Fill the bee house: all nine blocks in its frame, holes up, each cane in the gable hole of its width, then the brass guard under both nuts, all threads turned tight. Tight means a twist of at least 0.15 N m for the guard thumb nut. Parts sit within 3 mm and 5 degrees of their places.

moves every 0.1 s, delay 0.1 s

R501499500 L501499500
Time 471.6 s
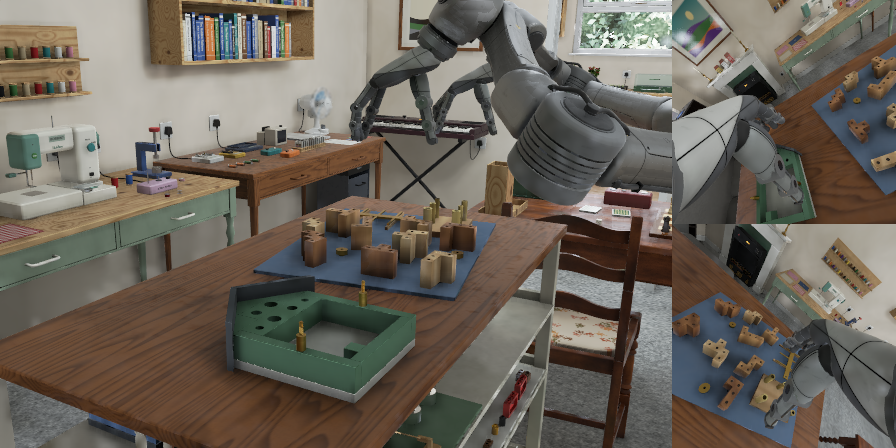C516 R572551623500600500407500537104t509490633i525612635m507613635r489613631e648533675 L525541527500600500593500463104t509510633i525388635m507387635r489387631e566532440

R504499506500501500500
R509499515500502500500
R517499529500503500500 L502499500
R524499541500505500500
R530499549500506500500
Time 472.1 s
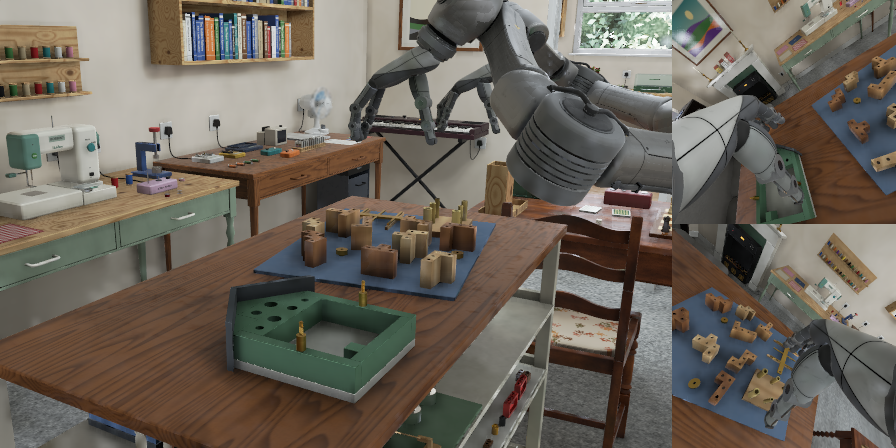C516 R576551632500600500409500541104t509490633i525612635m507613635r489613631e654533679 L525541527500600500593500463104t509510633i525388635m507387635r489387631e566532440

R534499552500507500500
R537500553500507500500
R538499552500507500500
R540499549500507500500
R542499548500507500500
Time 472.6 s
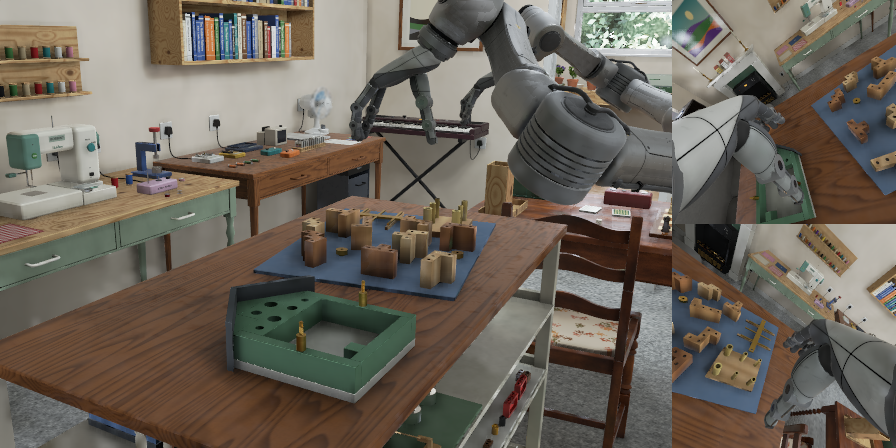C516 R595551660500600500414500552104t509490633i525612635m507613635r489613631e685532687 L525541527500600500593500463104t509510633i525388635m507387635r489387631e566532440

R544499547500507500500
R545499545501507499500
R546499542501507499500
R545499539500506500500
R540498532500505500500
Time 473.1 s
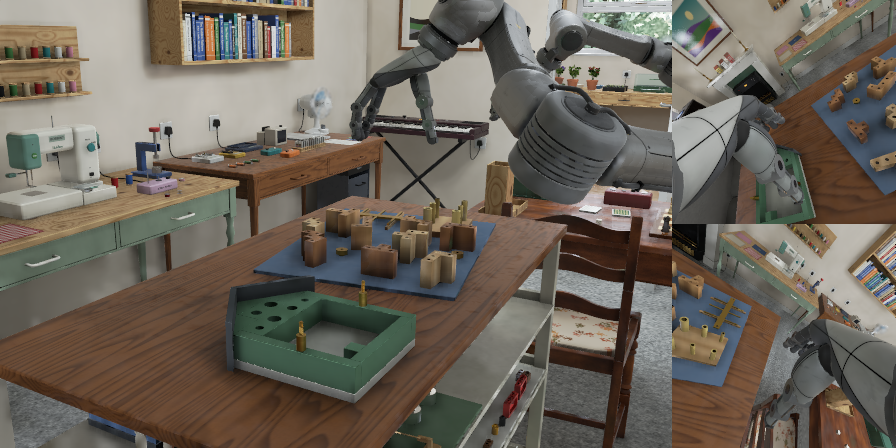C516 R619551685500600500422500562104t509490633i525612635m506613635r489613631e721519680 L525541527500600500593500463104t509510633i525388635m507387635r489387631e566532440

R532498524500505500500
R519499514
R508500505
hold
R501499499
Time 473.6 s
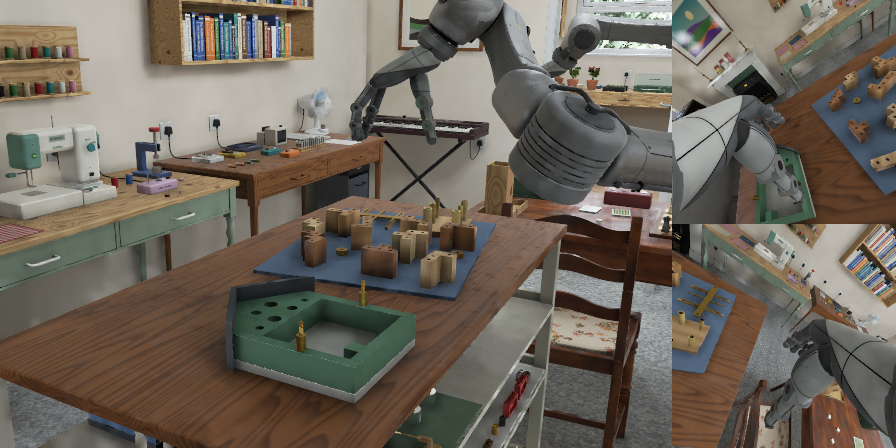C516 R630551695500600500425500566104t509490633i525612635m506613635r489613631e736504667 L525541527500600500593500463104t509510633i525388635m507387635r489387631e566532440

hold
R501497499 L502497498
R501493499e498496502 L501493498e499495501
R501487499e498489502 L500487499e499488501
R501481498e499484502 L501481499e499482501
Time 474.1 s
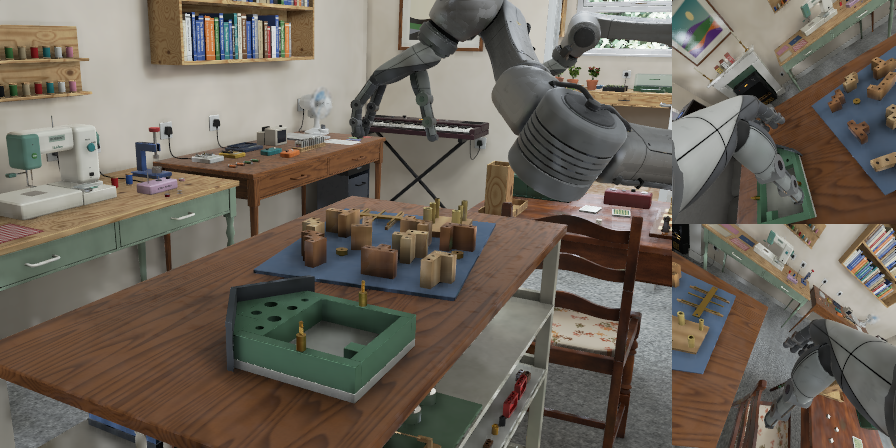C516 R630549695500600500425500566104t509490633i525612635m506613635r489613631e736503667 L525539527500600500593500463104t509510633i525388635m507387635r489387631e566531440

R501476498e498483503 L502477498e499480502
R501473499e498483503 L501474498e499478503
R501477499e498483503 L500478499e499480502
R501479499e498483503 L501479499e499481502
R501480499e498482502 L501480499e499481501
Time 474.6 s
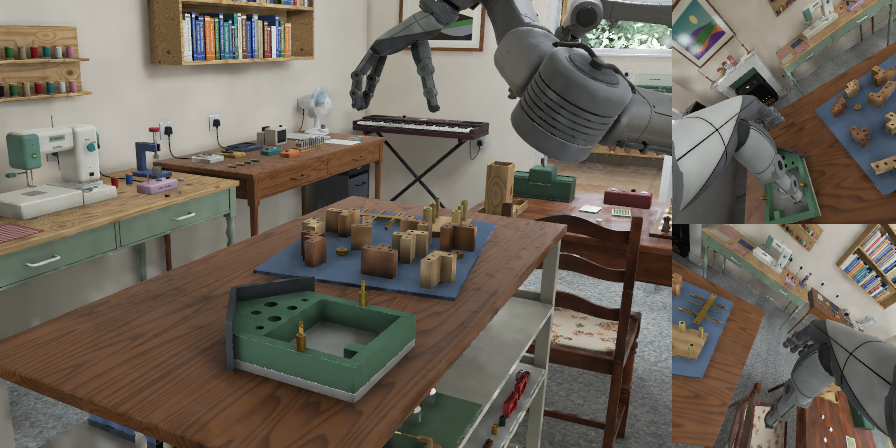C516 R630537695500600500425500566104t509490633i525612635m506613635r489613631e736493667 L525527527500600500593500463104t509510633i525388635m507387635r489387631e566520441

R501479499e498483502 L501479499e499481501
R502480498e498484503 L501480498e499482501
R502479498e498483503 L501479498e499481501
R501479499e498482502 L501479499e499480501
R501480499e498482502 L501481499e499481501
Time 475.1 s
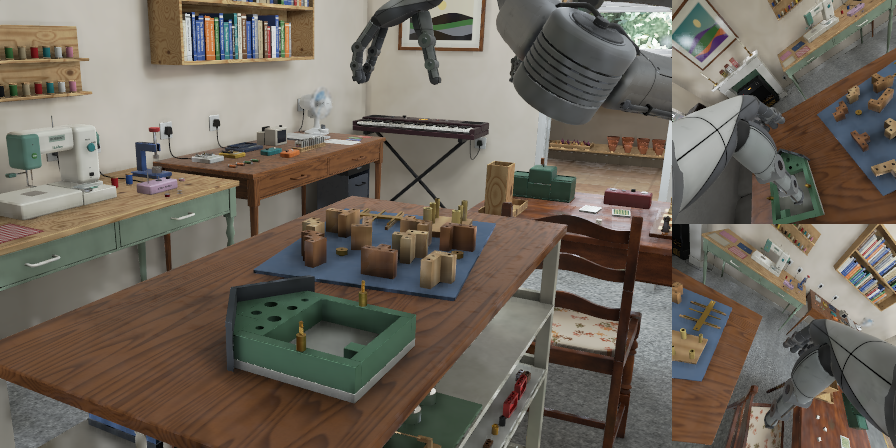C516 R630526695500600500425500566104t509490633i525612635m506613635r489613631e736482668 L525516527500600500593500463104t509510633i525388635m507387635r489387631e566510441

R501480499e498482503 L501481499e499482501
R501478499e498481503 L501478498e499480501
R501478499e498480502 L501478498e499479501
R501478498e498481502 L501478498e499479501
R501478498e498482503 L501479499e499480502
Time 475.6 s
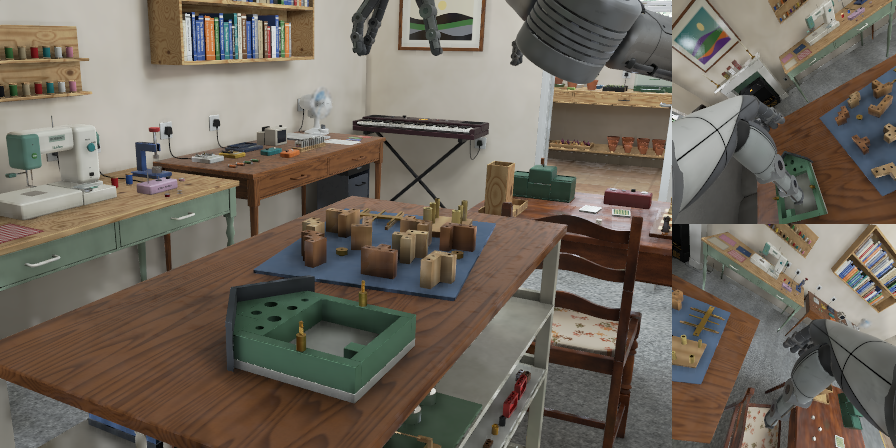C516 R630515695500600500425500566104t509490633i525612635m506613635r489613631e736471667 L525505527500600500593500463104t509510633i525388635m507387635r489387631e566498441

R501481499e498481502 L501482499e499482501
R501487499e499484502 L501488499e500486499
L501494498
hold
hold
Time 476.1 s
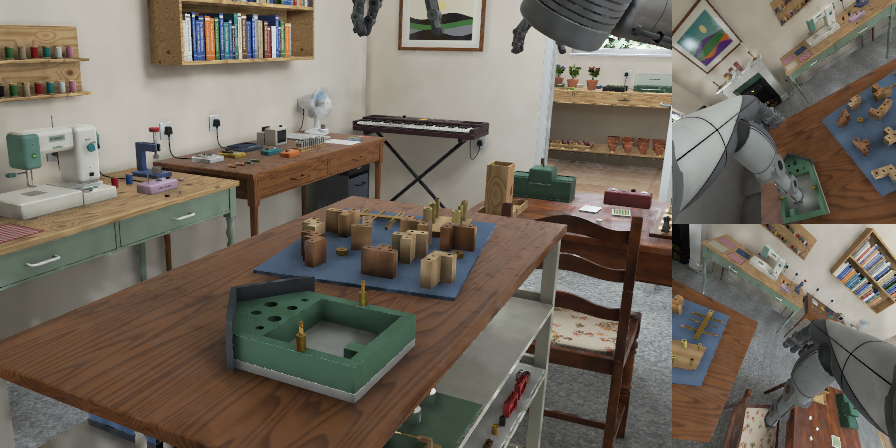C516 R630509695500600500425500566104t509490633i525612635m506613635r489613631e736462667 L525498527500600500593500463104t509510633i525388635m507387635r489387631e566490440

hold
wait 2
Li499500500m500504500
Li497500500m499525496r499517501
Li494500500m499554477r499546491
Li493500500m500555459r500565460
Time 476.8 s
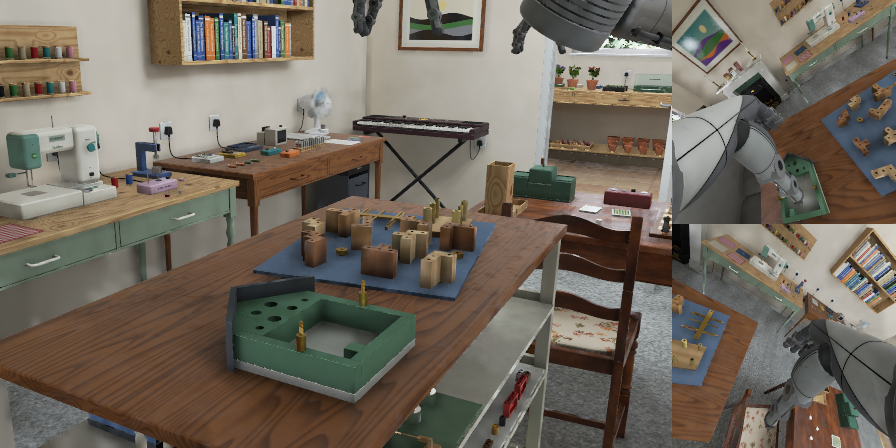C516 R630508695500600500425500566104t509490633i525612635m506613635r489613631e736462667 L525498527500600500593500463102t509510633i524387635m506397635r488391632e566490440

Lm501533455r501547443
Lm501512473r502519455
Lr501502480
Lm500501494r500500494
Lt500498501i499500500r500500498
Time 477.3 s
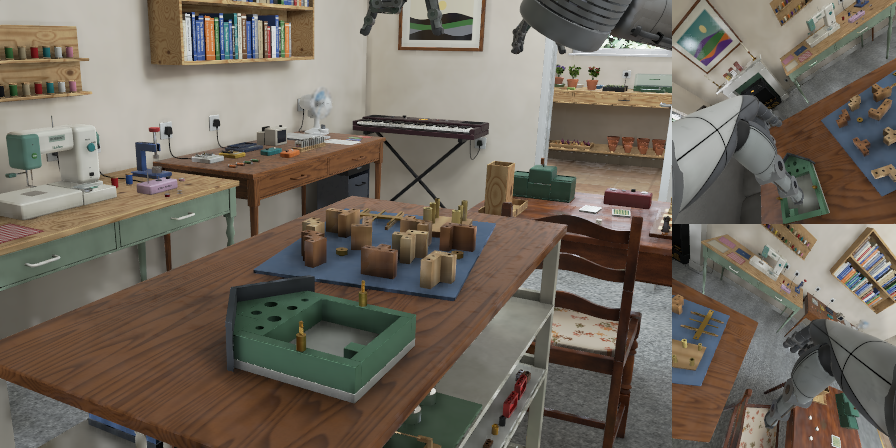C516 R630508695500600500425500566104t509490633i525612635m506613635r489613631e736462667 L525498527500600500593500463073t509510633i517389635m506453585r489457574e566490440

L502506502
L505516505i500501500
L509530510500501500500t500497500i500504500
L512540514500502500500t500496500i500505500
L513546517500502500500t501496500i500506500
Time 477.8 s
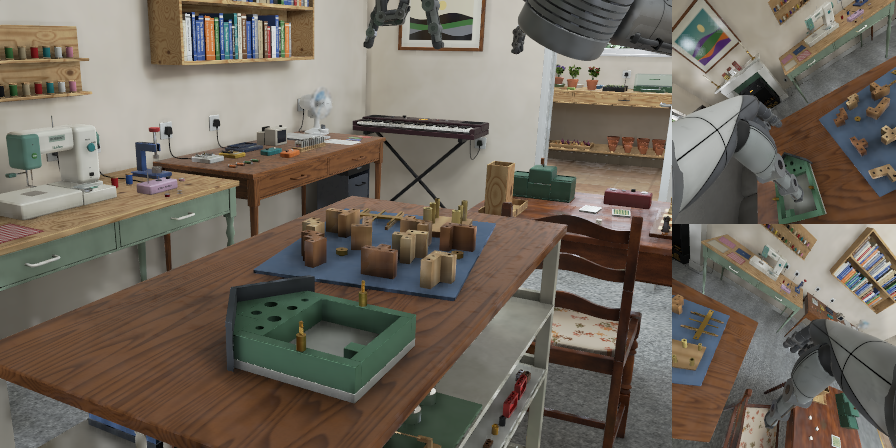C516 R630508695500600500425500566104t509490633i525612635m506613635r489613631e736462667 L527505530500600500593500462069t509507634i516392635m506453580r489457572e566493440

L514549518t501495500i500506500
L514550518500502500500t501493500i500506500
L514549518t501495500i500506500
L514549517501502500500t501494500i500507500
L514550517t501495500i500507500
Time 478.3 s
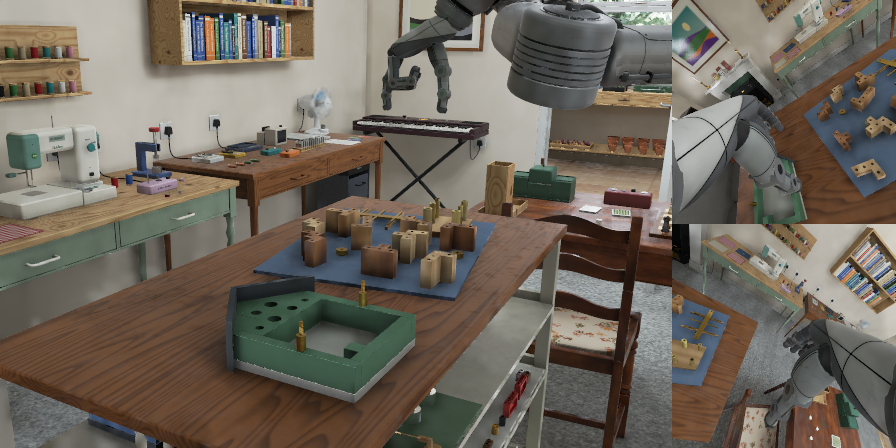C516 R630508695500600500425500566104t509490633i525612635m506613635r489613631e736462667 L534532540500600499591500459055t511498634i516402635m506453580r489457572e563508444

L514550517500502500500t501493500i500506500
L514549517500502500500t501491500i500507500e500531514
L514549518t502490500i500506500e501531514
L513549518501502500500t502490500i500506500
L512548516t502491500i500505500
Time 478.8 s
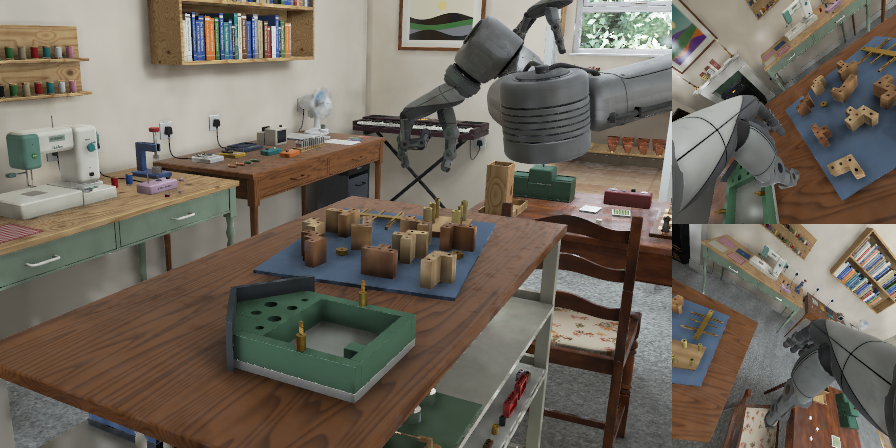C516 R630508695500600500425500566104t509490633i525612635m506613635r489613631e736461667 L541559551500600499590500457038t512487634i516413635m506453580r489457572e563526451

L512546514t501492500i500505500
L511543512500501500500t501494500i500504500
L509540510t500499500i500504500
L506537507501501501500t500498500i500504500e507521506
L505534504501501501500t501498500i500504500
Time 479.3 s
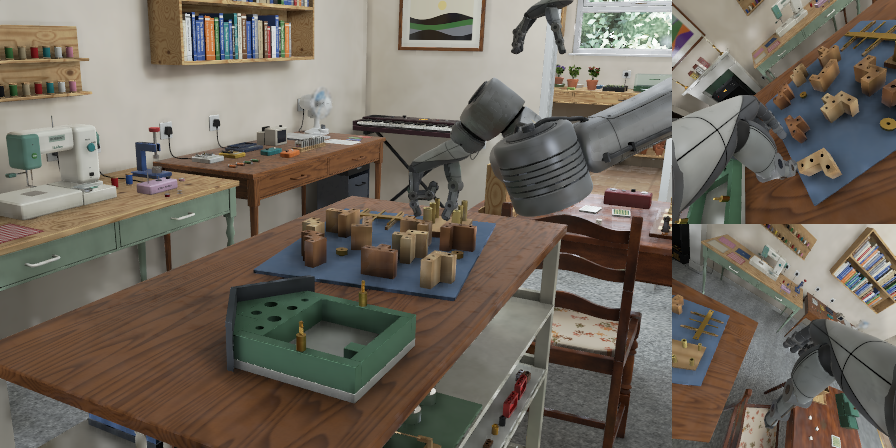C516 R630508695500600500425500566104t509490633i525612635m506613635r489613631e736461667 L546584559501600499589499455023t514476634i516420635m506453580r489457572e566543458

L503528502i500504500
L502521500i500502500
L501512499t501488498i501511498m500500498r500499498
Lt500499500i499501500m501500500r500500499
L501499499t500494499i500506499m500500499
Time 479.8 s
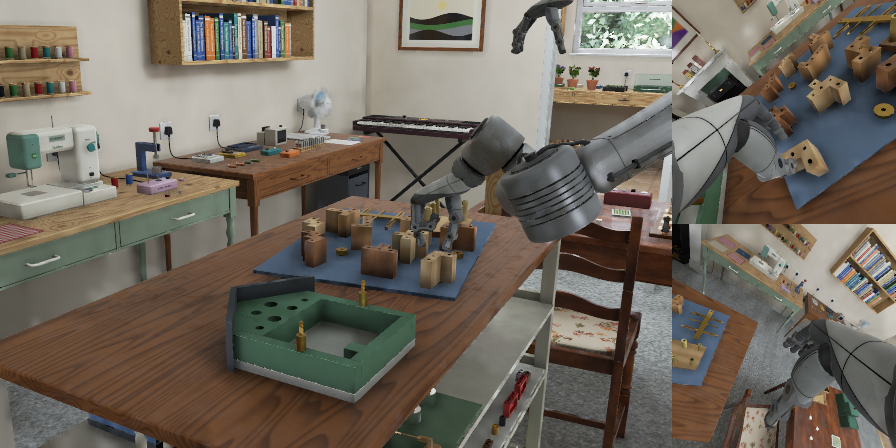C516 R630508695500600500425500566104t509490633i525612635m506613635r489613631e736462667 L548598561500600500589500454016t515471634i517426635m507453580r489457571e569550459

Lt499505501i499496501m500500501r500500501
hold
hold
hold
hold
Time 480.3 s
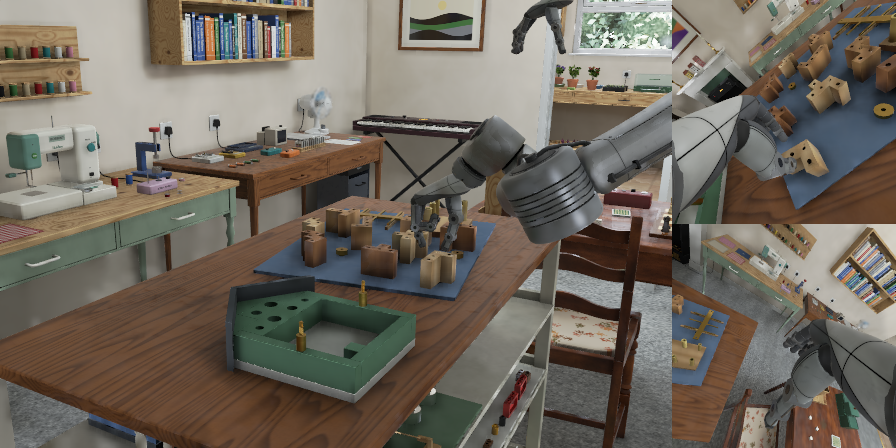C516 R630508695500600500425500566104t509490633i525612635m506613635r489613631e736462667 L548598561500600500589500454017t515473634i516426635m507453580r489456571e569551459

L501499498
L501498497
hold
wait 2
L499506499
L499513500
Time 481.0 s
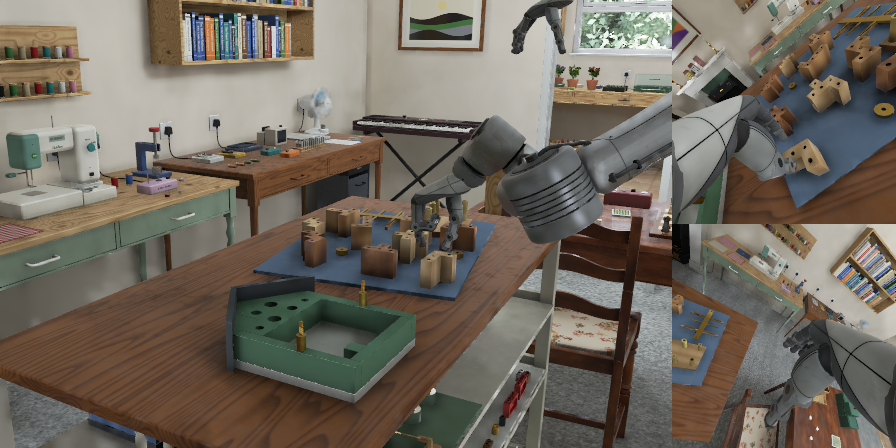C516 R630508695500600500425500566104t509490633i525612635m506613635r489613631e736462667 L548597560500600500589500454017t515473634i516426635m507453580r489456571e570550459

L500516499
L500514498
L501507499
L501502499
hold
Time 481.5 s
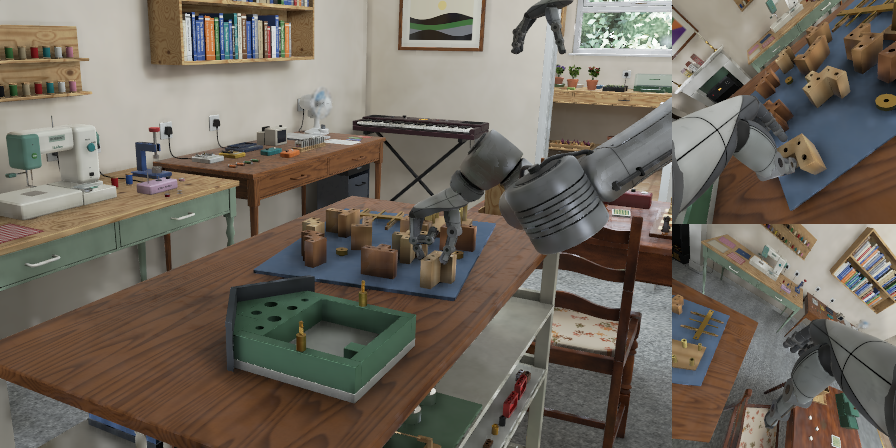C516 R630508695500600500425500566104t509490633i525612635m506613635r489613631e736462667 L547604560500600500589500454017t515473634i516426635m507453580r489456571e571554459

Lt500498500i500501500
Lt501495500i500505500
hold
Lt501496500i500505500
Lt500496500i500505500
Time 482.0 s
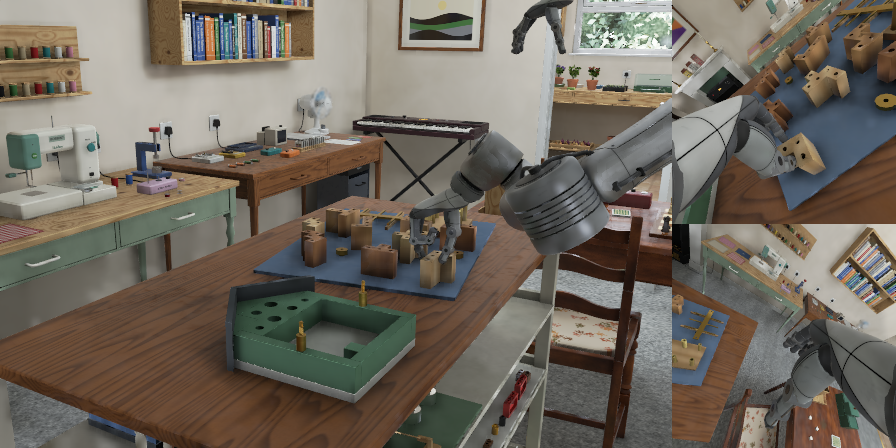C516 R630508695500600500425500566104t509490633i525612635m506613635r489613631e736462667 L547604560500600500589500454012t515469634i516429635m507453580r489456571e572554459

Lt500499500
Lt500496499i501505499r500500499
Lt501490497i502509497m500500497r500500497
Lt501485495i502513495
Lt501486496m500500496r500500497
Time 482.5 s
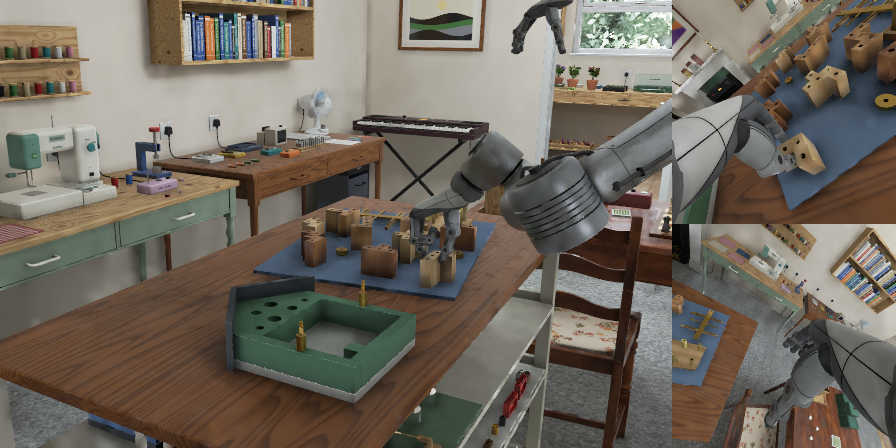C516 R630508695500600500425500566104t509490633i525612635m506613635r489613631e736462667 L547604560500600500589500454009t516467634i517432636m507453579r489456570e572554459

Lt501486496i502514496m500500497r500500497
Lt501486496m500500497r500500497
Lt501486496m500500497r500500497
L501497499t501486496m500500497r500499497
L501490499t501486496m500500497r500499497
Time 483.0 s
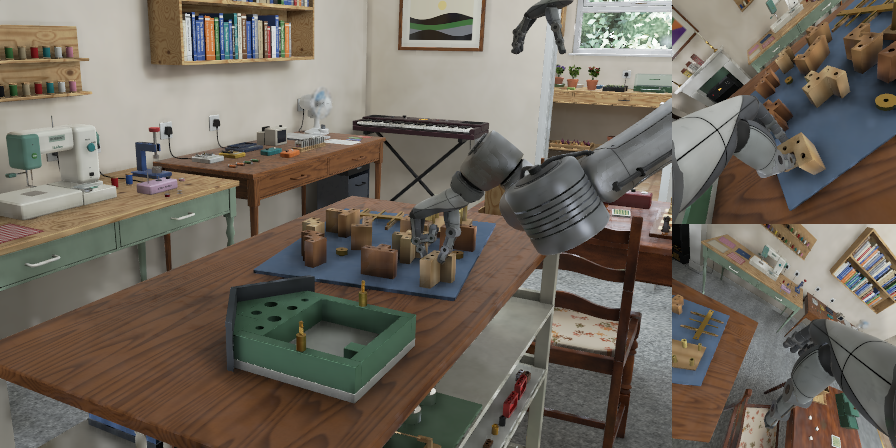C516 R630508695500600500425500566104t509490633i525612635m506613635r489613631e736462667 L547604560500600500589500454008t516467634i517433635m507453574r489456565e572554459

L500479499t501486496m500500497r500499497e493487500
L500466499t501486496m500500497e489479501
L500455498t501486496m500499497r500499498
L498450495500499499500t501486496
L494450490500496499500t501486496m500499499r500499499
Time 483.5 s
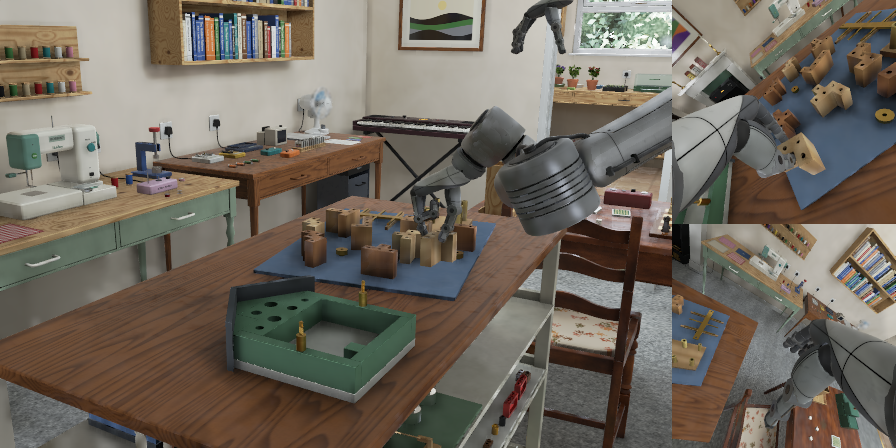C516 R630508695500600500425500566104t509490633i525612635m506613635r489613631e736461667 L547591560500600500589500454008t516467634i517433635m507452569r489455561e568547459

L485462477500489500500t501486496
L476477466500483500500t502486496e498482483
L471489458499479500500
L469496456499478500500
L468500455500477500500
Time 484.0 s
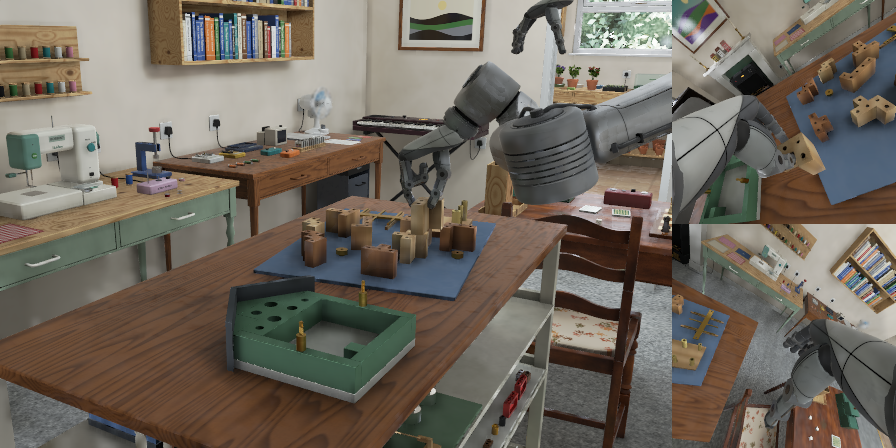C516 R630508695500600500425500566104t509490633i525612635m506613635r489613631e736462667 L538574547500600500597500475008t516467634i517433635m507451568r489454560e566536452

L469500456500477500500
L469500455499477500500e505494485
L469500455499478501500e504492486
L469499456499478501500
L469500456500478500500
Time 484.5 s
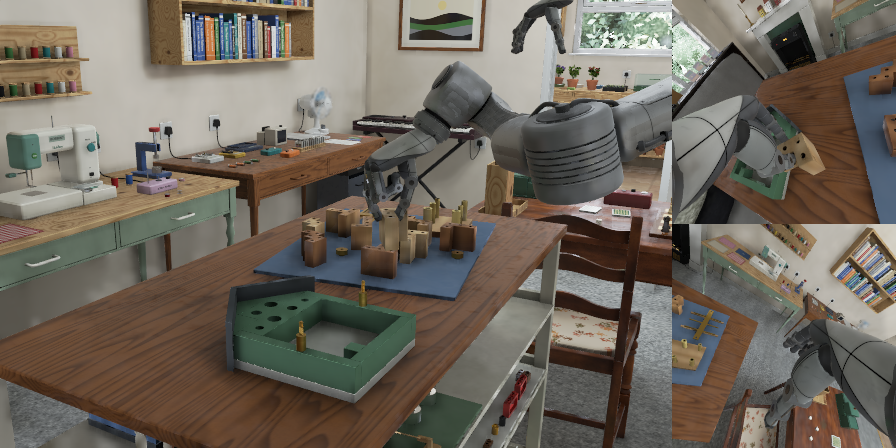C516 R630508695500600500425500566104t509490633i525612635m506613635r489613631e736461667 L521574524500600501599500517008t516467634i517433635m507451568r489454560e569534441

L469499456500477500500
L469500456499477501500
L469500456499478501500e499495499
L469499456499478501500e498494500
L469498456499478501500e497496503
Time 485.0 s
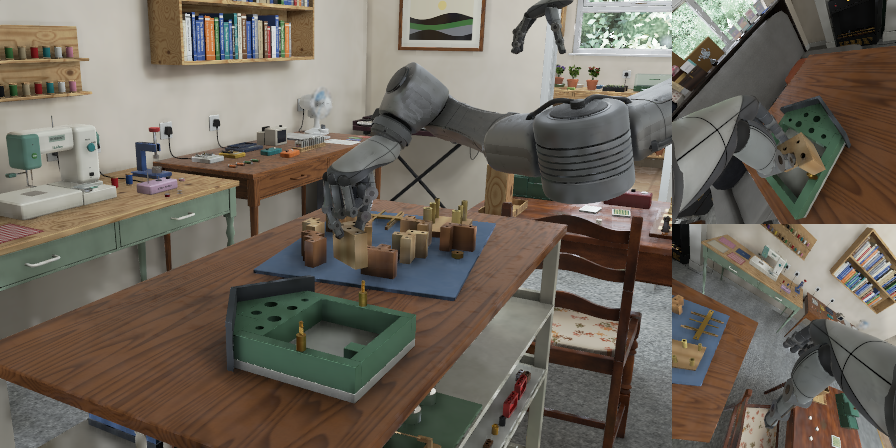C516 R630508695500600500425500566104t509490633i525612635m506613635r489613631e736462667 L503575500501600501583499556008t516467634i517433635m507451568r489454560e571532438

L469499456500477500500e496498507
L470500457500478501500e494498510
L472501459499479501500e493497512
R502499499 L479508469499484501500
L487515481499490501500
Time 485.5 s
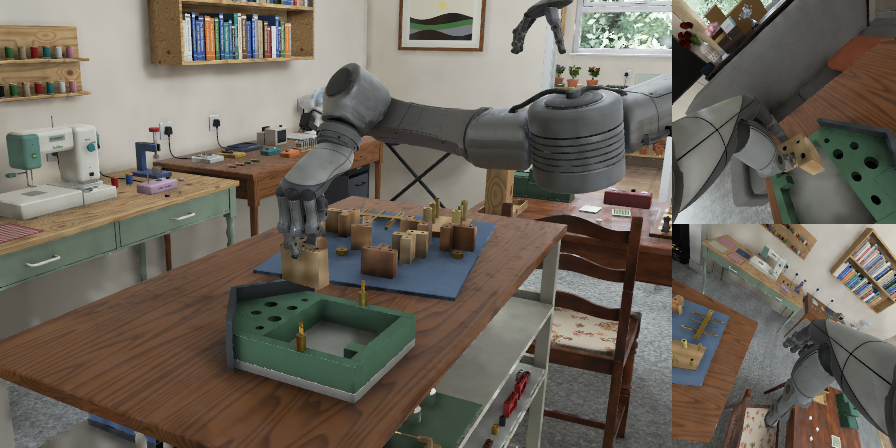C516 R630508695500600500425500566104t509490633i525612635m506613635r489613631e736461667 L487575477501600501554499584008t516467634i517433635m507451568r489454560e569530440

L495516491
L500512497
L502506500500500501500
L501502500
hold
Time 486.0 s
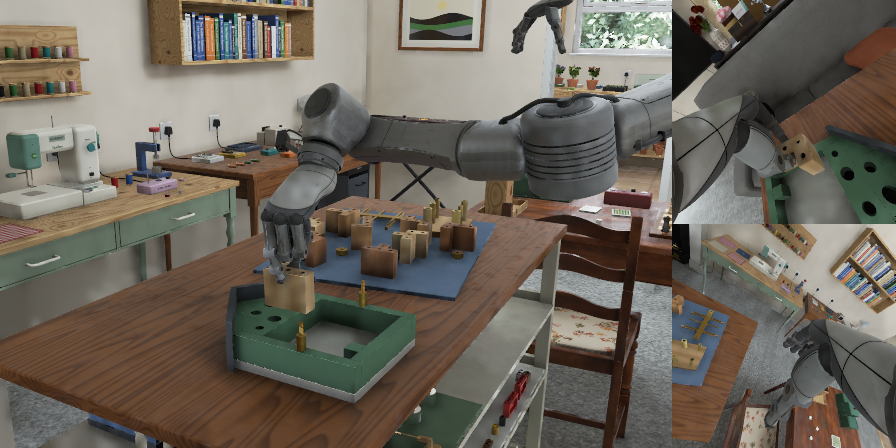C516 R630508695500600500425500566104t509490633i525612635m506613635r489613631e736461667 L483581472500600500546500589008t516467634i517433635m507451568r489454560e568533443

hold
hold
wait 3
L502499500
hold
hold
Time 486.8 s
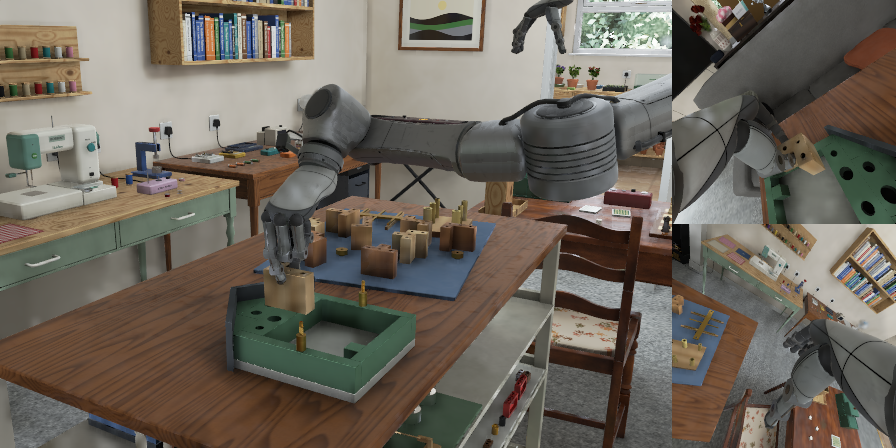C516 R630508695500600500425500566104t509490633i525612635m506613635r489613631e736461667 L483582473500600500546500589008t516467634i517433635m507451568r489454560e568533443

hold
L503501499498499501500
L504505500497499502500
L504511500498499502500
L502516499
L501520498
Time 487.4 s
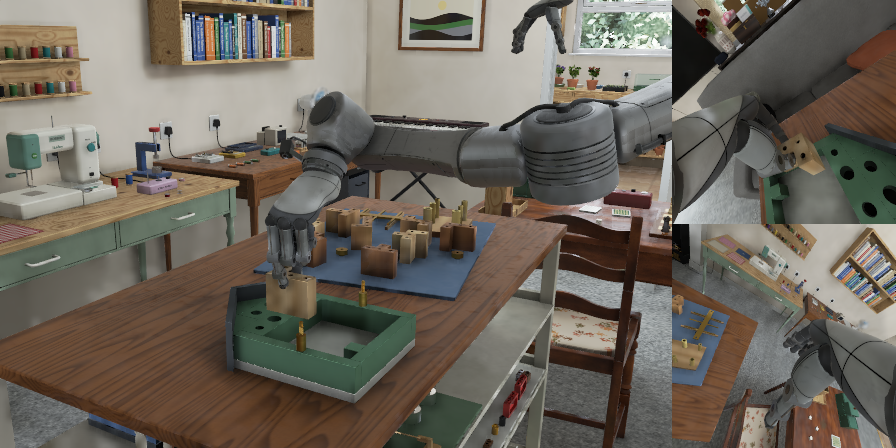C516 R630508695500600500425500566104t509490633i525612635m506613635r489613631e736461667 L484584473498600497545503589008t516467634i517433635m507451568r489454560e569535443

L501520499
L500519499
L499519499
L498520499e500506507
L499519499
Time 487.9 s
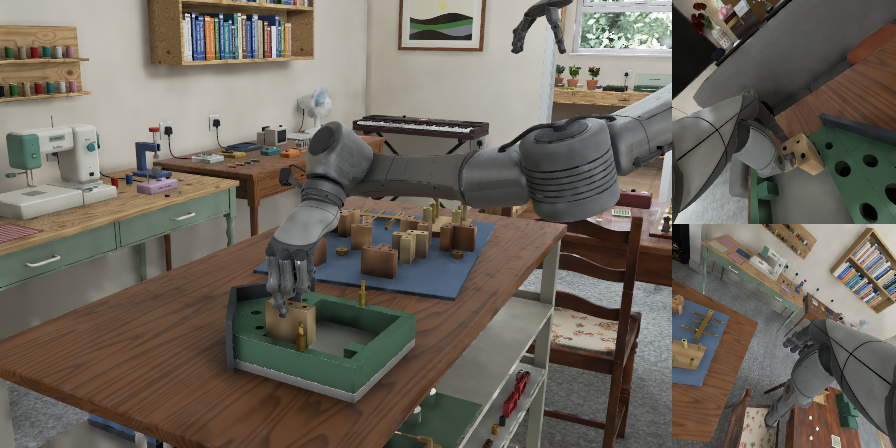C516 R630508695500600500425500566104t509490633i525612635m506613635r489613631e736461667 L483595473498600497544503590008t516467634i517433635m507451568r489454560e570540445

L500515498
L501512498t502489497i501510497
L501506499t501496499i500503499
L501501500t500501500i500499500
hold
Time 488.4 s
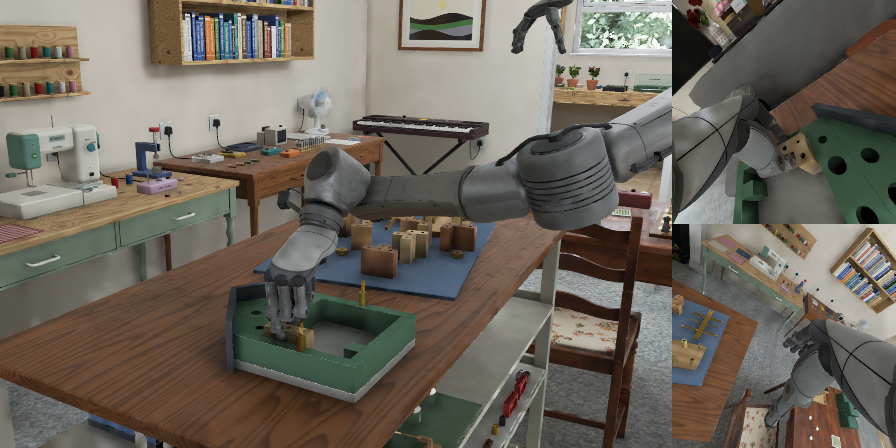C516 R630508695500600500425500566104t509490633i525612635m506613635r489613631e736461667 L483603472498600497544504590009t516467634i517432635m507451568r489454560e570543447

Lt500501500
Lt500501500i500499500
Lt499503500i500497500
Lt499504500i500496500
Lt500503500m500501502r500501502
Lm500501506r500501506
Lm500500506r500502508
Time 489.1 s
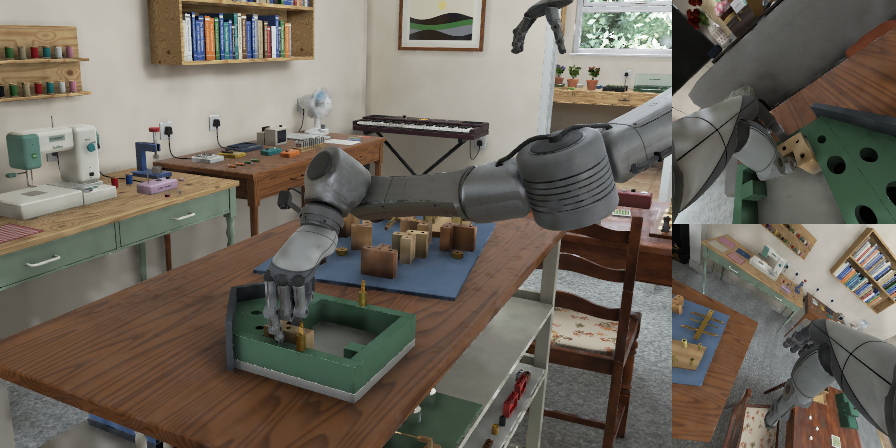C516 R630508695500600500425500566104t509490633i525612635m506613635r489613631e736461667 L483603472497600497544504590017t515472634i517427636m507452568r489454560e570543447

Lm500500507r500502507
Li499500500m500500503r500501505
Lm499500502
Lm499500502
L501498499r500500501
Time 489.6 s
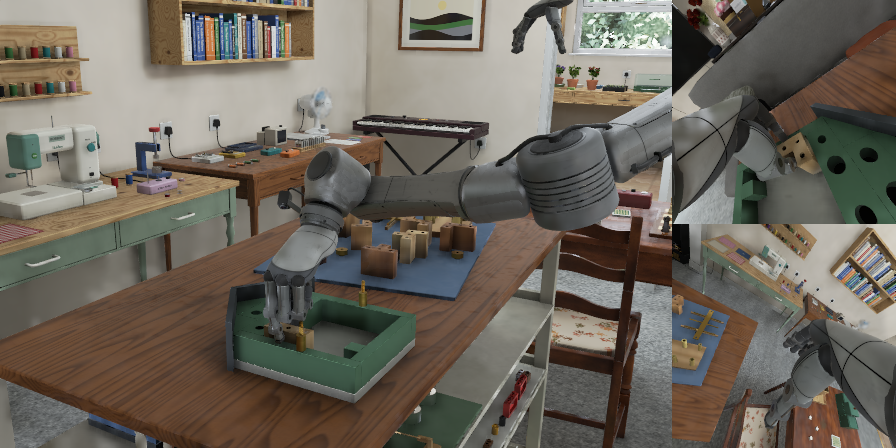C516 R630508695500600500425500566104t509490633i525612635m506613635r489613631e736461667 L483603472497600497544504590017t515472634i516426636m507453576r489456571e570543447

L501490499m500500502
L501480500500501500500t500501500m500500502
L503467504500503500500m500500502
L506461510500507499500t500502500i500499499
L512469523500517499500t500502500i500498499e499485489
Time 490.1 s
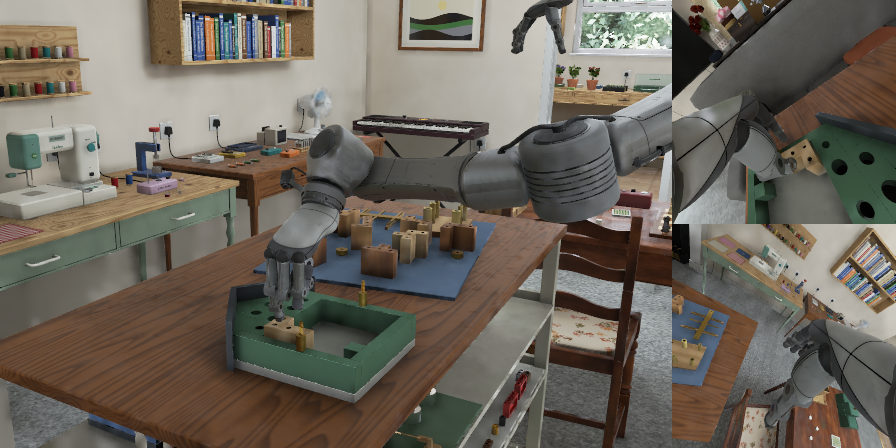C516 R630508695500600500425500566104t509490633i525612635m506613635r489613631e736461667 L483593474497600497547504588017t515473634i516426636m507453579r489456571e570540445

L518483536499526499500i500498500e502490488
L522493543500530499500t500503500i500497500e503496491
L522498545500531498500i500497500e503498494
L522500545500531498500t500504500i500496500e502499496
L522500545501532498500t500502500i500498500e501499497
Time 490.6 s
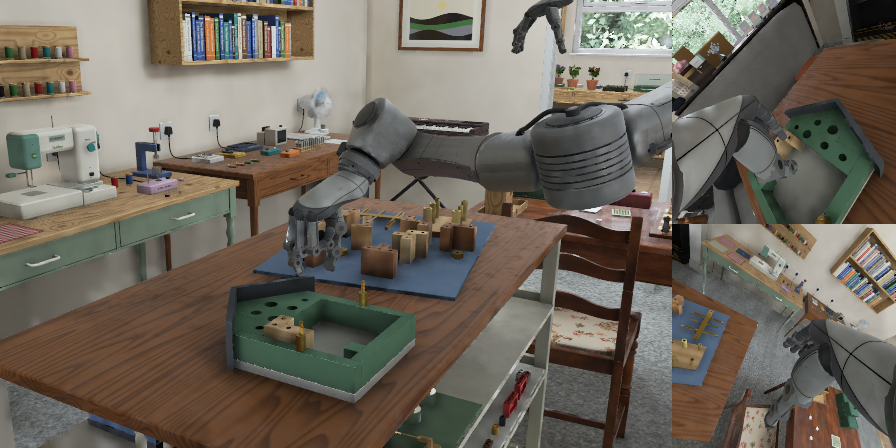C516 R630508695500600500425500566104t509490633i525612635m506613635r489613631e736461667 L493586495498600497584504554023t514476634i516422635m507453580r489456571e571535439

L522500545501532499500t500504500i500497500e500499499
L522500545501531499500t500502500
L523500545501532499500t499504500i499496500
L522500545501532499500t500502500i500498500
L522500545501532499500t499504500i500496500
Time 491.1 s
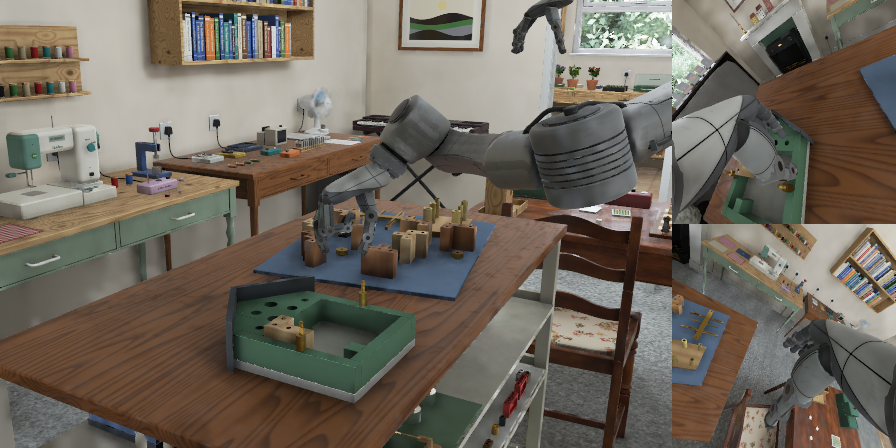C516 R630508695500600500425500566104t509490633i525612635m506613635r489613631e736461667 L504586519498600498600502499030t513481634i516417635m507453580r489456571e571534439

L522500546501532498500t500502500i500499500e493496511
L522499545501531499500t499504500i500496500e492495513
L522499545501532499500t500501500i500499500
L522500545501532499500t499504500i500496500
L522499545501532499500t500502500i500498500
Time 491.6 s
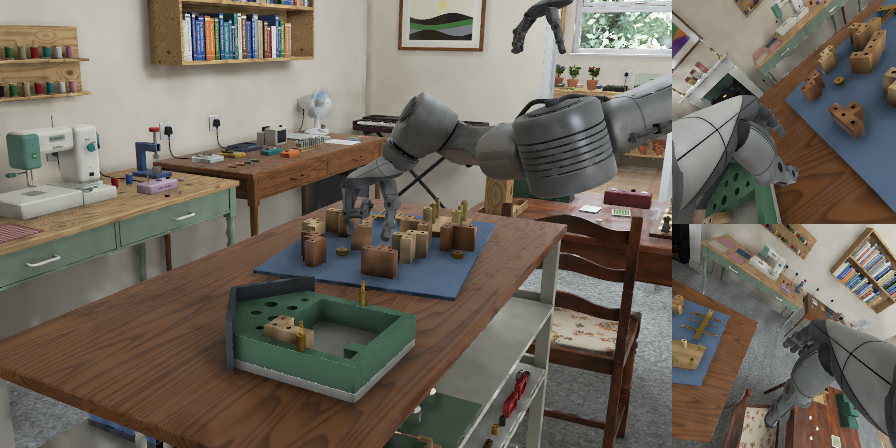C516 R630508695500600500425500566104t509490633i525612635m506613635r489613631e736461667 L516586544499600498582500443035t513485634i516414635m507453580r489456571e567533445

L522499545501531499500t499505500i500495500
L521499545501531499500t500501500i500499500
L522499545501532499500t499504500i500496500
L522499545501532499500t500502500i500498500
L522499545501531499500t499505500i500495500e488486542
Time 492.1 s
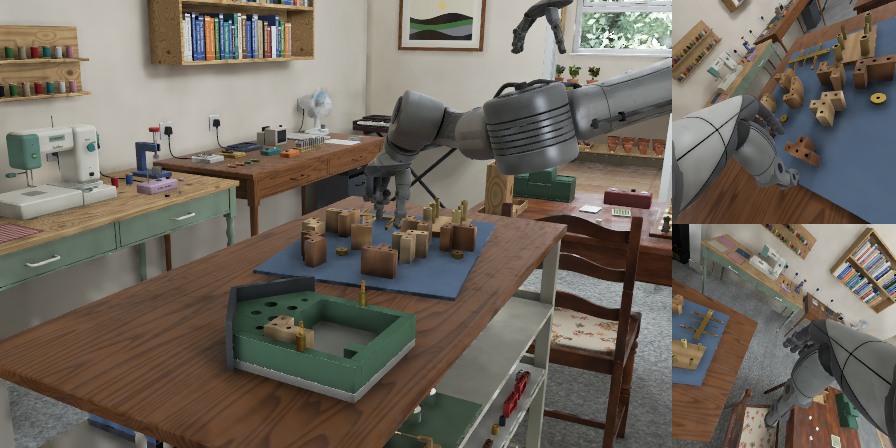C516 R630508695500600500425500566104t509490633i525612635m506613635r489613631e736461667 L527587569499600498537499407043t512490634i516408635m507453580r489456571e561529459

L521499545501531499500t500502500i500498500
L520502543501530499500t499504500i500496500
L519507539501527499500t500502500i500498500
L516515530501522499500t499504500i500497500
L511521521501515500500t500502500
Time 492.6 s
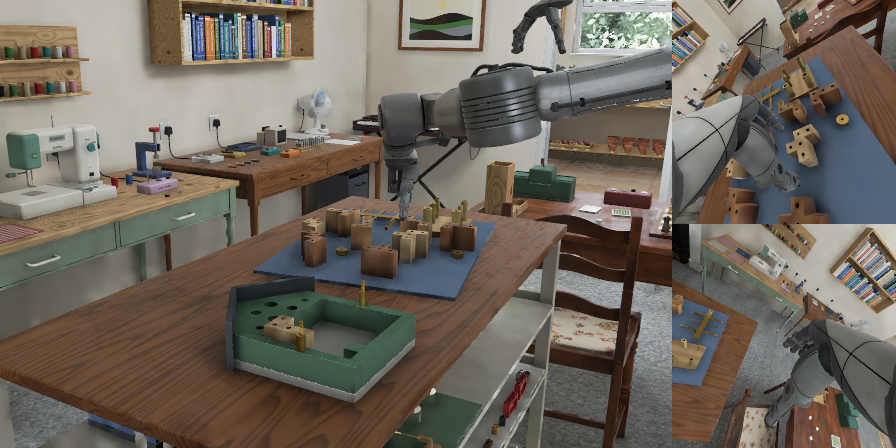C516 R630508695500600500425500566104t509490633i525612635m506613635r489613631e736461667 L538589592500600499483499401050t511494634i516404635m507453580r489456571e557525482

L506521511501508500500
L503517503501503500500
L502510499
hold
hold
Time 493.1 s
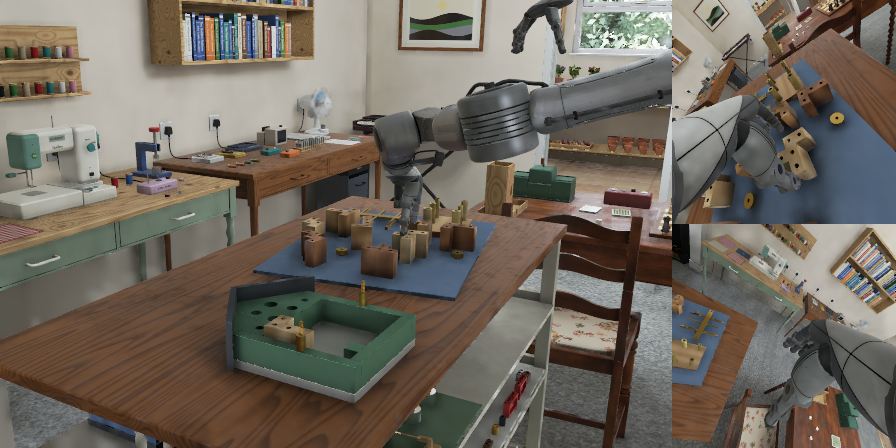C516 R630508695500600500425500566104t509490633i525612635m506613635r489613631e736461667 L540598597500600500473500404052t511496634i516402635m507453580r489456571e559531491

hold
hold
hold
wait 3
L500499498
L500499498500501500500
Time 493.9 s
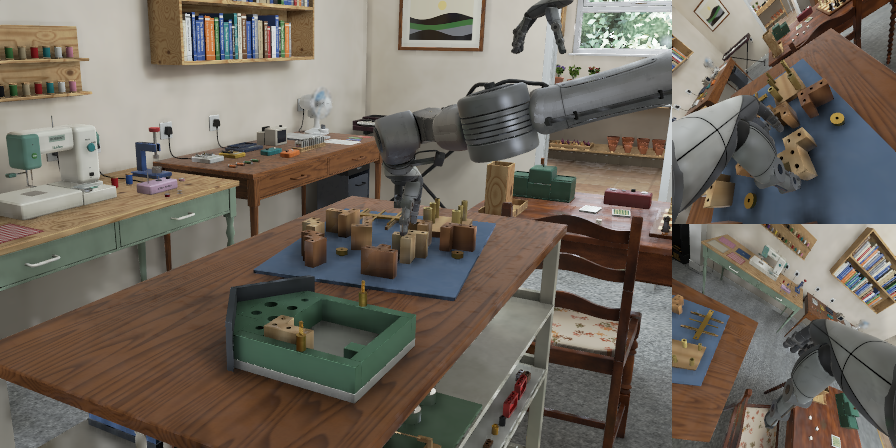C516 R630508695500600500425500566104t509490633i525612635m506613635r489613631e736461667 L540598597500600500473500404052t511496634i516402635m507453580r489456571e559531491

hold
hold
L501504500
L502510501500500501500
L502513500
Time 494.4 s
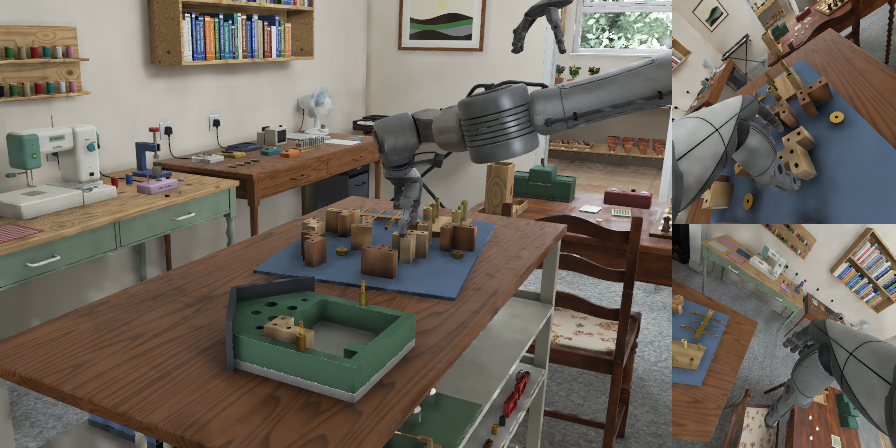C516 R630508695500600500425500566104t509490633i525612635m506613635r489613631e736461667 L540600597500600500472500404052t511496634i516402635m507453580r489456571e559532492

L501512499
L501507498
hold
L501499499
Lt500499500i500503500
Lt501496500i500506500
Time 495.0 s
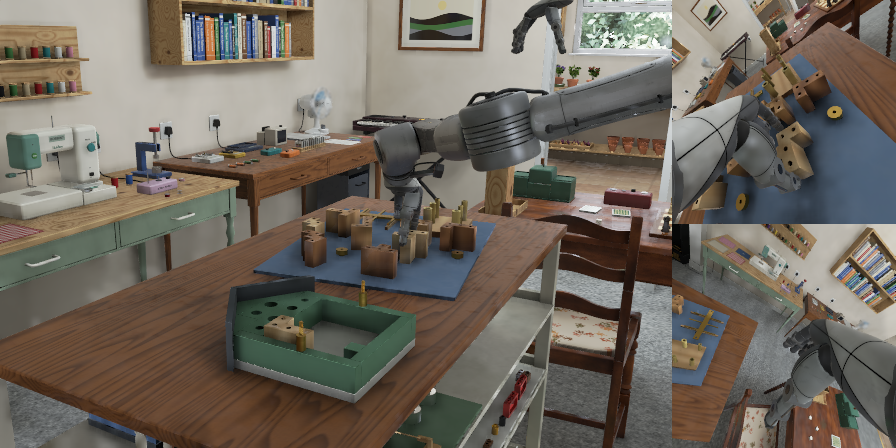C516 R630508695500600500425500566104t509490633i525612635m506613635r489613631e736461667 L540604597500600500472500404052t511496634i516402635m507453580r489456571e560535493

Li500506500
Lt501496500i500505500
Lt500499500i500502500
Lt500494500i500507500m500500499r500500499
Lt501489500i501512500m500500496r500500497
Lt500485499i501515499
Lt500485499m500500497r500500497
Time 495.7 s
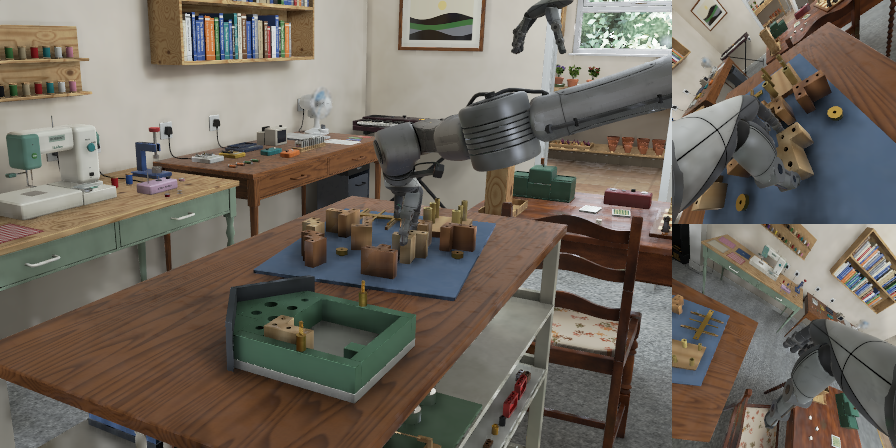C516 R630508695500600500425500566104t509490633i525612635m506613635r489613631e736461667 L540604597500600500472500404045t512492634i516410635m507453577r489456569e560535493

Lt501484499i501515499m500500497r500500497
Lt501484499m500500497r500500497
Lt501484499m500500497r500500497
Lt501484499m500500497r500499497
L501497498t501485499m500500497r500499497
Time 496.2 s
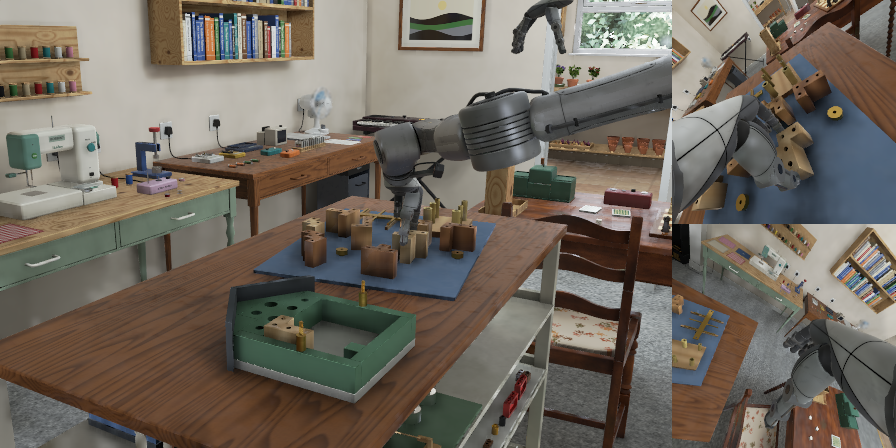C516 R630508695500600500425500566104t509490633i525612635m506613635r489613631e736461667 L540604597500600500472500404044t512492634i516410635m507453573r489456565e560535493

L501489498t501485499m500500497r500499497
L501478499t501485499m500499497r500499498e496487500
L501465499t501485499r500499498e494480498
L500455496500499500500t501485499r500498499e493476494
L496452487500496500500t501485500e493475485
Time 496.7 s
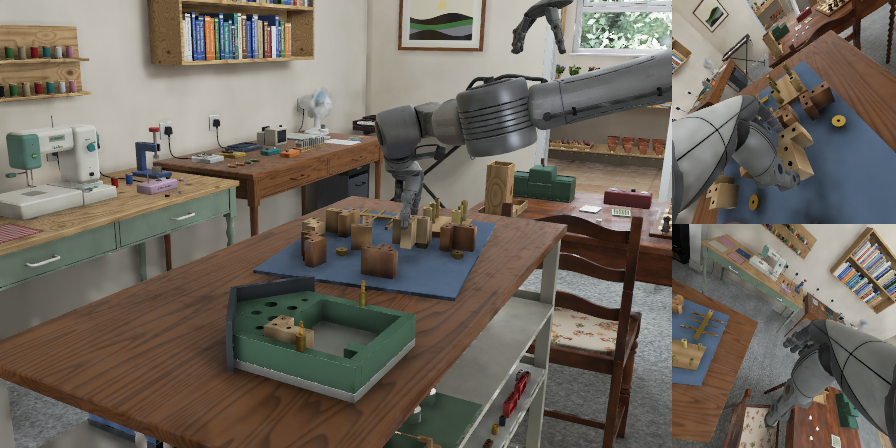C516 R630508695500600500425500566104t509490633i525612635m506613635r489613631e736461667 L540593597499600500472500404045t512492634i516410635m507452568r489454561e558530491

L490456476500492500500t501485500e494475475
L485473462500488499500t501485499e497483464
L481488453500484499500t501484499e500491458
L479498448500483499500t501484499e504497454
L478499448500483500500t500485499e506495456
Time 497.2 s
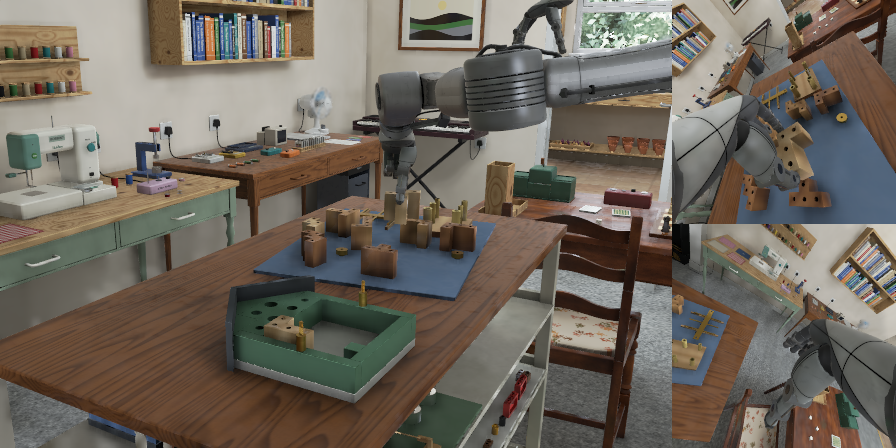C516 R630508695500600500425500566104t509490633i525612635m506613635r489613631e736461667 L533578580499600500493500400045t512492634i516410635m507452568r489453560e556519474

L479500449500483500500t500485499
L480500450500483500500t500485499
L479499449500483500500t500485499
L479499449500483500500t500485499
L479499449500483500500t500485499
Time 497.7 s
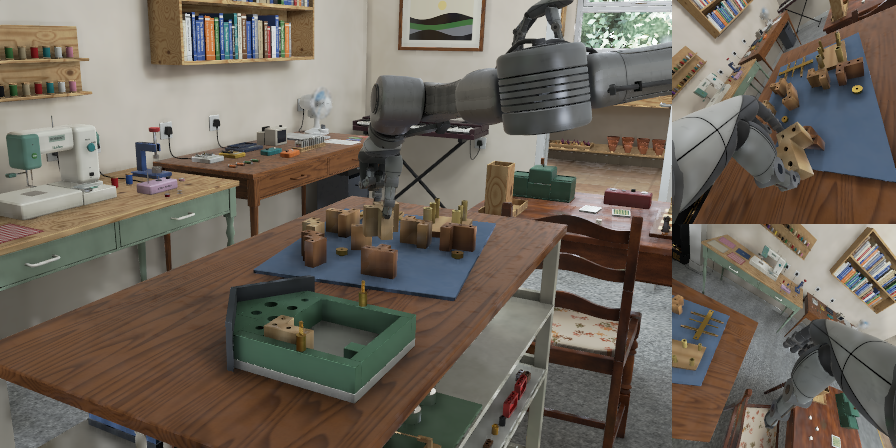C516 R630508695500600500425500566104t509490633i525612635m506613635r489613631e736461667 L521578552499600500525500403045t512492634i516410635m507452568r489453560e562517450

L479499449499482500500t500485499
L479500449499482500500t500485499
L479500449500483500500t500485499e514491474
L479499450500483500500t500485499
L479498450500483500500t500485499
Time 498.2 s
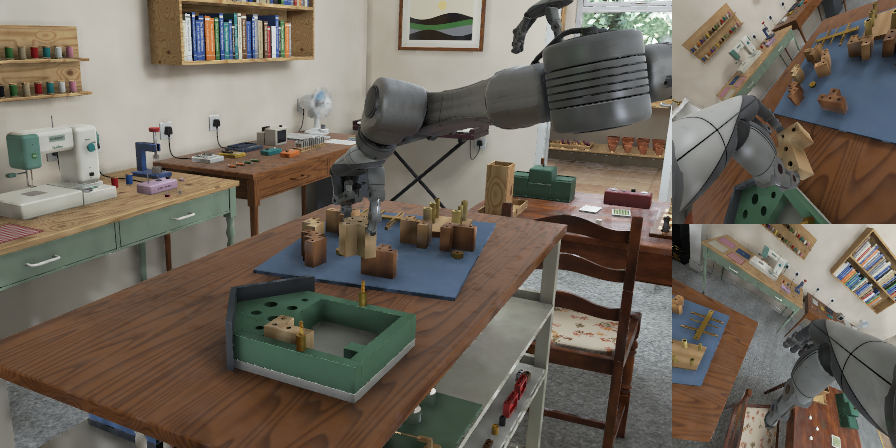C516 R630508695500600500425500566104t509490633i525612635m506613635r489613631e736461667 L509578525500600500555500417045t512492634i516410635m507452568r489453560e570513432

L479499450500483500500t500485499
L479499449499483501500t500485499
L480500449499483501500t500485499
L480499450500482500500t500485499
L480501452500483500500t500485499
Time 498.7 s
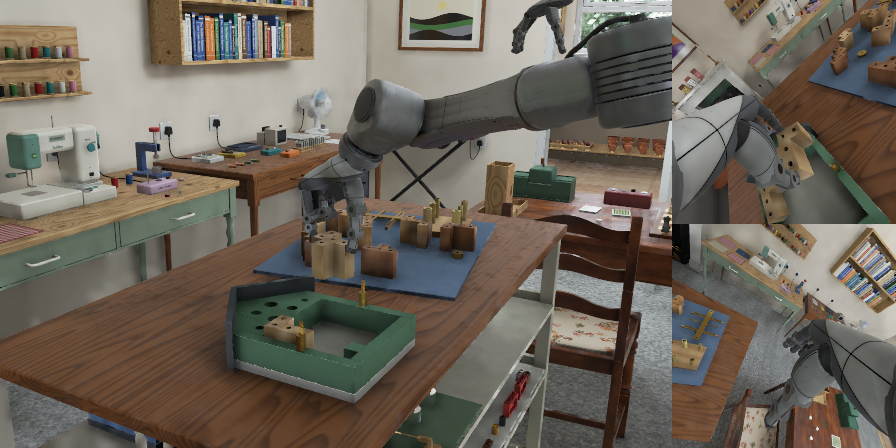C516 R630508695500600500425500566104t509490633i525612635m506613635r489613631e736462667 L497578498500600500579500439045t512492634i516410635m507452568r489453560e578510421

L482505457499485501500t500485499
L489513472499490501500t500485499
L495518486t500485499e500508501
L499517496500499500500t500485499e497507504
L501513500t500485499
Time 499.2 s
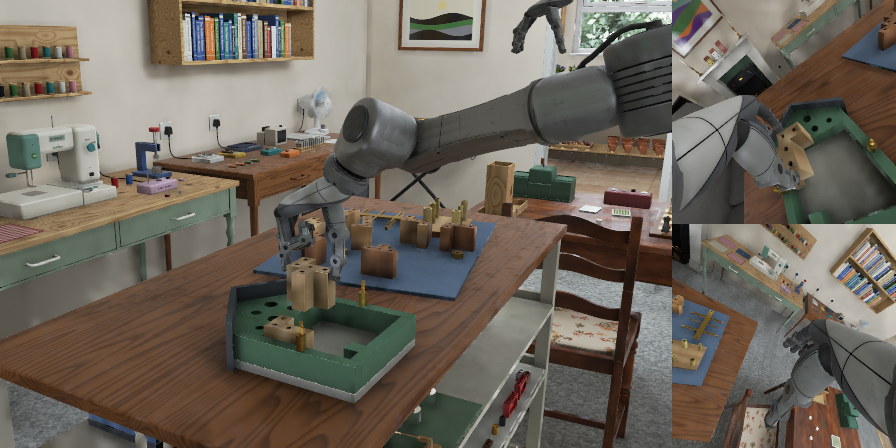C516 R630508694500600500425500566104t509490633i525612635m506613635r489613631e736461667 L490584482500600499589500455045t512492634i516410635m507452568r489453560e581512417

L502507501t500485499
Lt500485499
Lt500485499
Lt500485499
Lt500485499
Lt500485499
Lt500485499
Lt500485499
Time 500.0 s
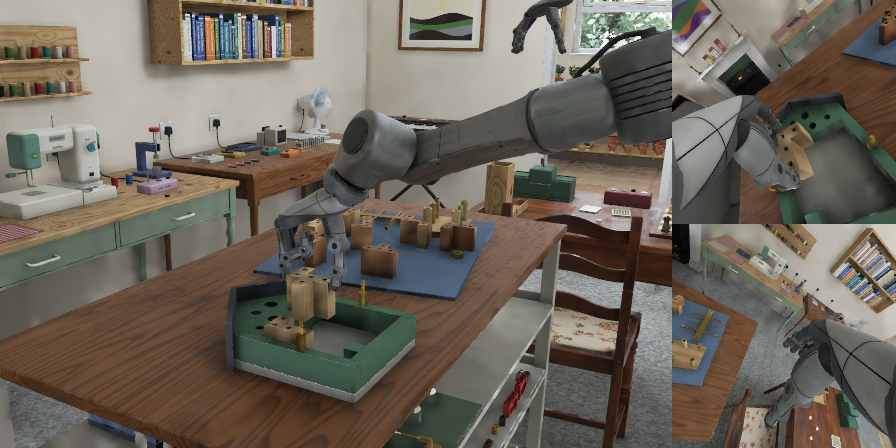C516 R630508695500600500425500566104t509490633i525612635m506613635r489613631e736461667 L490587482500600500589500455045t512492634i516410635m507452568r489453560e581513418

Lt500485499
L501499501t500485499
Lt500485499
Lt500485499
Lt500485499
Lt500485499
L501501500t500485499
L499506500500500501500t500485499
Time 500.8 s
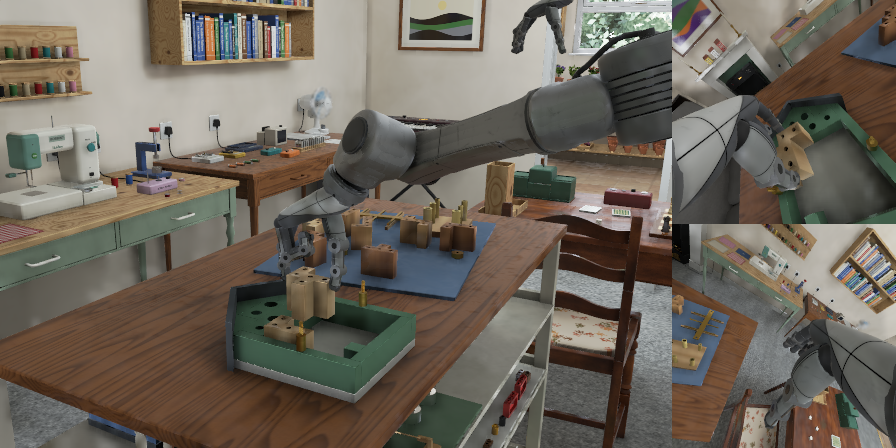C516 R630508695500600500425500566104t509490633i525612635m506613635r489613631e736461667 L490587483500600500589500455045t512492634i516410635m507452568r489453560e581514418

L499512500t500485499
L500515500t500485499
L499515500t500485499
L498515499t500485499
L499516499t500485499
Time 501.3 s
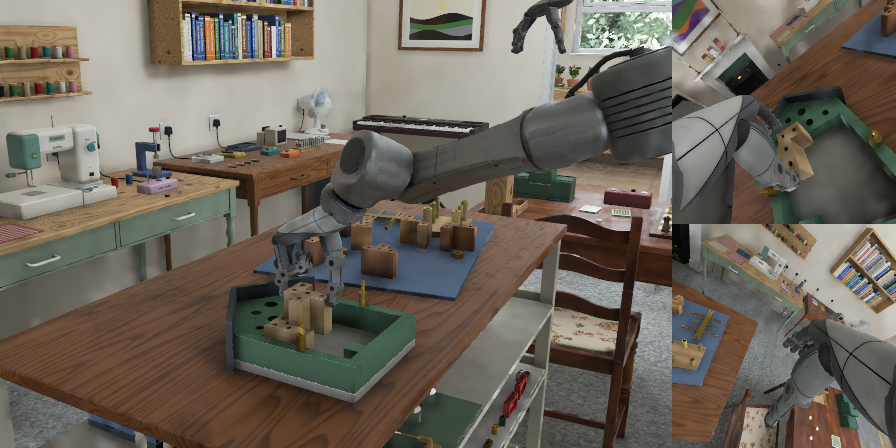C516 R630508695500600500425500566104t509490633i525612635m506613635r489613631e736461667 L489595483500600500589500455045t512492634i516410635m507452568r489453560e580518420

L500517499500500501500t500485499
L500515500t500485499
L501511500t500485499
L501506499t500492500i500508500
Lt500499500i500501500
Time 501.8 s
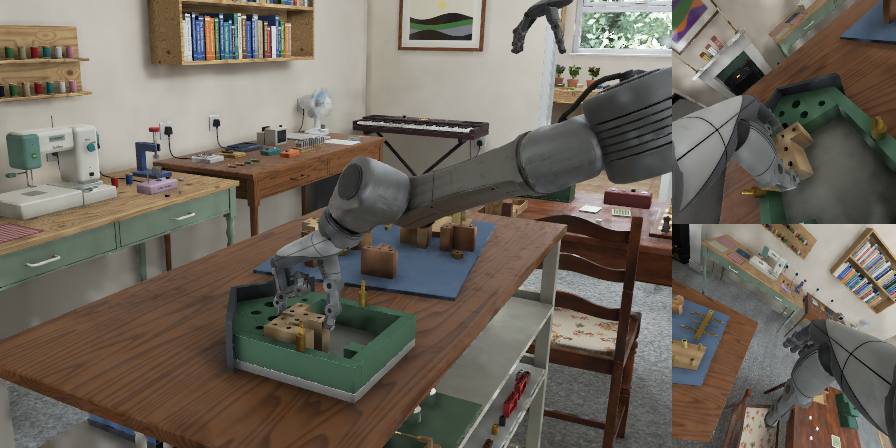C516 R630508695500600500425500566104t509490633i525612635m506613635r489613631e736461667 L489603483499600499589501455045t512492634i516410635m507452568r489453560e580523421

Lt500501500i500499500
L501499500
Lt500501500i500499500
Lt500501500
Lt499504500i500496500
Li500497500
Lt500502500i500496500m500501503r500501503
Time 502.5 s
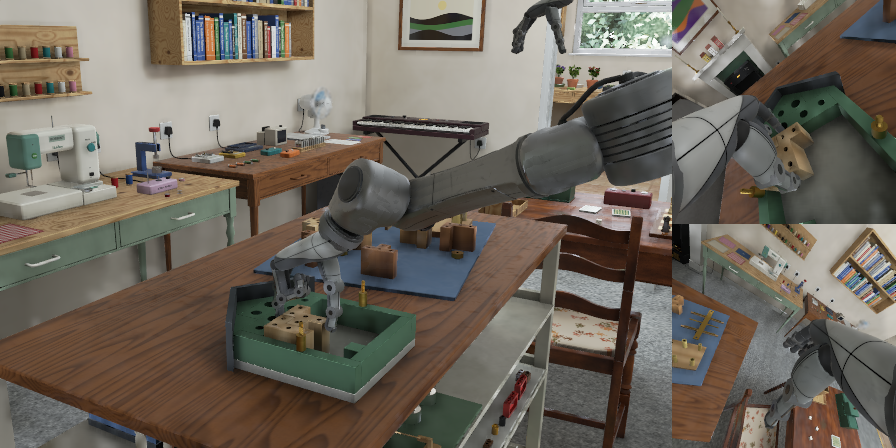C516 R630508695500600500425500566104t509490633i525612635m506613635r489613631e736461667 L489603483499600499589501455051t511496634i516405635m507452568r489453560e580524422

Lm500501506r500501505
Lt500499500m500500506r500501506
Lm500500507r500501506
Lm500500506r500502505
Lr500502504
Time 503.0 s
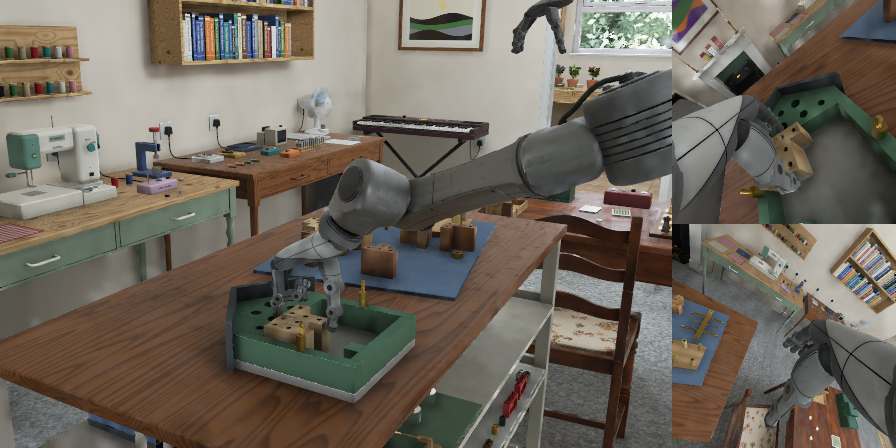C516 R630508695500600500425500566104t509490633i525612635m506613635r489613631e736461667 L489603483499600499589501455052t511496634i516403635m507453577r489455568e580524422

Lm500500502
L501494500
L501485500m500500501
L503473503t500499500
L505462508
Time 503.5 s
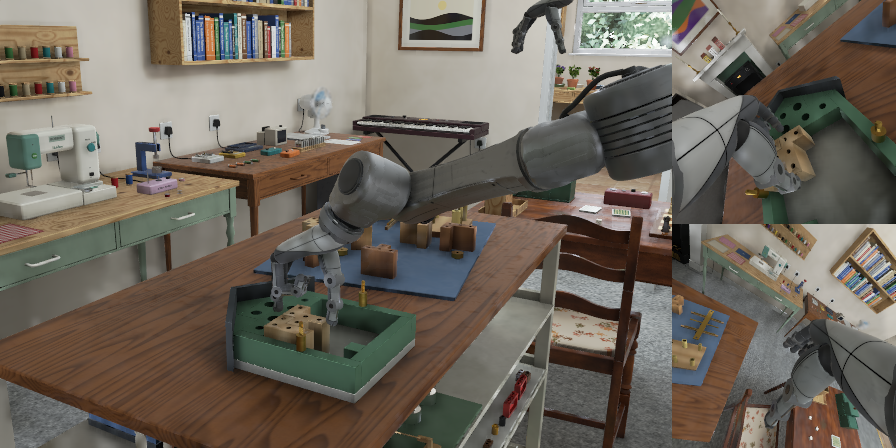C516 R630508695500600500425500566104t509490633i525612635m506613635r489613631e736461667 L489599483499600500589501455052t511496634i516403635m507453580r489457571e580522421

L510464521t500497500i500503500e496484501
L515477536t500496500i500504500e492494508
L518490546500499499500t500492500i500508500m500500497r500500498e488505515
L519496550t500498500i500501500m500501500r500500501
L520499550t500497500i500503500m500500501r500500501
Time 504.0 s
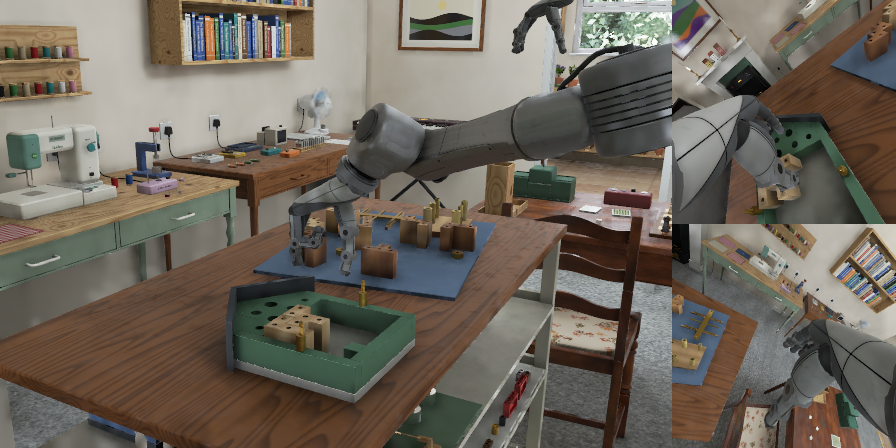C516 R630508695500600500425500566104t509490633i525612635m506613635r489613631e736462667 L495586500499600499590501456043t512490634i516409635m507453579r489457570e577517422

L520499550500499500500t500499500i500502500r500500501
L521499549t500494500i500508500m500500499r500500498
L521499549t500499500i500502500m501500500r500500499
L520500549t500497500i500503500m500500501r500500501e485513532
L520500550501500500500t500498500i500503500m500500501r500500501e485512535
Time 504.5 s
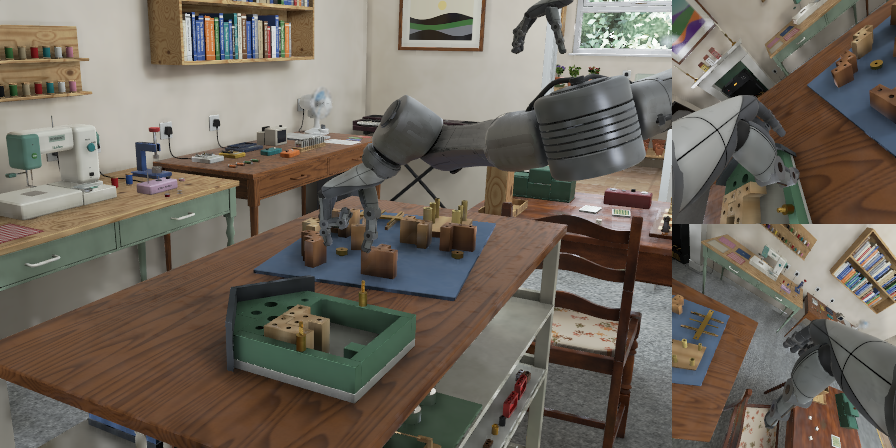C516 R630508695500600500425500566104t509490633i525612635m506613635r489613631e736462667 L506586527499600499590501457038t512487634i516413635m507453580r489457570e570526435

L520499549501499500500t501494500i500505500
L520499549500499500500t500502500i500501500
L520500549t500497500i501506500m500500499r500500499
L520500548t500501500i500502500r500500501e490510543
L519503545500499500500t501497500i500505500r500500501e493510541
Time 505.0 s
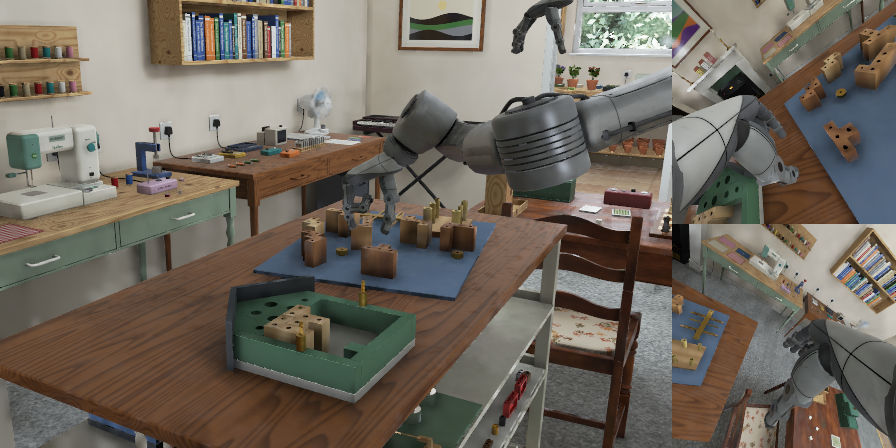C516 R630508695500600500425500566104t509490633i525612635m506613635r489613631e736461667 L516587555499600500591500458032t513484634i517419636m507453580r489457571e564533455

L517506542t501494500i500504500e496512539
L515513535t502491500i500505500e499514535
L512518527t500499500r500500499e502515528
L508520517501500500500t500495499i500508498m500500499r500500498e503514520
L504519508t500499500i499501500m500500501r500500499
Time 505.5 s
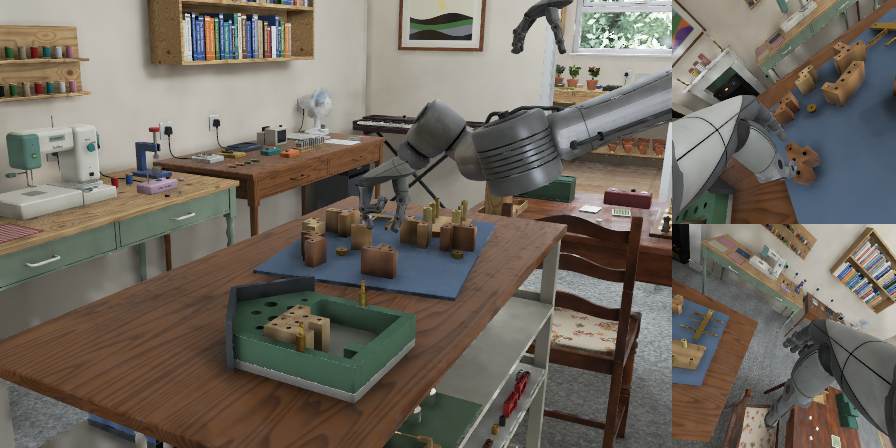C516 R630508695500600500425500566104t509490633i525612635m506613635r489613631e736461667 L524593574500600499591500459023t514478634i517425636m507453580r489457571e562540474

L502514502t501496500m500500501r500500501
Lt500499500i500501500r500500501
Lt500493499i501508498m500500498r500500498
Lt500499500i500499500m500499500r499500500
Lm500500501r500500501
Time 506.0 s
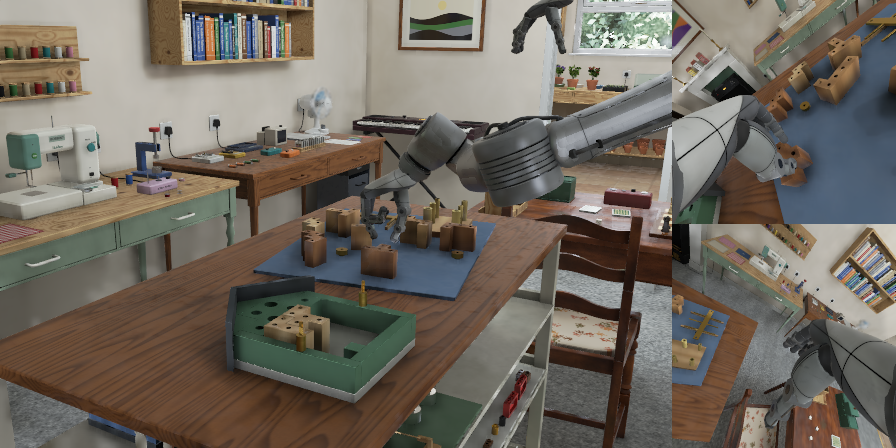C516 R630508695500600500425500566104t509490633i525612635m506613635r489613631e736461667 L524598576500600500591500459014t515472633i517431634m507453579r489457570e563543477

hold
Li500499500
hold
hold
L500499498
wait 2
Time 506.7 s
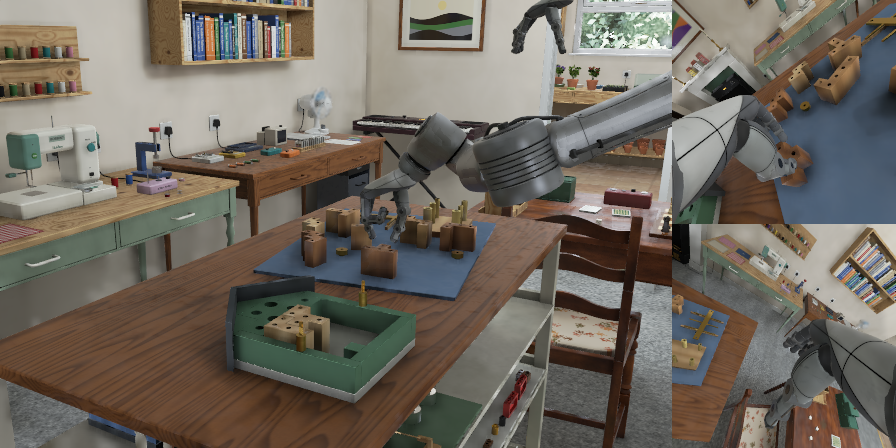C516 R630508695500600500425500566104t509490633i525612635m506613635r489613631e736461667 L524598576500600500591500459018t515473634i517426635m507453581r489457572e563543477

hold
L502506499
L502512500
L502513499
L501511499
L501506499
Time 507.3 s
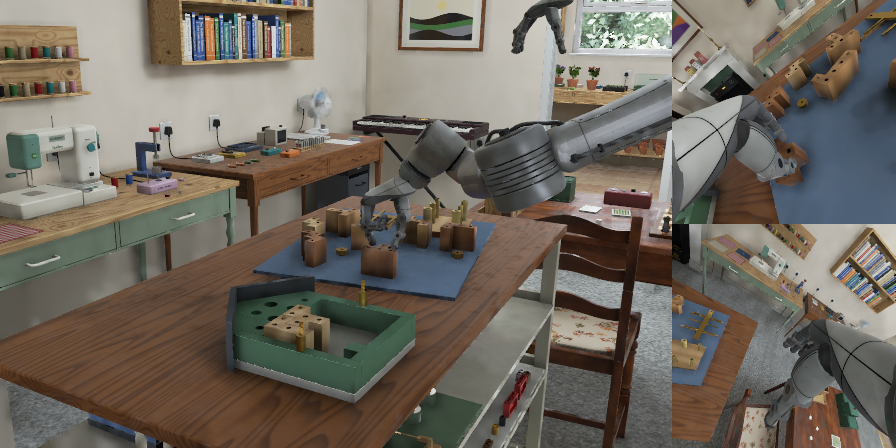C516 R630508695500600500425500566104t509490633i525612635m506613635r489613631e736461667 L525602576500600500591500459018t515473634i517426635m507453581r489457572e564546477

L501502499
hold
Lt501497500i500502500
Lt501496500i500504500
hold
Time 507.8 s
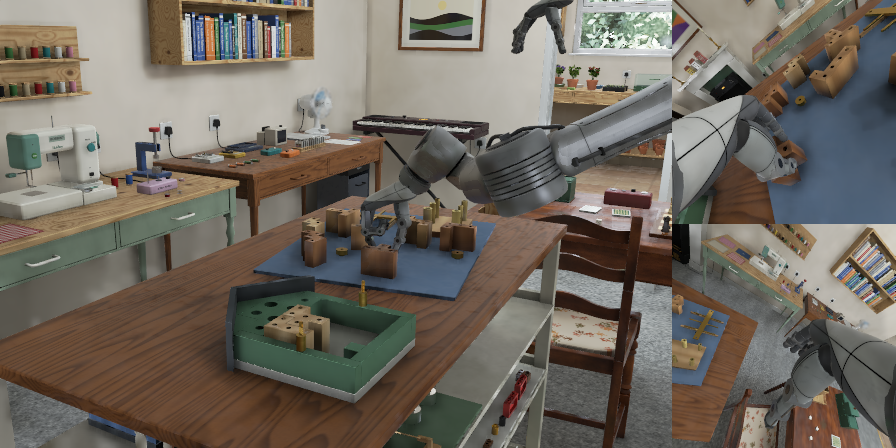C516 R630508695500600500425500566104t509490633i525612635m506613635r489613631e736461667 L525604576500600500591500459017t515473634i517426635m507453581r489457572e565547477

Lt501497500i500504500
Lt501497500i500504500
Li500504500
Lt500501500i500501500
Lt500495499i501506498m500500498r500500499
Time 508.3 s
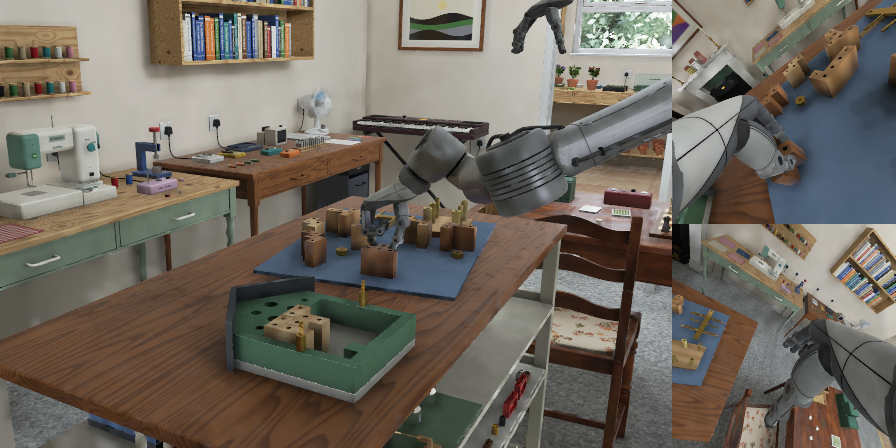C516 R630508695500600500425500566104t509490633i525612635m506613635r489613631e736461667 L525604576500600500591500459010t515468634i517431636m507453580r489457572e565547477

Lt501490497i502511496m500500496r500500497
Lt501486496i502512496
Lt501487496m500500496r500500497
Lt501487497m500500497r500500497
Lt501487497i501512497m500500497r500500497
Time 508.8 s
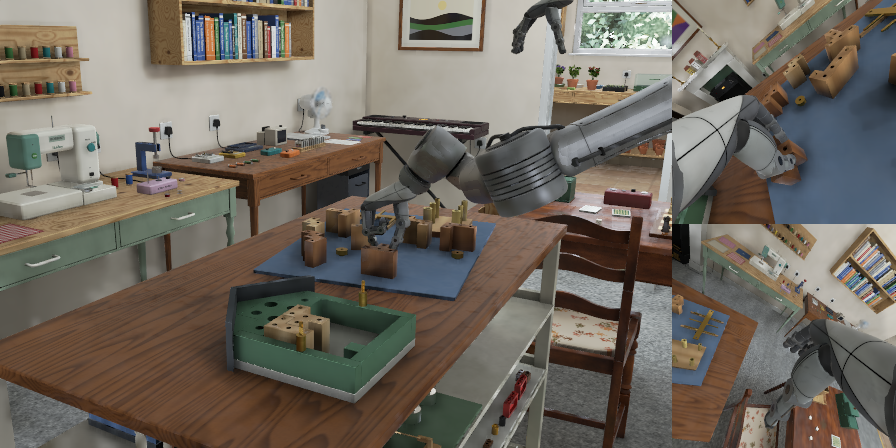C516 R630508695500600500425500566104t509490633i525612635m506613635r489613631e736461667 L525604576500600500591500459008t516467634i517433635m507453576r489456568e565547477

Lt501487497m500500497r500500497
Lt501487496m500500497r500499497
L500494498t501487496i502512496m500500497r500499497
L500485498t501487496m500500497r500499497
L501472499t501488497m500499497e493484500
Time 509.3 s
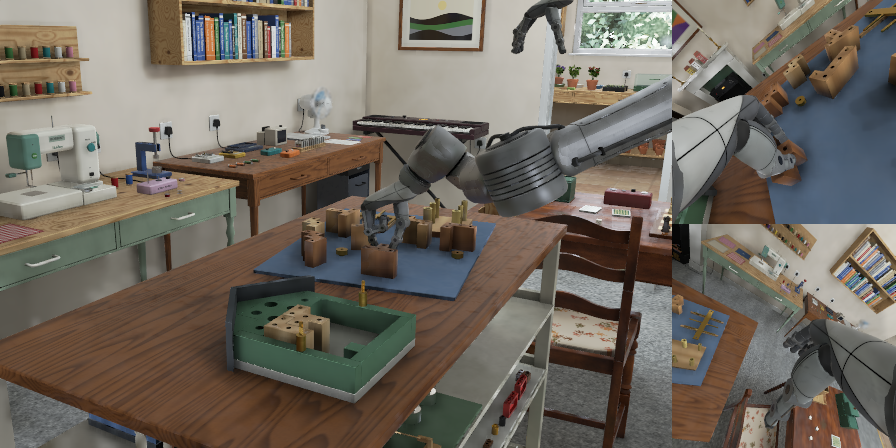C516 R630508695500600500425500566104t509490633i525612635m506613635r489613631e736461667 L525604576500600500591500459008t516467634i517433635m507453571r489456563e564547477

L501460499t501488496r500499498e491477500
L499454492t501488496m500499498e491475494
L497455481t501487496r500498499e492474484
L494465467499501500500t501487496
L491479455t501487497
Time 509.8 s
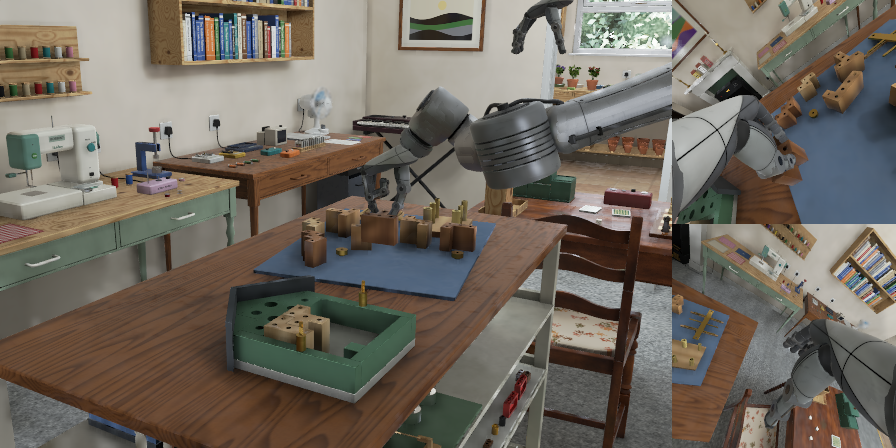C516 R630509695500600500425500566104t509490633i525612635m506613635r489613631e736461667 L524584573499600500591501459009t516467633i517433635m507452567r489454560e560536472

L490492448499501500500t501487497
L489498446t501487497e509489456
L489499446t501487496e511487457
L489499447499501500500t501487496e514488457
L490499447t501487496e515486460
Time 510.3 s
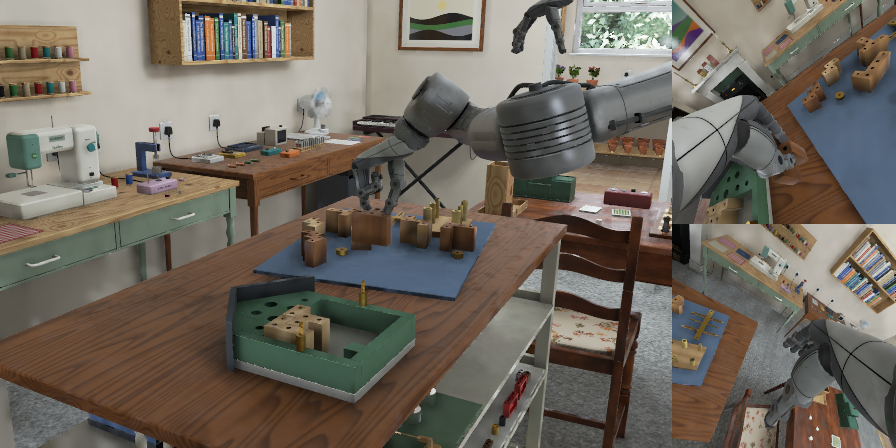C516 R630508695500600500425500566104t509490633i525612635m506613635r489613631e736461667 L518579547499600499591501458009t516467634i517433635m507452567r489453560e564528449

L490500447t501488496
L489499447499500500500t501488496
L489499447499501500500t501488496
L489499447t501488497
L490500447499500501500t501488497
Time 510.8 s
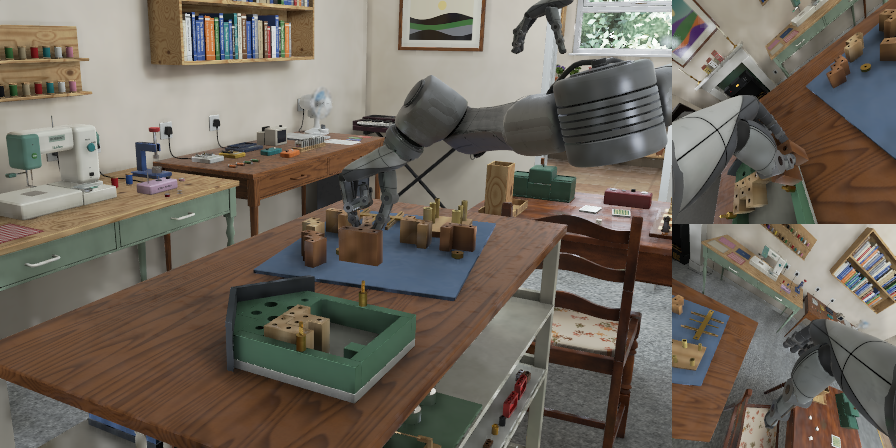C516 R630508695500600500425500566104t509490633i525612635m506613635r489613631e736461667 L512579518498600498590501456009t516467633i517433635m507452567r489453560e574520427

L490499447499500501500t501488497e520480474
Re498503503 L490499447499501500500t501487496e520478476
L490499447t501487496e519479479
L490499448t501487496
L490500449499500501500t501488497
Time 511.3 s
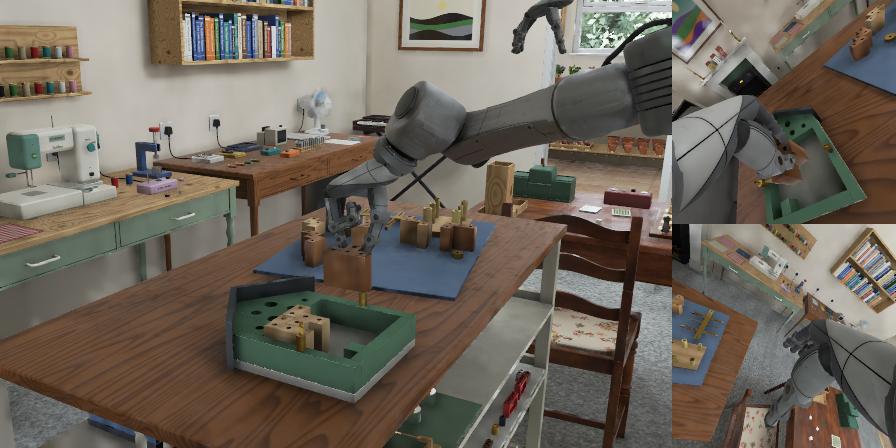C516 R630508695500600500425500566104t509490633i525612635m506613635r489613631e736462667 L506579490498600496589500455009t516467633i517433635m507452567r489453560e586510413

L490504452499501501500t501488497
L493509463t501488497
L497516480t501487496
L499518492t501487496
L500515498t501487496
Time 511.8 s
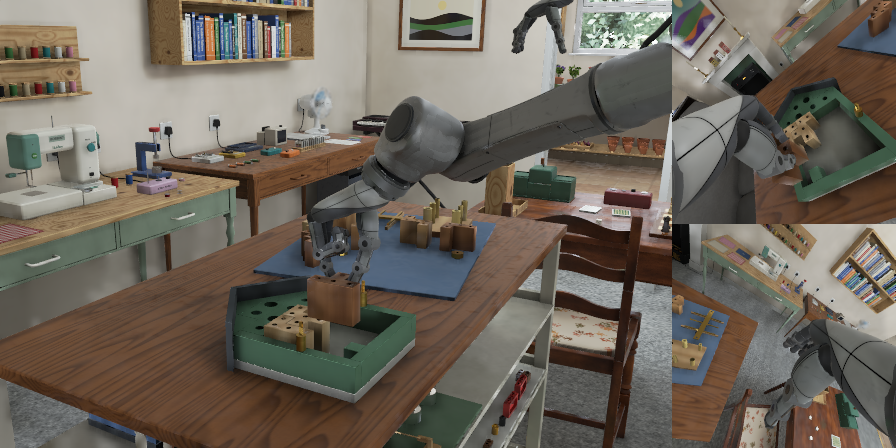C516 R630508694500600500425500566104t509490633i525612635m506613635r489613631e736462668 L502583469497600496589501454009t516467634i517433635m507452567r489453560e592505407

L501509500t501488496
Lt501488497
Lt501488497
Lt501487497
Lt501487496
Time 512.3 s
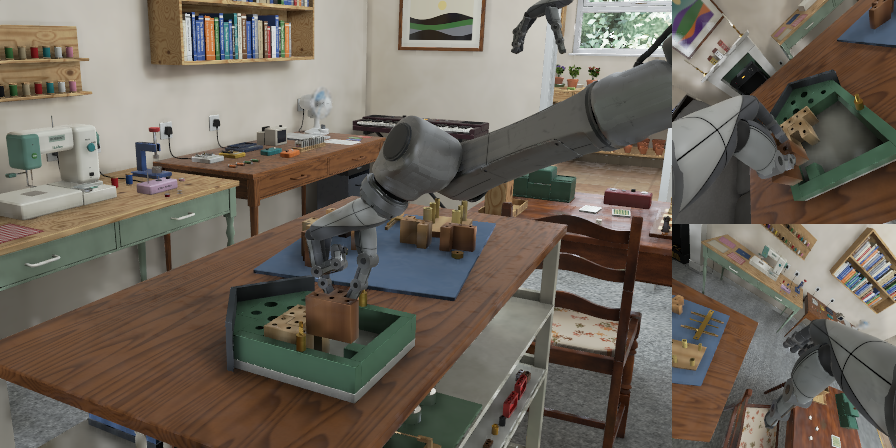C516 R630508695500600500425500566104t509490633i525612635m506613635r489613631e736462668 L502588468497600496589501454009t516467634i517433635m507452567r489453560e592508407

Lt501487496
Lt501487496
Lt501488496
Lt501488496
L502499501t501488497
Lt501487497
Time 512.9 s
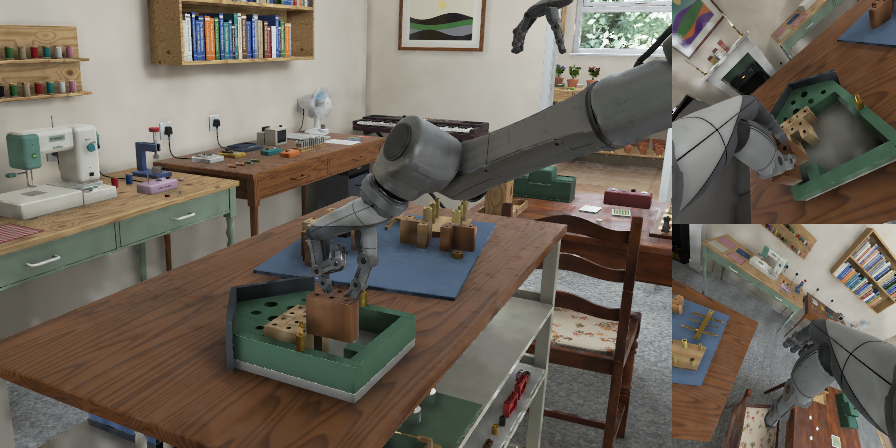C516 R630508695500600500425500566104t509490633i525612635m506613635r489613631e736462668 L502588468497600496589501454009t516467633i517433635m507452567r489453560e592508407

Lt501487497
Lt501487496
Lt501487496
Lt501487496
L501500500499500502500t501488496
L501501500499501503500t501488496
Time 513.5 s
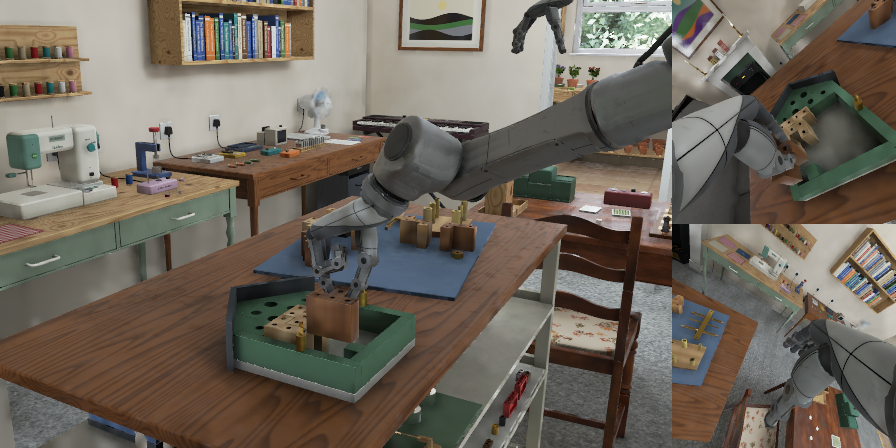C516 R630508695500600500425500566104t509490633i525612635m506613635r489613631e736462668 L502588469497600496589501454009t516467634i517433635m507452567r489453560e592508407

L501503500t501488496
L501503500t501488497
L501504500
L501503500
Lt501487496
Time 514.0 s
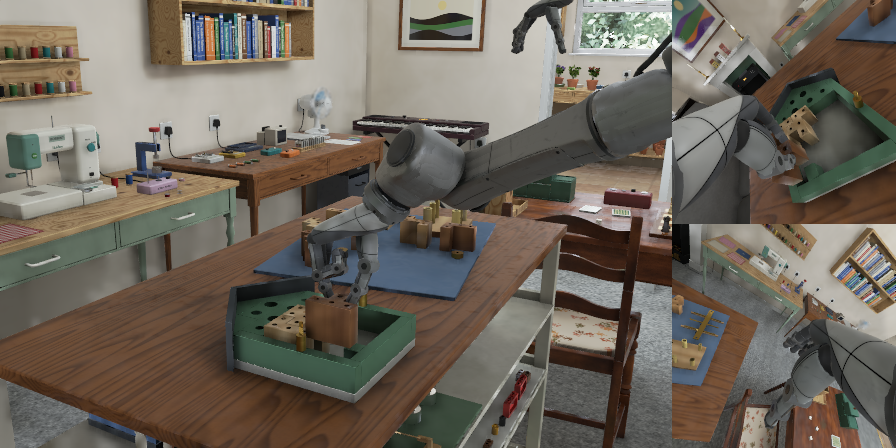C516 R630508695500600500425500566104t509490633i525612635m506613635r489613631e736462668 L501590469495600495588502453009t516467634i517433635m507452567r489453560e592510407

L501500500t501487496
Lt501487496
Lt501488497
hold
hold
L501503499
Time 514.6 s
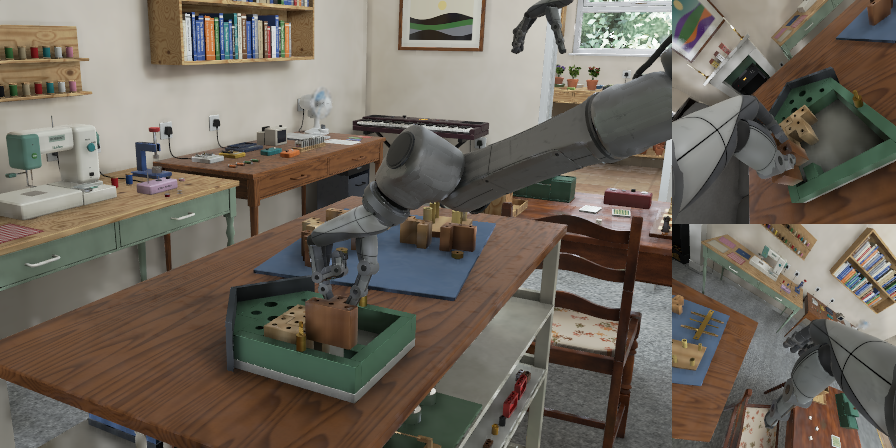C516 R630508695500600500425500566104t509490633i525612635m506613635r489613631e736462668 L501590469494600495589502454009t516467634i517433635m507452567r489453560e592510407

L501507499
L501507500
L501504500
L501503500
L501502500
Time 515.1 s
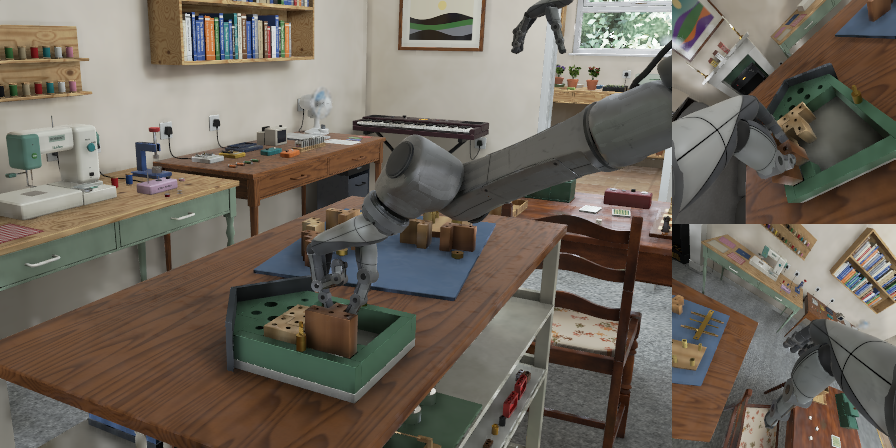C516 R630508695500600500425500566104t509490633i525612635m506613635r489613631e736462668 L501594469495600495589502454009t516467634i517433635m507452567r489453560e592512408

L501501500
Lt501487496
hold
hold
L501506499
L501513498
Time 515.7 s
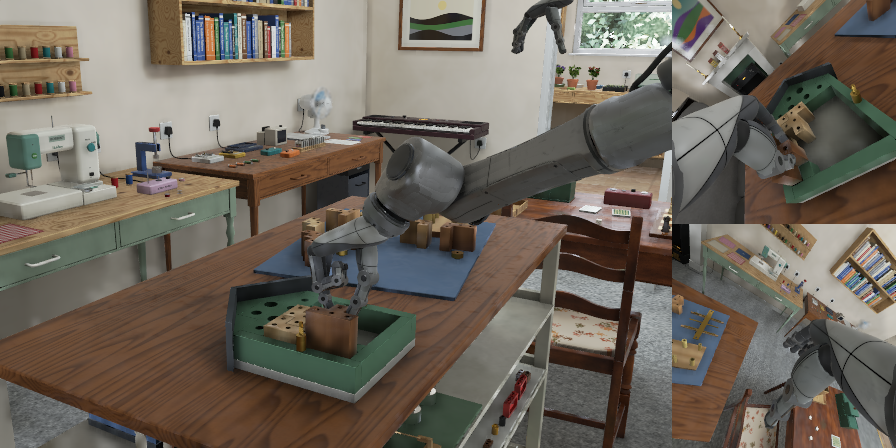C516 R630508695500600500425500566104t509490633i525612635m506613635r489613631e735462668 L501594469494600495588502453009t516467633i517433635m507452567r489453560e592513408

L500518498
L500517499
L501513500
L502509500t501490498i501509498
Lt500497499i500503499
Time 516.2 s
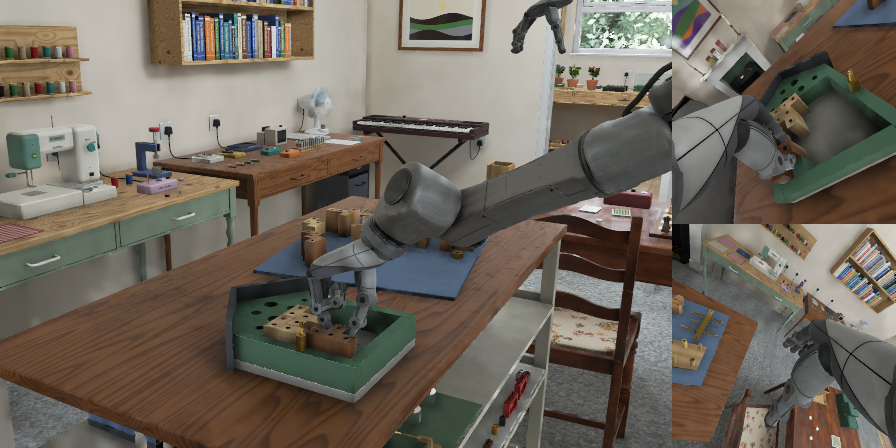C516 R630508694500600500425500566104t509490633i525612635m506613635r489613631e736462668 L501602469495600495588502453009t516467633i517433635m507452567r489453560e591519409

L501500500t500501500i500500499
Li500500499
Lt500501500i500499500
Lt500501500
Lt499503500i500498500
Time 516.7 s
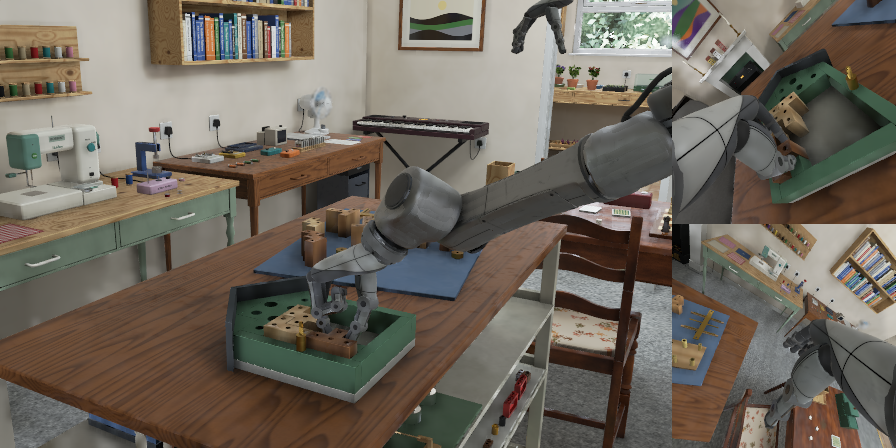C516 R630508695500600500425500566104t509490633i525612635m506613635r489613631e736462668 L501603469495600495588502453011t515469633i517431635m507452567r489453560e591520409

Lt499504500
hold
hold
Lt499503500
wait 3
L501492499t500501501
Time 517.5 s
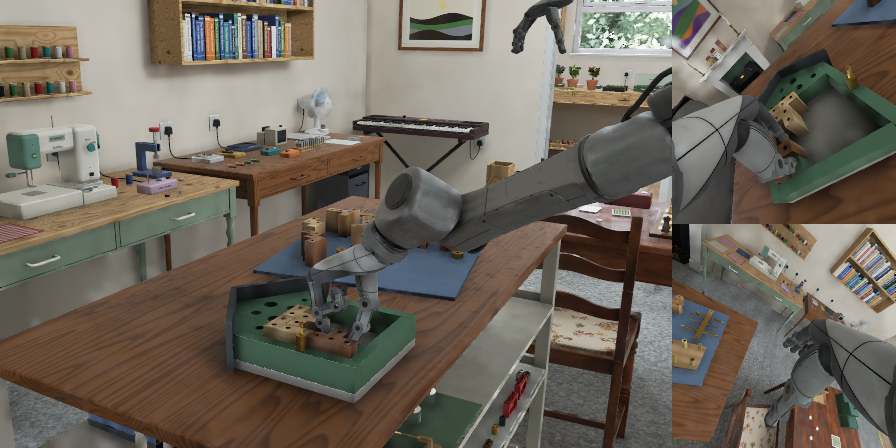C516 R630508695500600500425500566104t509490633i525612635m506613635r489613631e736462668 L501603469495600495588502453016t515472633i517429635m507452567r489453560e591520409

L501483499
L501472500t500499500i500498500m500501504r500502503e500480498
L501465500t500499500m500502507r500501505e500474498
L502467500m499501509r500501506
L502475500i500499501m499500507r500501506
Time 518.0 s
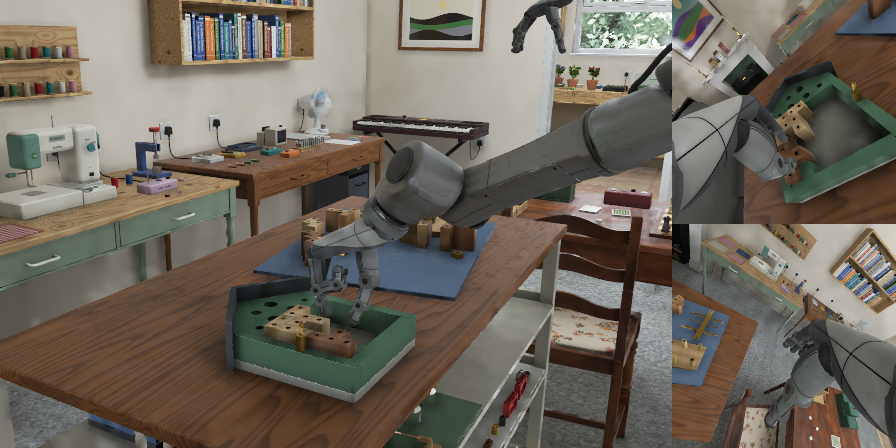C516 R630508695500600500425500566104t509490633i525612635m506613635r489613631e736461667 L501593469494600495589503454016t515473634i517428635m507453571r489454563e592512408

L501486499m500499505r500501505
L500495499r500502504
Lm500500502
hold
Li499500500 B500500499
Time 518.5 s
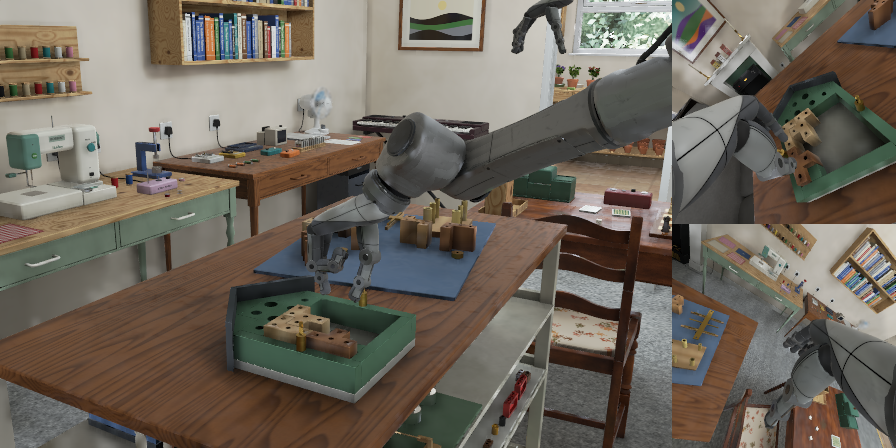C516 R630508695500600500425500566104t509490633i525612635m506613635r489613631e736461668 L501586468494600495588502453017t515472634i517426636m507453579r489457571e592507407

B504502490
B511506474
B518510458
B523512446
B526514439
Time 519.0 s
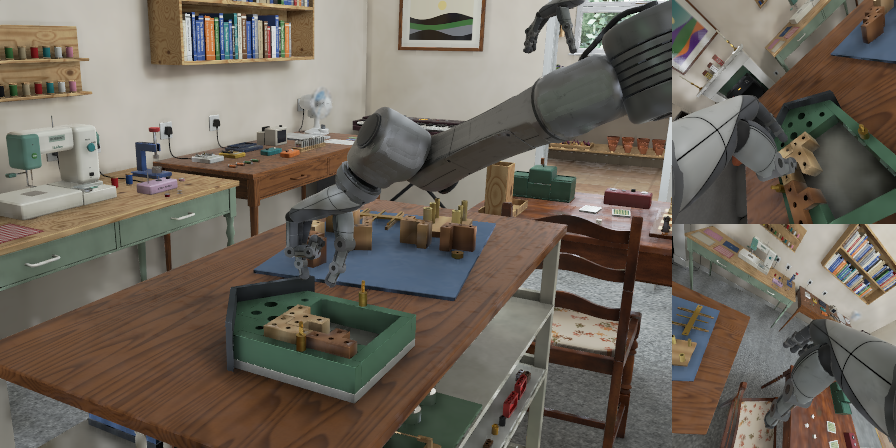C516 R640508699500600500431500573104t509490633i525612635m506613635r489613631e740462664 L491586486494600496584503445017t515472634i516426636m507453580r489457571e579507414

B526514437
B523512444
B519510455
B512506472
B504502489
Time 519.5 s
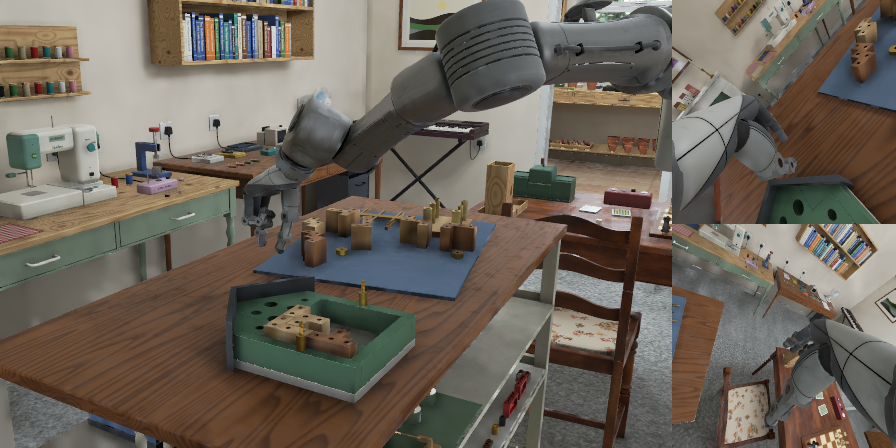C516 R660508706500600500447500585104t509490633i525612635m506613635r489613631e753461650 L472587526493600496571502430017t515472634i516426636m507453580r489457571e543507440

hold
hold
hold
hold
L501500510500499500500
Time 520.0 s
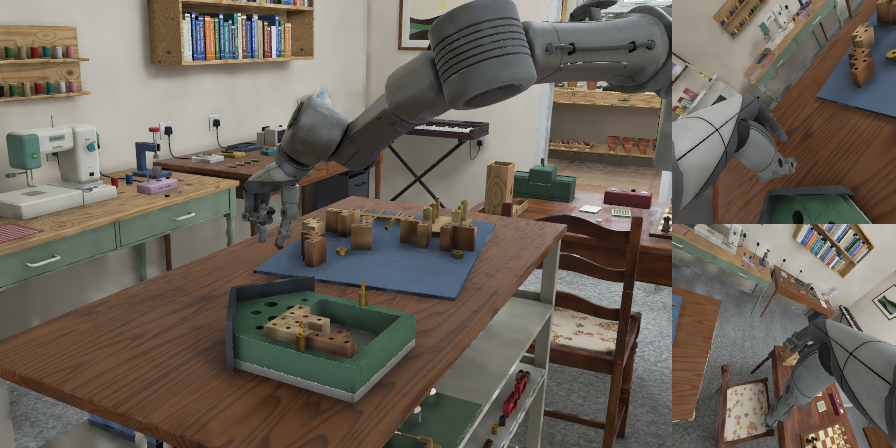C516 R662508706500600500448500585104t509490633i525612635m506613635r489613631e755461649 L472586528493600497571503429017t515472634i516426636m507453580r489457571e540507442

L504498521500497500500t500501500i500499499
L508498535501496499500t500502500i500498499
L510499545501495499500i500499500
R502499499 L510499551501494500500t500503500i500497500
L510499553501493500500i500497500
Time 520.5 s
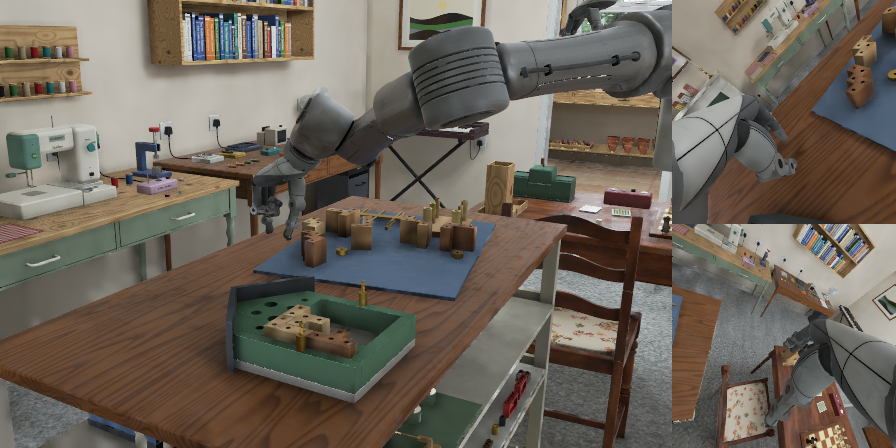C516 R661508706500600500448500585104t509490633i525612635m506613635r489613631e754461649 L475586545495600497575502434019t515474634i516425635m507453580r489457571e536514450

L510499554501493499500t500503500i500496500
L511499553501494499500i500498500e486519546
L511499552501494500500t500503500i500497500e488517548
L511499553501494500500e491518550
L511499553501494500500t500504500i500497500e493517554
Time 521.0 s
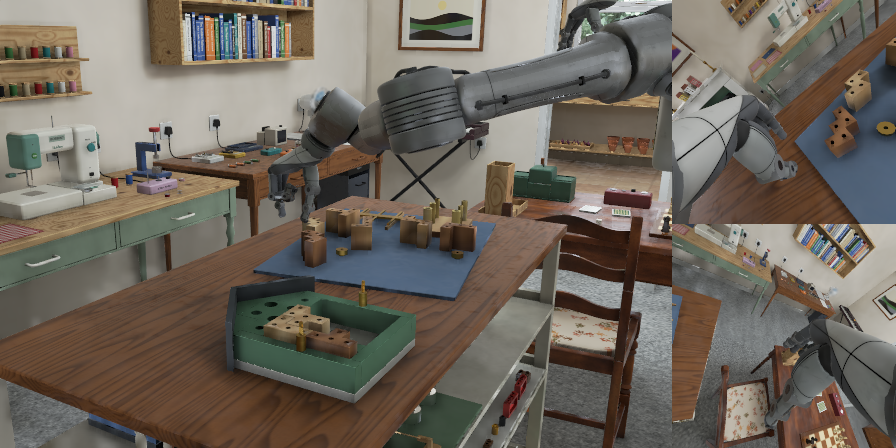C516 R661508706500600500448500585104t509490633i525612635m506613635r489613631e754461649 L480586574497600499583502444025t514478634i517420635m507453580r489457571e529526472

L510499552501493500500t500502500e496514554
L510500552501493499500t500503500i500497500e499512556
L510501551501494499500i500498500e502510556
L509504547501495500500t500503500i500497500
L508509542501495500500i500499500
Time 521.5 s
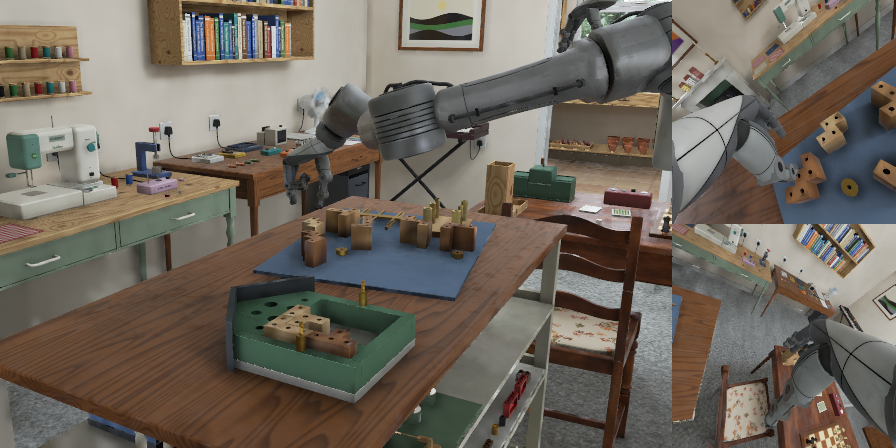C516 R661508706500600500448500585104t509490633i525612635m506613635r489613631e754461648 L485587603499600500589500455031t513482634i516416635m507453580r489457571e527533501

L507515534501496500500t500502500i500498500
L505520525500497501500t500502500
L503521513500498501500
L501518505
L500511499501500500500
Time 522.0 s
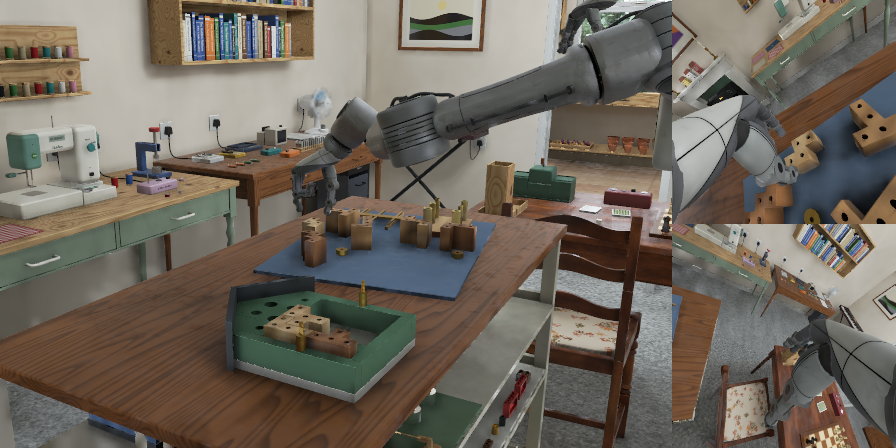C516 R661508706500600500448500585104t509490633i525612635m506613635r489613631e755461648 L488596618500600499592500460035t513484634i516414635m507453580r489457571e532539520

hold
hold
L500499499
hold
hold
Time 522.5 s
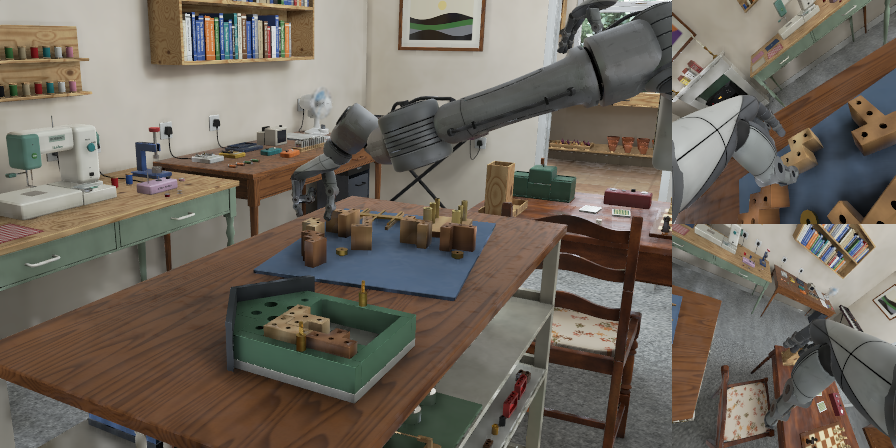C516 R662508706500600500448500585104t509490633i525612635m506613635r489613631e755461648 L488598618500600500592500460035t513485634i516414635m507453580r489457571e533540520

hold
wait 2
L500504504
L500509509
L500513507501501500500
L500513501
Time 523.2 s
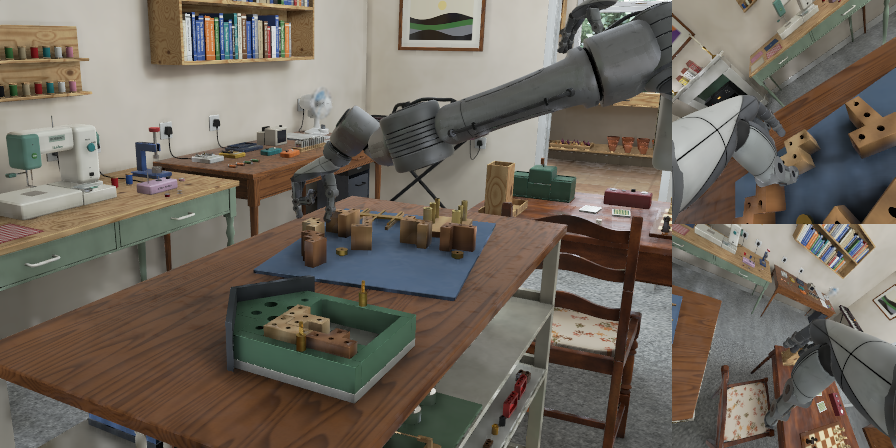C516 R662508706500600500448500585104t509490633i525612635m506613635r489613631e755461648 L487600620500600500592500460035t513485634i516414635m507453580r489457571e534541523

L500508498500500500500
hold
L500499498
Lt500499500i500501500
Lt501496500i500505500
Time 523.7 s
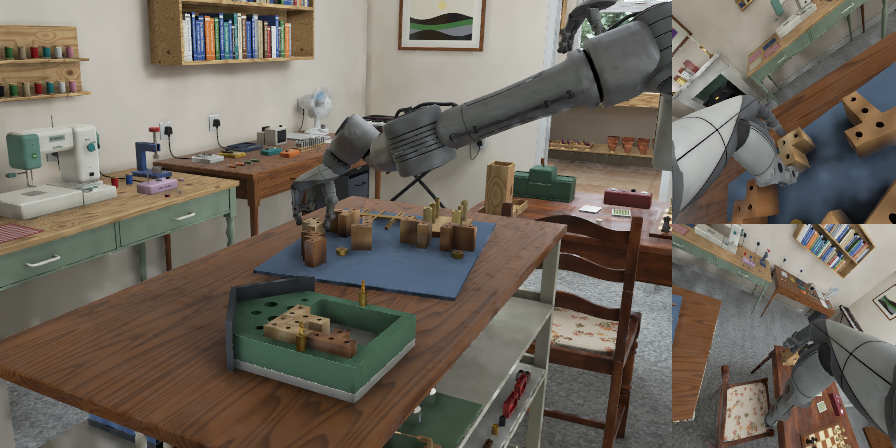C516 R661508706500600500448500585104t509490633i525612635m506613635r489613631e755461648 L487604621500600500591500460035t513485634i516414635m507453580r489457571e535543524

hold
Li500505500
Lt501498500i500504500
Lt501498500i500504500
Lt500501500i499500500
Lt500495500i500505500m500500499r500500499
Lt500490499i501510498m500500497r500500497
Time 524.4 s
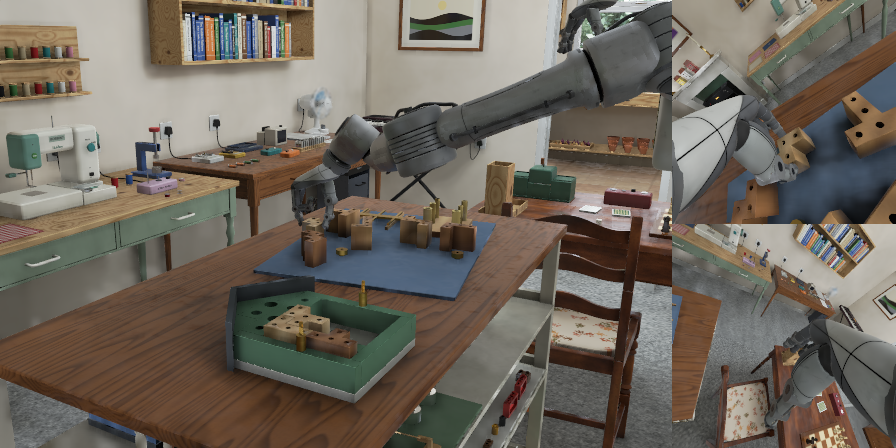C516 R661508706500600500448500585104t509490633i525612635m506613635r489613631e755461648 L487604621500600500591500460029t513482634i516420635m507453580r489457571e535543524

Lt501486498i502514497m500500496
Lt501487498r500500497
Lt501484497i501514497m500500497r500500497
Lt501485497m500500497r500500497
Lt501485497m500500497r500500497
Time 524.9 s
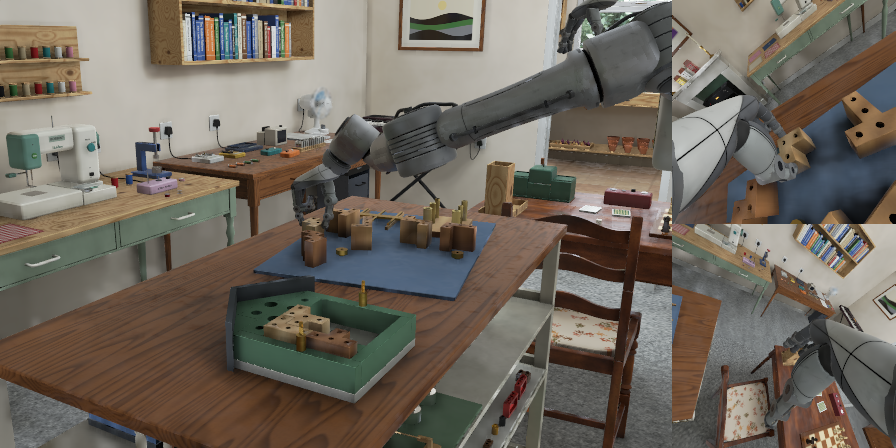C516 R661508706500600500448500585104t509490633i525612635m506613635r489613631e755461648 L487604621500600500591500460026t514480634i516422635m507453575r489457566e535543524

Lt501485498m500500497r500499497
L501497499t501485498m500500497r500499497e499496502
L501489498t501485498m500500497
L500478498t501485497m500499497r500499498
L500464498t501485497
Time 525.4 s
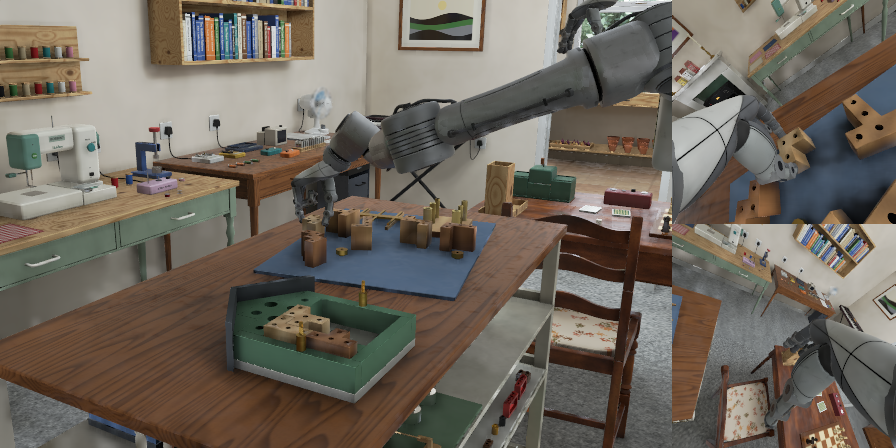C516 R661508706500600500448500585104t509490633i525612635m506613635r489613631e755461648 L487601621500600500591500460026t514480634i516422635m507453570r489456562e534542524

L501453498t500485497m500499499r500499499
L501448493500502500500t500485497m500499499r500498499e489473492
L502450484500505500500t500485497e487473482
L502463468500511499500t500485497e486478463
L504480453500517499500t500485498
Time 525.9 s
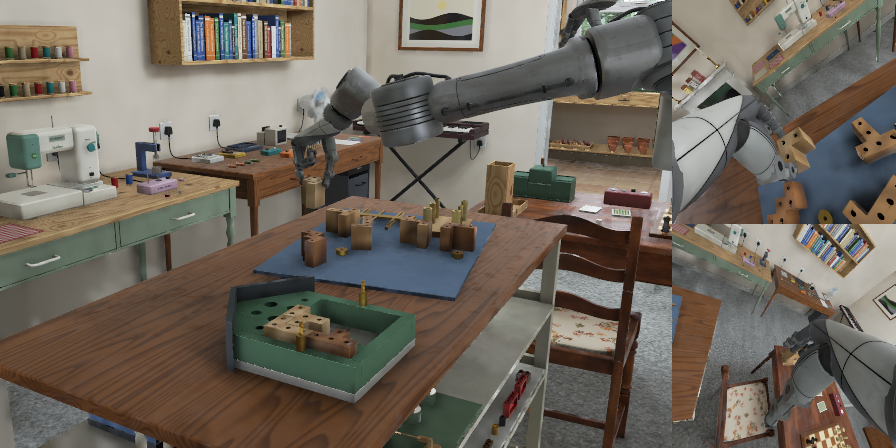C516 R662508706500600500448500585104t509490633i525612635m506613635r489613631e755461648 L488577617499600501589501455027t514480634i516422635m507451568r489453560e529530518

L504491444500520499500t500485498
L504497442500520499500t500485498
L504500443500520499500t500485497
L505500444500520499500t500485497
L505500444499521499500t500485497
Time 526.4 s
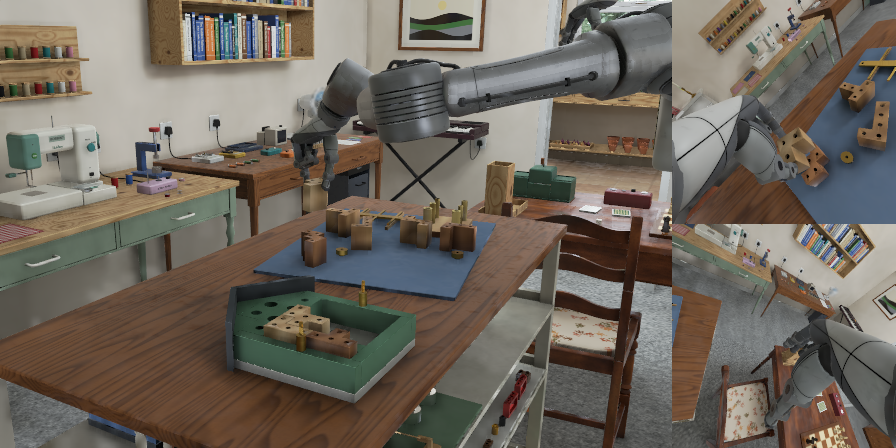C516 R661508706500600500448500585104t509490633i525612635m506613635r489613631e755461648 L490574588499600501567501426027t514480634i516422635m507451567r489453560e526524484

L505500443499521499500t500485497
L505500443500521499500t500485497
L504500442500520499500t499485497
L504499443500520499500t499485497
L504499443500520499500t499485497
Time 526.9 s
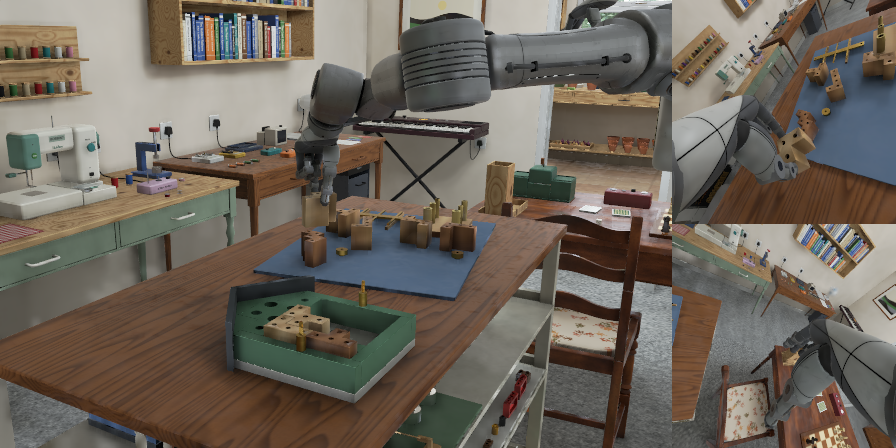C516 R661508706500600500448500585104t509490633i525612635m506613635r489613631e755461648 L493574558499600500535501406027t514480634i516422635m507451567r489453560e533511455

L505500443500521499500t499485497
L505500443499521499500t499485497
L504499444499520499500t499485497
L504499443499520498500t499485497
L505499443500521498500t499485497
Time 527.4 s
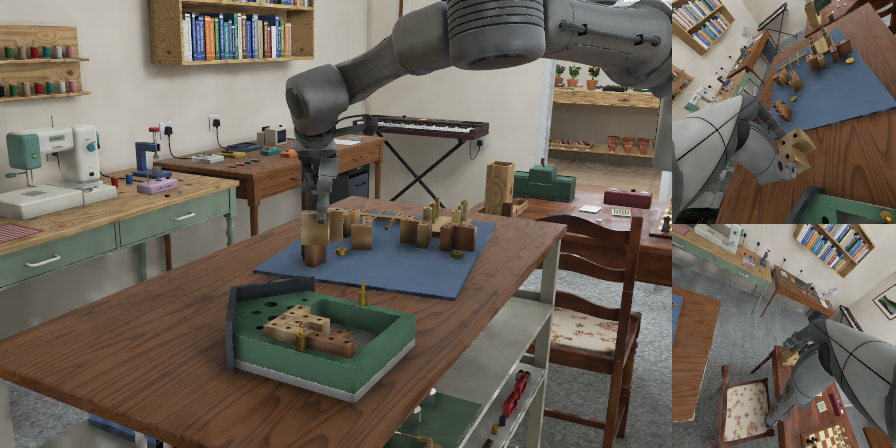C516 R661508706500600500448500585104t509490633i525612635m506613635r489613631e754461649 L495575528498600500497500400027t514480634i516422635m507451567r489453560e543497439

L505499444500521499500t499485497
L505499445500520499500t499485497
L505501448499519499500t499485497
L504508459499515499500t499485497
L503515473499510499500t499485497
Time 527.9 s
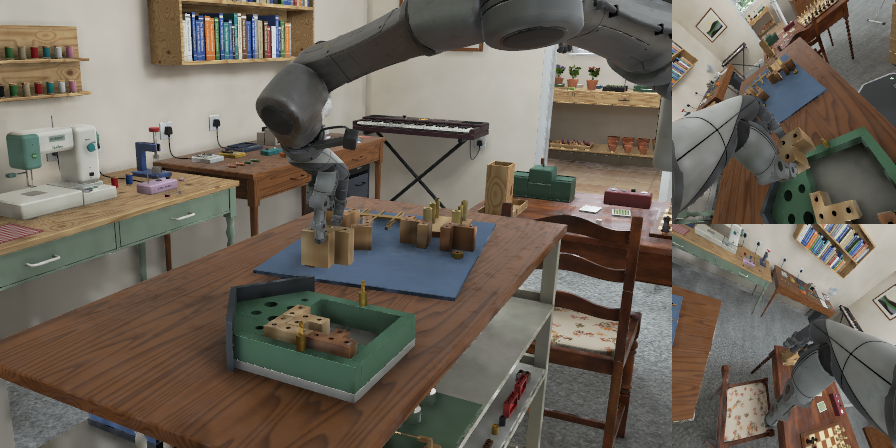C516 R661508706500600500448500585104t509490633i525612635m506613635r489613631e754461649 L497575500499600501462501408027t514480634i516422635m507451567r489453560e550491432

L501517486499505499500t498485497e496507503
L501513495t498485497
L501506499t498485497
Lt498485497
Lt498485497
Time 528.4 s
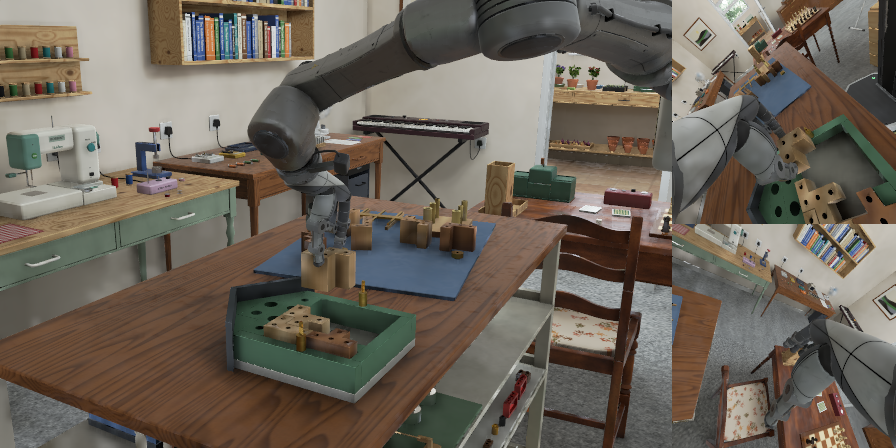C516 R661508706500600500448500585104t509490633i525612635m506613635r489613631e754461649 L498582495500600501456501410027t514480634i516422635m507451567r489453560e549493433

Lt498485497
Lt498485497
Lt498485497
Lt498485497
Lt498485497
L501499500t498485497
Lt498485497i503514497
L501499500t498485497
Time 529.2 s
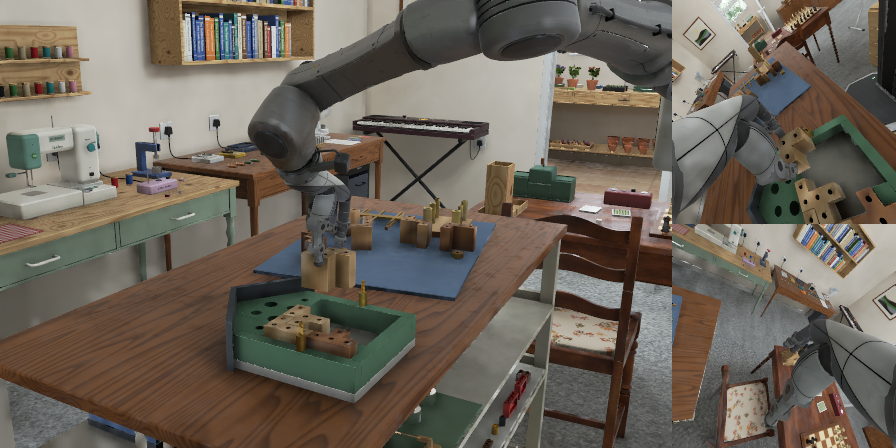C516 R661508706500600500448500585104t509490633i525612635m506613635r489613631e754461649 L498582495500600501456501410027t514480634i516422635m507451567r489453560e549493433

Lt498485497
Lt498485497
Lt498485497
L501502501500501501500t498485497
L501508502t498485497
L501513502500501501500t498485497
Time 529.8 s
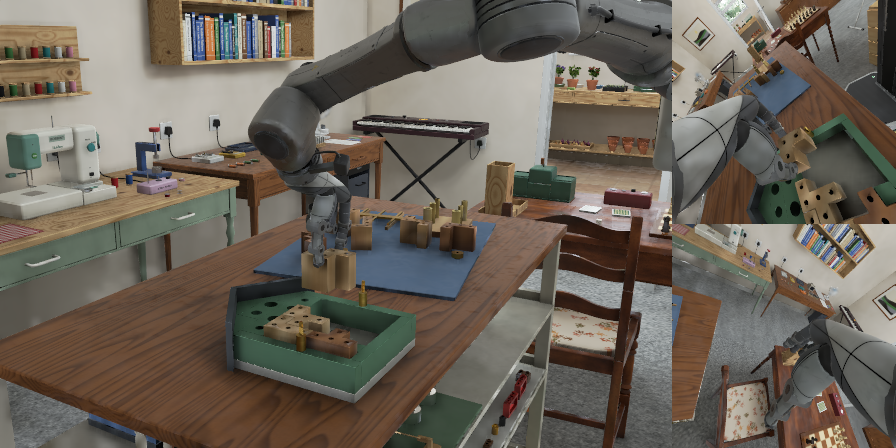C516 R661508706500600500448500585104t509490633i525612635m506613635r489613631e754461649 L498583496499600501455500411027t514480634i518422635m507451567r489453560e549494433

L501516501t498485497
L501517500t498485497
L501517499t498485497
L501517499t498485497i500514497
L499517500t498485497
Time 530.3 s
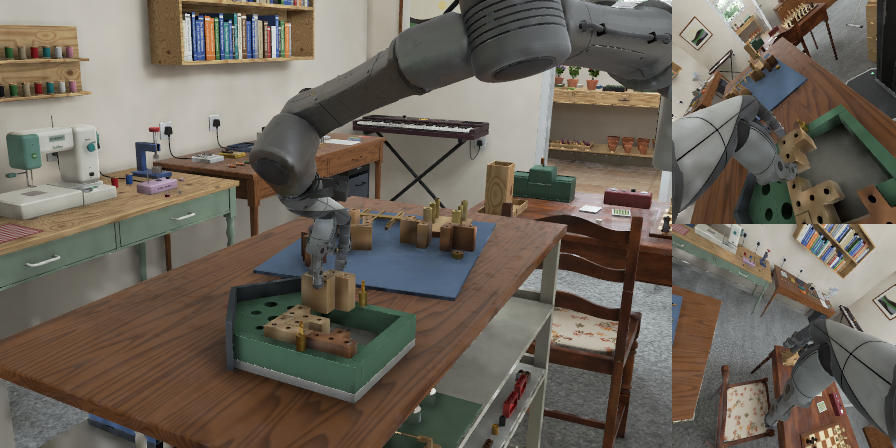C516 R661508706500600500448500585104t509490633i525612635m506613635r489613631e754461649 L498592496499600501455500411027t514480634i518422635m507451567r489453560e547499434

L498517500t499485497
L499518500t499485497
L500516499t499485497
L501512499t498485497
L502507499t499492499i501507499
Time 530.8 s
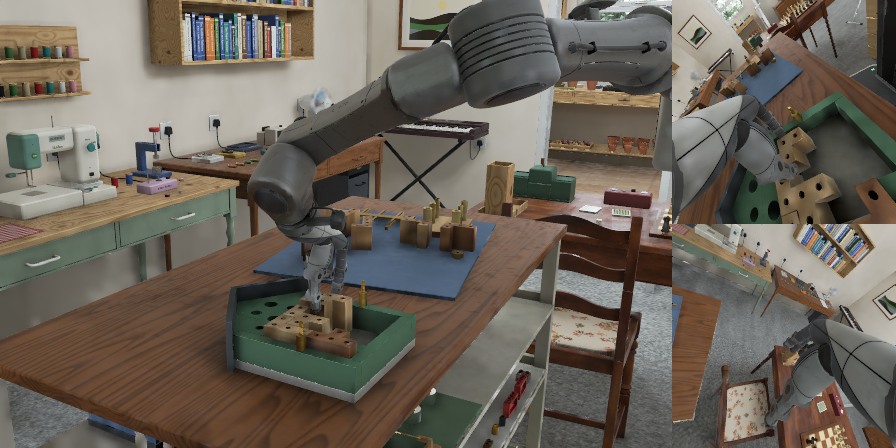C516 R661508706500600500448500585104t509490633i525612635m506613635r489613631e754461649 L496602496499600501455500411027t514480634i516422635m507451567r489453560e545506436

L502503500t500500501i500501500
L501500500t500501500i500499500
hold
Lt500500499i500499500
Lt500501500i500499500
Lt499504500i500496500
hold
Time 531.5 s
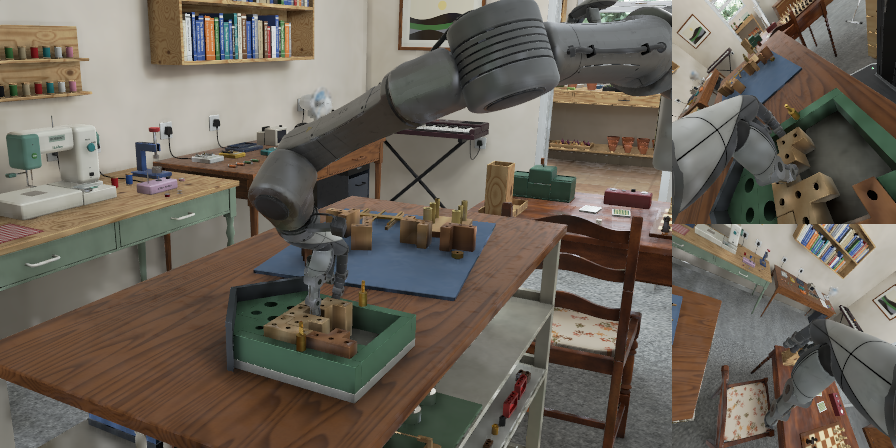C516 R661508706500600500448500585104t509490633i525612635m506613635r489613631e754461649 L497603496499600500455500411031t513482634i516420635m507451567r489453560e545507436

Lt500502500i500496500m500501504r500501503
Lt500499500m500502507r500503506
Lt500499500m500502508r500503507
Lm500500507r500502507
Lm500500505
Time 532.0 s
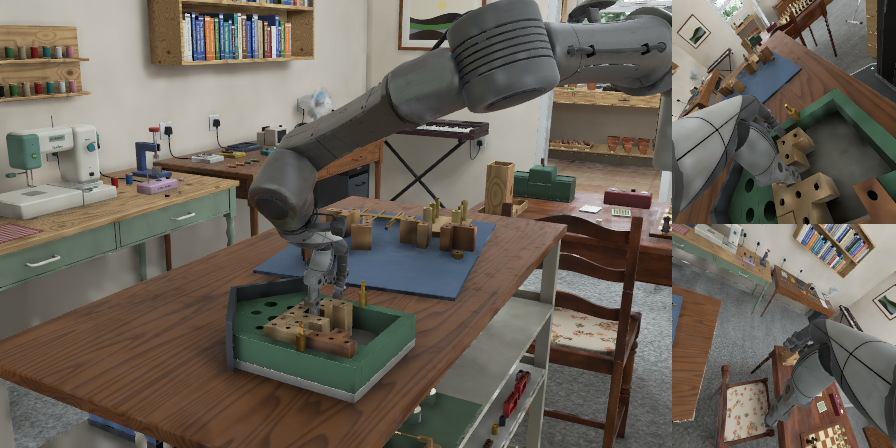C516 R661508706500600500448500585104t509490633i525612635m506613635r489613631e754461649 L497603496499600500455500411034t513484634i516415635m507453574r489456566e545507436

Lr500500503
Lm500500502
L501493500r500500501
L501484500
L503472503500499500500i500499500
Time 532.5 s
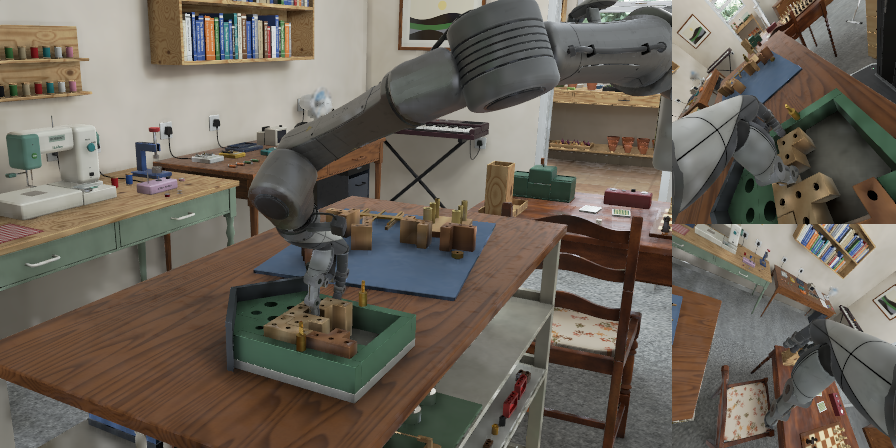C516 R661508706500600500448500585104t509490633i525612635m506613635r489613631e754461649 L497602496499600500455500411034t513484634i516415635m507453580r489457571e545507436

L505461510500496500500
L510463523500492500500t500501500i500498500
L516477539500487499500e501484501
L519491549500484499500t500502500i500498500e497492505
L519498552500482500500
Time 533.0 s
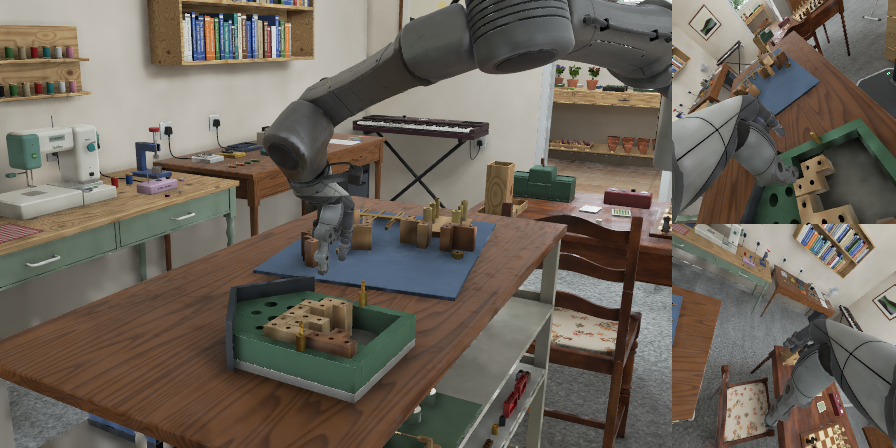C516 R662508706500600500448500585104t509490633i525612635m506613635r489613631e754461649 L500587506499600500466499406036t513485634i516413635m507453580r489457571e547496434

L520500552501481500500t500502500i500498500
L521499553501482501500
L522499552501482501500t500502500i500498500
L523499552502482500500
L525500553502482500500t500502500i500498500
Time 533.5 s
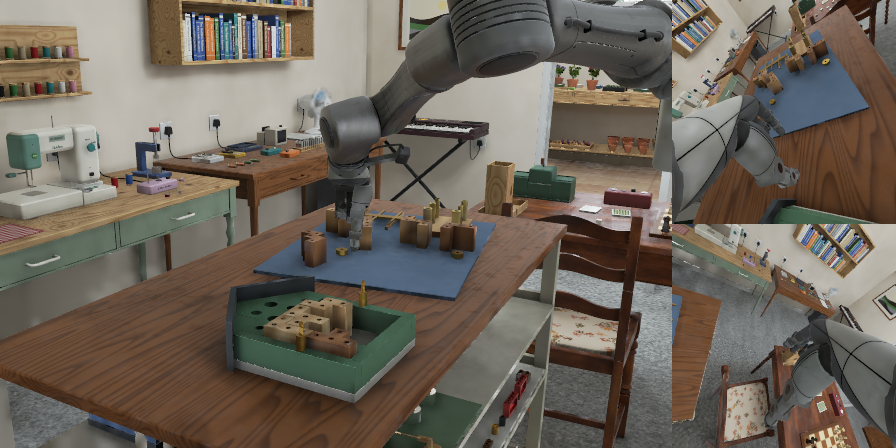C516 R661508706500600500448500585104t509490633i525612635m506613635r489613631e754461649 L510587534500600498499498400039t512487634i516411635m507453580r489457571e543499439

L527501552501482501500
L528500550501481501500t499502500i500498500
L529500548502481501500
L530500547501481501500t499503500i500498500
L532499546501481501500t500502500
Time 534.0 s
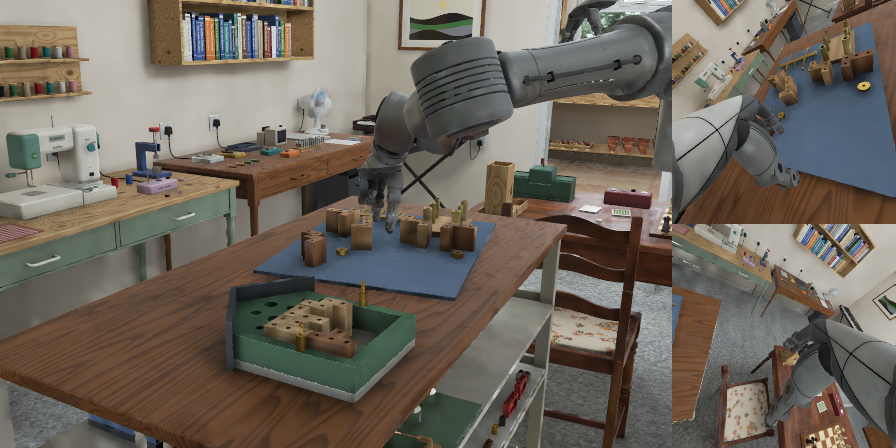C516 R661508706500600500448500585104t509490633i525612635m506613635r489613631e754461649 L525586562501600499533499405043t512490634i516408635m507453580r489457571e536520451

L534500545501481501500t500502500i500498500
L536500544500481501500
L538500543500481501500t500502500i500498500
L539500541500482501500
L540501540499482501500t499503500i500498500e510531576
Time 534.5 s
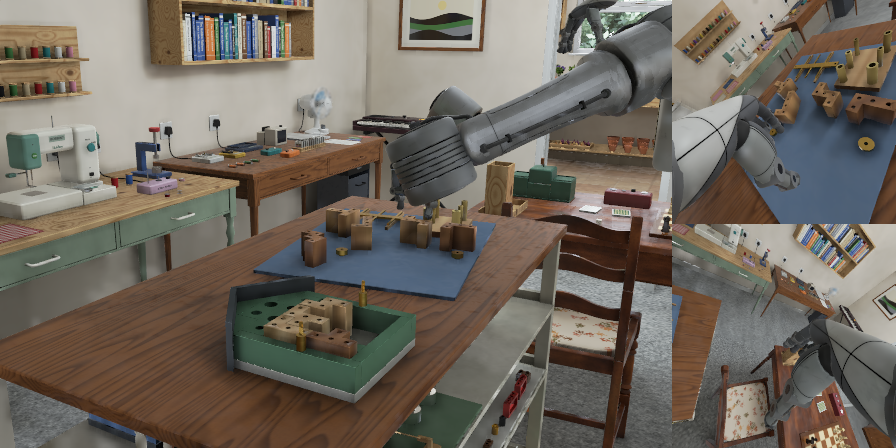C516 R661508706500600500448500585104t509490633i525612635m506613635r489613631e754461649 L543586586500600501564500423047t512492634i516406635m507453580r489457571e533546481

L540501540499481501500t500502500i500498500e516526578
L539503538500482501500t500502500i500498500e522523573
L536506535499484501500e526520566
L531512530499486500500t500501500i500499500e527517553
L524518523500489500500t500501500i500499500
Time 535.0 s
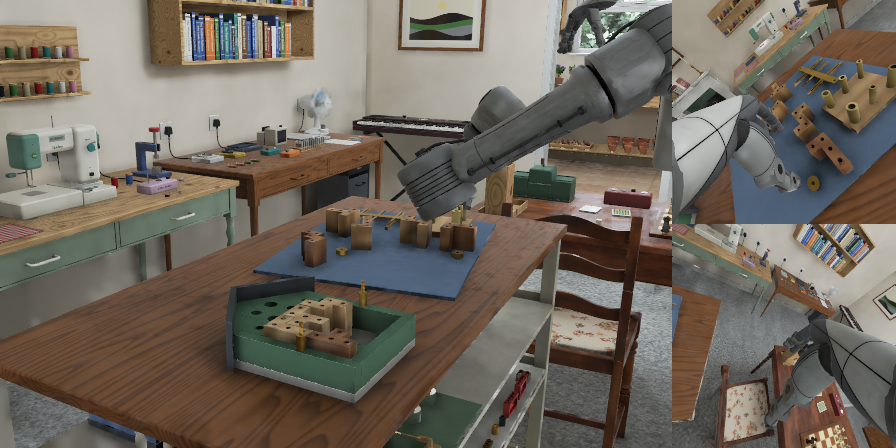C516 R662508706500600500448500585104t509490633i525612635m506613635r489613631e754461649 L563588608500600500585500448051t511495634i516403635m507453580r489457571e543560519

L516522514500493500500
L509521506500496501500
L504515501
L501506499501500500500
hold
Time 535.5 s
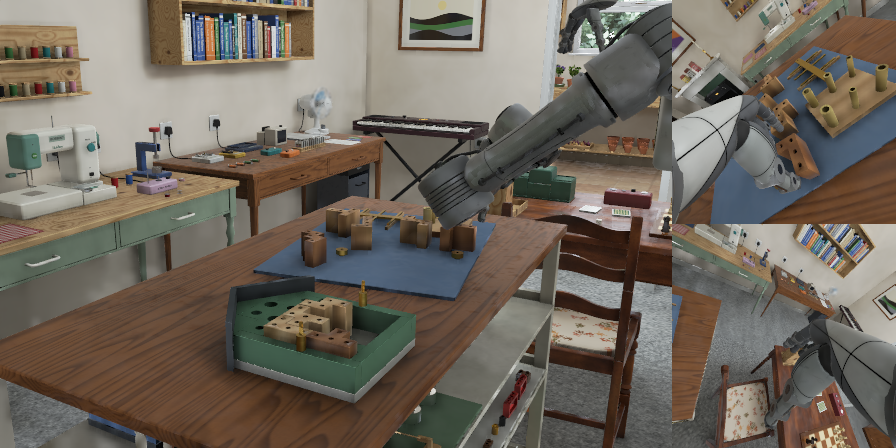C516 R662508706500600500448500585104t509490633i525612635m506613635r489613631e754461649 L571598615499600500591500459052t511496634i516402635m507453580r489457571e552566529

L500500499
hold
hold
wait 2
L500499498
L500499497
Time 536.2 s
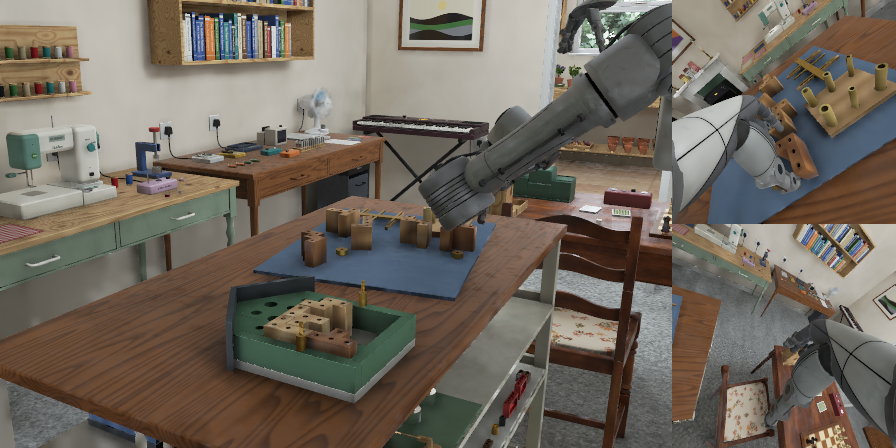C516 R662508706500600500448500585104t509490633i525612635m506613635r489613631e754461649 L571598615500600500591500459052t511496634i516402635m507453580r489457571e552566529

hold
hold
hold
L499505499
L498511500
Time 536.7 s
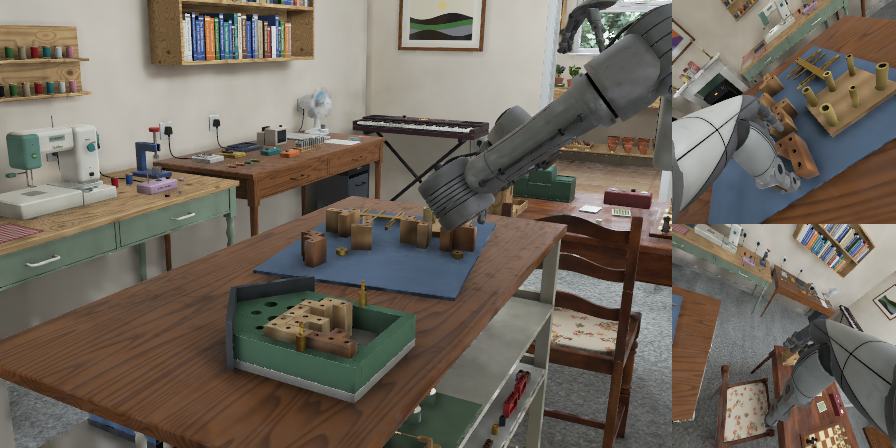C516 R662508706500600500448500585104t509490633i525612635m506613635r489613631e754461649 L571599615500600500591500459052t511496634i516402635m507453580r489457571e552567528

L499513499
L500511499500499500500
L500506499e500499501
hold
hold
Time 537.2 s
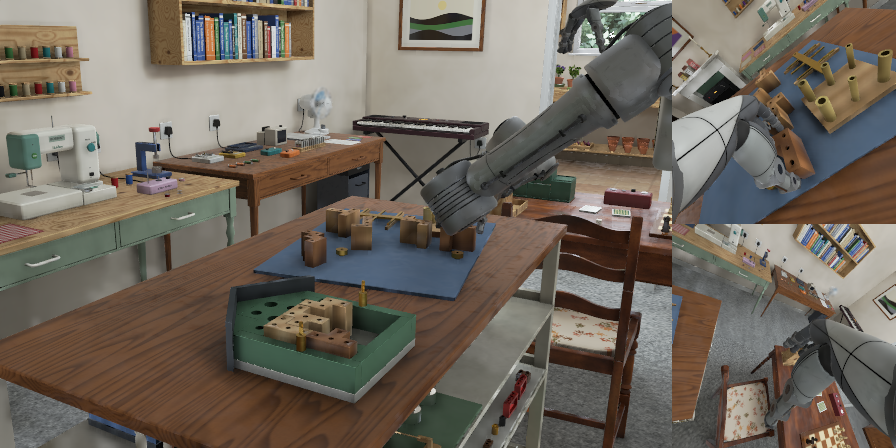C516 R662508706500600500448500585104t509490633i525612635m506613635r489613631e754461649 L570604615500600500591500460052t511496634i516402635m507453580r489457571e553568527

Lt500499500i500502500
Lt501496500i500506500
hold
Lt501496500i500506500
Lt501496500
Lt500495500i500505500
Lt500490500i501510500m500500497r500500497
Lt500485499i501515499
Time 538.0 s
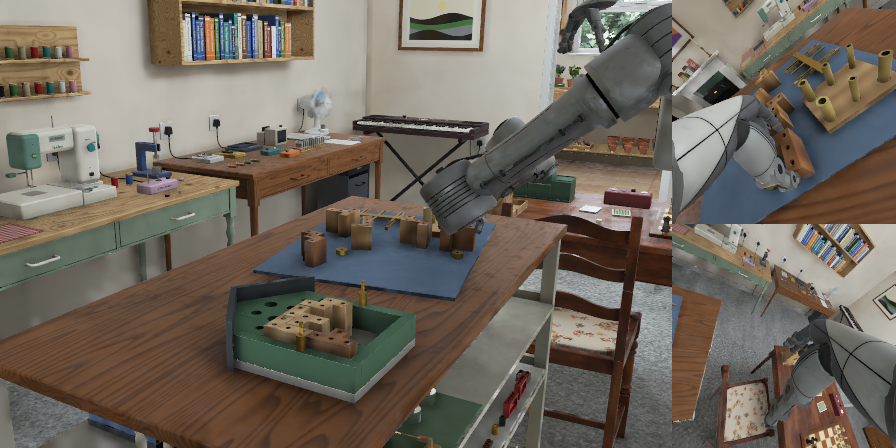C516 R662508706500600500448500585104t509490633i525612635m506613635r489613631e754461649 L570604615500600500591500460045t512492634i516408635m507453580r489457571e552568527

Lt500485499m500500496r500500497
Lt500484499i501515499m500500497r500500497
Lt500485499m500500497r500500497
Lt500485499m500500497r500500497
Lt500485499m500500497r500499497
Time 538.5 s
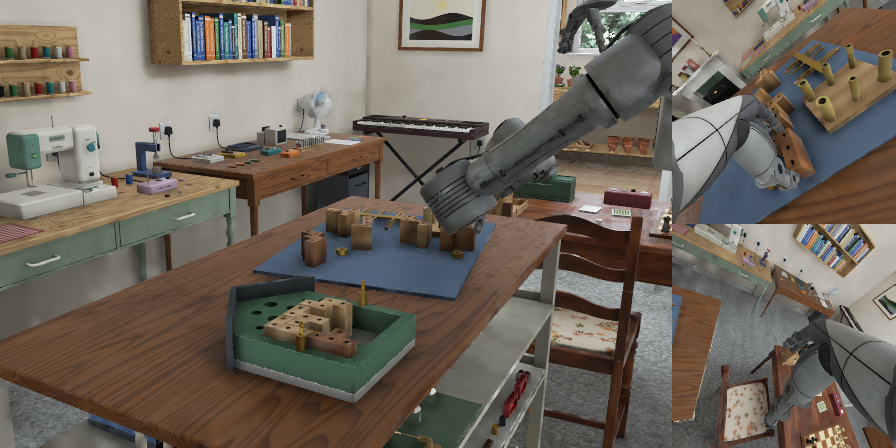C516 R662508706500600500448500585104t509490633i525612635m506613635r489613631e754461649 L570604615500600500591500460044t512491634i516409635m507453574r489457566e552568527

L500498498t500485499m500500497r500499497
L500489498t500485499m500500497r500499497
L500478499t500485499m500500497r500499498
L500464499t500485499m500499498
L498454497t500485499m500499498r500498499e491483512
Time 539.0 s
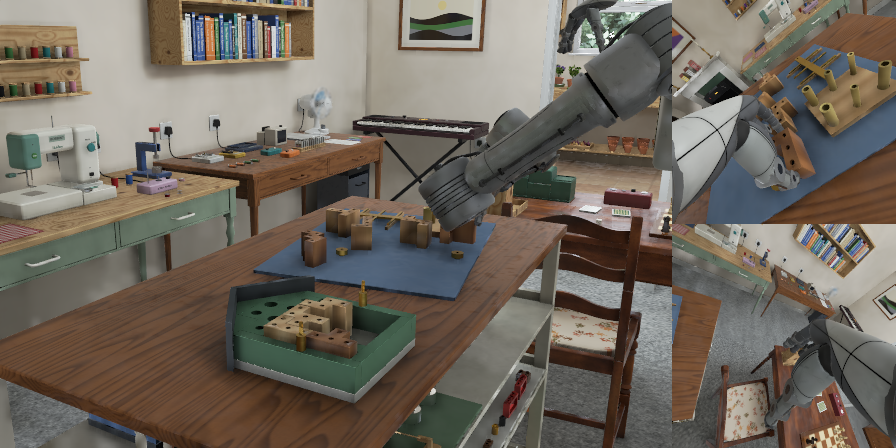C516 R661508706500600500448500585104t509490633i525612635m506613635r489613631e754461649 L570598615500600500591500460044t512491634i516409635m507453569r489455561e552567528

L488453491t500485499m500499499e479472505
L476459483t500485499e468461492
L464473475500501500500t500485499e460454473
L456488470t500485499e461452459
L453496467t500485499e470464452
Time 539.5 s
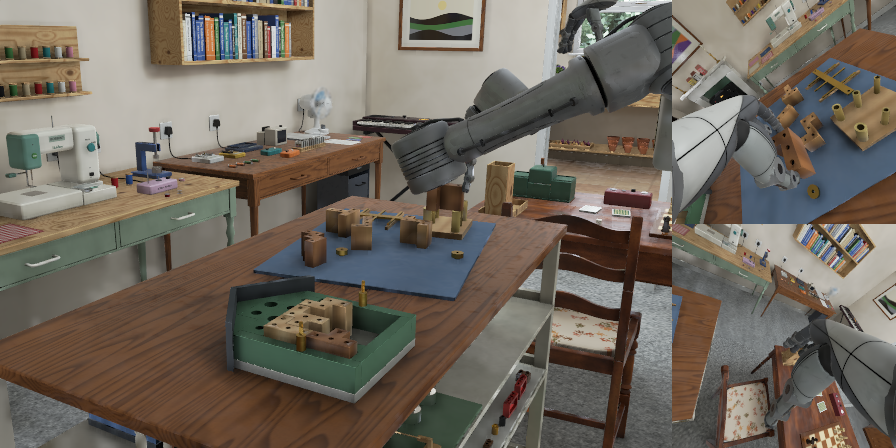C516 R661508706500600500448500585104t509490633i525612635m506613635r489613631e754461649 L558579608499600501591501459044t512491634i516409635m507452568r489453560e539550525

L453497467499500499500t500485499e481478450
L454498468t500485499e488485450
L455499467500501500500t500485499e492485450
L457499464t500485499e495485449
L459499461t500485499e499488449
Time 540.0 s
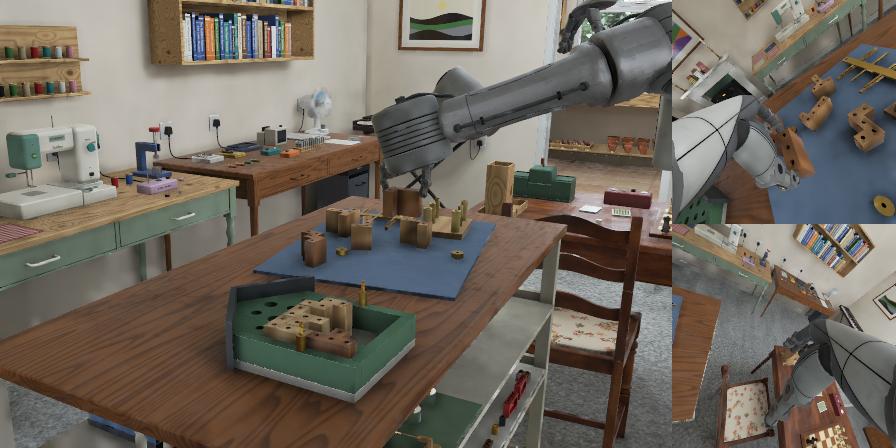C516 R662508706500600500448500585104t509490633i525612635m506613635r489613631e755461648 L533578591500600499591500458044t512491634i516409635m507452568r489453560e528537498

L462499458t500485499e503490449
L466500455t500485499
L470499452500501500500t500485499
L473499450t500485499
L477499448t500485499
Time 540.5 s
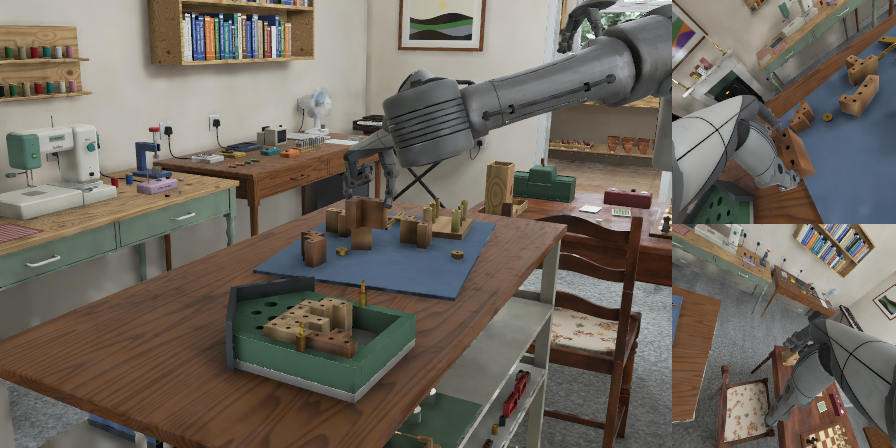C516 R661508706500600500448500585104t509490633i525612635m506613635r489613631e754461648 L514578567500600500590499457044t512491634i516409635m507452568r489453560e530529469

L481499447t500485499
L485499446500500501500t500485499e520466452
L488499445t500485499
L491499444500501500500t500485499
L492499444t500485499
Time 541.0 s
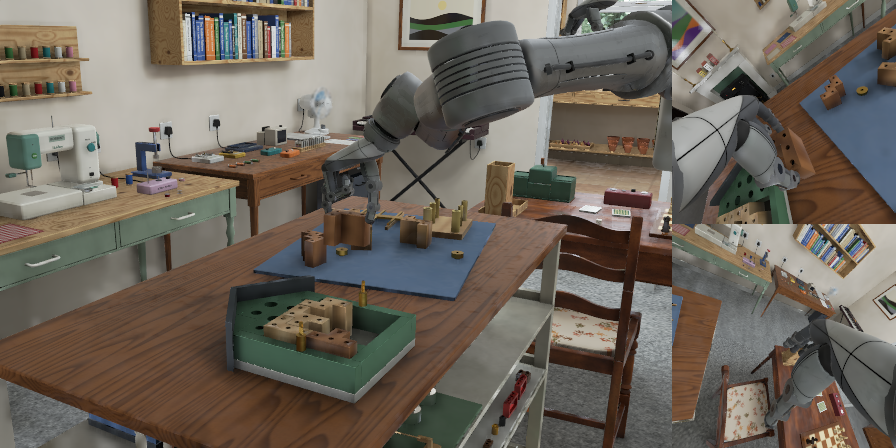C516 R661508706500600500448500585104t509490633i525612635m506613635r489613631e754461649 L505578538499600500590500456044t512491634i516409635m507452568r489453560e541513442

L492499444t500485499
L492500445t500485499
L493502447t500485499
L494505451t500485499
L496512466t500485499
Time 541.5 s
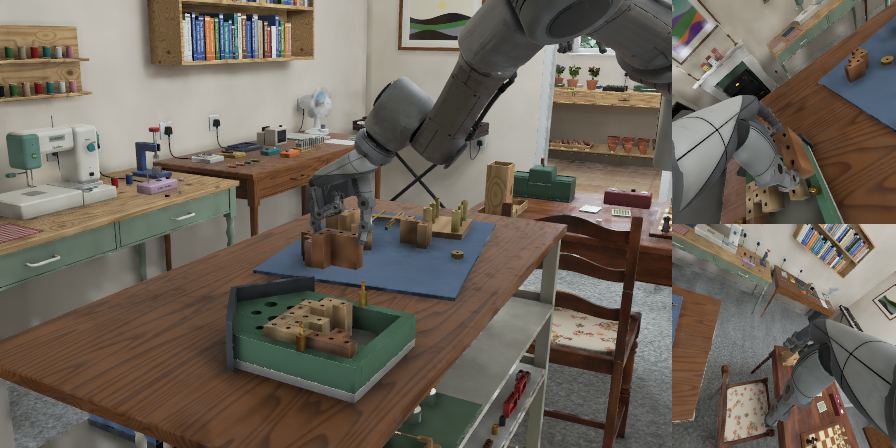C516 R661508706500600500448500585104t509490633i525612635m506613635r489613631e754461649 L501579509499600500590500455044t512491634i516409635m507452568r489453560e556488427

L498518483500500500500t500485499
L499518494t500485499
L500514498t500485499
L501507499t500485499
Lt500485499
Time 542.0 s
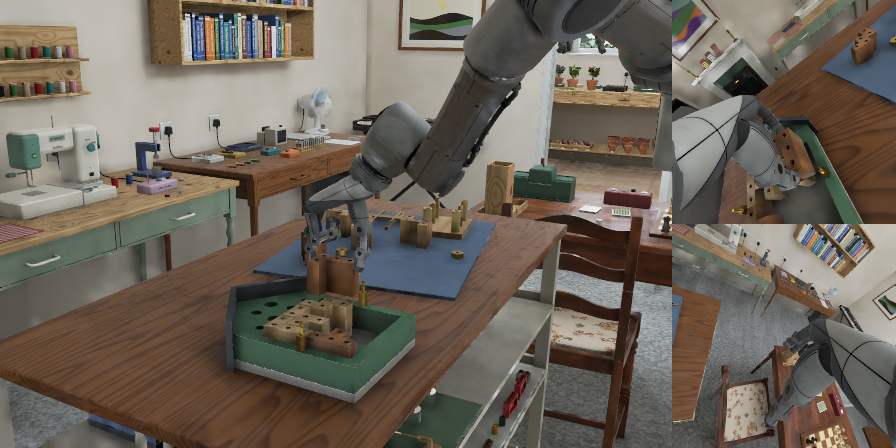C516 R661508706500600500448500585104t509490633i525612635m506613635r489613631e754461649 L500587502500600500589500455044t512491634i516409635m507452568r489453560e557487426

Lt500485499
Lt500485499
L501499500t500485499
Lt500485499
Lt500485499
Lt500485499
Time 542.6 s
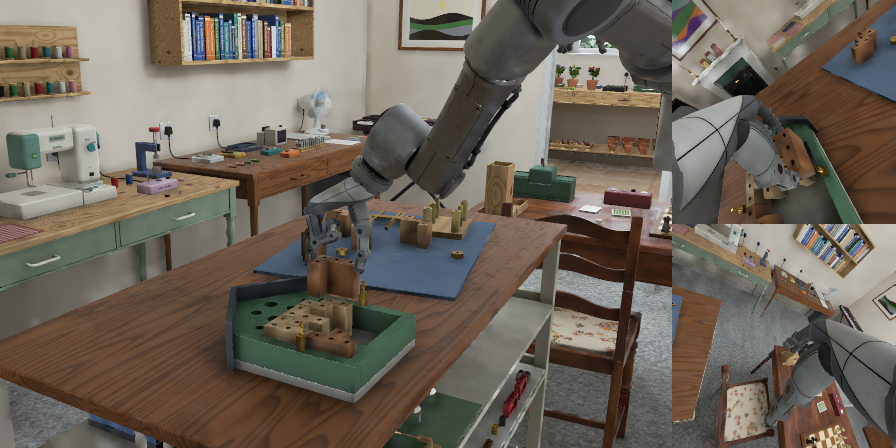C516 R661508706500600500448500585104t509490633i525612635m506613635r489613631e754461649 L500588502500600499590500455044t512491634i516409635m507452568r489453560e557487426

Lt500485499
L501498500t500485499
Lt500485499
L501499500t500485499
Lt500485499
Lt500485499
L501501499500501500500t500485499
L502504499t500485499
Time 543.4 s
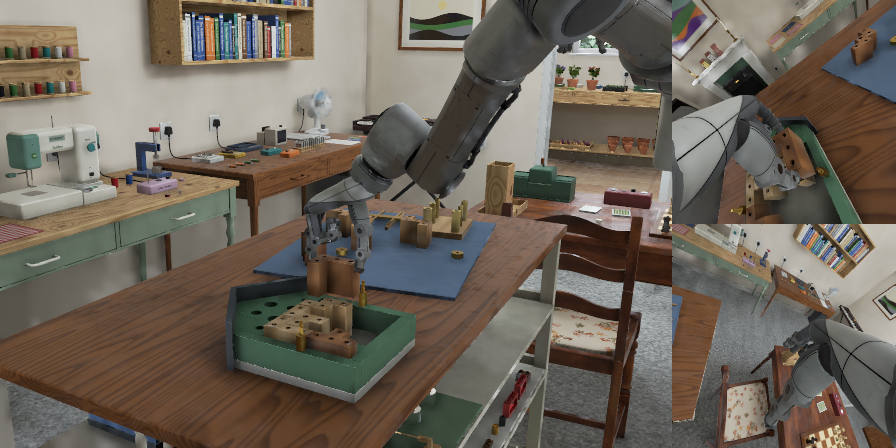C516 R661508706500600500448500585104t509490633i525612635m506613635r489613631e754461649 L500587503500600499589500455044t512491634i516409635m507452568r489453560e557487426

L502505500t500485499
L501504500t500485499
L501503499t500485499
Lt500485499
Lt500485499
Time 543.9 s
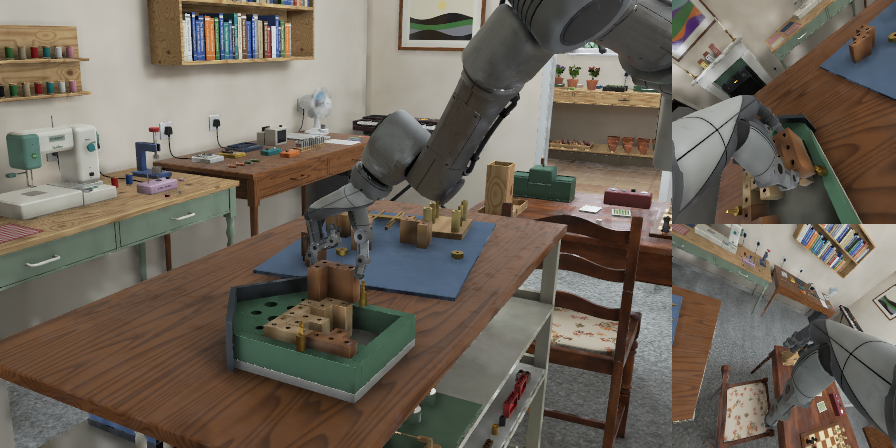C516 R661508706500600500448500585104t509490633i525612635m506613635r489613631e754461649 L500590503500600499589500455044t512491634i516409635m507452568r489453560e557490426

Lt500485499
Lt500485499
Lt500485499
Lt500485499
L501501500t500485499
L501505500t500485499
L501507499t500485499
L501506499t500485499
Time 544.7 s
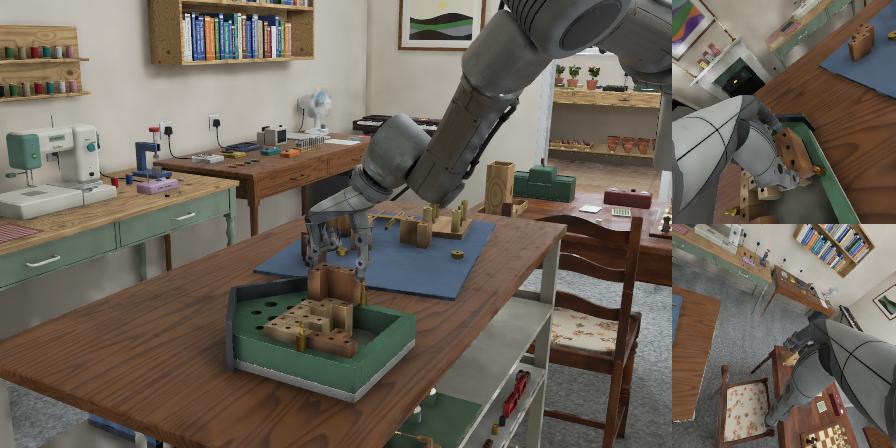C516 R661508706500600500448500585104t509490633i525612635m506613635r489613631e754461649 L500592503500600499589500455044t512491634i516409635m507452568r489453560e557491426

L501504499t500485499
L501503499t500485499
L501502499t500485499
Lt500485499
Lt500485499
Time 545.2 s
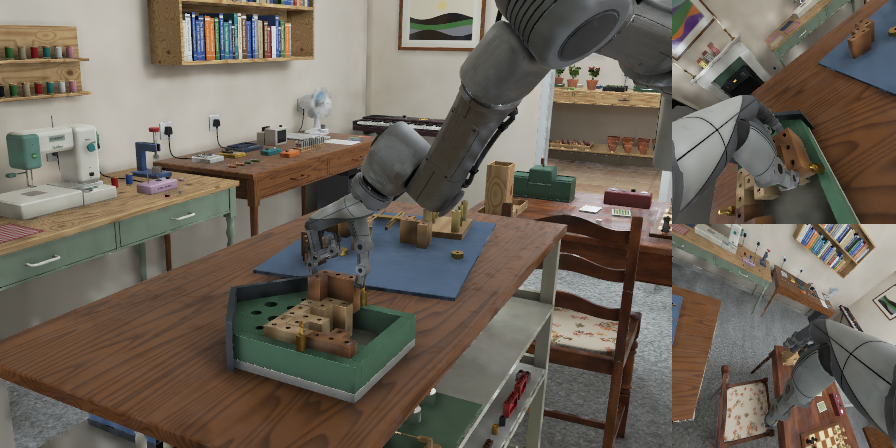C516 R661508706500600500448500585104t509490633i525612635m506613635r489613631e754461649 L500594503500600499589500455044t512491634i516409635m507452568r489453560e556493426

Lt500485499
Lt500485499
Lt500485499
Lt500485499
L501503500t499485499
L500509500t499485499
L500514499t499485499
L501516499t499485499
L501515499t499485499e497513501
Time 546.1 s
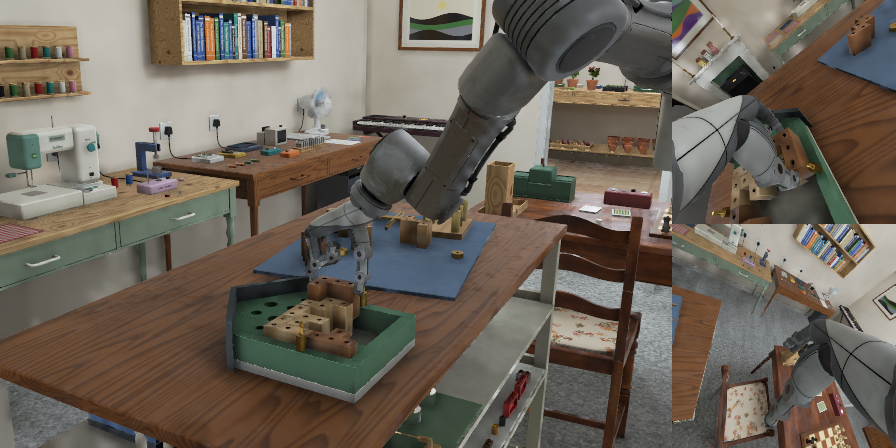C516 R661508706500600500448500585104t509490633i525612635m506613635r489613631e754461649 L500598503500600499589500455044t512491634i516409635m507452568r489453560e555497426

L501512500t499485499
L501506500t500492500i501508500
Lt500501500i500501500
L501500499i500499500
hold
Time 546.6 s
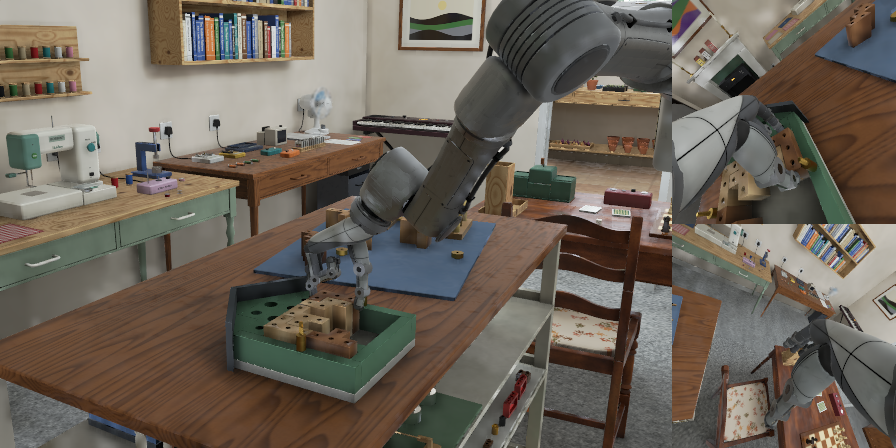C516 R661508706500600500448500585104t509490633i525612635m506613635r489613631e754462649 L500603503500600499589500455046t512493634i516408635m507452568r489453560e555502426

Lt500501500i500499500
Li500499500
Lt499504500i500496500
hold
Lt500502500i500496500m500501503r500501503
Lm500501506r500502506
Lt500499500m500500506r500503507
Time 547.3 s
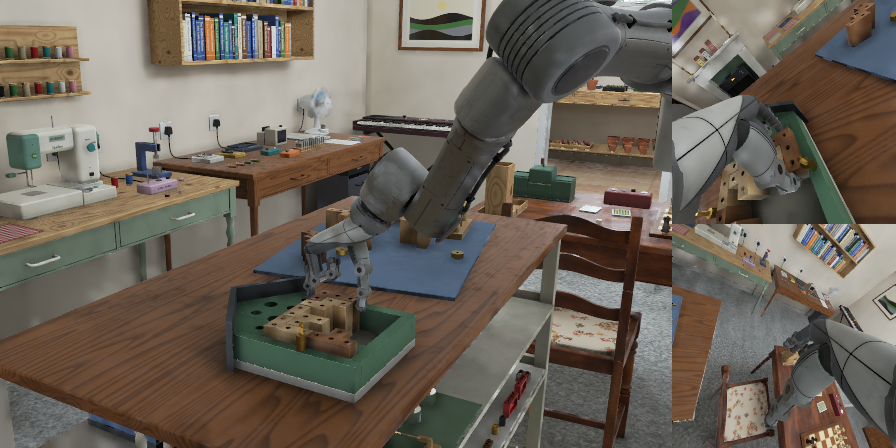C516 R661508706500600500448500585104t509490633i525612635m506613635r489613631e754462649 L500603503500600499589500455053t511497634i516403635m507452569r489454561e555502426

Lm500500507r500502506
Lm500500506r500501504
Lr500500503
Lm500500502
L501494499m500500501
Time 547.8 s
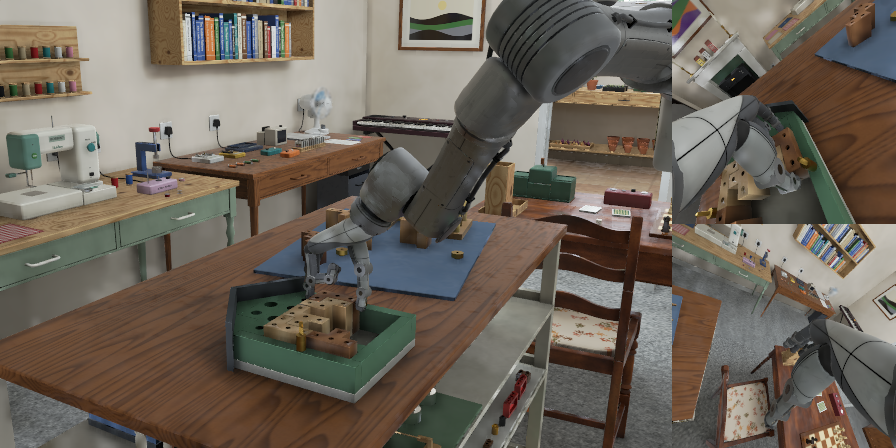C516 R661508706500600500448500585104t509490633i525612635m506613635r489613631e754462649 L500603503500600499589500455052t511496634i516402635m507453579r489457570e555502426

L501485499
L502474503i500501500
L503464509500499500500
L504465521500498500500t500499500
L507476536500496500500t500494500i500506500m500500499
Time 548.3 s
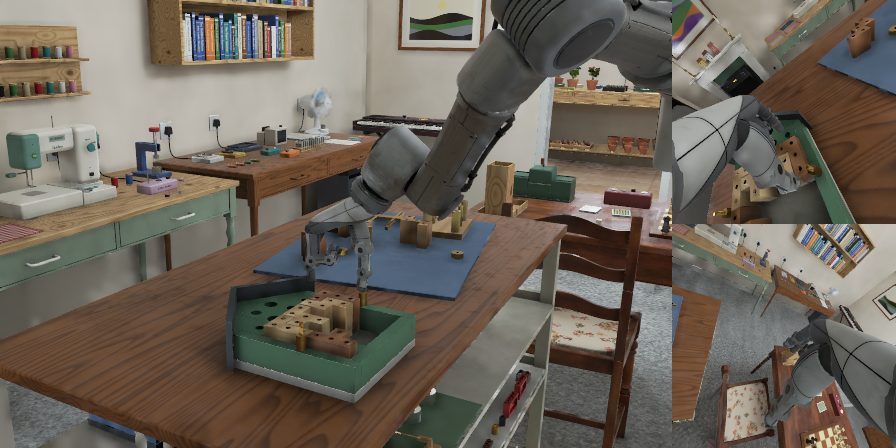C516 R661508706500600500448500585104t509490633i525612635m506613635r489613631e754462649 L500593504499600499589500455052t511496634i516403635m507453580r489456571e555494426

L508488547500495500500t500499500i500502500m500500501
L508496551500495500500t501497500i500503500m500500501
L508499551500495500500t500499500i500502500e474547529
L510500551500495500500t500494500i500507500m500500499r500500499e474544535
L510499552500495501500t500499500i500501500m500500499r500500501e474542543
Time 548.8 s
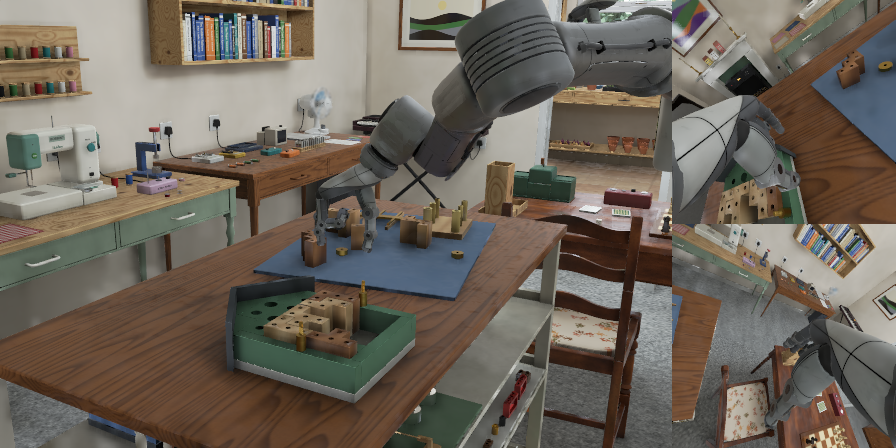C516 R661508706500600500448500585104t509490633i525612635m506613635r489613631e754461649 L504587528500600500593500463046t512492634i516407635m507453581r489456571e546510435

L510499551500494501500t501497500i500502500r500500501
L509499551500494500500t501497500i500503500m500500501
L509500551500495500500
L509499552500495500500t501497500i500505500
L509499551500495500500t500497500
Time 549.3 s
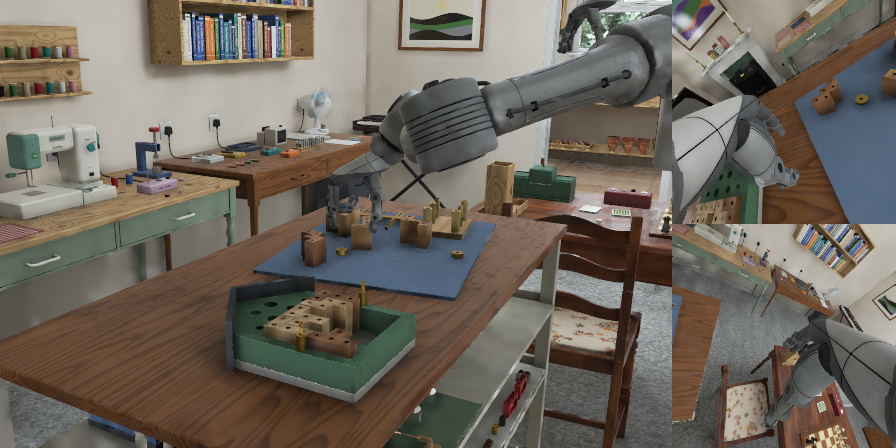C516 R661508706500600500448500585104t509490633i525612635m506613635r489613631e754461649 L509587557500600500596500473038t512487634i516413635m507453580r489456572e534530460

L509499550500495501500i500504500e491518559
L509499551500494501500t500498500e493513560
L509499551500494501500t500498500i500504500
L509500551500495500500t501497500
L508500550501495500500t501497500i500504500
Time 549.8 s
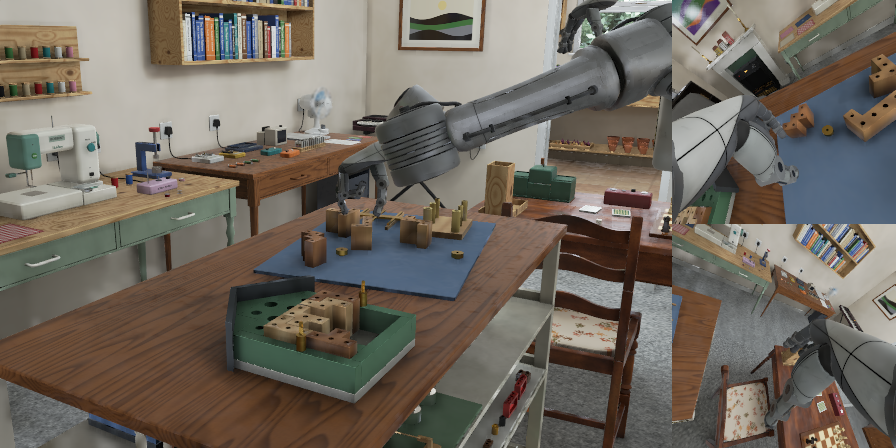C516 R661508706500600500448500585104t509490633i525612635m506613635r489613631e754461649 L513587585500600499599500484032t513484634i516418635m507453581r489456572e530540492

L508500549501495500500t501496500i500503500
L508503546501495501500t501496500i500504500e510503553
L508507542500495501500t501496500e512502549
L506512535501496501500t501496500i500503500e513504540
L504518527501497500500t501496500
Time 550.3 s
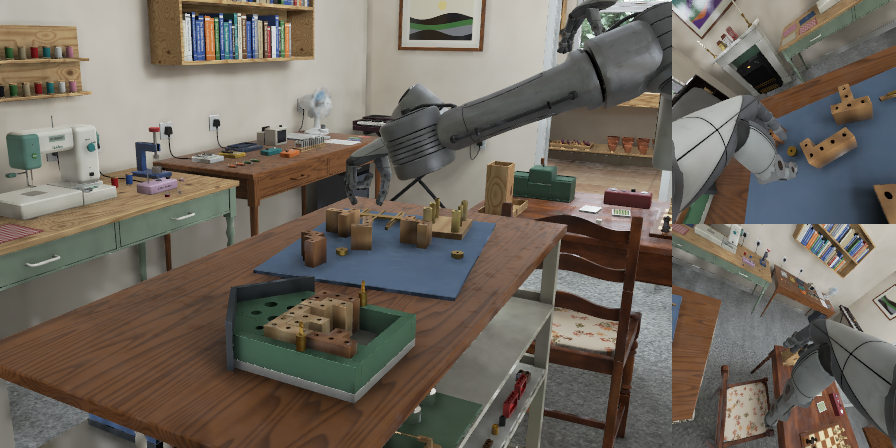C516 R661508706500600500448500585104t509490633i525612635m506613635r489613631e755461648 L517589612500600499600500493024t514478634i517424635m507453581r489456572e534543521

L502521517t501496500
L501520507t500498500i500503500m500500499r500500499
L500514501t500494499i500508498m500500497r500500498
Lt500499500i499500500m499500500r499500500
Lm500500501r500500501
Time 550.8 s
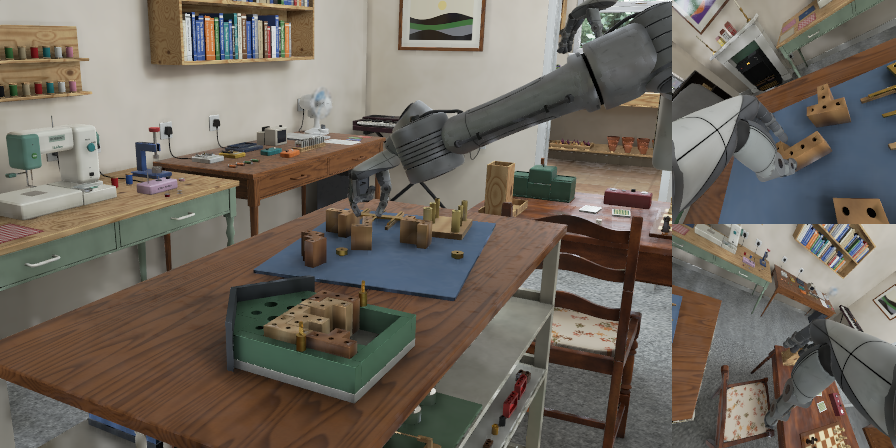C516 R661508706500600500448500585104t509490633i525612635m506613635r489613631e755461648 L519598621500600499600500496016t515473634i517428635m507453579r489456571e539547531

hold
L500500498
hold
hold
hold
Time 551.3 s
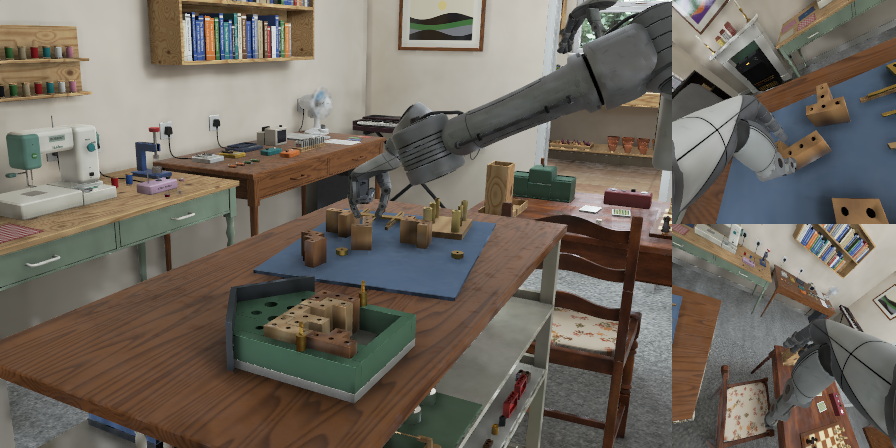C516 R661508706500600500448500585104t509490633i525612635m506613635r489613631e755461648 L519599621500600499600500496017t515473634i516426635m507453580r489456572e539548530

hold
L500499497
hold
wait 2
Le504506503
Le511518503
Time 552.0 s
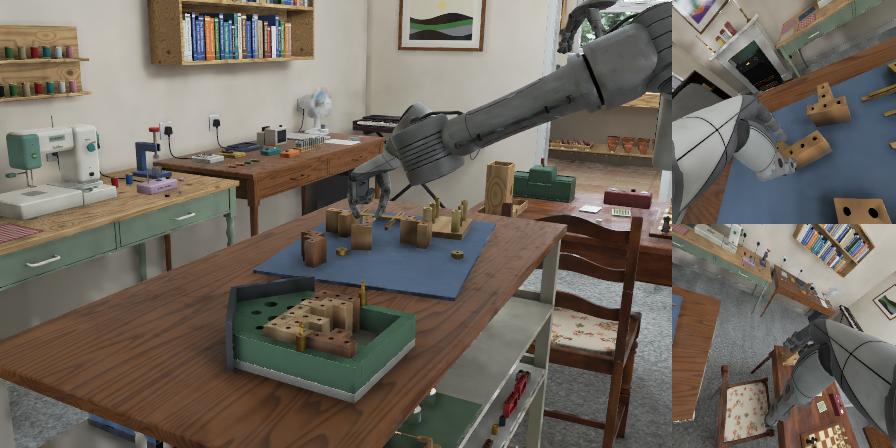C516 R661508706500600500448500585104t509490633i525612635m506613635r489613631e755461648 L518599621500600499600500496017t515473634i516426635m507453580r489456572e539548530

L500499499e518527504
L501499499e521528506
Le521525506
L500500498500499501500
hold
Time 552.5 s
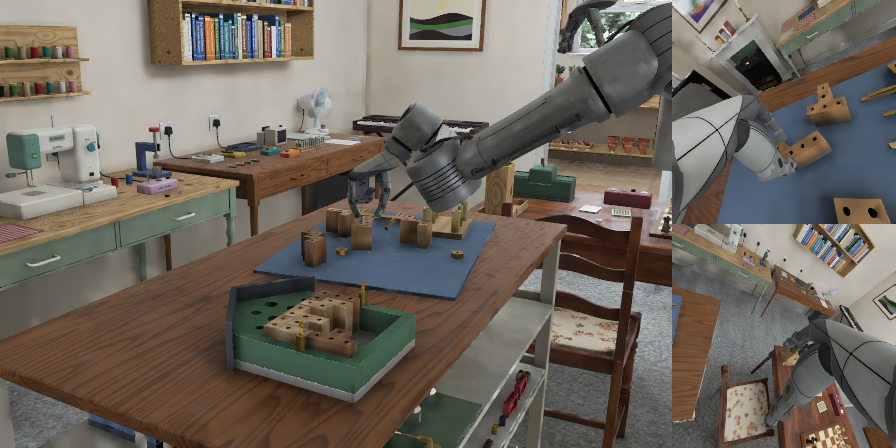C516 R661508706500600500448500585104t509490633i525612635m506613635r489613631e755461648 L519598621501600499600499496017t515473634i516426635m507453580r489456572e548560531

hold
L500500499
L500504500501500500500
L500509501501499500500
L500512500
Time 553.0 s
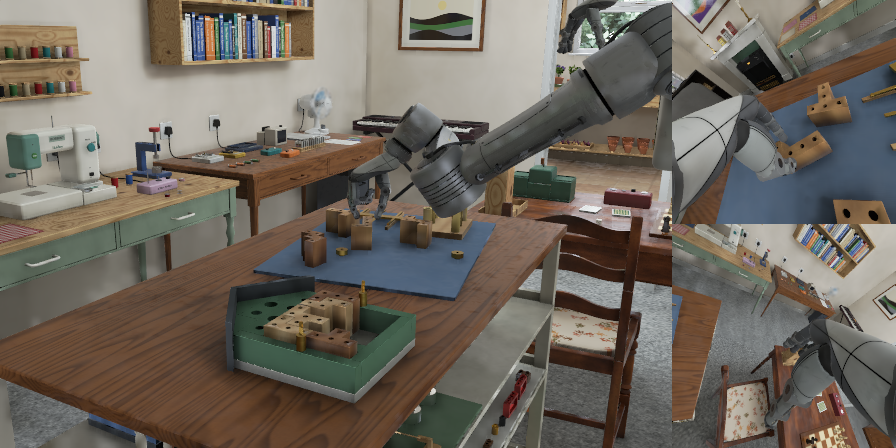C516 R661508706500600500448500585104t509490633i525612635m506613635r489613631e754461648 L518600621500600500600500497017t515473634i516426635m507453580r489456572e549561531

L500511499
L500506499
L500502498
hold
Lt500499500i500502500
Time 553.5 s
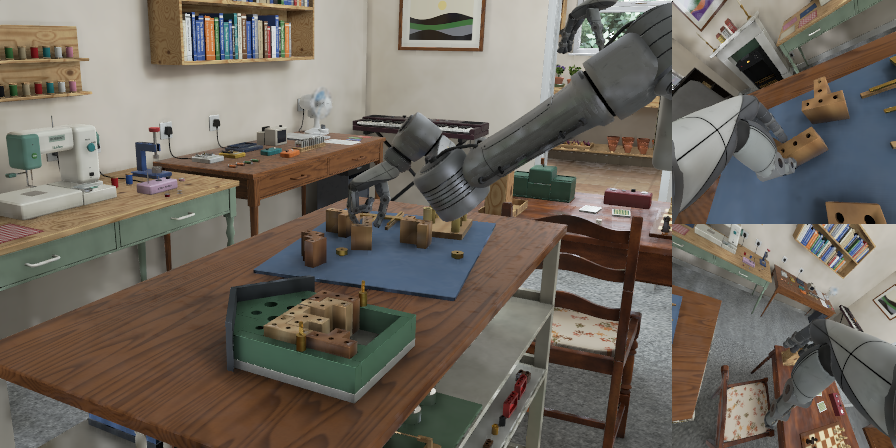C516 R661508706500600500448500585104t509490633i525612635m506613635r489613631e755461648 L518604622500600500600500498017t515473634i516426635m507453580r489456572e550563532

Lt500496500i500505500
Li500506500
Lt500496501i500506500
Lt501497501i501505500
Lt500501500i500502500
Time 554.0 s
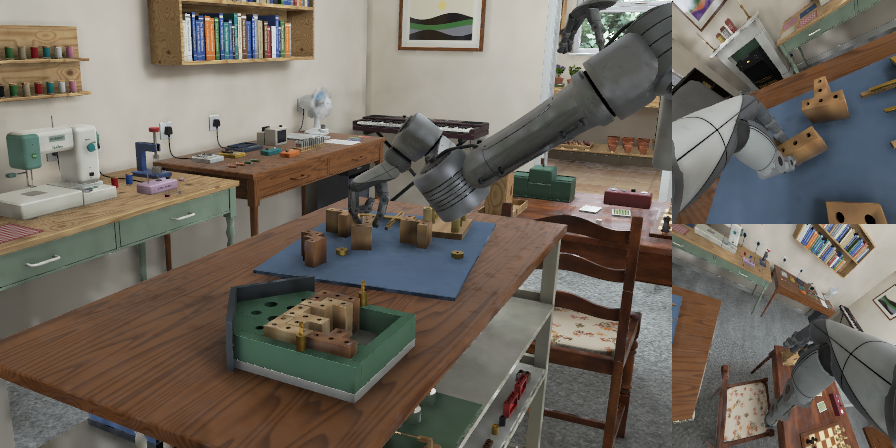C516 R662508706500600500448500585104t509490633i525612635m506613635r489613631e755461648 L518604621500600500600500498011t515469634i516431636m507453580r489456572e550563532

Lt500495498i501506498m500500499r500500499
Lt501489496i502511496m500500497r500500497
Lt501485495i502514495m500500496
Lt501486496r500500497
Lt501486496m500500497r500500497
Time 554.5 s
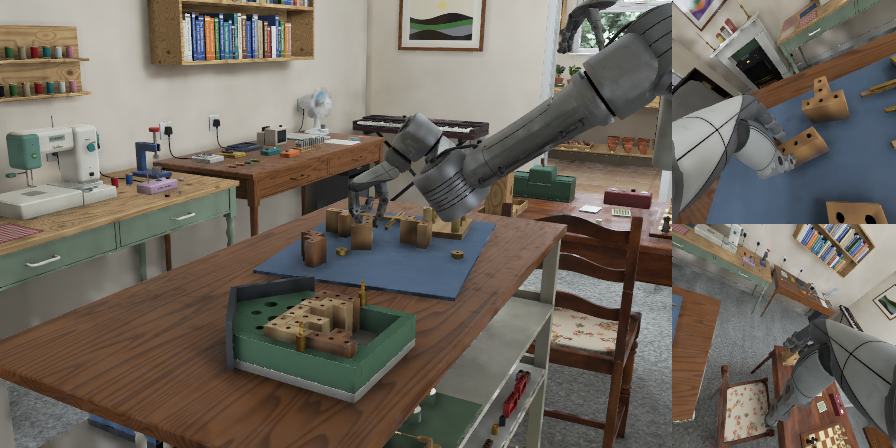C516 R661508706500600500448500585104t509490633i525612635m506613635r489613631e754461648 L518604621500600500600500498009t516468634i517434635m507453577r489456569e550563532

Lt501486496m500500497r500500497
Lt501486496m500500497r500500497
L500497499t501486496m500500497r500499497
L500489499t501486496m500500497r500499497
L501478498t501486496m500500497r500499497
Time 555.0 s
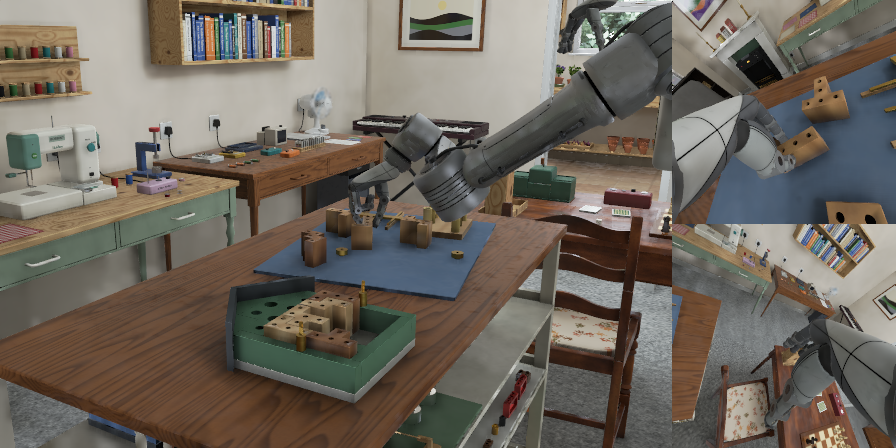C516 R661508706500600500448500585104t509490633i525612635m506613635r489613631e755461648 L518604621500600500600500498009t516468634i517434635m507452573r489456564e550563532

L500465498t501486496m500500497
L499454496t501486496m500499497r500499498
L494452486500501500500t501486496
L488458474500503500500t501486496r500498499e482486483
L481474462500504500500t501486496e481491468
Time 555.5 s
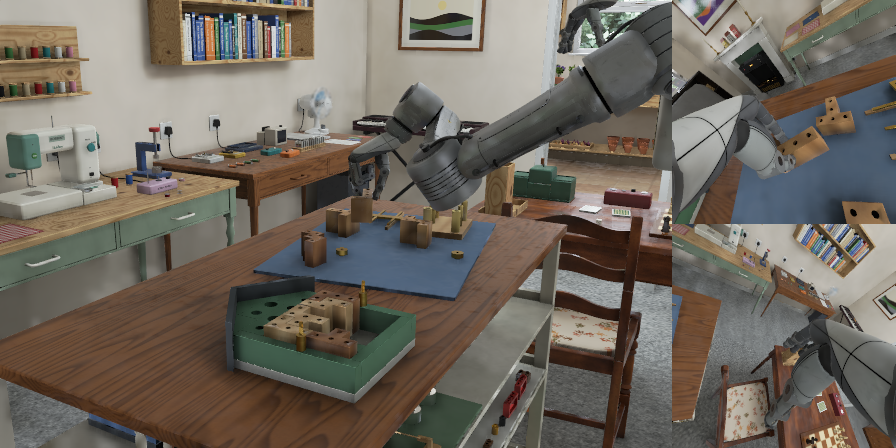C516 R662508706500600500448500585104t509490633i525612635m506613635r489613631e754461648 L517586619500600500600500497009t516468634i517434635m507452568r489454561e546558531

L476489454500505500500t501486496e483497457
L475497450500505500500t501486496e486499451
L475498449499505499500t501486496
L476499449499506499500t501486496
L479499449500506500500t501486496
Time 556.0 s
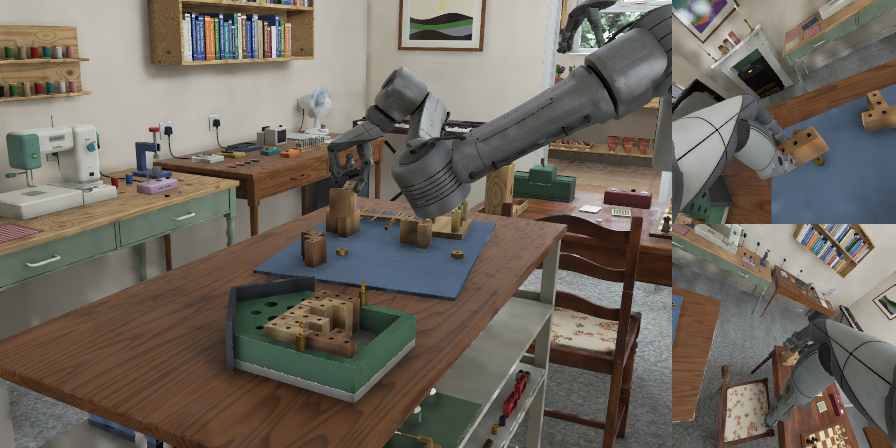C516 R661508706500600500448500585104t509490633i525612635m506613635r489613631e755461648 L505579596500600500599500488009t516468634i517434635m507451568r489453560e538556507

L482499447500505500500t501486496
L486499446500505500500t501486496e501492445
L489500445500505500500t501486496e504489443
L493500444500505500500t501486496e508489443
L497500444500505500500t501486496e512488443
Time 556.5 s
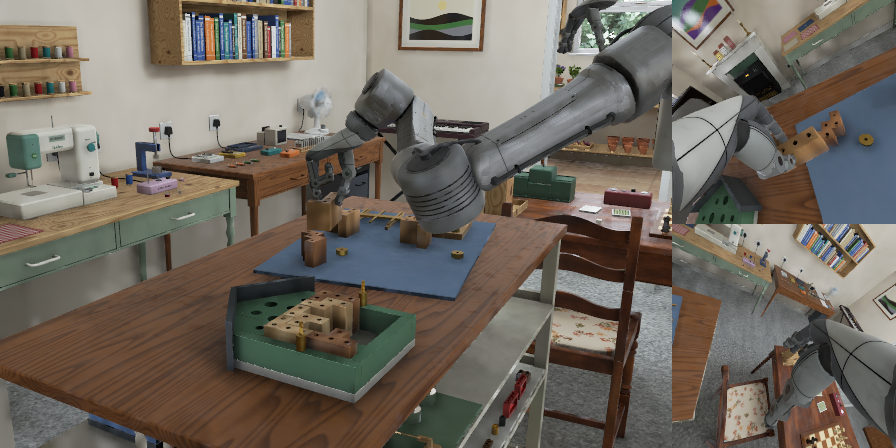C516 R661508706500600500448500585104t509490633i525612635m506613635r489613631e755461648 L496579568500600500597501478009t516468634i517434635m507451568r489453560e538553477

L500499444500505500500t501486496e515485443
L504499445500504499500e518482444
L507499445500504499500
L509500445500504500500
L511500445500504500500
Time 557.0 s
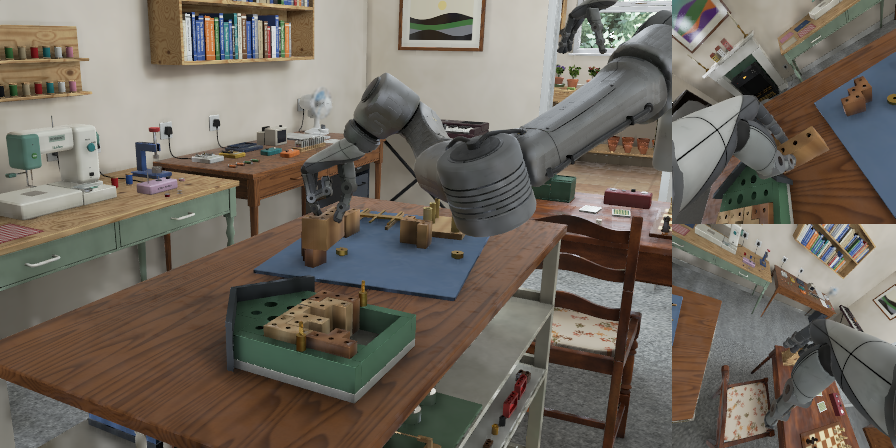C516 R661508706500600500448500585104t509490633i525612635m506613635r489613631e754461649 L497579538500600501595500469009t516468634i517434635m507451568r489453560e547544445

L513500446499504500500
L514499446499504500500
L515500448500504499500
L516500448500504499500
L516500446499504500500
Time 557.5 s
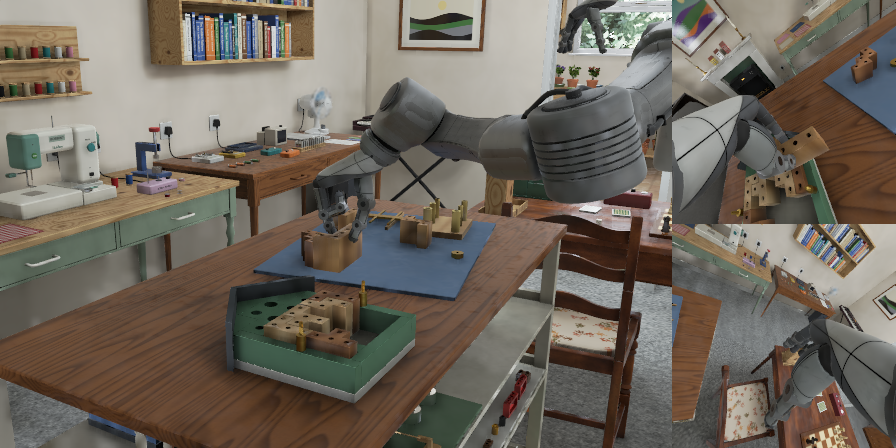C516 R661508706500600500448500585104t509490633i525612635m506613635r489613631e754461649 L504579509499600501592501461009t516468634i517434635m507451568r489453560e566527418

L515501446499503500500
L515504449499503499500
L513507454499503500500
L509514468499502500500
L504519484
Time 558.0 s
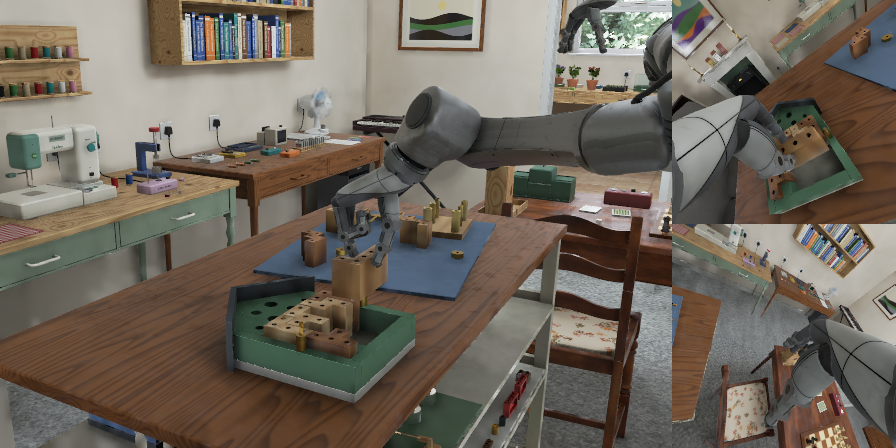C516 R662508706500600500448500585104t509490633i525612635m506613635r489613631e754462649 L511580482499600501589501455009t516468634i517434635m507451568r489453560e592521403

L501518495
L501513499
L501507499500500500500
hold
L502499499
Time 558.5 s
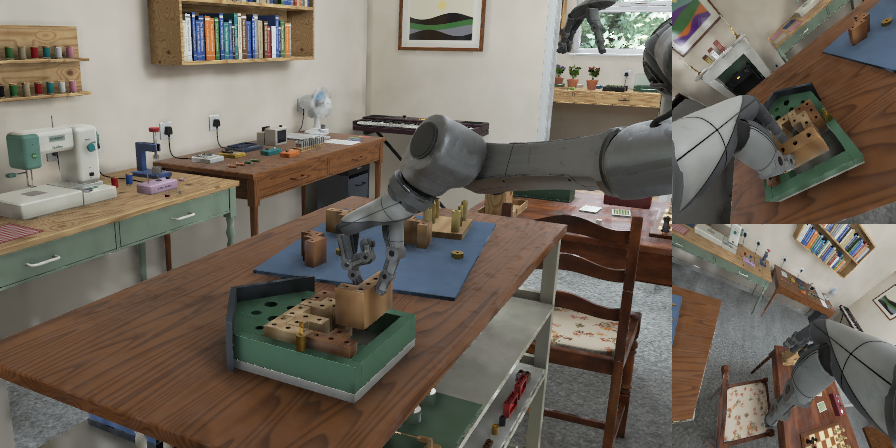C516 R661508706500600500448500585104t509490633i525612635m506613635r489613631e754462649 L512588478500600500589500454009t516468634i517434635m507451568r489453560e595525403

hold
hold
hold
hold
hold
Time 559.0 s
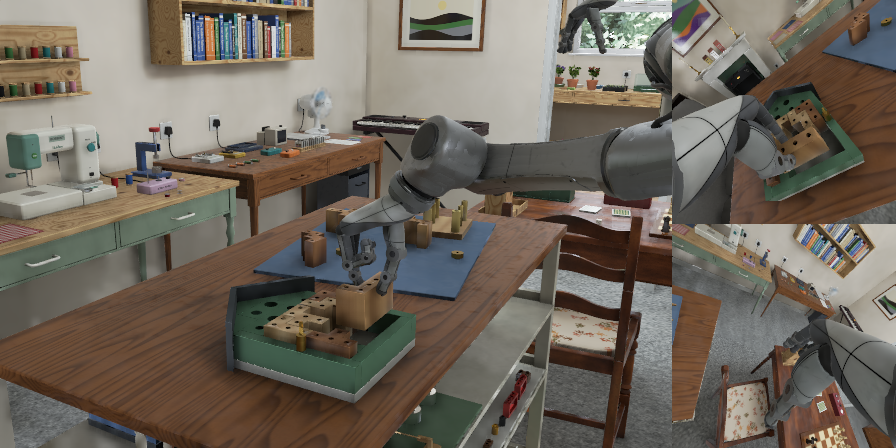C516 R661508706500600500448500585104t509490633i525612635m506613635r489613631e754462649 L512588478500600500589500454009t516468634i517434635m507451568r489453560e595525403

L501499500
hold
L501499500
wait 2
L502503499500500501500
L503507499
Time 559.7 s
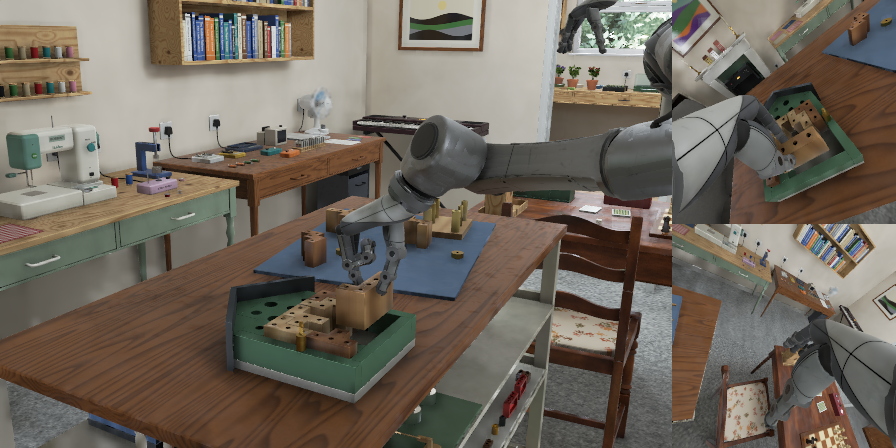C516 R661508706500600500448500585104t509490633i525612635m506613635r489613631e754462649 L512588478500600500589500454009t516468634i517434635m507451568r489453560e595525403

L502511499500500501500
L501515499
L501516498
L502515496
L502516496
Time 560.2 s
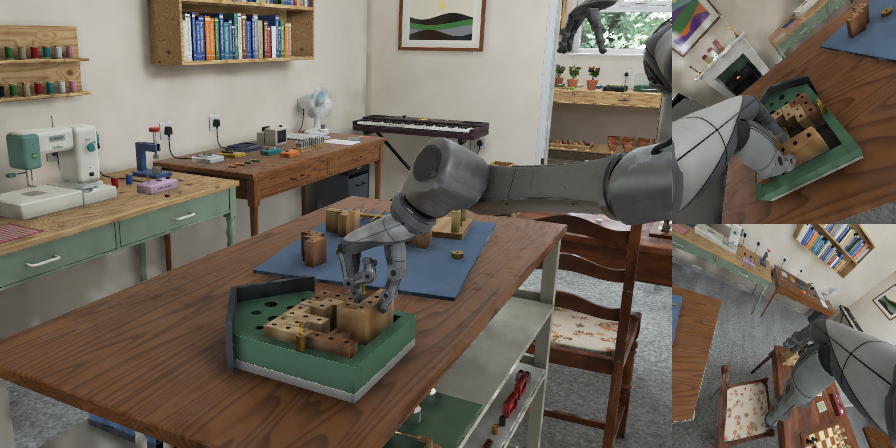C516 R661508706500600500448500585104t509490633i525612635m506613635r489613631e754462649 L513596478499600500589501454009t516468634i517434635m507451568r489453560e597531404

L502516498
L501513500
L501509499t501489497i501509497
L501505499t500496499i500503499
Lt500501500i500499500
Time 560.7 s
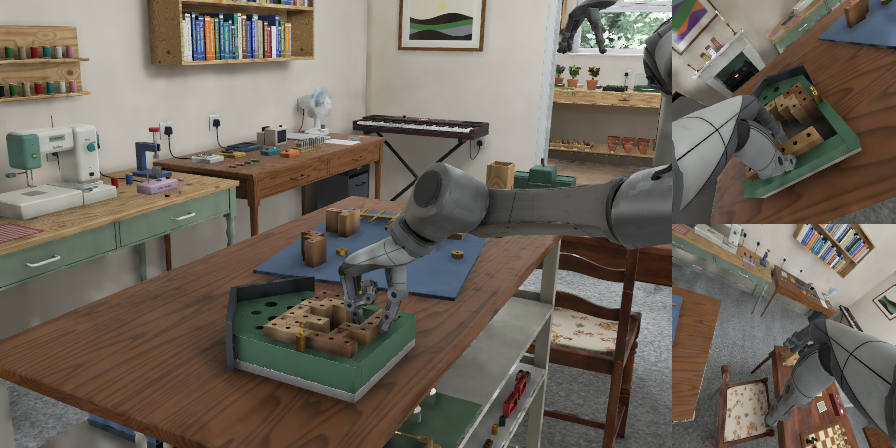C516 R661508706500600500448500585104t509490633i525612635m506613635r489613631e754462649 L513603477499600500589501454009t516468634i517434635m507451568r489453560e598536405

hold
Lt500501500
Lt500501500i500499500
Lt500503500i500497500
Lt500503500
Lt500503500
Lt500502500
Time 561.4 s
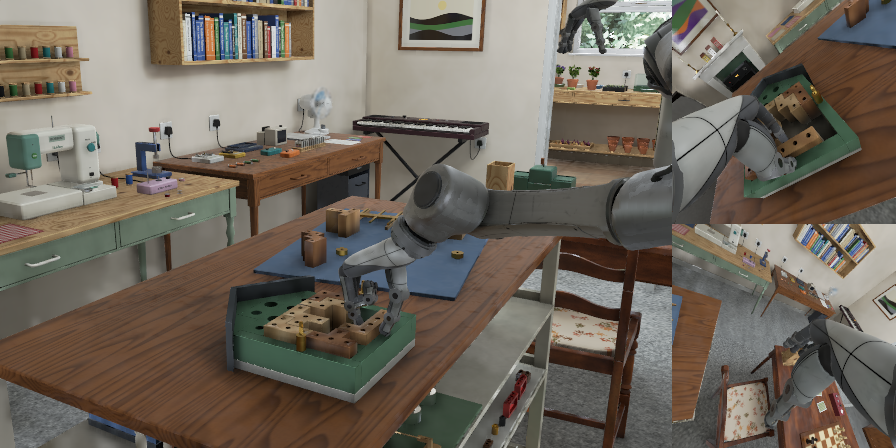C516 R661508706500600500448500585104t509490633i525612635m506613635r489613631e754462649 L513603477499600500589501454016t515472634i517429635m507451568r489453560e599536405

Lt500502500
hold
Lt500500501
Lt500499500
hold
L501498500
L500490500
L500479500i500498500m500501504r500502504
L499467506i500497500m500502507r500501505
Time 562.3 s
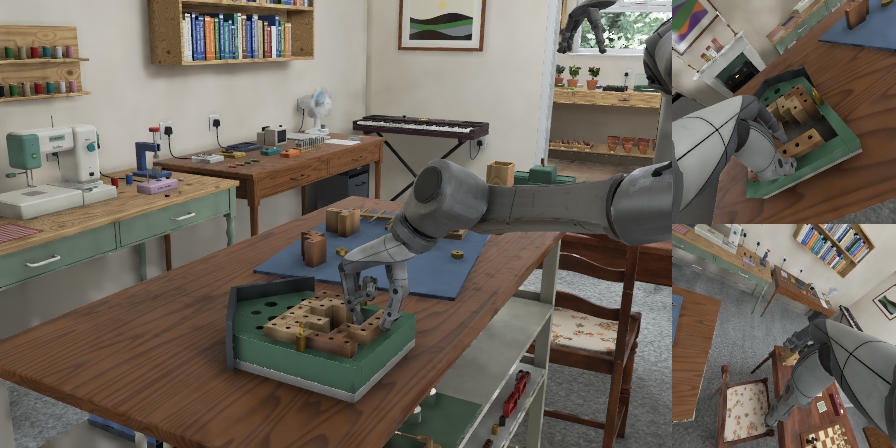C516 R661508706500600500448500585104t509490633i525612635m506613635r489613631e754462649 L513600477499600500589501454016t515473634i517429635m507451568r489453560e598535404

L496461515t500501500i500496500m500502508r500501506
L491469530500501500500m500502505r500501506e468484508
L487483543t500502500i500498500m500501503
L485493550500501500500m500500502r500502504
L484498552500502499500t500503501i500498500m499498503
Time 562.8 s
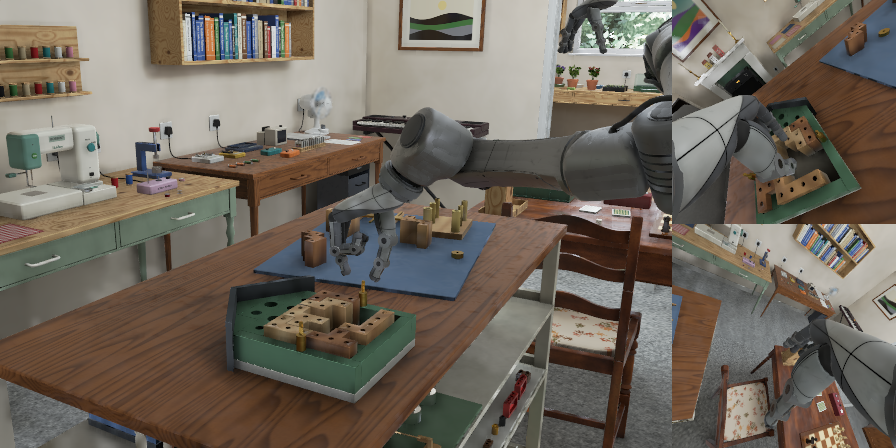C516 R662508706500600500448500585104t509490633i525612635m506613635r489613631e754462649 L508587492499600500589501454018t515474634i517424635m507455577r489455569e586528407

L484499552m499499502
L485498551501502500500t500502500i500498500m500499502
L487498552t500501500
L487498552501502500500t500501500i500499500
L488499553t500502500i500499500
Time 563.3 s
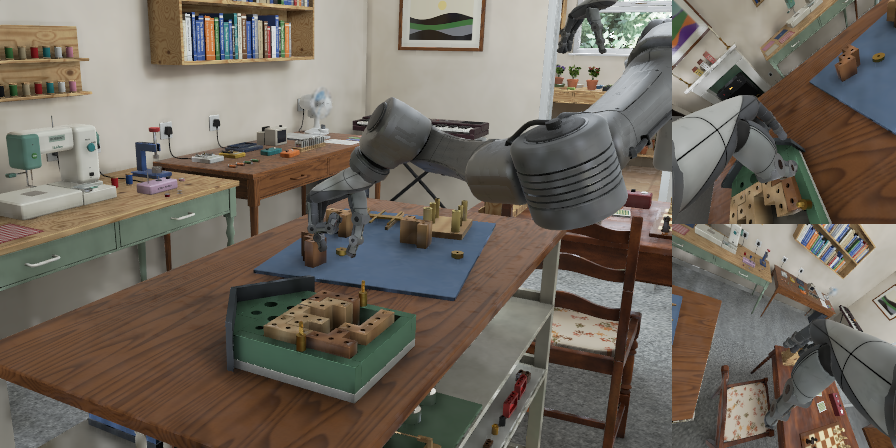C516 R661508706500600500448500585104t509490633i525612635m506613635r489613631e754461649 L500586521500600500587500451023t514477634i517422635m507453580r489457571e562536425

L488499553501502500500i500498500
L489499553t500502500
L491499553
L492498553501502501500t500502500i500498500
L493498553
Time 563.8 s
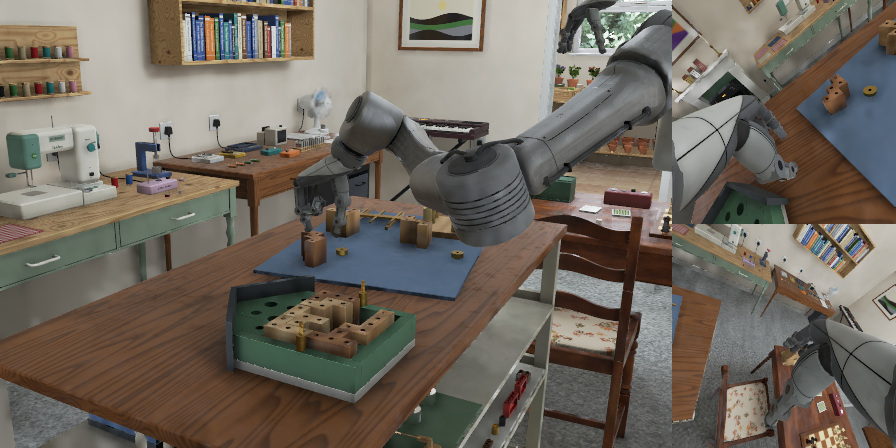C516 R661508706500600500448500585104t509490633i525612635m506613635r489613631e754461649 L493586550501600500586499449027t514479634i517419635m507453580r489457571e546549451

L494499553500502500500t500503500i500497500
L495499553t500502500i500499500
L496500552501502501500t500502500i500498500
L496501551
L497505547501501501500t500502500i500498500
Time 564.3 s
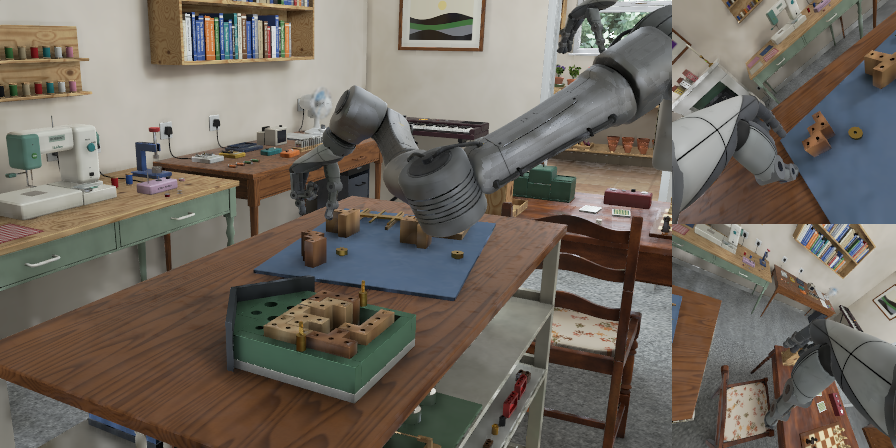C516 R661508706500600500448500585104t509490633i525612635m506613635r489613631e754461649 L490586579501600500584499446031t513482634i517416635m507453580r489457571e538554479

L497509542501501501500
L497515533t500502500i500498500
L498520525501501501500
L499522514
L499519505
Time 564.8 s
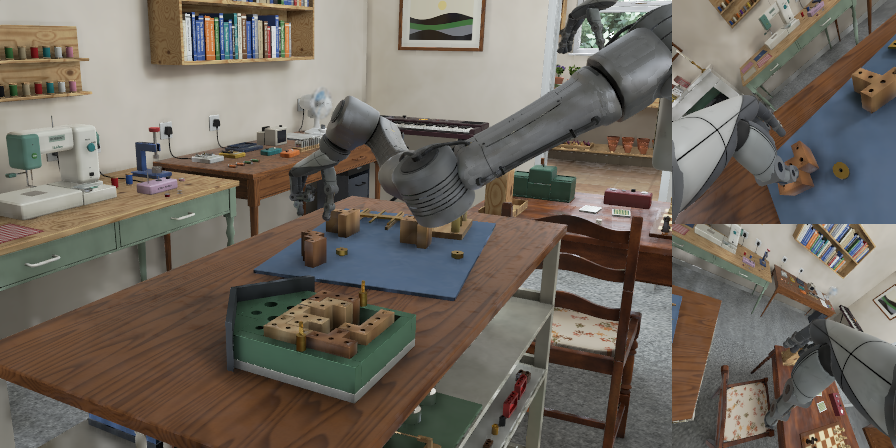C516 R661508706500600500448500585104t509490633i525612635m506613635r489613631e755461648 L488594599500600500583500444035t513484634i517414635m507453580r489457571e538557500

L499512499501500500500
hold
hold
hold
hold
hold
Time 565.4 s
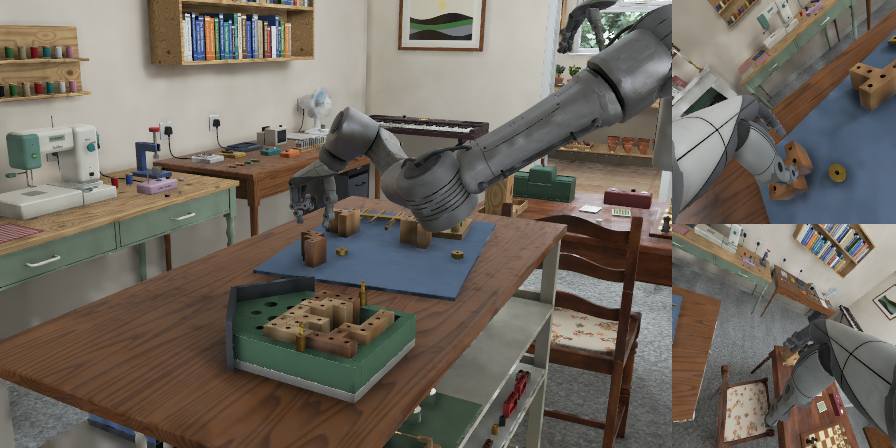C516 R662508706500600500448500585104t509490633i525612635m506613635r489613631e755461648 L488598600500600500583500444035t513484634i517414635m507453580r489457571e539559502

hold
L500499497
hold
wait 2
L501506499
L501513499500499500500e502503502
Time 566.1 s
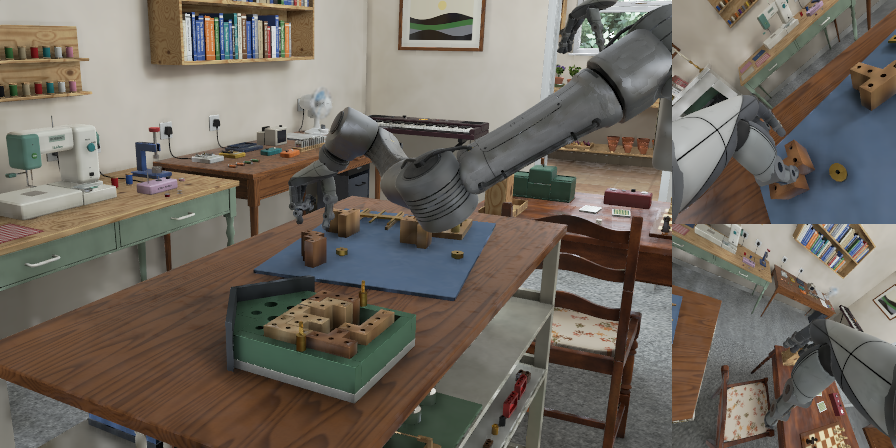C516 R661508706500600500448500585104t509490633i525612635m506613635r489613631e755461648 L488598600500600500583500444035t513484634i517414635m507453580r489457571e539559502

L501515499
L500512498
L501507498
hold
hold
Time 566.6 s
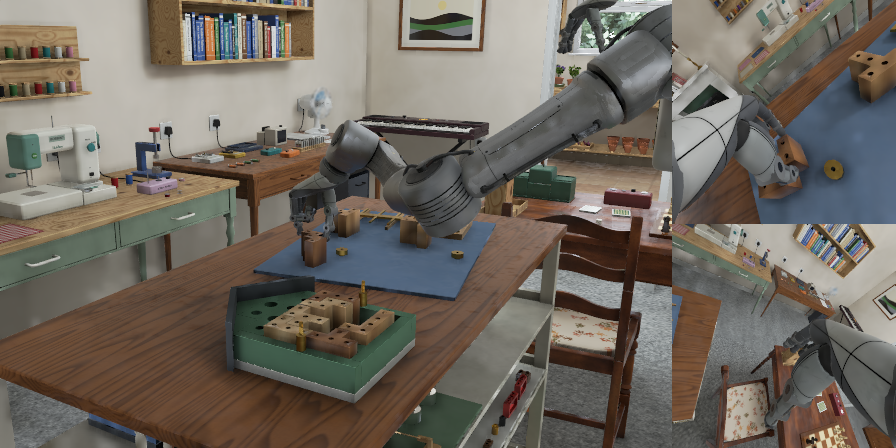C516 R661508706500600500448500585104t509490633i525612635m506613635r489613631e755461648 L488604600500600500583500445035t513484634i517414635m507453580r489457571e541561502

Lt500498500i499502500
Lt501495500i500505500
Li500505500
Li500505500
Lt501497500i500505500
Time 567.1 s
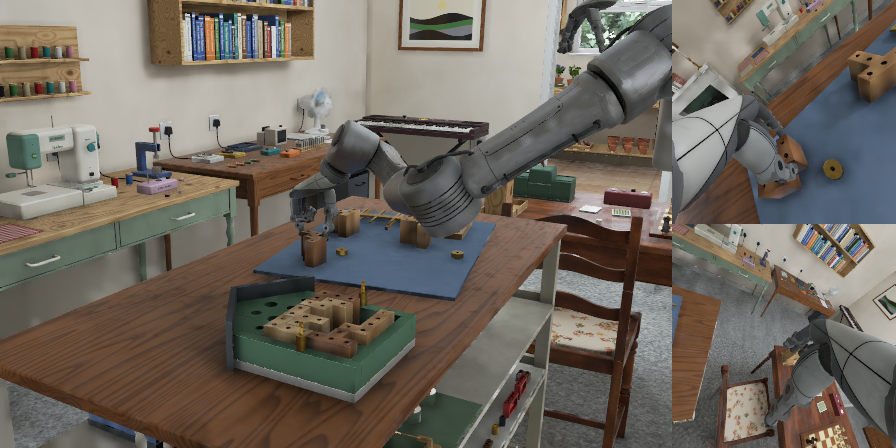C516 R661508706500600500448500585104t509490633i525612635m506613635r489613631e755461648 L488604600500600500583500445028t514480634i516419635m507453580r489457571e541561502

Lt500502500i500501500
Lt500496499i501505499m500500499r500500499
Lt500490498i501510498m500500496r500500497
Lt501485498i501513498
Lt501486498m500500496r500500497
Lt501485498i501514498m500500497r500500497
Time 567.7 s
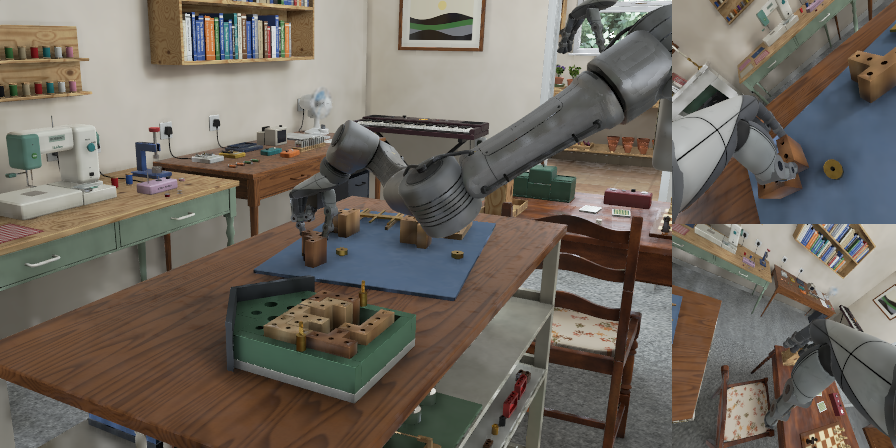C516 R661508706500600500448500585104t509490633i525612635m506613635r489613631e755461648 L488604600500600500583500445026t514479634i516421635m507453577r489457568e541561502

Lt501486497m500500497r500500497
Lt501486497i502515497m500500497r500500497
L500498499t501486498m500500497r500499497
L500490499t501486498m500500497r500499497
L500479498t500486498m500500497
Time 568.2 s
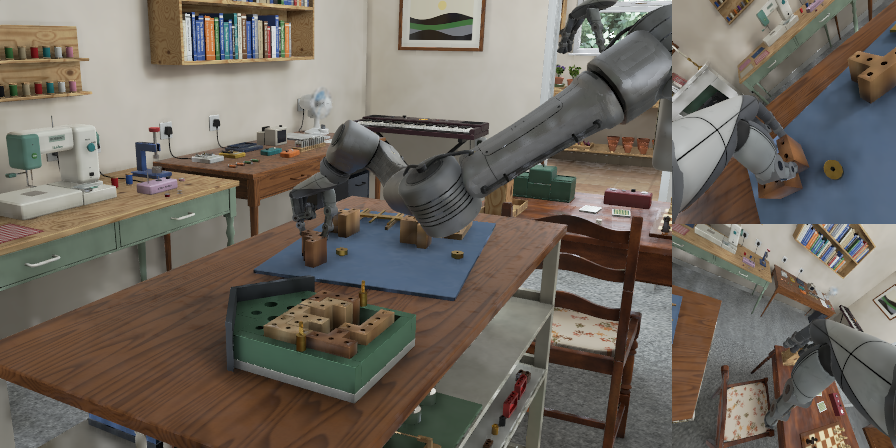C516 R661508706500600500448500585104t509490633i525612635m506613635r489613631e755461648 L488604600500600500583500445026t514479634i517421635m507453572r489456563e541561502

L500465498t501485497i501514497m500499497r500499498
L501455496500501500500t501485497
L502453487500505500500t501485497r500499499
L504457475499509500500t501485497m500499499r499498499
L507472460500514500500t501486497e492482456
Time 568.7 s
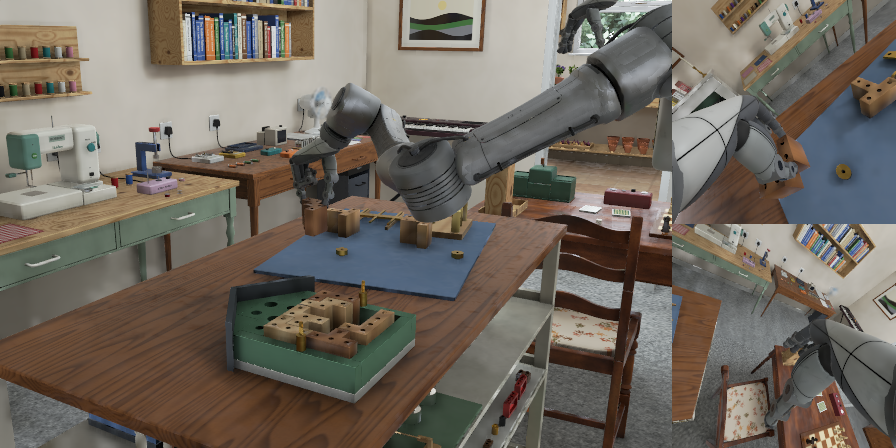C516 R661508706500600500448500585104t509490633i525612635m506613635r489613631e755461648 L489584596499600500581501441026t514479634i516421635m507452568r489455561e536554499

L509489449500519500500t501486497
L509497444500520500500t501485497
L509499444500520500500t501485497
L510500445500521499500t501485497
L510500445500521499500t501485497
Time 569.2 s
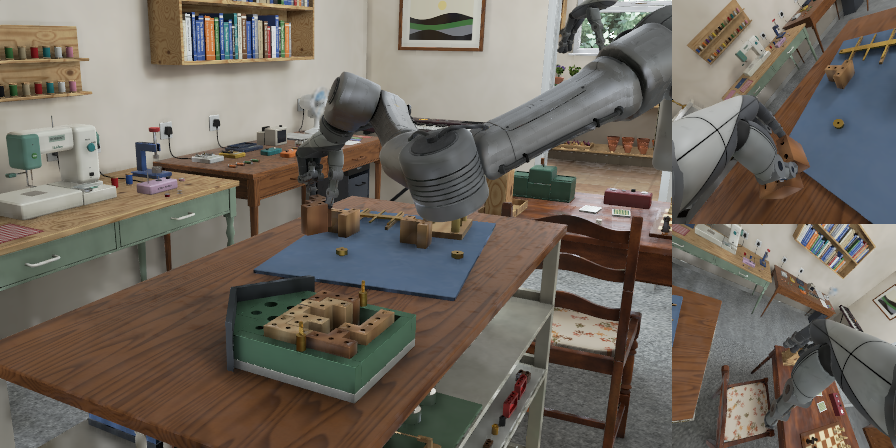C516 R661508706500600500448500585104t509490633i525612635m506613635r489613631e755461648 L493579570497600501556502417027t514479634i516421635m507451567r488453560e536546469

L510499445500520500500t501485497
L510499444500520500500t501486497
L510500444500521500500t501486497
L509500444499521500500t501486497
L509500445499520500500t501485497
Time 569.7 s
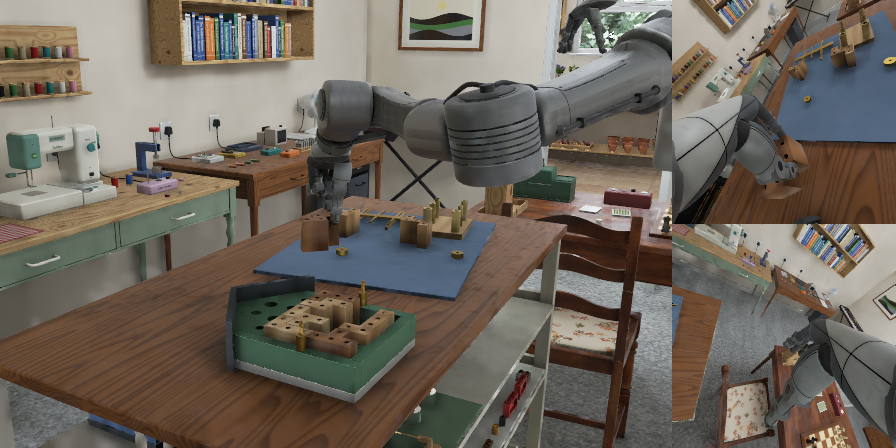C516 R661508706500600500448500585104t509490633i525612635m506613635r489613631e754461649 L499579541496600502521502402027t514479634i516421635m507451567r488453560e545529440

L509499445499520499500t500485498
L510499445499520499500t500485498
L510499445499520500500t500485497
L510500445499520500500t500485497e517485483
L510500445499521500500t500485497
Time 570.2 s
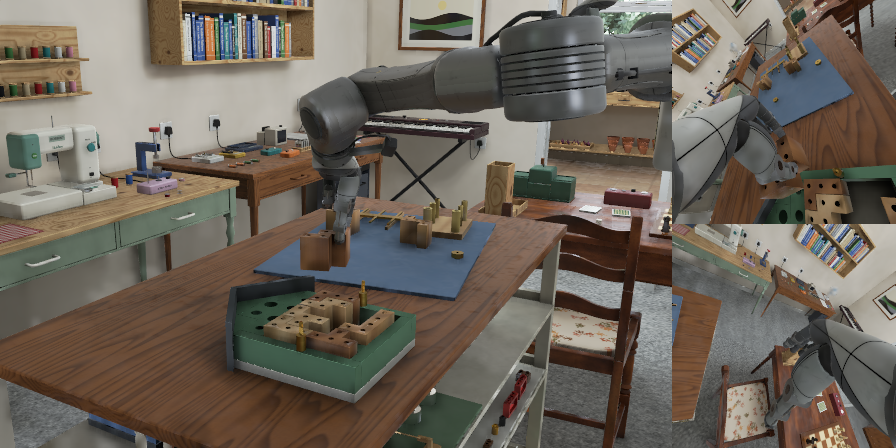C516 R661508706500600500448500585104t509490633i525612635m506613635r489613631e754461649 L504579512495600502484501401027t514479634i516421635m507451567r488453560e555510425

L510502447499520500500t500486497
L509506453499517500500t500486497
L506513468499512500500t500485497
L504519485499506499500t500485497
L502518494t500485497
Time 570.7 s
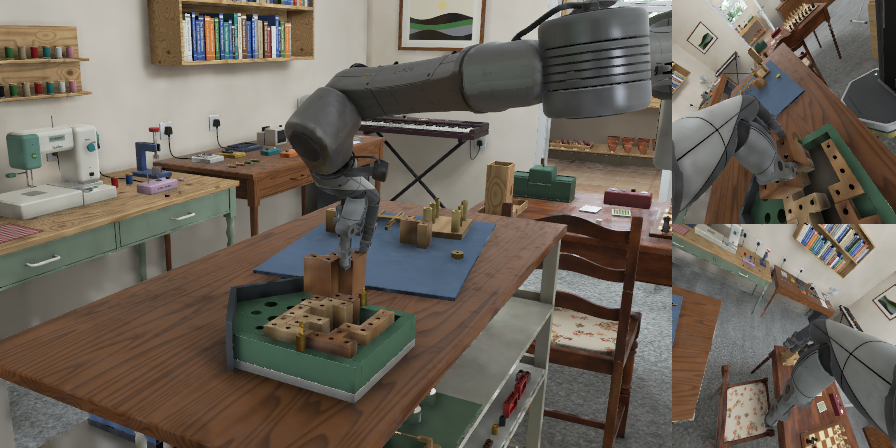C516 R661508706500600500448500585104t509490633i525612635m506613635r489613631e754461649 L507583490495600504456501410027t514479634i516421635m507451567r488453560e563508418

L501513498t500485497
L501506499t500485497
Lt500485497
Lt500485497
Lt500485497
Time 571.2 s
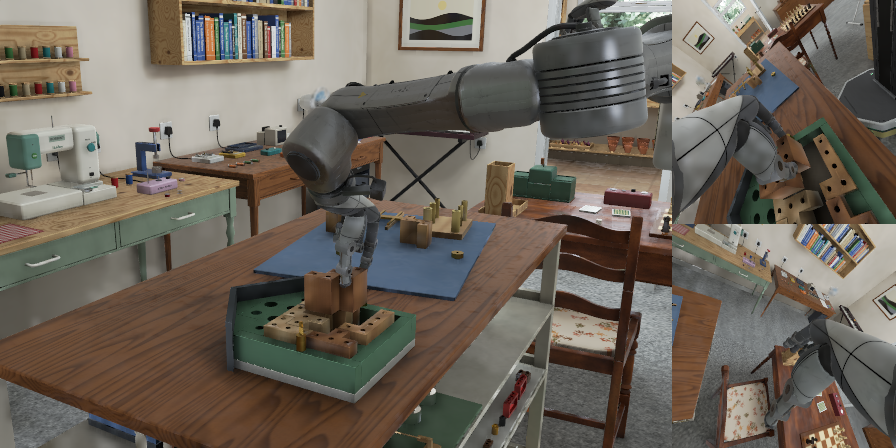C516 R661508706500600500448500585104t509490633i525612635m506613635r489613631e754461649 L508588489496600503455501411027t514479634i516421635m507451567r488453560e563513419

Lt500485497
Lt500485497
Lt500485497
Lt500485497
Lt500485497
L501498500t500485497
Lt500485497
Lt500485497
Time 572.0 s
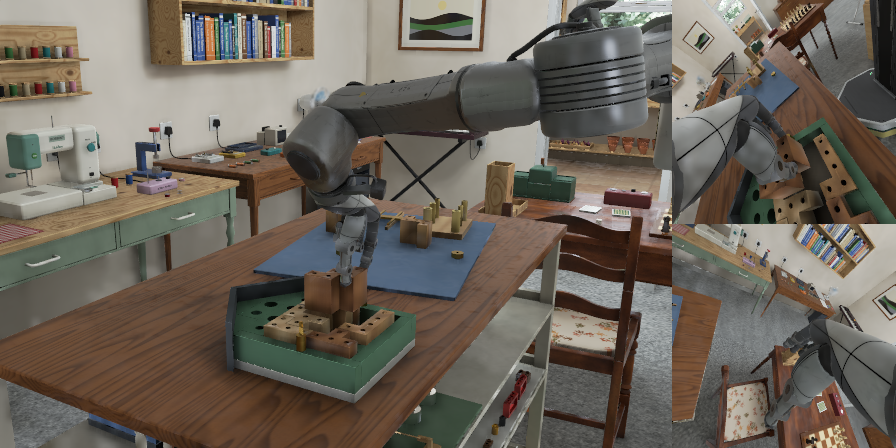C516 R661508706500600500448500585104t509490633i525612635m506613635r489613631e754461649 L508588489496600503455501410027t514479634i516421635m507451567r488453560e563513419

Lt500485497
Lt500485497
L501501500t500486497
L501503500500500501500t500486497
L501504500t499486497
L502504500t499485497
L501503500t499485498
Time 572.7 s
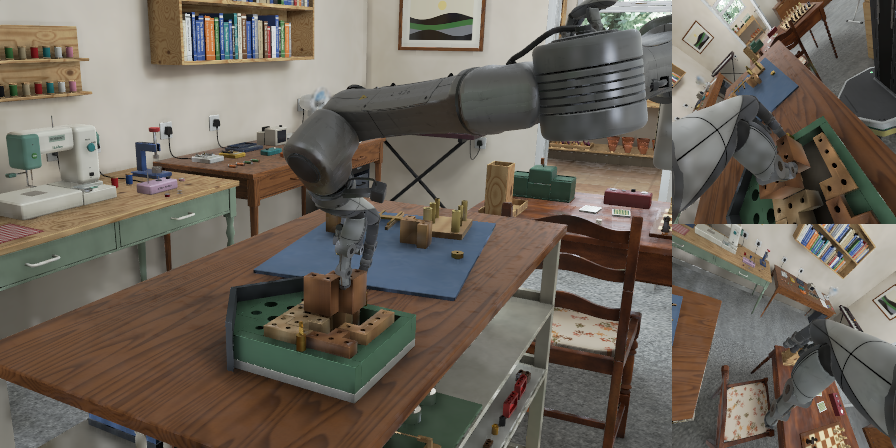C516 R661508706500600500448500585104t509490633i525612635m506613635r489613631e754461649 L507589489495600503455500411027t514479634i516421635m507451567r488453560e563514419

L501501499t499485498
Lt499485497
Lt499485497
Lt499485497
Lt499486497i502514497
Lt499486497
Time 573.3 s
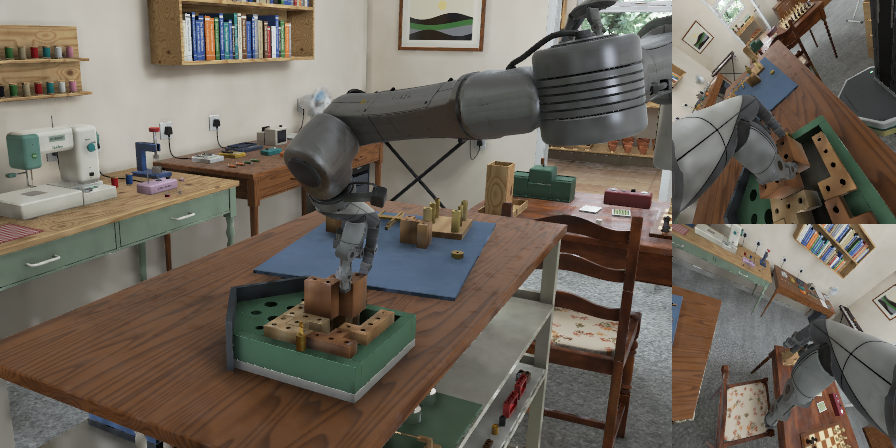C516 R661508706500600500448500585104t509490633i525612635m506613635r489613631e754461649 L508590489495600503455500410027t514479634i516421635m507451567r488453560e563515419

L501502500t499485497
L501508500t499485497e498506502
L501513500t499485497e497508503
L500515500501501500500t499485497
L500517500t499485497
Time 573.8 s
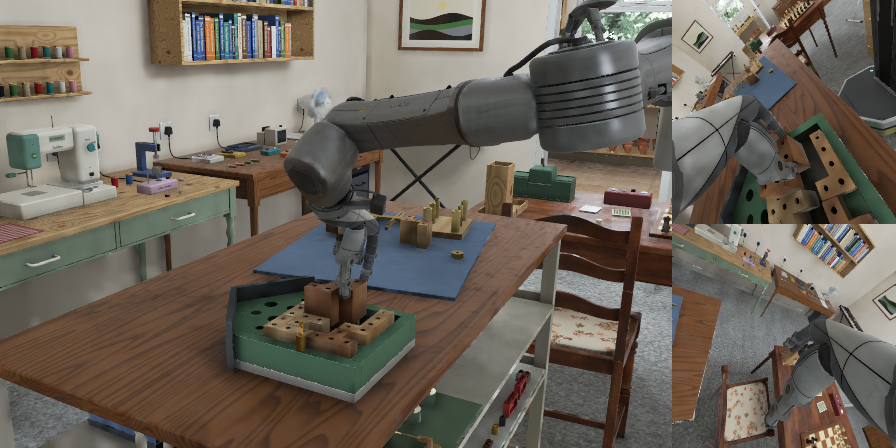C516 R661508706500600500448500585104t509490633i525612635m506613635r489613631e754461649 L507594490495600503455500411027t514479634i517421635m507451567r488453560e562517419

L501518500t499485497
L501516499t499485497
L501511500t499485497
L501506500t500493499i501507499
Lt500501500i500501500
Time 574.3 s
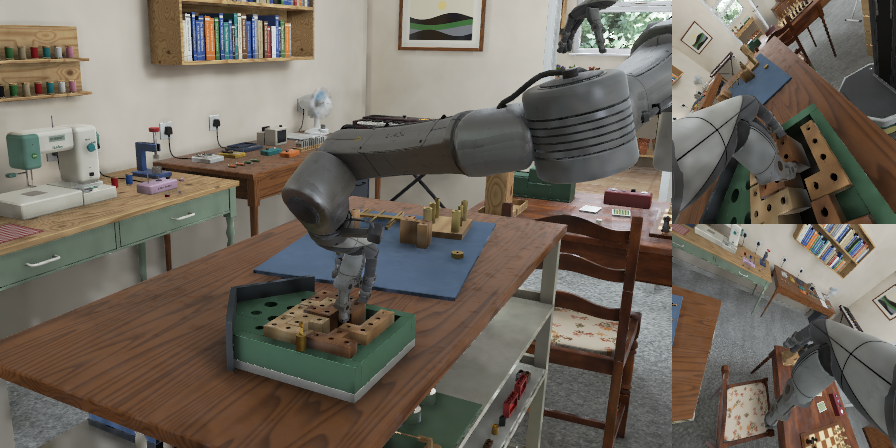C516 R661508706500600500448500585104t509490633i525612635m506613635r489613631e754461649 L507603490496600504455501411027t514479634i517421635m507451567r488453560e562524421

L501500499i500499500
hold
Lt500501500
Li500499500
Lt499504500i500496500
Li500496500
Lt500502500m500501503r500501502
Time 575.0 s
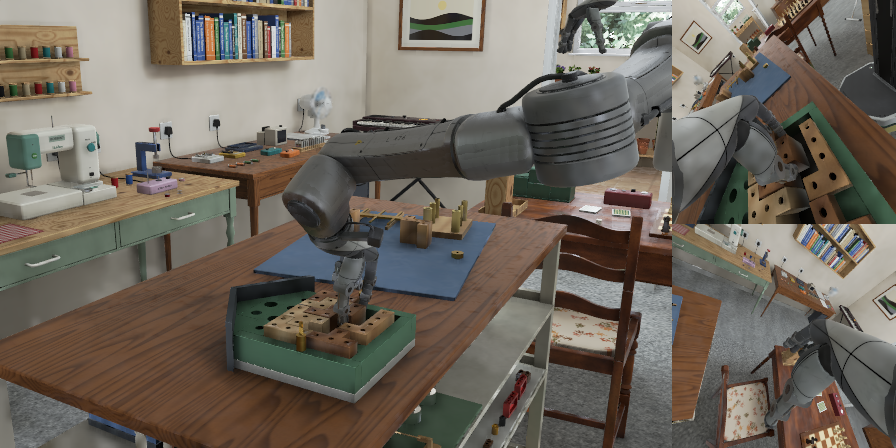C516 R661508706500600500448500585104t509490633i525612635m506613635r489613631e754461649 L507603490495600504455501411032t513482634i517418635m507451567r488453560e562525421

Lm500502507r501502506
Li500499500m500502508r501503507
Lm500501508r500502507
Lr500501505
Lm500500503
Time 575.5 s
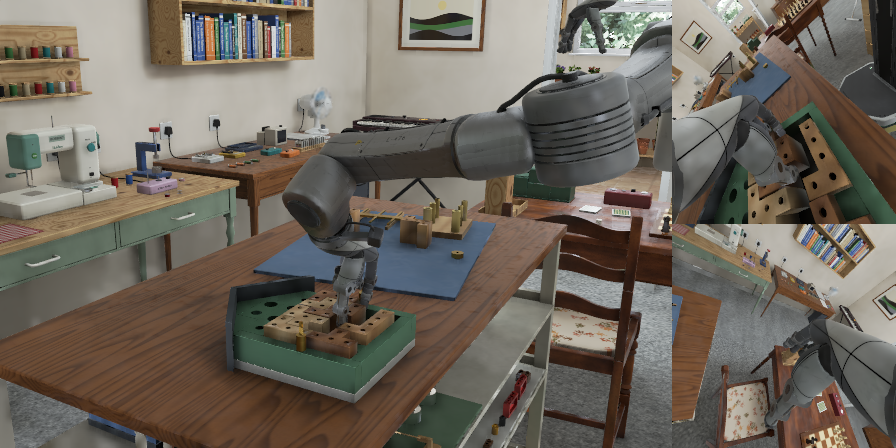C516 R661508706500600500448500585104t509490633i525612635m506613635r489613631e754461649 L507603490495600504455501411034t513484634i517415635m507453576r489456568e562525421

Lm500499502
L501494500r500500501
L501485500
L501473503500499500500
L501462508500497500500e496473499
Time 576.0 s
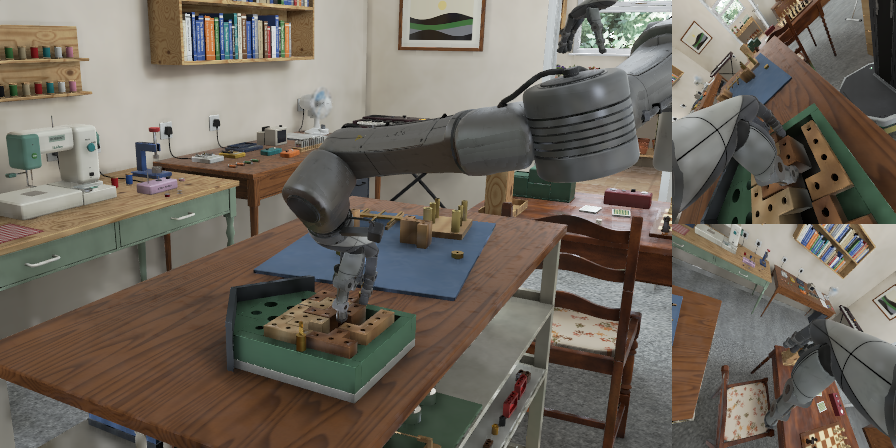C516 R661508706500600500448500585104t509490633i525612635m506613635r489613631e754461649 L507601490495600504455501411035t513484634i517415635m507453580r489457571e562523420

L501464521500494500500t500501500i500499500
L501476538500490499500
L500488549501486499500t500502500i500498500
L498496553501484499500
L499499553501484499500t500502500i500498500
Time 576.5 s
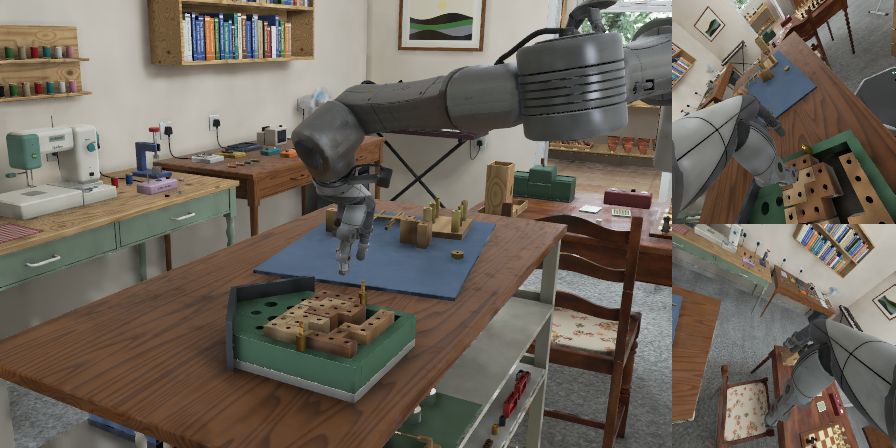C516 R661508706500600500448500585104t509490633i525612635m506613635r489613631e754462649 L507587505496600502468501405036t513485634i517413635m507453580r489457571e559515422

L500499553501485500500
L500499554502485500500t500502500i500498500
L500499554502484500500
L500499554501484500500t500502500i500498500
L500499554501484501500
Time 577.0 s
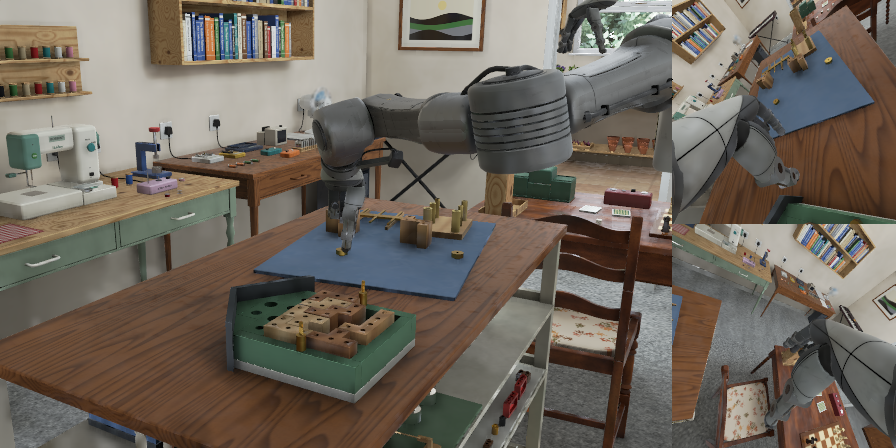C516 R661508706500600500448500585104t509490633i525612635m506613635r489613631e754462649 L506586533498600501497501400040t512488634i517411635m507453580r489457571e549525434

L500500555502485501500t500502500i500498500
L499500554502485501500
L499500554501484500500t500502500i500498500
L500499554500484500500
L500499554500484501500t500502500i500498500
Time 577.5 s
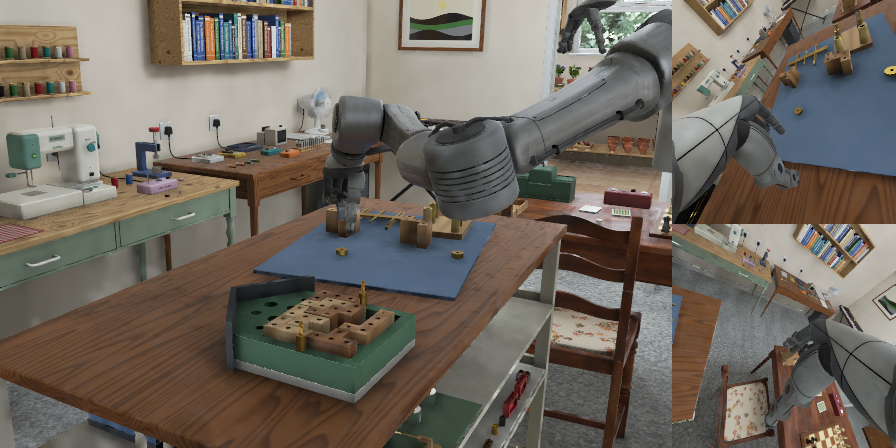C516 R661508706500600500448500585104t509490633i525612635m506613635r489613631e754462649 L505586563498600501526502403043t512490634i517408635m507453580r489457571e541543455

L500500554501484501500
L500500554501485500500t500502500i500498500
L500500554500485500500
L499500554500484501500t500502500
L500500554500484501500i500499500
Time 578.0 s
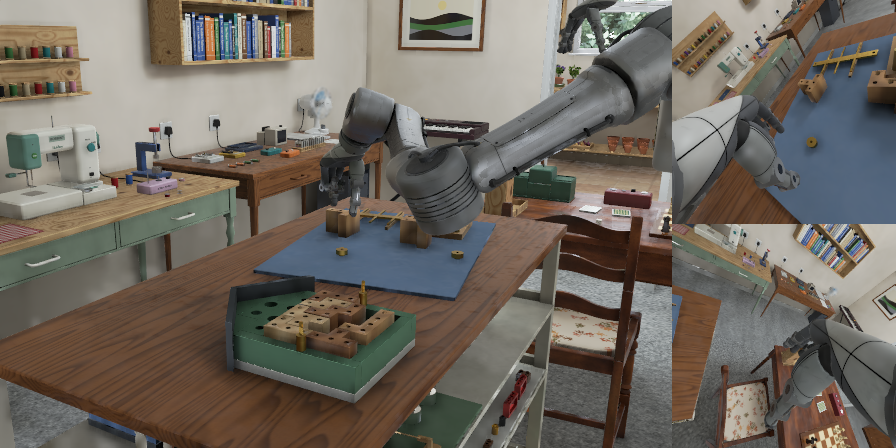C516 R661508706500600500448500585104t509490633i525612635m506613635r489613631e754461649 L504586592500600501552501415047t512492634i517406635m507453580r489457571e537555485

L500499554500484501500t500502500i500498500
L500499553500485501500
L500500553500485501500t500502500i500498500
L499500553500484501500
L500503550500485501500i500499500
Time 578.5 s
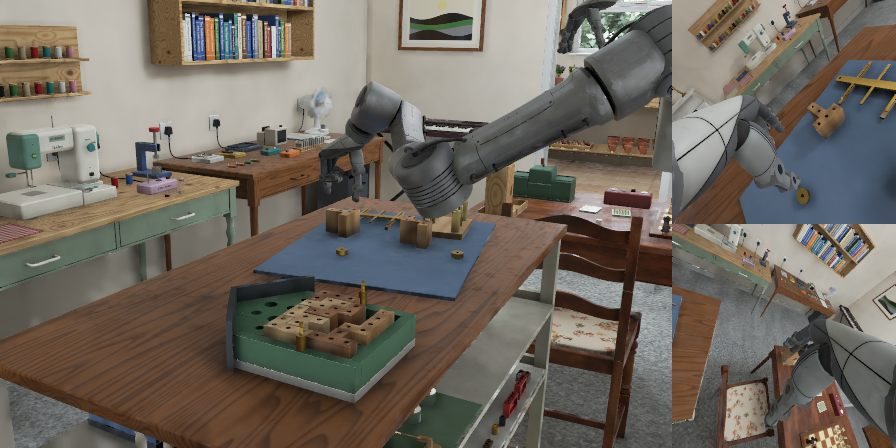C516 R661508706500600500448500585104t509490633i525612635m506613635r489613631e754461648 L504586621500600500575500434050t511494634i517404635m507453580r489457571e540557519

L500507546500487501500t500501500
L500512539500489501500i500499500
L500518530500491501500t500501500
L501521519501494501500
L501521508501497501500
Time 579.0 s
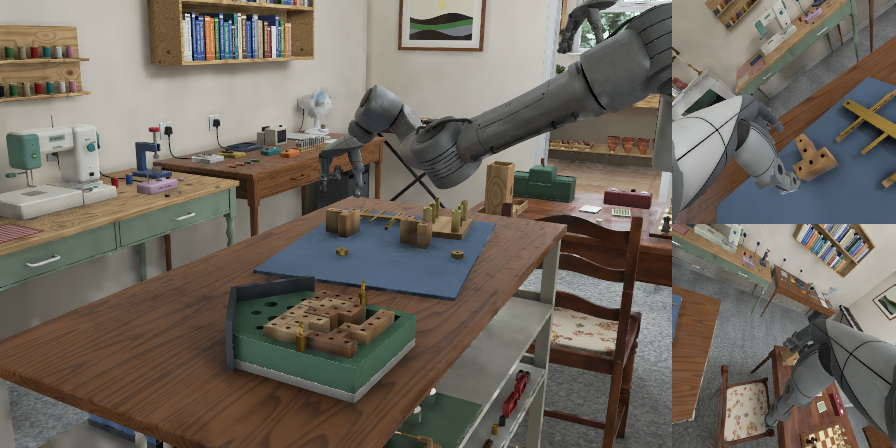C516 R662508706500600500448500585104t509490633i525612635m506613635r489613631e755461648 L503592645501600499588499452052t511496634i516402635m507453580r489457571e550551547

L501515502500498501500
L501507499
hold
hold
L500499498
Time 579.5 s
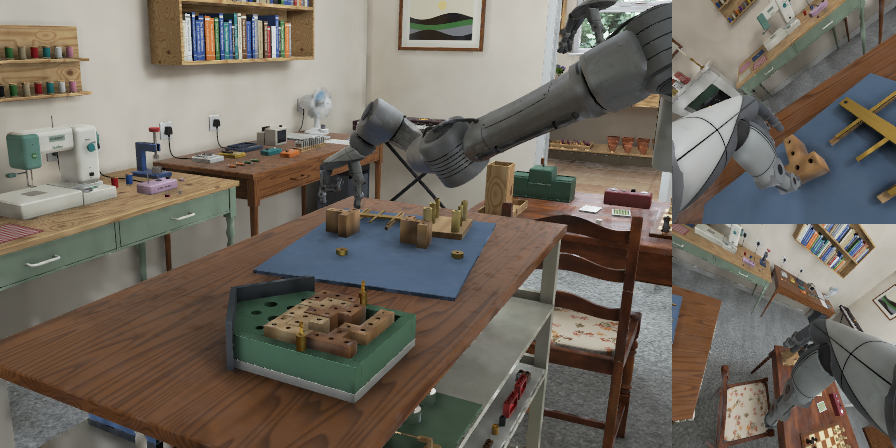C516 R661508706500600500448500585104t509490633i525612635m506613635r489613631e755461648 L503598648500600500590500456053t511496634i516402635m507453580r489457571e554552551

hold
hold
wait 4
L501505498501501500500
L502511498
L502513498
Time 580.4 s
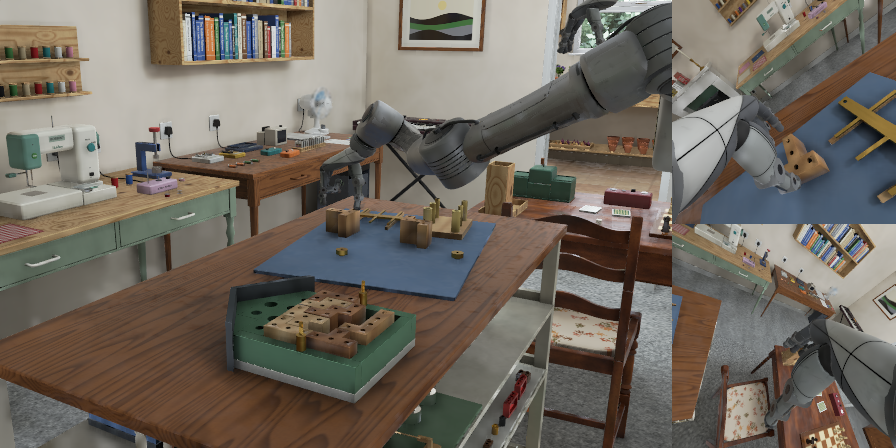C516 R662508706500600500448500585104t509490633i525612635m506613635r489613631e755461648 L503600647500600500589500455053t511496634i516402635m507453580r489457571e554553551

L501511499500501500500
L501507499
hold
hold
L500498498t501498500i500502500
Lt501495500i500505500
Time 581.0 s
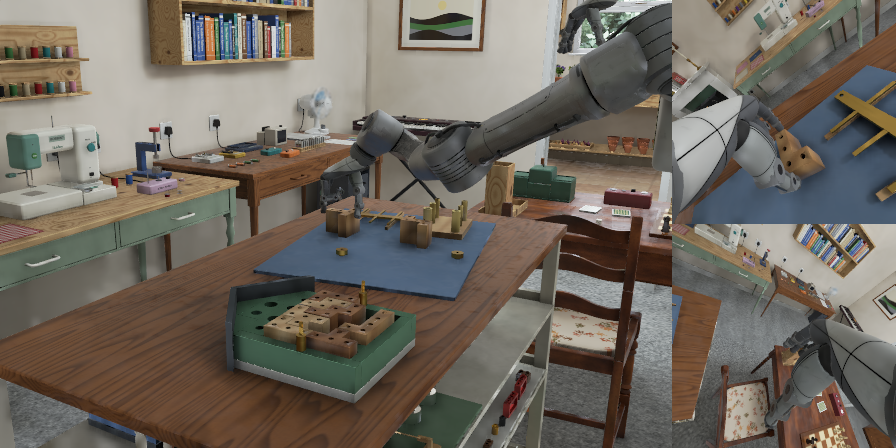C516 R661508706500600500448500585104t509490633i525612635m506613635r489613631e755461648 L503604648500600500589500454053t511496634i516402635m507453580r489457571e555554551

Lt501495500i500505500
Lt501495500i500505500
Lt501495500i500504500
Lt500495500i500505500m500500499r500500499
Lt500490500i500511500m500500496r500500497
Lt501485499i501515499
Lt500486499m500500497r500500497
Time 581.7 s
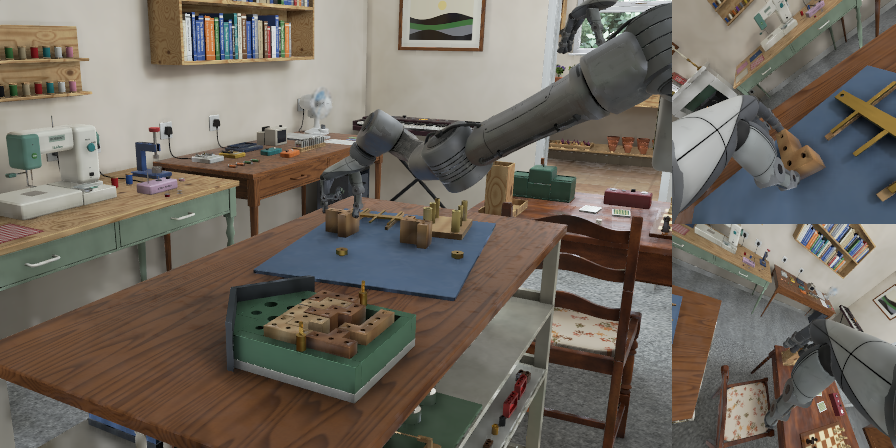C516 R661508706500600500448500585104t509490633i525612635m506613635r489613631e755461648 L503604648500600500589500454045t512491634i516408635m507452579r489456570e555554551

Lt500484499i501515499m500500497r500500497
Lt501484499m500500497r500500497
Lt501484499m500500497r500500497
Lt501484499m500500497r500499497
L501497498t501484499m500500497r500499497
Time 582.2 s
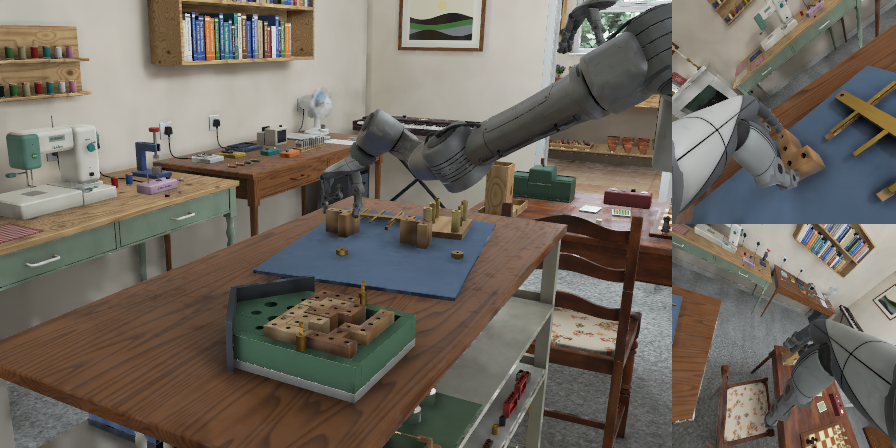C516 R661508706500600500448500585104t509490633i525612635m506613635r489613631e755461648 L503604648500600500589500454044t512490634i516409635m507452573r489456565e555554551

L501489498t501484499m500500497r500499497e497493501
L500479498t500484499m500500497r500499498e494490500
L500465498t500484499m500499498e492486501
L500455496500499500500t500484499m500499498r500498499e491485500
L501451486500496500500t500484499e488488494
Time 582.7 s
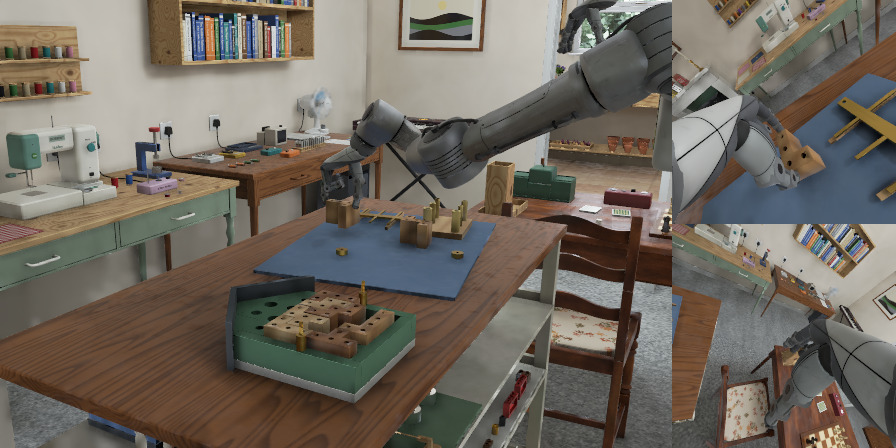C516 R661508706500600500448500585104t509490633i525612635m506613635r489613631e755461648 L503596647500600500589500454044t512491634i516409635m507452569r489455561e553551550

L502457474500493500500t500484499e486495486
L502472460500490499500t500484499
L502488449499486499500t500484499
L503497445499485499500t500484499
L504499445499485499500t500484499
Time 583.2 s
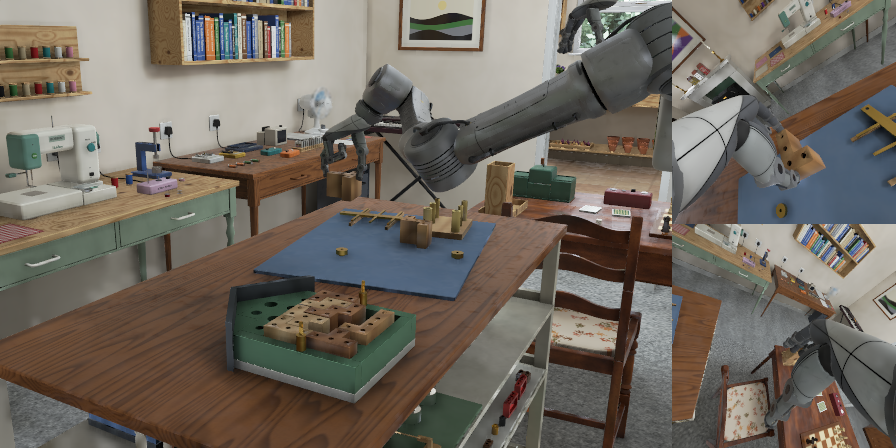C516 R662508706500600500448500585104t509490633i525612635m506613635r489613631e755461648 L504578632499600501595501468044t512490634i516409635m507451567r489453560e546553538

L503500444499484499500t500484499
L503500444499484499500t500484499
L503500444498484499500t500484499e500513471
L503500444498484499500t500484499
L503500449499486500500t500484499e496505469
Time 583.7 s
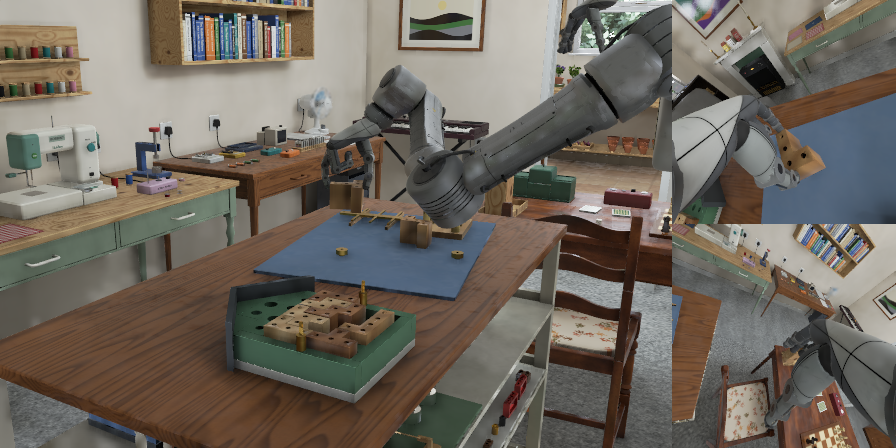C516 R662508706500600500448500585104t509490633i525612635m506613635r489613631e755461648 L506578603500600502600500497044t512490634i516409635m507451567r489453560e546563520

L502500454499487500500t500484499e473475456
L502500453499487499500t500484499e459448446
L502500446499485498500t500484499e464442445
L503499443499484498500t500484499e476449450
L503499442499484498500t500484499e485456454
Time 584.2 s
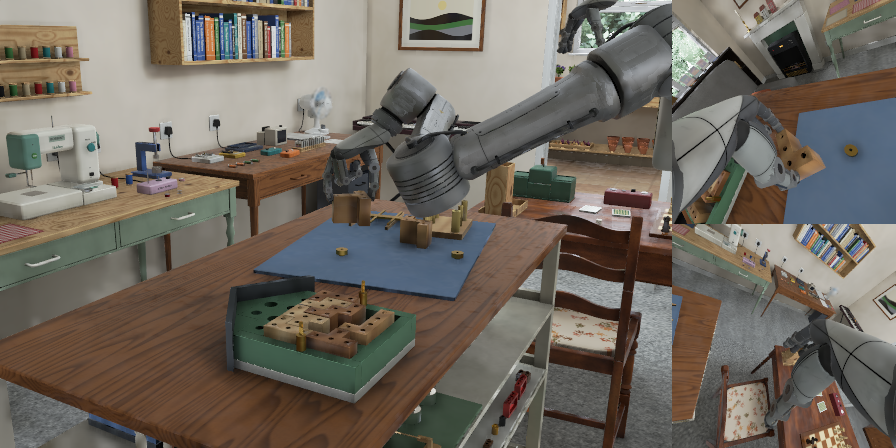C516 R661508706500600500448500585104t509490633i525612635m506613635r489613631e755461648 L508579577499600502598501522044t512490634i516409635m507451567r489453560e534549495

L503499443499484498500t500484499e492463457
L503499444499484499500t500484499e495461459
L503499444499484499500t500484499e498458460
L503499444499484499500t500484499e501456462
L503499444500484498500t500484499e506461462
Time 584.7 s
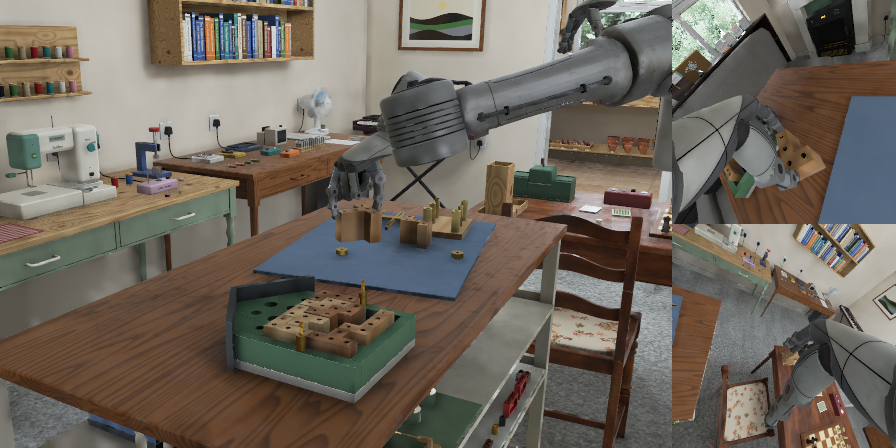C516 R661508706500600500448500585104t509490633i525612635m506613635r489613631e754461649 L509579547499600501587501549044t512490634i516409635m507451567r489453560e530528470

L503499444500484498500t500484499e511471462
L503499444499485499500t499484499e514476464
L503500444499485499500t499484499
L503500444499484499500t499484499
L504499445500484500500t499484499
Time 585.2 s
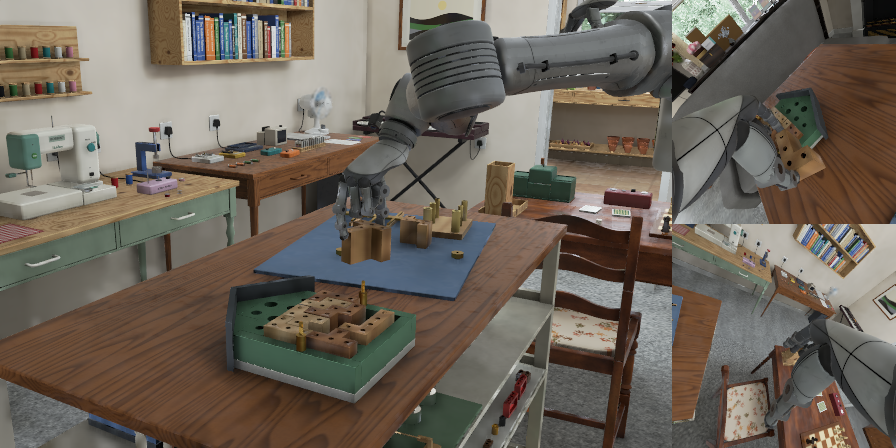C516 R661508706500600500448500585104t509490633i525612635m506613635r489613631e754461649 L511579517500600501569500572044t512490634i516409635m507451567r489453560e536511449

L504501447500485500500t499484499
L504503450499486499500t499484499
L502509461499489499500t499484499
L501516478500493500500t499484499
L501518491t499485499
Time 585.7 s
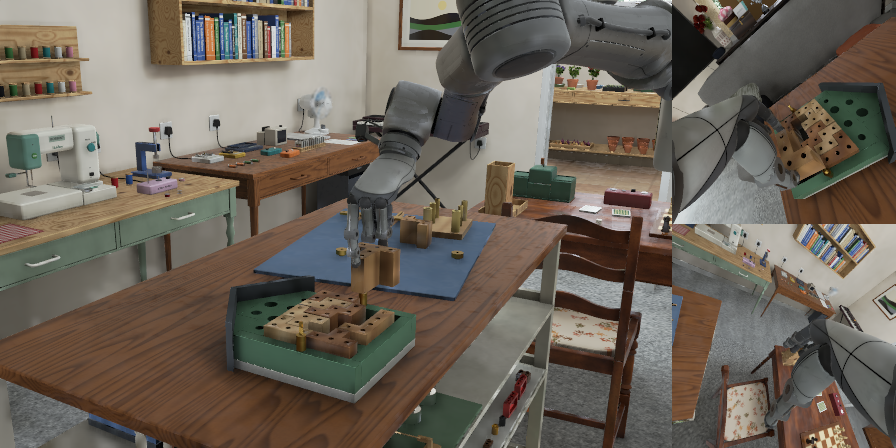C516 R662508706500600500448500585104t509490633i525612635m506613635r489613631e754462649 L512581491500600501548499588044t512490634i516409635m507451567r489453560e547498434

L501515497t499485499
L501509499t499484499
L501503499t499484499
Lt499484499
Lt499485499
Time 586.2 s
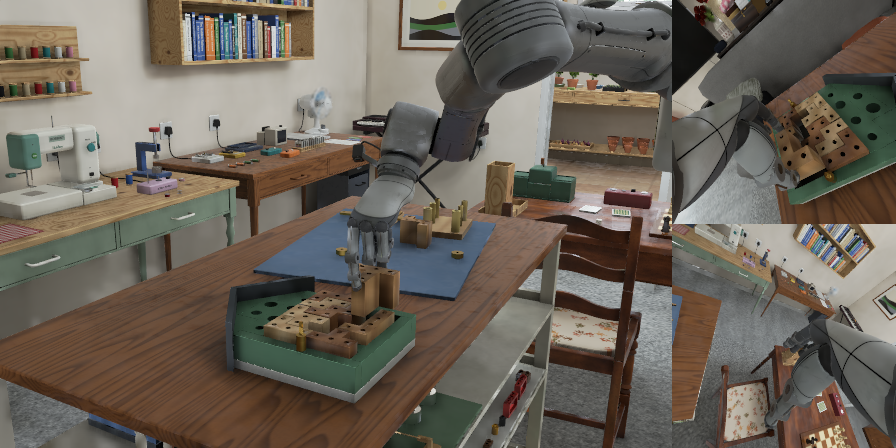C516 R661508706500600500448500585104t509490633i525612635m506613635r489613631e754462649 L512588489500600501546499589044t512490634i516409635m507451567r489453560e547501434

L501499500t499485499
Lt499484499
Lt499484499
Lt499484499
Lt499485499
L501499500t499485499
Lt499484499
Lt499484499
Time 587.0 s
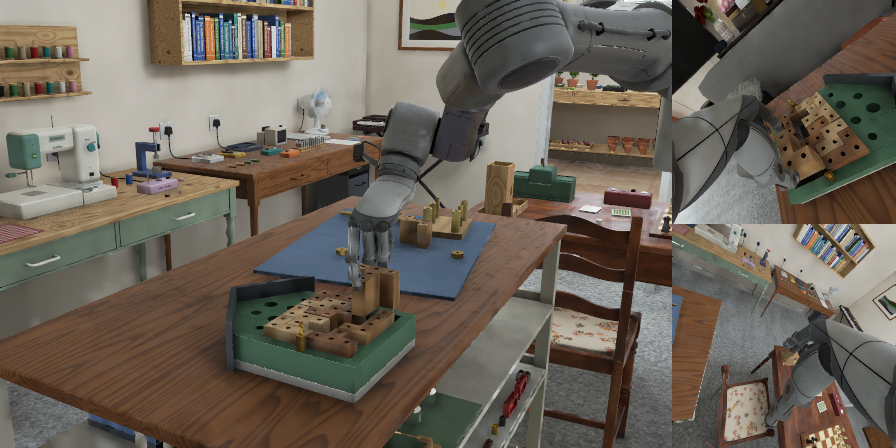C516 R661508706500600500448500585104t509490633i525612635m506613635r489613631e754462649 L513588489500600501546499589044t512490634i516409635m507451567r489453560e547501434

Lt499484499
Lt499485499
Lt499485499
L502501500499500500500t498484499
L503502500t498484499i501515499
L502503500499500500500t498484499
L501504500t498484499
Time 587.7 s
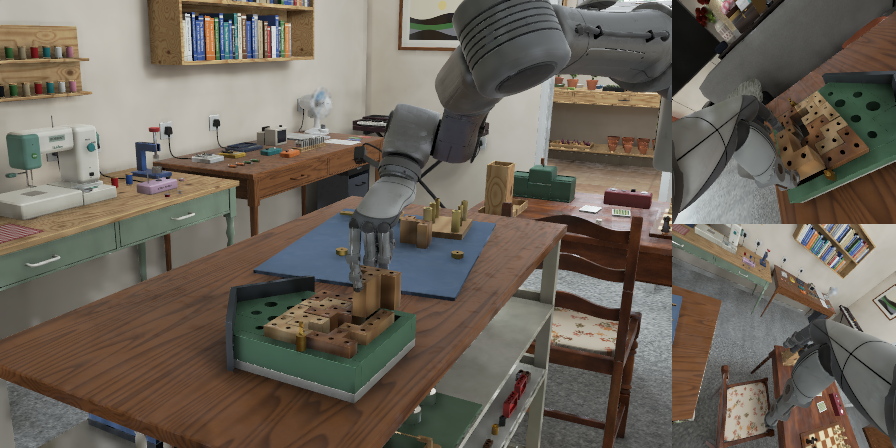C516 R661508706500600500448500585104t509490633i525612635m506613635r489613631e754462649 L513589489500600500546500589044t512491634i516409635m507451567r489453560e546502435

Lt498484499
L501500499t498484499
Lt498484499
Lt498484499
Lt498484499
Lt498484499
L501500499t498484499
L501504499t498484499
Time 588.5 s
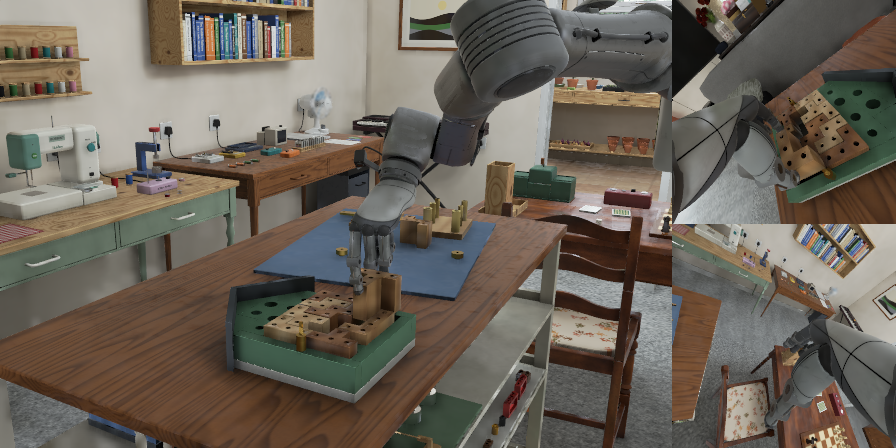C516 R661508706500600500448500585104t509490633i525612635m506613635r489613631e754462649 L513590489500600499546501589044t512491634i517409635m507451567r489453560e546504435

L501507499t498484499
L501507499t498484499
L500505499t498484499
L500503499t498484499
L501503499t498484499
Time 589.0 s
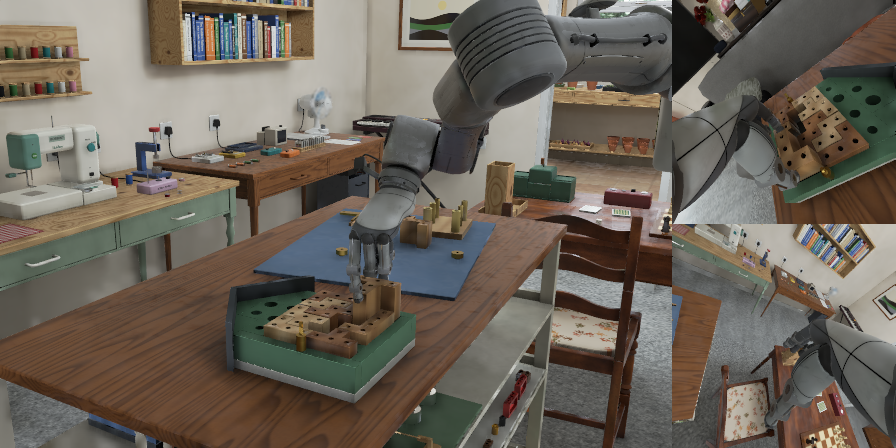C516 R661508706500600500448500585104t509490633i525612635m506613635r489613631e754462649 L513593489500600499546501589044t512491634i517409635m507451567r489453560e546506435

Lt498484499
Lt498484499
Lt498484499
Lt498484499
Lt498484499
Lt498484499
L501500500t498484499
L501505500t498484499
L501512499t498484499
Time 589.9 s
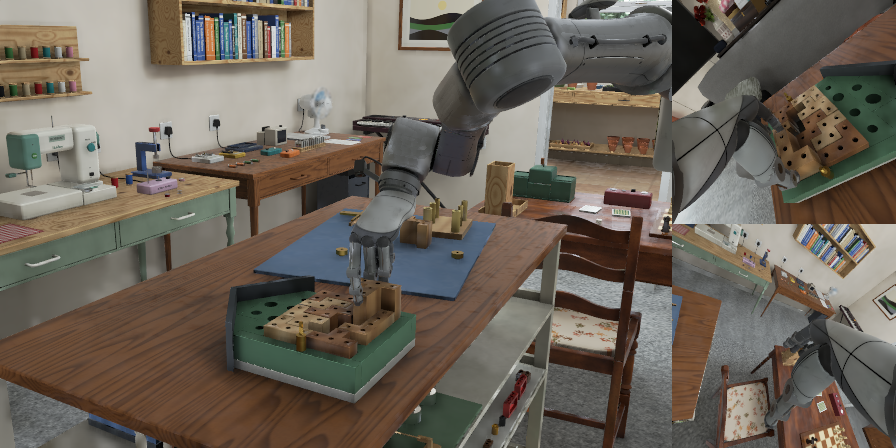C516 R661508706500600500448500585104t509490633i525612635m506613635r489613631e754462649 L513594489500600499546501589044t512491634i517409635m507451567r489453560e546507435

L501516499t498484499
L501517499t498484499
L501513499t498484499
L501509500t499488500i501511500
L501504500t499496500i500504500
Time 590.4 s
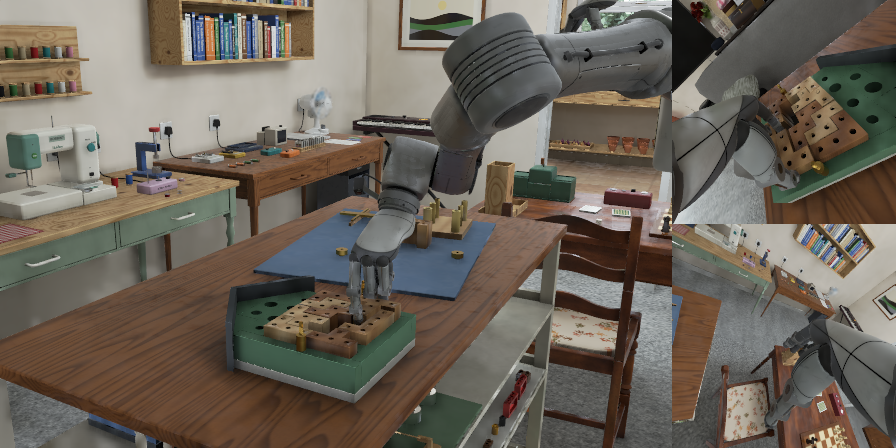C516 R661508706500600500448500585104t509490633i525612635m506613635r489613631e754462649 L513602489500600499546501589044t512491634i517409635m507451567r489453560e545512436

L501501499t500501500i500499500
hold
Lt500501500
Lt500501500i500499500
Lt500503500i500497500
Lt499504500i500496500
Lt500503500i500496500m500501503r500501502
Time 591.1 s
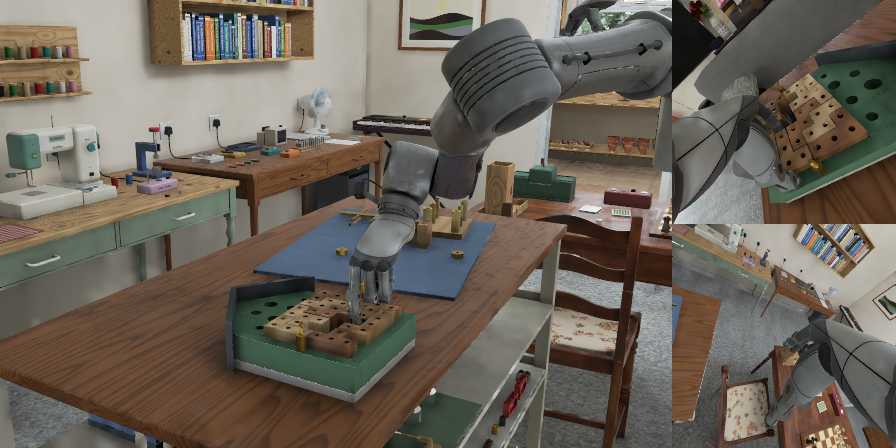C516 R661508706500600500448500585104t509490633i525612635m506613635r489613631e754462649 L513603489500600499546501589049t511493634i517406635m507451567r489453560e545513437

Lt500501500i500498500m500502507r500502506
Lm500502508r500503507
Lm500501507r500502507
Lm500500505r500501505
Lm500499504
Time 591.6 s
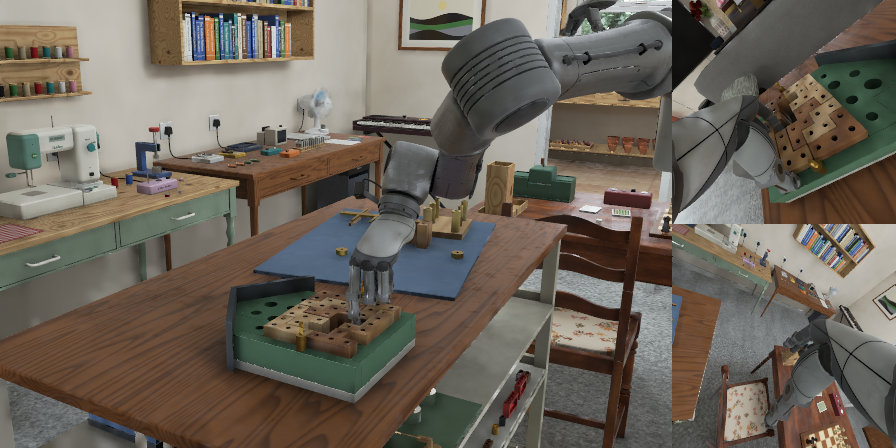C516 R661508706500600500448500585104t509490633i525612635m506613635r489613631e754462649 L513603489500600499546501589052t511496634i517402635m507454576r489456568e545513437

hold
L501498499r500500501
L501490499
L500479501
L499467506500503500500
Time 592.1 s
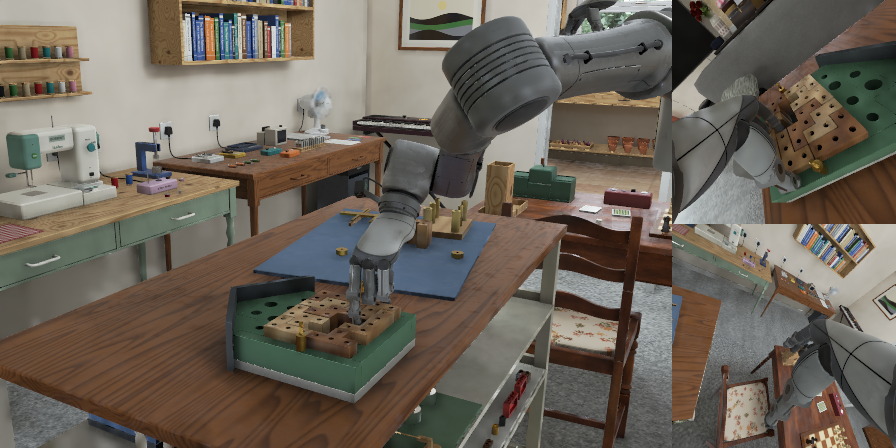C516 R661508706500600500448500585104t509490633i525612635m506613635r489613631e754462649 L513602489500600499546501589052t511496634i517402635m507453580r489457571e545512436

L499461514500507500500t500499500i500502500
L497470529500514500500t500498500i500504500
L493484543500521500500t500493500i500508500m500500498r500500498
L492495551500525500500t500498500i499502500m499500500r500501500
L492499553500526500500t500498500i500503500r500500501
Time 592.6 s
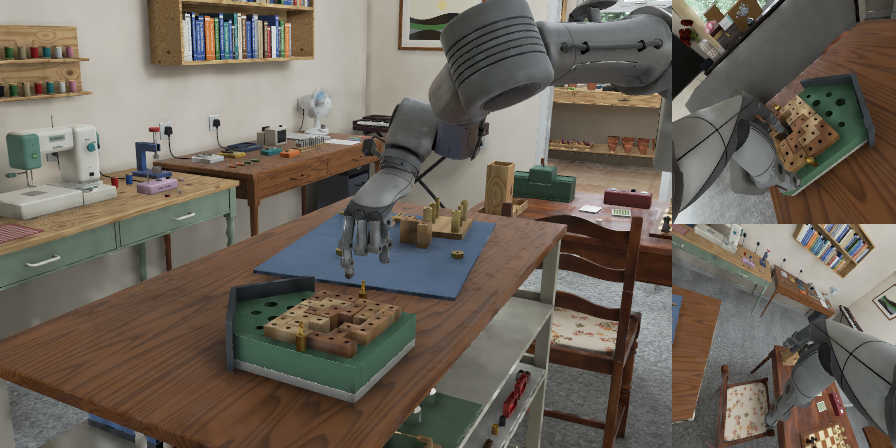C516 R662508706500600500448500585104t509490633i525612635m506613635r489613631e754462649 L511587501500600499563501578047t511493634i517407635m507453579r489456571e543509439

L493500553500526500500i500499500r500500501
L493500553501526500500i500501500m500500501e486516527
L493500552501527500500i500502500e487512528
L493500553501527500500t500495500i500507500m501500499r500500498e488510526
L494500553502527500500t500499500i500501500m501500500r500499500
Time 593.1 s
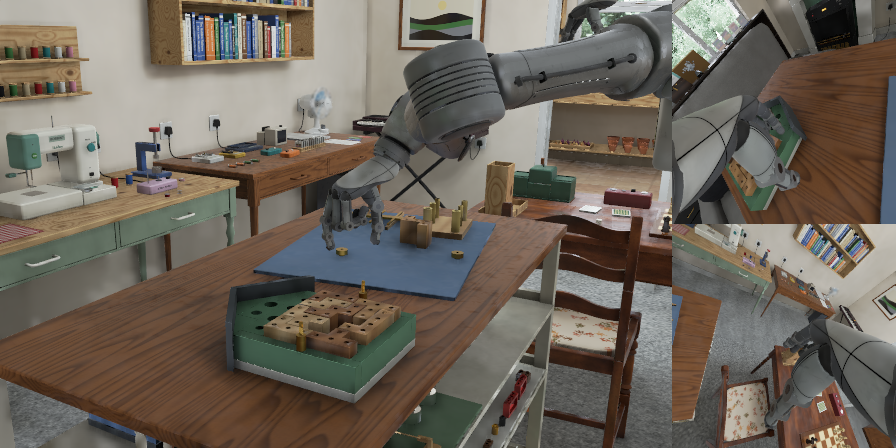C516 R661508706500600500448500585104t509490633i525612635m506613635r489613631e754461649 L507586530500600498592500539044t512491634i516409635m506453580r489457571e535519454

L496500553502528500500t501498500i500501500r500500501
L499500553501529500500t500498500m500500501r500500501
L502500553501530501500i500502500
L505500552502531501500t500498500i500502500
L508500551502532500500t500498500i500503500e494502523
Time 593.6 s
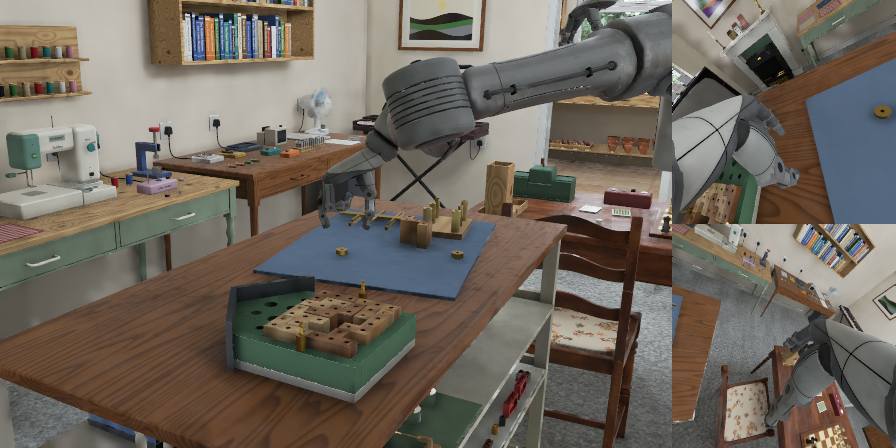C516 R661508706500600500448500585104t509490633i525612635m506613635r489613631e754461649 L505587560500600498599500487039t512487634i516412635m507453580r489457572e529523468

L512500549501532499500t500498500i500503500e494500522
L516500547501532500500t500498500i500504500e494499523
L519500544502532500500t500498500
L523499542502532499500t500498500i500503500
L527500539501532499500t500497500
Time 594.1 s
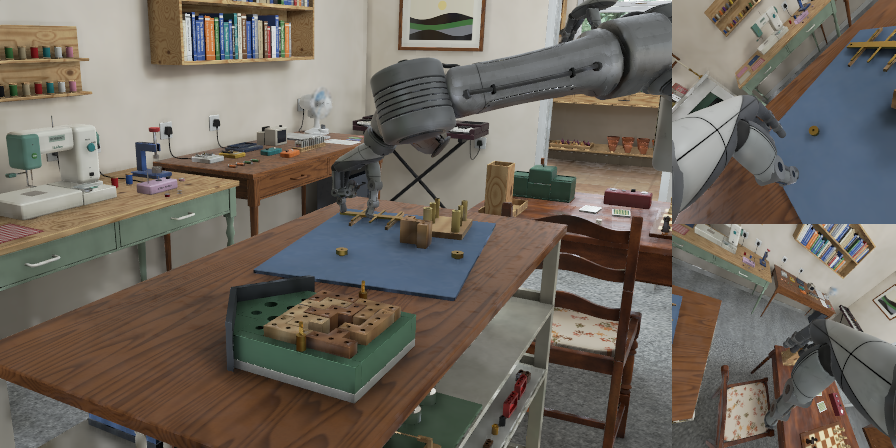C516 R661508706500600500448500585104t509490633i525612635m506613635r489613631e754461649 L512587586499600498575499434034t513485634i516417635m507453581r489456572e526523481

L529500537501532499500t501497500i500503500
L532500535502532499500t501496500i500503500
L535500534502532499500t501496500i500504500e497490530
L536499533501532499500t501496500
L535499532501532499500t501496500i500503500
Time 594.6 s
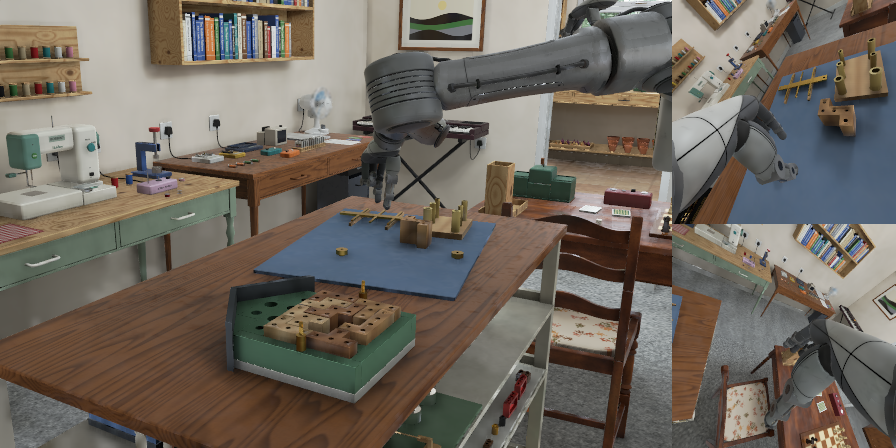C516 R661508706500600500448500585104t509490633i525612635m506613635r489613631e754461649 L528587607500600499524499403027t514480634i516421635m507453581r489456572e524521495

L534503531501530499500t501496500
L531508529501527499500t500499500i500502500
L525516523500522500500t500494499i500507499m500500498r500500498
L518522515500516500500t500498500i499502500m499500500r500500499
L510522507501509499500t500497500i500503500
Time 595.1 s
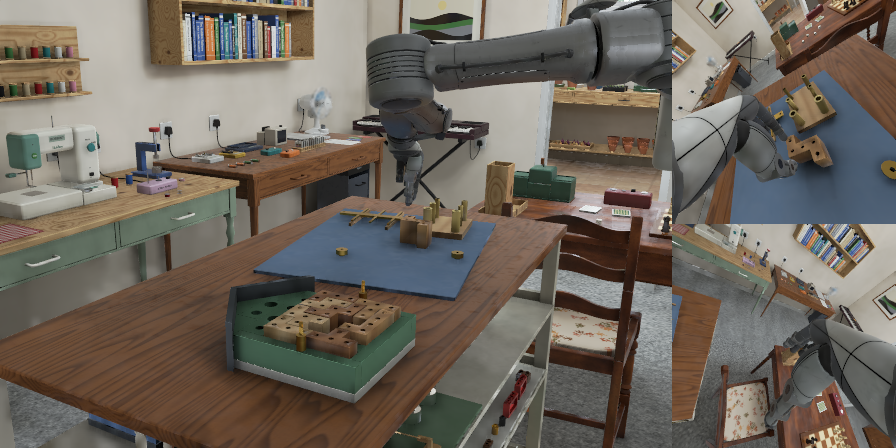C516 R662508706500600500448500585104t509490633i525612635m506613635r489613631e754461648 L544591623499600499472499404019t514475634i517426635m507453580r489456571e525516516

L505518502501504499500t500500501i500498500m500500501r500500501
L501510499
hold
hold
hold
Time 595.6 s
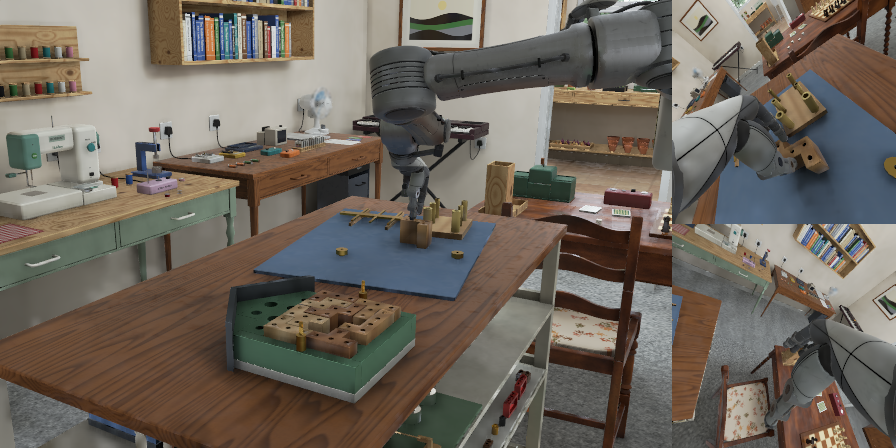C516 R661508706500600500448500585104t509490633i525612635m506613635r489613631e755461648 L547599626500600500464500407017t515473635i517426635m507453580r489456571e527520520

hold
hold
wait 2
L501499498
hold
L500499498
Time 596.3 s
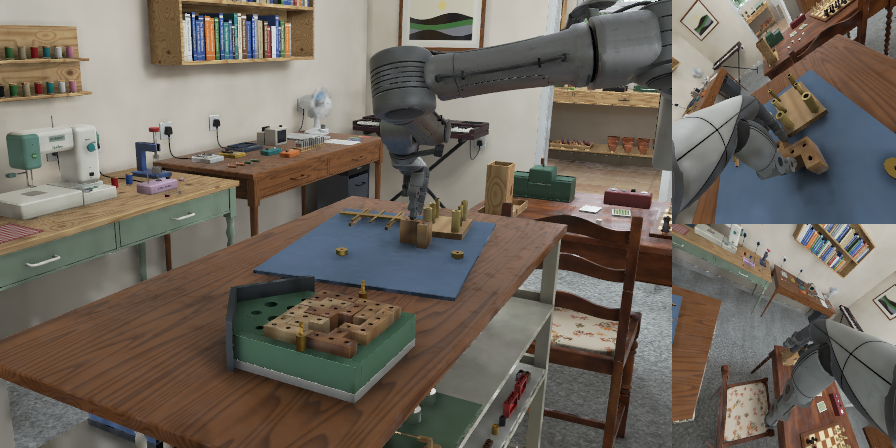C516 R661508706500600500448500585104t509490633i525612635m506613635r489613631e755461648 L547599626500600500464500407017t515473635i517426635m507453580r489456571e527520520

hold
L500499498
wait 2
Le502514498
L501499499e505531493
Le508540492
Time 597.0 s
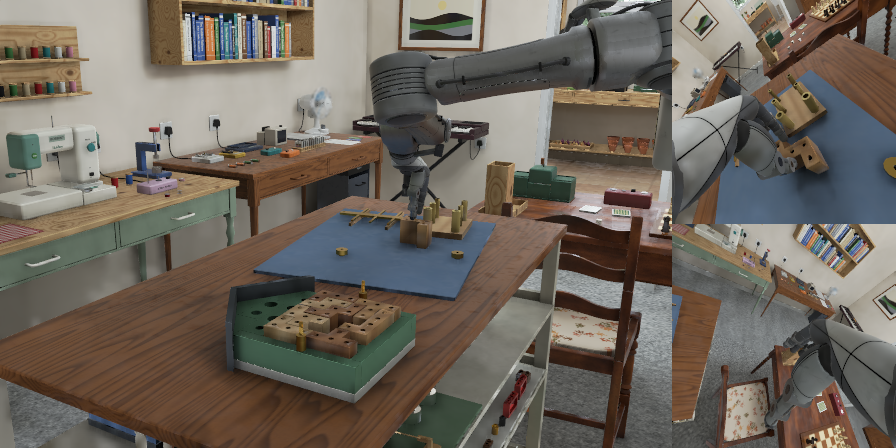C516 R662508706500600500448500585104t509490633i525612635m506613635r489613631e755461648 L547599626500600500464500407017t515473635i517426635m507453580r489456571e527522519

L500499498e511541494
Le514542496
Le516541499
Le519541501
Le518534503
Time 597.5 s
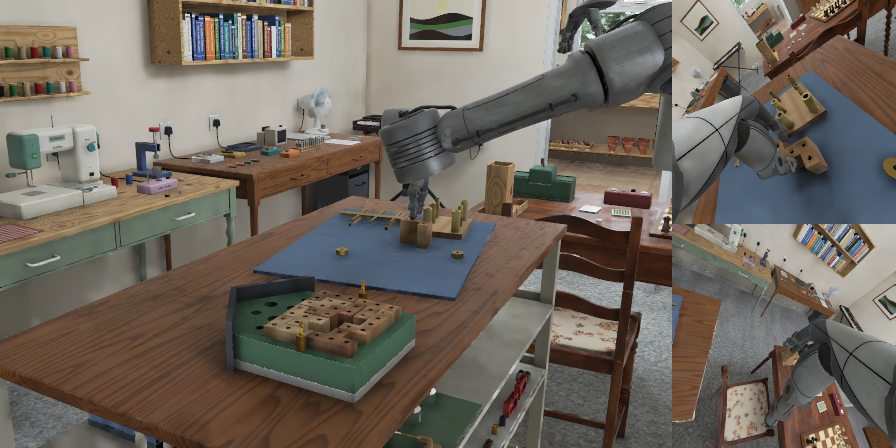C516 R662508706500600500448500585104t509490633i525612635m506613635r489613631e755461648 L547599626501600500464500407017t515473635i517426635m507453580r489456571e533544515

hold
hold
hold
L501505499500501501500
L501510500
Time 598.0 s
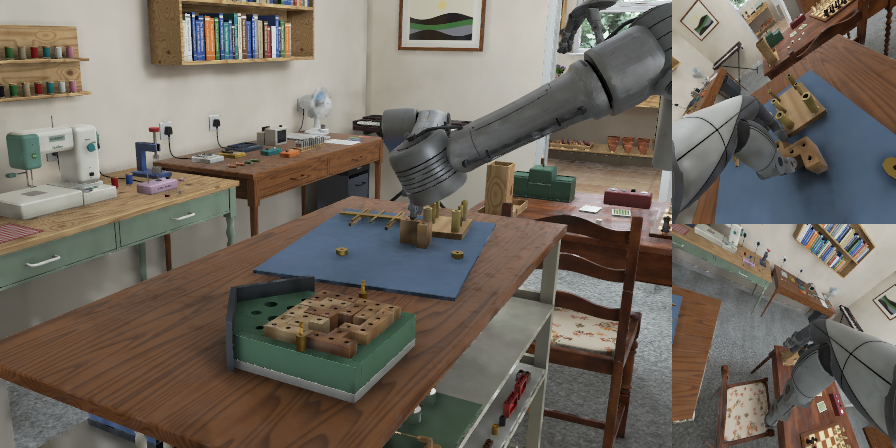C516 R661508706500600500448500585104t509490633i525612635m506613635r489613631e754461648 L547599626500600500464500407017t515473635i517426635m507453580r489456571e537552515

L501512500
L501511499
L500506499
hold
hold
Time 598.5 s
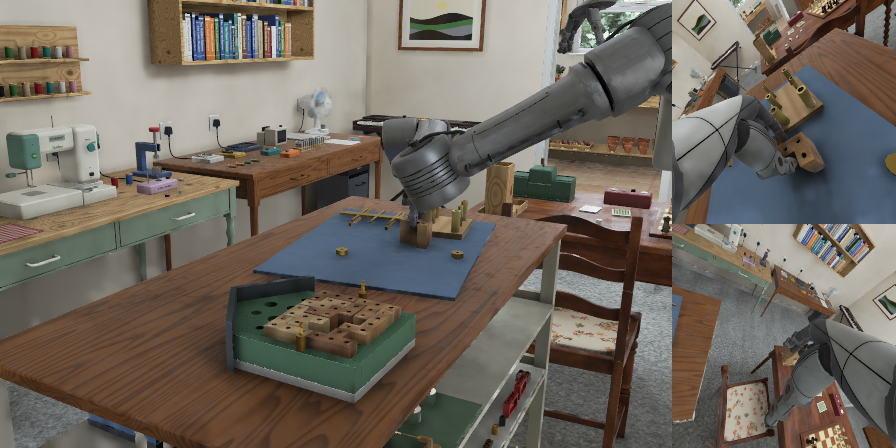C516 R661508706500600500448500585104t509490633i525612635m506613635r489613631e754461648 L547604626500600499463499407017t515473635i517426635m507453580r489456571e539555516

L501499498t501496499
Lt501493499i500504500
Lt501494500i500507501
Li500504500
Lt500497500i500505500
Lt500496498i500505498m500500499
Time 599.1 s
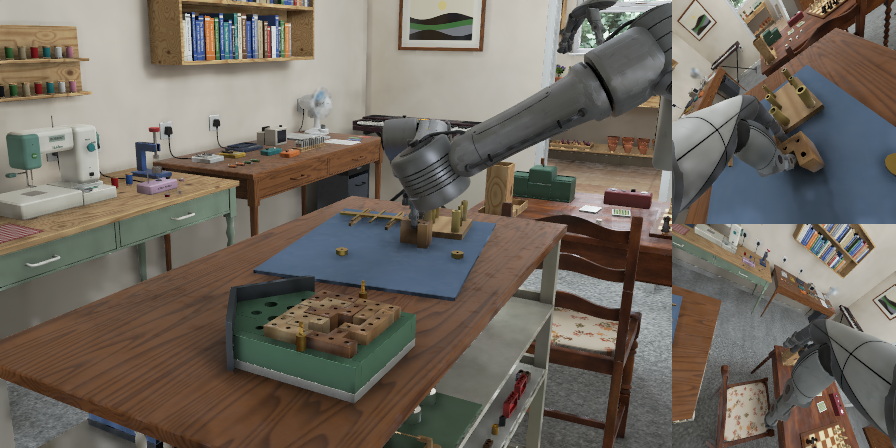C516 R662508706500600500448500585104t509490633i525612635m506613635r489613631e755461648 L547604626500600500463499407009t516467635i516430636m507453580r489456571e539555516

Lt500491497i501511497m500500497r500500497
Lt501486495i502514495m500500496
Lt501486496i502513496r500500497
Lt501486496i502513496m500500497r500500497
Lt501487496m500500497r500500497
Lt501486496m500500497r500500497
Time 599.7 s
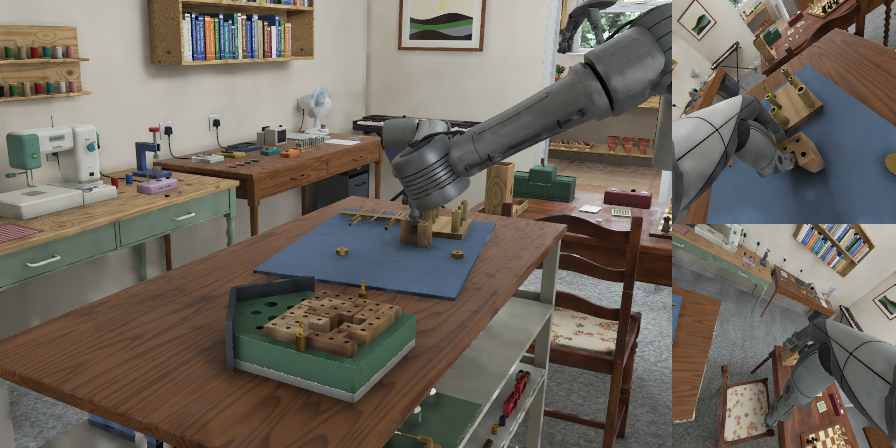C516 R661508706500600500448500585104t509490633i525612635m506613635r489613631e754461648 L547604626500600500463499407008t516466634i516432635m507453575r489456567e539555516

Lt501486496m500500497r500499497
L500497499t501487496m500500497r500499497
L500490499t501487496m500500497r500499497
L500479498t501486496m500500497
L500465498t501487496m500500497r500499498
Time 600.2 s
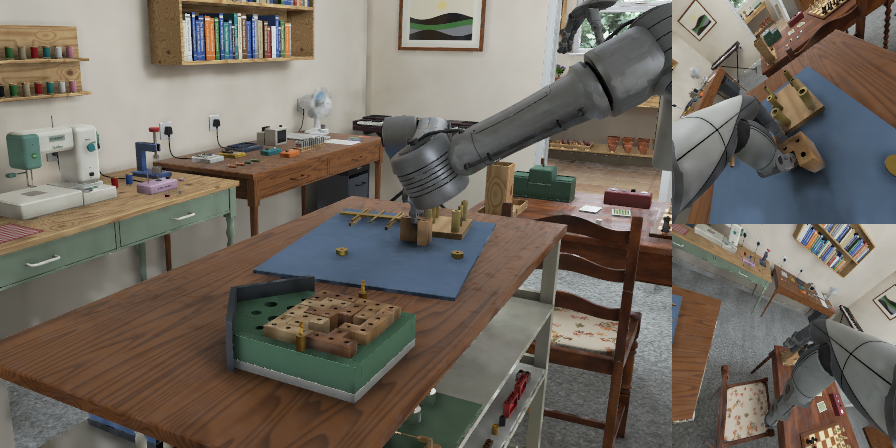C516 R661508706500600500448500585104t509490633i525612635m506613635r489613631e755461648 L547602626500600500463499407008t516466634i516432635m507452571r489455562e538554516

L499455496500499500500t501487496m500499498
L496453488500497500500t501487496r500498499
L491458477500494500500t501487496
L485473464500490499500t500487496
L481488453500487499500t500487496
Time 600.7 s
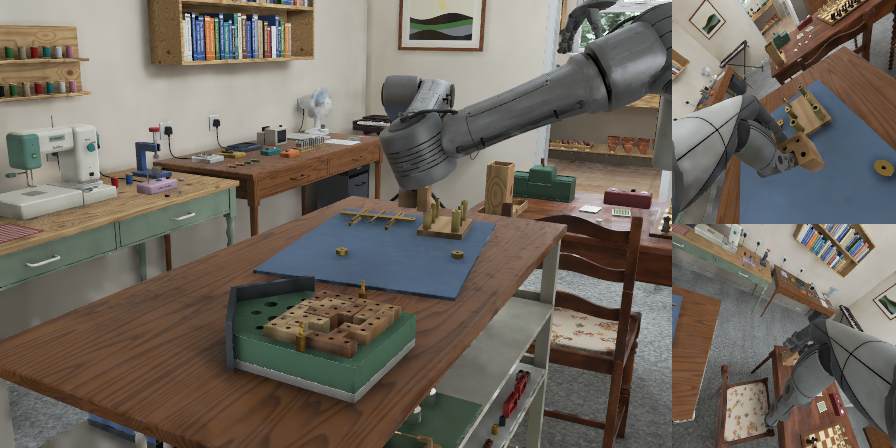C516 R662508706500600500448500585104t509490633i525612635m506613635r489613631e755461648 L545580620499600500470500405008t516466634i516432635m507452568r489453560e533545511

L479497448500485500500t500487496
L478499448500485500500t500487496
L478500449500486499500t500487496
L479500450499486499500t500487496
L479500450499485500500t500487496
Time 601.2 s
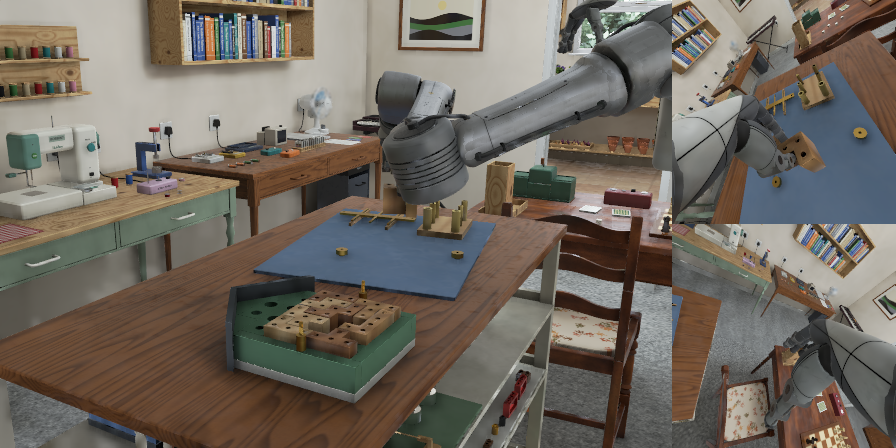C516 R661508706500600500448500585104t509490633i525612635m506613635r489613631e755461648 L533579593500600501496501400008t516466634i516432635m507452568r489453560e532544484

L480500449499485500500t500487496e511495453
L481500449500486500500t500487496
L481500449500486500500t500487496
L482500448499486500500t500487496
L483500448499486500500t500487496
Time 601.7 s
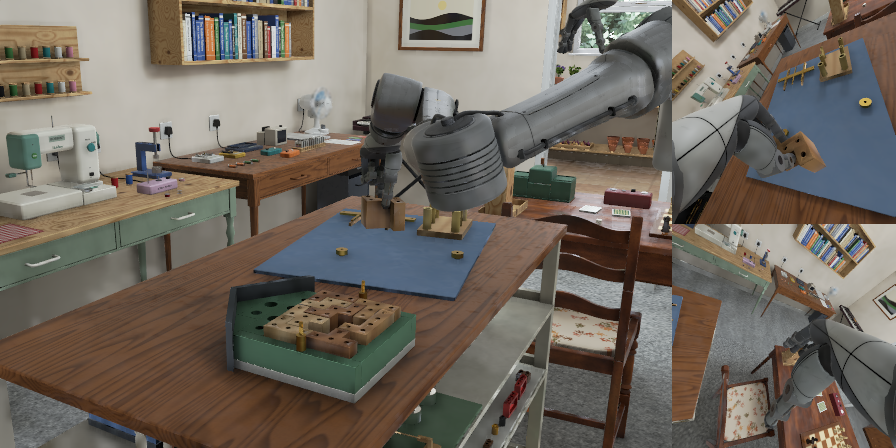C516 R661508706500600500448500585104t509490633i525612635m506613635r489613631e754461649 L522578566499600501524501403008t516466634i516432635m507452568r489453560e539540456

L483499449499486500500t500487496
L484499449499486500500t500487496
L485500448500486500500t500487496
L486500448500486500500t500487496
L487500447499486500500t500487496
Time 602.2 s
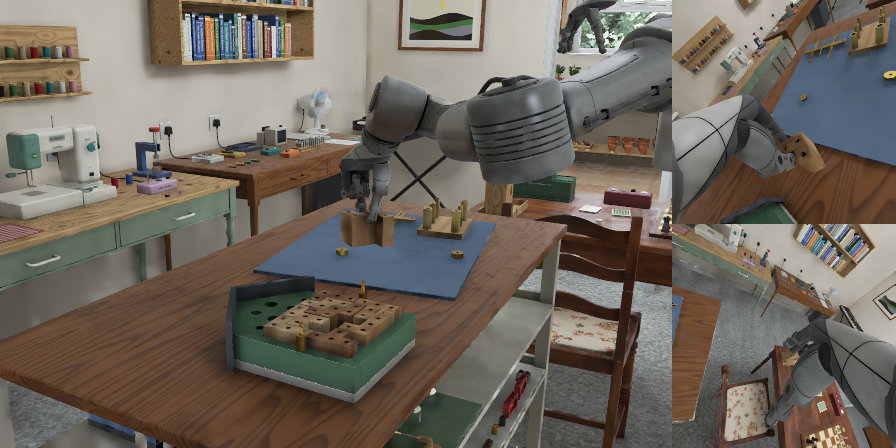C516 R661508706500600500448500585104t509490633i525612635m506613635r489613631e754461649 L513579538500600501548501412008t516466634i516432635m507452568r489453560e550527433

L487500448499486500500t500487496
L488500448499486500500t500487496e526471474
L488499447499486500500t500487496e527480477
L489499447499486500500t500487496
L489500447499486500500t500487496
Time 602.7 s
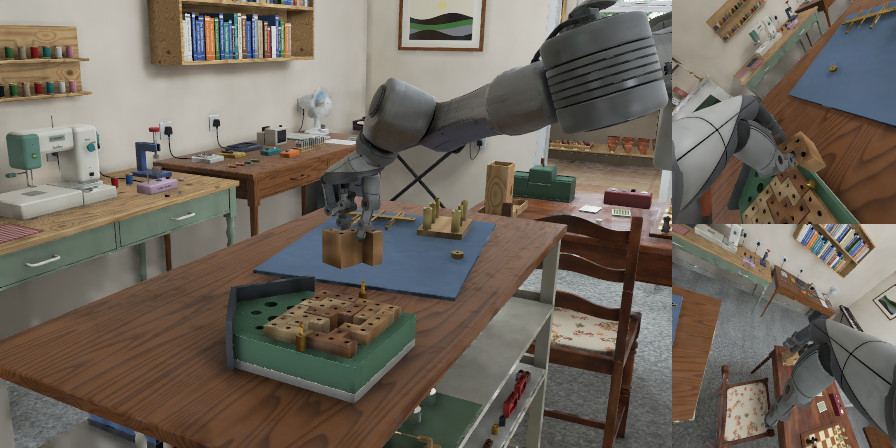C516 R661508706500600500448500585104t509490633i525612635m506613635r489613631e754461649 L506578510500600500569500428008t516466634i516432635m507452568r489453560e565511417

L489501447499485500500t500487496
L488500447499485500500t500487496
L489503450499487500500t500487496
L491507455499488500500t500487496
L494513470499492500500t500487496
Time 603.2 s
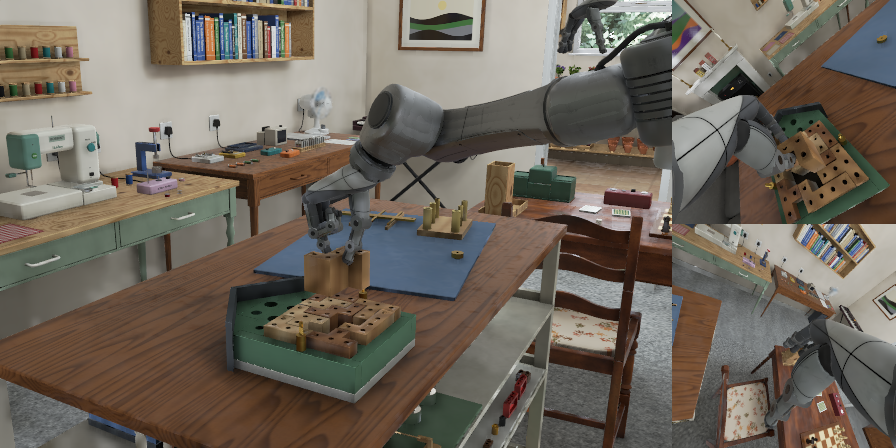C516 R661508706500600500448500585104t509490633i525612635m506613635r489613631e754461649 L500579483500600500585500448008t516466634i516432635m507452568r489453560e581512407

L497519485499496500500t500487496
L500518495t500487496
L501513499t500487496
L501506500t500487496
Lt500487496
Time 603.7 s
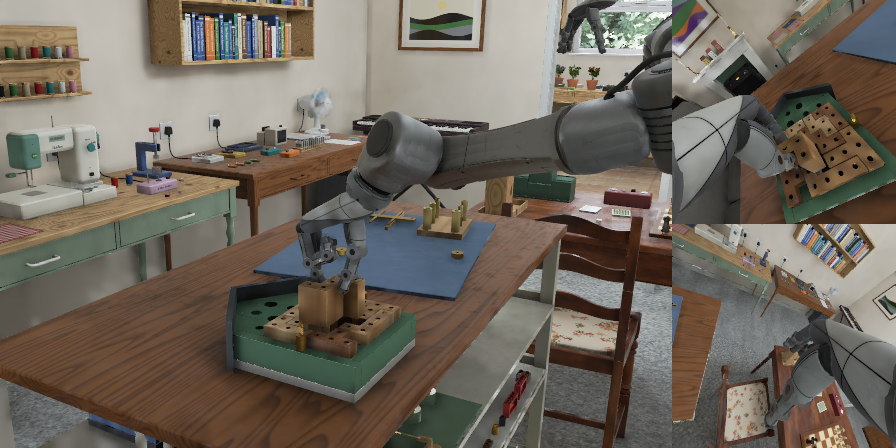C516 R661508706500600500448500585104t509490633i525612635m506613635r489613631e754461649 L499588477501600499588499453008t516466634i516432635m507452568r489453560e585518406

Lt500487496
Lt500487496
Lt500487496
Lt500487496
Lt499487496
Lt499487496
Lt499487496
L501499500t499487496
Lt499487496
L501499500t499487496
Lt499487496
Lt499487496
L502500499500500501500t499487496
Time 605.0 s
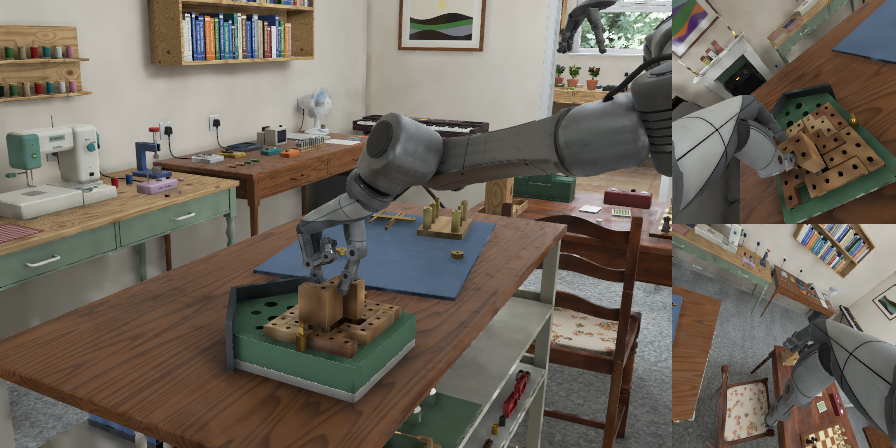C516 R661508706500600500448500585104t509490633i525612635m506613635r489613631e754461649 L499588477500600499588499453008t516466634i516432635m507452568r489453560e584518406

L504503499t499487496
L504505499500500501500t499487496
L502504500t499487496
L501503500t499487496
Lt499487496
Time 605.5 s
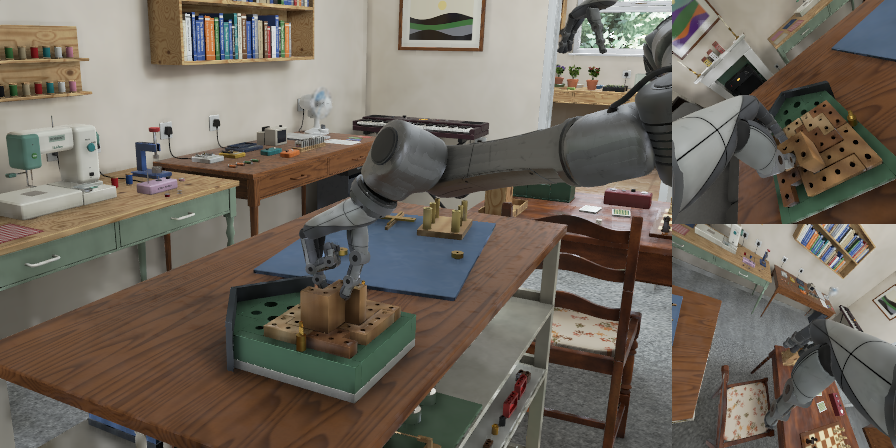C516 R661508706500600500448500585104t509490633i525612635m506613635r489613631e754461649 L499590477499600499588500453008t516466634i516432635m507452568r489453560e586521406

Lt499487496
Lt499487496
L501499499t499487496
Lt499487496
Lt499487496
L501502500t499487496
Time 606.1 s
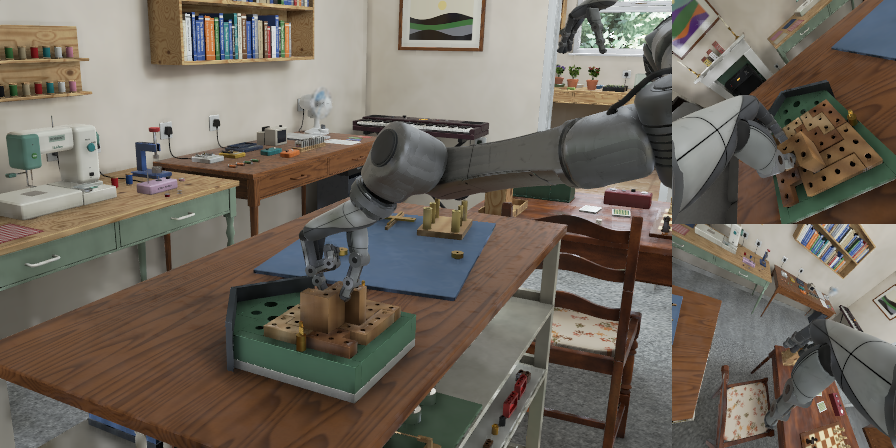C516 R661508706500600500448500585104t509490633i525612635m506613635r489613631e754461649 L499590477499600499588500453008t516466634i516432635m507452568r489453560e586521406

L501509500t499487496
L501514499t499486496
L501516499t499486496
L501515500t499487496
L501512500t499487496
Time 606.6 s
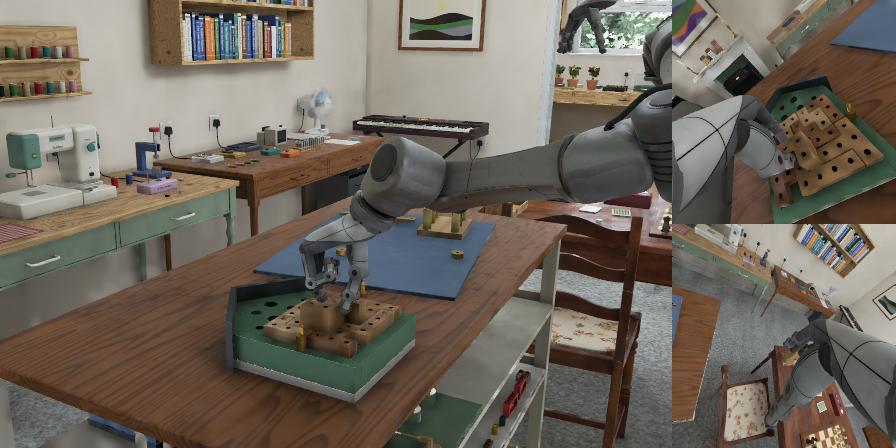C516 R661508706500600500448500585104t509490633i525612635m506613635r489613631e754461649 L499596477499600499588500453008t516466634i516432635m507452568r489453560e586525407

L501507499t499493498i501507498
L501502500t500499500i500500501
Lt500501500i500499500
Li500499500
Li500499500
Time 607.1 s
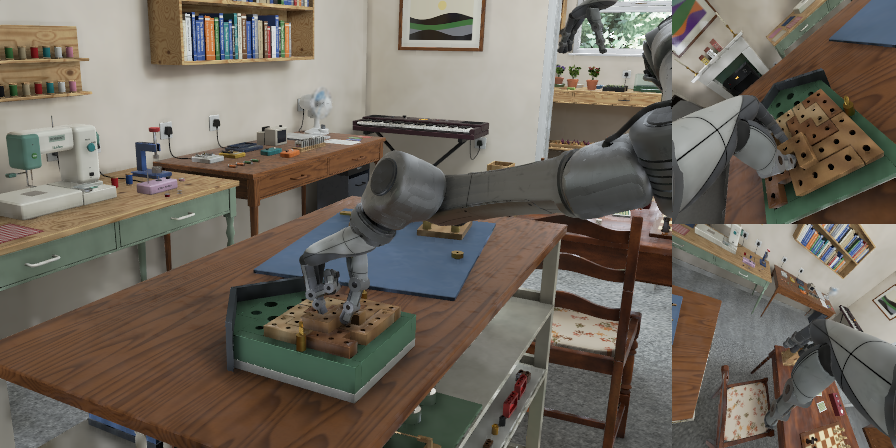C516 R661508706500600500448500585104t509490633i525612635m506613635r489613631e754461649 L500599477499600499588501453010t516468634i516431636m507452568r489453560e586528407

Lt500501500i500498500
Lt500503500i500495500
hold
L501500499i500495500
Lt500502500
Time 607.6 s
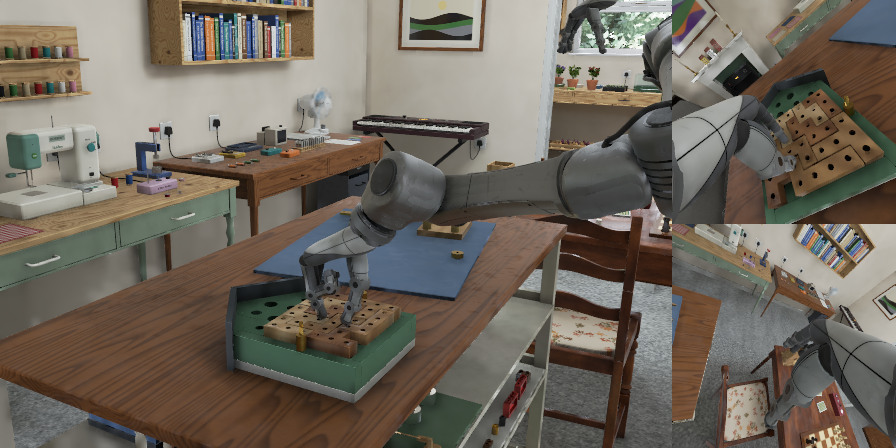C516 R661508706500600500448500585104t509490633i525612635m506613635r489613631e754461649 L499599477499600499588501453014t515470634i517428635m507452568r489453560e586529407

hold
hold
hold
L501490500t500501500
L502479502i499499501
L504470513500501500500i500501500m500501504r500502504
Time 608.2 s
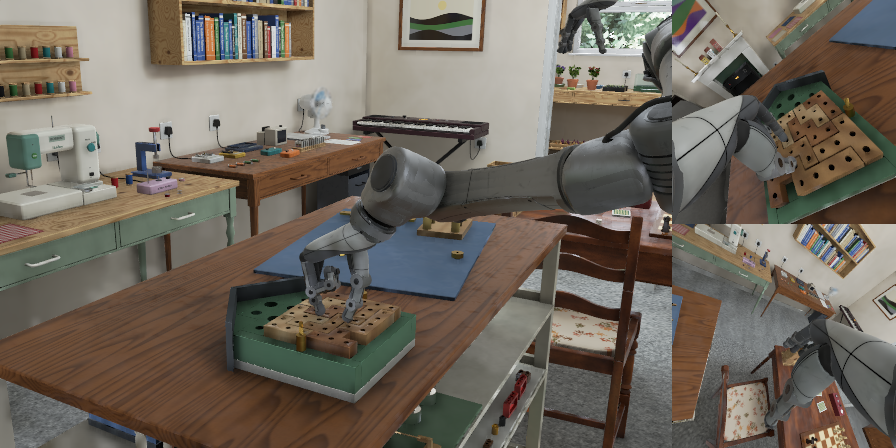C516 R661508706500600500448500585104t509490633i525612635m506613635r489613631e754461649 L500597477499600499588500453017t515471634i517425635m507452568r489453560e586527407

L507469527500503500500t500501501i499500500m499501512r500504511e485481503
L509478541500504500500t500499500i501503499r500503510
L511491549500505500500t500494499i501507499m500500505r500501504
L511497553500505500500t500499500i500501500m500500502r500500502
L512499554501505500500t500496500i500503500m501500500r500499500
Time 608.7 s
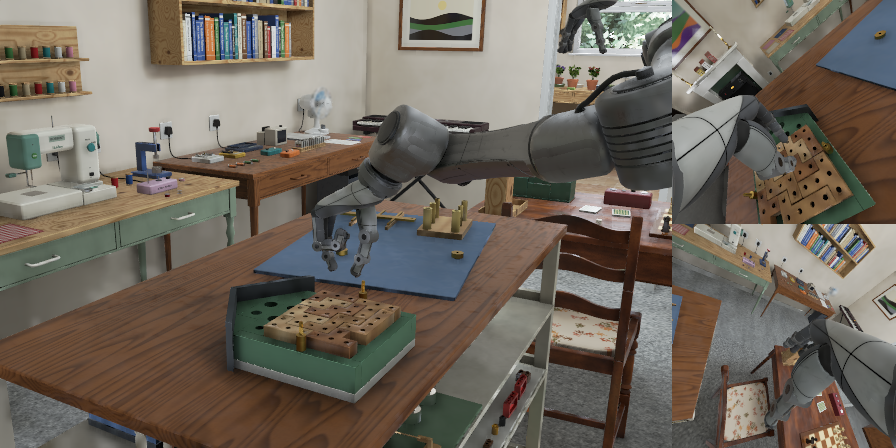C516 R661508706500600500448500585104t509490633i525612635m506613635r489613631e754462649 L504587496499600499585500447011t515469633i517430635m507453579r489457570e578523410

L512499553501506500500t499503501i499497501m500500501r500500501
L513499553501506500500t500502500r500500501
L513498553501505499500
L513499553501505499500t500501500i500501500
L513499554501506500500i500501500
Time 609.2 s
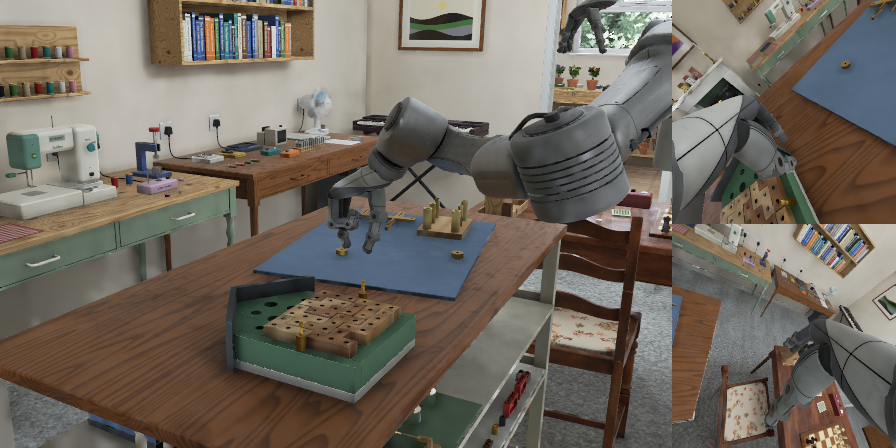C516 R661508706500600500448500585104t509490633i525612635m506613635r489613631e754461649 L510586526499600499580500439015t515471634i516427636m507453580r489457571e562534424

L514499553501506500500
L515499552501506500500
L517499552501506500500t500499500
L518498552501505500500
L519498551501505500500i500501500
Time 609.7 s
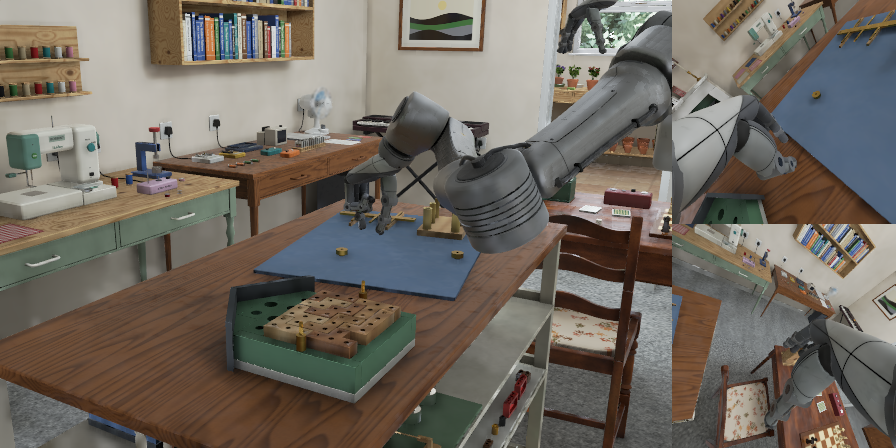C516 R661508706500600500448500585104t509490633i525612635m506613635r489613631e754461649 L518586555499600500572500431014t515471634i516428636m507453580r489457571e549550448

L521499551500506500500
L522500549500506500500
L523499549501506500500
L524499548501506500500t500499500i500501500
L526499548501506500500
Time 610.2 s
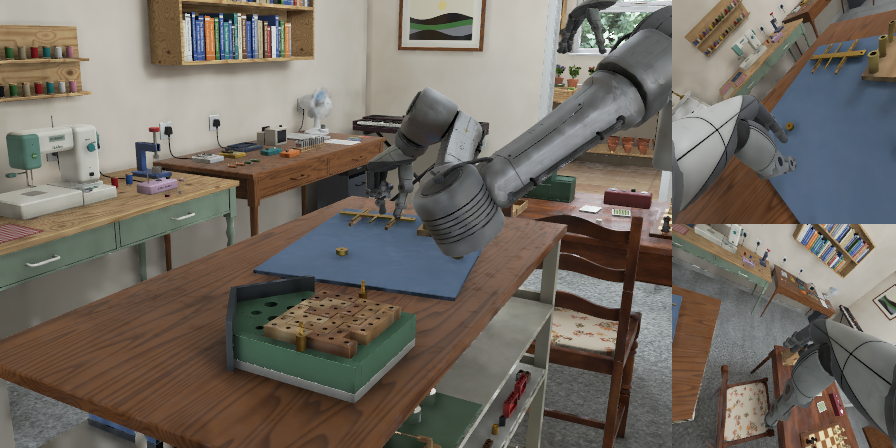C516 R661508706500600500448500585104t509490633i525612635m506613635r489613631e754461649 L529586583499600500565500424014t515470634i516428636m507453580r489457571e543560475

L528499546501506500500e498506549
L529499545501506500500
L530499544500506500500
L532499544501506500500
L533498543501506500500t500499500i500501500
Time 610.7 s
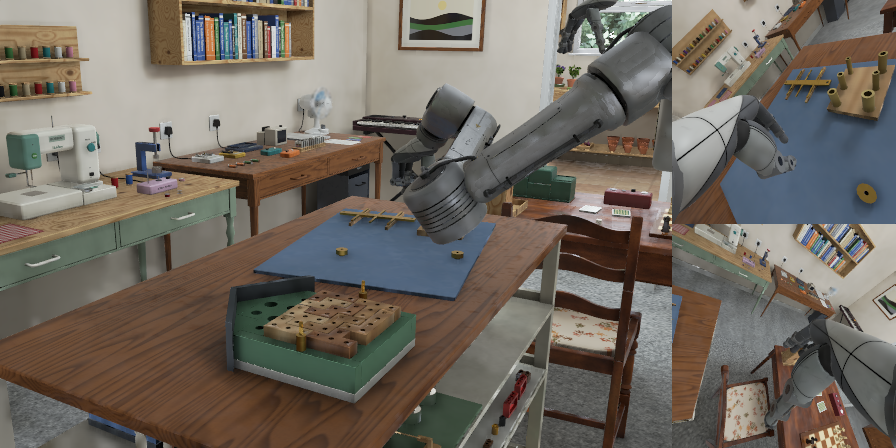C516 R661508706500600500448500585104t509490633i525612635m506613635r489613631e754461649 L544586609499600499556500417012t515470634i517429636m507453580r489457571e543564502

L533498542501506500500
L533499541501505500500e511497544
L534500541501505500500
L533500541501506500500i500501500
L532501539501506500500
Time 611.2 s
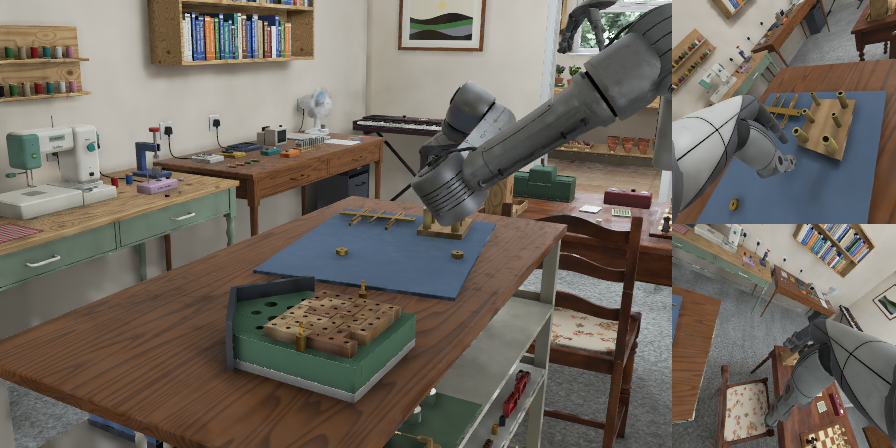C516 R662508706500600500448500585104t509490633i525612635m506613635r489613631e754461649 L563587633499600500547500412011t515469634i517430636m507453580r489457571e549564527

L530504537501505500500
L525510531501504500500
L520515524501504499500
L513517515
L506516506501501500500e506503504
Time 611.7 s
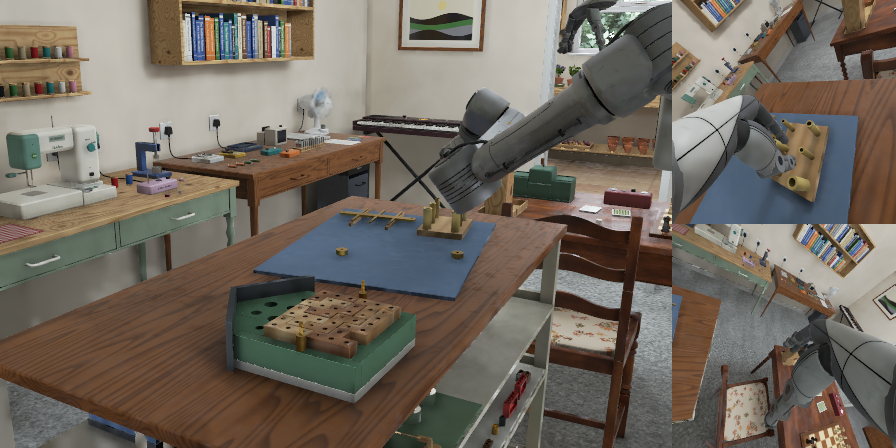C516 R662508706500600500448500585104t509490633i525612635m506613635r489613631e754461649 L576592651500600499539500408011t515469634i517430636m507453580r489457571e558563544

L501510500
hold
hold
hold
hold
hold
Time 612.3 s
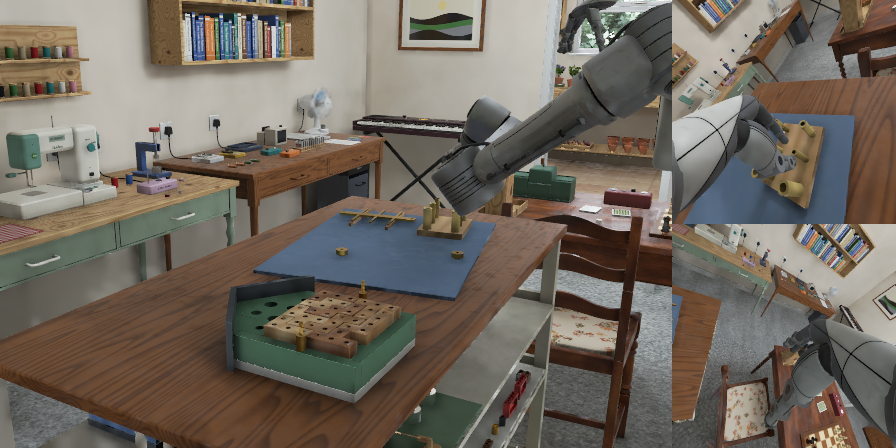C516 R662508706500600500448500585104t509490633i525612635m506613635r489613631e754461649 L577596652499600500539500408011t515469634i517430636m507453580r489457571e560564545

hold
L500499498
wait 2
L501506499
L502514499500501499500
L502516499
L501514499
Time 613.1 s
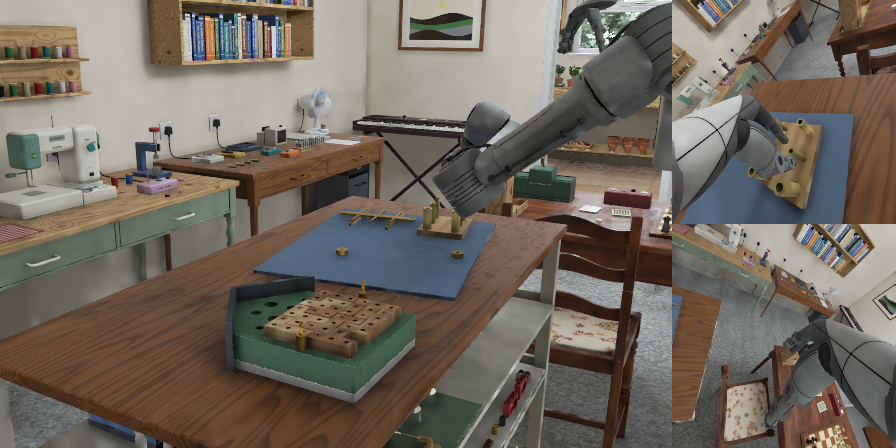C516 R662508706500600500448500585104t509490633i525612635m506613635r489613631e754461649 L577599652500600500538500408011t515469634i517430636m507453580r489457571e560565545

L500508498
L500502498
hold
Lt500499500i500503500
Lt501496500i500506500
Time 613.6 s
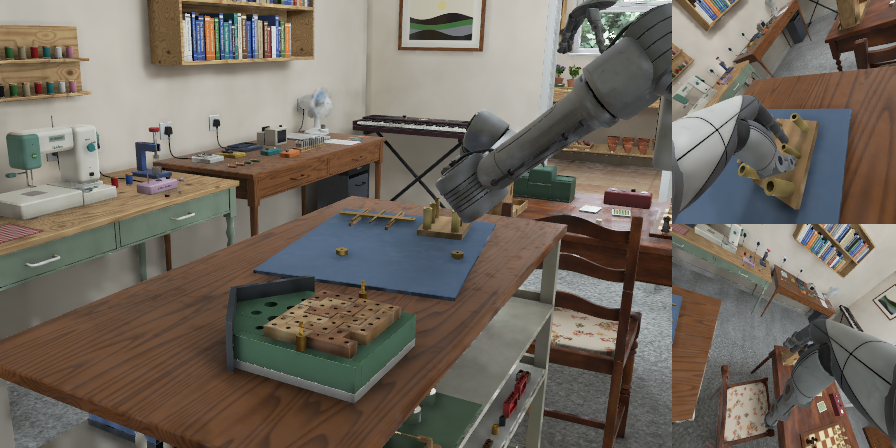C516 R662508706500600500448500585104t509490633i525612635m506613635r489613631e754461649 L578603652500600500538500407011t515469634i517431636m507453580r489457571e561567544

Li500506500
Lt501496500i501507499
Lt501496500
Li500502500
Lt500498499i500503499
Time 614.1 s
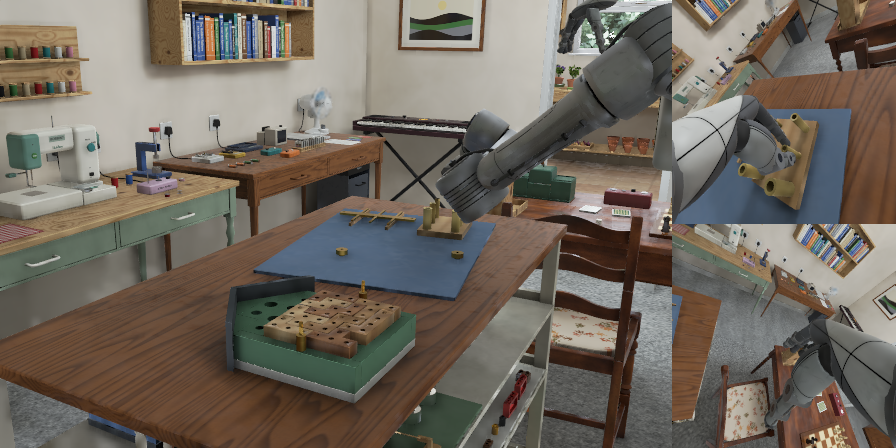C516 R662508706500600500448500585104t509490633i525612635m506613635r489613631e754461649 L578603652500600500538500407002t516464634i517438635m507453580r489457571e561567544

Lt500493498i501509497m500500498r500500498
Lt501488496i503514495m500500496r500500497
Lt501487496r500500497
Lt501486495i502513495m500500497r500500497
Lt501487496m500500497r500500497
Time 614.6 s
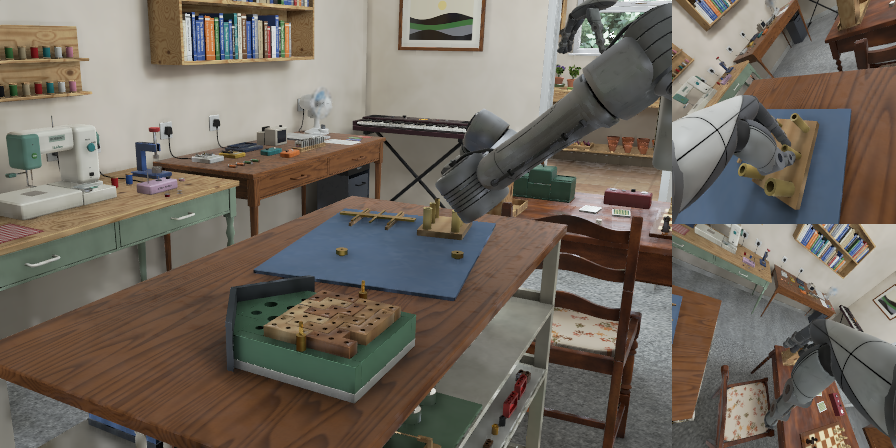C516 R662508706500600500448500585104t509490633i525612635m506613635r489613631e754461649 L578603652500600500538500407000t516463634i519440635m507453576r489456568e561567544

Lt501487496m500500497r500500497
Lt501487496m500500497r500500497
Lt501487496m500500497r500499497
L500498499t501487496m500500497r500499497
L500491499t501487496m500500497r500499497
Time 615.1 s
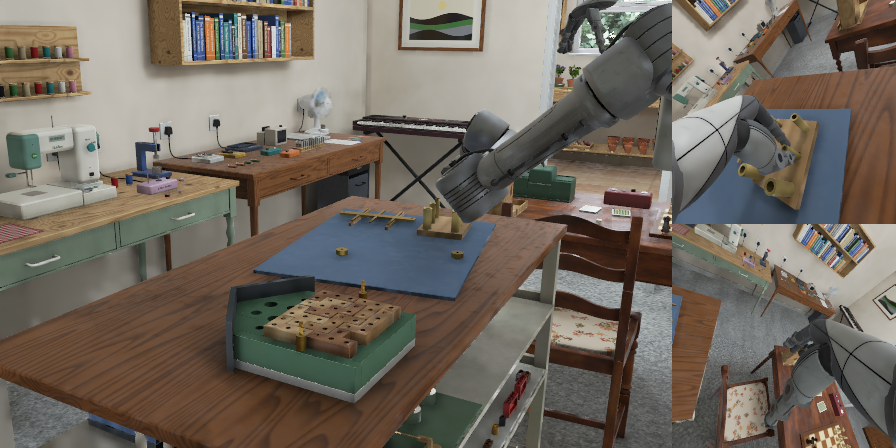C516 R662508706500600500448500585104t509490633i525612635m506613635r489613631e754461649 L578603652500600500538500407000t516463634i517440635m507453571r489456563e561567544

L500481498t501487496m500499497r500499498
L500469498t501487496
L500461497t501487496r500498499
L496456491t501487496e486481504
L489455482500501500500t501487496e480481496
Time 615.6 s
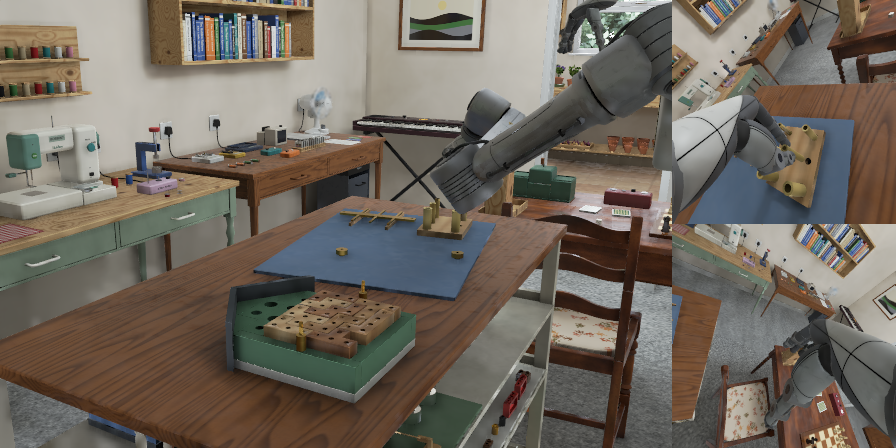C516 R662508706500600500448500585104t509490633i525612635m506613635r489613631e754461649 L577589651500600500538500407001t516463634i517440635m507452568r489454560e559563546

L480468469500503500500t501487496e477489480
L474483458500504500500t501487496e476497466
L471494453500504500500t501487496e477501457
L470498452499504500500t501487496
L470500452499504500500t501487496
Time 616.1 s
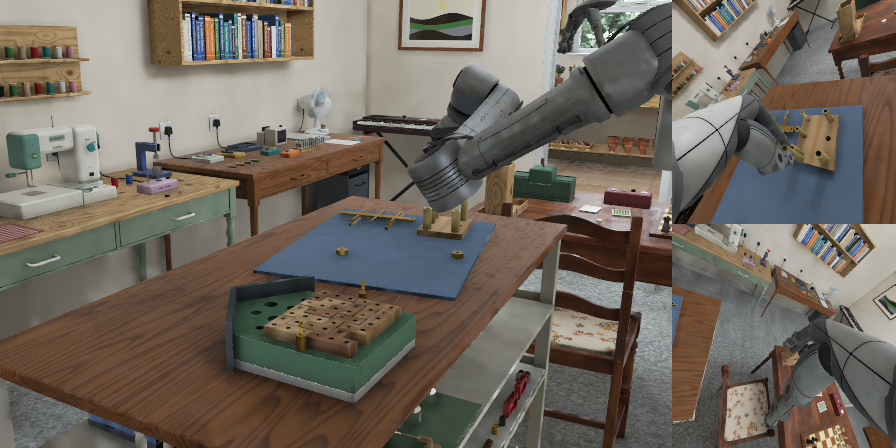C516 R661508706500600500448500585104t509490633i525612635m506613635r489613631e754461649 L565577632500600501533501406001t516463634i517440635m507452568r489453560e547559532

L470501452499504499500t501487496
L471501452499504499500t501487496
L470500451499504500500t501487496
L470500451500504500500t501487496
L470501452500504499500t501487496
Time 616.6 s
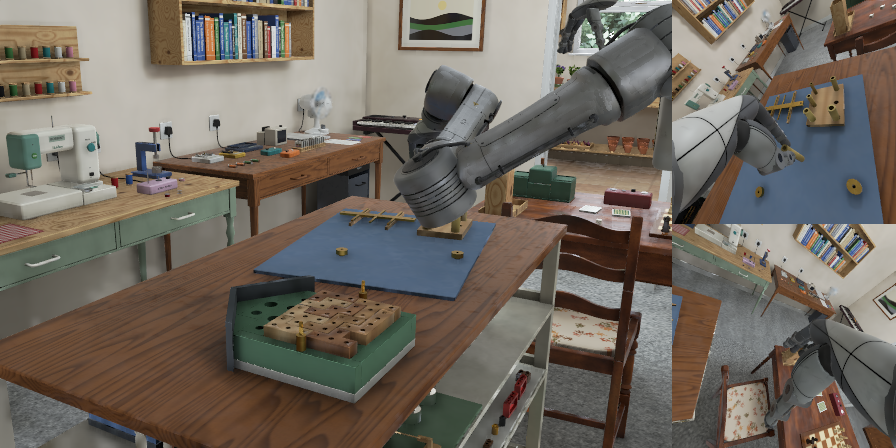C516 R661508706500600500448500585104t509490633i525612635m506613635r489613631e755461649 L549577607500600501526501403001t516463634i517440635m507452568r489453560e539558504

L470500452499504499500t501487496
L470500452499504500500t501487496
L471500452500504500500t501487496
L471500452500504500500t501487496
L471500453500504500500t501487496
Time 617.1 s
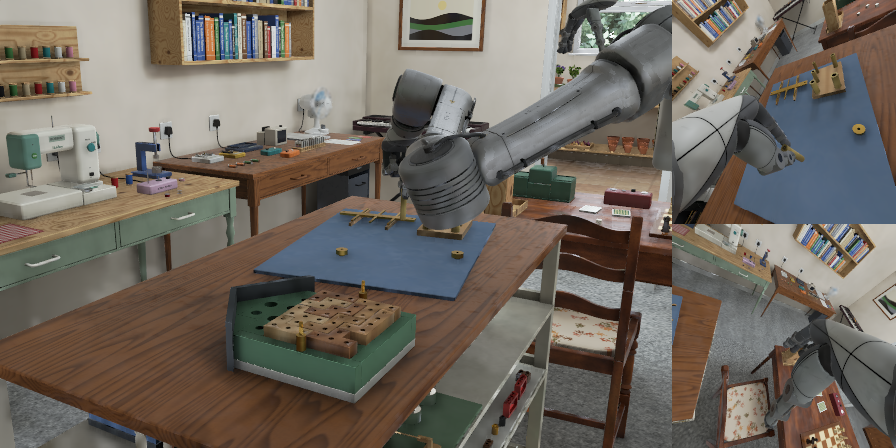C516 R661508706500600500448500585104t509490633i525612635m506613635r489613631e754461649 L533577582500600501518501402001t516463634i517440635m507452568r489453560e537550473

L470500453500504500500t501487496
L470499453500504499500t501487496
L471499453499503499500t501487496
L471500453499503500500t501487496
L471500453500504500500t501487496
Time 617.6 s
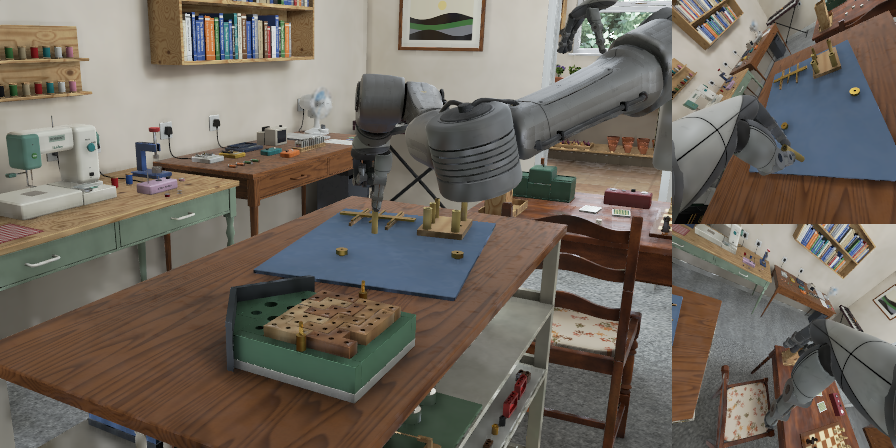C516 R661508706500600500448500585104t509490633i525612635m506613635r489613631e754461649 L517578557500600501511501401001t516463634i517440635m507452568r489453560e541535448

L471499453500504500500t501487496
L471499453500504500500t501487496
L471500453500504500500t501487496
L471500453500504500500t501487496
L471499453499504500500t501487496
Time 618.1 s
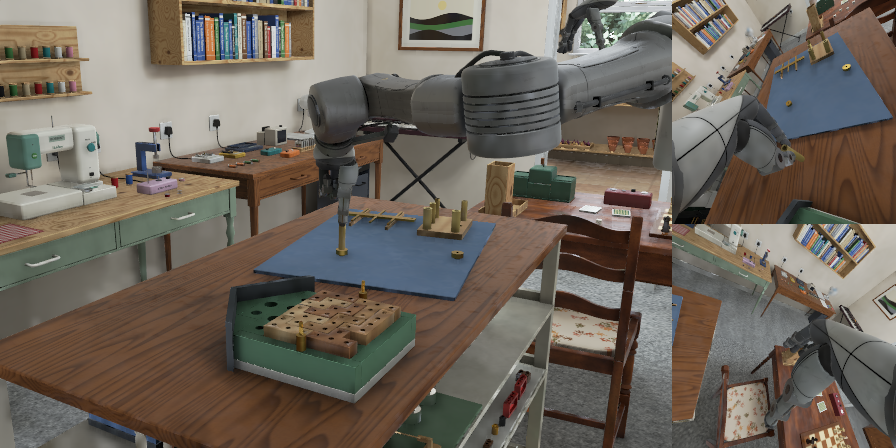C516 R661508706500600500448500585104t509490633i525612635m506613635r489613631e754461649 L501578532500600502503502400001t516463634i517440635m507452568r489453560e548520434

L472500455499504500500t501487496
L475505458499504500500t501487496
L480512465499503500500t501487496
L487517478t501487496
L495520490t501487496
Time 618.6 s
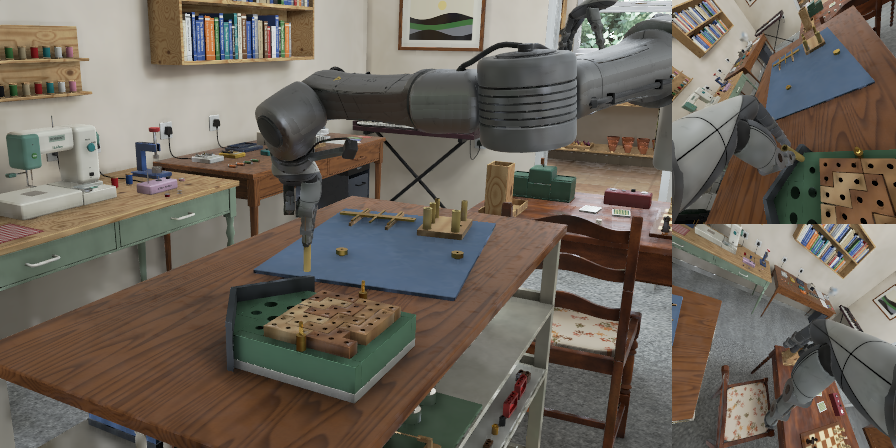C516 R661508706500600500448500585104t509490633i525612635m506613635r489613631e754461649 L488581510500600502497502400001t516463634i517440635m507452568r489453560e551518430

L500517498t501487496
L502512500t501487496
L501506500t501487496
Lt501487496
Lt501487496
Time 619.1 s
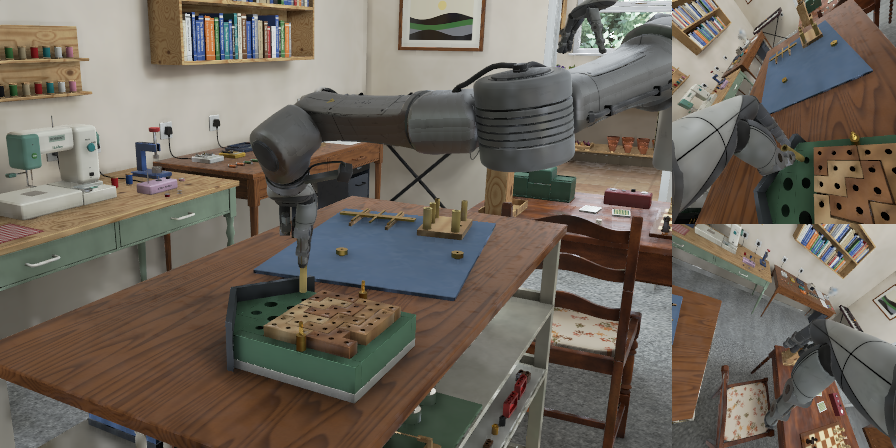C516 R661508706500600500448500585104t509490633i525612635m506613635r489613631e754461649 L487588509501600502497502400001t516463634i517440635m507452568r489453560e551523431

Lt501487496
Lt501487496
Lt501487496
Lt501487496
Lt501487496
L502499500t501487496
Lt501487496
Lt501487496
L501499500t500487496
Lt500487496
Lt500486496
L502501499500501500500t500486496
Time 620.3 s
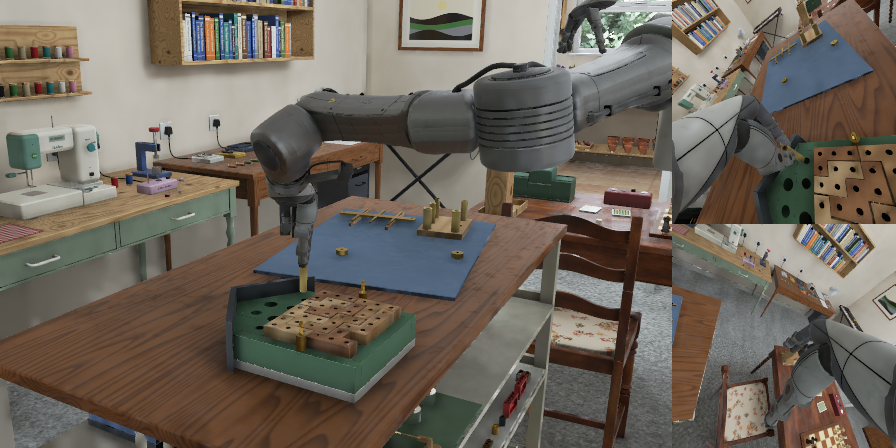C516 R661508706500600500448500585104t509490633i525612635m506613635r489613631e754461649 L487588509500600501497501400001t516463634i517440635m507452568r489453560e551523431

L503505499499501499500t500487496
L502507499t500487496
L501507500t500487496
L501506500t500487496
L501505500t500487496
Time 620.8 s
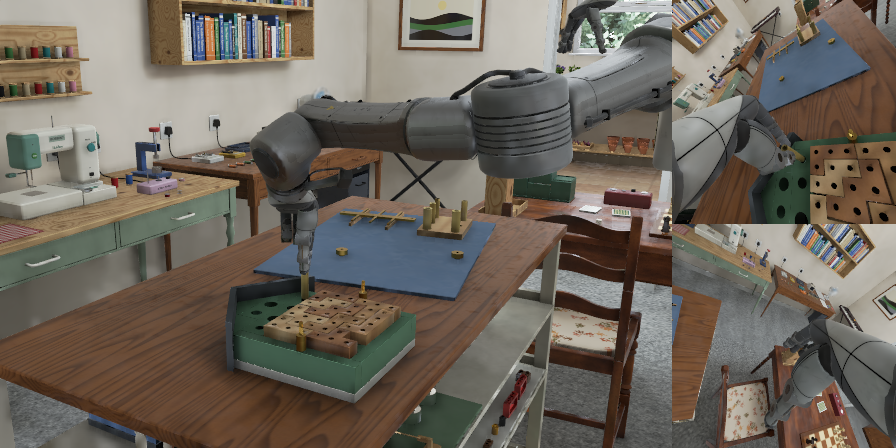C516 R661508706500600500448500585104t509490633i525612635m506613635r489613631e754461649 L487591509502600501496501400001t516463634i517440635m507452568r489453560e551525432

L501503499t500487496
Lt500487496
Lt500486496
Lt500486496
Lt500486495
Lt500487495
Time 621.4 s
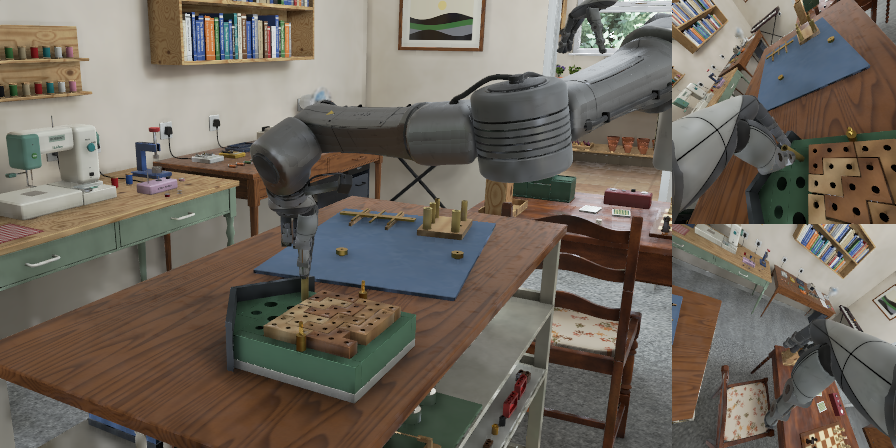C516 R661508706500600500448500585104t509490633i525612635m506613635r489613631e754461649 L487593509501600501496501400001t516463634i517440635m507452568r489453560e551526432

Lt500487495
L501502500t500487496
L501509500t500487496
L501514500t500487496
L501516499t500486496
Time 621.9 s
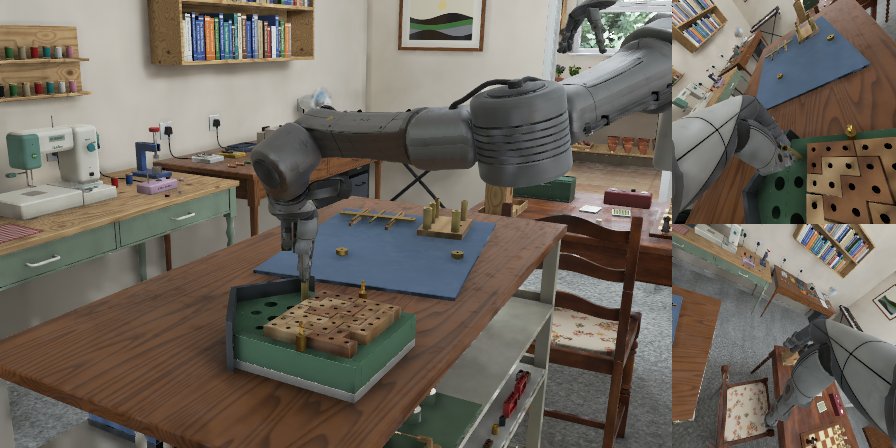C516 R661508706500600500448500585104t509490633i525612635m506613635r489613631e754461649 L487596509501600501496501400001t516463634i517440635m507452568r489453560e551527433

L501515499t500486496
L502512499t500486496
L502507500t500493498i501506498
Lt500500499i500501500
Lt500501500i500499500
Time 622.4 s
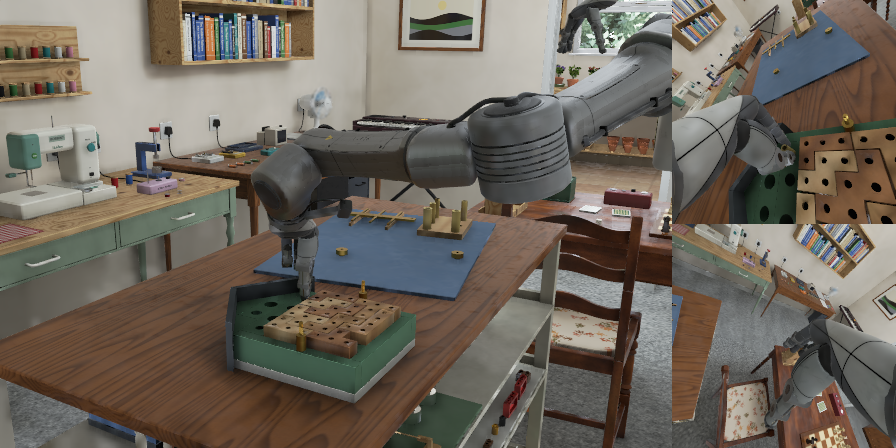C516 R661508706500600500448500585104t509490633i525612635m506613635r489613631e754461649 L488602509501600501496501400001t516463634i517440635m507452568r489453560e551532434

hold
Lt500501500i500499500
Li500499500
Lt499504500i499496500
Lt499503500
Lt500502500i499495500m500500502r500501503
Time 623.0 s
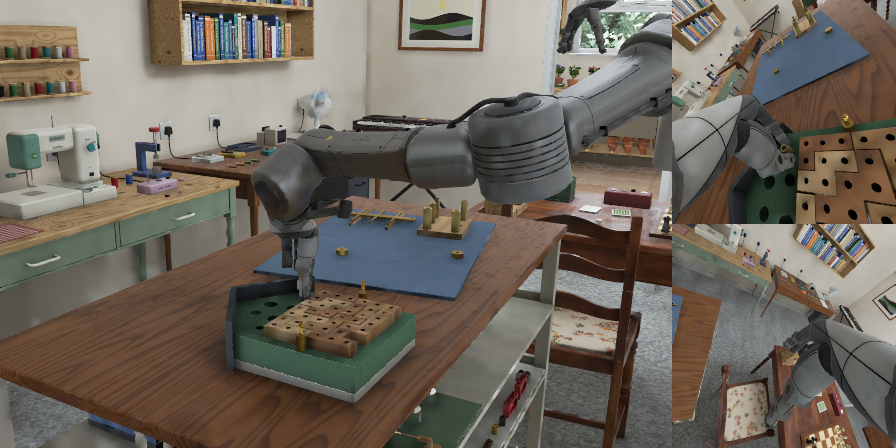C516 R661508706500600500448500585104t509490633i525612635m506613635r489613631e754461649 L488602509501600500496501400007t516467634i517436635m507452568r489453560e551532434

Lt500499500m500500504r500501505
Li500497500m500501504r500501506
Lm500501507r500501506
Lm500500505r500502505
Lm499499504r500502504
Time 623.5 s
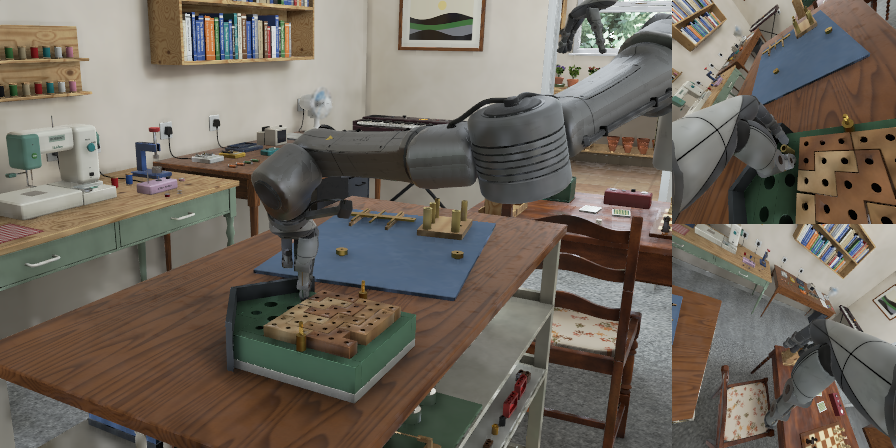C516 R661508706500600500448500585104t509490633i525612635m506613635r489613631e754461649 L488602509501600500496501400009t516467634i517431635m507453575r489455568e551532434

Lm499500502
L501494499m500500502
L501485499m500500502
L503474504m500500502e497482497
L507464511500499500500
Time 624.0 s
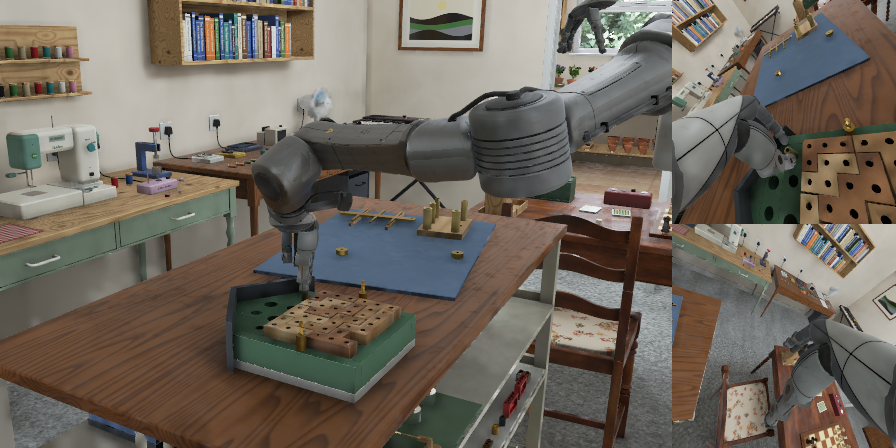C516 R661508706500600500448500585104t509490633i525612635m506613635r489613631e754461649 L488598509501600501496501400009t516467634i517431635m507452579r489457571e551530433

L513466523500497500500t500501500
L520479537500495500500m500500501
L524491545500494500500i500499500
L525496547501494500500
L526499548501494500500t500501500i499499500
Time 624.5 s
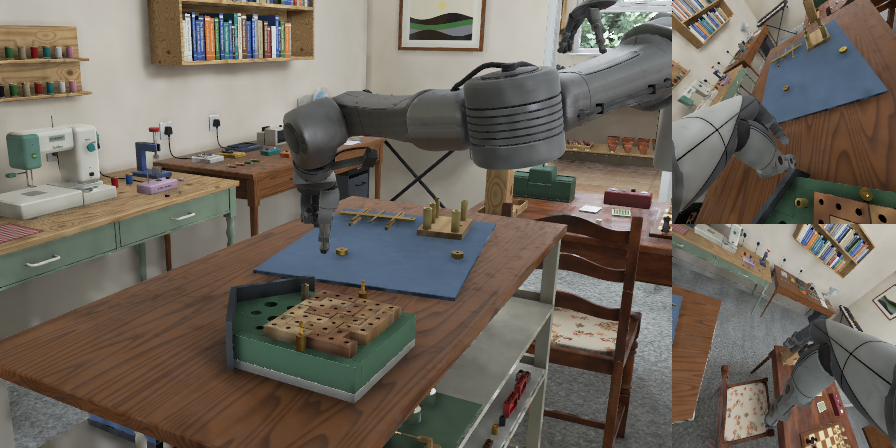C516 R661508706500600500448500585104t509490633i525612635m506613635r489613631e754461649 L496586527501600500504500400010t516468634i517431635m507453580r489457571e549523434

L526499548501494500500
L526499548501494500500
L526499547501495501500
L526499547501495501500t500501500i500499500
L526499548500494500500
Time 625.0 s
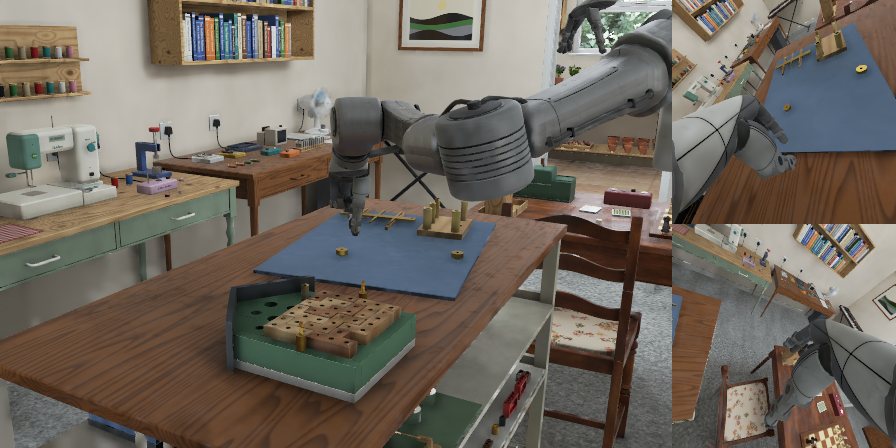C516 R661508706500600500448500585104t509490633i525612635m506613635r489613631e754461649 L510586553501600500514500401011t515469634i516430635m507453580r489457571e544534444

L525499548500494500500i500499500
L525499548501494501500
L526499547501494501500t500501500i500499500
L526499547500494500500
L526499547500494500500i500499500
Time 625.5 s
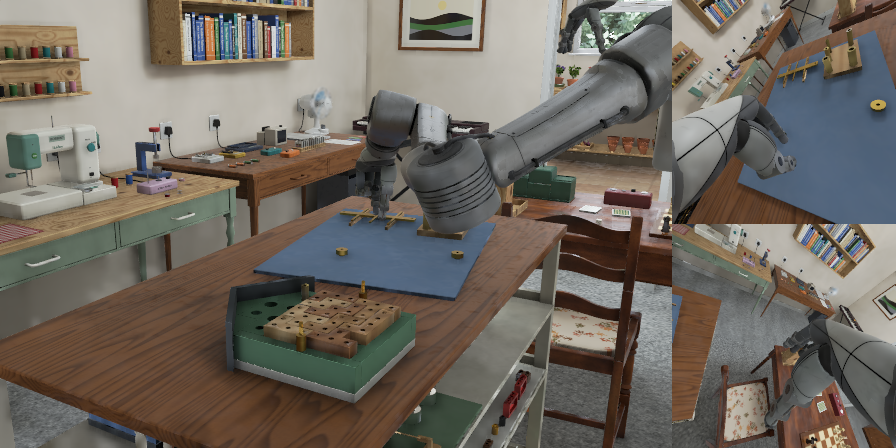C516 R661508706500600500448500585104t509490633i525612635m506613635r489613631e754461649 L523586580501600500526500403013t515470634i517429635m507453580r489457571e539549466

L525499547501494501500
L525499547501495501500i500499500
L526499546500495501500
L526499546500494501500t500501500i500499500
L525499546501494500500
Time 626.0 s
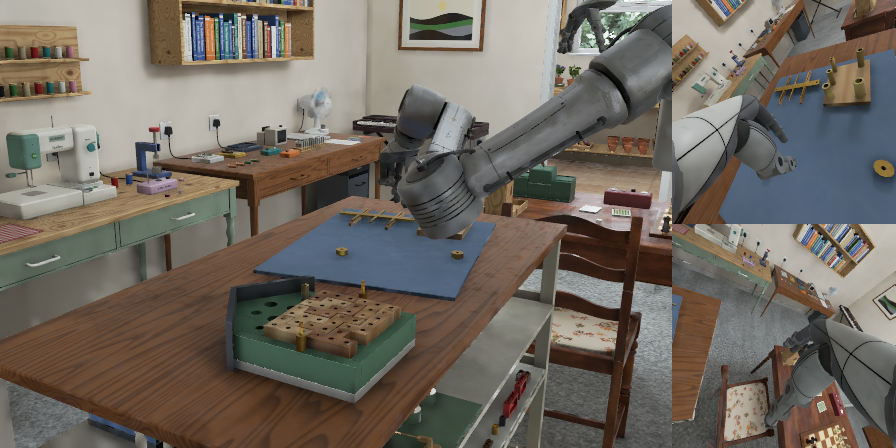C516 R661508706500600500448500585104t509490633i525612635m506613635r489613631e754461649 L537586606501600500536499407014t515470634i517428635m507453580r489457571e539559494

L525499546501494500500t500501500
L525499546500494501500i499499500
L524501544500495501500t500501500
L522504542501495501500
L520507537501496501500i500499500
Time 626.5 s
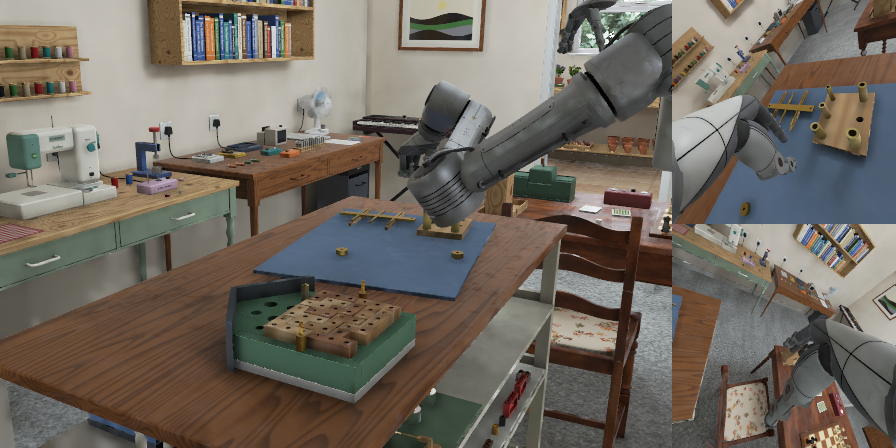C516 R662508706500600500448500585104t509490633i525612635m506613635r489613631e754461649 L550587632501600499546499411015t515472634i516428635m507453580r489457571e546563523

L517513531501496500500
L512516521501497500500
L506518511
L502514503
hold
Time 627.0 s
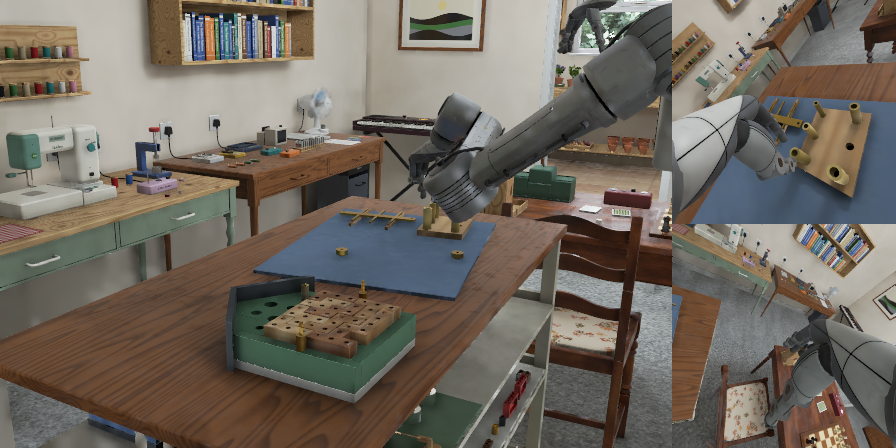C516 R662508706500600500448500585104t509490633i525612635m506613635r489613631e754461649 L557594645500600499551499414016t515472634i516427635m507453580r489457571e555565537

hold
hold
hold
hold
hold
L499499497
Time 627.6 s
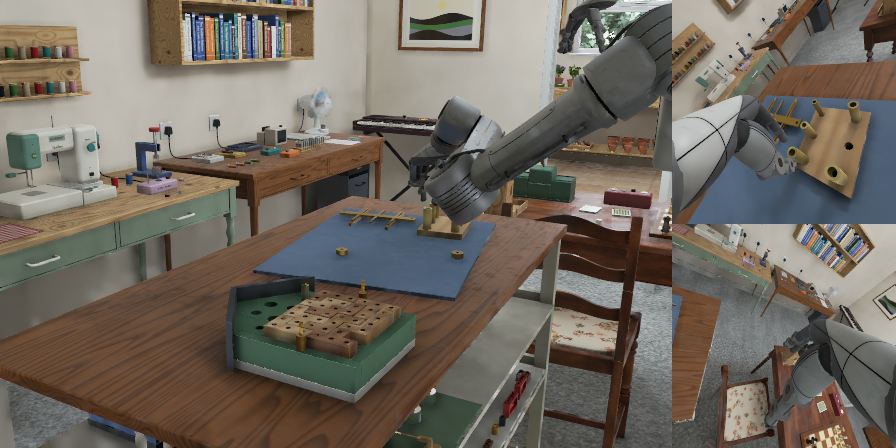C516 R662508706500600500448500585104t509490633i525612635m506613635r489613631e754461649 L557595645500600500551500414016t515472634i516427635m507453580r489457571e556566537

hold
hold
hold
L499504499500499500500
L499509500
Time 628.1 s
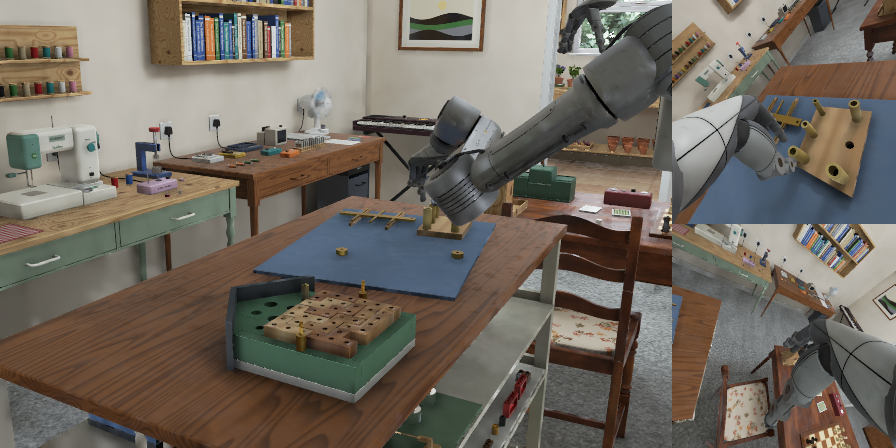C516 R661508706500600500448500585104t509490633i525612635m506613635r489613631e754461649 L556595644500600500551500414016t515472634i516427635m507453580r489457571e555566537

L499512500500499500500e502501501
L499512499
L500510498
L501509498
L500505498
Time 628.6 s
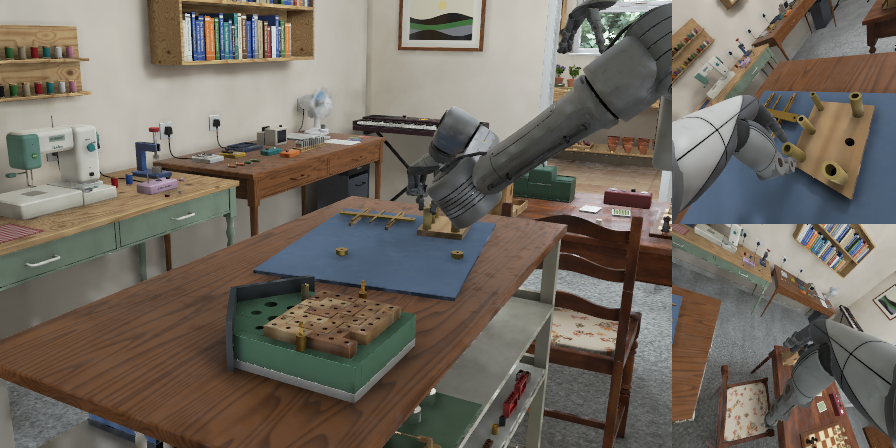C516 R661508706500600500448500585104t509490633i525612635m506613635r489613631e754461649 L556602645500600500552500414016t515472634i516427635m507453580r489457571e557567536

hold
hold
Lt500499500i500501500
Lt501496500i500504500
Li500504500
Lt501496500i500504500
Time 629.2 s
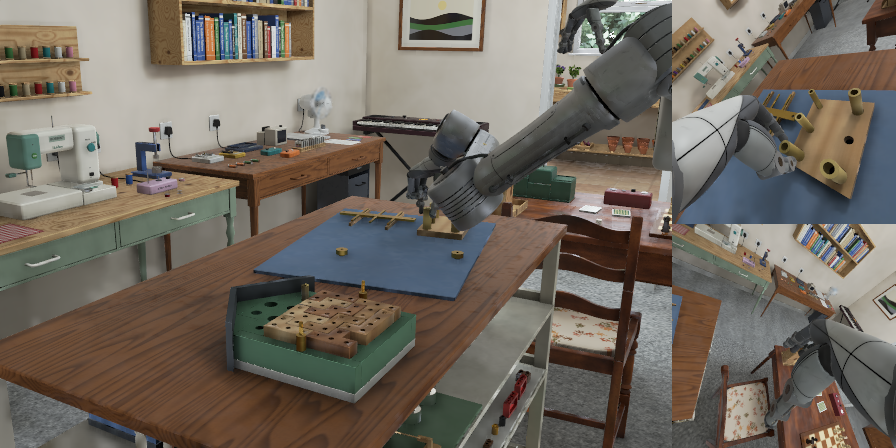C516 R662508706500600500448500585104t509490633i525612635m506613635r489613631e754461649 L556603645500600500552500414013t515470634i517429635m507453580r489457571e557568536

Lt500497500i500505500
Lt500497500
Lt500499500i500501500
Lt500496499i501505499m500500499
Lt501490497i502510497m500500496r500500497
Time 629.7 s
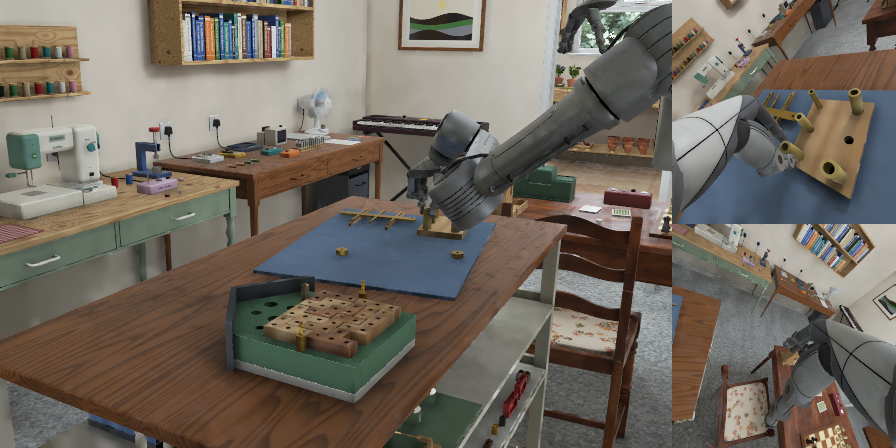C516 R662508706500600500448500585104t509490633i525612635m506613635r489613631e754461649 L556603645500600500552500414008t516467634i517432636m507453580r489457571e557568536

Lt501487496i502514495
Lt501487496m500500497r500500497
Lt501486496i502514495m500500497r500500497
Lt501486496i502513496m500500497r500500497
Lt501486496m500500497r500500497
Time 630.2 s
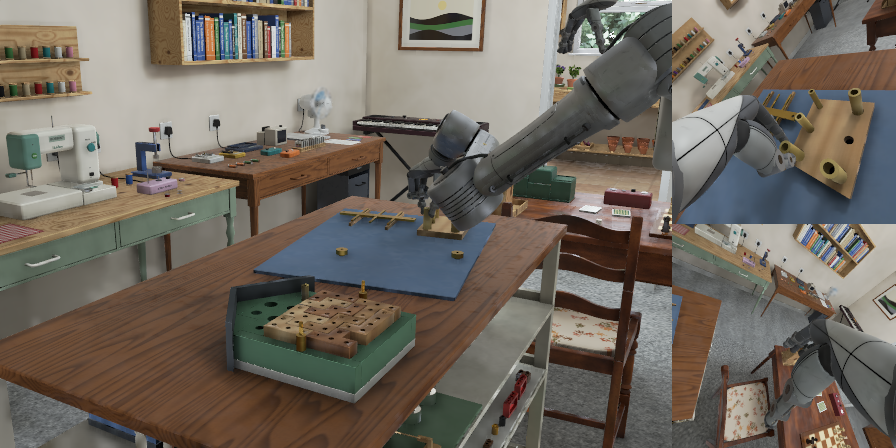C516 R661508706500600500448500585104t509490633i525612635m506613635r489613631e754461649 L556603645500600500552500414006t516466634i517435635m507452575r489457566e557568536

Lt501486496m500500497r500499497
L501498499t501486496m500500497r500499497
L500491499t501487496m500500497r500499497
L500482499t501487496m500500497r500499498
L500471498t501487496m500500497
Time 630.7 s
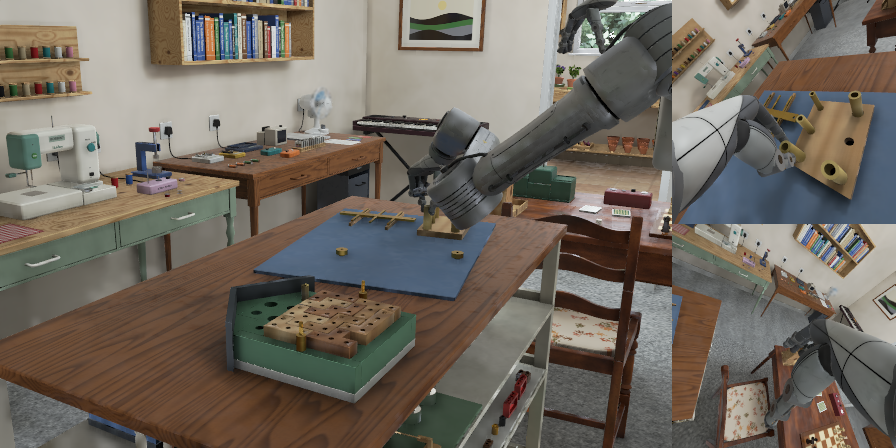C516 R661508706500600500448500585104t509490633i525612635m506613635r489613631e754461649 L556601645500600500552500415006t516465634i517434635m507452570r489455562e557568536

L500462497t501487496m500499498r500498499
L496455492500499500500t501487496
L492455484500497500500t501487496e485483500
L484466471500494500500t501487496e484489487
L477482459499492500500t501487496e485498474
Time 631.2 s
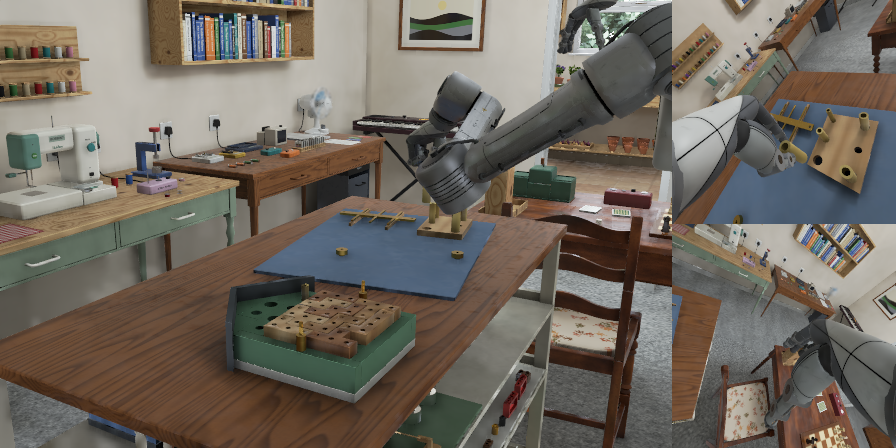C516 R662508706500600500448500585104t509490633i525612635m506613635r489613631e754461649 L554580640500600501554501416007t516465634i517434635m507451568r489453560e551561537

L473493453499491500500t501487496
L473498452500490500500t501487496
L473500452500490500500t501487496
L473500452499491500500t501487496
L473500452499491500500t501487496
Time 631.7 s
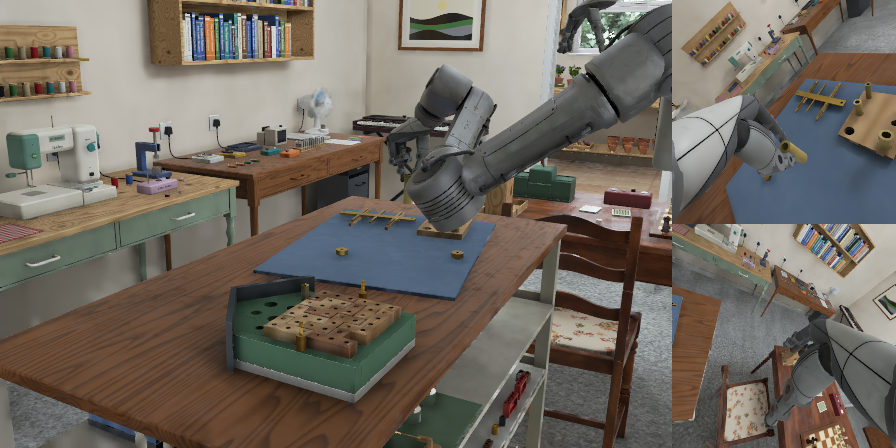C516 R661508706500600500448500585104t509490633i525612635m506613635r489613631e754461649 L539577616500600501568501427007t516465634i517434635m507451568r489453560e545563518

L473500451499490500500t501487496e493500460
L473500451499490500500t501487496
L473500452499490500500t501487496
L473500452499490500500t501487496
L473500452500491500500t501487496
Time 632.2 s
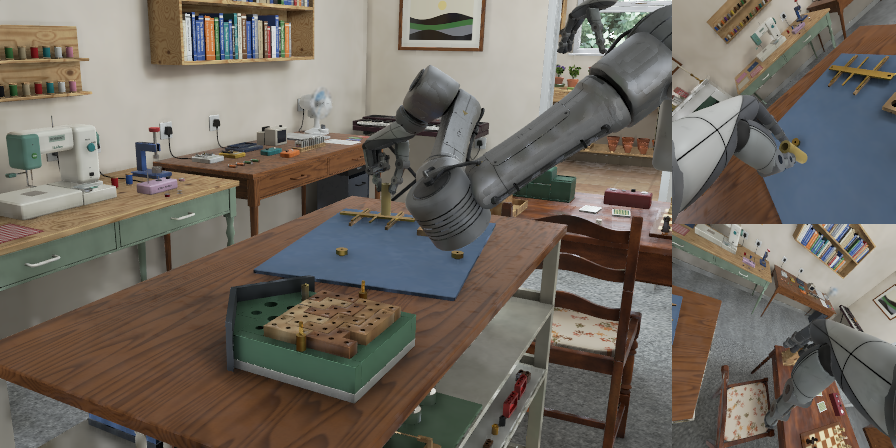C516 R661508706500600500448500585104t509490633i525612635m506613635r489613631e754461649 L525577591499600501580501440007t516465634i517434635m507451568r489453560e543564496

L474500452500491500500t501487496
L474500452499491500500t501487496e502493461
L474500453499490501500t501487496e503491462
L473500453500490501500t501487496
L473499453500491500500t501487496
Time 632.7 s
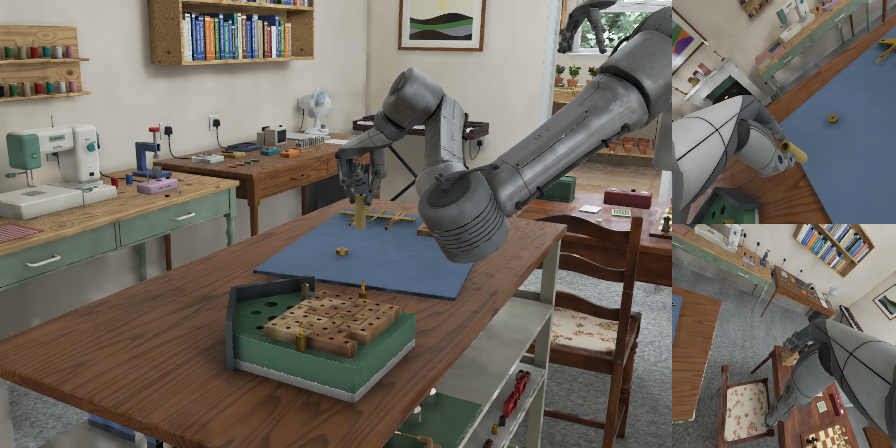C516 R661508706500600500448500585104t509490633i525612635m506613635r489613631e754461649 L510577565499600501589501455007t516465634i517434635m507451568r489453560e545562474

L474499453500491500500t501487496
L474500453500490500500t501487496
L474500453499490501500t501487496
L474499453499491501500t501487496
L474499452500491501500t501487496
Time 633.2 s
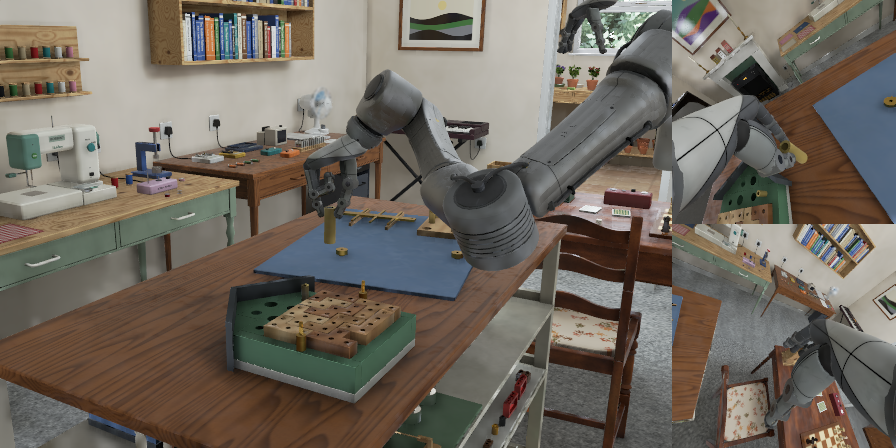C516 R661508706500600500448500585104t509490633i525612635m506613635r489613631e754461649 L496577540499600500596501471007t516465634i517434635m507451568r489453560e550558455

L474500452500490500500t501487496e509488474
L474500453500490500500t501487496
L474499454500491501500t501487496
L474500454499491501500t501487496
L478505459499491501500t501487496
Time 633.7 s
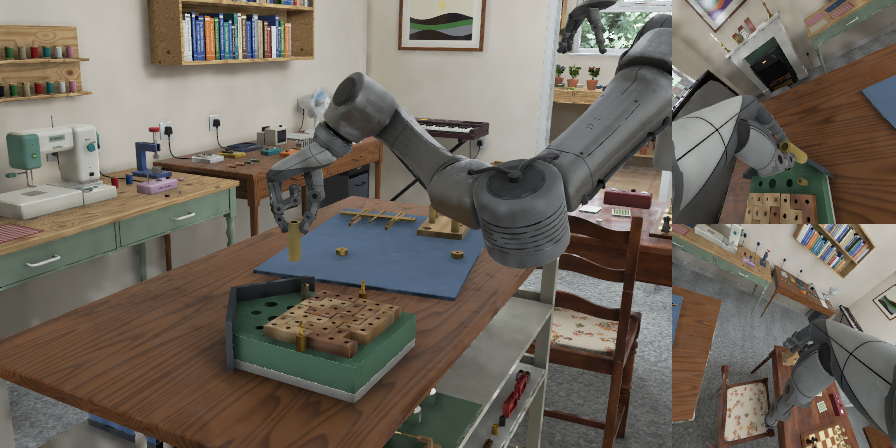C516 R661508706500600500448500585104t509490633i525612635m506613635r489613631e754461649 L481578515499600501599501488007t516465634i517434635m507451568r489453560e555552441

L482511466500493501500t501487496
L489516479500496501500t501487496
L496519491t501487496
L500517498t501487496
L501512500t501487496
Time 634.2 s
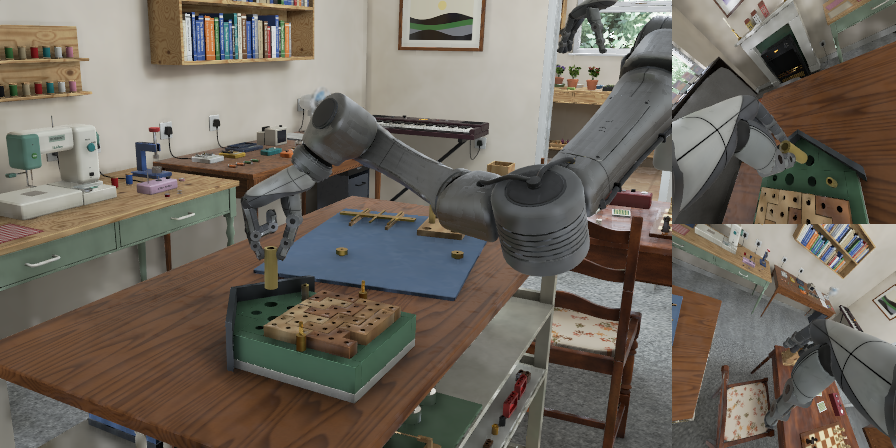C516 R661508706500600500448500585104t509490633i525612635m506613635r489613631e754461649 L474585502499600501600501497007t516465634i517434635m507451568r489453560e560553437

L501506500t501487496
Lt501487496
Lt501487496
Lt501487496
Lt501487496
Lt501487496
Lt500487496i502514495
Lt500487496
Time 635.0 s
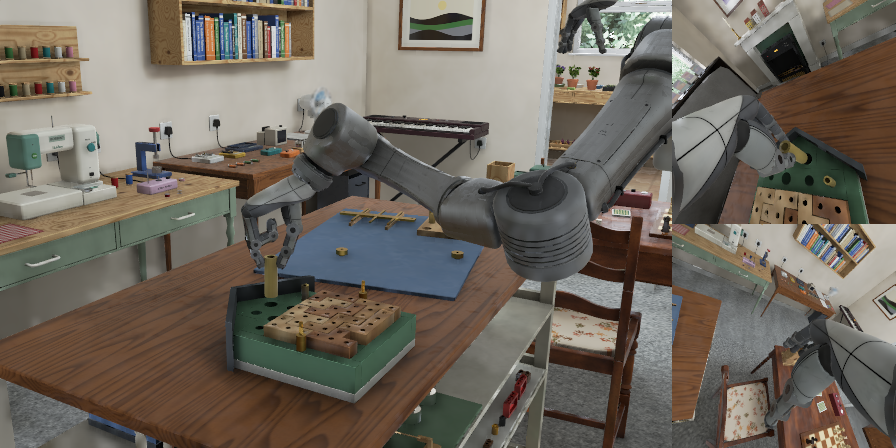C516 R661508706500600500448500585104t509490633i525612635m506613635r489613631e754461649 L474588503498600500600502497007t516465634i517434635m507451568r489453560e561555437

L502499500t500487496
L502499501t500487496
Lt500487496
Lt500487496
Lt500486496
Lt500486496
L500501499500500499500t500486496
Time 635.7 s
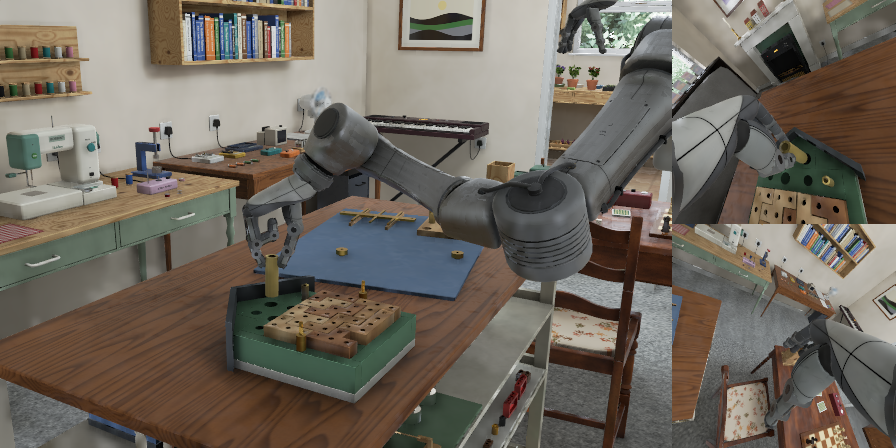C516 R661508706500600500448500585104t509490633i525612635m506613635r489613631e754461649 L474588503498600500600502497007t516466634i517434635m507451568r489453560e561555437

L498505500500500498500t500486496
L498507500t500486496
L499508500t500486496
L501508499t500486496
L501506499t500486496
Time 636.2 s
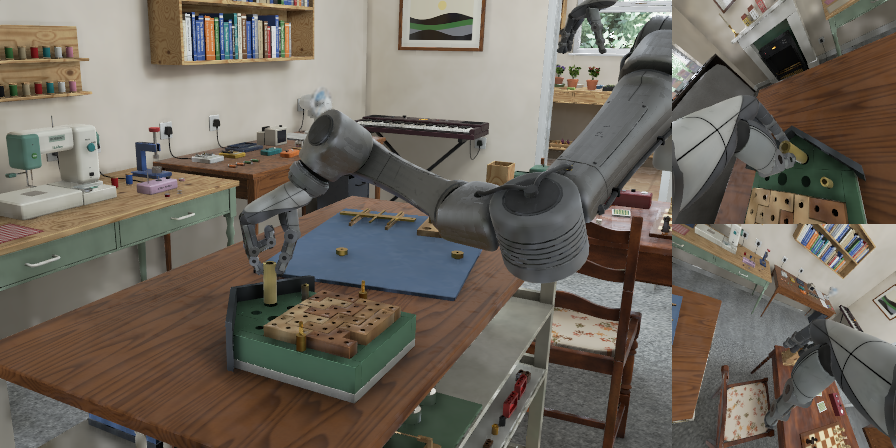C516 R661508706500600500448500585104t509490633i525612635m506613635r489613631e754461649 L473591503500600500600500497007t516466634i517434635m507451568r489453560e560556439

L501504499t500486496i502513496
L501501500t500486496
Lt500486496
Lt500487496
Lt500487496
Lt500487496
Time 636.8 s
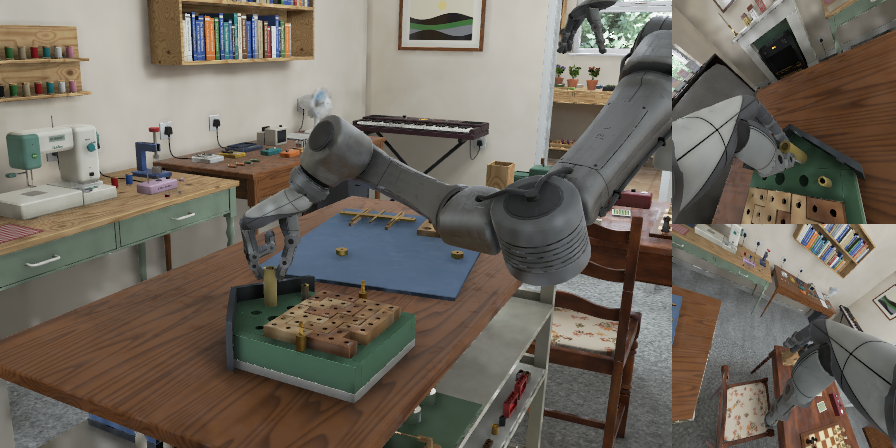C516 R661508706500600500448500585104t509490633i525612635m506613635r489613631e754461649 L474593503500600500600500497007t516465634i517434635m507451568r489453560e561557439

Lt500487496
L501503499t500487496
L501509499t500487496
L501514499t500487496e501504502
L500516499t500487496i502514495
L501515499t500487496
L501512500t500487496
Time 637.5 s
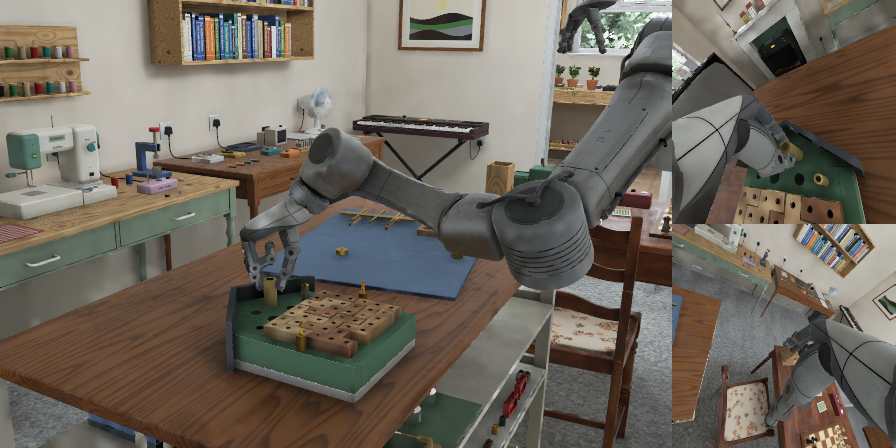C516 R661508706500600500448500585104t509490633i525612635m506613635r489613631e754461649 L473598503500600500600500497007t516465634i517434635m507451568r489453560e562559439

L501507500t500493498i501507498
Lt500499500i500499500
Lt500501500
hold
Lt500501500i500499500
Lt500501500
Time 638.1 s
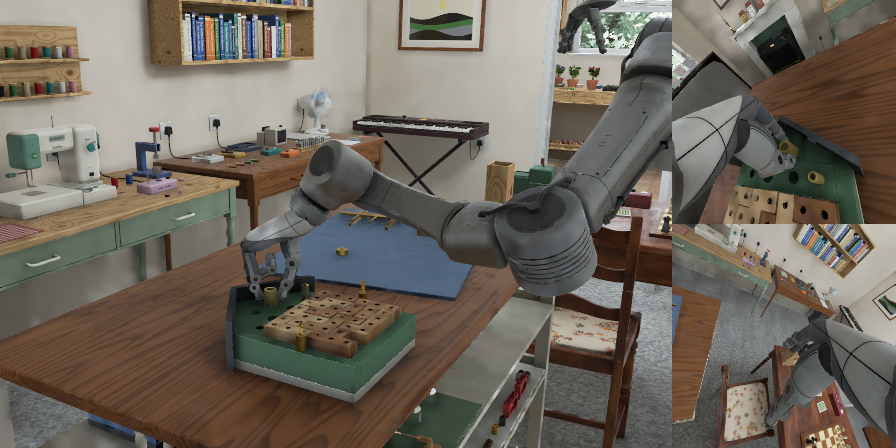C516 R661508706500600500448500585104t509490633i525612635m506613635r489613631e754461649 L474602503500600500600500497010t516467634i517432635m507451568r489453560e563560440

Lt499504500i499496500
hold
Li500497500m500502503r500502504
Li500498500m500501504r500501505
Lm500501508r500501506
Lm500500505r500501506
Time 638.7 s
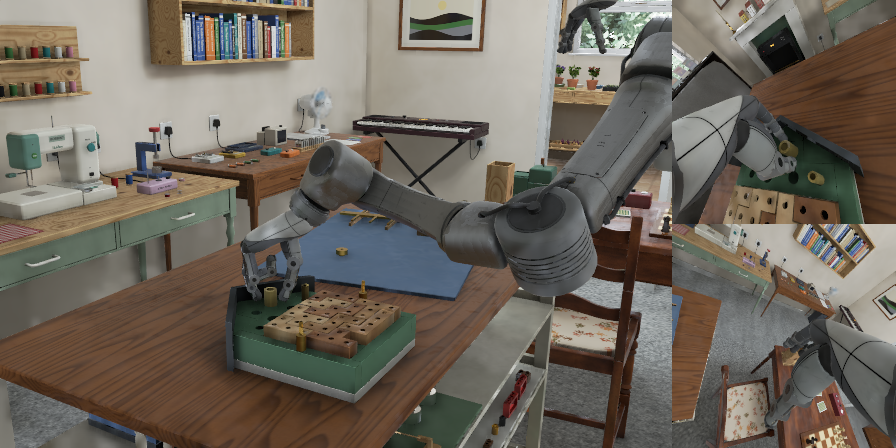C516 R661508706500600500448500585104t509490633i525612635m506613635r489613631e754461649 L474602503500600500600500497015t515471634i516428635m507453570r489455564e563560440

Lr500501505
Lm500500502r500501504
Lr500501502
Lm500500502e496493497
Lm499500502e492482492
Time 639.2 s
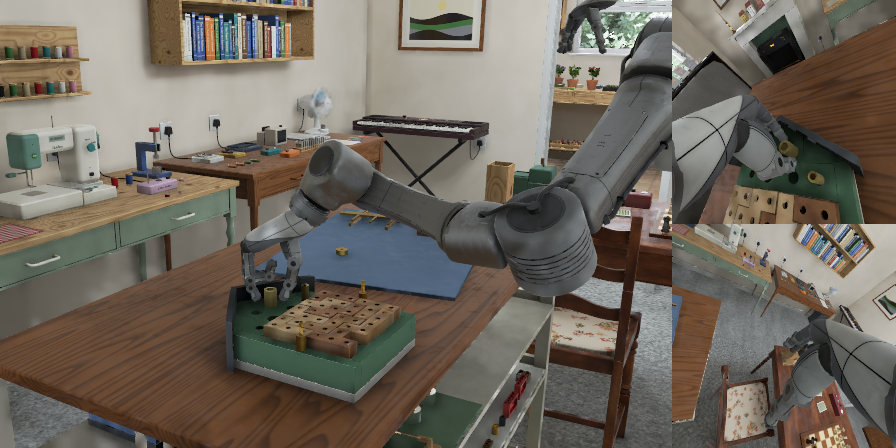C516 R661508706500600500448500585104t509490633i525612635m506613635r489613631e754461649 L474602503500600500600500497015t515471634i516427635m507453576r489456571e563560440

Lm499500502e490474489
Lm500500502e489473491
Lm500500502
hold
hold
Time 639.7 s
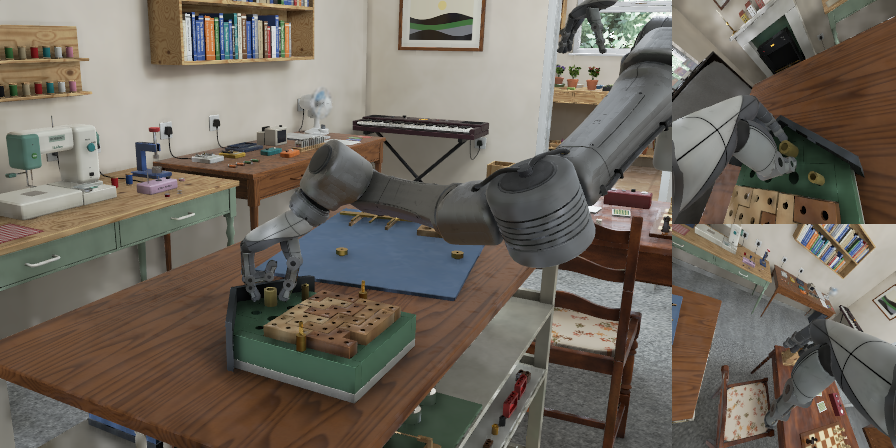C516 R661508706500600500448500585104t509490633i525612635m506613635r489613631e754461649 L474602503500600500600500497015t515471634i516426635m507454579r489457571e559550435

L501490499
L502479500e494487497
L505468507e491483498
L510462516
L518472530
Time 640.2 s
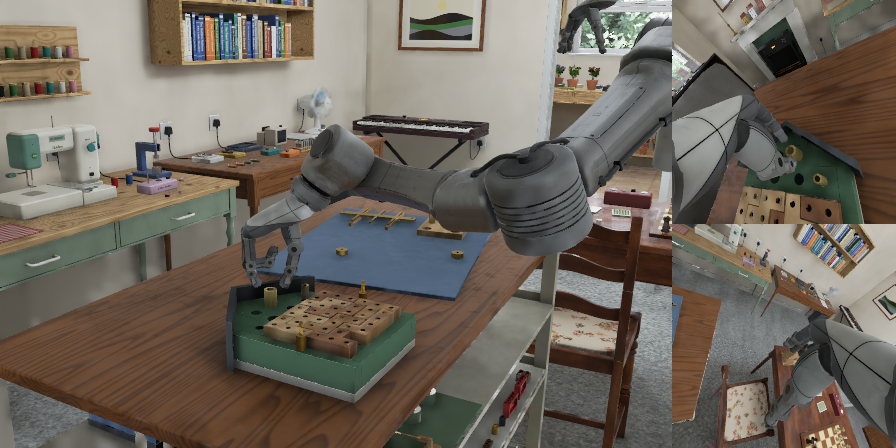C516 R661508706500600500448500585104t509490633i525612635m506613635r489613631e754461649 L474594505500600500600500497015t515471634i516426635m507454580r489457571e557545434

L524486542500501499500
L527495547
L527498548500501500500
L527499547500501500500
L528499546i500501500e487515536
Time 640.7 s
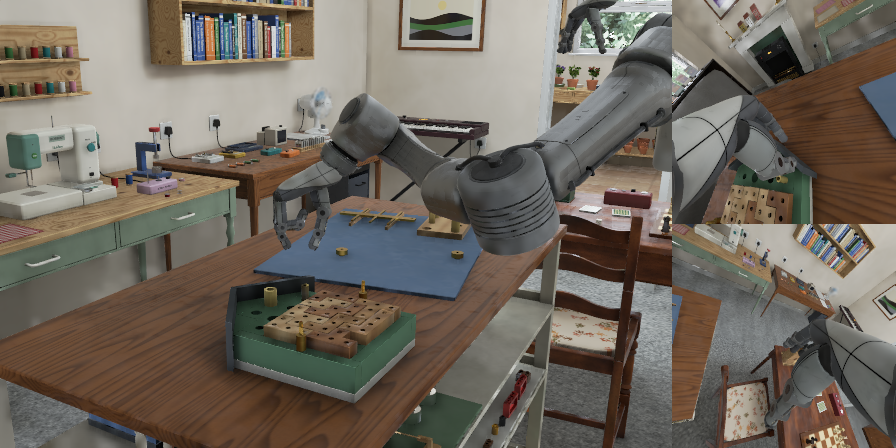C516 R661508706500600500448500585104t509490633i525612635m506613635r489613631e754462649 L486587526500600500600500496015t515471634i516426635m507454580r489457571e551550445

L528499547500501499500
L527499547
L527499547500501500500
L527499547500502500500
L527499547e494512546
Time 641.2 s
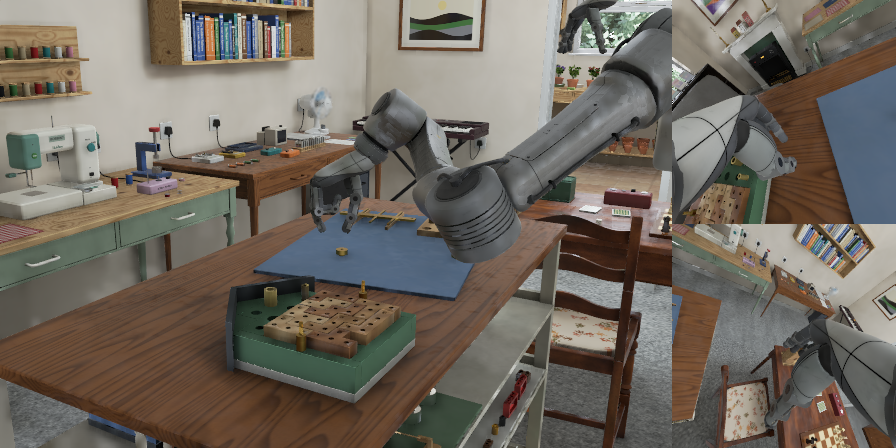C516 R661508706500600500448500585104t509490633i525612635m506613635r489613631e754461649 L501586552500600500600500494015t515471634i516427636m507454580r489457571e545559466

L528500546e495510547
L528500546e497509548
L527499546500501499500t500499500i500501500
L527499547t500496499i500505499m500499500
L526499546500501500500t500499500i500501500
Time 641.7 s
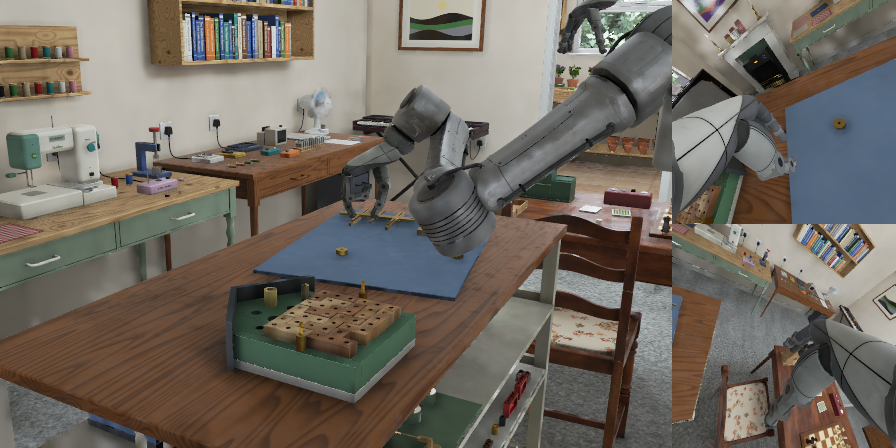C516 R661508706500600500448500585104t509490633i525612635m506613635r489613631e754461649 L516586578500600500600500493015t515471634i516427636m507454580r489457571e543565492

L527499546
L527499546501501500500e507499547
L527499545501502500500
L527499545
L527499545
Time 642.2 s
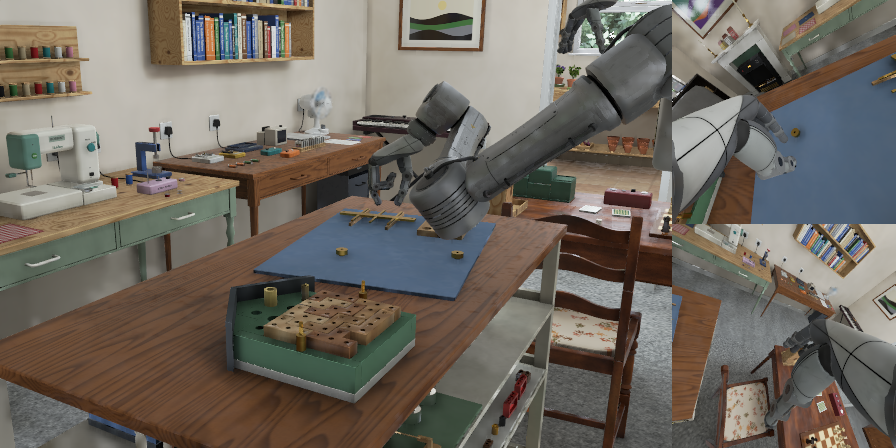C516 R662508706500600500448500585104t509490633i525612635m506613635r489613631e754461649 L530586604500600500600500491014t515470634i517428636m507453580r489457571e547566518

L527499546501501500500t500501500i500501500e515492546
L527499546t500500501e516489545
L526499546501501500500e517487544
L527499545t500499500e511478542
L527499545501501500500e505467540
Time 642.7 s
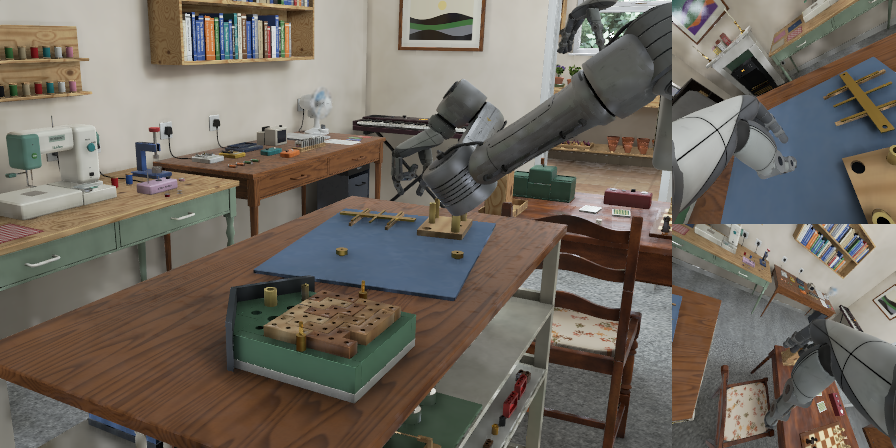C516 R662508706500600500448500585104t509490633i525612635m506613635r489613631e754461649 L544586630500600499599500489014t515471635i517429636m507453580r489457571e556562543

L525501542e504462538
L522504539501501500500e507463536
L519509533e510469531
L515514526e515481524
L510516516501501499500
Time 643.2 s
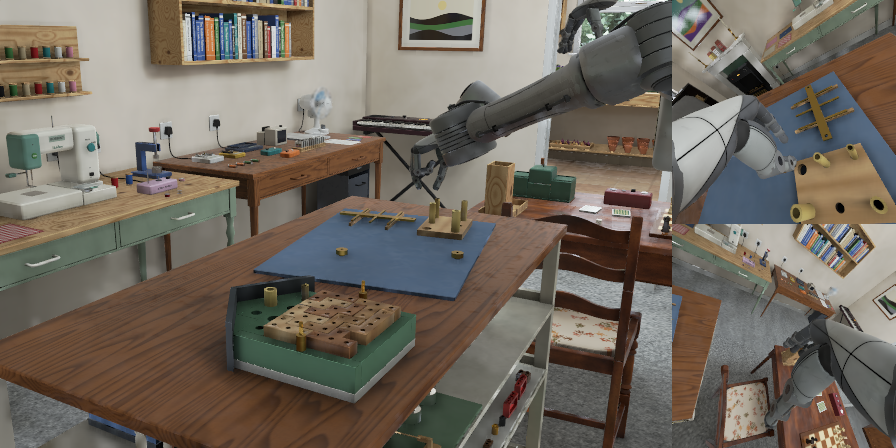C516 R662508706500600500448500585104t509490633i525612635m506613635r489613631e754461649 L557589653500600499599500488013t515470634i517429636m507453580r489457571e560544563

L505515507
L501510501
L500503498
hold
hold
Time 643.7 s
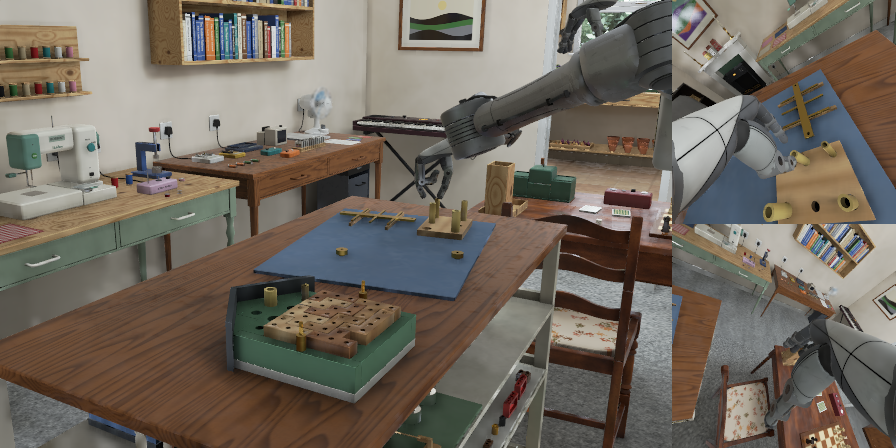C516 R661508706500600500448500585104t509490633i525612635m506613635r489613631e754461649 L560596658500600499599500487013t515470634i517429636m507453580r489457571e565544567

hold
hold
hold
L500499497
hold
hold
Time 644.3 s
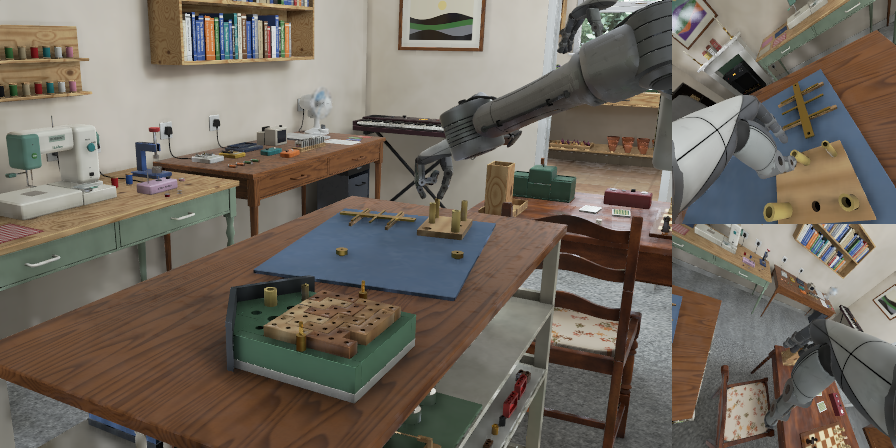C516 R662508706500600500448500585104t509490633i525612635m506613635r489613631e754461649 L560596658500600500599500487013t515470634i517429636m507453580r489457571e565544567

hold
L502503499
L503508499
L503511498501500500500
L501512498
L500511498
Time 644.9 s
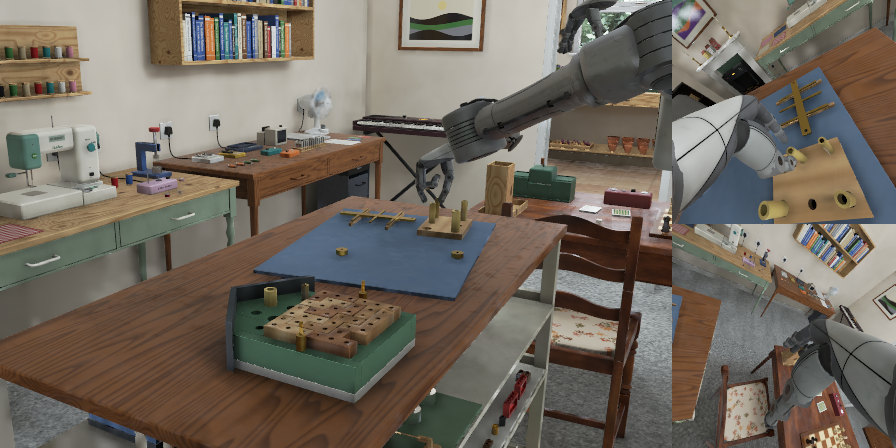C516 R662508706500600500448500585104t509490633i525612635m506613635r489613631e754461649 L561599658500600500599500487013t515470634i517429636m507453580r489457571e566546567

L500508498
L500504498
hold
hold
Lt500498500i499502500
Lt501495500i500505500
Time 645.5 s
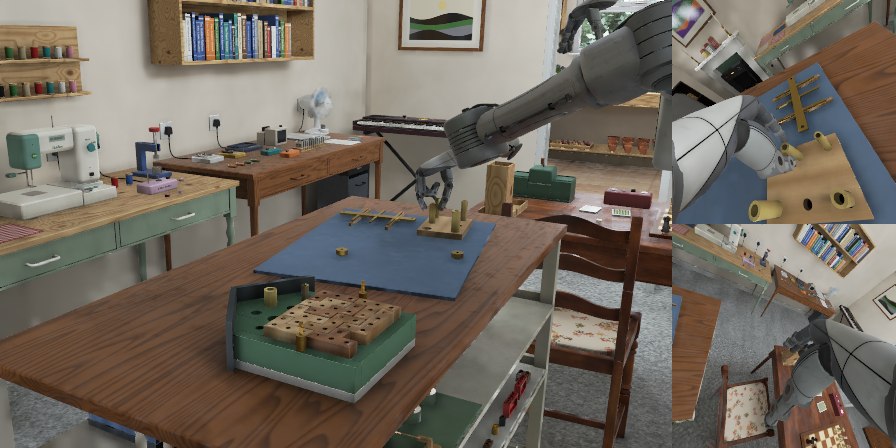C516 R662508706500600500448500585104t509490633i525612635m506613635r489613631e754461649 L561603658500600500599500487013t515470634i517429636m507453580r489457571e567548566

Li501506500
Lt501496500i501506500
Lt500496500i500505500
Lt500499500i500502500
Lt501494498i501506498m500500499r500500499
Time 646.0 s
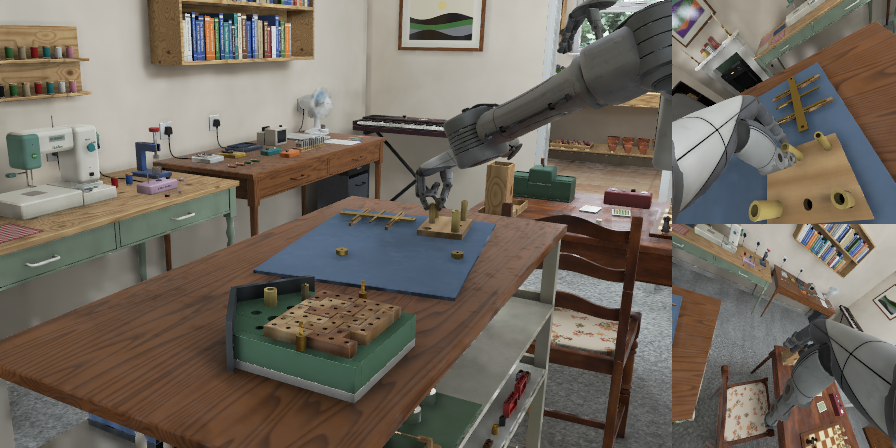C516 R662508706500600500448500585104t509490633i525612635m506613635r489613631e754461649 L561603658500600500599500487005t516465635i517435636m507453580r489457571e567548566

Lt501489496i502512495m500500496r500500497
Lt501486496i502514495r500500497
Lt501487496m500500497r500500497
Lt501486496m500500497r500500497
Lt501486496m500500497r500500497
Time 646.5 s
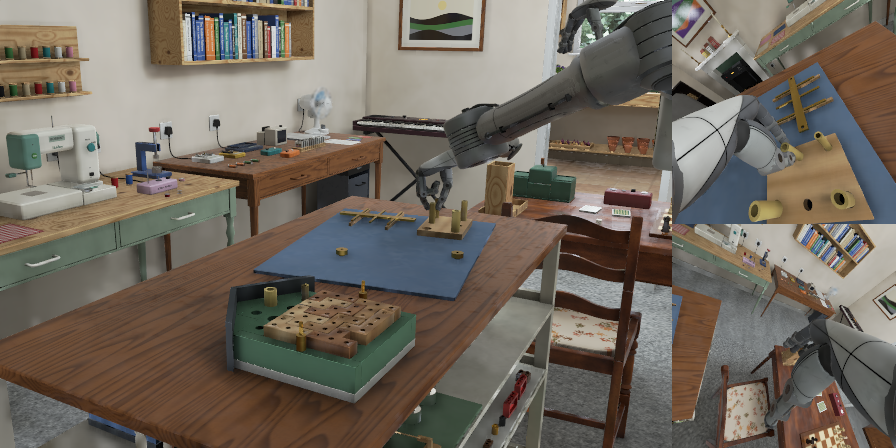C516 R661508706500600500448500585104t509490633i525612635m506613635r489613631e754461649 L561603658500600500599500487003t516464634i517437635m507452576r489457567e567548566

Lt501486496m500500497r500500497
L500498499t501486495m500500497r500499497
L500491499t501486495m500500497r500499497
L500481498t501486495m500500497r500499497
L500470498t500487496m500500497e493485504
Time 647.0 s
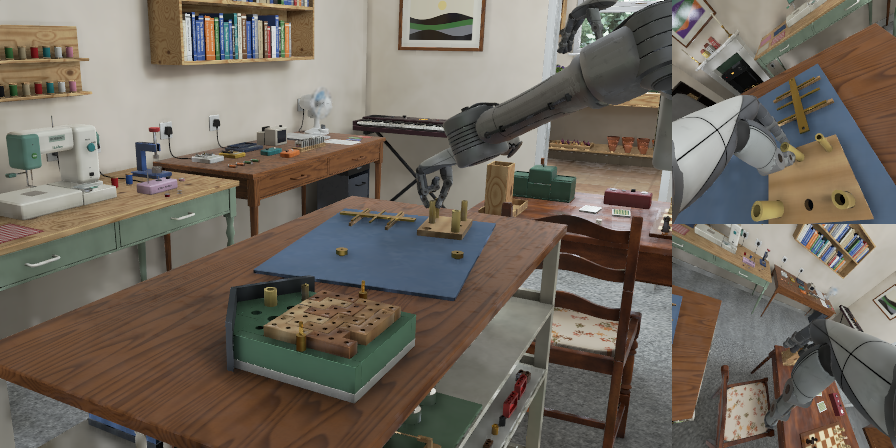C516 R661508706500600500448500585104t509490633i525612635m506613635r489613631e754461649 L561601658500600500599500487003t516463634i517437635m507452571r489456562e566547566

L500462497t500487496m500499497r500499499e490479505
L497456492500499500500t500487496r499498499e482469502
L492455483500498500500t500487496e472458496
L485467469499496500500t500487496e466460485
L480482457499494500500t500487496e465470476
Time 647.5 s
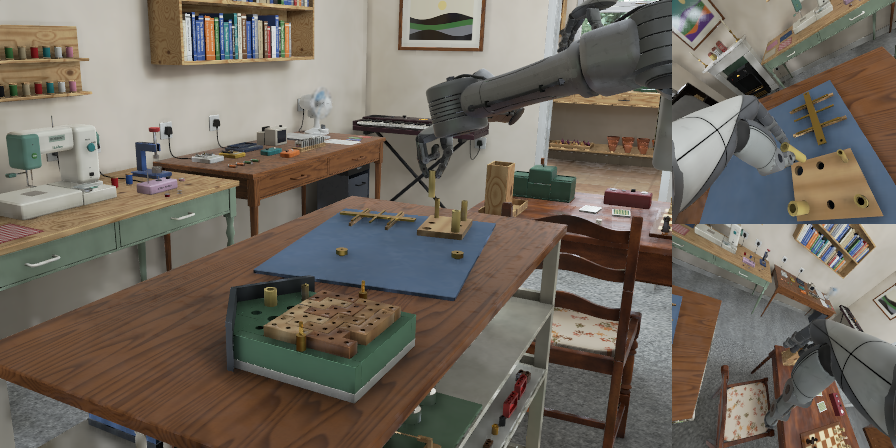C516 R662508706500600500448500585104t509490633i525612635m506613635r489613631e754461649 L559580653499600501599501489003t516463634i517437635m507451568r489453560e557534565

L477492452499493500500t500487496e465471470
L475497449499493499500t500487496e467468469
L475499450499493499500t500487496e470463467
L476500450499492499500t500487496e475470467
L476499449498492499500t500487496e478484463
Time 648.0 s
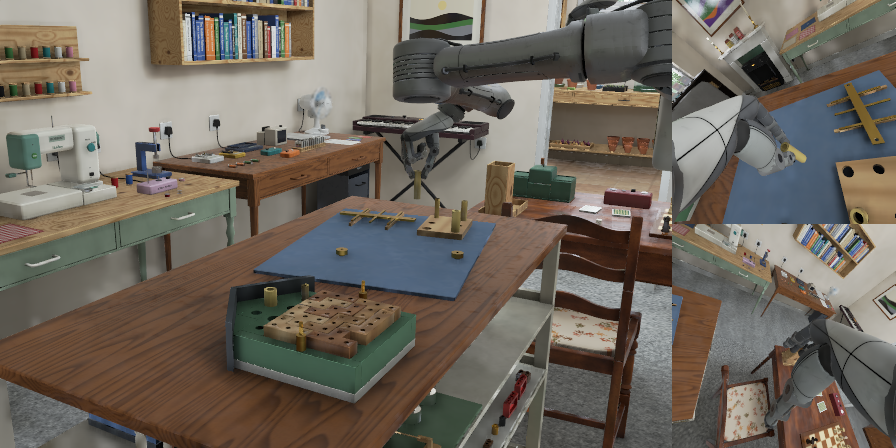C516 R661508706500600500448500585104t509490633i525612635m506613635r489613631e755461648 L546577628499600502600501502003t516463634i517437635m507451568r488453560e538516548

L476499449498493499500t500487496e481484464
L475500450499493500500t500487496e483480463
L475500450499493500500t500487496e485486461
L476500449499493499500t500487496e487492459
L476500449499492499500t500487496
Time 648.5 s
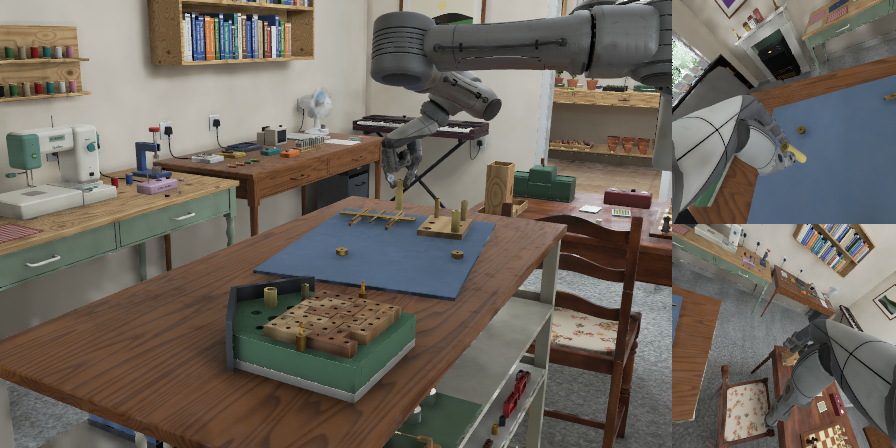C516 R661508706500600500448500585104t509490633i525612635m506613635r489613631e755461648 L533577602499600501599501515003t516463634i517437635m507451568r488453560e527507527

L476500450499492500500t500487496
L476500450499493500500t500487496
L476500450500493500500t500487496e495493455
L476500451500493500500t500487496e499492456
L477499451499493500500t500487496e501493457
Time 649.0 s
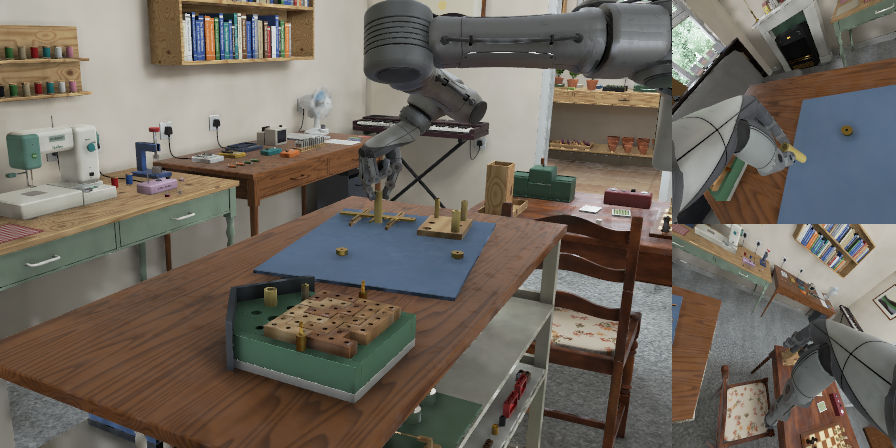C516 R661508706500600500448500585104t509490633i525612635m506613635r489613631e755461648 L520577575500600501596500528003t516463634i517437635m507451568r488453560e523504501

L477499451499493500500t500487496e503492457
L476500450500493500500t500487496e506492456
L476500451500493501500t500487496e508492459
Re498503503 L477500450499493501500t500487496e510492461
L476499451499493500500t500487496e511493459
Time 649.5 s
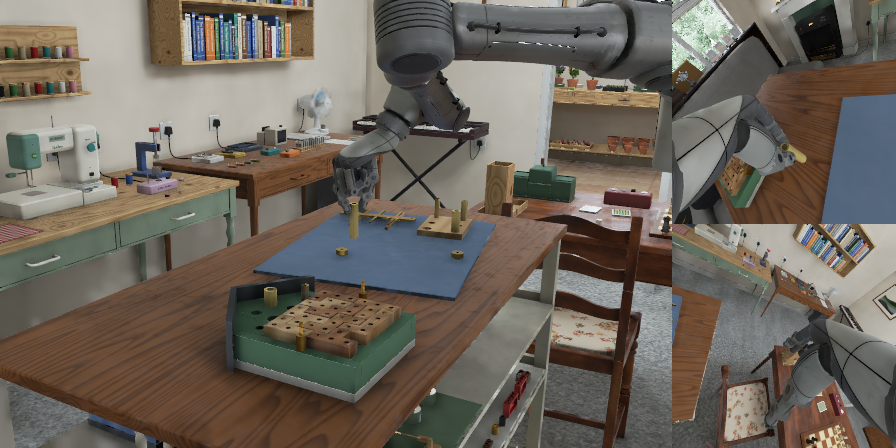C516 R661508706500600500448500585104t509490633i525612635m506613635r489613631e754461649 L507578549499600500592501540003t516463634i517437635m507451568r488453560e525500477

L476499451500492500500t500487496e513495461
L477500451500492500500t500487496e514493464
L477499451500493501500t500487496e515490468
L477499451500493501500t499487496i502514495
L477500451500493501500t499487496
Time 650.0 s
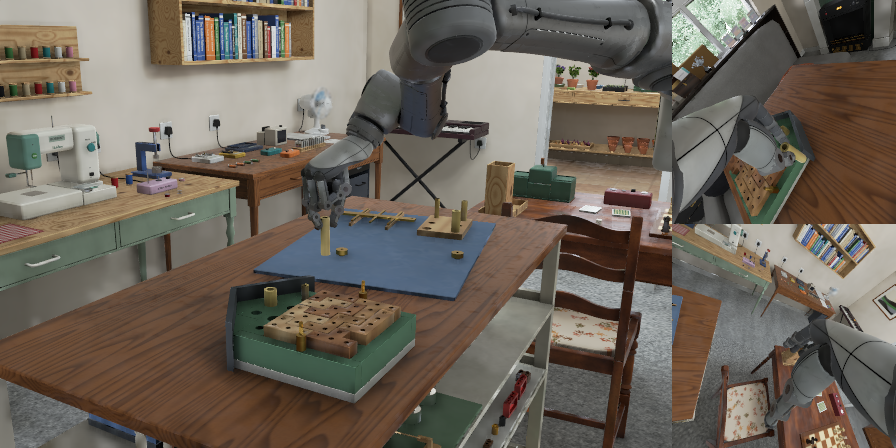C516 R661508706500600500448500585104t509490633i525612635m506613635r489613631e754461648 L494578523499600500585501552003t516463634i517437635m507451568r488453560e533495456

L477500452500493500500t499487496
L480505457500494500500t499487496
L484511465499495501500t499487496
L490516478499497501500t499487496
L496518490t499487496
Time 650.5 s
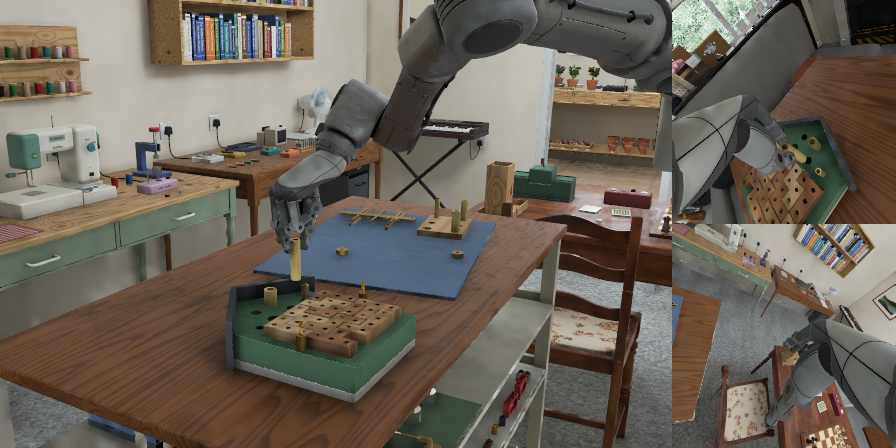C516 R661508706500600500448500585104t509490633i525612635m506613635r489613631e754461649 L483581501499600499579501561003t516463634i517437635m507451568r488453560e540492444

L500517498t499487496
L501512500t499487496
L502506499t499487496
Lt499487496
L501499499t499487496
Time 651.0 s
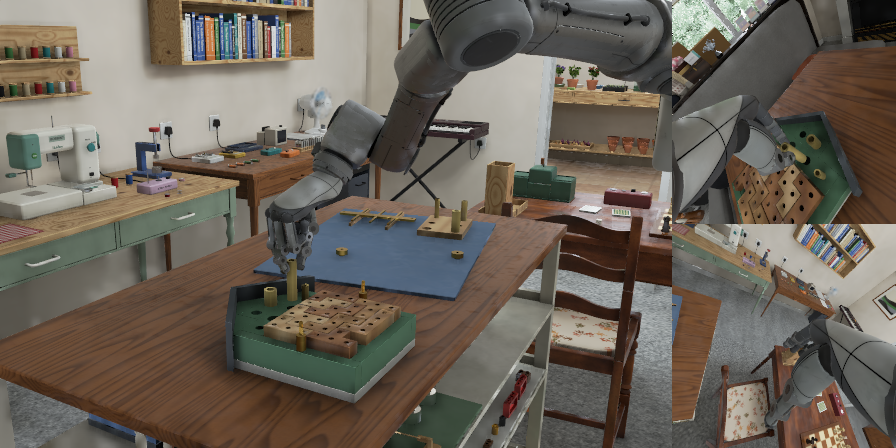C516 R661508706500600500448500585104t509490633i525612635m506613635r489613631e754461649 L483588499499600499579502561003t516463634i517437635m507451568r488453560e539495445

Lt499487496
Lt499487496
Lt499487496
Lt499487496
Lt499487496
L501499500t499487496
L501499501t499487496
Lt499487496
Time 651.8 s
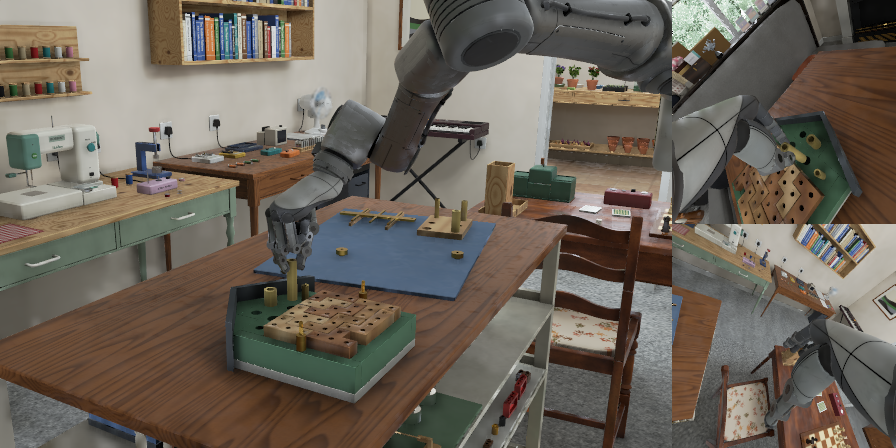C516 R661508706500600500448500585104t509490633i525612635m506613635r489613631e754461649 L483588500499600499579502561003t516463634i517437635m507451568r488453560e539495445

Lt499487496
Lt499487496
Lt499487496
L501502499t499487496
L501506499t499487496e497501504
L501508499t499487496
L500507500t499487496
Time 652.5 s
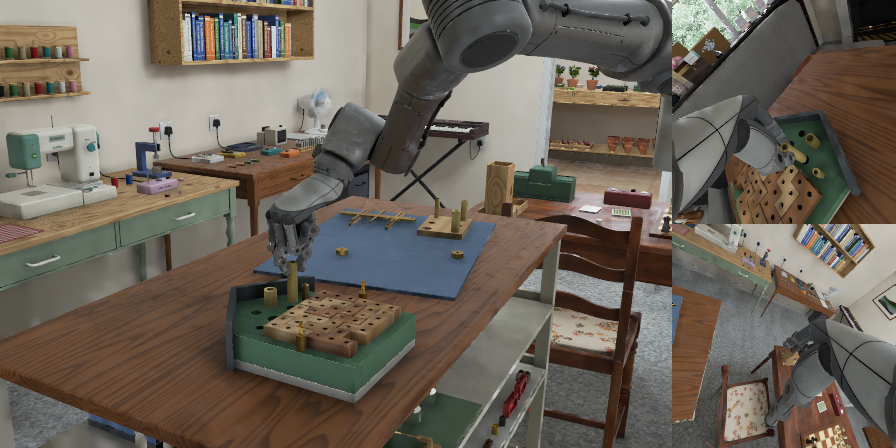C516 R661508706500600500448500585104t509490633i525612635m506613635r489613631e754461649 L483589500499600499579502561003t516463634i517437635m507451568r488453560e539496446

L501506499t499487496
L501504499t499487496
L501503499t498487496
Lt498487496
Lt498487496
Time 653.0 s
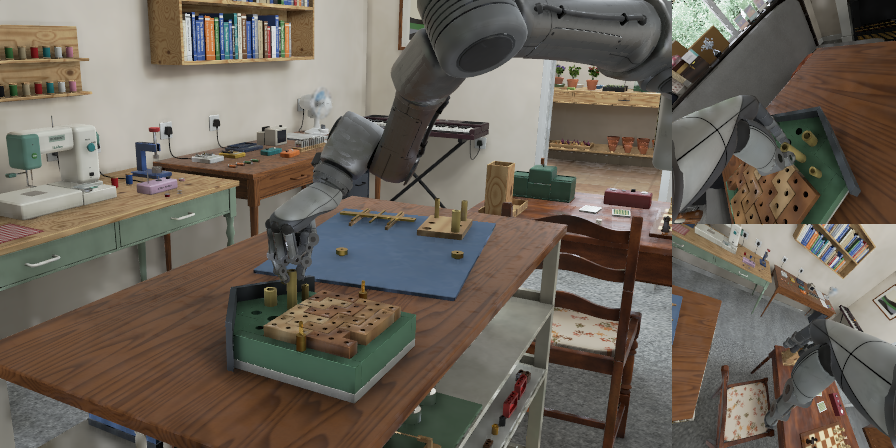C516 R661508706500600500448500585104t509490633i525612635m506613635r489613631e754460649 L483593500499600499579502561003t516463634i517437635m507451568r488453560e538497446

Lt498487496
Lt498487496
Lt498487496
Lt498487496
L501503499t498487496
L501509499t498487496
L501514500t498487496
L501516500t498487496
L501515500t498487496
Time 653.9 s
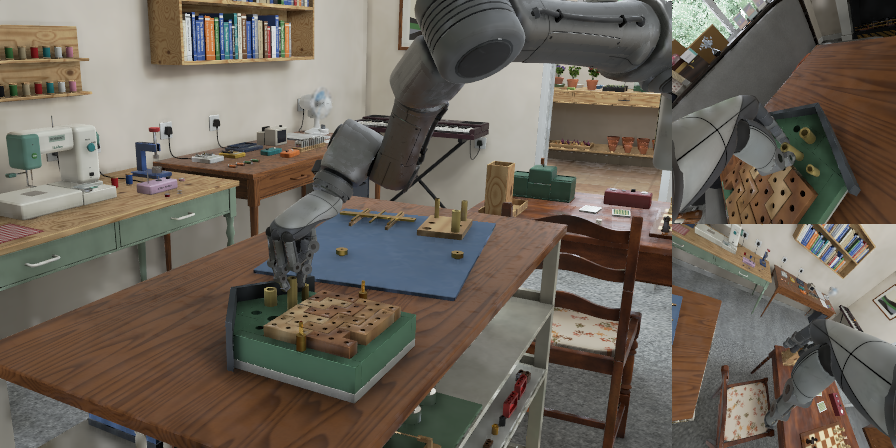C516 R661508706500600500448500585104t509490633i525612635m506613635r489613631e754461649 L483596500499600499579502561003t516464634i517437635m507451568r488453560e537499447

L501512499t498487496
L501507499t499493498i501507498
Lt500499500i500501500
Lt500501500i500499500
hold
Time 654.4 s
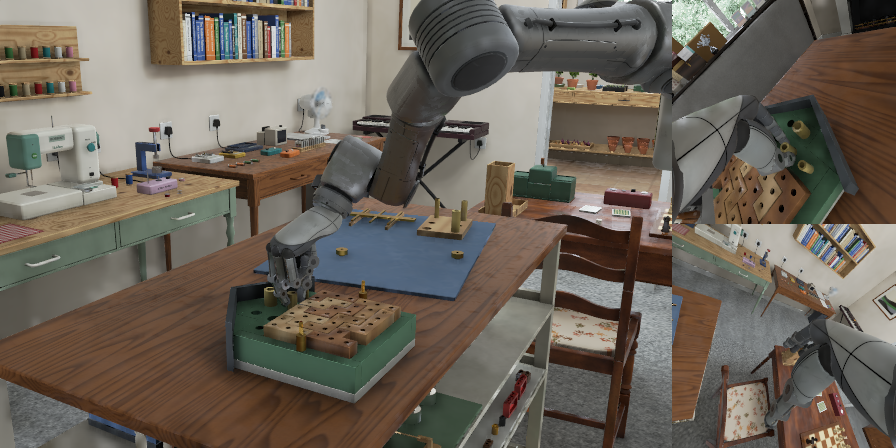C516 R661508706500600500448500585104t509490633i525612635m506613635r489613631e754460649 L483602500499600499579502561004t516464634i517436636m507451568r488453560e536503449

Lt500501500i500499500
Lt500501500i500499500
Lt499505500i499495500m500500501
Li499495500m500500502r500502505
Lt499503500m500502507r500501505
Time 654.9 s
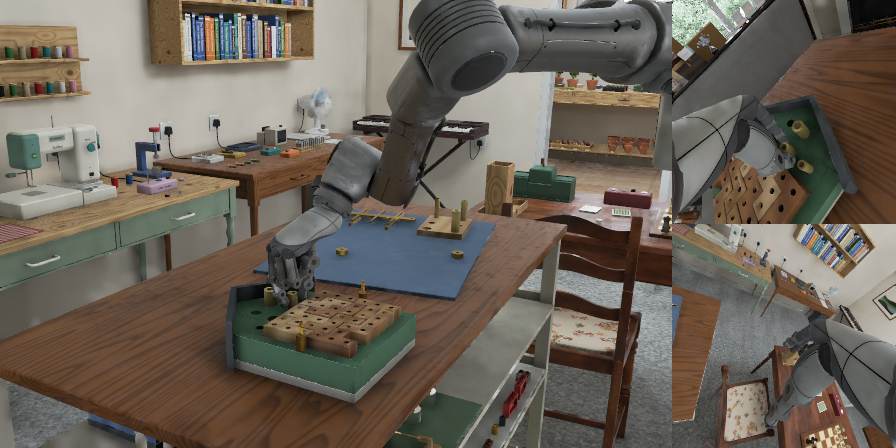C516 R661508706500600500448500585104t509490633i525612635m506613635r489613631e754461649 L483602500499600499579502561009t516467634i517434636m507451568r488453560e536503449

Lt500499500m500502509r500501506
Lt500499500m500500505r501501506
Lm499499504
Lr500501503
Lr500501502
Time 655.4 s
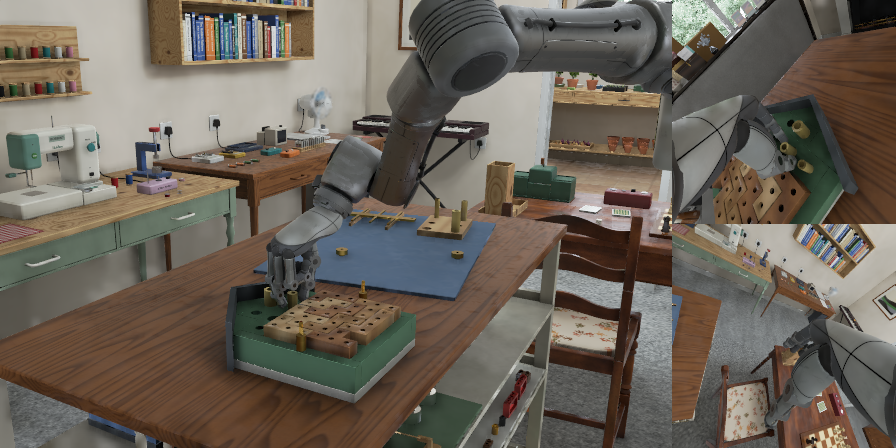C516 R661508706500600500448500585104t509490633i525612635m506613635r489613631e754460649 L483602500499600499579502561012t515469634i516430636m507452576r489456569e536503449

Lm500500502
L500494499
L500484499m500500502
L504473504
L508463511500502500500
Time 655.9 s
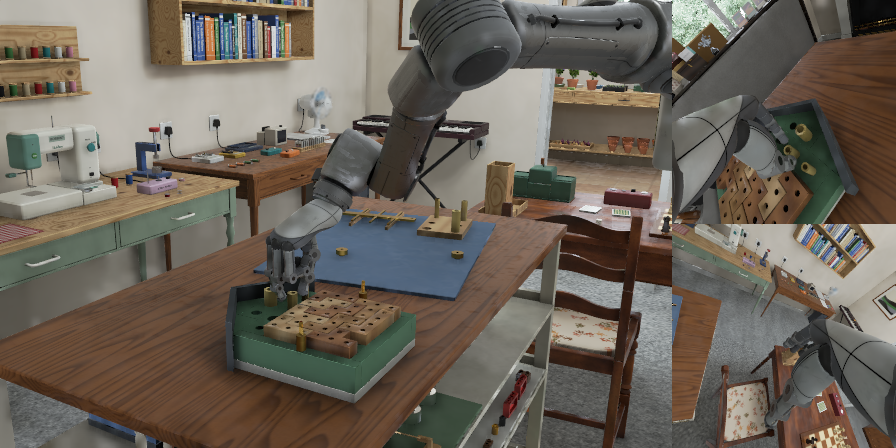C516 R661508706500600500448500585104t509490633i525612635m506613635r489613631e754460649 L483598500498600499579502562012t515469634i516429636m507453580r489457571e537501448

L516467524500505500500e499486504
L523480536500507500500
L527492545500508499500
L528498547500509499500
L529499547500509499500e485511529
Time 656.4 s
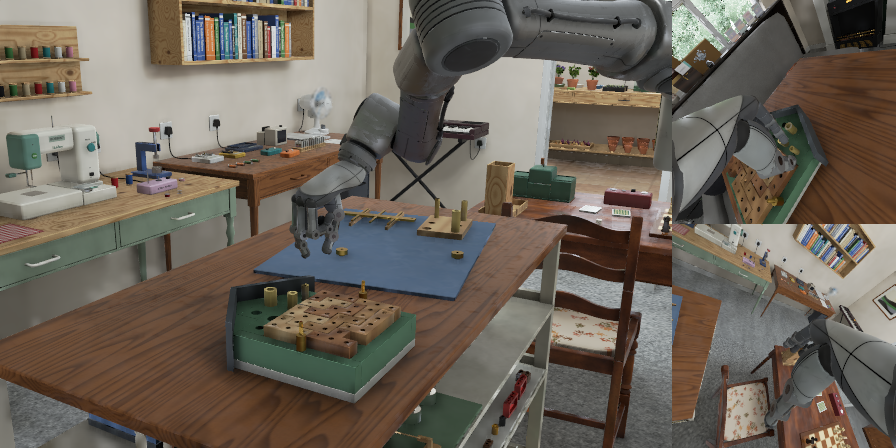C516 R661508706500600500448500585104t509490633i525612635m506613635r489613631e754461649 L493586517498600500585502552012t515469634i516430636m507453580r489457571e535497451

L529499546500509499500e485511531
L529499546500509500500e485512533
L530499547500510500500e486512537
L529500546500509499500
L529499547500509499500
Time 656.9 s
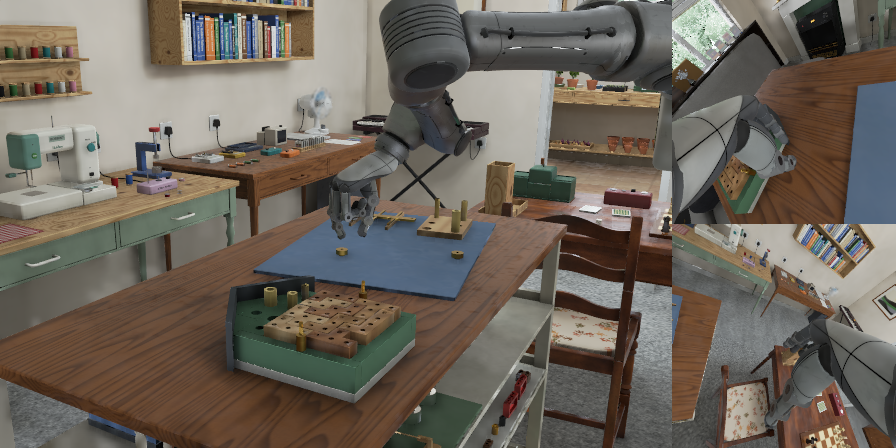C516 R661508706500600500448500585104t509490633i525612635m506613635r489613631e754461649 L509586543499600499593502537012t515469634i516430636m507453580r489457571e528503468

L529499547500509500500
L529499546501509500500e493511545
L529500545501509499500t500501500e495507545
L529499545500509499500
L529499546500509500500
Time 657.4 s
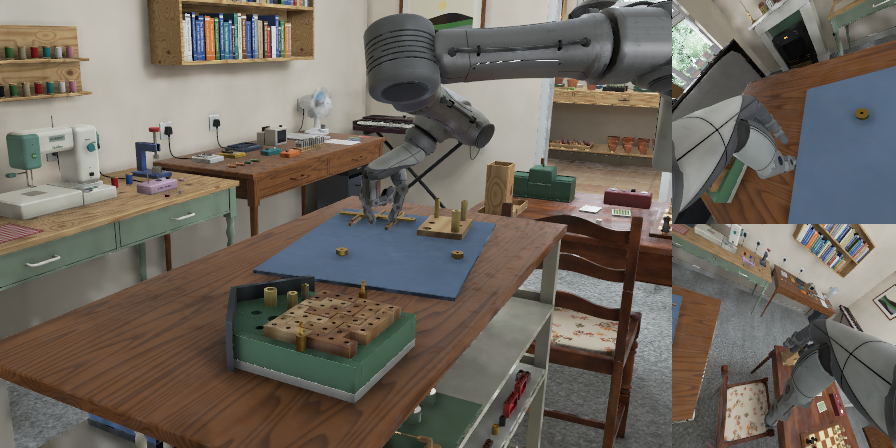C516 R661508706500600500448500585104t509490633i525612635m506613635r489613631e754461648 L524586569499600500598501521012t515470634i516430636m507453580r489457571e523510491

L529499546501510500500
L529500546501510499500e506507548
L528499546500509500500e508504549
L528498545501509500500e510504546
L529499545501509500500e512504544
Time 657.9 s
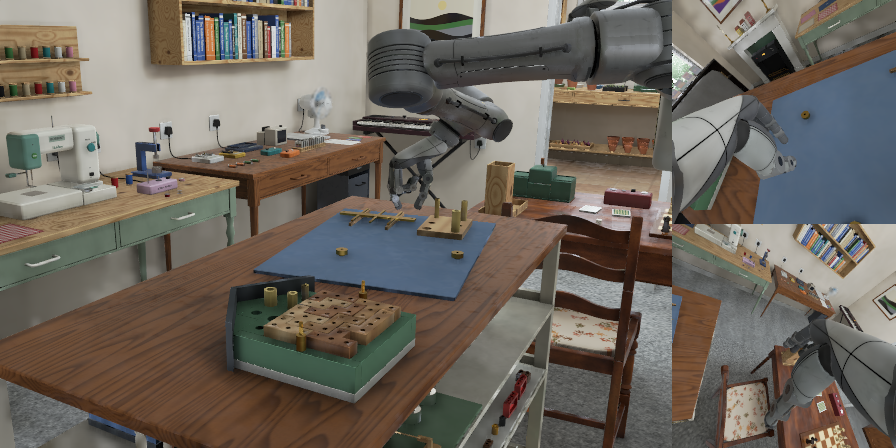C516 R661508706500600500448500585104t509490633i525612635m506613635r489613631e754461648 L540586595499600499600501503013t515470634i516430636m507453580r489457571e525514517

L528498546501509500500
L528499545501509500500
L529499545501509499500e519504541
L529499545501509499500e521500541
L528498546501509500500e523499540
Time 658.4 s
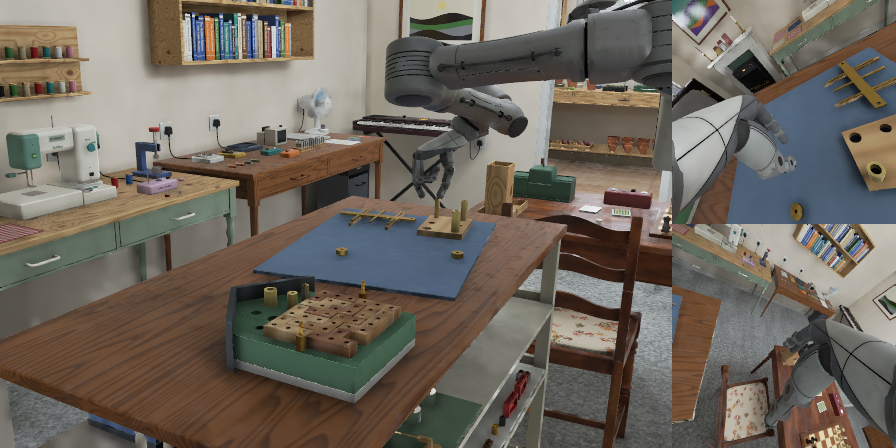C516 R661508706500600500448500585104t509490633i525612635m506613635r489613631e754461648 L555586621500600499599500487013t515470634i516430636m507453580r489457571e534517541

L528498545501510500500e525502538
L528498545502510500500e527501537
L528499545502509500500
L527500544502509500500
L526502541501508500500
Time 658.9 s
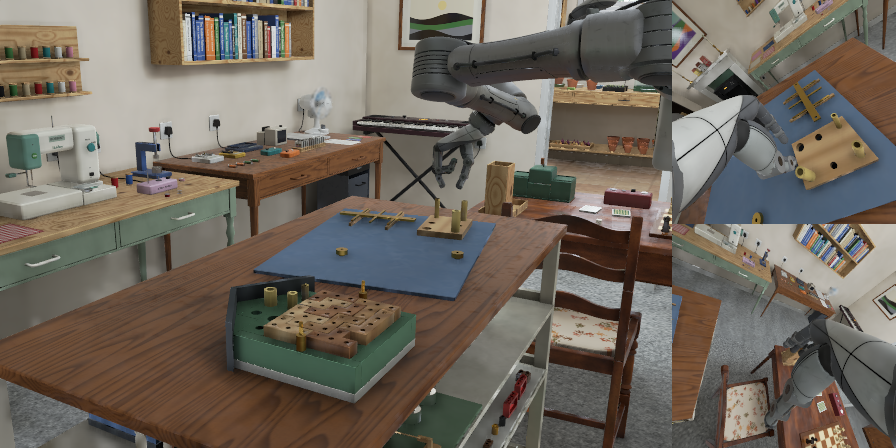C516 R662508706500600500448500585104t509490633i525612635m506613635r489613631e754461648 L571586646500600499595500470013t515470634i516430636m507453580r489457571e548516562

L523506537501507500500e531504527
L519512532502507500500e528507522
L513516522502505500500e521511513
L507517511502503500500e515512509
L503513503
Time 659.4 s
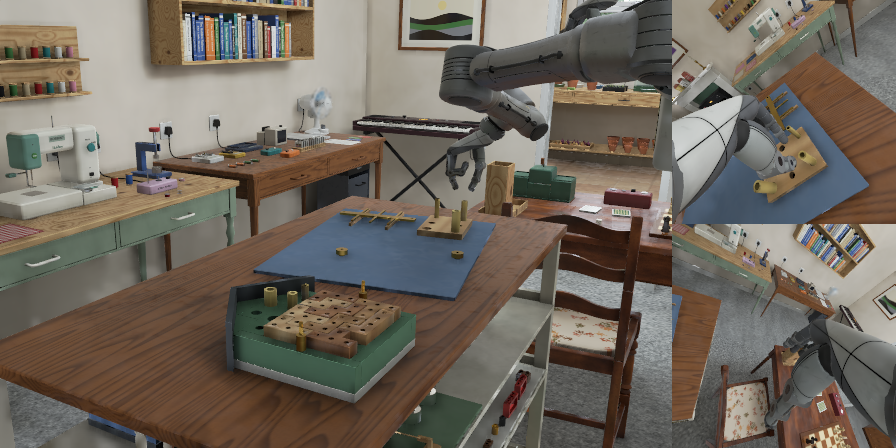C516 R662508706500600500448500585104t509490633i525612635m506613635r489613631e754461648 L581592664500600499591500459013t515470634i516430636m507453580r489457571e563520575

L500506499
hold
hold
hold
hold
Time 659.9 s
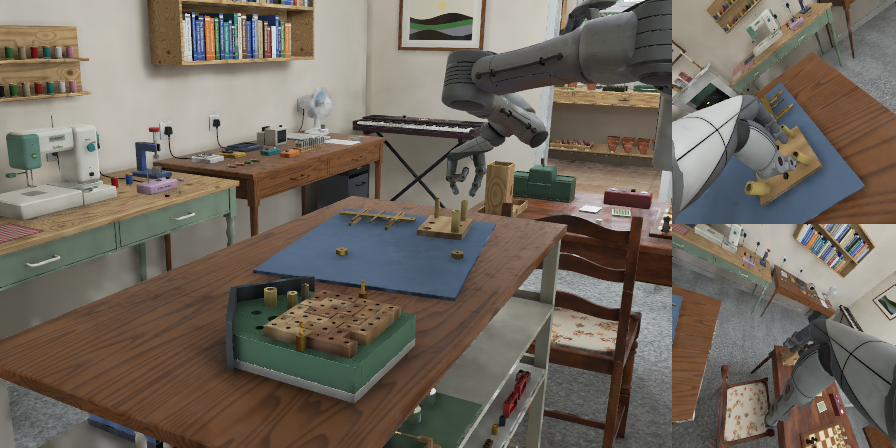C516 R661508706500600500448500585104t509490633i525612635m506613635r489613631e754461648 L581595664500600500591500458013t515470634i516430636m507453580r489457571e565522576

hold
L500499497
hold
hold
hold
Le502512498
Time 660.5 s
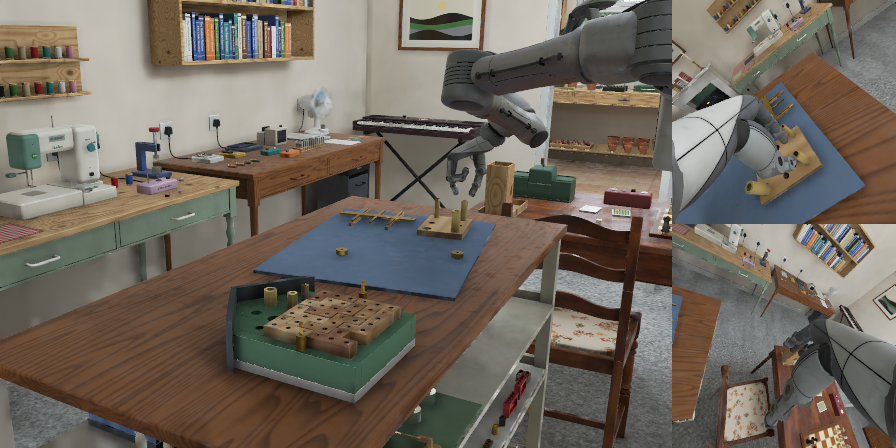C516 R661508706500600500448500585104t509490633i525612635m506613635r489613631e754461648 L581595664500600501591501458013t515470634i516430636m507453580r489457571e564522575

Le504532493
Le509546490
Le514548490
L500500498e519546492
Le525544493
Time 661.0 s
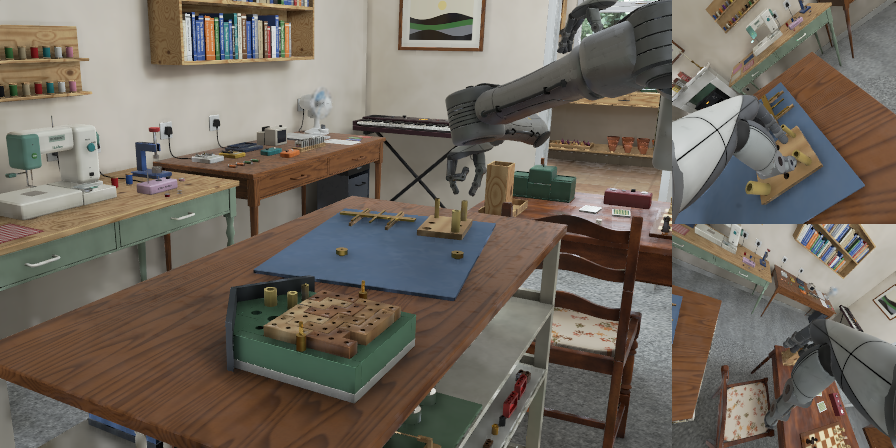C516 R661508706500600500448500585104t509490633i525612635m506613635r489613631e754461648 L581595664500600500591500458013t515470634i516430636m507453580r489457571e567538571

Le529541494
L500500498e531535495
Le523522498
hold
L500500498
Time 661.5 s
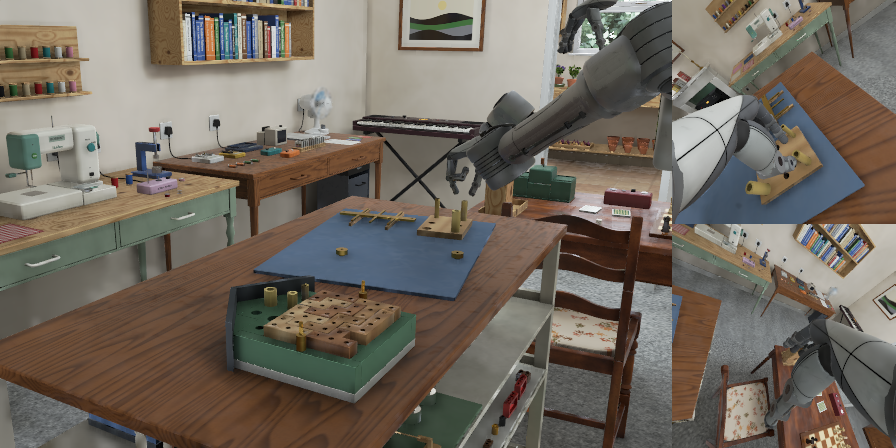C516 R662508706500600500448500585104t509490633i525612635m506613635r489613631e754461648 L581595664500600500591500458013t515470634i516430636m507453580r489457571e579557568

hold
hold
L502503499500500500500
L504508500e501496503
L503512500e497493503
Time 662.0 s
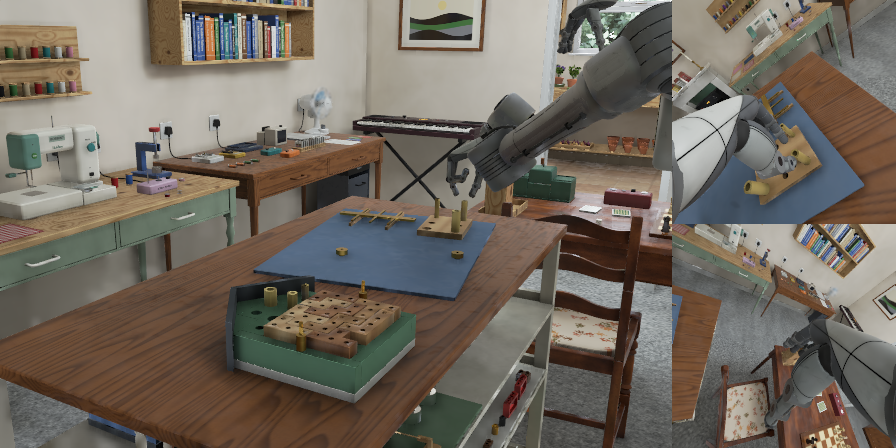C516 R661508706500600500448500585104t509490633i525612635m506613635r489613631e754461648 L582596664500600500591500458013t515470634i516430636m507453580r489457571e580558568

L500513499e494493502
L500513498e496495502
L500510499e498496502
L500504499
L500500498
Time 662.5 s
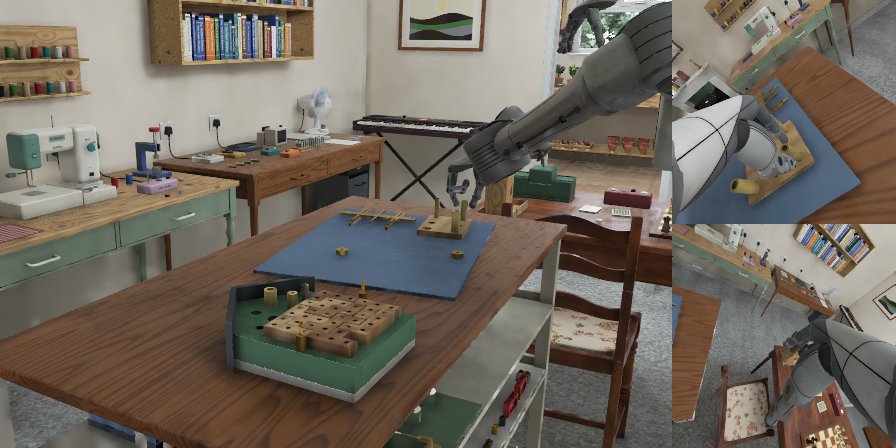C516 R661508706500600500448500585104t509490633i525612635m506613635r489613631e754461648 L582603665500600500591500458013t515470634i516430636m507453580r489457571e578555568

hold
Lt501496500i501505500
Lt501495500i501506500
Li501507500
Lt501496500
Lt501496500
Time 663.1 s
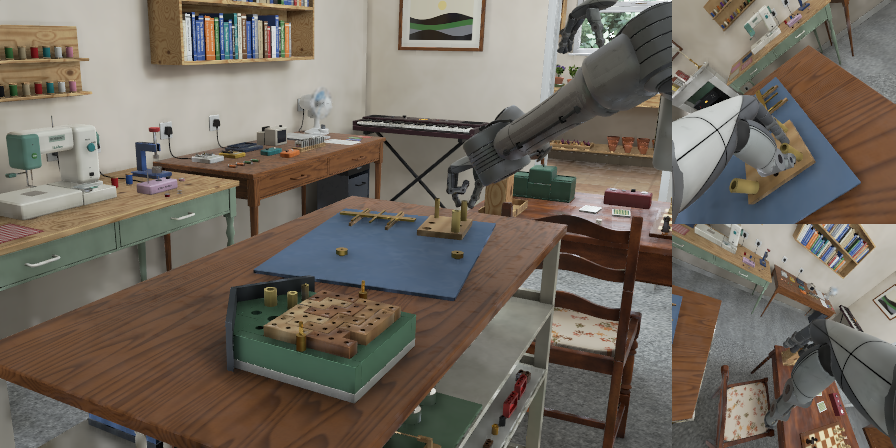C516 R662508706500600500448500585104t509490633i525612635m506613635r489613631e754461648 L582603665500600500591500458006t516466634i517435636m507453580r489457571e577555568

Lt500496499i500506498r500500499
Lt501491497i502512496m500500497r500500497
Lt501487495i502515494
Lt501487496m500500497r500500497
Lt501486496i502514495m500500497r500500497
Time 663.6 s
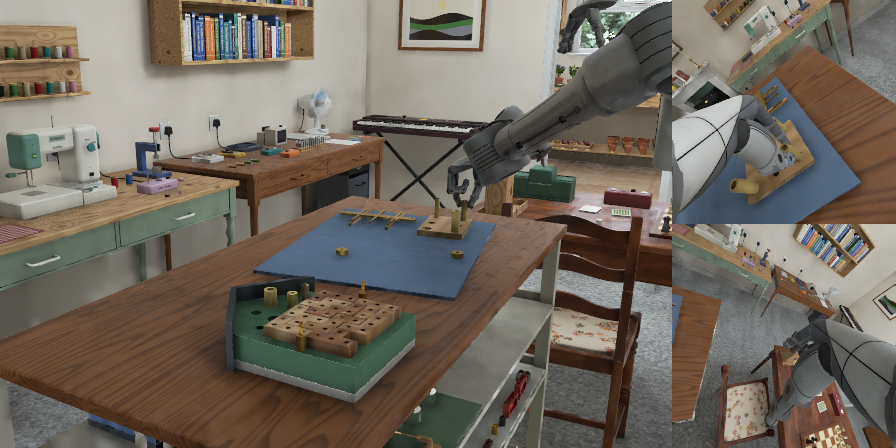C516 R662508706500600500448500585104t509490633i525612635m506613635r489613631e754461648 L582603665500600500591500458003t516465634i517438635m507452578r489457569e577555568

Lt501485496m500500497r500500497
Lt501485496m500500497r500500497
Lt501486496m500500497r500499497
L500495499t501486496m500500497r500499497e498494503
L500486499t501486496m500500497r500499497e493486505
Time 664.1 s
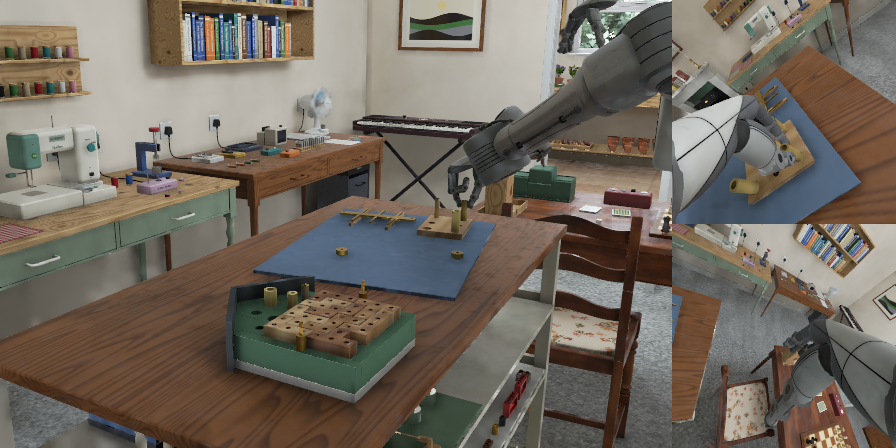C516 R662508706500600500448500585104t509490633i525612635m506613635r489613631e754461648 L582603665500600500591500458003t516464634i517438635m507452574r489456564e577555568

L500475498t501486496m500500497r500499498e487476507
L501465498t501486495m500500497e485470509
L497457494t501486495m500500497r500498499e483473505
L493452487499501499500t501486496e477471500
L485460476499502499500t501486496e464466490
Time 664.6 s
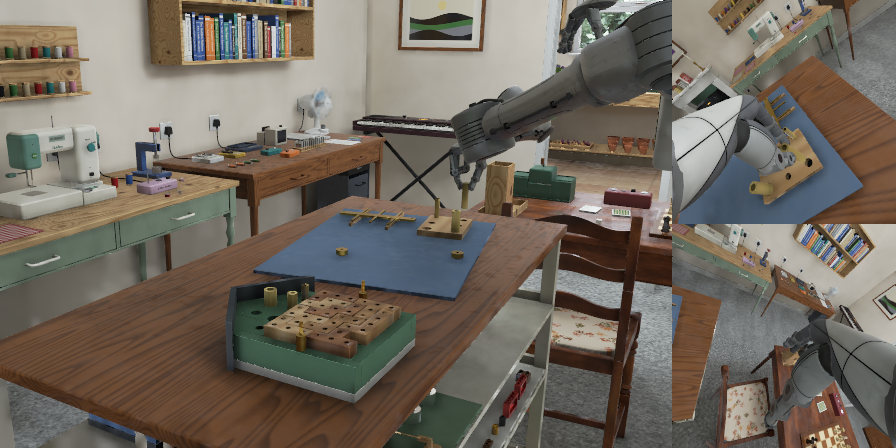C516 R662508706500600500448500585104t509490633i525612635m506613635r489613631e754461648 L582589664500600501591501458003t516464634i517438635m507452569r489454561e569544570

L477475464500502500500t501486496e454464478
L470489456499502500500t501486496e453473467
L468496452499502499500t501486496e460488462
L469499452499502499500t501486496e465498457
L470499453499502500500t501486496e470500457
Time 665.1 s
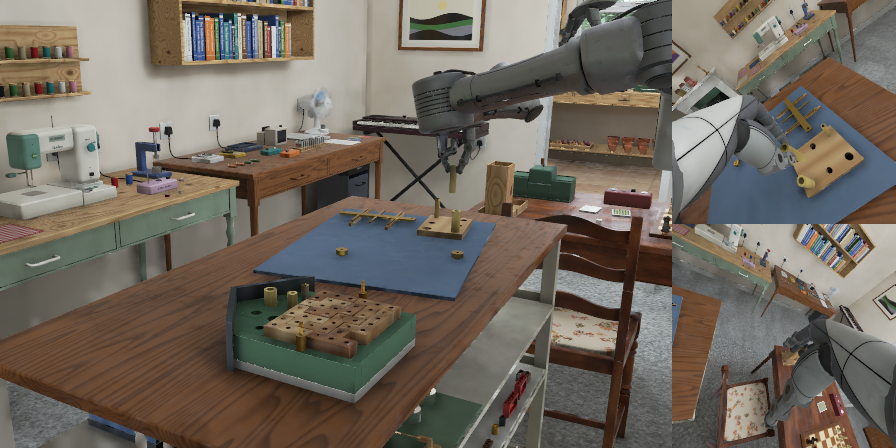C516 R661508706500600500448500585104t509490633i525612635m506613635r489613631e754461648 L569577646500600501589501455003t516464634i517438635m507452568r489453560e547531556

L470500453499502500500t501486496e473500455
L469500453499503500500t500486496e475499451
L469500453t500486495e477497449
L469499452499502500500t500486495
L469499453499502500500t500486495
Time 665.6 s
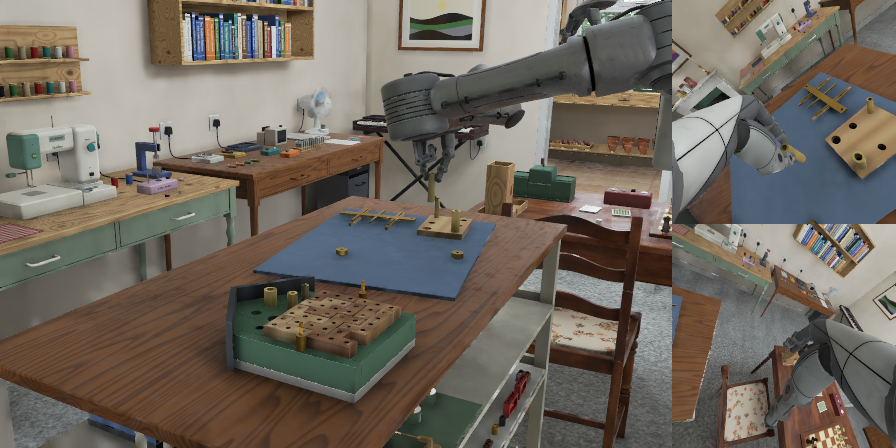C516 R662508706500600500448500585104t509490633i525612635m506613635r489613631e754461648 L553577621499600501587501451003t516464634i517438635m507452568r489453560e532530529

L469500453499502499500t500486496
L470500453500502499500t500486496
L470500453500503500500t500486496
L470500453t500486496
L470499454500502500500t500486496
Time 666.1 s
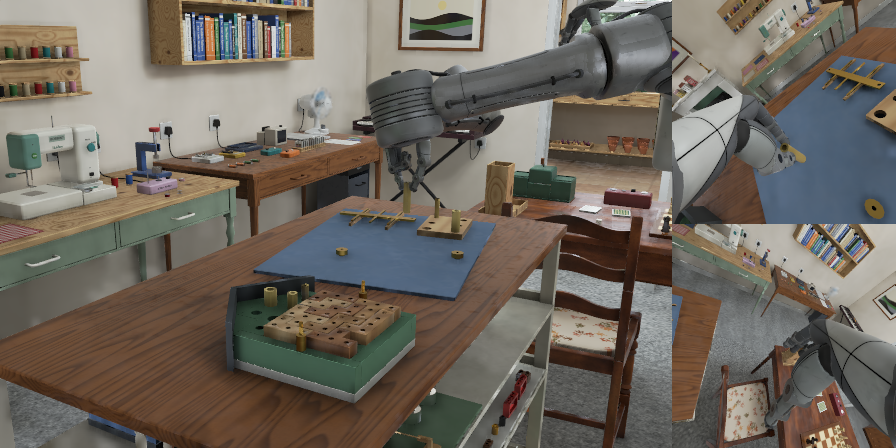C516 R661508706500600500448500585104t509490633i525612635m506613635r489613631e754461648 L536577596500600501585501447003t516464634i517438635m507452568r489453560e526528498

L469499454500502500500t500486496
L469500453500502500500t500486495
L470500454500502500500t500486495e510478448
L470500453500502500500t500486496e513476450
L470499454500502500500t500486496e515476455
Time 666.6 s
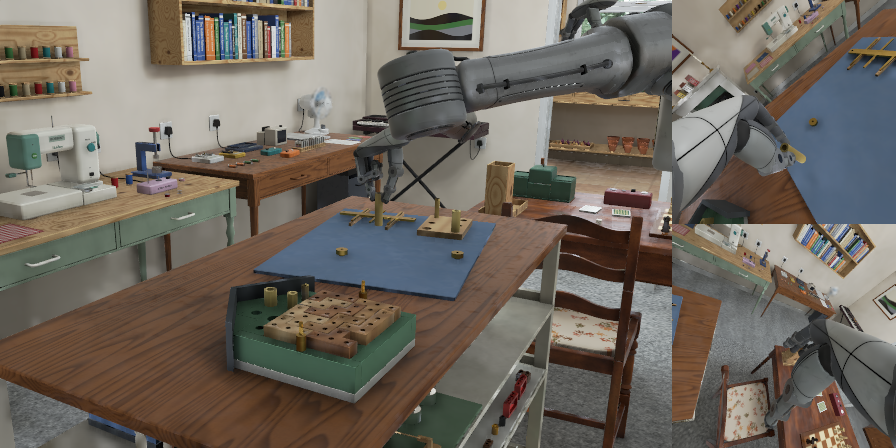C516 R661508706500600500448500585104t509490633i525612635m506613635r489613631e754461648 L520578572500600501583501444003t516464634i517438635m507452568r489453560e529519468

L470499454500502500500t500486496e517473458
L470499454500502500500t500486496
L470500453500502500500t500486496
L470500454500502500500t500486495
L470499454501502501500t500486495
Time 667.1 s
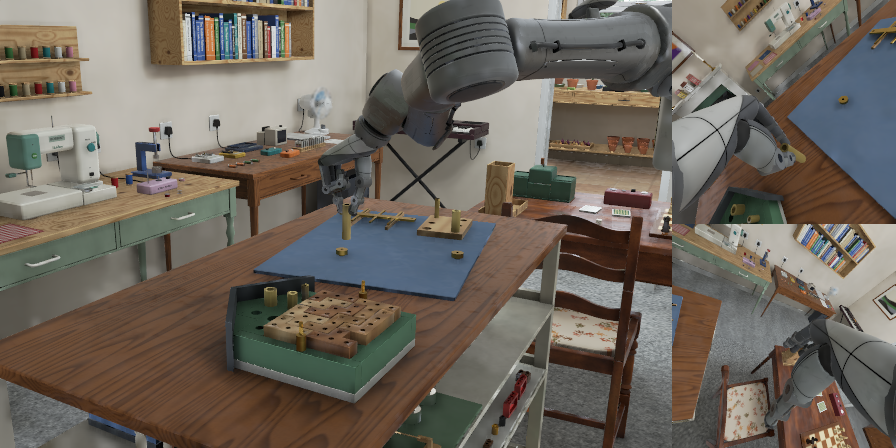C516 R661508706500600500448500585104t509490633i525612635m506613635r489613631e754461649 L503578547500600501580501440003t516464634i517438635m507452568r489453560e538505445

L470499454501502501500t500486495
L470499454500503500500t500486496
L470499454500502500500t500486496
L470499454500502500500t500486496
L470500454500502501500t500486496
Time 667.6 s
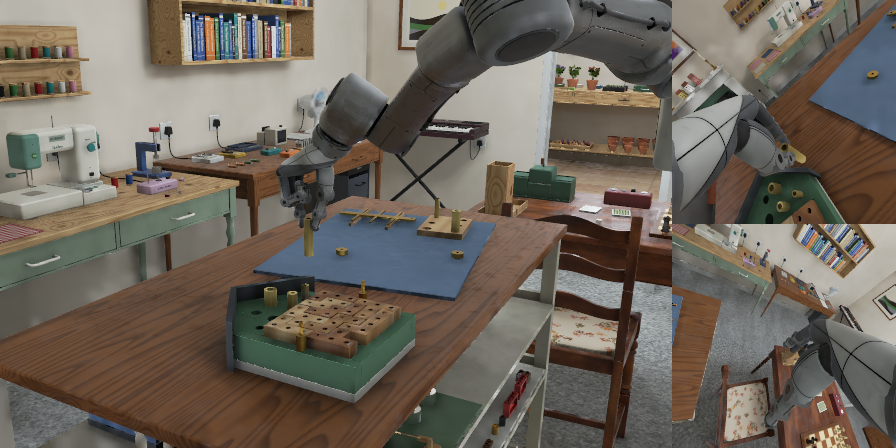C516 R661508706500600500448500585104t509490633i525612635m506613635r489613631e754461649 L486578522499600501577501437003t516464634i517438635m507452568r489453560e548493434

L470499455500502501500t500486496
L472502457t500486496
L476507462500502500500t500486495
L483513472t500486495
L491518485t500486495
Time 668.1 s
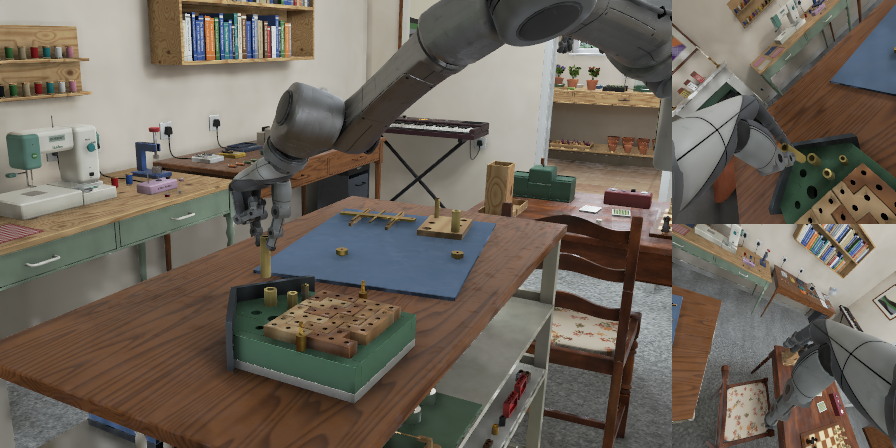C516 R661508706500600500448500585104t509490633i525612635m506613635r489613631e754461649 L471579499499600502575502434003t516464634i517438635m507452568r489453560e551488432

L497518494t499486496
L501515498t499486496
L502509499t499486496
Lt499486496
L501500500500500501500t499486496
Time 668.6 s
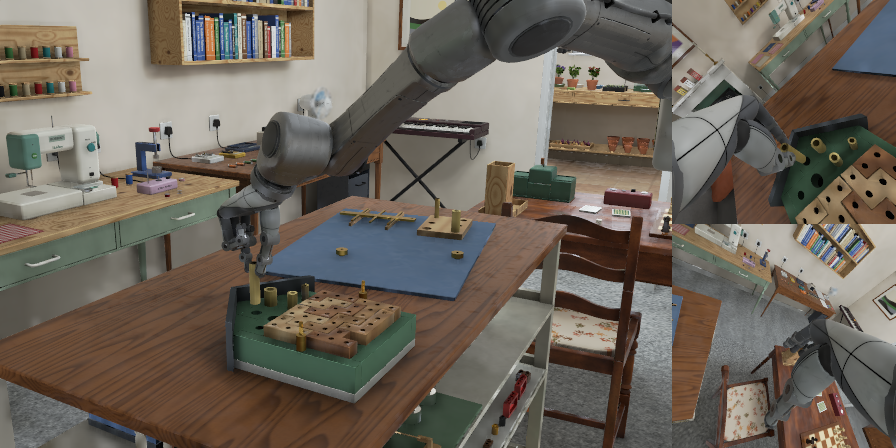C516 R661508706500600500448500585104t509490633i525612635m506613635r489613631e754461649 L468588495499600502574502433003t516464634i517438635m507452568r489453560e549493433

Lt499486495
Lt499486495
Lt499486495
Lt499486496
Lt499486496
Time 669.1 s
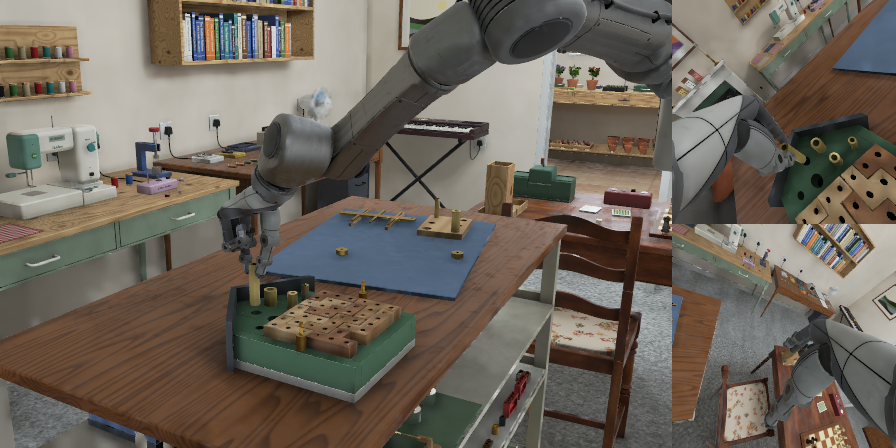C516 R661508706500600500448500585104t509490633i525612635m506613635r489613631e754461649 L468588495499600502574502433003t516464634i517438635m507452568r489453560e549493433

Lt499486496
L502499501t499486496
Lt499486496
Lt499486495
Lt499486495
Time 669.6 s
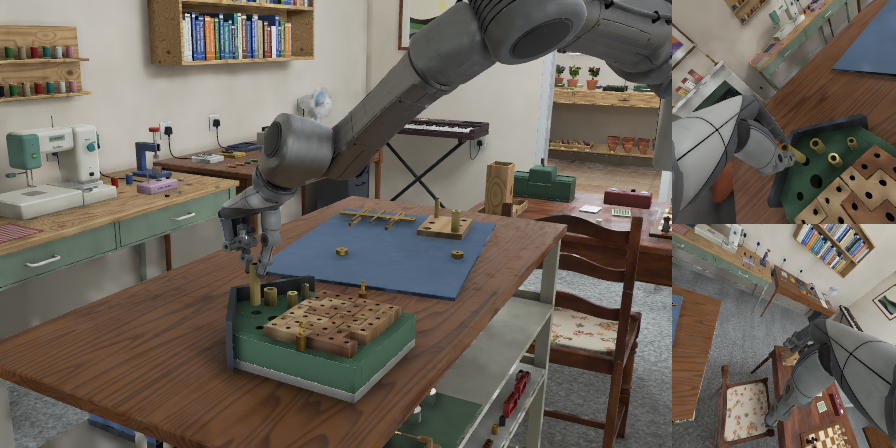C516 R661508706500600500448500585104t509490633i525612635m506613635r489613631e754461649 L468588496499600502574502433003t516464634i517438635m507452568r489453560e549493433

Lt499486495
Lt499486496
L501503499t499486496
L501508499500501499500t499486496
L501508499t499486496
L501505500t499486495e497503503
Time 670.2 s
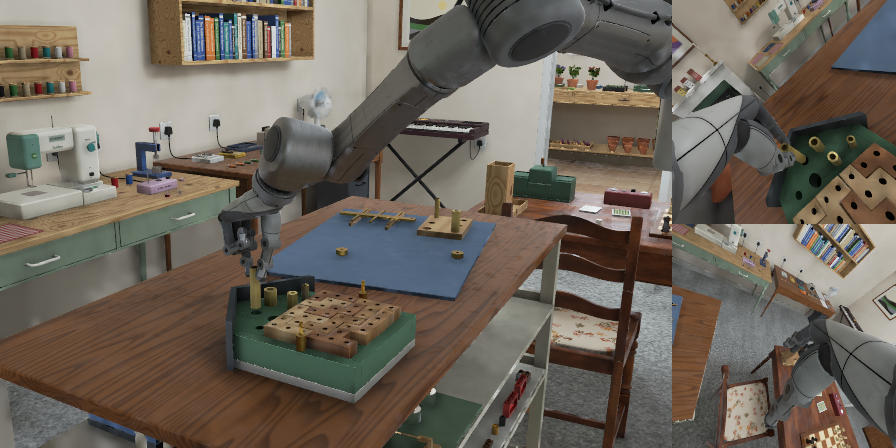C516 R661508706500600500448500585104t509490633i525612635m506613635r489613631e754461649 L468590495499600502574502433003t516464634i517438635m507452568r489453560e548494434

L501504500t499486495e497502503
L501503500t499486495e498502502
L501501499t499486496e499502501
L502500499t499486496e499501501
Lt499486496
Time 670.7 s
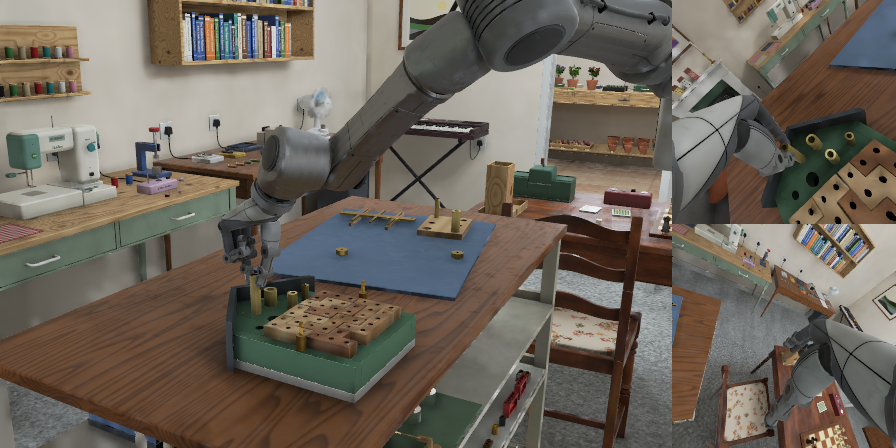C516 R661508706500600500448500585104t509490633i525612635m506613635r489613631e754461649 L468593495500600502574501433003t516464634i517438635m507452568r489453560e547495434

L501499500t499486496
Lt499486496
Lt499486495
L501500500t498486495
L501506500t498486495
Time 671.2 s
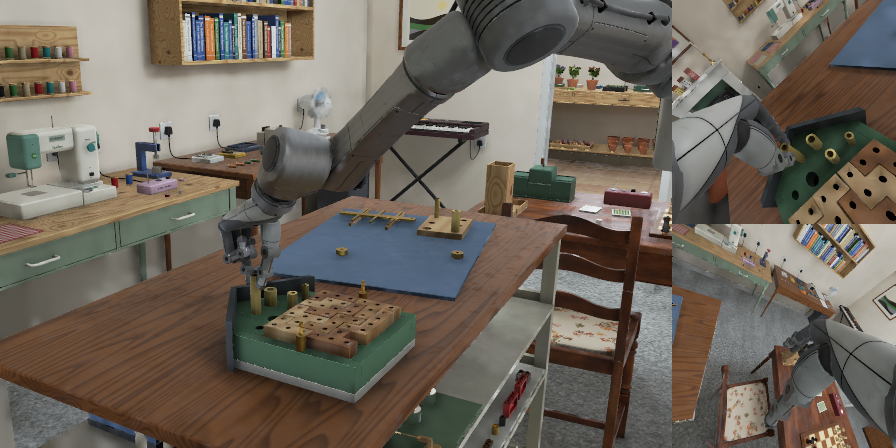C516 R661508706500600500448500585104t509490633i525612635m506613635r489613631e754461649 L468593495500600502574501432003t516464634i517438635m507452568r489453560e547495434

L501512499t498486496
L501515499t498486496
L501516499t498486496
L501514500t498486495
L501509500t499489497i502511497
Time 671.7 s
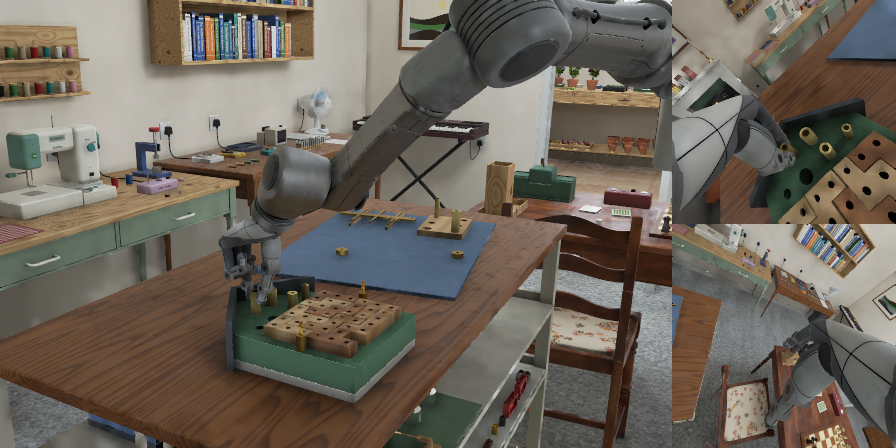C516 R661508706500600500448500585104t509490633i525612635m506613635r489613631e754461649 L468600495500600502574501432003t516464634i517438635m507452568r489453560e546499435

L502504499t500496499i501504499
Lt500501500i500500499
Li500499500
Lt500501500
Li500499500
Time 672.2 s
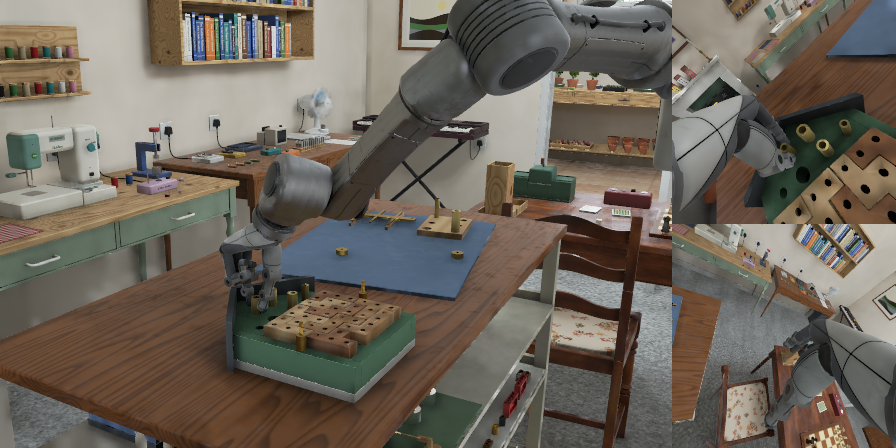C516 R661508706500600500448500585104t509490633i525612635m506613635r489613631e754461649 L469602495500600502574501432006t516466634i517436636m507452568r489453560e546501435

L501499500t499503500i499497500
Lt499505500i499493500m500500502r500501503
Lt499504500i499494500m500500505r500501506
Lt500501500m500503506r500501506
Lt500499500m500501507r500501506
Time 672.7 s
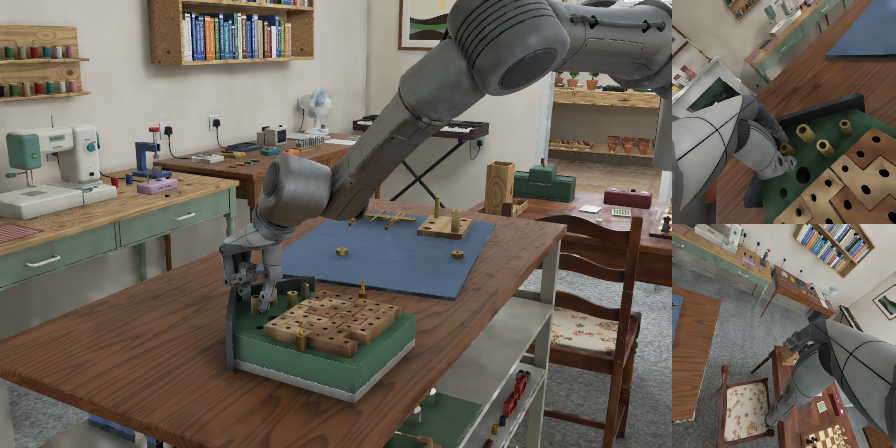C516 R661508706500600500448500585104t509490633i525612635m506613635r489613631e754461649 L469602495500600502574501432014t515471634i516429636m507452572r489455565e546501435

Lm500499505r500502505
Lm500499504
hold
Lm500500502r500500501
Lm500500502
Le501506498
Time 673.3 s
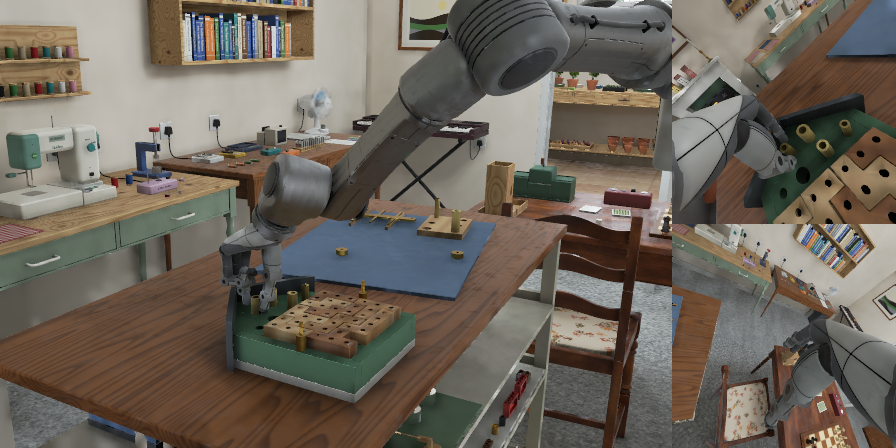C516 R661508706500600500448500585104t509490633i525612635m506613635r489613631e754461649 L469602495500600502574501432013t515470634i516429636m507453579r489457571e546501435

L501499500
Le504513494
Re499505503 Le506516493
Re498505503 Le506516493
Re499503502 Le505517494
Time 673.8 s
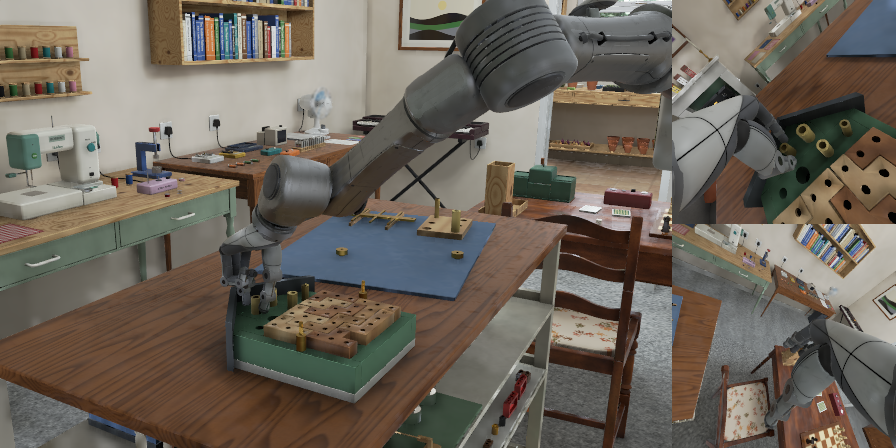C516 R661508706500600500448500585104t509490633i525612635m506613635r489613631e754461649 L468602495500600502574501432012t515470634i516429636m507453580r489456571e548506433

Le506519494
Le507519494
Le505517496
hold
hold
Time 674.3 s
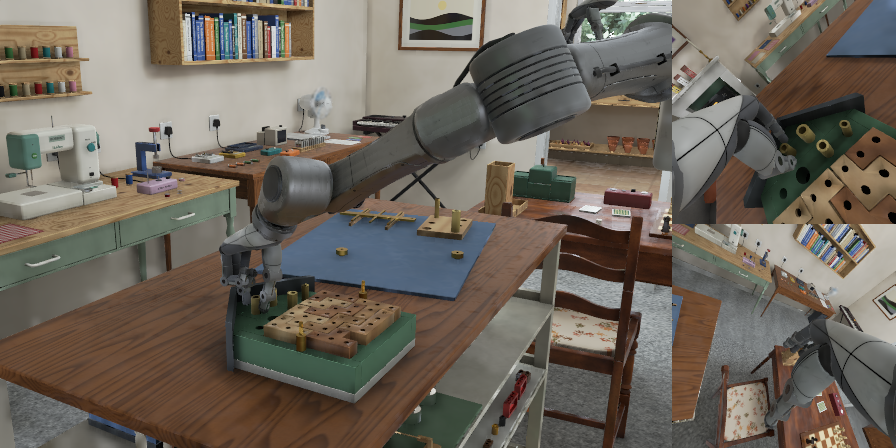C516 R661508706500600500448500585104t509490633i525612635m506613635r489613631e754461649 L469602495500600502574501433012t515470634i516429636m507453580r489456571e551514430

hold
hold
L501489499
L502478500
L507468507
L513463516500502500500
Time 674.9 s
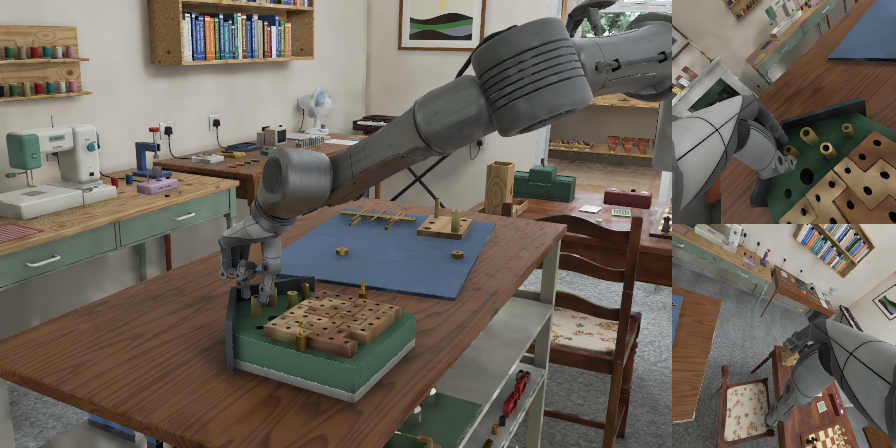C516 R661508706500600500448500585104t509490633i525612635m506613635r489613631e754461649 L469598495500600502574501433012t515470634i516429636m507453580r489456571e551511429

L522472528499504500500
L529485539500505500500
L533495543500506500500
L533499543500506500500t500501500
L533500544500506499500
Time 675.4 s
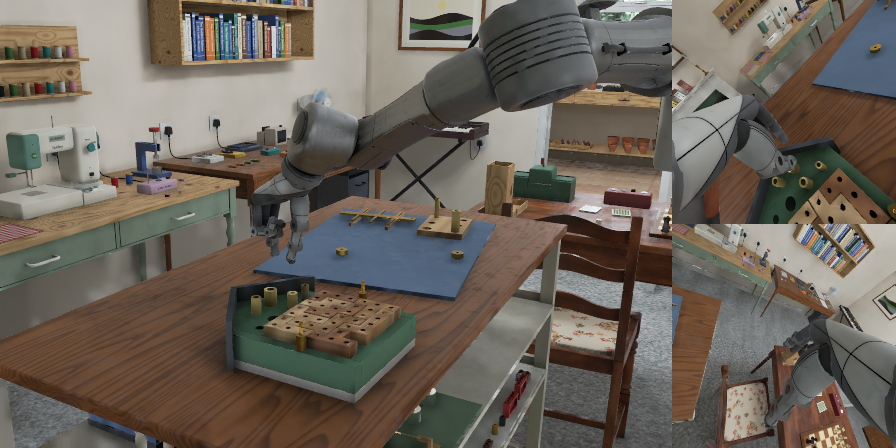C516 R661508706500600500448500585104t509490633i525612635m506613635r489613631e754461649 L480586512499600501569501428012t515470634i516429636m507453580r489456571e552507429

L533499544501506499500
L533499544501506500500
L533499543500506500500
L534499543500506500500
L533499543500506500500
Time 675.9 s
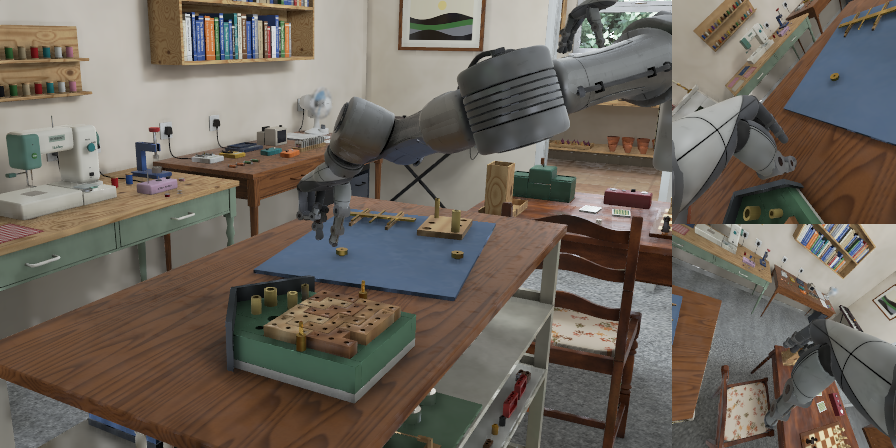C516 R661508706500600500448500585104t509490633i525612635m506613635r489613631e754461649 L498586536499600501561501420013t515470634i516429636m507453580r489456571e547520435

L533499544500505499500
L533500544500506499500i500499500
L533500543500506500500
L534499543501506500500
L533499542501506500500
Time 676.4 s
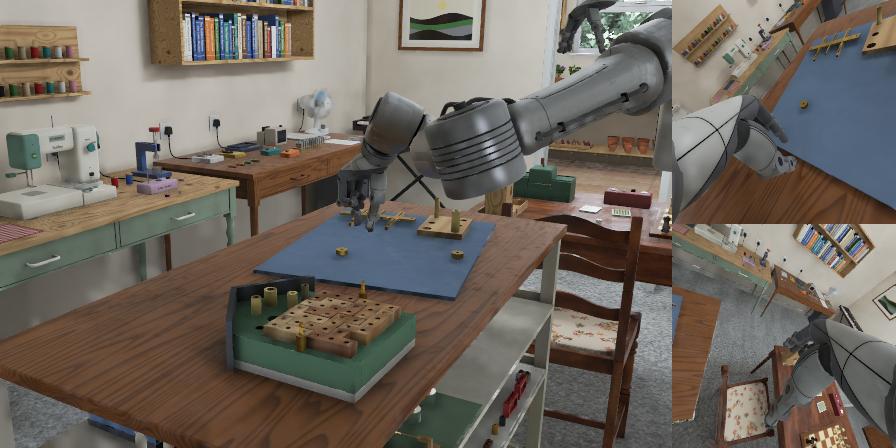C516 R661508706500600500448500585104t509490633i525612635m506613635r489613631e754461649 L515586560500600500552500415014t515470634i516428636m507453580r489456571e541536450

L533499543500506500500t500501500
L533499543500506500500e491520545
L533499543500505500500e492516546
L533499543500505499500
L532499543500506500500i500499500
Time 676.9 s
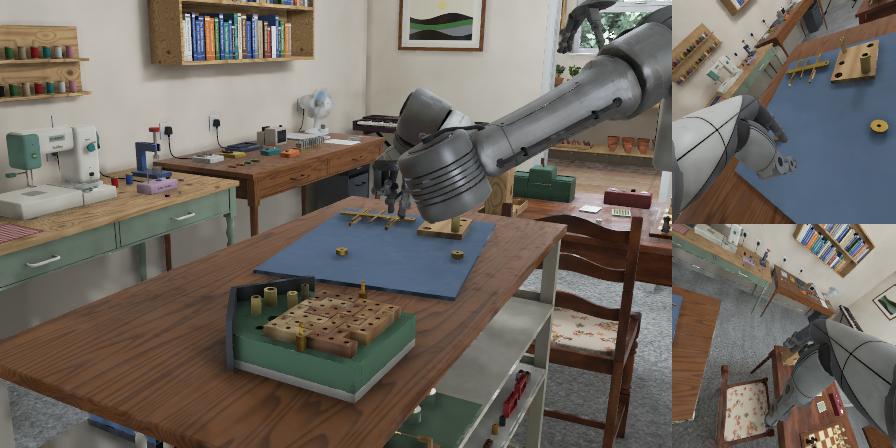C516 R661508706500600500448500585104t509490633i525612635m506613635r489613631e754461649 L533586584499600500543500410015t515471634i516428636m507453580r489456571e536548473

L532499543501506500500
L532499542501506500500
L533499542500506500500
L533499542500506500500t500501500
L532499542501506500500
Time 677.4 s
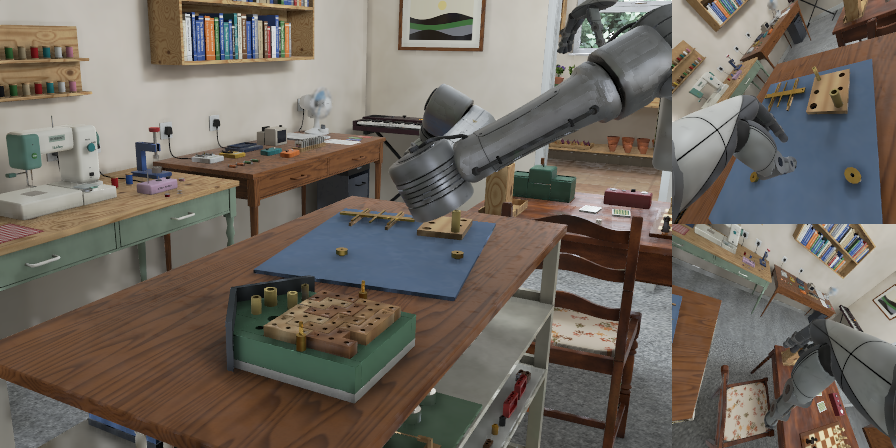C516 R661508706500600500448500585104t509490633i525612635m506613635r489613631e754461648 L550586608500600499532500405015t515471634i517427636m507453580r489456571e536554500

L532500541501505500500
L530501539501505500500
L528504536501505500500e512500540
L524510531501504500500
L519515524501503500500
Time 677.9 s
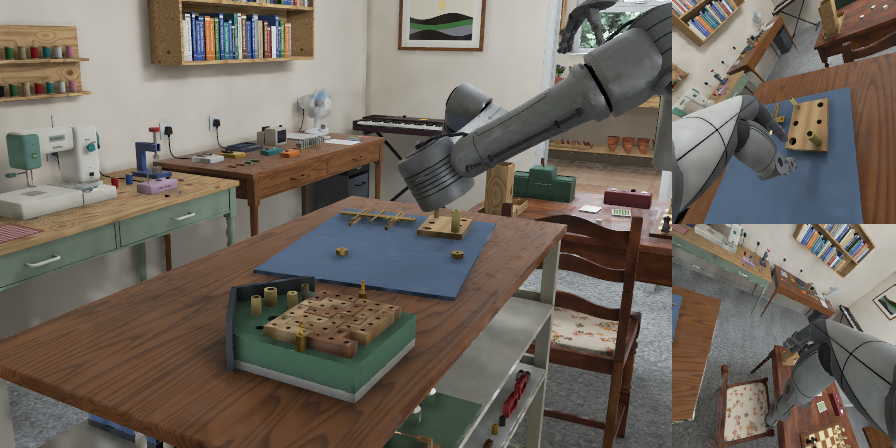C516 R662508706500600500448500585104t509490633i525612635m506613635r489613631e754461648 L567588631500600499523499403016t515472634i517427636m507453580r489456571e542556524

L512517514501502499500
L506516506
L502510501501501500500
hold
hold
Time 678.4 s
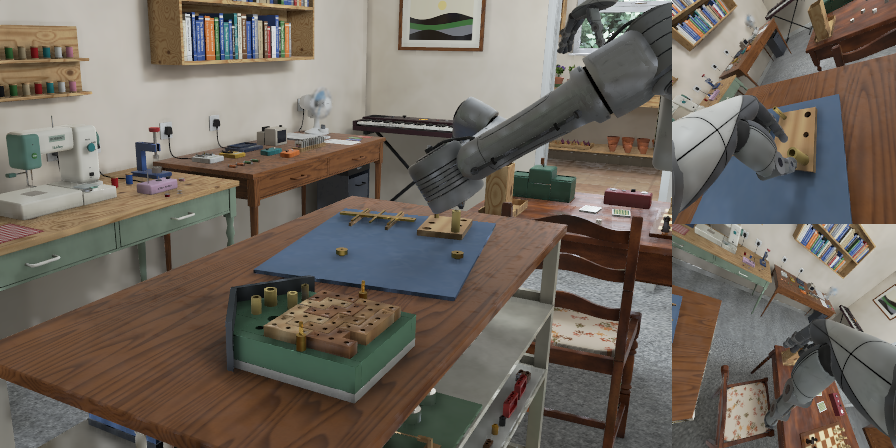C516 R661508706500600500448500585104t509490633i525612635m506613635r489613631e754461648 L573596639500600499519499402016t515472634i517427636m507453580r489456571e547560531

hold
hold
hold
L499499497
hold
hold
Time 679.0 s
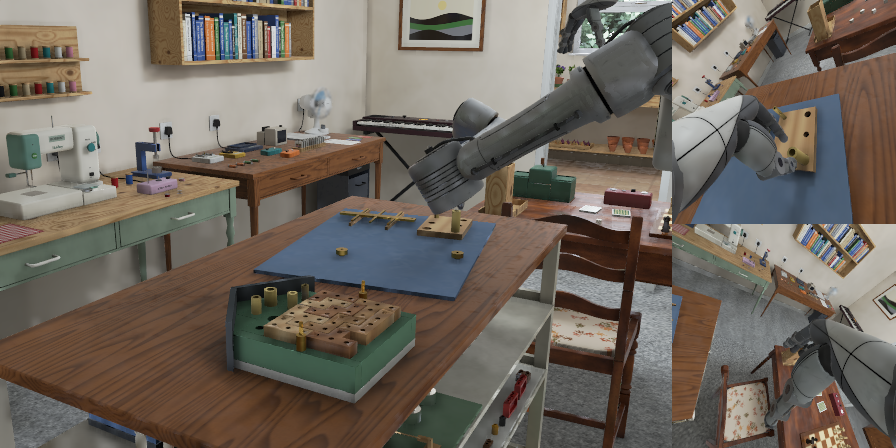C516 R662508706500600500448500585104t509490633i525612635m506613635r489613631e754461648 L573596639500600500519500402016t515472634i517427636m507453580r489456571e547560531

hold
L500506499500499500500
L500514500
L500517499
L499515499
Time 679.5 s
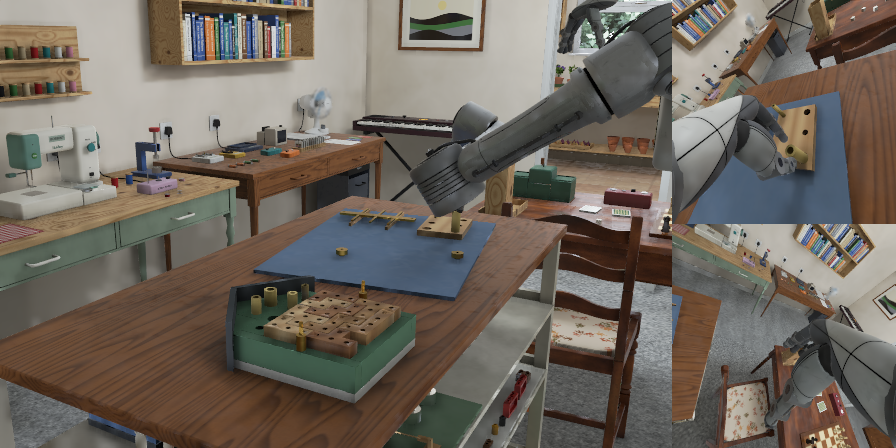C516 R662508706500600500448500585104t509490633i525612635m506613635r489613631e754461648 L573599639500600500520500402016t515472634i517427636m507453580r489456571e548561531

L500508499
hold
hold
L500499498t500498500i499503500
Lt501495500i500506500
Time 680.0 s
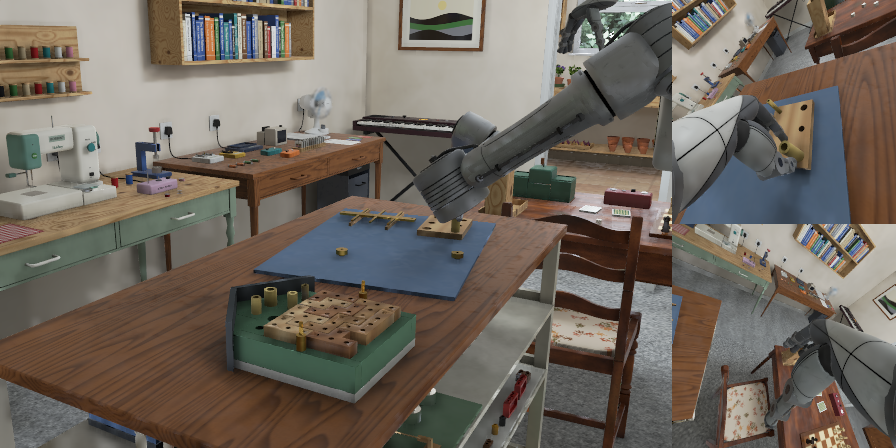C516 R662508706500600500448500585104t509490633i525612635m506613635r489613631e754461648 L573603639500600500520500402016t515472634i517427636m507453580r489456571e550563530

Li501506500
Lt501496500i501506499
Lt500496500
Lt500498499i500504499
Lt501493498i501508498m500500498r500500498
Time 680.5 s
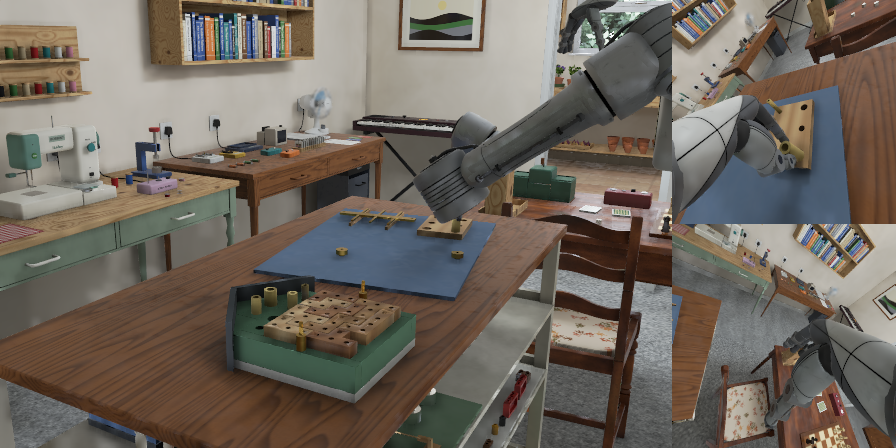C516 R661508706500600500448500585104t509490633i525612635m506613635r489613631e754461648 L572603639500600500520500402008t516467634i517433636m507453580r489456571e549563530

Lt501489496i502512496m500500496r500500497
Lt501488496i502512496r500500497
Lt501488497i502512496m500500497r500500497
Lt501487497m500500497r500500497
Lt501487497i502512496m500500497r500500497
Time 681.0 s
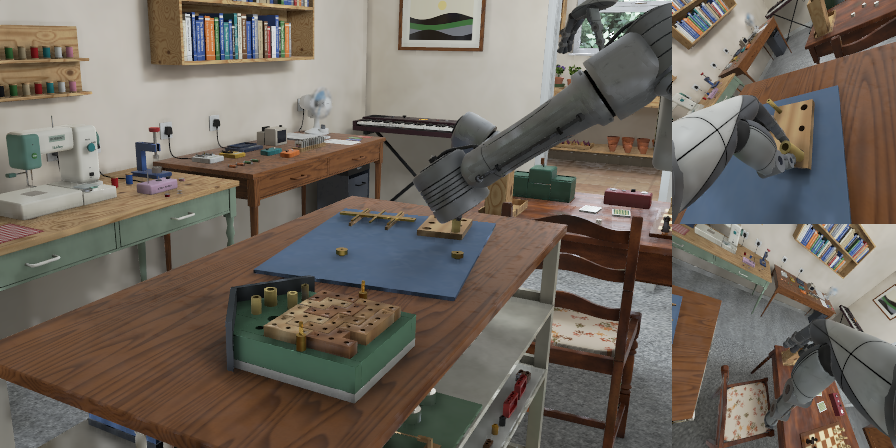C516 R661508706500600500448500585104t509490633i525612635m506613635r489613631e754461648 L572603639500600500520500402007t516467634i517435635m507453576r489456567e550563530

Lt501487496i502513496m500500497r500500497
L500498499t501487496m500500497r500499497
L500491499t501487496m500500497r500499497
L500481498t501487496m500500497r500499497
L500470498t501487496m500500497r500499498
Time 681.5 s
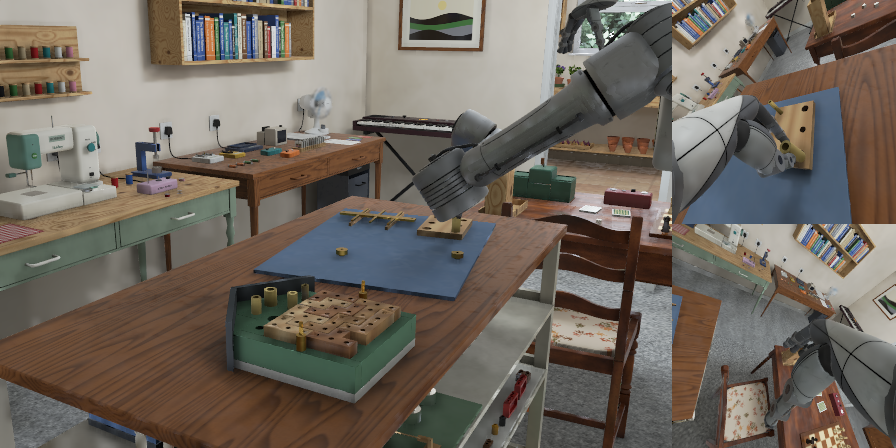C516 R661508706500600500448500585104t509490633i525612635m506613635r489613631e754461648 L572601639500600500520500402006t516466634i518435635m507453571r489455562e549563530

L500461497t501487496m500499498e489480508
L496456492t501487496r500498499e484476503
L490455484500501500500t501487496m500499499
L482467470500503500500t501487496
L475482459500504500500t501487496
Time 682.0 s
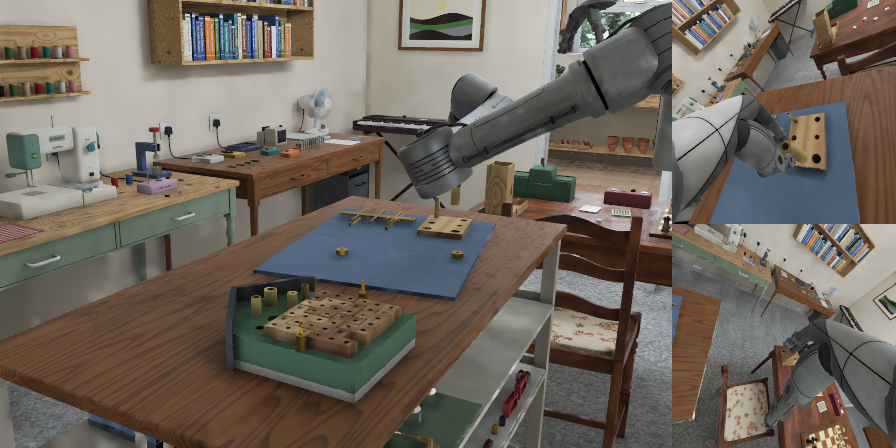C516 R662508706500600500448500585104t509490633i525612635m506613635r489613631e754461648 L570580634500600501519501402007t516466634i518435635m507452568r489453560e542553530

L471493453500503500500t501488496
L470498453499503499500t501488496
L470500453499504499500t501487496
L471500453500504500500t501487497
L471500453500504500500t501487497
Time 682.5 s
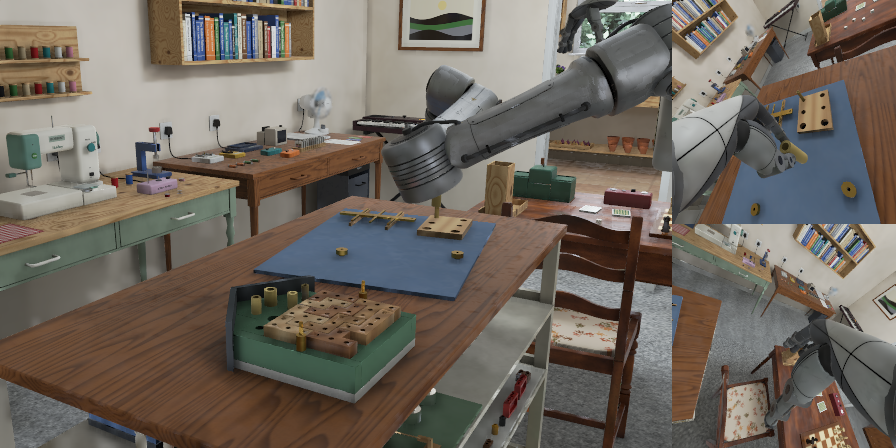C516 R661508706500600500448500585104t509490633i525612635m506613635r489613631e754461648 L554577610500600501512501401007t516466633i518435635m507451568r489453560e534549505

L471500453499504499500
L470500453499503499500
L470500453500503500500
L471500453500504500500
L471500453499504500500
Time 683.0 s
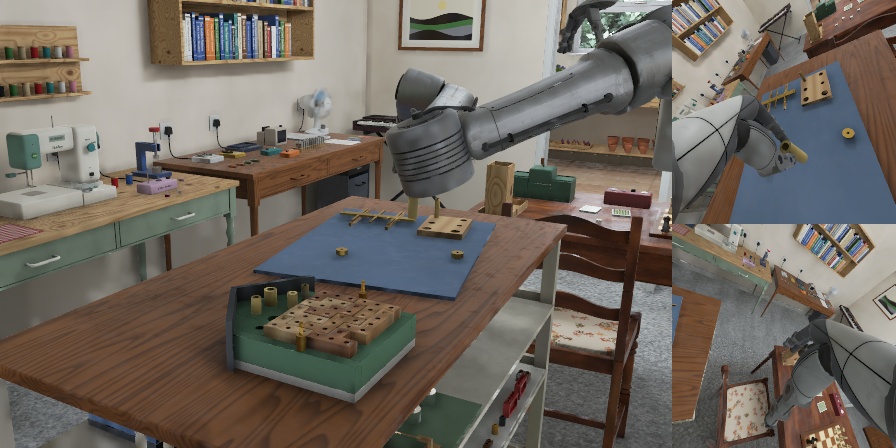C516 R661508706500600500448500585104t509490633i525612635m506613635r489613631e754461648 L538577585500600501505501400007t516466634i518435635m507451568r489453560e532540475

L471499453499503499500
L470499454500503499500e509466458
L470500454500503500500
L471500453500503500500
L471499453500504500500
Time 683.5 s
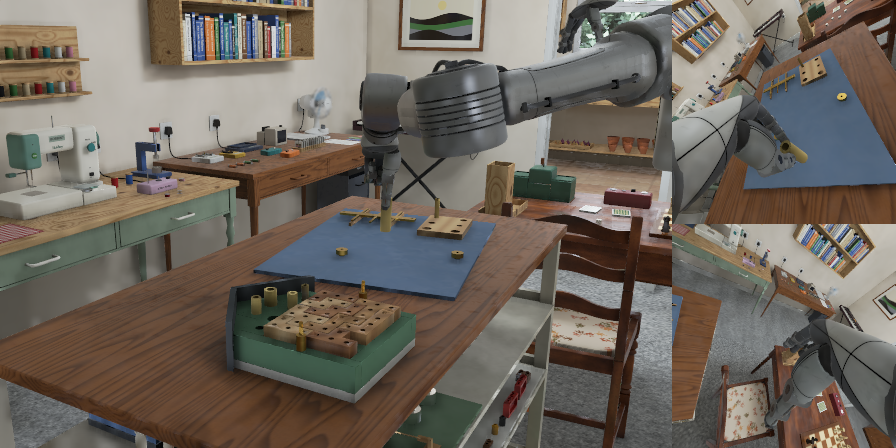C516 R661508706500600500448500585104t509490633i525612635m506613635r489613631e754461649 L522578560500600501499501400007t516466634i518435635m507451568r489453560e537523451

L472499454500504500500
L471499455499503500500
L471500454499503500500
L471499454500504500500
L472499454500504500500
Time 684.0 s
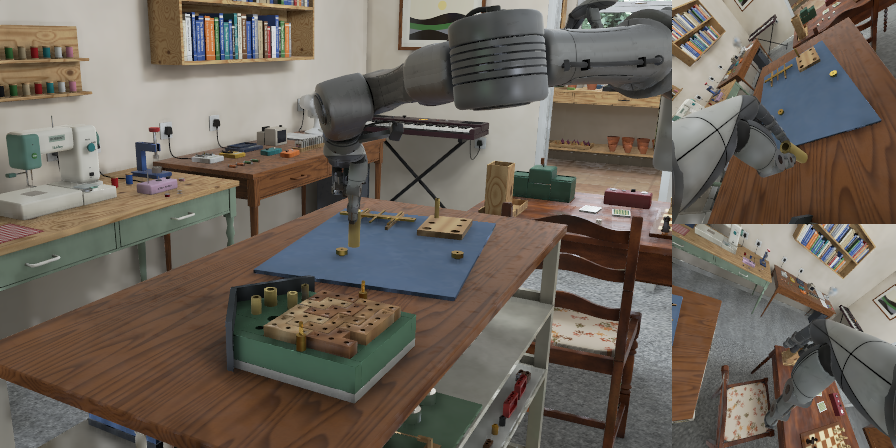C516 R661508706500600500448500585104t509490633i525612635m506613635r489613631e754461649 L506577536500600502492502400007t516466634i518435635m507451568r489453560e544508437

L472500454499504499500
L472500454499504499500
L471499454499503500500
L472500454499503500500
L472500454499504500500
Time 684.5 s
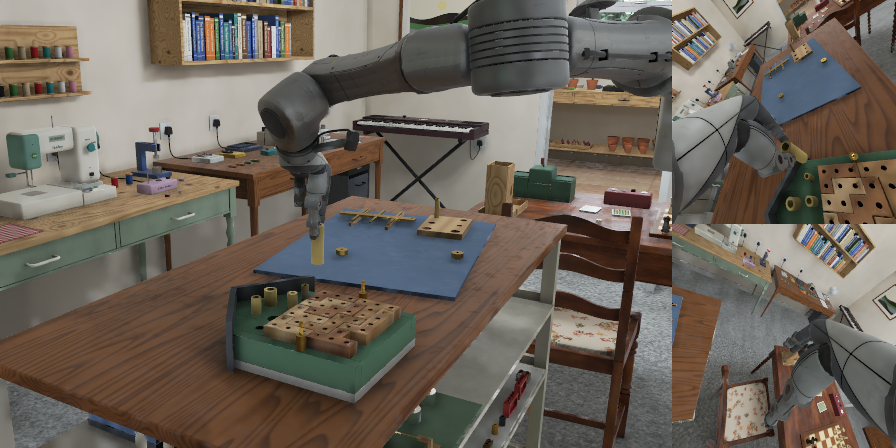C516 R661508706500600500448500585104t509490633i525612635m506613635r489613631e754461649 L490577511500600502486502401007t516466634i518435635m507451568r489453560e548504432

L473501455499504500500e496507505
L475506460499503500500
L479512467499503500500
L488518479
L496520491
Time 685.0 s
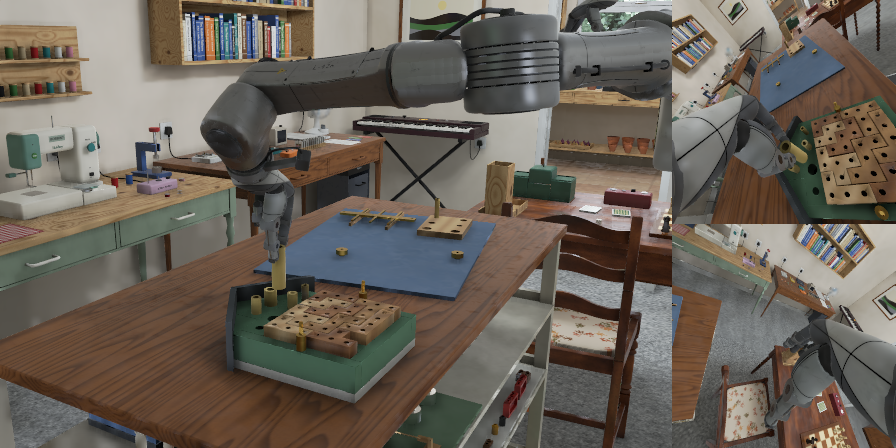C516 R661508706500600500448500585104t509490633i525612635m506613635r489613631e754461649 L477581490500600503480503402007t516466634i518435635m507451568r489453560e547509434

L500517498
L502512500
L502506500
hold
hold
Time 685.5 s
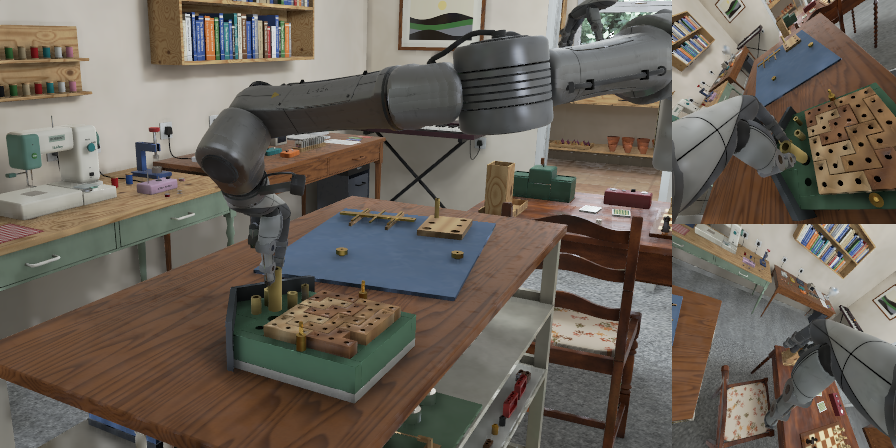C516 R661508706500600500448500585104t509490633i525612635m506613635r489613631e754461649 L476588489501600502480502402007t516466634i518435635m507451568r489453560e546515436

hold
hold
hold
L502498502
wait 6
L500503500499500500500
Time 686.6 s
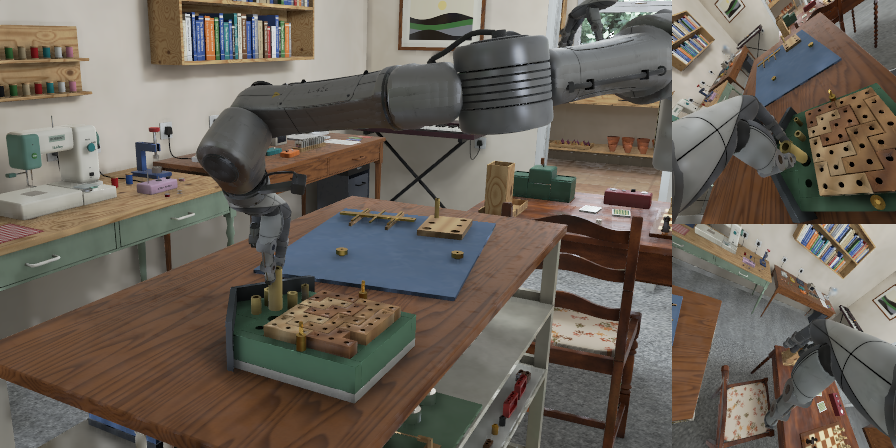C516 R661508706500600500448500585104t509490633i525612635m506613635r489613631e754461649 L476588489500600502480502402007t516466634i518435635m507451568r489453560e546515436

L499506501497501500500
L499508501
L500508500499500500500
L501508499
L502505499
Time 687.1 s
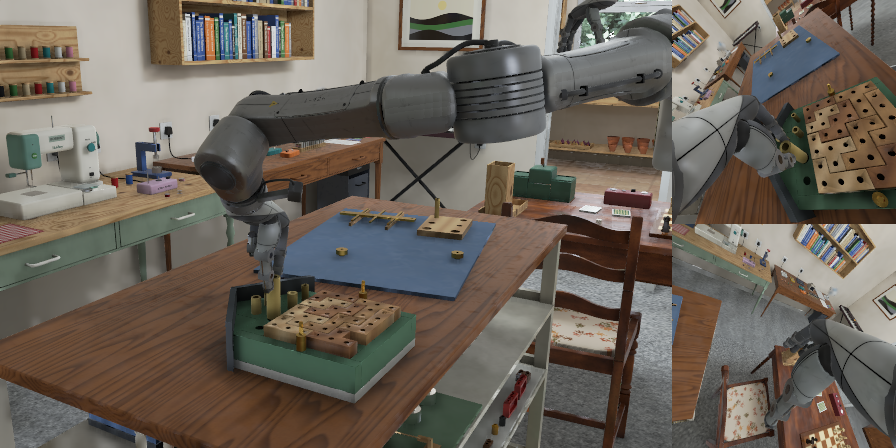C516 R661508706500600500448500585104t509490633i525612635m506613635r489613631e754461649 L476592490501600499479499402007t516466634i518435635m507451568r489453560e545517438

L502502500
Lt499494498i500505498
Lt499496499i500504499
Lt498507502i498492503m499501513r500504511
L501499499t499506502i499491503m499501509r500503508
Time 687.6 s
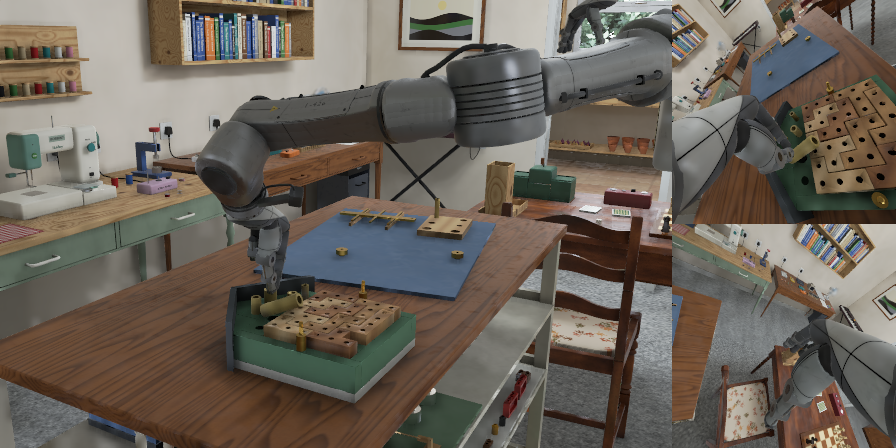C516 R661508706500600500448500585104t509490633i525612635m506613635r489613631e754461649 L476593490501600499479499402000t517457632i518444633m507452568r489453560e545518438

Li499492502r500501506
Lm500500502r500500503
Lm500500502
Lm500500502
Lt500501500i500499500m500500502r500500501
L503498499501500502500
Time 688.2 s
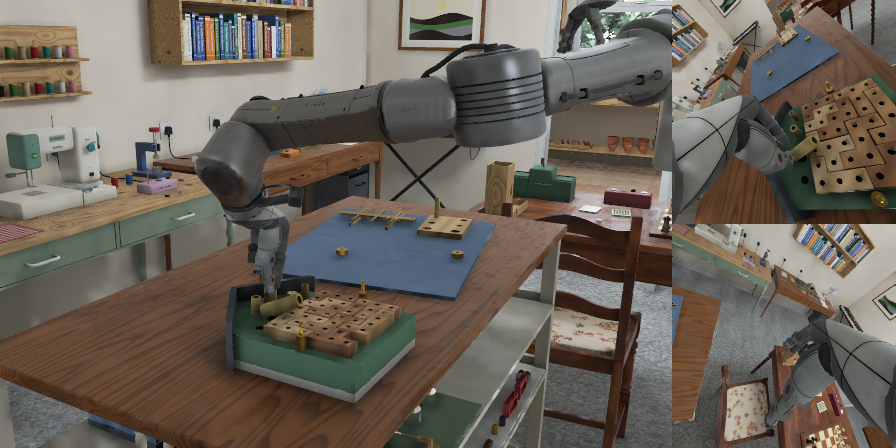C516 R661508706500600500448500585104t509490633i525612635m506613635r489613631e754461649 L476593490501600499479499402003t516463634i517435635m507453579r489456571e545518438

L505496499502501505500t499502500i499498500
L507494497503501508500t499503500i499498500
L509493496504501511500t500502500
L511493496504502513500t500503500i500497500
L512494497505502514500t500501500i500498500
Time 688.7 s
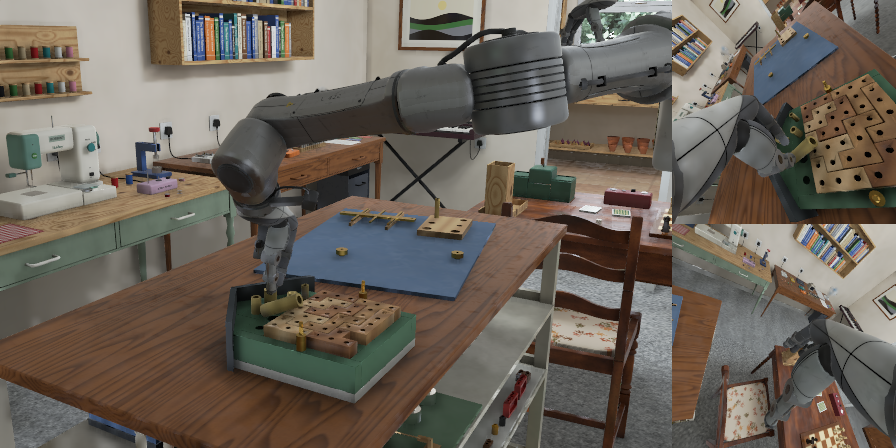C516 R661508706500600500448500585104t509490633i525612635m506613635r489613631e754461649 L478591489489599503478500402007t516466634i517434635m507453580r489456571e549513431

L512495497505502514500t500503500i500496500
L511497497505502514500t500501500i500498500
L511498497505502514500t499503500i499497500
L511499496505502514500t500502500
L511500496505502514500t499503500i499497500
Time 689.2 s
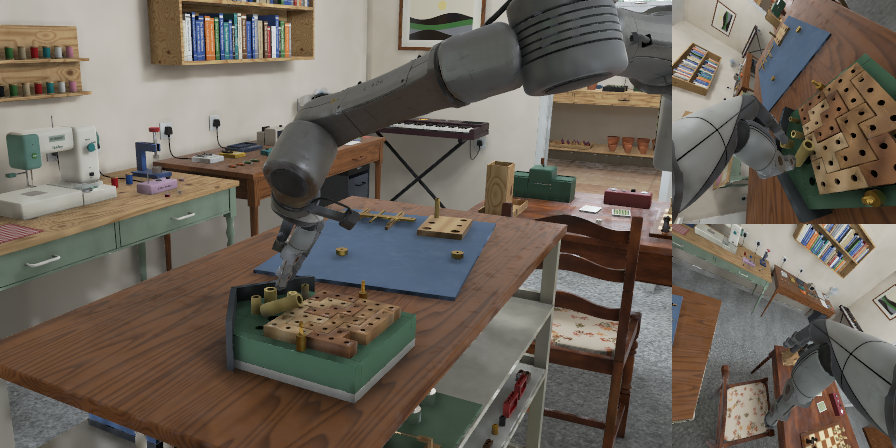C516 R661508706500600500448500585104t509490633i525612635m506613635r489613631e754461649 L482589488464593511474502403011t515469634i517430635m507453580r489456571e558501423

L511502496505502514500t500501500i500498500e516500487
L511504496504502514500t500502500i500498500e520512483
L511504496504502514500e525521480
L510505496505502514500i500498500
L510506496505502514500
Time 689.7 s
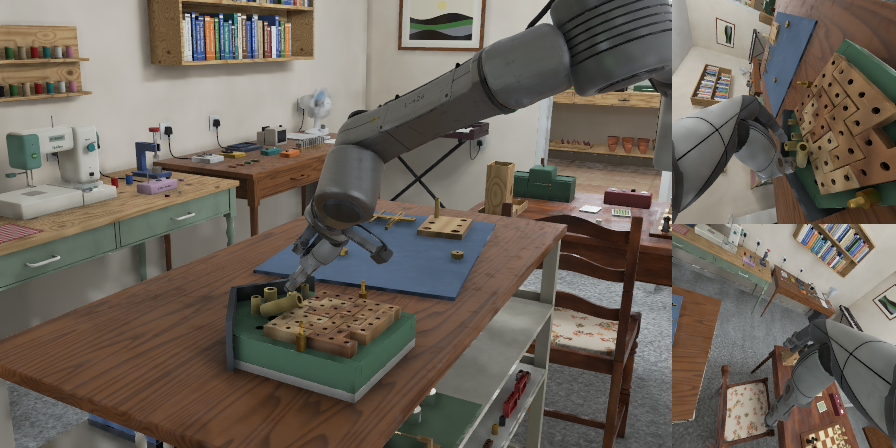C516 R661508706500600500448500585104t509490633i525612635m506613635r489613631e754461649 L487590487442579520470502405016t515472634i516427635m507453580r489456571e568502415

L510507496504501513500
L509507497503501512500
L507506498503501510500
L505504499502501507500
L504502499501500504500
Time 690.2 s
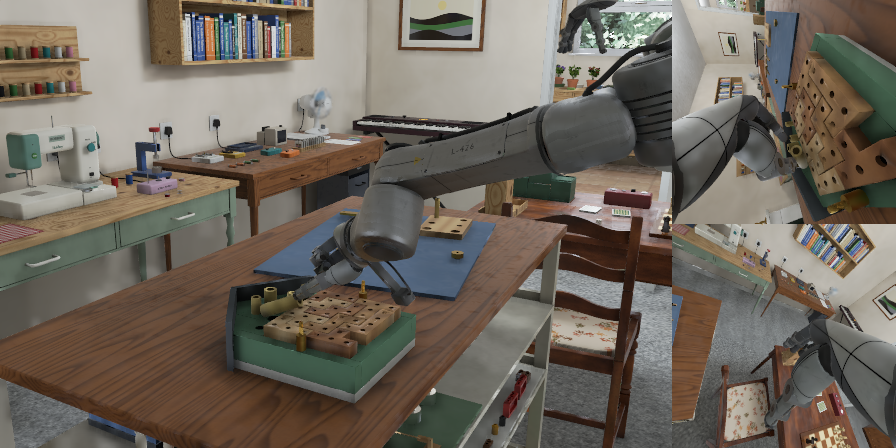C516 R661508706500600500448500585104t509490633i525612635m506613635r489613631e754461649 L490593485426562526467501406017t515472634i517426635m507453580r489456571e581518407

hold
hold
hold
L497503501501500500500
L494506502
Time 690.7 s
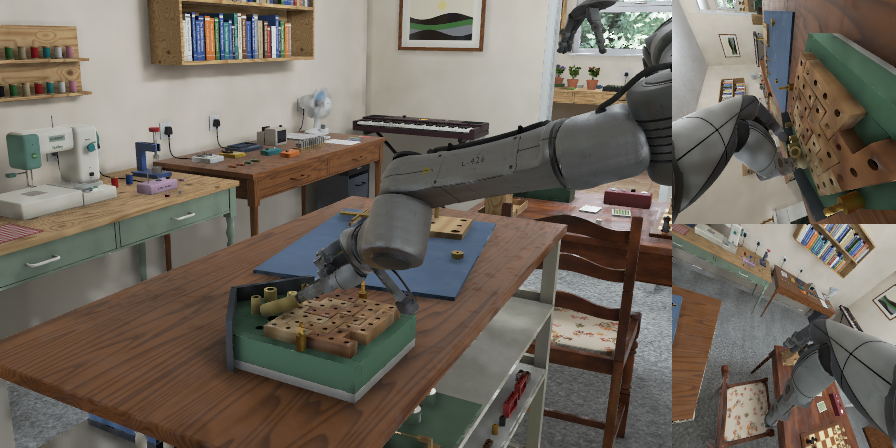C516 R661508706500600500448500585104t509490633i525612635m506613635r489613631e754462649 L491594485424559527467501406017t515472634i517426635m507453580r489456571e584521407

L492508502
L491507503
L492506503500500501500e491506506
L494504503
hold
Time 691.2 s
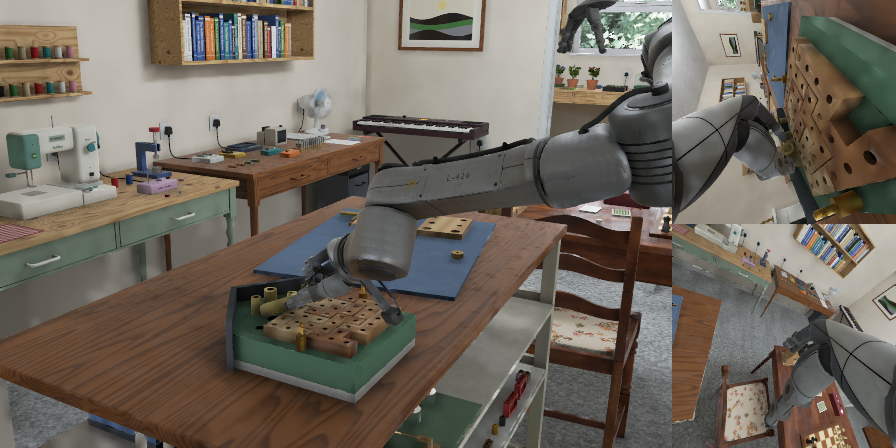C516 R661508706500600500448500585104t509490633i525612635m506613635r489613631e754461649 L486598487424558528467502406017t515472634i517426635m507453580r489456571e580526409

L501500500
hold
Lt500499500i499501500
Lt501496500i500504500
Li500508500
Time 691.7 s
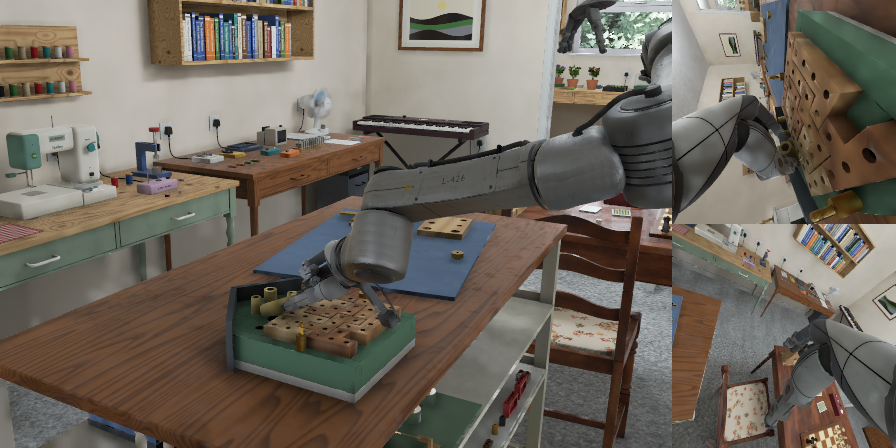C516 R661508706500600500448500585104t509490633i525612635m506613635r489613631e754461649 L485598487423558527467501406016t515472634i516427635m507453580r489456571e580527410

Lt500496500i500504500
Lt500497500i500505500
Lt500497500i500503500
Lt500497500
Li501504499
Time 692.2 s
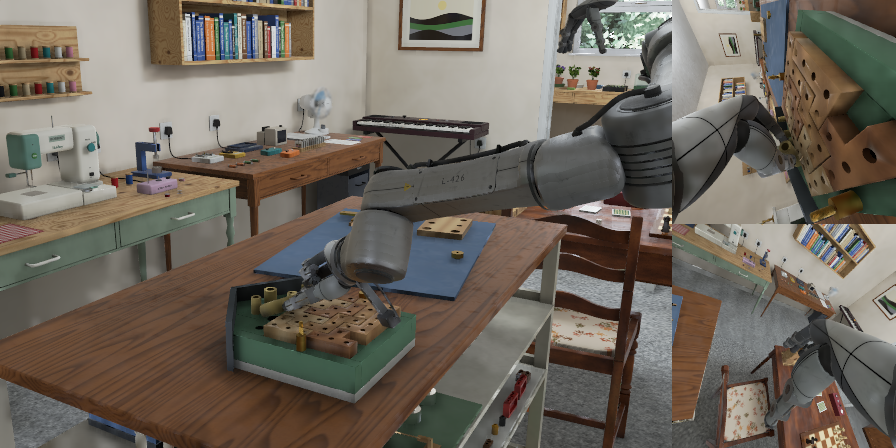C516 R661508706500600500448500585104t509490633i525612635m506613635r489613631e754461649 L485598487423558527467501406008t516467634i516433636m507453580r489456571e580527410

Lt500492498i501509497m500500497r500500497
Lt501487496i502514495
Lt501486496m500500496r500500497
Lt501486496i502513496m500500497r500500497
Lt501486496m500500497r500500497
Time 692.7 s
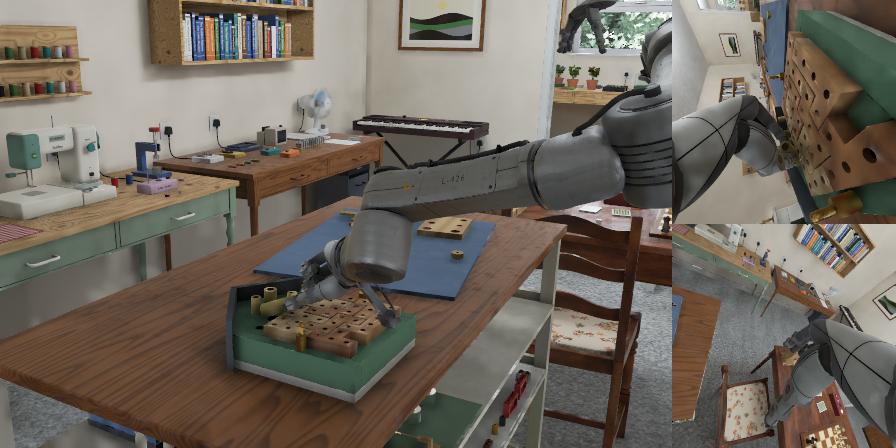C516 R661508706500600500448500585104t509490633i525612635m506613635r489613631e754461649 L485598487424558527467501406006t516466634i517435635m507452577r489456568e580527410

Lt501486496m500500497r500500497
Lt501486496m500500497r500500497
Lt501486496m500500497r500499497
Lt501486496m500500497r500499497
L501499499t501486496m500500497
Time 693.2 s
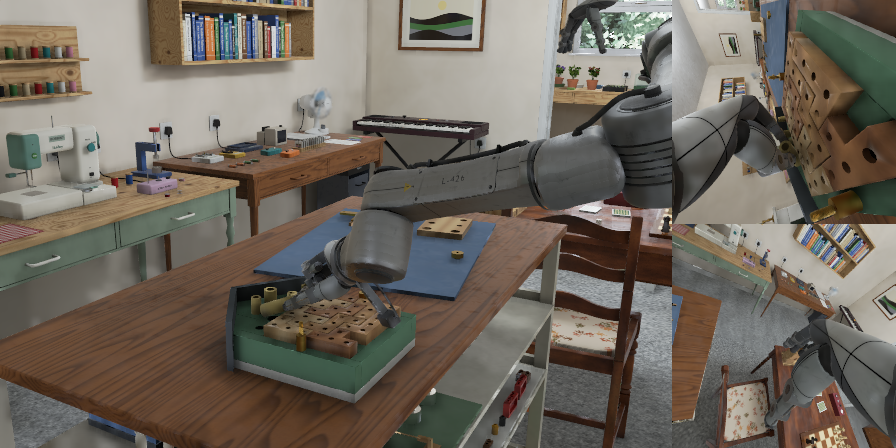C516 R661508706500600500448500585104t509490633i525612635m506613635r489613631e754461649 L485598487424558527467501406007t516466634i517435635m507452572r489456563e580527410

L501500498t501486496m500500497r500499498
Lt501486496m500499497
Lt501486496r499498499
Lt501486496
Lt501486496
L500497499500500499500t501486496
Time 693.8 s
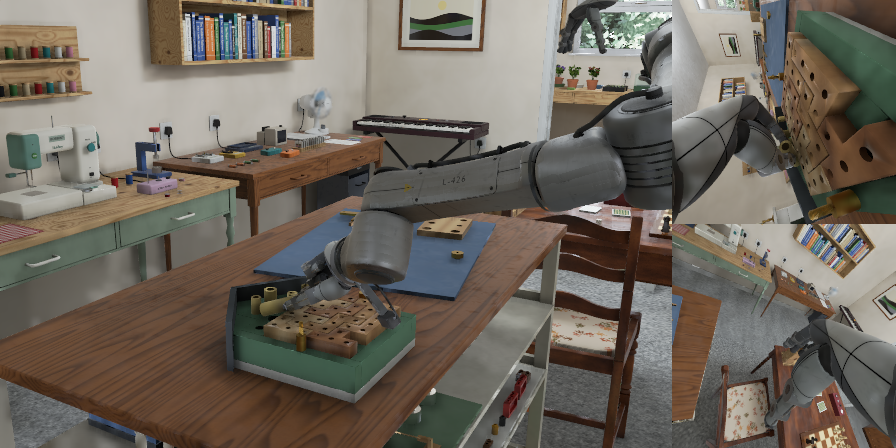C516 R661508706500600500448500585104t509490633i525612635m506613635r489613631e754461649 L485599487423558528467502406007t516466634i517435635m507451568r489453560e580527410

L500493499500500497500t501486496
L499490500498500493500t501486496
L498490501497500490500t501486496
L498490501496499487500t501486496
L497490501496499485500t501486496
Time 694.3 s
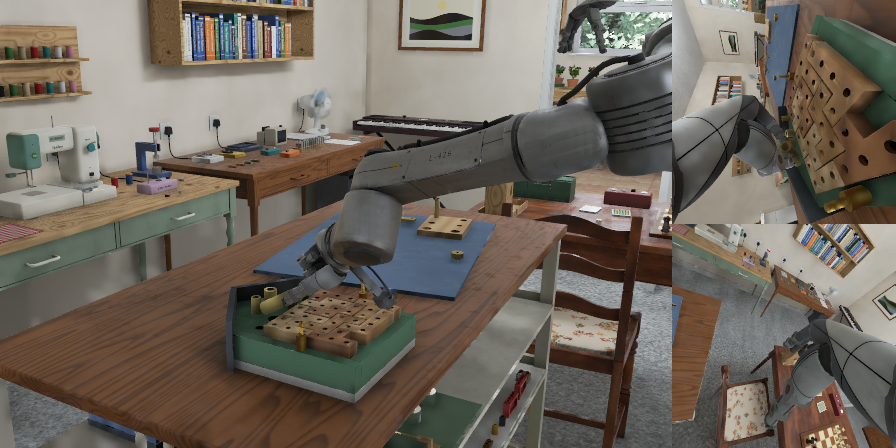C516 R661508706500600500448500585104t509490633i525612635m506613635r489613631e754461649 L485596487431568526468503405007t516466634i517435635m507451568r489453560e575519411

L497490502496499485500t501486496
L497491501495499485500t501486496e476473516
L496491501495498485500t501486496
L495491501495498486500t501486496
L496493501496499486500t501486496
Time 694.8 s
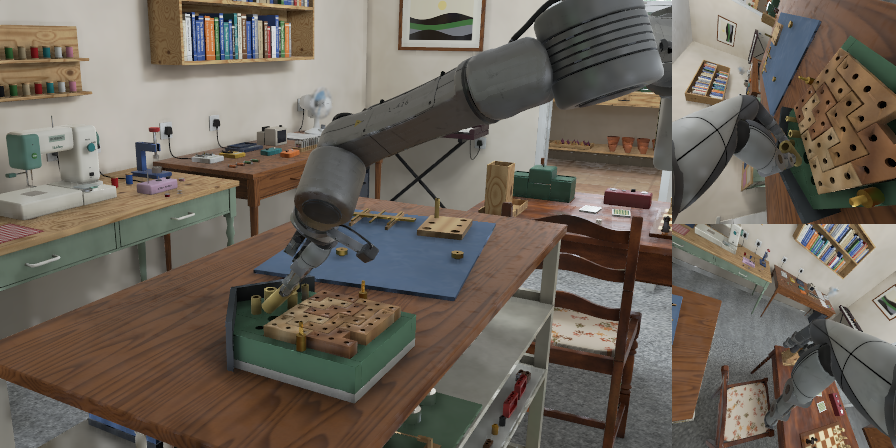C516 R661508706500600500448500585104t509490633i525612635m506613635r489613631e754461649 L483592487452586517471503404007t516466634i517435635m507451568r489453560e564505418

L495492501496499485500t501486496
L495493501495499485500t501486496
L495494501495499485500t501486496
L494496502495498485500t501486496
L494497502495498485500t501486496
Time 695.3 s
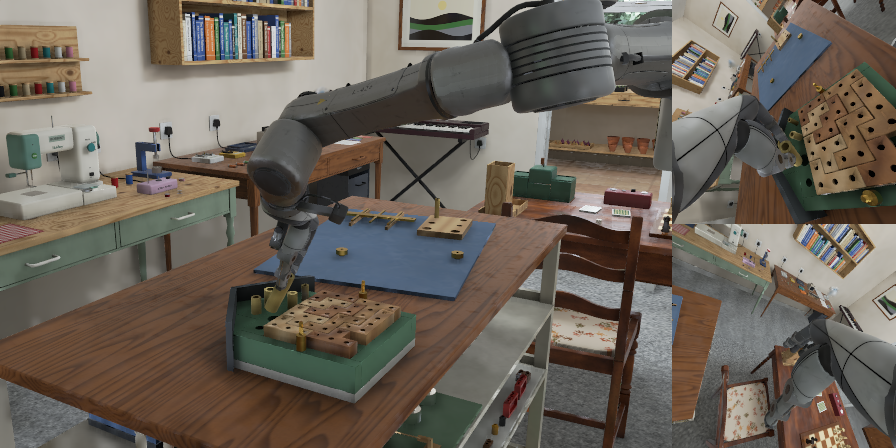C516 R661508706500600500448500585104t509490633i525612635m506613635r489613631e754461649 L481589488478597509474503403007t516466634i517435635m507451568r489453560e556507424

L493496502496499486500t501486496
L493497502496499486500t501486496
L494498502495498486500t501486496
L494498502495498485500t501486496
L494499502495499486500t501486496
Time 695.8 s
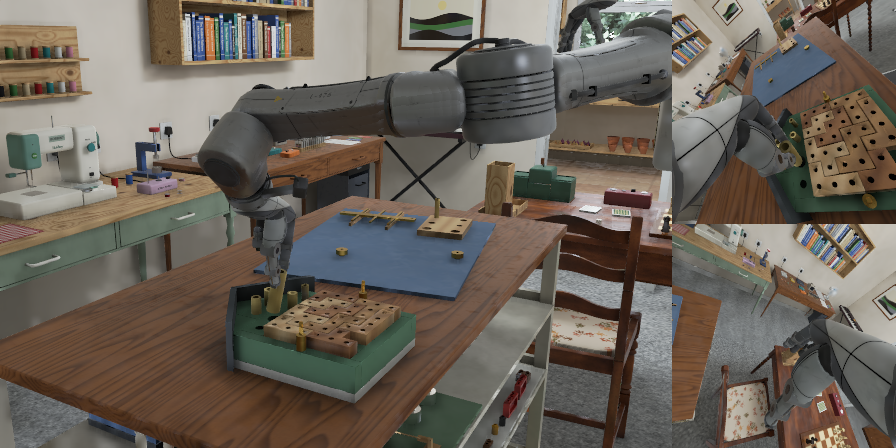C516 R661508706500600500448500585104t509490633i525612635m506613635r489613631e754461649 L478589488505600501478502403007t516466634i517435635m507451568r489453560e547517435

L494499502495499487500t501486496
L496499502496499490500t501486496
L498499501497500494500t501486496
L500499500499500497500t501486496
Lt501486496
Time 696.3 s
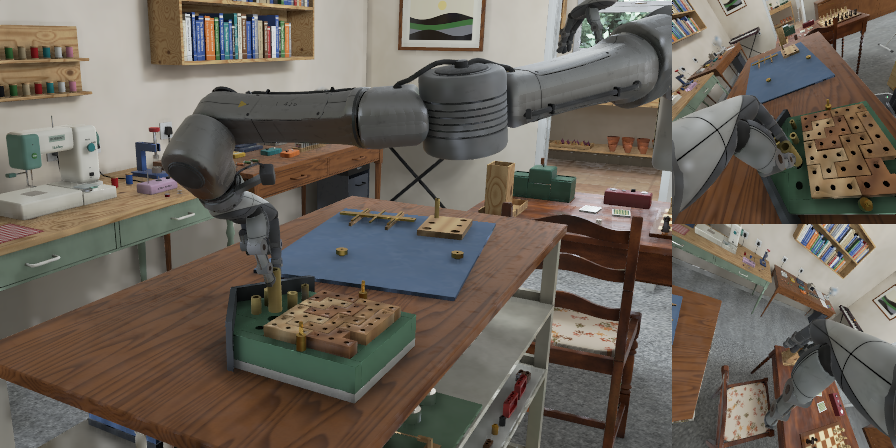C516 R661508706500600500448500585104t509490633i525612635m506613635r489613631e754461649 L476588489524597495479500402007t516466634i517435635m507451568r489453560e538523449

Lt501486496
Lt501486496
Lt501486496
Lt501486496
Lt501486496
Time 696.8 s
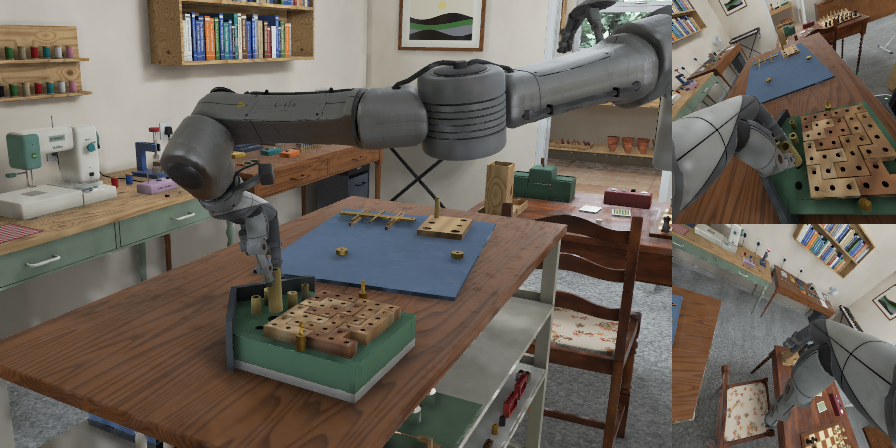C516 R661508706500600500448500585104t509490633i525612635m506613635r489613631e754461649 L476588489524597495479500402007t516466634i517435635m507451568r489453560e538523449

L501500500500500501500t501486496
L502501500501500503500t501486496
L502503500501500504500t501486496
L501507500t501486496
L501509500t501486496
L501507500t501486496
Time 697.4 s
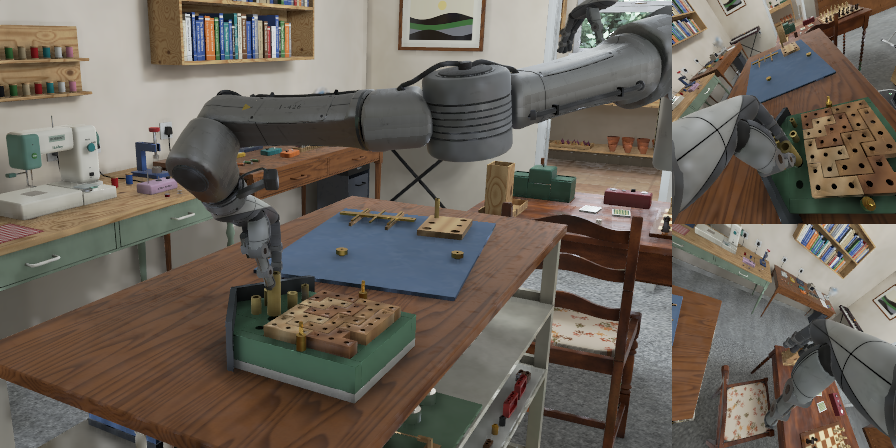C516 R661508706500600500448500585104t509490633i525612635m506613635r489613631e754461649 L476590489521598496479500402007t516466634i517435635m507451568r489453560e539524448

L501504500t501486496
Lt501486496
Lt501486496
Lt501486496
Lt501486495
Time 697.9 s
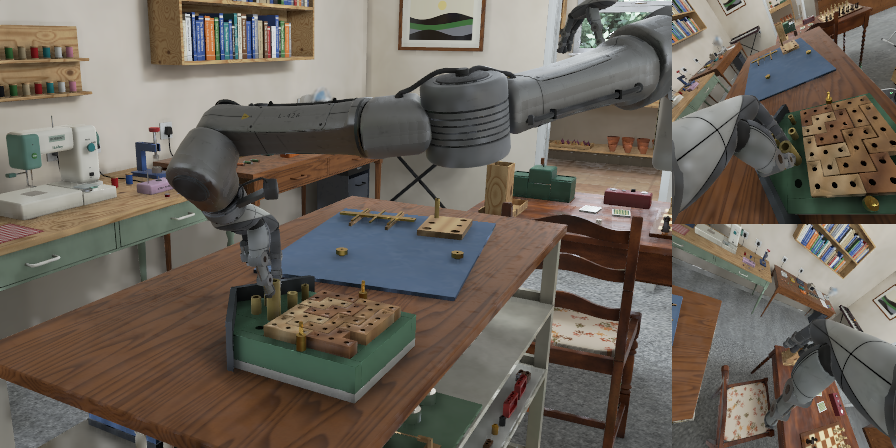C516 R661508706500600500448500585104t509490633i525612635m506613635r489613631e754461649 L476593490521598496479500402007t516466634i517435635m507451568r489453560e539525448

Lt501486495
Lt501486496
L501502500t501486496
L501508499t501486496
L501514499t501486496
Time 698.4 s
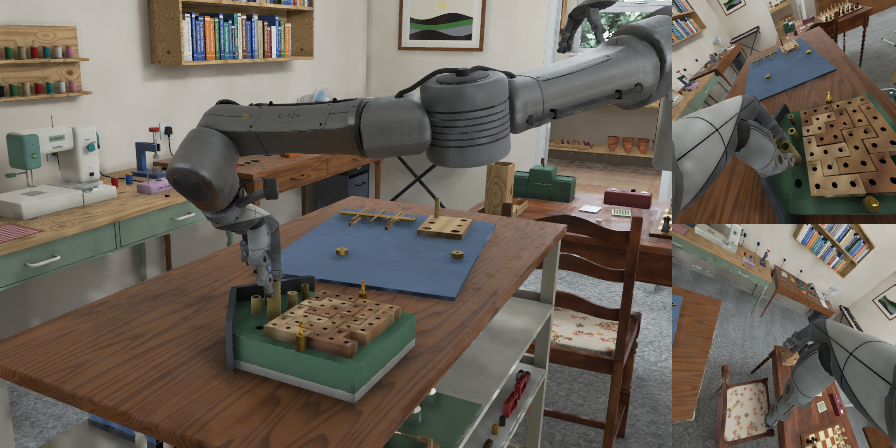C516 R661508706500600500448500585104t509490633i525612635m506613635r489613631e754461649 L476593490521598496479500402007t516466634i517435635m507451568r489453560e539525449

L501517500t501486496
L501515500t501486496
L501511500t501486496
L502506500t500493498i501507498e497501504
L502502499t500501500i500501500
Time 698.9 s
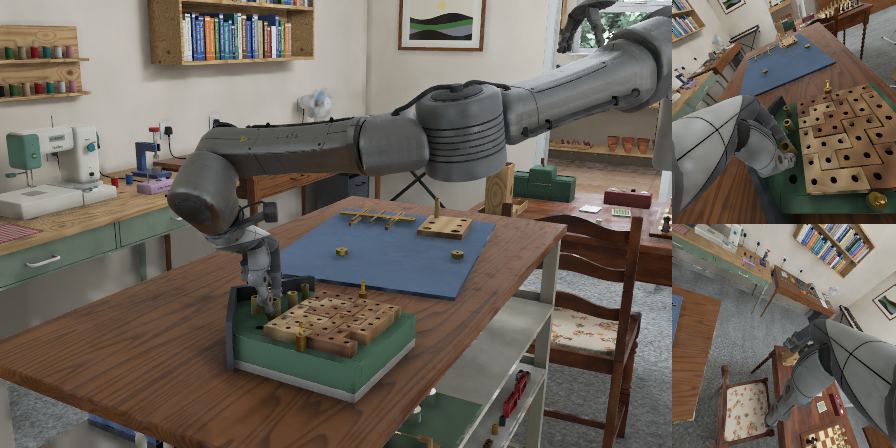C516 R661508706500600500448500585104t509490633i525612635m506613635r489613631e754461649 L476601490521598496479500402007t516466634i517435635m507451568r489453560e538530451

Li500499500
hold
Lt500501500i500499500
Li500499500
Lt499505500i499495500m500500501
Lt499504500i499494500m500499504r500502505
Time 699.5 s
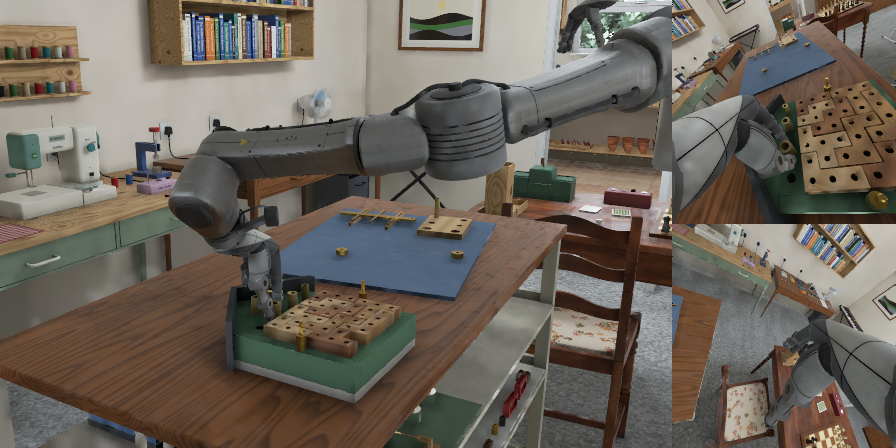C516 R661508706500600500448500585104t509490633i525612635m506613635r489613631e754461649 L476602489521598496479500402011t515468634i517432636m507451568r489453560e538529451

Li500496500m500502507r500501505
Lm500502508r500501506
Lm500501506r501501505
Lm500499504r501501505
Lm500500502r500501504
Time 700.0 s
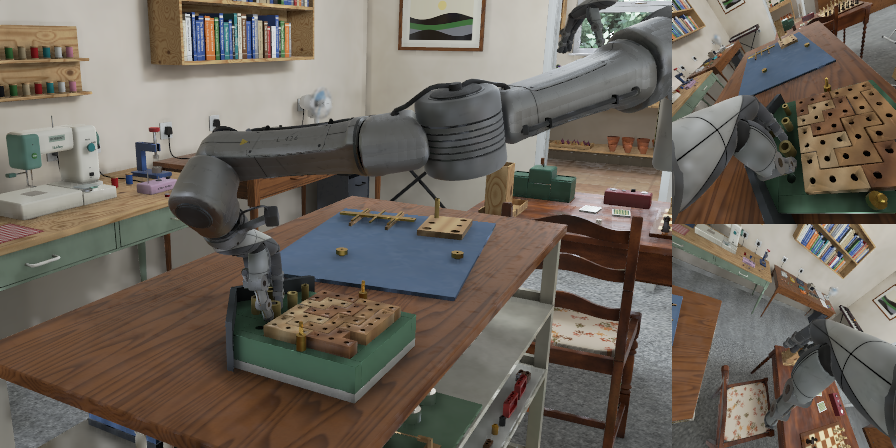C516 R661508706500600500448500585104t509490633i525612635m506613635r489613631e754461649 L476602489521598496479500402016t515472634i517427636m507453577r489455568e538529451

Lm500500502r500501502
hold
L501494500m500500502
L501484500
L504473504
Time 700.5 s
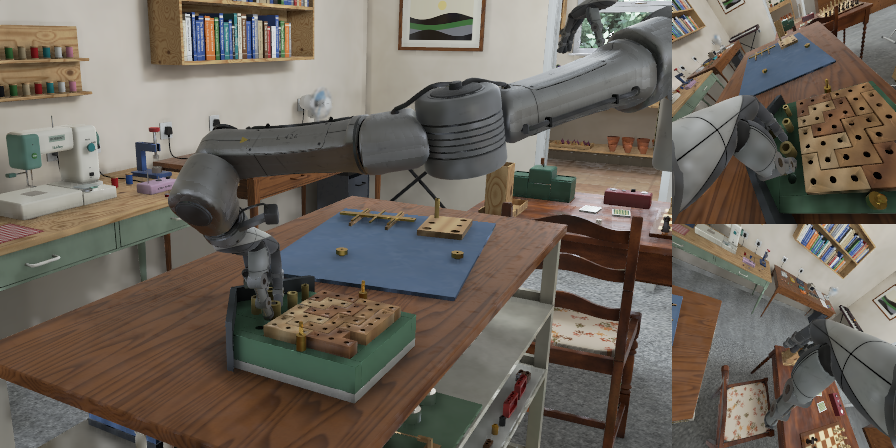C516 R661508706500600500448500585104t509490633i525612635m506613635r489613631e754461649 L476601490521598496479500402016t515472634i517427636m507453580r489457571e538529451

L508463512500500501500
L514466525500499501500
L520479538500498501500
L525492546501497501500e504492492
L526497548501497502500
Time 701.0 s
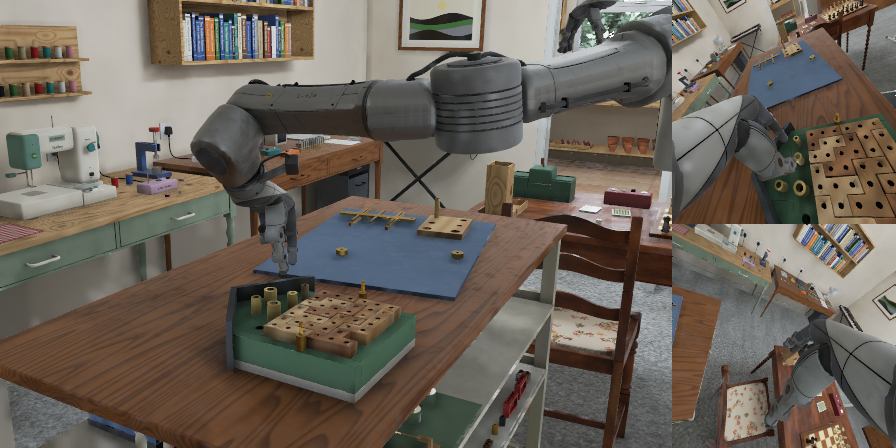C516 R661508706500600500448500585104t509490633i525612635m506613635r489613631e754461649 L482587502519598495481499402016t515472634i517427636m507453580r489457571e541521444

L526499549501497502500t500499500i500502500
L526500549501497502500t500494499i500507498m500500498r500500499
L526499549501496501500t500499500i500502500m499500500r500500501
L526499549501497502500i500499500r500500501
L526500549501497502500
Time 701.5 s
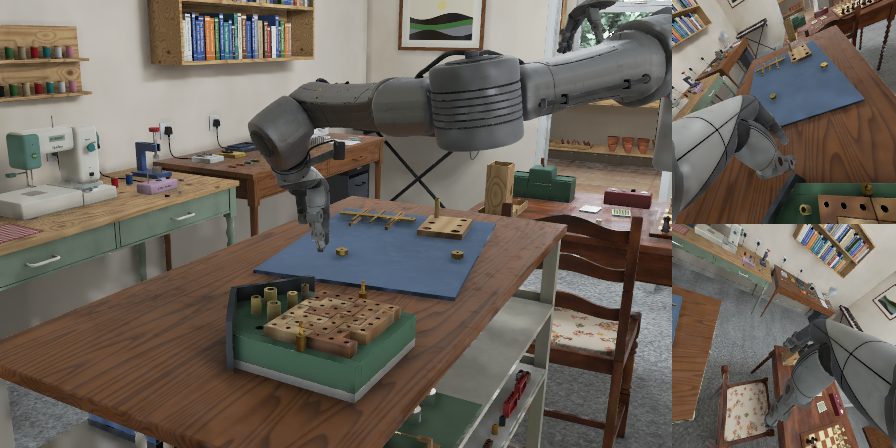C516 R661508706500600500448500585104t509490633i525612635m506613635r489613631e754461649 L496587529516599496487498401012t515469634i517430635m507453580r489457571e540520444

L525500549501497502500e492508516
L525499549501497502500
L526499549501497502500
L526500549501497502500t500498500i500501500
L525500549501497502500t500494499i500505499m500500498r500500498
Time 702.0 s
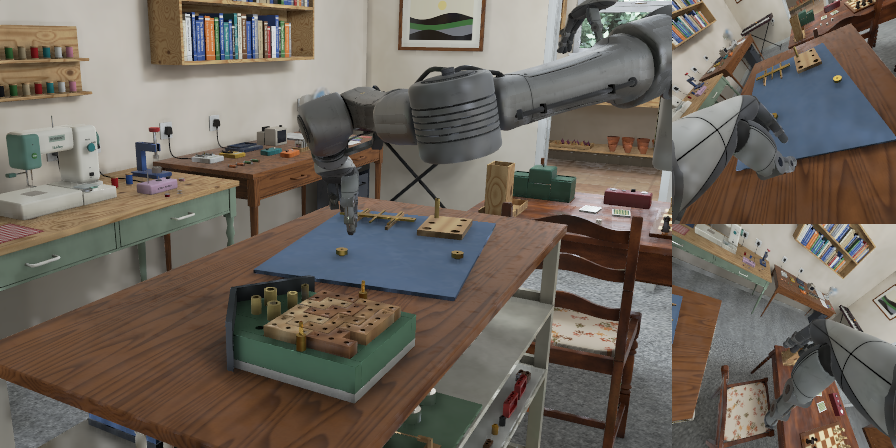C516 R661508706500600500448500585104t509490633i525612635m506613635r489613631e754461649 L509587556513599496492497400014t515471634i517429635m506453580r489457572e536525453

L525499549501497502500t500499500i500501500m501500500r500500499
L526499549501497502500t500502500i499498500
L526500548501497502500t499503501i499498501m500500501r500500501
L526500548501497502500
L526499548501497503500
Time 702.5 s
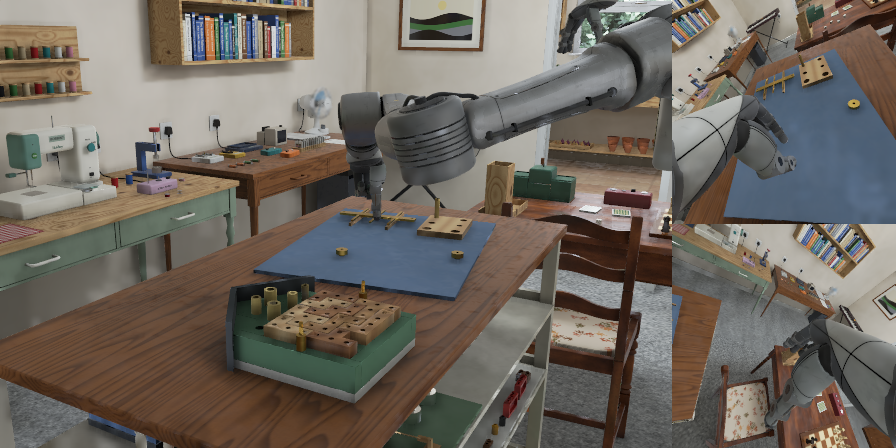C516 R661508706500600500448500585104t509490633i525612635m506613635r489613631e754461649 L522587583511599497498498400013t515470634i516429636m507453580r489457571e532535470

L525499548501497503500t500499500
L525500548501497502500
L525500548500497502500
L525500547500497502500
L526500548501497502500
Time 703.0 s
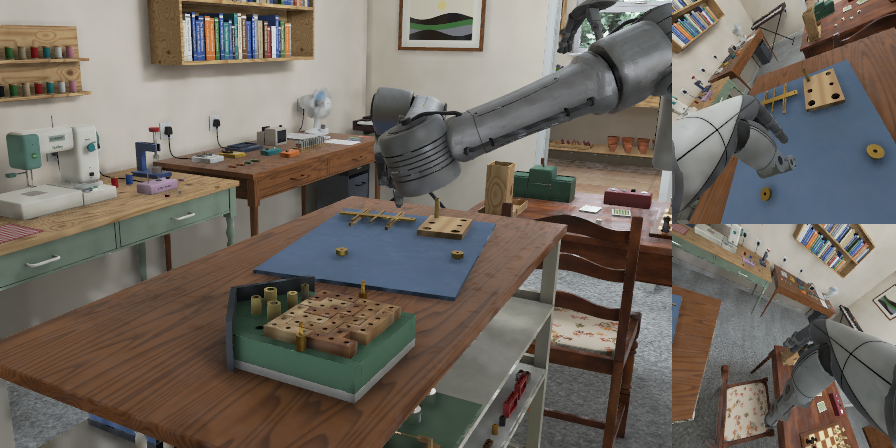C516 R661508706500600500448500585104t509490633i525612635m506613635r489613631e754461648 L536587609507600498504497400012t515469634i516429636m507453580r489457571e531544494

L525500548501497503500
L525500547501497503500
L525499547501497502500t500499500i500501500
L525500547501497502500e516501551
L524500548501497502500
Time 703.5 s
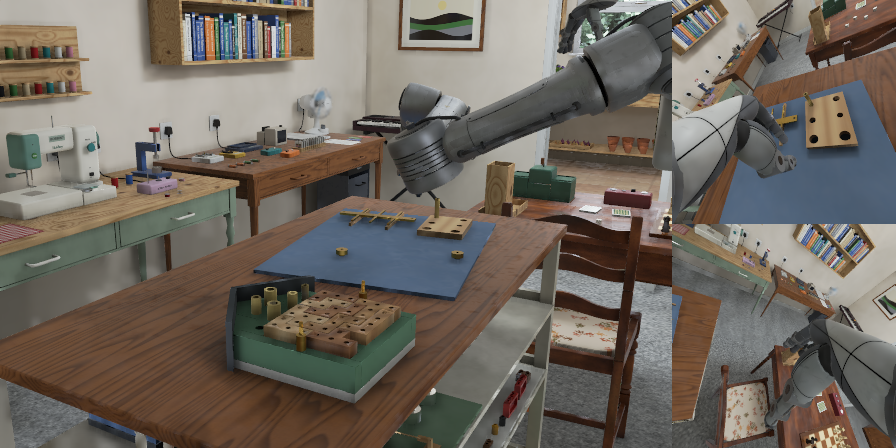C516 R662508706500600500448500585104t509490633i525612635m506613635r489613631e754461648 L549587636504600498509498400012t515469634i516429636m507453580r489457571e537549521

L524500547501497502500
L524501545501497503500i500501500
L522504542501497503500
L520508538501498502500
L517513532501498502500
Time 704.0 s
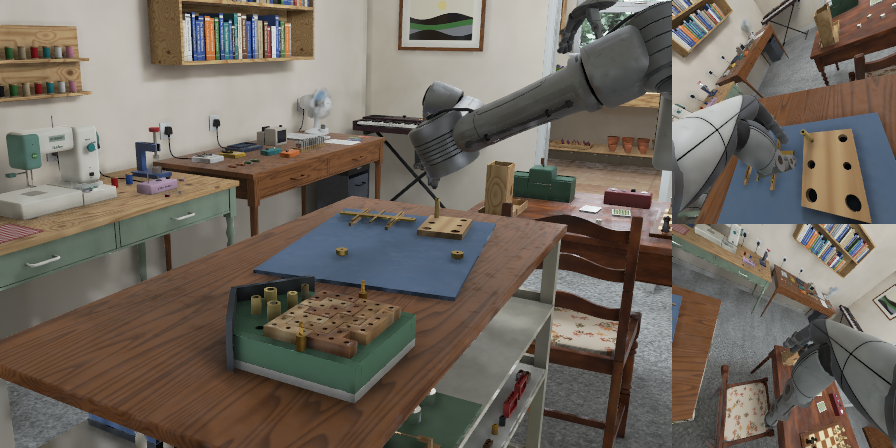C516 R662508706500600500448500585104t509490633i525612635m506613635r489613631e754461648 L562589661501600499514499401011t515469634i516430636m507453580r489457571e549548547

L511517522
L506518511501499501500
L502514503
L500507499
hold
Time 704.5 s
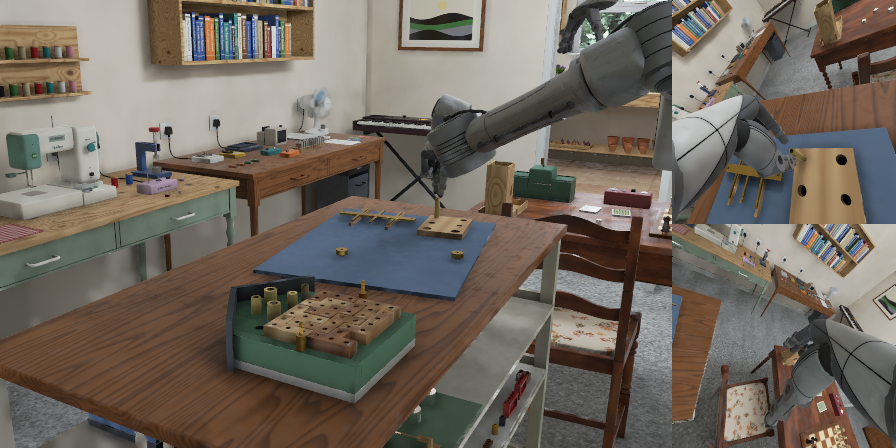C516 R661508706500600500448500585104t509490633i525612635m506613635r489613631e754461648 L566597670500600499516499401011t515469634i516430636m507453580r489457571e558549557

hold
hold
hold
hold
L499499497
hold
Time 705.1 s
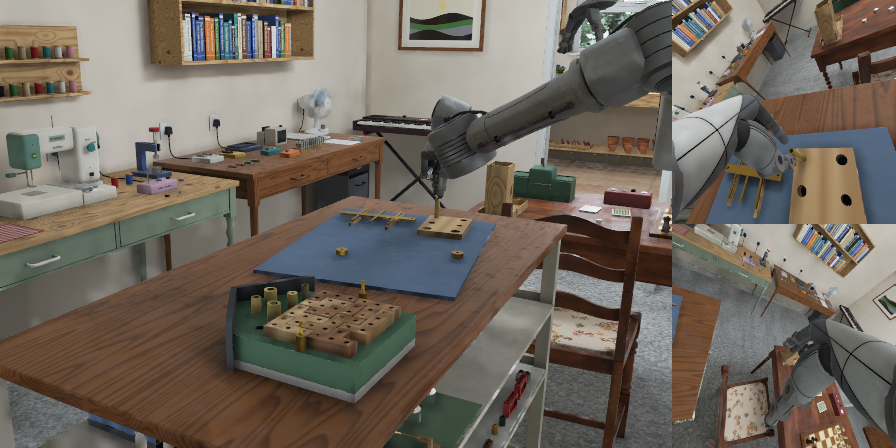C516 R662508706500600500448500585104t509490633i525612635m506613635r489613631e754461648 L566597670500600499516499401011t515469634i516430636m507453580r489457571e558550557

hold
hold
L500504500
L500509501501500500500
L500510500
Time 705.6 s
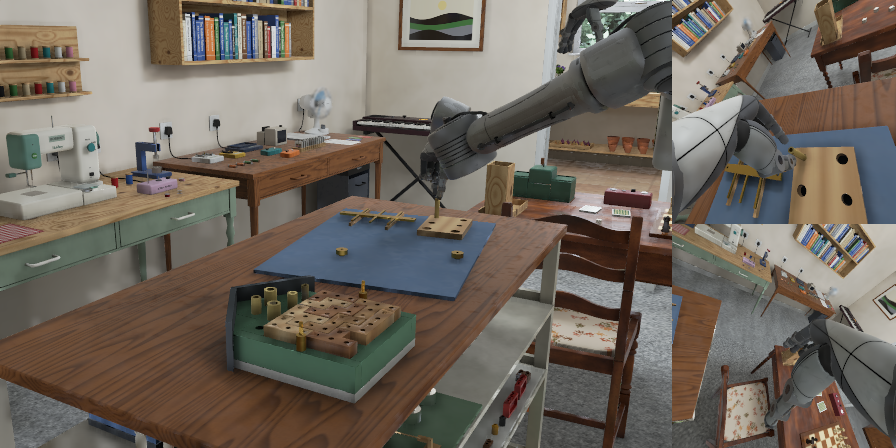C516 R662508706500600500448500585104t509490633i525612635m506613635r489613631e754461648 L566598670500600499516500401011t515469634i516430636m507453580r489457571e559550557

L500509499
L500505498
hold
hold
Lt500498500i500503500
Lt501495500i501507500
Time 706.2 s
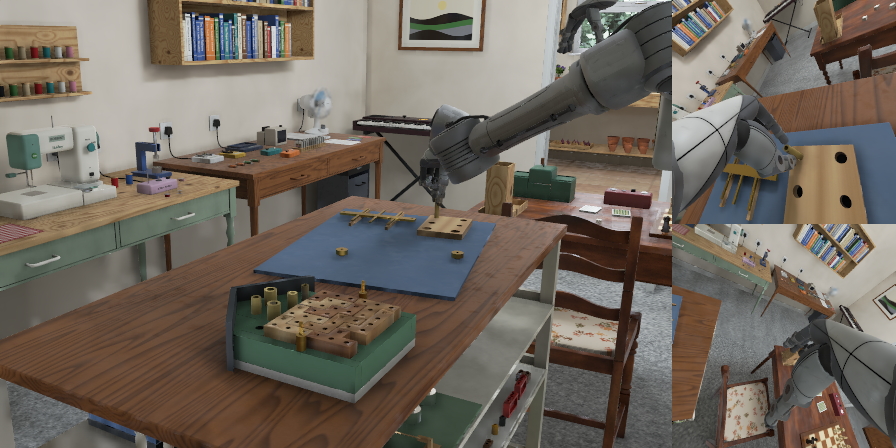C516 R661508706500600500448500585104t509490633i525612635m506613635r489613631e754461648 L566602671500600500516500401011t515468634i516431636m507453580r489457571e560552557

Lt501495500
Lt501495500i501506500
Lt501495500
Lt500498499i500504499
Lt500493498i501509497m500500498r500500498
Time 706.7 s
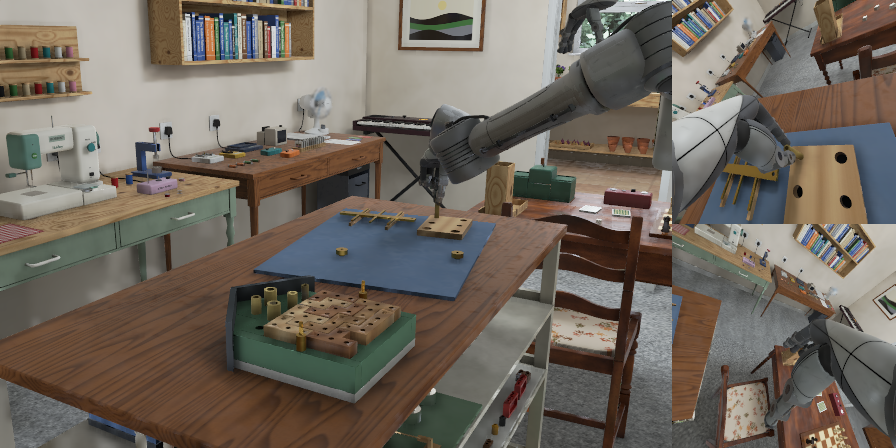C516 R662508706500600500448500585104t509490633i525612635m506613635r489613631e754461648 L566602671500600500516500401001t516463635i517437637m507453580r489457571e560552557

Lt501489496i502514495m500500496r500500497
Lt501487496i502513495r500500497
Lt501486495i502513495m500500497r500500497
Lt501485495i502514494m500500497r500500497
Lt501485496m500500497r500500497
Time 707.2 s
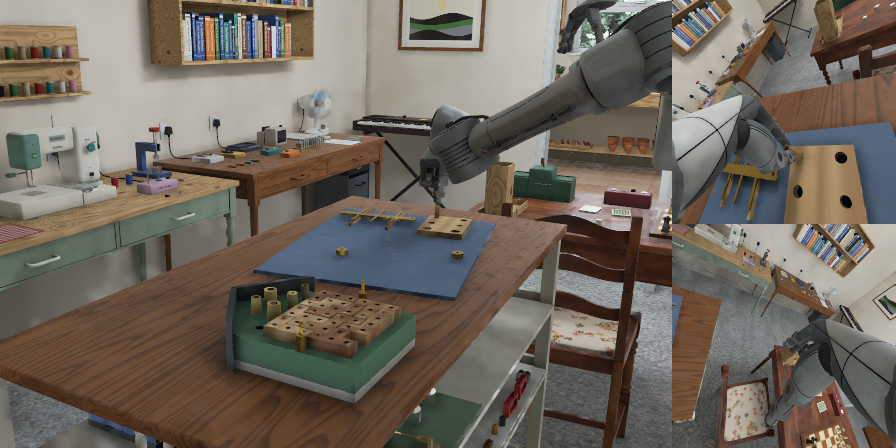C516 R661508706500600500448500585104t509490633i525612635m506613635r489613631e754461648 L566602671500600500516500401000t516462634i517439636m507453576r489456567e560552557

Lt501486496i503515495m500500497r500500497
L500498498t501486495m500500497r500499497
L500490499t501486495m500500497r500499497e497493503
L500480499t501486495m500500497e494488504
L500469498t501487496i501514495m500500497r500499498
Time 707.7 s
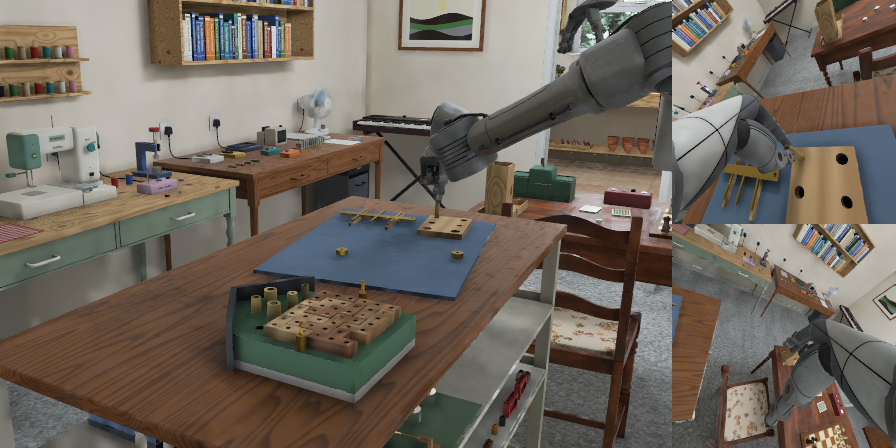C516 R662508706500600500448500585104t509490633i525612635m506613635r489613631e754461648 L566599671500600500516500401000t517462634i519439636m507452571r489455562e559551557

L500459496t501487496m500499498
L496454489t501487496m500499498r500499499
L490456478t501487496r500499499
L483469465t501488496i502513495
L477485454t501488496
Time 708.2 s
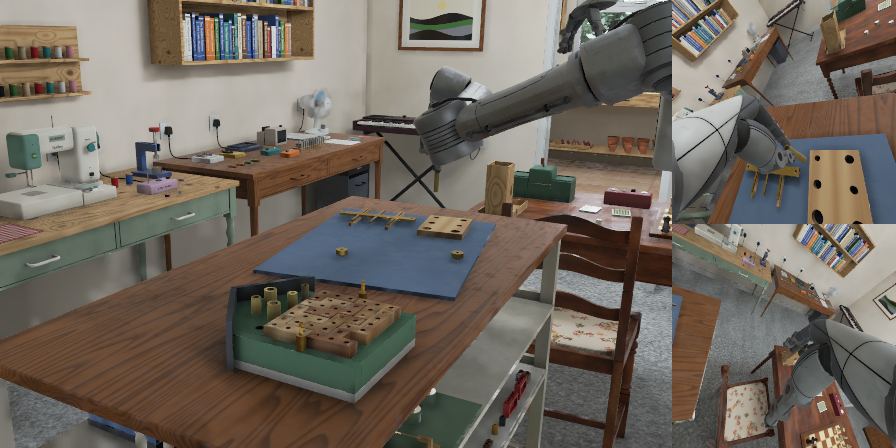C516 R662508706500600500448500585104t509490633i525612635m506613635r489613631e754461648 L563578665499600501516501401000t516462634i517439636m507451568r489454560e551543554

L475495448t501488496e474503456
L474499447t501486496e475502453
L475500447t501485496i502514495
L475501448t501485495
L475500448t501485495
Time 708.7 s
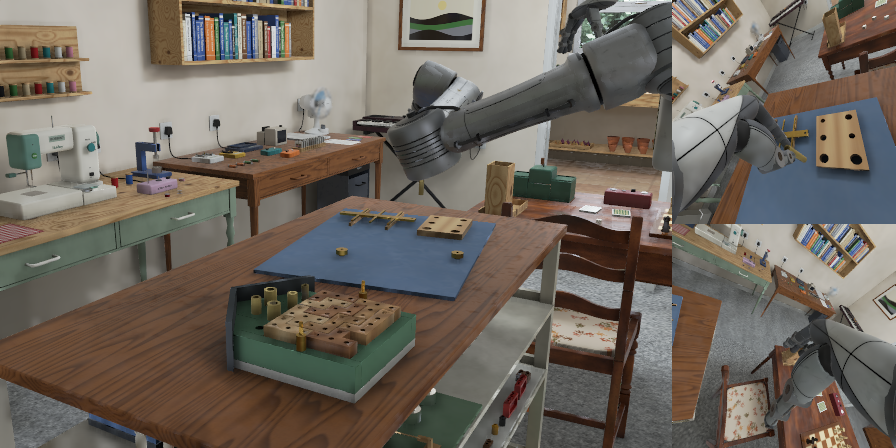C516 R661508706500600500448500585104t509490633i525612635m506613635r489613631e754461648 L549576638499600501516501401000t516462634i517439636m507451568r489454560e538545530

L475501448t501487496i503514495
L474500447t500488496i502513495
L474501447t500489496
L475500448500501499500t500489497i501512496
L475501447t500488496
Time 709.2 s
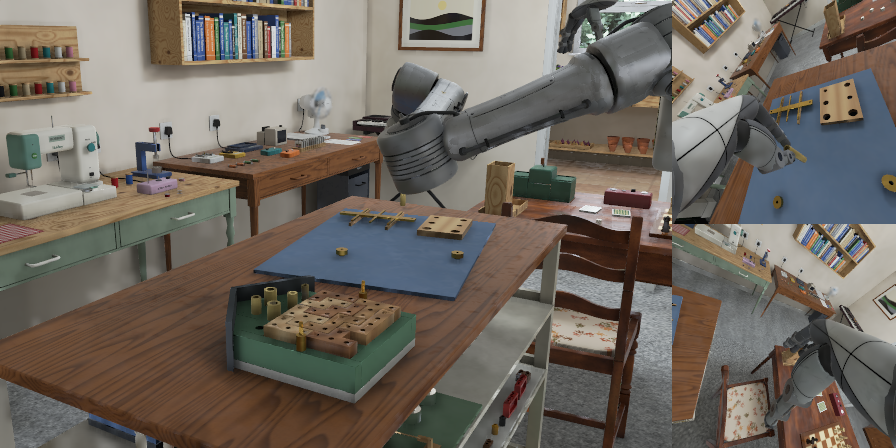C516 R661508706500600500448500585104t509490633i525612635m506613635r489613631e754461648 L536576611499600501516501401001t516462634i517440636m507451568r489454560e531545502

L475501447t501486496i503514495
L475500448t501486496
L474500448t500487496i502513495
L475500448t500488496
L475500448t500489496i501512495e508474453
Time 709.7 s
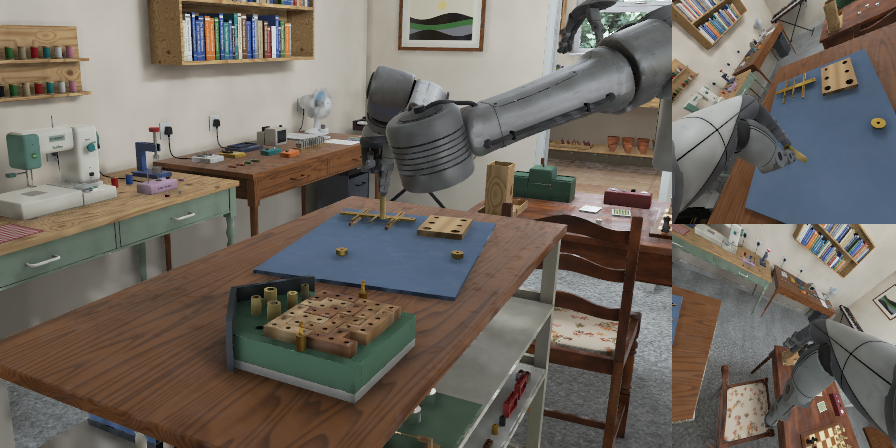C516 R661508706500600500448500585104t509490633i525612635m506613635r489613631e754461648 L522576583500600501515501401000t516462634i518439636m507451568r489454560e532538473

L475500448t500489497i502512496
L475500449t500487496i502513495
L475500449500500500500t501486495i503514495
L475500449t501485495
L475500448t501486495
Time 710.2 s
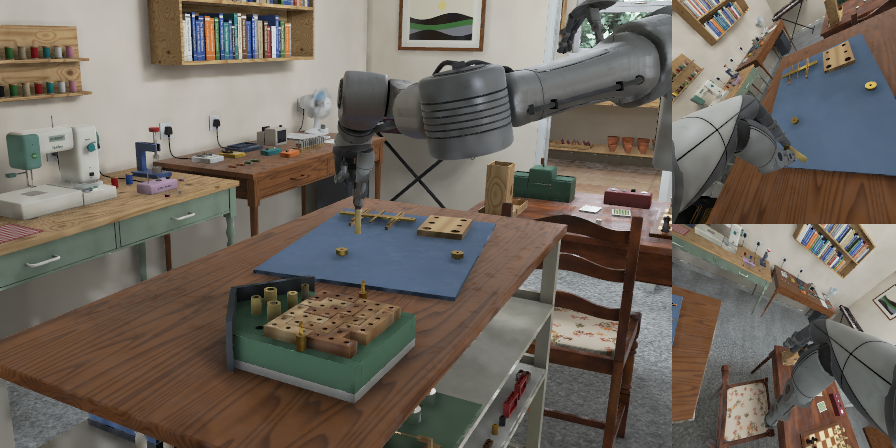C516 R661508706500600500448500585104t509490633i525612635m506613635r489613631e754461648 L509576556500600502515502401000t517462634i518439636m507451568r489454560e538523448

L476499449t500486495i501515494
L476499449500501500500t501486495
L475499449t501486495
L475499450t501486496
L476500449t501486496
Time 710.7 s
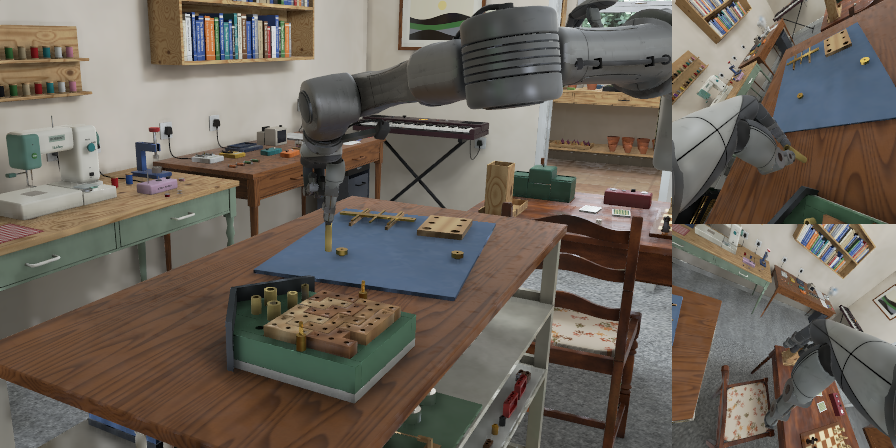C516 R661508706500600500448500585104t509490633i525612635m506613635r489613631e754461649 L495576528499600502514503401000t516462634i517440636m507451567r489454560e547508434

L476500449t501486496
L476500449t501485495
L476499449t501485495
L476499449t501485495
L476500450t501485495
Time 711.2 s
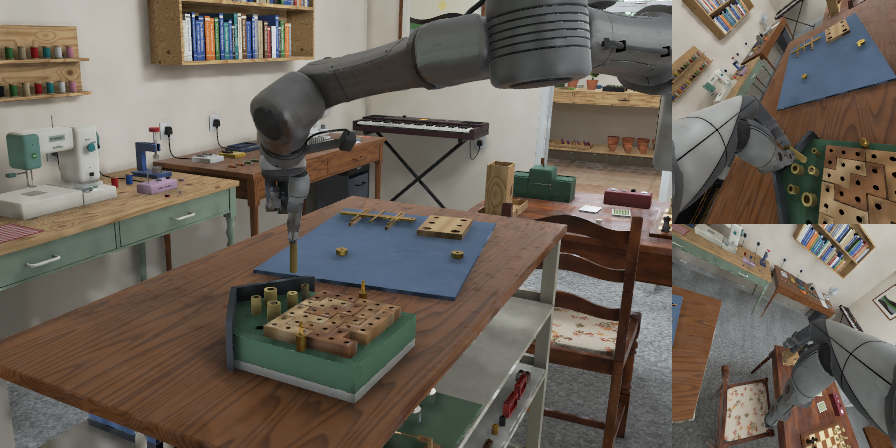C516 R661508706500600500448500585104t509490633i525612635m506613635r489613631e754461649 L481576501499600503514503401000t516462634i517440636m507451567r489454560e552502429

L478505454t501485495e498508502
L482511460t501485495
L489516475t501485495
L496519489t501485495
L500518497t501485495
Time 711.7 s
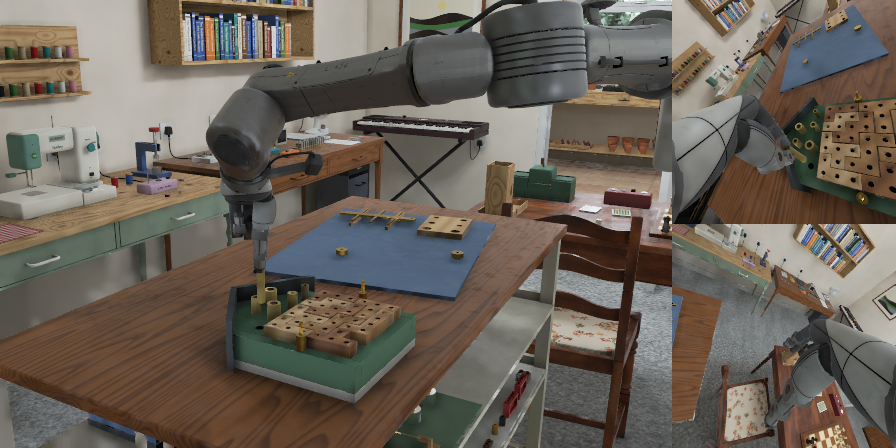C516 R661508706500600500448500585104t509490633i525612635m506613635r489613631e754461649 L472582481500600503514503401000t516462634i517440636m507451567r489454560e552507429

L501513500t501485495
L502506500t500485495
L502501500t500485495
Lt500485495
Lt500485495
Lt500485495
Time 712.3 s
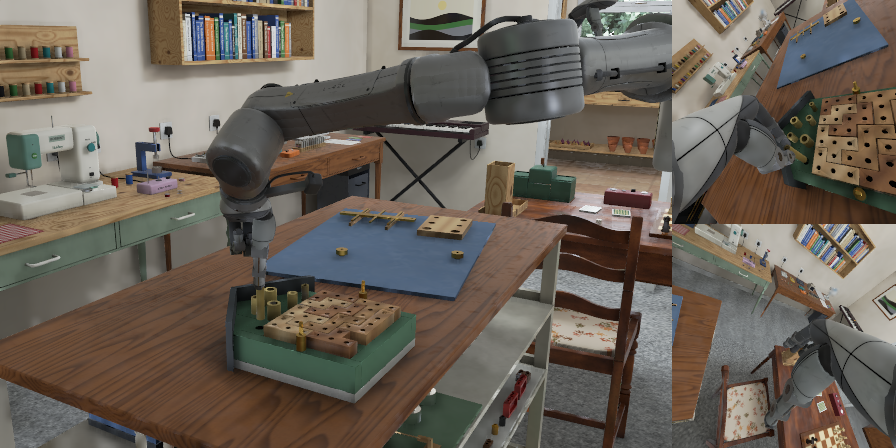C516 R661508706500600500448500585104t509490633i525612635m506613635r489613631e754461649 L472587481500600502514502401000t516462634i517440636m507451567r489454560e551511429

Lt500485495
Lt500485495
Lt500485495
L502499500t500485495
L502499501t500485495
Lt500485495
Lt500485495
Lt500485495
Lt500485495
L501501499t500485495
L500505499501501500500t500485495
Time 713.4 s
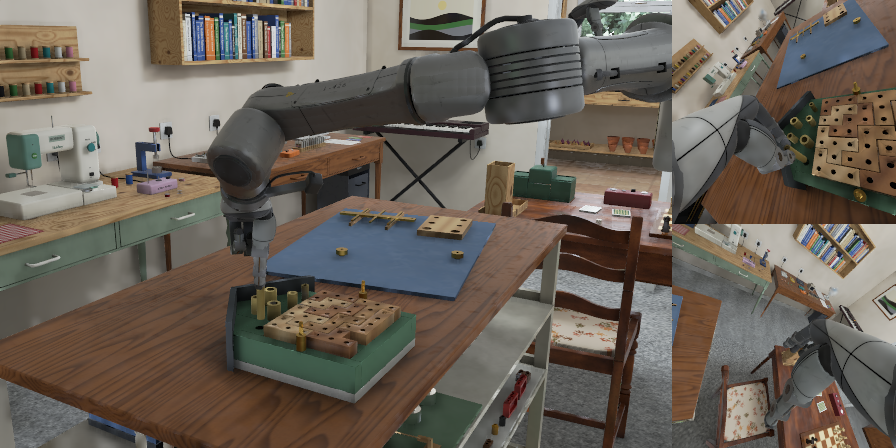C516 R661508706500600500448500585104t509490633i525612635m506613635r489613631e754461649 L472587481500600502514502401000t516462634i517440636m507451567r489454560e551511429

L499507499t500485495
L500507499t500485495
L501505499500500501500t500485495
L501504499t500485495
L501502500t500485495
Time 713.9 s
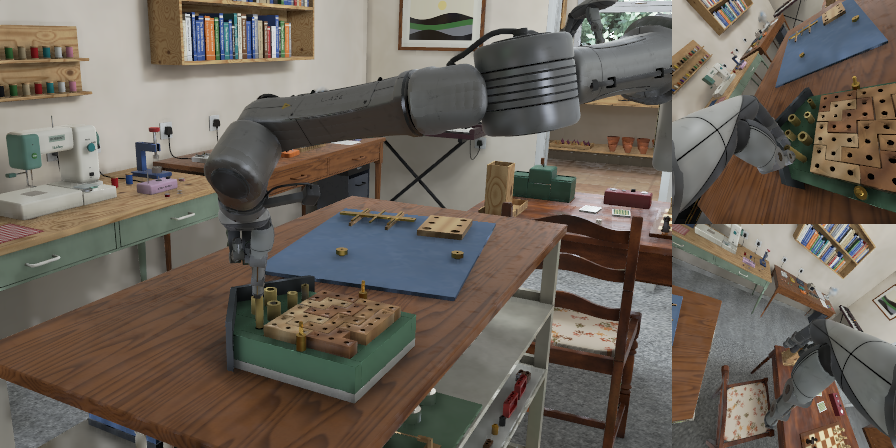C516 R661508706500600500448500585104t509490633i525612635m506613635r489613631e754461649 L471590481500600503513503401000t516462634i517440636m507451567r489454560e551514430

Lt500485495
Lt500485495
L502499500t500485495
Lt500485495
Lt500485495
Lt500485495
L501502500t500485495
L501509500t500485495
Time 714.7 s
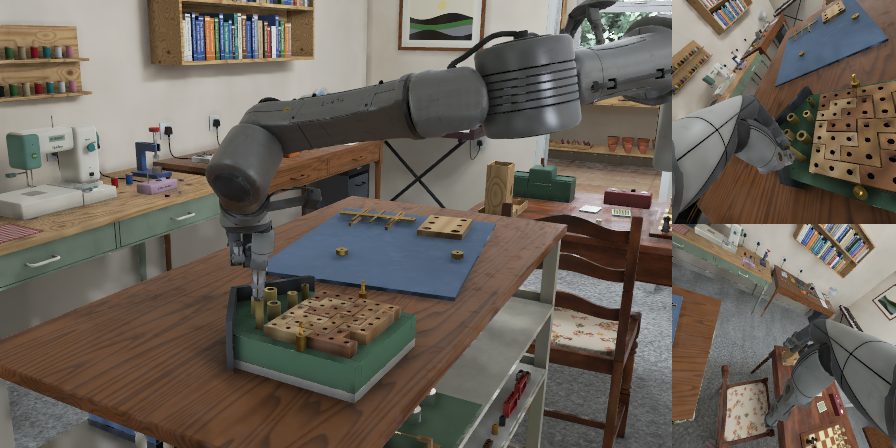C516 R661508706500600500448500585104t509490633i525612635m506613635r489613631e754461649 L471591481499600503514503401000t516462634i517440636m507451567r489454560e551515430

L501514500t500485495
L501516499t500485495
L501515499t500485495
L501512500t500485495
L501506500t499493498i501507498
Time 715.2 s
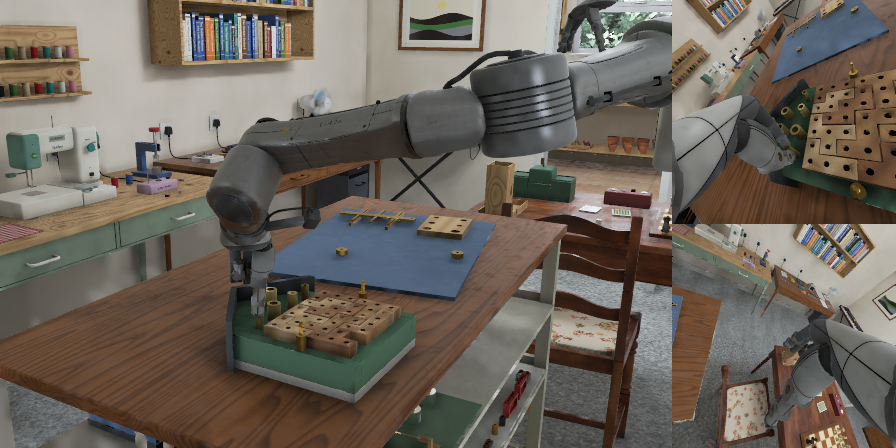C516 R661508706500600500448500585104t509490633i525612635m506613635r489613631e754461649 L471599481499600503513503401000t516462634i517440636m507451567r489454560e550520431

L502502500t500501500i500501500
Li500499500
hold
Lt500500499i500499500
Lt500501500
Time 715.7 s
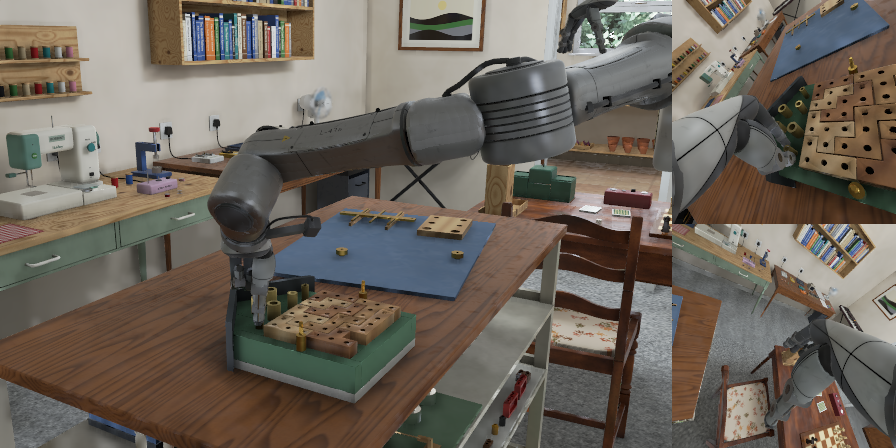C516 R661508706500600500448500585104t509490633i525612635m506613635r489613631e754461649 L471601481499600503513503401003t516464634i517438636m507451568r489454560e550521432

Lt499505500i499495499m500500501r500500501
Lt499505500i499493499m500500502r500502505
Lt499503500i499494500m500501508r500501506
Lt500499500m500501505r500501506
Lt500499500m500501507r500501506
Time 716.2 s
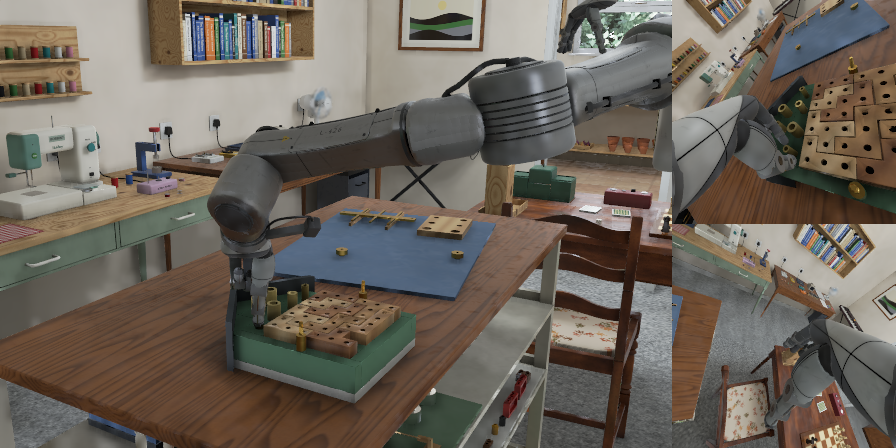C516 R661508706500600500448500585104t509490633i525612635m506613635r489613631e754461649 L471601481499600503513503401011t515469634i516431635m507452571r489455565e550521432

Lt500499500i500501500m500500506
Lr500501503
hold
hold
L501492499
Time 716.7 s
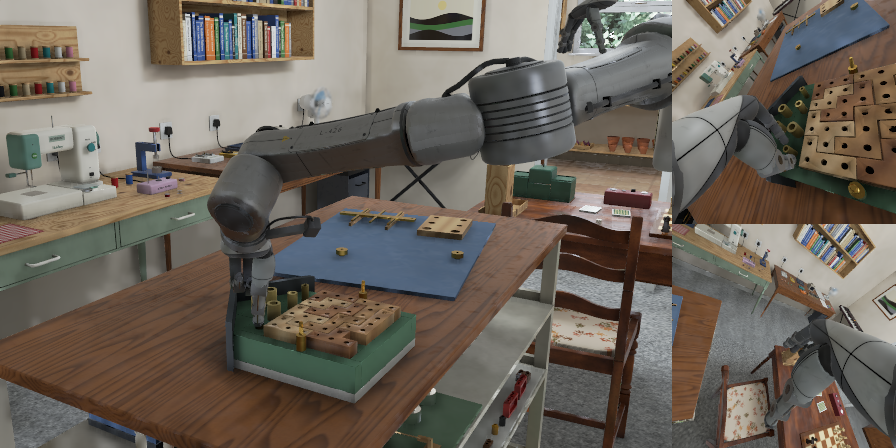C516 R661508706500600500448500585104t509490633i525612635m506613635r489613631e754461649 L471601481499600503513503401010t516468634i516431636m507453579r489457571e550521432

L501485499
L501477500
L502472500e500482497
L502472500e501481497
L501478500e500485499
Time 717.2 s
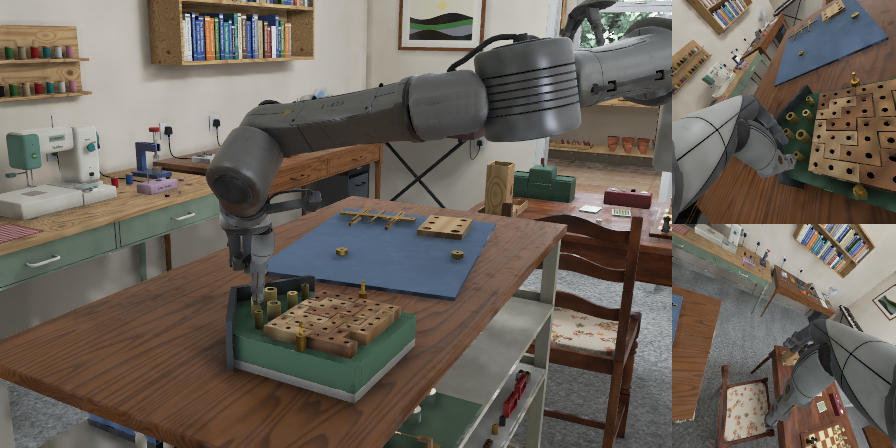C516 R661508706500600500448500585104t509490633i525612635m506613635r489613631e754461649 L471590481499600502514503401010t516468634i516431636m507453579r489457571e551515430

L501488500
hold
hold
hold
B500499500
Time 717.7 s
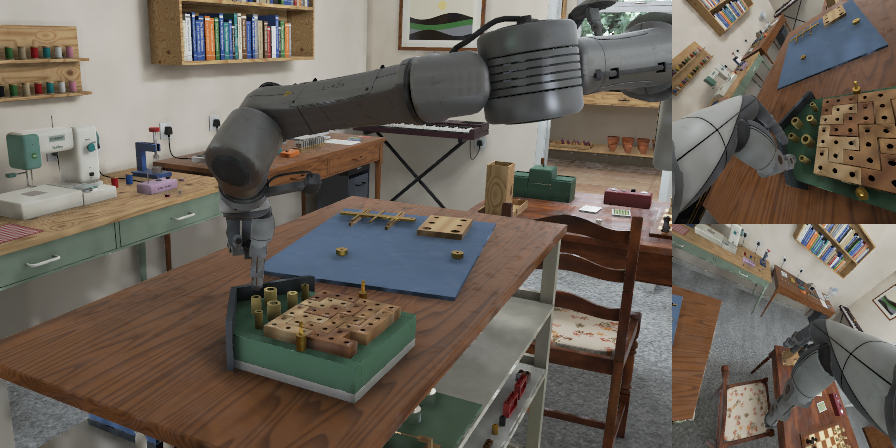C516 R661508706500600500448500585104t509490633i525612635m506613635r489613631e754461649 L471586481499600503513503401010t516468634i516431636m507453579r489457571e551511429

B502492496
B505479488
B509465481
B511454476
B512447472
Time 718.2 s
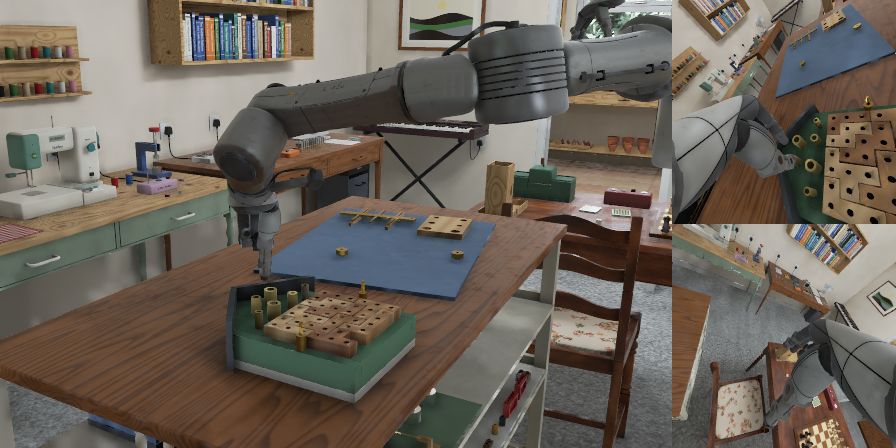C516 R673507715500600500451500587104t509490633i525612635m506613635r489613631e762461654 L474587499500600503509503401010t516468634i516431636m507453579r489457571e552511441

B513444470
B512447472
B510456477
B508467482
Lm500500501 B504482490
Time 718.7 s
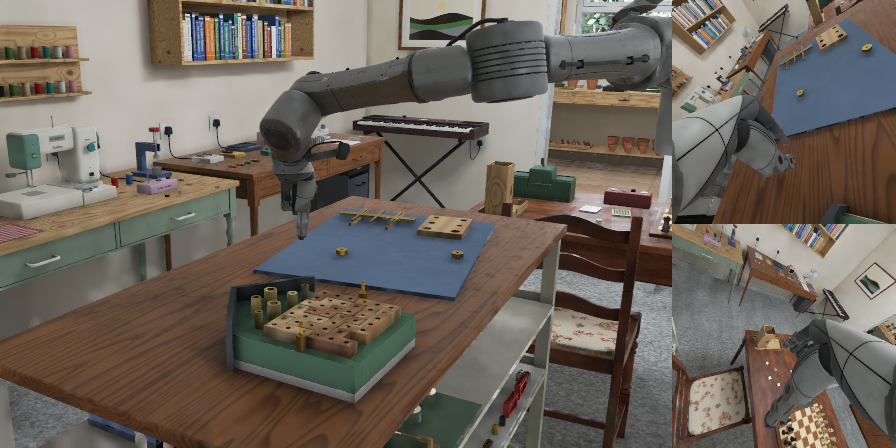C516 R705509741500600499460500592104t509490633i525612635m506613635r489613631e787460669 L486586544499600502500502400010t516468634i516431636m507453579r489457571e557511479

hold
hold
hold
hold
hold
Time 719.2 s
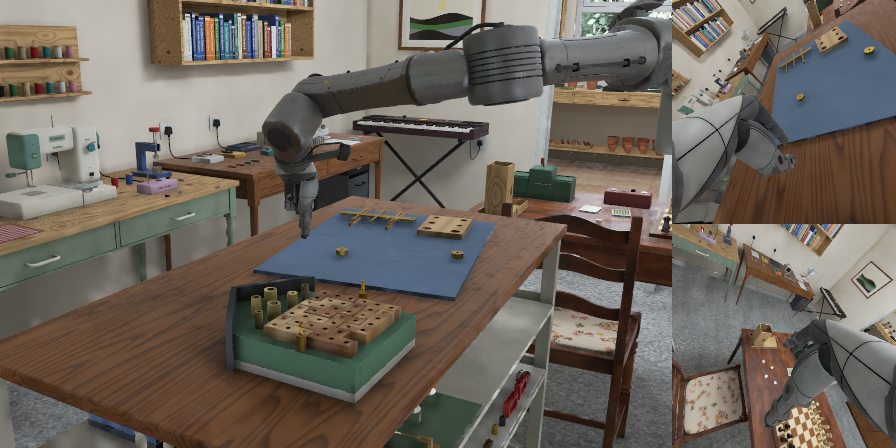C516 R707507741500600500461500592104t509490633i525612635m506613635r489613631e792461671 L486587547500600503499503400009t516468634i516431636m507453580r489457571e558511485

hold
hold
hold
hold
L504499508
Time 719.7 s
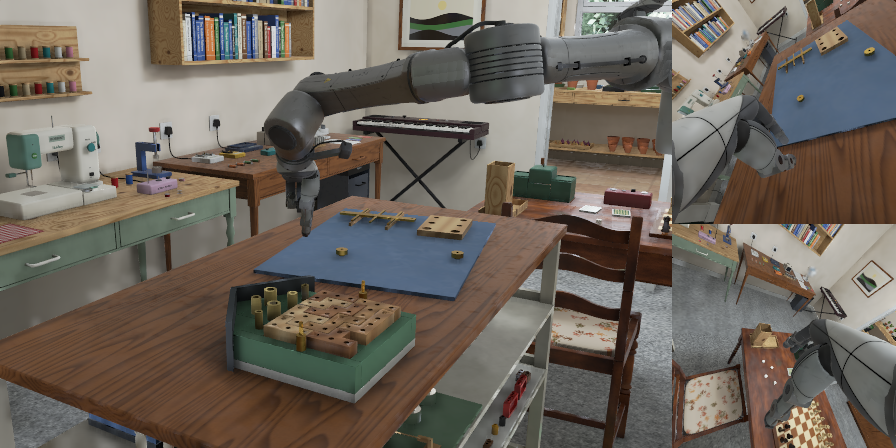C516 R708508742500600500461500592104t509490633i525612635m506613635r489613631e791461671 L487586548500600503499503400009t516468634i516431636m507453580r489457571e558511485

L508498521500499500500t500501500i500499500
L512498534500498500500
L516498543500498500500t500501500
L518498548500498501500t500501500i500499500
L518499550500498501500t500501500
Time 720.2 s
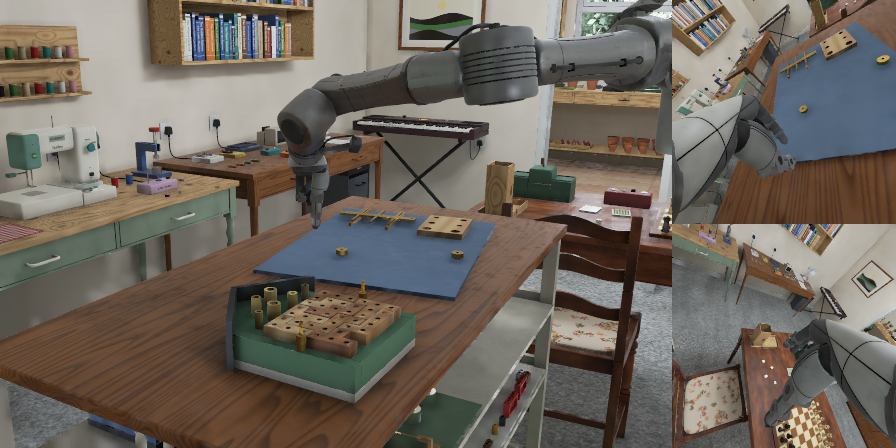C516 R708508742500600500461500592104t509490633i525612635m506613635r489613631e791461672 L492586564500600502501502400011t515469634i516430636m507453580r489457571e556512487

L518499550500498500500t500501500i500499500
L518499550500497500500t500501500i500499500e489509520
L517498550t500501500i500498500
L518498550501498501500t500501500
L518499550501497501500t500502500
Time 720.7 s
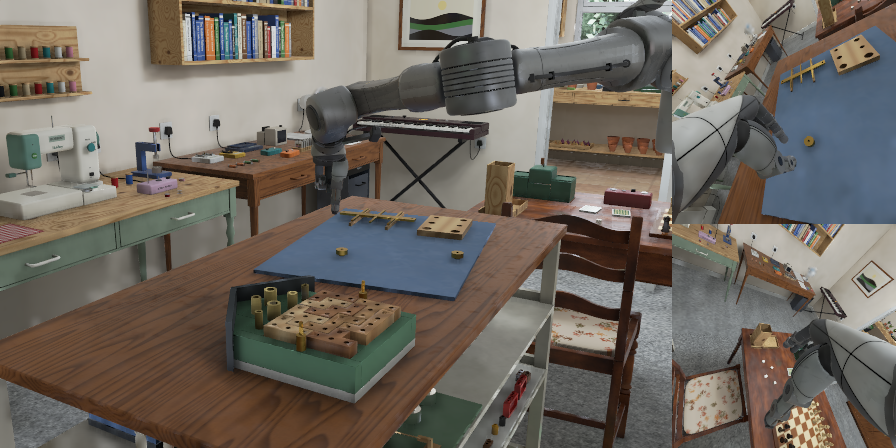C516 R708508742500600500461500592104t509490633i525612635m506613635r489613631e791460671 L501586592500600501505501400013t515470634i517429636m507453580r489457571e551516496

L517499550500497500500i500499500
L517499550500498500500i500498500
L518499550501498501500t500501500
L518499549501497501500t500501500
L518499549t500501500
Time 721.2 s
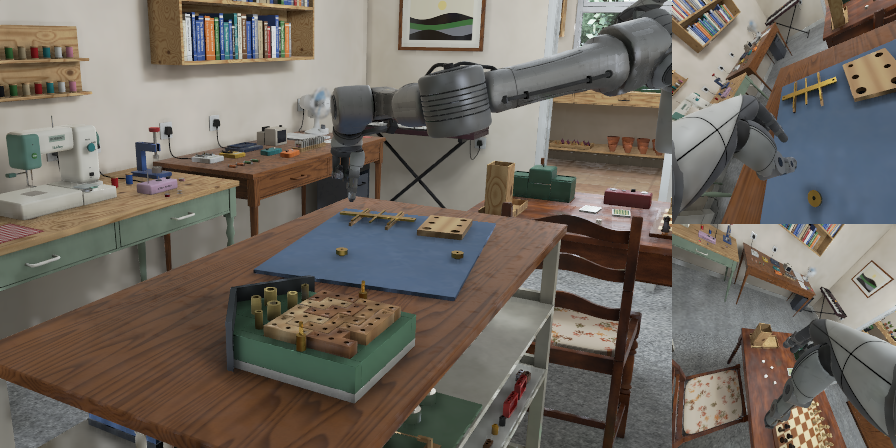C516 R708508742500600500461500592104t509490633i525612635m506613635r489613631e791460671 L510586619500600501510501401016t515472634i517427636m507453580r489457571e546526512

L518499549500498500500t500502500i500499500
L518500550500497500500
L517499550500497501500i500498500
L517499549500498501500t500501500
L516501548500498501500t500501500e502509546
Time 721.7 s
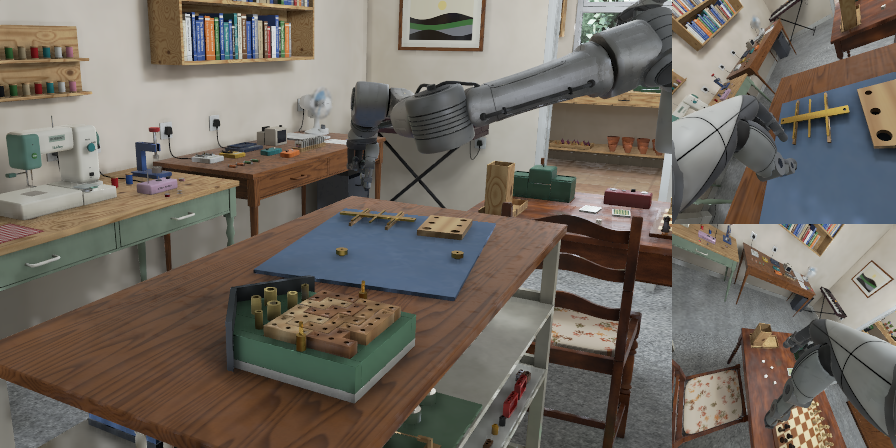C516 R708508742500600500461500592104t509490633i525612635m506613635r489613631e791460671 L519586647500600500515500401019t515474634i517425636m507453580r489457571e544535534

L516505546500498501500t500501500i500499500
L514511540501498501500t500501500
L512517534501498500500t500501500
L509524526t500501500
L506528518i499499500
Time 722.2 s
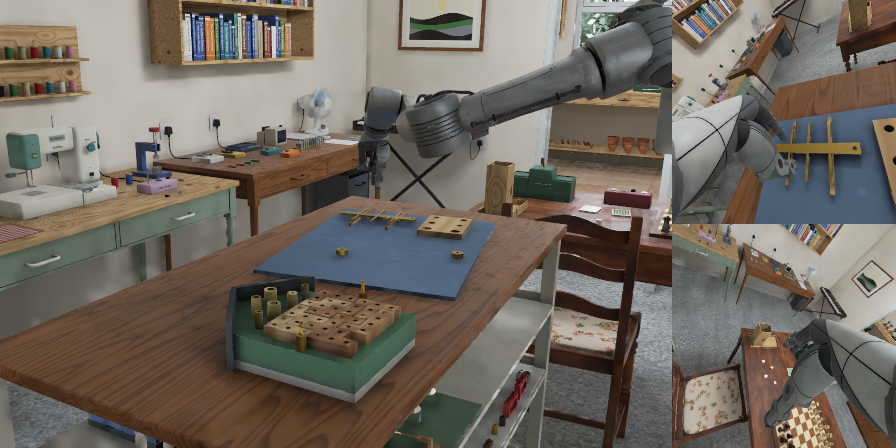C516 R708508742500600500461500592104t509490633i525612635m506613635r489613631e791460671 L526592670500600500518500402021t514475634i517424636m507453580r489457571e547541557

L504529510501499501500
L502528505
L500525501
L500519499
L500510498
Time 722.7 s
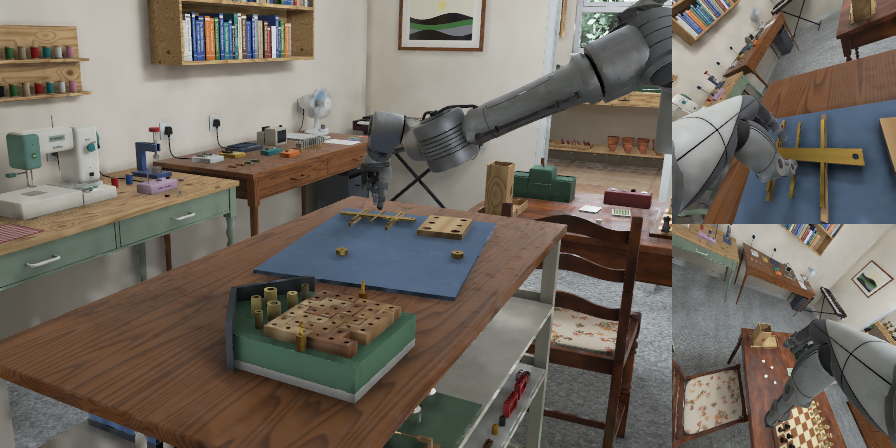C516 R708508742500600500461500592104t509490633i525612635m506613635r489613631e792460671 L528607675500600500519500402021t514475634i516423636m507453580r489457571e552548564

L500503498
hold
hold
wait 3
L499500497
hold
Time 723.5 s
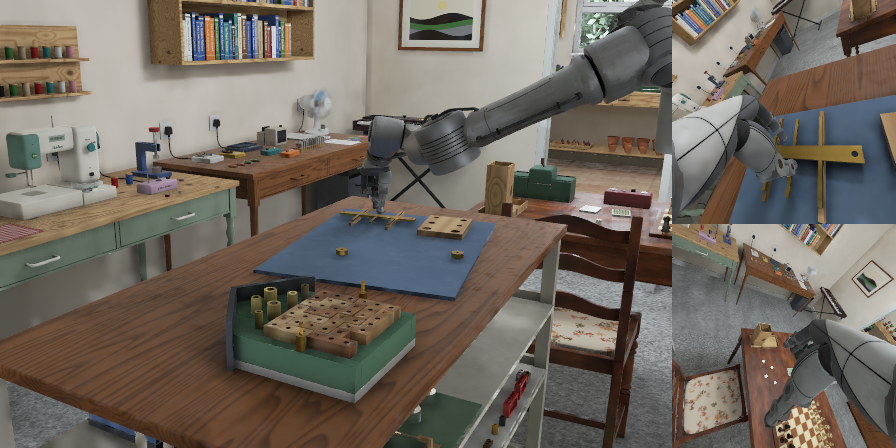C516 R708508742500600500461500592104t509490633i525612635m506613635r489613631e792460671 L528608675499600501519501402021t514475634i516423636m507453580r489457571e553550565

L500499498
hold
hold
L501505501499500500500
L501510502499500499500
L501512501
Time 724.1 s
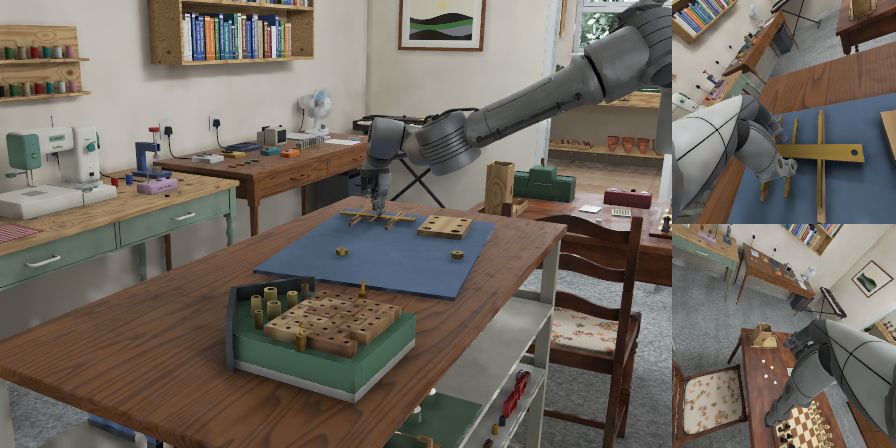C516 R708508742500600500461500592104t509490633i525612635m506613635r489613631e792460671 L528610676500600500519500402021t514475634i516423636m507453580r489457571e553550565

L500510500
L501506499
hold
hold
Lt500498500i500503500
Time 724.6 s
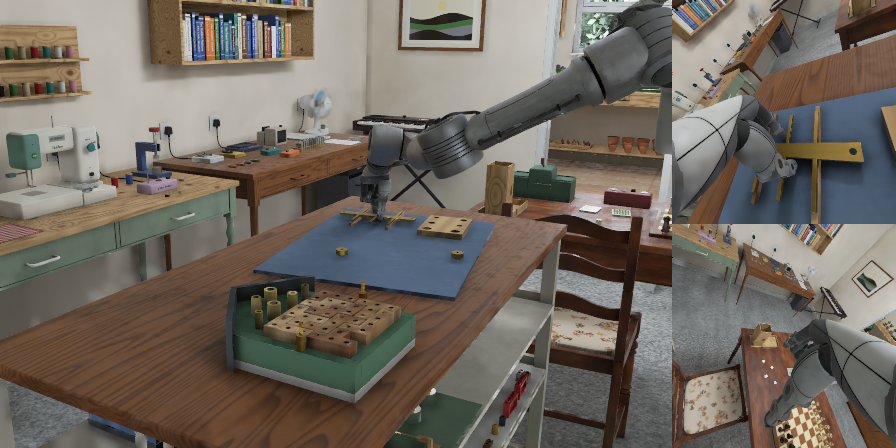C516 R708508742500600500461500592104t509490633i525612635m506613635r489613631e792460671 L528614676500600500519500402021t514475634i516423636m507453580r489457571e555552567

Lt501495500i500506500
Lt501492500i500506500
Lt500496500i500506500
Lt500501500i501506500
Lt500495498i501507498m499500499
Lt501488497i502512496m500500496r500500497
Lt501488497i501509497
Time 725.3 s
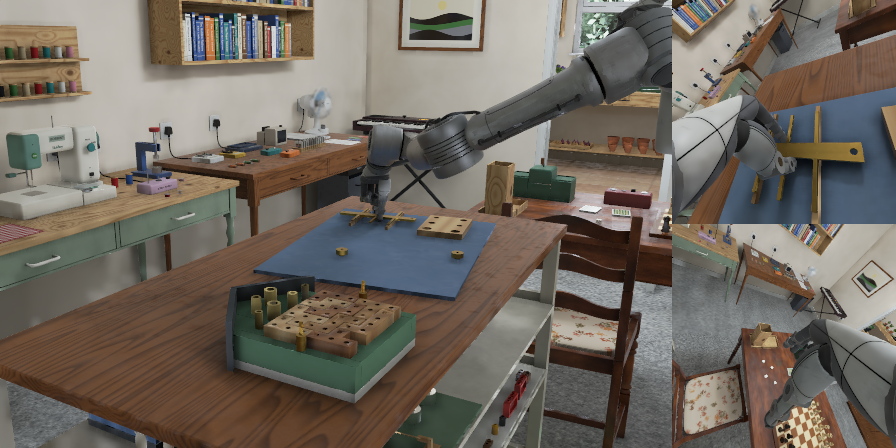C516 R708508742500600500461500592104t509490633i525612635m506613635r489613631e792460671 L528614676500600500519500402014t515472634i517431636m507453580r489457571e555552567

Lt501488498m500500497r500500497
Lt501489498m500500497r500500497
Lt501489498m500500497r500500497
Lt501490497m500500497r500500497
Lt501490497i501509497m500500497r500499497
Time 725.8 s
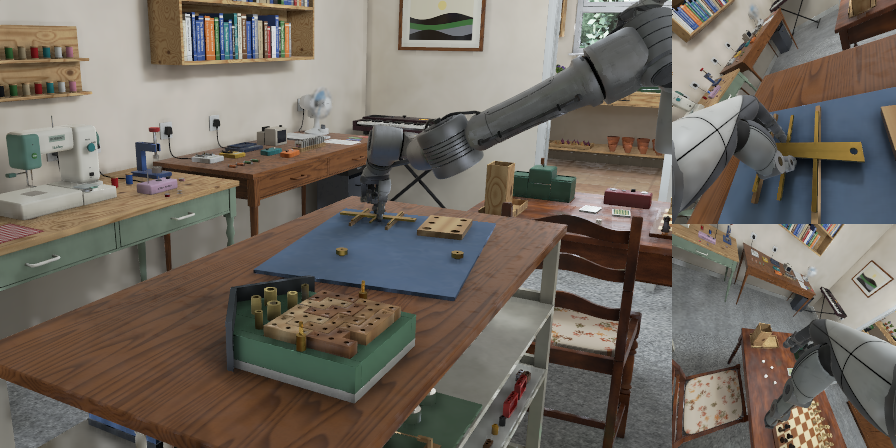C516 R708508742500600500461500592104t509490633i525612635m506613635r489613631e792460671 L528614676500600500519499402012t515470634i516431635m507452575r489457566e555552567

hold
Lt501490498m500500497r500499497
L500496498
L500492498t501490498m500500497r500499498
L500487499
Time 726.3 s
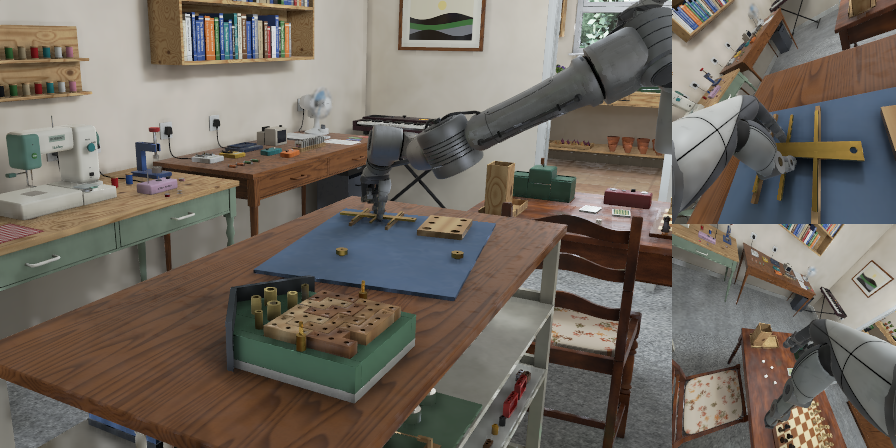C516 R708508742500600500461500592104t509490633i525612635m506613635r489613631e792460671 L528614676500600499519499402012t515470634i516431635m507452570r489455562e555552567

L500483499
L500476499t501488497i502512497m500499499r500499499
L500467499t501485496i502514496
L500460499t502483495i503516495e490480499
L501456499t502481494i503519494e489477501
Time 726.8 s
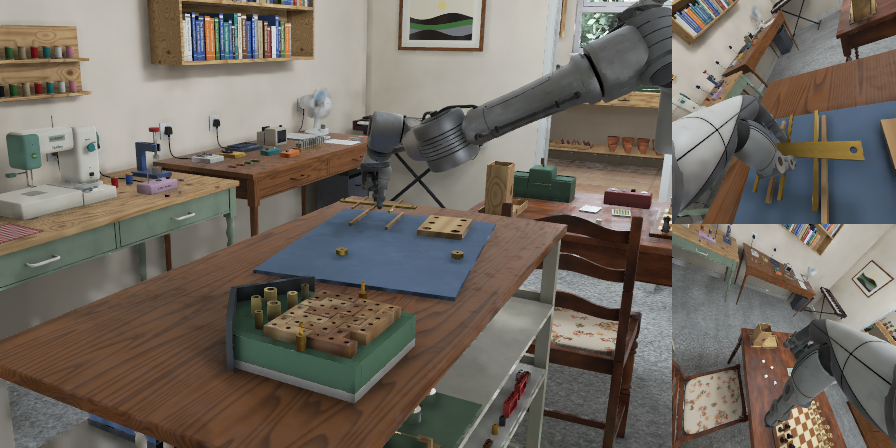C516 R708508742500600500461500592104t509490633i525612635m506613635r489613631e792460671 L528604676500600500519500402012t515469634i516431635m507451568r489454560e552548565

L500459498t502479493i504521493
L500467498t502478493i503522492
L500479499t502479493
L500491499t502479493
Lt502478493
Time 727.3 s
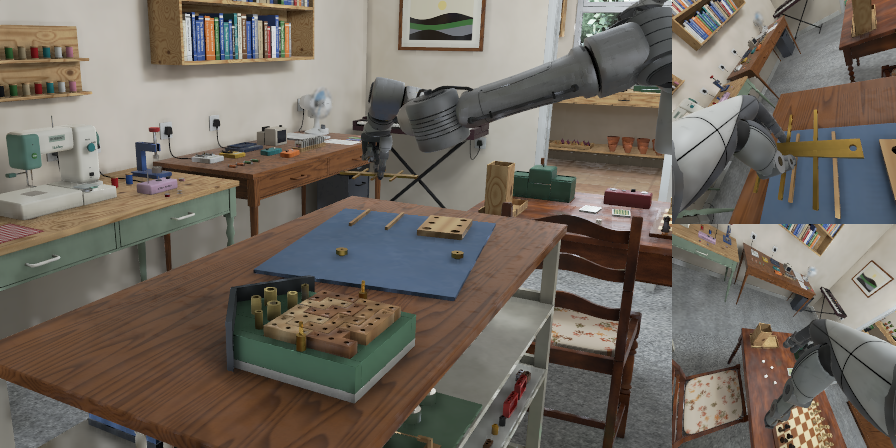C516 R708508742500600500461500592104t509490633i525612635m506613635r489613631e792460671 L528586676500600500519500402011t515469634i516431635m507451568r489454560e548539564

Lt502478493i504522492
Lt502478493
L501497498t502478493 B499503501
Lt502478493 B495511505
L499498497t502478493 B490523510
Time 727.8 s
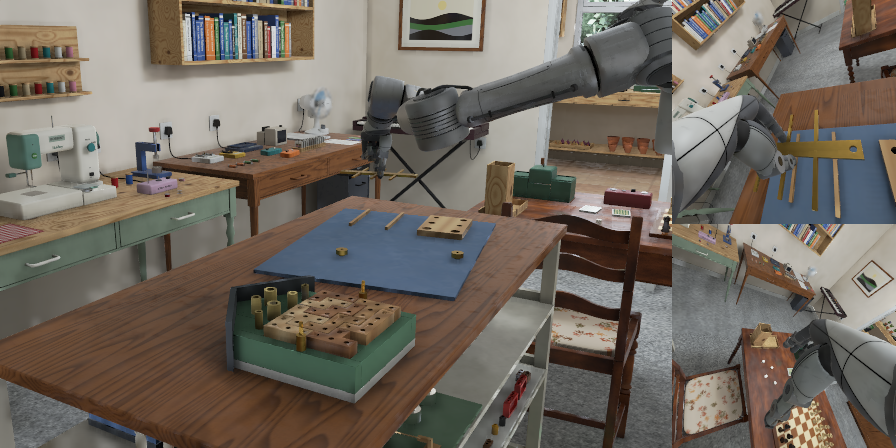C516 R708508742500600500461500592104t509490633i525612635m506613635r489613631e791460671 L528585676500600499519499402011t515468634i517431635m507451568r489454560e547539564

Lt502478493 B485534514
Lt502478493 B480544518
Lt502478493 B476552522
Lt502478493 B475556524
Lt502478493 B475556524
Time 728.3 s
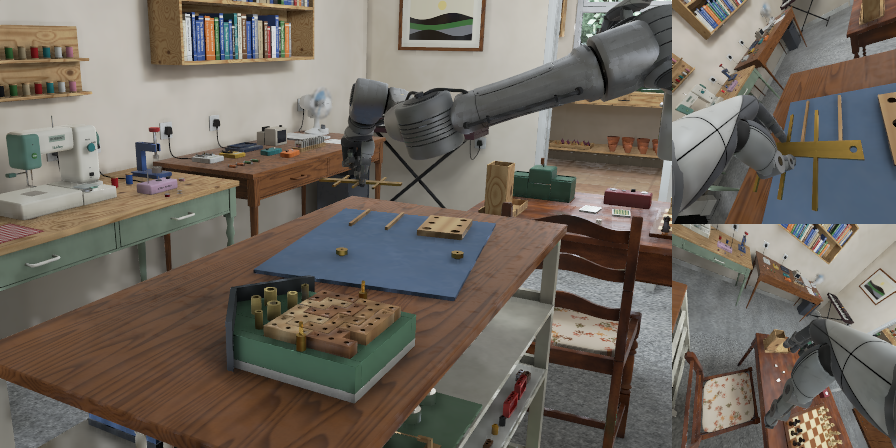C516 R689508722500600500456500590104t509490633i525612635m506613635r489613631e777460656 L513586645500600499525499403011t515468634i517431635m507451568r489454560e539538534

Lt502478493 B474556524
Lt502478493 B476552523
Lt502478493 B479546520
Lt502478493 B483538516
Lt502478493 B488527511
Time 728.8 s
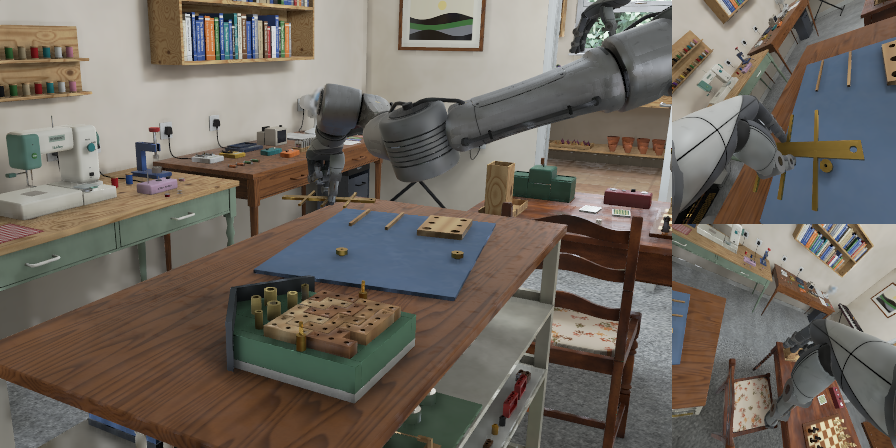C516 R664508692500600500448500586104t509490633i525612635m506613635r489613631e757460634 L495585600500600500533500406011t515468634i517431635m507451568r489454560e531539493

Lt502478493 B494514506
Lt502478493
Lt502478493
Lt502478493
Lt502478493
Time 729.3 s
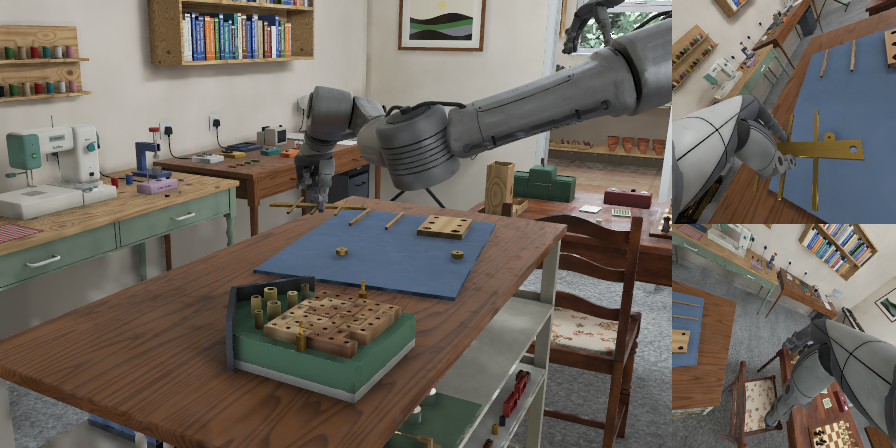C516 R658509685500600500446500584104t509490633i525612635m506613635r489613631e752461628 L491586590500600500535499406011t515468634i517431635m507451568r489454560e529539483

Lt502478493
Lt502478493
Lt502478493
Lt502478493
Lt502478493
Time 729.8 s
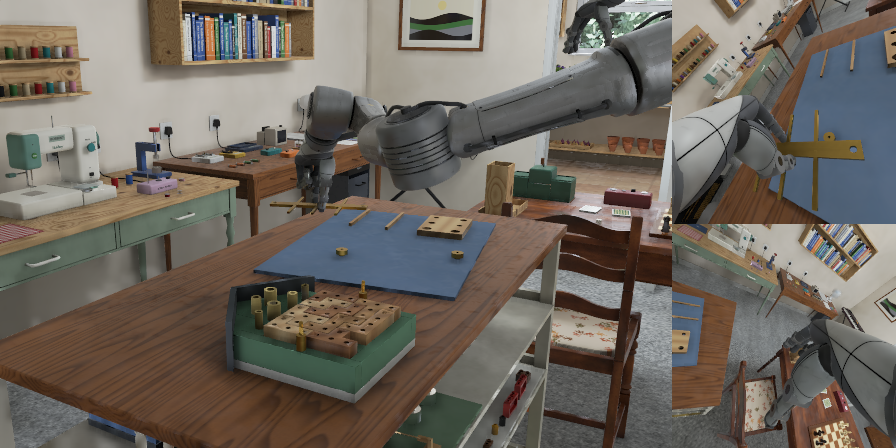C516 R658508684500600500446500584104t509490633i525612635m506613635r489613631e752460628 L491585589500600500535500406011t515468634i517431635m507451568r489454560e529539482

Lt502478493
L501497492500498500500t502478493
L501497482500495500500t502478493
L502498468500491500500t502478493
L504499456500486500500t502478493
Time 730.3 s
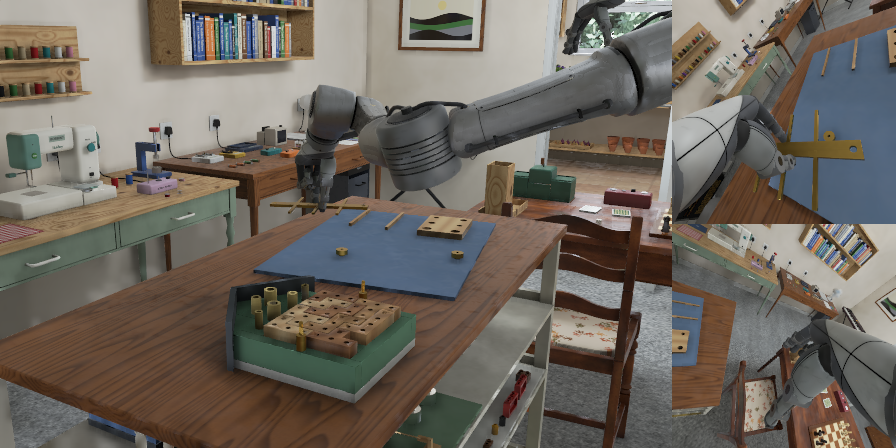C516 R658508685500600500446500584104t509490633i525612635m506613635r489613631e752460628 L491585586500600499538499408011t515468634i517431635m507451568r489454560e529539479

L505498448500483500500t503478493
L505499444500482500500t503478493
L504499443500482499500t503478493
L504499443500482499500t503478493
L504499443499482500500t503478493
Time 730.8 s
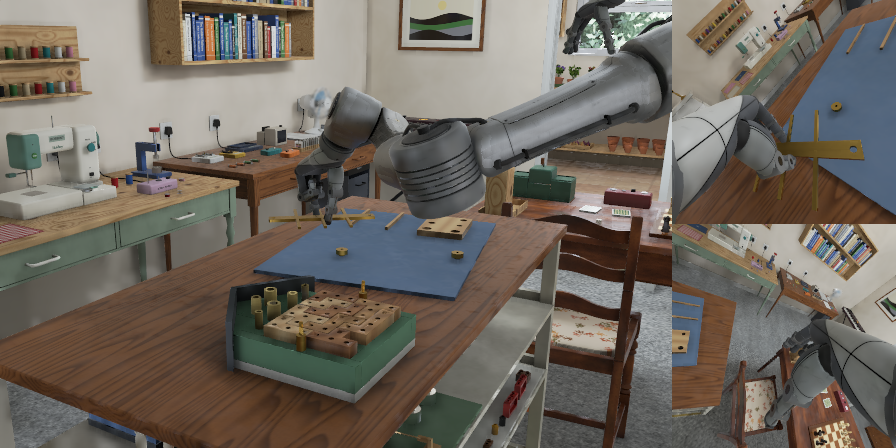C516 R658508684500600500446500584104t509490633i525612635m506613635r489613631e752460628 L494585560500600500564500423011t515468634i517431635m507451568r489454560e533542454

L505500443499481500500t503478493
L505500443499481499500t503478493
L505499443499482499500t503478493
L505499443499482499500t503478493e516486461
L504499443499481500500t503478493e517484462
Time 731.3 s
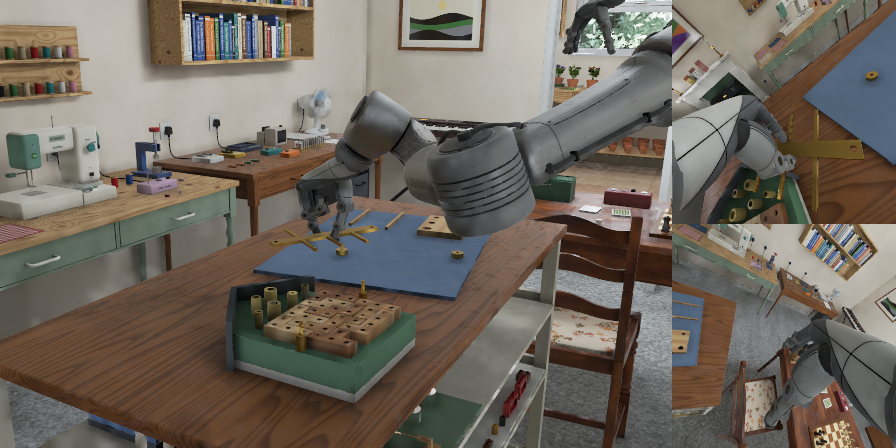C516 R658508684500600500446500584104t509490633i525612635m506613635r489613631e752461628 L496585530500600500586500449011t515468634i517431635m507451568r489454560e541540430

L504499443499481500500t503478493e518482464
L505499443499482499500
L505499443499482499500
L505500444499481500500
L504504452499484500500
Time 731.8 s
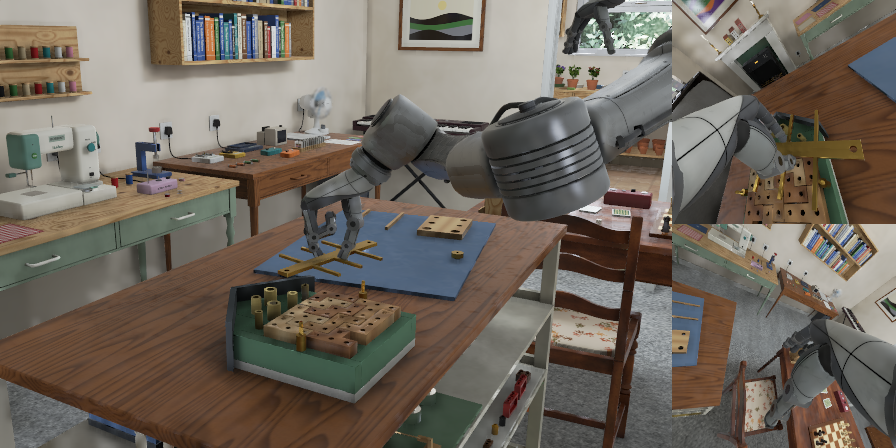C516 R658508684500600500446500584104t509490633i525612635m506613635r489613631e752461628 L498585499500600501598500482011t515468634i517431635m507451568r489454560e552529409

L503512465499489500500
L502516479499493500500
L501514491
L501509498
hold
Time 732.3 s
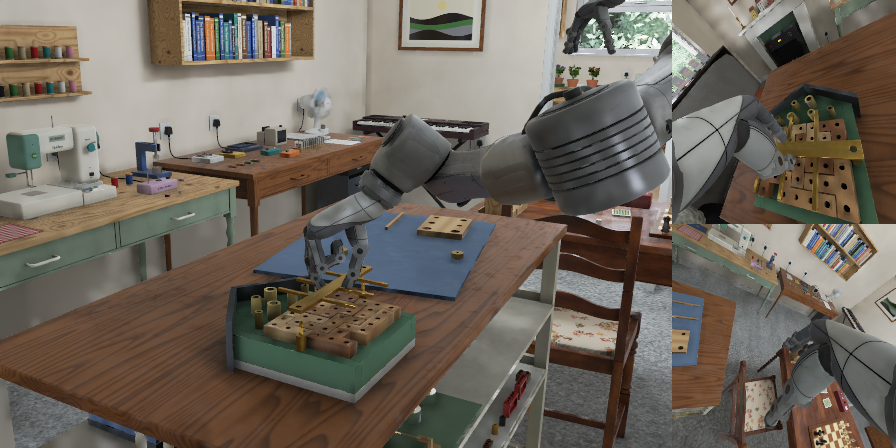C516 R658508684500600500446500584104t509490633i525612635m506613635r489613631e752461629 L499591484500600500600500500011t515468634i517431635m507451568r489454560e559527402

hold
hold
hold
hold
hold
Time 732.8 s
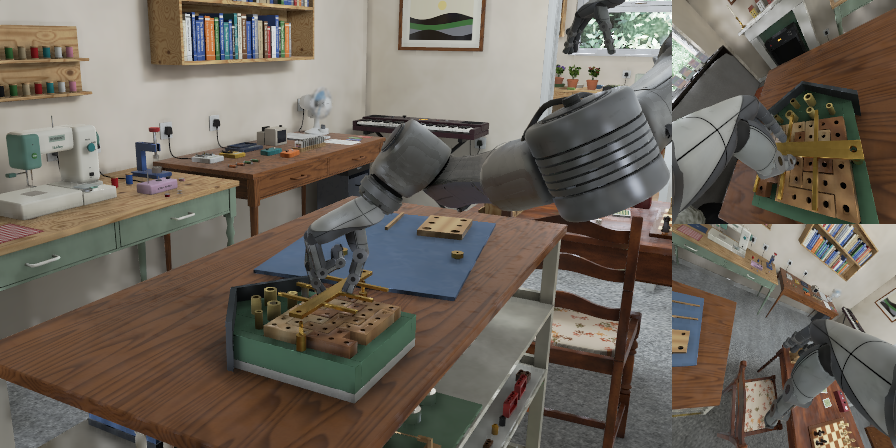C516 R658508684500600500446500584104t509490633i525612635m506613635r489613631e752461628 L499592484500600500600500500011t515468634i517431635m507451568r489454560e560528402

hold
hold
L501500499500499499500
L502501498500498499500
hold
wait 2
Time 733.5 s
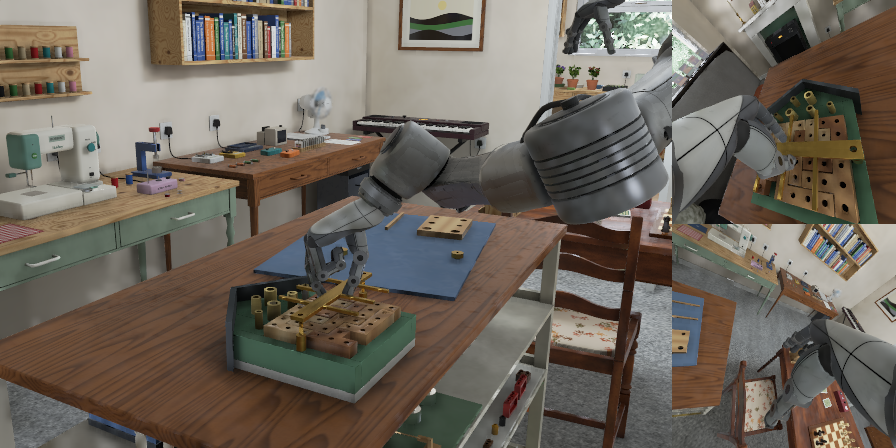C516 R658508684500600500446500584104t509490633i525612635m506613635r489613631e752461628 L500593483501600500600499502011t515468634i517431635m507451568r489454560e560528402

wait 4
L502501500
L502503500500499501500
L501503500
L501502499
L501501499
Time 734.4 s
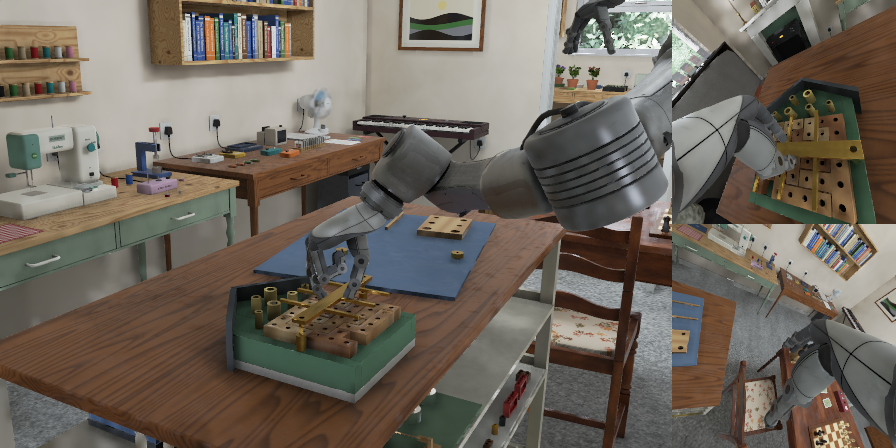C516 R658508684500600500446500584104t509490633i525612635m506613635r489613631e752461628 L500595484501600500600499503011t515468634i517431635m507451568r489454560e560530402

hold
hold
hold
L501502500
L501507500
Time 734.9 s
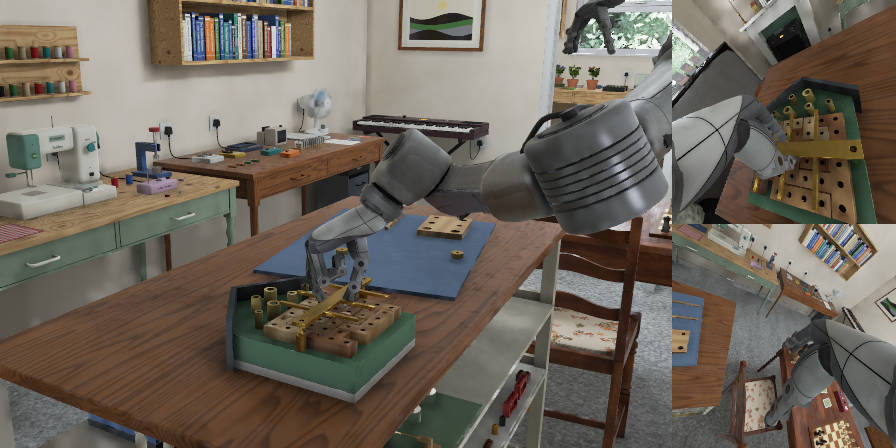C516 R658508684500600500446500584104t509490633i525612635m506613635r489613631e752461628 L500595483500600500600500503011t515468634i517431635m507451568r489454560e560531402

L501508499
L501508499t503483495i502517495
Lt501494499i501506499
Lt500501500i501500500
L501500499i500499500
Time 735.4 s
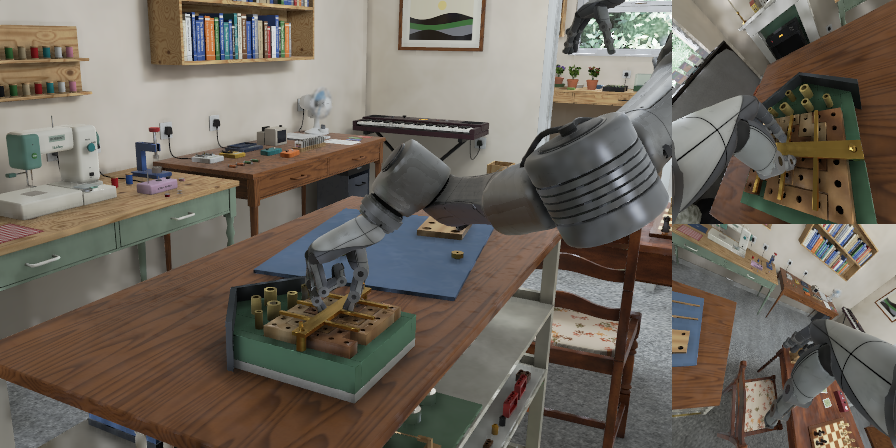C516 R658508684500600500446500584104t509490633i525612635m506613635r489613631e752461628 L500599483500600500600500503012t515469634i517431635m507451568r489454560e561534403

hold
Lt500500499i500499500
Lt499502500i500497500
Lt499506500i500492500m500501504r500501503
Lt499507500i500491500m500501506r500503506
Lt499505500i499492500m500500506r500503507
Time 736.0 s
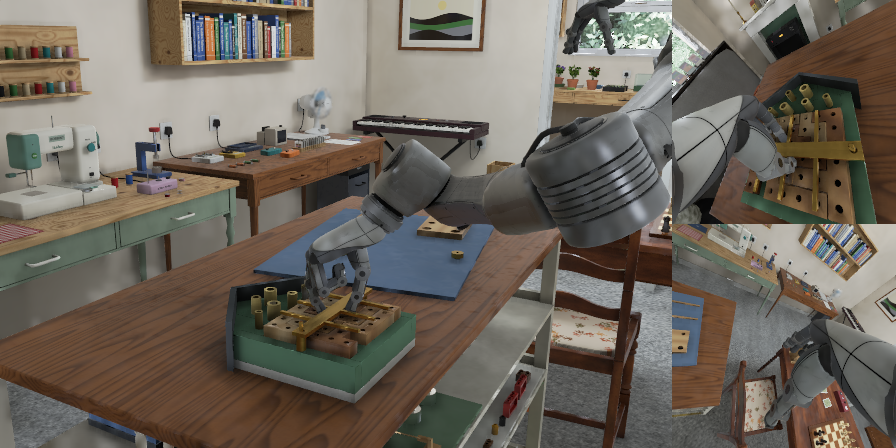C516 R658508684500600500446500584104t509490633i525612635m506613635r489613631e752461629 L500599483500600500600500503018t515473634i517427635m507452569r489454561e561534403

Lt500501500i499495500m499500507r500501506
Lt500499500m499500506r500500505
Li500499500m500501505
Lm500500502r500500502
Li500501500m500500501r500500501
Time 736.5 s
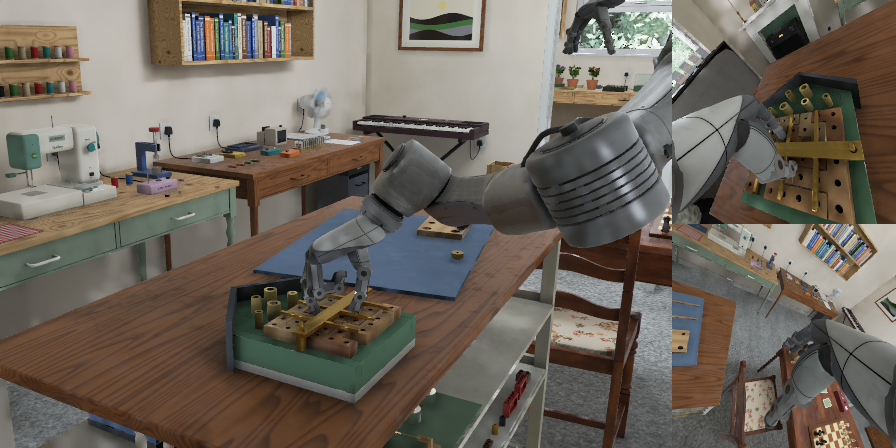C516 R658508684500600500446500584104t509490633i525612635m506613635r489613631e752461629 L500599483500600500600500503024t514477634i516420635m507453580r489457570e561534403

hold
Li500502500
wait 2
Li499502500
hold
Li500502501
L500500499
R501497499 L500498499e498496501
R501491499e499493502 L501493499i500501500e498490501
R501483499e499485501 L501484500e499483501
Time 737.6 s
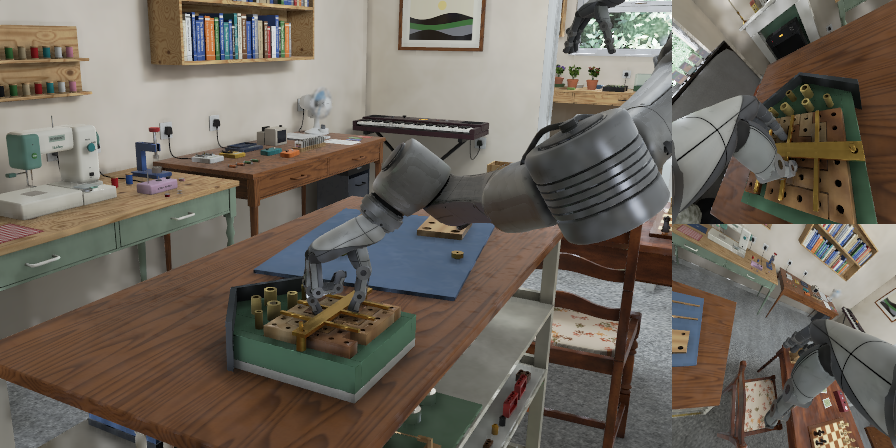C516 R658507684500600500446500584104t509490633i525612635m506613635r489613631e752461629 L500599483500600500600500503023t514477634i516423636m507453580r489457571e561533403

R501476499e499481502 L501476499i500500499e499478500
R502472499e499481502 L501472499e499476500
R501476499e499481502 L501476499e499479501
R501479499e499481502 L500479500e499480501
R501480499e499481502 L500479500e499481501
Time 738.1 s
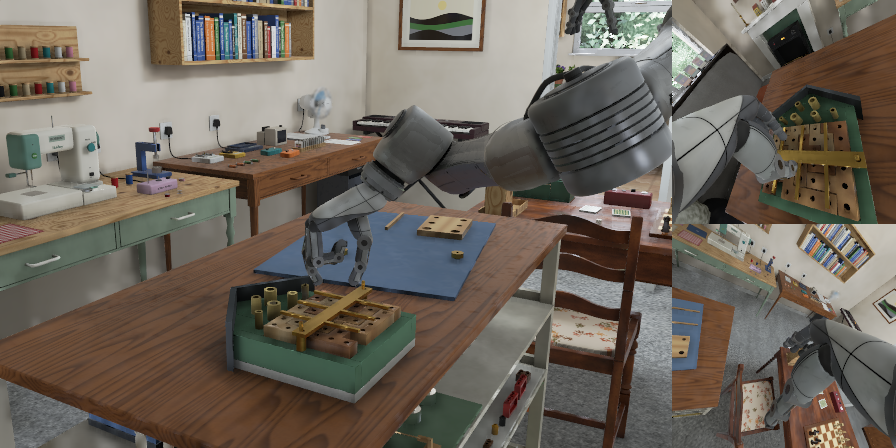C516 R658495684500600500446500584104t509490633i525612635m506613635r489613631e752451629 L500587483500600500600500503023t514477634i516423635m507453580r489457571e560522403

R501482499e499481501 L501481499e500482501
R501488499e499483501 L501489499e501488501
hold
hold
hold
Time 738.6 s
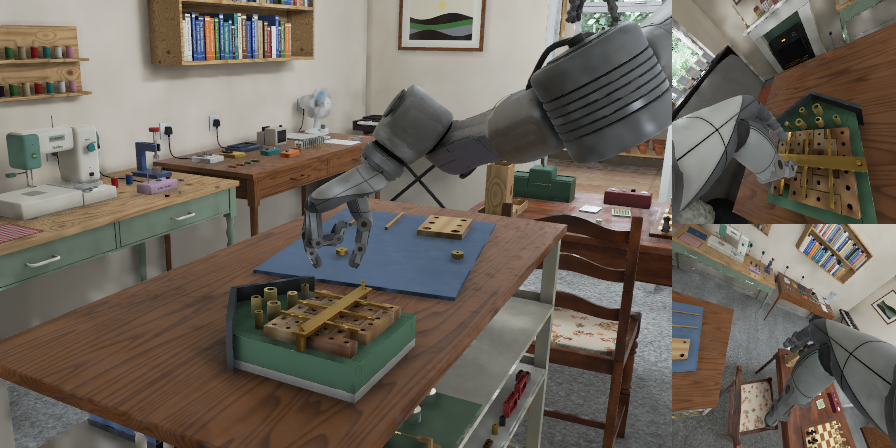C516 R658489684500600500446500584104t509490633i525612635m506613635r489613631e752441628 L500581483500600500600500503023t514477634i516423635m507453580r489457571e560514403

hold
L501498499
Lt500501501i500498501m500500501
Lt499508502i501490502m499499510
Lt497519502i502479502m498485537
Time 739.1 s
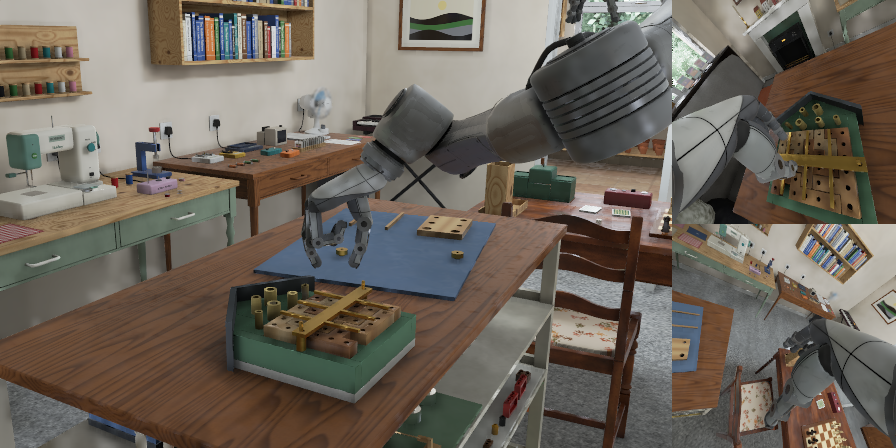C516 R658489684500600500446500584104t509490633i525612635m506613635r489613631e752442628 L500580483500600500600500503025t514478634i517421636m507453581r489457571e560514403

Lt496525500i505473500m498461550
Lt496524497i504479498m499439539
Lt498515497i507487497m502457516
Lm502475502
Lm502490500
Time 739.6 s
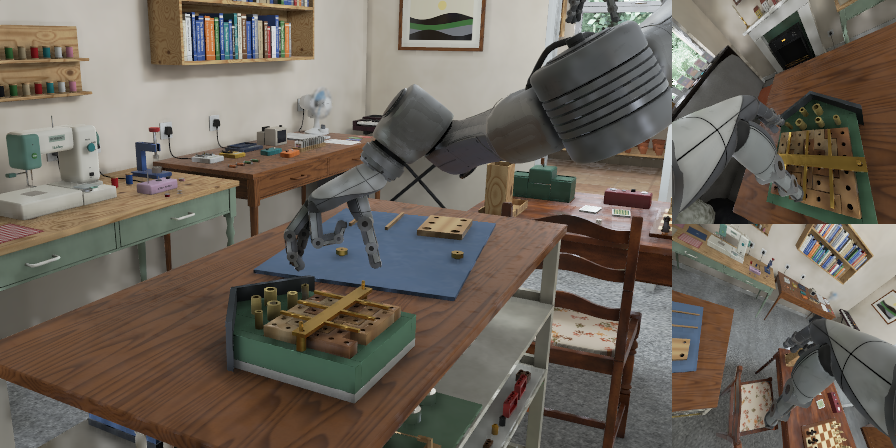C516 R658489684500600500446500584104t509490633i525612635m506613635r489613631e752442628 L500581483500600500600500503100t509509633i524391636m506396635r489457571e560514403

hold
L501499505500501500500t500499500i500497499m500499500
L501499514500502500500
L502500526500503500500t501496501i500499499m500503500
L502501539500505500500t500495501i500497499m500501500
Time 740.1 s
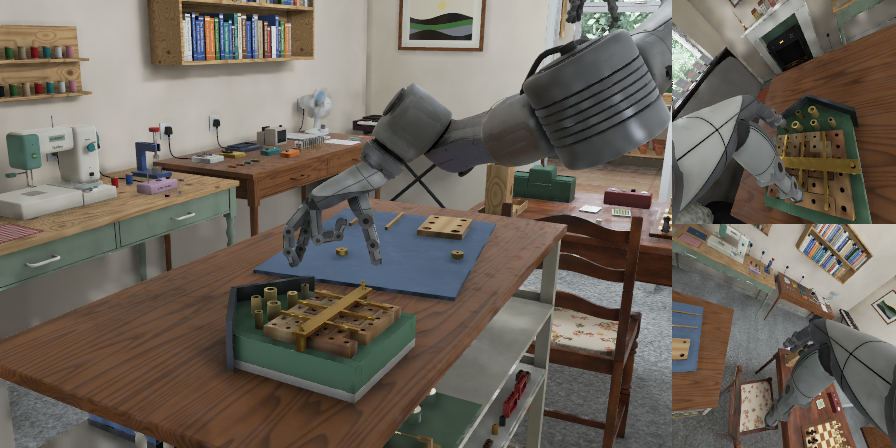C516 R658489684500600500446500584104t509490633i525612635m506613635r489613631e752442628 L500580488500600499600500501102t509509633i525392636m507389635r489457571e559516405

L502501548500506500500t500489502i500499500m500504500r500500499
L502501551500506500500t500498500i501496499m500503500r500500501
L503501552501506500500t500498499i501501499m500505500r500500501
L503501552501507500500t500500499i500506499m500505500e483520541
L503502551501507501500t500497500i500509499m500505500e484516543
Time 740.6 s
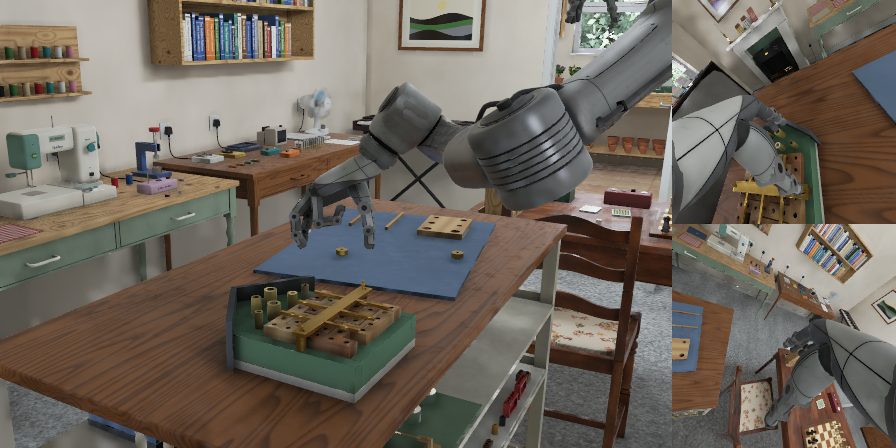C516 R658489684500600500446500584104t509490633i525612635m506613635r489613631e752442628 L501582514501600499599499490091t510502634i526394636m507395635r489457572e551530423

L503502551501506501500t501496500i500502499m500505500
L503501551501506500500t501496500i500503500m500505500
L502501552501507500500t501496500i500505500m500505500
L502501551501507500500t501496500m500505500
L502502551501506500500t501496500i500505500m500505500
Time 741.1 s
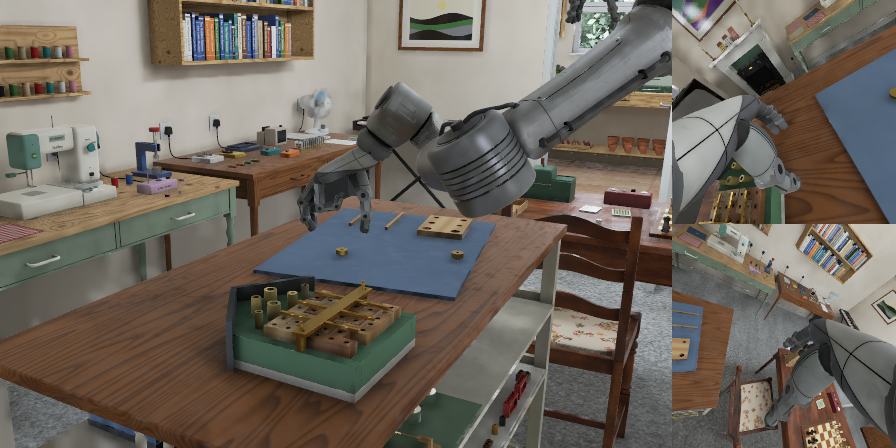C516 R658489684500600500446500584104t509490633i525612635m506613635r489613631e752441628 L501583543500600500597499477077t511496634i526403635m507403635r489457572e543538447

L503502551501506500500t501494500i500505500m500505500e492503547
L502501551501506501500i500505500m500505500
L502501551501506501500t501494500i500505500m500505500
L502501551501507500500i500505500m500505500
L502502550501507500500t501494500i500505500m500505500
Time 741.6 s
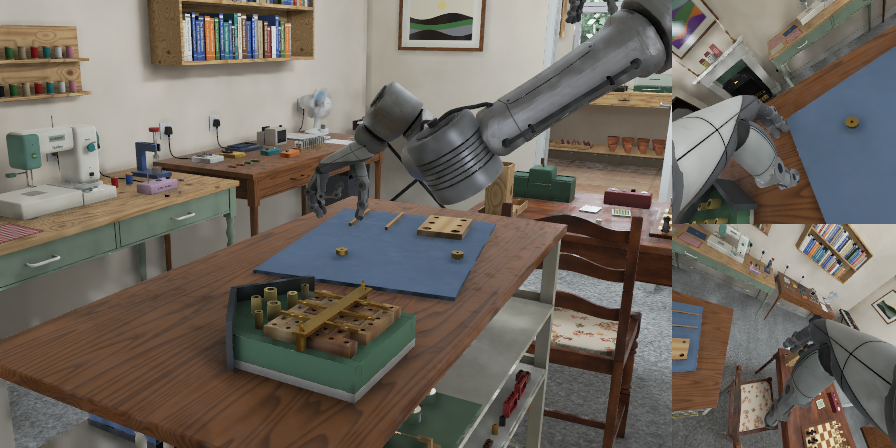C516 R658489684500600500446500584104t509490633i525612635m506613635r489613631e752441628 L502584572501600500594499466061t512488634i525411635m507411635r489457572e540541472

L502505548501506501500i500505500m500505500
L502510543501505501500t501494500i500505500m500505500e505498541
L501517536501504501500i500505500m500505500e507499535
L500522528502504501500t501496500i500505500m500505500
L501526520502503500500t501497500i500505500m500505500
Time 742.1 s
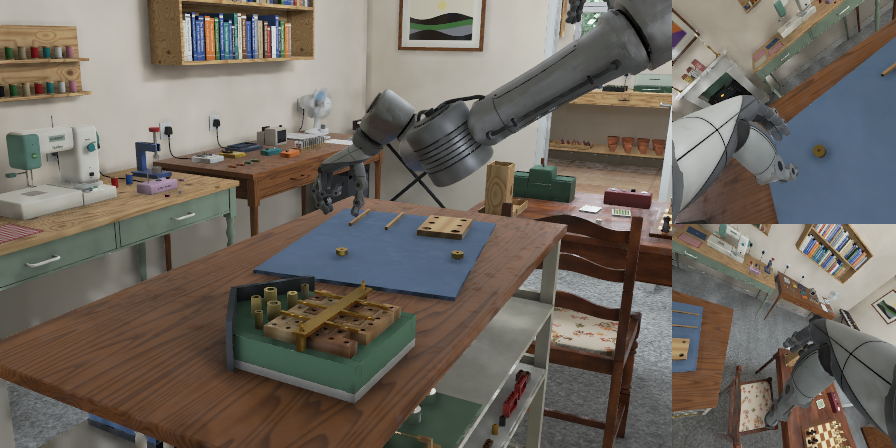C516 R658489685500600500446500584104t509490633i525612635m506613635r489613631e752441628 L503591596500600499590499457046t513481634i525419635m506419635r489457572e542540495

L501529513501502500500t501496500
L500529507
L500526502t500497500i500502500m500502500r500500499
L500522499t501490498i500506499m500506498r500500497
L500515498t500499500i501500500m501500500r500500499
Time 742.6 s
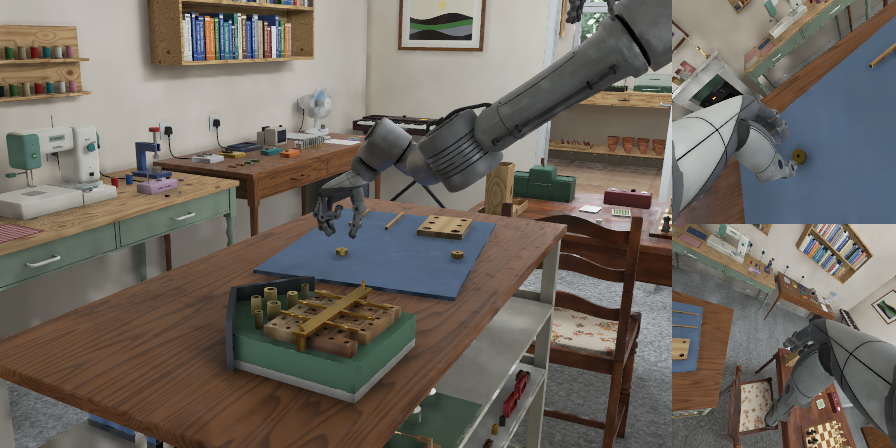C516 R658489685500600500446500584104t509490633i525612635m506613635r489613631e752441628 L503605603501600500589499454036t514476634i525424635m506424635r489457571e548544504

Li500498500r500500501
Lm500497501
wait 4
L500499498
hold
hold
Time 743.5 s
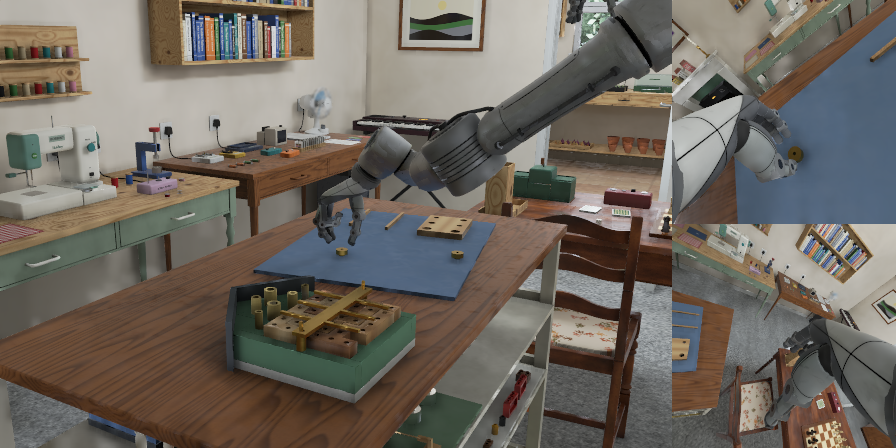C516 R658489684500600500446500584104t509490633i525612635m506613635r489613631e752441628 L503608602500600500589500455036t514475634i526423635m507424635r489457571e549545505

hold
Le504502503
Le513512505
L501499499e522519508
Le525520511
Le526518513
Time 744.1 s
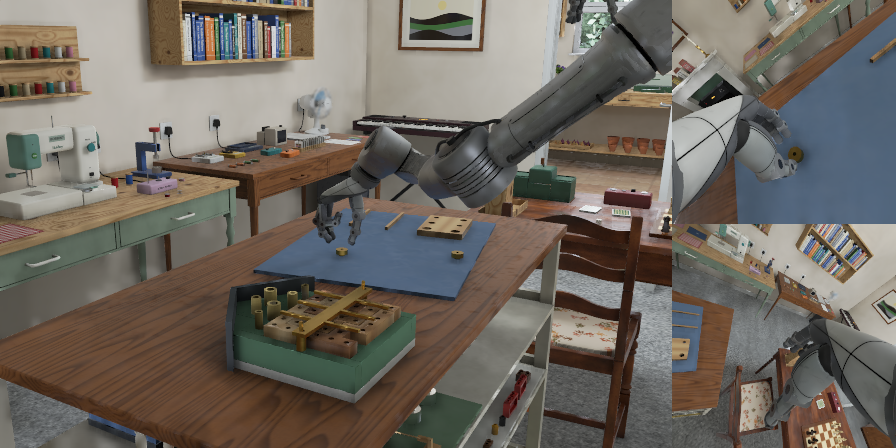C516 R658489684500600500446500584104t509490633i525612635m506613635r489613631e752441628 L503608602501600500589499454036t514475634i526423635m507424635r489457571e554550506

L500500498500500501500e527516514
Le527514516
Le523510515
hold
hold
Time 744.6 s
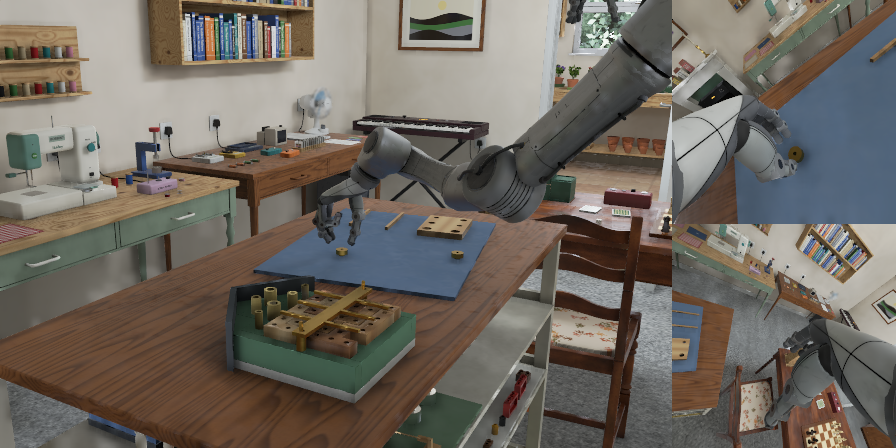C516 R658489684500600500446500584104t509490633i525612635m506613635r489613631e752441628 L503608602501600501589500454036t514475634i526423635m507424635r489457571e567559512

hold
L502505498
L503511499
L503513499
L502512499
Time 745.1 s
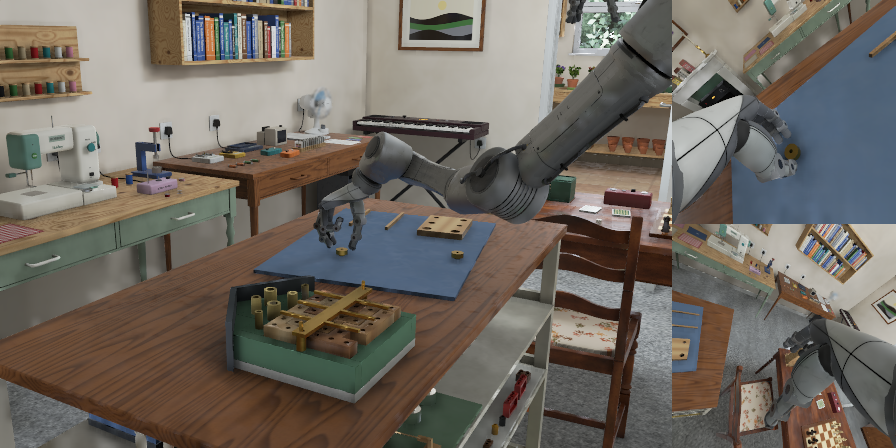C516 R658489684500600500446500584104t509490633i525612635m506613635r489613631e752441628 L504611602500600500589500454036t514475634i526423635m507424635r489457571e569559512

L501507498
L500502498500501500500
L500499498
Lt500498500i500501500m500502500
Lt501495500i500504500m500505500
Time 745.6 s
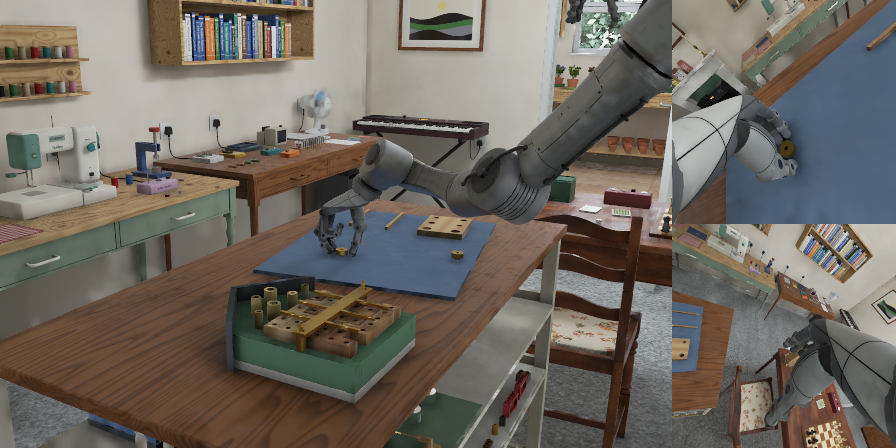C516 R658489684500600500446500584104t509490633i525612635m506613635r489613631e752441628 L504614602500600500589500454036t514475634i526423635m507424635r489457571e570560513

Lt501492500i500508500m500508500
Lt501496500i500510500m500505500
Lt501497500i500504500m500505500
Lt500501500i500501500m500501500
Lt500496499m500502499r500500499
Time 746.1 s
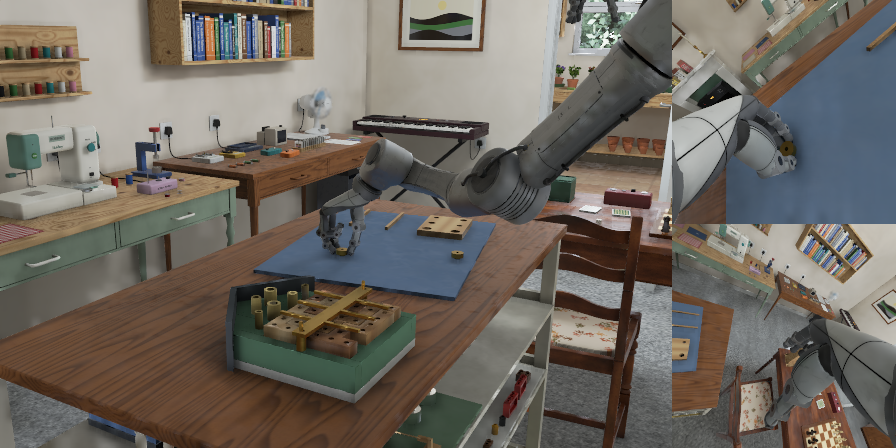C516 R658489684500600500446500584104t509490633i525612635m506613635r489613631e752441628 L504614602500600500589500454022t515470634i526432635m507431636r489457571e570560513

Lt501491498i499503499m500504498r500500497
Lt501488497i499505499m500505498
Lt501489497i499505498r500500497
Lt501489497i499506498m500507498r500500497
Lt501489497r500500497
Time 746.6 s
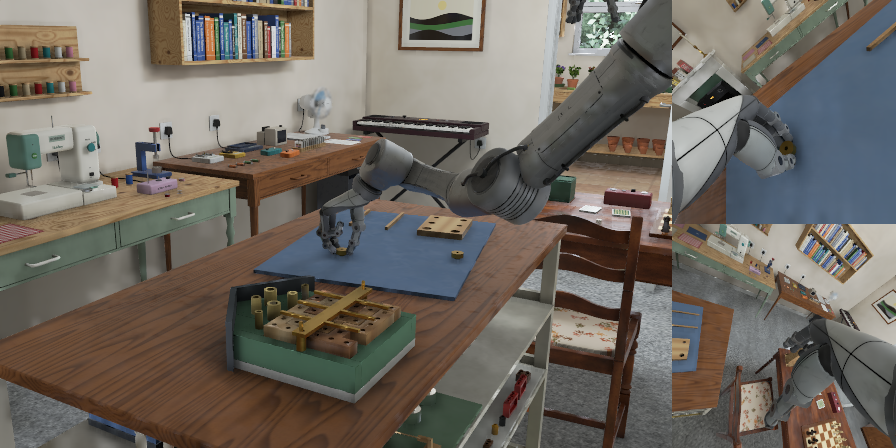C516 R658489684500600500446500584104t509490633i525612635m506613635r489613631e752441628 L504614602500600500589500454019t516467634i525432635m507431635r489457568e570560513

Lt500489497r500500497
Lt500489497r500499497
Lt500488497r500499497e492495498
Lt500488497r500499497e481490493
L500499499t501487497m499507497r500499498e476486491
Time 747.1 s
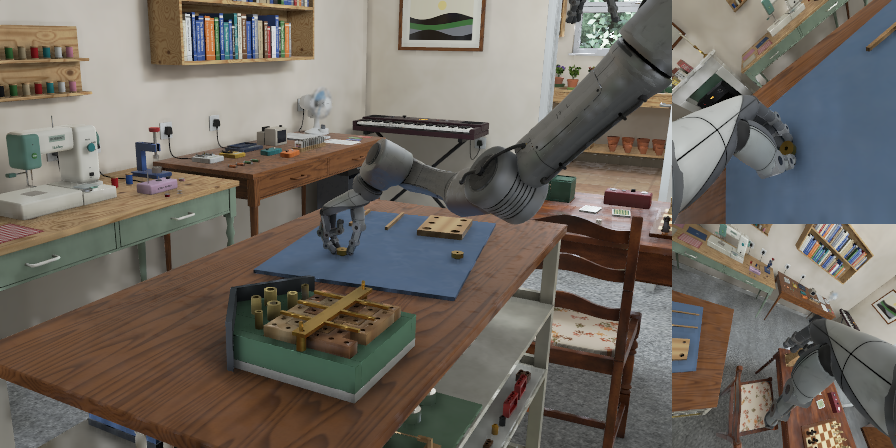C516 R658489685500600500446500584104t509490633i525612635m506613635r489613631e752441628 L504614602500600500589500454019t516467634i525433635m507432635r489456563e568559512

Lt500487497e475483492
Lt500488496r500498499e475481493
Lt500488496e475479494
Lt500488496e477478496
Lt500488497e484483499
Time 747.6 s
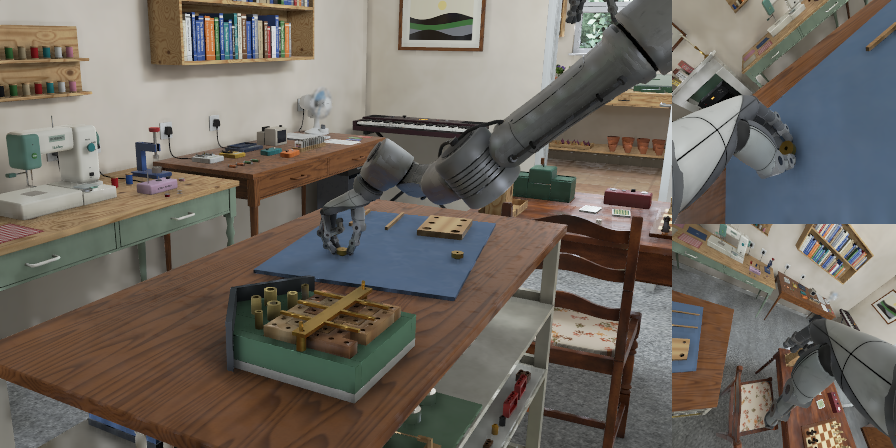C516 R658489684500600500446500584104t509490633i525612635m506613635r489613631e752441628 L504614603499600500589500454019t516467634i525433635m506432635r489453560e555551507

L500499497t500488497
L500499498t500488497
Lt500488497
Lt500488497
Lt500487497
L500492498t500487497
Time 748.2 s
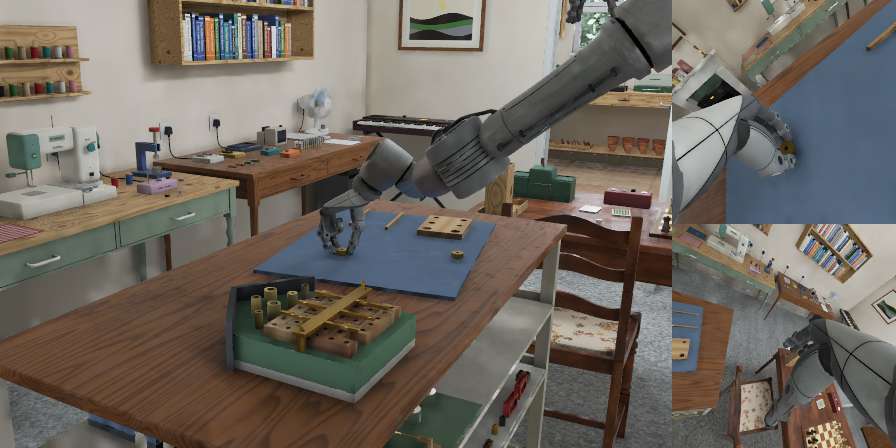C516 R658489684500600500446500584104t509490633i525612635m506613635r489613631e752441628 L504614602500600500589500454019t516467634i525433635m506432635r489453560e551547506

L500483498t500487497
L500472499t499488496
L501462499t499488496e488487497
L501453496500499500500t499487496e484483494
L501448493500498500500t499488497e484482493
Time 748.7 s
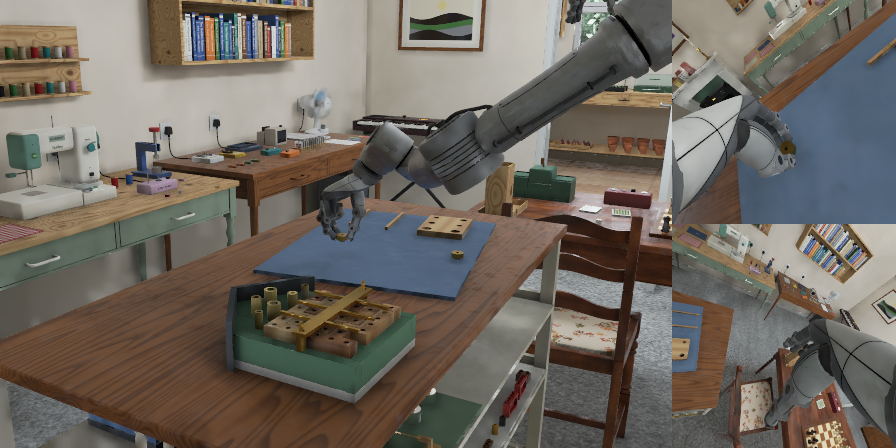C516 R658489684500600500446500584104t509490633i525612635m506613635r489613631e752441628 L504603602500600500589500454019t516467634i525433635m506432635r489453560e547544503

L502455479500494500500t499488497e487488485
L503468462499490499500t499488497
L503483450499486499500t499487497
L503493445500485499500t499487496
L504499444499484500500t499487496
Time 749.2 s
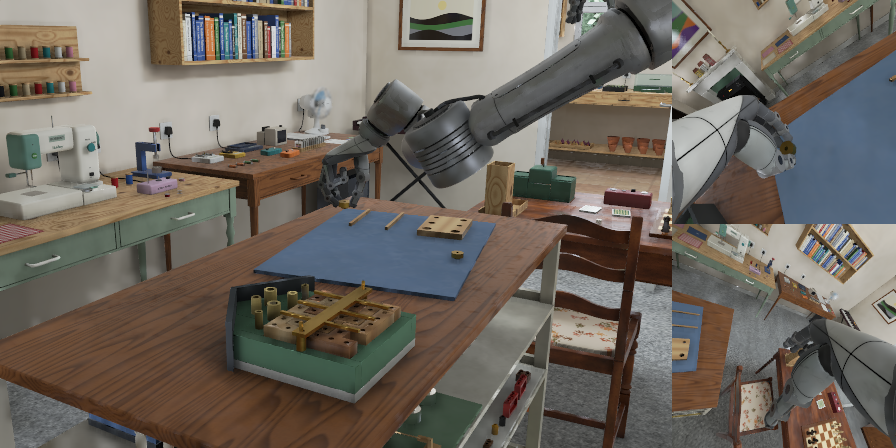C516 R658489684500600500446500584104t509490633i525612635m506613635r489613631e752441628 L505584588500600501594501467019t516467634i525433635m506432635r489453560e541540490

L504500444499484500500t499487496e502509465
L504500444499484499500t498488496e503507464
L504501444499484499500t498488496e506507465
L504500443499483499500t498488497e508506465
L504500443499484499500t498488497e509505465
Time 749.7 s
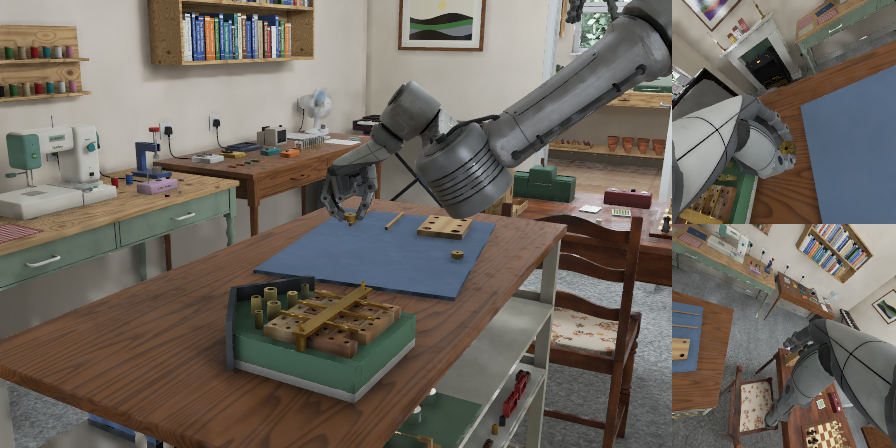C516 R658489685500600500446500584104t509490633i525612635m506613635r489613631e752441628 L507584559499600501600501496019t516467634i525433635m506432635r489453560e544546469

L504500443499484500500t498487497e510505465
L504501443499484500500t498487496e511504466
L504501443499484499500t498487496e512502466
L504500444499484499500t498487496e513501466
L504500444499484500500t498488496e514500467
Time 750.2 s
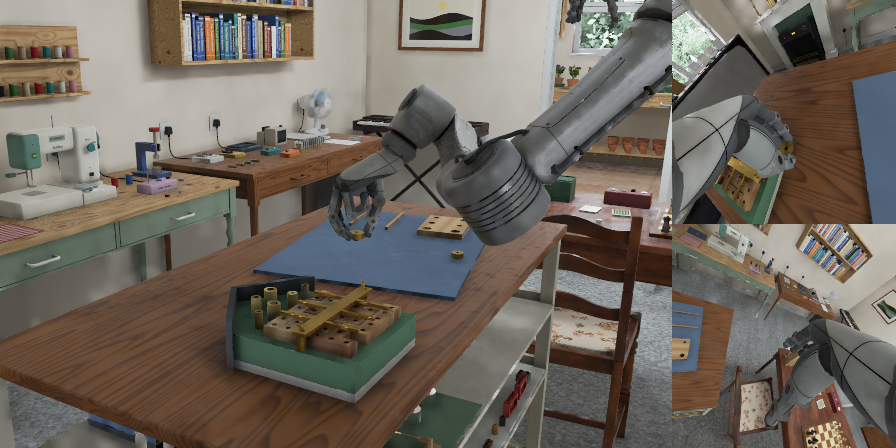C516 R658489684500600500446500584104t509490633i525612635m506613635r489613631e752441628 L509584529500600501597500525019t516467634i525433635m506432635r489453560e550548448

L504501445499484500500t498488496e515499467
L503507455499487499500t498488496
L502515470499491499500t497488497
L501517484499495500500t497488497
L501514494t497487497
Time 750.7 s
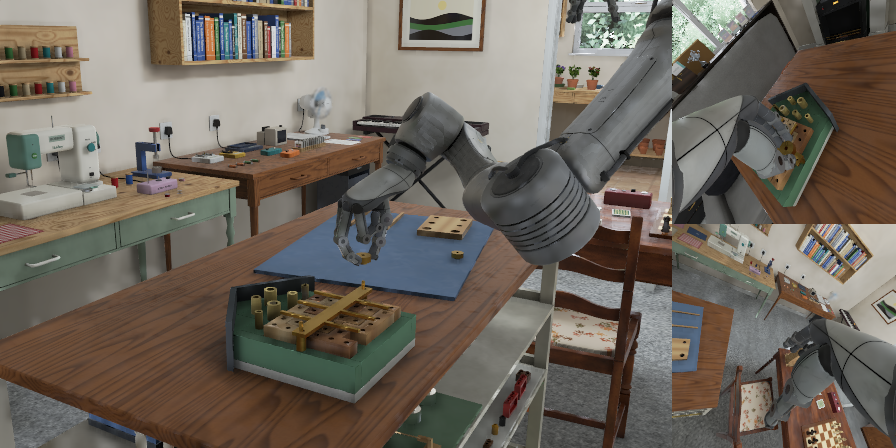C516 R658489684500600500446500584104t509490633i525612635m506613635r489613631e752442628 L511587505500600501588499548019t516467634i525433635m506432635r489453560e558548432

L501508498t497487496i500505499
Lt497487496
Lt497487496
Lt497488496i499506498
Lt497488496
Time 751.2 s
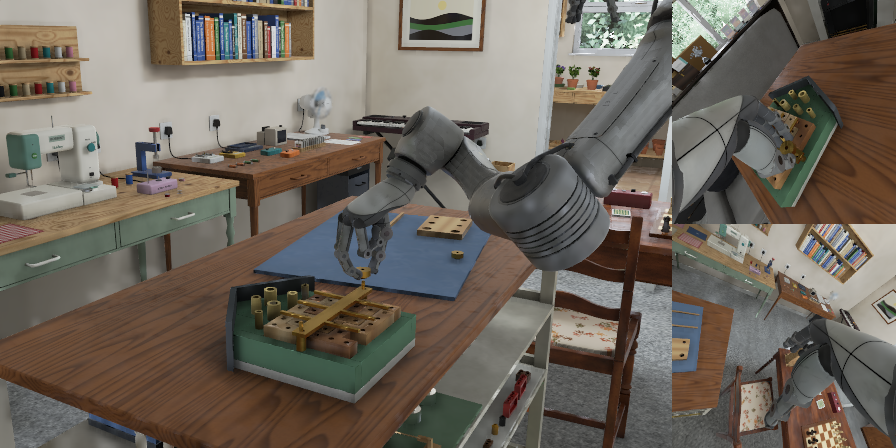C516 R658489684500600500446500584104t509490633i525612635m506613635r489613631e752442628 L511591503500600500587500549018t516467634i526432635m506433635r489453560e560550431

Lt497489496
Lt497488497m501506498
Lt497488497
Lt497488497
L501500500t497488497
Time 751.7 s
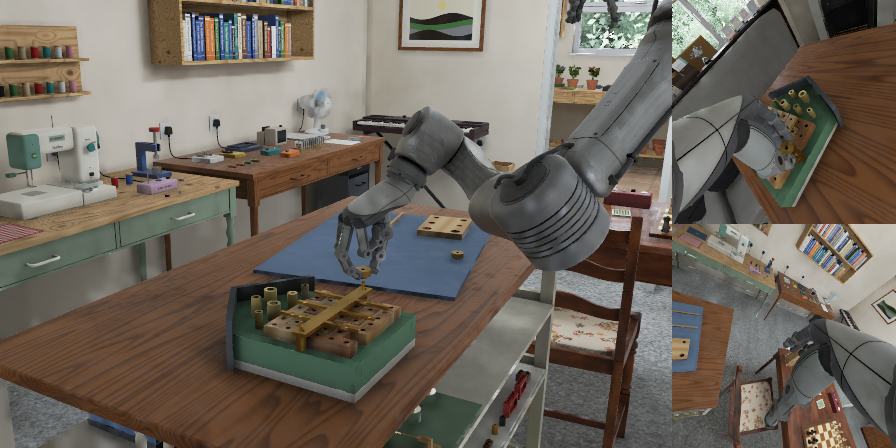C516 R658489684500600500446500584104t509490633i525612635m506613635r489613631e752442628 L511591503500600500587500549018t516467634i526433635m507433635r489453560e560550431

Lt497488496
Lt497488496
Lt497488496
Lt497488497
Lt497488497e502503503
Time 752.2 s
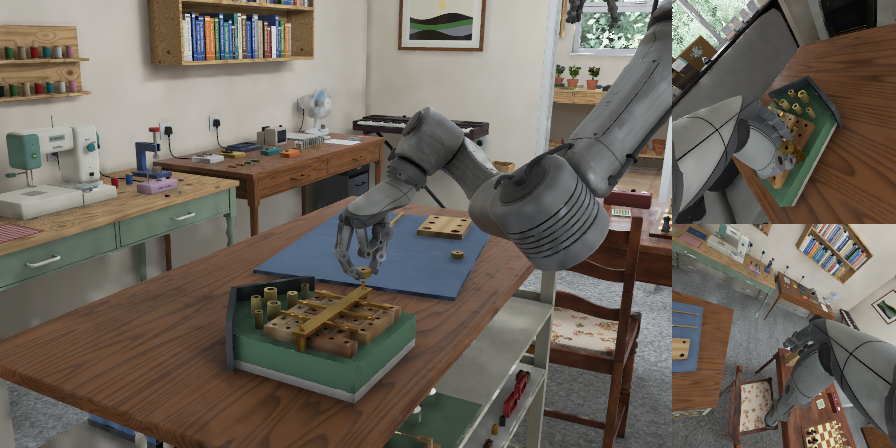C516 R658489684500600500446500584104t509490633i525612635m506613635r489613631e752442628 L511591504500600500587500549018t516467634i526433635m507432635r489453560e560550431

L500499499t497488497e511515508
Lt497488496e519525513
Lt497488496e523528516
Lt497488496e523527519
Lt497488497e517519515
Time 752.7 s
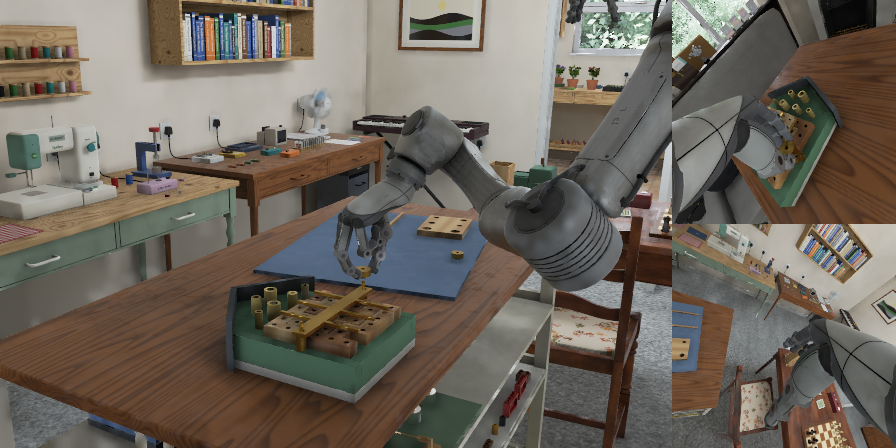C516 R658489684500600500446500584104t509490633i525612635m506613635r489613631e752442628 L511591504500600501587499549018t516467634i526433635m507432635r489453560e567558436

Lt497488497
Lt497488497
Lt497488496
Lt497488496
Lt497488496
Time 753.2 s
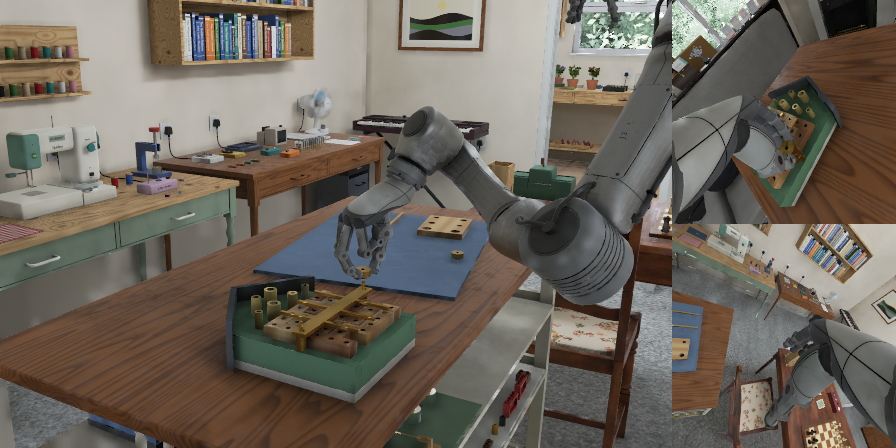C516 R658489684500600500446500584104t509490633i525612635m506613635r489613631e752441628 L511591504500600500587500549018t516467634i526433635m507432635r489453560e572563439

L501501498t497488497
L501503498t497488497
L501505498t497488497
L501504499t497488496
L501502499t497488496
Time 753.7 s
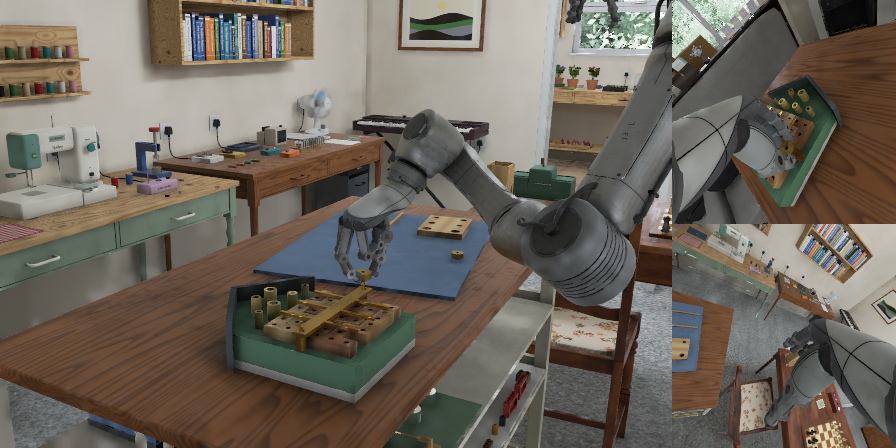C516 R658489684500600500446500584104t509490633i525612635m506613635r489613631e752441628 L511592503500600500587500549018t516467634i526433635m507432635r489453560e572564439

Lt497488496
L500500499t497488497
Lt497488497
Lt497488497
Lt497488496
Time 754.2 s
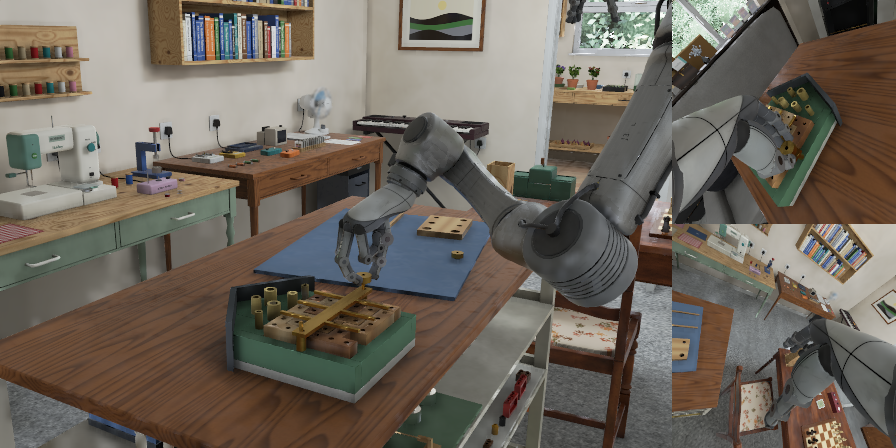C516 R658489684500600500446500584104t509490633i525612635m506613635r489613631e752441628 L511593503500600500587500549018t516467634i526433635m507432635r489453560e573564439

Lt497488496
L500500499t497488496
L500502499t497488497
L501504499t497488497
L501504499t497488497
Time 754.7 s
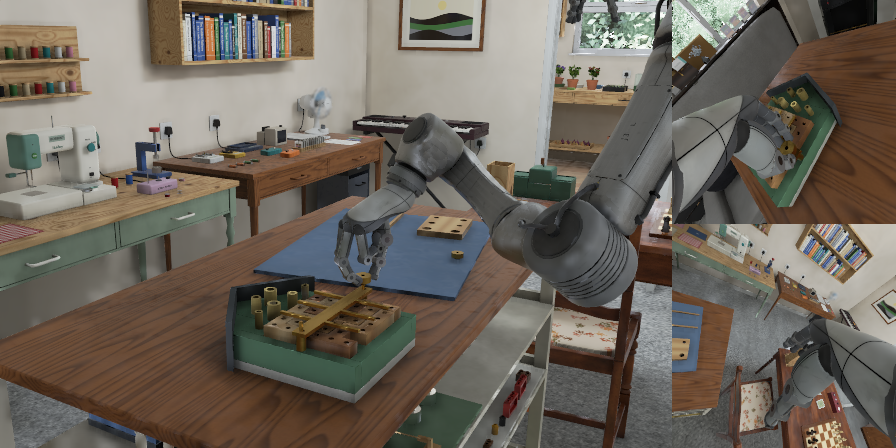C516 R658489684500600500446500584104t509490633i525612635m506613635r489613631e752441628 L511594503500600500587500549018t516467634i526433635m507432635r489453560e573564439

Lt497488496
Lt497488496
Lt497488496
Lt497488497
Lt498488497
Lt498488497
Lt498487496
Lt498485495i498507498m499507497
L500501498500502500500t498485495
L500501498500519500500t498485495
L500500498500542500500t498485495e496470450
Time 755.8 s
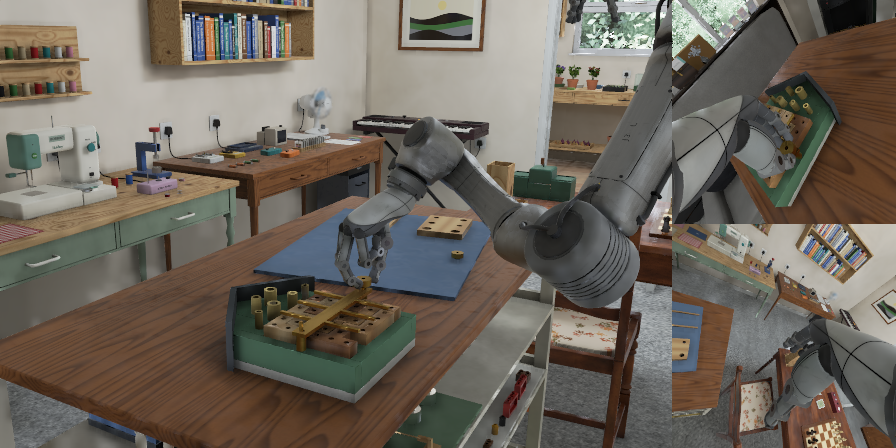C516 R658489684500600500446500584104t509490633i525612635m506613635r489613631e752442628 L511595503500600500588500548018t516467634i526433635m506433635r489453560e573564438

L500500498500556500500t498485495
L501501498501560500500t498485495e491443439
L501501498501560500500t498485495
L501500499501560499500t498485496
L502500499501557499500t498485496
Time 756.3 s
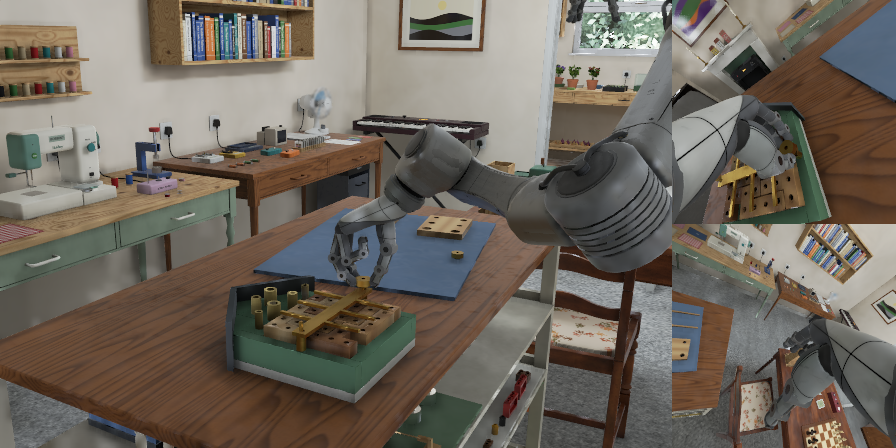C516 R658489684500600500446500584104t509490633i525612635m506613635r489613631e752442628 L511595503499600498590500456018t516467633i526433635m506433635r489453560e568540411

L502500499502551499500t497485496
L502500499502546498500t497485496m501507498
L501500498501539499500t497485495
L500500497501534500500t497484495
L500500497500532499500t497484495
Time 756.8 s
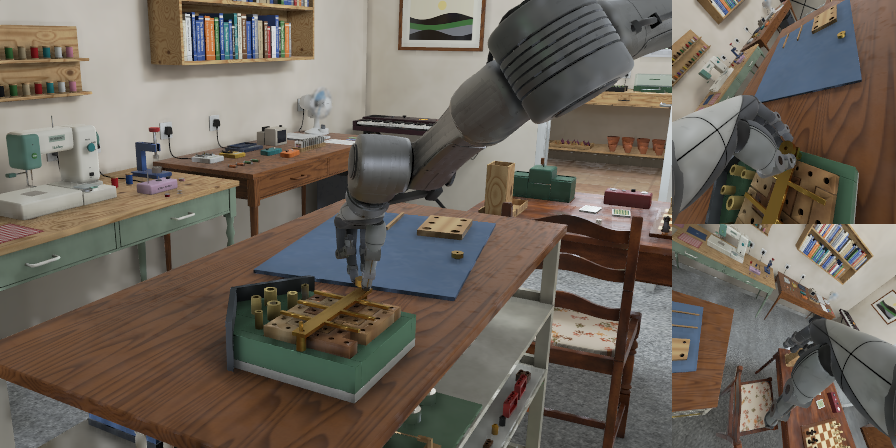C516 R658489684500600500447500584104t509490633i525612635m506613635r489613631e752442628 L511595504499600499519499402018t516467634i526434635m507433635r489453560e550503410

L500500498499538499500t497485495e488515519
L500500498499548499500t497486496i498508498
L501500498500556499500t497486496
L501500499500559499500t497486496m500508497
L501500499499560499500t497486496
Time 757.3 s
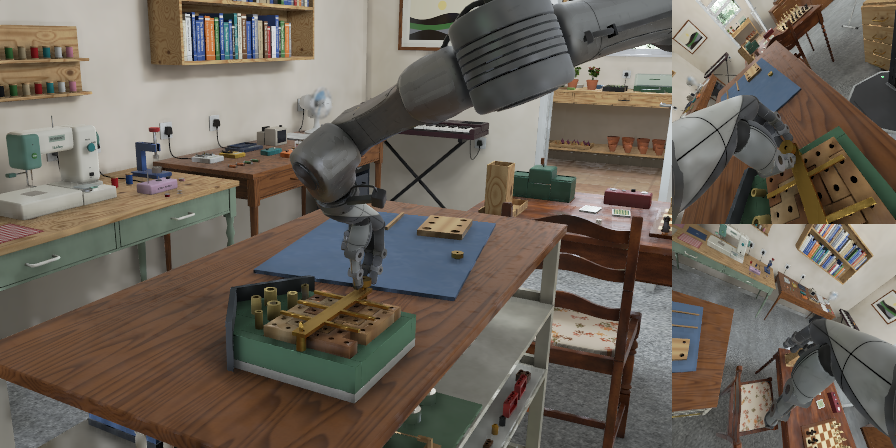C516 R658489684500600500446500584104t509490633i525612635m506613635r489613631e752441628 L511595503498600501443500418018t516466634i526432635m507432635r489453560e542507422

L500500499498560500500t497486496e479515550
L500499499497549500500t498492498i499504499m500504499
L500499499497527500500t500499500i500501500m500501500
L500500498498509500500t500500499i500499500m500499500
L500501497t500500499i500499500m500499500
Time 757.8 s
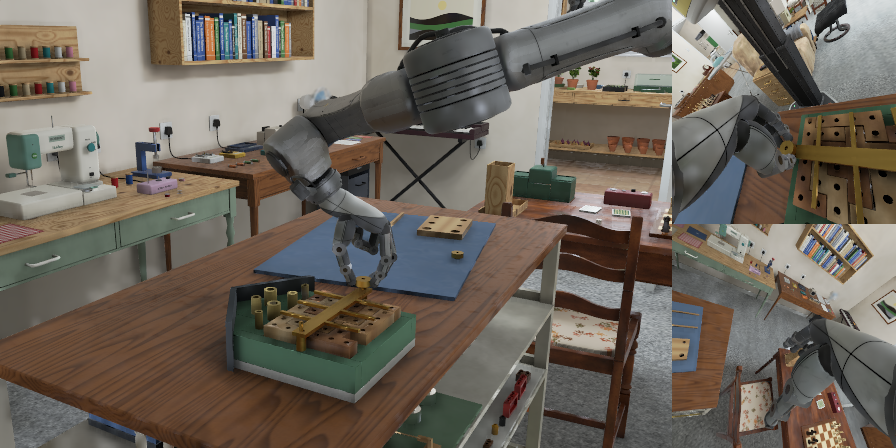C516 R658489685500600500446500584104t509490633i525612635m506613635r489613631e752441628 L511595504500600501400500493019t516467634i526432636m507432635r489453560e534514441

L500501498499487500500t500500499i500499500m500499500
L501501498499464500500t500501500i500499500m500499500
L501500498500447500500t499504501i500495500m500496500
L501499498500441501500t499509501i499490500m500492500r500502505e518484456
L501499498501440501500i500492500
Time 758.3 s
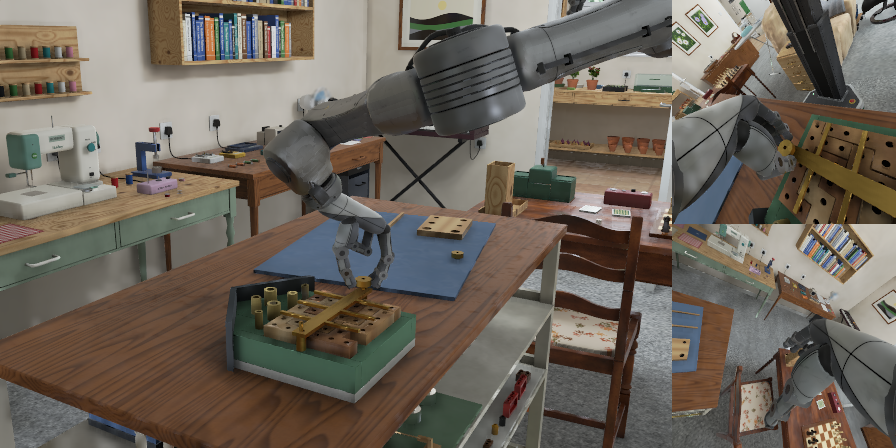C516 R658489684500600500446500584104t509490633i525612635m506613635r489613631e752441628 L511596503500600499412500452025t515470634i526429636m507429636r489453560e537513432

L501499498502443501500t499504500i500497500r500501506
L501499499502447501500r500501506
L501499500502454500500t500499500
L502498501502462500500r500501503e516499480
L503499502502465501500e526528478
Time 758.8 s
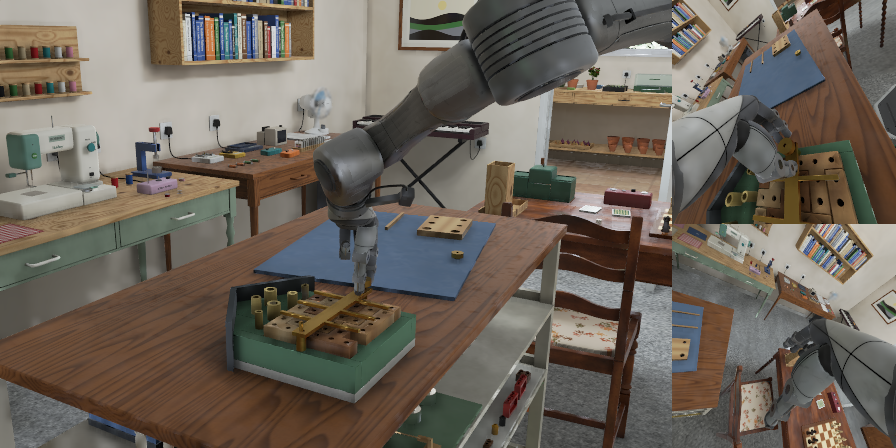C516 R658489684500600500446500584104t509490633i525612635m506613635r489613631e752442628 L511596503500600498494498400038t514477634i526423636m507422636r489456570e546502414

L504499502502462501500e536551478
L502499500501457501500r500500501e541565485
L501499499500452502500
L500499499500446502500
L499499499500441502500t500497500i500503500m500503500
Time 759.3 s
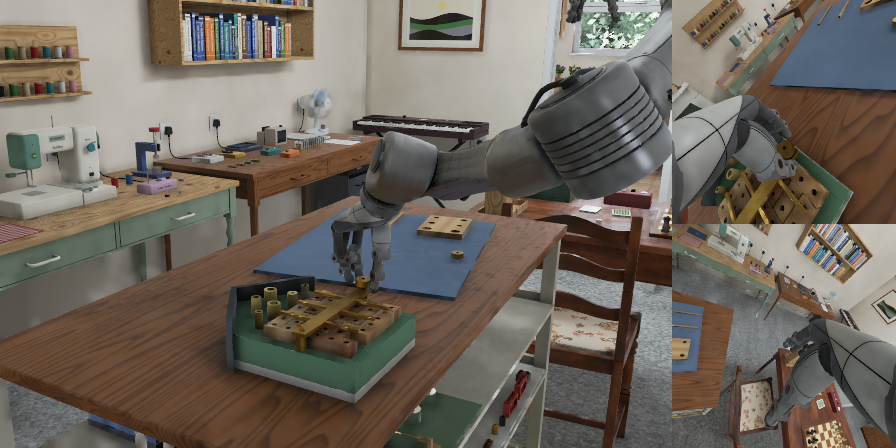C516 R658489684500600500447500584104t509490633i525612635m506613635r489613631e752441628 L512596504502600499563498423037t514476634i526423636m507422636r489456571e564527406

L499499500500439502500i500502499m500502499
L499499500499439502500t500499500i500501500m500501500e513561560
L500499500498439501500m500501500
L501499500498446501500t500495499i500503500m500503500r500500499
L501499500498468501500t500498500i500502500m500502500r500501500
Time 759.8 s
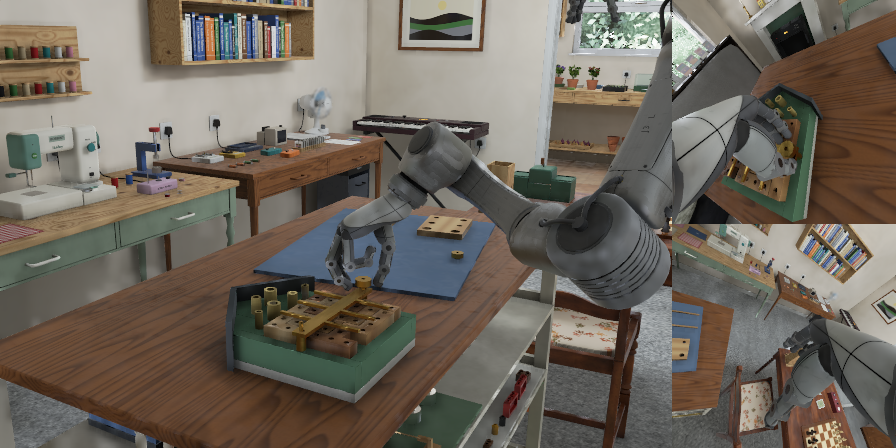C516 R658489684500600500446500584104t509490633i525612635m506613635r489613631e752442629 L511596503501600502597499523034t515474634i526424636m507424635r489456572e576562431

L501499499498488500500t501496500i500505500m500504500r500501500
L501499497499498500500t500497500i500505500m500505500r500500501
L501499497500508500500t501496500i500505500m500505500r500499500e496493489
L500499498500531500500t500499500i500504500m500504500
L500500498500551500500t500495499i499502499m500502499r500500499
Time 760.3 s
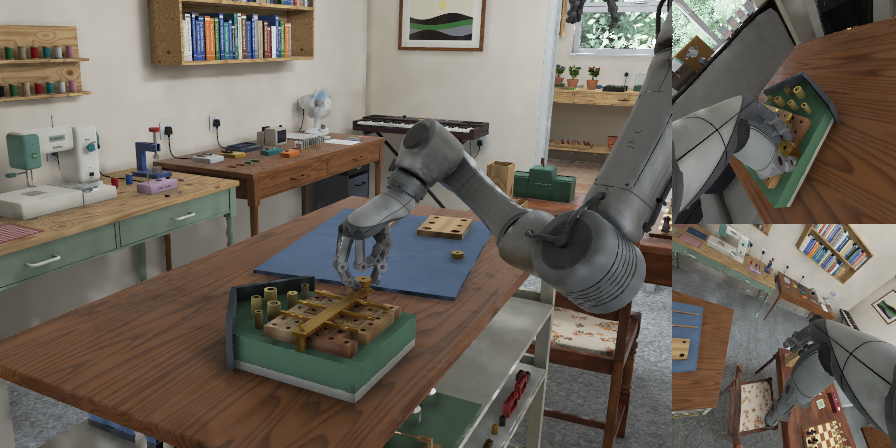C516 R658489684500600500446500584104t509490633i525612635m506613635r489613631e752441628 L511596504500600500589500545022t515469634i526431635m507431635r489457572e576566439

L500500498500559500500t501489497i499504498m500504498r500500497e492450434
L501499498501560500500t501484495i499506498m500506497
L501498498502560500500t501485495r500500497
L501498499502559499500t501485495i499507498m500507497r500500497
L501498499502554499500t501486496m500508497r500500497
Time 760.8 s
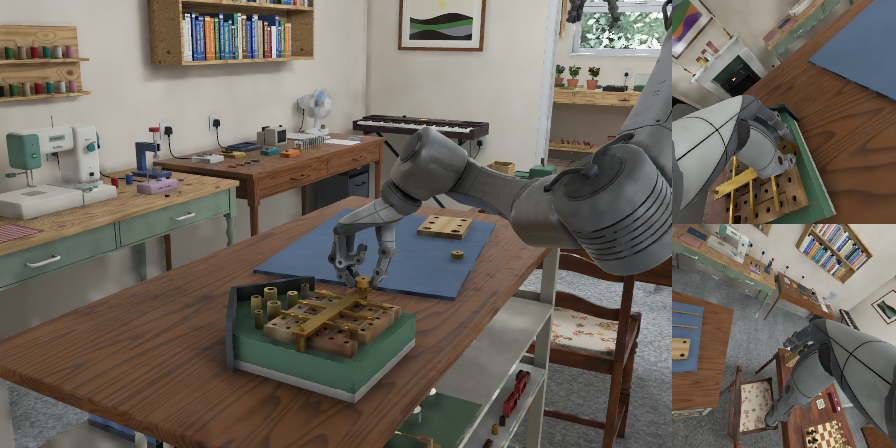C516 R658489684500600500446500584104t509490633i525612635m506613635r489613631e752441628 L511596504500600498584499446018t516467633i526433635m507431635r489456568e570540410

L501498499502550499500t501486496r500500497
L500498498502544499500t501485496r500499497
L498497497501538499500t501485496i499505499r500499497
L498497497501536500500t500485496r500499497
L498498498501540500500t500486496e484503520
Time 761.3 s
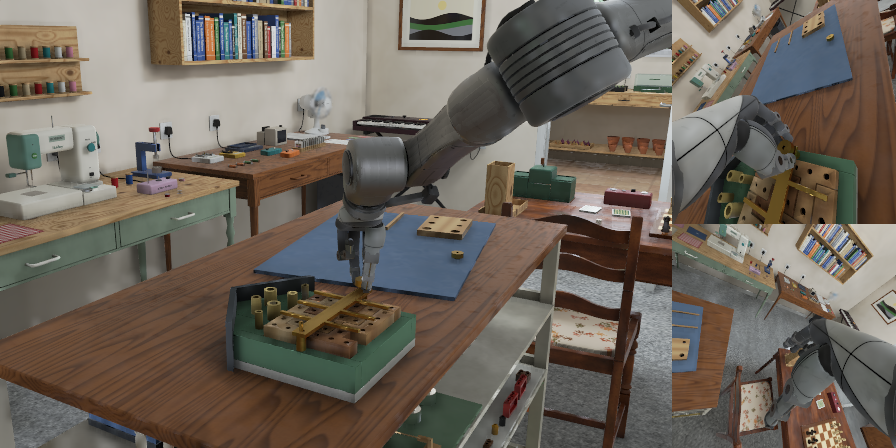C516 R658489684500600500447500584104t509490633i525612635m506613635r489613631e752441628 L511596503500600499511499401018t516466633i526433635m507431635r489455563e550505411

L498498499500548499500t500487496m499509496r500499498
L499498500500555498500t500488496i499508497m499510496
L499498500500559499500t500488496r499498499
L499497500500561499500t500488496
L500497501499560499500t500488496
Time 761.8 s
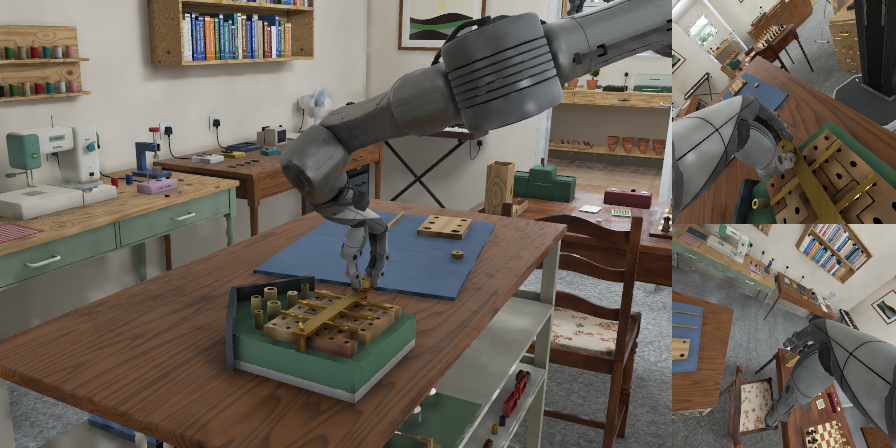C516 R658489684500600500446500584104t509490633i525612635m506613635r489613631e752442628 L511596503499600501428500431018t516465633i526433635m506430635r489454560e541512425

L500497501498551500500t500493498i499504499m500506498e483507543
L500497500499530500500t500498500i500501500m500501500r500501500
L501497500499511500500t500499500i500499500m500499500
Lt500500499i500499500
Lt500500499i500499500m500499500
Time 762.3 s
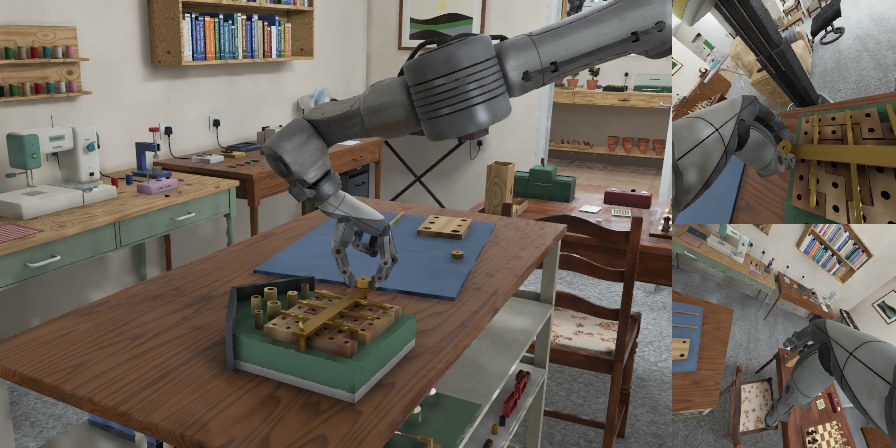C516 R658489684500600500446500584104t509490633i525612635m506613635r489613631e752441628 L511596503500600501400500495020t516467634i526432635m506430636r488454560e534516441

Lt500500499i500498500m500498500
Lt500503500i500496500m500496500
Lt499508501i500492500m500494500r501501504
Lt499508501r501501506
Lt499505501r500501507
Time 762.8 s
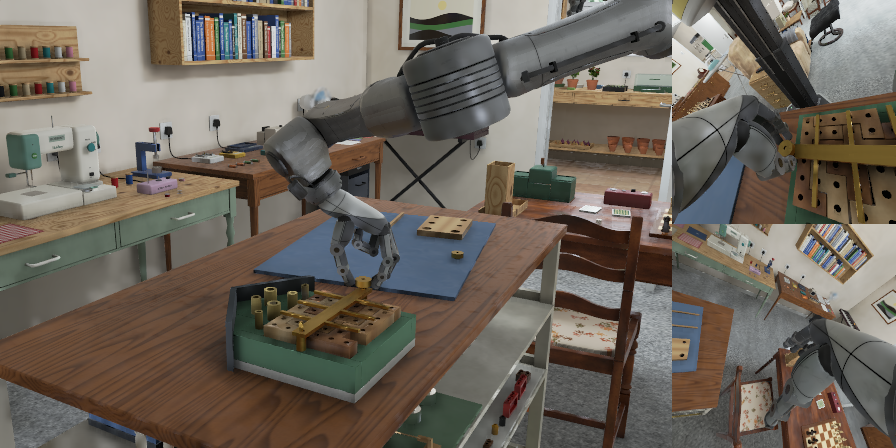C516 R658489684500600500446500584104t509490633i525612635m506613635r489613631e752441628 L511596503500600500400500495029t515471633i526427635m506425635r489454561e534516441

Li499498500r500501506
L501500499500499500500r500501505
L501500499500494500500r500501503
L501499500500474500500
L501499499500453500500
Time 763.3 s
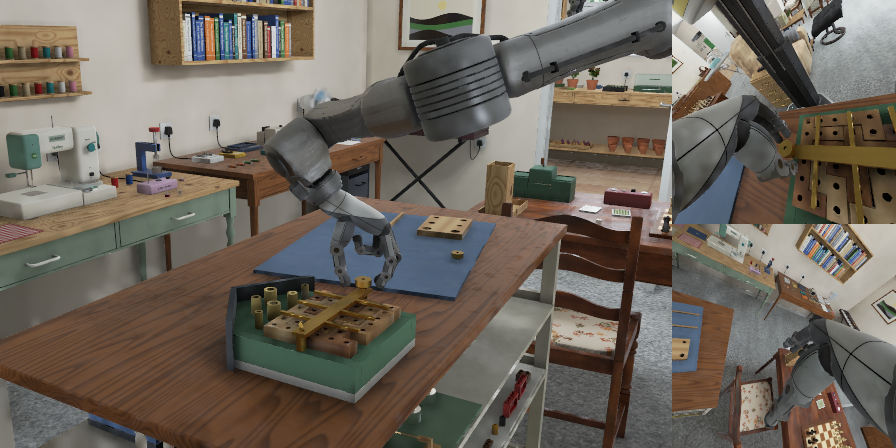C516 R658489684500600500446500584104t509490633i525612635m506613635r489613631e752441628 L511596503500600500400500492038t514476634i525423635m506423635r489456571e534516441

L501499497501442501500
L501499497501440501500e521481453
L501498498502442500500
L500499499502445501500
L501500499501451501500
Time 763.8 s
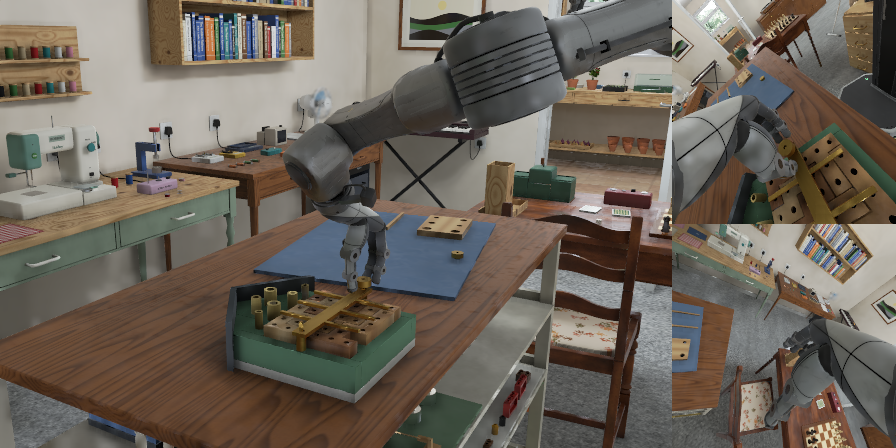C516 R658489684500600500446500584104t509490633i525612635m506613635r489613631e752441628 L511596503500600498453498412038t514476634i525422635m506423635r489456571e543509420

L502499500502458500500e517493477
L503498502502462501500e526522477
L504499503502460501500e542560477
L503500500502453501500e552581486
L500499497501447502500
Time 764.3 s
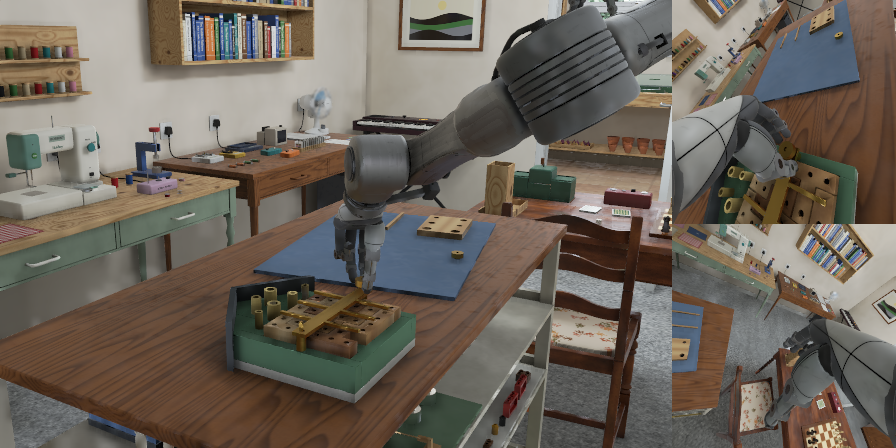C516 R658489684500600500446500584104t509490633i525612635m506613635r489613631e752442628 L512596504502600499531499405038t514476634i525422635m506423635r489456571e556515407

L499499498500443502500
L499500500499440502500t501496500i500501501m500503500
L499499501499439502500i500504501m500504500
L500499501499439501500i500501500m500501500
L501499500498440500500t501492499i500504499m500504499r500500499e506546573
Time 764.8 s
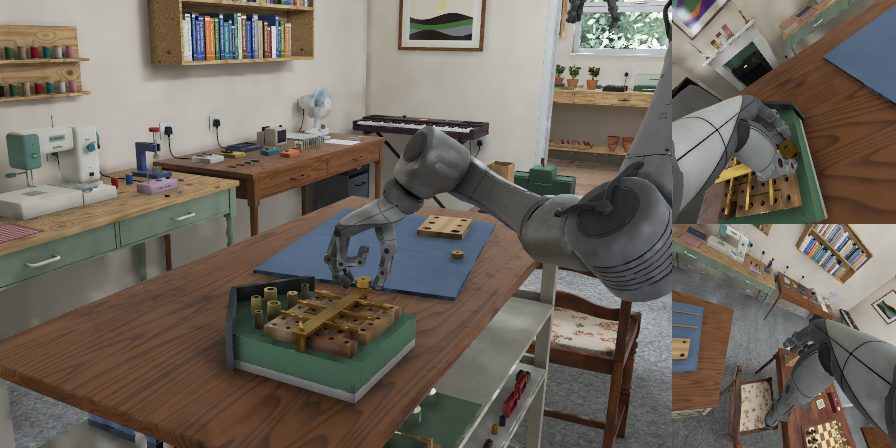C516 R658489684500600500446500584104t509490633i525612635m506613635r489613631e752442629 L511596503501600502598500481033t515473634i525424636m506425636r489456571e578556420

L501499500498449500500t500498500i500504500m500503500r500500501
L501499500498470501500t501496500i500505500m500505500r500500501
Lt500502500i500505500m500504500
L501499498498499500500t500499500i500501500m501500500
L500500498499511500500t500494498i500502499m500502499r500500498
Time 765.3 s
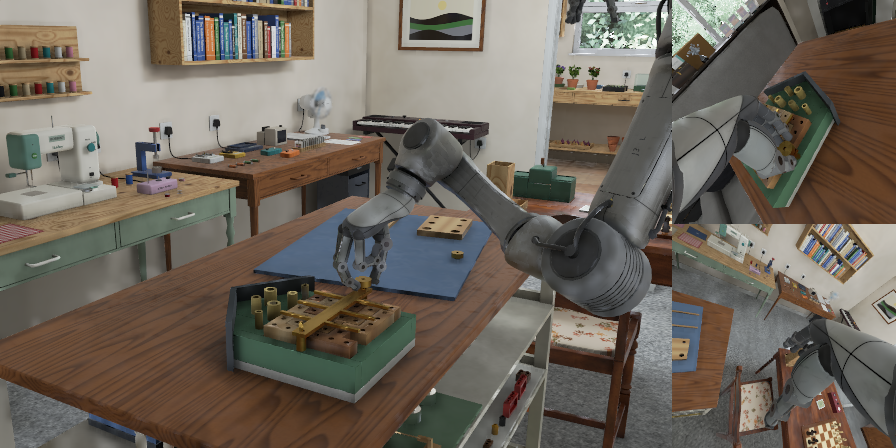C516 R658489685500600500446500584104t509490633i525612635m506613635r489613631e752441628 L511596504500600501587500549023t515470634i525430635m506430635r489456572e580570445

L500500499500533500500t501488497i500504498m500504498r500500497e496481458
L500500498500552500500t501485496i499507498m500507498r500500497
L501499497500559500500t501485496m500507498r500500497
L501499497501560500500t501484495r500500497e485443437
L500499497502560499500t501485496m500507497r500500497
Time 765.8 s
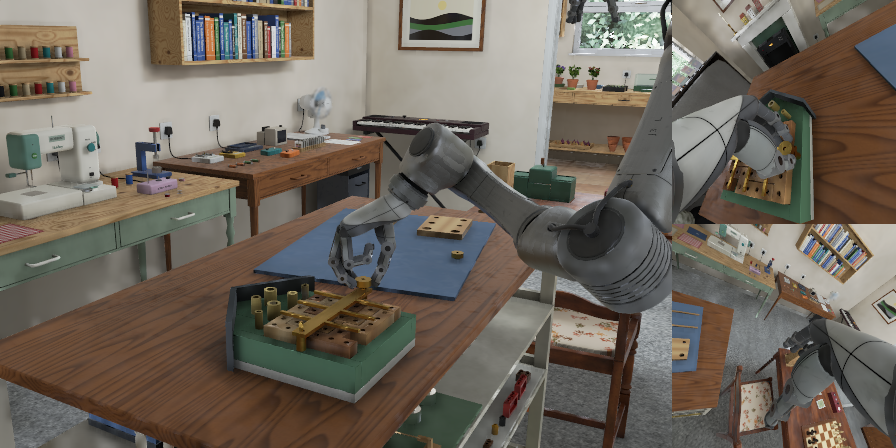C516 R659489684500600500446500584104t509490633i525612635m506613635r489613631e752441628 L511596504500600499599500486019t516467634i525434634m507431635r489456568e578558423

L500499498502559499500t501485496r500499497
L500499499502555499500t501486496i499505499r500499497
L500499499502551499500t501485496r500499497
L499499498501546499500t501485496r500499497e457434510
L498499497501542500500t501485496i500504499
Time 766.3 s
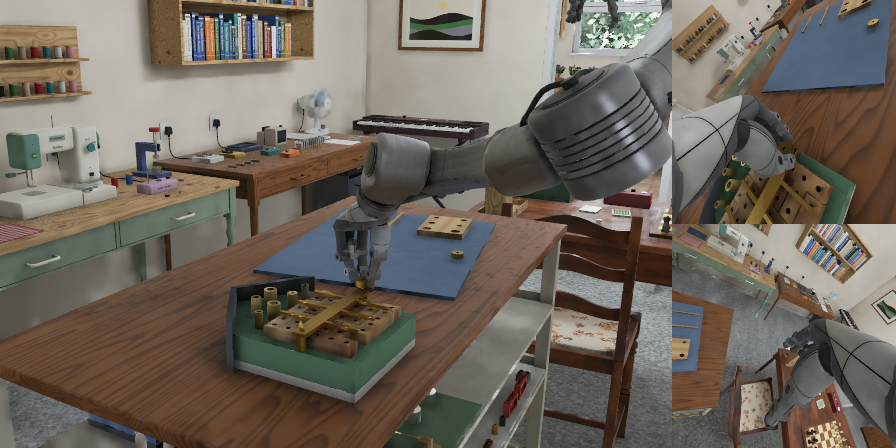C516 R658489684500600500446500584104t509490633i525612635m506613635r489613631e752442629 L512596504500600499536499407018t516467634i525434635m507431634r489455563e559519407

L498499497501542500500t501485496r500499498
L498499498501548499500t500486495i499505498r500499499
L499499499500555498500t500487496i499506498m499508497
L499498500500558499500t500487496m499509497
L500498501500559499500t500487496
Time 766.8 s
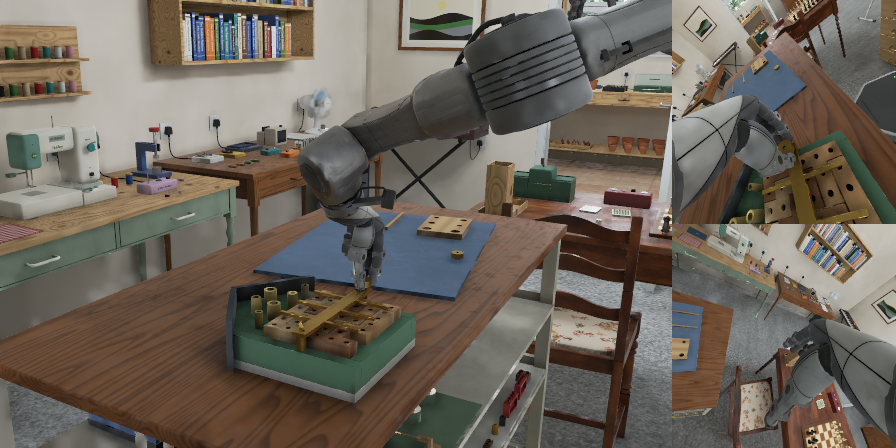C516 R658489684500600500446500584104t509490633i525612635m506613635r489613631e752442628 L511596503499600500452499412018t516465633i526433635m507430635r489454560e545512419

L500498501499561499500t500488496
L501498501499558499500t500490497i499505498m500507497
L501498501499539500500t500496499i500502499m500503499
L501498501499517500500t500499500i500499500m500499500
L501498500499504500500t500500499
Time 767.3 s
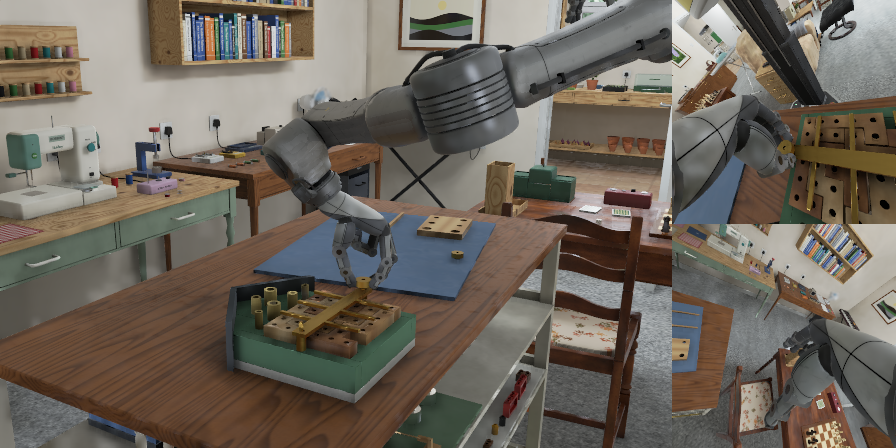C516 R658489684500600500446500584104t509490633i525612635m506613635r489613631e752442628 L511596503500600501400500491018t516466633i526433634m506430635r489454560e536519439

L501498500499497500500t500500499i500499500m500499500
L501499500500476500500i500499500m500499500e504496487
L501500499500454500500t500502500i500497500m500497500
L501499498501443500500t499506500i500492500m500493500r500501503
L502499498501440500500t499509501i499492500r500501506
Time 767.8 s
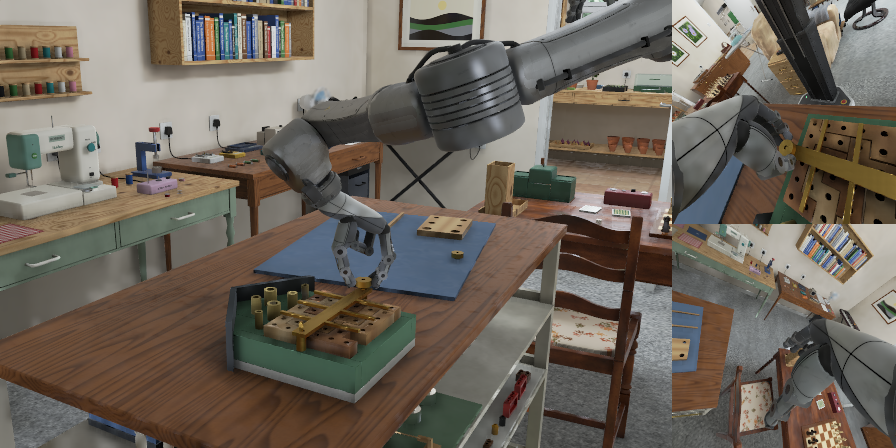C516 R658489685500600500446500584104t509490633i525612635m506613635r489613631e752441628 L511596504500600499408499461024t516469633i526430635m506428635r489454560e538518434

L502499498501441501500t499506501m501497500r500501506e522481456
L501499498501442501500r500501506
L500499499502448501500r500501505
L502499501502455501500r500501504e521500475
L504499503502458501500e534536477
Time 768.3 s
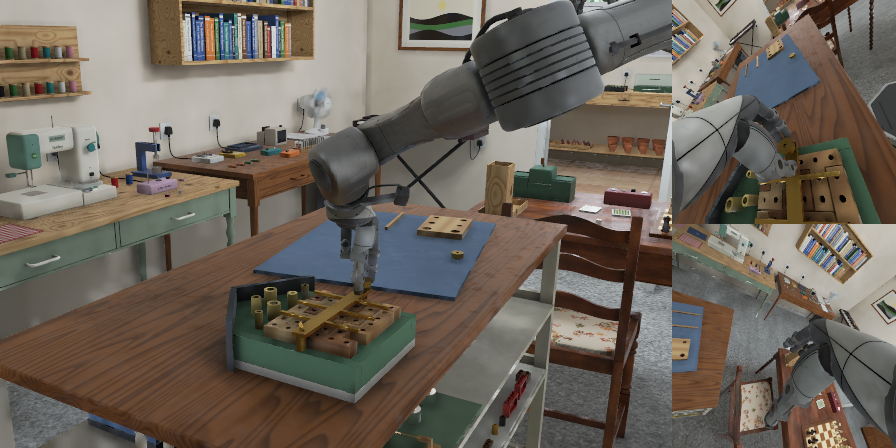C516 R658489684500600500446500584104t509490633i525612635m506613635r489613631e752441628 L511596503500600498489498401038t514477634i525422635m507422635r489456569e549508413

L504499503502455501500e551573483
L502499499502449502500e558587496
L500499497501443502500
L500499499500440502500t500499500i500499500
L499500500499440502500t501496500i500502500m500504500
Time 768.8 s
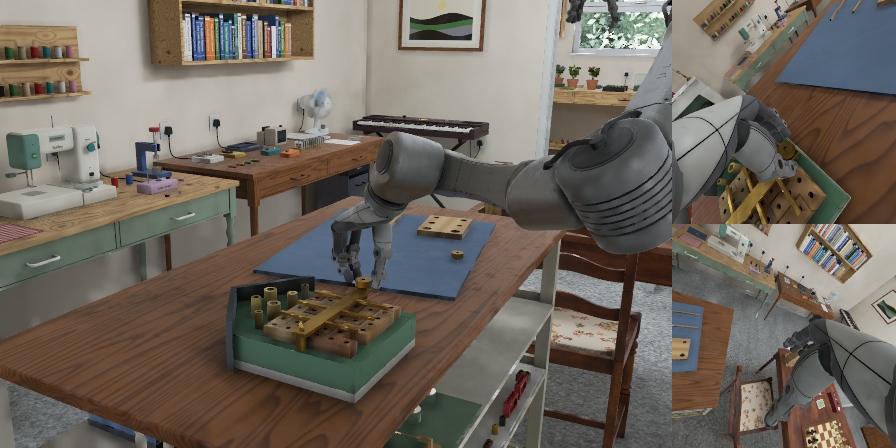C516 R658489684500600500447500584104t509490633i525612635m506613635r489613631e752441628 L511596503502600501571499430038t514477634i525422635m507423635r489456571e572541409

L499500501498439501500i500503500
L500500501498439501500
L501499500498441501500t499500500i500499500m499500500e504538575
L502499500498457501500t500495499i500501500m500502499r500500499
L502499500498480500500t500499500i500500501m500502500r500501500
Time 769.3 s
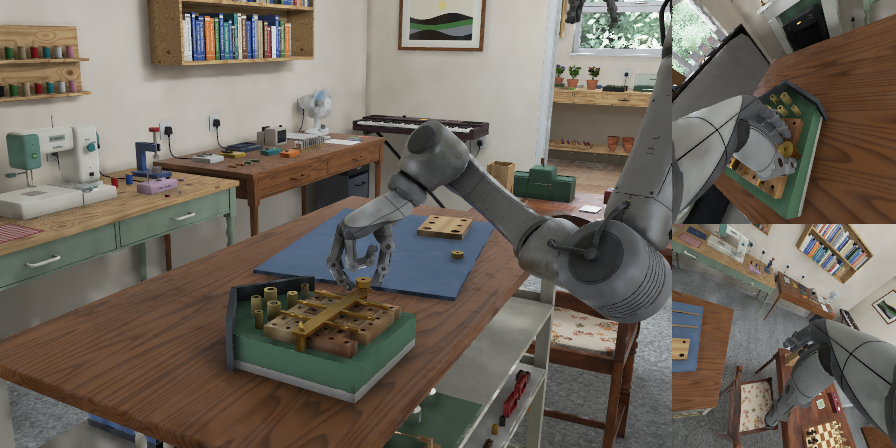C516 R658489685500600500446500584104t509490633i525612635m506613635r489613631e752442629 L511596503500600502594499533032t515473634i525424635m507426635r489456571e583571441

Lt501496500i500504500m500504500
L500500497499501500500i500507501m500503501r500500501
L500500498500519500500t501497500i500505500m500504500
L500500499500542500500t500501500i500505500m500503500e496477446
L501499498500556500500t500497499m500501499r500500499
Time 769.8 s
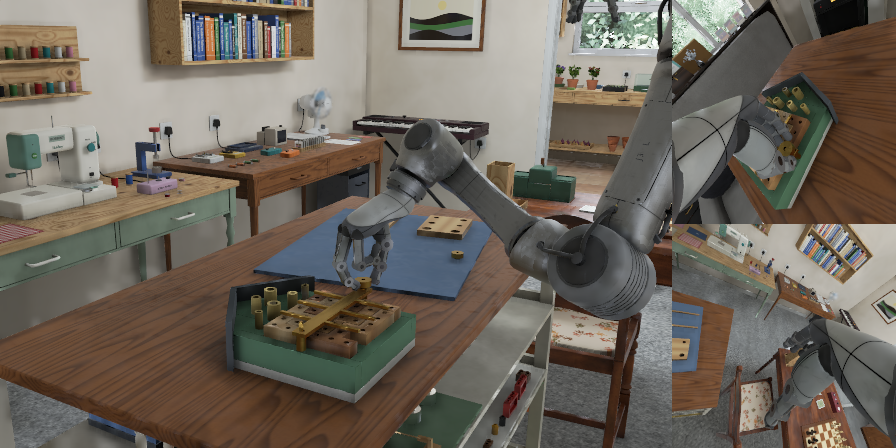C516 R658489684500600500446500584104t509490633i525612635m506613635r489613631e752441628 L511596504500600500592500539023t515470634i525430636m507431635r489457572e583572444

L502499497501560500500t501490497i500505498m500503498r500500497
L501499498502561500500t501484496i499506498m500507498r500500497
L501499498502560500500t501484496i499506498m500507498r500500497e470431447
L501498499502558499500t501485496i499506498m499507497r500500497
L500499499502555499500t501485496m499508497r500500497
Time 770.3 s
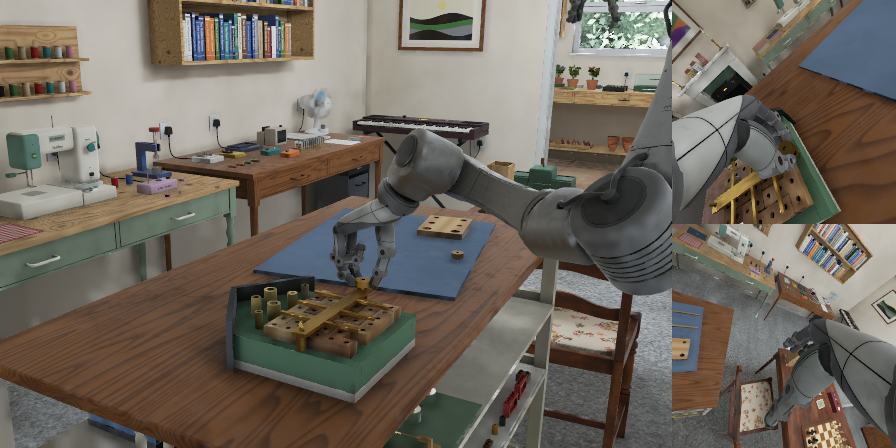C516 R658489684500600500446500584104t509490633i525612635m506613635r489613631e752442628 L512596504500600498577499437019t516467634i525433635m507432635r489457568e574545411

L500499499502551499500t501486496i499506498r500500497e454427498
L499498497501546499500t501485496m500507498r500499497
L498498497501544499500t501485496r500499497e469471519
L498498498501549499500t500485496r500499497
L499498499501556499500t500486496i499507498
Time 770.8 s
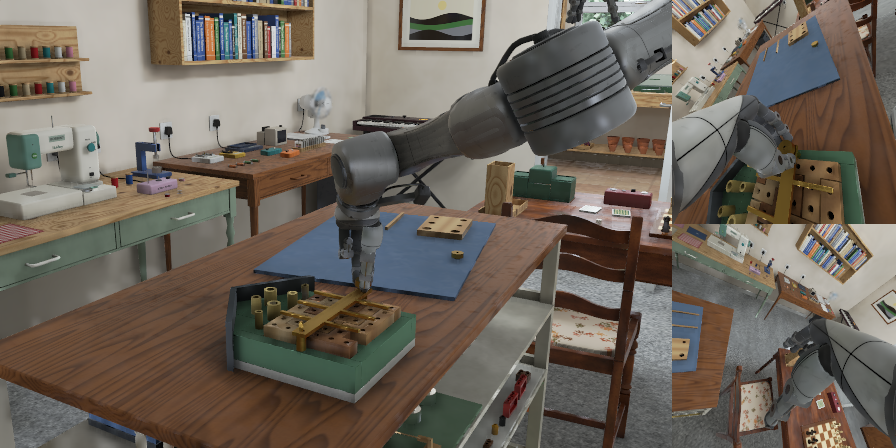C516 R658489684500600500446500584104t509490633i525612635m506613635r489613631e752442629 L511596503499600498496498400018t516466634i525433635m506432635r489456563e553514410

L499498500501559499500t500487496m500509497r500499498
L500498500500560499500t500487496
L500498501499561499500t500487496m500509496r500498499
L500498501499560499500t500488496
L501498501499544499500t500495499i499503500m500504499r499500500
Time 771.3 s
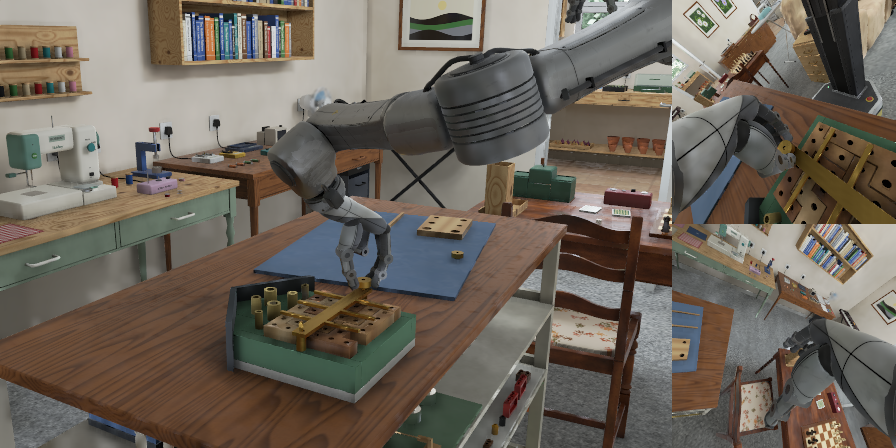C516 R658489684500600500446500584104t509490633i525612635m506613635r489613631e752442628 L511596503499600501410500456018t516466634i526433635m506431635r489454560e540521431

L501498500499521500500t500499500i500499500m500500501r500501500
Lt500500499m500499500
L501498500499501500500t500500499i500499500m500499500
L501499500i500499500m500499500
R501500500 Lt500501500i500498500m500498500
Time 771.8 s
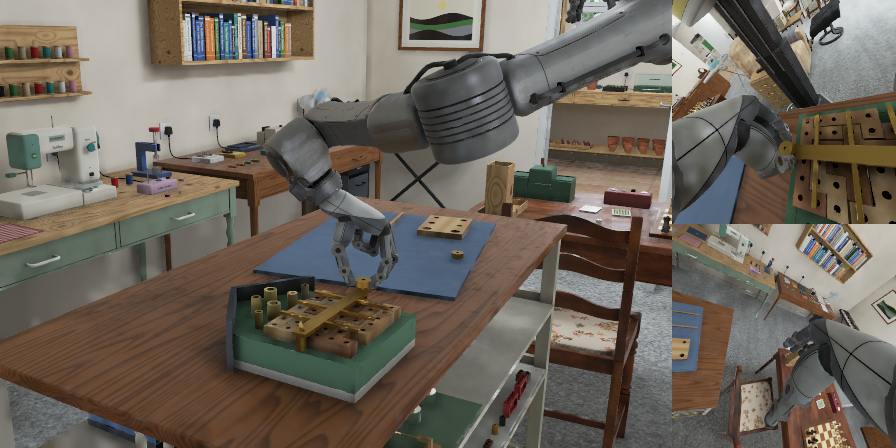C516 R658489684500600500446500584104t509490633i525612635m506613635r489613631e752441628 L511596503500600500400500495022t515469634i526432635m507430636r489454560e537522441

Lt499505501i500494500m500494500r500501502
Lt499508500i500493500m500493499r500501506
Lt499507500i500494500r500501506
Lt499503500m500498500r500501506
Lr500501505
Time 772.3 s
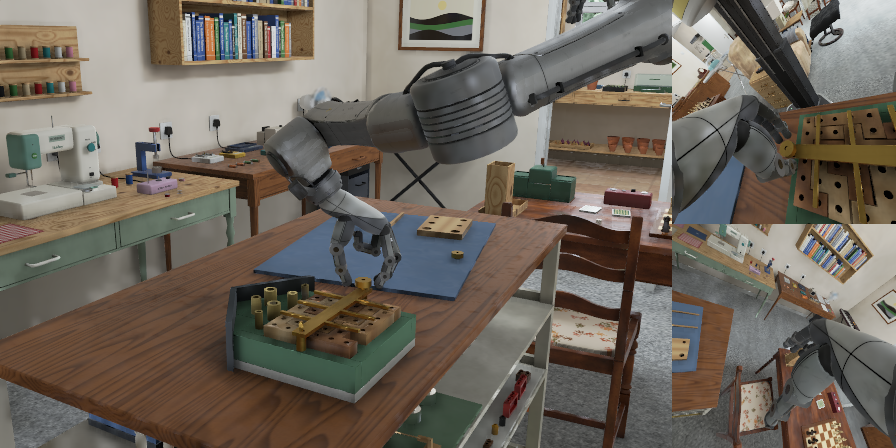C516 R658489684500600500446500584104t509490633i525612635m506613635r489613631e752441628 L511596504500600500400500495036t514476634i526424635m507423635r489455565e537522441

L500499499500499500500r500501504
L500499499500497500500
L501500499500479500500e505496486
L502500499500456501500
L501499498501443501500
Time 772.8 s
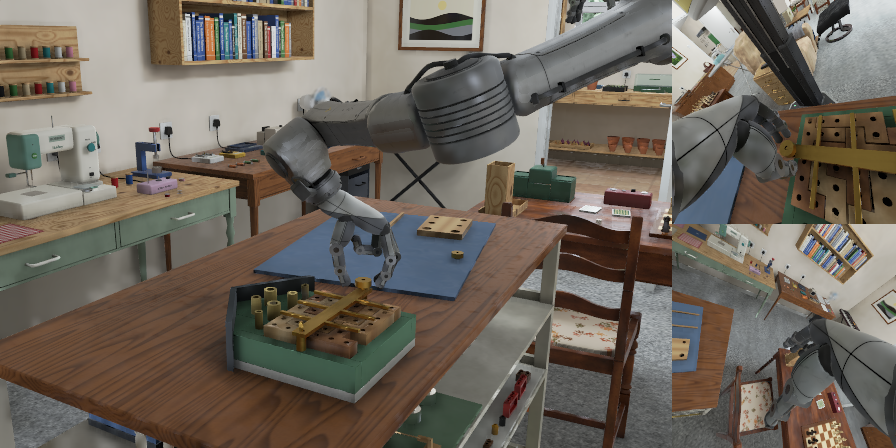C516 R658489685500600500446500584104t509490633i525612635m506613635r489613631e752441628 L511596504500600499402500482038t514476634i526423635m507422635r489457571e537521438

L501498497502440500500
L501499498502440500500
L501500499501440501500e523481459
L501499500501444501500
L503498502503451501500e528508472
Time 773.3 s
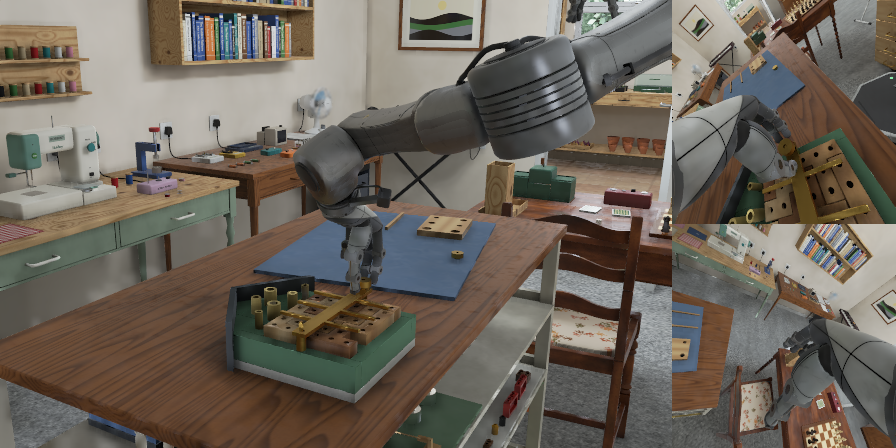C516 R658489684500600500446500584104t509490633i525612635m506613635r489613631e752441628 L511596503500600497471498404038t514476634i526423635m507422635r489457571e549515415

L504499503503454501500e542547479
L503499501502450501500e551571490
L501499499501446502500
L500499499500443502500
L500499500500440502500t500498500i500501500m500502500
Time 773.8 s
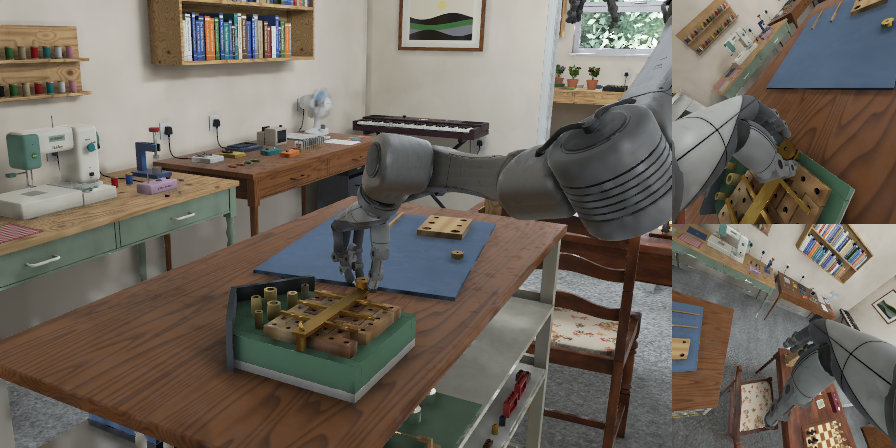C516 R658489684500600500447500584104t509490633i525612635m506613635r489613631e752442628 L511596504501600500560499420038t514476634i526423635m507422635r489457571e570537408

L500500501500439502500t500499500m500501500
L500499501499439501500t500495499i500502500m500502499
L501499501498440500500t500499500i500500501m500501500
L501499501498444500500t501497500i500503500m500504500
L502500501498464501500t501495501i500505500
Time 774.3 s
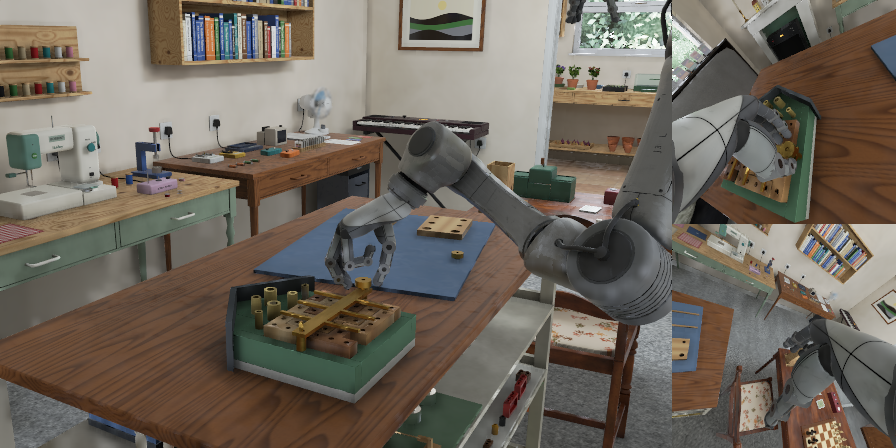C516 R658489685500600500446500584104t509490633i525612635m506613635r489613631e752442629 L511596503501600502598499519033t515473634i526424635m507425635r489457571e584570437

L502500500498485501500t500497500i500506499m500505500
L501500498499497500500t501496500i500505500m500505500
L500499498499505500500t501496500i500504500m500505500e496496493
L500499498499526500500i500503500
L500500499500548500500t500497499i500501499m500501499
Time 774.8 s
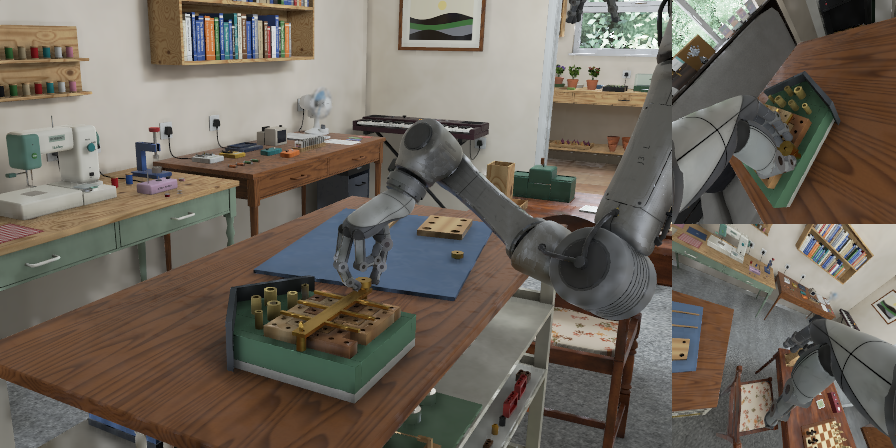C516 R658489684500600500446500584104t509490633i525612635m506613635r489613631e752441628 L511596504500600500588500547022t515469634i526431635m507431635r489457571e584574448

L501500498501558500500t501491497i499503499m500503498r500499498e493463428
L501499498501561500500t501484495i499506498m500507497r500500497
L501499498501561500500t501484495r500500497
L500498498502560499500t501485495i499506498m500508497r500500497
L500498499502558499500t501485496r500500497
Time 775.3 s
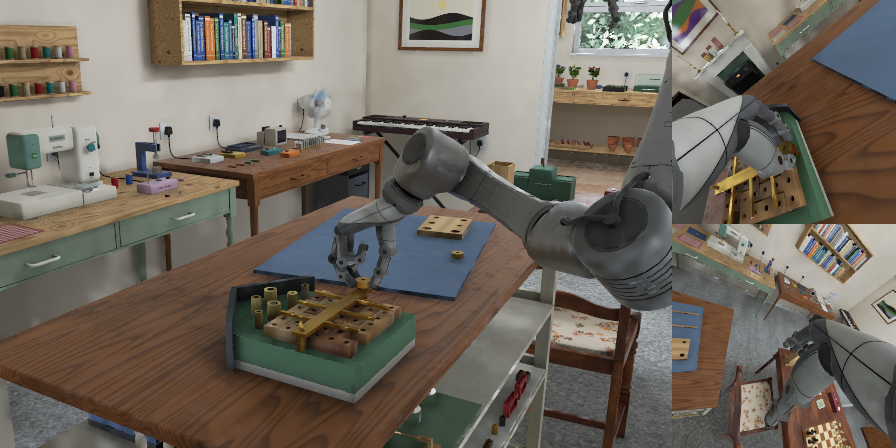C516 R658489684500600500446500584104t509490633i525612635m506613635r489613631e752442628 L511596504499600498586499450018t516467634i525434634m507431635r489457568e578553416

L500499499502555499500t501485496m500509497r500500497
L499498498502552499500t501485496i499505499r500499497e452429501
L499498497501548499500t501484495m499508497r500499497
L498498498501549499500t501485495m499508497r500499497
L499498499501554499500t501486496i499506498
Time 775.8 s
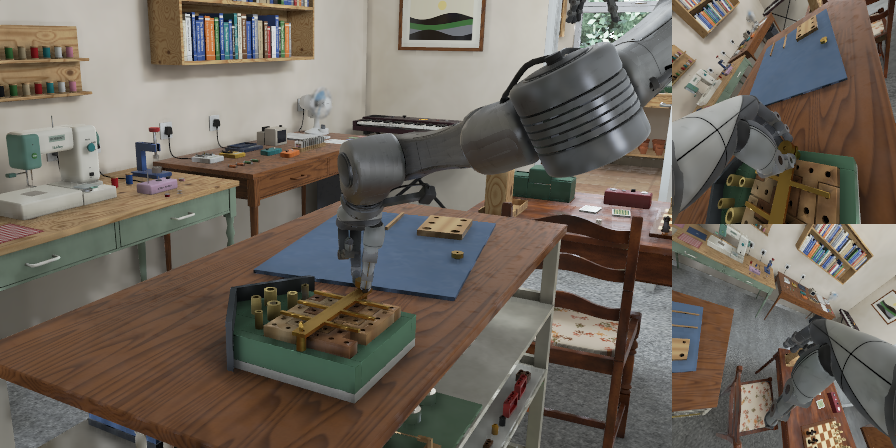C516 R658489684500600500446500584104t509490633i525612635m506613635r489613631e752442629 L512596503499600499503499400018t516467634i525433635m507432635r489456563e555517409

L499498500501559499500t500486496i499507498m500509497r500499498
L499498500500561498500t500486496
L499498501499561499500t500486496r500498499
L500498501499560499500t500487496
L500497501499551499500t500492498i499504499m500506498r500499500
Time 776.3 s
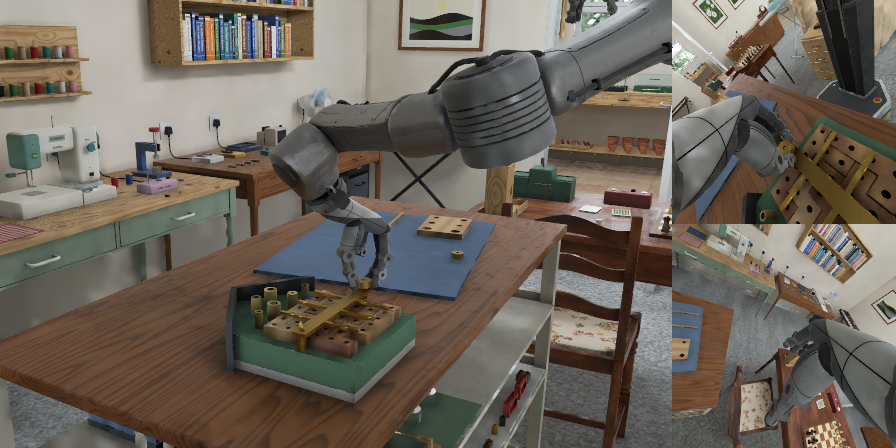C516 R658489684500600500446500584104t509490633i525612635m506613635r489613631e752441628 L511596503499600501414500449018t516466634i525433635m506431635r489454560e542521430

L501498501499530500500t500498500i500501500m500501500r500501500
L501498501t500500499i500499500m500499500
L501498500t500500499i500499500
L501499500500490500500i500499500m500499500
L501499500500467500500t500501500i500499500m500499500
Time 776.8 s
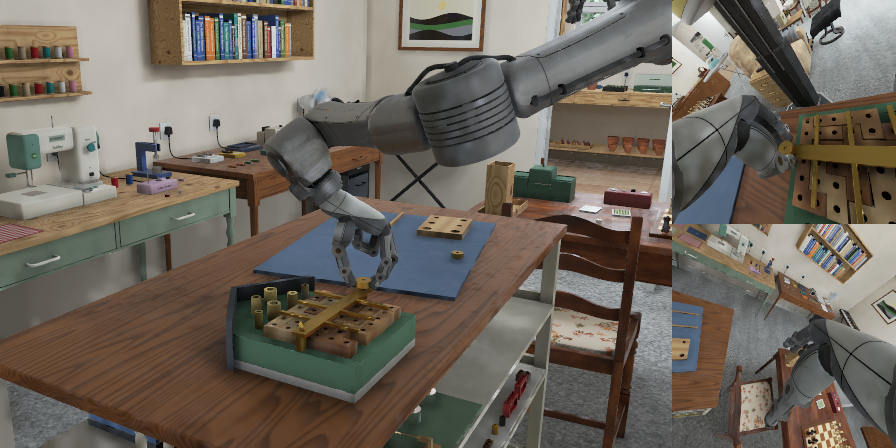C516 R658489684500600500446500584104t509490633i525612635m506613635r489613631e752441628 L511596503500600500400500495021t516468633i525432635m507430636r489454560e537523440

L501499499500448500500t499503500i500496500m500496500
L501499498501441500500t499508501i500491500m500493500r500502505e521492454
L501499498501440500500r500501506
L501499498501440500500i500496500r500501506
L501499499501442501500r500501506
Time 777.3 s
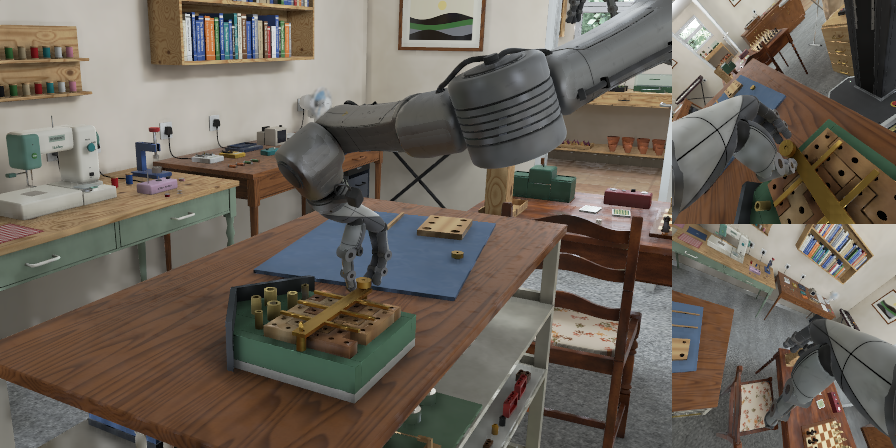C516 R658489684500600500447500584104t509490633i525612635m506613635r489613631e752441628 L511596503500600498441498419036t514475634i526423635m507423636r489456564e546519422

L502499500502447501500r500501505e527497468
L504499503503451501500e539533476
L503499502502450502500e551564487
L501499499501445502500
L500499499501442502500
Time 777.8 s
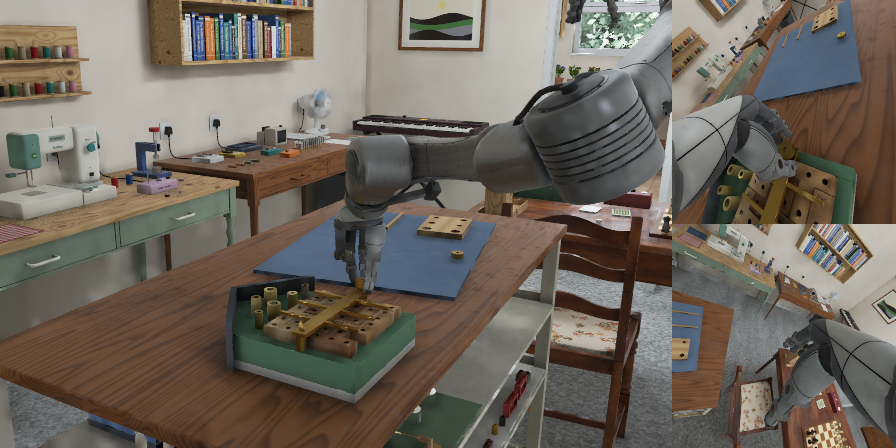C516 R658489684500600500446500584104t509490633i525612635m506613635r489613631e752442628 L512596504502600499535499406038t514477634i526423635m507422636r489457571e564529407

L500500500500440502500t500499500m500502500
L500499500499439502500t501496500i500504500m500504500
L500499501499439501500t500495499i500502500m500503499
L500500501498440501500t500499500i500501500m500501500
L501500500498441501500t499500500i500501500m500501500
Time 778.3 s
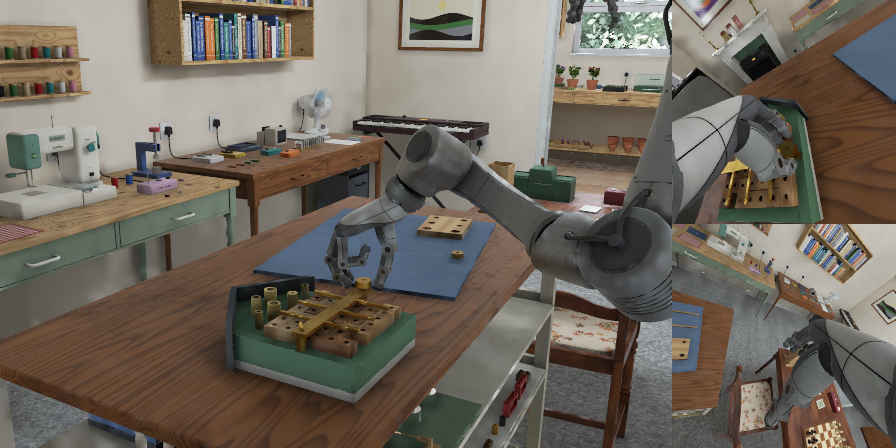C516 R658489684500600500446500584104t509490633i525612635m506613635r489613631e752442629 L511596503501600502599499490032t515473634i526425635m507425635r489457571e584565428

L502499500498456500500t500496499i500503499m500503499
L502499500498479500500t500499500i500502500m500502500
L501499499498495500500t501496500i500504500m500505500
L500499498499502500500
L500500498499519500500i500504500m500505500e496492474
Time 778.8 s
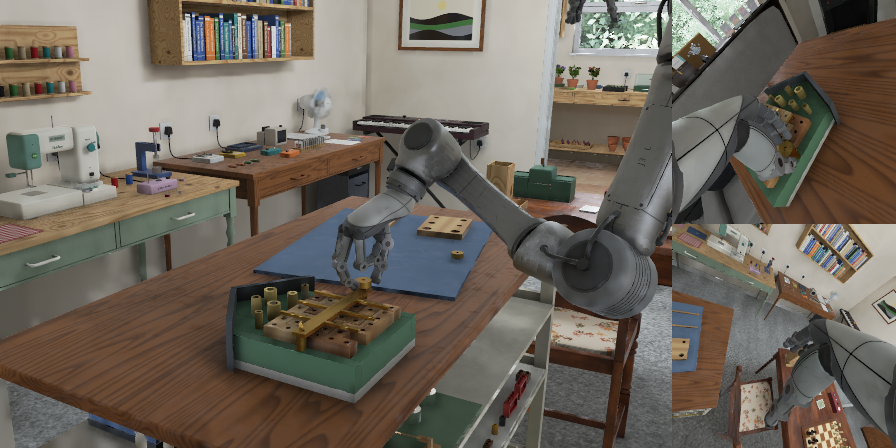C516 R658489685500600500446500584104t509490633i525612635m506613635r489613631e752441628 L511596504500600501587500549027t515471634i526428635m507429635r489457571e586575452

L500500498500542500500t500501500i500502500m501500500
L501500498500556500500t500495499m500502499
L501499498501560500500t501488497i499503499m500505498r500500497e489457428
L501499498501561500500t501483496i499506498m499508497
L501499498502561500500t501485496r500500497
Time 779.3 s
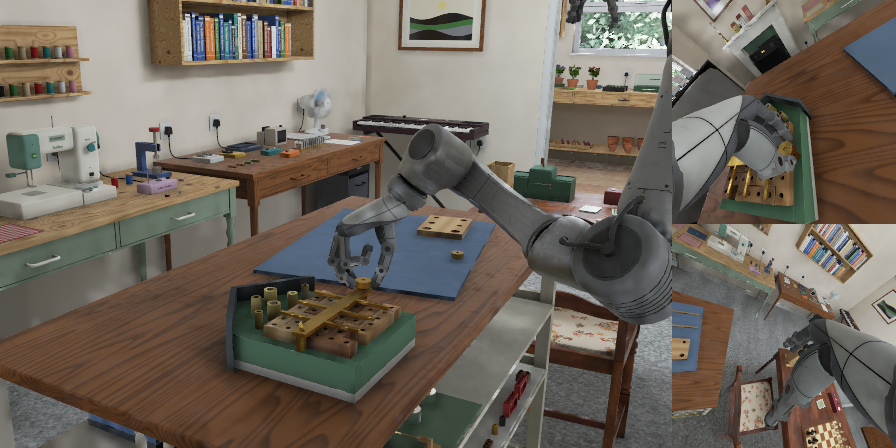C516 R658489684500600500446500584104t509490633i525612635m506613635r489613631e752441628 L511596504500600498597500477021t515469634i525432635m507432635r489456570e583563425

L500499498502559499500t501485496i499506499m500509497r500500497
L500499498502558499500t501485496r500500497
L499499498502555499500t501485496r500500497e450425493
L498499497501550499500t501484495r500499497
L498498497501548499500t501484495r500499497e466474521
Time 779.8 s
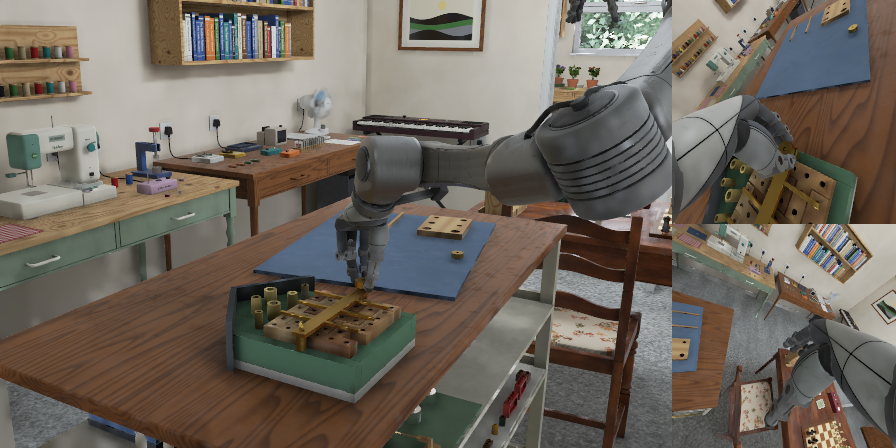C516 R658489684500600500446500584104t509490633i525612635m506613635r489613631e752442629 L512596504499600498524499403018t516468634i525434635m507432635r489456565e561525407

L498498498501553499500t501485495r500499497
L499499499501558499500t500486496i499506498r500499498
L499499500500560498500t500486496
L499498500500561499500t500486496r500498499
L500498501499560499500t500486496
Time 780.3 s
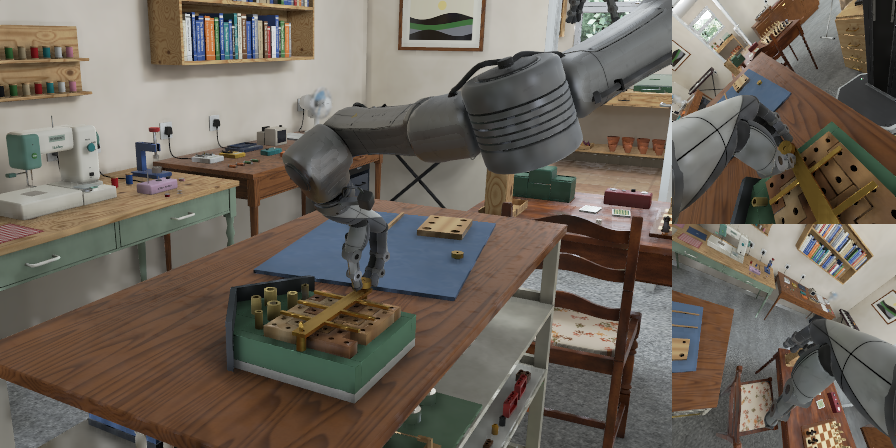C516 R658489684500600500446500584104t509490633i525612635m506613635r489613631e752442628 L511596503499600500431499428018t516467634i525433635m507432635r489455561e546521424

L500498501499554500500t500490497i500504498m499507497
L500498501499534500500t500497499i500501499m500502499r500501500
L501498501499514500500t500501500i500499500m500499500r500501501
L501498500
Li500499500m500499500
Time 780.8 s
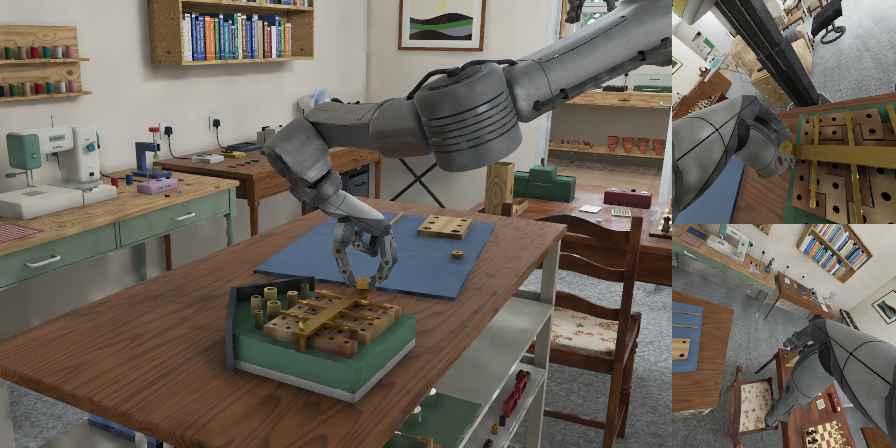C516 R658489684500600500446500584104t509490633i525612635m506613635r489613631e752441628 L511596503500600501400500495021t516468634i526432635m507431636r489454561e538524440

Lt500500499m500499500
Lt500503500i500497500m500497500
Lt499507500i500493501m500493500r500502503
Lt499508501i500492501r500501506
Lt499504500r500501506
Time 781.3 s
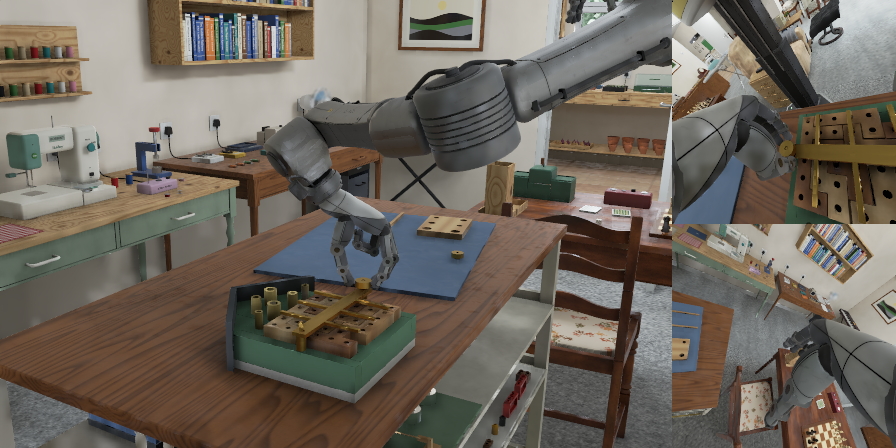C516 R658489684500600500446500584104t509490633i525612635m506613635r489613631e752441628 L511596504500600500400500495029t515472634i526428635m507426636r489455562e538524441

Lt500501500r500501506
Lr500501504
L501499499500499500500
L501499500500489500500r500500501
L501499500500467500500r500500501
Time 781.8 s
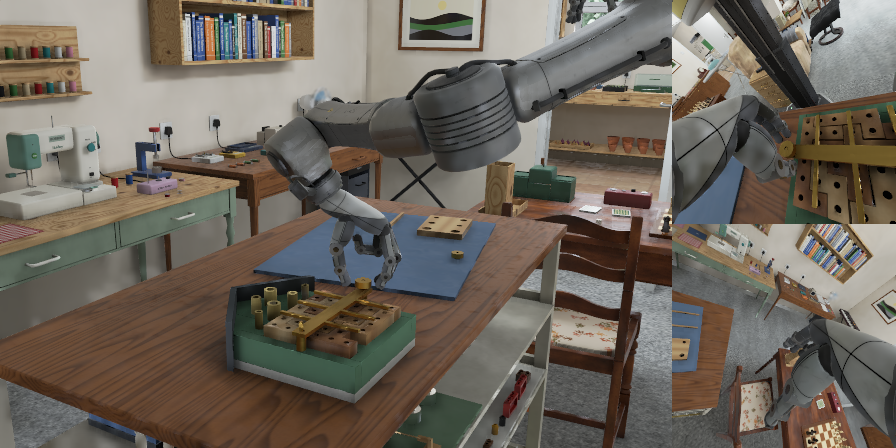C516 R658489684500600500446500584104t509490633i525612635m506613635r489613631e752441628 L511596503500600500400500495037t514476634i526423636m507423636r489457570e538524441

L501500499500448500500
L501499497501441500500e522493454
L501499497502440500500
L501499498501440501500
L500499499501441501500
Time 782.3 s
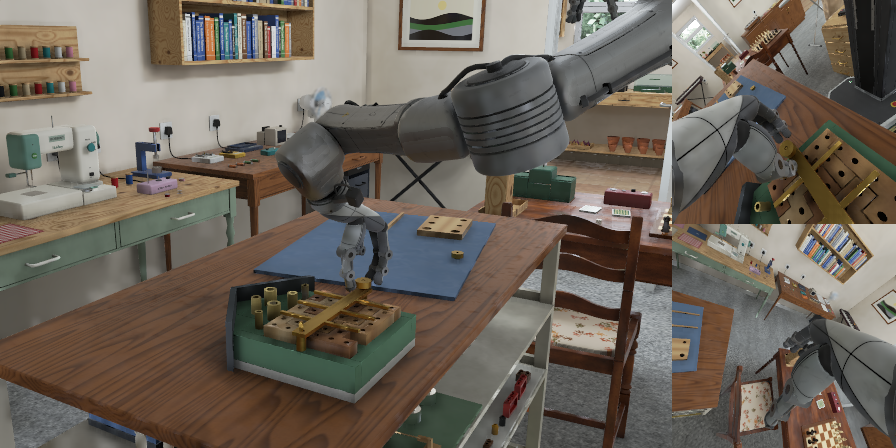C516 R658489684500600500446500584104t509490633i525612635m506613635r489613631e752441628 L511596503500600499441499419037t514476634i526423636m507423636r489457571e547521422

L501498501502446501500e529502468
L503498503503450501500e542537477
L503499502502448501500e553566490
L501499499501444502500
L500499499500441502500e552578526
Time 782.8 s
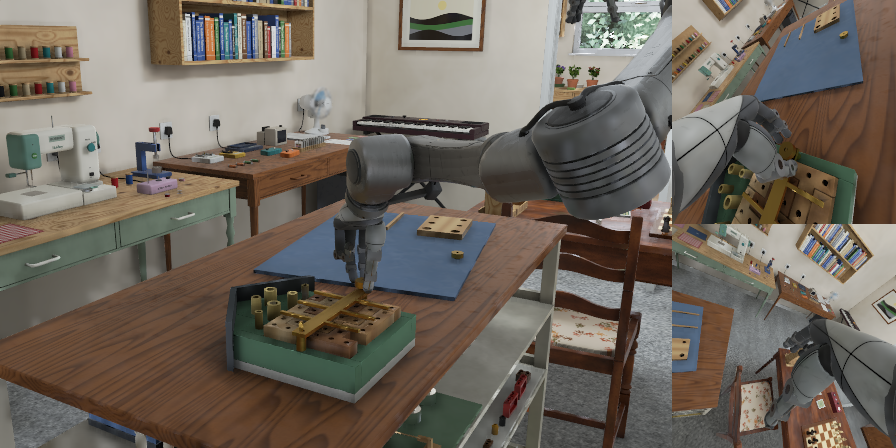C516 R658489684500600500446500584104t509490633i525612635m506613635r489613631e752442628 L511596504502600499537499407037t514476634i526423636m507423636r489457571e566532408

L500499500500440502500i500503500m500502500
L500499500499440502500t501496501i500504500m500504500
L500499501499440502500t500496500i500503499m500503499
L500499501499439501500t500500501i500501500m500501500
L500499500498441500500t500499500i500501500m500502500e501530577
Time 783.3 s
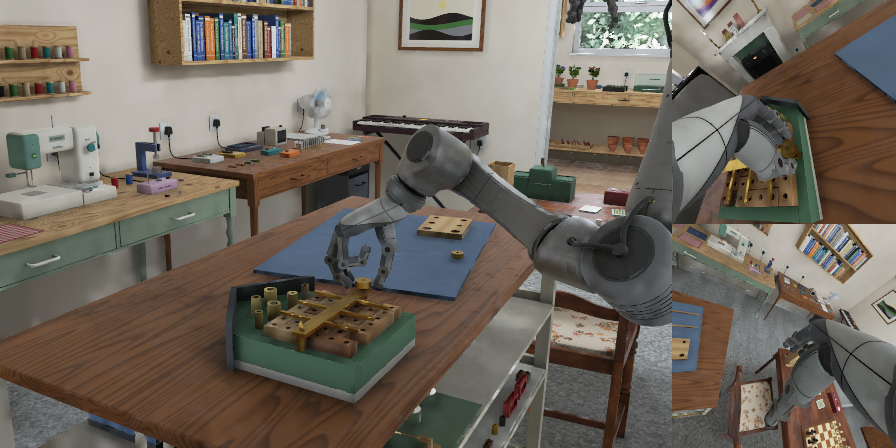C516 R658489684500600500446500584104t509490633i525612635m506613635r489613631e752442629 L511596503501600502600500491031t515473634i526426636m507426635r489457571e587568431

L501499500498459500500t501495500i500505500m500505500
L501499500498482500500t501493500i500506500
Lt501494500i500505500m500505500
L501500498499502500500t500497499i500501499m500502499
L500500499499521501500t501492497i499503498m500504498r500500498
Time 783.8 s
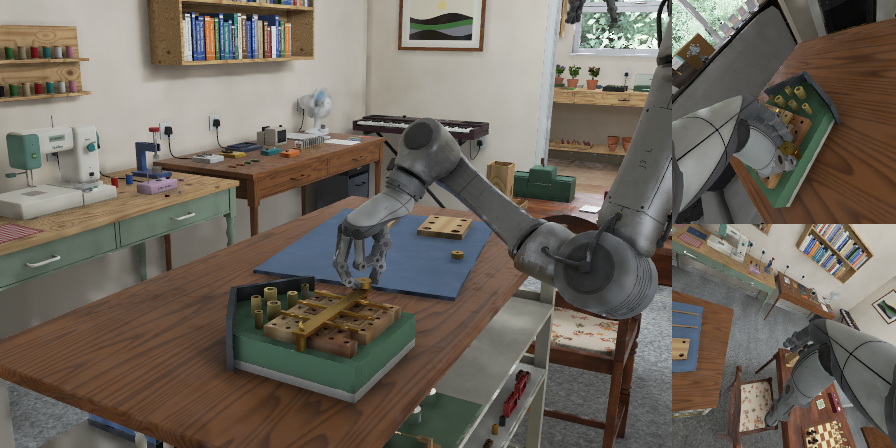C516 R658489685500600500446500584104t509490633i525612635m506613635r489613631e752441628 L511595504500600501587499549022t515469635i526431636m507431635r489457571e587576453

L500500499500544500500t501487496i499506498m499505498r500500497e497481443
L500499498500557500500t501484495i499506498m499507497r500500497
L501499498501560500500t501484495i499505499r500500497
L501499498502561500500t501484495m500507497r500500497
L500499498502561500500t501485496r500500497
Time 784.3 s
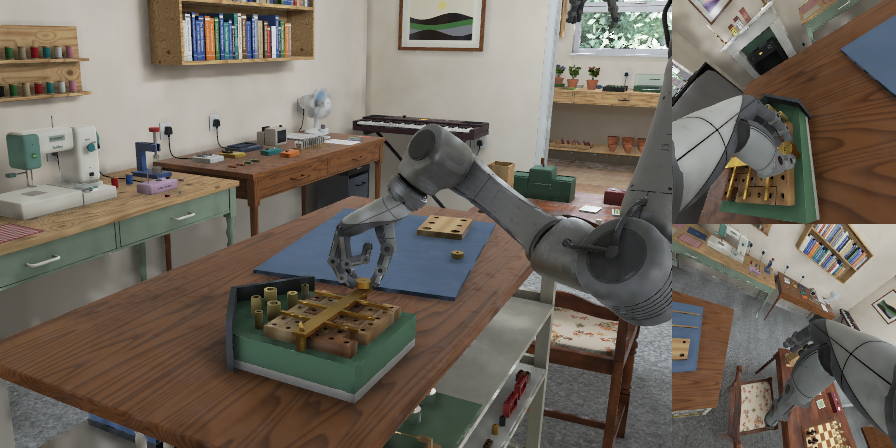C516 R659489684500600500446500584104t509490633i525612635m506613635r489613631e752442628 L511596504500600498597500475018t516467634i525434634m506432634r489456568e585564426

L500499498502559499500t500485496r500499497
L500499499501557499500t500485496r500499497
L499499498501555499500t500485496r500499497e448426492
L499498497501553499500t500485495r500499497e456449509
L499498498501553499500t500485495
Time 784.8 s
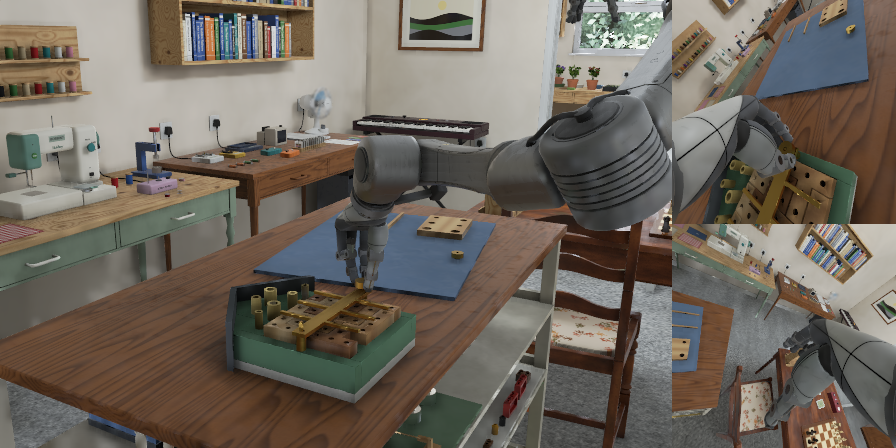C516 R658489684500600500446500584104t509490633i525612635m506613635r489613631e752442629 L512596504499600498522498403018t516467634i525434634m506432634r489455563e562527408

L499498499501557499500t500486496i499506499m500508498r500499499
L499498500501560498500t499486496i499506498r500499499
L499498500501560498500t499487496
L500498501500561499500t499486496
L500498501499560500500t499487496
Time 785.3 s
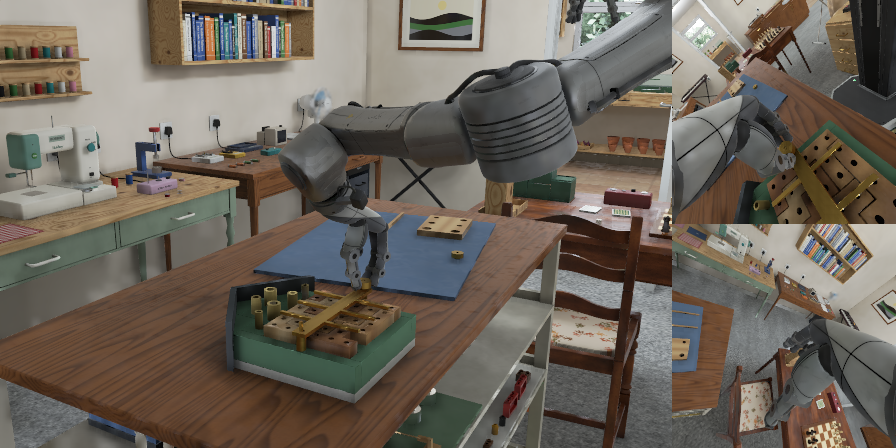C516 R658489684500600500446500584104t509490633i525612635m506613635r489613631e752442628 L511596503499600501426500433018t516466634i525433635m506431635r489454560e545524425

L500498501499550500500t499492498i500503499m500505498
L501498501499527499500t500499500i500501500m500501500
L501498501499509500500t500501500i500499500m500499500
L501498500499501500500
L501499500499488500500i500499500m500498500
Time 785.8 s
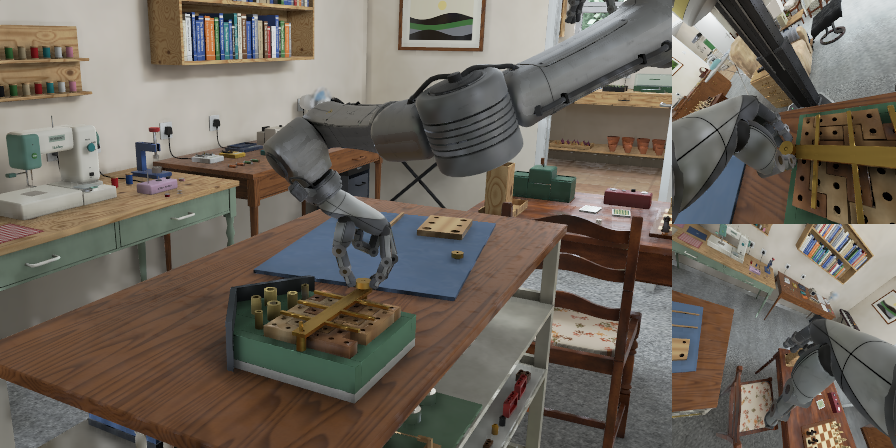C516 R658489684500600500446500584104t509490633i525612635m506613635r489613631e752441628 L511596503500600501400500495021t516468634i526432635m506430635r489454560e538525440

L501499500500464500500t500500499i500499500
L501499499500447500500t499503500i500495500m500495500
L501499497501441500500t499508500i499491500m500494500r500502505e523493453
L501499497501440500500t499508500i500493500
L501499498501440501500t499505500m501497500r500501507
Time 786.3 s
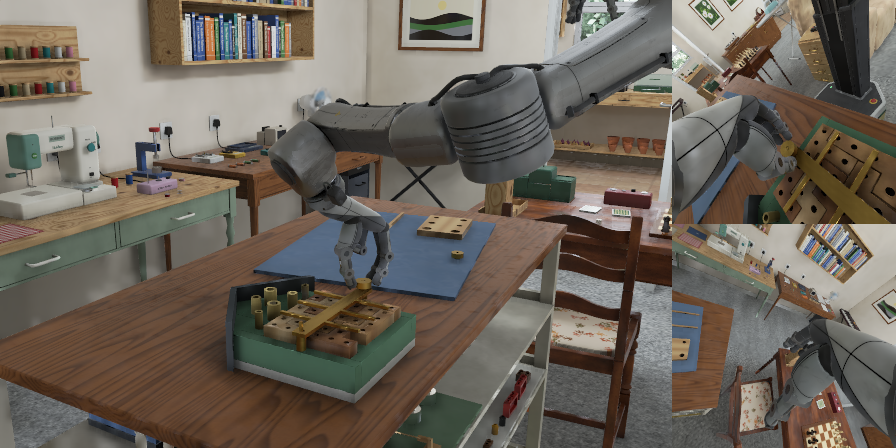C516 R658489684500600500446500584104t509490633i525612635m506613635r489613631e752441628 L511596504500600499426499433030t515472634i525426635m506425635r489454561e545524426

L501500499501441501500t500501500r500501506
L503499501502444501500r500501505e540521469
L503499502502445501500e553555481
L502499500502442502500r500500502e558571498
L501499499501441502500r500500501
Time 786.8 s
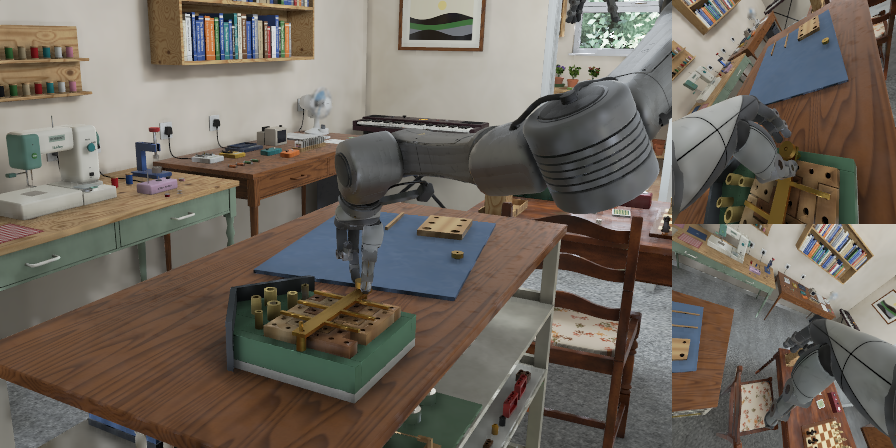C516 R658489684500600500446500584104t509490633i525612635m506613635r489613631e752442628 L511596504502600499523498403038t514476634i526423635m507422635r489457570e564531408

L500499499500440502500
L500500500499439502500t500498500i500501500m500503500
L500499501499439502500t500499500m500501500
L500499501499439501500t500495499i500501500m500502499r500500499
L501500501498440501500t500499500m500502500r500500501
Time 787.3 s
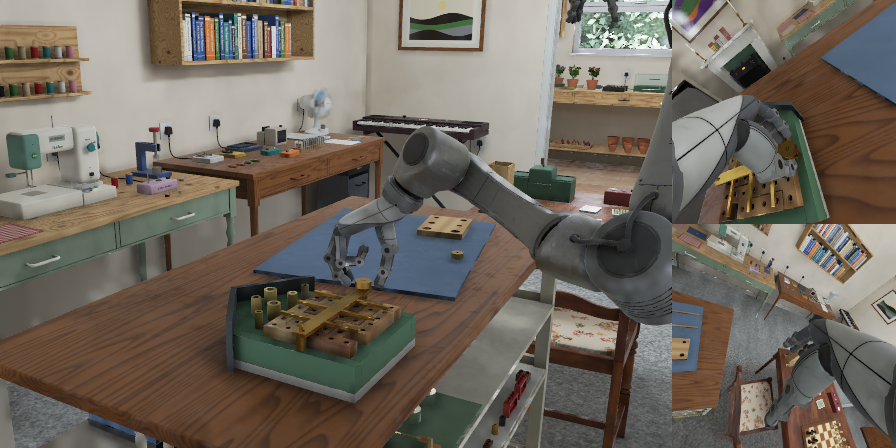C516 R658489684500600500446500584104t509490633i525612635m506613635r489613631e752442629 L511595503501600501598500478036t514475634i526423635m507424635r489457571e587566428

L501500500498447500500t500497500i500504500m500505500r500500501
L501499500498468500500t501495501i500507501
L501499499498488500500t501492500i500509500m500505500
L501500498498499500500t500497500i500504500m500505500r500500499
L501500498499509500500m499500500
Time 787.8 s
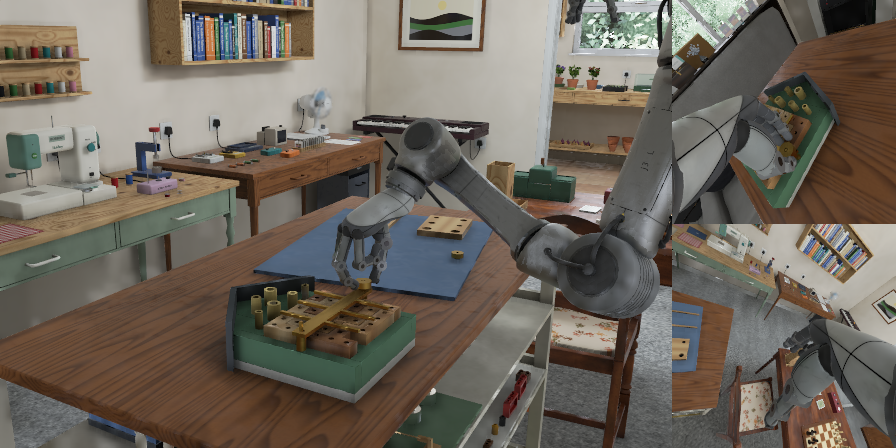C516 R658489685500600500446500584104t509490633i525612635m506613635r489613631e752441628 L511595504500600501587500549024t515469634i526430636m507429635r489457572e589577455

L500500498500531500500t500494498i499502499m500501499r500500498e498490460
L500500498500550500500t501487497i499506499m500504498r500500497
L501499498500559500500t501484495i499507498m500507497r500500497
L501499497501560500500t501485496r500500497e485455428
L500499497502560500500t501484496i499506498m500508498r500500497
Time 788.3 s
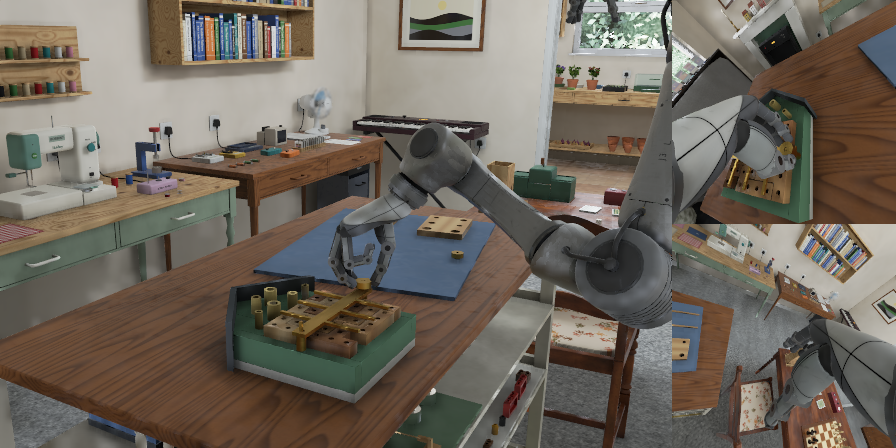C516 R658489684500600500446500584104t509490633i525612635m506613635r489613631e752442628 L511596504500600498599500488019t516467634i525434635m507431635r489457569e587569433

L500499498502560499500t501485496r500500497
L500499498502561499500t501485495r500499497
L500499498502559499500t501485495m499508497r500499497e448424478
L499499498501556499500t501485495r500499497e451439499
L499499498501555499500t501485495r500499497
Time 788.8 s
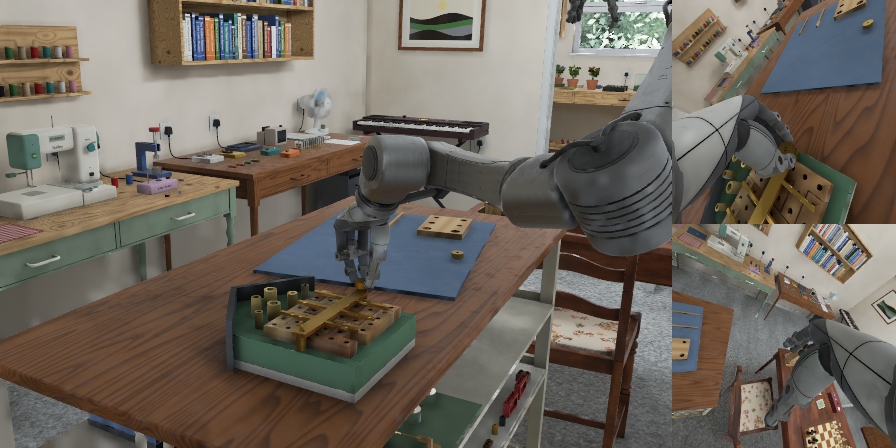C516 R658489684500600500446500584104t509490633i525612635m506613635r489613631e752442629 L512596504499600498532499405018t516467634i525434635m507431635r489456564e567534408

L499498498501557499500t501485496e464487530
L499498499501559498500t501486496r500499499
L499498500501560498500t500486496i499507498r500498499
L499498500500560499500t500486496
L500498501499561500500t500486496
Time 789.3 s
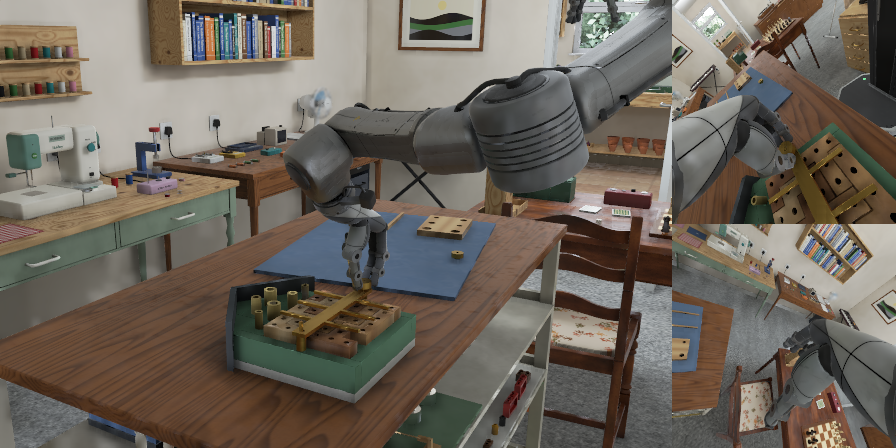C516 R658489684500600500446500584104t509490633i525612635m506613635r489613631e752442628 L511596503499600500433500426018t516466633i526434635m506431635r489454560e548526423

L500498501499557499500t500490497i499505498m500506497
L500498501499536499500t500496499i500502499m500502499
L501498501499515500500t500500499i500499500m500499500
Lt500501500
Li500499500m500499500
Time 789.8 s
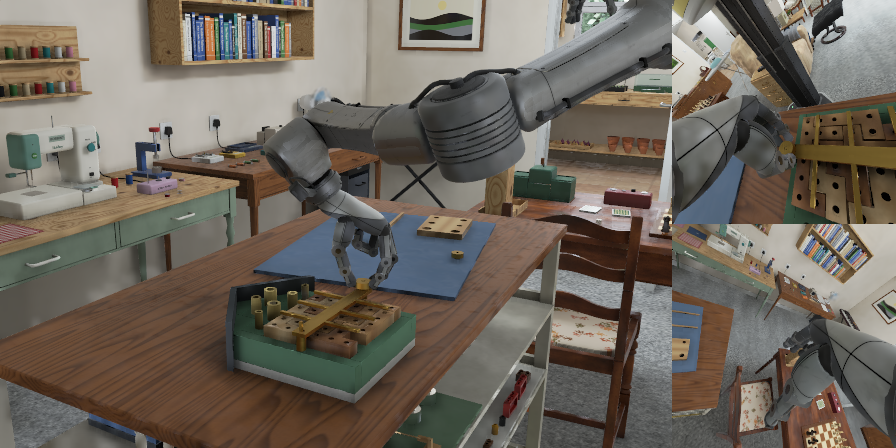C516 R658489685500600500446500584104t509490633i525612635m506613635r489613631e752441628 L511596503500600501400500494020t516467633i526433635m506430635r489453560e539527440

Lt500501500i500499500m500499500
Lt500502500i500497500m500497500
Lt499507500i500492500m500494500r500502503
Lt499507500i500492500r500501505
Lm501496500r500501506
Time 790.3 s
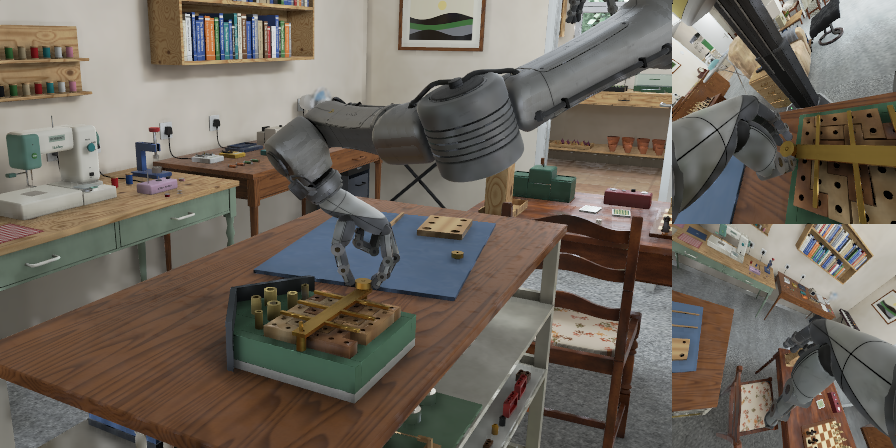C516 R658489684500600500446500584104t509490633i525612635m506613635r489613631e752441628 L511596504500600500400500495028t515471634i526428635m506426635r489454561e539527441

Lr500501506
Lr500501505
L500499499500499500500r500502504
L500500499500485500500
L501500499500462500500
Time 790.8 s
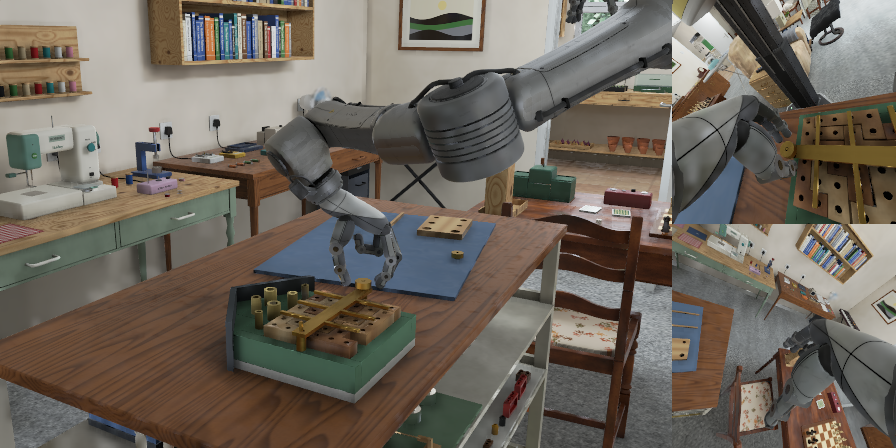C516 R658489684500600500446500584104t509490633i525612635m506613635r489613631e752441628 L511595504500600500400500495038t514476633i526423635m507422635r489456570e539527441

L502500498501446500500r500500501
L501499497501441500500e524494453
L501498497501440500500
L501498498501440501500
L501500499501440501500e533499459
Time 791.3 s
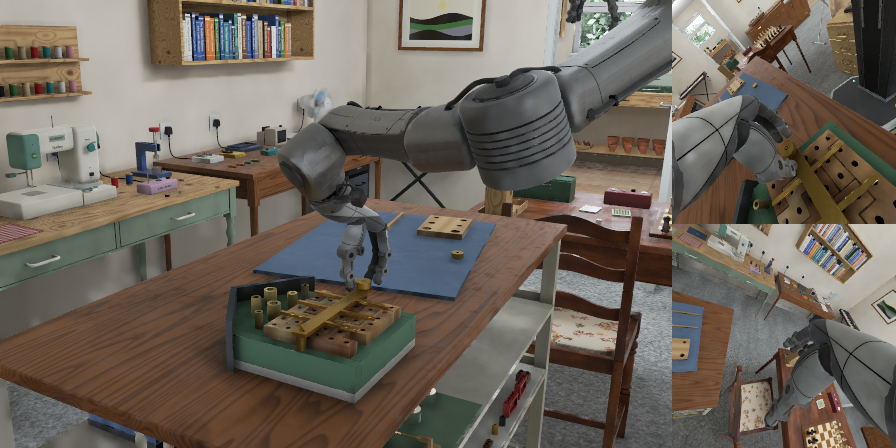C516 R658489684500600500446500584104t509490633i525612635m506613635r489613631e752441628 L511596503500600498444499417038t514476634i526423635m507422635r489457571e549525421

L502499501502444501500e540521470
L502498502502445501500e547543483
L502499501502442502500
L501499500501441502500e554573518
L501499500501440502500
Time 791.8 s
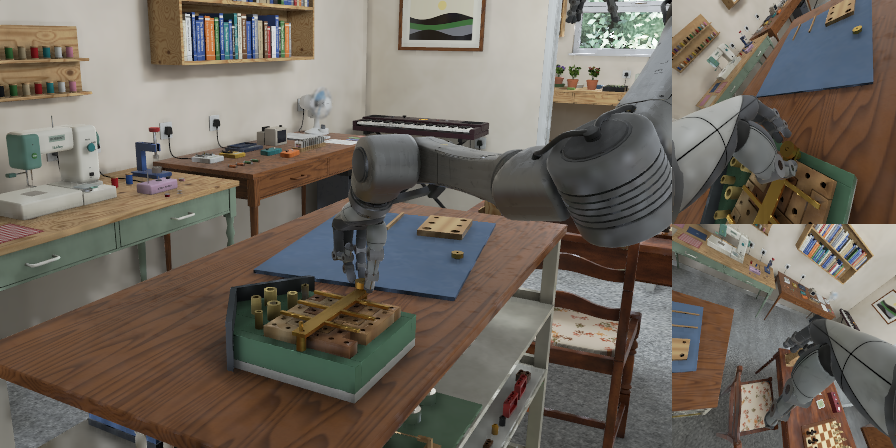C516 R658489684500600500446500584104t509490633i525612635m506613635r489613631e752441628 L511596504501600499546498411038t514476634i526423635m507422635r489457572e570539409

L500499500500439502500t500499500i500501500m500502500
L500499501499439502500t501497500i500503500m500504500
L500500501498439501500t500497501
L501500500498439500500t500500501i499499500m500499500e505533577
L501499500498449500500t500496500i499502500m500502500r500500499
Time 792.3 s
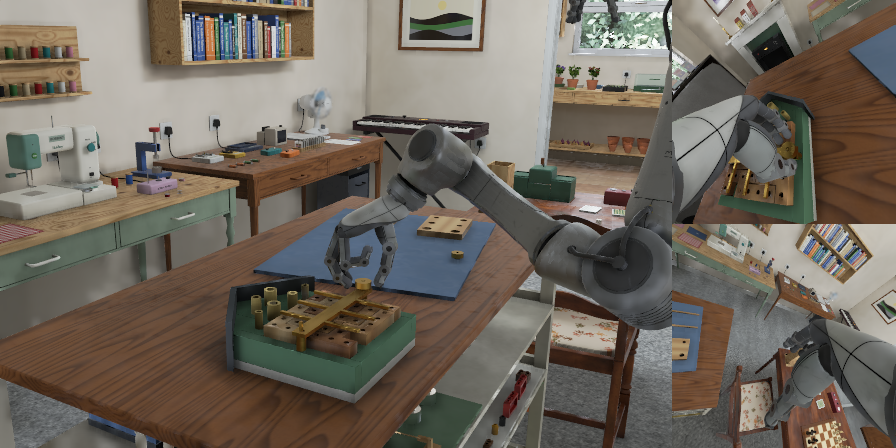C516 R658489684500600500446500584104t509490633i525612635m506613635r489613631e752442629 L511596503500600502600499503033t515474634i526425635m507426635r489457572e589572437

L501499500498471501500t500498500i500501500r500500499
L501499499498490501500t501495500i500505500m500504500r501500500
L501499498499499500500t501496500m500504500r500500501
L500499498500510500500t501496500i500504500m500504500
L500500499500533500500t500501500i500504500m500504500e498488458
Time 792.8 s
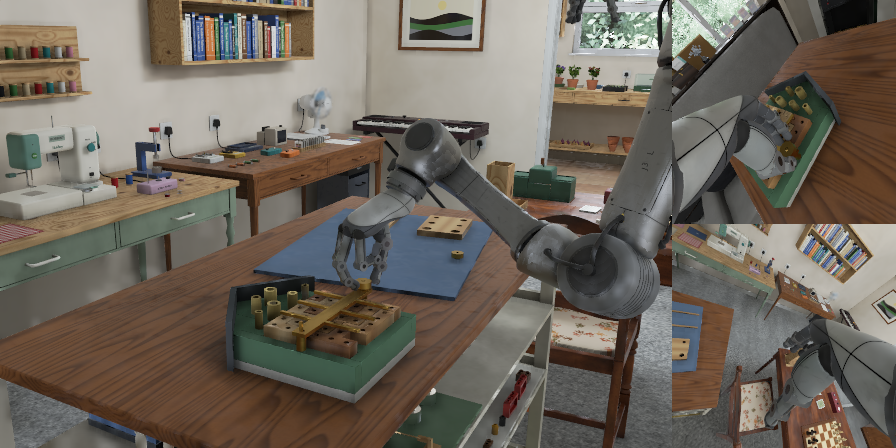C516 R658489684500600500446500584104t509490633i525612635m506613635r489613631e752441628 L511595504500600500587500549025t515470634i525429635m507429635r490457571e589577455

L500500498500552500500t500501500
L501500498500559500500t501494499i500501500r500500499
L501499498501561500500t501487497i499502499m500504498r500500497
L501499498502561499500t502481495i499505498m499507497e473443434
L501498499502560499500t501483495r500500497
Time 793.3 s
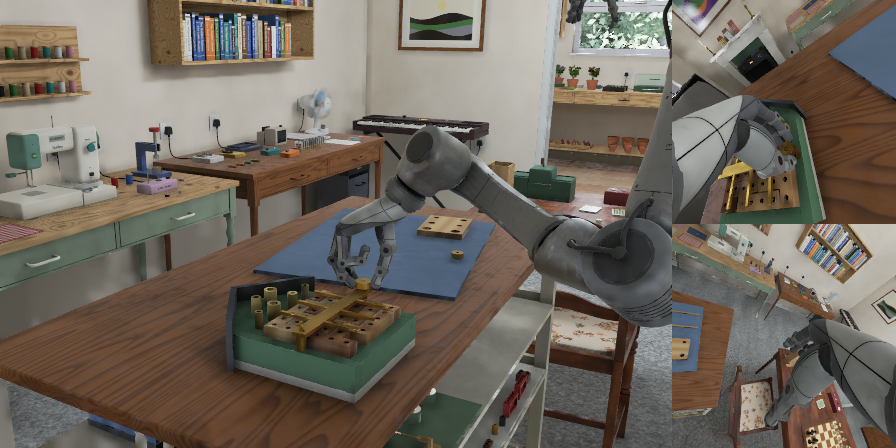C516 R658489684500600500446500584104t509490633i525612635m506613635r489613631e752441628 L511596504500600498593499464021t515469634i525432635m507432635r489457570e585564425

L501498499502560499500t501484495i499508498m500507497r500500497
L500498499502559499500t501485496r500500497e448423480
L500498498502556499500t501485496r500500497
L500498498501555499500t500485496r500499497e459466518
L501497499501557499500t500485495m500506498r500499497
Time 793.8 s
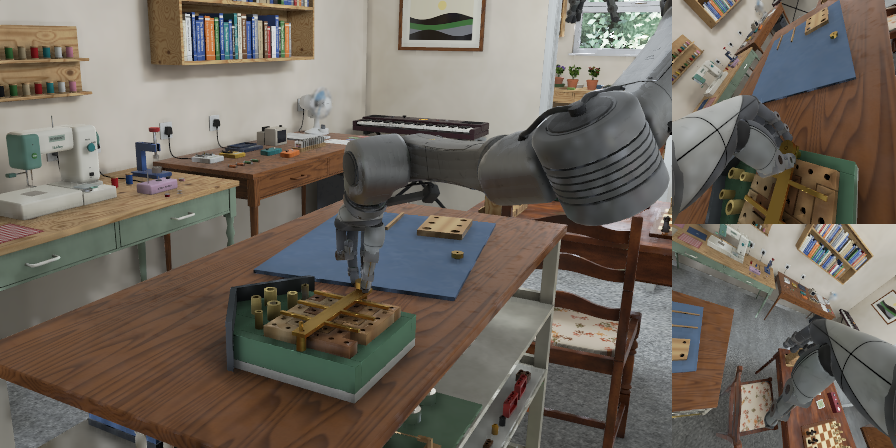C516 R658489684500600500446500584104t509490633i525612635m506613635r489613631e752441629 L511596503499600498510498401018t516466634i525432635m506434634r489456566e561527409

L502497500501560498500t500486496i499510497r500499497
L503498500501561498500t500486496
L504497499500561498500t500486496i498513496m501504499r500499498
L503497498499561499500t499488497i498511497m501503500
L502498499498554500500t500491498i499508498m500503499
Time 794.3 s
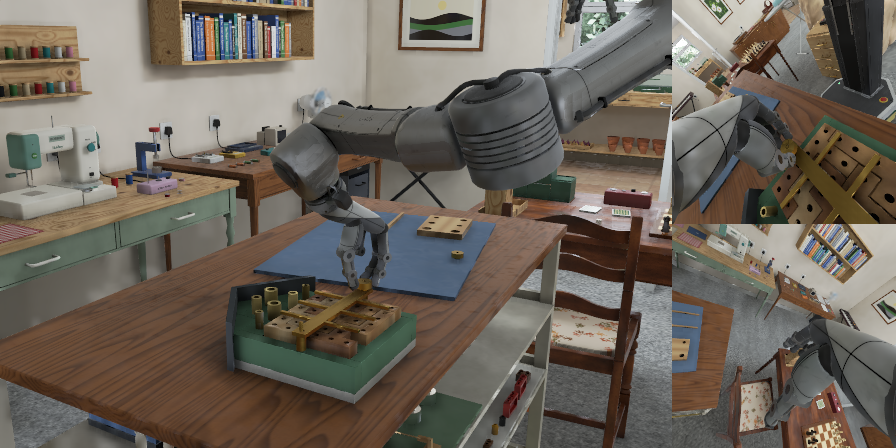C516 R658489684500600500446500584104t509490633i525612635m506613635r489613631e752441628 L511596504499600501416500445017t516466634i526430635m506435634r489455561e544526429

L501498498498534500500t500496499i500501500m500502499r500500501
L500498497498513500500t500500499i500499500m500500499r500501501
L500499497499503500500i500498500m500500499
Lt500500499m500500499
Lt500501500i500498500m500499499
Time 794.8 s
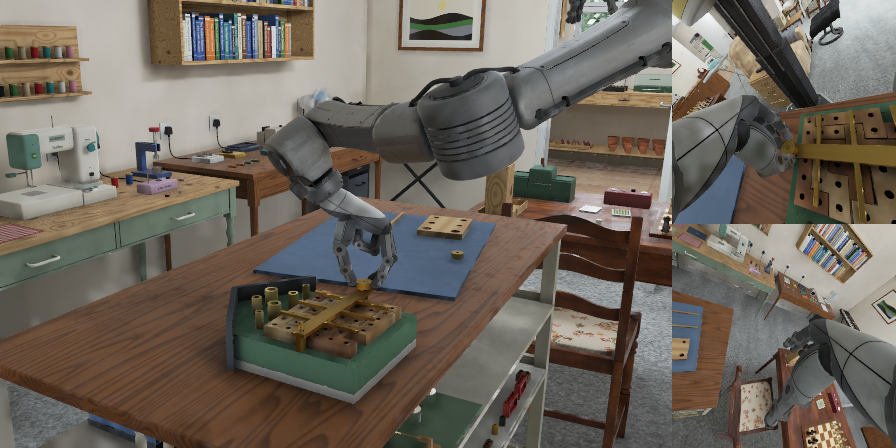C516 R658489684500600500446500584104t509490633i525612635m506613635r489613631e752441628 L511595504500600500400500496020t516468634i525429636m506433635r489455562e539526441

Lt500503500i500496500m500498499
Lt499508500i500493500m500492500r500501503
Lm501489501r500501506
Li500498500m501492501r500501506
Lm501497501r500500506
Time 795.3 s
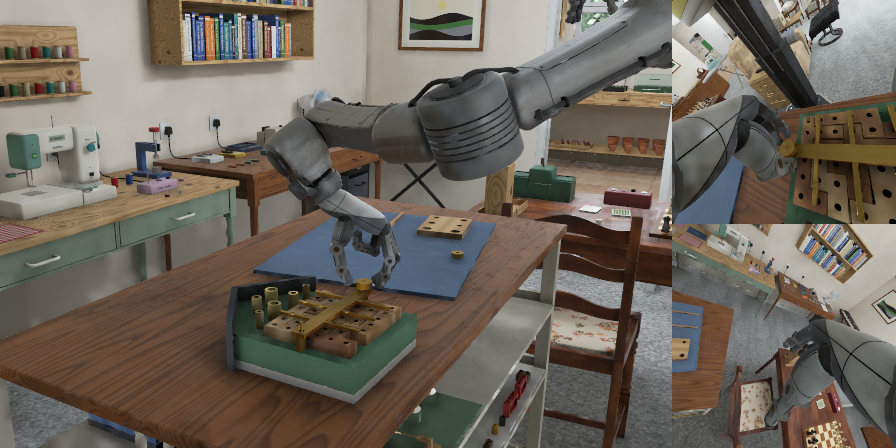C516 R658489684500600500446500584104t509490633i525612635m506613635r489613631e752441628 L511596503500600500400500495035t515474634i526422636m506425635r489456565e539526441

L501499499500499500500t500501501
L502499499500494500500m500501500
L502500499500474500500r500500501
L501500498501452500500
L501499498501442500500
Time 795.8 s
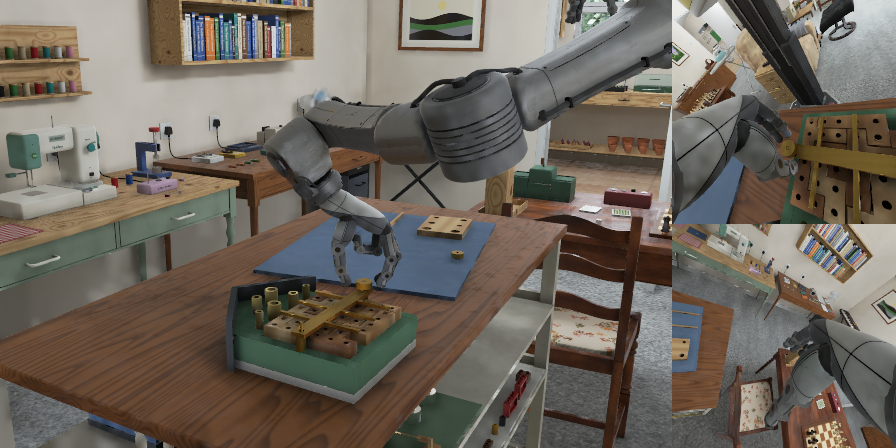C516 R658489685500600500446500584104t509490633i525612635m506613635r489613631e752441628 L511596504500600499402500479038t514476634i525422636m507422635r489456571e540527438

L501499497501440500500e526494452
L501499498501440500500
L501499499501440501500
L502499500502442501500e536508465
L503499501502445501500e544531475
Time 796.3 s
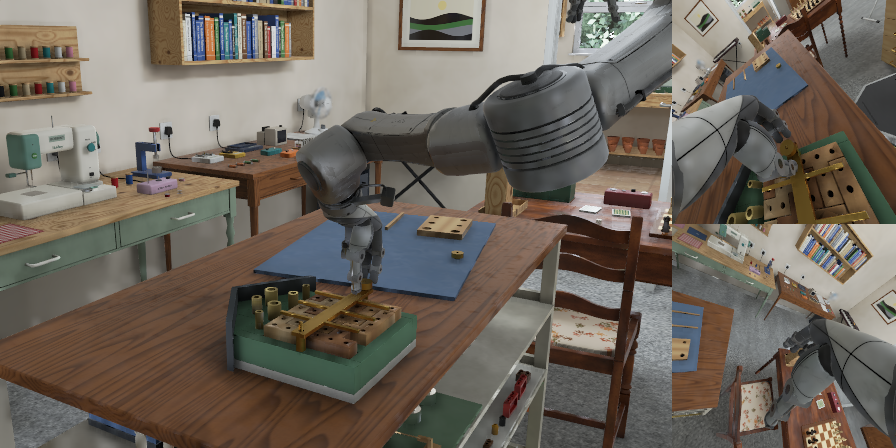C516 R658489684500600500446500584104t509490633i525612635m506613635r489613631e752442628 L511596503500600498475498403038t514476634i526422636m507422635r489456571e554523414

L502499501502444501500e550553490
L501499501501442502500
L501499500500440502500
L501499500500439502500t500498500i500502500m500501500e545573547
L500499501500439502500t501496500i500504500m500504500
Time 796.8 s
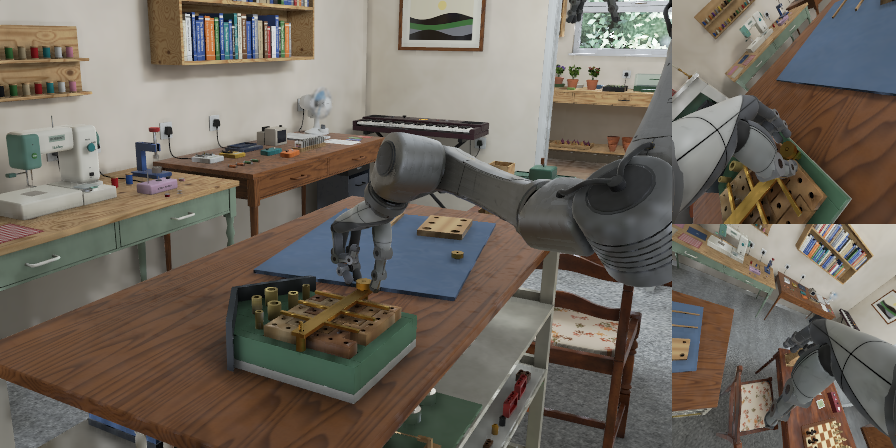C516 R658489684500600500446500584104t509490633i525612635m506613635r489613631e752442628 L512596503502600500572499431038t514476634i526422636m507422635r489456571e578550413

L500499501499439502500t501494499m500502500
L500499501498440501500t500499500i500501500
L501500501498442500500t500499500i500502500m500502500e501527576
L502500500498459500500t500501500i500505500m500505500
L501499500498482501500i500506500
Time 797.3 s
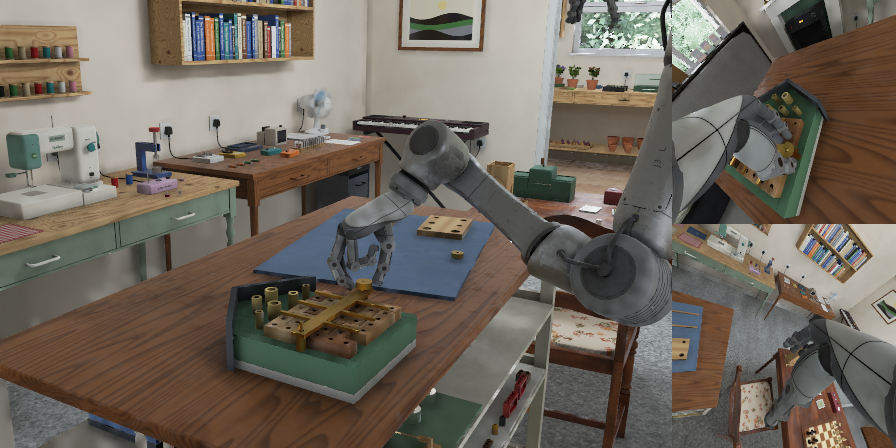C516 R658489685500600500446500584104t509490633i525612635m506613635r489613631e752442629 L511596503500600502594499535031t515472634i526426636m507425635r489456571e589576449

Li500505500m500505500
L501500498499502500500t500499500i500501500m500501500
L500500498499519500500t501493499i500503499m500502499r500500499
L500500499500538500500t501487497i499505498m500505498r500500497
L501499498500549500500t501483495i499508497m500508497r500500497e495477437
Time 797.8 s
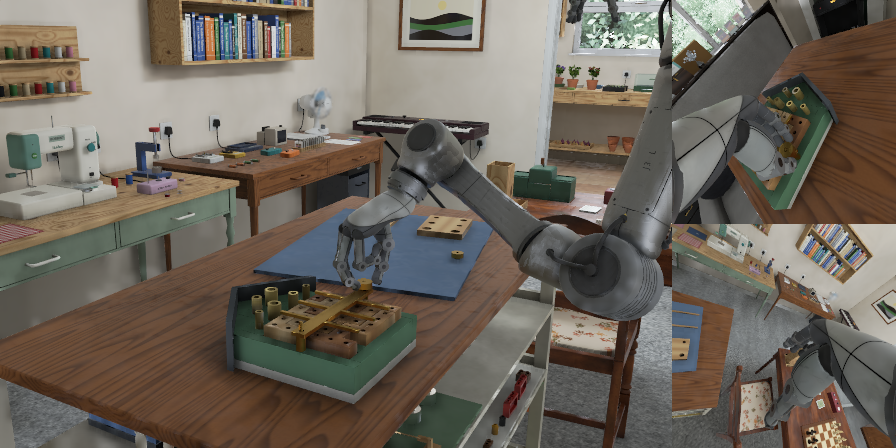C516 R658489684500600500446500584104t509490633i525612635m506613635r489613631e752441628 L511596504500600500592501539023t515471634i526433635m507430635r489456571e589576451

L501499497501552500500t501484496r500500497
L500499497501553500500t501485496r500500497
L500498498501553499500t501486496r500500497
L500499498501552499500t501486496r500500497
L499499498502552500500t501486496r500499497
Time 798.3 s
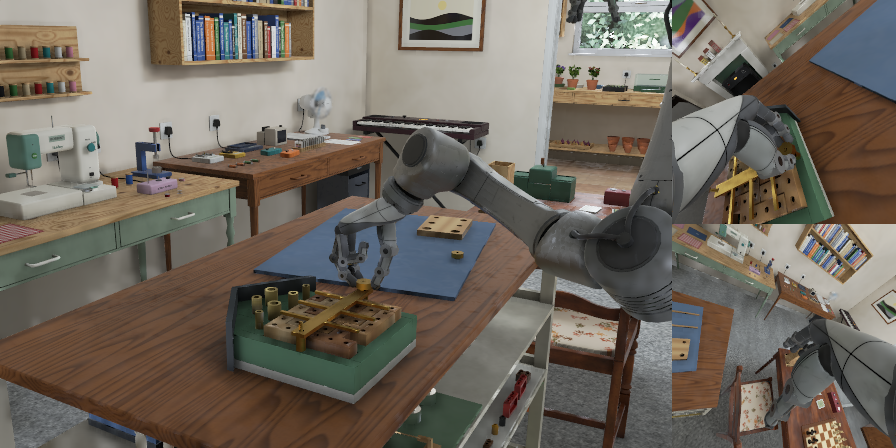C516 R659489684500600500446500584104t509490633i525612635m506613635r489613631e752442628 L512596504500600498586499448018t516468633i526435634m507432634r489456566e583559419

L499499498503552499500t501485496r500499497
L500498498502552499500t501486496r500499497e451432489
L498498497501551499500t501486496i499505499r500499498
L497498498501551499500t500486496r500499499e462471520
L498497499501552499500t500486496i498508498r500498499
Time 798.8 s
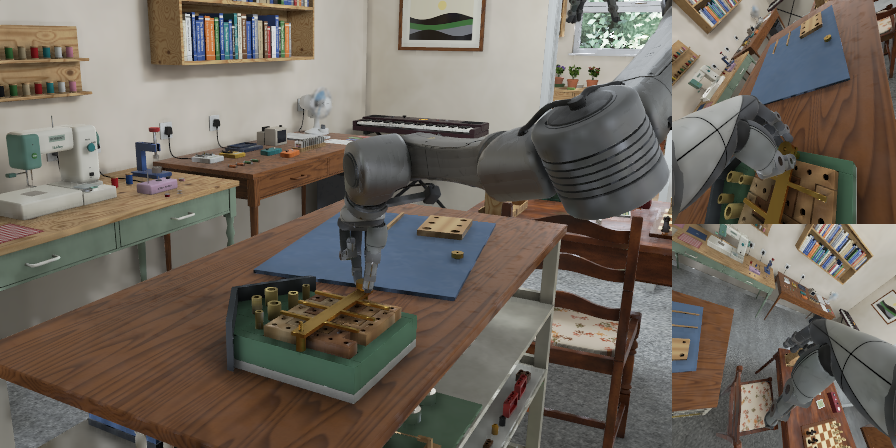C516 R658489684500600500447500584104t509490633i525612635m506613635r489613631e752442629 L512596503499600498507499400019t516467633i526433635m507432634r489455561e560526409

L500497500501551499500t500487496i498510497
L502497500501535498500t500487496m500504498
L503497499500515498500t500492498i499510497m500501500
Lt500491498m500501500
Lt500489497i498510497m500502499
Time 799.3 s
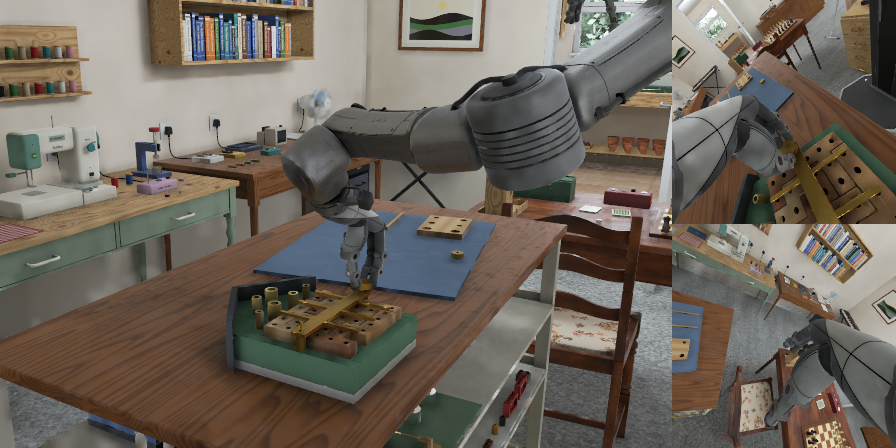C516 R657489685500600500446500584104t509490633i525612635m506613635r489613631e752441628 L511596503500600501441500419018t516467633i526432636m507434634r489453560e549525421

L502498499500501500500t500485495i498511496m500504498
L501499499500512500500t502474490i497516494m500509496r500501501
L501499499499526500500t503469487i497518493m499511495
L501498499499535500500t503468487i497520492m499512495
L501498499499540500500t502469487i498521492r500500499
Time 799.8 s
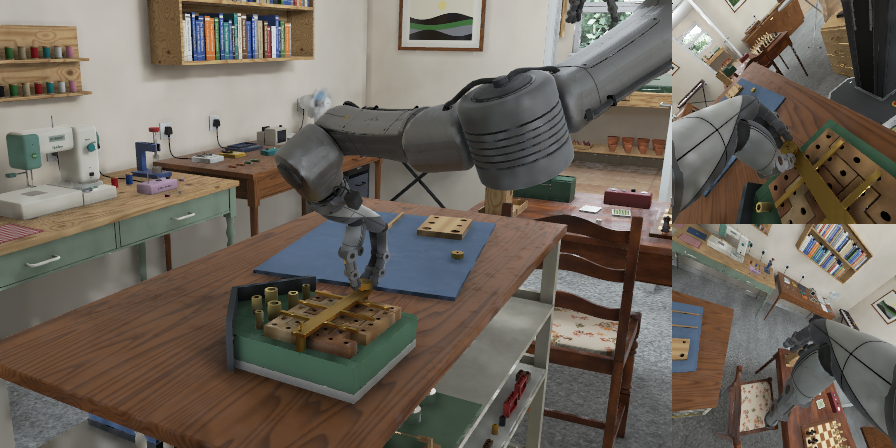C516 R658489684500600500447500585104t509490633i525612635m506613635r489613631e752441628 L511596503500600501427500432017t516466633i525432635m506435634r489454561e546525426

L501498498499541500500t502469488i498523492
L502499498499540500500t502474490i497519493m501508496
L502499498499528500500t500489497i497508498m501504499r500500501
L501498497499512501500t500501500i499500500m500498500
Lt500502500i499499500
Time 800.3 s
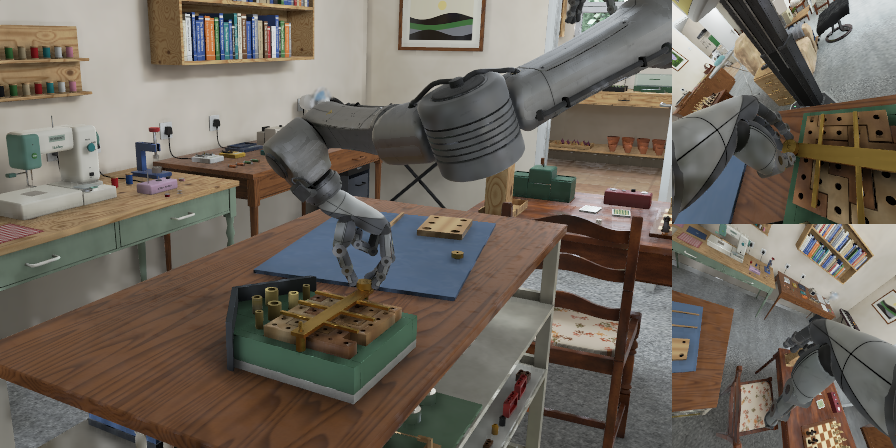C516 R658489685500600500447500584104t509490633i525612635m506613635r489613631e752441628 L511596504501600501400501493014t516465633i527431636m505439633r489454560e539527441

Lm500497501
L500500497t500501500i499499500m500497501
Lt500502500i499498500m500497501
Lt499506500i500495500m500492500r500501502
Lt499507500m501490500r500502505
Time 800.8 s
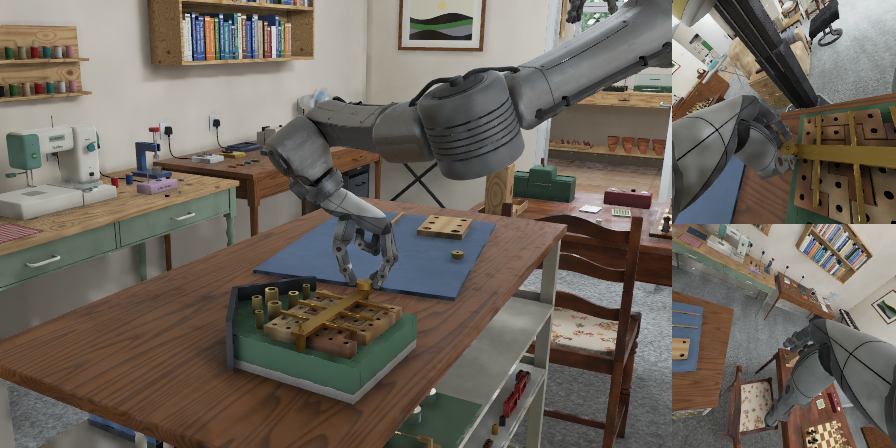C516 R658489684500600500446500584104t509490633i525612635m506613635r489613631e752441628 L511595503500600500400500496022t515469633i526429636m505433634r489454561e539526441

Lt499504500m502492500r500502507
Lm502497501r500501506
Lt500500501r500501505
hold
Li500500499m500501500
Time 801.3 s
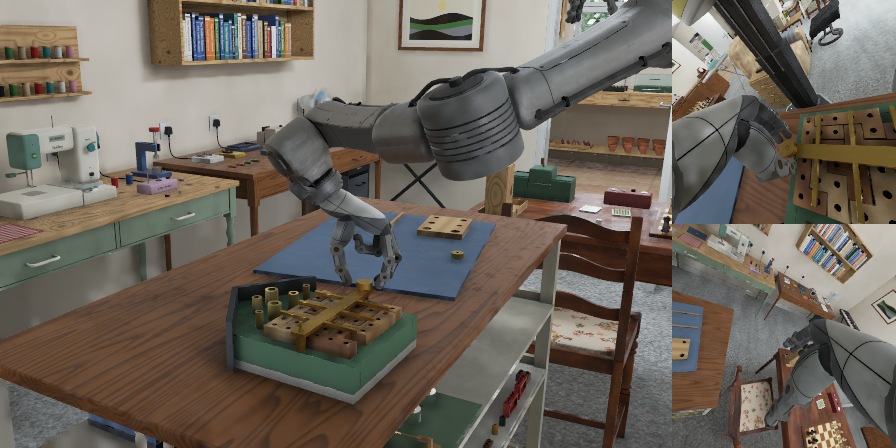C516 R658489684500600500446500584104t509490633i525612635m506613635r489613631e752441628 L511595503500600500400500495034t514475634i526425636m507424635r489456570e539526441

hold
hold
Le495491502
Le490480502
Le489475502
Le489476504
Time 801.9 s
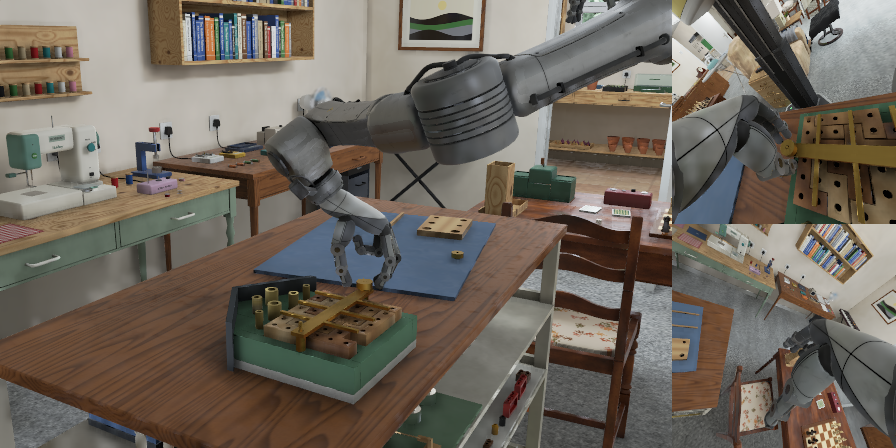C516 R658489684500600500446500584104t509490633i525612635m506613635r489613631e752441628 L511596503500600500400500495034t514475634i526425635m507424635r489457571e537522441

Le490477505
hold
hold
hold
L502489500500499500500
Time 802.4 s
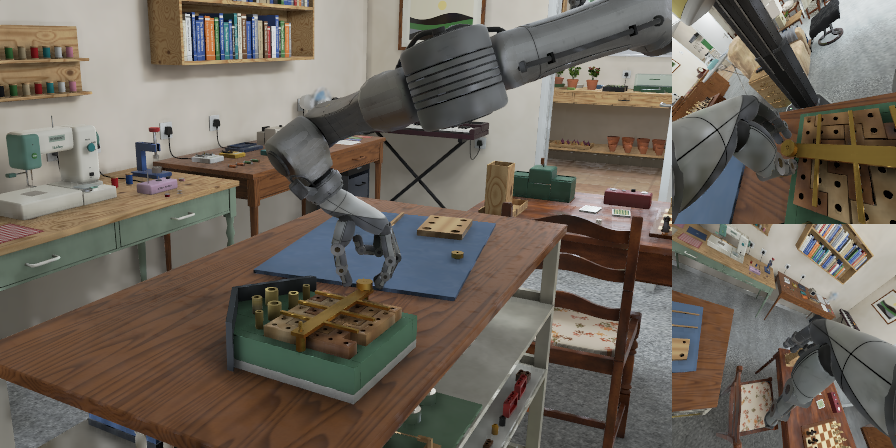C516 R658489684500600500446500584104t509490633i525612635m506613635r489613631e752441628 L511595503500600500400500495034t514475634i526425635m507424635r489457571e533513442

L504479504500497500500e497488498
L512478518501489500500e498489497
L521483532501481500500e499495499
L526490542500475499500
L528496546500472499500i500499500m500499500
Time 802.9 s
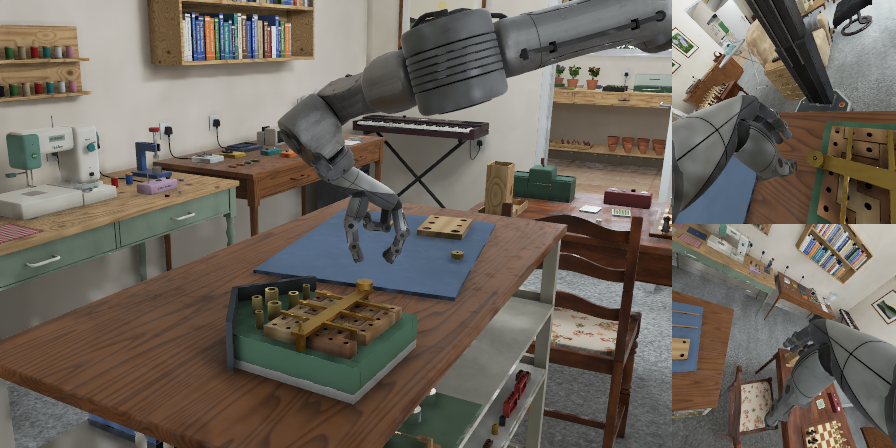C516 R658489684500600500446500584104t509490633i525612635m506613635r489613631e752441628 L517587513499600500403499475034t514475634i526425635m507424635r489457571e533509440

L529499547501472500500
L529499547502472500500
L529500547502471500500
L529500547501471500500e500512510
L530499547501471500500e500514513
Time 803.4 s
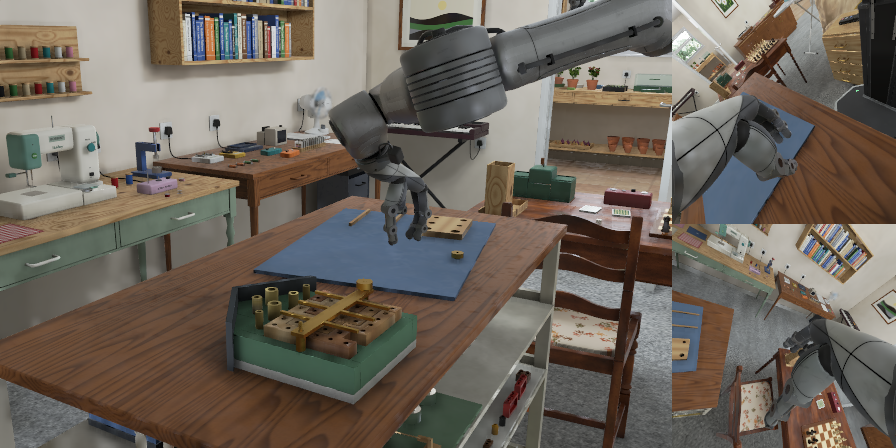C516 R658489684500600500446500584104t509490633i525612635m506613635r489613631e752441628 L532587539500600498429499429035t514475634i526424635m507424635r489457571e533514442

L530499548502472500500
L530499548502472501500
L530500548502471501500
L531499548502471501500
L531499548502471501500
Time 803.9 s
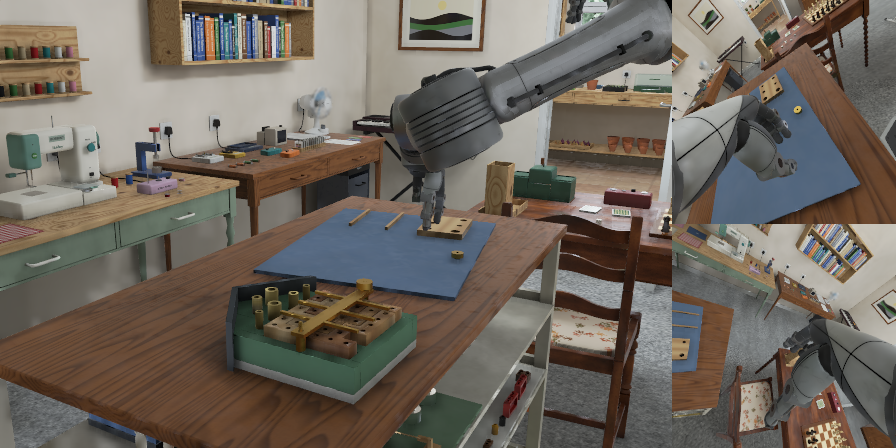C516 R658489684500600500446500584104t509490633i525612635m506613635r489613631e752441628 L547587565500600498475498403035t514475634i526424635m507424635r489457571e535526453

L529499548502471501500
L529502547502472501500t500501500
L526508542501474501500
L523516536501477501500
L517524526501483502500
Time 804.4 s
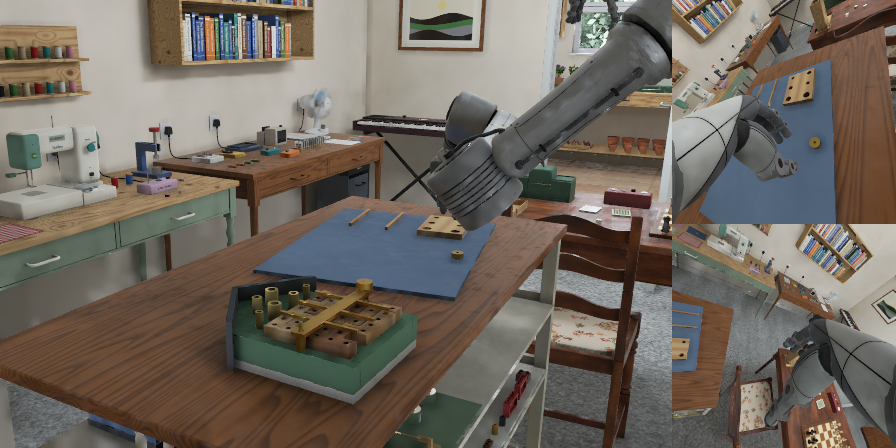C516 R658489685500600500446500584104t509490633i525612635m506613635r489613631e752441628 L562589590501600499525499403036t514475634i526424635m507424635r489457571e548551477

L512530518501489502500
L507532510501493501500
L504530504500496501500
L502526501
L501520500
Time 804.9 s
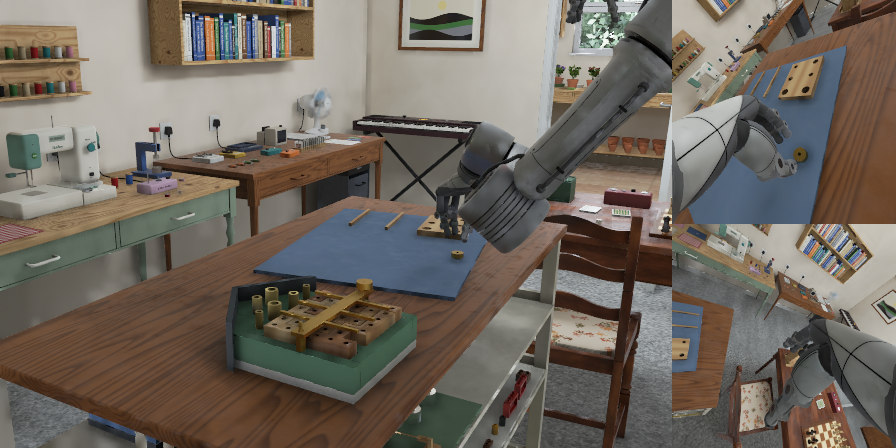C516 R658489684500600500446500584104t509490633i525612635m506613635r489613631e752441628 L566605597500600499540499408036t514475634i526424635m507424635r489457571e562562487

L501511499
L501504499501500500500
hold
L500499498
hold
hold
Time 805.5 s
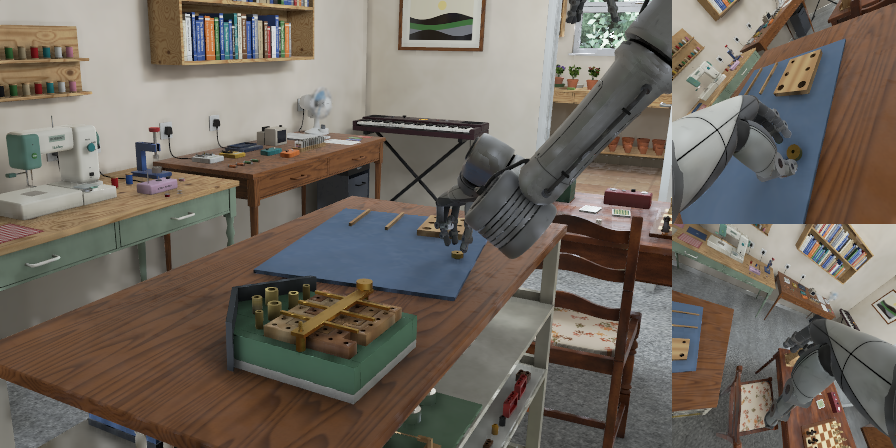C516 R658489684500600500446500584104t509490633i525612635m506613635r489613631e752441628 L567609598500600500540500408036t514475634i526424635m507424635r489457571e564564487

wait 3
Le508506502
Le526517502
Le540524504
L501499499e547524507
Le549522510
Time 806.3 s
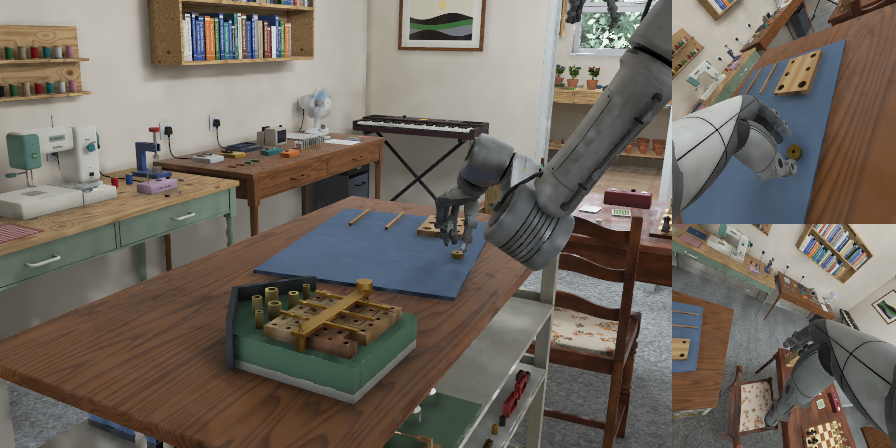C516 R658489684500600500446500584104t509490633i525612635m506613635r489613631e752441628 L566609598500600500540500408036t514475634i526424635m507424635r489457571e574571487

Le550518513
Le539512512
hold
hold
hold
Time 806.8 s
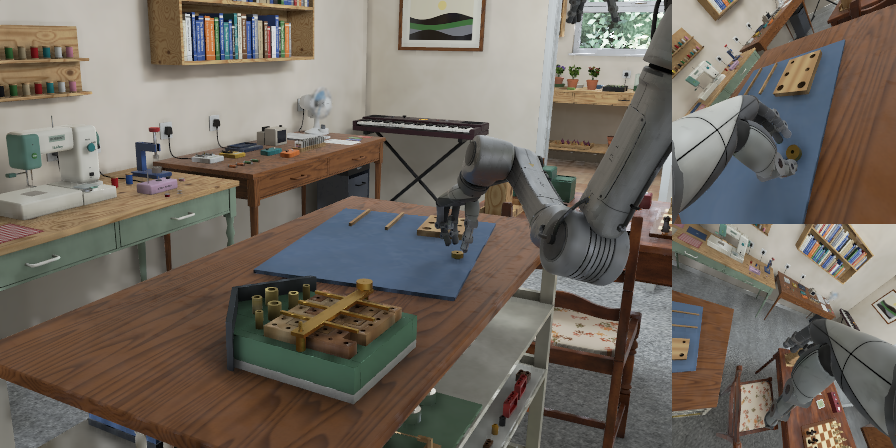C516 R659489685500600500446500584104t509490633i525612635m506613635r489613631e752442628 L567609598500600500540500408036t514475634i526424635m507424635r489457571e594578491

hold
L501505499500499500500
L501510499e496499498
L501511499e491498496
L500510499e491498497
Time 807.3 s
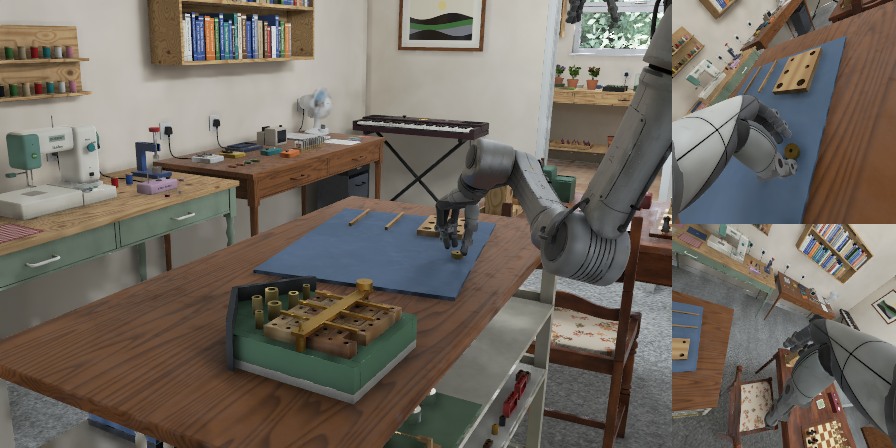C516 R658489684500600500446500584104t509490633i525612635m506613635r489613631e752441628 L567611598500600500541500409036t514475634i526424635m507424635r489457571e593578491

Le494498499
L500501498
hold
Lt500497500i500501500m500502500
Lt501494500i500504500m500505500
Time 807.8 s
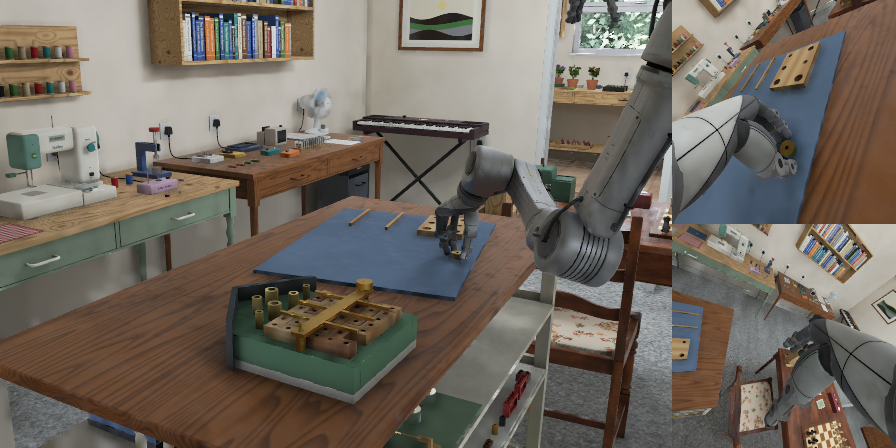C516 R658489684500600500446500584104t509490633i525612635m506613635r489613631e752441628 L567614598500600500541500409036t514475634i526424635m507424635r489457571e591578489

L500499499t501494500i500507500m500508500
Lt501495500i500509500m500505500
Lt501495500i500504500m500505500
Lt500500499m500501500
Lt500495498i499501499m500502499
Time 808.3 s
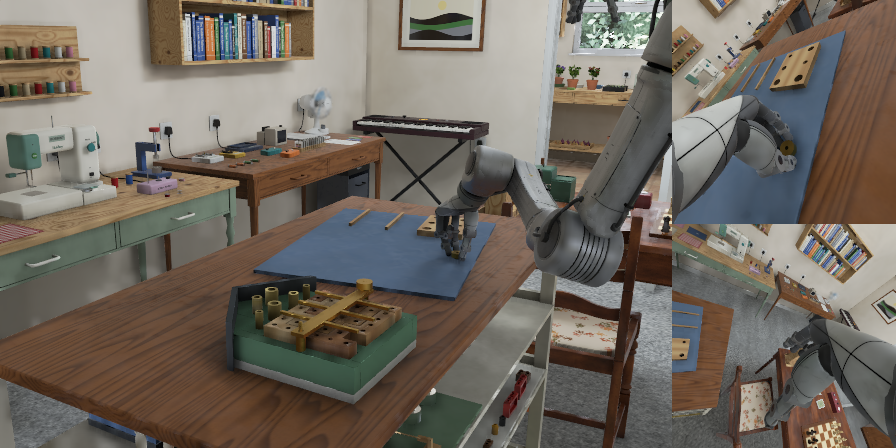C516 R658489685500600500446500584104t509490633i525612635m506613635r489613631e752441628 L567614598500600500541500409022t515469635i526431635m507431635r489457571e591578489

Lt501489497i499504499m500504498r500500497
Lt501490498
Lt500491498r500500497
Lt500492498m500505498r500500497
Lt500492498r500500497
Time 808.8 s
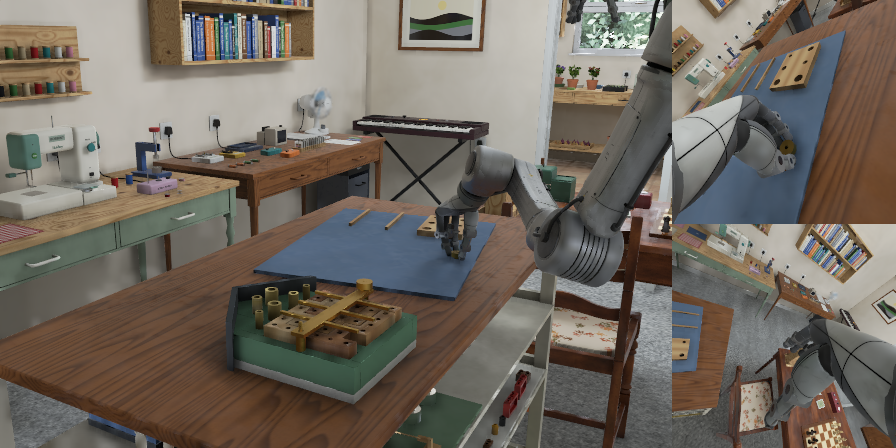C516 R658489685500600500446500584104t509490633i525612635m506613635r489613631e752441628 L567614598500600500541500409020t516467634i526431635m507432635r489457568e591578489

Lt500492498i499505499r500500497
Lt500492498r500499497
Lt500492498m499504499r500499497e480494497
Lt500492498e461486494
L500499499t500491498r500499498e454480494
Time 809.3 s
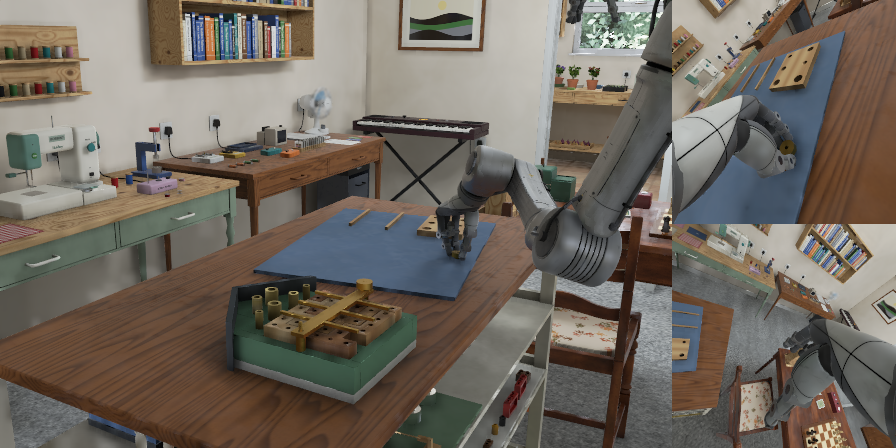C516 R659489685500600500446500584104t509490633i525612635m506613635r489613631e752441628 L567614598500600500541500409020t516467634i526431635m507432635r489456563e588577489

L500499499t500490497i499506498m500505498e454477497
Lt500488497m500506498r500499499e455474500
L500499498t500487497r500498499e467479501
Lt500487497i499506498e484489501
Lt500489497m500505498
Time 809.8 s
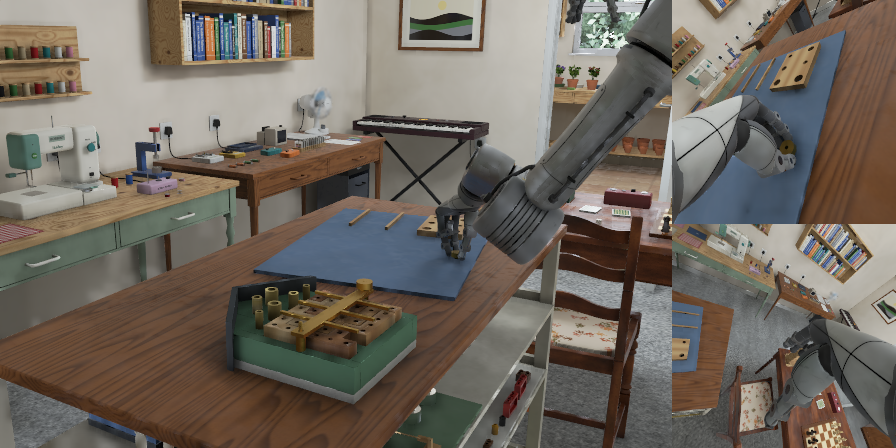C516 R658489685500600500446500584104t509490633i525612635m506613635r489613631e752441628 L567614598499600500541500409019t516467634i525432635m506432635r489454561e566566487

Lt499492498i500504499m500504499
Lt499492498
Lt499492498m500504498
L500492499t499492498
L500484499t499492498
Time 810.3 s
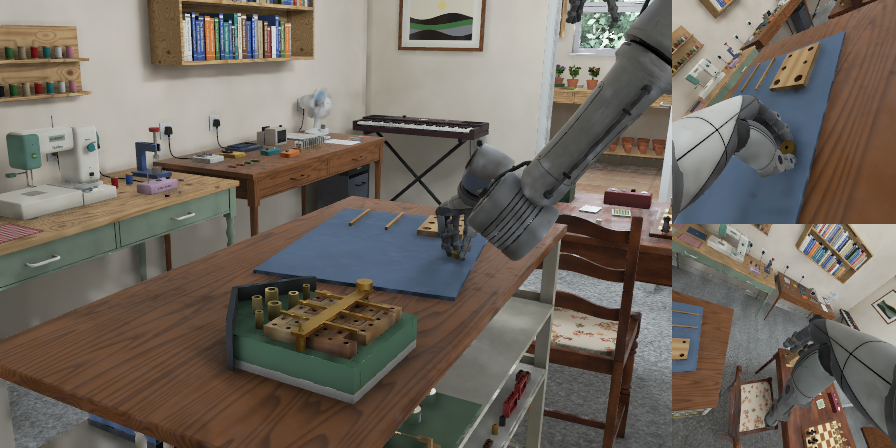C516 R658489684500600500446500584104t509490633i525612635m506613635r489613631e752441628 L567614598500600500541500409020t516467634i526431635m507432635r489453560e565565487

L500472499t499492498
L500463498t499492498
L499454497500499500500t499490497i499505498
L497449494500498500500t499489497i499506498m500505498e484485507
L489456483500493500500t499487496m500506498e485488498
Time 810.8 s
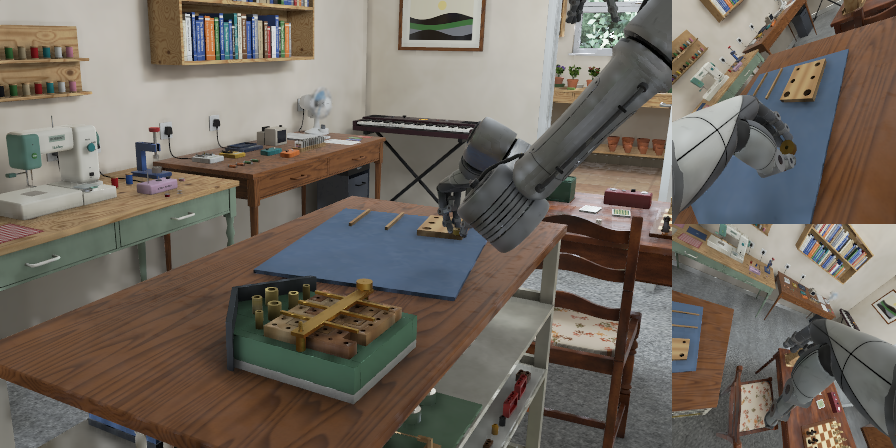C516 R658489685500600500446500584104t509490633i525612635m506613635r489613631e752441628 L567598598500600501541501409020t516467634i526432635m507432635r489453560e561562488

L480467470499486500500t499488497e491494487
L473482460499481500500t499487496i499507498m500507498e497501477
L470492456500479500500t499487496e501504472
L469499454499478500500t499487496e504505470
L468500454499477500500t499487496e505504471
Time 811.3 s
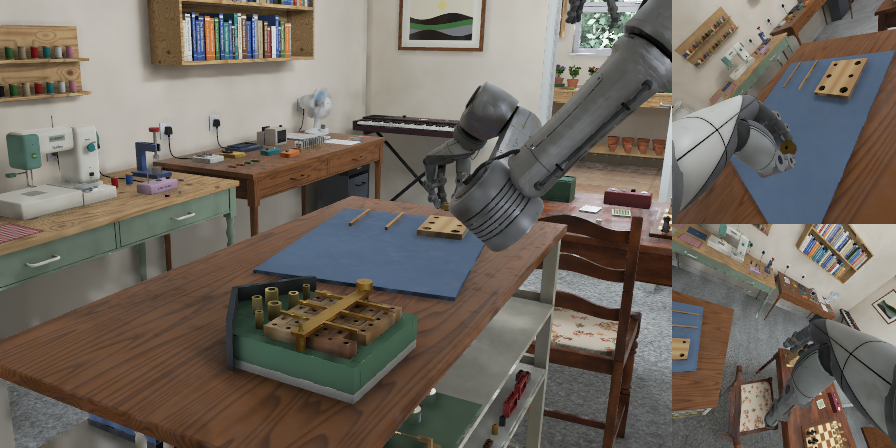C516 R658489684500600500446500584104t509490633i525612635m506613635r489613631e752441628 L556584582500600501563501423019t516467634i526432635m507432635r489453560e557560478

L468500454499477500500t499487496e505503472
L468501454499478500500t499487496e505503473
L469500454499478501500t499487496e505502474
L469500452499477501500t499487496e506501475
L470500452499477501500t499487496e506500476
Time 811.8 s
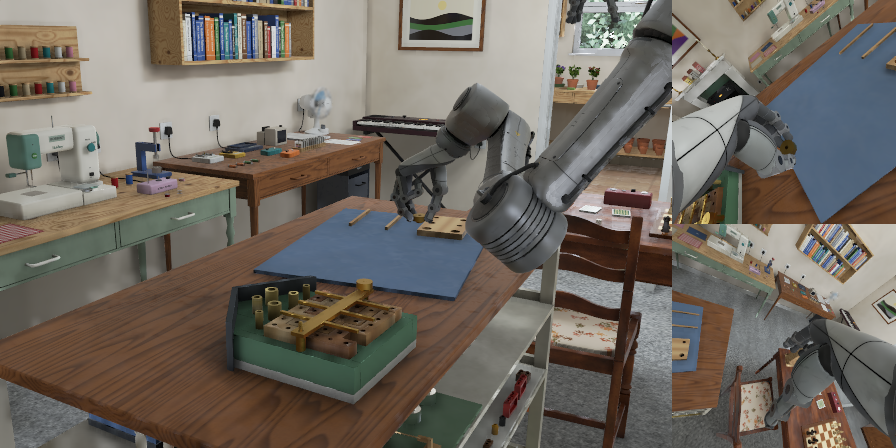C516 R658489685500600500446500584104t509490633i525612635m506613635r489613631e752441628 L539584558500600501589500454019t516467634i526432635m507432635r489453560e560562462

L471500452499477500500t499487496e506500477
L471500452499477500500t499487496e506499478
L472500451499477501500t499487496e507499479
L473500450499478501500t499487496e507499480
L473500450499478500500t499487496e506499481
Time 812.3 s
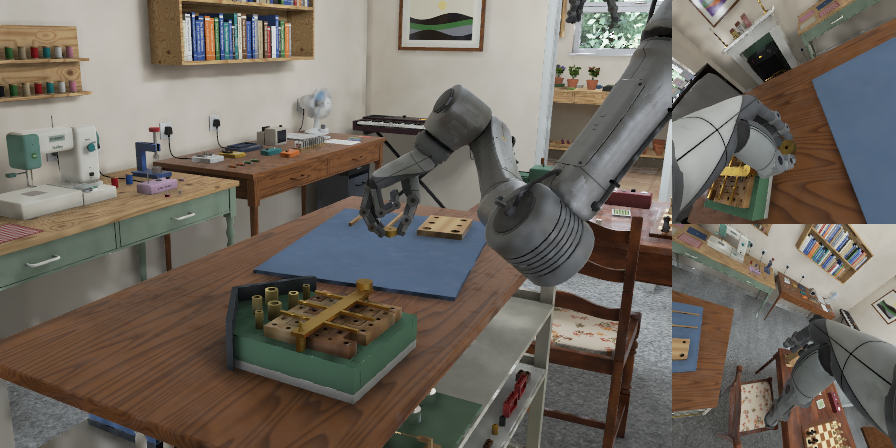C516 R658489684500600500446500584104t509490633i525612635m506613635r489613631e752441628 L523584533500600501600500495019t516467634i526432635m507432635r489453560e564561449

L474500450500477500500t499487496m499507497e506498483
L475500450499477501500t499487496e506498484
L475500449499477501500t499487496e506497486
L476500448499477500500t499487497e505497487
L477500448499477500500t499487497e504497488
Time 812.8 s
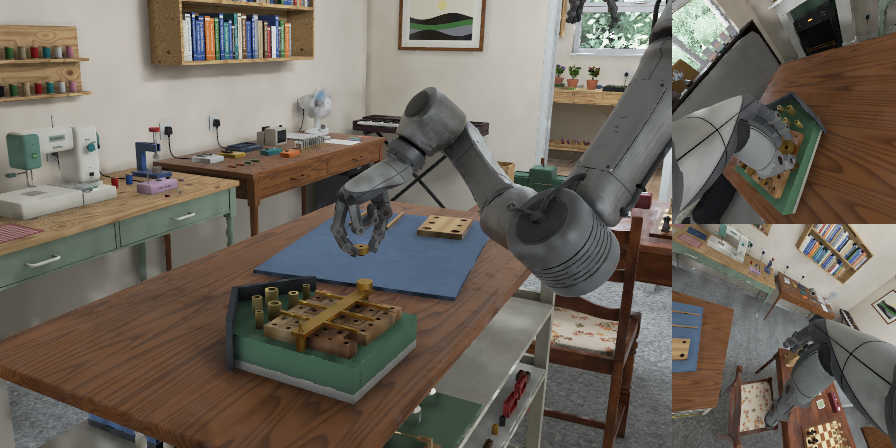C516 R658489684500600500446500584104t509490633i525612635m506613635r489613631e752441628 L509584507500600501594499535019t516467634i526432635m506433635r489453560e568561439

L477500449499478501500t499487497e503497490
L477500448499478501500t499487496e502497491
L477500448499477500500t499487496e499497493
L478500448499477500500t499487496e497496495
L479501450499478500500t499487496e497495496
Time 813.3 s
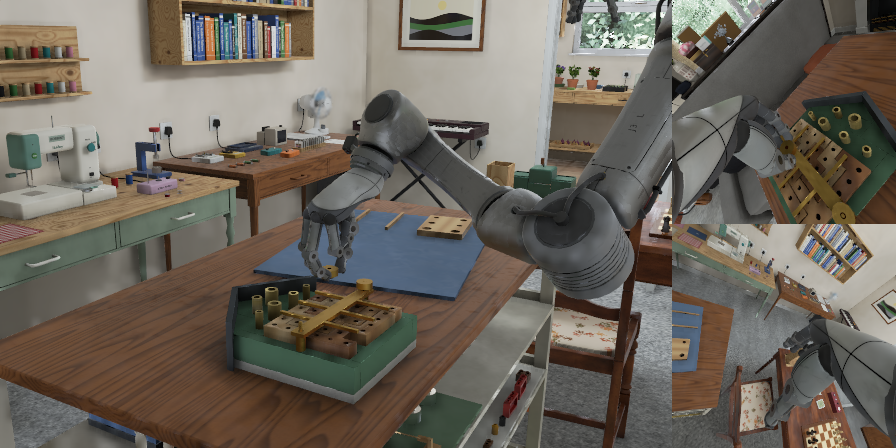C516 R658489684500600500446500584104t509490633i525612635m506613635r489613631e752442628 L497584480500600501571499570019t516467634i526432635m506433635r489453560e570559433

L483507460499483500500t499487496e498497498
L489514473499488501500t499487496e501500499
L495516485t499487496
L499513494499498501500t499487496
L501508498t498489497i499506499m500505498
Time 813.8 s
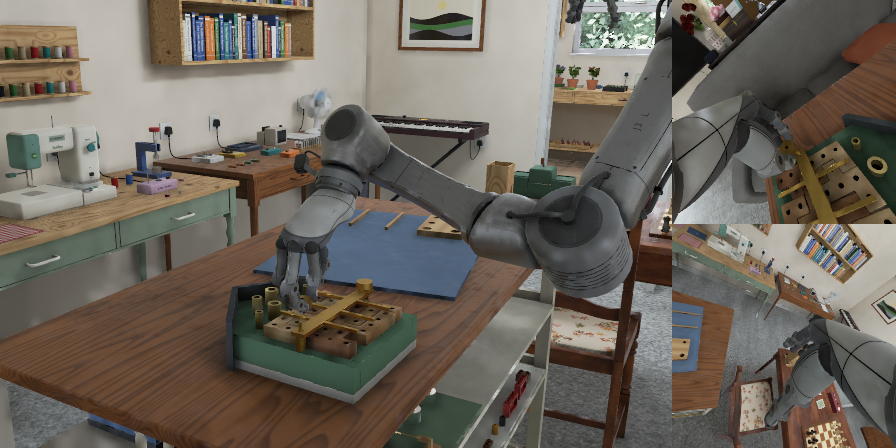C516 R658489684500600500446500584104t509490633i525612635m506613635r489613631e752441628 L489589463500600501550499586019t516467634i526432635m506433635r489453560e570558431

Lt498491498i499504499m500504498
Lt498491498
Lt498491498
Lt498491498
Lt498490498m500504499
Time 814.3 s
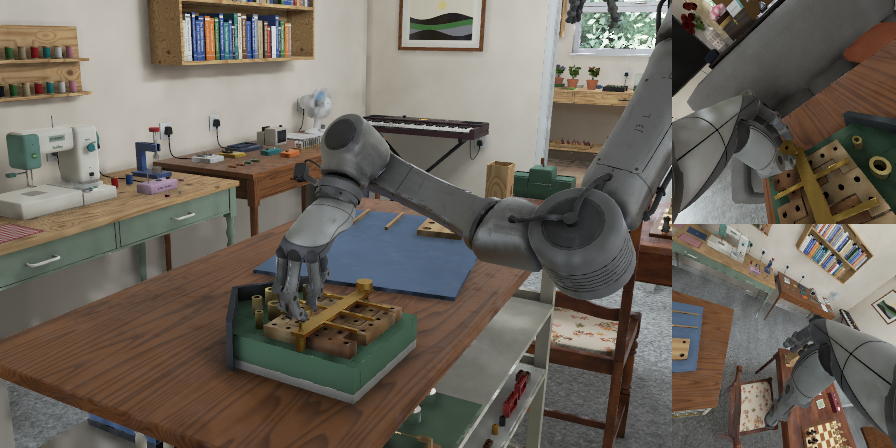C516 R658489684500600500446500584104t509490633i525612635m506613635r489613631e752441628 L489591463500600500550500587020t515468634i526432635m507433635r489453560e570559431

Lt498490498
L500501500t498490497
L499504501t498491497
L499505500500500499500t498491497
L500505499t498491498i499505499
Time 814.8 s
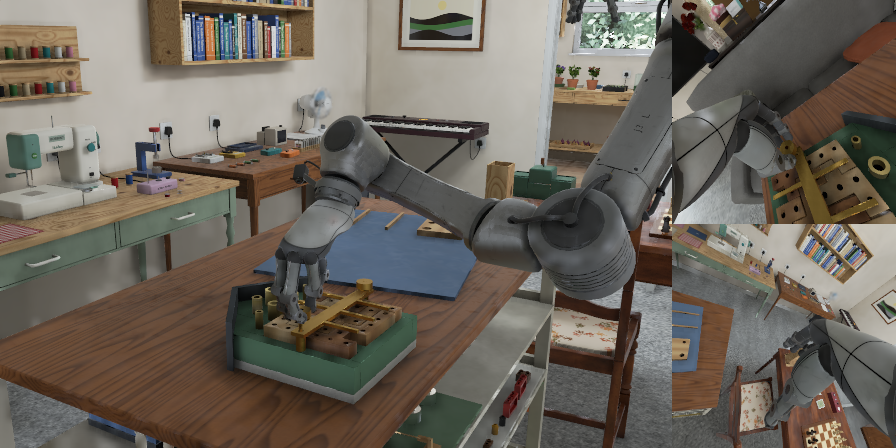C516 R658489684500600500446500584104t509490633i525612635m506613635r489613631e752441628 L489592463500600500550500587020t516468634i526432635m507432635r489453560e570559432

Lt498491498
Lt498491498
Lt498491497
Lt498491497
Lt497491497
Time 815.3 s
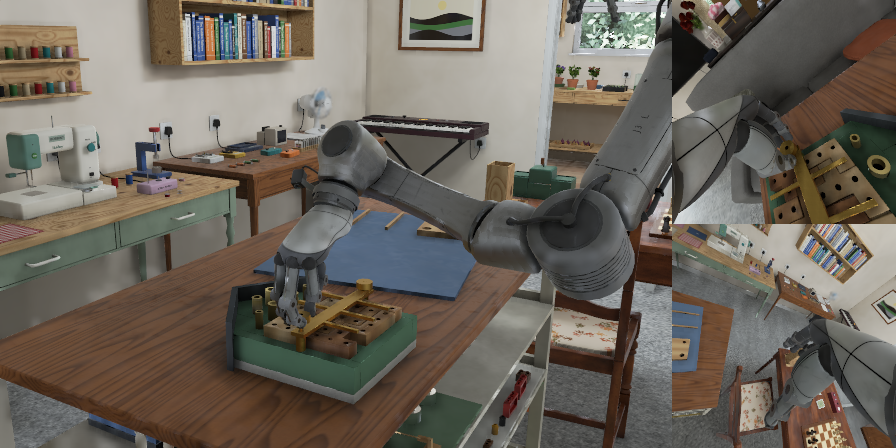C516 R658489684500600500446500584104t509490633i525612635m506613635r489613631e752441628 L488593463501600500550500587020t516468634i526432635m507432635r489453560e570559432

Lt497491498
Lt497491498
L501501500t497491498
L501503500t497491498
L501504499t497491497
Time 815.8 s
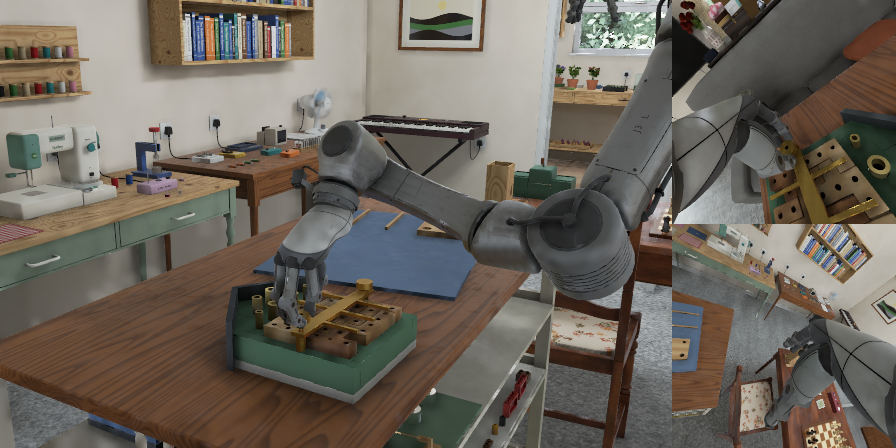C516 R658489684500600500446500584104t509490633i525612635m506613635r489613631e752441628 L488594463501600500550500587020t516468634i526432635m507432635r489453560e570559432

L501503499t497491497
L501502500t497491497
Lt497491498
Lt497490498m500505498
Lt497489497i499506498m500506497
Lt497487496i499507497m500507497
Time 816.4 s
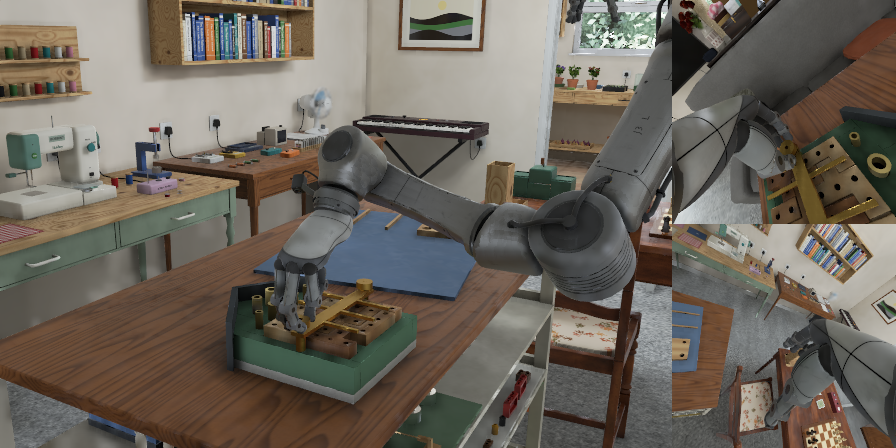C516 R658489684500600500446500584104t509490633i525612635m506613635r489613631e752441628 L488595463501600500550500587019t516467634i526432635m507432635r489453560e571560433

Lt497487497i499507498
Lt497487496i499508498
L501499500501501500500t497485496m500508497
L501499500500503500500t497485495i498509497
L500500499500521501500t497485496
L500500499500544501500t497485495m499508497e516477450
L501499499501557500500t497485495i499508498
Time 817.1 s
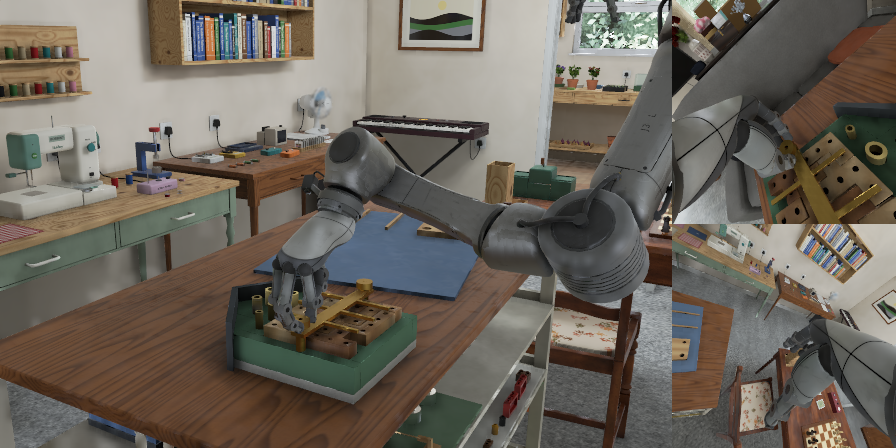C516 R658489684500600500446500584104t509490633i525612635m506613635r489613631e752442628 L488595463500600500568500574019t516467634i525432635m507433635r489453560e573558428

L501499499501561500500t497484495
L501500500502561500500t497485495e510448446
L501500501502560500500t497485495
L502499501502557500500t497485495
L502500501502553500500t497485496
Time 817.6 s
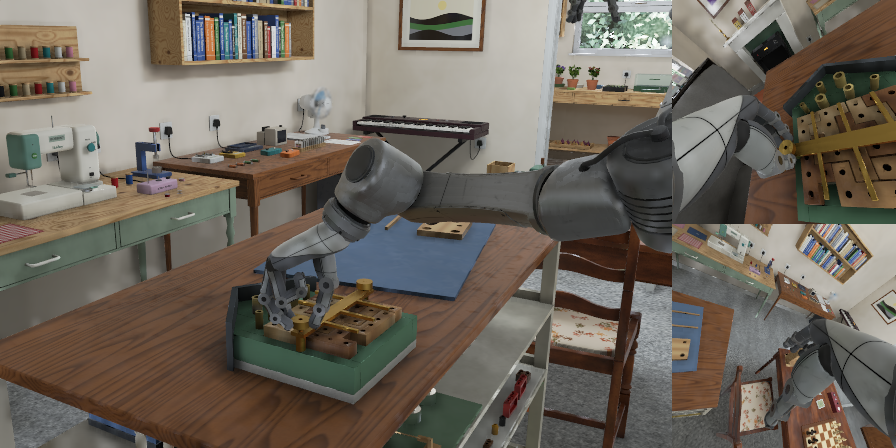C516 R658489684500600500446500584104t509490633i525612635m506613635r489613631e752442629 L488595463501600499596499472018t516467634i526432635m506433635r489453560e578533399

L502499501502546500500t497485496
L502498500502536500500t497484496
L501498498501529500500t497483495i499506498
L500498498500527500500t497483495e484489511
L501498499500529499500t497484495
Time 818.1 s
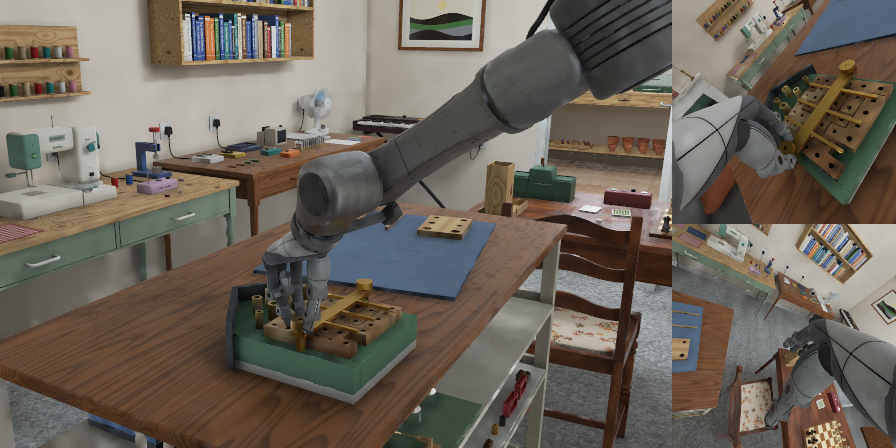C516 R658489684500600500447500584104t509490633i525612635m506613635r489613631e752442629 L488595463500600499552499415019t516468634i526433635m506433635r489453560e562499398

L501498499501538499500t497484495
L501498499501546499500t496485495i499508497
L501498500500553499500t496485495
L501499500500557499500t496486495
L501498500499560499500t496486496
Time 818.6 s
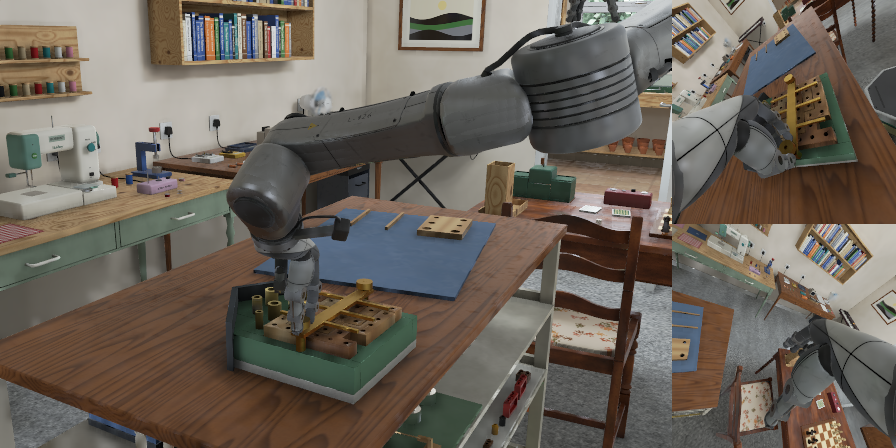C516 R658489684500600500446500584104t509490633i525612635m506613635r489613631e752441628 L488596462499600501474500403018t516467634i526432635m506433635r489453560e556513407

L502498500499560499500t496487497i498508498m500506498
L501498500498543499500t498494499i499503499m500503499
L501498499498520499500t500499500i500499500m500499500
Lt500500499
L502499498499499499500t500501500i501500500m500499500
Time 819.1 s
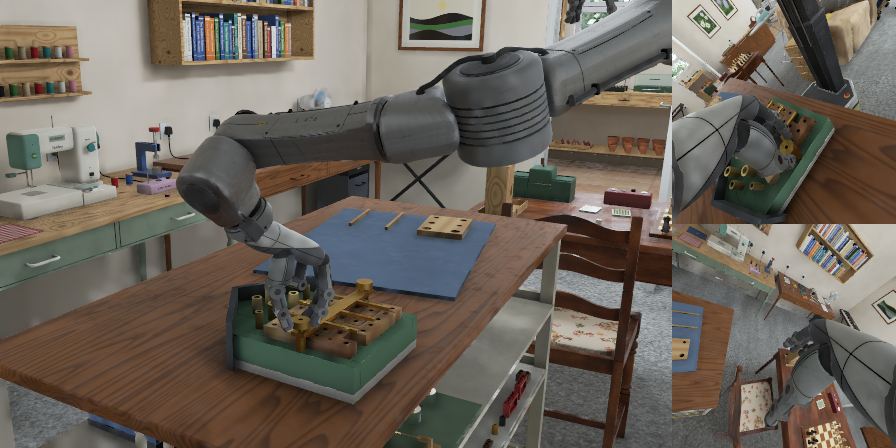C516 R658489684500600500446500584104t509490633i525612635m506613635r489613631e752441628 L488595463500600501416501445020t516468634i526430635m506432635r489453560e543520427

L502500499499481500500i500499500m500499500e507497487
L502500499499457500500t500502500i500498500m500498500
L502499498499444500500t499505499i500494500m500493500r500501502
L502498498500440500500t499508499i500494500m500492500r500502505e533482452
L502498499501442501500t499506500i499495500r500503507
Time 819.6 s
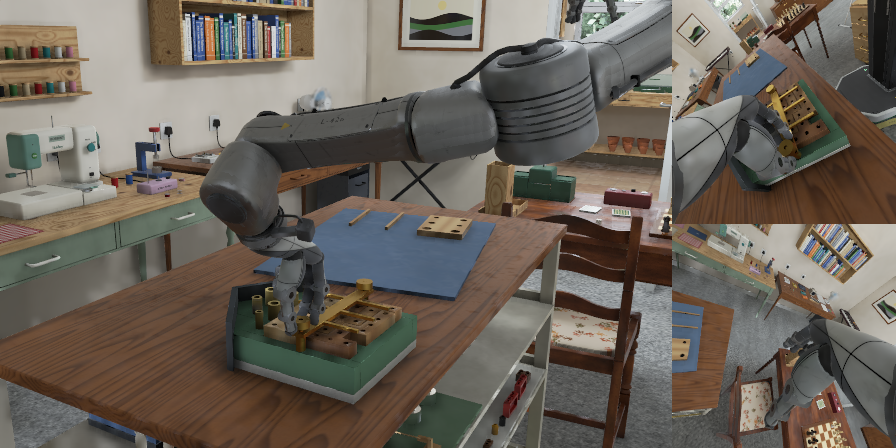C516 R658489684500600500446500584104t509490633i525612635m506613635r489613631e752441628 L488596463501600498465499406029t515472634i526426635m506427635r489454561e550517415

L502498499501447501500r500502507
L501499500501453501500r500501505e514462477
L501499501501463502500t500499500r500500503
L501499501502470502500r500500502
L503499502502474501500e512500490
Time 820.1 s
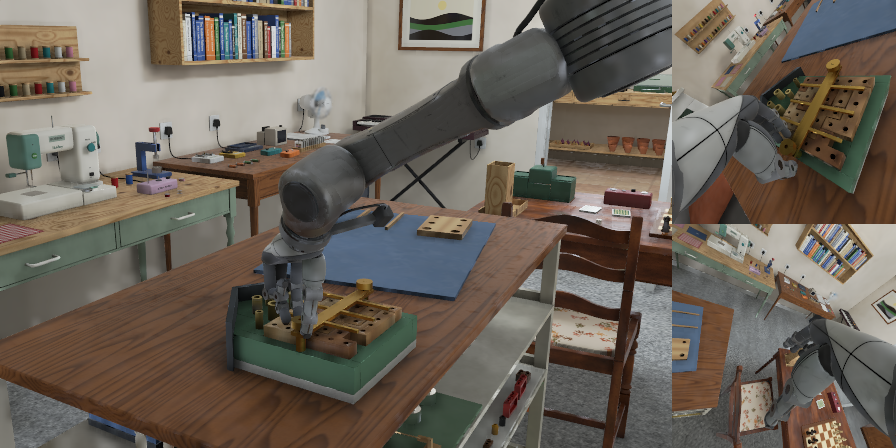C516 R658489684500600500446500584104t509490633i525612635m506613635r489613631e752442629 L488596462501600498548498412038t514476634i525423635m506423635r489457570e560500400

L504499503502475501500e525532486
L503500501501468501500e536560487
L501499499500459501500
L500499498499451502500
L499498499499445502500
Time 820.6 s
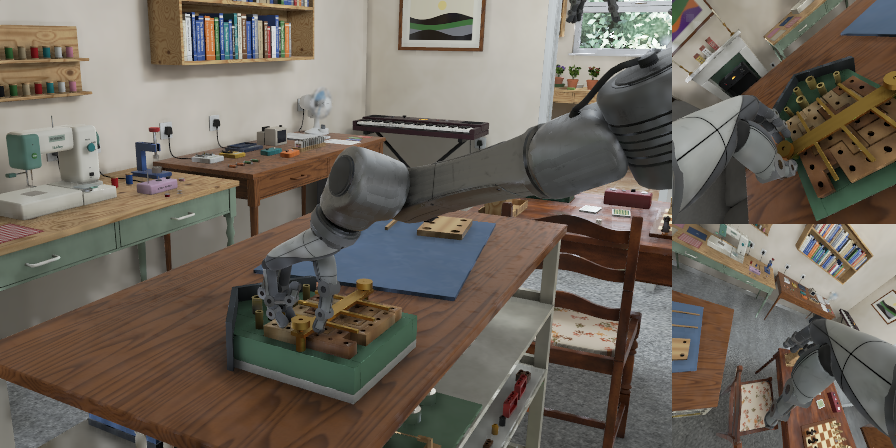C516 R658489684500600500447500584104t509490633i525612635m506613635r489613631e752442628 L488596463502600501590498456037t514476634i525423635m506423635r489457571e573518395

L499499500499441501500t500499500i500501500m500502500
L499499501498440501500t500501500i500499500m501500500
L500499500498439501500t500495500i500502500m500502500r500500499e485548558
L500498499498439500500t500499500i500501500r500500501
L501498500498446500500t501496500i500505500m500505500
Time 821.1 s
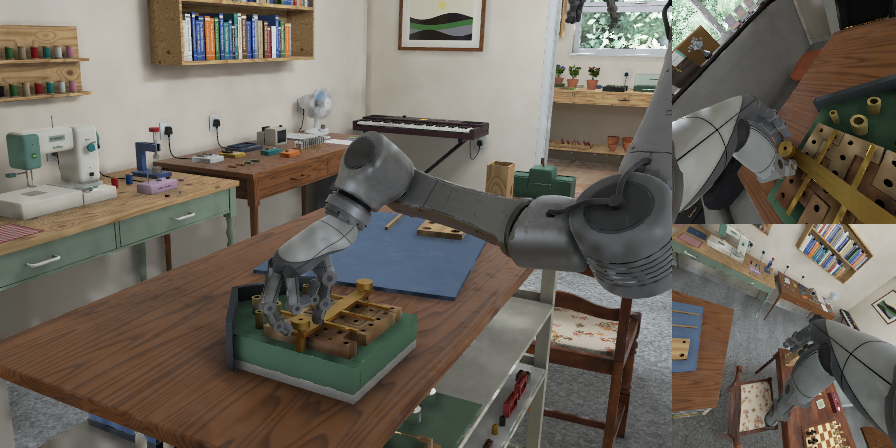C516 R658489684500600500446500584104t509490633i525612635m506613635r489613631e752442629 L488596463500600502580499560034t515474634i525424635m507424635r489457571e576551415

L502499501498468500500t500497500i500507500r500500501
L501499500498488500500i500504500m500505500
L501499498498498500500t500497500i500504500m500505500
L501499498499509500500t500497500i500504500m499500500e500494490
L501499498500531500500m500499499
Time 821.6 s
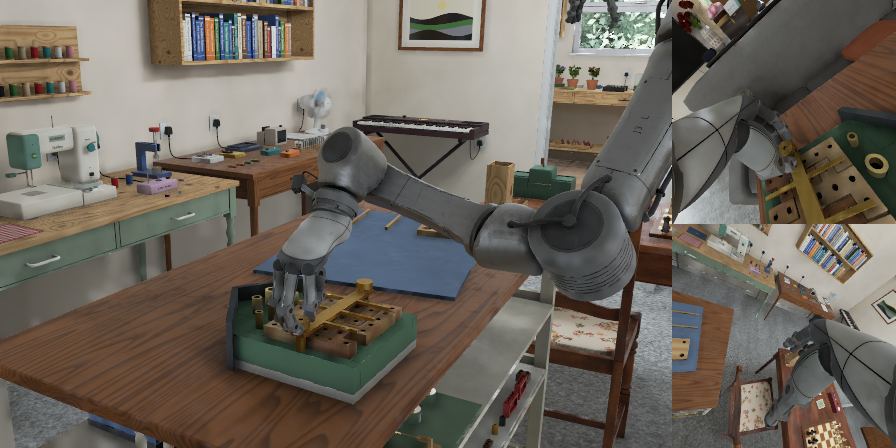C516 R658489684500600500446500584104t509490633i525612635m506613635r489613631e752441628 L488595463500600500552500585024t515470634i525430635m507430636r489457572e571560432

L501499498500550500500t500497500e517471444
L502499498501559500500t500499500m500502500
L502499498501560500500t501492498i499504499m500505499r500500498
L502499499502560500500t501486496i499507498m500508498r500500497e507446450
L501499499502559500500t501485495i499508497m500507497r500500497
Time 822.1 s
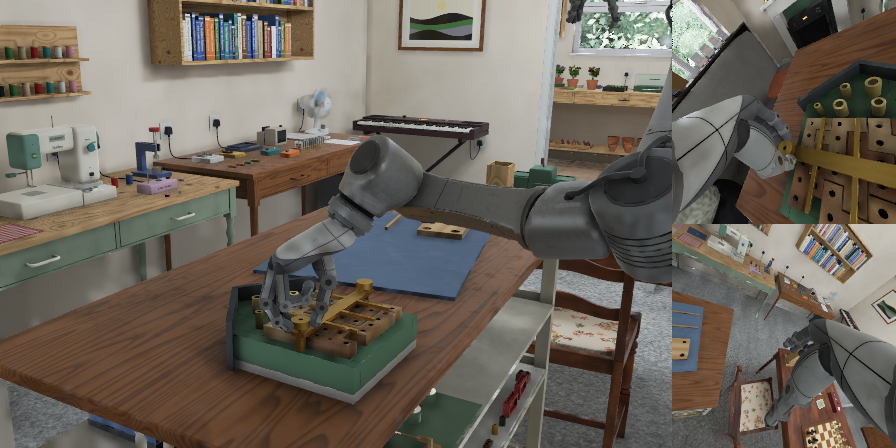C516 R658489684500600500446500584104t509490633i525612635m506613635r489613631e752441628 L488596463501600498600499507020t516467634i525433635m507431635r489457571e578544407

L501499499502555500500t501485495i499509497m500508497r500500497
L501499500503552500500t501486496r500500497
L501498499503543500500t501486496r500500497
L500497497502532500500t501485496i499506498r500500497
L499497497501527500500t501485496r500499497e478470512
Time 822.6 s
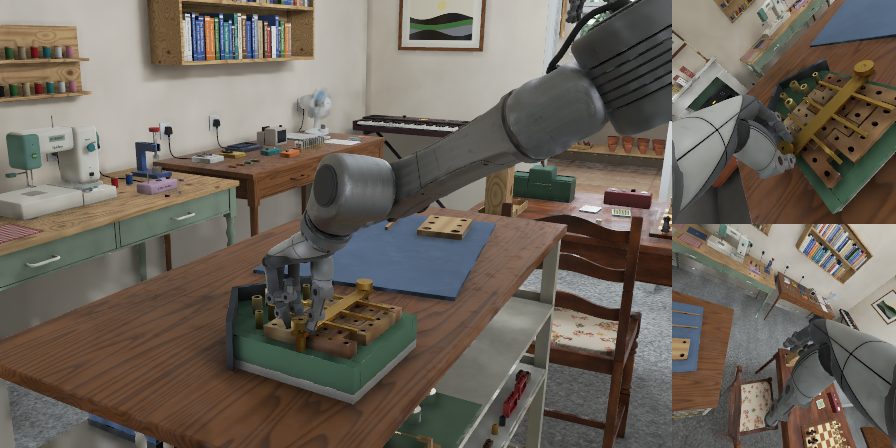C516 R658489684500600500446500584104t509490633i525612635m506613635r489613631e752442629 L489596463500600499565499424017t516467633i526435635m507432634r489457566e566507396

L499497498500526500500t501485496r500499497e490505509
L499497499500532500500t501486496r500499497e499535508
L499497498501543499500t501486496
L499498498501552499500t501486496r500499498
L499498500501557499500t500487496i498508498m499509497
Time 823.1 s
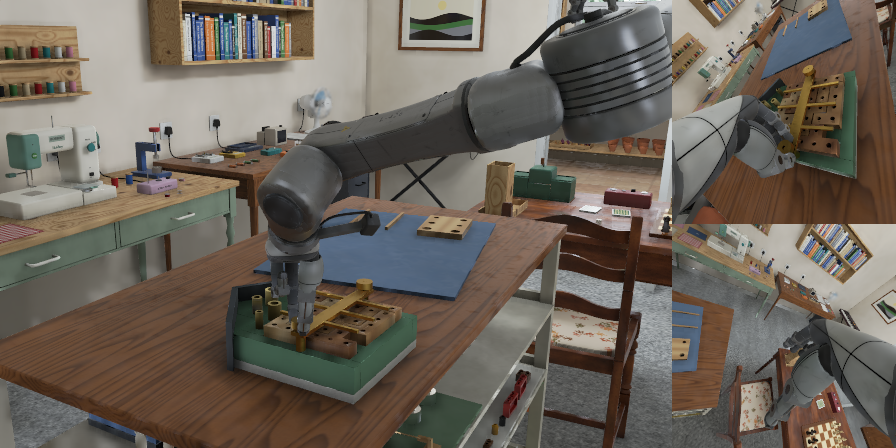C516 R658489684500600500446500584104t509490633i525612635m506613635r489613631e752441628 L489596462500600499506499400018t516465633i526433635m507430635r489455561e561510402

L499497501500560499500t500488496r500498499
L499498502500561499500t500488496e461510555
L499497501500553499500t500492498i499506498m500506498
L500496501499531500500t500497500i500501500m500501500r500501500
L500497501499511500500t500499500i500499500m500499500
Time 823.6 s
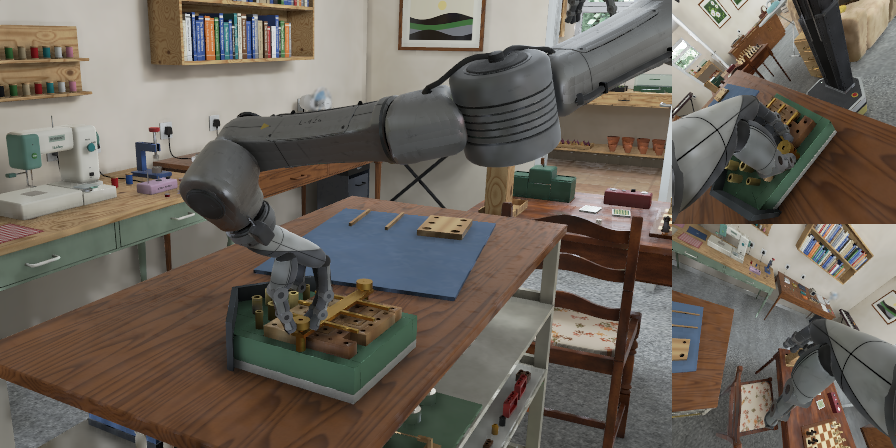C516 R658489684500600500446500584104t509490633i525612635m506613635r489613631e752442628 L488596462500600501419501442018t516467634i526434635m506431635r489453560e544519424

Lt500500499i500499500m500499500
L501498501t500500499i500499499m500499499
Lt500500499i500499500m500499500
L501499501500501500500t500503500i500496500m500496500
Lt499508500i500491500m500493500r500501504
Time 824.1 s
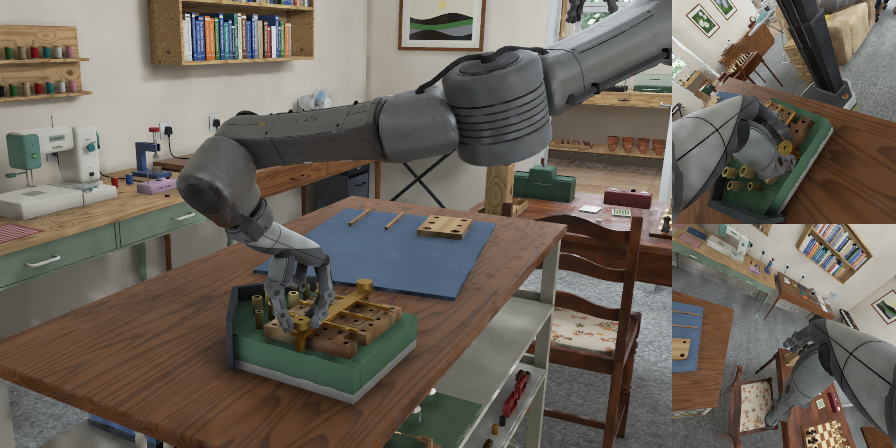C516 R658489684500600500446500584104t509490633i525612635m506613635r489613631e752441628 L488596462500600500416500445023t515469633i526431635m506428635r489454560e542520427

L501499500500500500500t498509501r500503507
Lt499505501m500497500r500503507
Lr500501506
L502499500500499500500r500499504
L502499500500491500500r500499503
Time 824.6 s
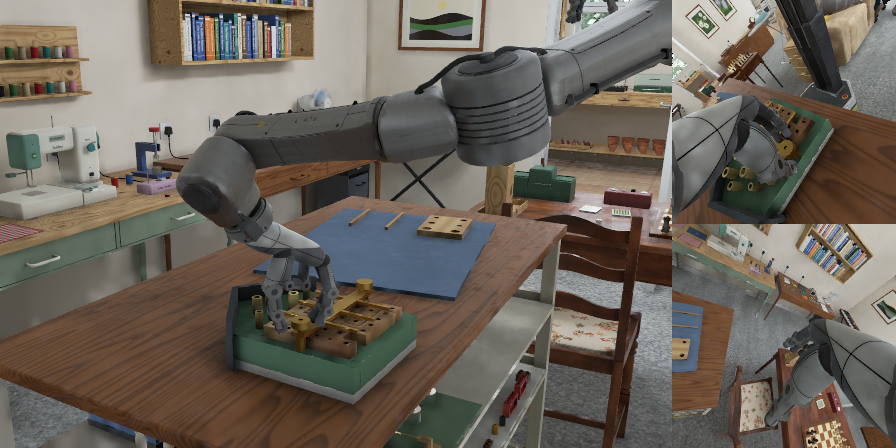C516 R658489684500600500446500584104t509490633i525612635m506613635r489613631e752441628 L488596463500600500416500445038t514477634i526422635m506422635r489457569e542520427

L502499500500469500500
L502499499500449500500e524490459
L502498498500441501500
L502498497501442501500
L502498499501445501500
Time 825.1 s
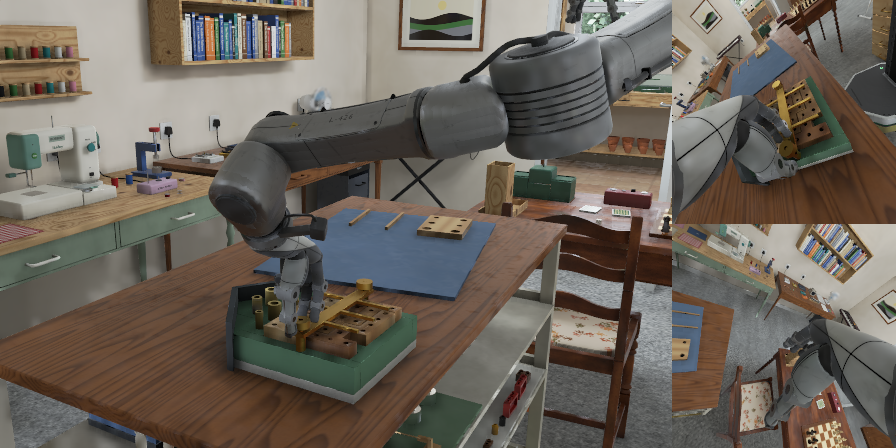C516 R658489684500600500446500584104t509490633i525612635m506613635r489613631e752441628 L488596463501600498476498403038t514476634i526422635m506422635r489456571e552516412

L501499500501448501500e518465472
L501499501501458501500
L501499501501468502500e502467492
L502499501501473502500e505484493
L504499501502475501500e519514487
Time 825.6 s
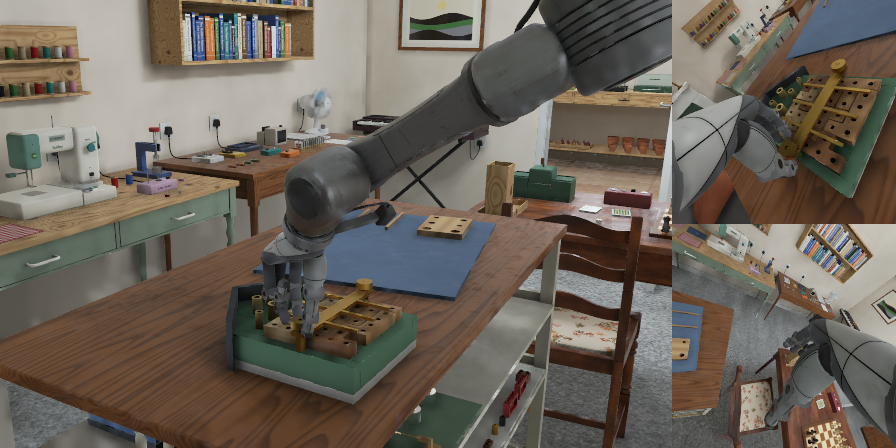C516 R658489684500600500446500584104t509490633i525612635m506613635r489613631e752442629 L488595463501600498552498415038t514476634i526422635m506422635r489456571e560499400

L504500502502472501500e530547486
L502500499500463501500e539570491
L500500498499455501500
L499500498499448502500
L499499500499443502500t500499500
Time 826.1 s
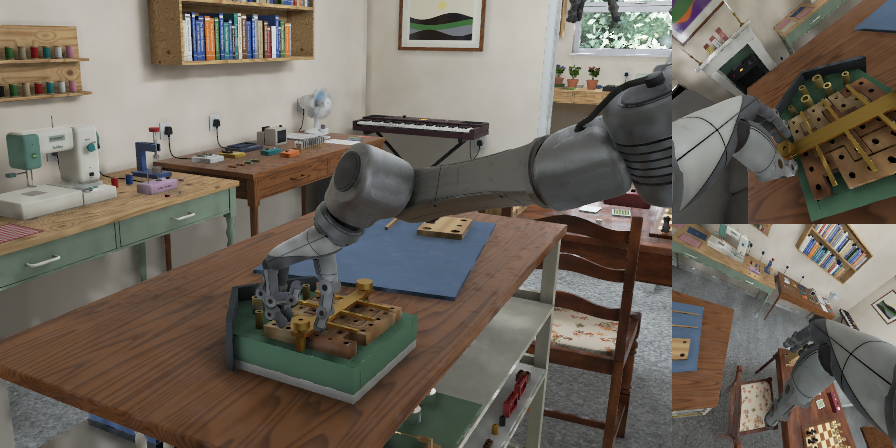C516 R658489684500600500446500584104t509490633i525612635m506613635r489613631e752441628 L488595463502600500594498466038t514476634i526422635m506422635r489456571e574522396

L500499501499440501500t501496500i500503500m500504500e501562543
L500500500499440501500t500496499i499501500m500501500
L500500500498440500500t500499500i500499500
L501499500498440499500t500498500i500502500m500502500e476535567
L502499501498457499500t500497500i500506500m500505500
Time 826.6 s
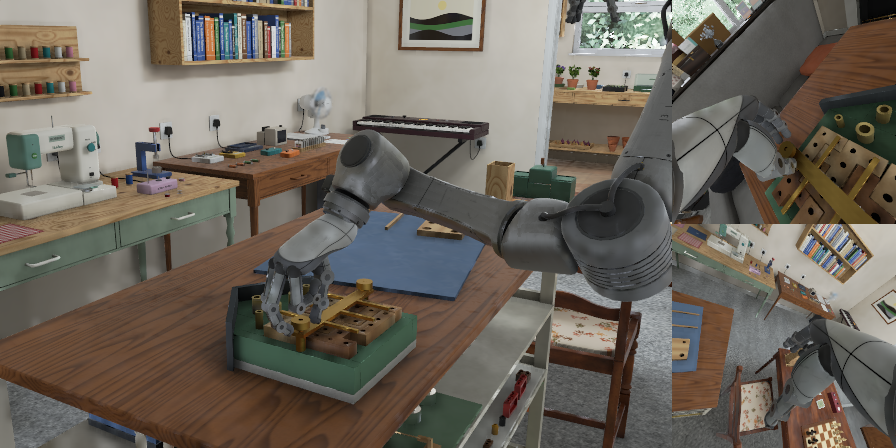C516 R658489684500600500446500584104t509490633i525612635m506613635r489613631e752442629 L488595463500600502573498569034t515473634i526423635m506424635r489456571e575553419

L501499501498480500500t501496500i500510500
Lt501496500i500504500m500505500
L501499498499501499500t501497500i500504500m500505500
L501500498499519499500t501497500i499500500
L501500499499543500500t500499499i499501499m500501499e514478453
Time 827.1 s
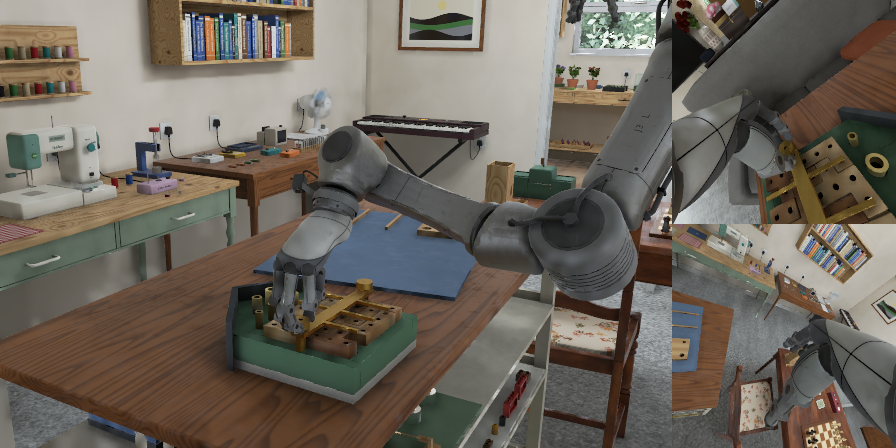C516 R658489684500600500446500584104t509490633i525612635m506613635r489613631e752441628 L488595463500600501554499584022t515468634i526431635m506431636r489456571e571559431

L502500499500556500500t501492498i499504499m500503498r500500498
L502499499501560500500t501485496i499507498m500506497r500500497e517457440
L502499499502560500500t501484495i499507498m500507497r500500497
L502499499502561500500t501485495m500508497r500500497
L501499499502558500500t501486496i500507498r500500497e490431465
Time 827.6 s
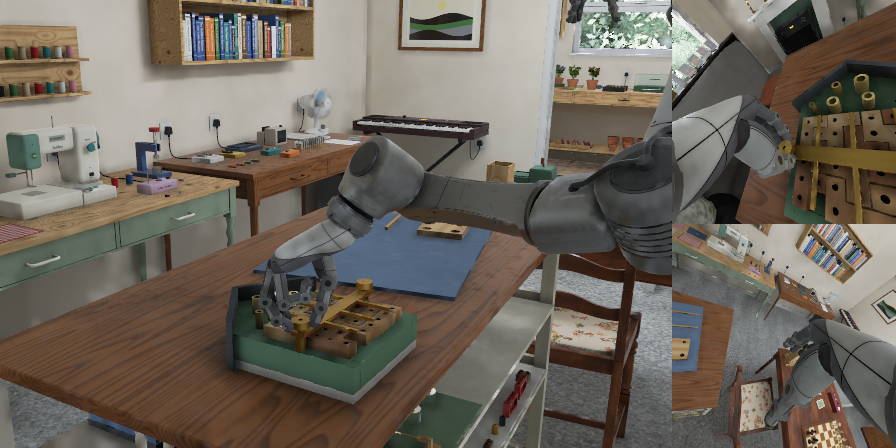C516 R658489684500600500446500584104t509490633i525612635m506613635r489613631e752442628 L488596463501600498600499496018t516466633i525433635m506431635r489456568e578541404

L501499500503553500500t501486496r500500497
L501499500503547500500t501486496r500499497
L501498499502537500500t501485496r500499497
L499497497501529500500t501485496i499504499m500507498r500499497e471455513
L499497497501526500500t501485496r500499497e483486511
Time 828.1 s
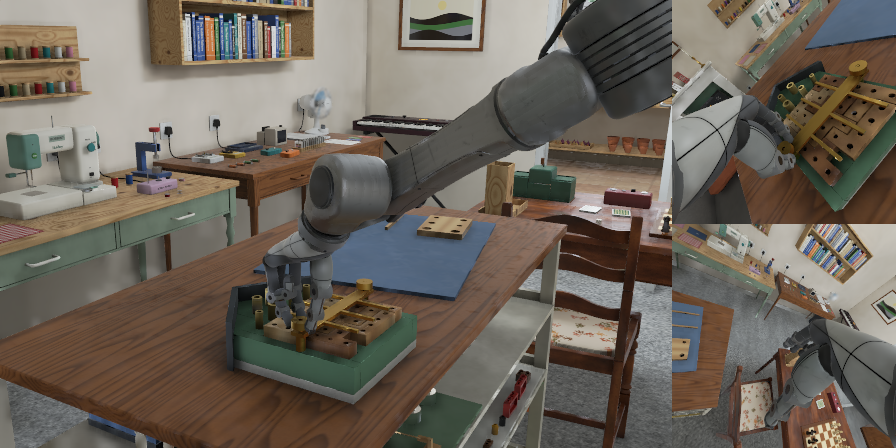C516 R658489684500600500446500584104t509490633i525612635m506613635r489613631e752442629 L488596463501600499562499421018t516467634i526434634m507432635r489455563e564503397

L499497499501527500500t501485496e495518507
L499498499500536500500t501486496i498506498r500499499e499542510
L499498498500547500500t501485495
L499498499501554499500t501486495
L499498501501558499500t501487496i499507498m500509497
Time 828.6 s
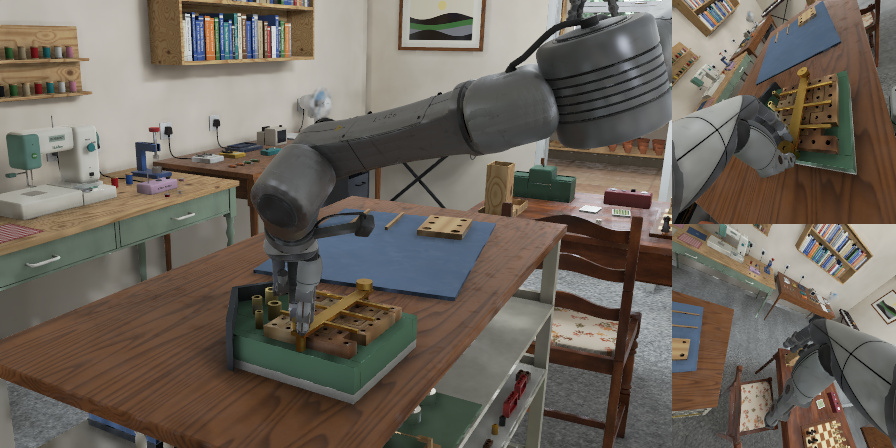C516 R658489684500600500447500584104t509490633i525612635m506613635r489613631e752441628 L489596462499600499498499400018t516465633i525433635m507430635r489454560e560511403

L499498502500560499500t500487496
L499498502499561499500t500487496e462507555
L500497502499546499500t500494498i499503499m500504498
L500497502499522499500t500499500i500499500m500499500
L501498501t500500499
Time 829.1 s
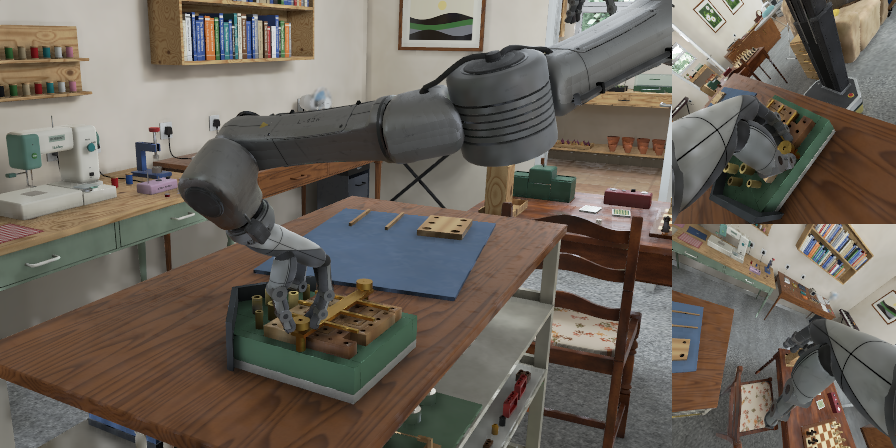C516 R658489684500600500446500584104t509490633i525612635m506613635r489613631e752442628 L488596462500600501418501443019t516467634i525433635m507431635r489454560e544519425

L501498500499500500500t500500499i500499500m500499500
L502498501499484500500i500499500m500499500
L502499501499460500500t500501500i500498500m500498500
L502499499500445500500t499504500i500494500m500495500r500500501e528488455
L502499498501440501500t499507501i499491500m500493500r500502505
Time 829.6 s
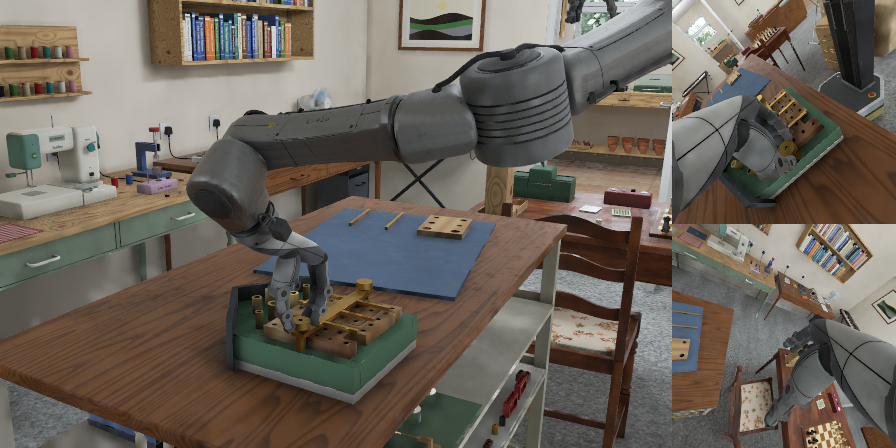C516 R658489684500600500446500584104t509490633i525612635m506613635r489613631e752442628 L488596463501600499444499417025t515470633i526430635m507428636r489454560e546519421

L502498498501442501500t499507501i500493500r500501506
L502498499501446501500t499503501r500501506e525470465
L501499501501452501500t500501500r500501506e515460476
L502499502501462501500
L502499501501471502500
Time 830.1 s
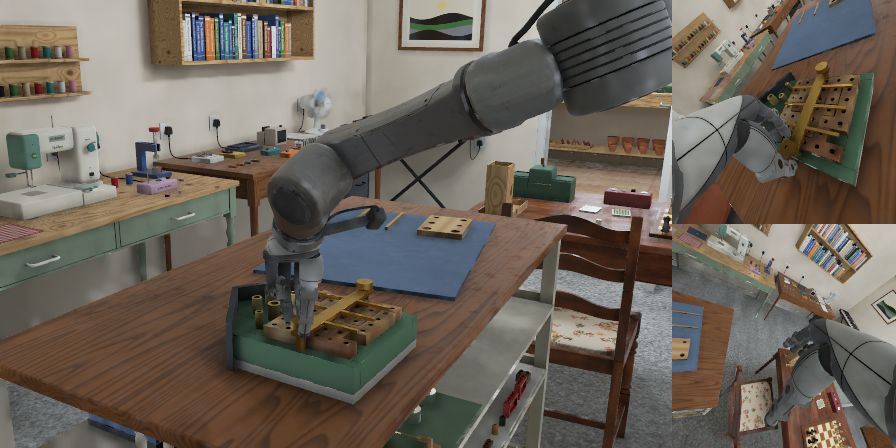C516 R658489684500600500447500584104t509490633i525612635m506613635r489613631e752442628 L488596462501600498537498407038t514476634i526422635m507422636r489456570e559504401

L502500501502475501500r500500501e510494491
L504500502502476501500e521525487
L503500501501470501500e535555485
L502500499500461501500
L500500497499453501500
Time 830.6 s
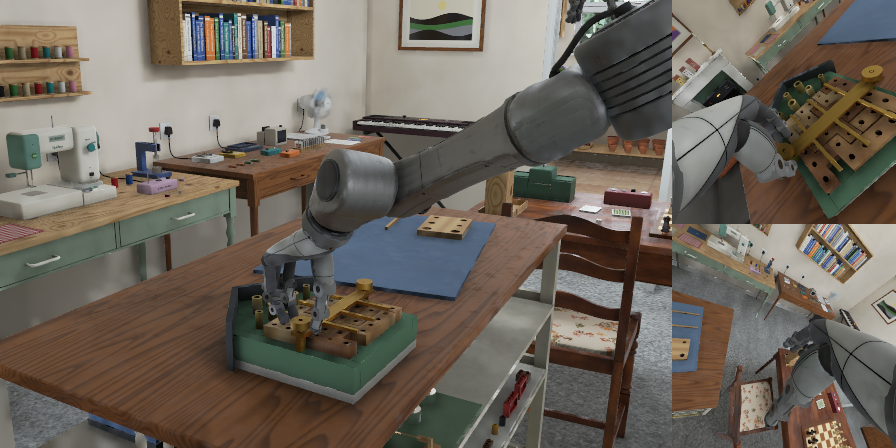C516 R658489684500600500446500584104t509490633i525612635m506613635r489613631e752442628 L489596464502600500579499439038t514476634i526422635m507422636r489456571e567508395

L499499498499446502500
L499499500499441502500t500499500i500501500m500502499
L500499501499439501500t501496500i500504500m500505499
L500499500498440500500m500504500
L500500500498440500500t500496500i500501500m499502500e479540562
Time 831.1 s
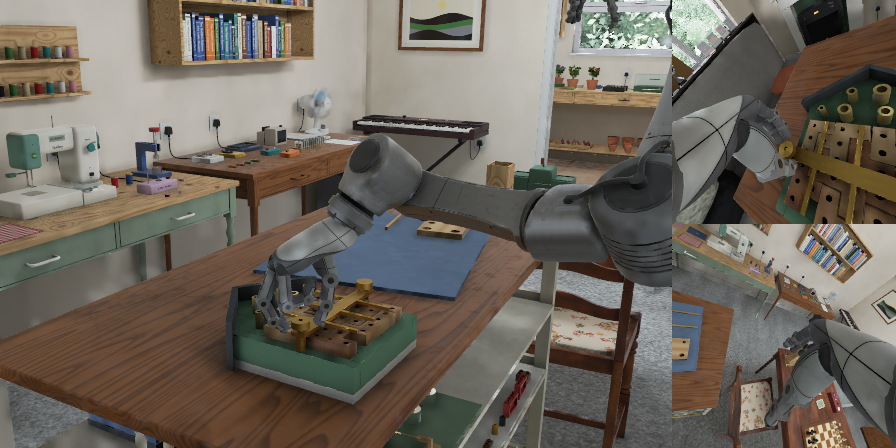C516 R658489684500600500446500584104t509490633i525612635m506613635r489613631e752442629 L488595463501600502593499537033t515474634i526425635m507425635r489456571e578545408

L501500500498443500500t500501500
L502499501498463499500t500498500i500503500m500503500
L502499501498486499500t501496500m500504500
Lt501496500i500504500m500504500
L501499498499505500500t501496500i500504500m500505500
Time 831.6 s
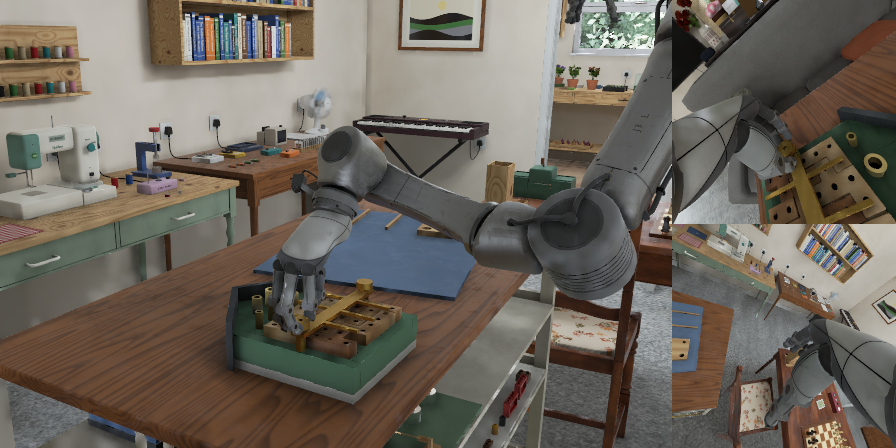C516 R658489685500600500446500584104t509490633i525612635m506613635r489613631e752441628 L488595463500600501550499586025t515470634i526428635m507429635r489456571e571559431

L501500498499526500500i500504500m500499500
L501500499500548500500t500501500i500499500m500501500e516473447
L501500499501558500500t500496499i499501500m500503499r500500499
L502499498501560500500t501489497i499504499m500506498r500500497
L502499498501560500500t501483495i499507498m500508497e509446448
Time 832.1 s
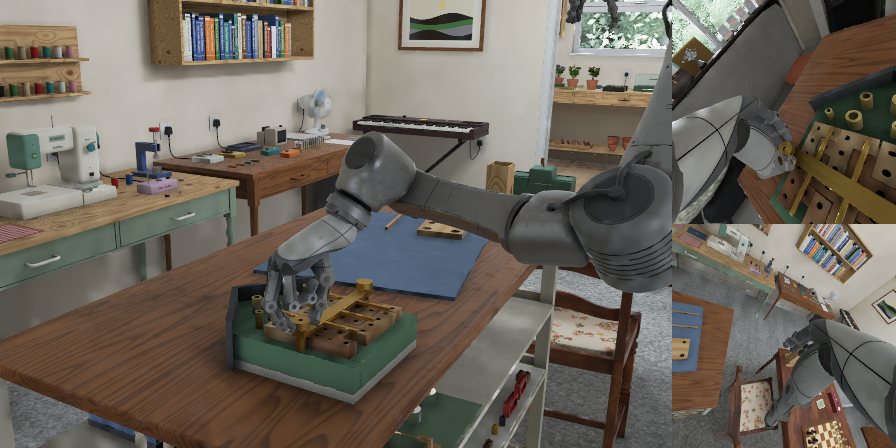C516 R658489684500600500446500584104t509490633i525612635m506613635r489613631e752441628 L488596463501600499594499533022t515468634i525431635m507431635r489456571e576549414

L501498499502559500500t501485495r500500497
L501499500503556500500t501485496i499508498r500500497
L502499501503553500500t501485496m500508497r500500497
L501498500502545500500t501485496i499507498r500500497
L500498499502534500500t501485495i499506498r500499497
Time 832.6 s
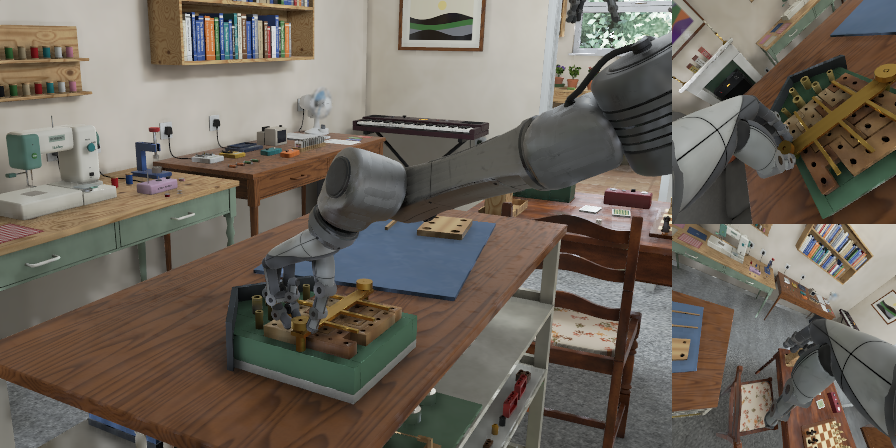C516 R658489684500600500446500584104t509490633i525612635m506613635r489613631e752442629 L488596463501600499576499435018t516467634i525433635m506432635r489456565e571515395

L500497498501526500500t501484495i499505498m500507498r500499497e473463514
L500497498500525500500t501484495m500506498r500499497e488496509
L500497500500529500500t501485496i499507498r500499498e499530506
L500498500501539499500t501485496
L501498499501550499500t501485496r500498499
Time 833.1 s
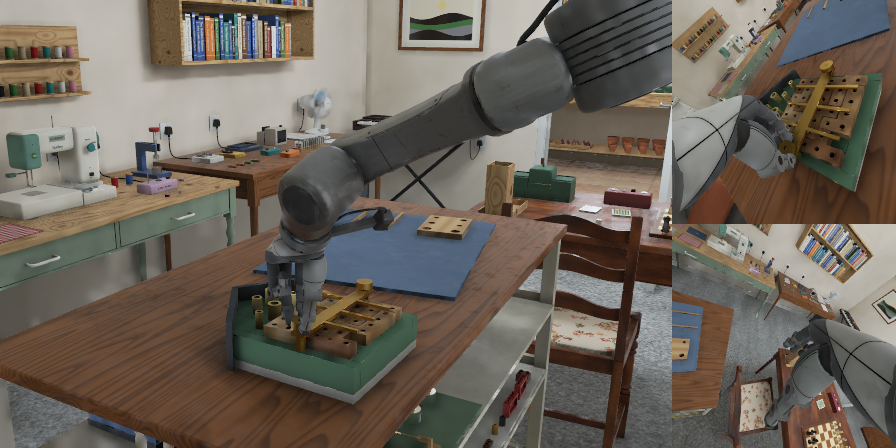C516 R658489684500600500446500584104t509490633i525612635m506613635r489613631e752442629 L488596463499600499531499405018t516466634i526432635m507432635r489455561e561503399

L501498500501557499500t501486496
L501498501500559499500t500486496m500508497
L501498502499559499500t500486496e463514552
L501498501498557499500t500489497i499506498m500506498
L502497501498539499500t500495499i499502500m500502500
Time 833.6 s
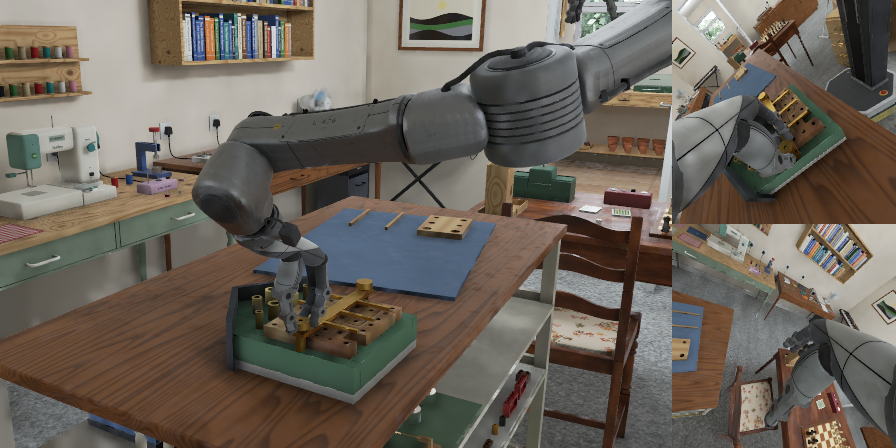C516 R658489684500600500446500584104t509490633i525612635m506613635r489613631e752442629 L488596462499600501432500426018t516466634i526432635m507432635r489453560e548518418

L502497500498517499500t500499500i500499500m500499500
Lt500500499
Li500499500m500498500
L502499500t500500499i500499500
Lt500501500i500497500m500497500
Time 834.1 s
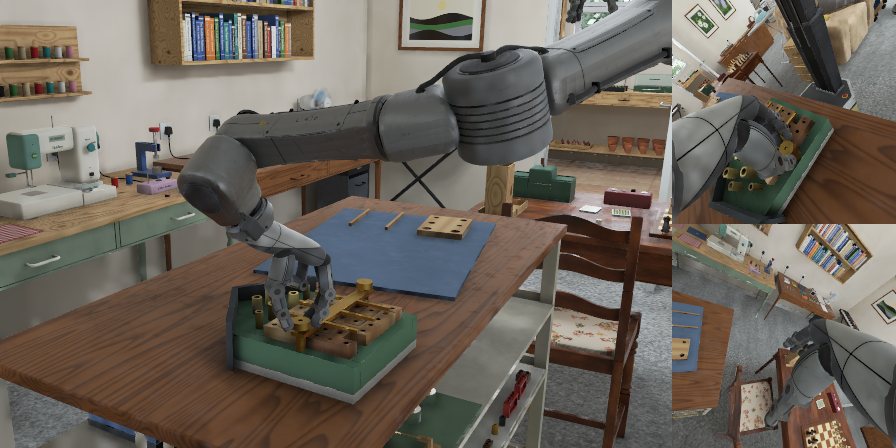C516 R658489684500600500447500584104t509490633i525612635m506613635r489613631e752441628 L488595463500600500416500446022t516468634i526430635m507430635r489453560e543519427

Lt499506500i500494500m500494500r500501503
Lt499509500i500494500m500493500r500501505
Lt499507500r500501506
L502499499t500503501r500501506
Lr500502505
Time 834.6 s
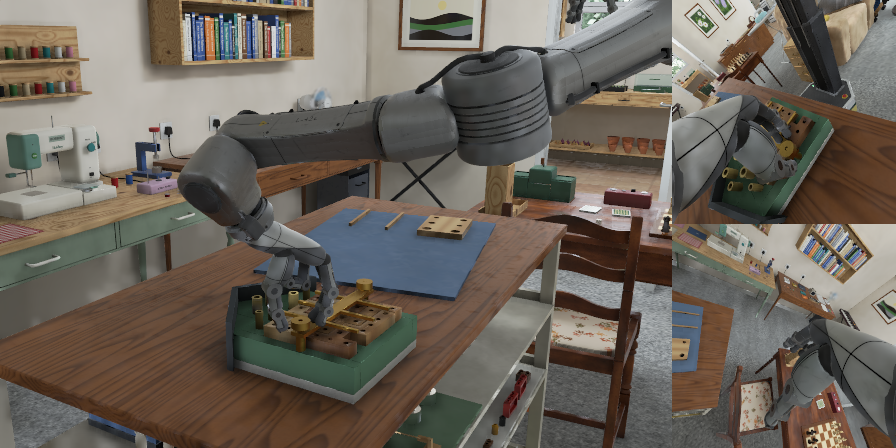C516 R658489684500600500446500584104t509490633i525612635m506613635r489613631e752441628 L488595463500600500416500446038t514477634i526423635m507423635r489454566e543520427

Lt500499500r500502504
hold
hold
L501498500500499500500
L502498500500494500500
L502499499500474500500e510495481
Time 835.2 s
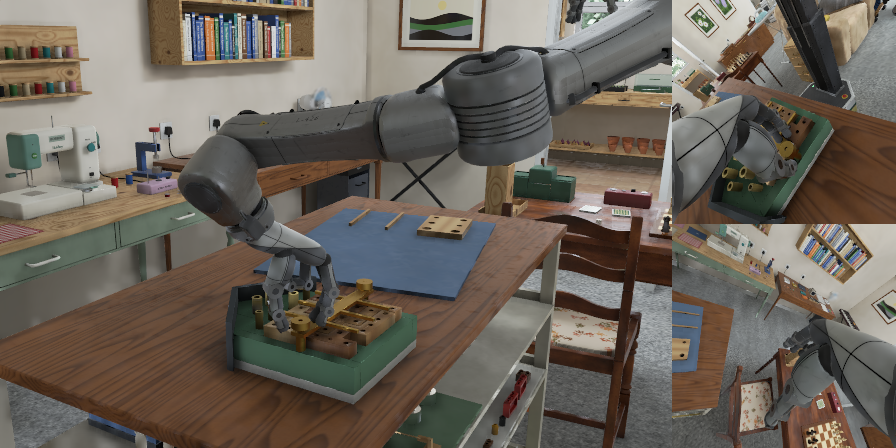C516 R658489684500600500446500584104t509490633i525612635m506613635r489613631e752441628 L488595463500600500416500445037t514476634i526423635m507422635r489457571e543520427

L502500498500453500500
L502499498501442500500
L502498498501440501500e533478452
L502498499501444501500
L501499501501448501500
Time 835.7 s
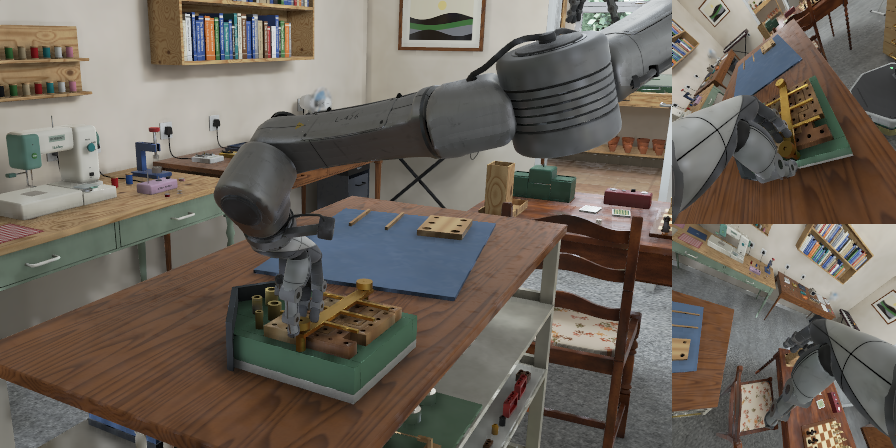C516 R658489684500600500446500584104t509490633i525612635m506613635r489613631e752441628 L488596462501600498482498402037t514476634i526423635m507422635r489457571e554513408

L501499502501457502500e510462482
L501499501501467502500
L502499500502473501500
L503500501502475501500e513505490
L504500502501476501500e526535485
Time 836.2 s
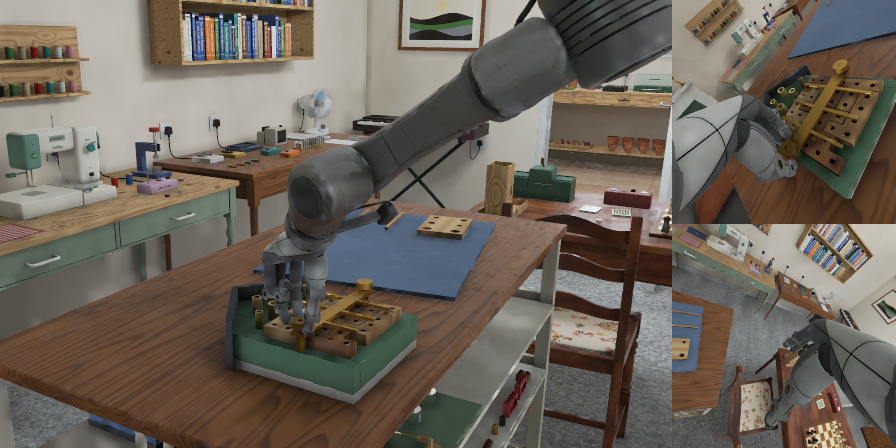C516 R658489684500600500446500584104t509490633i525612635m506613635r489613631e752442629 L488595463501600499554498416037t514476634i526423635m507422635r489457571e560496399

L503500501500468501500e537565487
L501499499500457501500
L499499498499448502500
L499499499499443502500
L499499500499441501500t500498500i499503500m500503500
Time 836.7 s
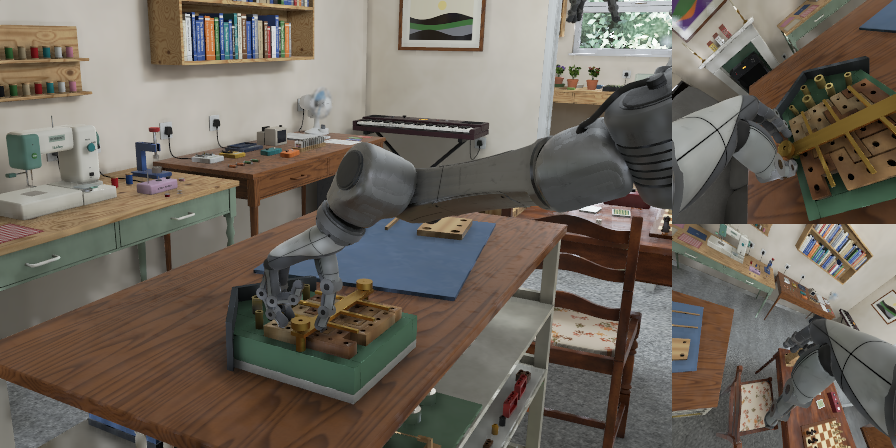C516 R658489684500600500447500584104t509490633i525612635m506613635r489613631e752442629 L489595463502600501595498469037t514476634i526423635m507422635r489457571e576527396

L500500501498440501500t500499500i499501500m500501500e492554550
L500500501498440500500t500493499i499503499m500504499r500500499
L500499500498440500500t500499500i500502500m500502500r500500501
L502499501498451500500t501497500i501504500m500505500r500500501
L502500502498473499500t500498501
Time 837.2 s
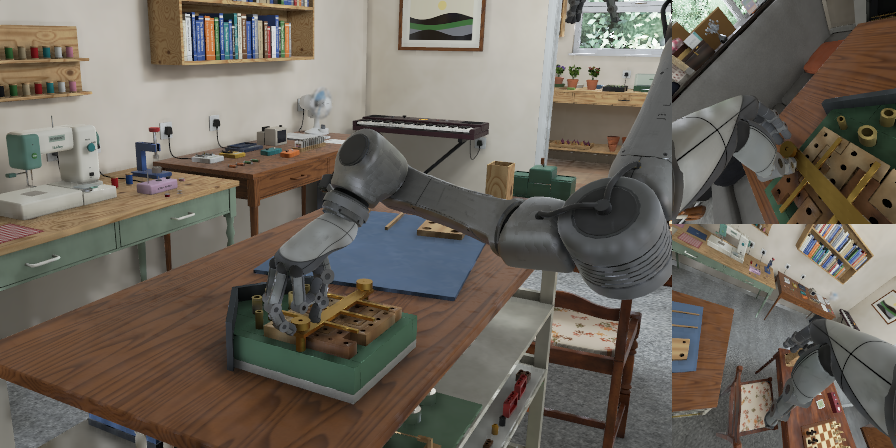C516 R658489684500600500446500584104t509490633i525612635m506613635r489613631e752442629 L488595463500600502569499572030t515472633i525426635m507426635r489457571e574555423

L501499500498491499500i500504500m500505500
Lt501497500i500504500m500505500
L501499499499513500500t501495500i500504500m500500499e501492485
L501500499500536500500t500497499i499500500m500502499r500500499
L502500499500553500500t501492498i499502499m500504498r500500497
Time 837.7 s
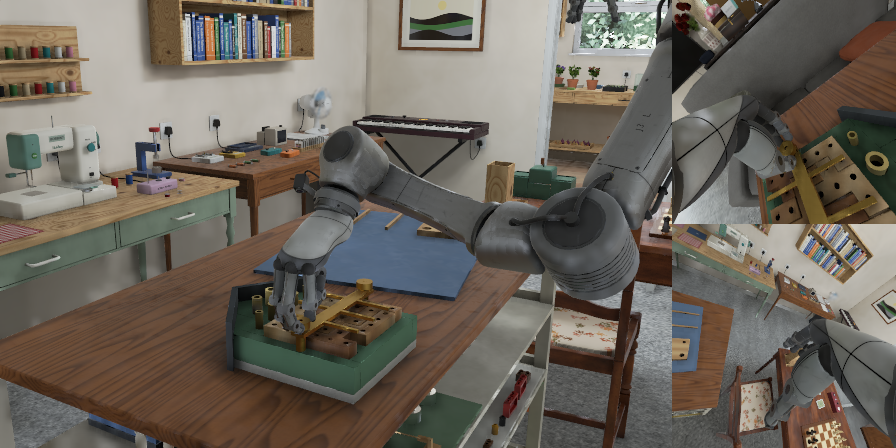C516 R658489684500600500446500584104t509490633i525612635m506613635r489613631e752441628 L488595463500600500556500583022t515469634i526431635m507430636r489457572e571558429

L502499499501560500500t501486496i499506498m500507498e518458439
L502499499501561500500t501485496i499508498m500507498r500500497
L502499500502561500500t501485496i499508498m500508498r500500497
L502499500502559500500t501486495i499509497m500508497r500500497e493435463
L502499501502554500500t501486496r500500497
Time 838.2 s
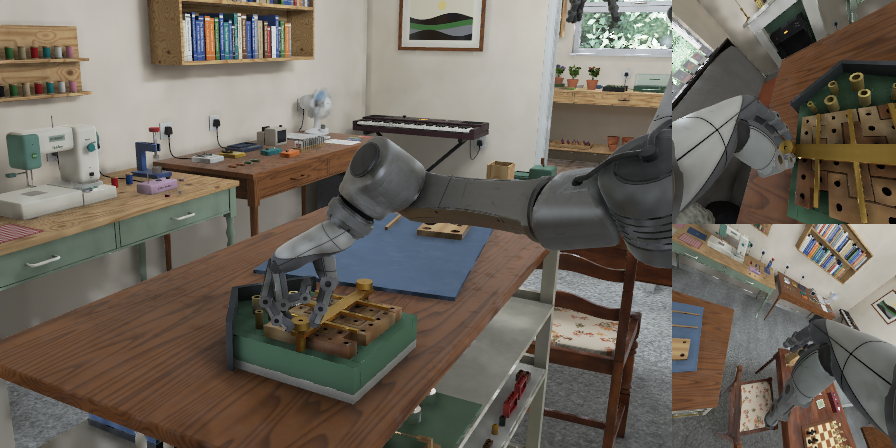C516 R658489684500600500446500584104t509490633i525612635m506613635r489613631e752441628 L488596463501600498600499491018t516466634i526431635m507431635r489456567e578535401

L502499501502550500500t500486496i499508498r500500497
L502498501503540500500t500486495i499506498r500499497
L502498499502529500500t501485496i499505499r500499497
L501498498500525500500t501484495e477474514
L501498499500525500500t500485496r500499498e493508507
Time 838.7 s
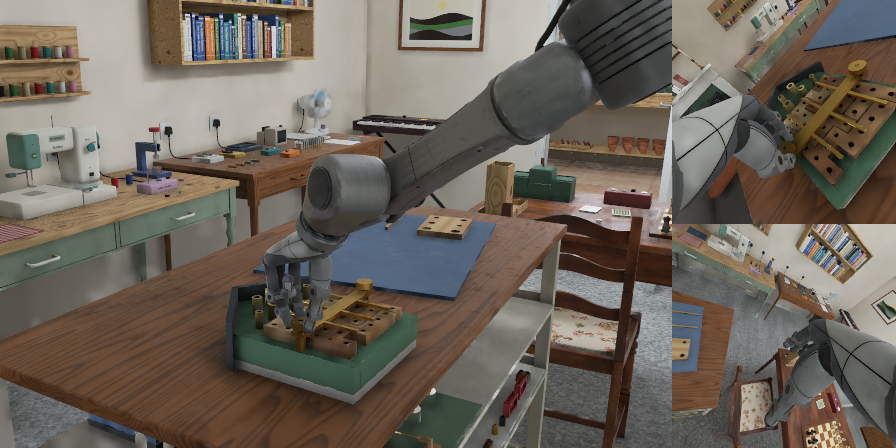C516 R658489684500600500446500584104t509490633i525612635m506613635r489613631e752442629 L488596463500600500561500421018t516467634i526433634m507432634r489456563e562499398

L501498500500530499500t500485496e500535506
L501499500500541499500t500485495i498506498r499498499
L501499500501551499500t500485495
L501499501501557499500t500486495
L501498501500559499500t500486496
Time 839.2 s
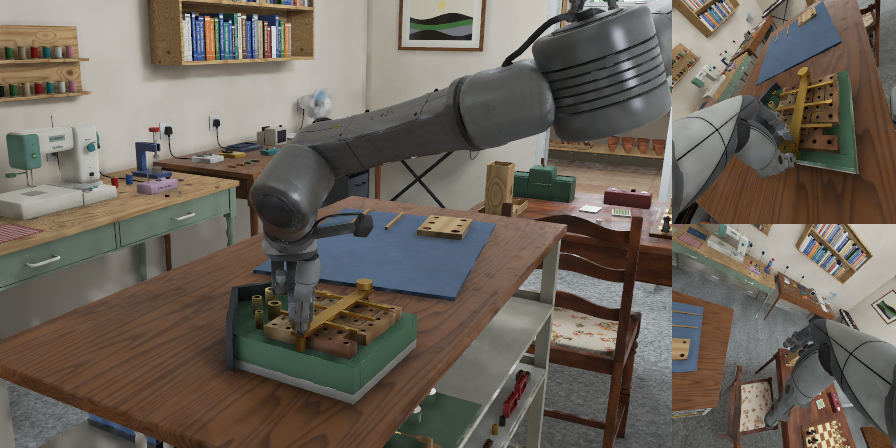C516 R658489684500600500447500584104t509490633i525612635m506613635r489613631e752442628 L488596462499600500498500400018t516466634i526432635m507432635r489453560e558512405

L502498501499560499500t500486496e463515553
L502498501498555499500t500490497i499505499m500506498
L502498501498534499500t500497499i500501500m500501500e479502532
L502498500498513499500t500499500i500499500m500499500
L503498499499502499500t500500499i500499500
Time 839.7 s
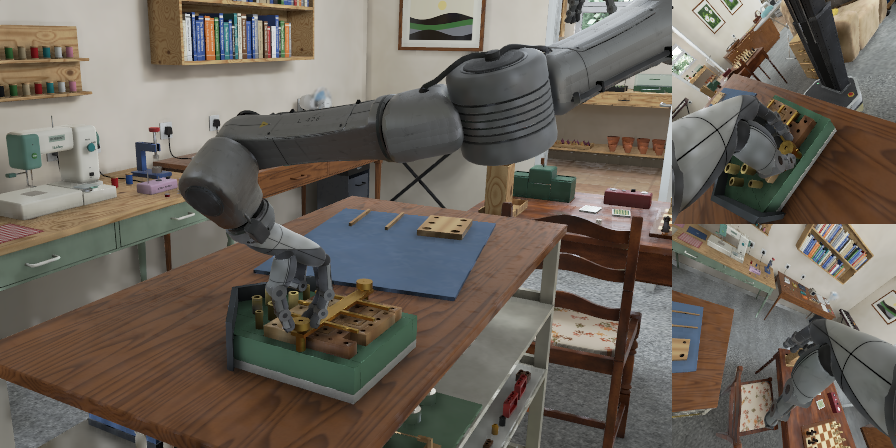C516 R657489684500600500446500584104t509490633i525612635m506613635r489613631e752441628 L488596463500600501418500443019t516467634i526432635m507432635r488453560e543519426

L503498500499493499500t500500499i500499500m500499500
L502499500499471500500i500498500m500498500
L502500499499451500500t500501500i500496500m500496500
L502499498500442500500t499506500i500493500m500493500r500502503e531485453
L502498498501441501500t499507500i500494500m500494500r500501505
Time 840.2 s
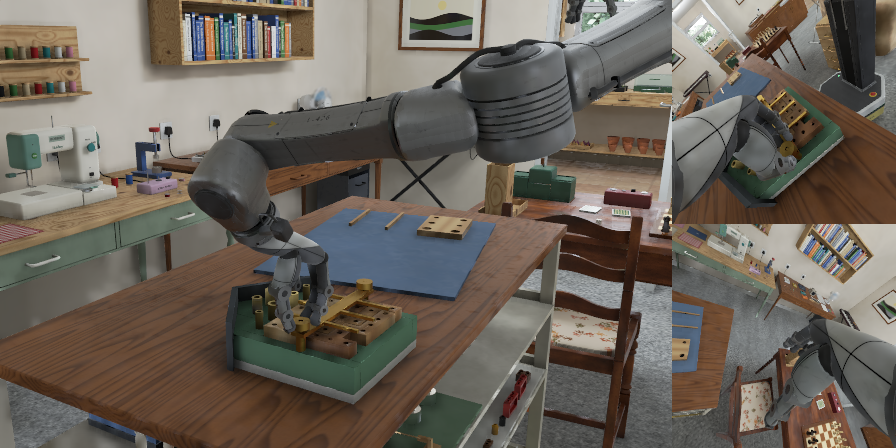C516 R658489684500600500446500584104t509490633i525612635m506613635r489613631e752441628 L488596463500600499444499417025t515470633i526429635m507429635r488453560e548517418

L502498499501444501500i500496500m500496500r501501506
L502499499501448501500t500502500r501501506e520465471
L501499501501458501500i500499500r500501505e508461484
L501499501501468501500r500501504
L502499500501473501500e505481493
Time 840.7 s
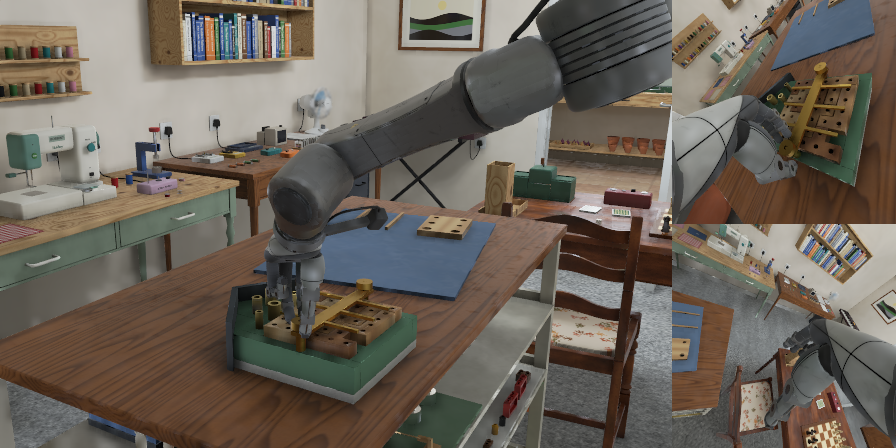C516 R658489684500600500446500584104t509490633i525612635m506613635r489613631e752441629 L488596462501600498537498407038t514477633i526423635m507423635r489456569e559501401

L503499501501476501500e514505489
L504499502501476501500e526535485
L503500501501468501500e537562486
L501500498500457502500
L499499498499449502500
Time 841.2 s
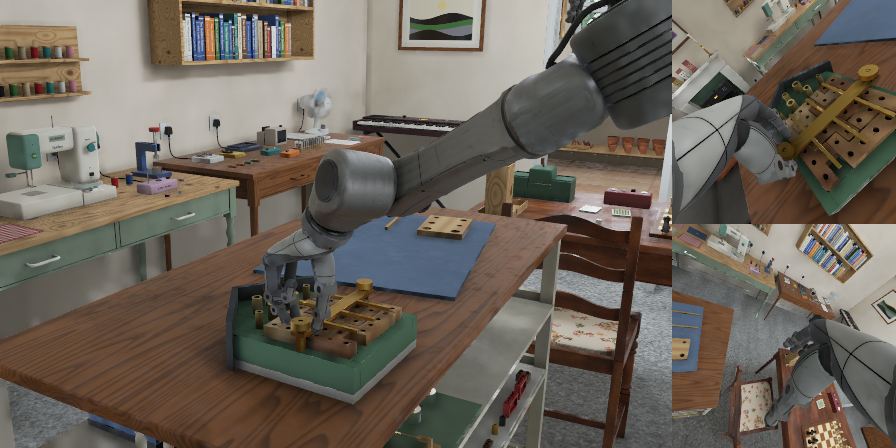C516 R658489684500600500446500584104t509490633i525612635m506613635r489613631e752442628 L489596464502600500577498437038t514477633i526423635m507423635r489456571e569509395

L498498499499443502500
L499499500499440501500t500498500i500502500m500503500
L500499500498439501500t500497501i500504500e492556550
L500499500498439500500t500497501m500503500
L500499499498439500500t500499500i499500500m500501500
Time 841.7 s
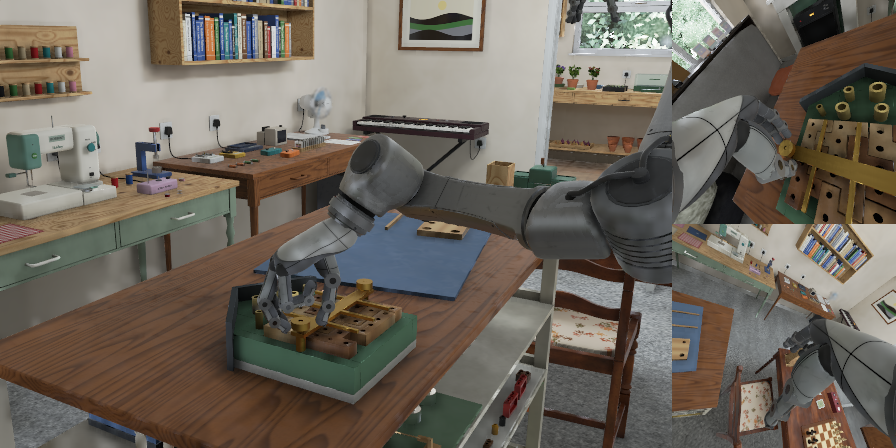C516 R658489684500600500446500584104t509490633i525612635m506613635r489613631e752442629 L488595463501600502594499534034t514475634i526425635m507425635r489456571e577546409

L501499500497451500500t500494499i499503500m500503500r500500499e479526556
L502499500497473500500t500497500i500502500m500502500r500501500
Lt501497500i500504500m500504500
Lt500497500i500504500m500504500r500500501
L501499498500512500500t501496500i500504500m500504500
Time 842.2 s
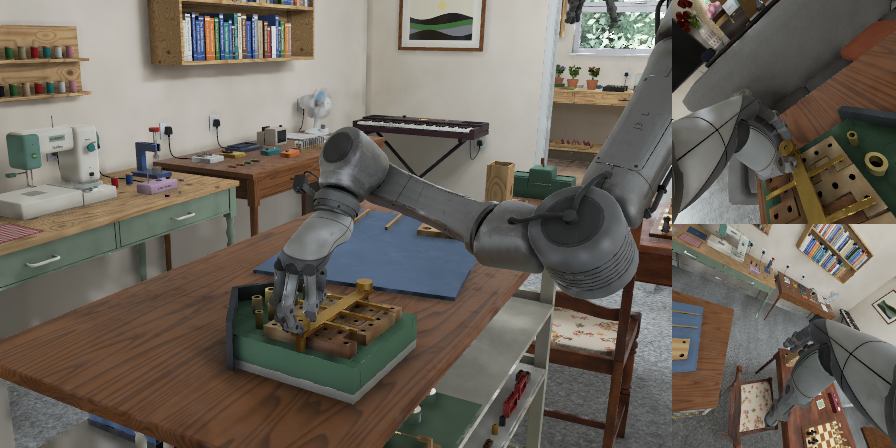C516 R658489685500600500446500584104t509490633i525612635m506613635r489613631e752442628 L488595463500600500551500586026t515471634i525428635m507429635r489457571e570558430

L500499499500535500500i500499500m500499500
L501499499500553500500t500501500i500501500m500501500e517468444
L502499499500560500500t500495499i500504499m500504499r500500499
L502499499501560500500t501488496i499508498m500508497r500500497
L502499499502560500500t501484495i499508497m500509496r500500497e505443453
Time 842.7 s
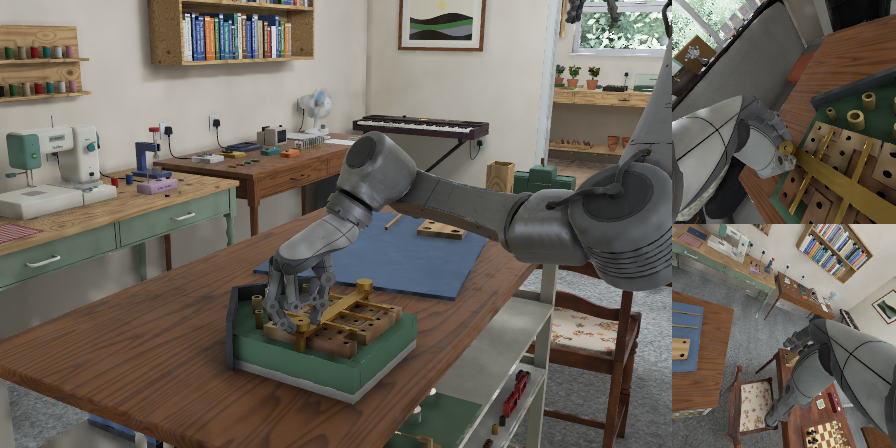C516 R658489684500600500446500584104t509490633i525612635m506613635r489613631e752441628 L488596463501600499594500535021t516468634i526431635m507430636r489456571e576546410

L502499499502559500500t501486496i499507498r500500497
L502499500502555500500t501486496i499507498m500509497r500500497
L502498501503550500500t501486496r500500497
L501498500503539500500t501486496r500500497
L500497498502529500500t501485496i499504499r500499497
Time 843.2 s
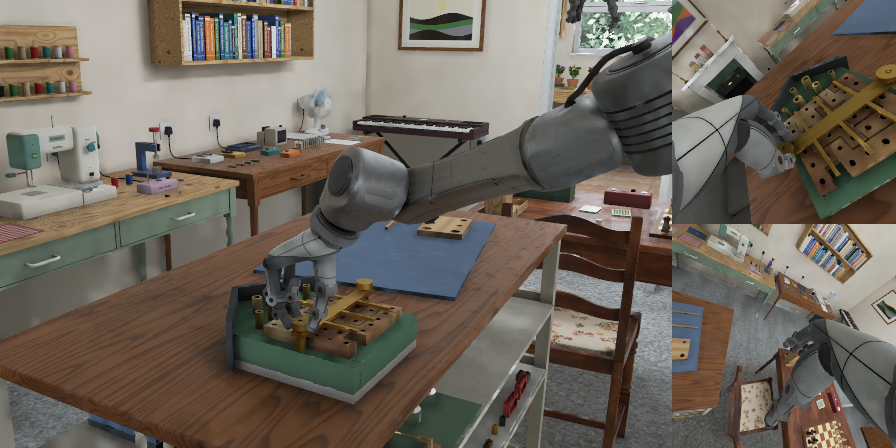C516 R658489684500600500446500584104t509490633i525612635m506613635r489613631e752442629 L489596463501600499577499436017t516466633i525434634m507431635r489456566e569511395

L499497497500524500500t501485495r500499497e477470514
L499497498500524500500t501485495r500499497e491503508
L499497499500529500500t501485496e500532505
L499498498500540499500t501485496r500499498
L499497499501550499500t501485496
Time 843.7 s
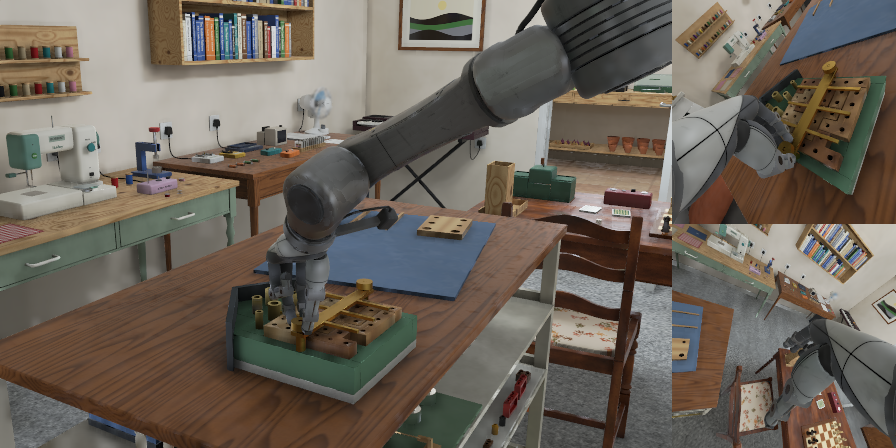C516 R658489685500600500446500584104t509490633i525612635m506613635r489613631e752442629 L489596463500600499536499407018t516466634i525434635m507431635r489455562e560502400

L499497500501556499500t500487496i499506498m499510496r500498499
L499498501500559499500t500487496
L500498502500560499500t500487496
L500497502500557499500t500490497i500504499m500508497e466507551
L500497502499537499500t500496499i500501500m500502499
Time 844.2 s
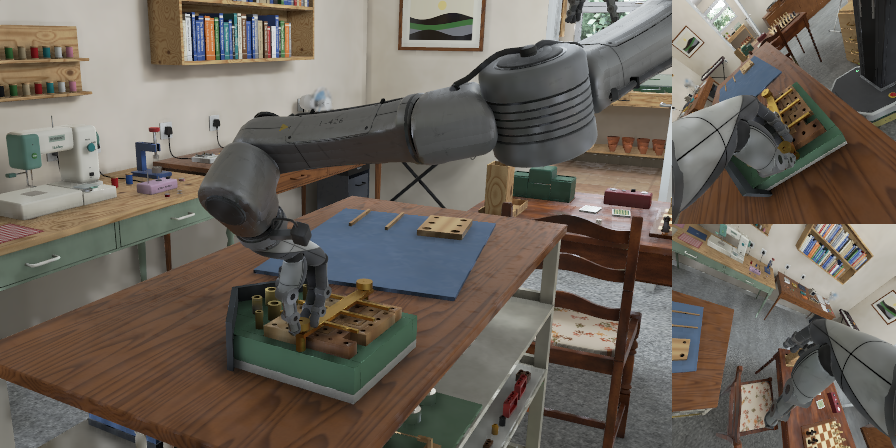C516 R658489684500600500446500584104t509490633i525612635m506613635r489613631e752442629 L488596462500600501439500421017t516466634i525434635m507431635r489453560e548519418

L501497502499515500500t500499500i500499500m500499500
Lt500499500i500499500m500499500
Lt500500499i500498500m500499500
L501498501m500498500
Lt500501499i500496500m500496500
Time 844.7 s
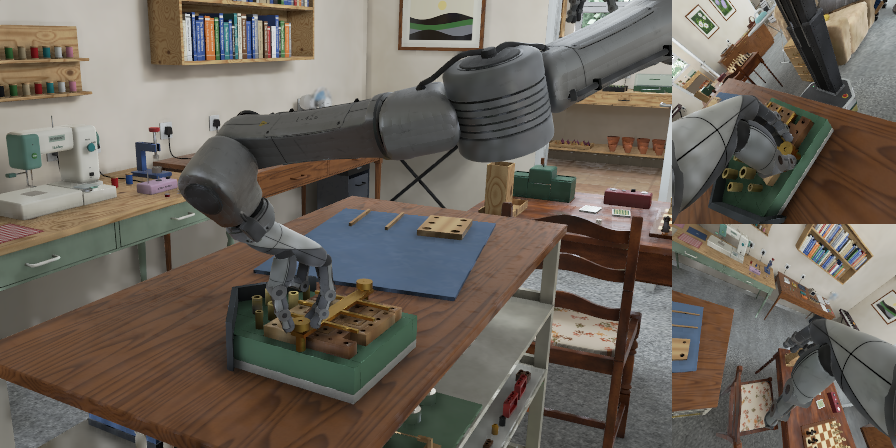C516 R658489684500600500447500584104t509490633i525612635m506613635r489613631e752441628 L488596462500600501416500446022t515469634i526432635m507430635r489453560e543519426

Lt499505500i500493500m500494500r500502503
Lt499508500i500493500m500494500r500501505
Li500495501r500501506
Lt499503501r500501506
L501499500i500499500r500501505e501509504
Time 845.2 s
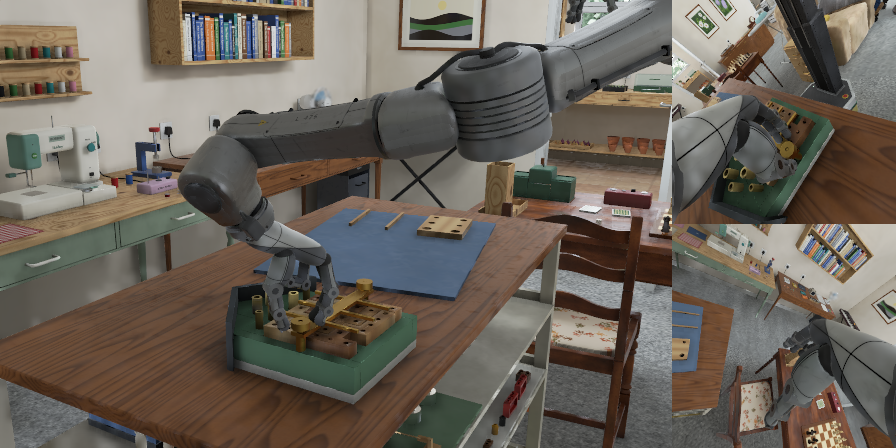C516 R658489684500600500447500584104t509490633i525612635m506613635r489613631e752442628 L488595463500600500416500446037t514476634i526424635m507422635r489454565e542519427

Lr500502504e504518506
Lt500499500e506523507
Le506524509
Le506525512
Le505524514
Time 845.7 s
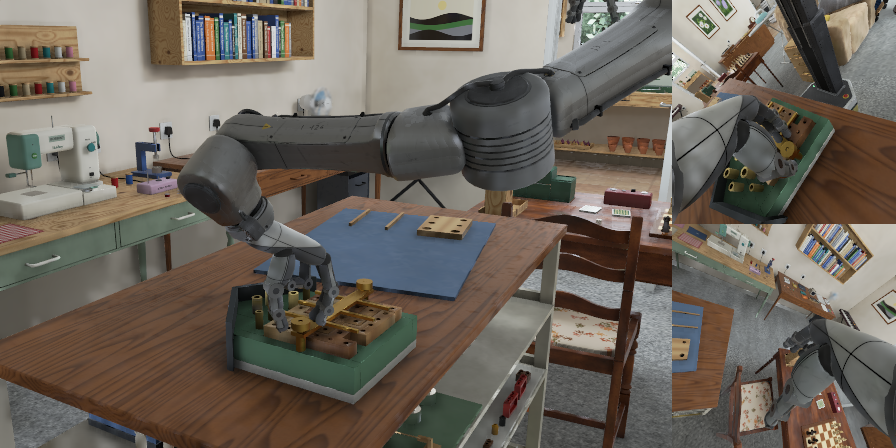C516 R658489684500600500446500584104t509490633i525612635m506613635r489613631e752441628 L488595463500600501416501446038t514476634i526423635m507422636r489457571e545527429

L502500499499500500500e503517511
Le500507506
hold
hold
L501499500500499500500
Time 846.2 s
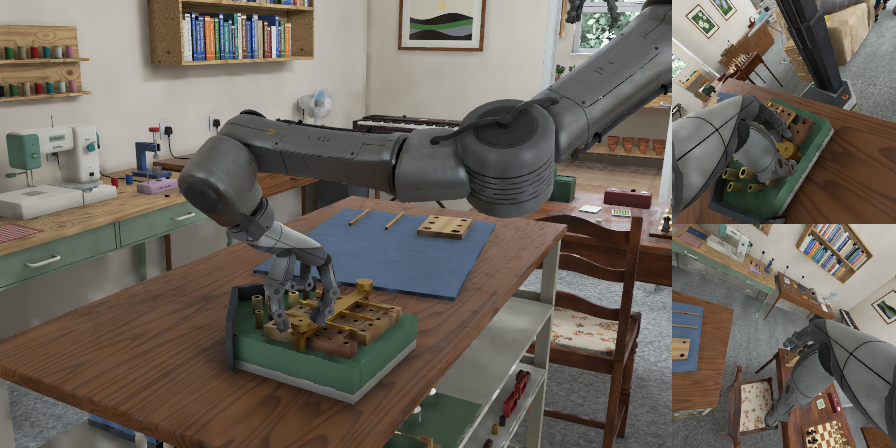C516 R658489684500600500446500584104t509490633i525612635m506613635r489613631e752441628 L488595463500600500416500445038t514476634i526423635m507422636r489457571e547534432

L500499500500494500500e499494495
L501499500500474500500e508488475
L502499500500453500500
L502499498500442500500
L502498498501440501500
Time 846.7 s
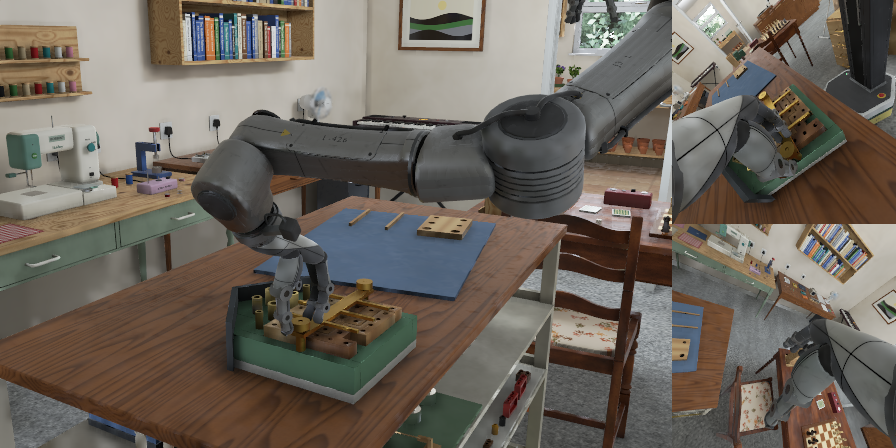C516 R658489684500600500446500584104t509490633i525612635m506613635r489613631e752441628 L488596463501600499451499413038t514476634i526423635m507422636r489457571e552532422

L502498499501440501500e551517463
L502499500501440501500
L501499501501440502500e549525482
L501499501501440502500
L502499501501440502500e540548518
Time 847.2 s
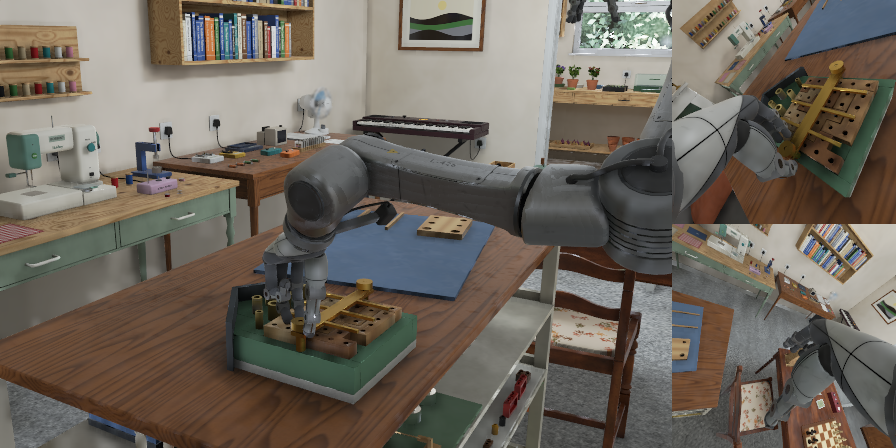C516 R658489684500600500446500584104t509490633i525612635m506613635r489613631e752442629 L488596463502600499557498418038t514476634i526423635m507422636r489457571e577541405

L502499501500441502500
L500499501499440502500
L499499501499440502500t500497500i500501500m500502500
L500499501499440501500t500498500i500499500m500501500
L501499501498440500500t501493499i500502500m500503499
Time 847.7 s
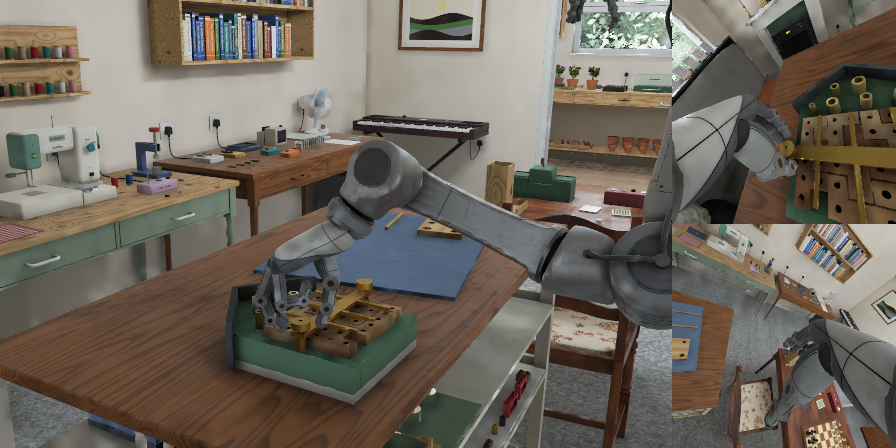C516 R658489684500600500446500584104t509490633i525612635m506613635r489613631e752442629 L488595463501600502599499515036t514475634i526423635m507423635r489457571e590566425

L501499501498439499500t500498500i500501500m500502500
L500499501498443499500t500498500i500504500m500505500
L501499501498464500500t501497500i500507500
L501500500498486500500t501496500i500504500m500505500
L501500498498497499500t501496500i500505500m500505500
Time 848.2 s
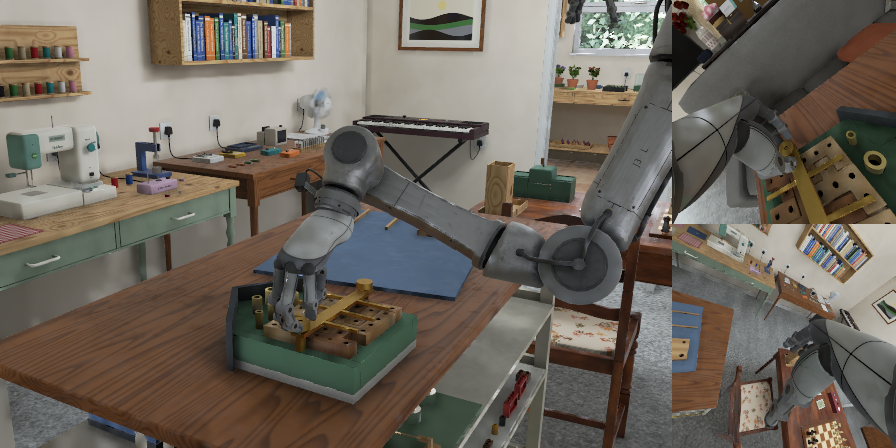C516 R658489685500600500446500584104t509490633i525612635m506613635r489613631e752441628 L488595463499600501551499586025t515470634i526429635m507428635r489457571e581574458

L501499498499505499500t501497500i500499500m500505500
L501500499500526500500t500497499i499502499m500501499e512500471
L501500500500548500500t500492498i499505499m500503498r500499497
L501499499500558500500t501489497i499506499m500504498r500500497
L501499499501560500500t500489496i499507498m500506497r500500497e518480431
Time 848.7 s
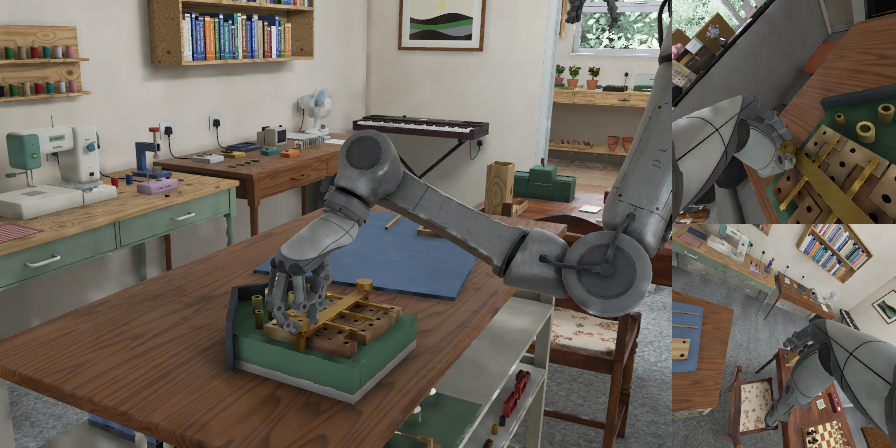C516 R658489684500600500446500584104t509490633i525612635m506613635r489613631e752441628 L488595463501600499585500553020t516466634i525430635m507431635r489456569e585574447

L501499499502560500500t501487496i499507498m500506497r500500497
L501499500502560500500t500487496r500500497
L501498500502561500500t500487496m500506498r500500497
L501498500503561500500t500487496r500499497
L501499500503560500500t500487496r500499497e467445468
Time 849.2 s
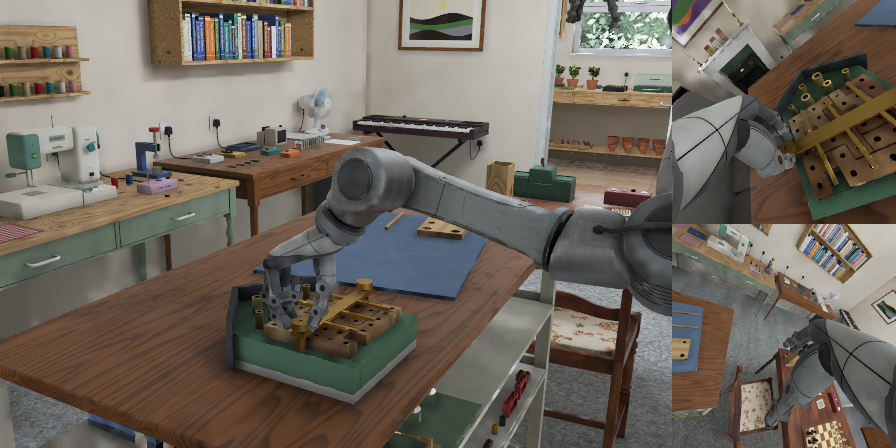C516 R658489684500600500446500584104t509490633i525612635m506613635r489613631e752442629 L488596463501600498585498447018t516465633i525431635m506431634r489456564e587555412

L501498500503559499500t500487496r500499497
L501498501502559499500t500487496r500499498e455470510
L501498501502560499500t500487496
L501498501501560499500t500486496r500498499
L501498501501560499500t500486496m500504499
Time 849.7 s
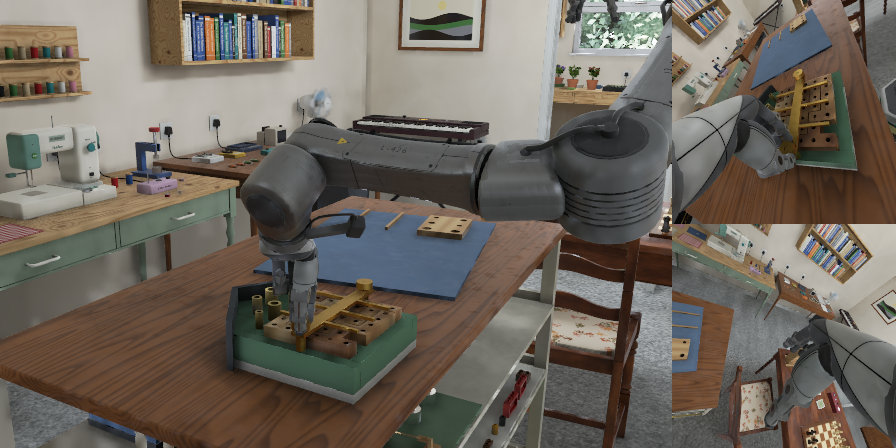C516 R658489684500600500446500584104t509490633i525612635m506613635r489613631e752442629 L488596462500600499489499401018t516466633i525432635m506432634r489455561e566534409

L501498501500560499500t500486496
L502498501500556499500t500489497i499503499m500503499
L502497501499536499500t500496499i500501500m500501500e475489528
L502497501499514499500t500501500i500499500m500500499
L502498500499502500500m500499500e495492503
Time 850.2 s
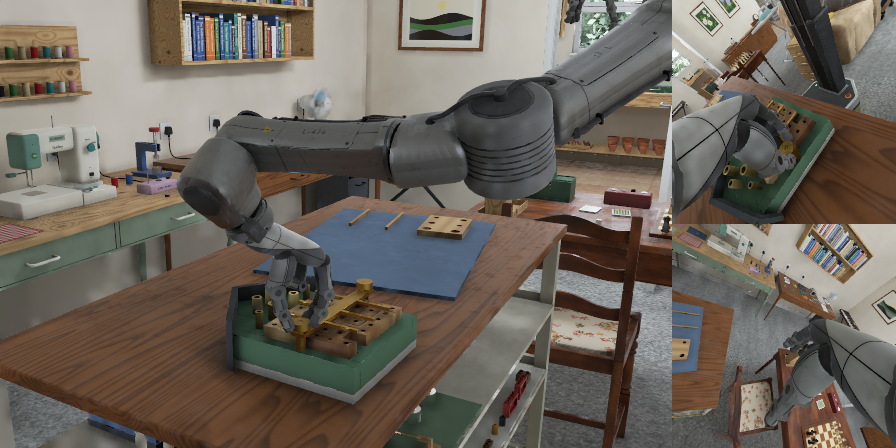C516 R657489684500600500446500584104t509490633i525612635m506613635r489613631e752442628 L488596463500600501417501445019t516467634i526431635m506432635r489453560e546528428

L502498500499495500500i500499500m500499500e498493498
L501499500499474500500t500499500i500499500m500498500
L502500500500452500500t500502500i500497500m500497500
L502499499500442500500t499506499i500493500m500493500r500502503e540506454
L503499498500440501500t499507499r500501505
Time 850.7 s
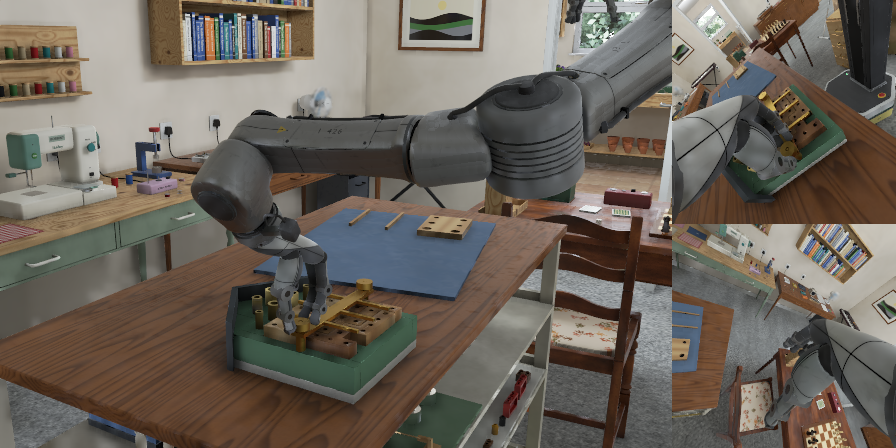C516 R658489684500600500446500584104t509490633i525612635m506613635r489613631e752441628 L488596463501600499451499413027t515471634i525429635m506429634r489453560e550526420

L502498498501441501500t499505500m501495501r500501506
L501498499501442501500t500502501i500498501r500501506
L501499500501444501500r500501505e541512475
L501499502501447502500t500499500i500499500r500502504e541529488
L501499502501445503500
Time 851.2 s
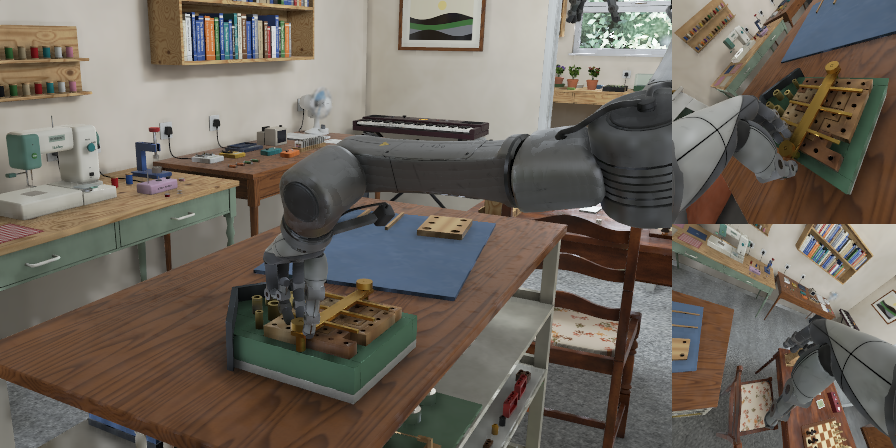C516 R658489684500600500446500584104t509490633i525612635m506613635r489613631e752442629 L489596462503600499552498415038t514477634i526423636m507423635r489456569e572528400

L501498501500442503500e536560522
L501498500500441502500
L500498500499439502500
L500499501498439501500t500497500i500503500m500504500
L500499501498439501500i500501500m500502500
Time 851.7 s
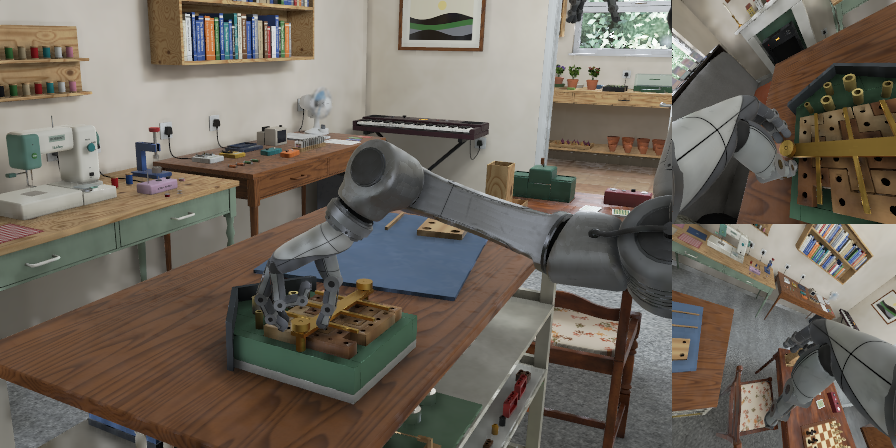C516 R658489684500600500446500584104t509490633i525612635m506613635r489613631e752442629 L489595463501600501600499506037t514476634i526422635m507423635r489457571e587557414

L500499500498440501500t501492499i500504500m500504499r500499498
L500499500498440500500t500499500i500502500m500501500r500500501e474518570
L501499500498454500500t500497500i500505500m500505500r500500501
L501498500498477500500t500498501i500505500
L501499498i500505500m500505500
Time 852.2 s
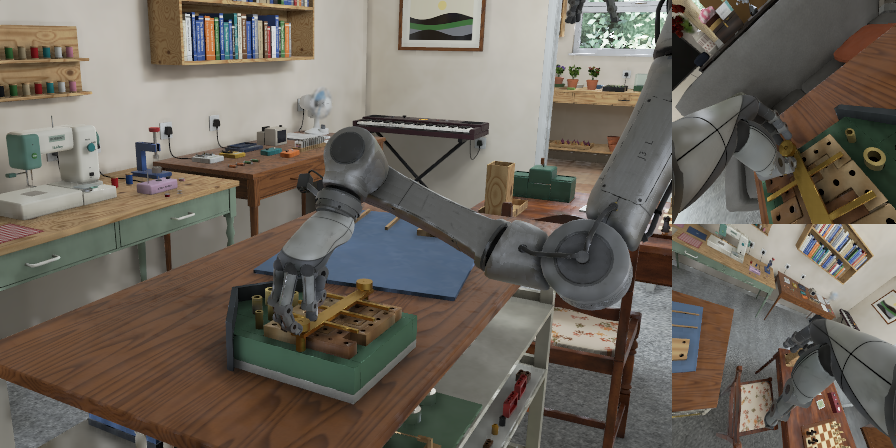C516 R658489685500600500446500584104t509490633i525612635m506613635r489613631e752442628 L488596464500600501552499585027t515471634i526428635m507428635r489457571e579571447

L501499497499500500500t501496500i500505500m499500500
L501499498499517500500t500499499i500501499m500502499
L501499499500540500500t500493498i499503499m500504498r500500498e517492454
L501499499500555500500t501488496i499506498m500507497r500500497
L502499499501560500500t501485496i499508498m499507498r500500497
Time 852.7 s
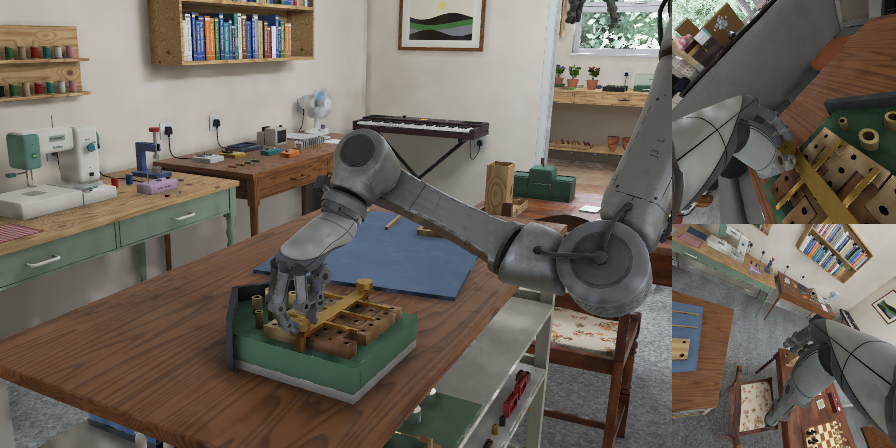C516 R658489685500600500446500584104t509490633i525612635m506613635r489613631e752441628 L488595463501600499579500561020t516467634i526431635m507431635r489457570e581569440

L501499499502561500500t501486496m500507498r500500497
L501499499502560500500t501487497i499508498r500500497e504454437
L501499500502560501500t500487496m500507497r500500497
L501499500502560500500t500487496r500500497
L501499499502557500500t500486496r500499497e468432468
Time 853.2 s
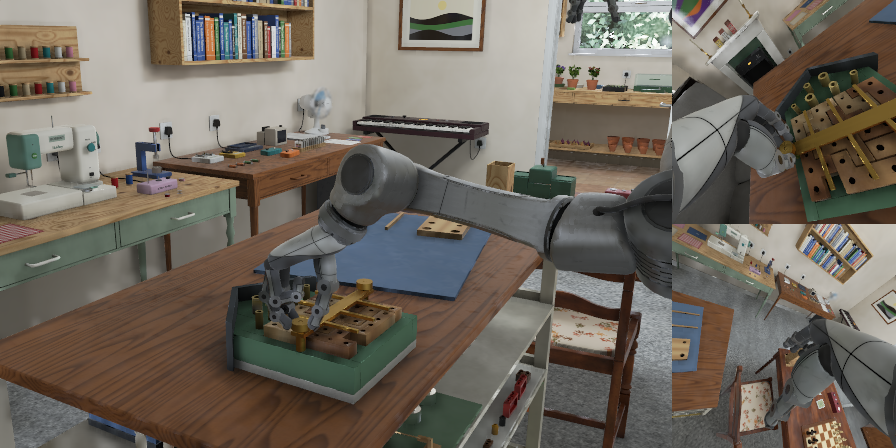C516 R658489684500600500446500584104t509490633i525612635m506613635r489613631e752442629 L489596463501600498589498454018t516466633i526433635m506431634r489457565e585548407

L501499499502554499500t500486496r500499497e465447488
L501499499502553499500t500486496
L500498500502554499500t500486496r500499498
L500498501502557499500t500486496
L500498501502559499500t500486496r500499499
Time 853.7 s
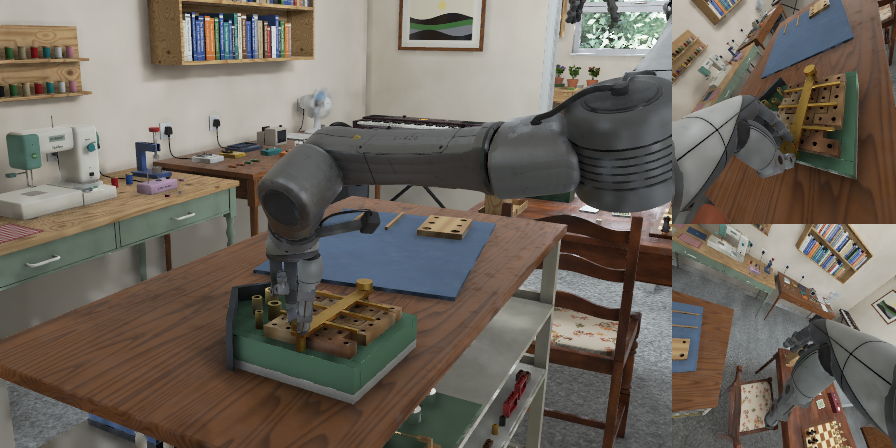C516 R658489684500600500446500584104t509490633i525612635m506613635r489613631e752442629 L488596462500600498507498400017t516466634i526433635m506432634r489455561e567525403

L501498501501560499500t500486496m501506498r500498499
L501498502500560499500t500486496
L501498502500553499500t500491498i499504499m500504499r499500500
L501498502500532499500t500498500i500501500m499501500r500501501
L502498501499512500500t500500499i500499500m499500500
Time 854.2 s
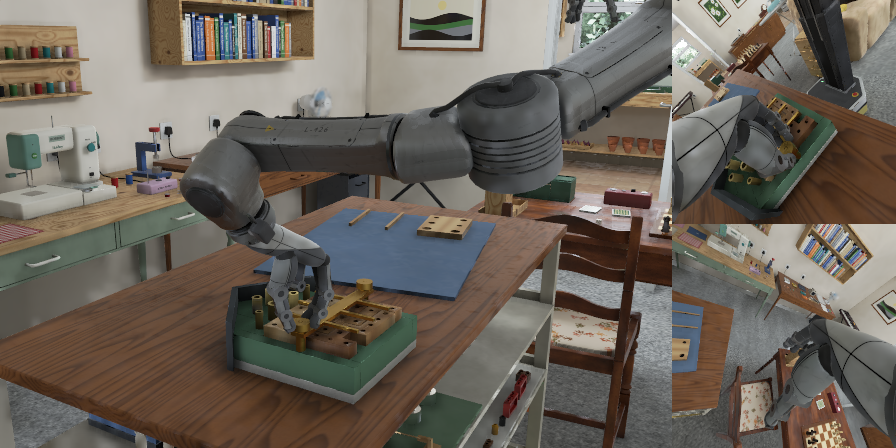C516 R658489684500600500446500584104t509490633i525612635m506613635r489613631e752442628 L488596463500600501419501441018t516467634i526433635m506432634r489454560e546526425

L502498500499503500500t500500499m500499500
L502498500i500499500m500498500
Lt500499500i500498500m500498500
Lt500502500i500496500m500496500
Lt499507500i500492500m500493500r500502504
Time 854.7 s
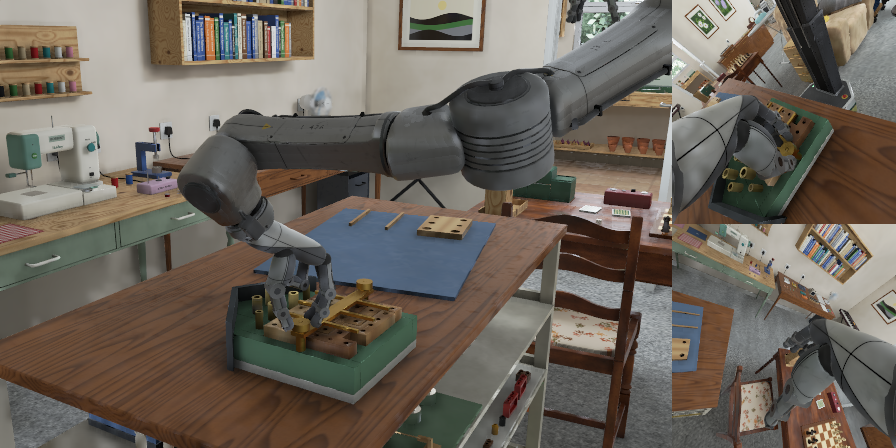C516 R658489684500600500446500584104t509490633i525612635m506613635r489613631e752442628 L488595463500600500416500446023t515469634i526431635m506430635r489454561e545526428

Lt499508500m501494500r500502506
Lt499505500i499495500r500502507
Lr500501506
L501499499500499500500r500500504
L501499499500496500500
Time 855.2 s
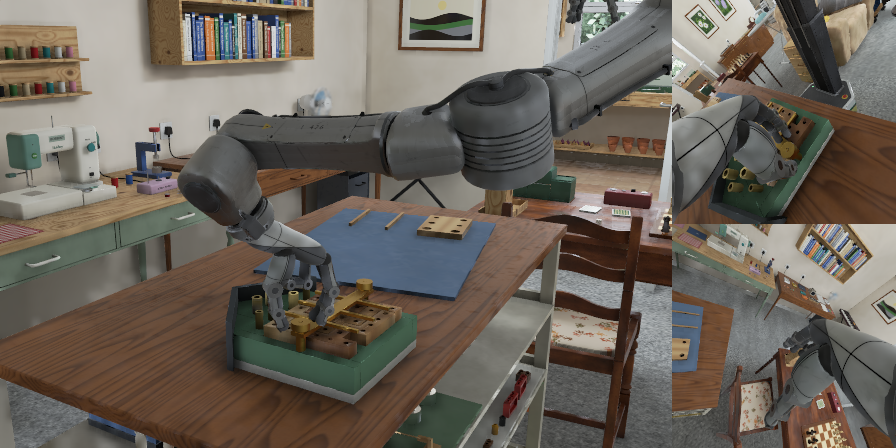C516 R658489684500600500446500584104t509490633i525612635m506613635r489613631e752442628 L488595463500600500416500446038t514477634i525423635m507423635r489457570e545526428

L501500500500478500500
L502500500500456500500
L502499498500444501500
L502498497501441501500
L502498498501441501500e542495455
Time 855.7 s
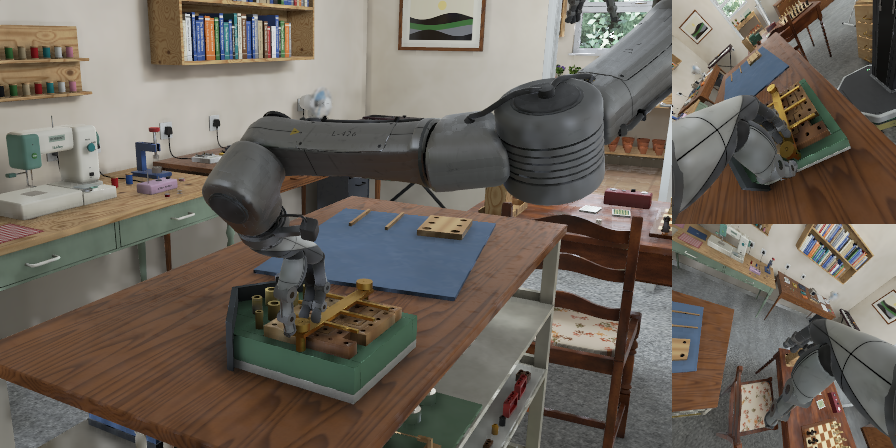C516 R658489684500600500446500584104t509490633i525612635m506613635r489613631e752441628 L488596463501600498467499405038t514477634i525422635m507423635r489456571e554527416

L501498499501442501500
L501499501501444501500e538500470
L502499503501448502500e539524485
L502498503501449502500e540546500
L501498501501445502500
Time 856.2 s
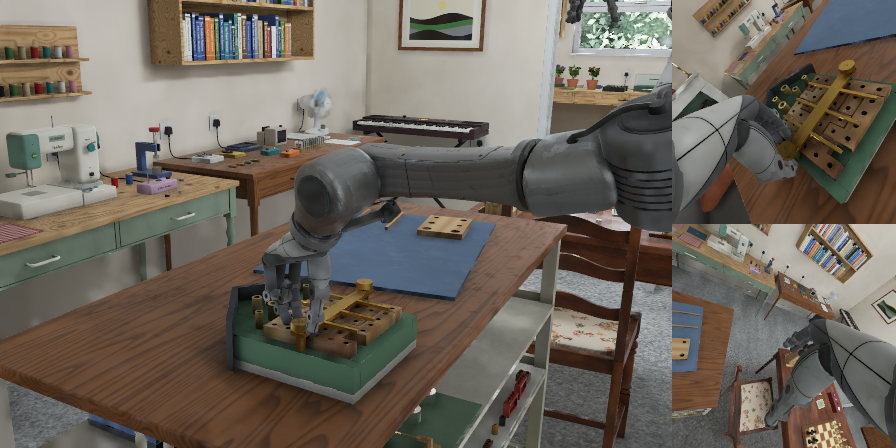C516 R658489684500600500446500584104t509490633i525612635m506613635r489613631e752442629 L489596463502600499564498423038t514477634i525422635m507423635r489456571e574529399

L501499500500441502500
L500499501499440502500e519565551
L500499501498440502500t500498500i500502500m500501500
L500499501498439501500t501496500i500504500m500503500
L500499501498439500500t500499500i500499500m500499500e482532568
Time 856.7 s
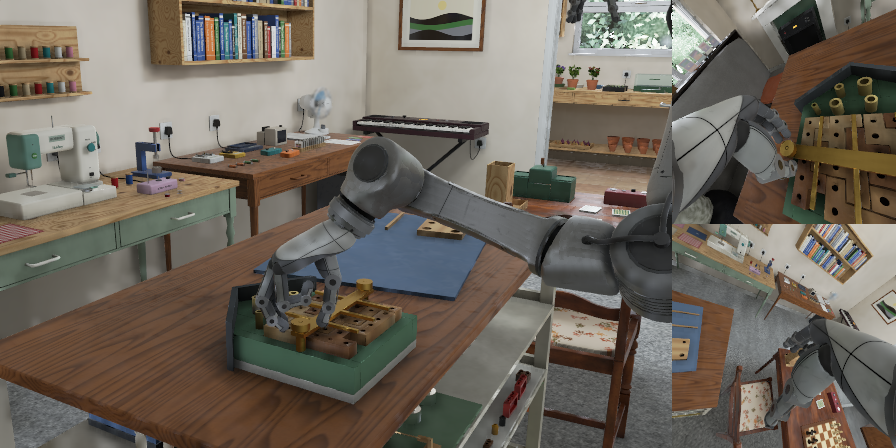C516 R658489684500600500446500584104t509490633i525612635m506613635r489613631e752442629 L489595463501600501598499522036t514476634i525424635m507423635r489456571e587560418

L500499501498440500500t500495500i500502500m500502500r500500499
L500499501498449500500t500500501r500500501
L501499501498471499500t500497500i500506500m500505500r500500501
L501499499498490499500t501496500
L501499498499499500500i500504500m500504501
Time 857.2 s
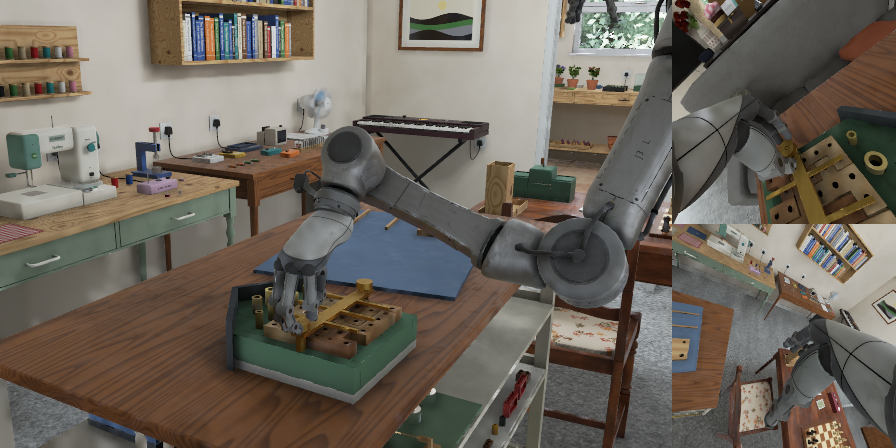C516 R658489685500600500446500584104t509490633i525612635m506613635r489613631e752441628 L488595463500600501551499586028t515472634i525428635m507427635r489456572e578570448

L501499498499510500500t501496500i500504500m500504500
L501500499500533500500t500497500i500501500m500504500e513493461
L500500500500552500500t499500500m500501500
L501499499501560500500t500494498i499504499m500503499r500500498
L502499499502560500500t501488496i499507498m500506497r500500497e516468433
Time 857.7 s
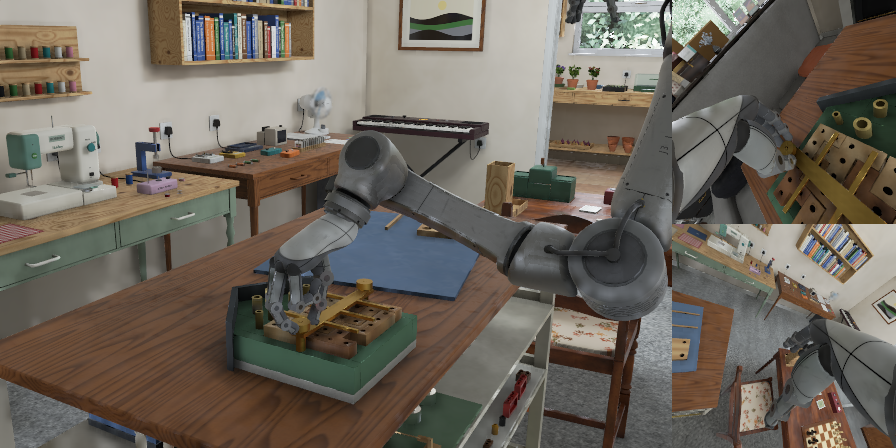C516 R658489684500600500446500584104t509490633i525612635m506613635r489613631e752441628 L488596463501600499588500548022t515468634i526430635m507430636r489456572e583567434

L502499499502560500500t501485496i499508498m500508497r500500497
L501498500502560500500t501487496r500500497
L501498500502560500500t501487496i499508498m500509497r500500497
L502498500503559500500t501487496m500508497r500500497
L502499500503554500500t501486496r500500497e465440483
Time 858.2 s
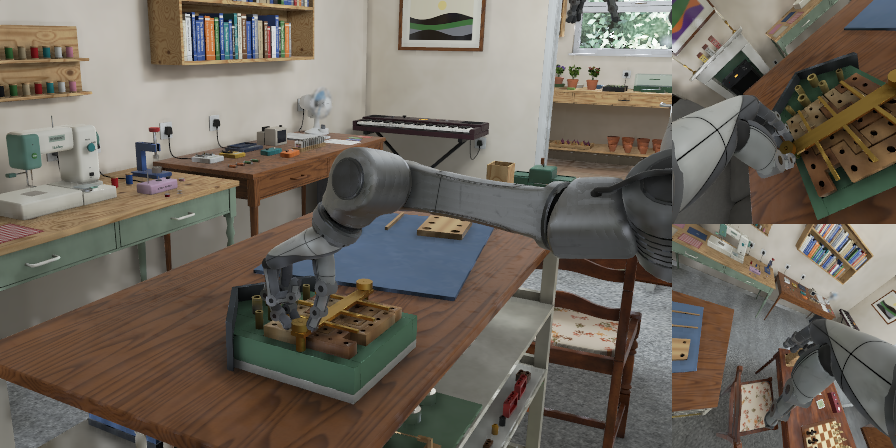C516 R658489684500600500446500584104t509490633i525612635m506613635r489613631e752442629 L488596463501600498581498441018t516466633i526432635m506431635r489456566e583542402

L501498499502550500500t501486496r500499497
L501498500501552499500t501486496r500499497e465486518
L501498500501555499500t500486496r500499497
L501498501502558499500t500486496r500499498
L500498501501560499500t500486496i499505498r500499498
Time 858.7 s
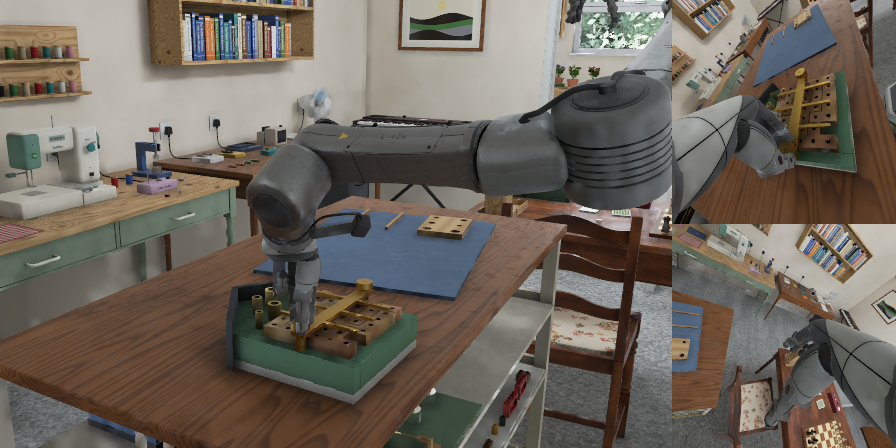C516 R658489684500600500446500584104t509490633i525612635m506613635r489613631e752442629 L489596462499600499494499400017t516466633i526433635m506431635r489455562e564525405

L499498501500560499500t500486496r500499499
L498498502499559499500t500488497i499504499m500507498
L498497503499541499500t500495499i500501500m500504499
L501497502499519499500t500499500i500499500m501500500r500501501
Lt500500499m500498500
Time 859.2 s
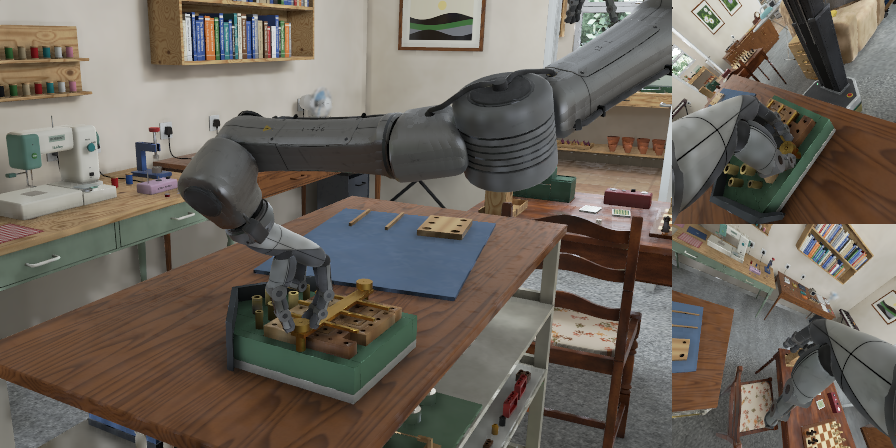C516 R657489685500600500446500584104t509490633i525612635m506613635r489613631e752442629 L488596463500600501417501444019t516467634i526433635m506432635r489454560e545526427

Lt500500499
Lt500499499i500499500m500498500
Lt500501500i500498500m500497500
Lt499505500i500493500m500494500r500500502
Lt499507500i500492500m500494500r500501505
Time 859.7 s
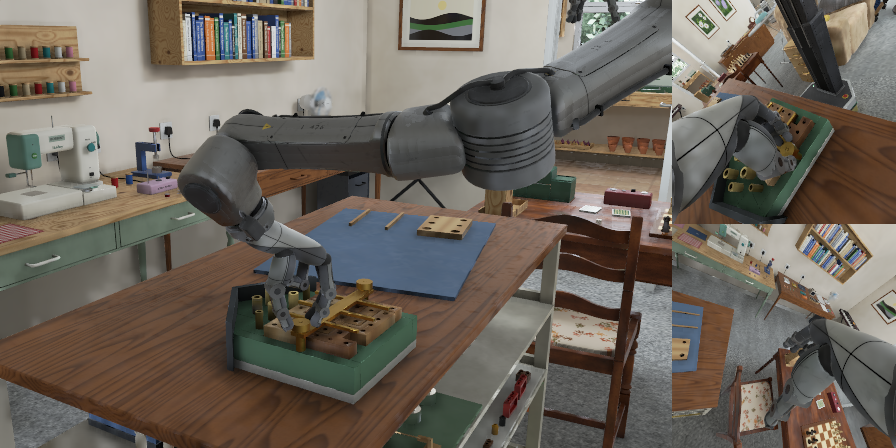C516 R658489684500600500447500584104t509490633i525612635m506613635r489613631e752442628 L488595463500600501416500446025t515470634i526431635m506428635r489455561e545526428

Li500493501r500501506
Lr500501506
Lr500501505
L501499500500499500500
L501499500500489500500
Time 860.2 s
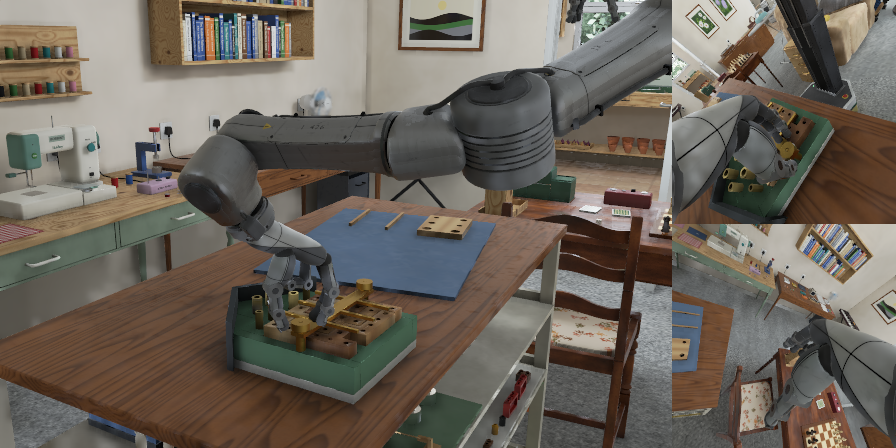C516 R658489684500600500446500584104t509490633i525612635m506613635r489613631e752442628 L488595463500600500416500445038t514476634i526423636m506423635r489457570e545526428

L501500500500467500500
L501500499500448500500
L502498497500441500500e538498452
L503498498501440501500
L502498499501441501500
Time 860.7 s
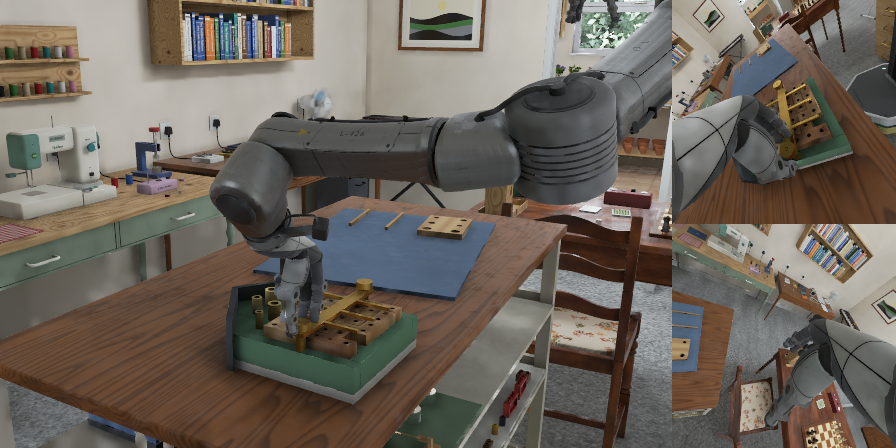C516 R658489684500600500446500584104t509490633i525612635m506613635r489613631e752441628 L488596463501600498478499402038t514477634i526423636m506423635r489457571e556526413

L501499500501443501500
L501499502501447501500e538510477
L502499503501449502500e540534491
L502498502501448502500e540553507
L501498501500445502500
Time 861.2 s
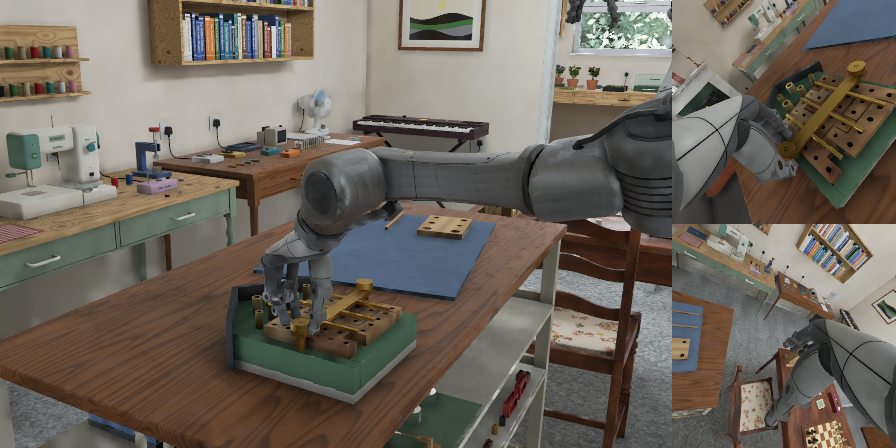C516 R658489684500600500446500584104t509490633i525612635m506613635r489613631e752442629 L488596463502600499571498430038t514477634i526423636m506423635r489457571e576530398

L500499500499442502500
L500499501499440502500i500501500
L500499501499440502500t500497501i500504500m500504500
L500500501498440501500t501496501
L500500501498440500500t500500501i500501500m501500500
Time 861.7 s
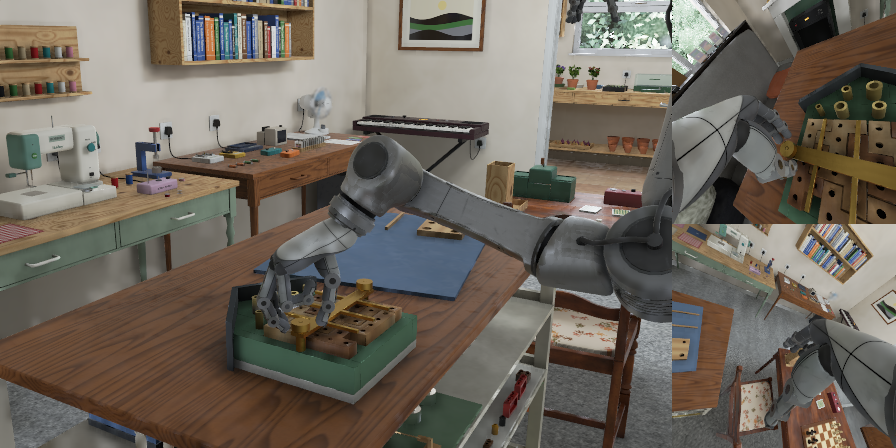C516 R658489684500600500446500584104t509490633i525612635m506613635r489613631e752442629 L488595463500600502595499530034t514475634i526425636m506425635r489457571e586561419

L500499500498440499500t500494499i500504499m500503499e472519570
L501499500498457499500t500497500i500503500m500502500
L501499501498480500500t501494500i500505500m500505500
Lt501496500i500504500m500504500
L501499498499501499500t501495500i500504500m500505500
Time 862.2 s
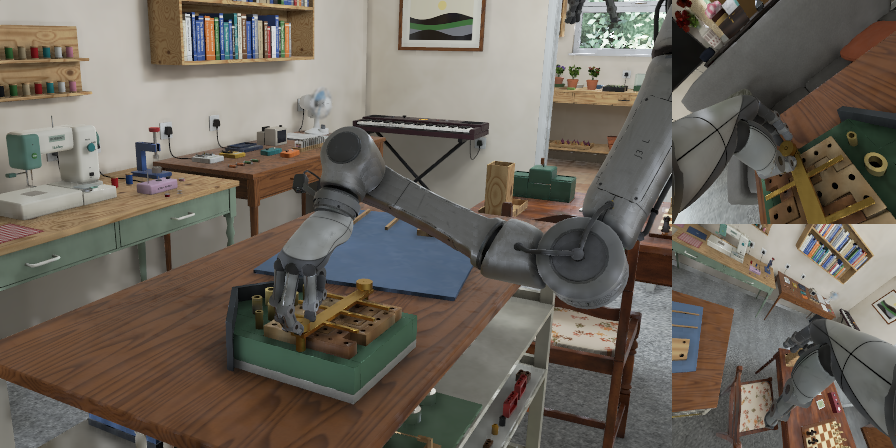C516 R658489685500600500446500584104t509490633i525612635m506613635r489613631e752442628 L488595463500600501550499586024t515469634i526430636m507429635r489457571e578570447

L501499499499517499500t500497499i499502499m500501499
L501499500500537500500t501491497i499505498m500503498r500499498
L501499499500548500500t501485495i499509497m500506497r500500497e520486444
L502499498501552501500t501486496r500500497
L501499499502552501500t501486496m500508498r500500497
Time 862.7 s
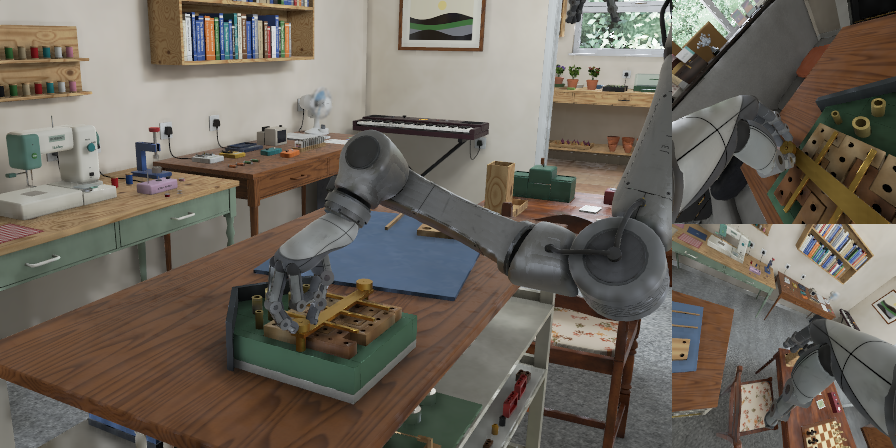C516 R658489684500600500446500584104t509490633i525612635m506613635r489613631e752442628 L488595463501600499588500547018t516465633i526432635m507430635r489457569e583567433

L501499498501552500500t500487496m500508497r500500497
L501499497501552500500t500487496m500509497r500500497e500454446
L501500497502553500500t500487496i499503499m500510496r500499497
L500500497502552500500t500487496i499504499r500499497
L500500497502552500500t500488496r500499497e470436473
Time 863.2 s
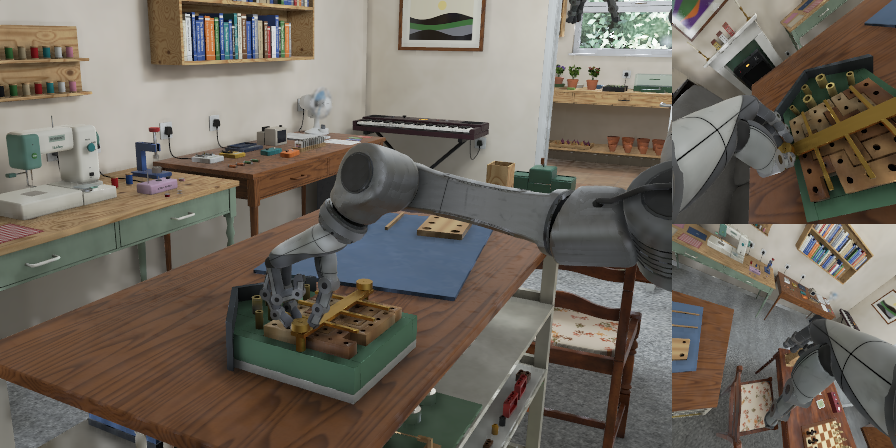C516 R658489684500600500446500584104t509490633i525612635m506613635r489613631e752442629 L489595464501600498589498454016t516464633i526434634m506430635r489456564e584546405

L499500496502550500500t500488496r500499498e466446489
L497500496502549500500t500488497i499502500m501511496r500499498e465466505
L495499496502550500500t501488496i499502499m500508497r500499499e465488519
L496499498502552499500t501487496i499504498r500499499e464502530
L497498500502539499500t501487496m500507498
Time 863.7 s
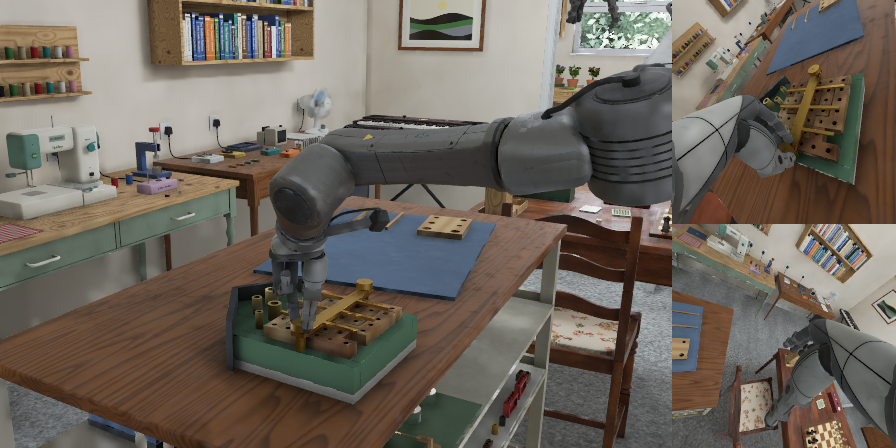C516 R658489684500600500446500584104t509490633i525612635m506613635r489613631e752442629 L489596462500600499516499401016t516465633i525435634m506430635r489454560e568524401

L497498501501518499500t501486496
L500498501500505500500t501485496m501506498
Lt501485495
Lt501485495
L500499501500509499500t503475491i498511497m500511496r500500501
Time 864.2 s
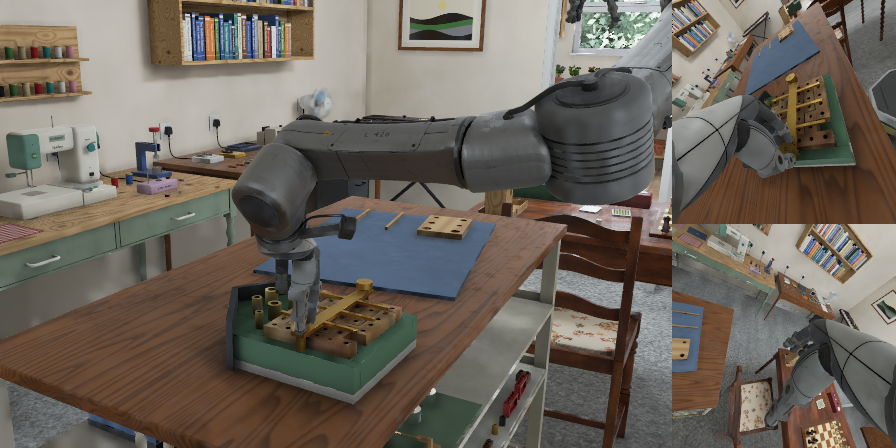C516 R658489684500600500446500584104t509490633i525612635m506613635r489613631e752441628 L489595462500600500490500401018t516466634i526434634m507430635r489454560e561525407

L500499501500524500500t504468487i498514495m499514494
L500498502500535500500t504468486i498515495
L499498502500539500500t504468486i497515495m499515494r500500499
L498498503500541500500t504469486
L498498504500542500500t503471488i498510496
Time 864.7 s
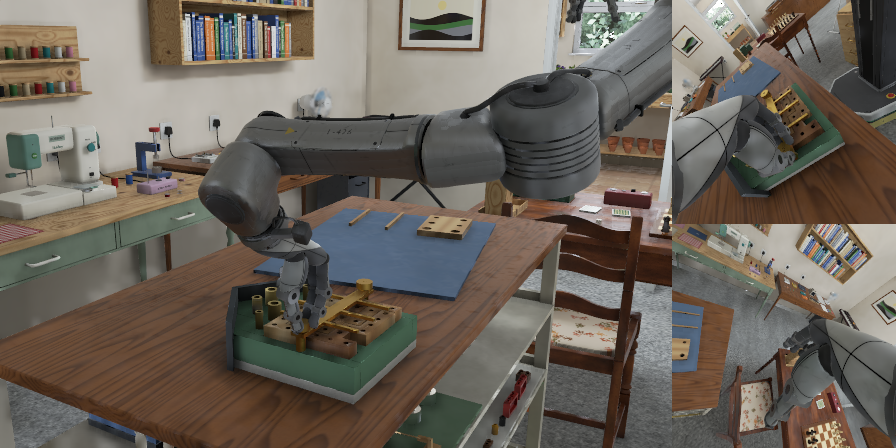C516 R658489684500600500446500584104t509490633i525612635m506613635r489613631e752442629 L489596461500600500442500419013t516463633i525439634m505430635r489454560e552526417

L498498505500532499500t501486496i500505498m501508497
L499498506500516499500t500501500i501500500m501501499r500500501
Lt500502500i501497501
Lt500502500i500497501m500500499
Lt500501500i500497500
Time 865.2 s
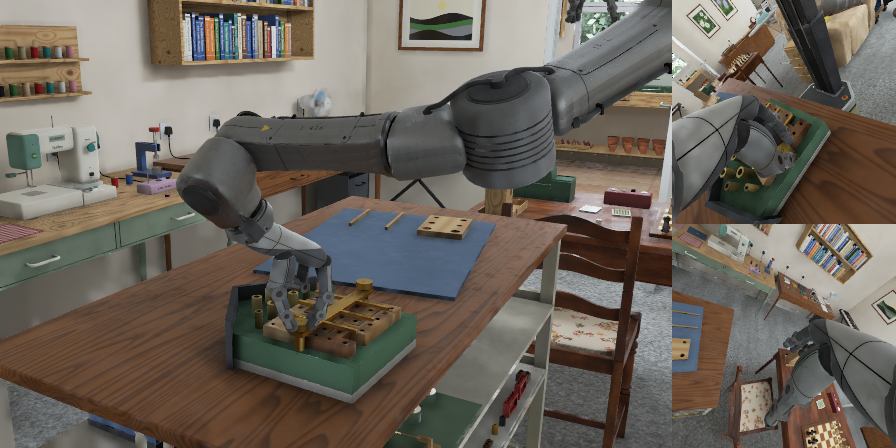C516 R658489684500600500446500584104t509490633i525612635m506613635r489613631e752442629 L488595461501600500416501445017t516466633i526438634m505428635r489454561e545525428

Lt500499499i500498500m500499500
Lt500502499i500494500m500495500r500500501
Lt499504500i500490501r500502505
Lt499505500i499489500m501497500r500501506
L501499500t499505501i500494501r500501506
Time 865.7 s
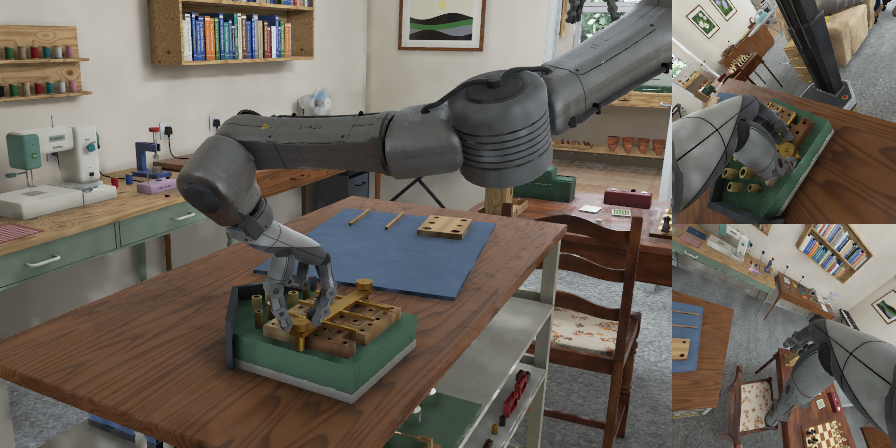C516 R658489684500600500447500585104t509490633i525612635m506613635r489613631e752441628 L488595463501600500416501446029t515471633i526428635m505424635r489455564e544525429

Lt500502501i500499501r500501505
Lr500501504
hold
hold
L501491499
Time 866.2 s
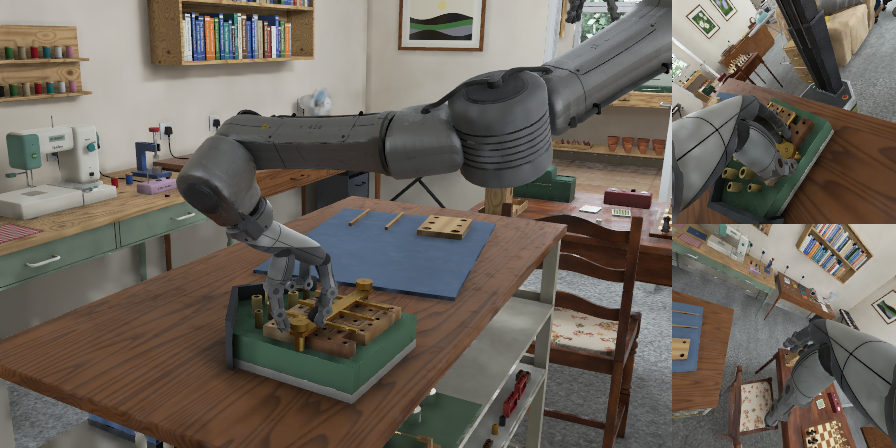C516 R658489684500600500446500584104t509490633i525612635m506613635r489613631e752441628 L488595463501600500416501445034t514474634i526425636m506424635r489456571e544525429

L502481500
L503469501500499501500
L506461504500496500500
L514461512500488500500e508482476
L523467521500481500500e515483470
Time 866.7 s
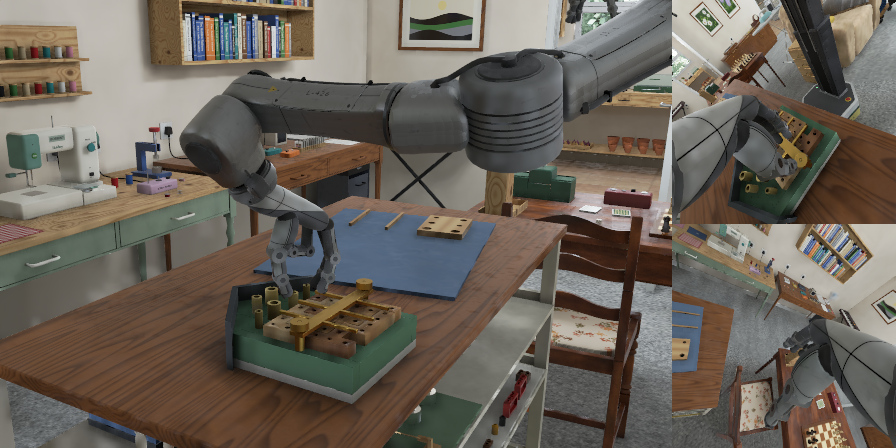C516 R658489684500600500446500584104t509490633i525612635m506613635r489613631e752441628 L490581465500600500419500442034t514474634i526425636m506424635r489456571e545520423

L529470527501476499500
L532473529502474499500
L530476527502476499500
L525480523501479499500
L518486517501485499500
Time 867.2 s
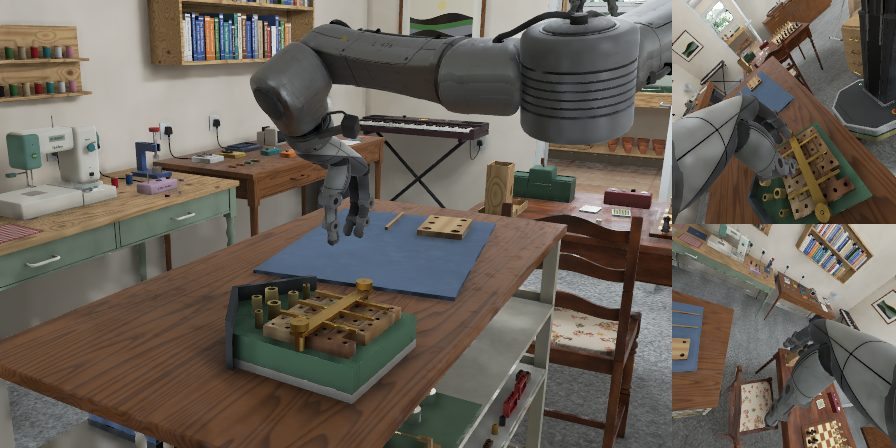C516 R658489684500600500446500584104t509490633i525612635m506613635r489613631e752441628 L504567479500600499450499413034t514474634i526425636m506424635r489456571e555511407

L511491511502491500500
L505495505502495500500
hold
hold
hold
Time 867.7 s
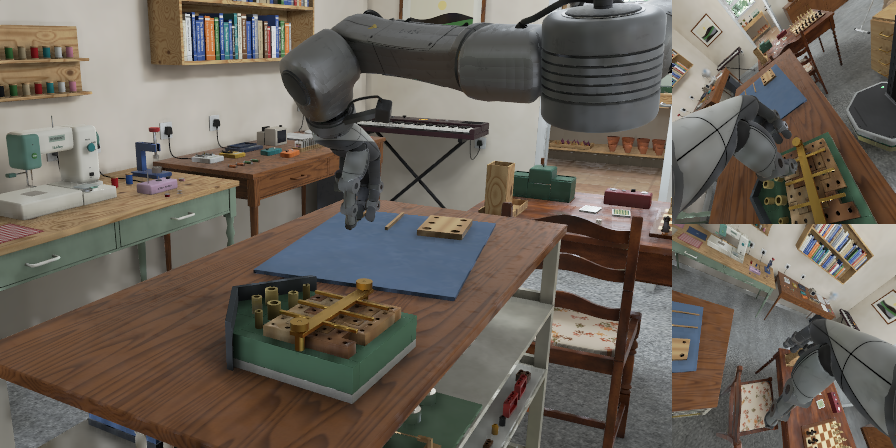C516 R658489684500600500446500584104t509490633i525612635m506613635r489613631e752441628 L508564483500600500462500408034t514474634i526425636m506424635r489456571e559508402

hold
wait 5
L501500499
L500500498
hold
hold
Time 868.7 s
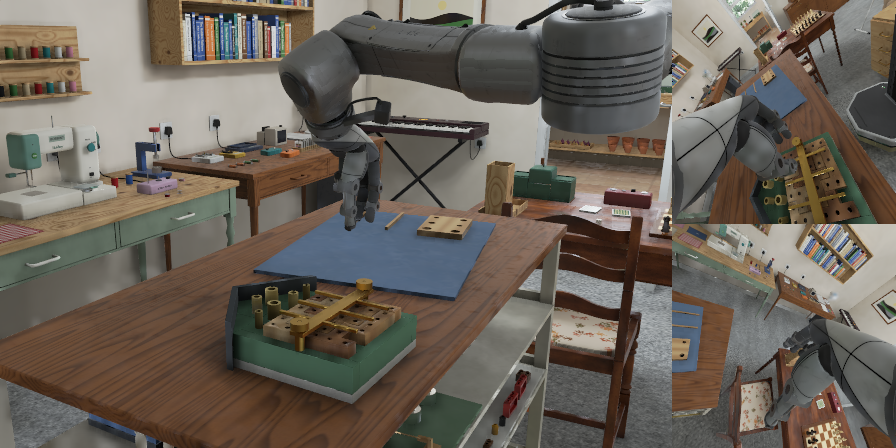C516 R658489684500600500446500584104t509490633i525612635m506613635r489613631e752441628 L508564482500600500462500408034t514474634i526425636m506424635r489456571e559508402

hold
hold
hold
hold
hold
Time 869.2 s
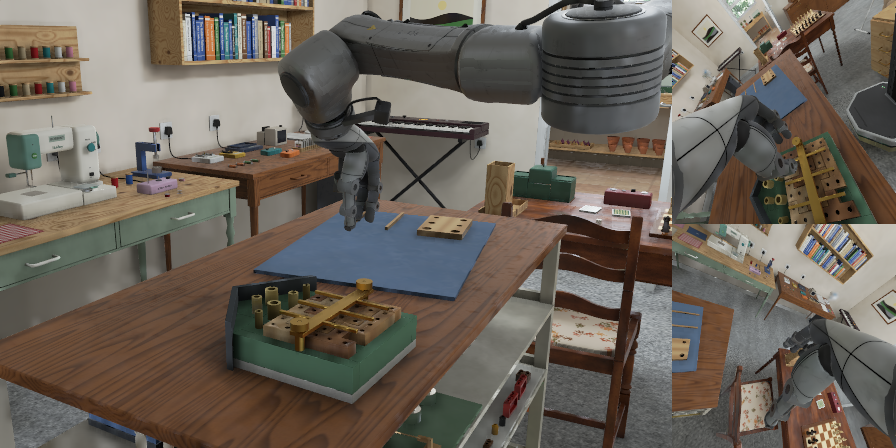C516 R658489684500600500446500584104t509490633i525612635m506613635r489613631e752441628 L508564483500600500461500408034t514474634i526425636m506424635r489456571e559508402

hold
hold
hold
hold
hold
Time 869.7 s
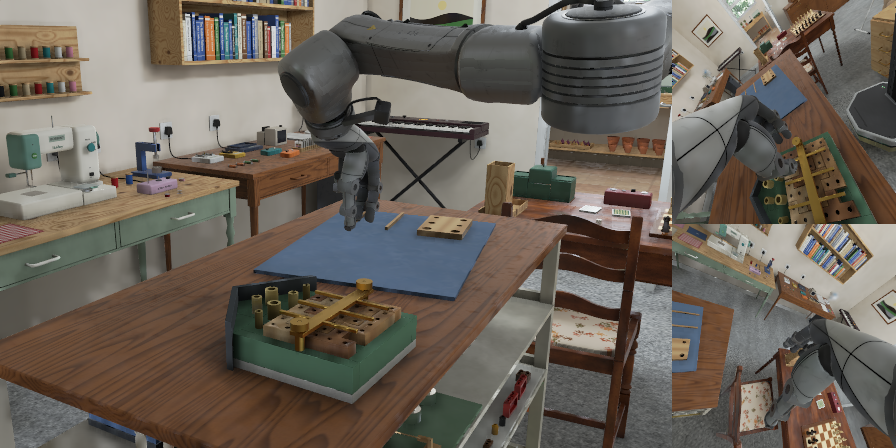C516 R658489684500600500446500584104t509490633i525612635m506613635r489613631e752441628 L508564482500600500461500408034t514474634i526425636m506424635r489456571e559508402

done
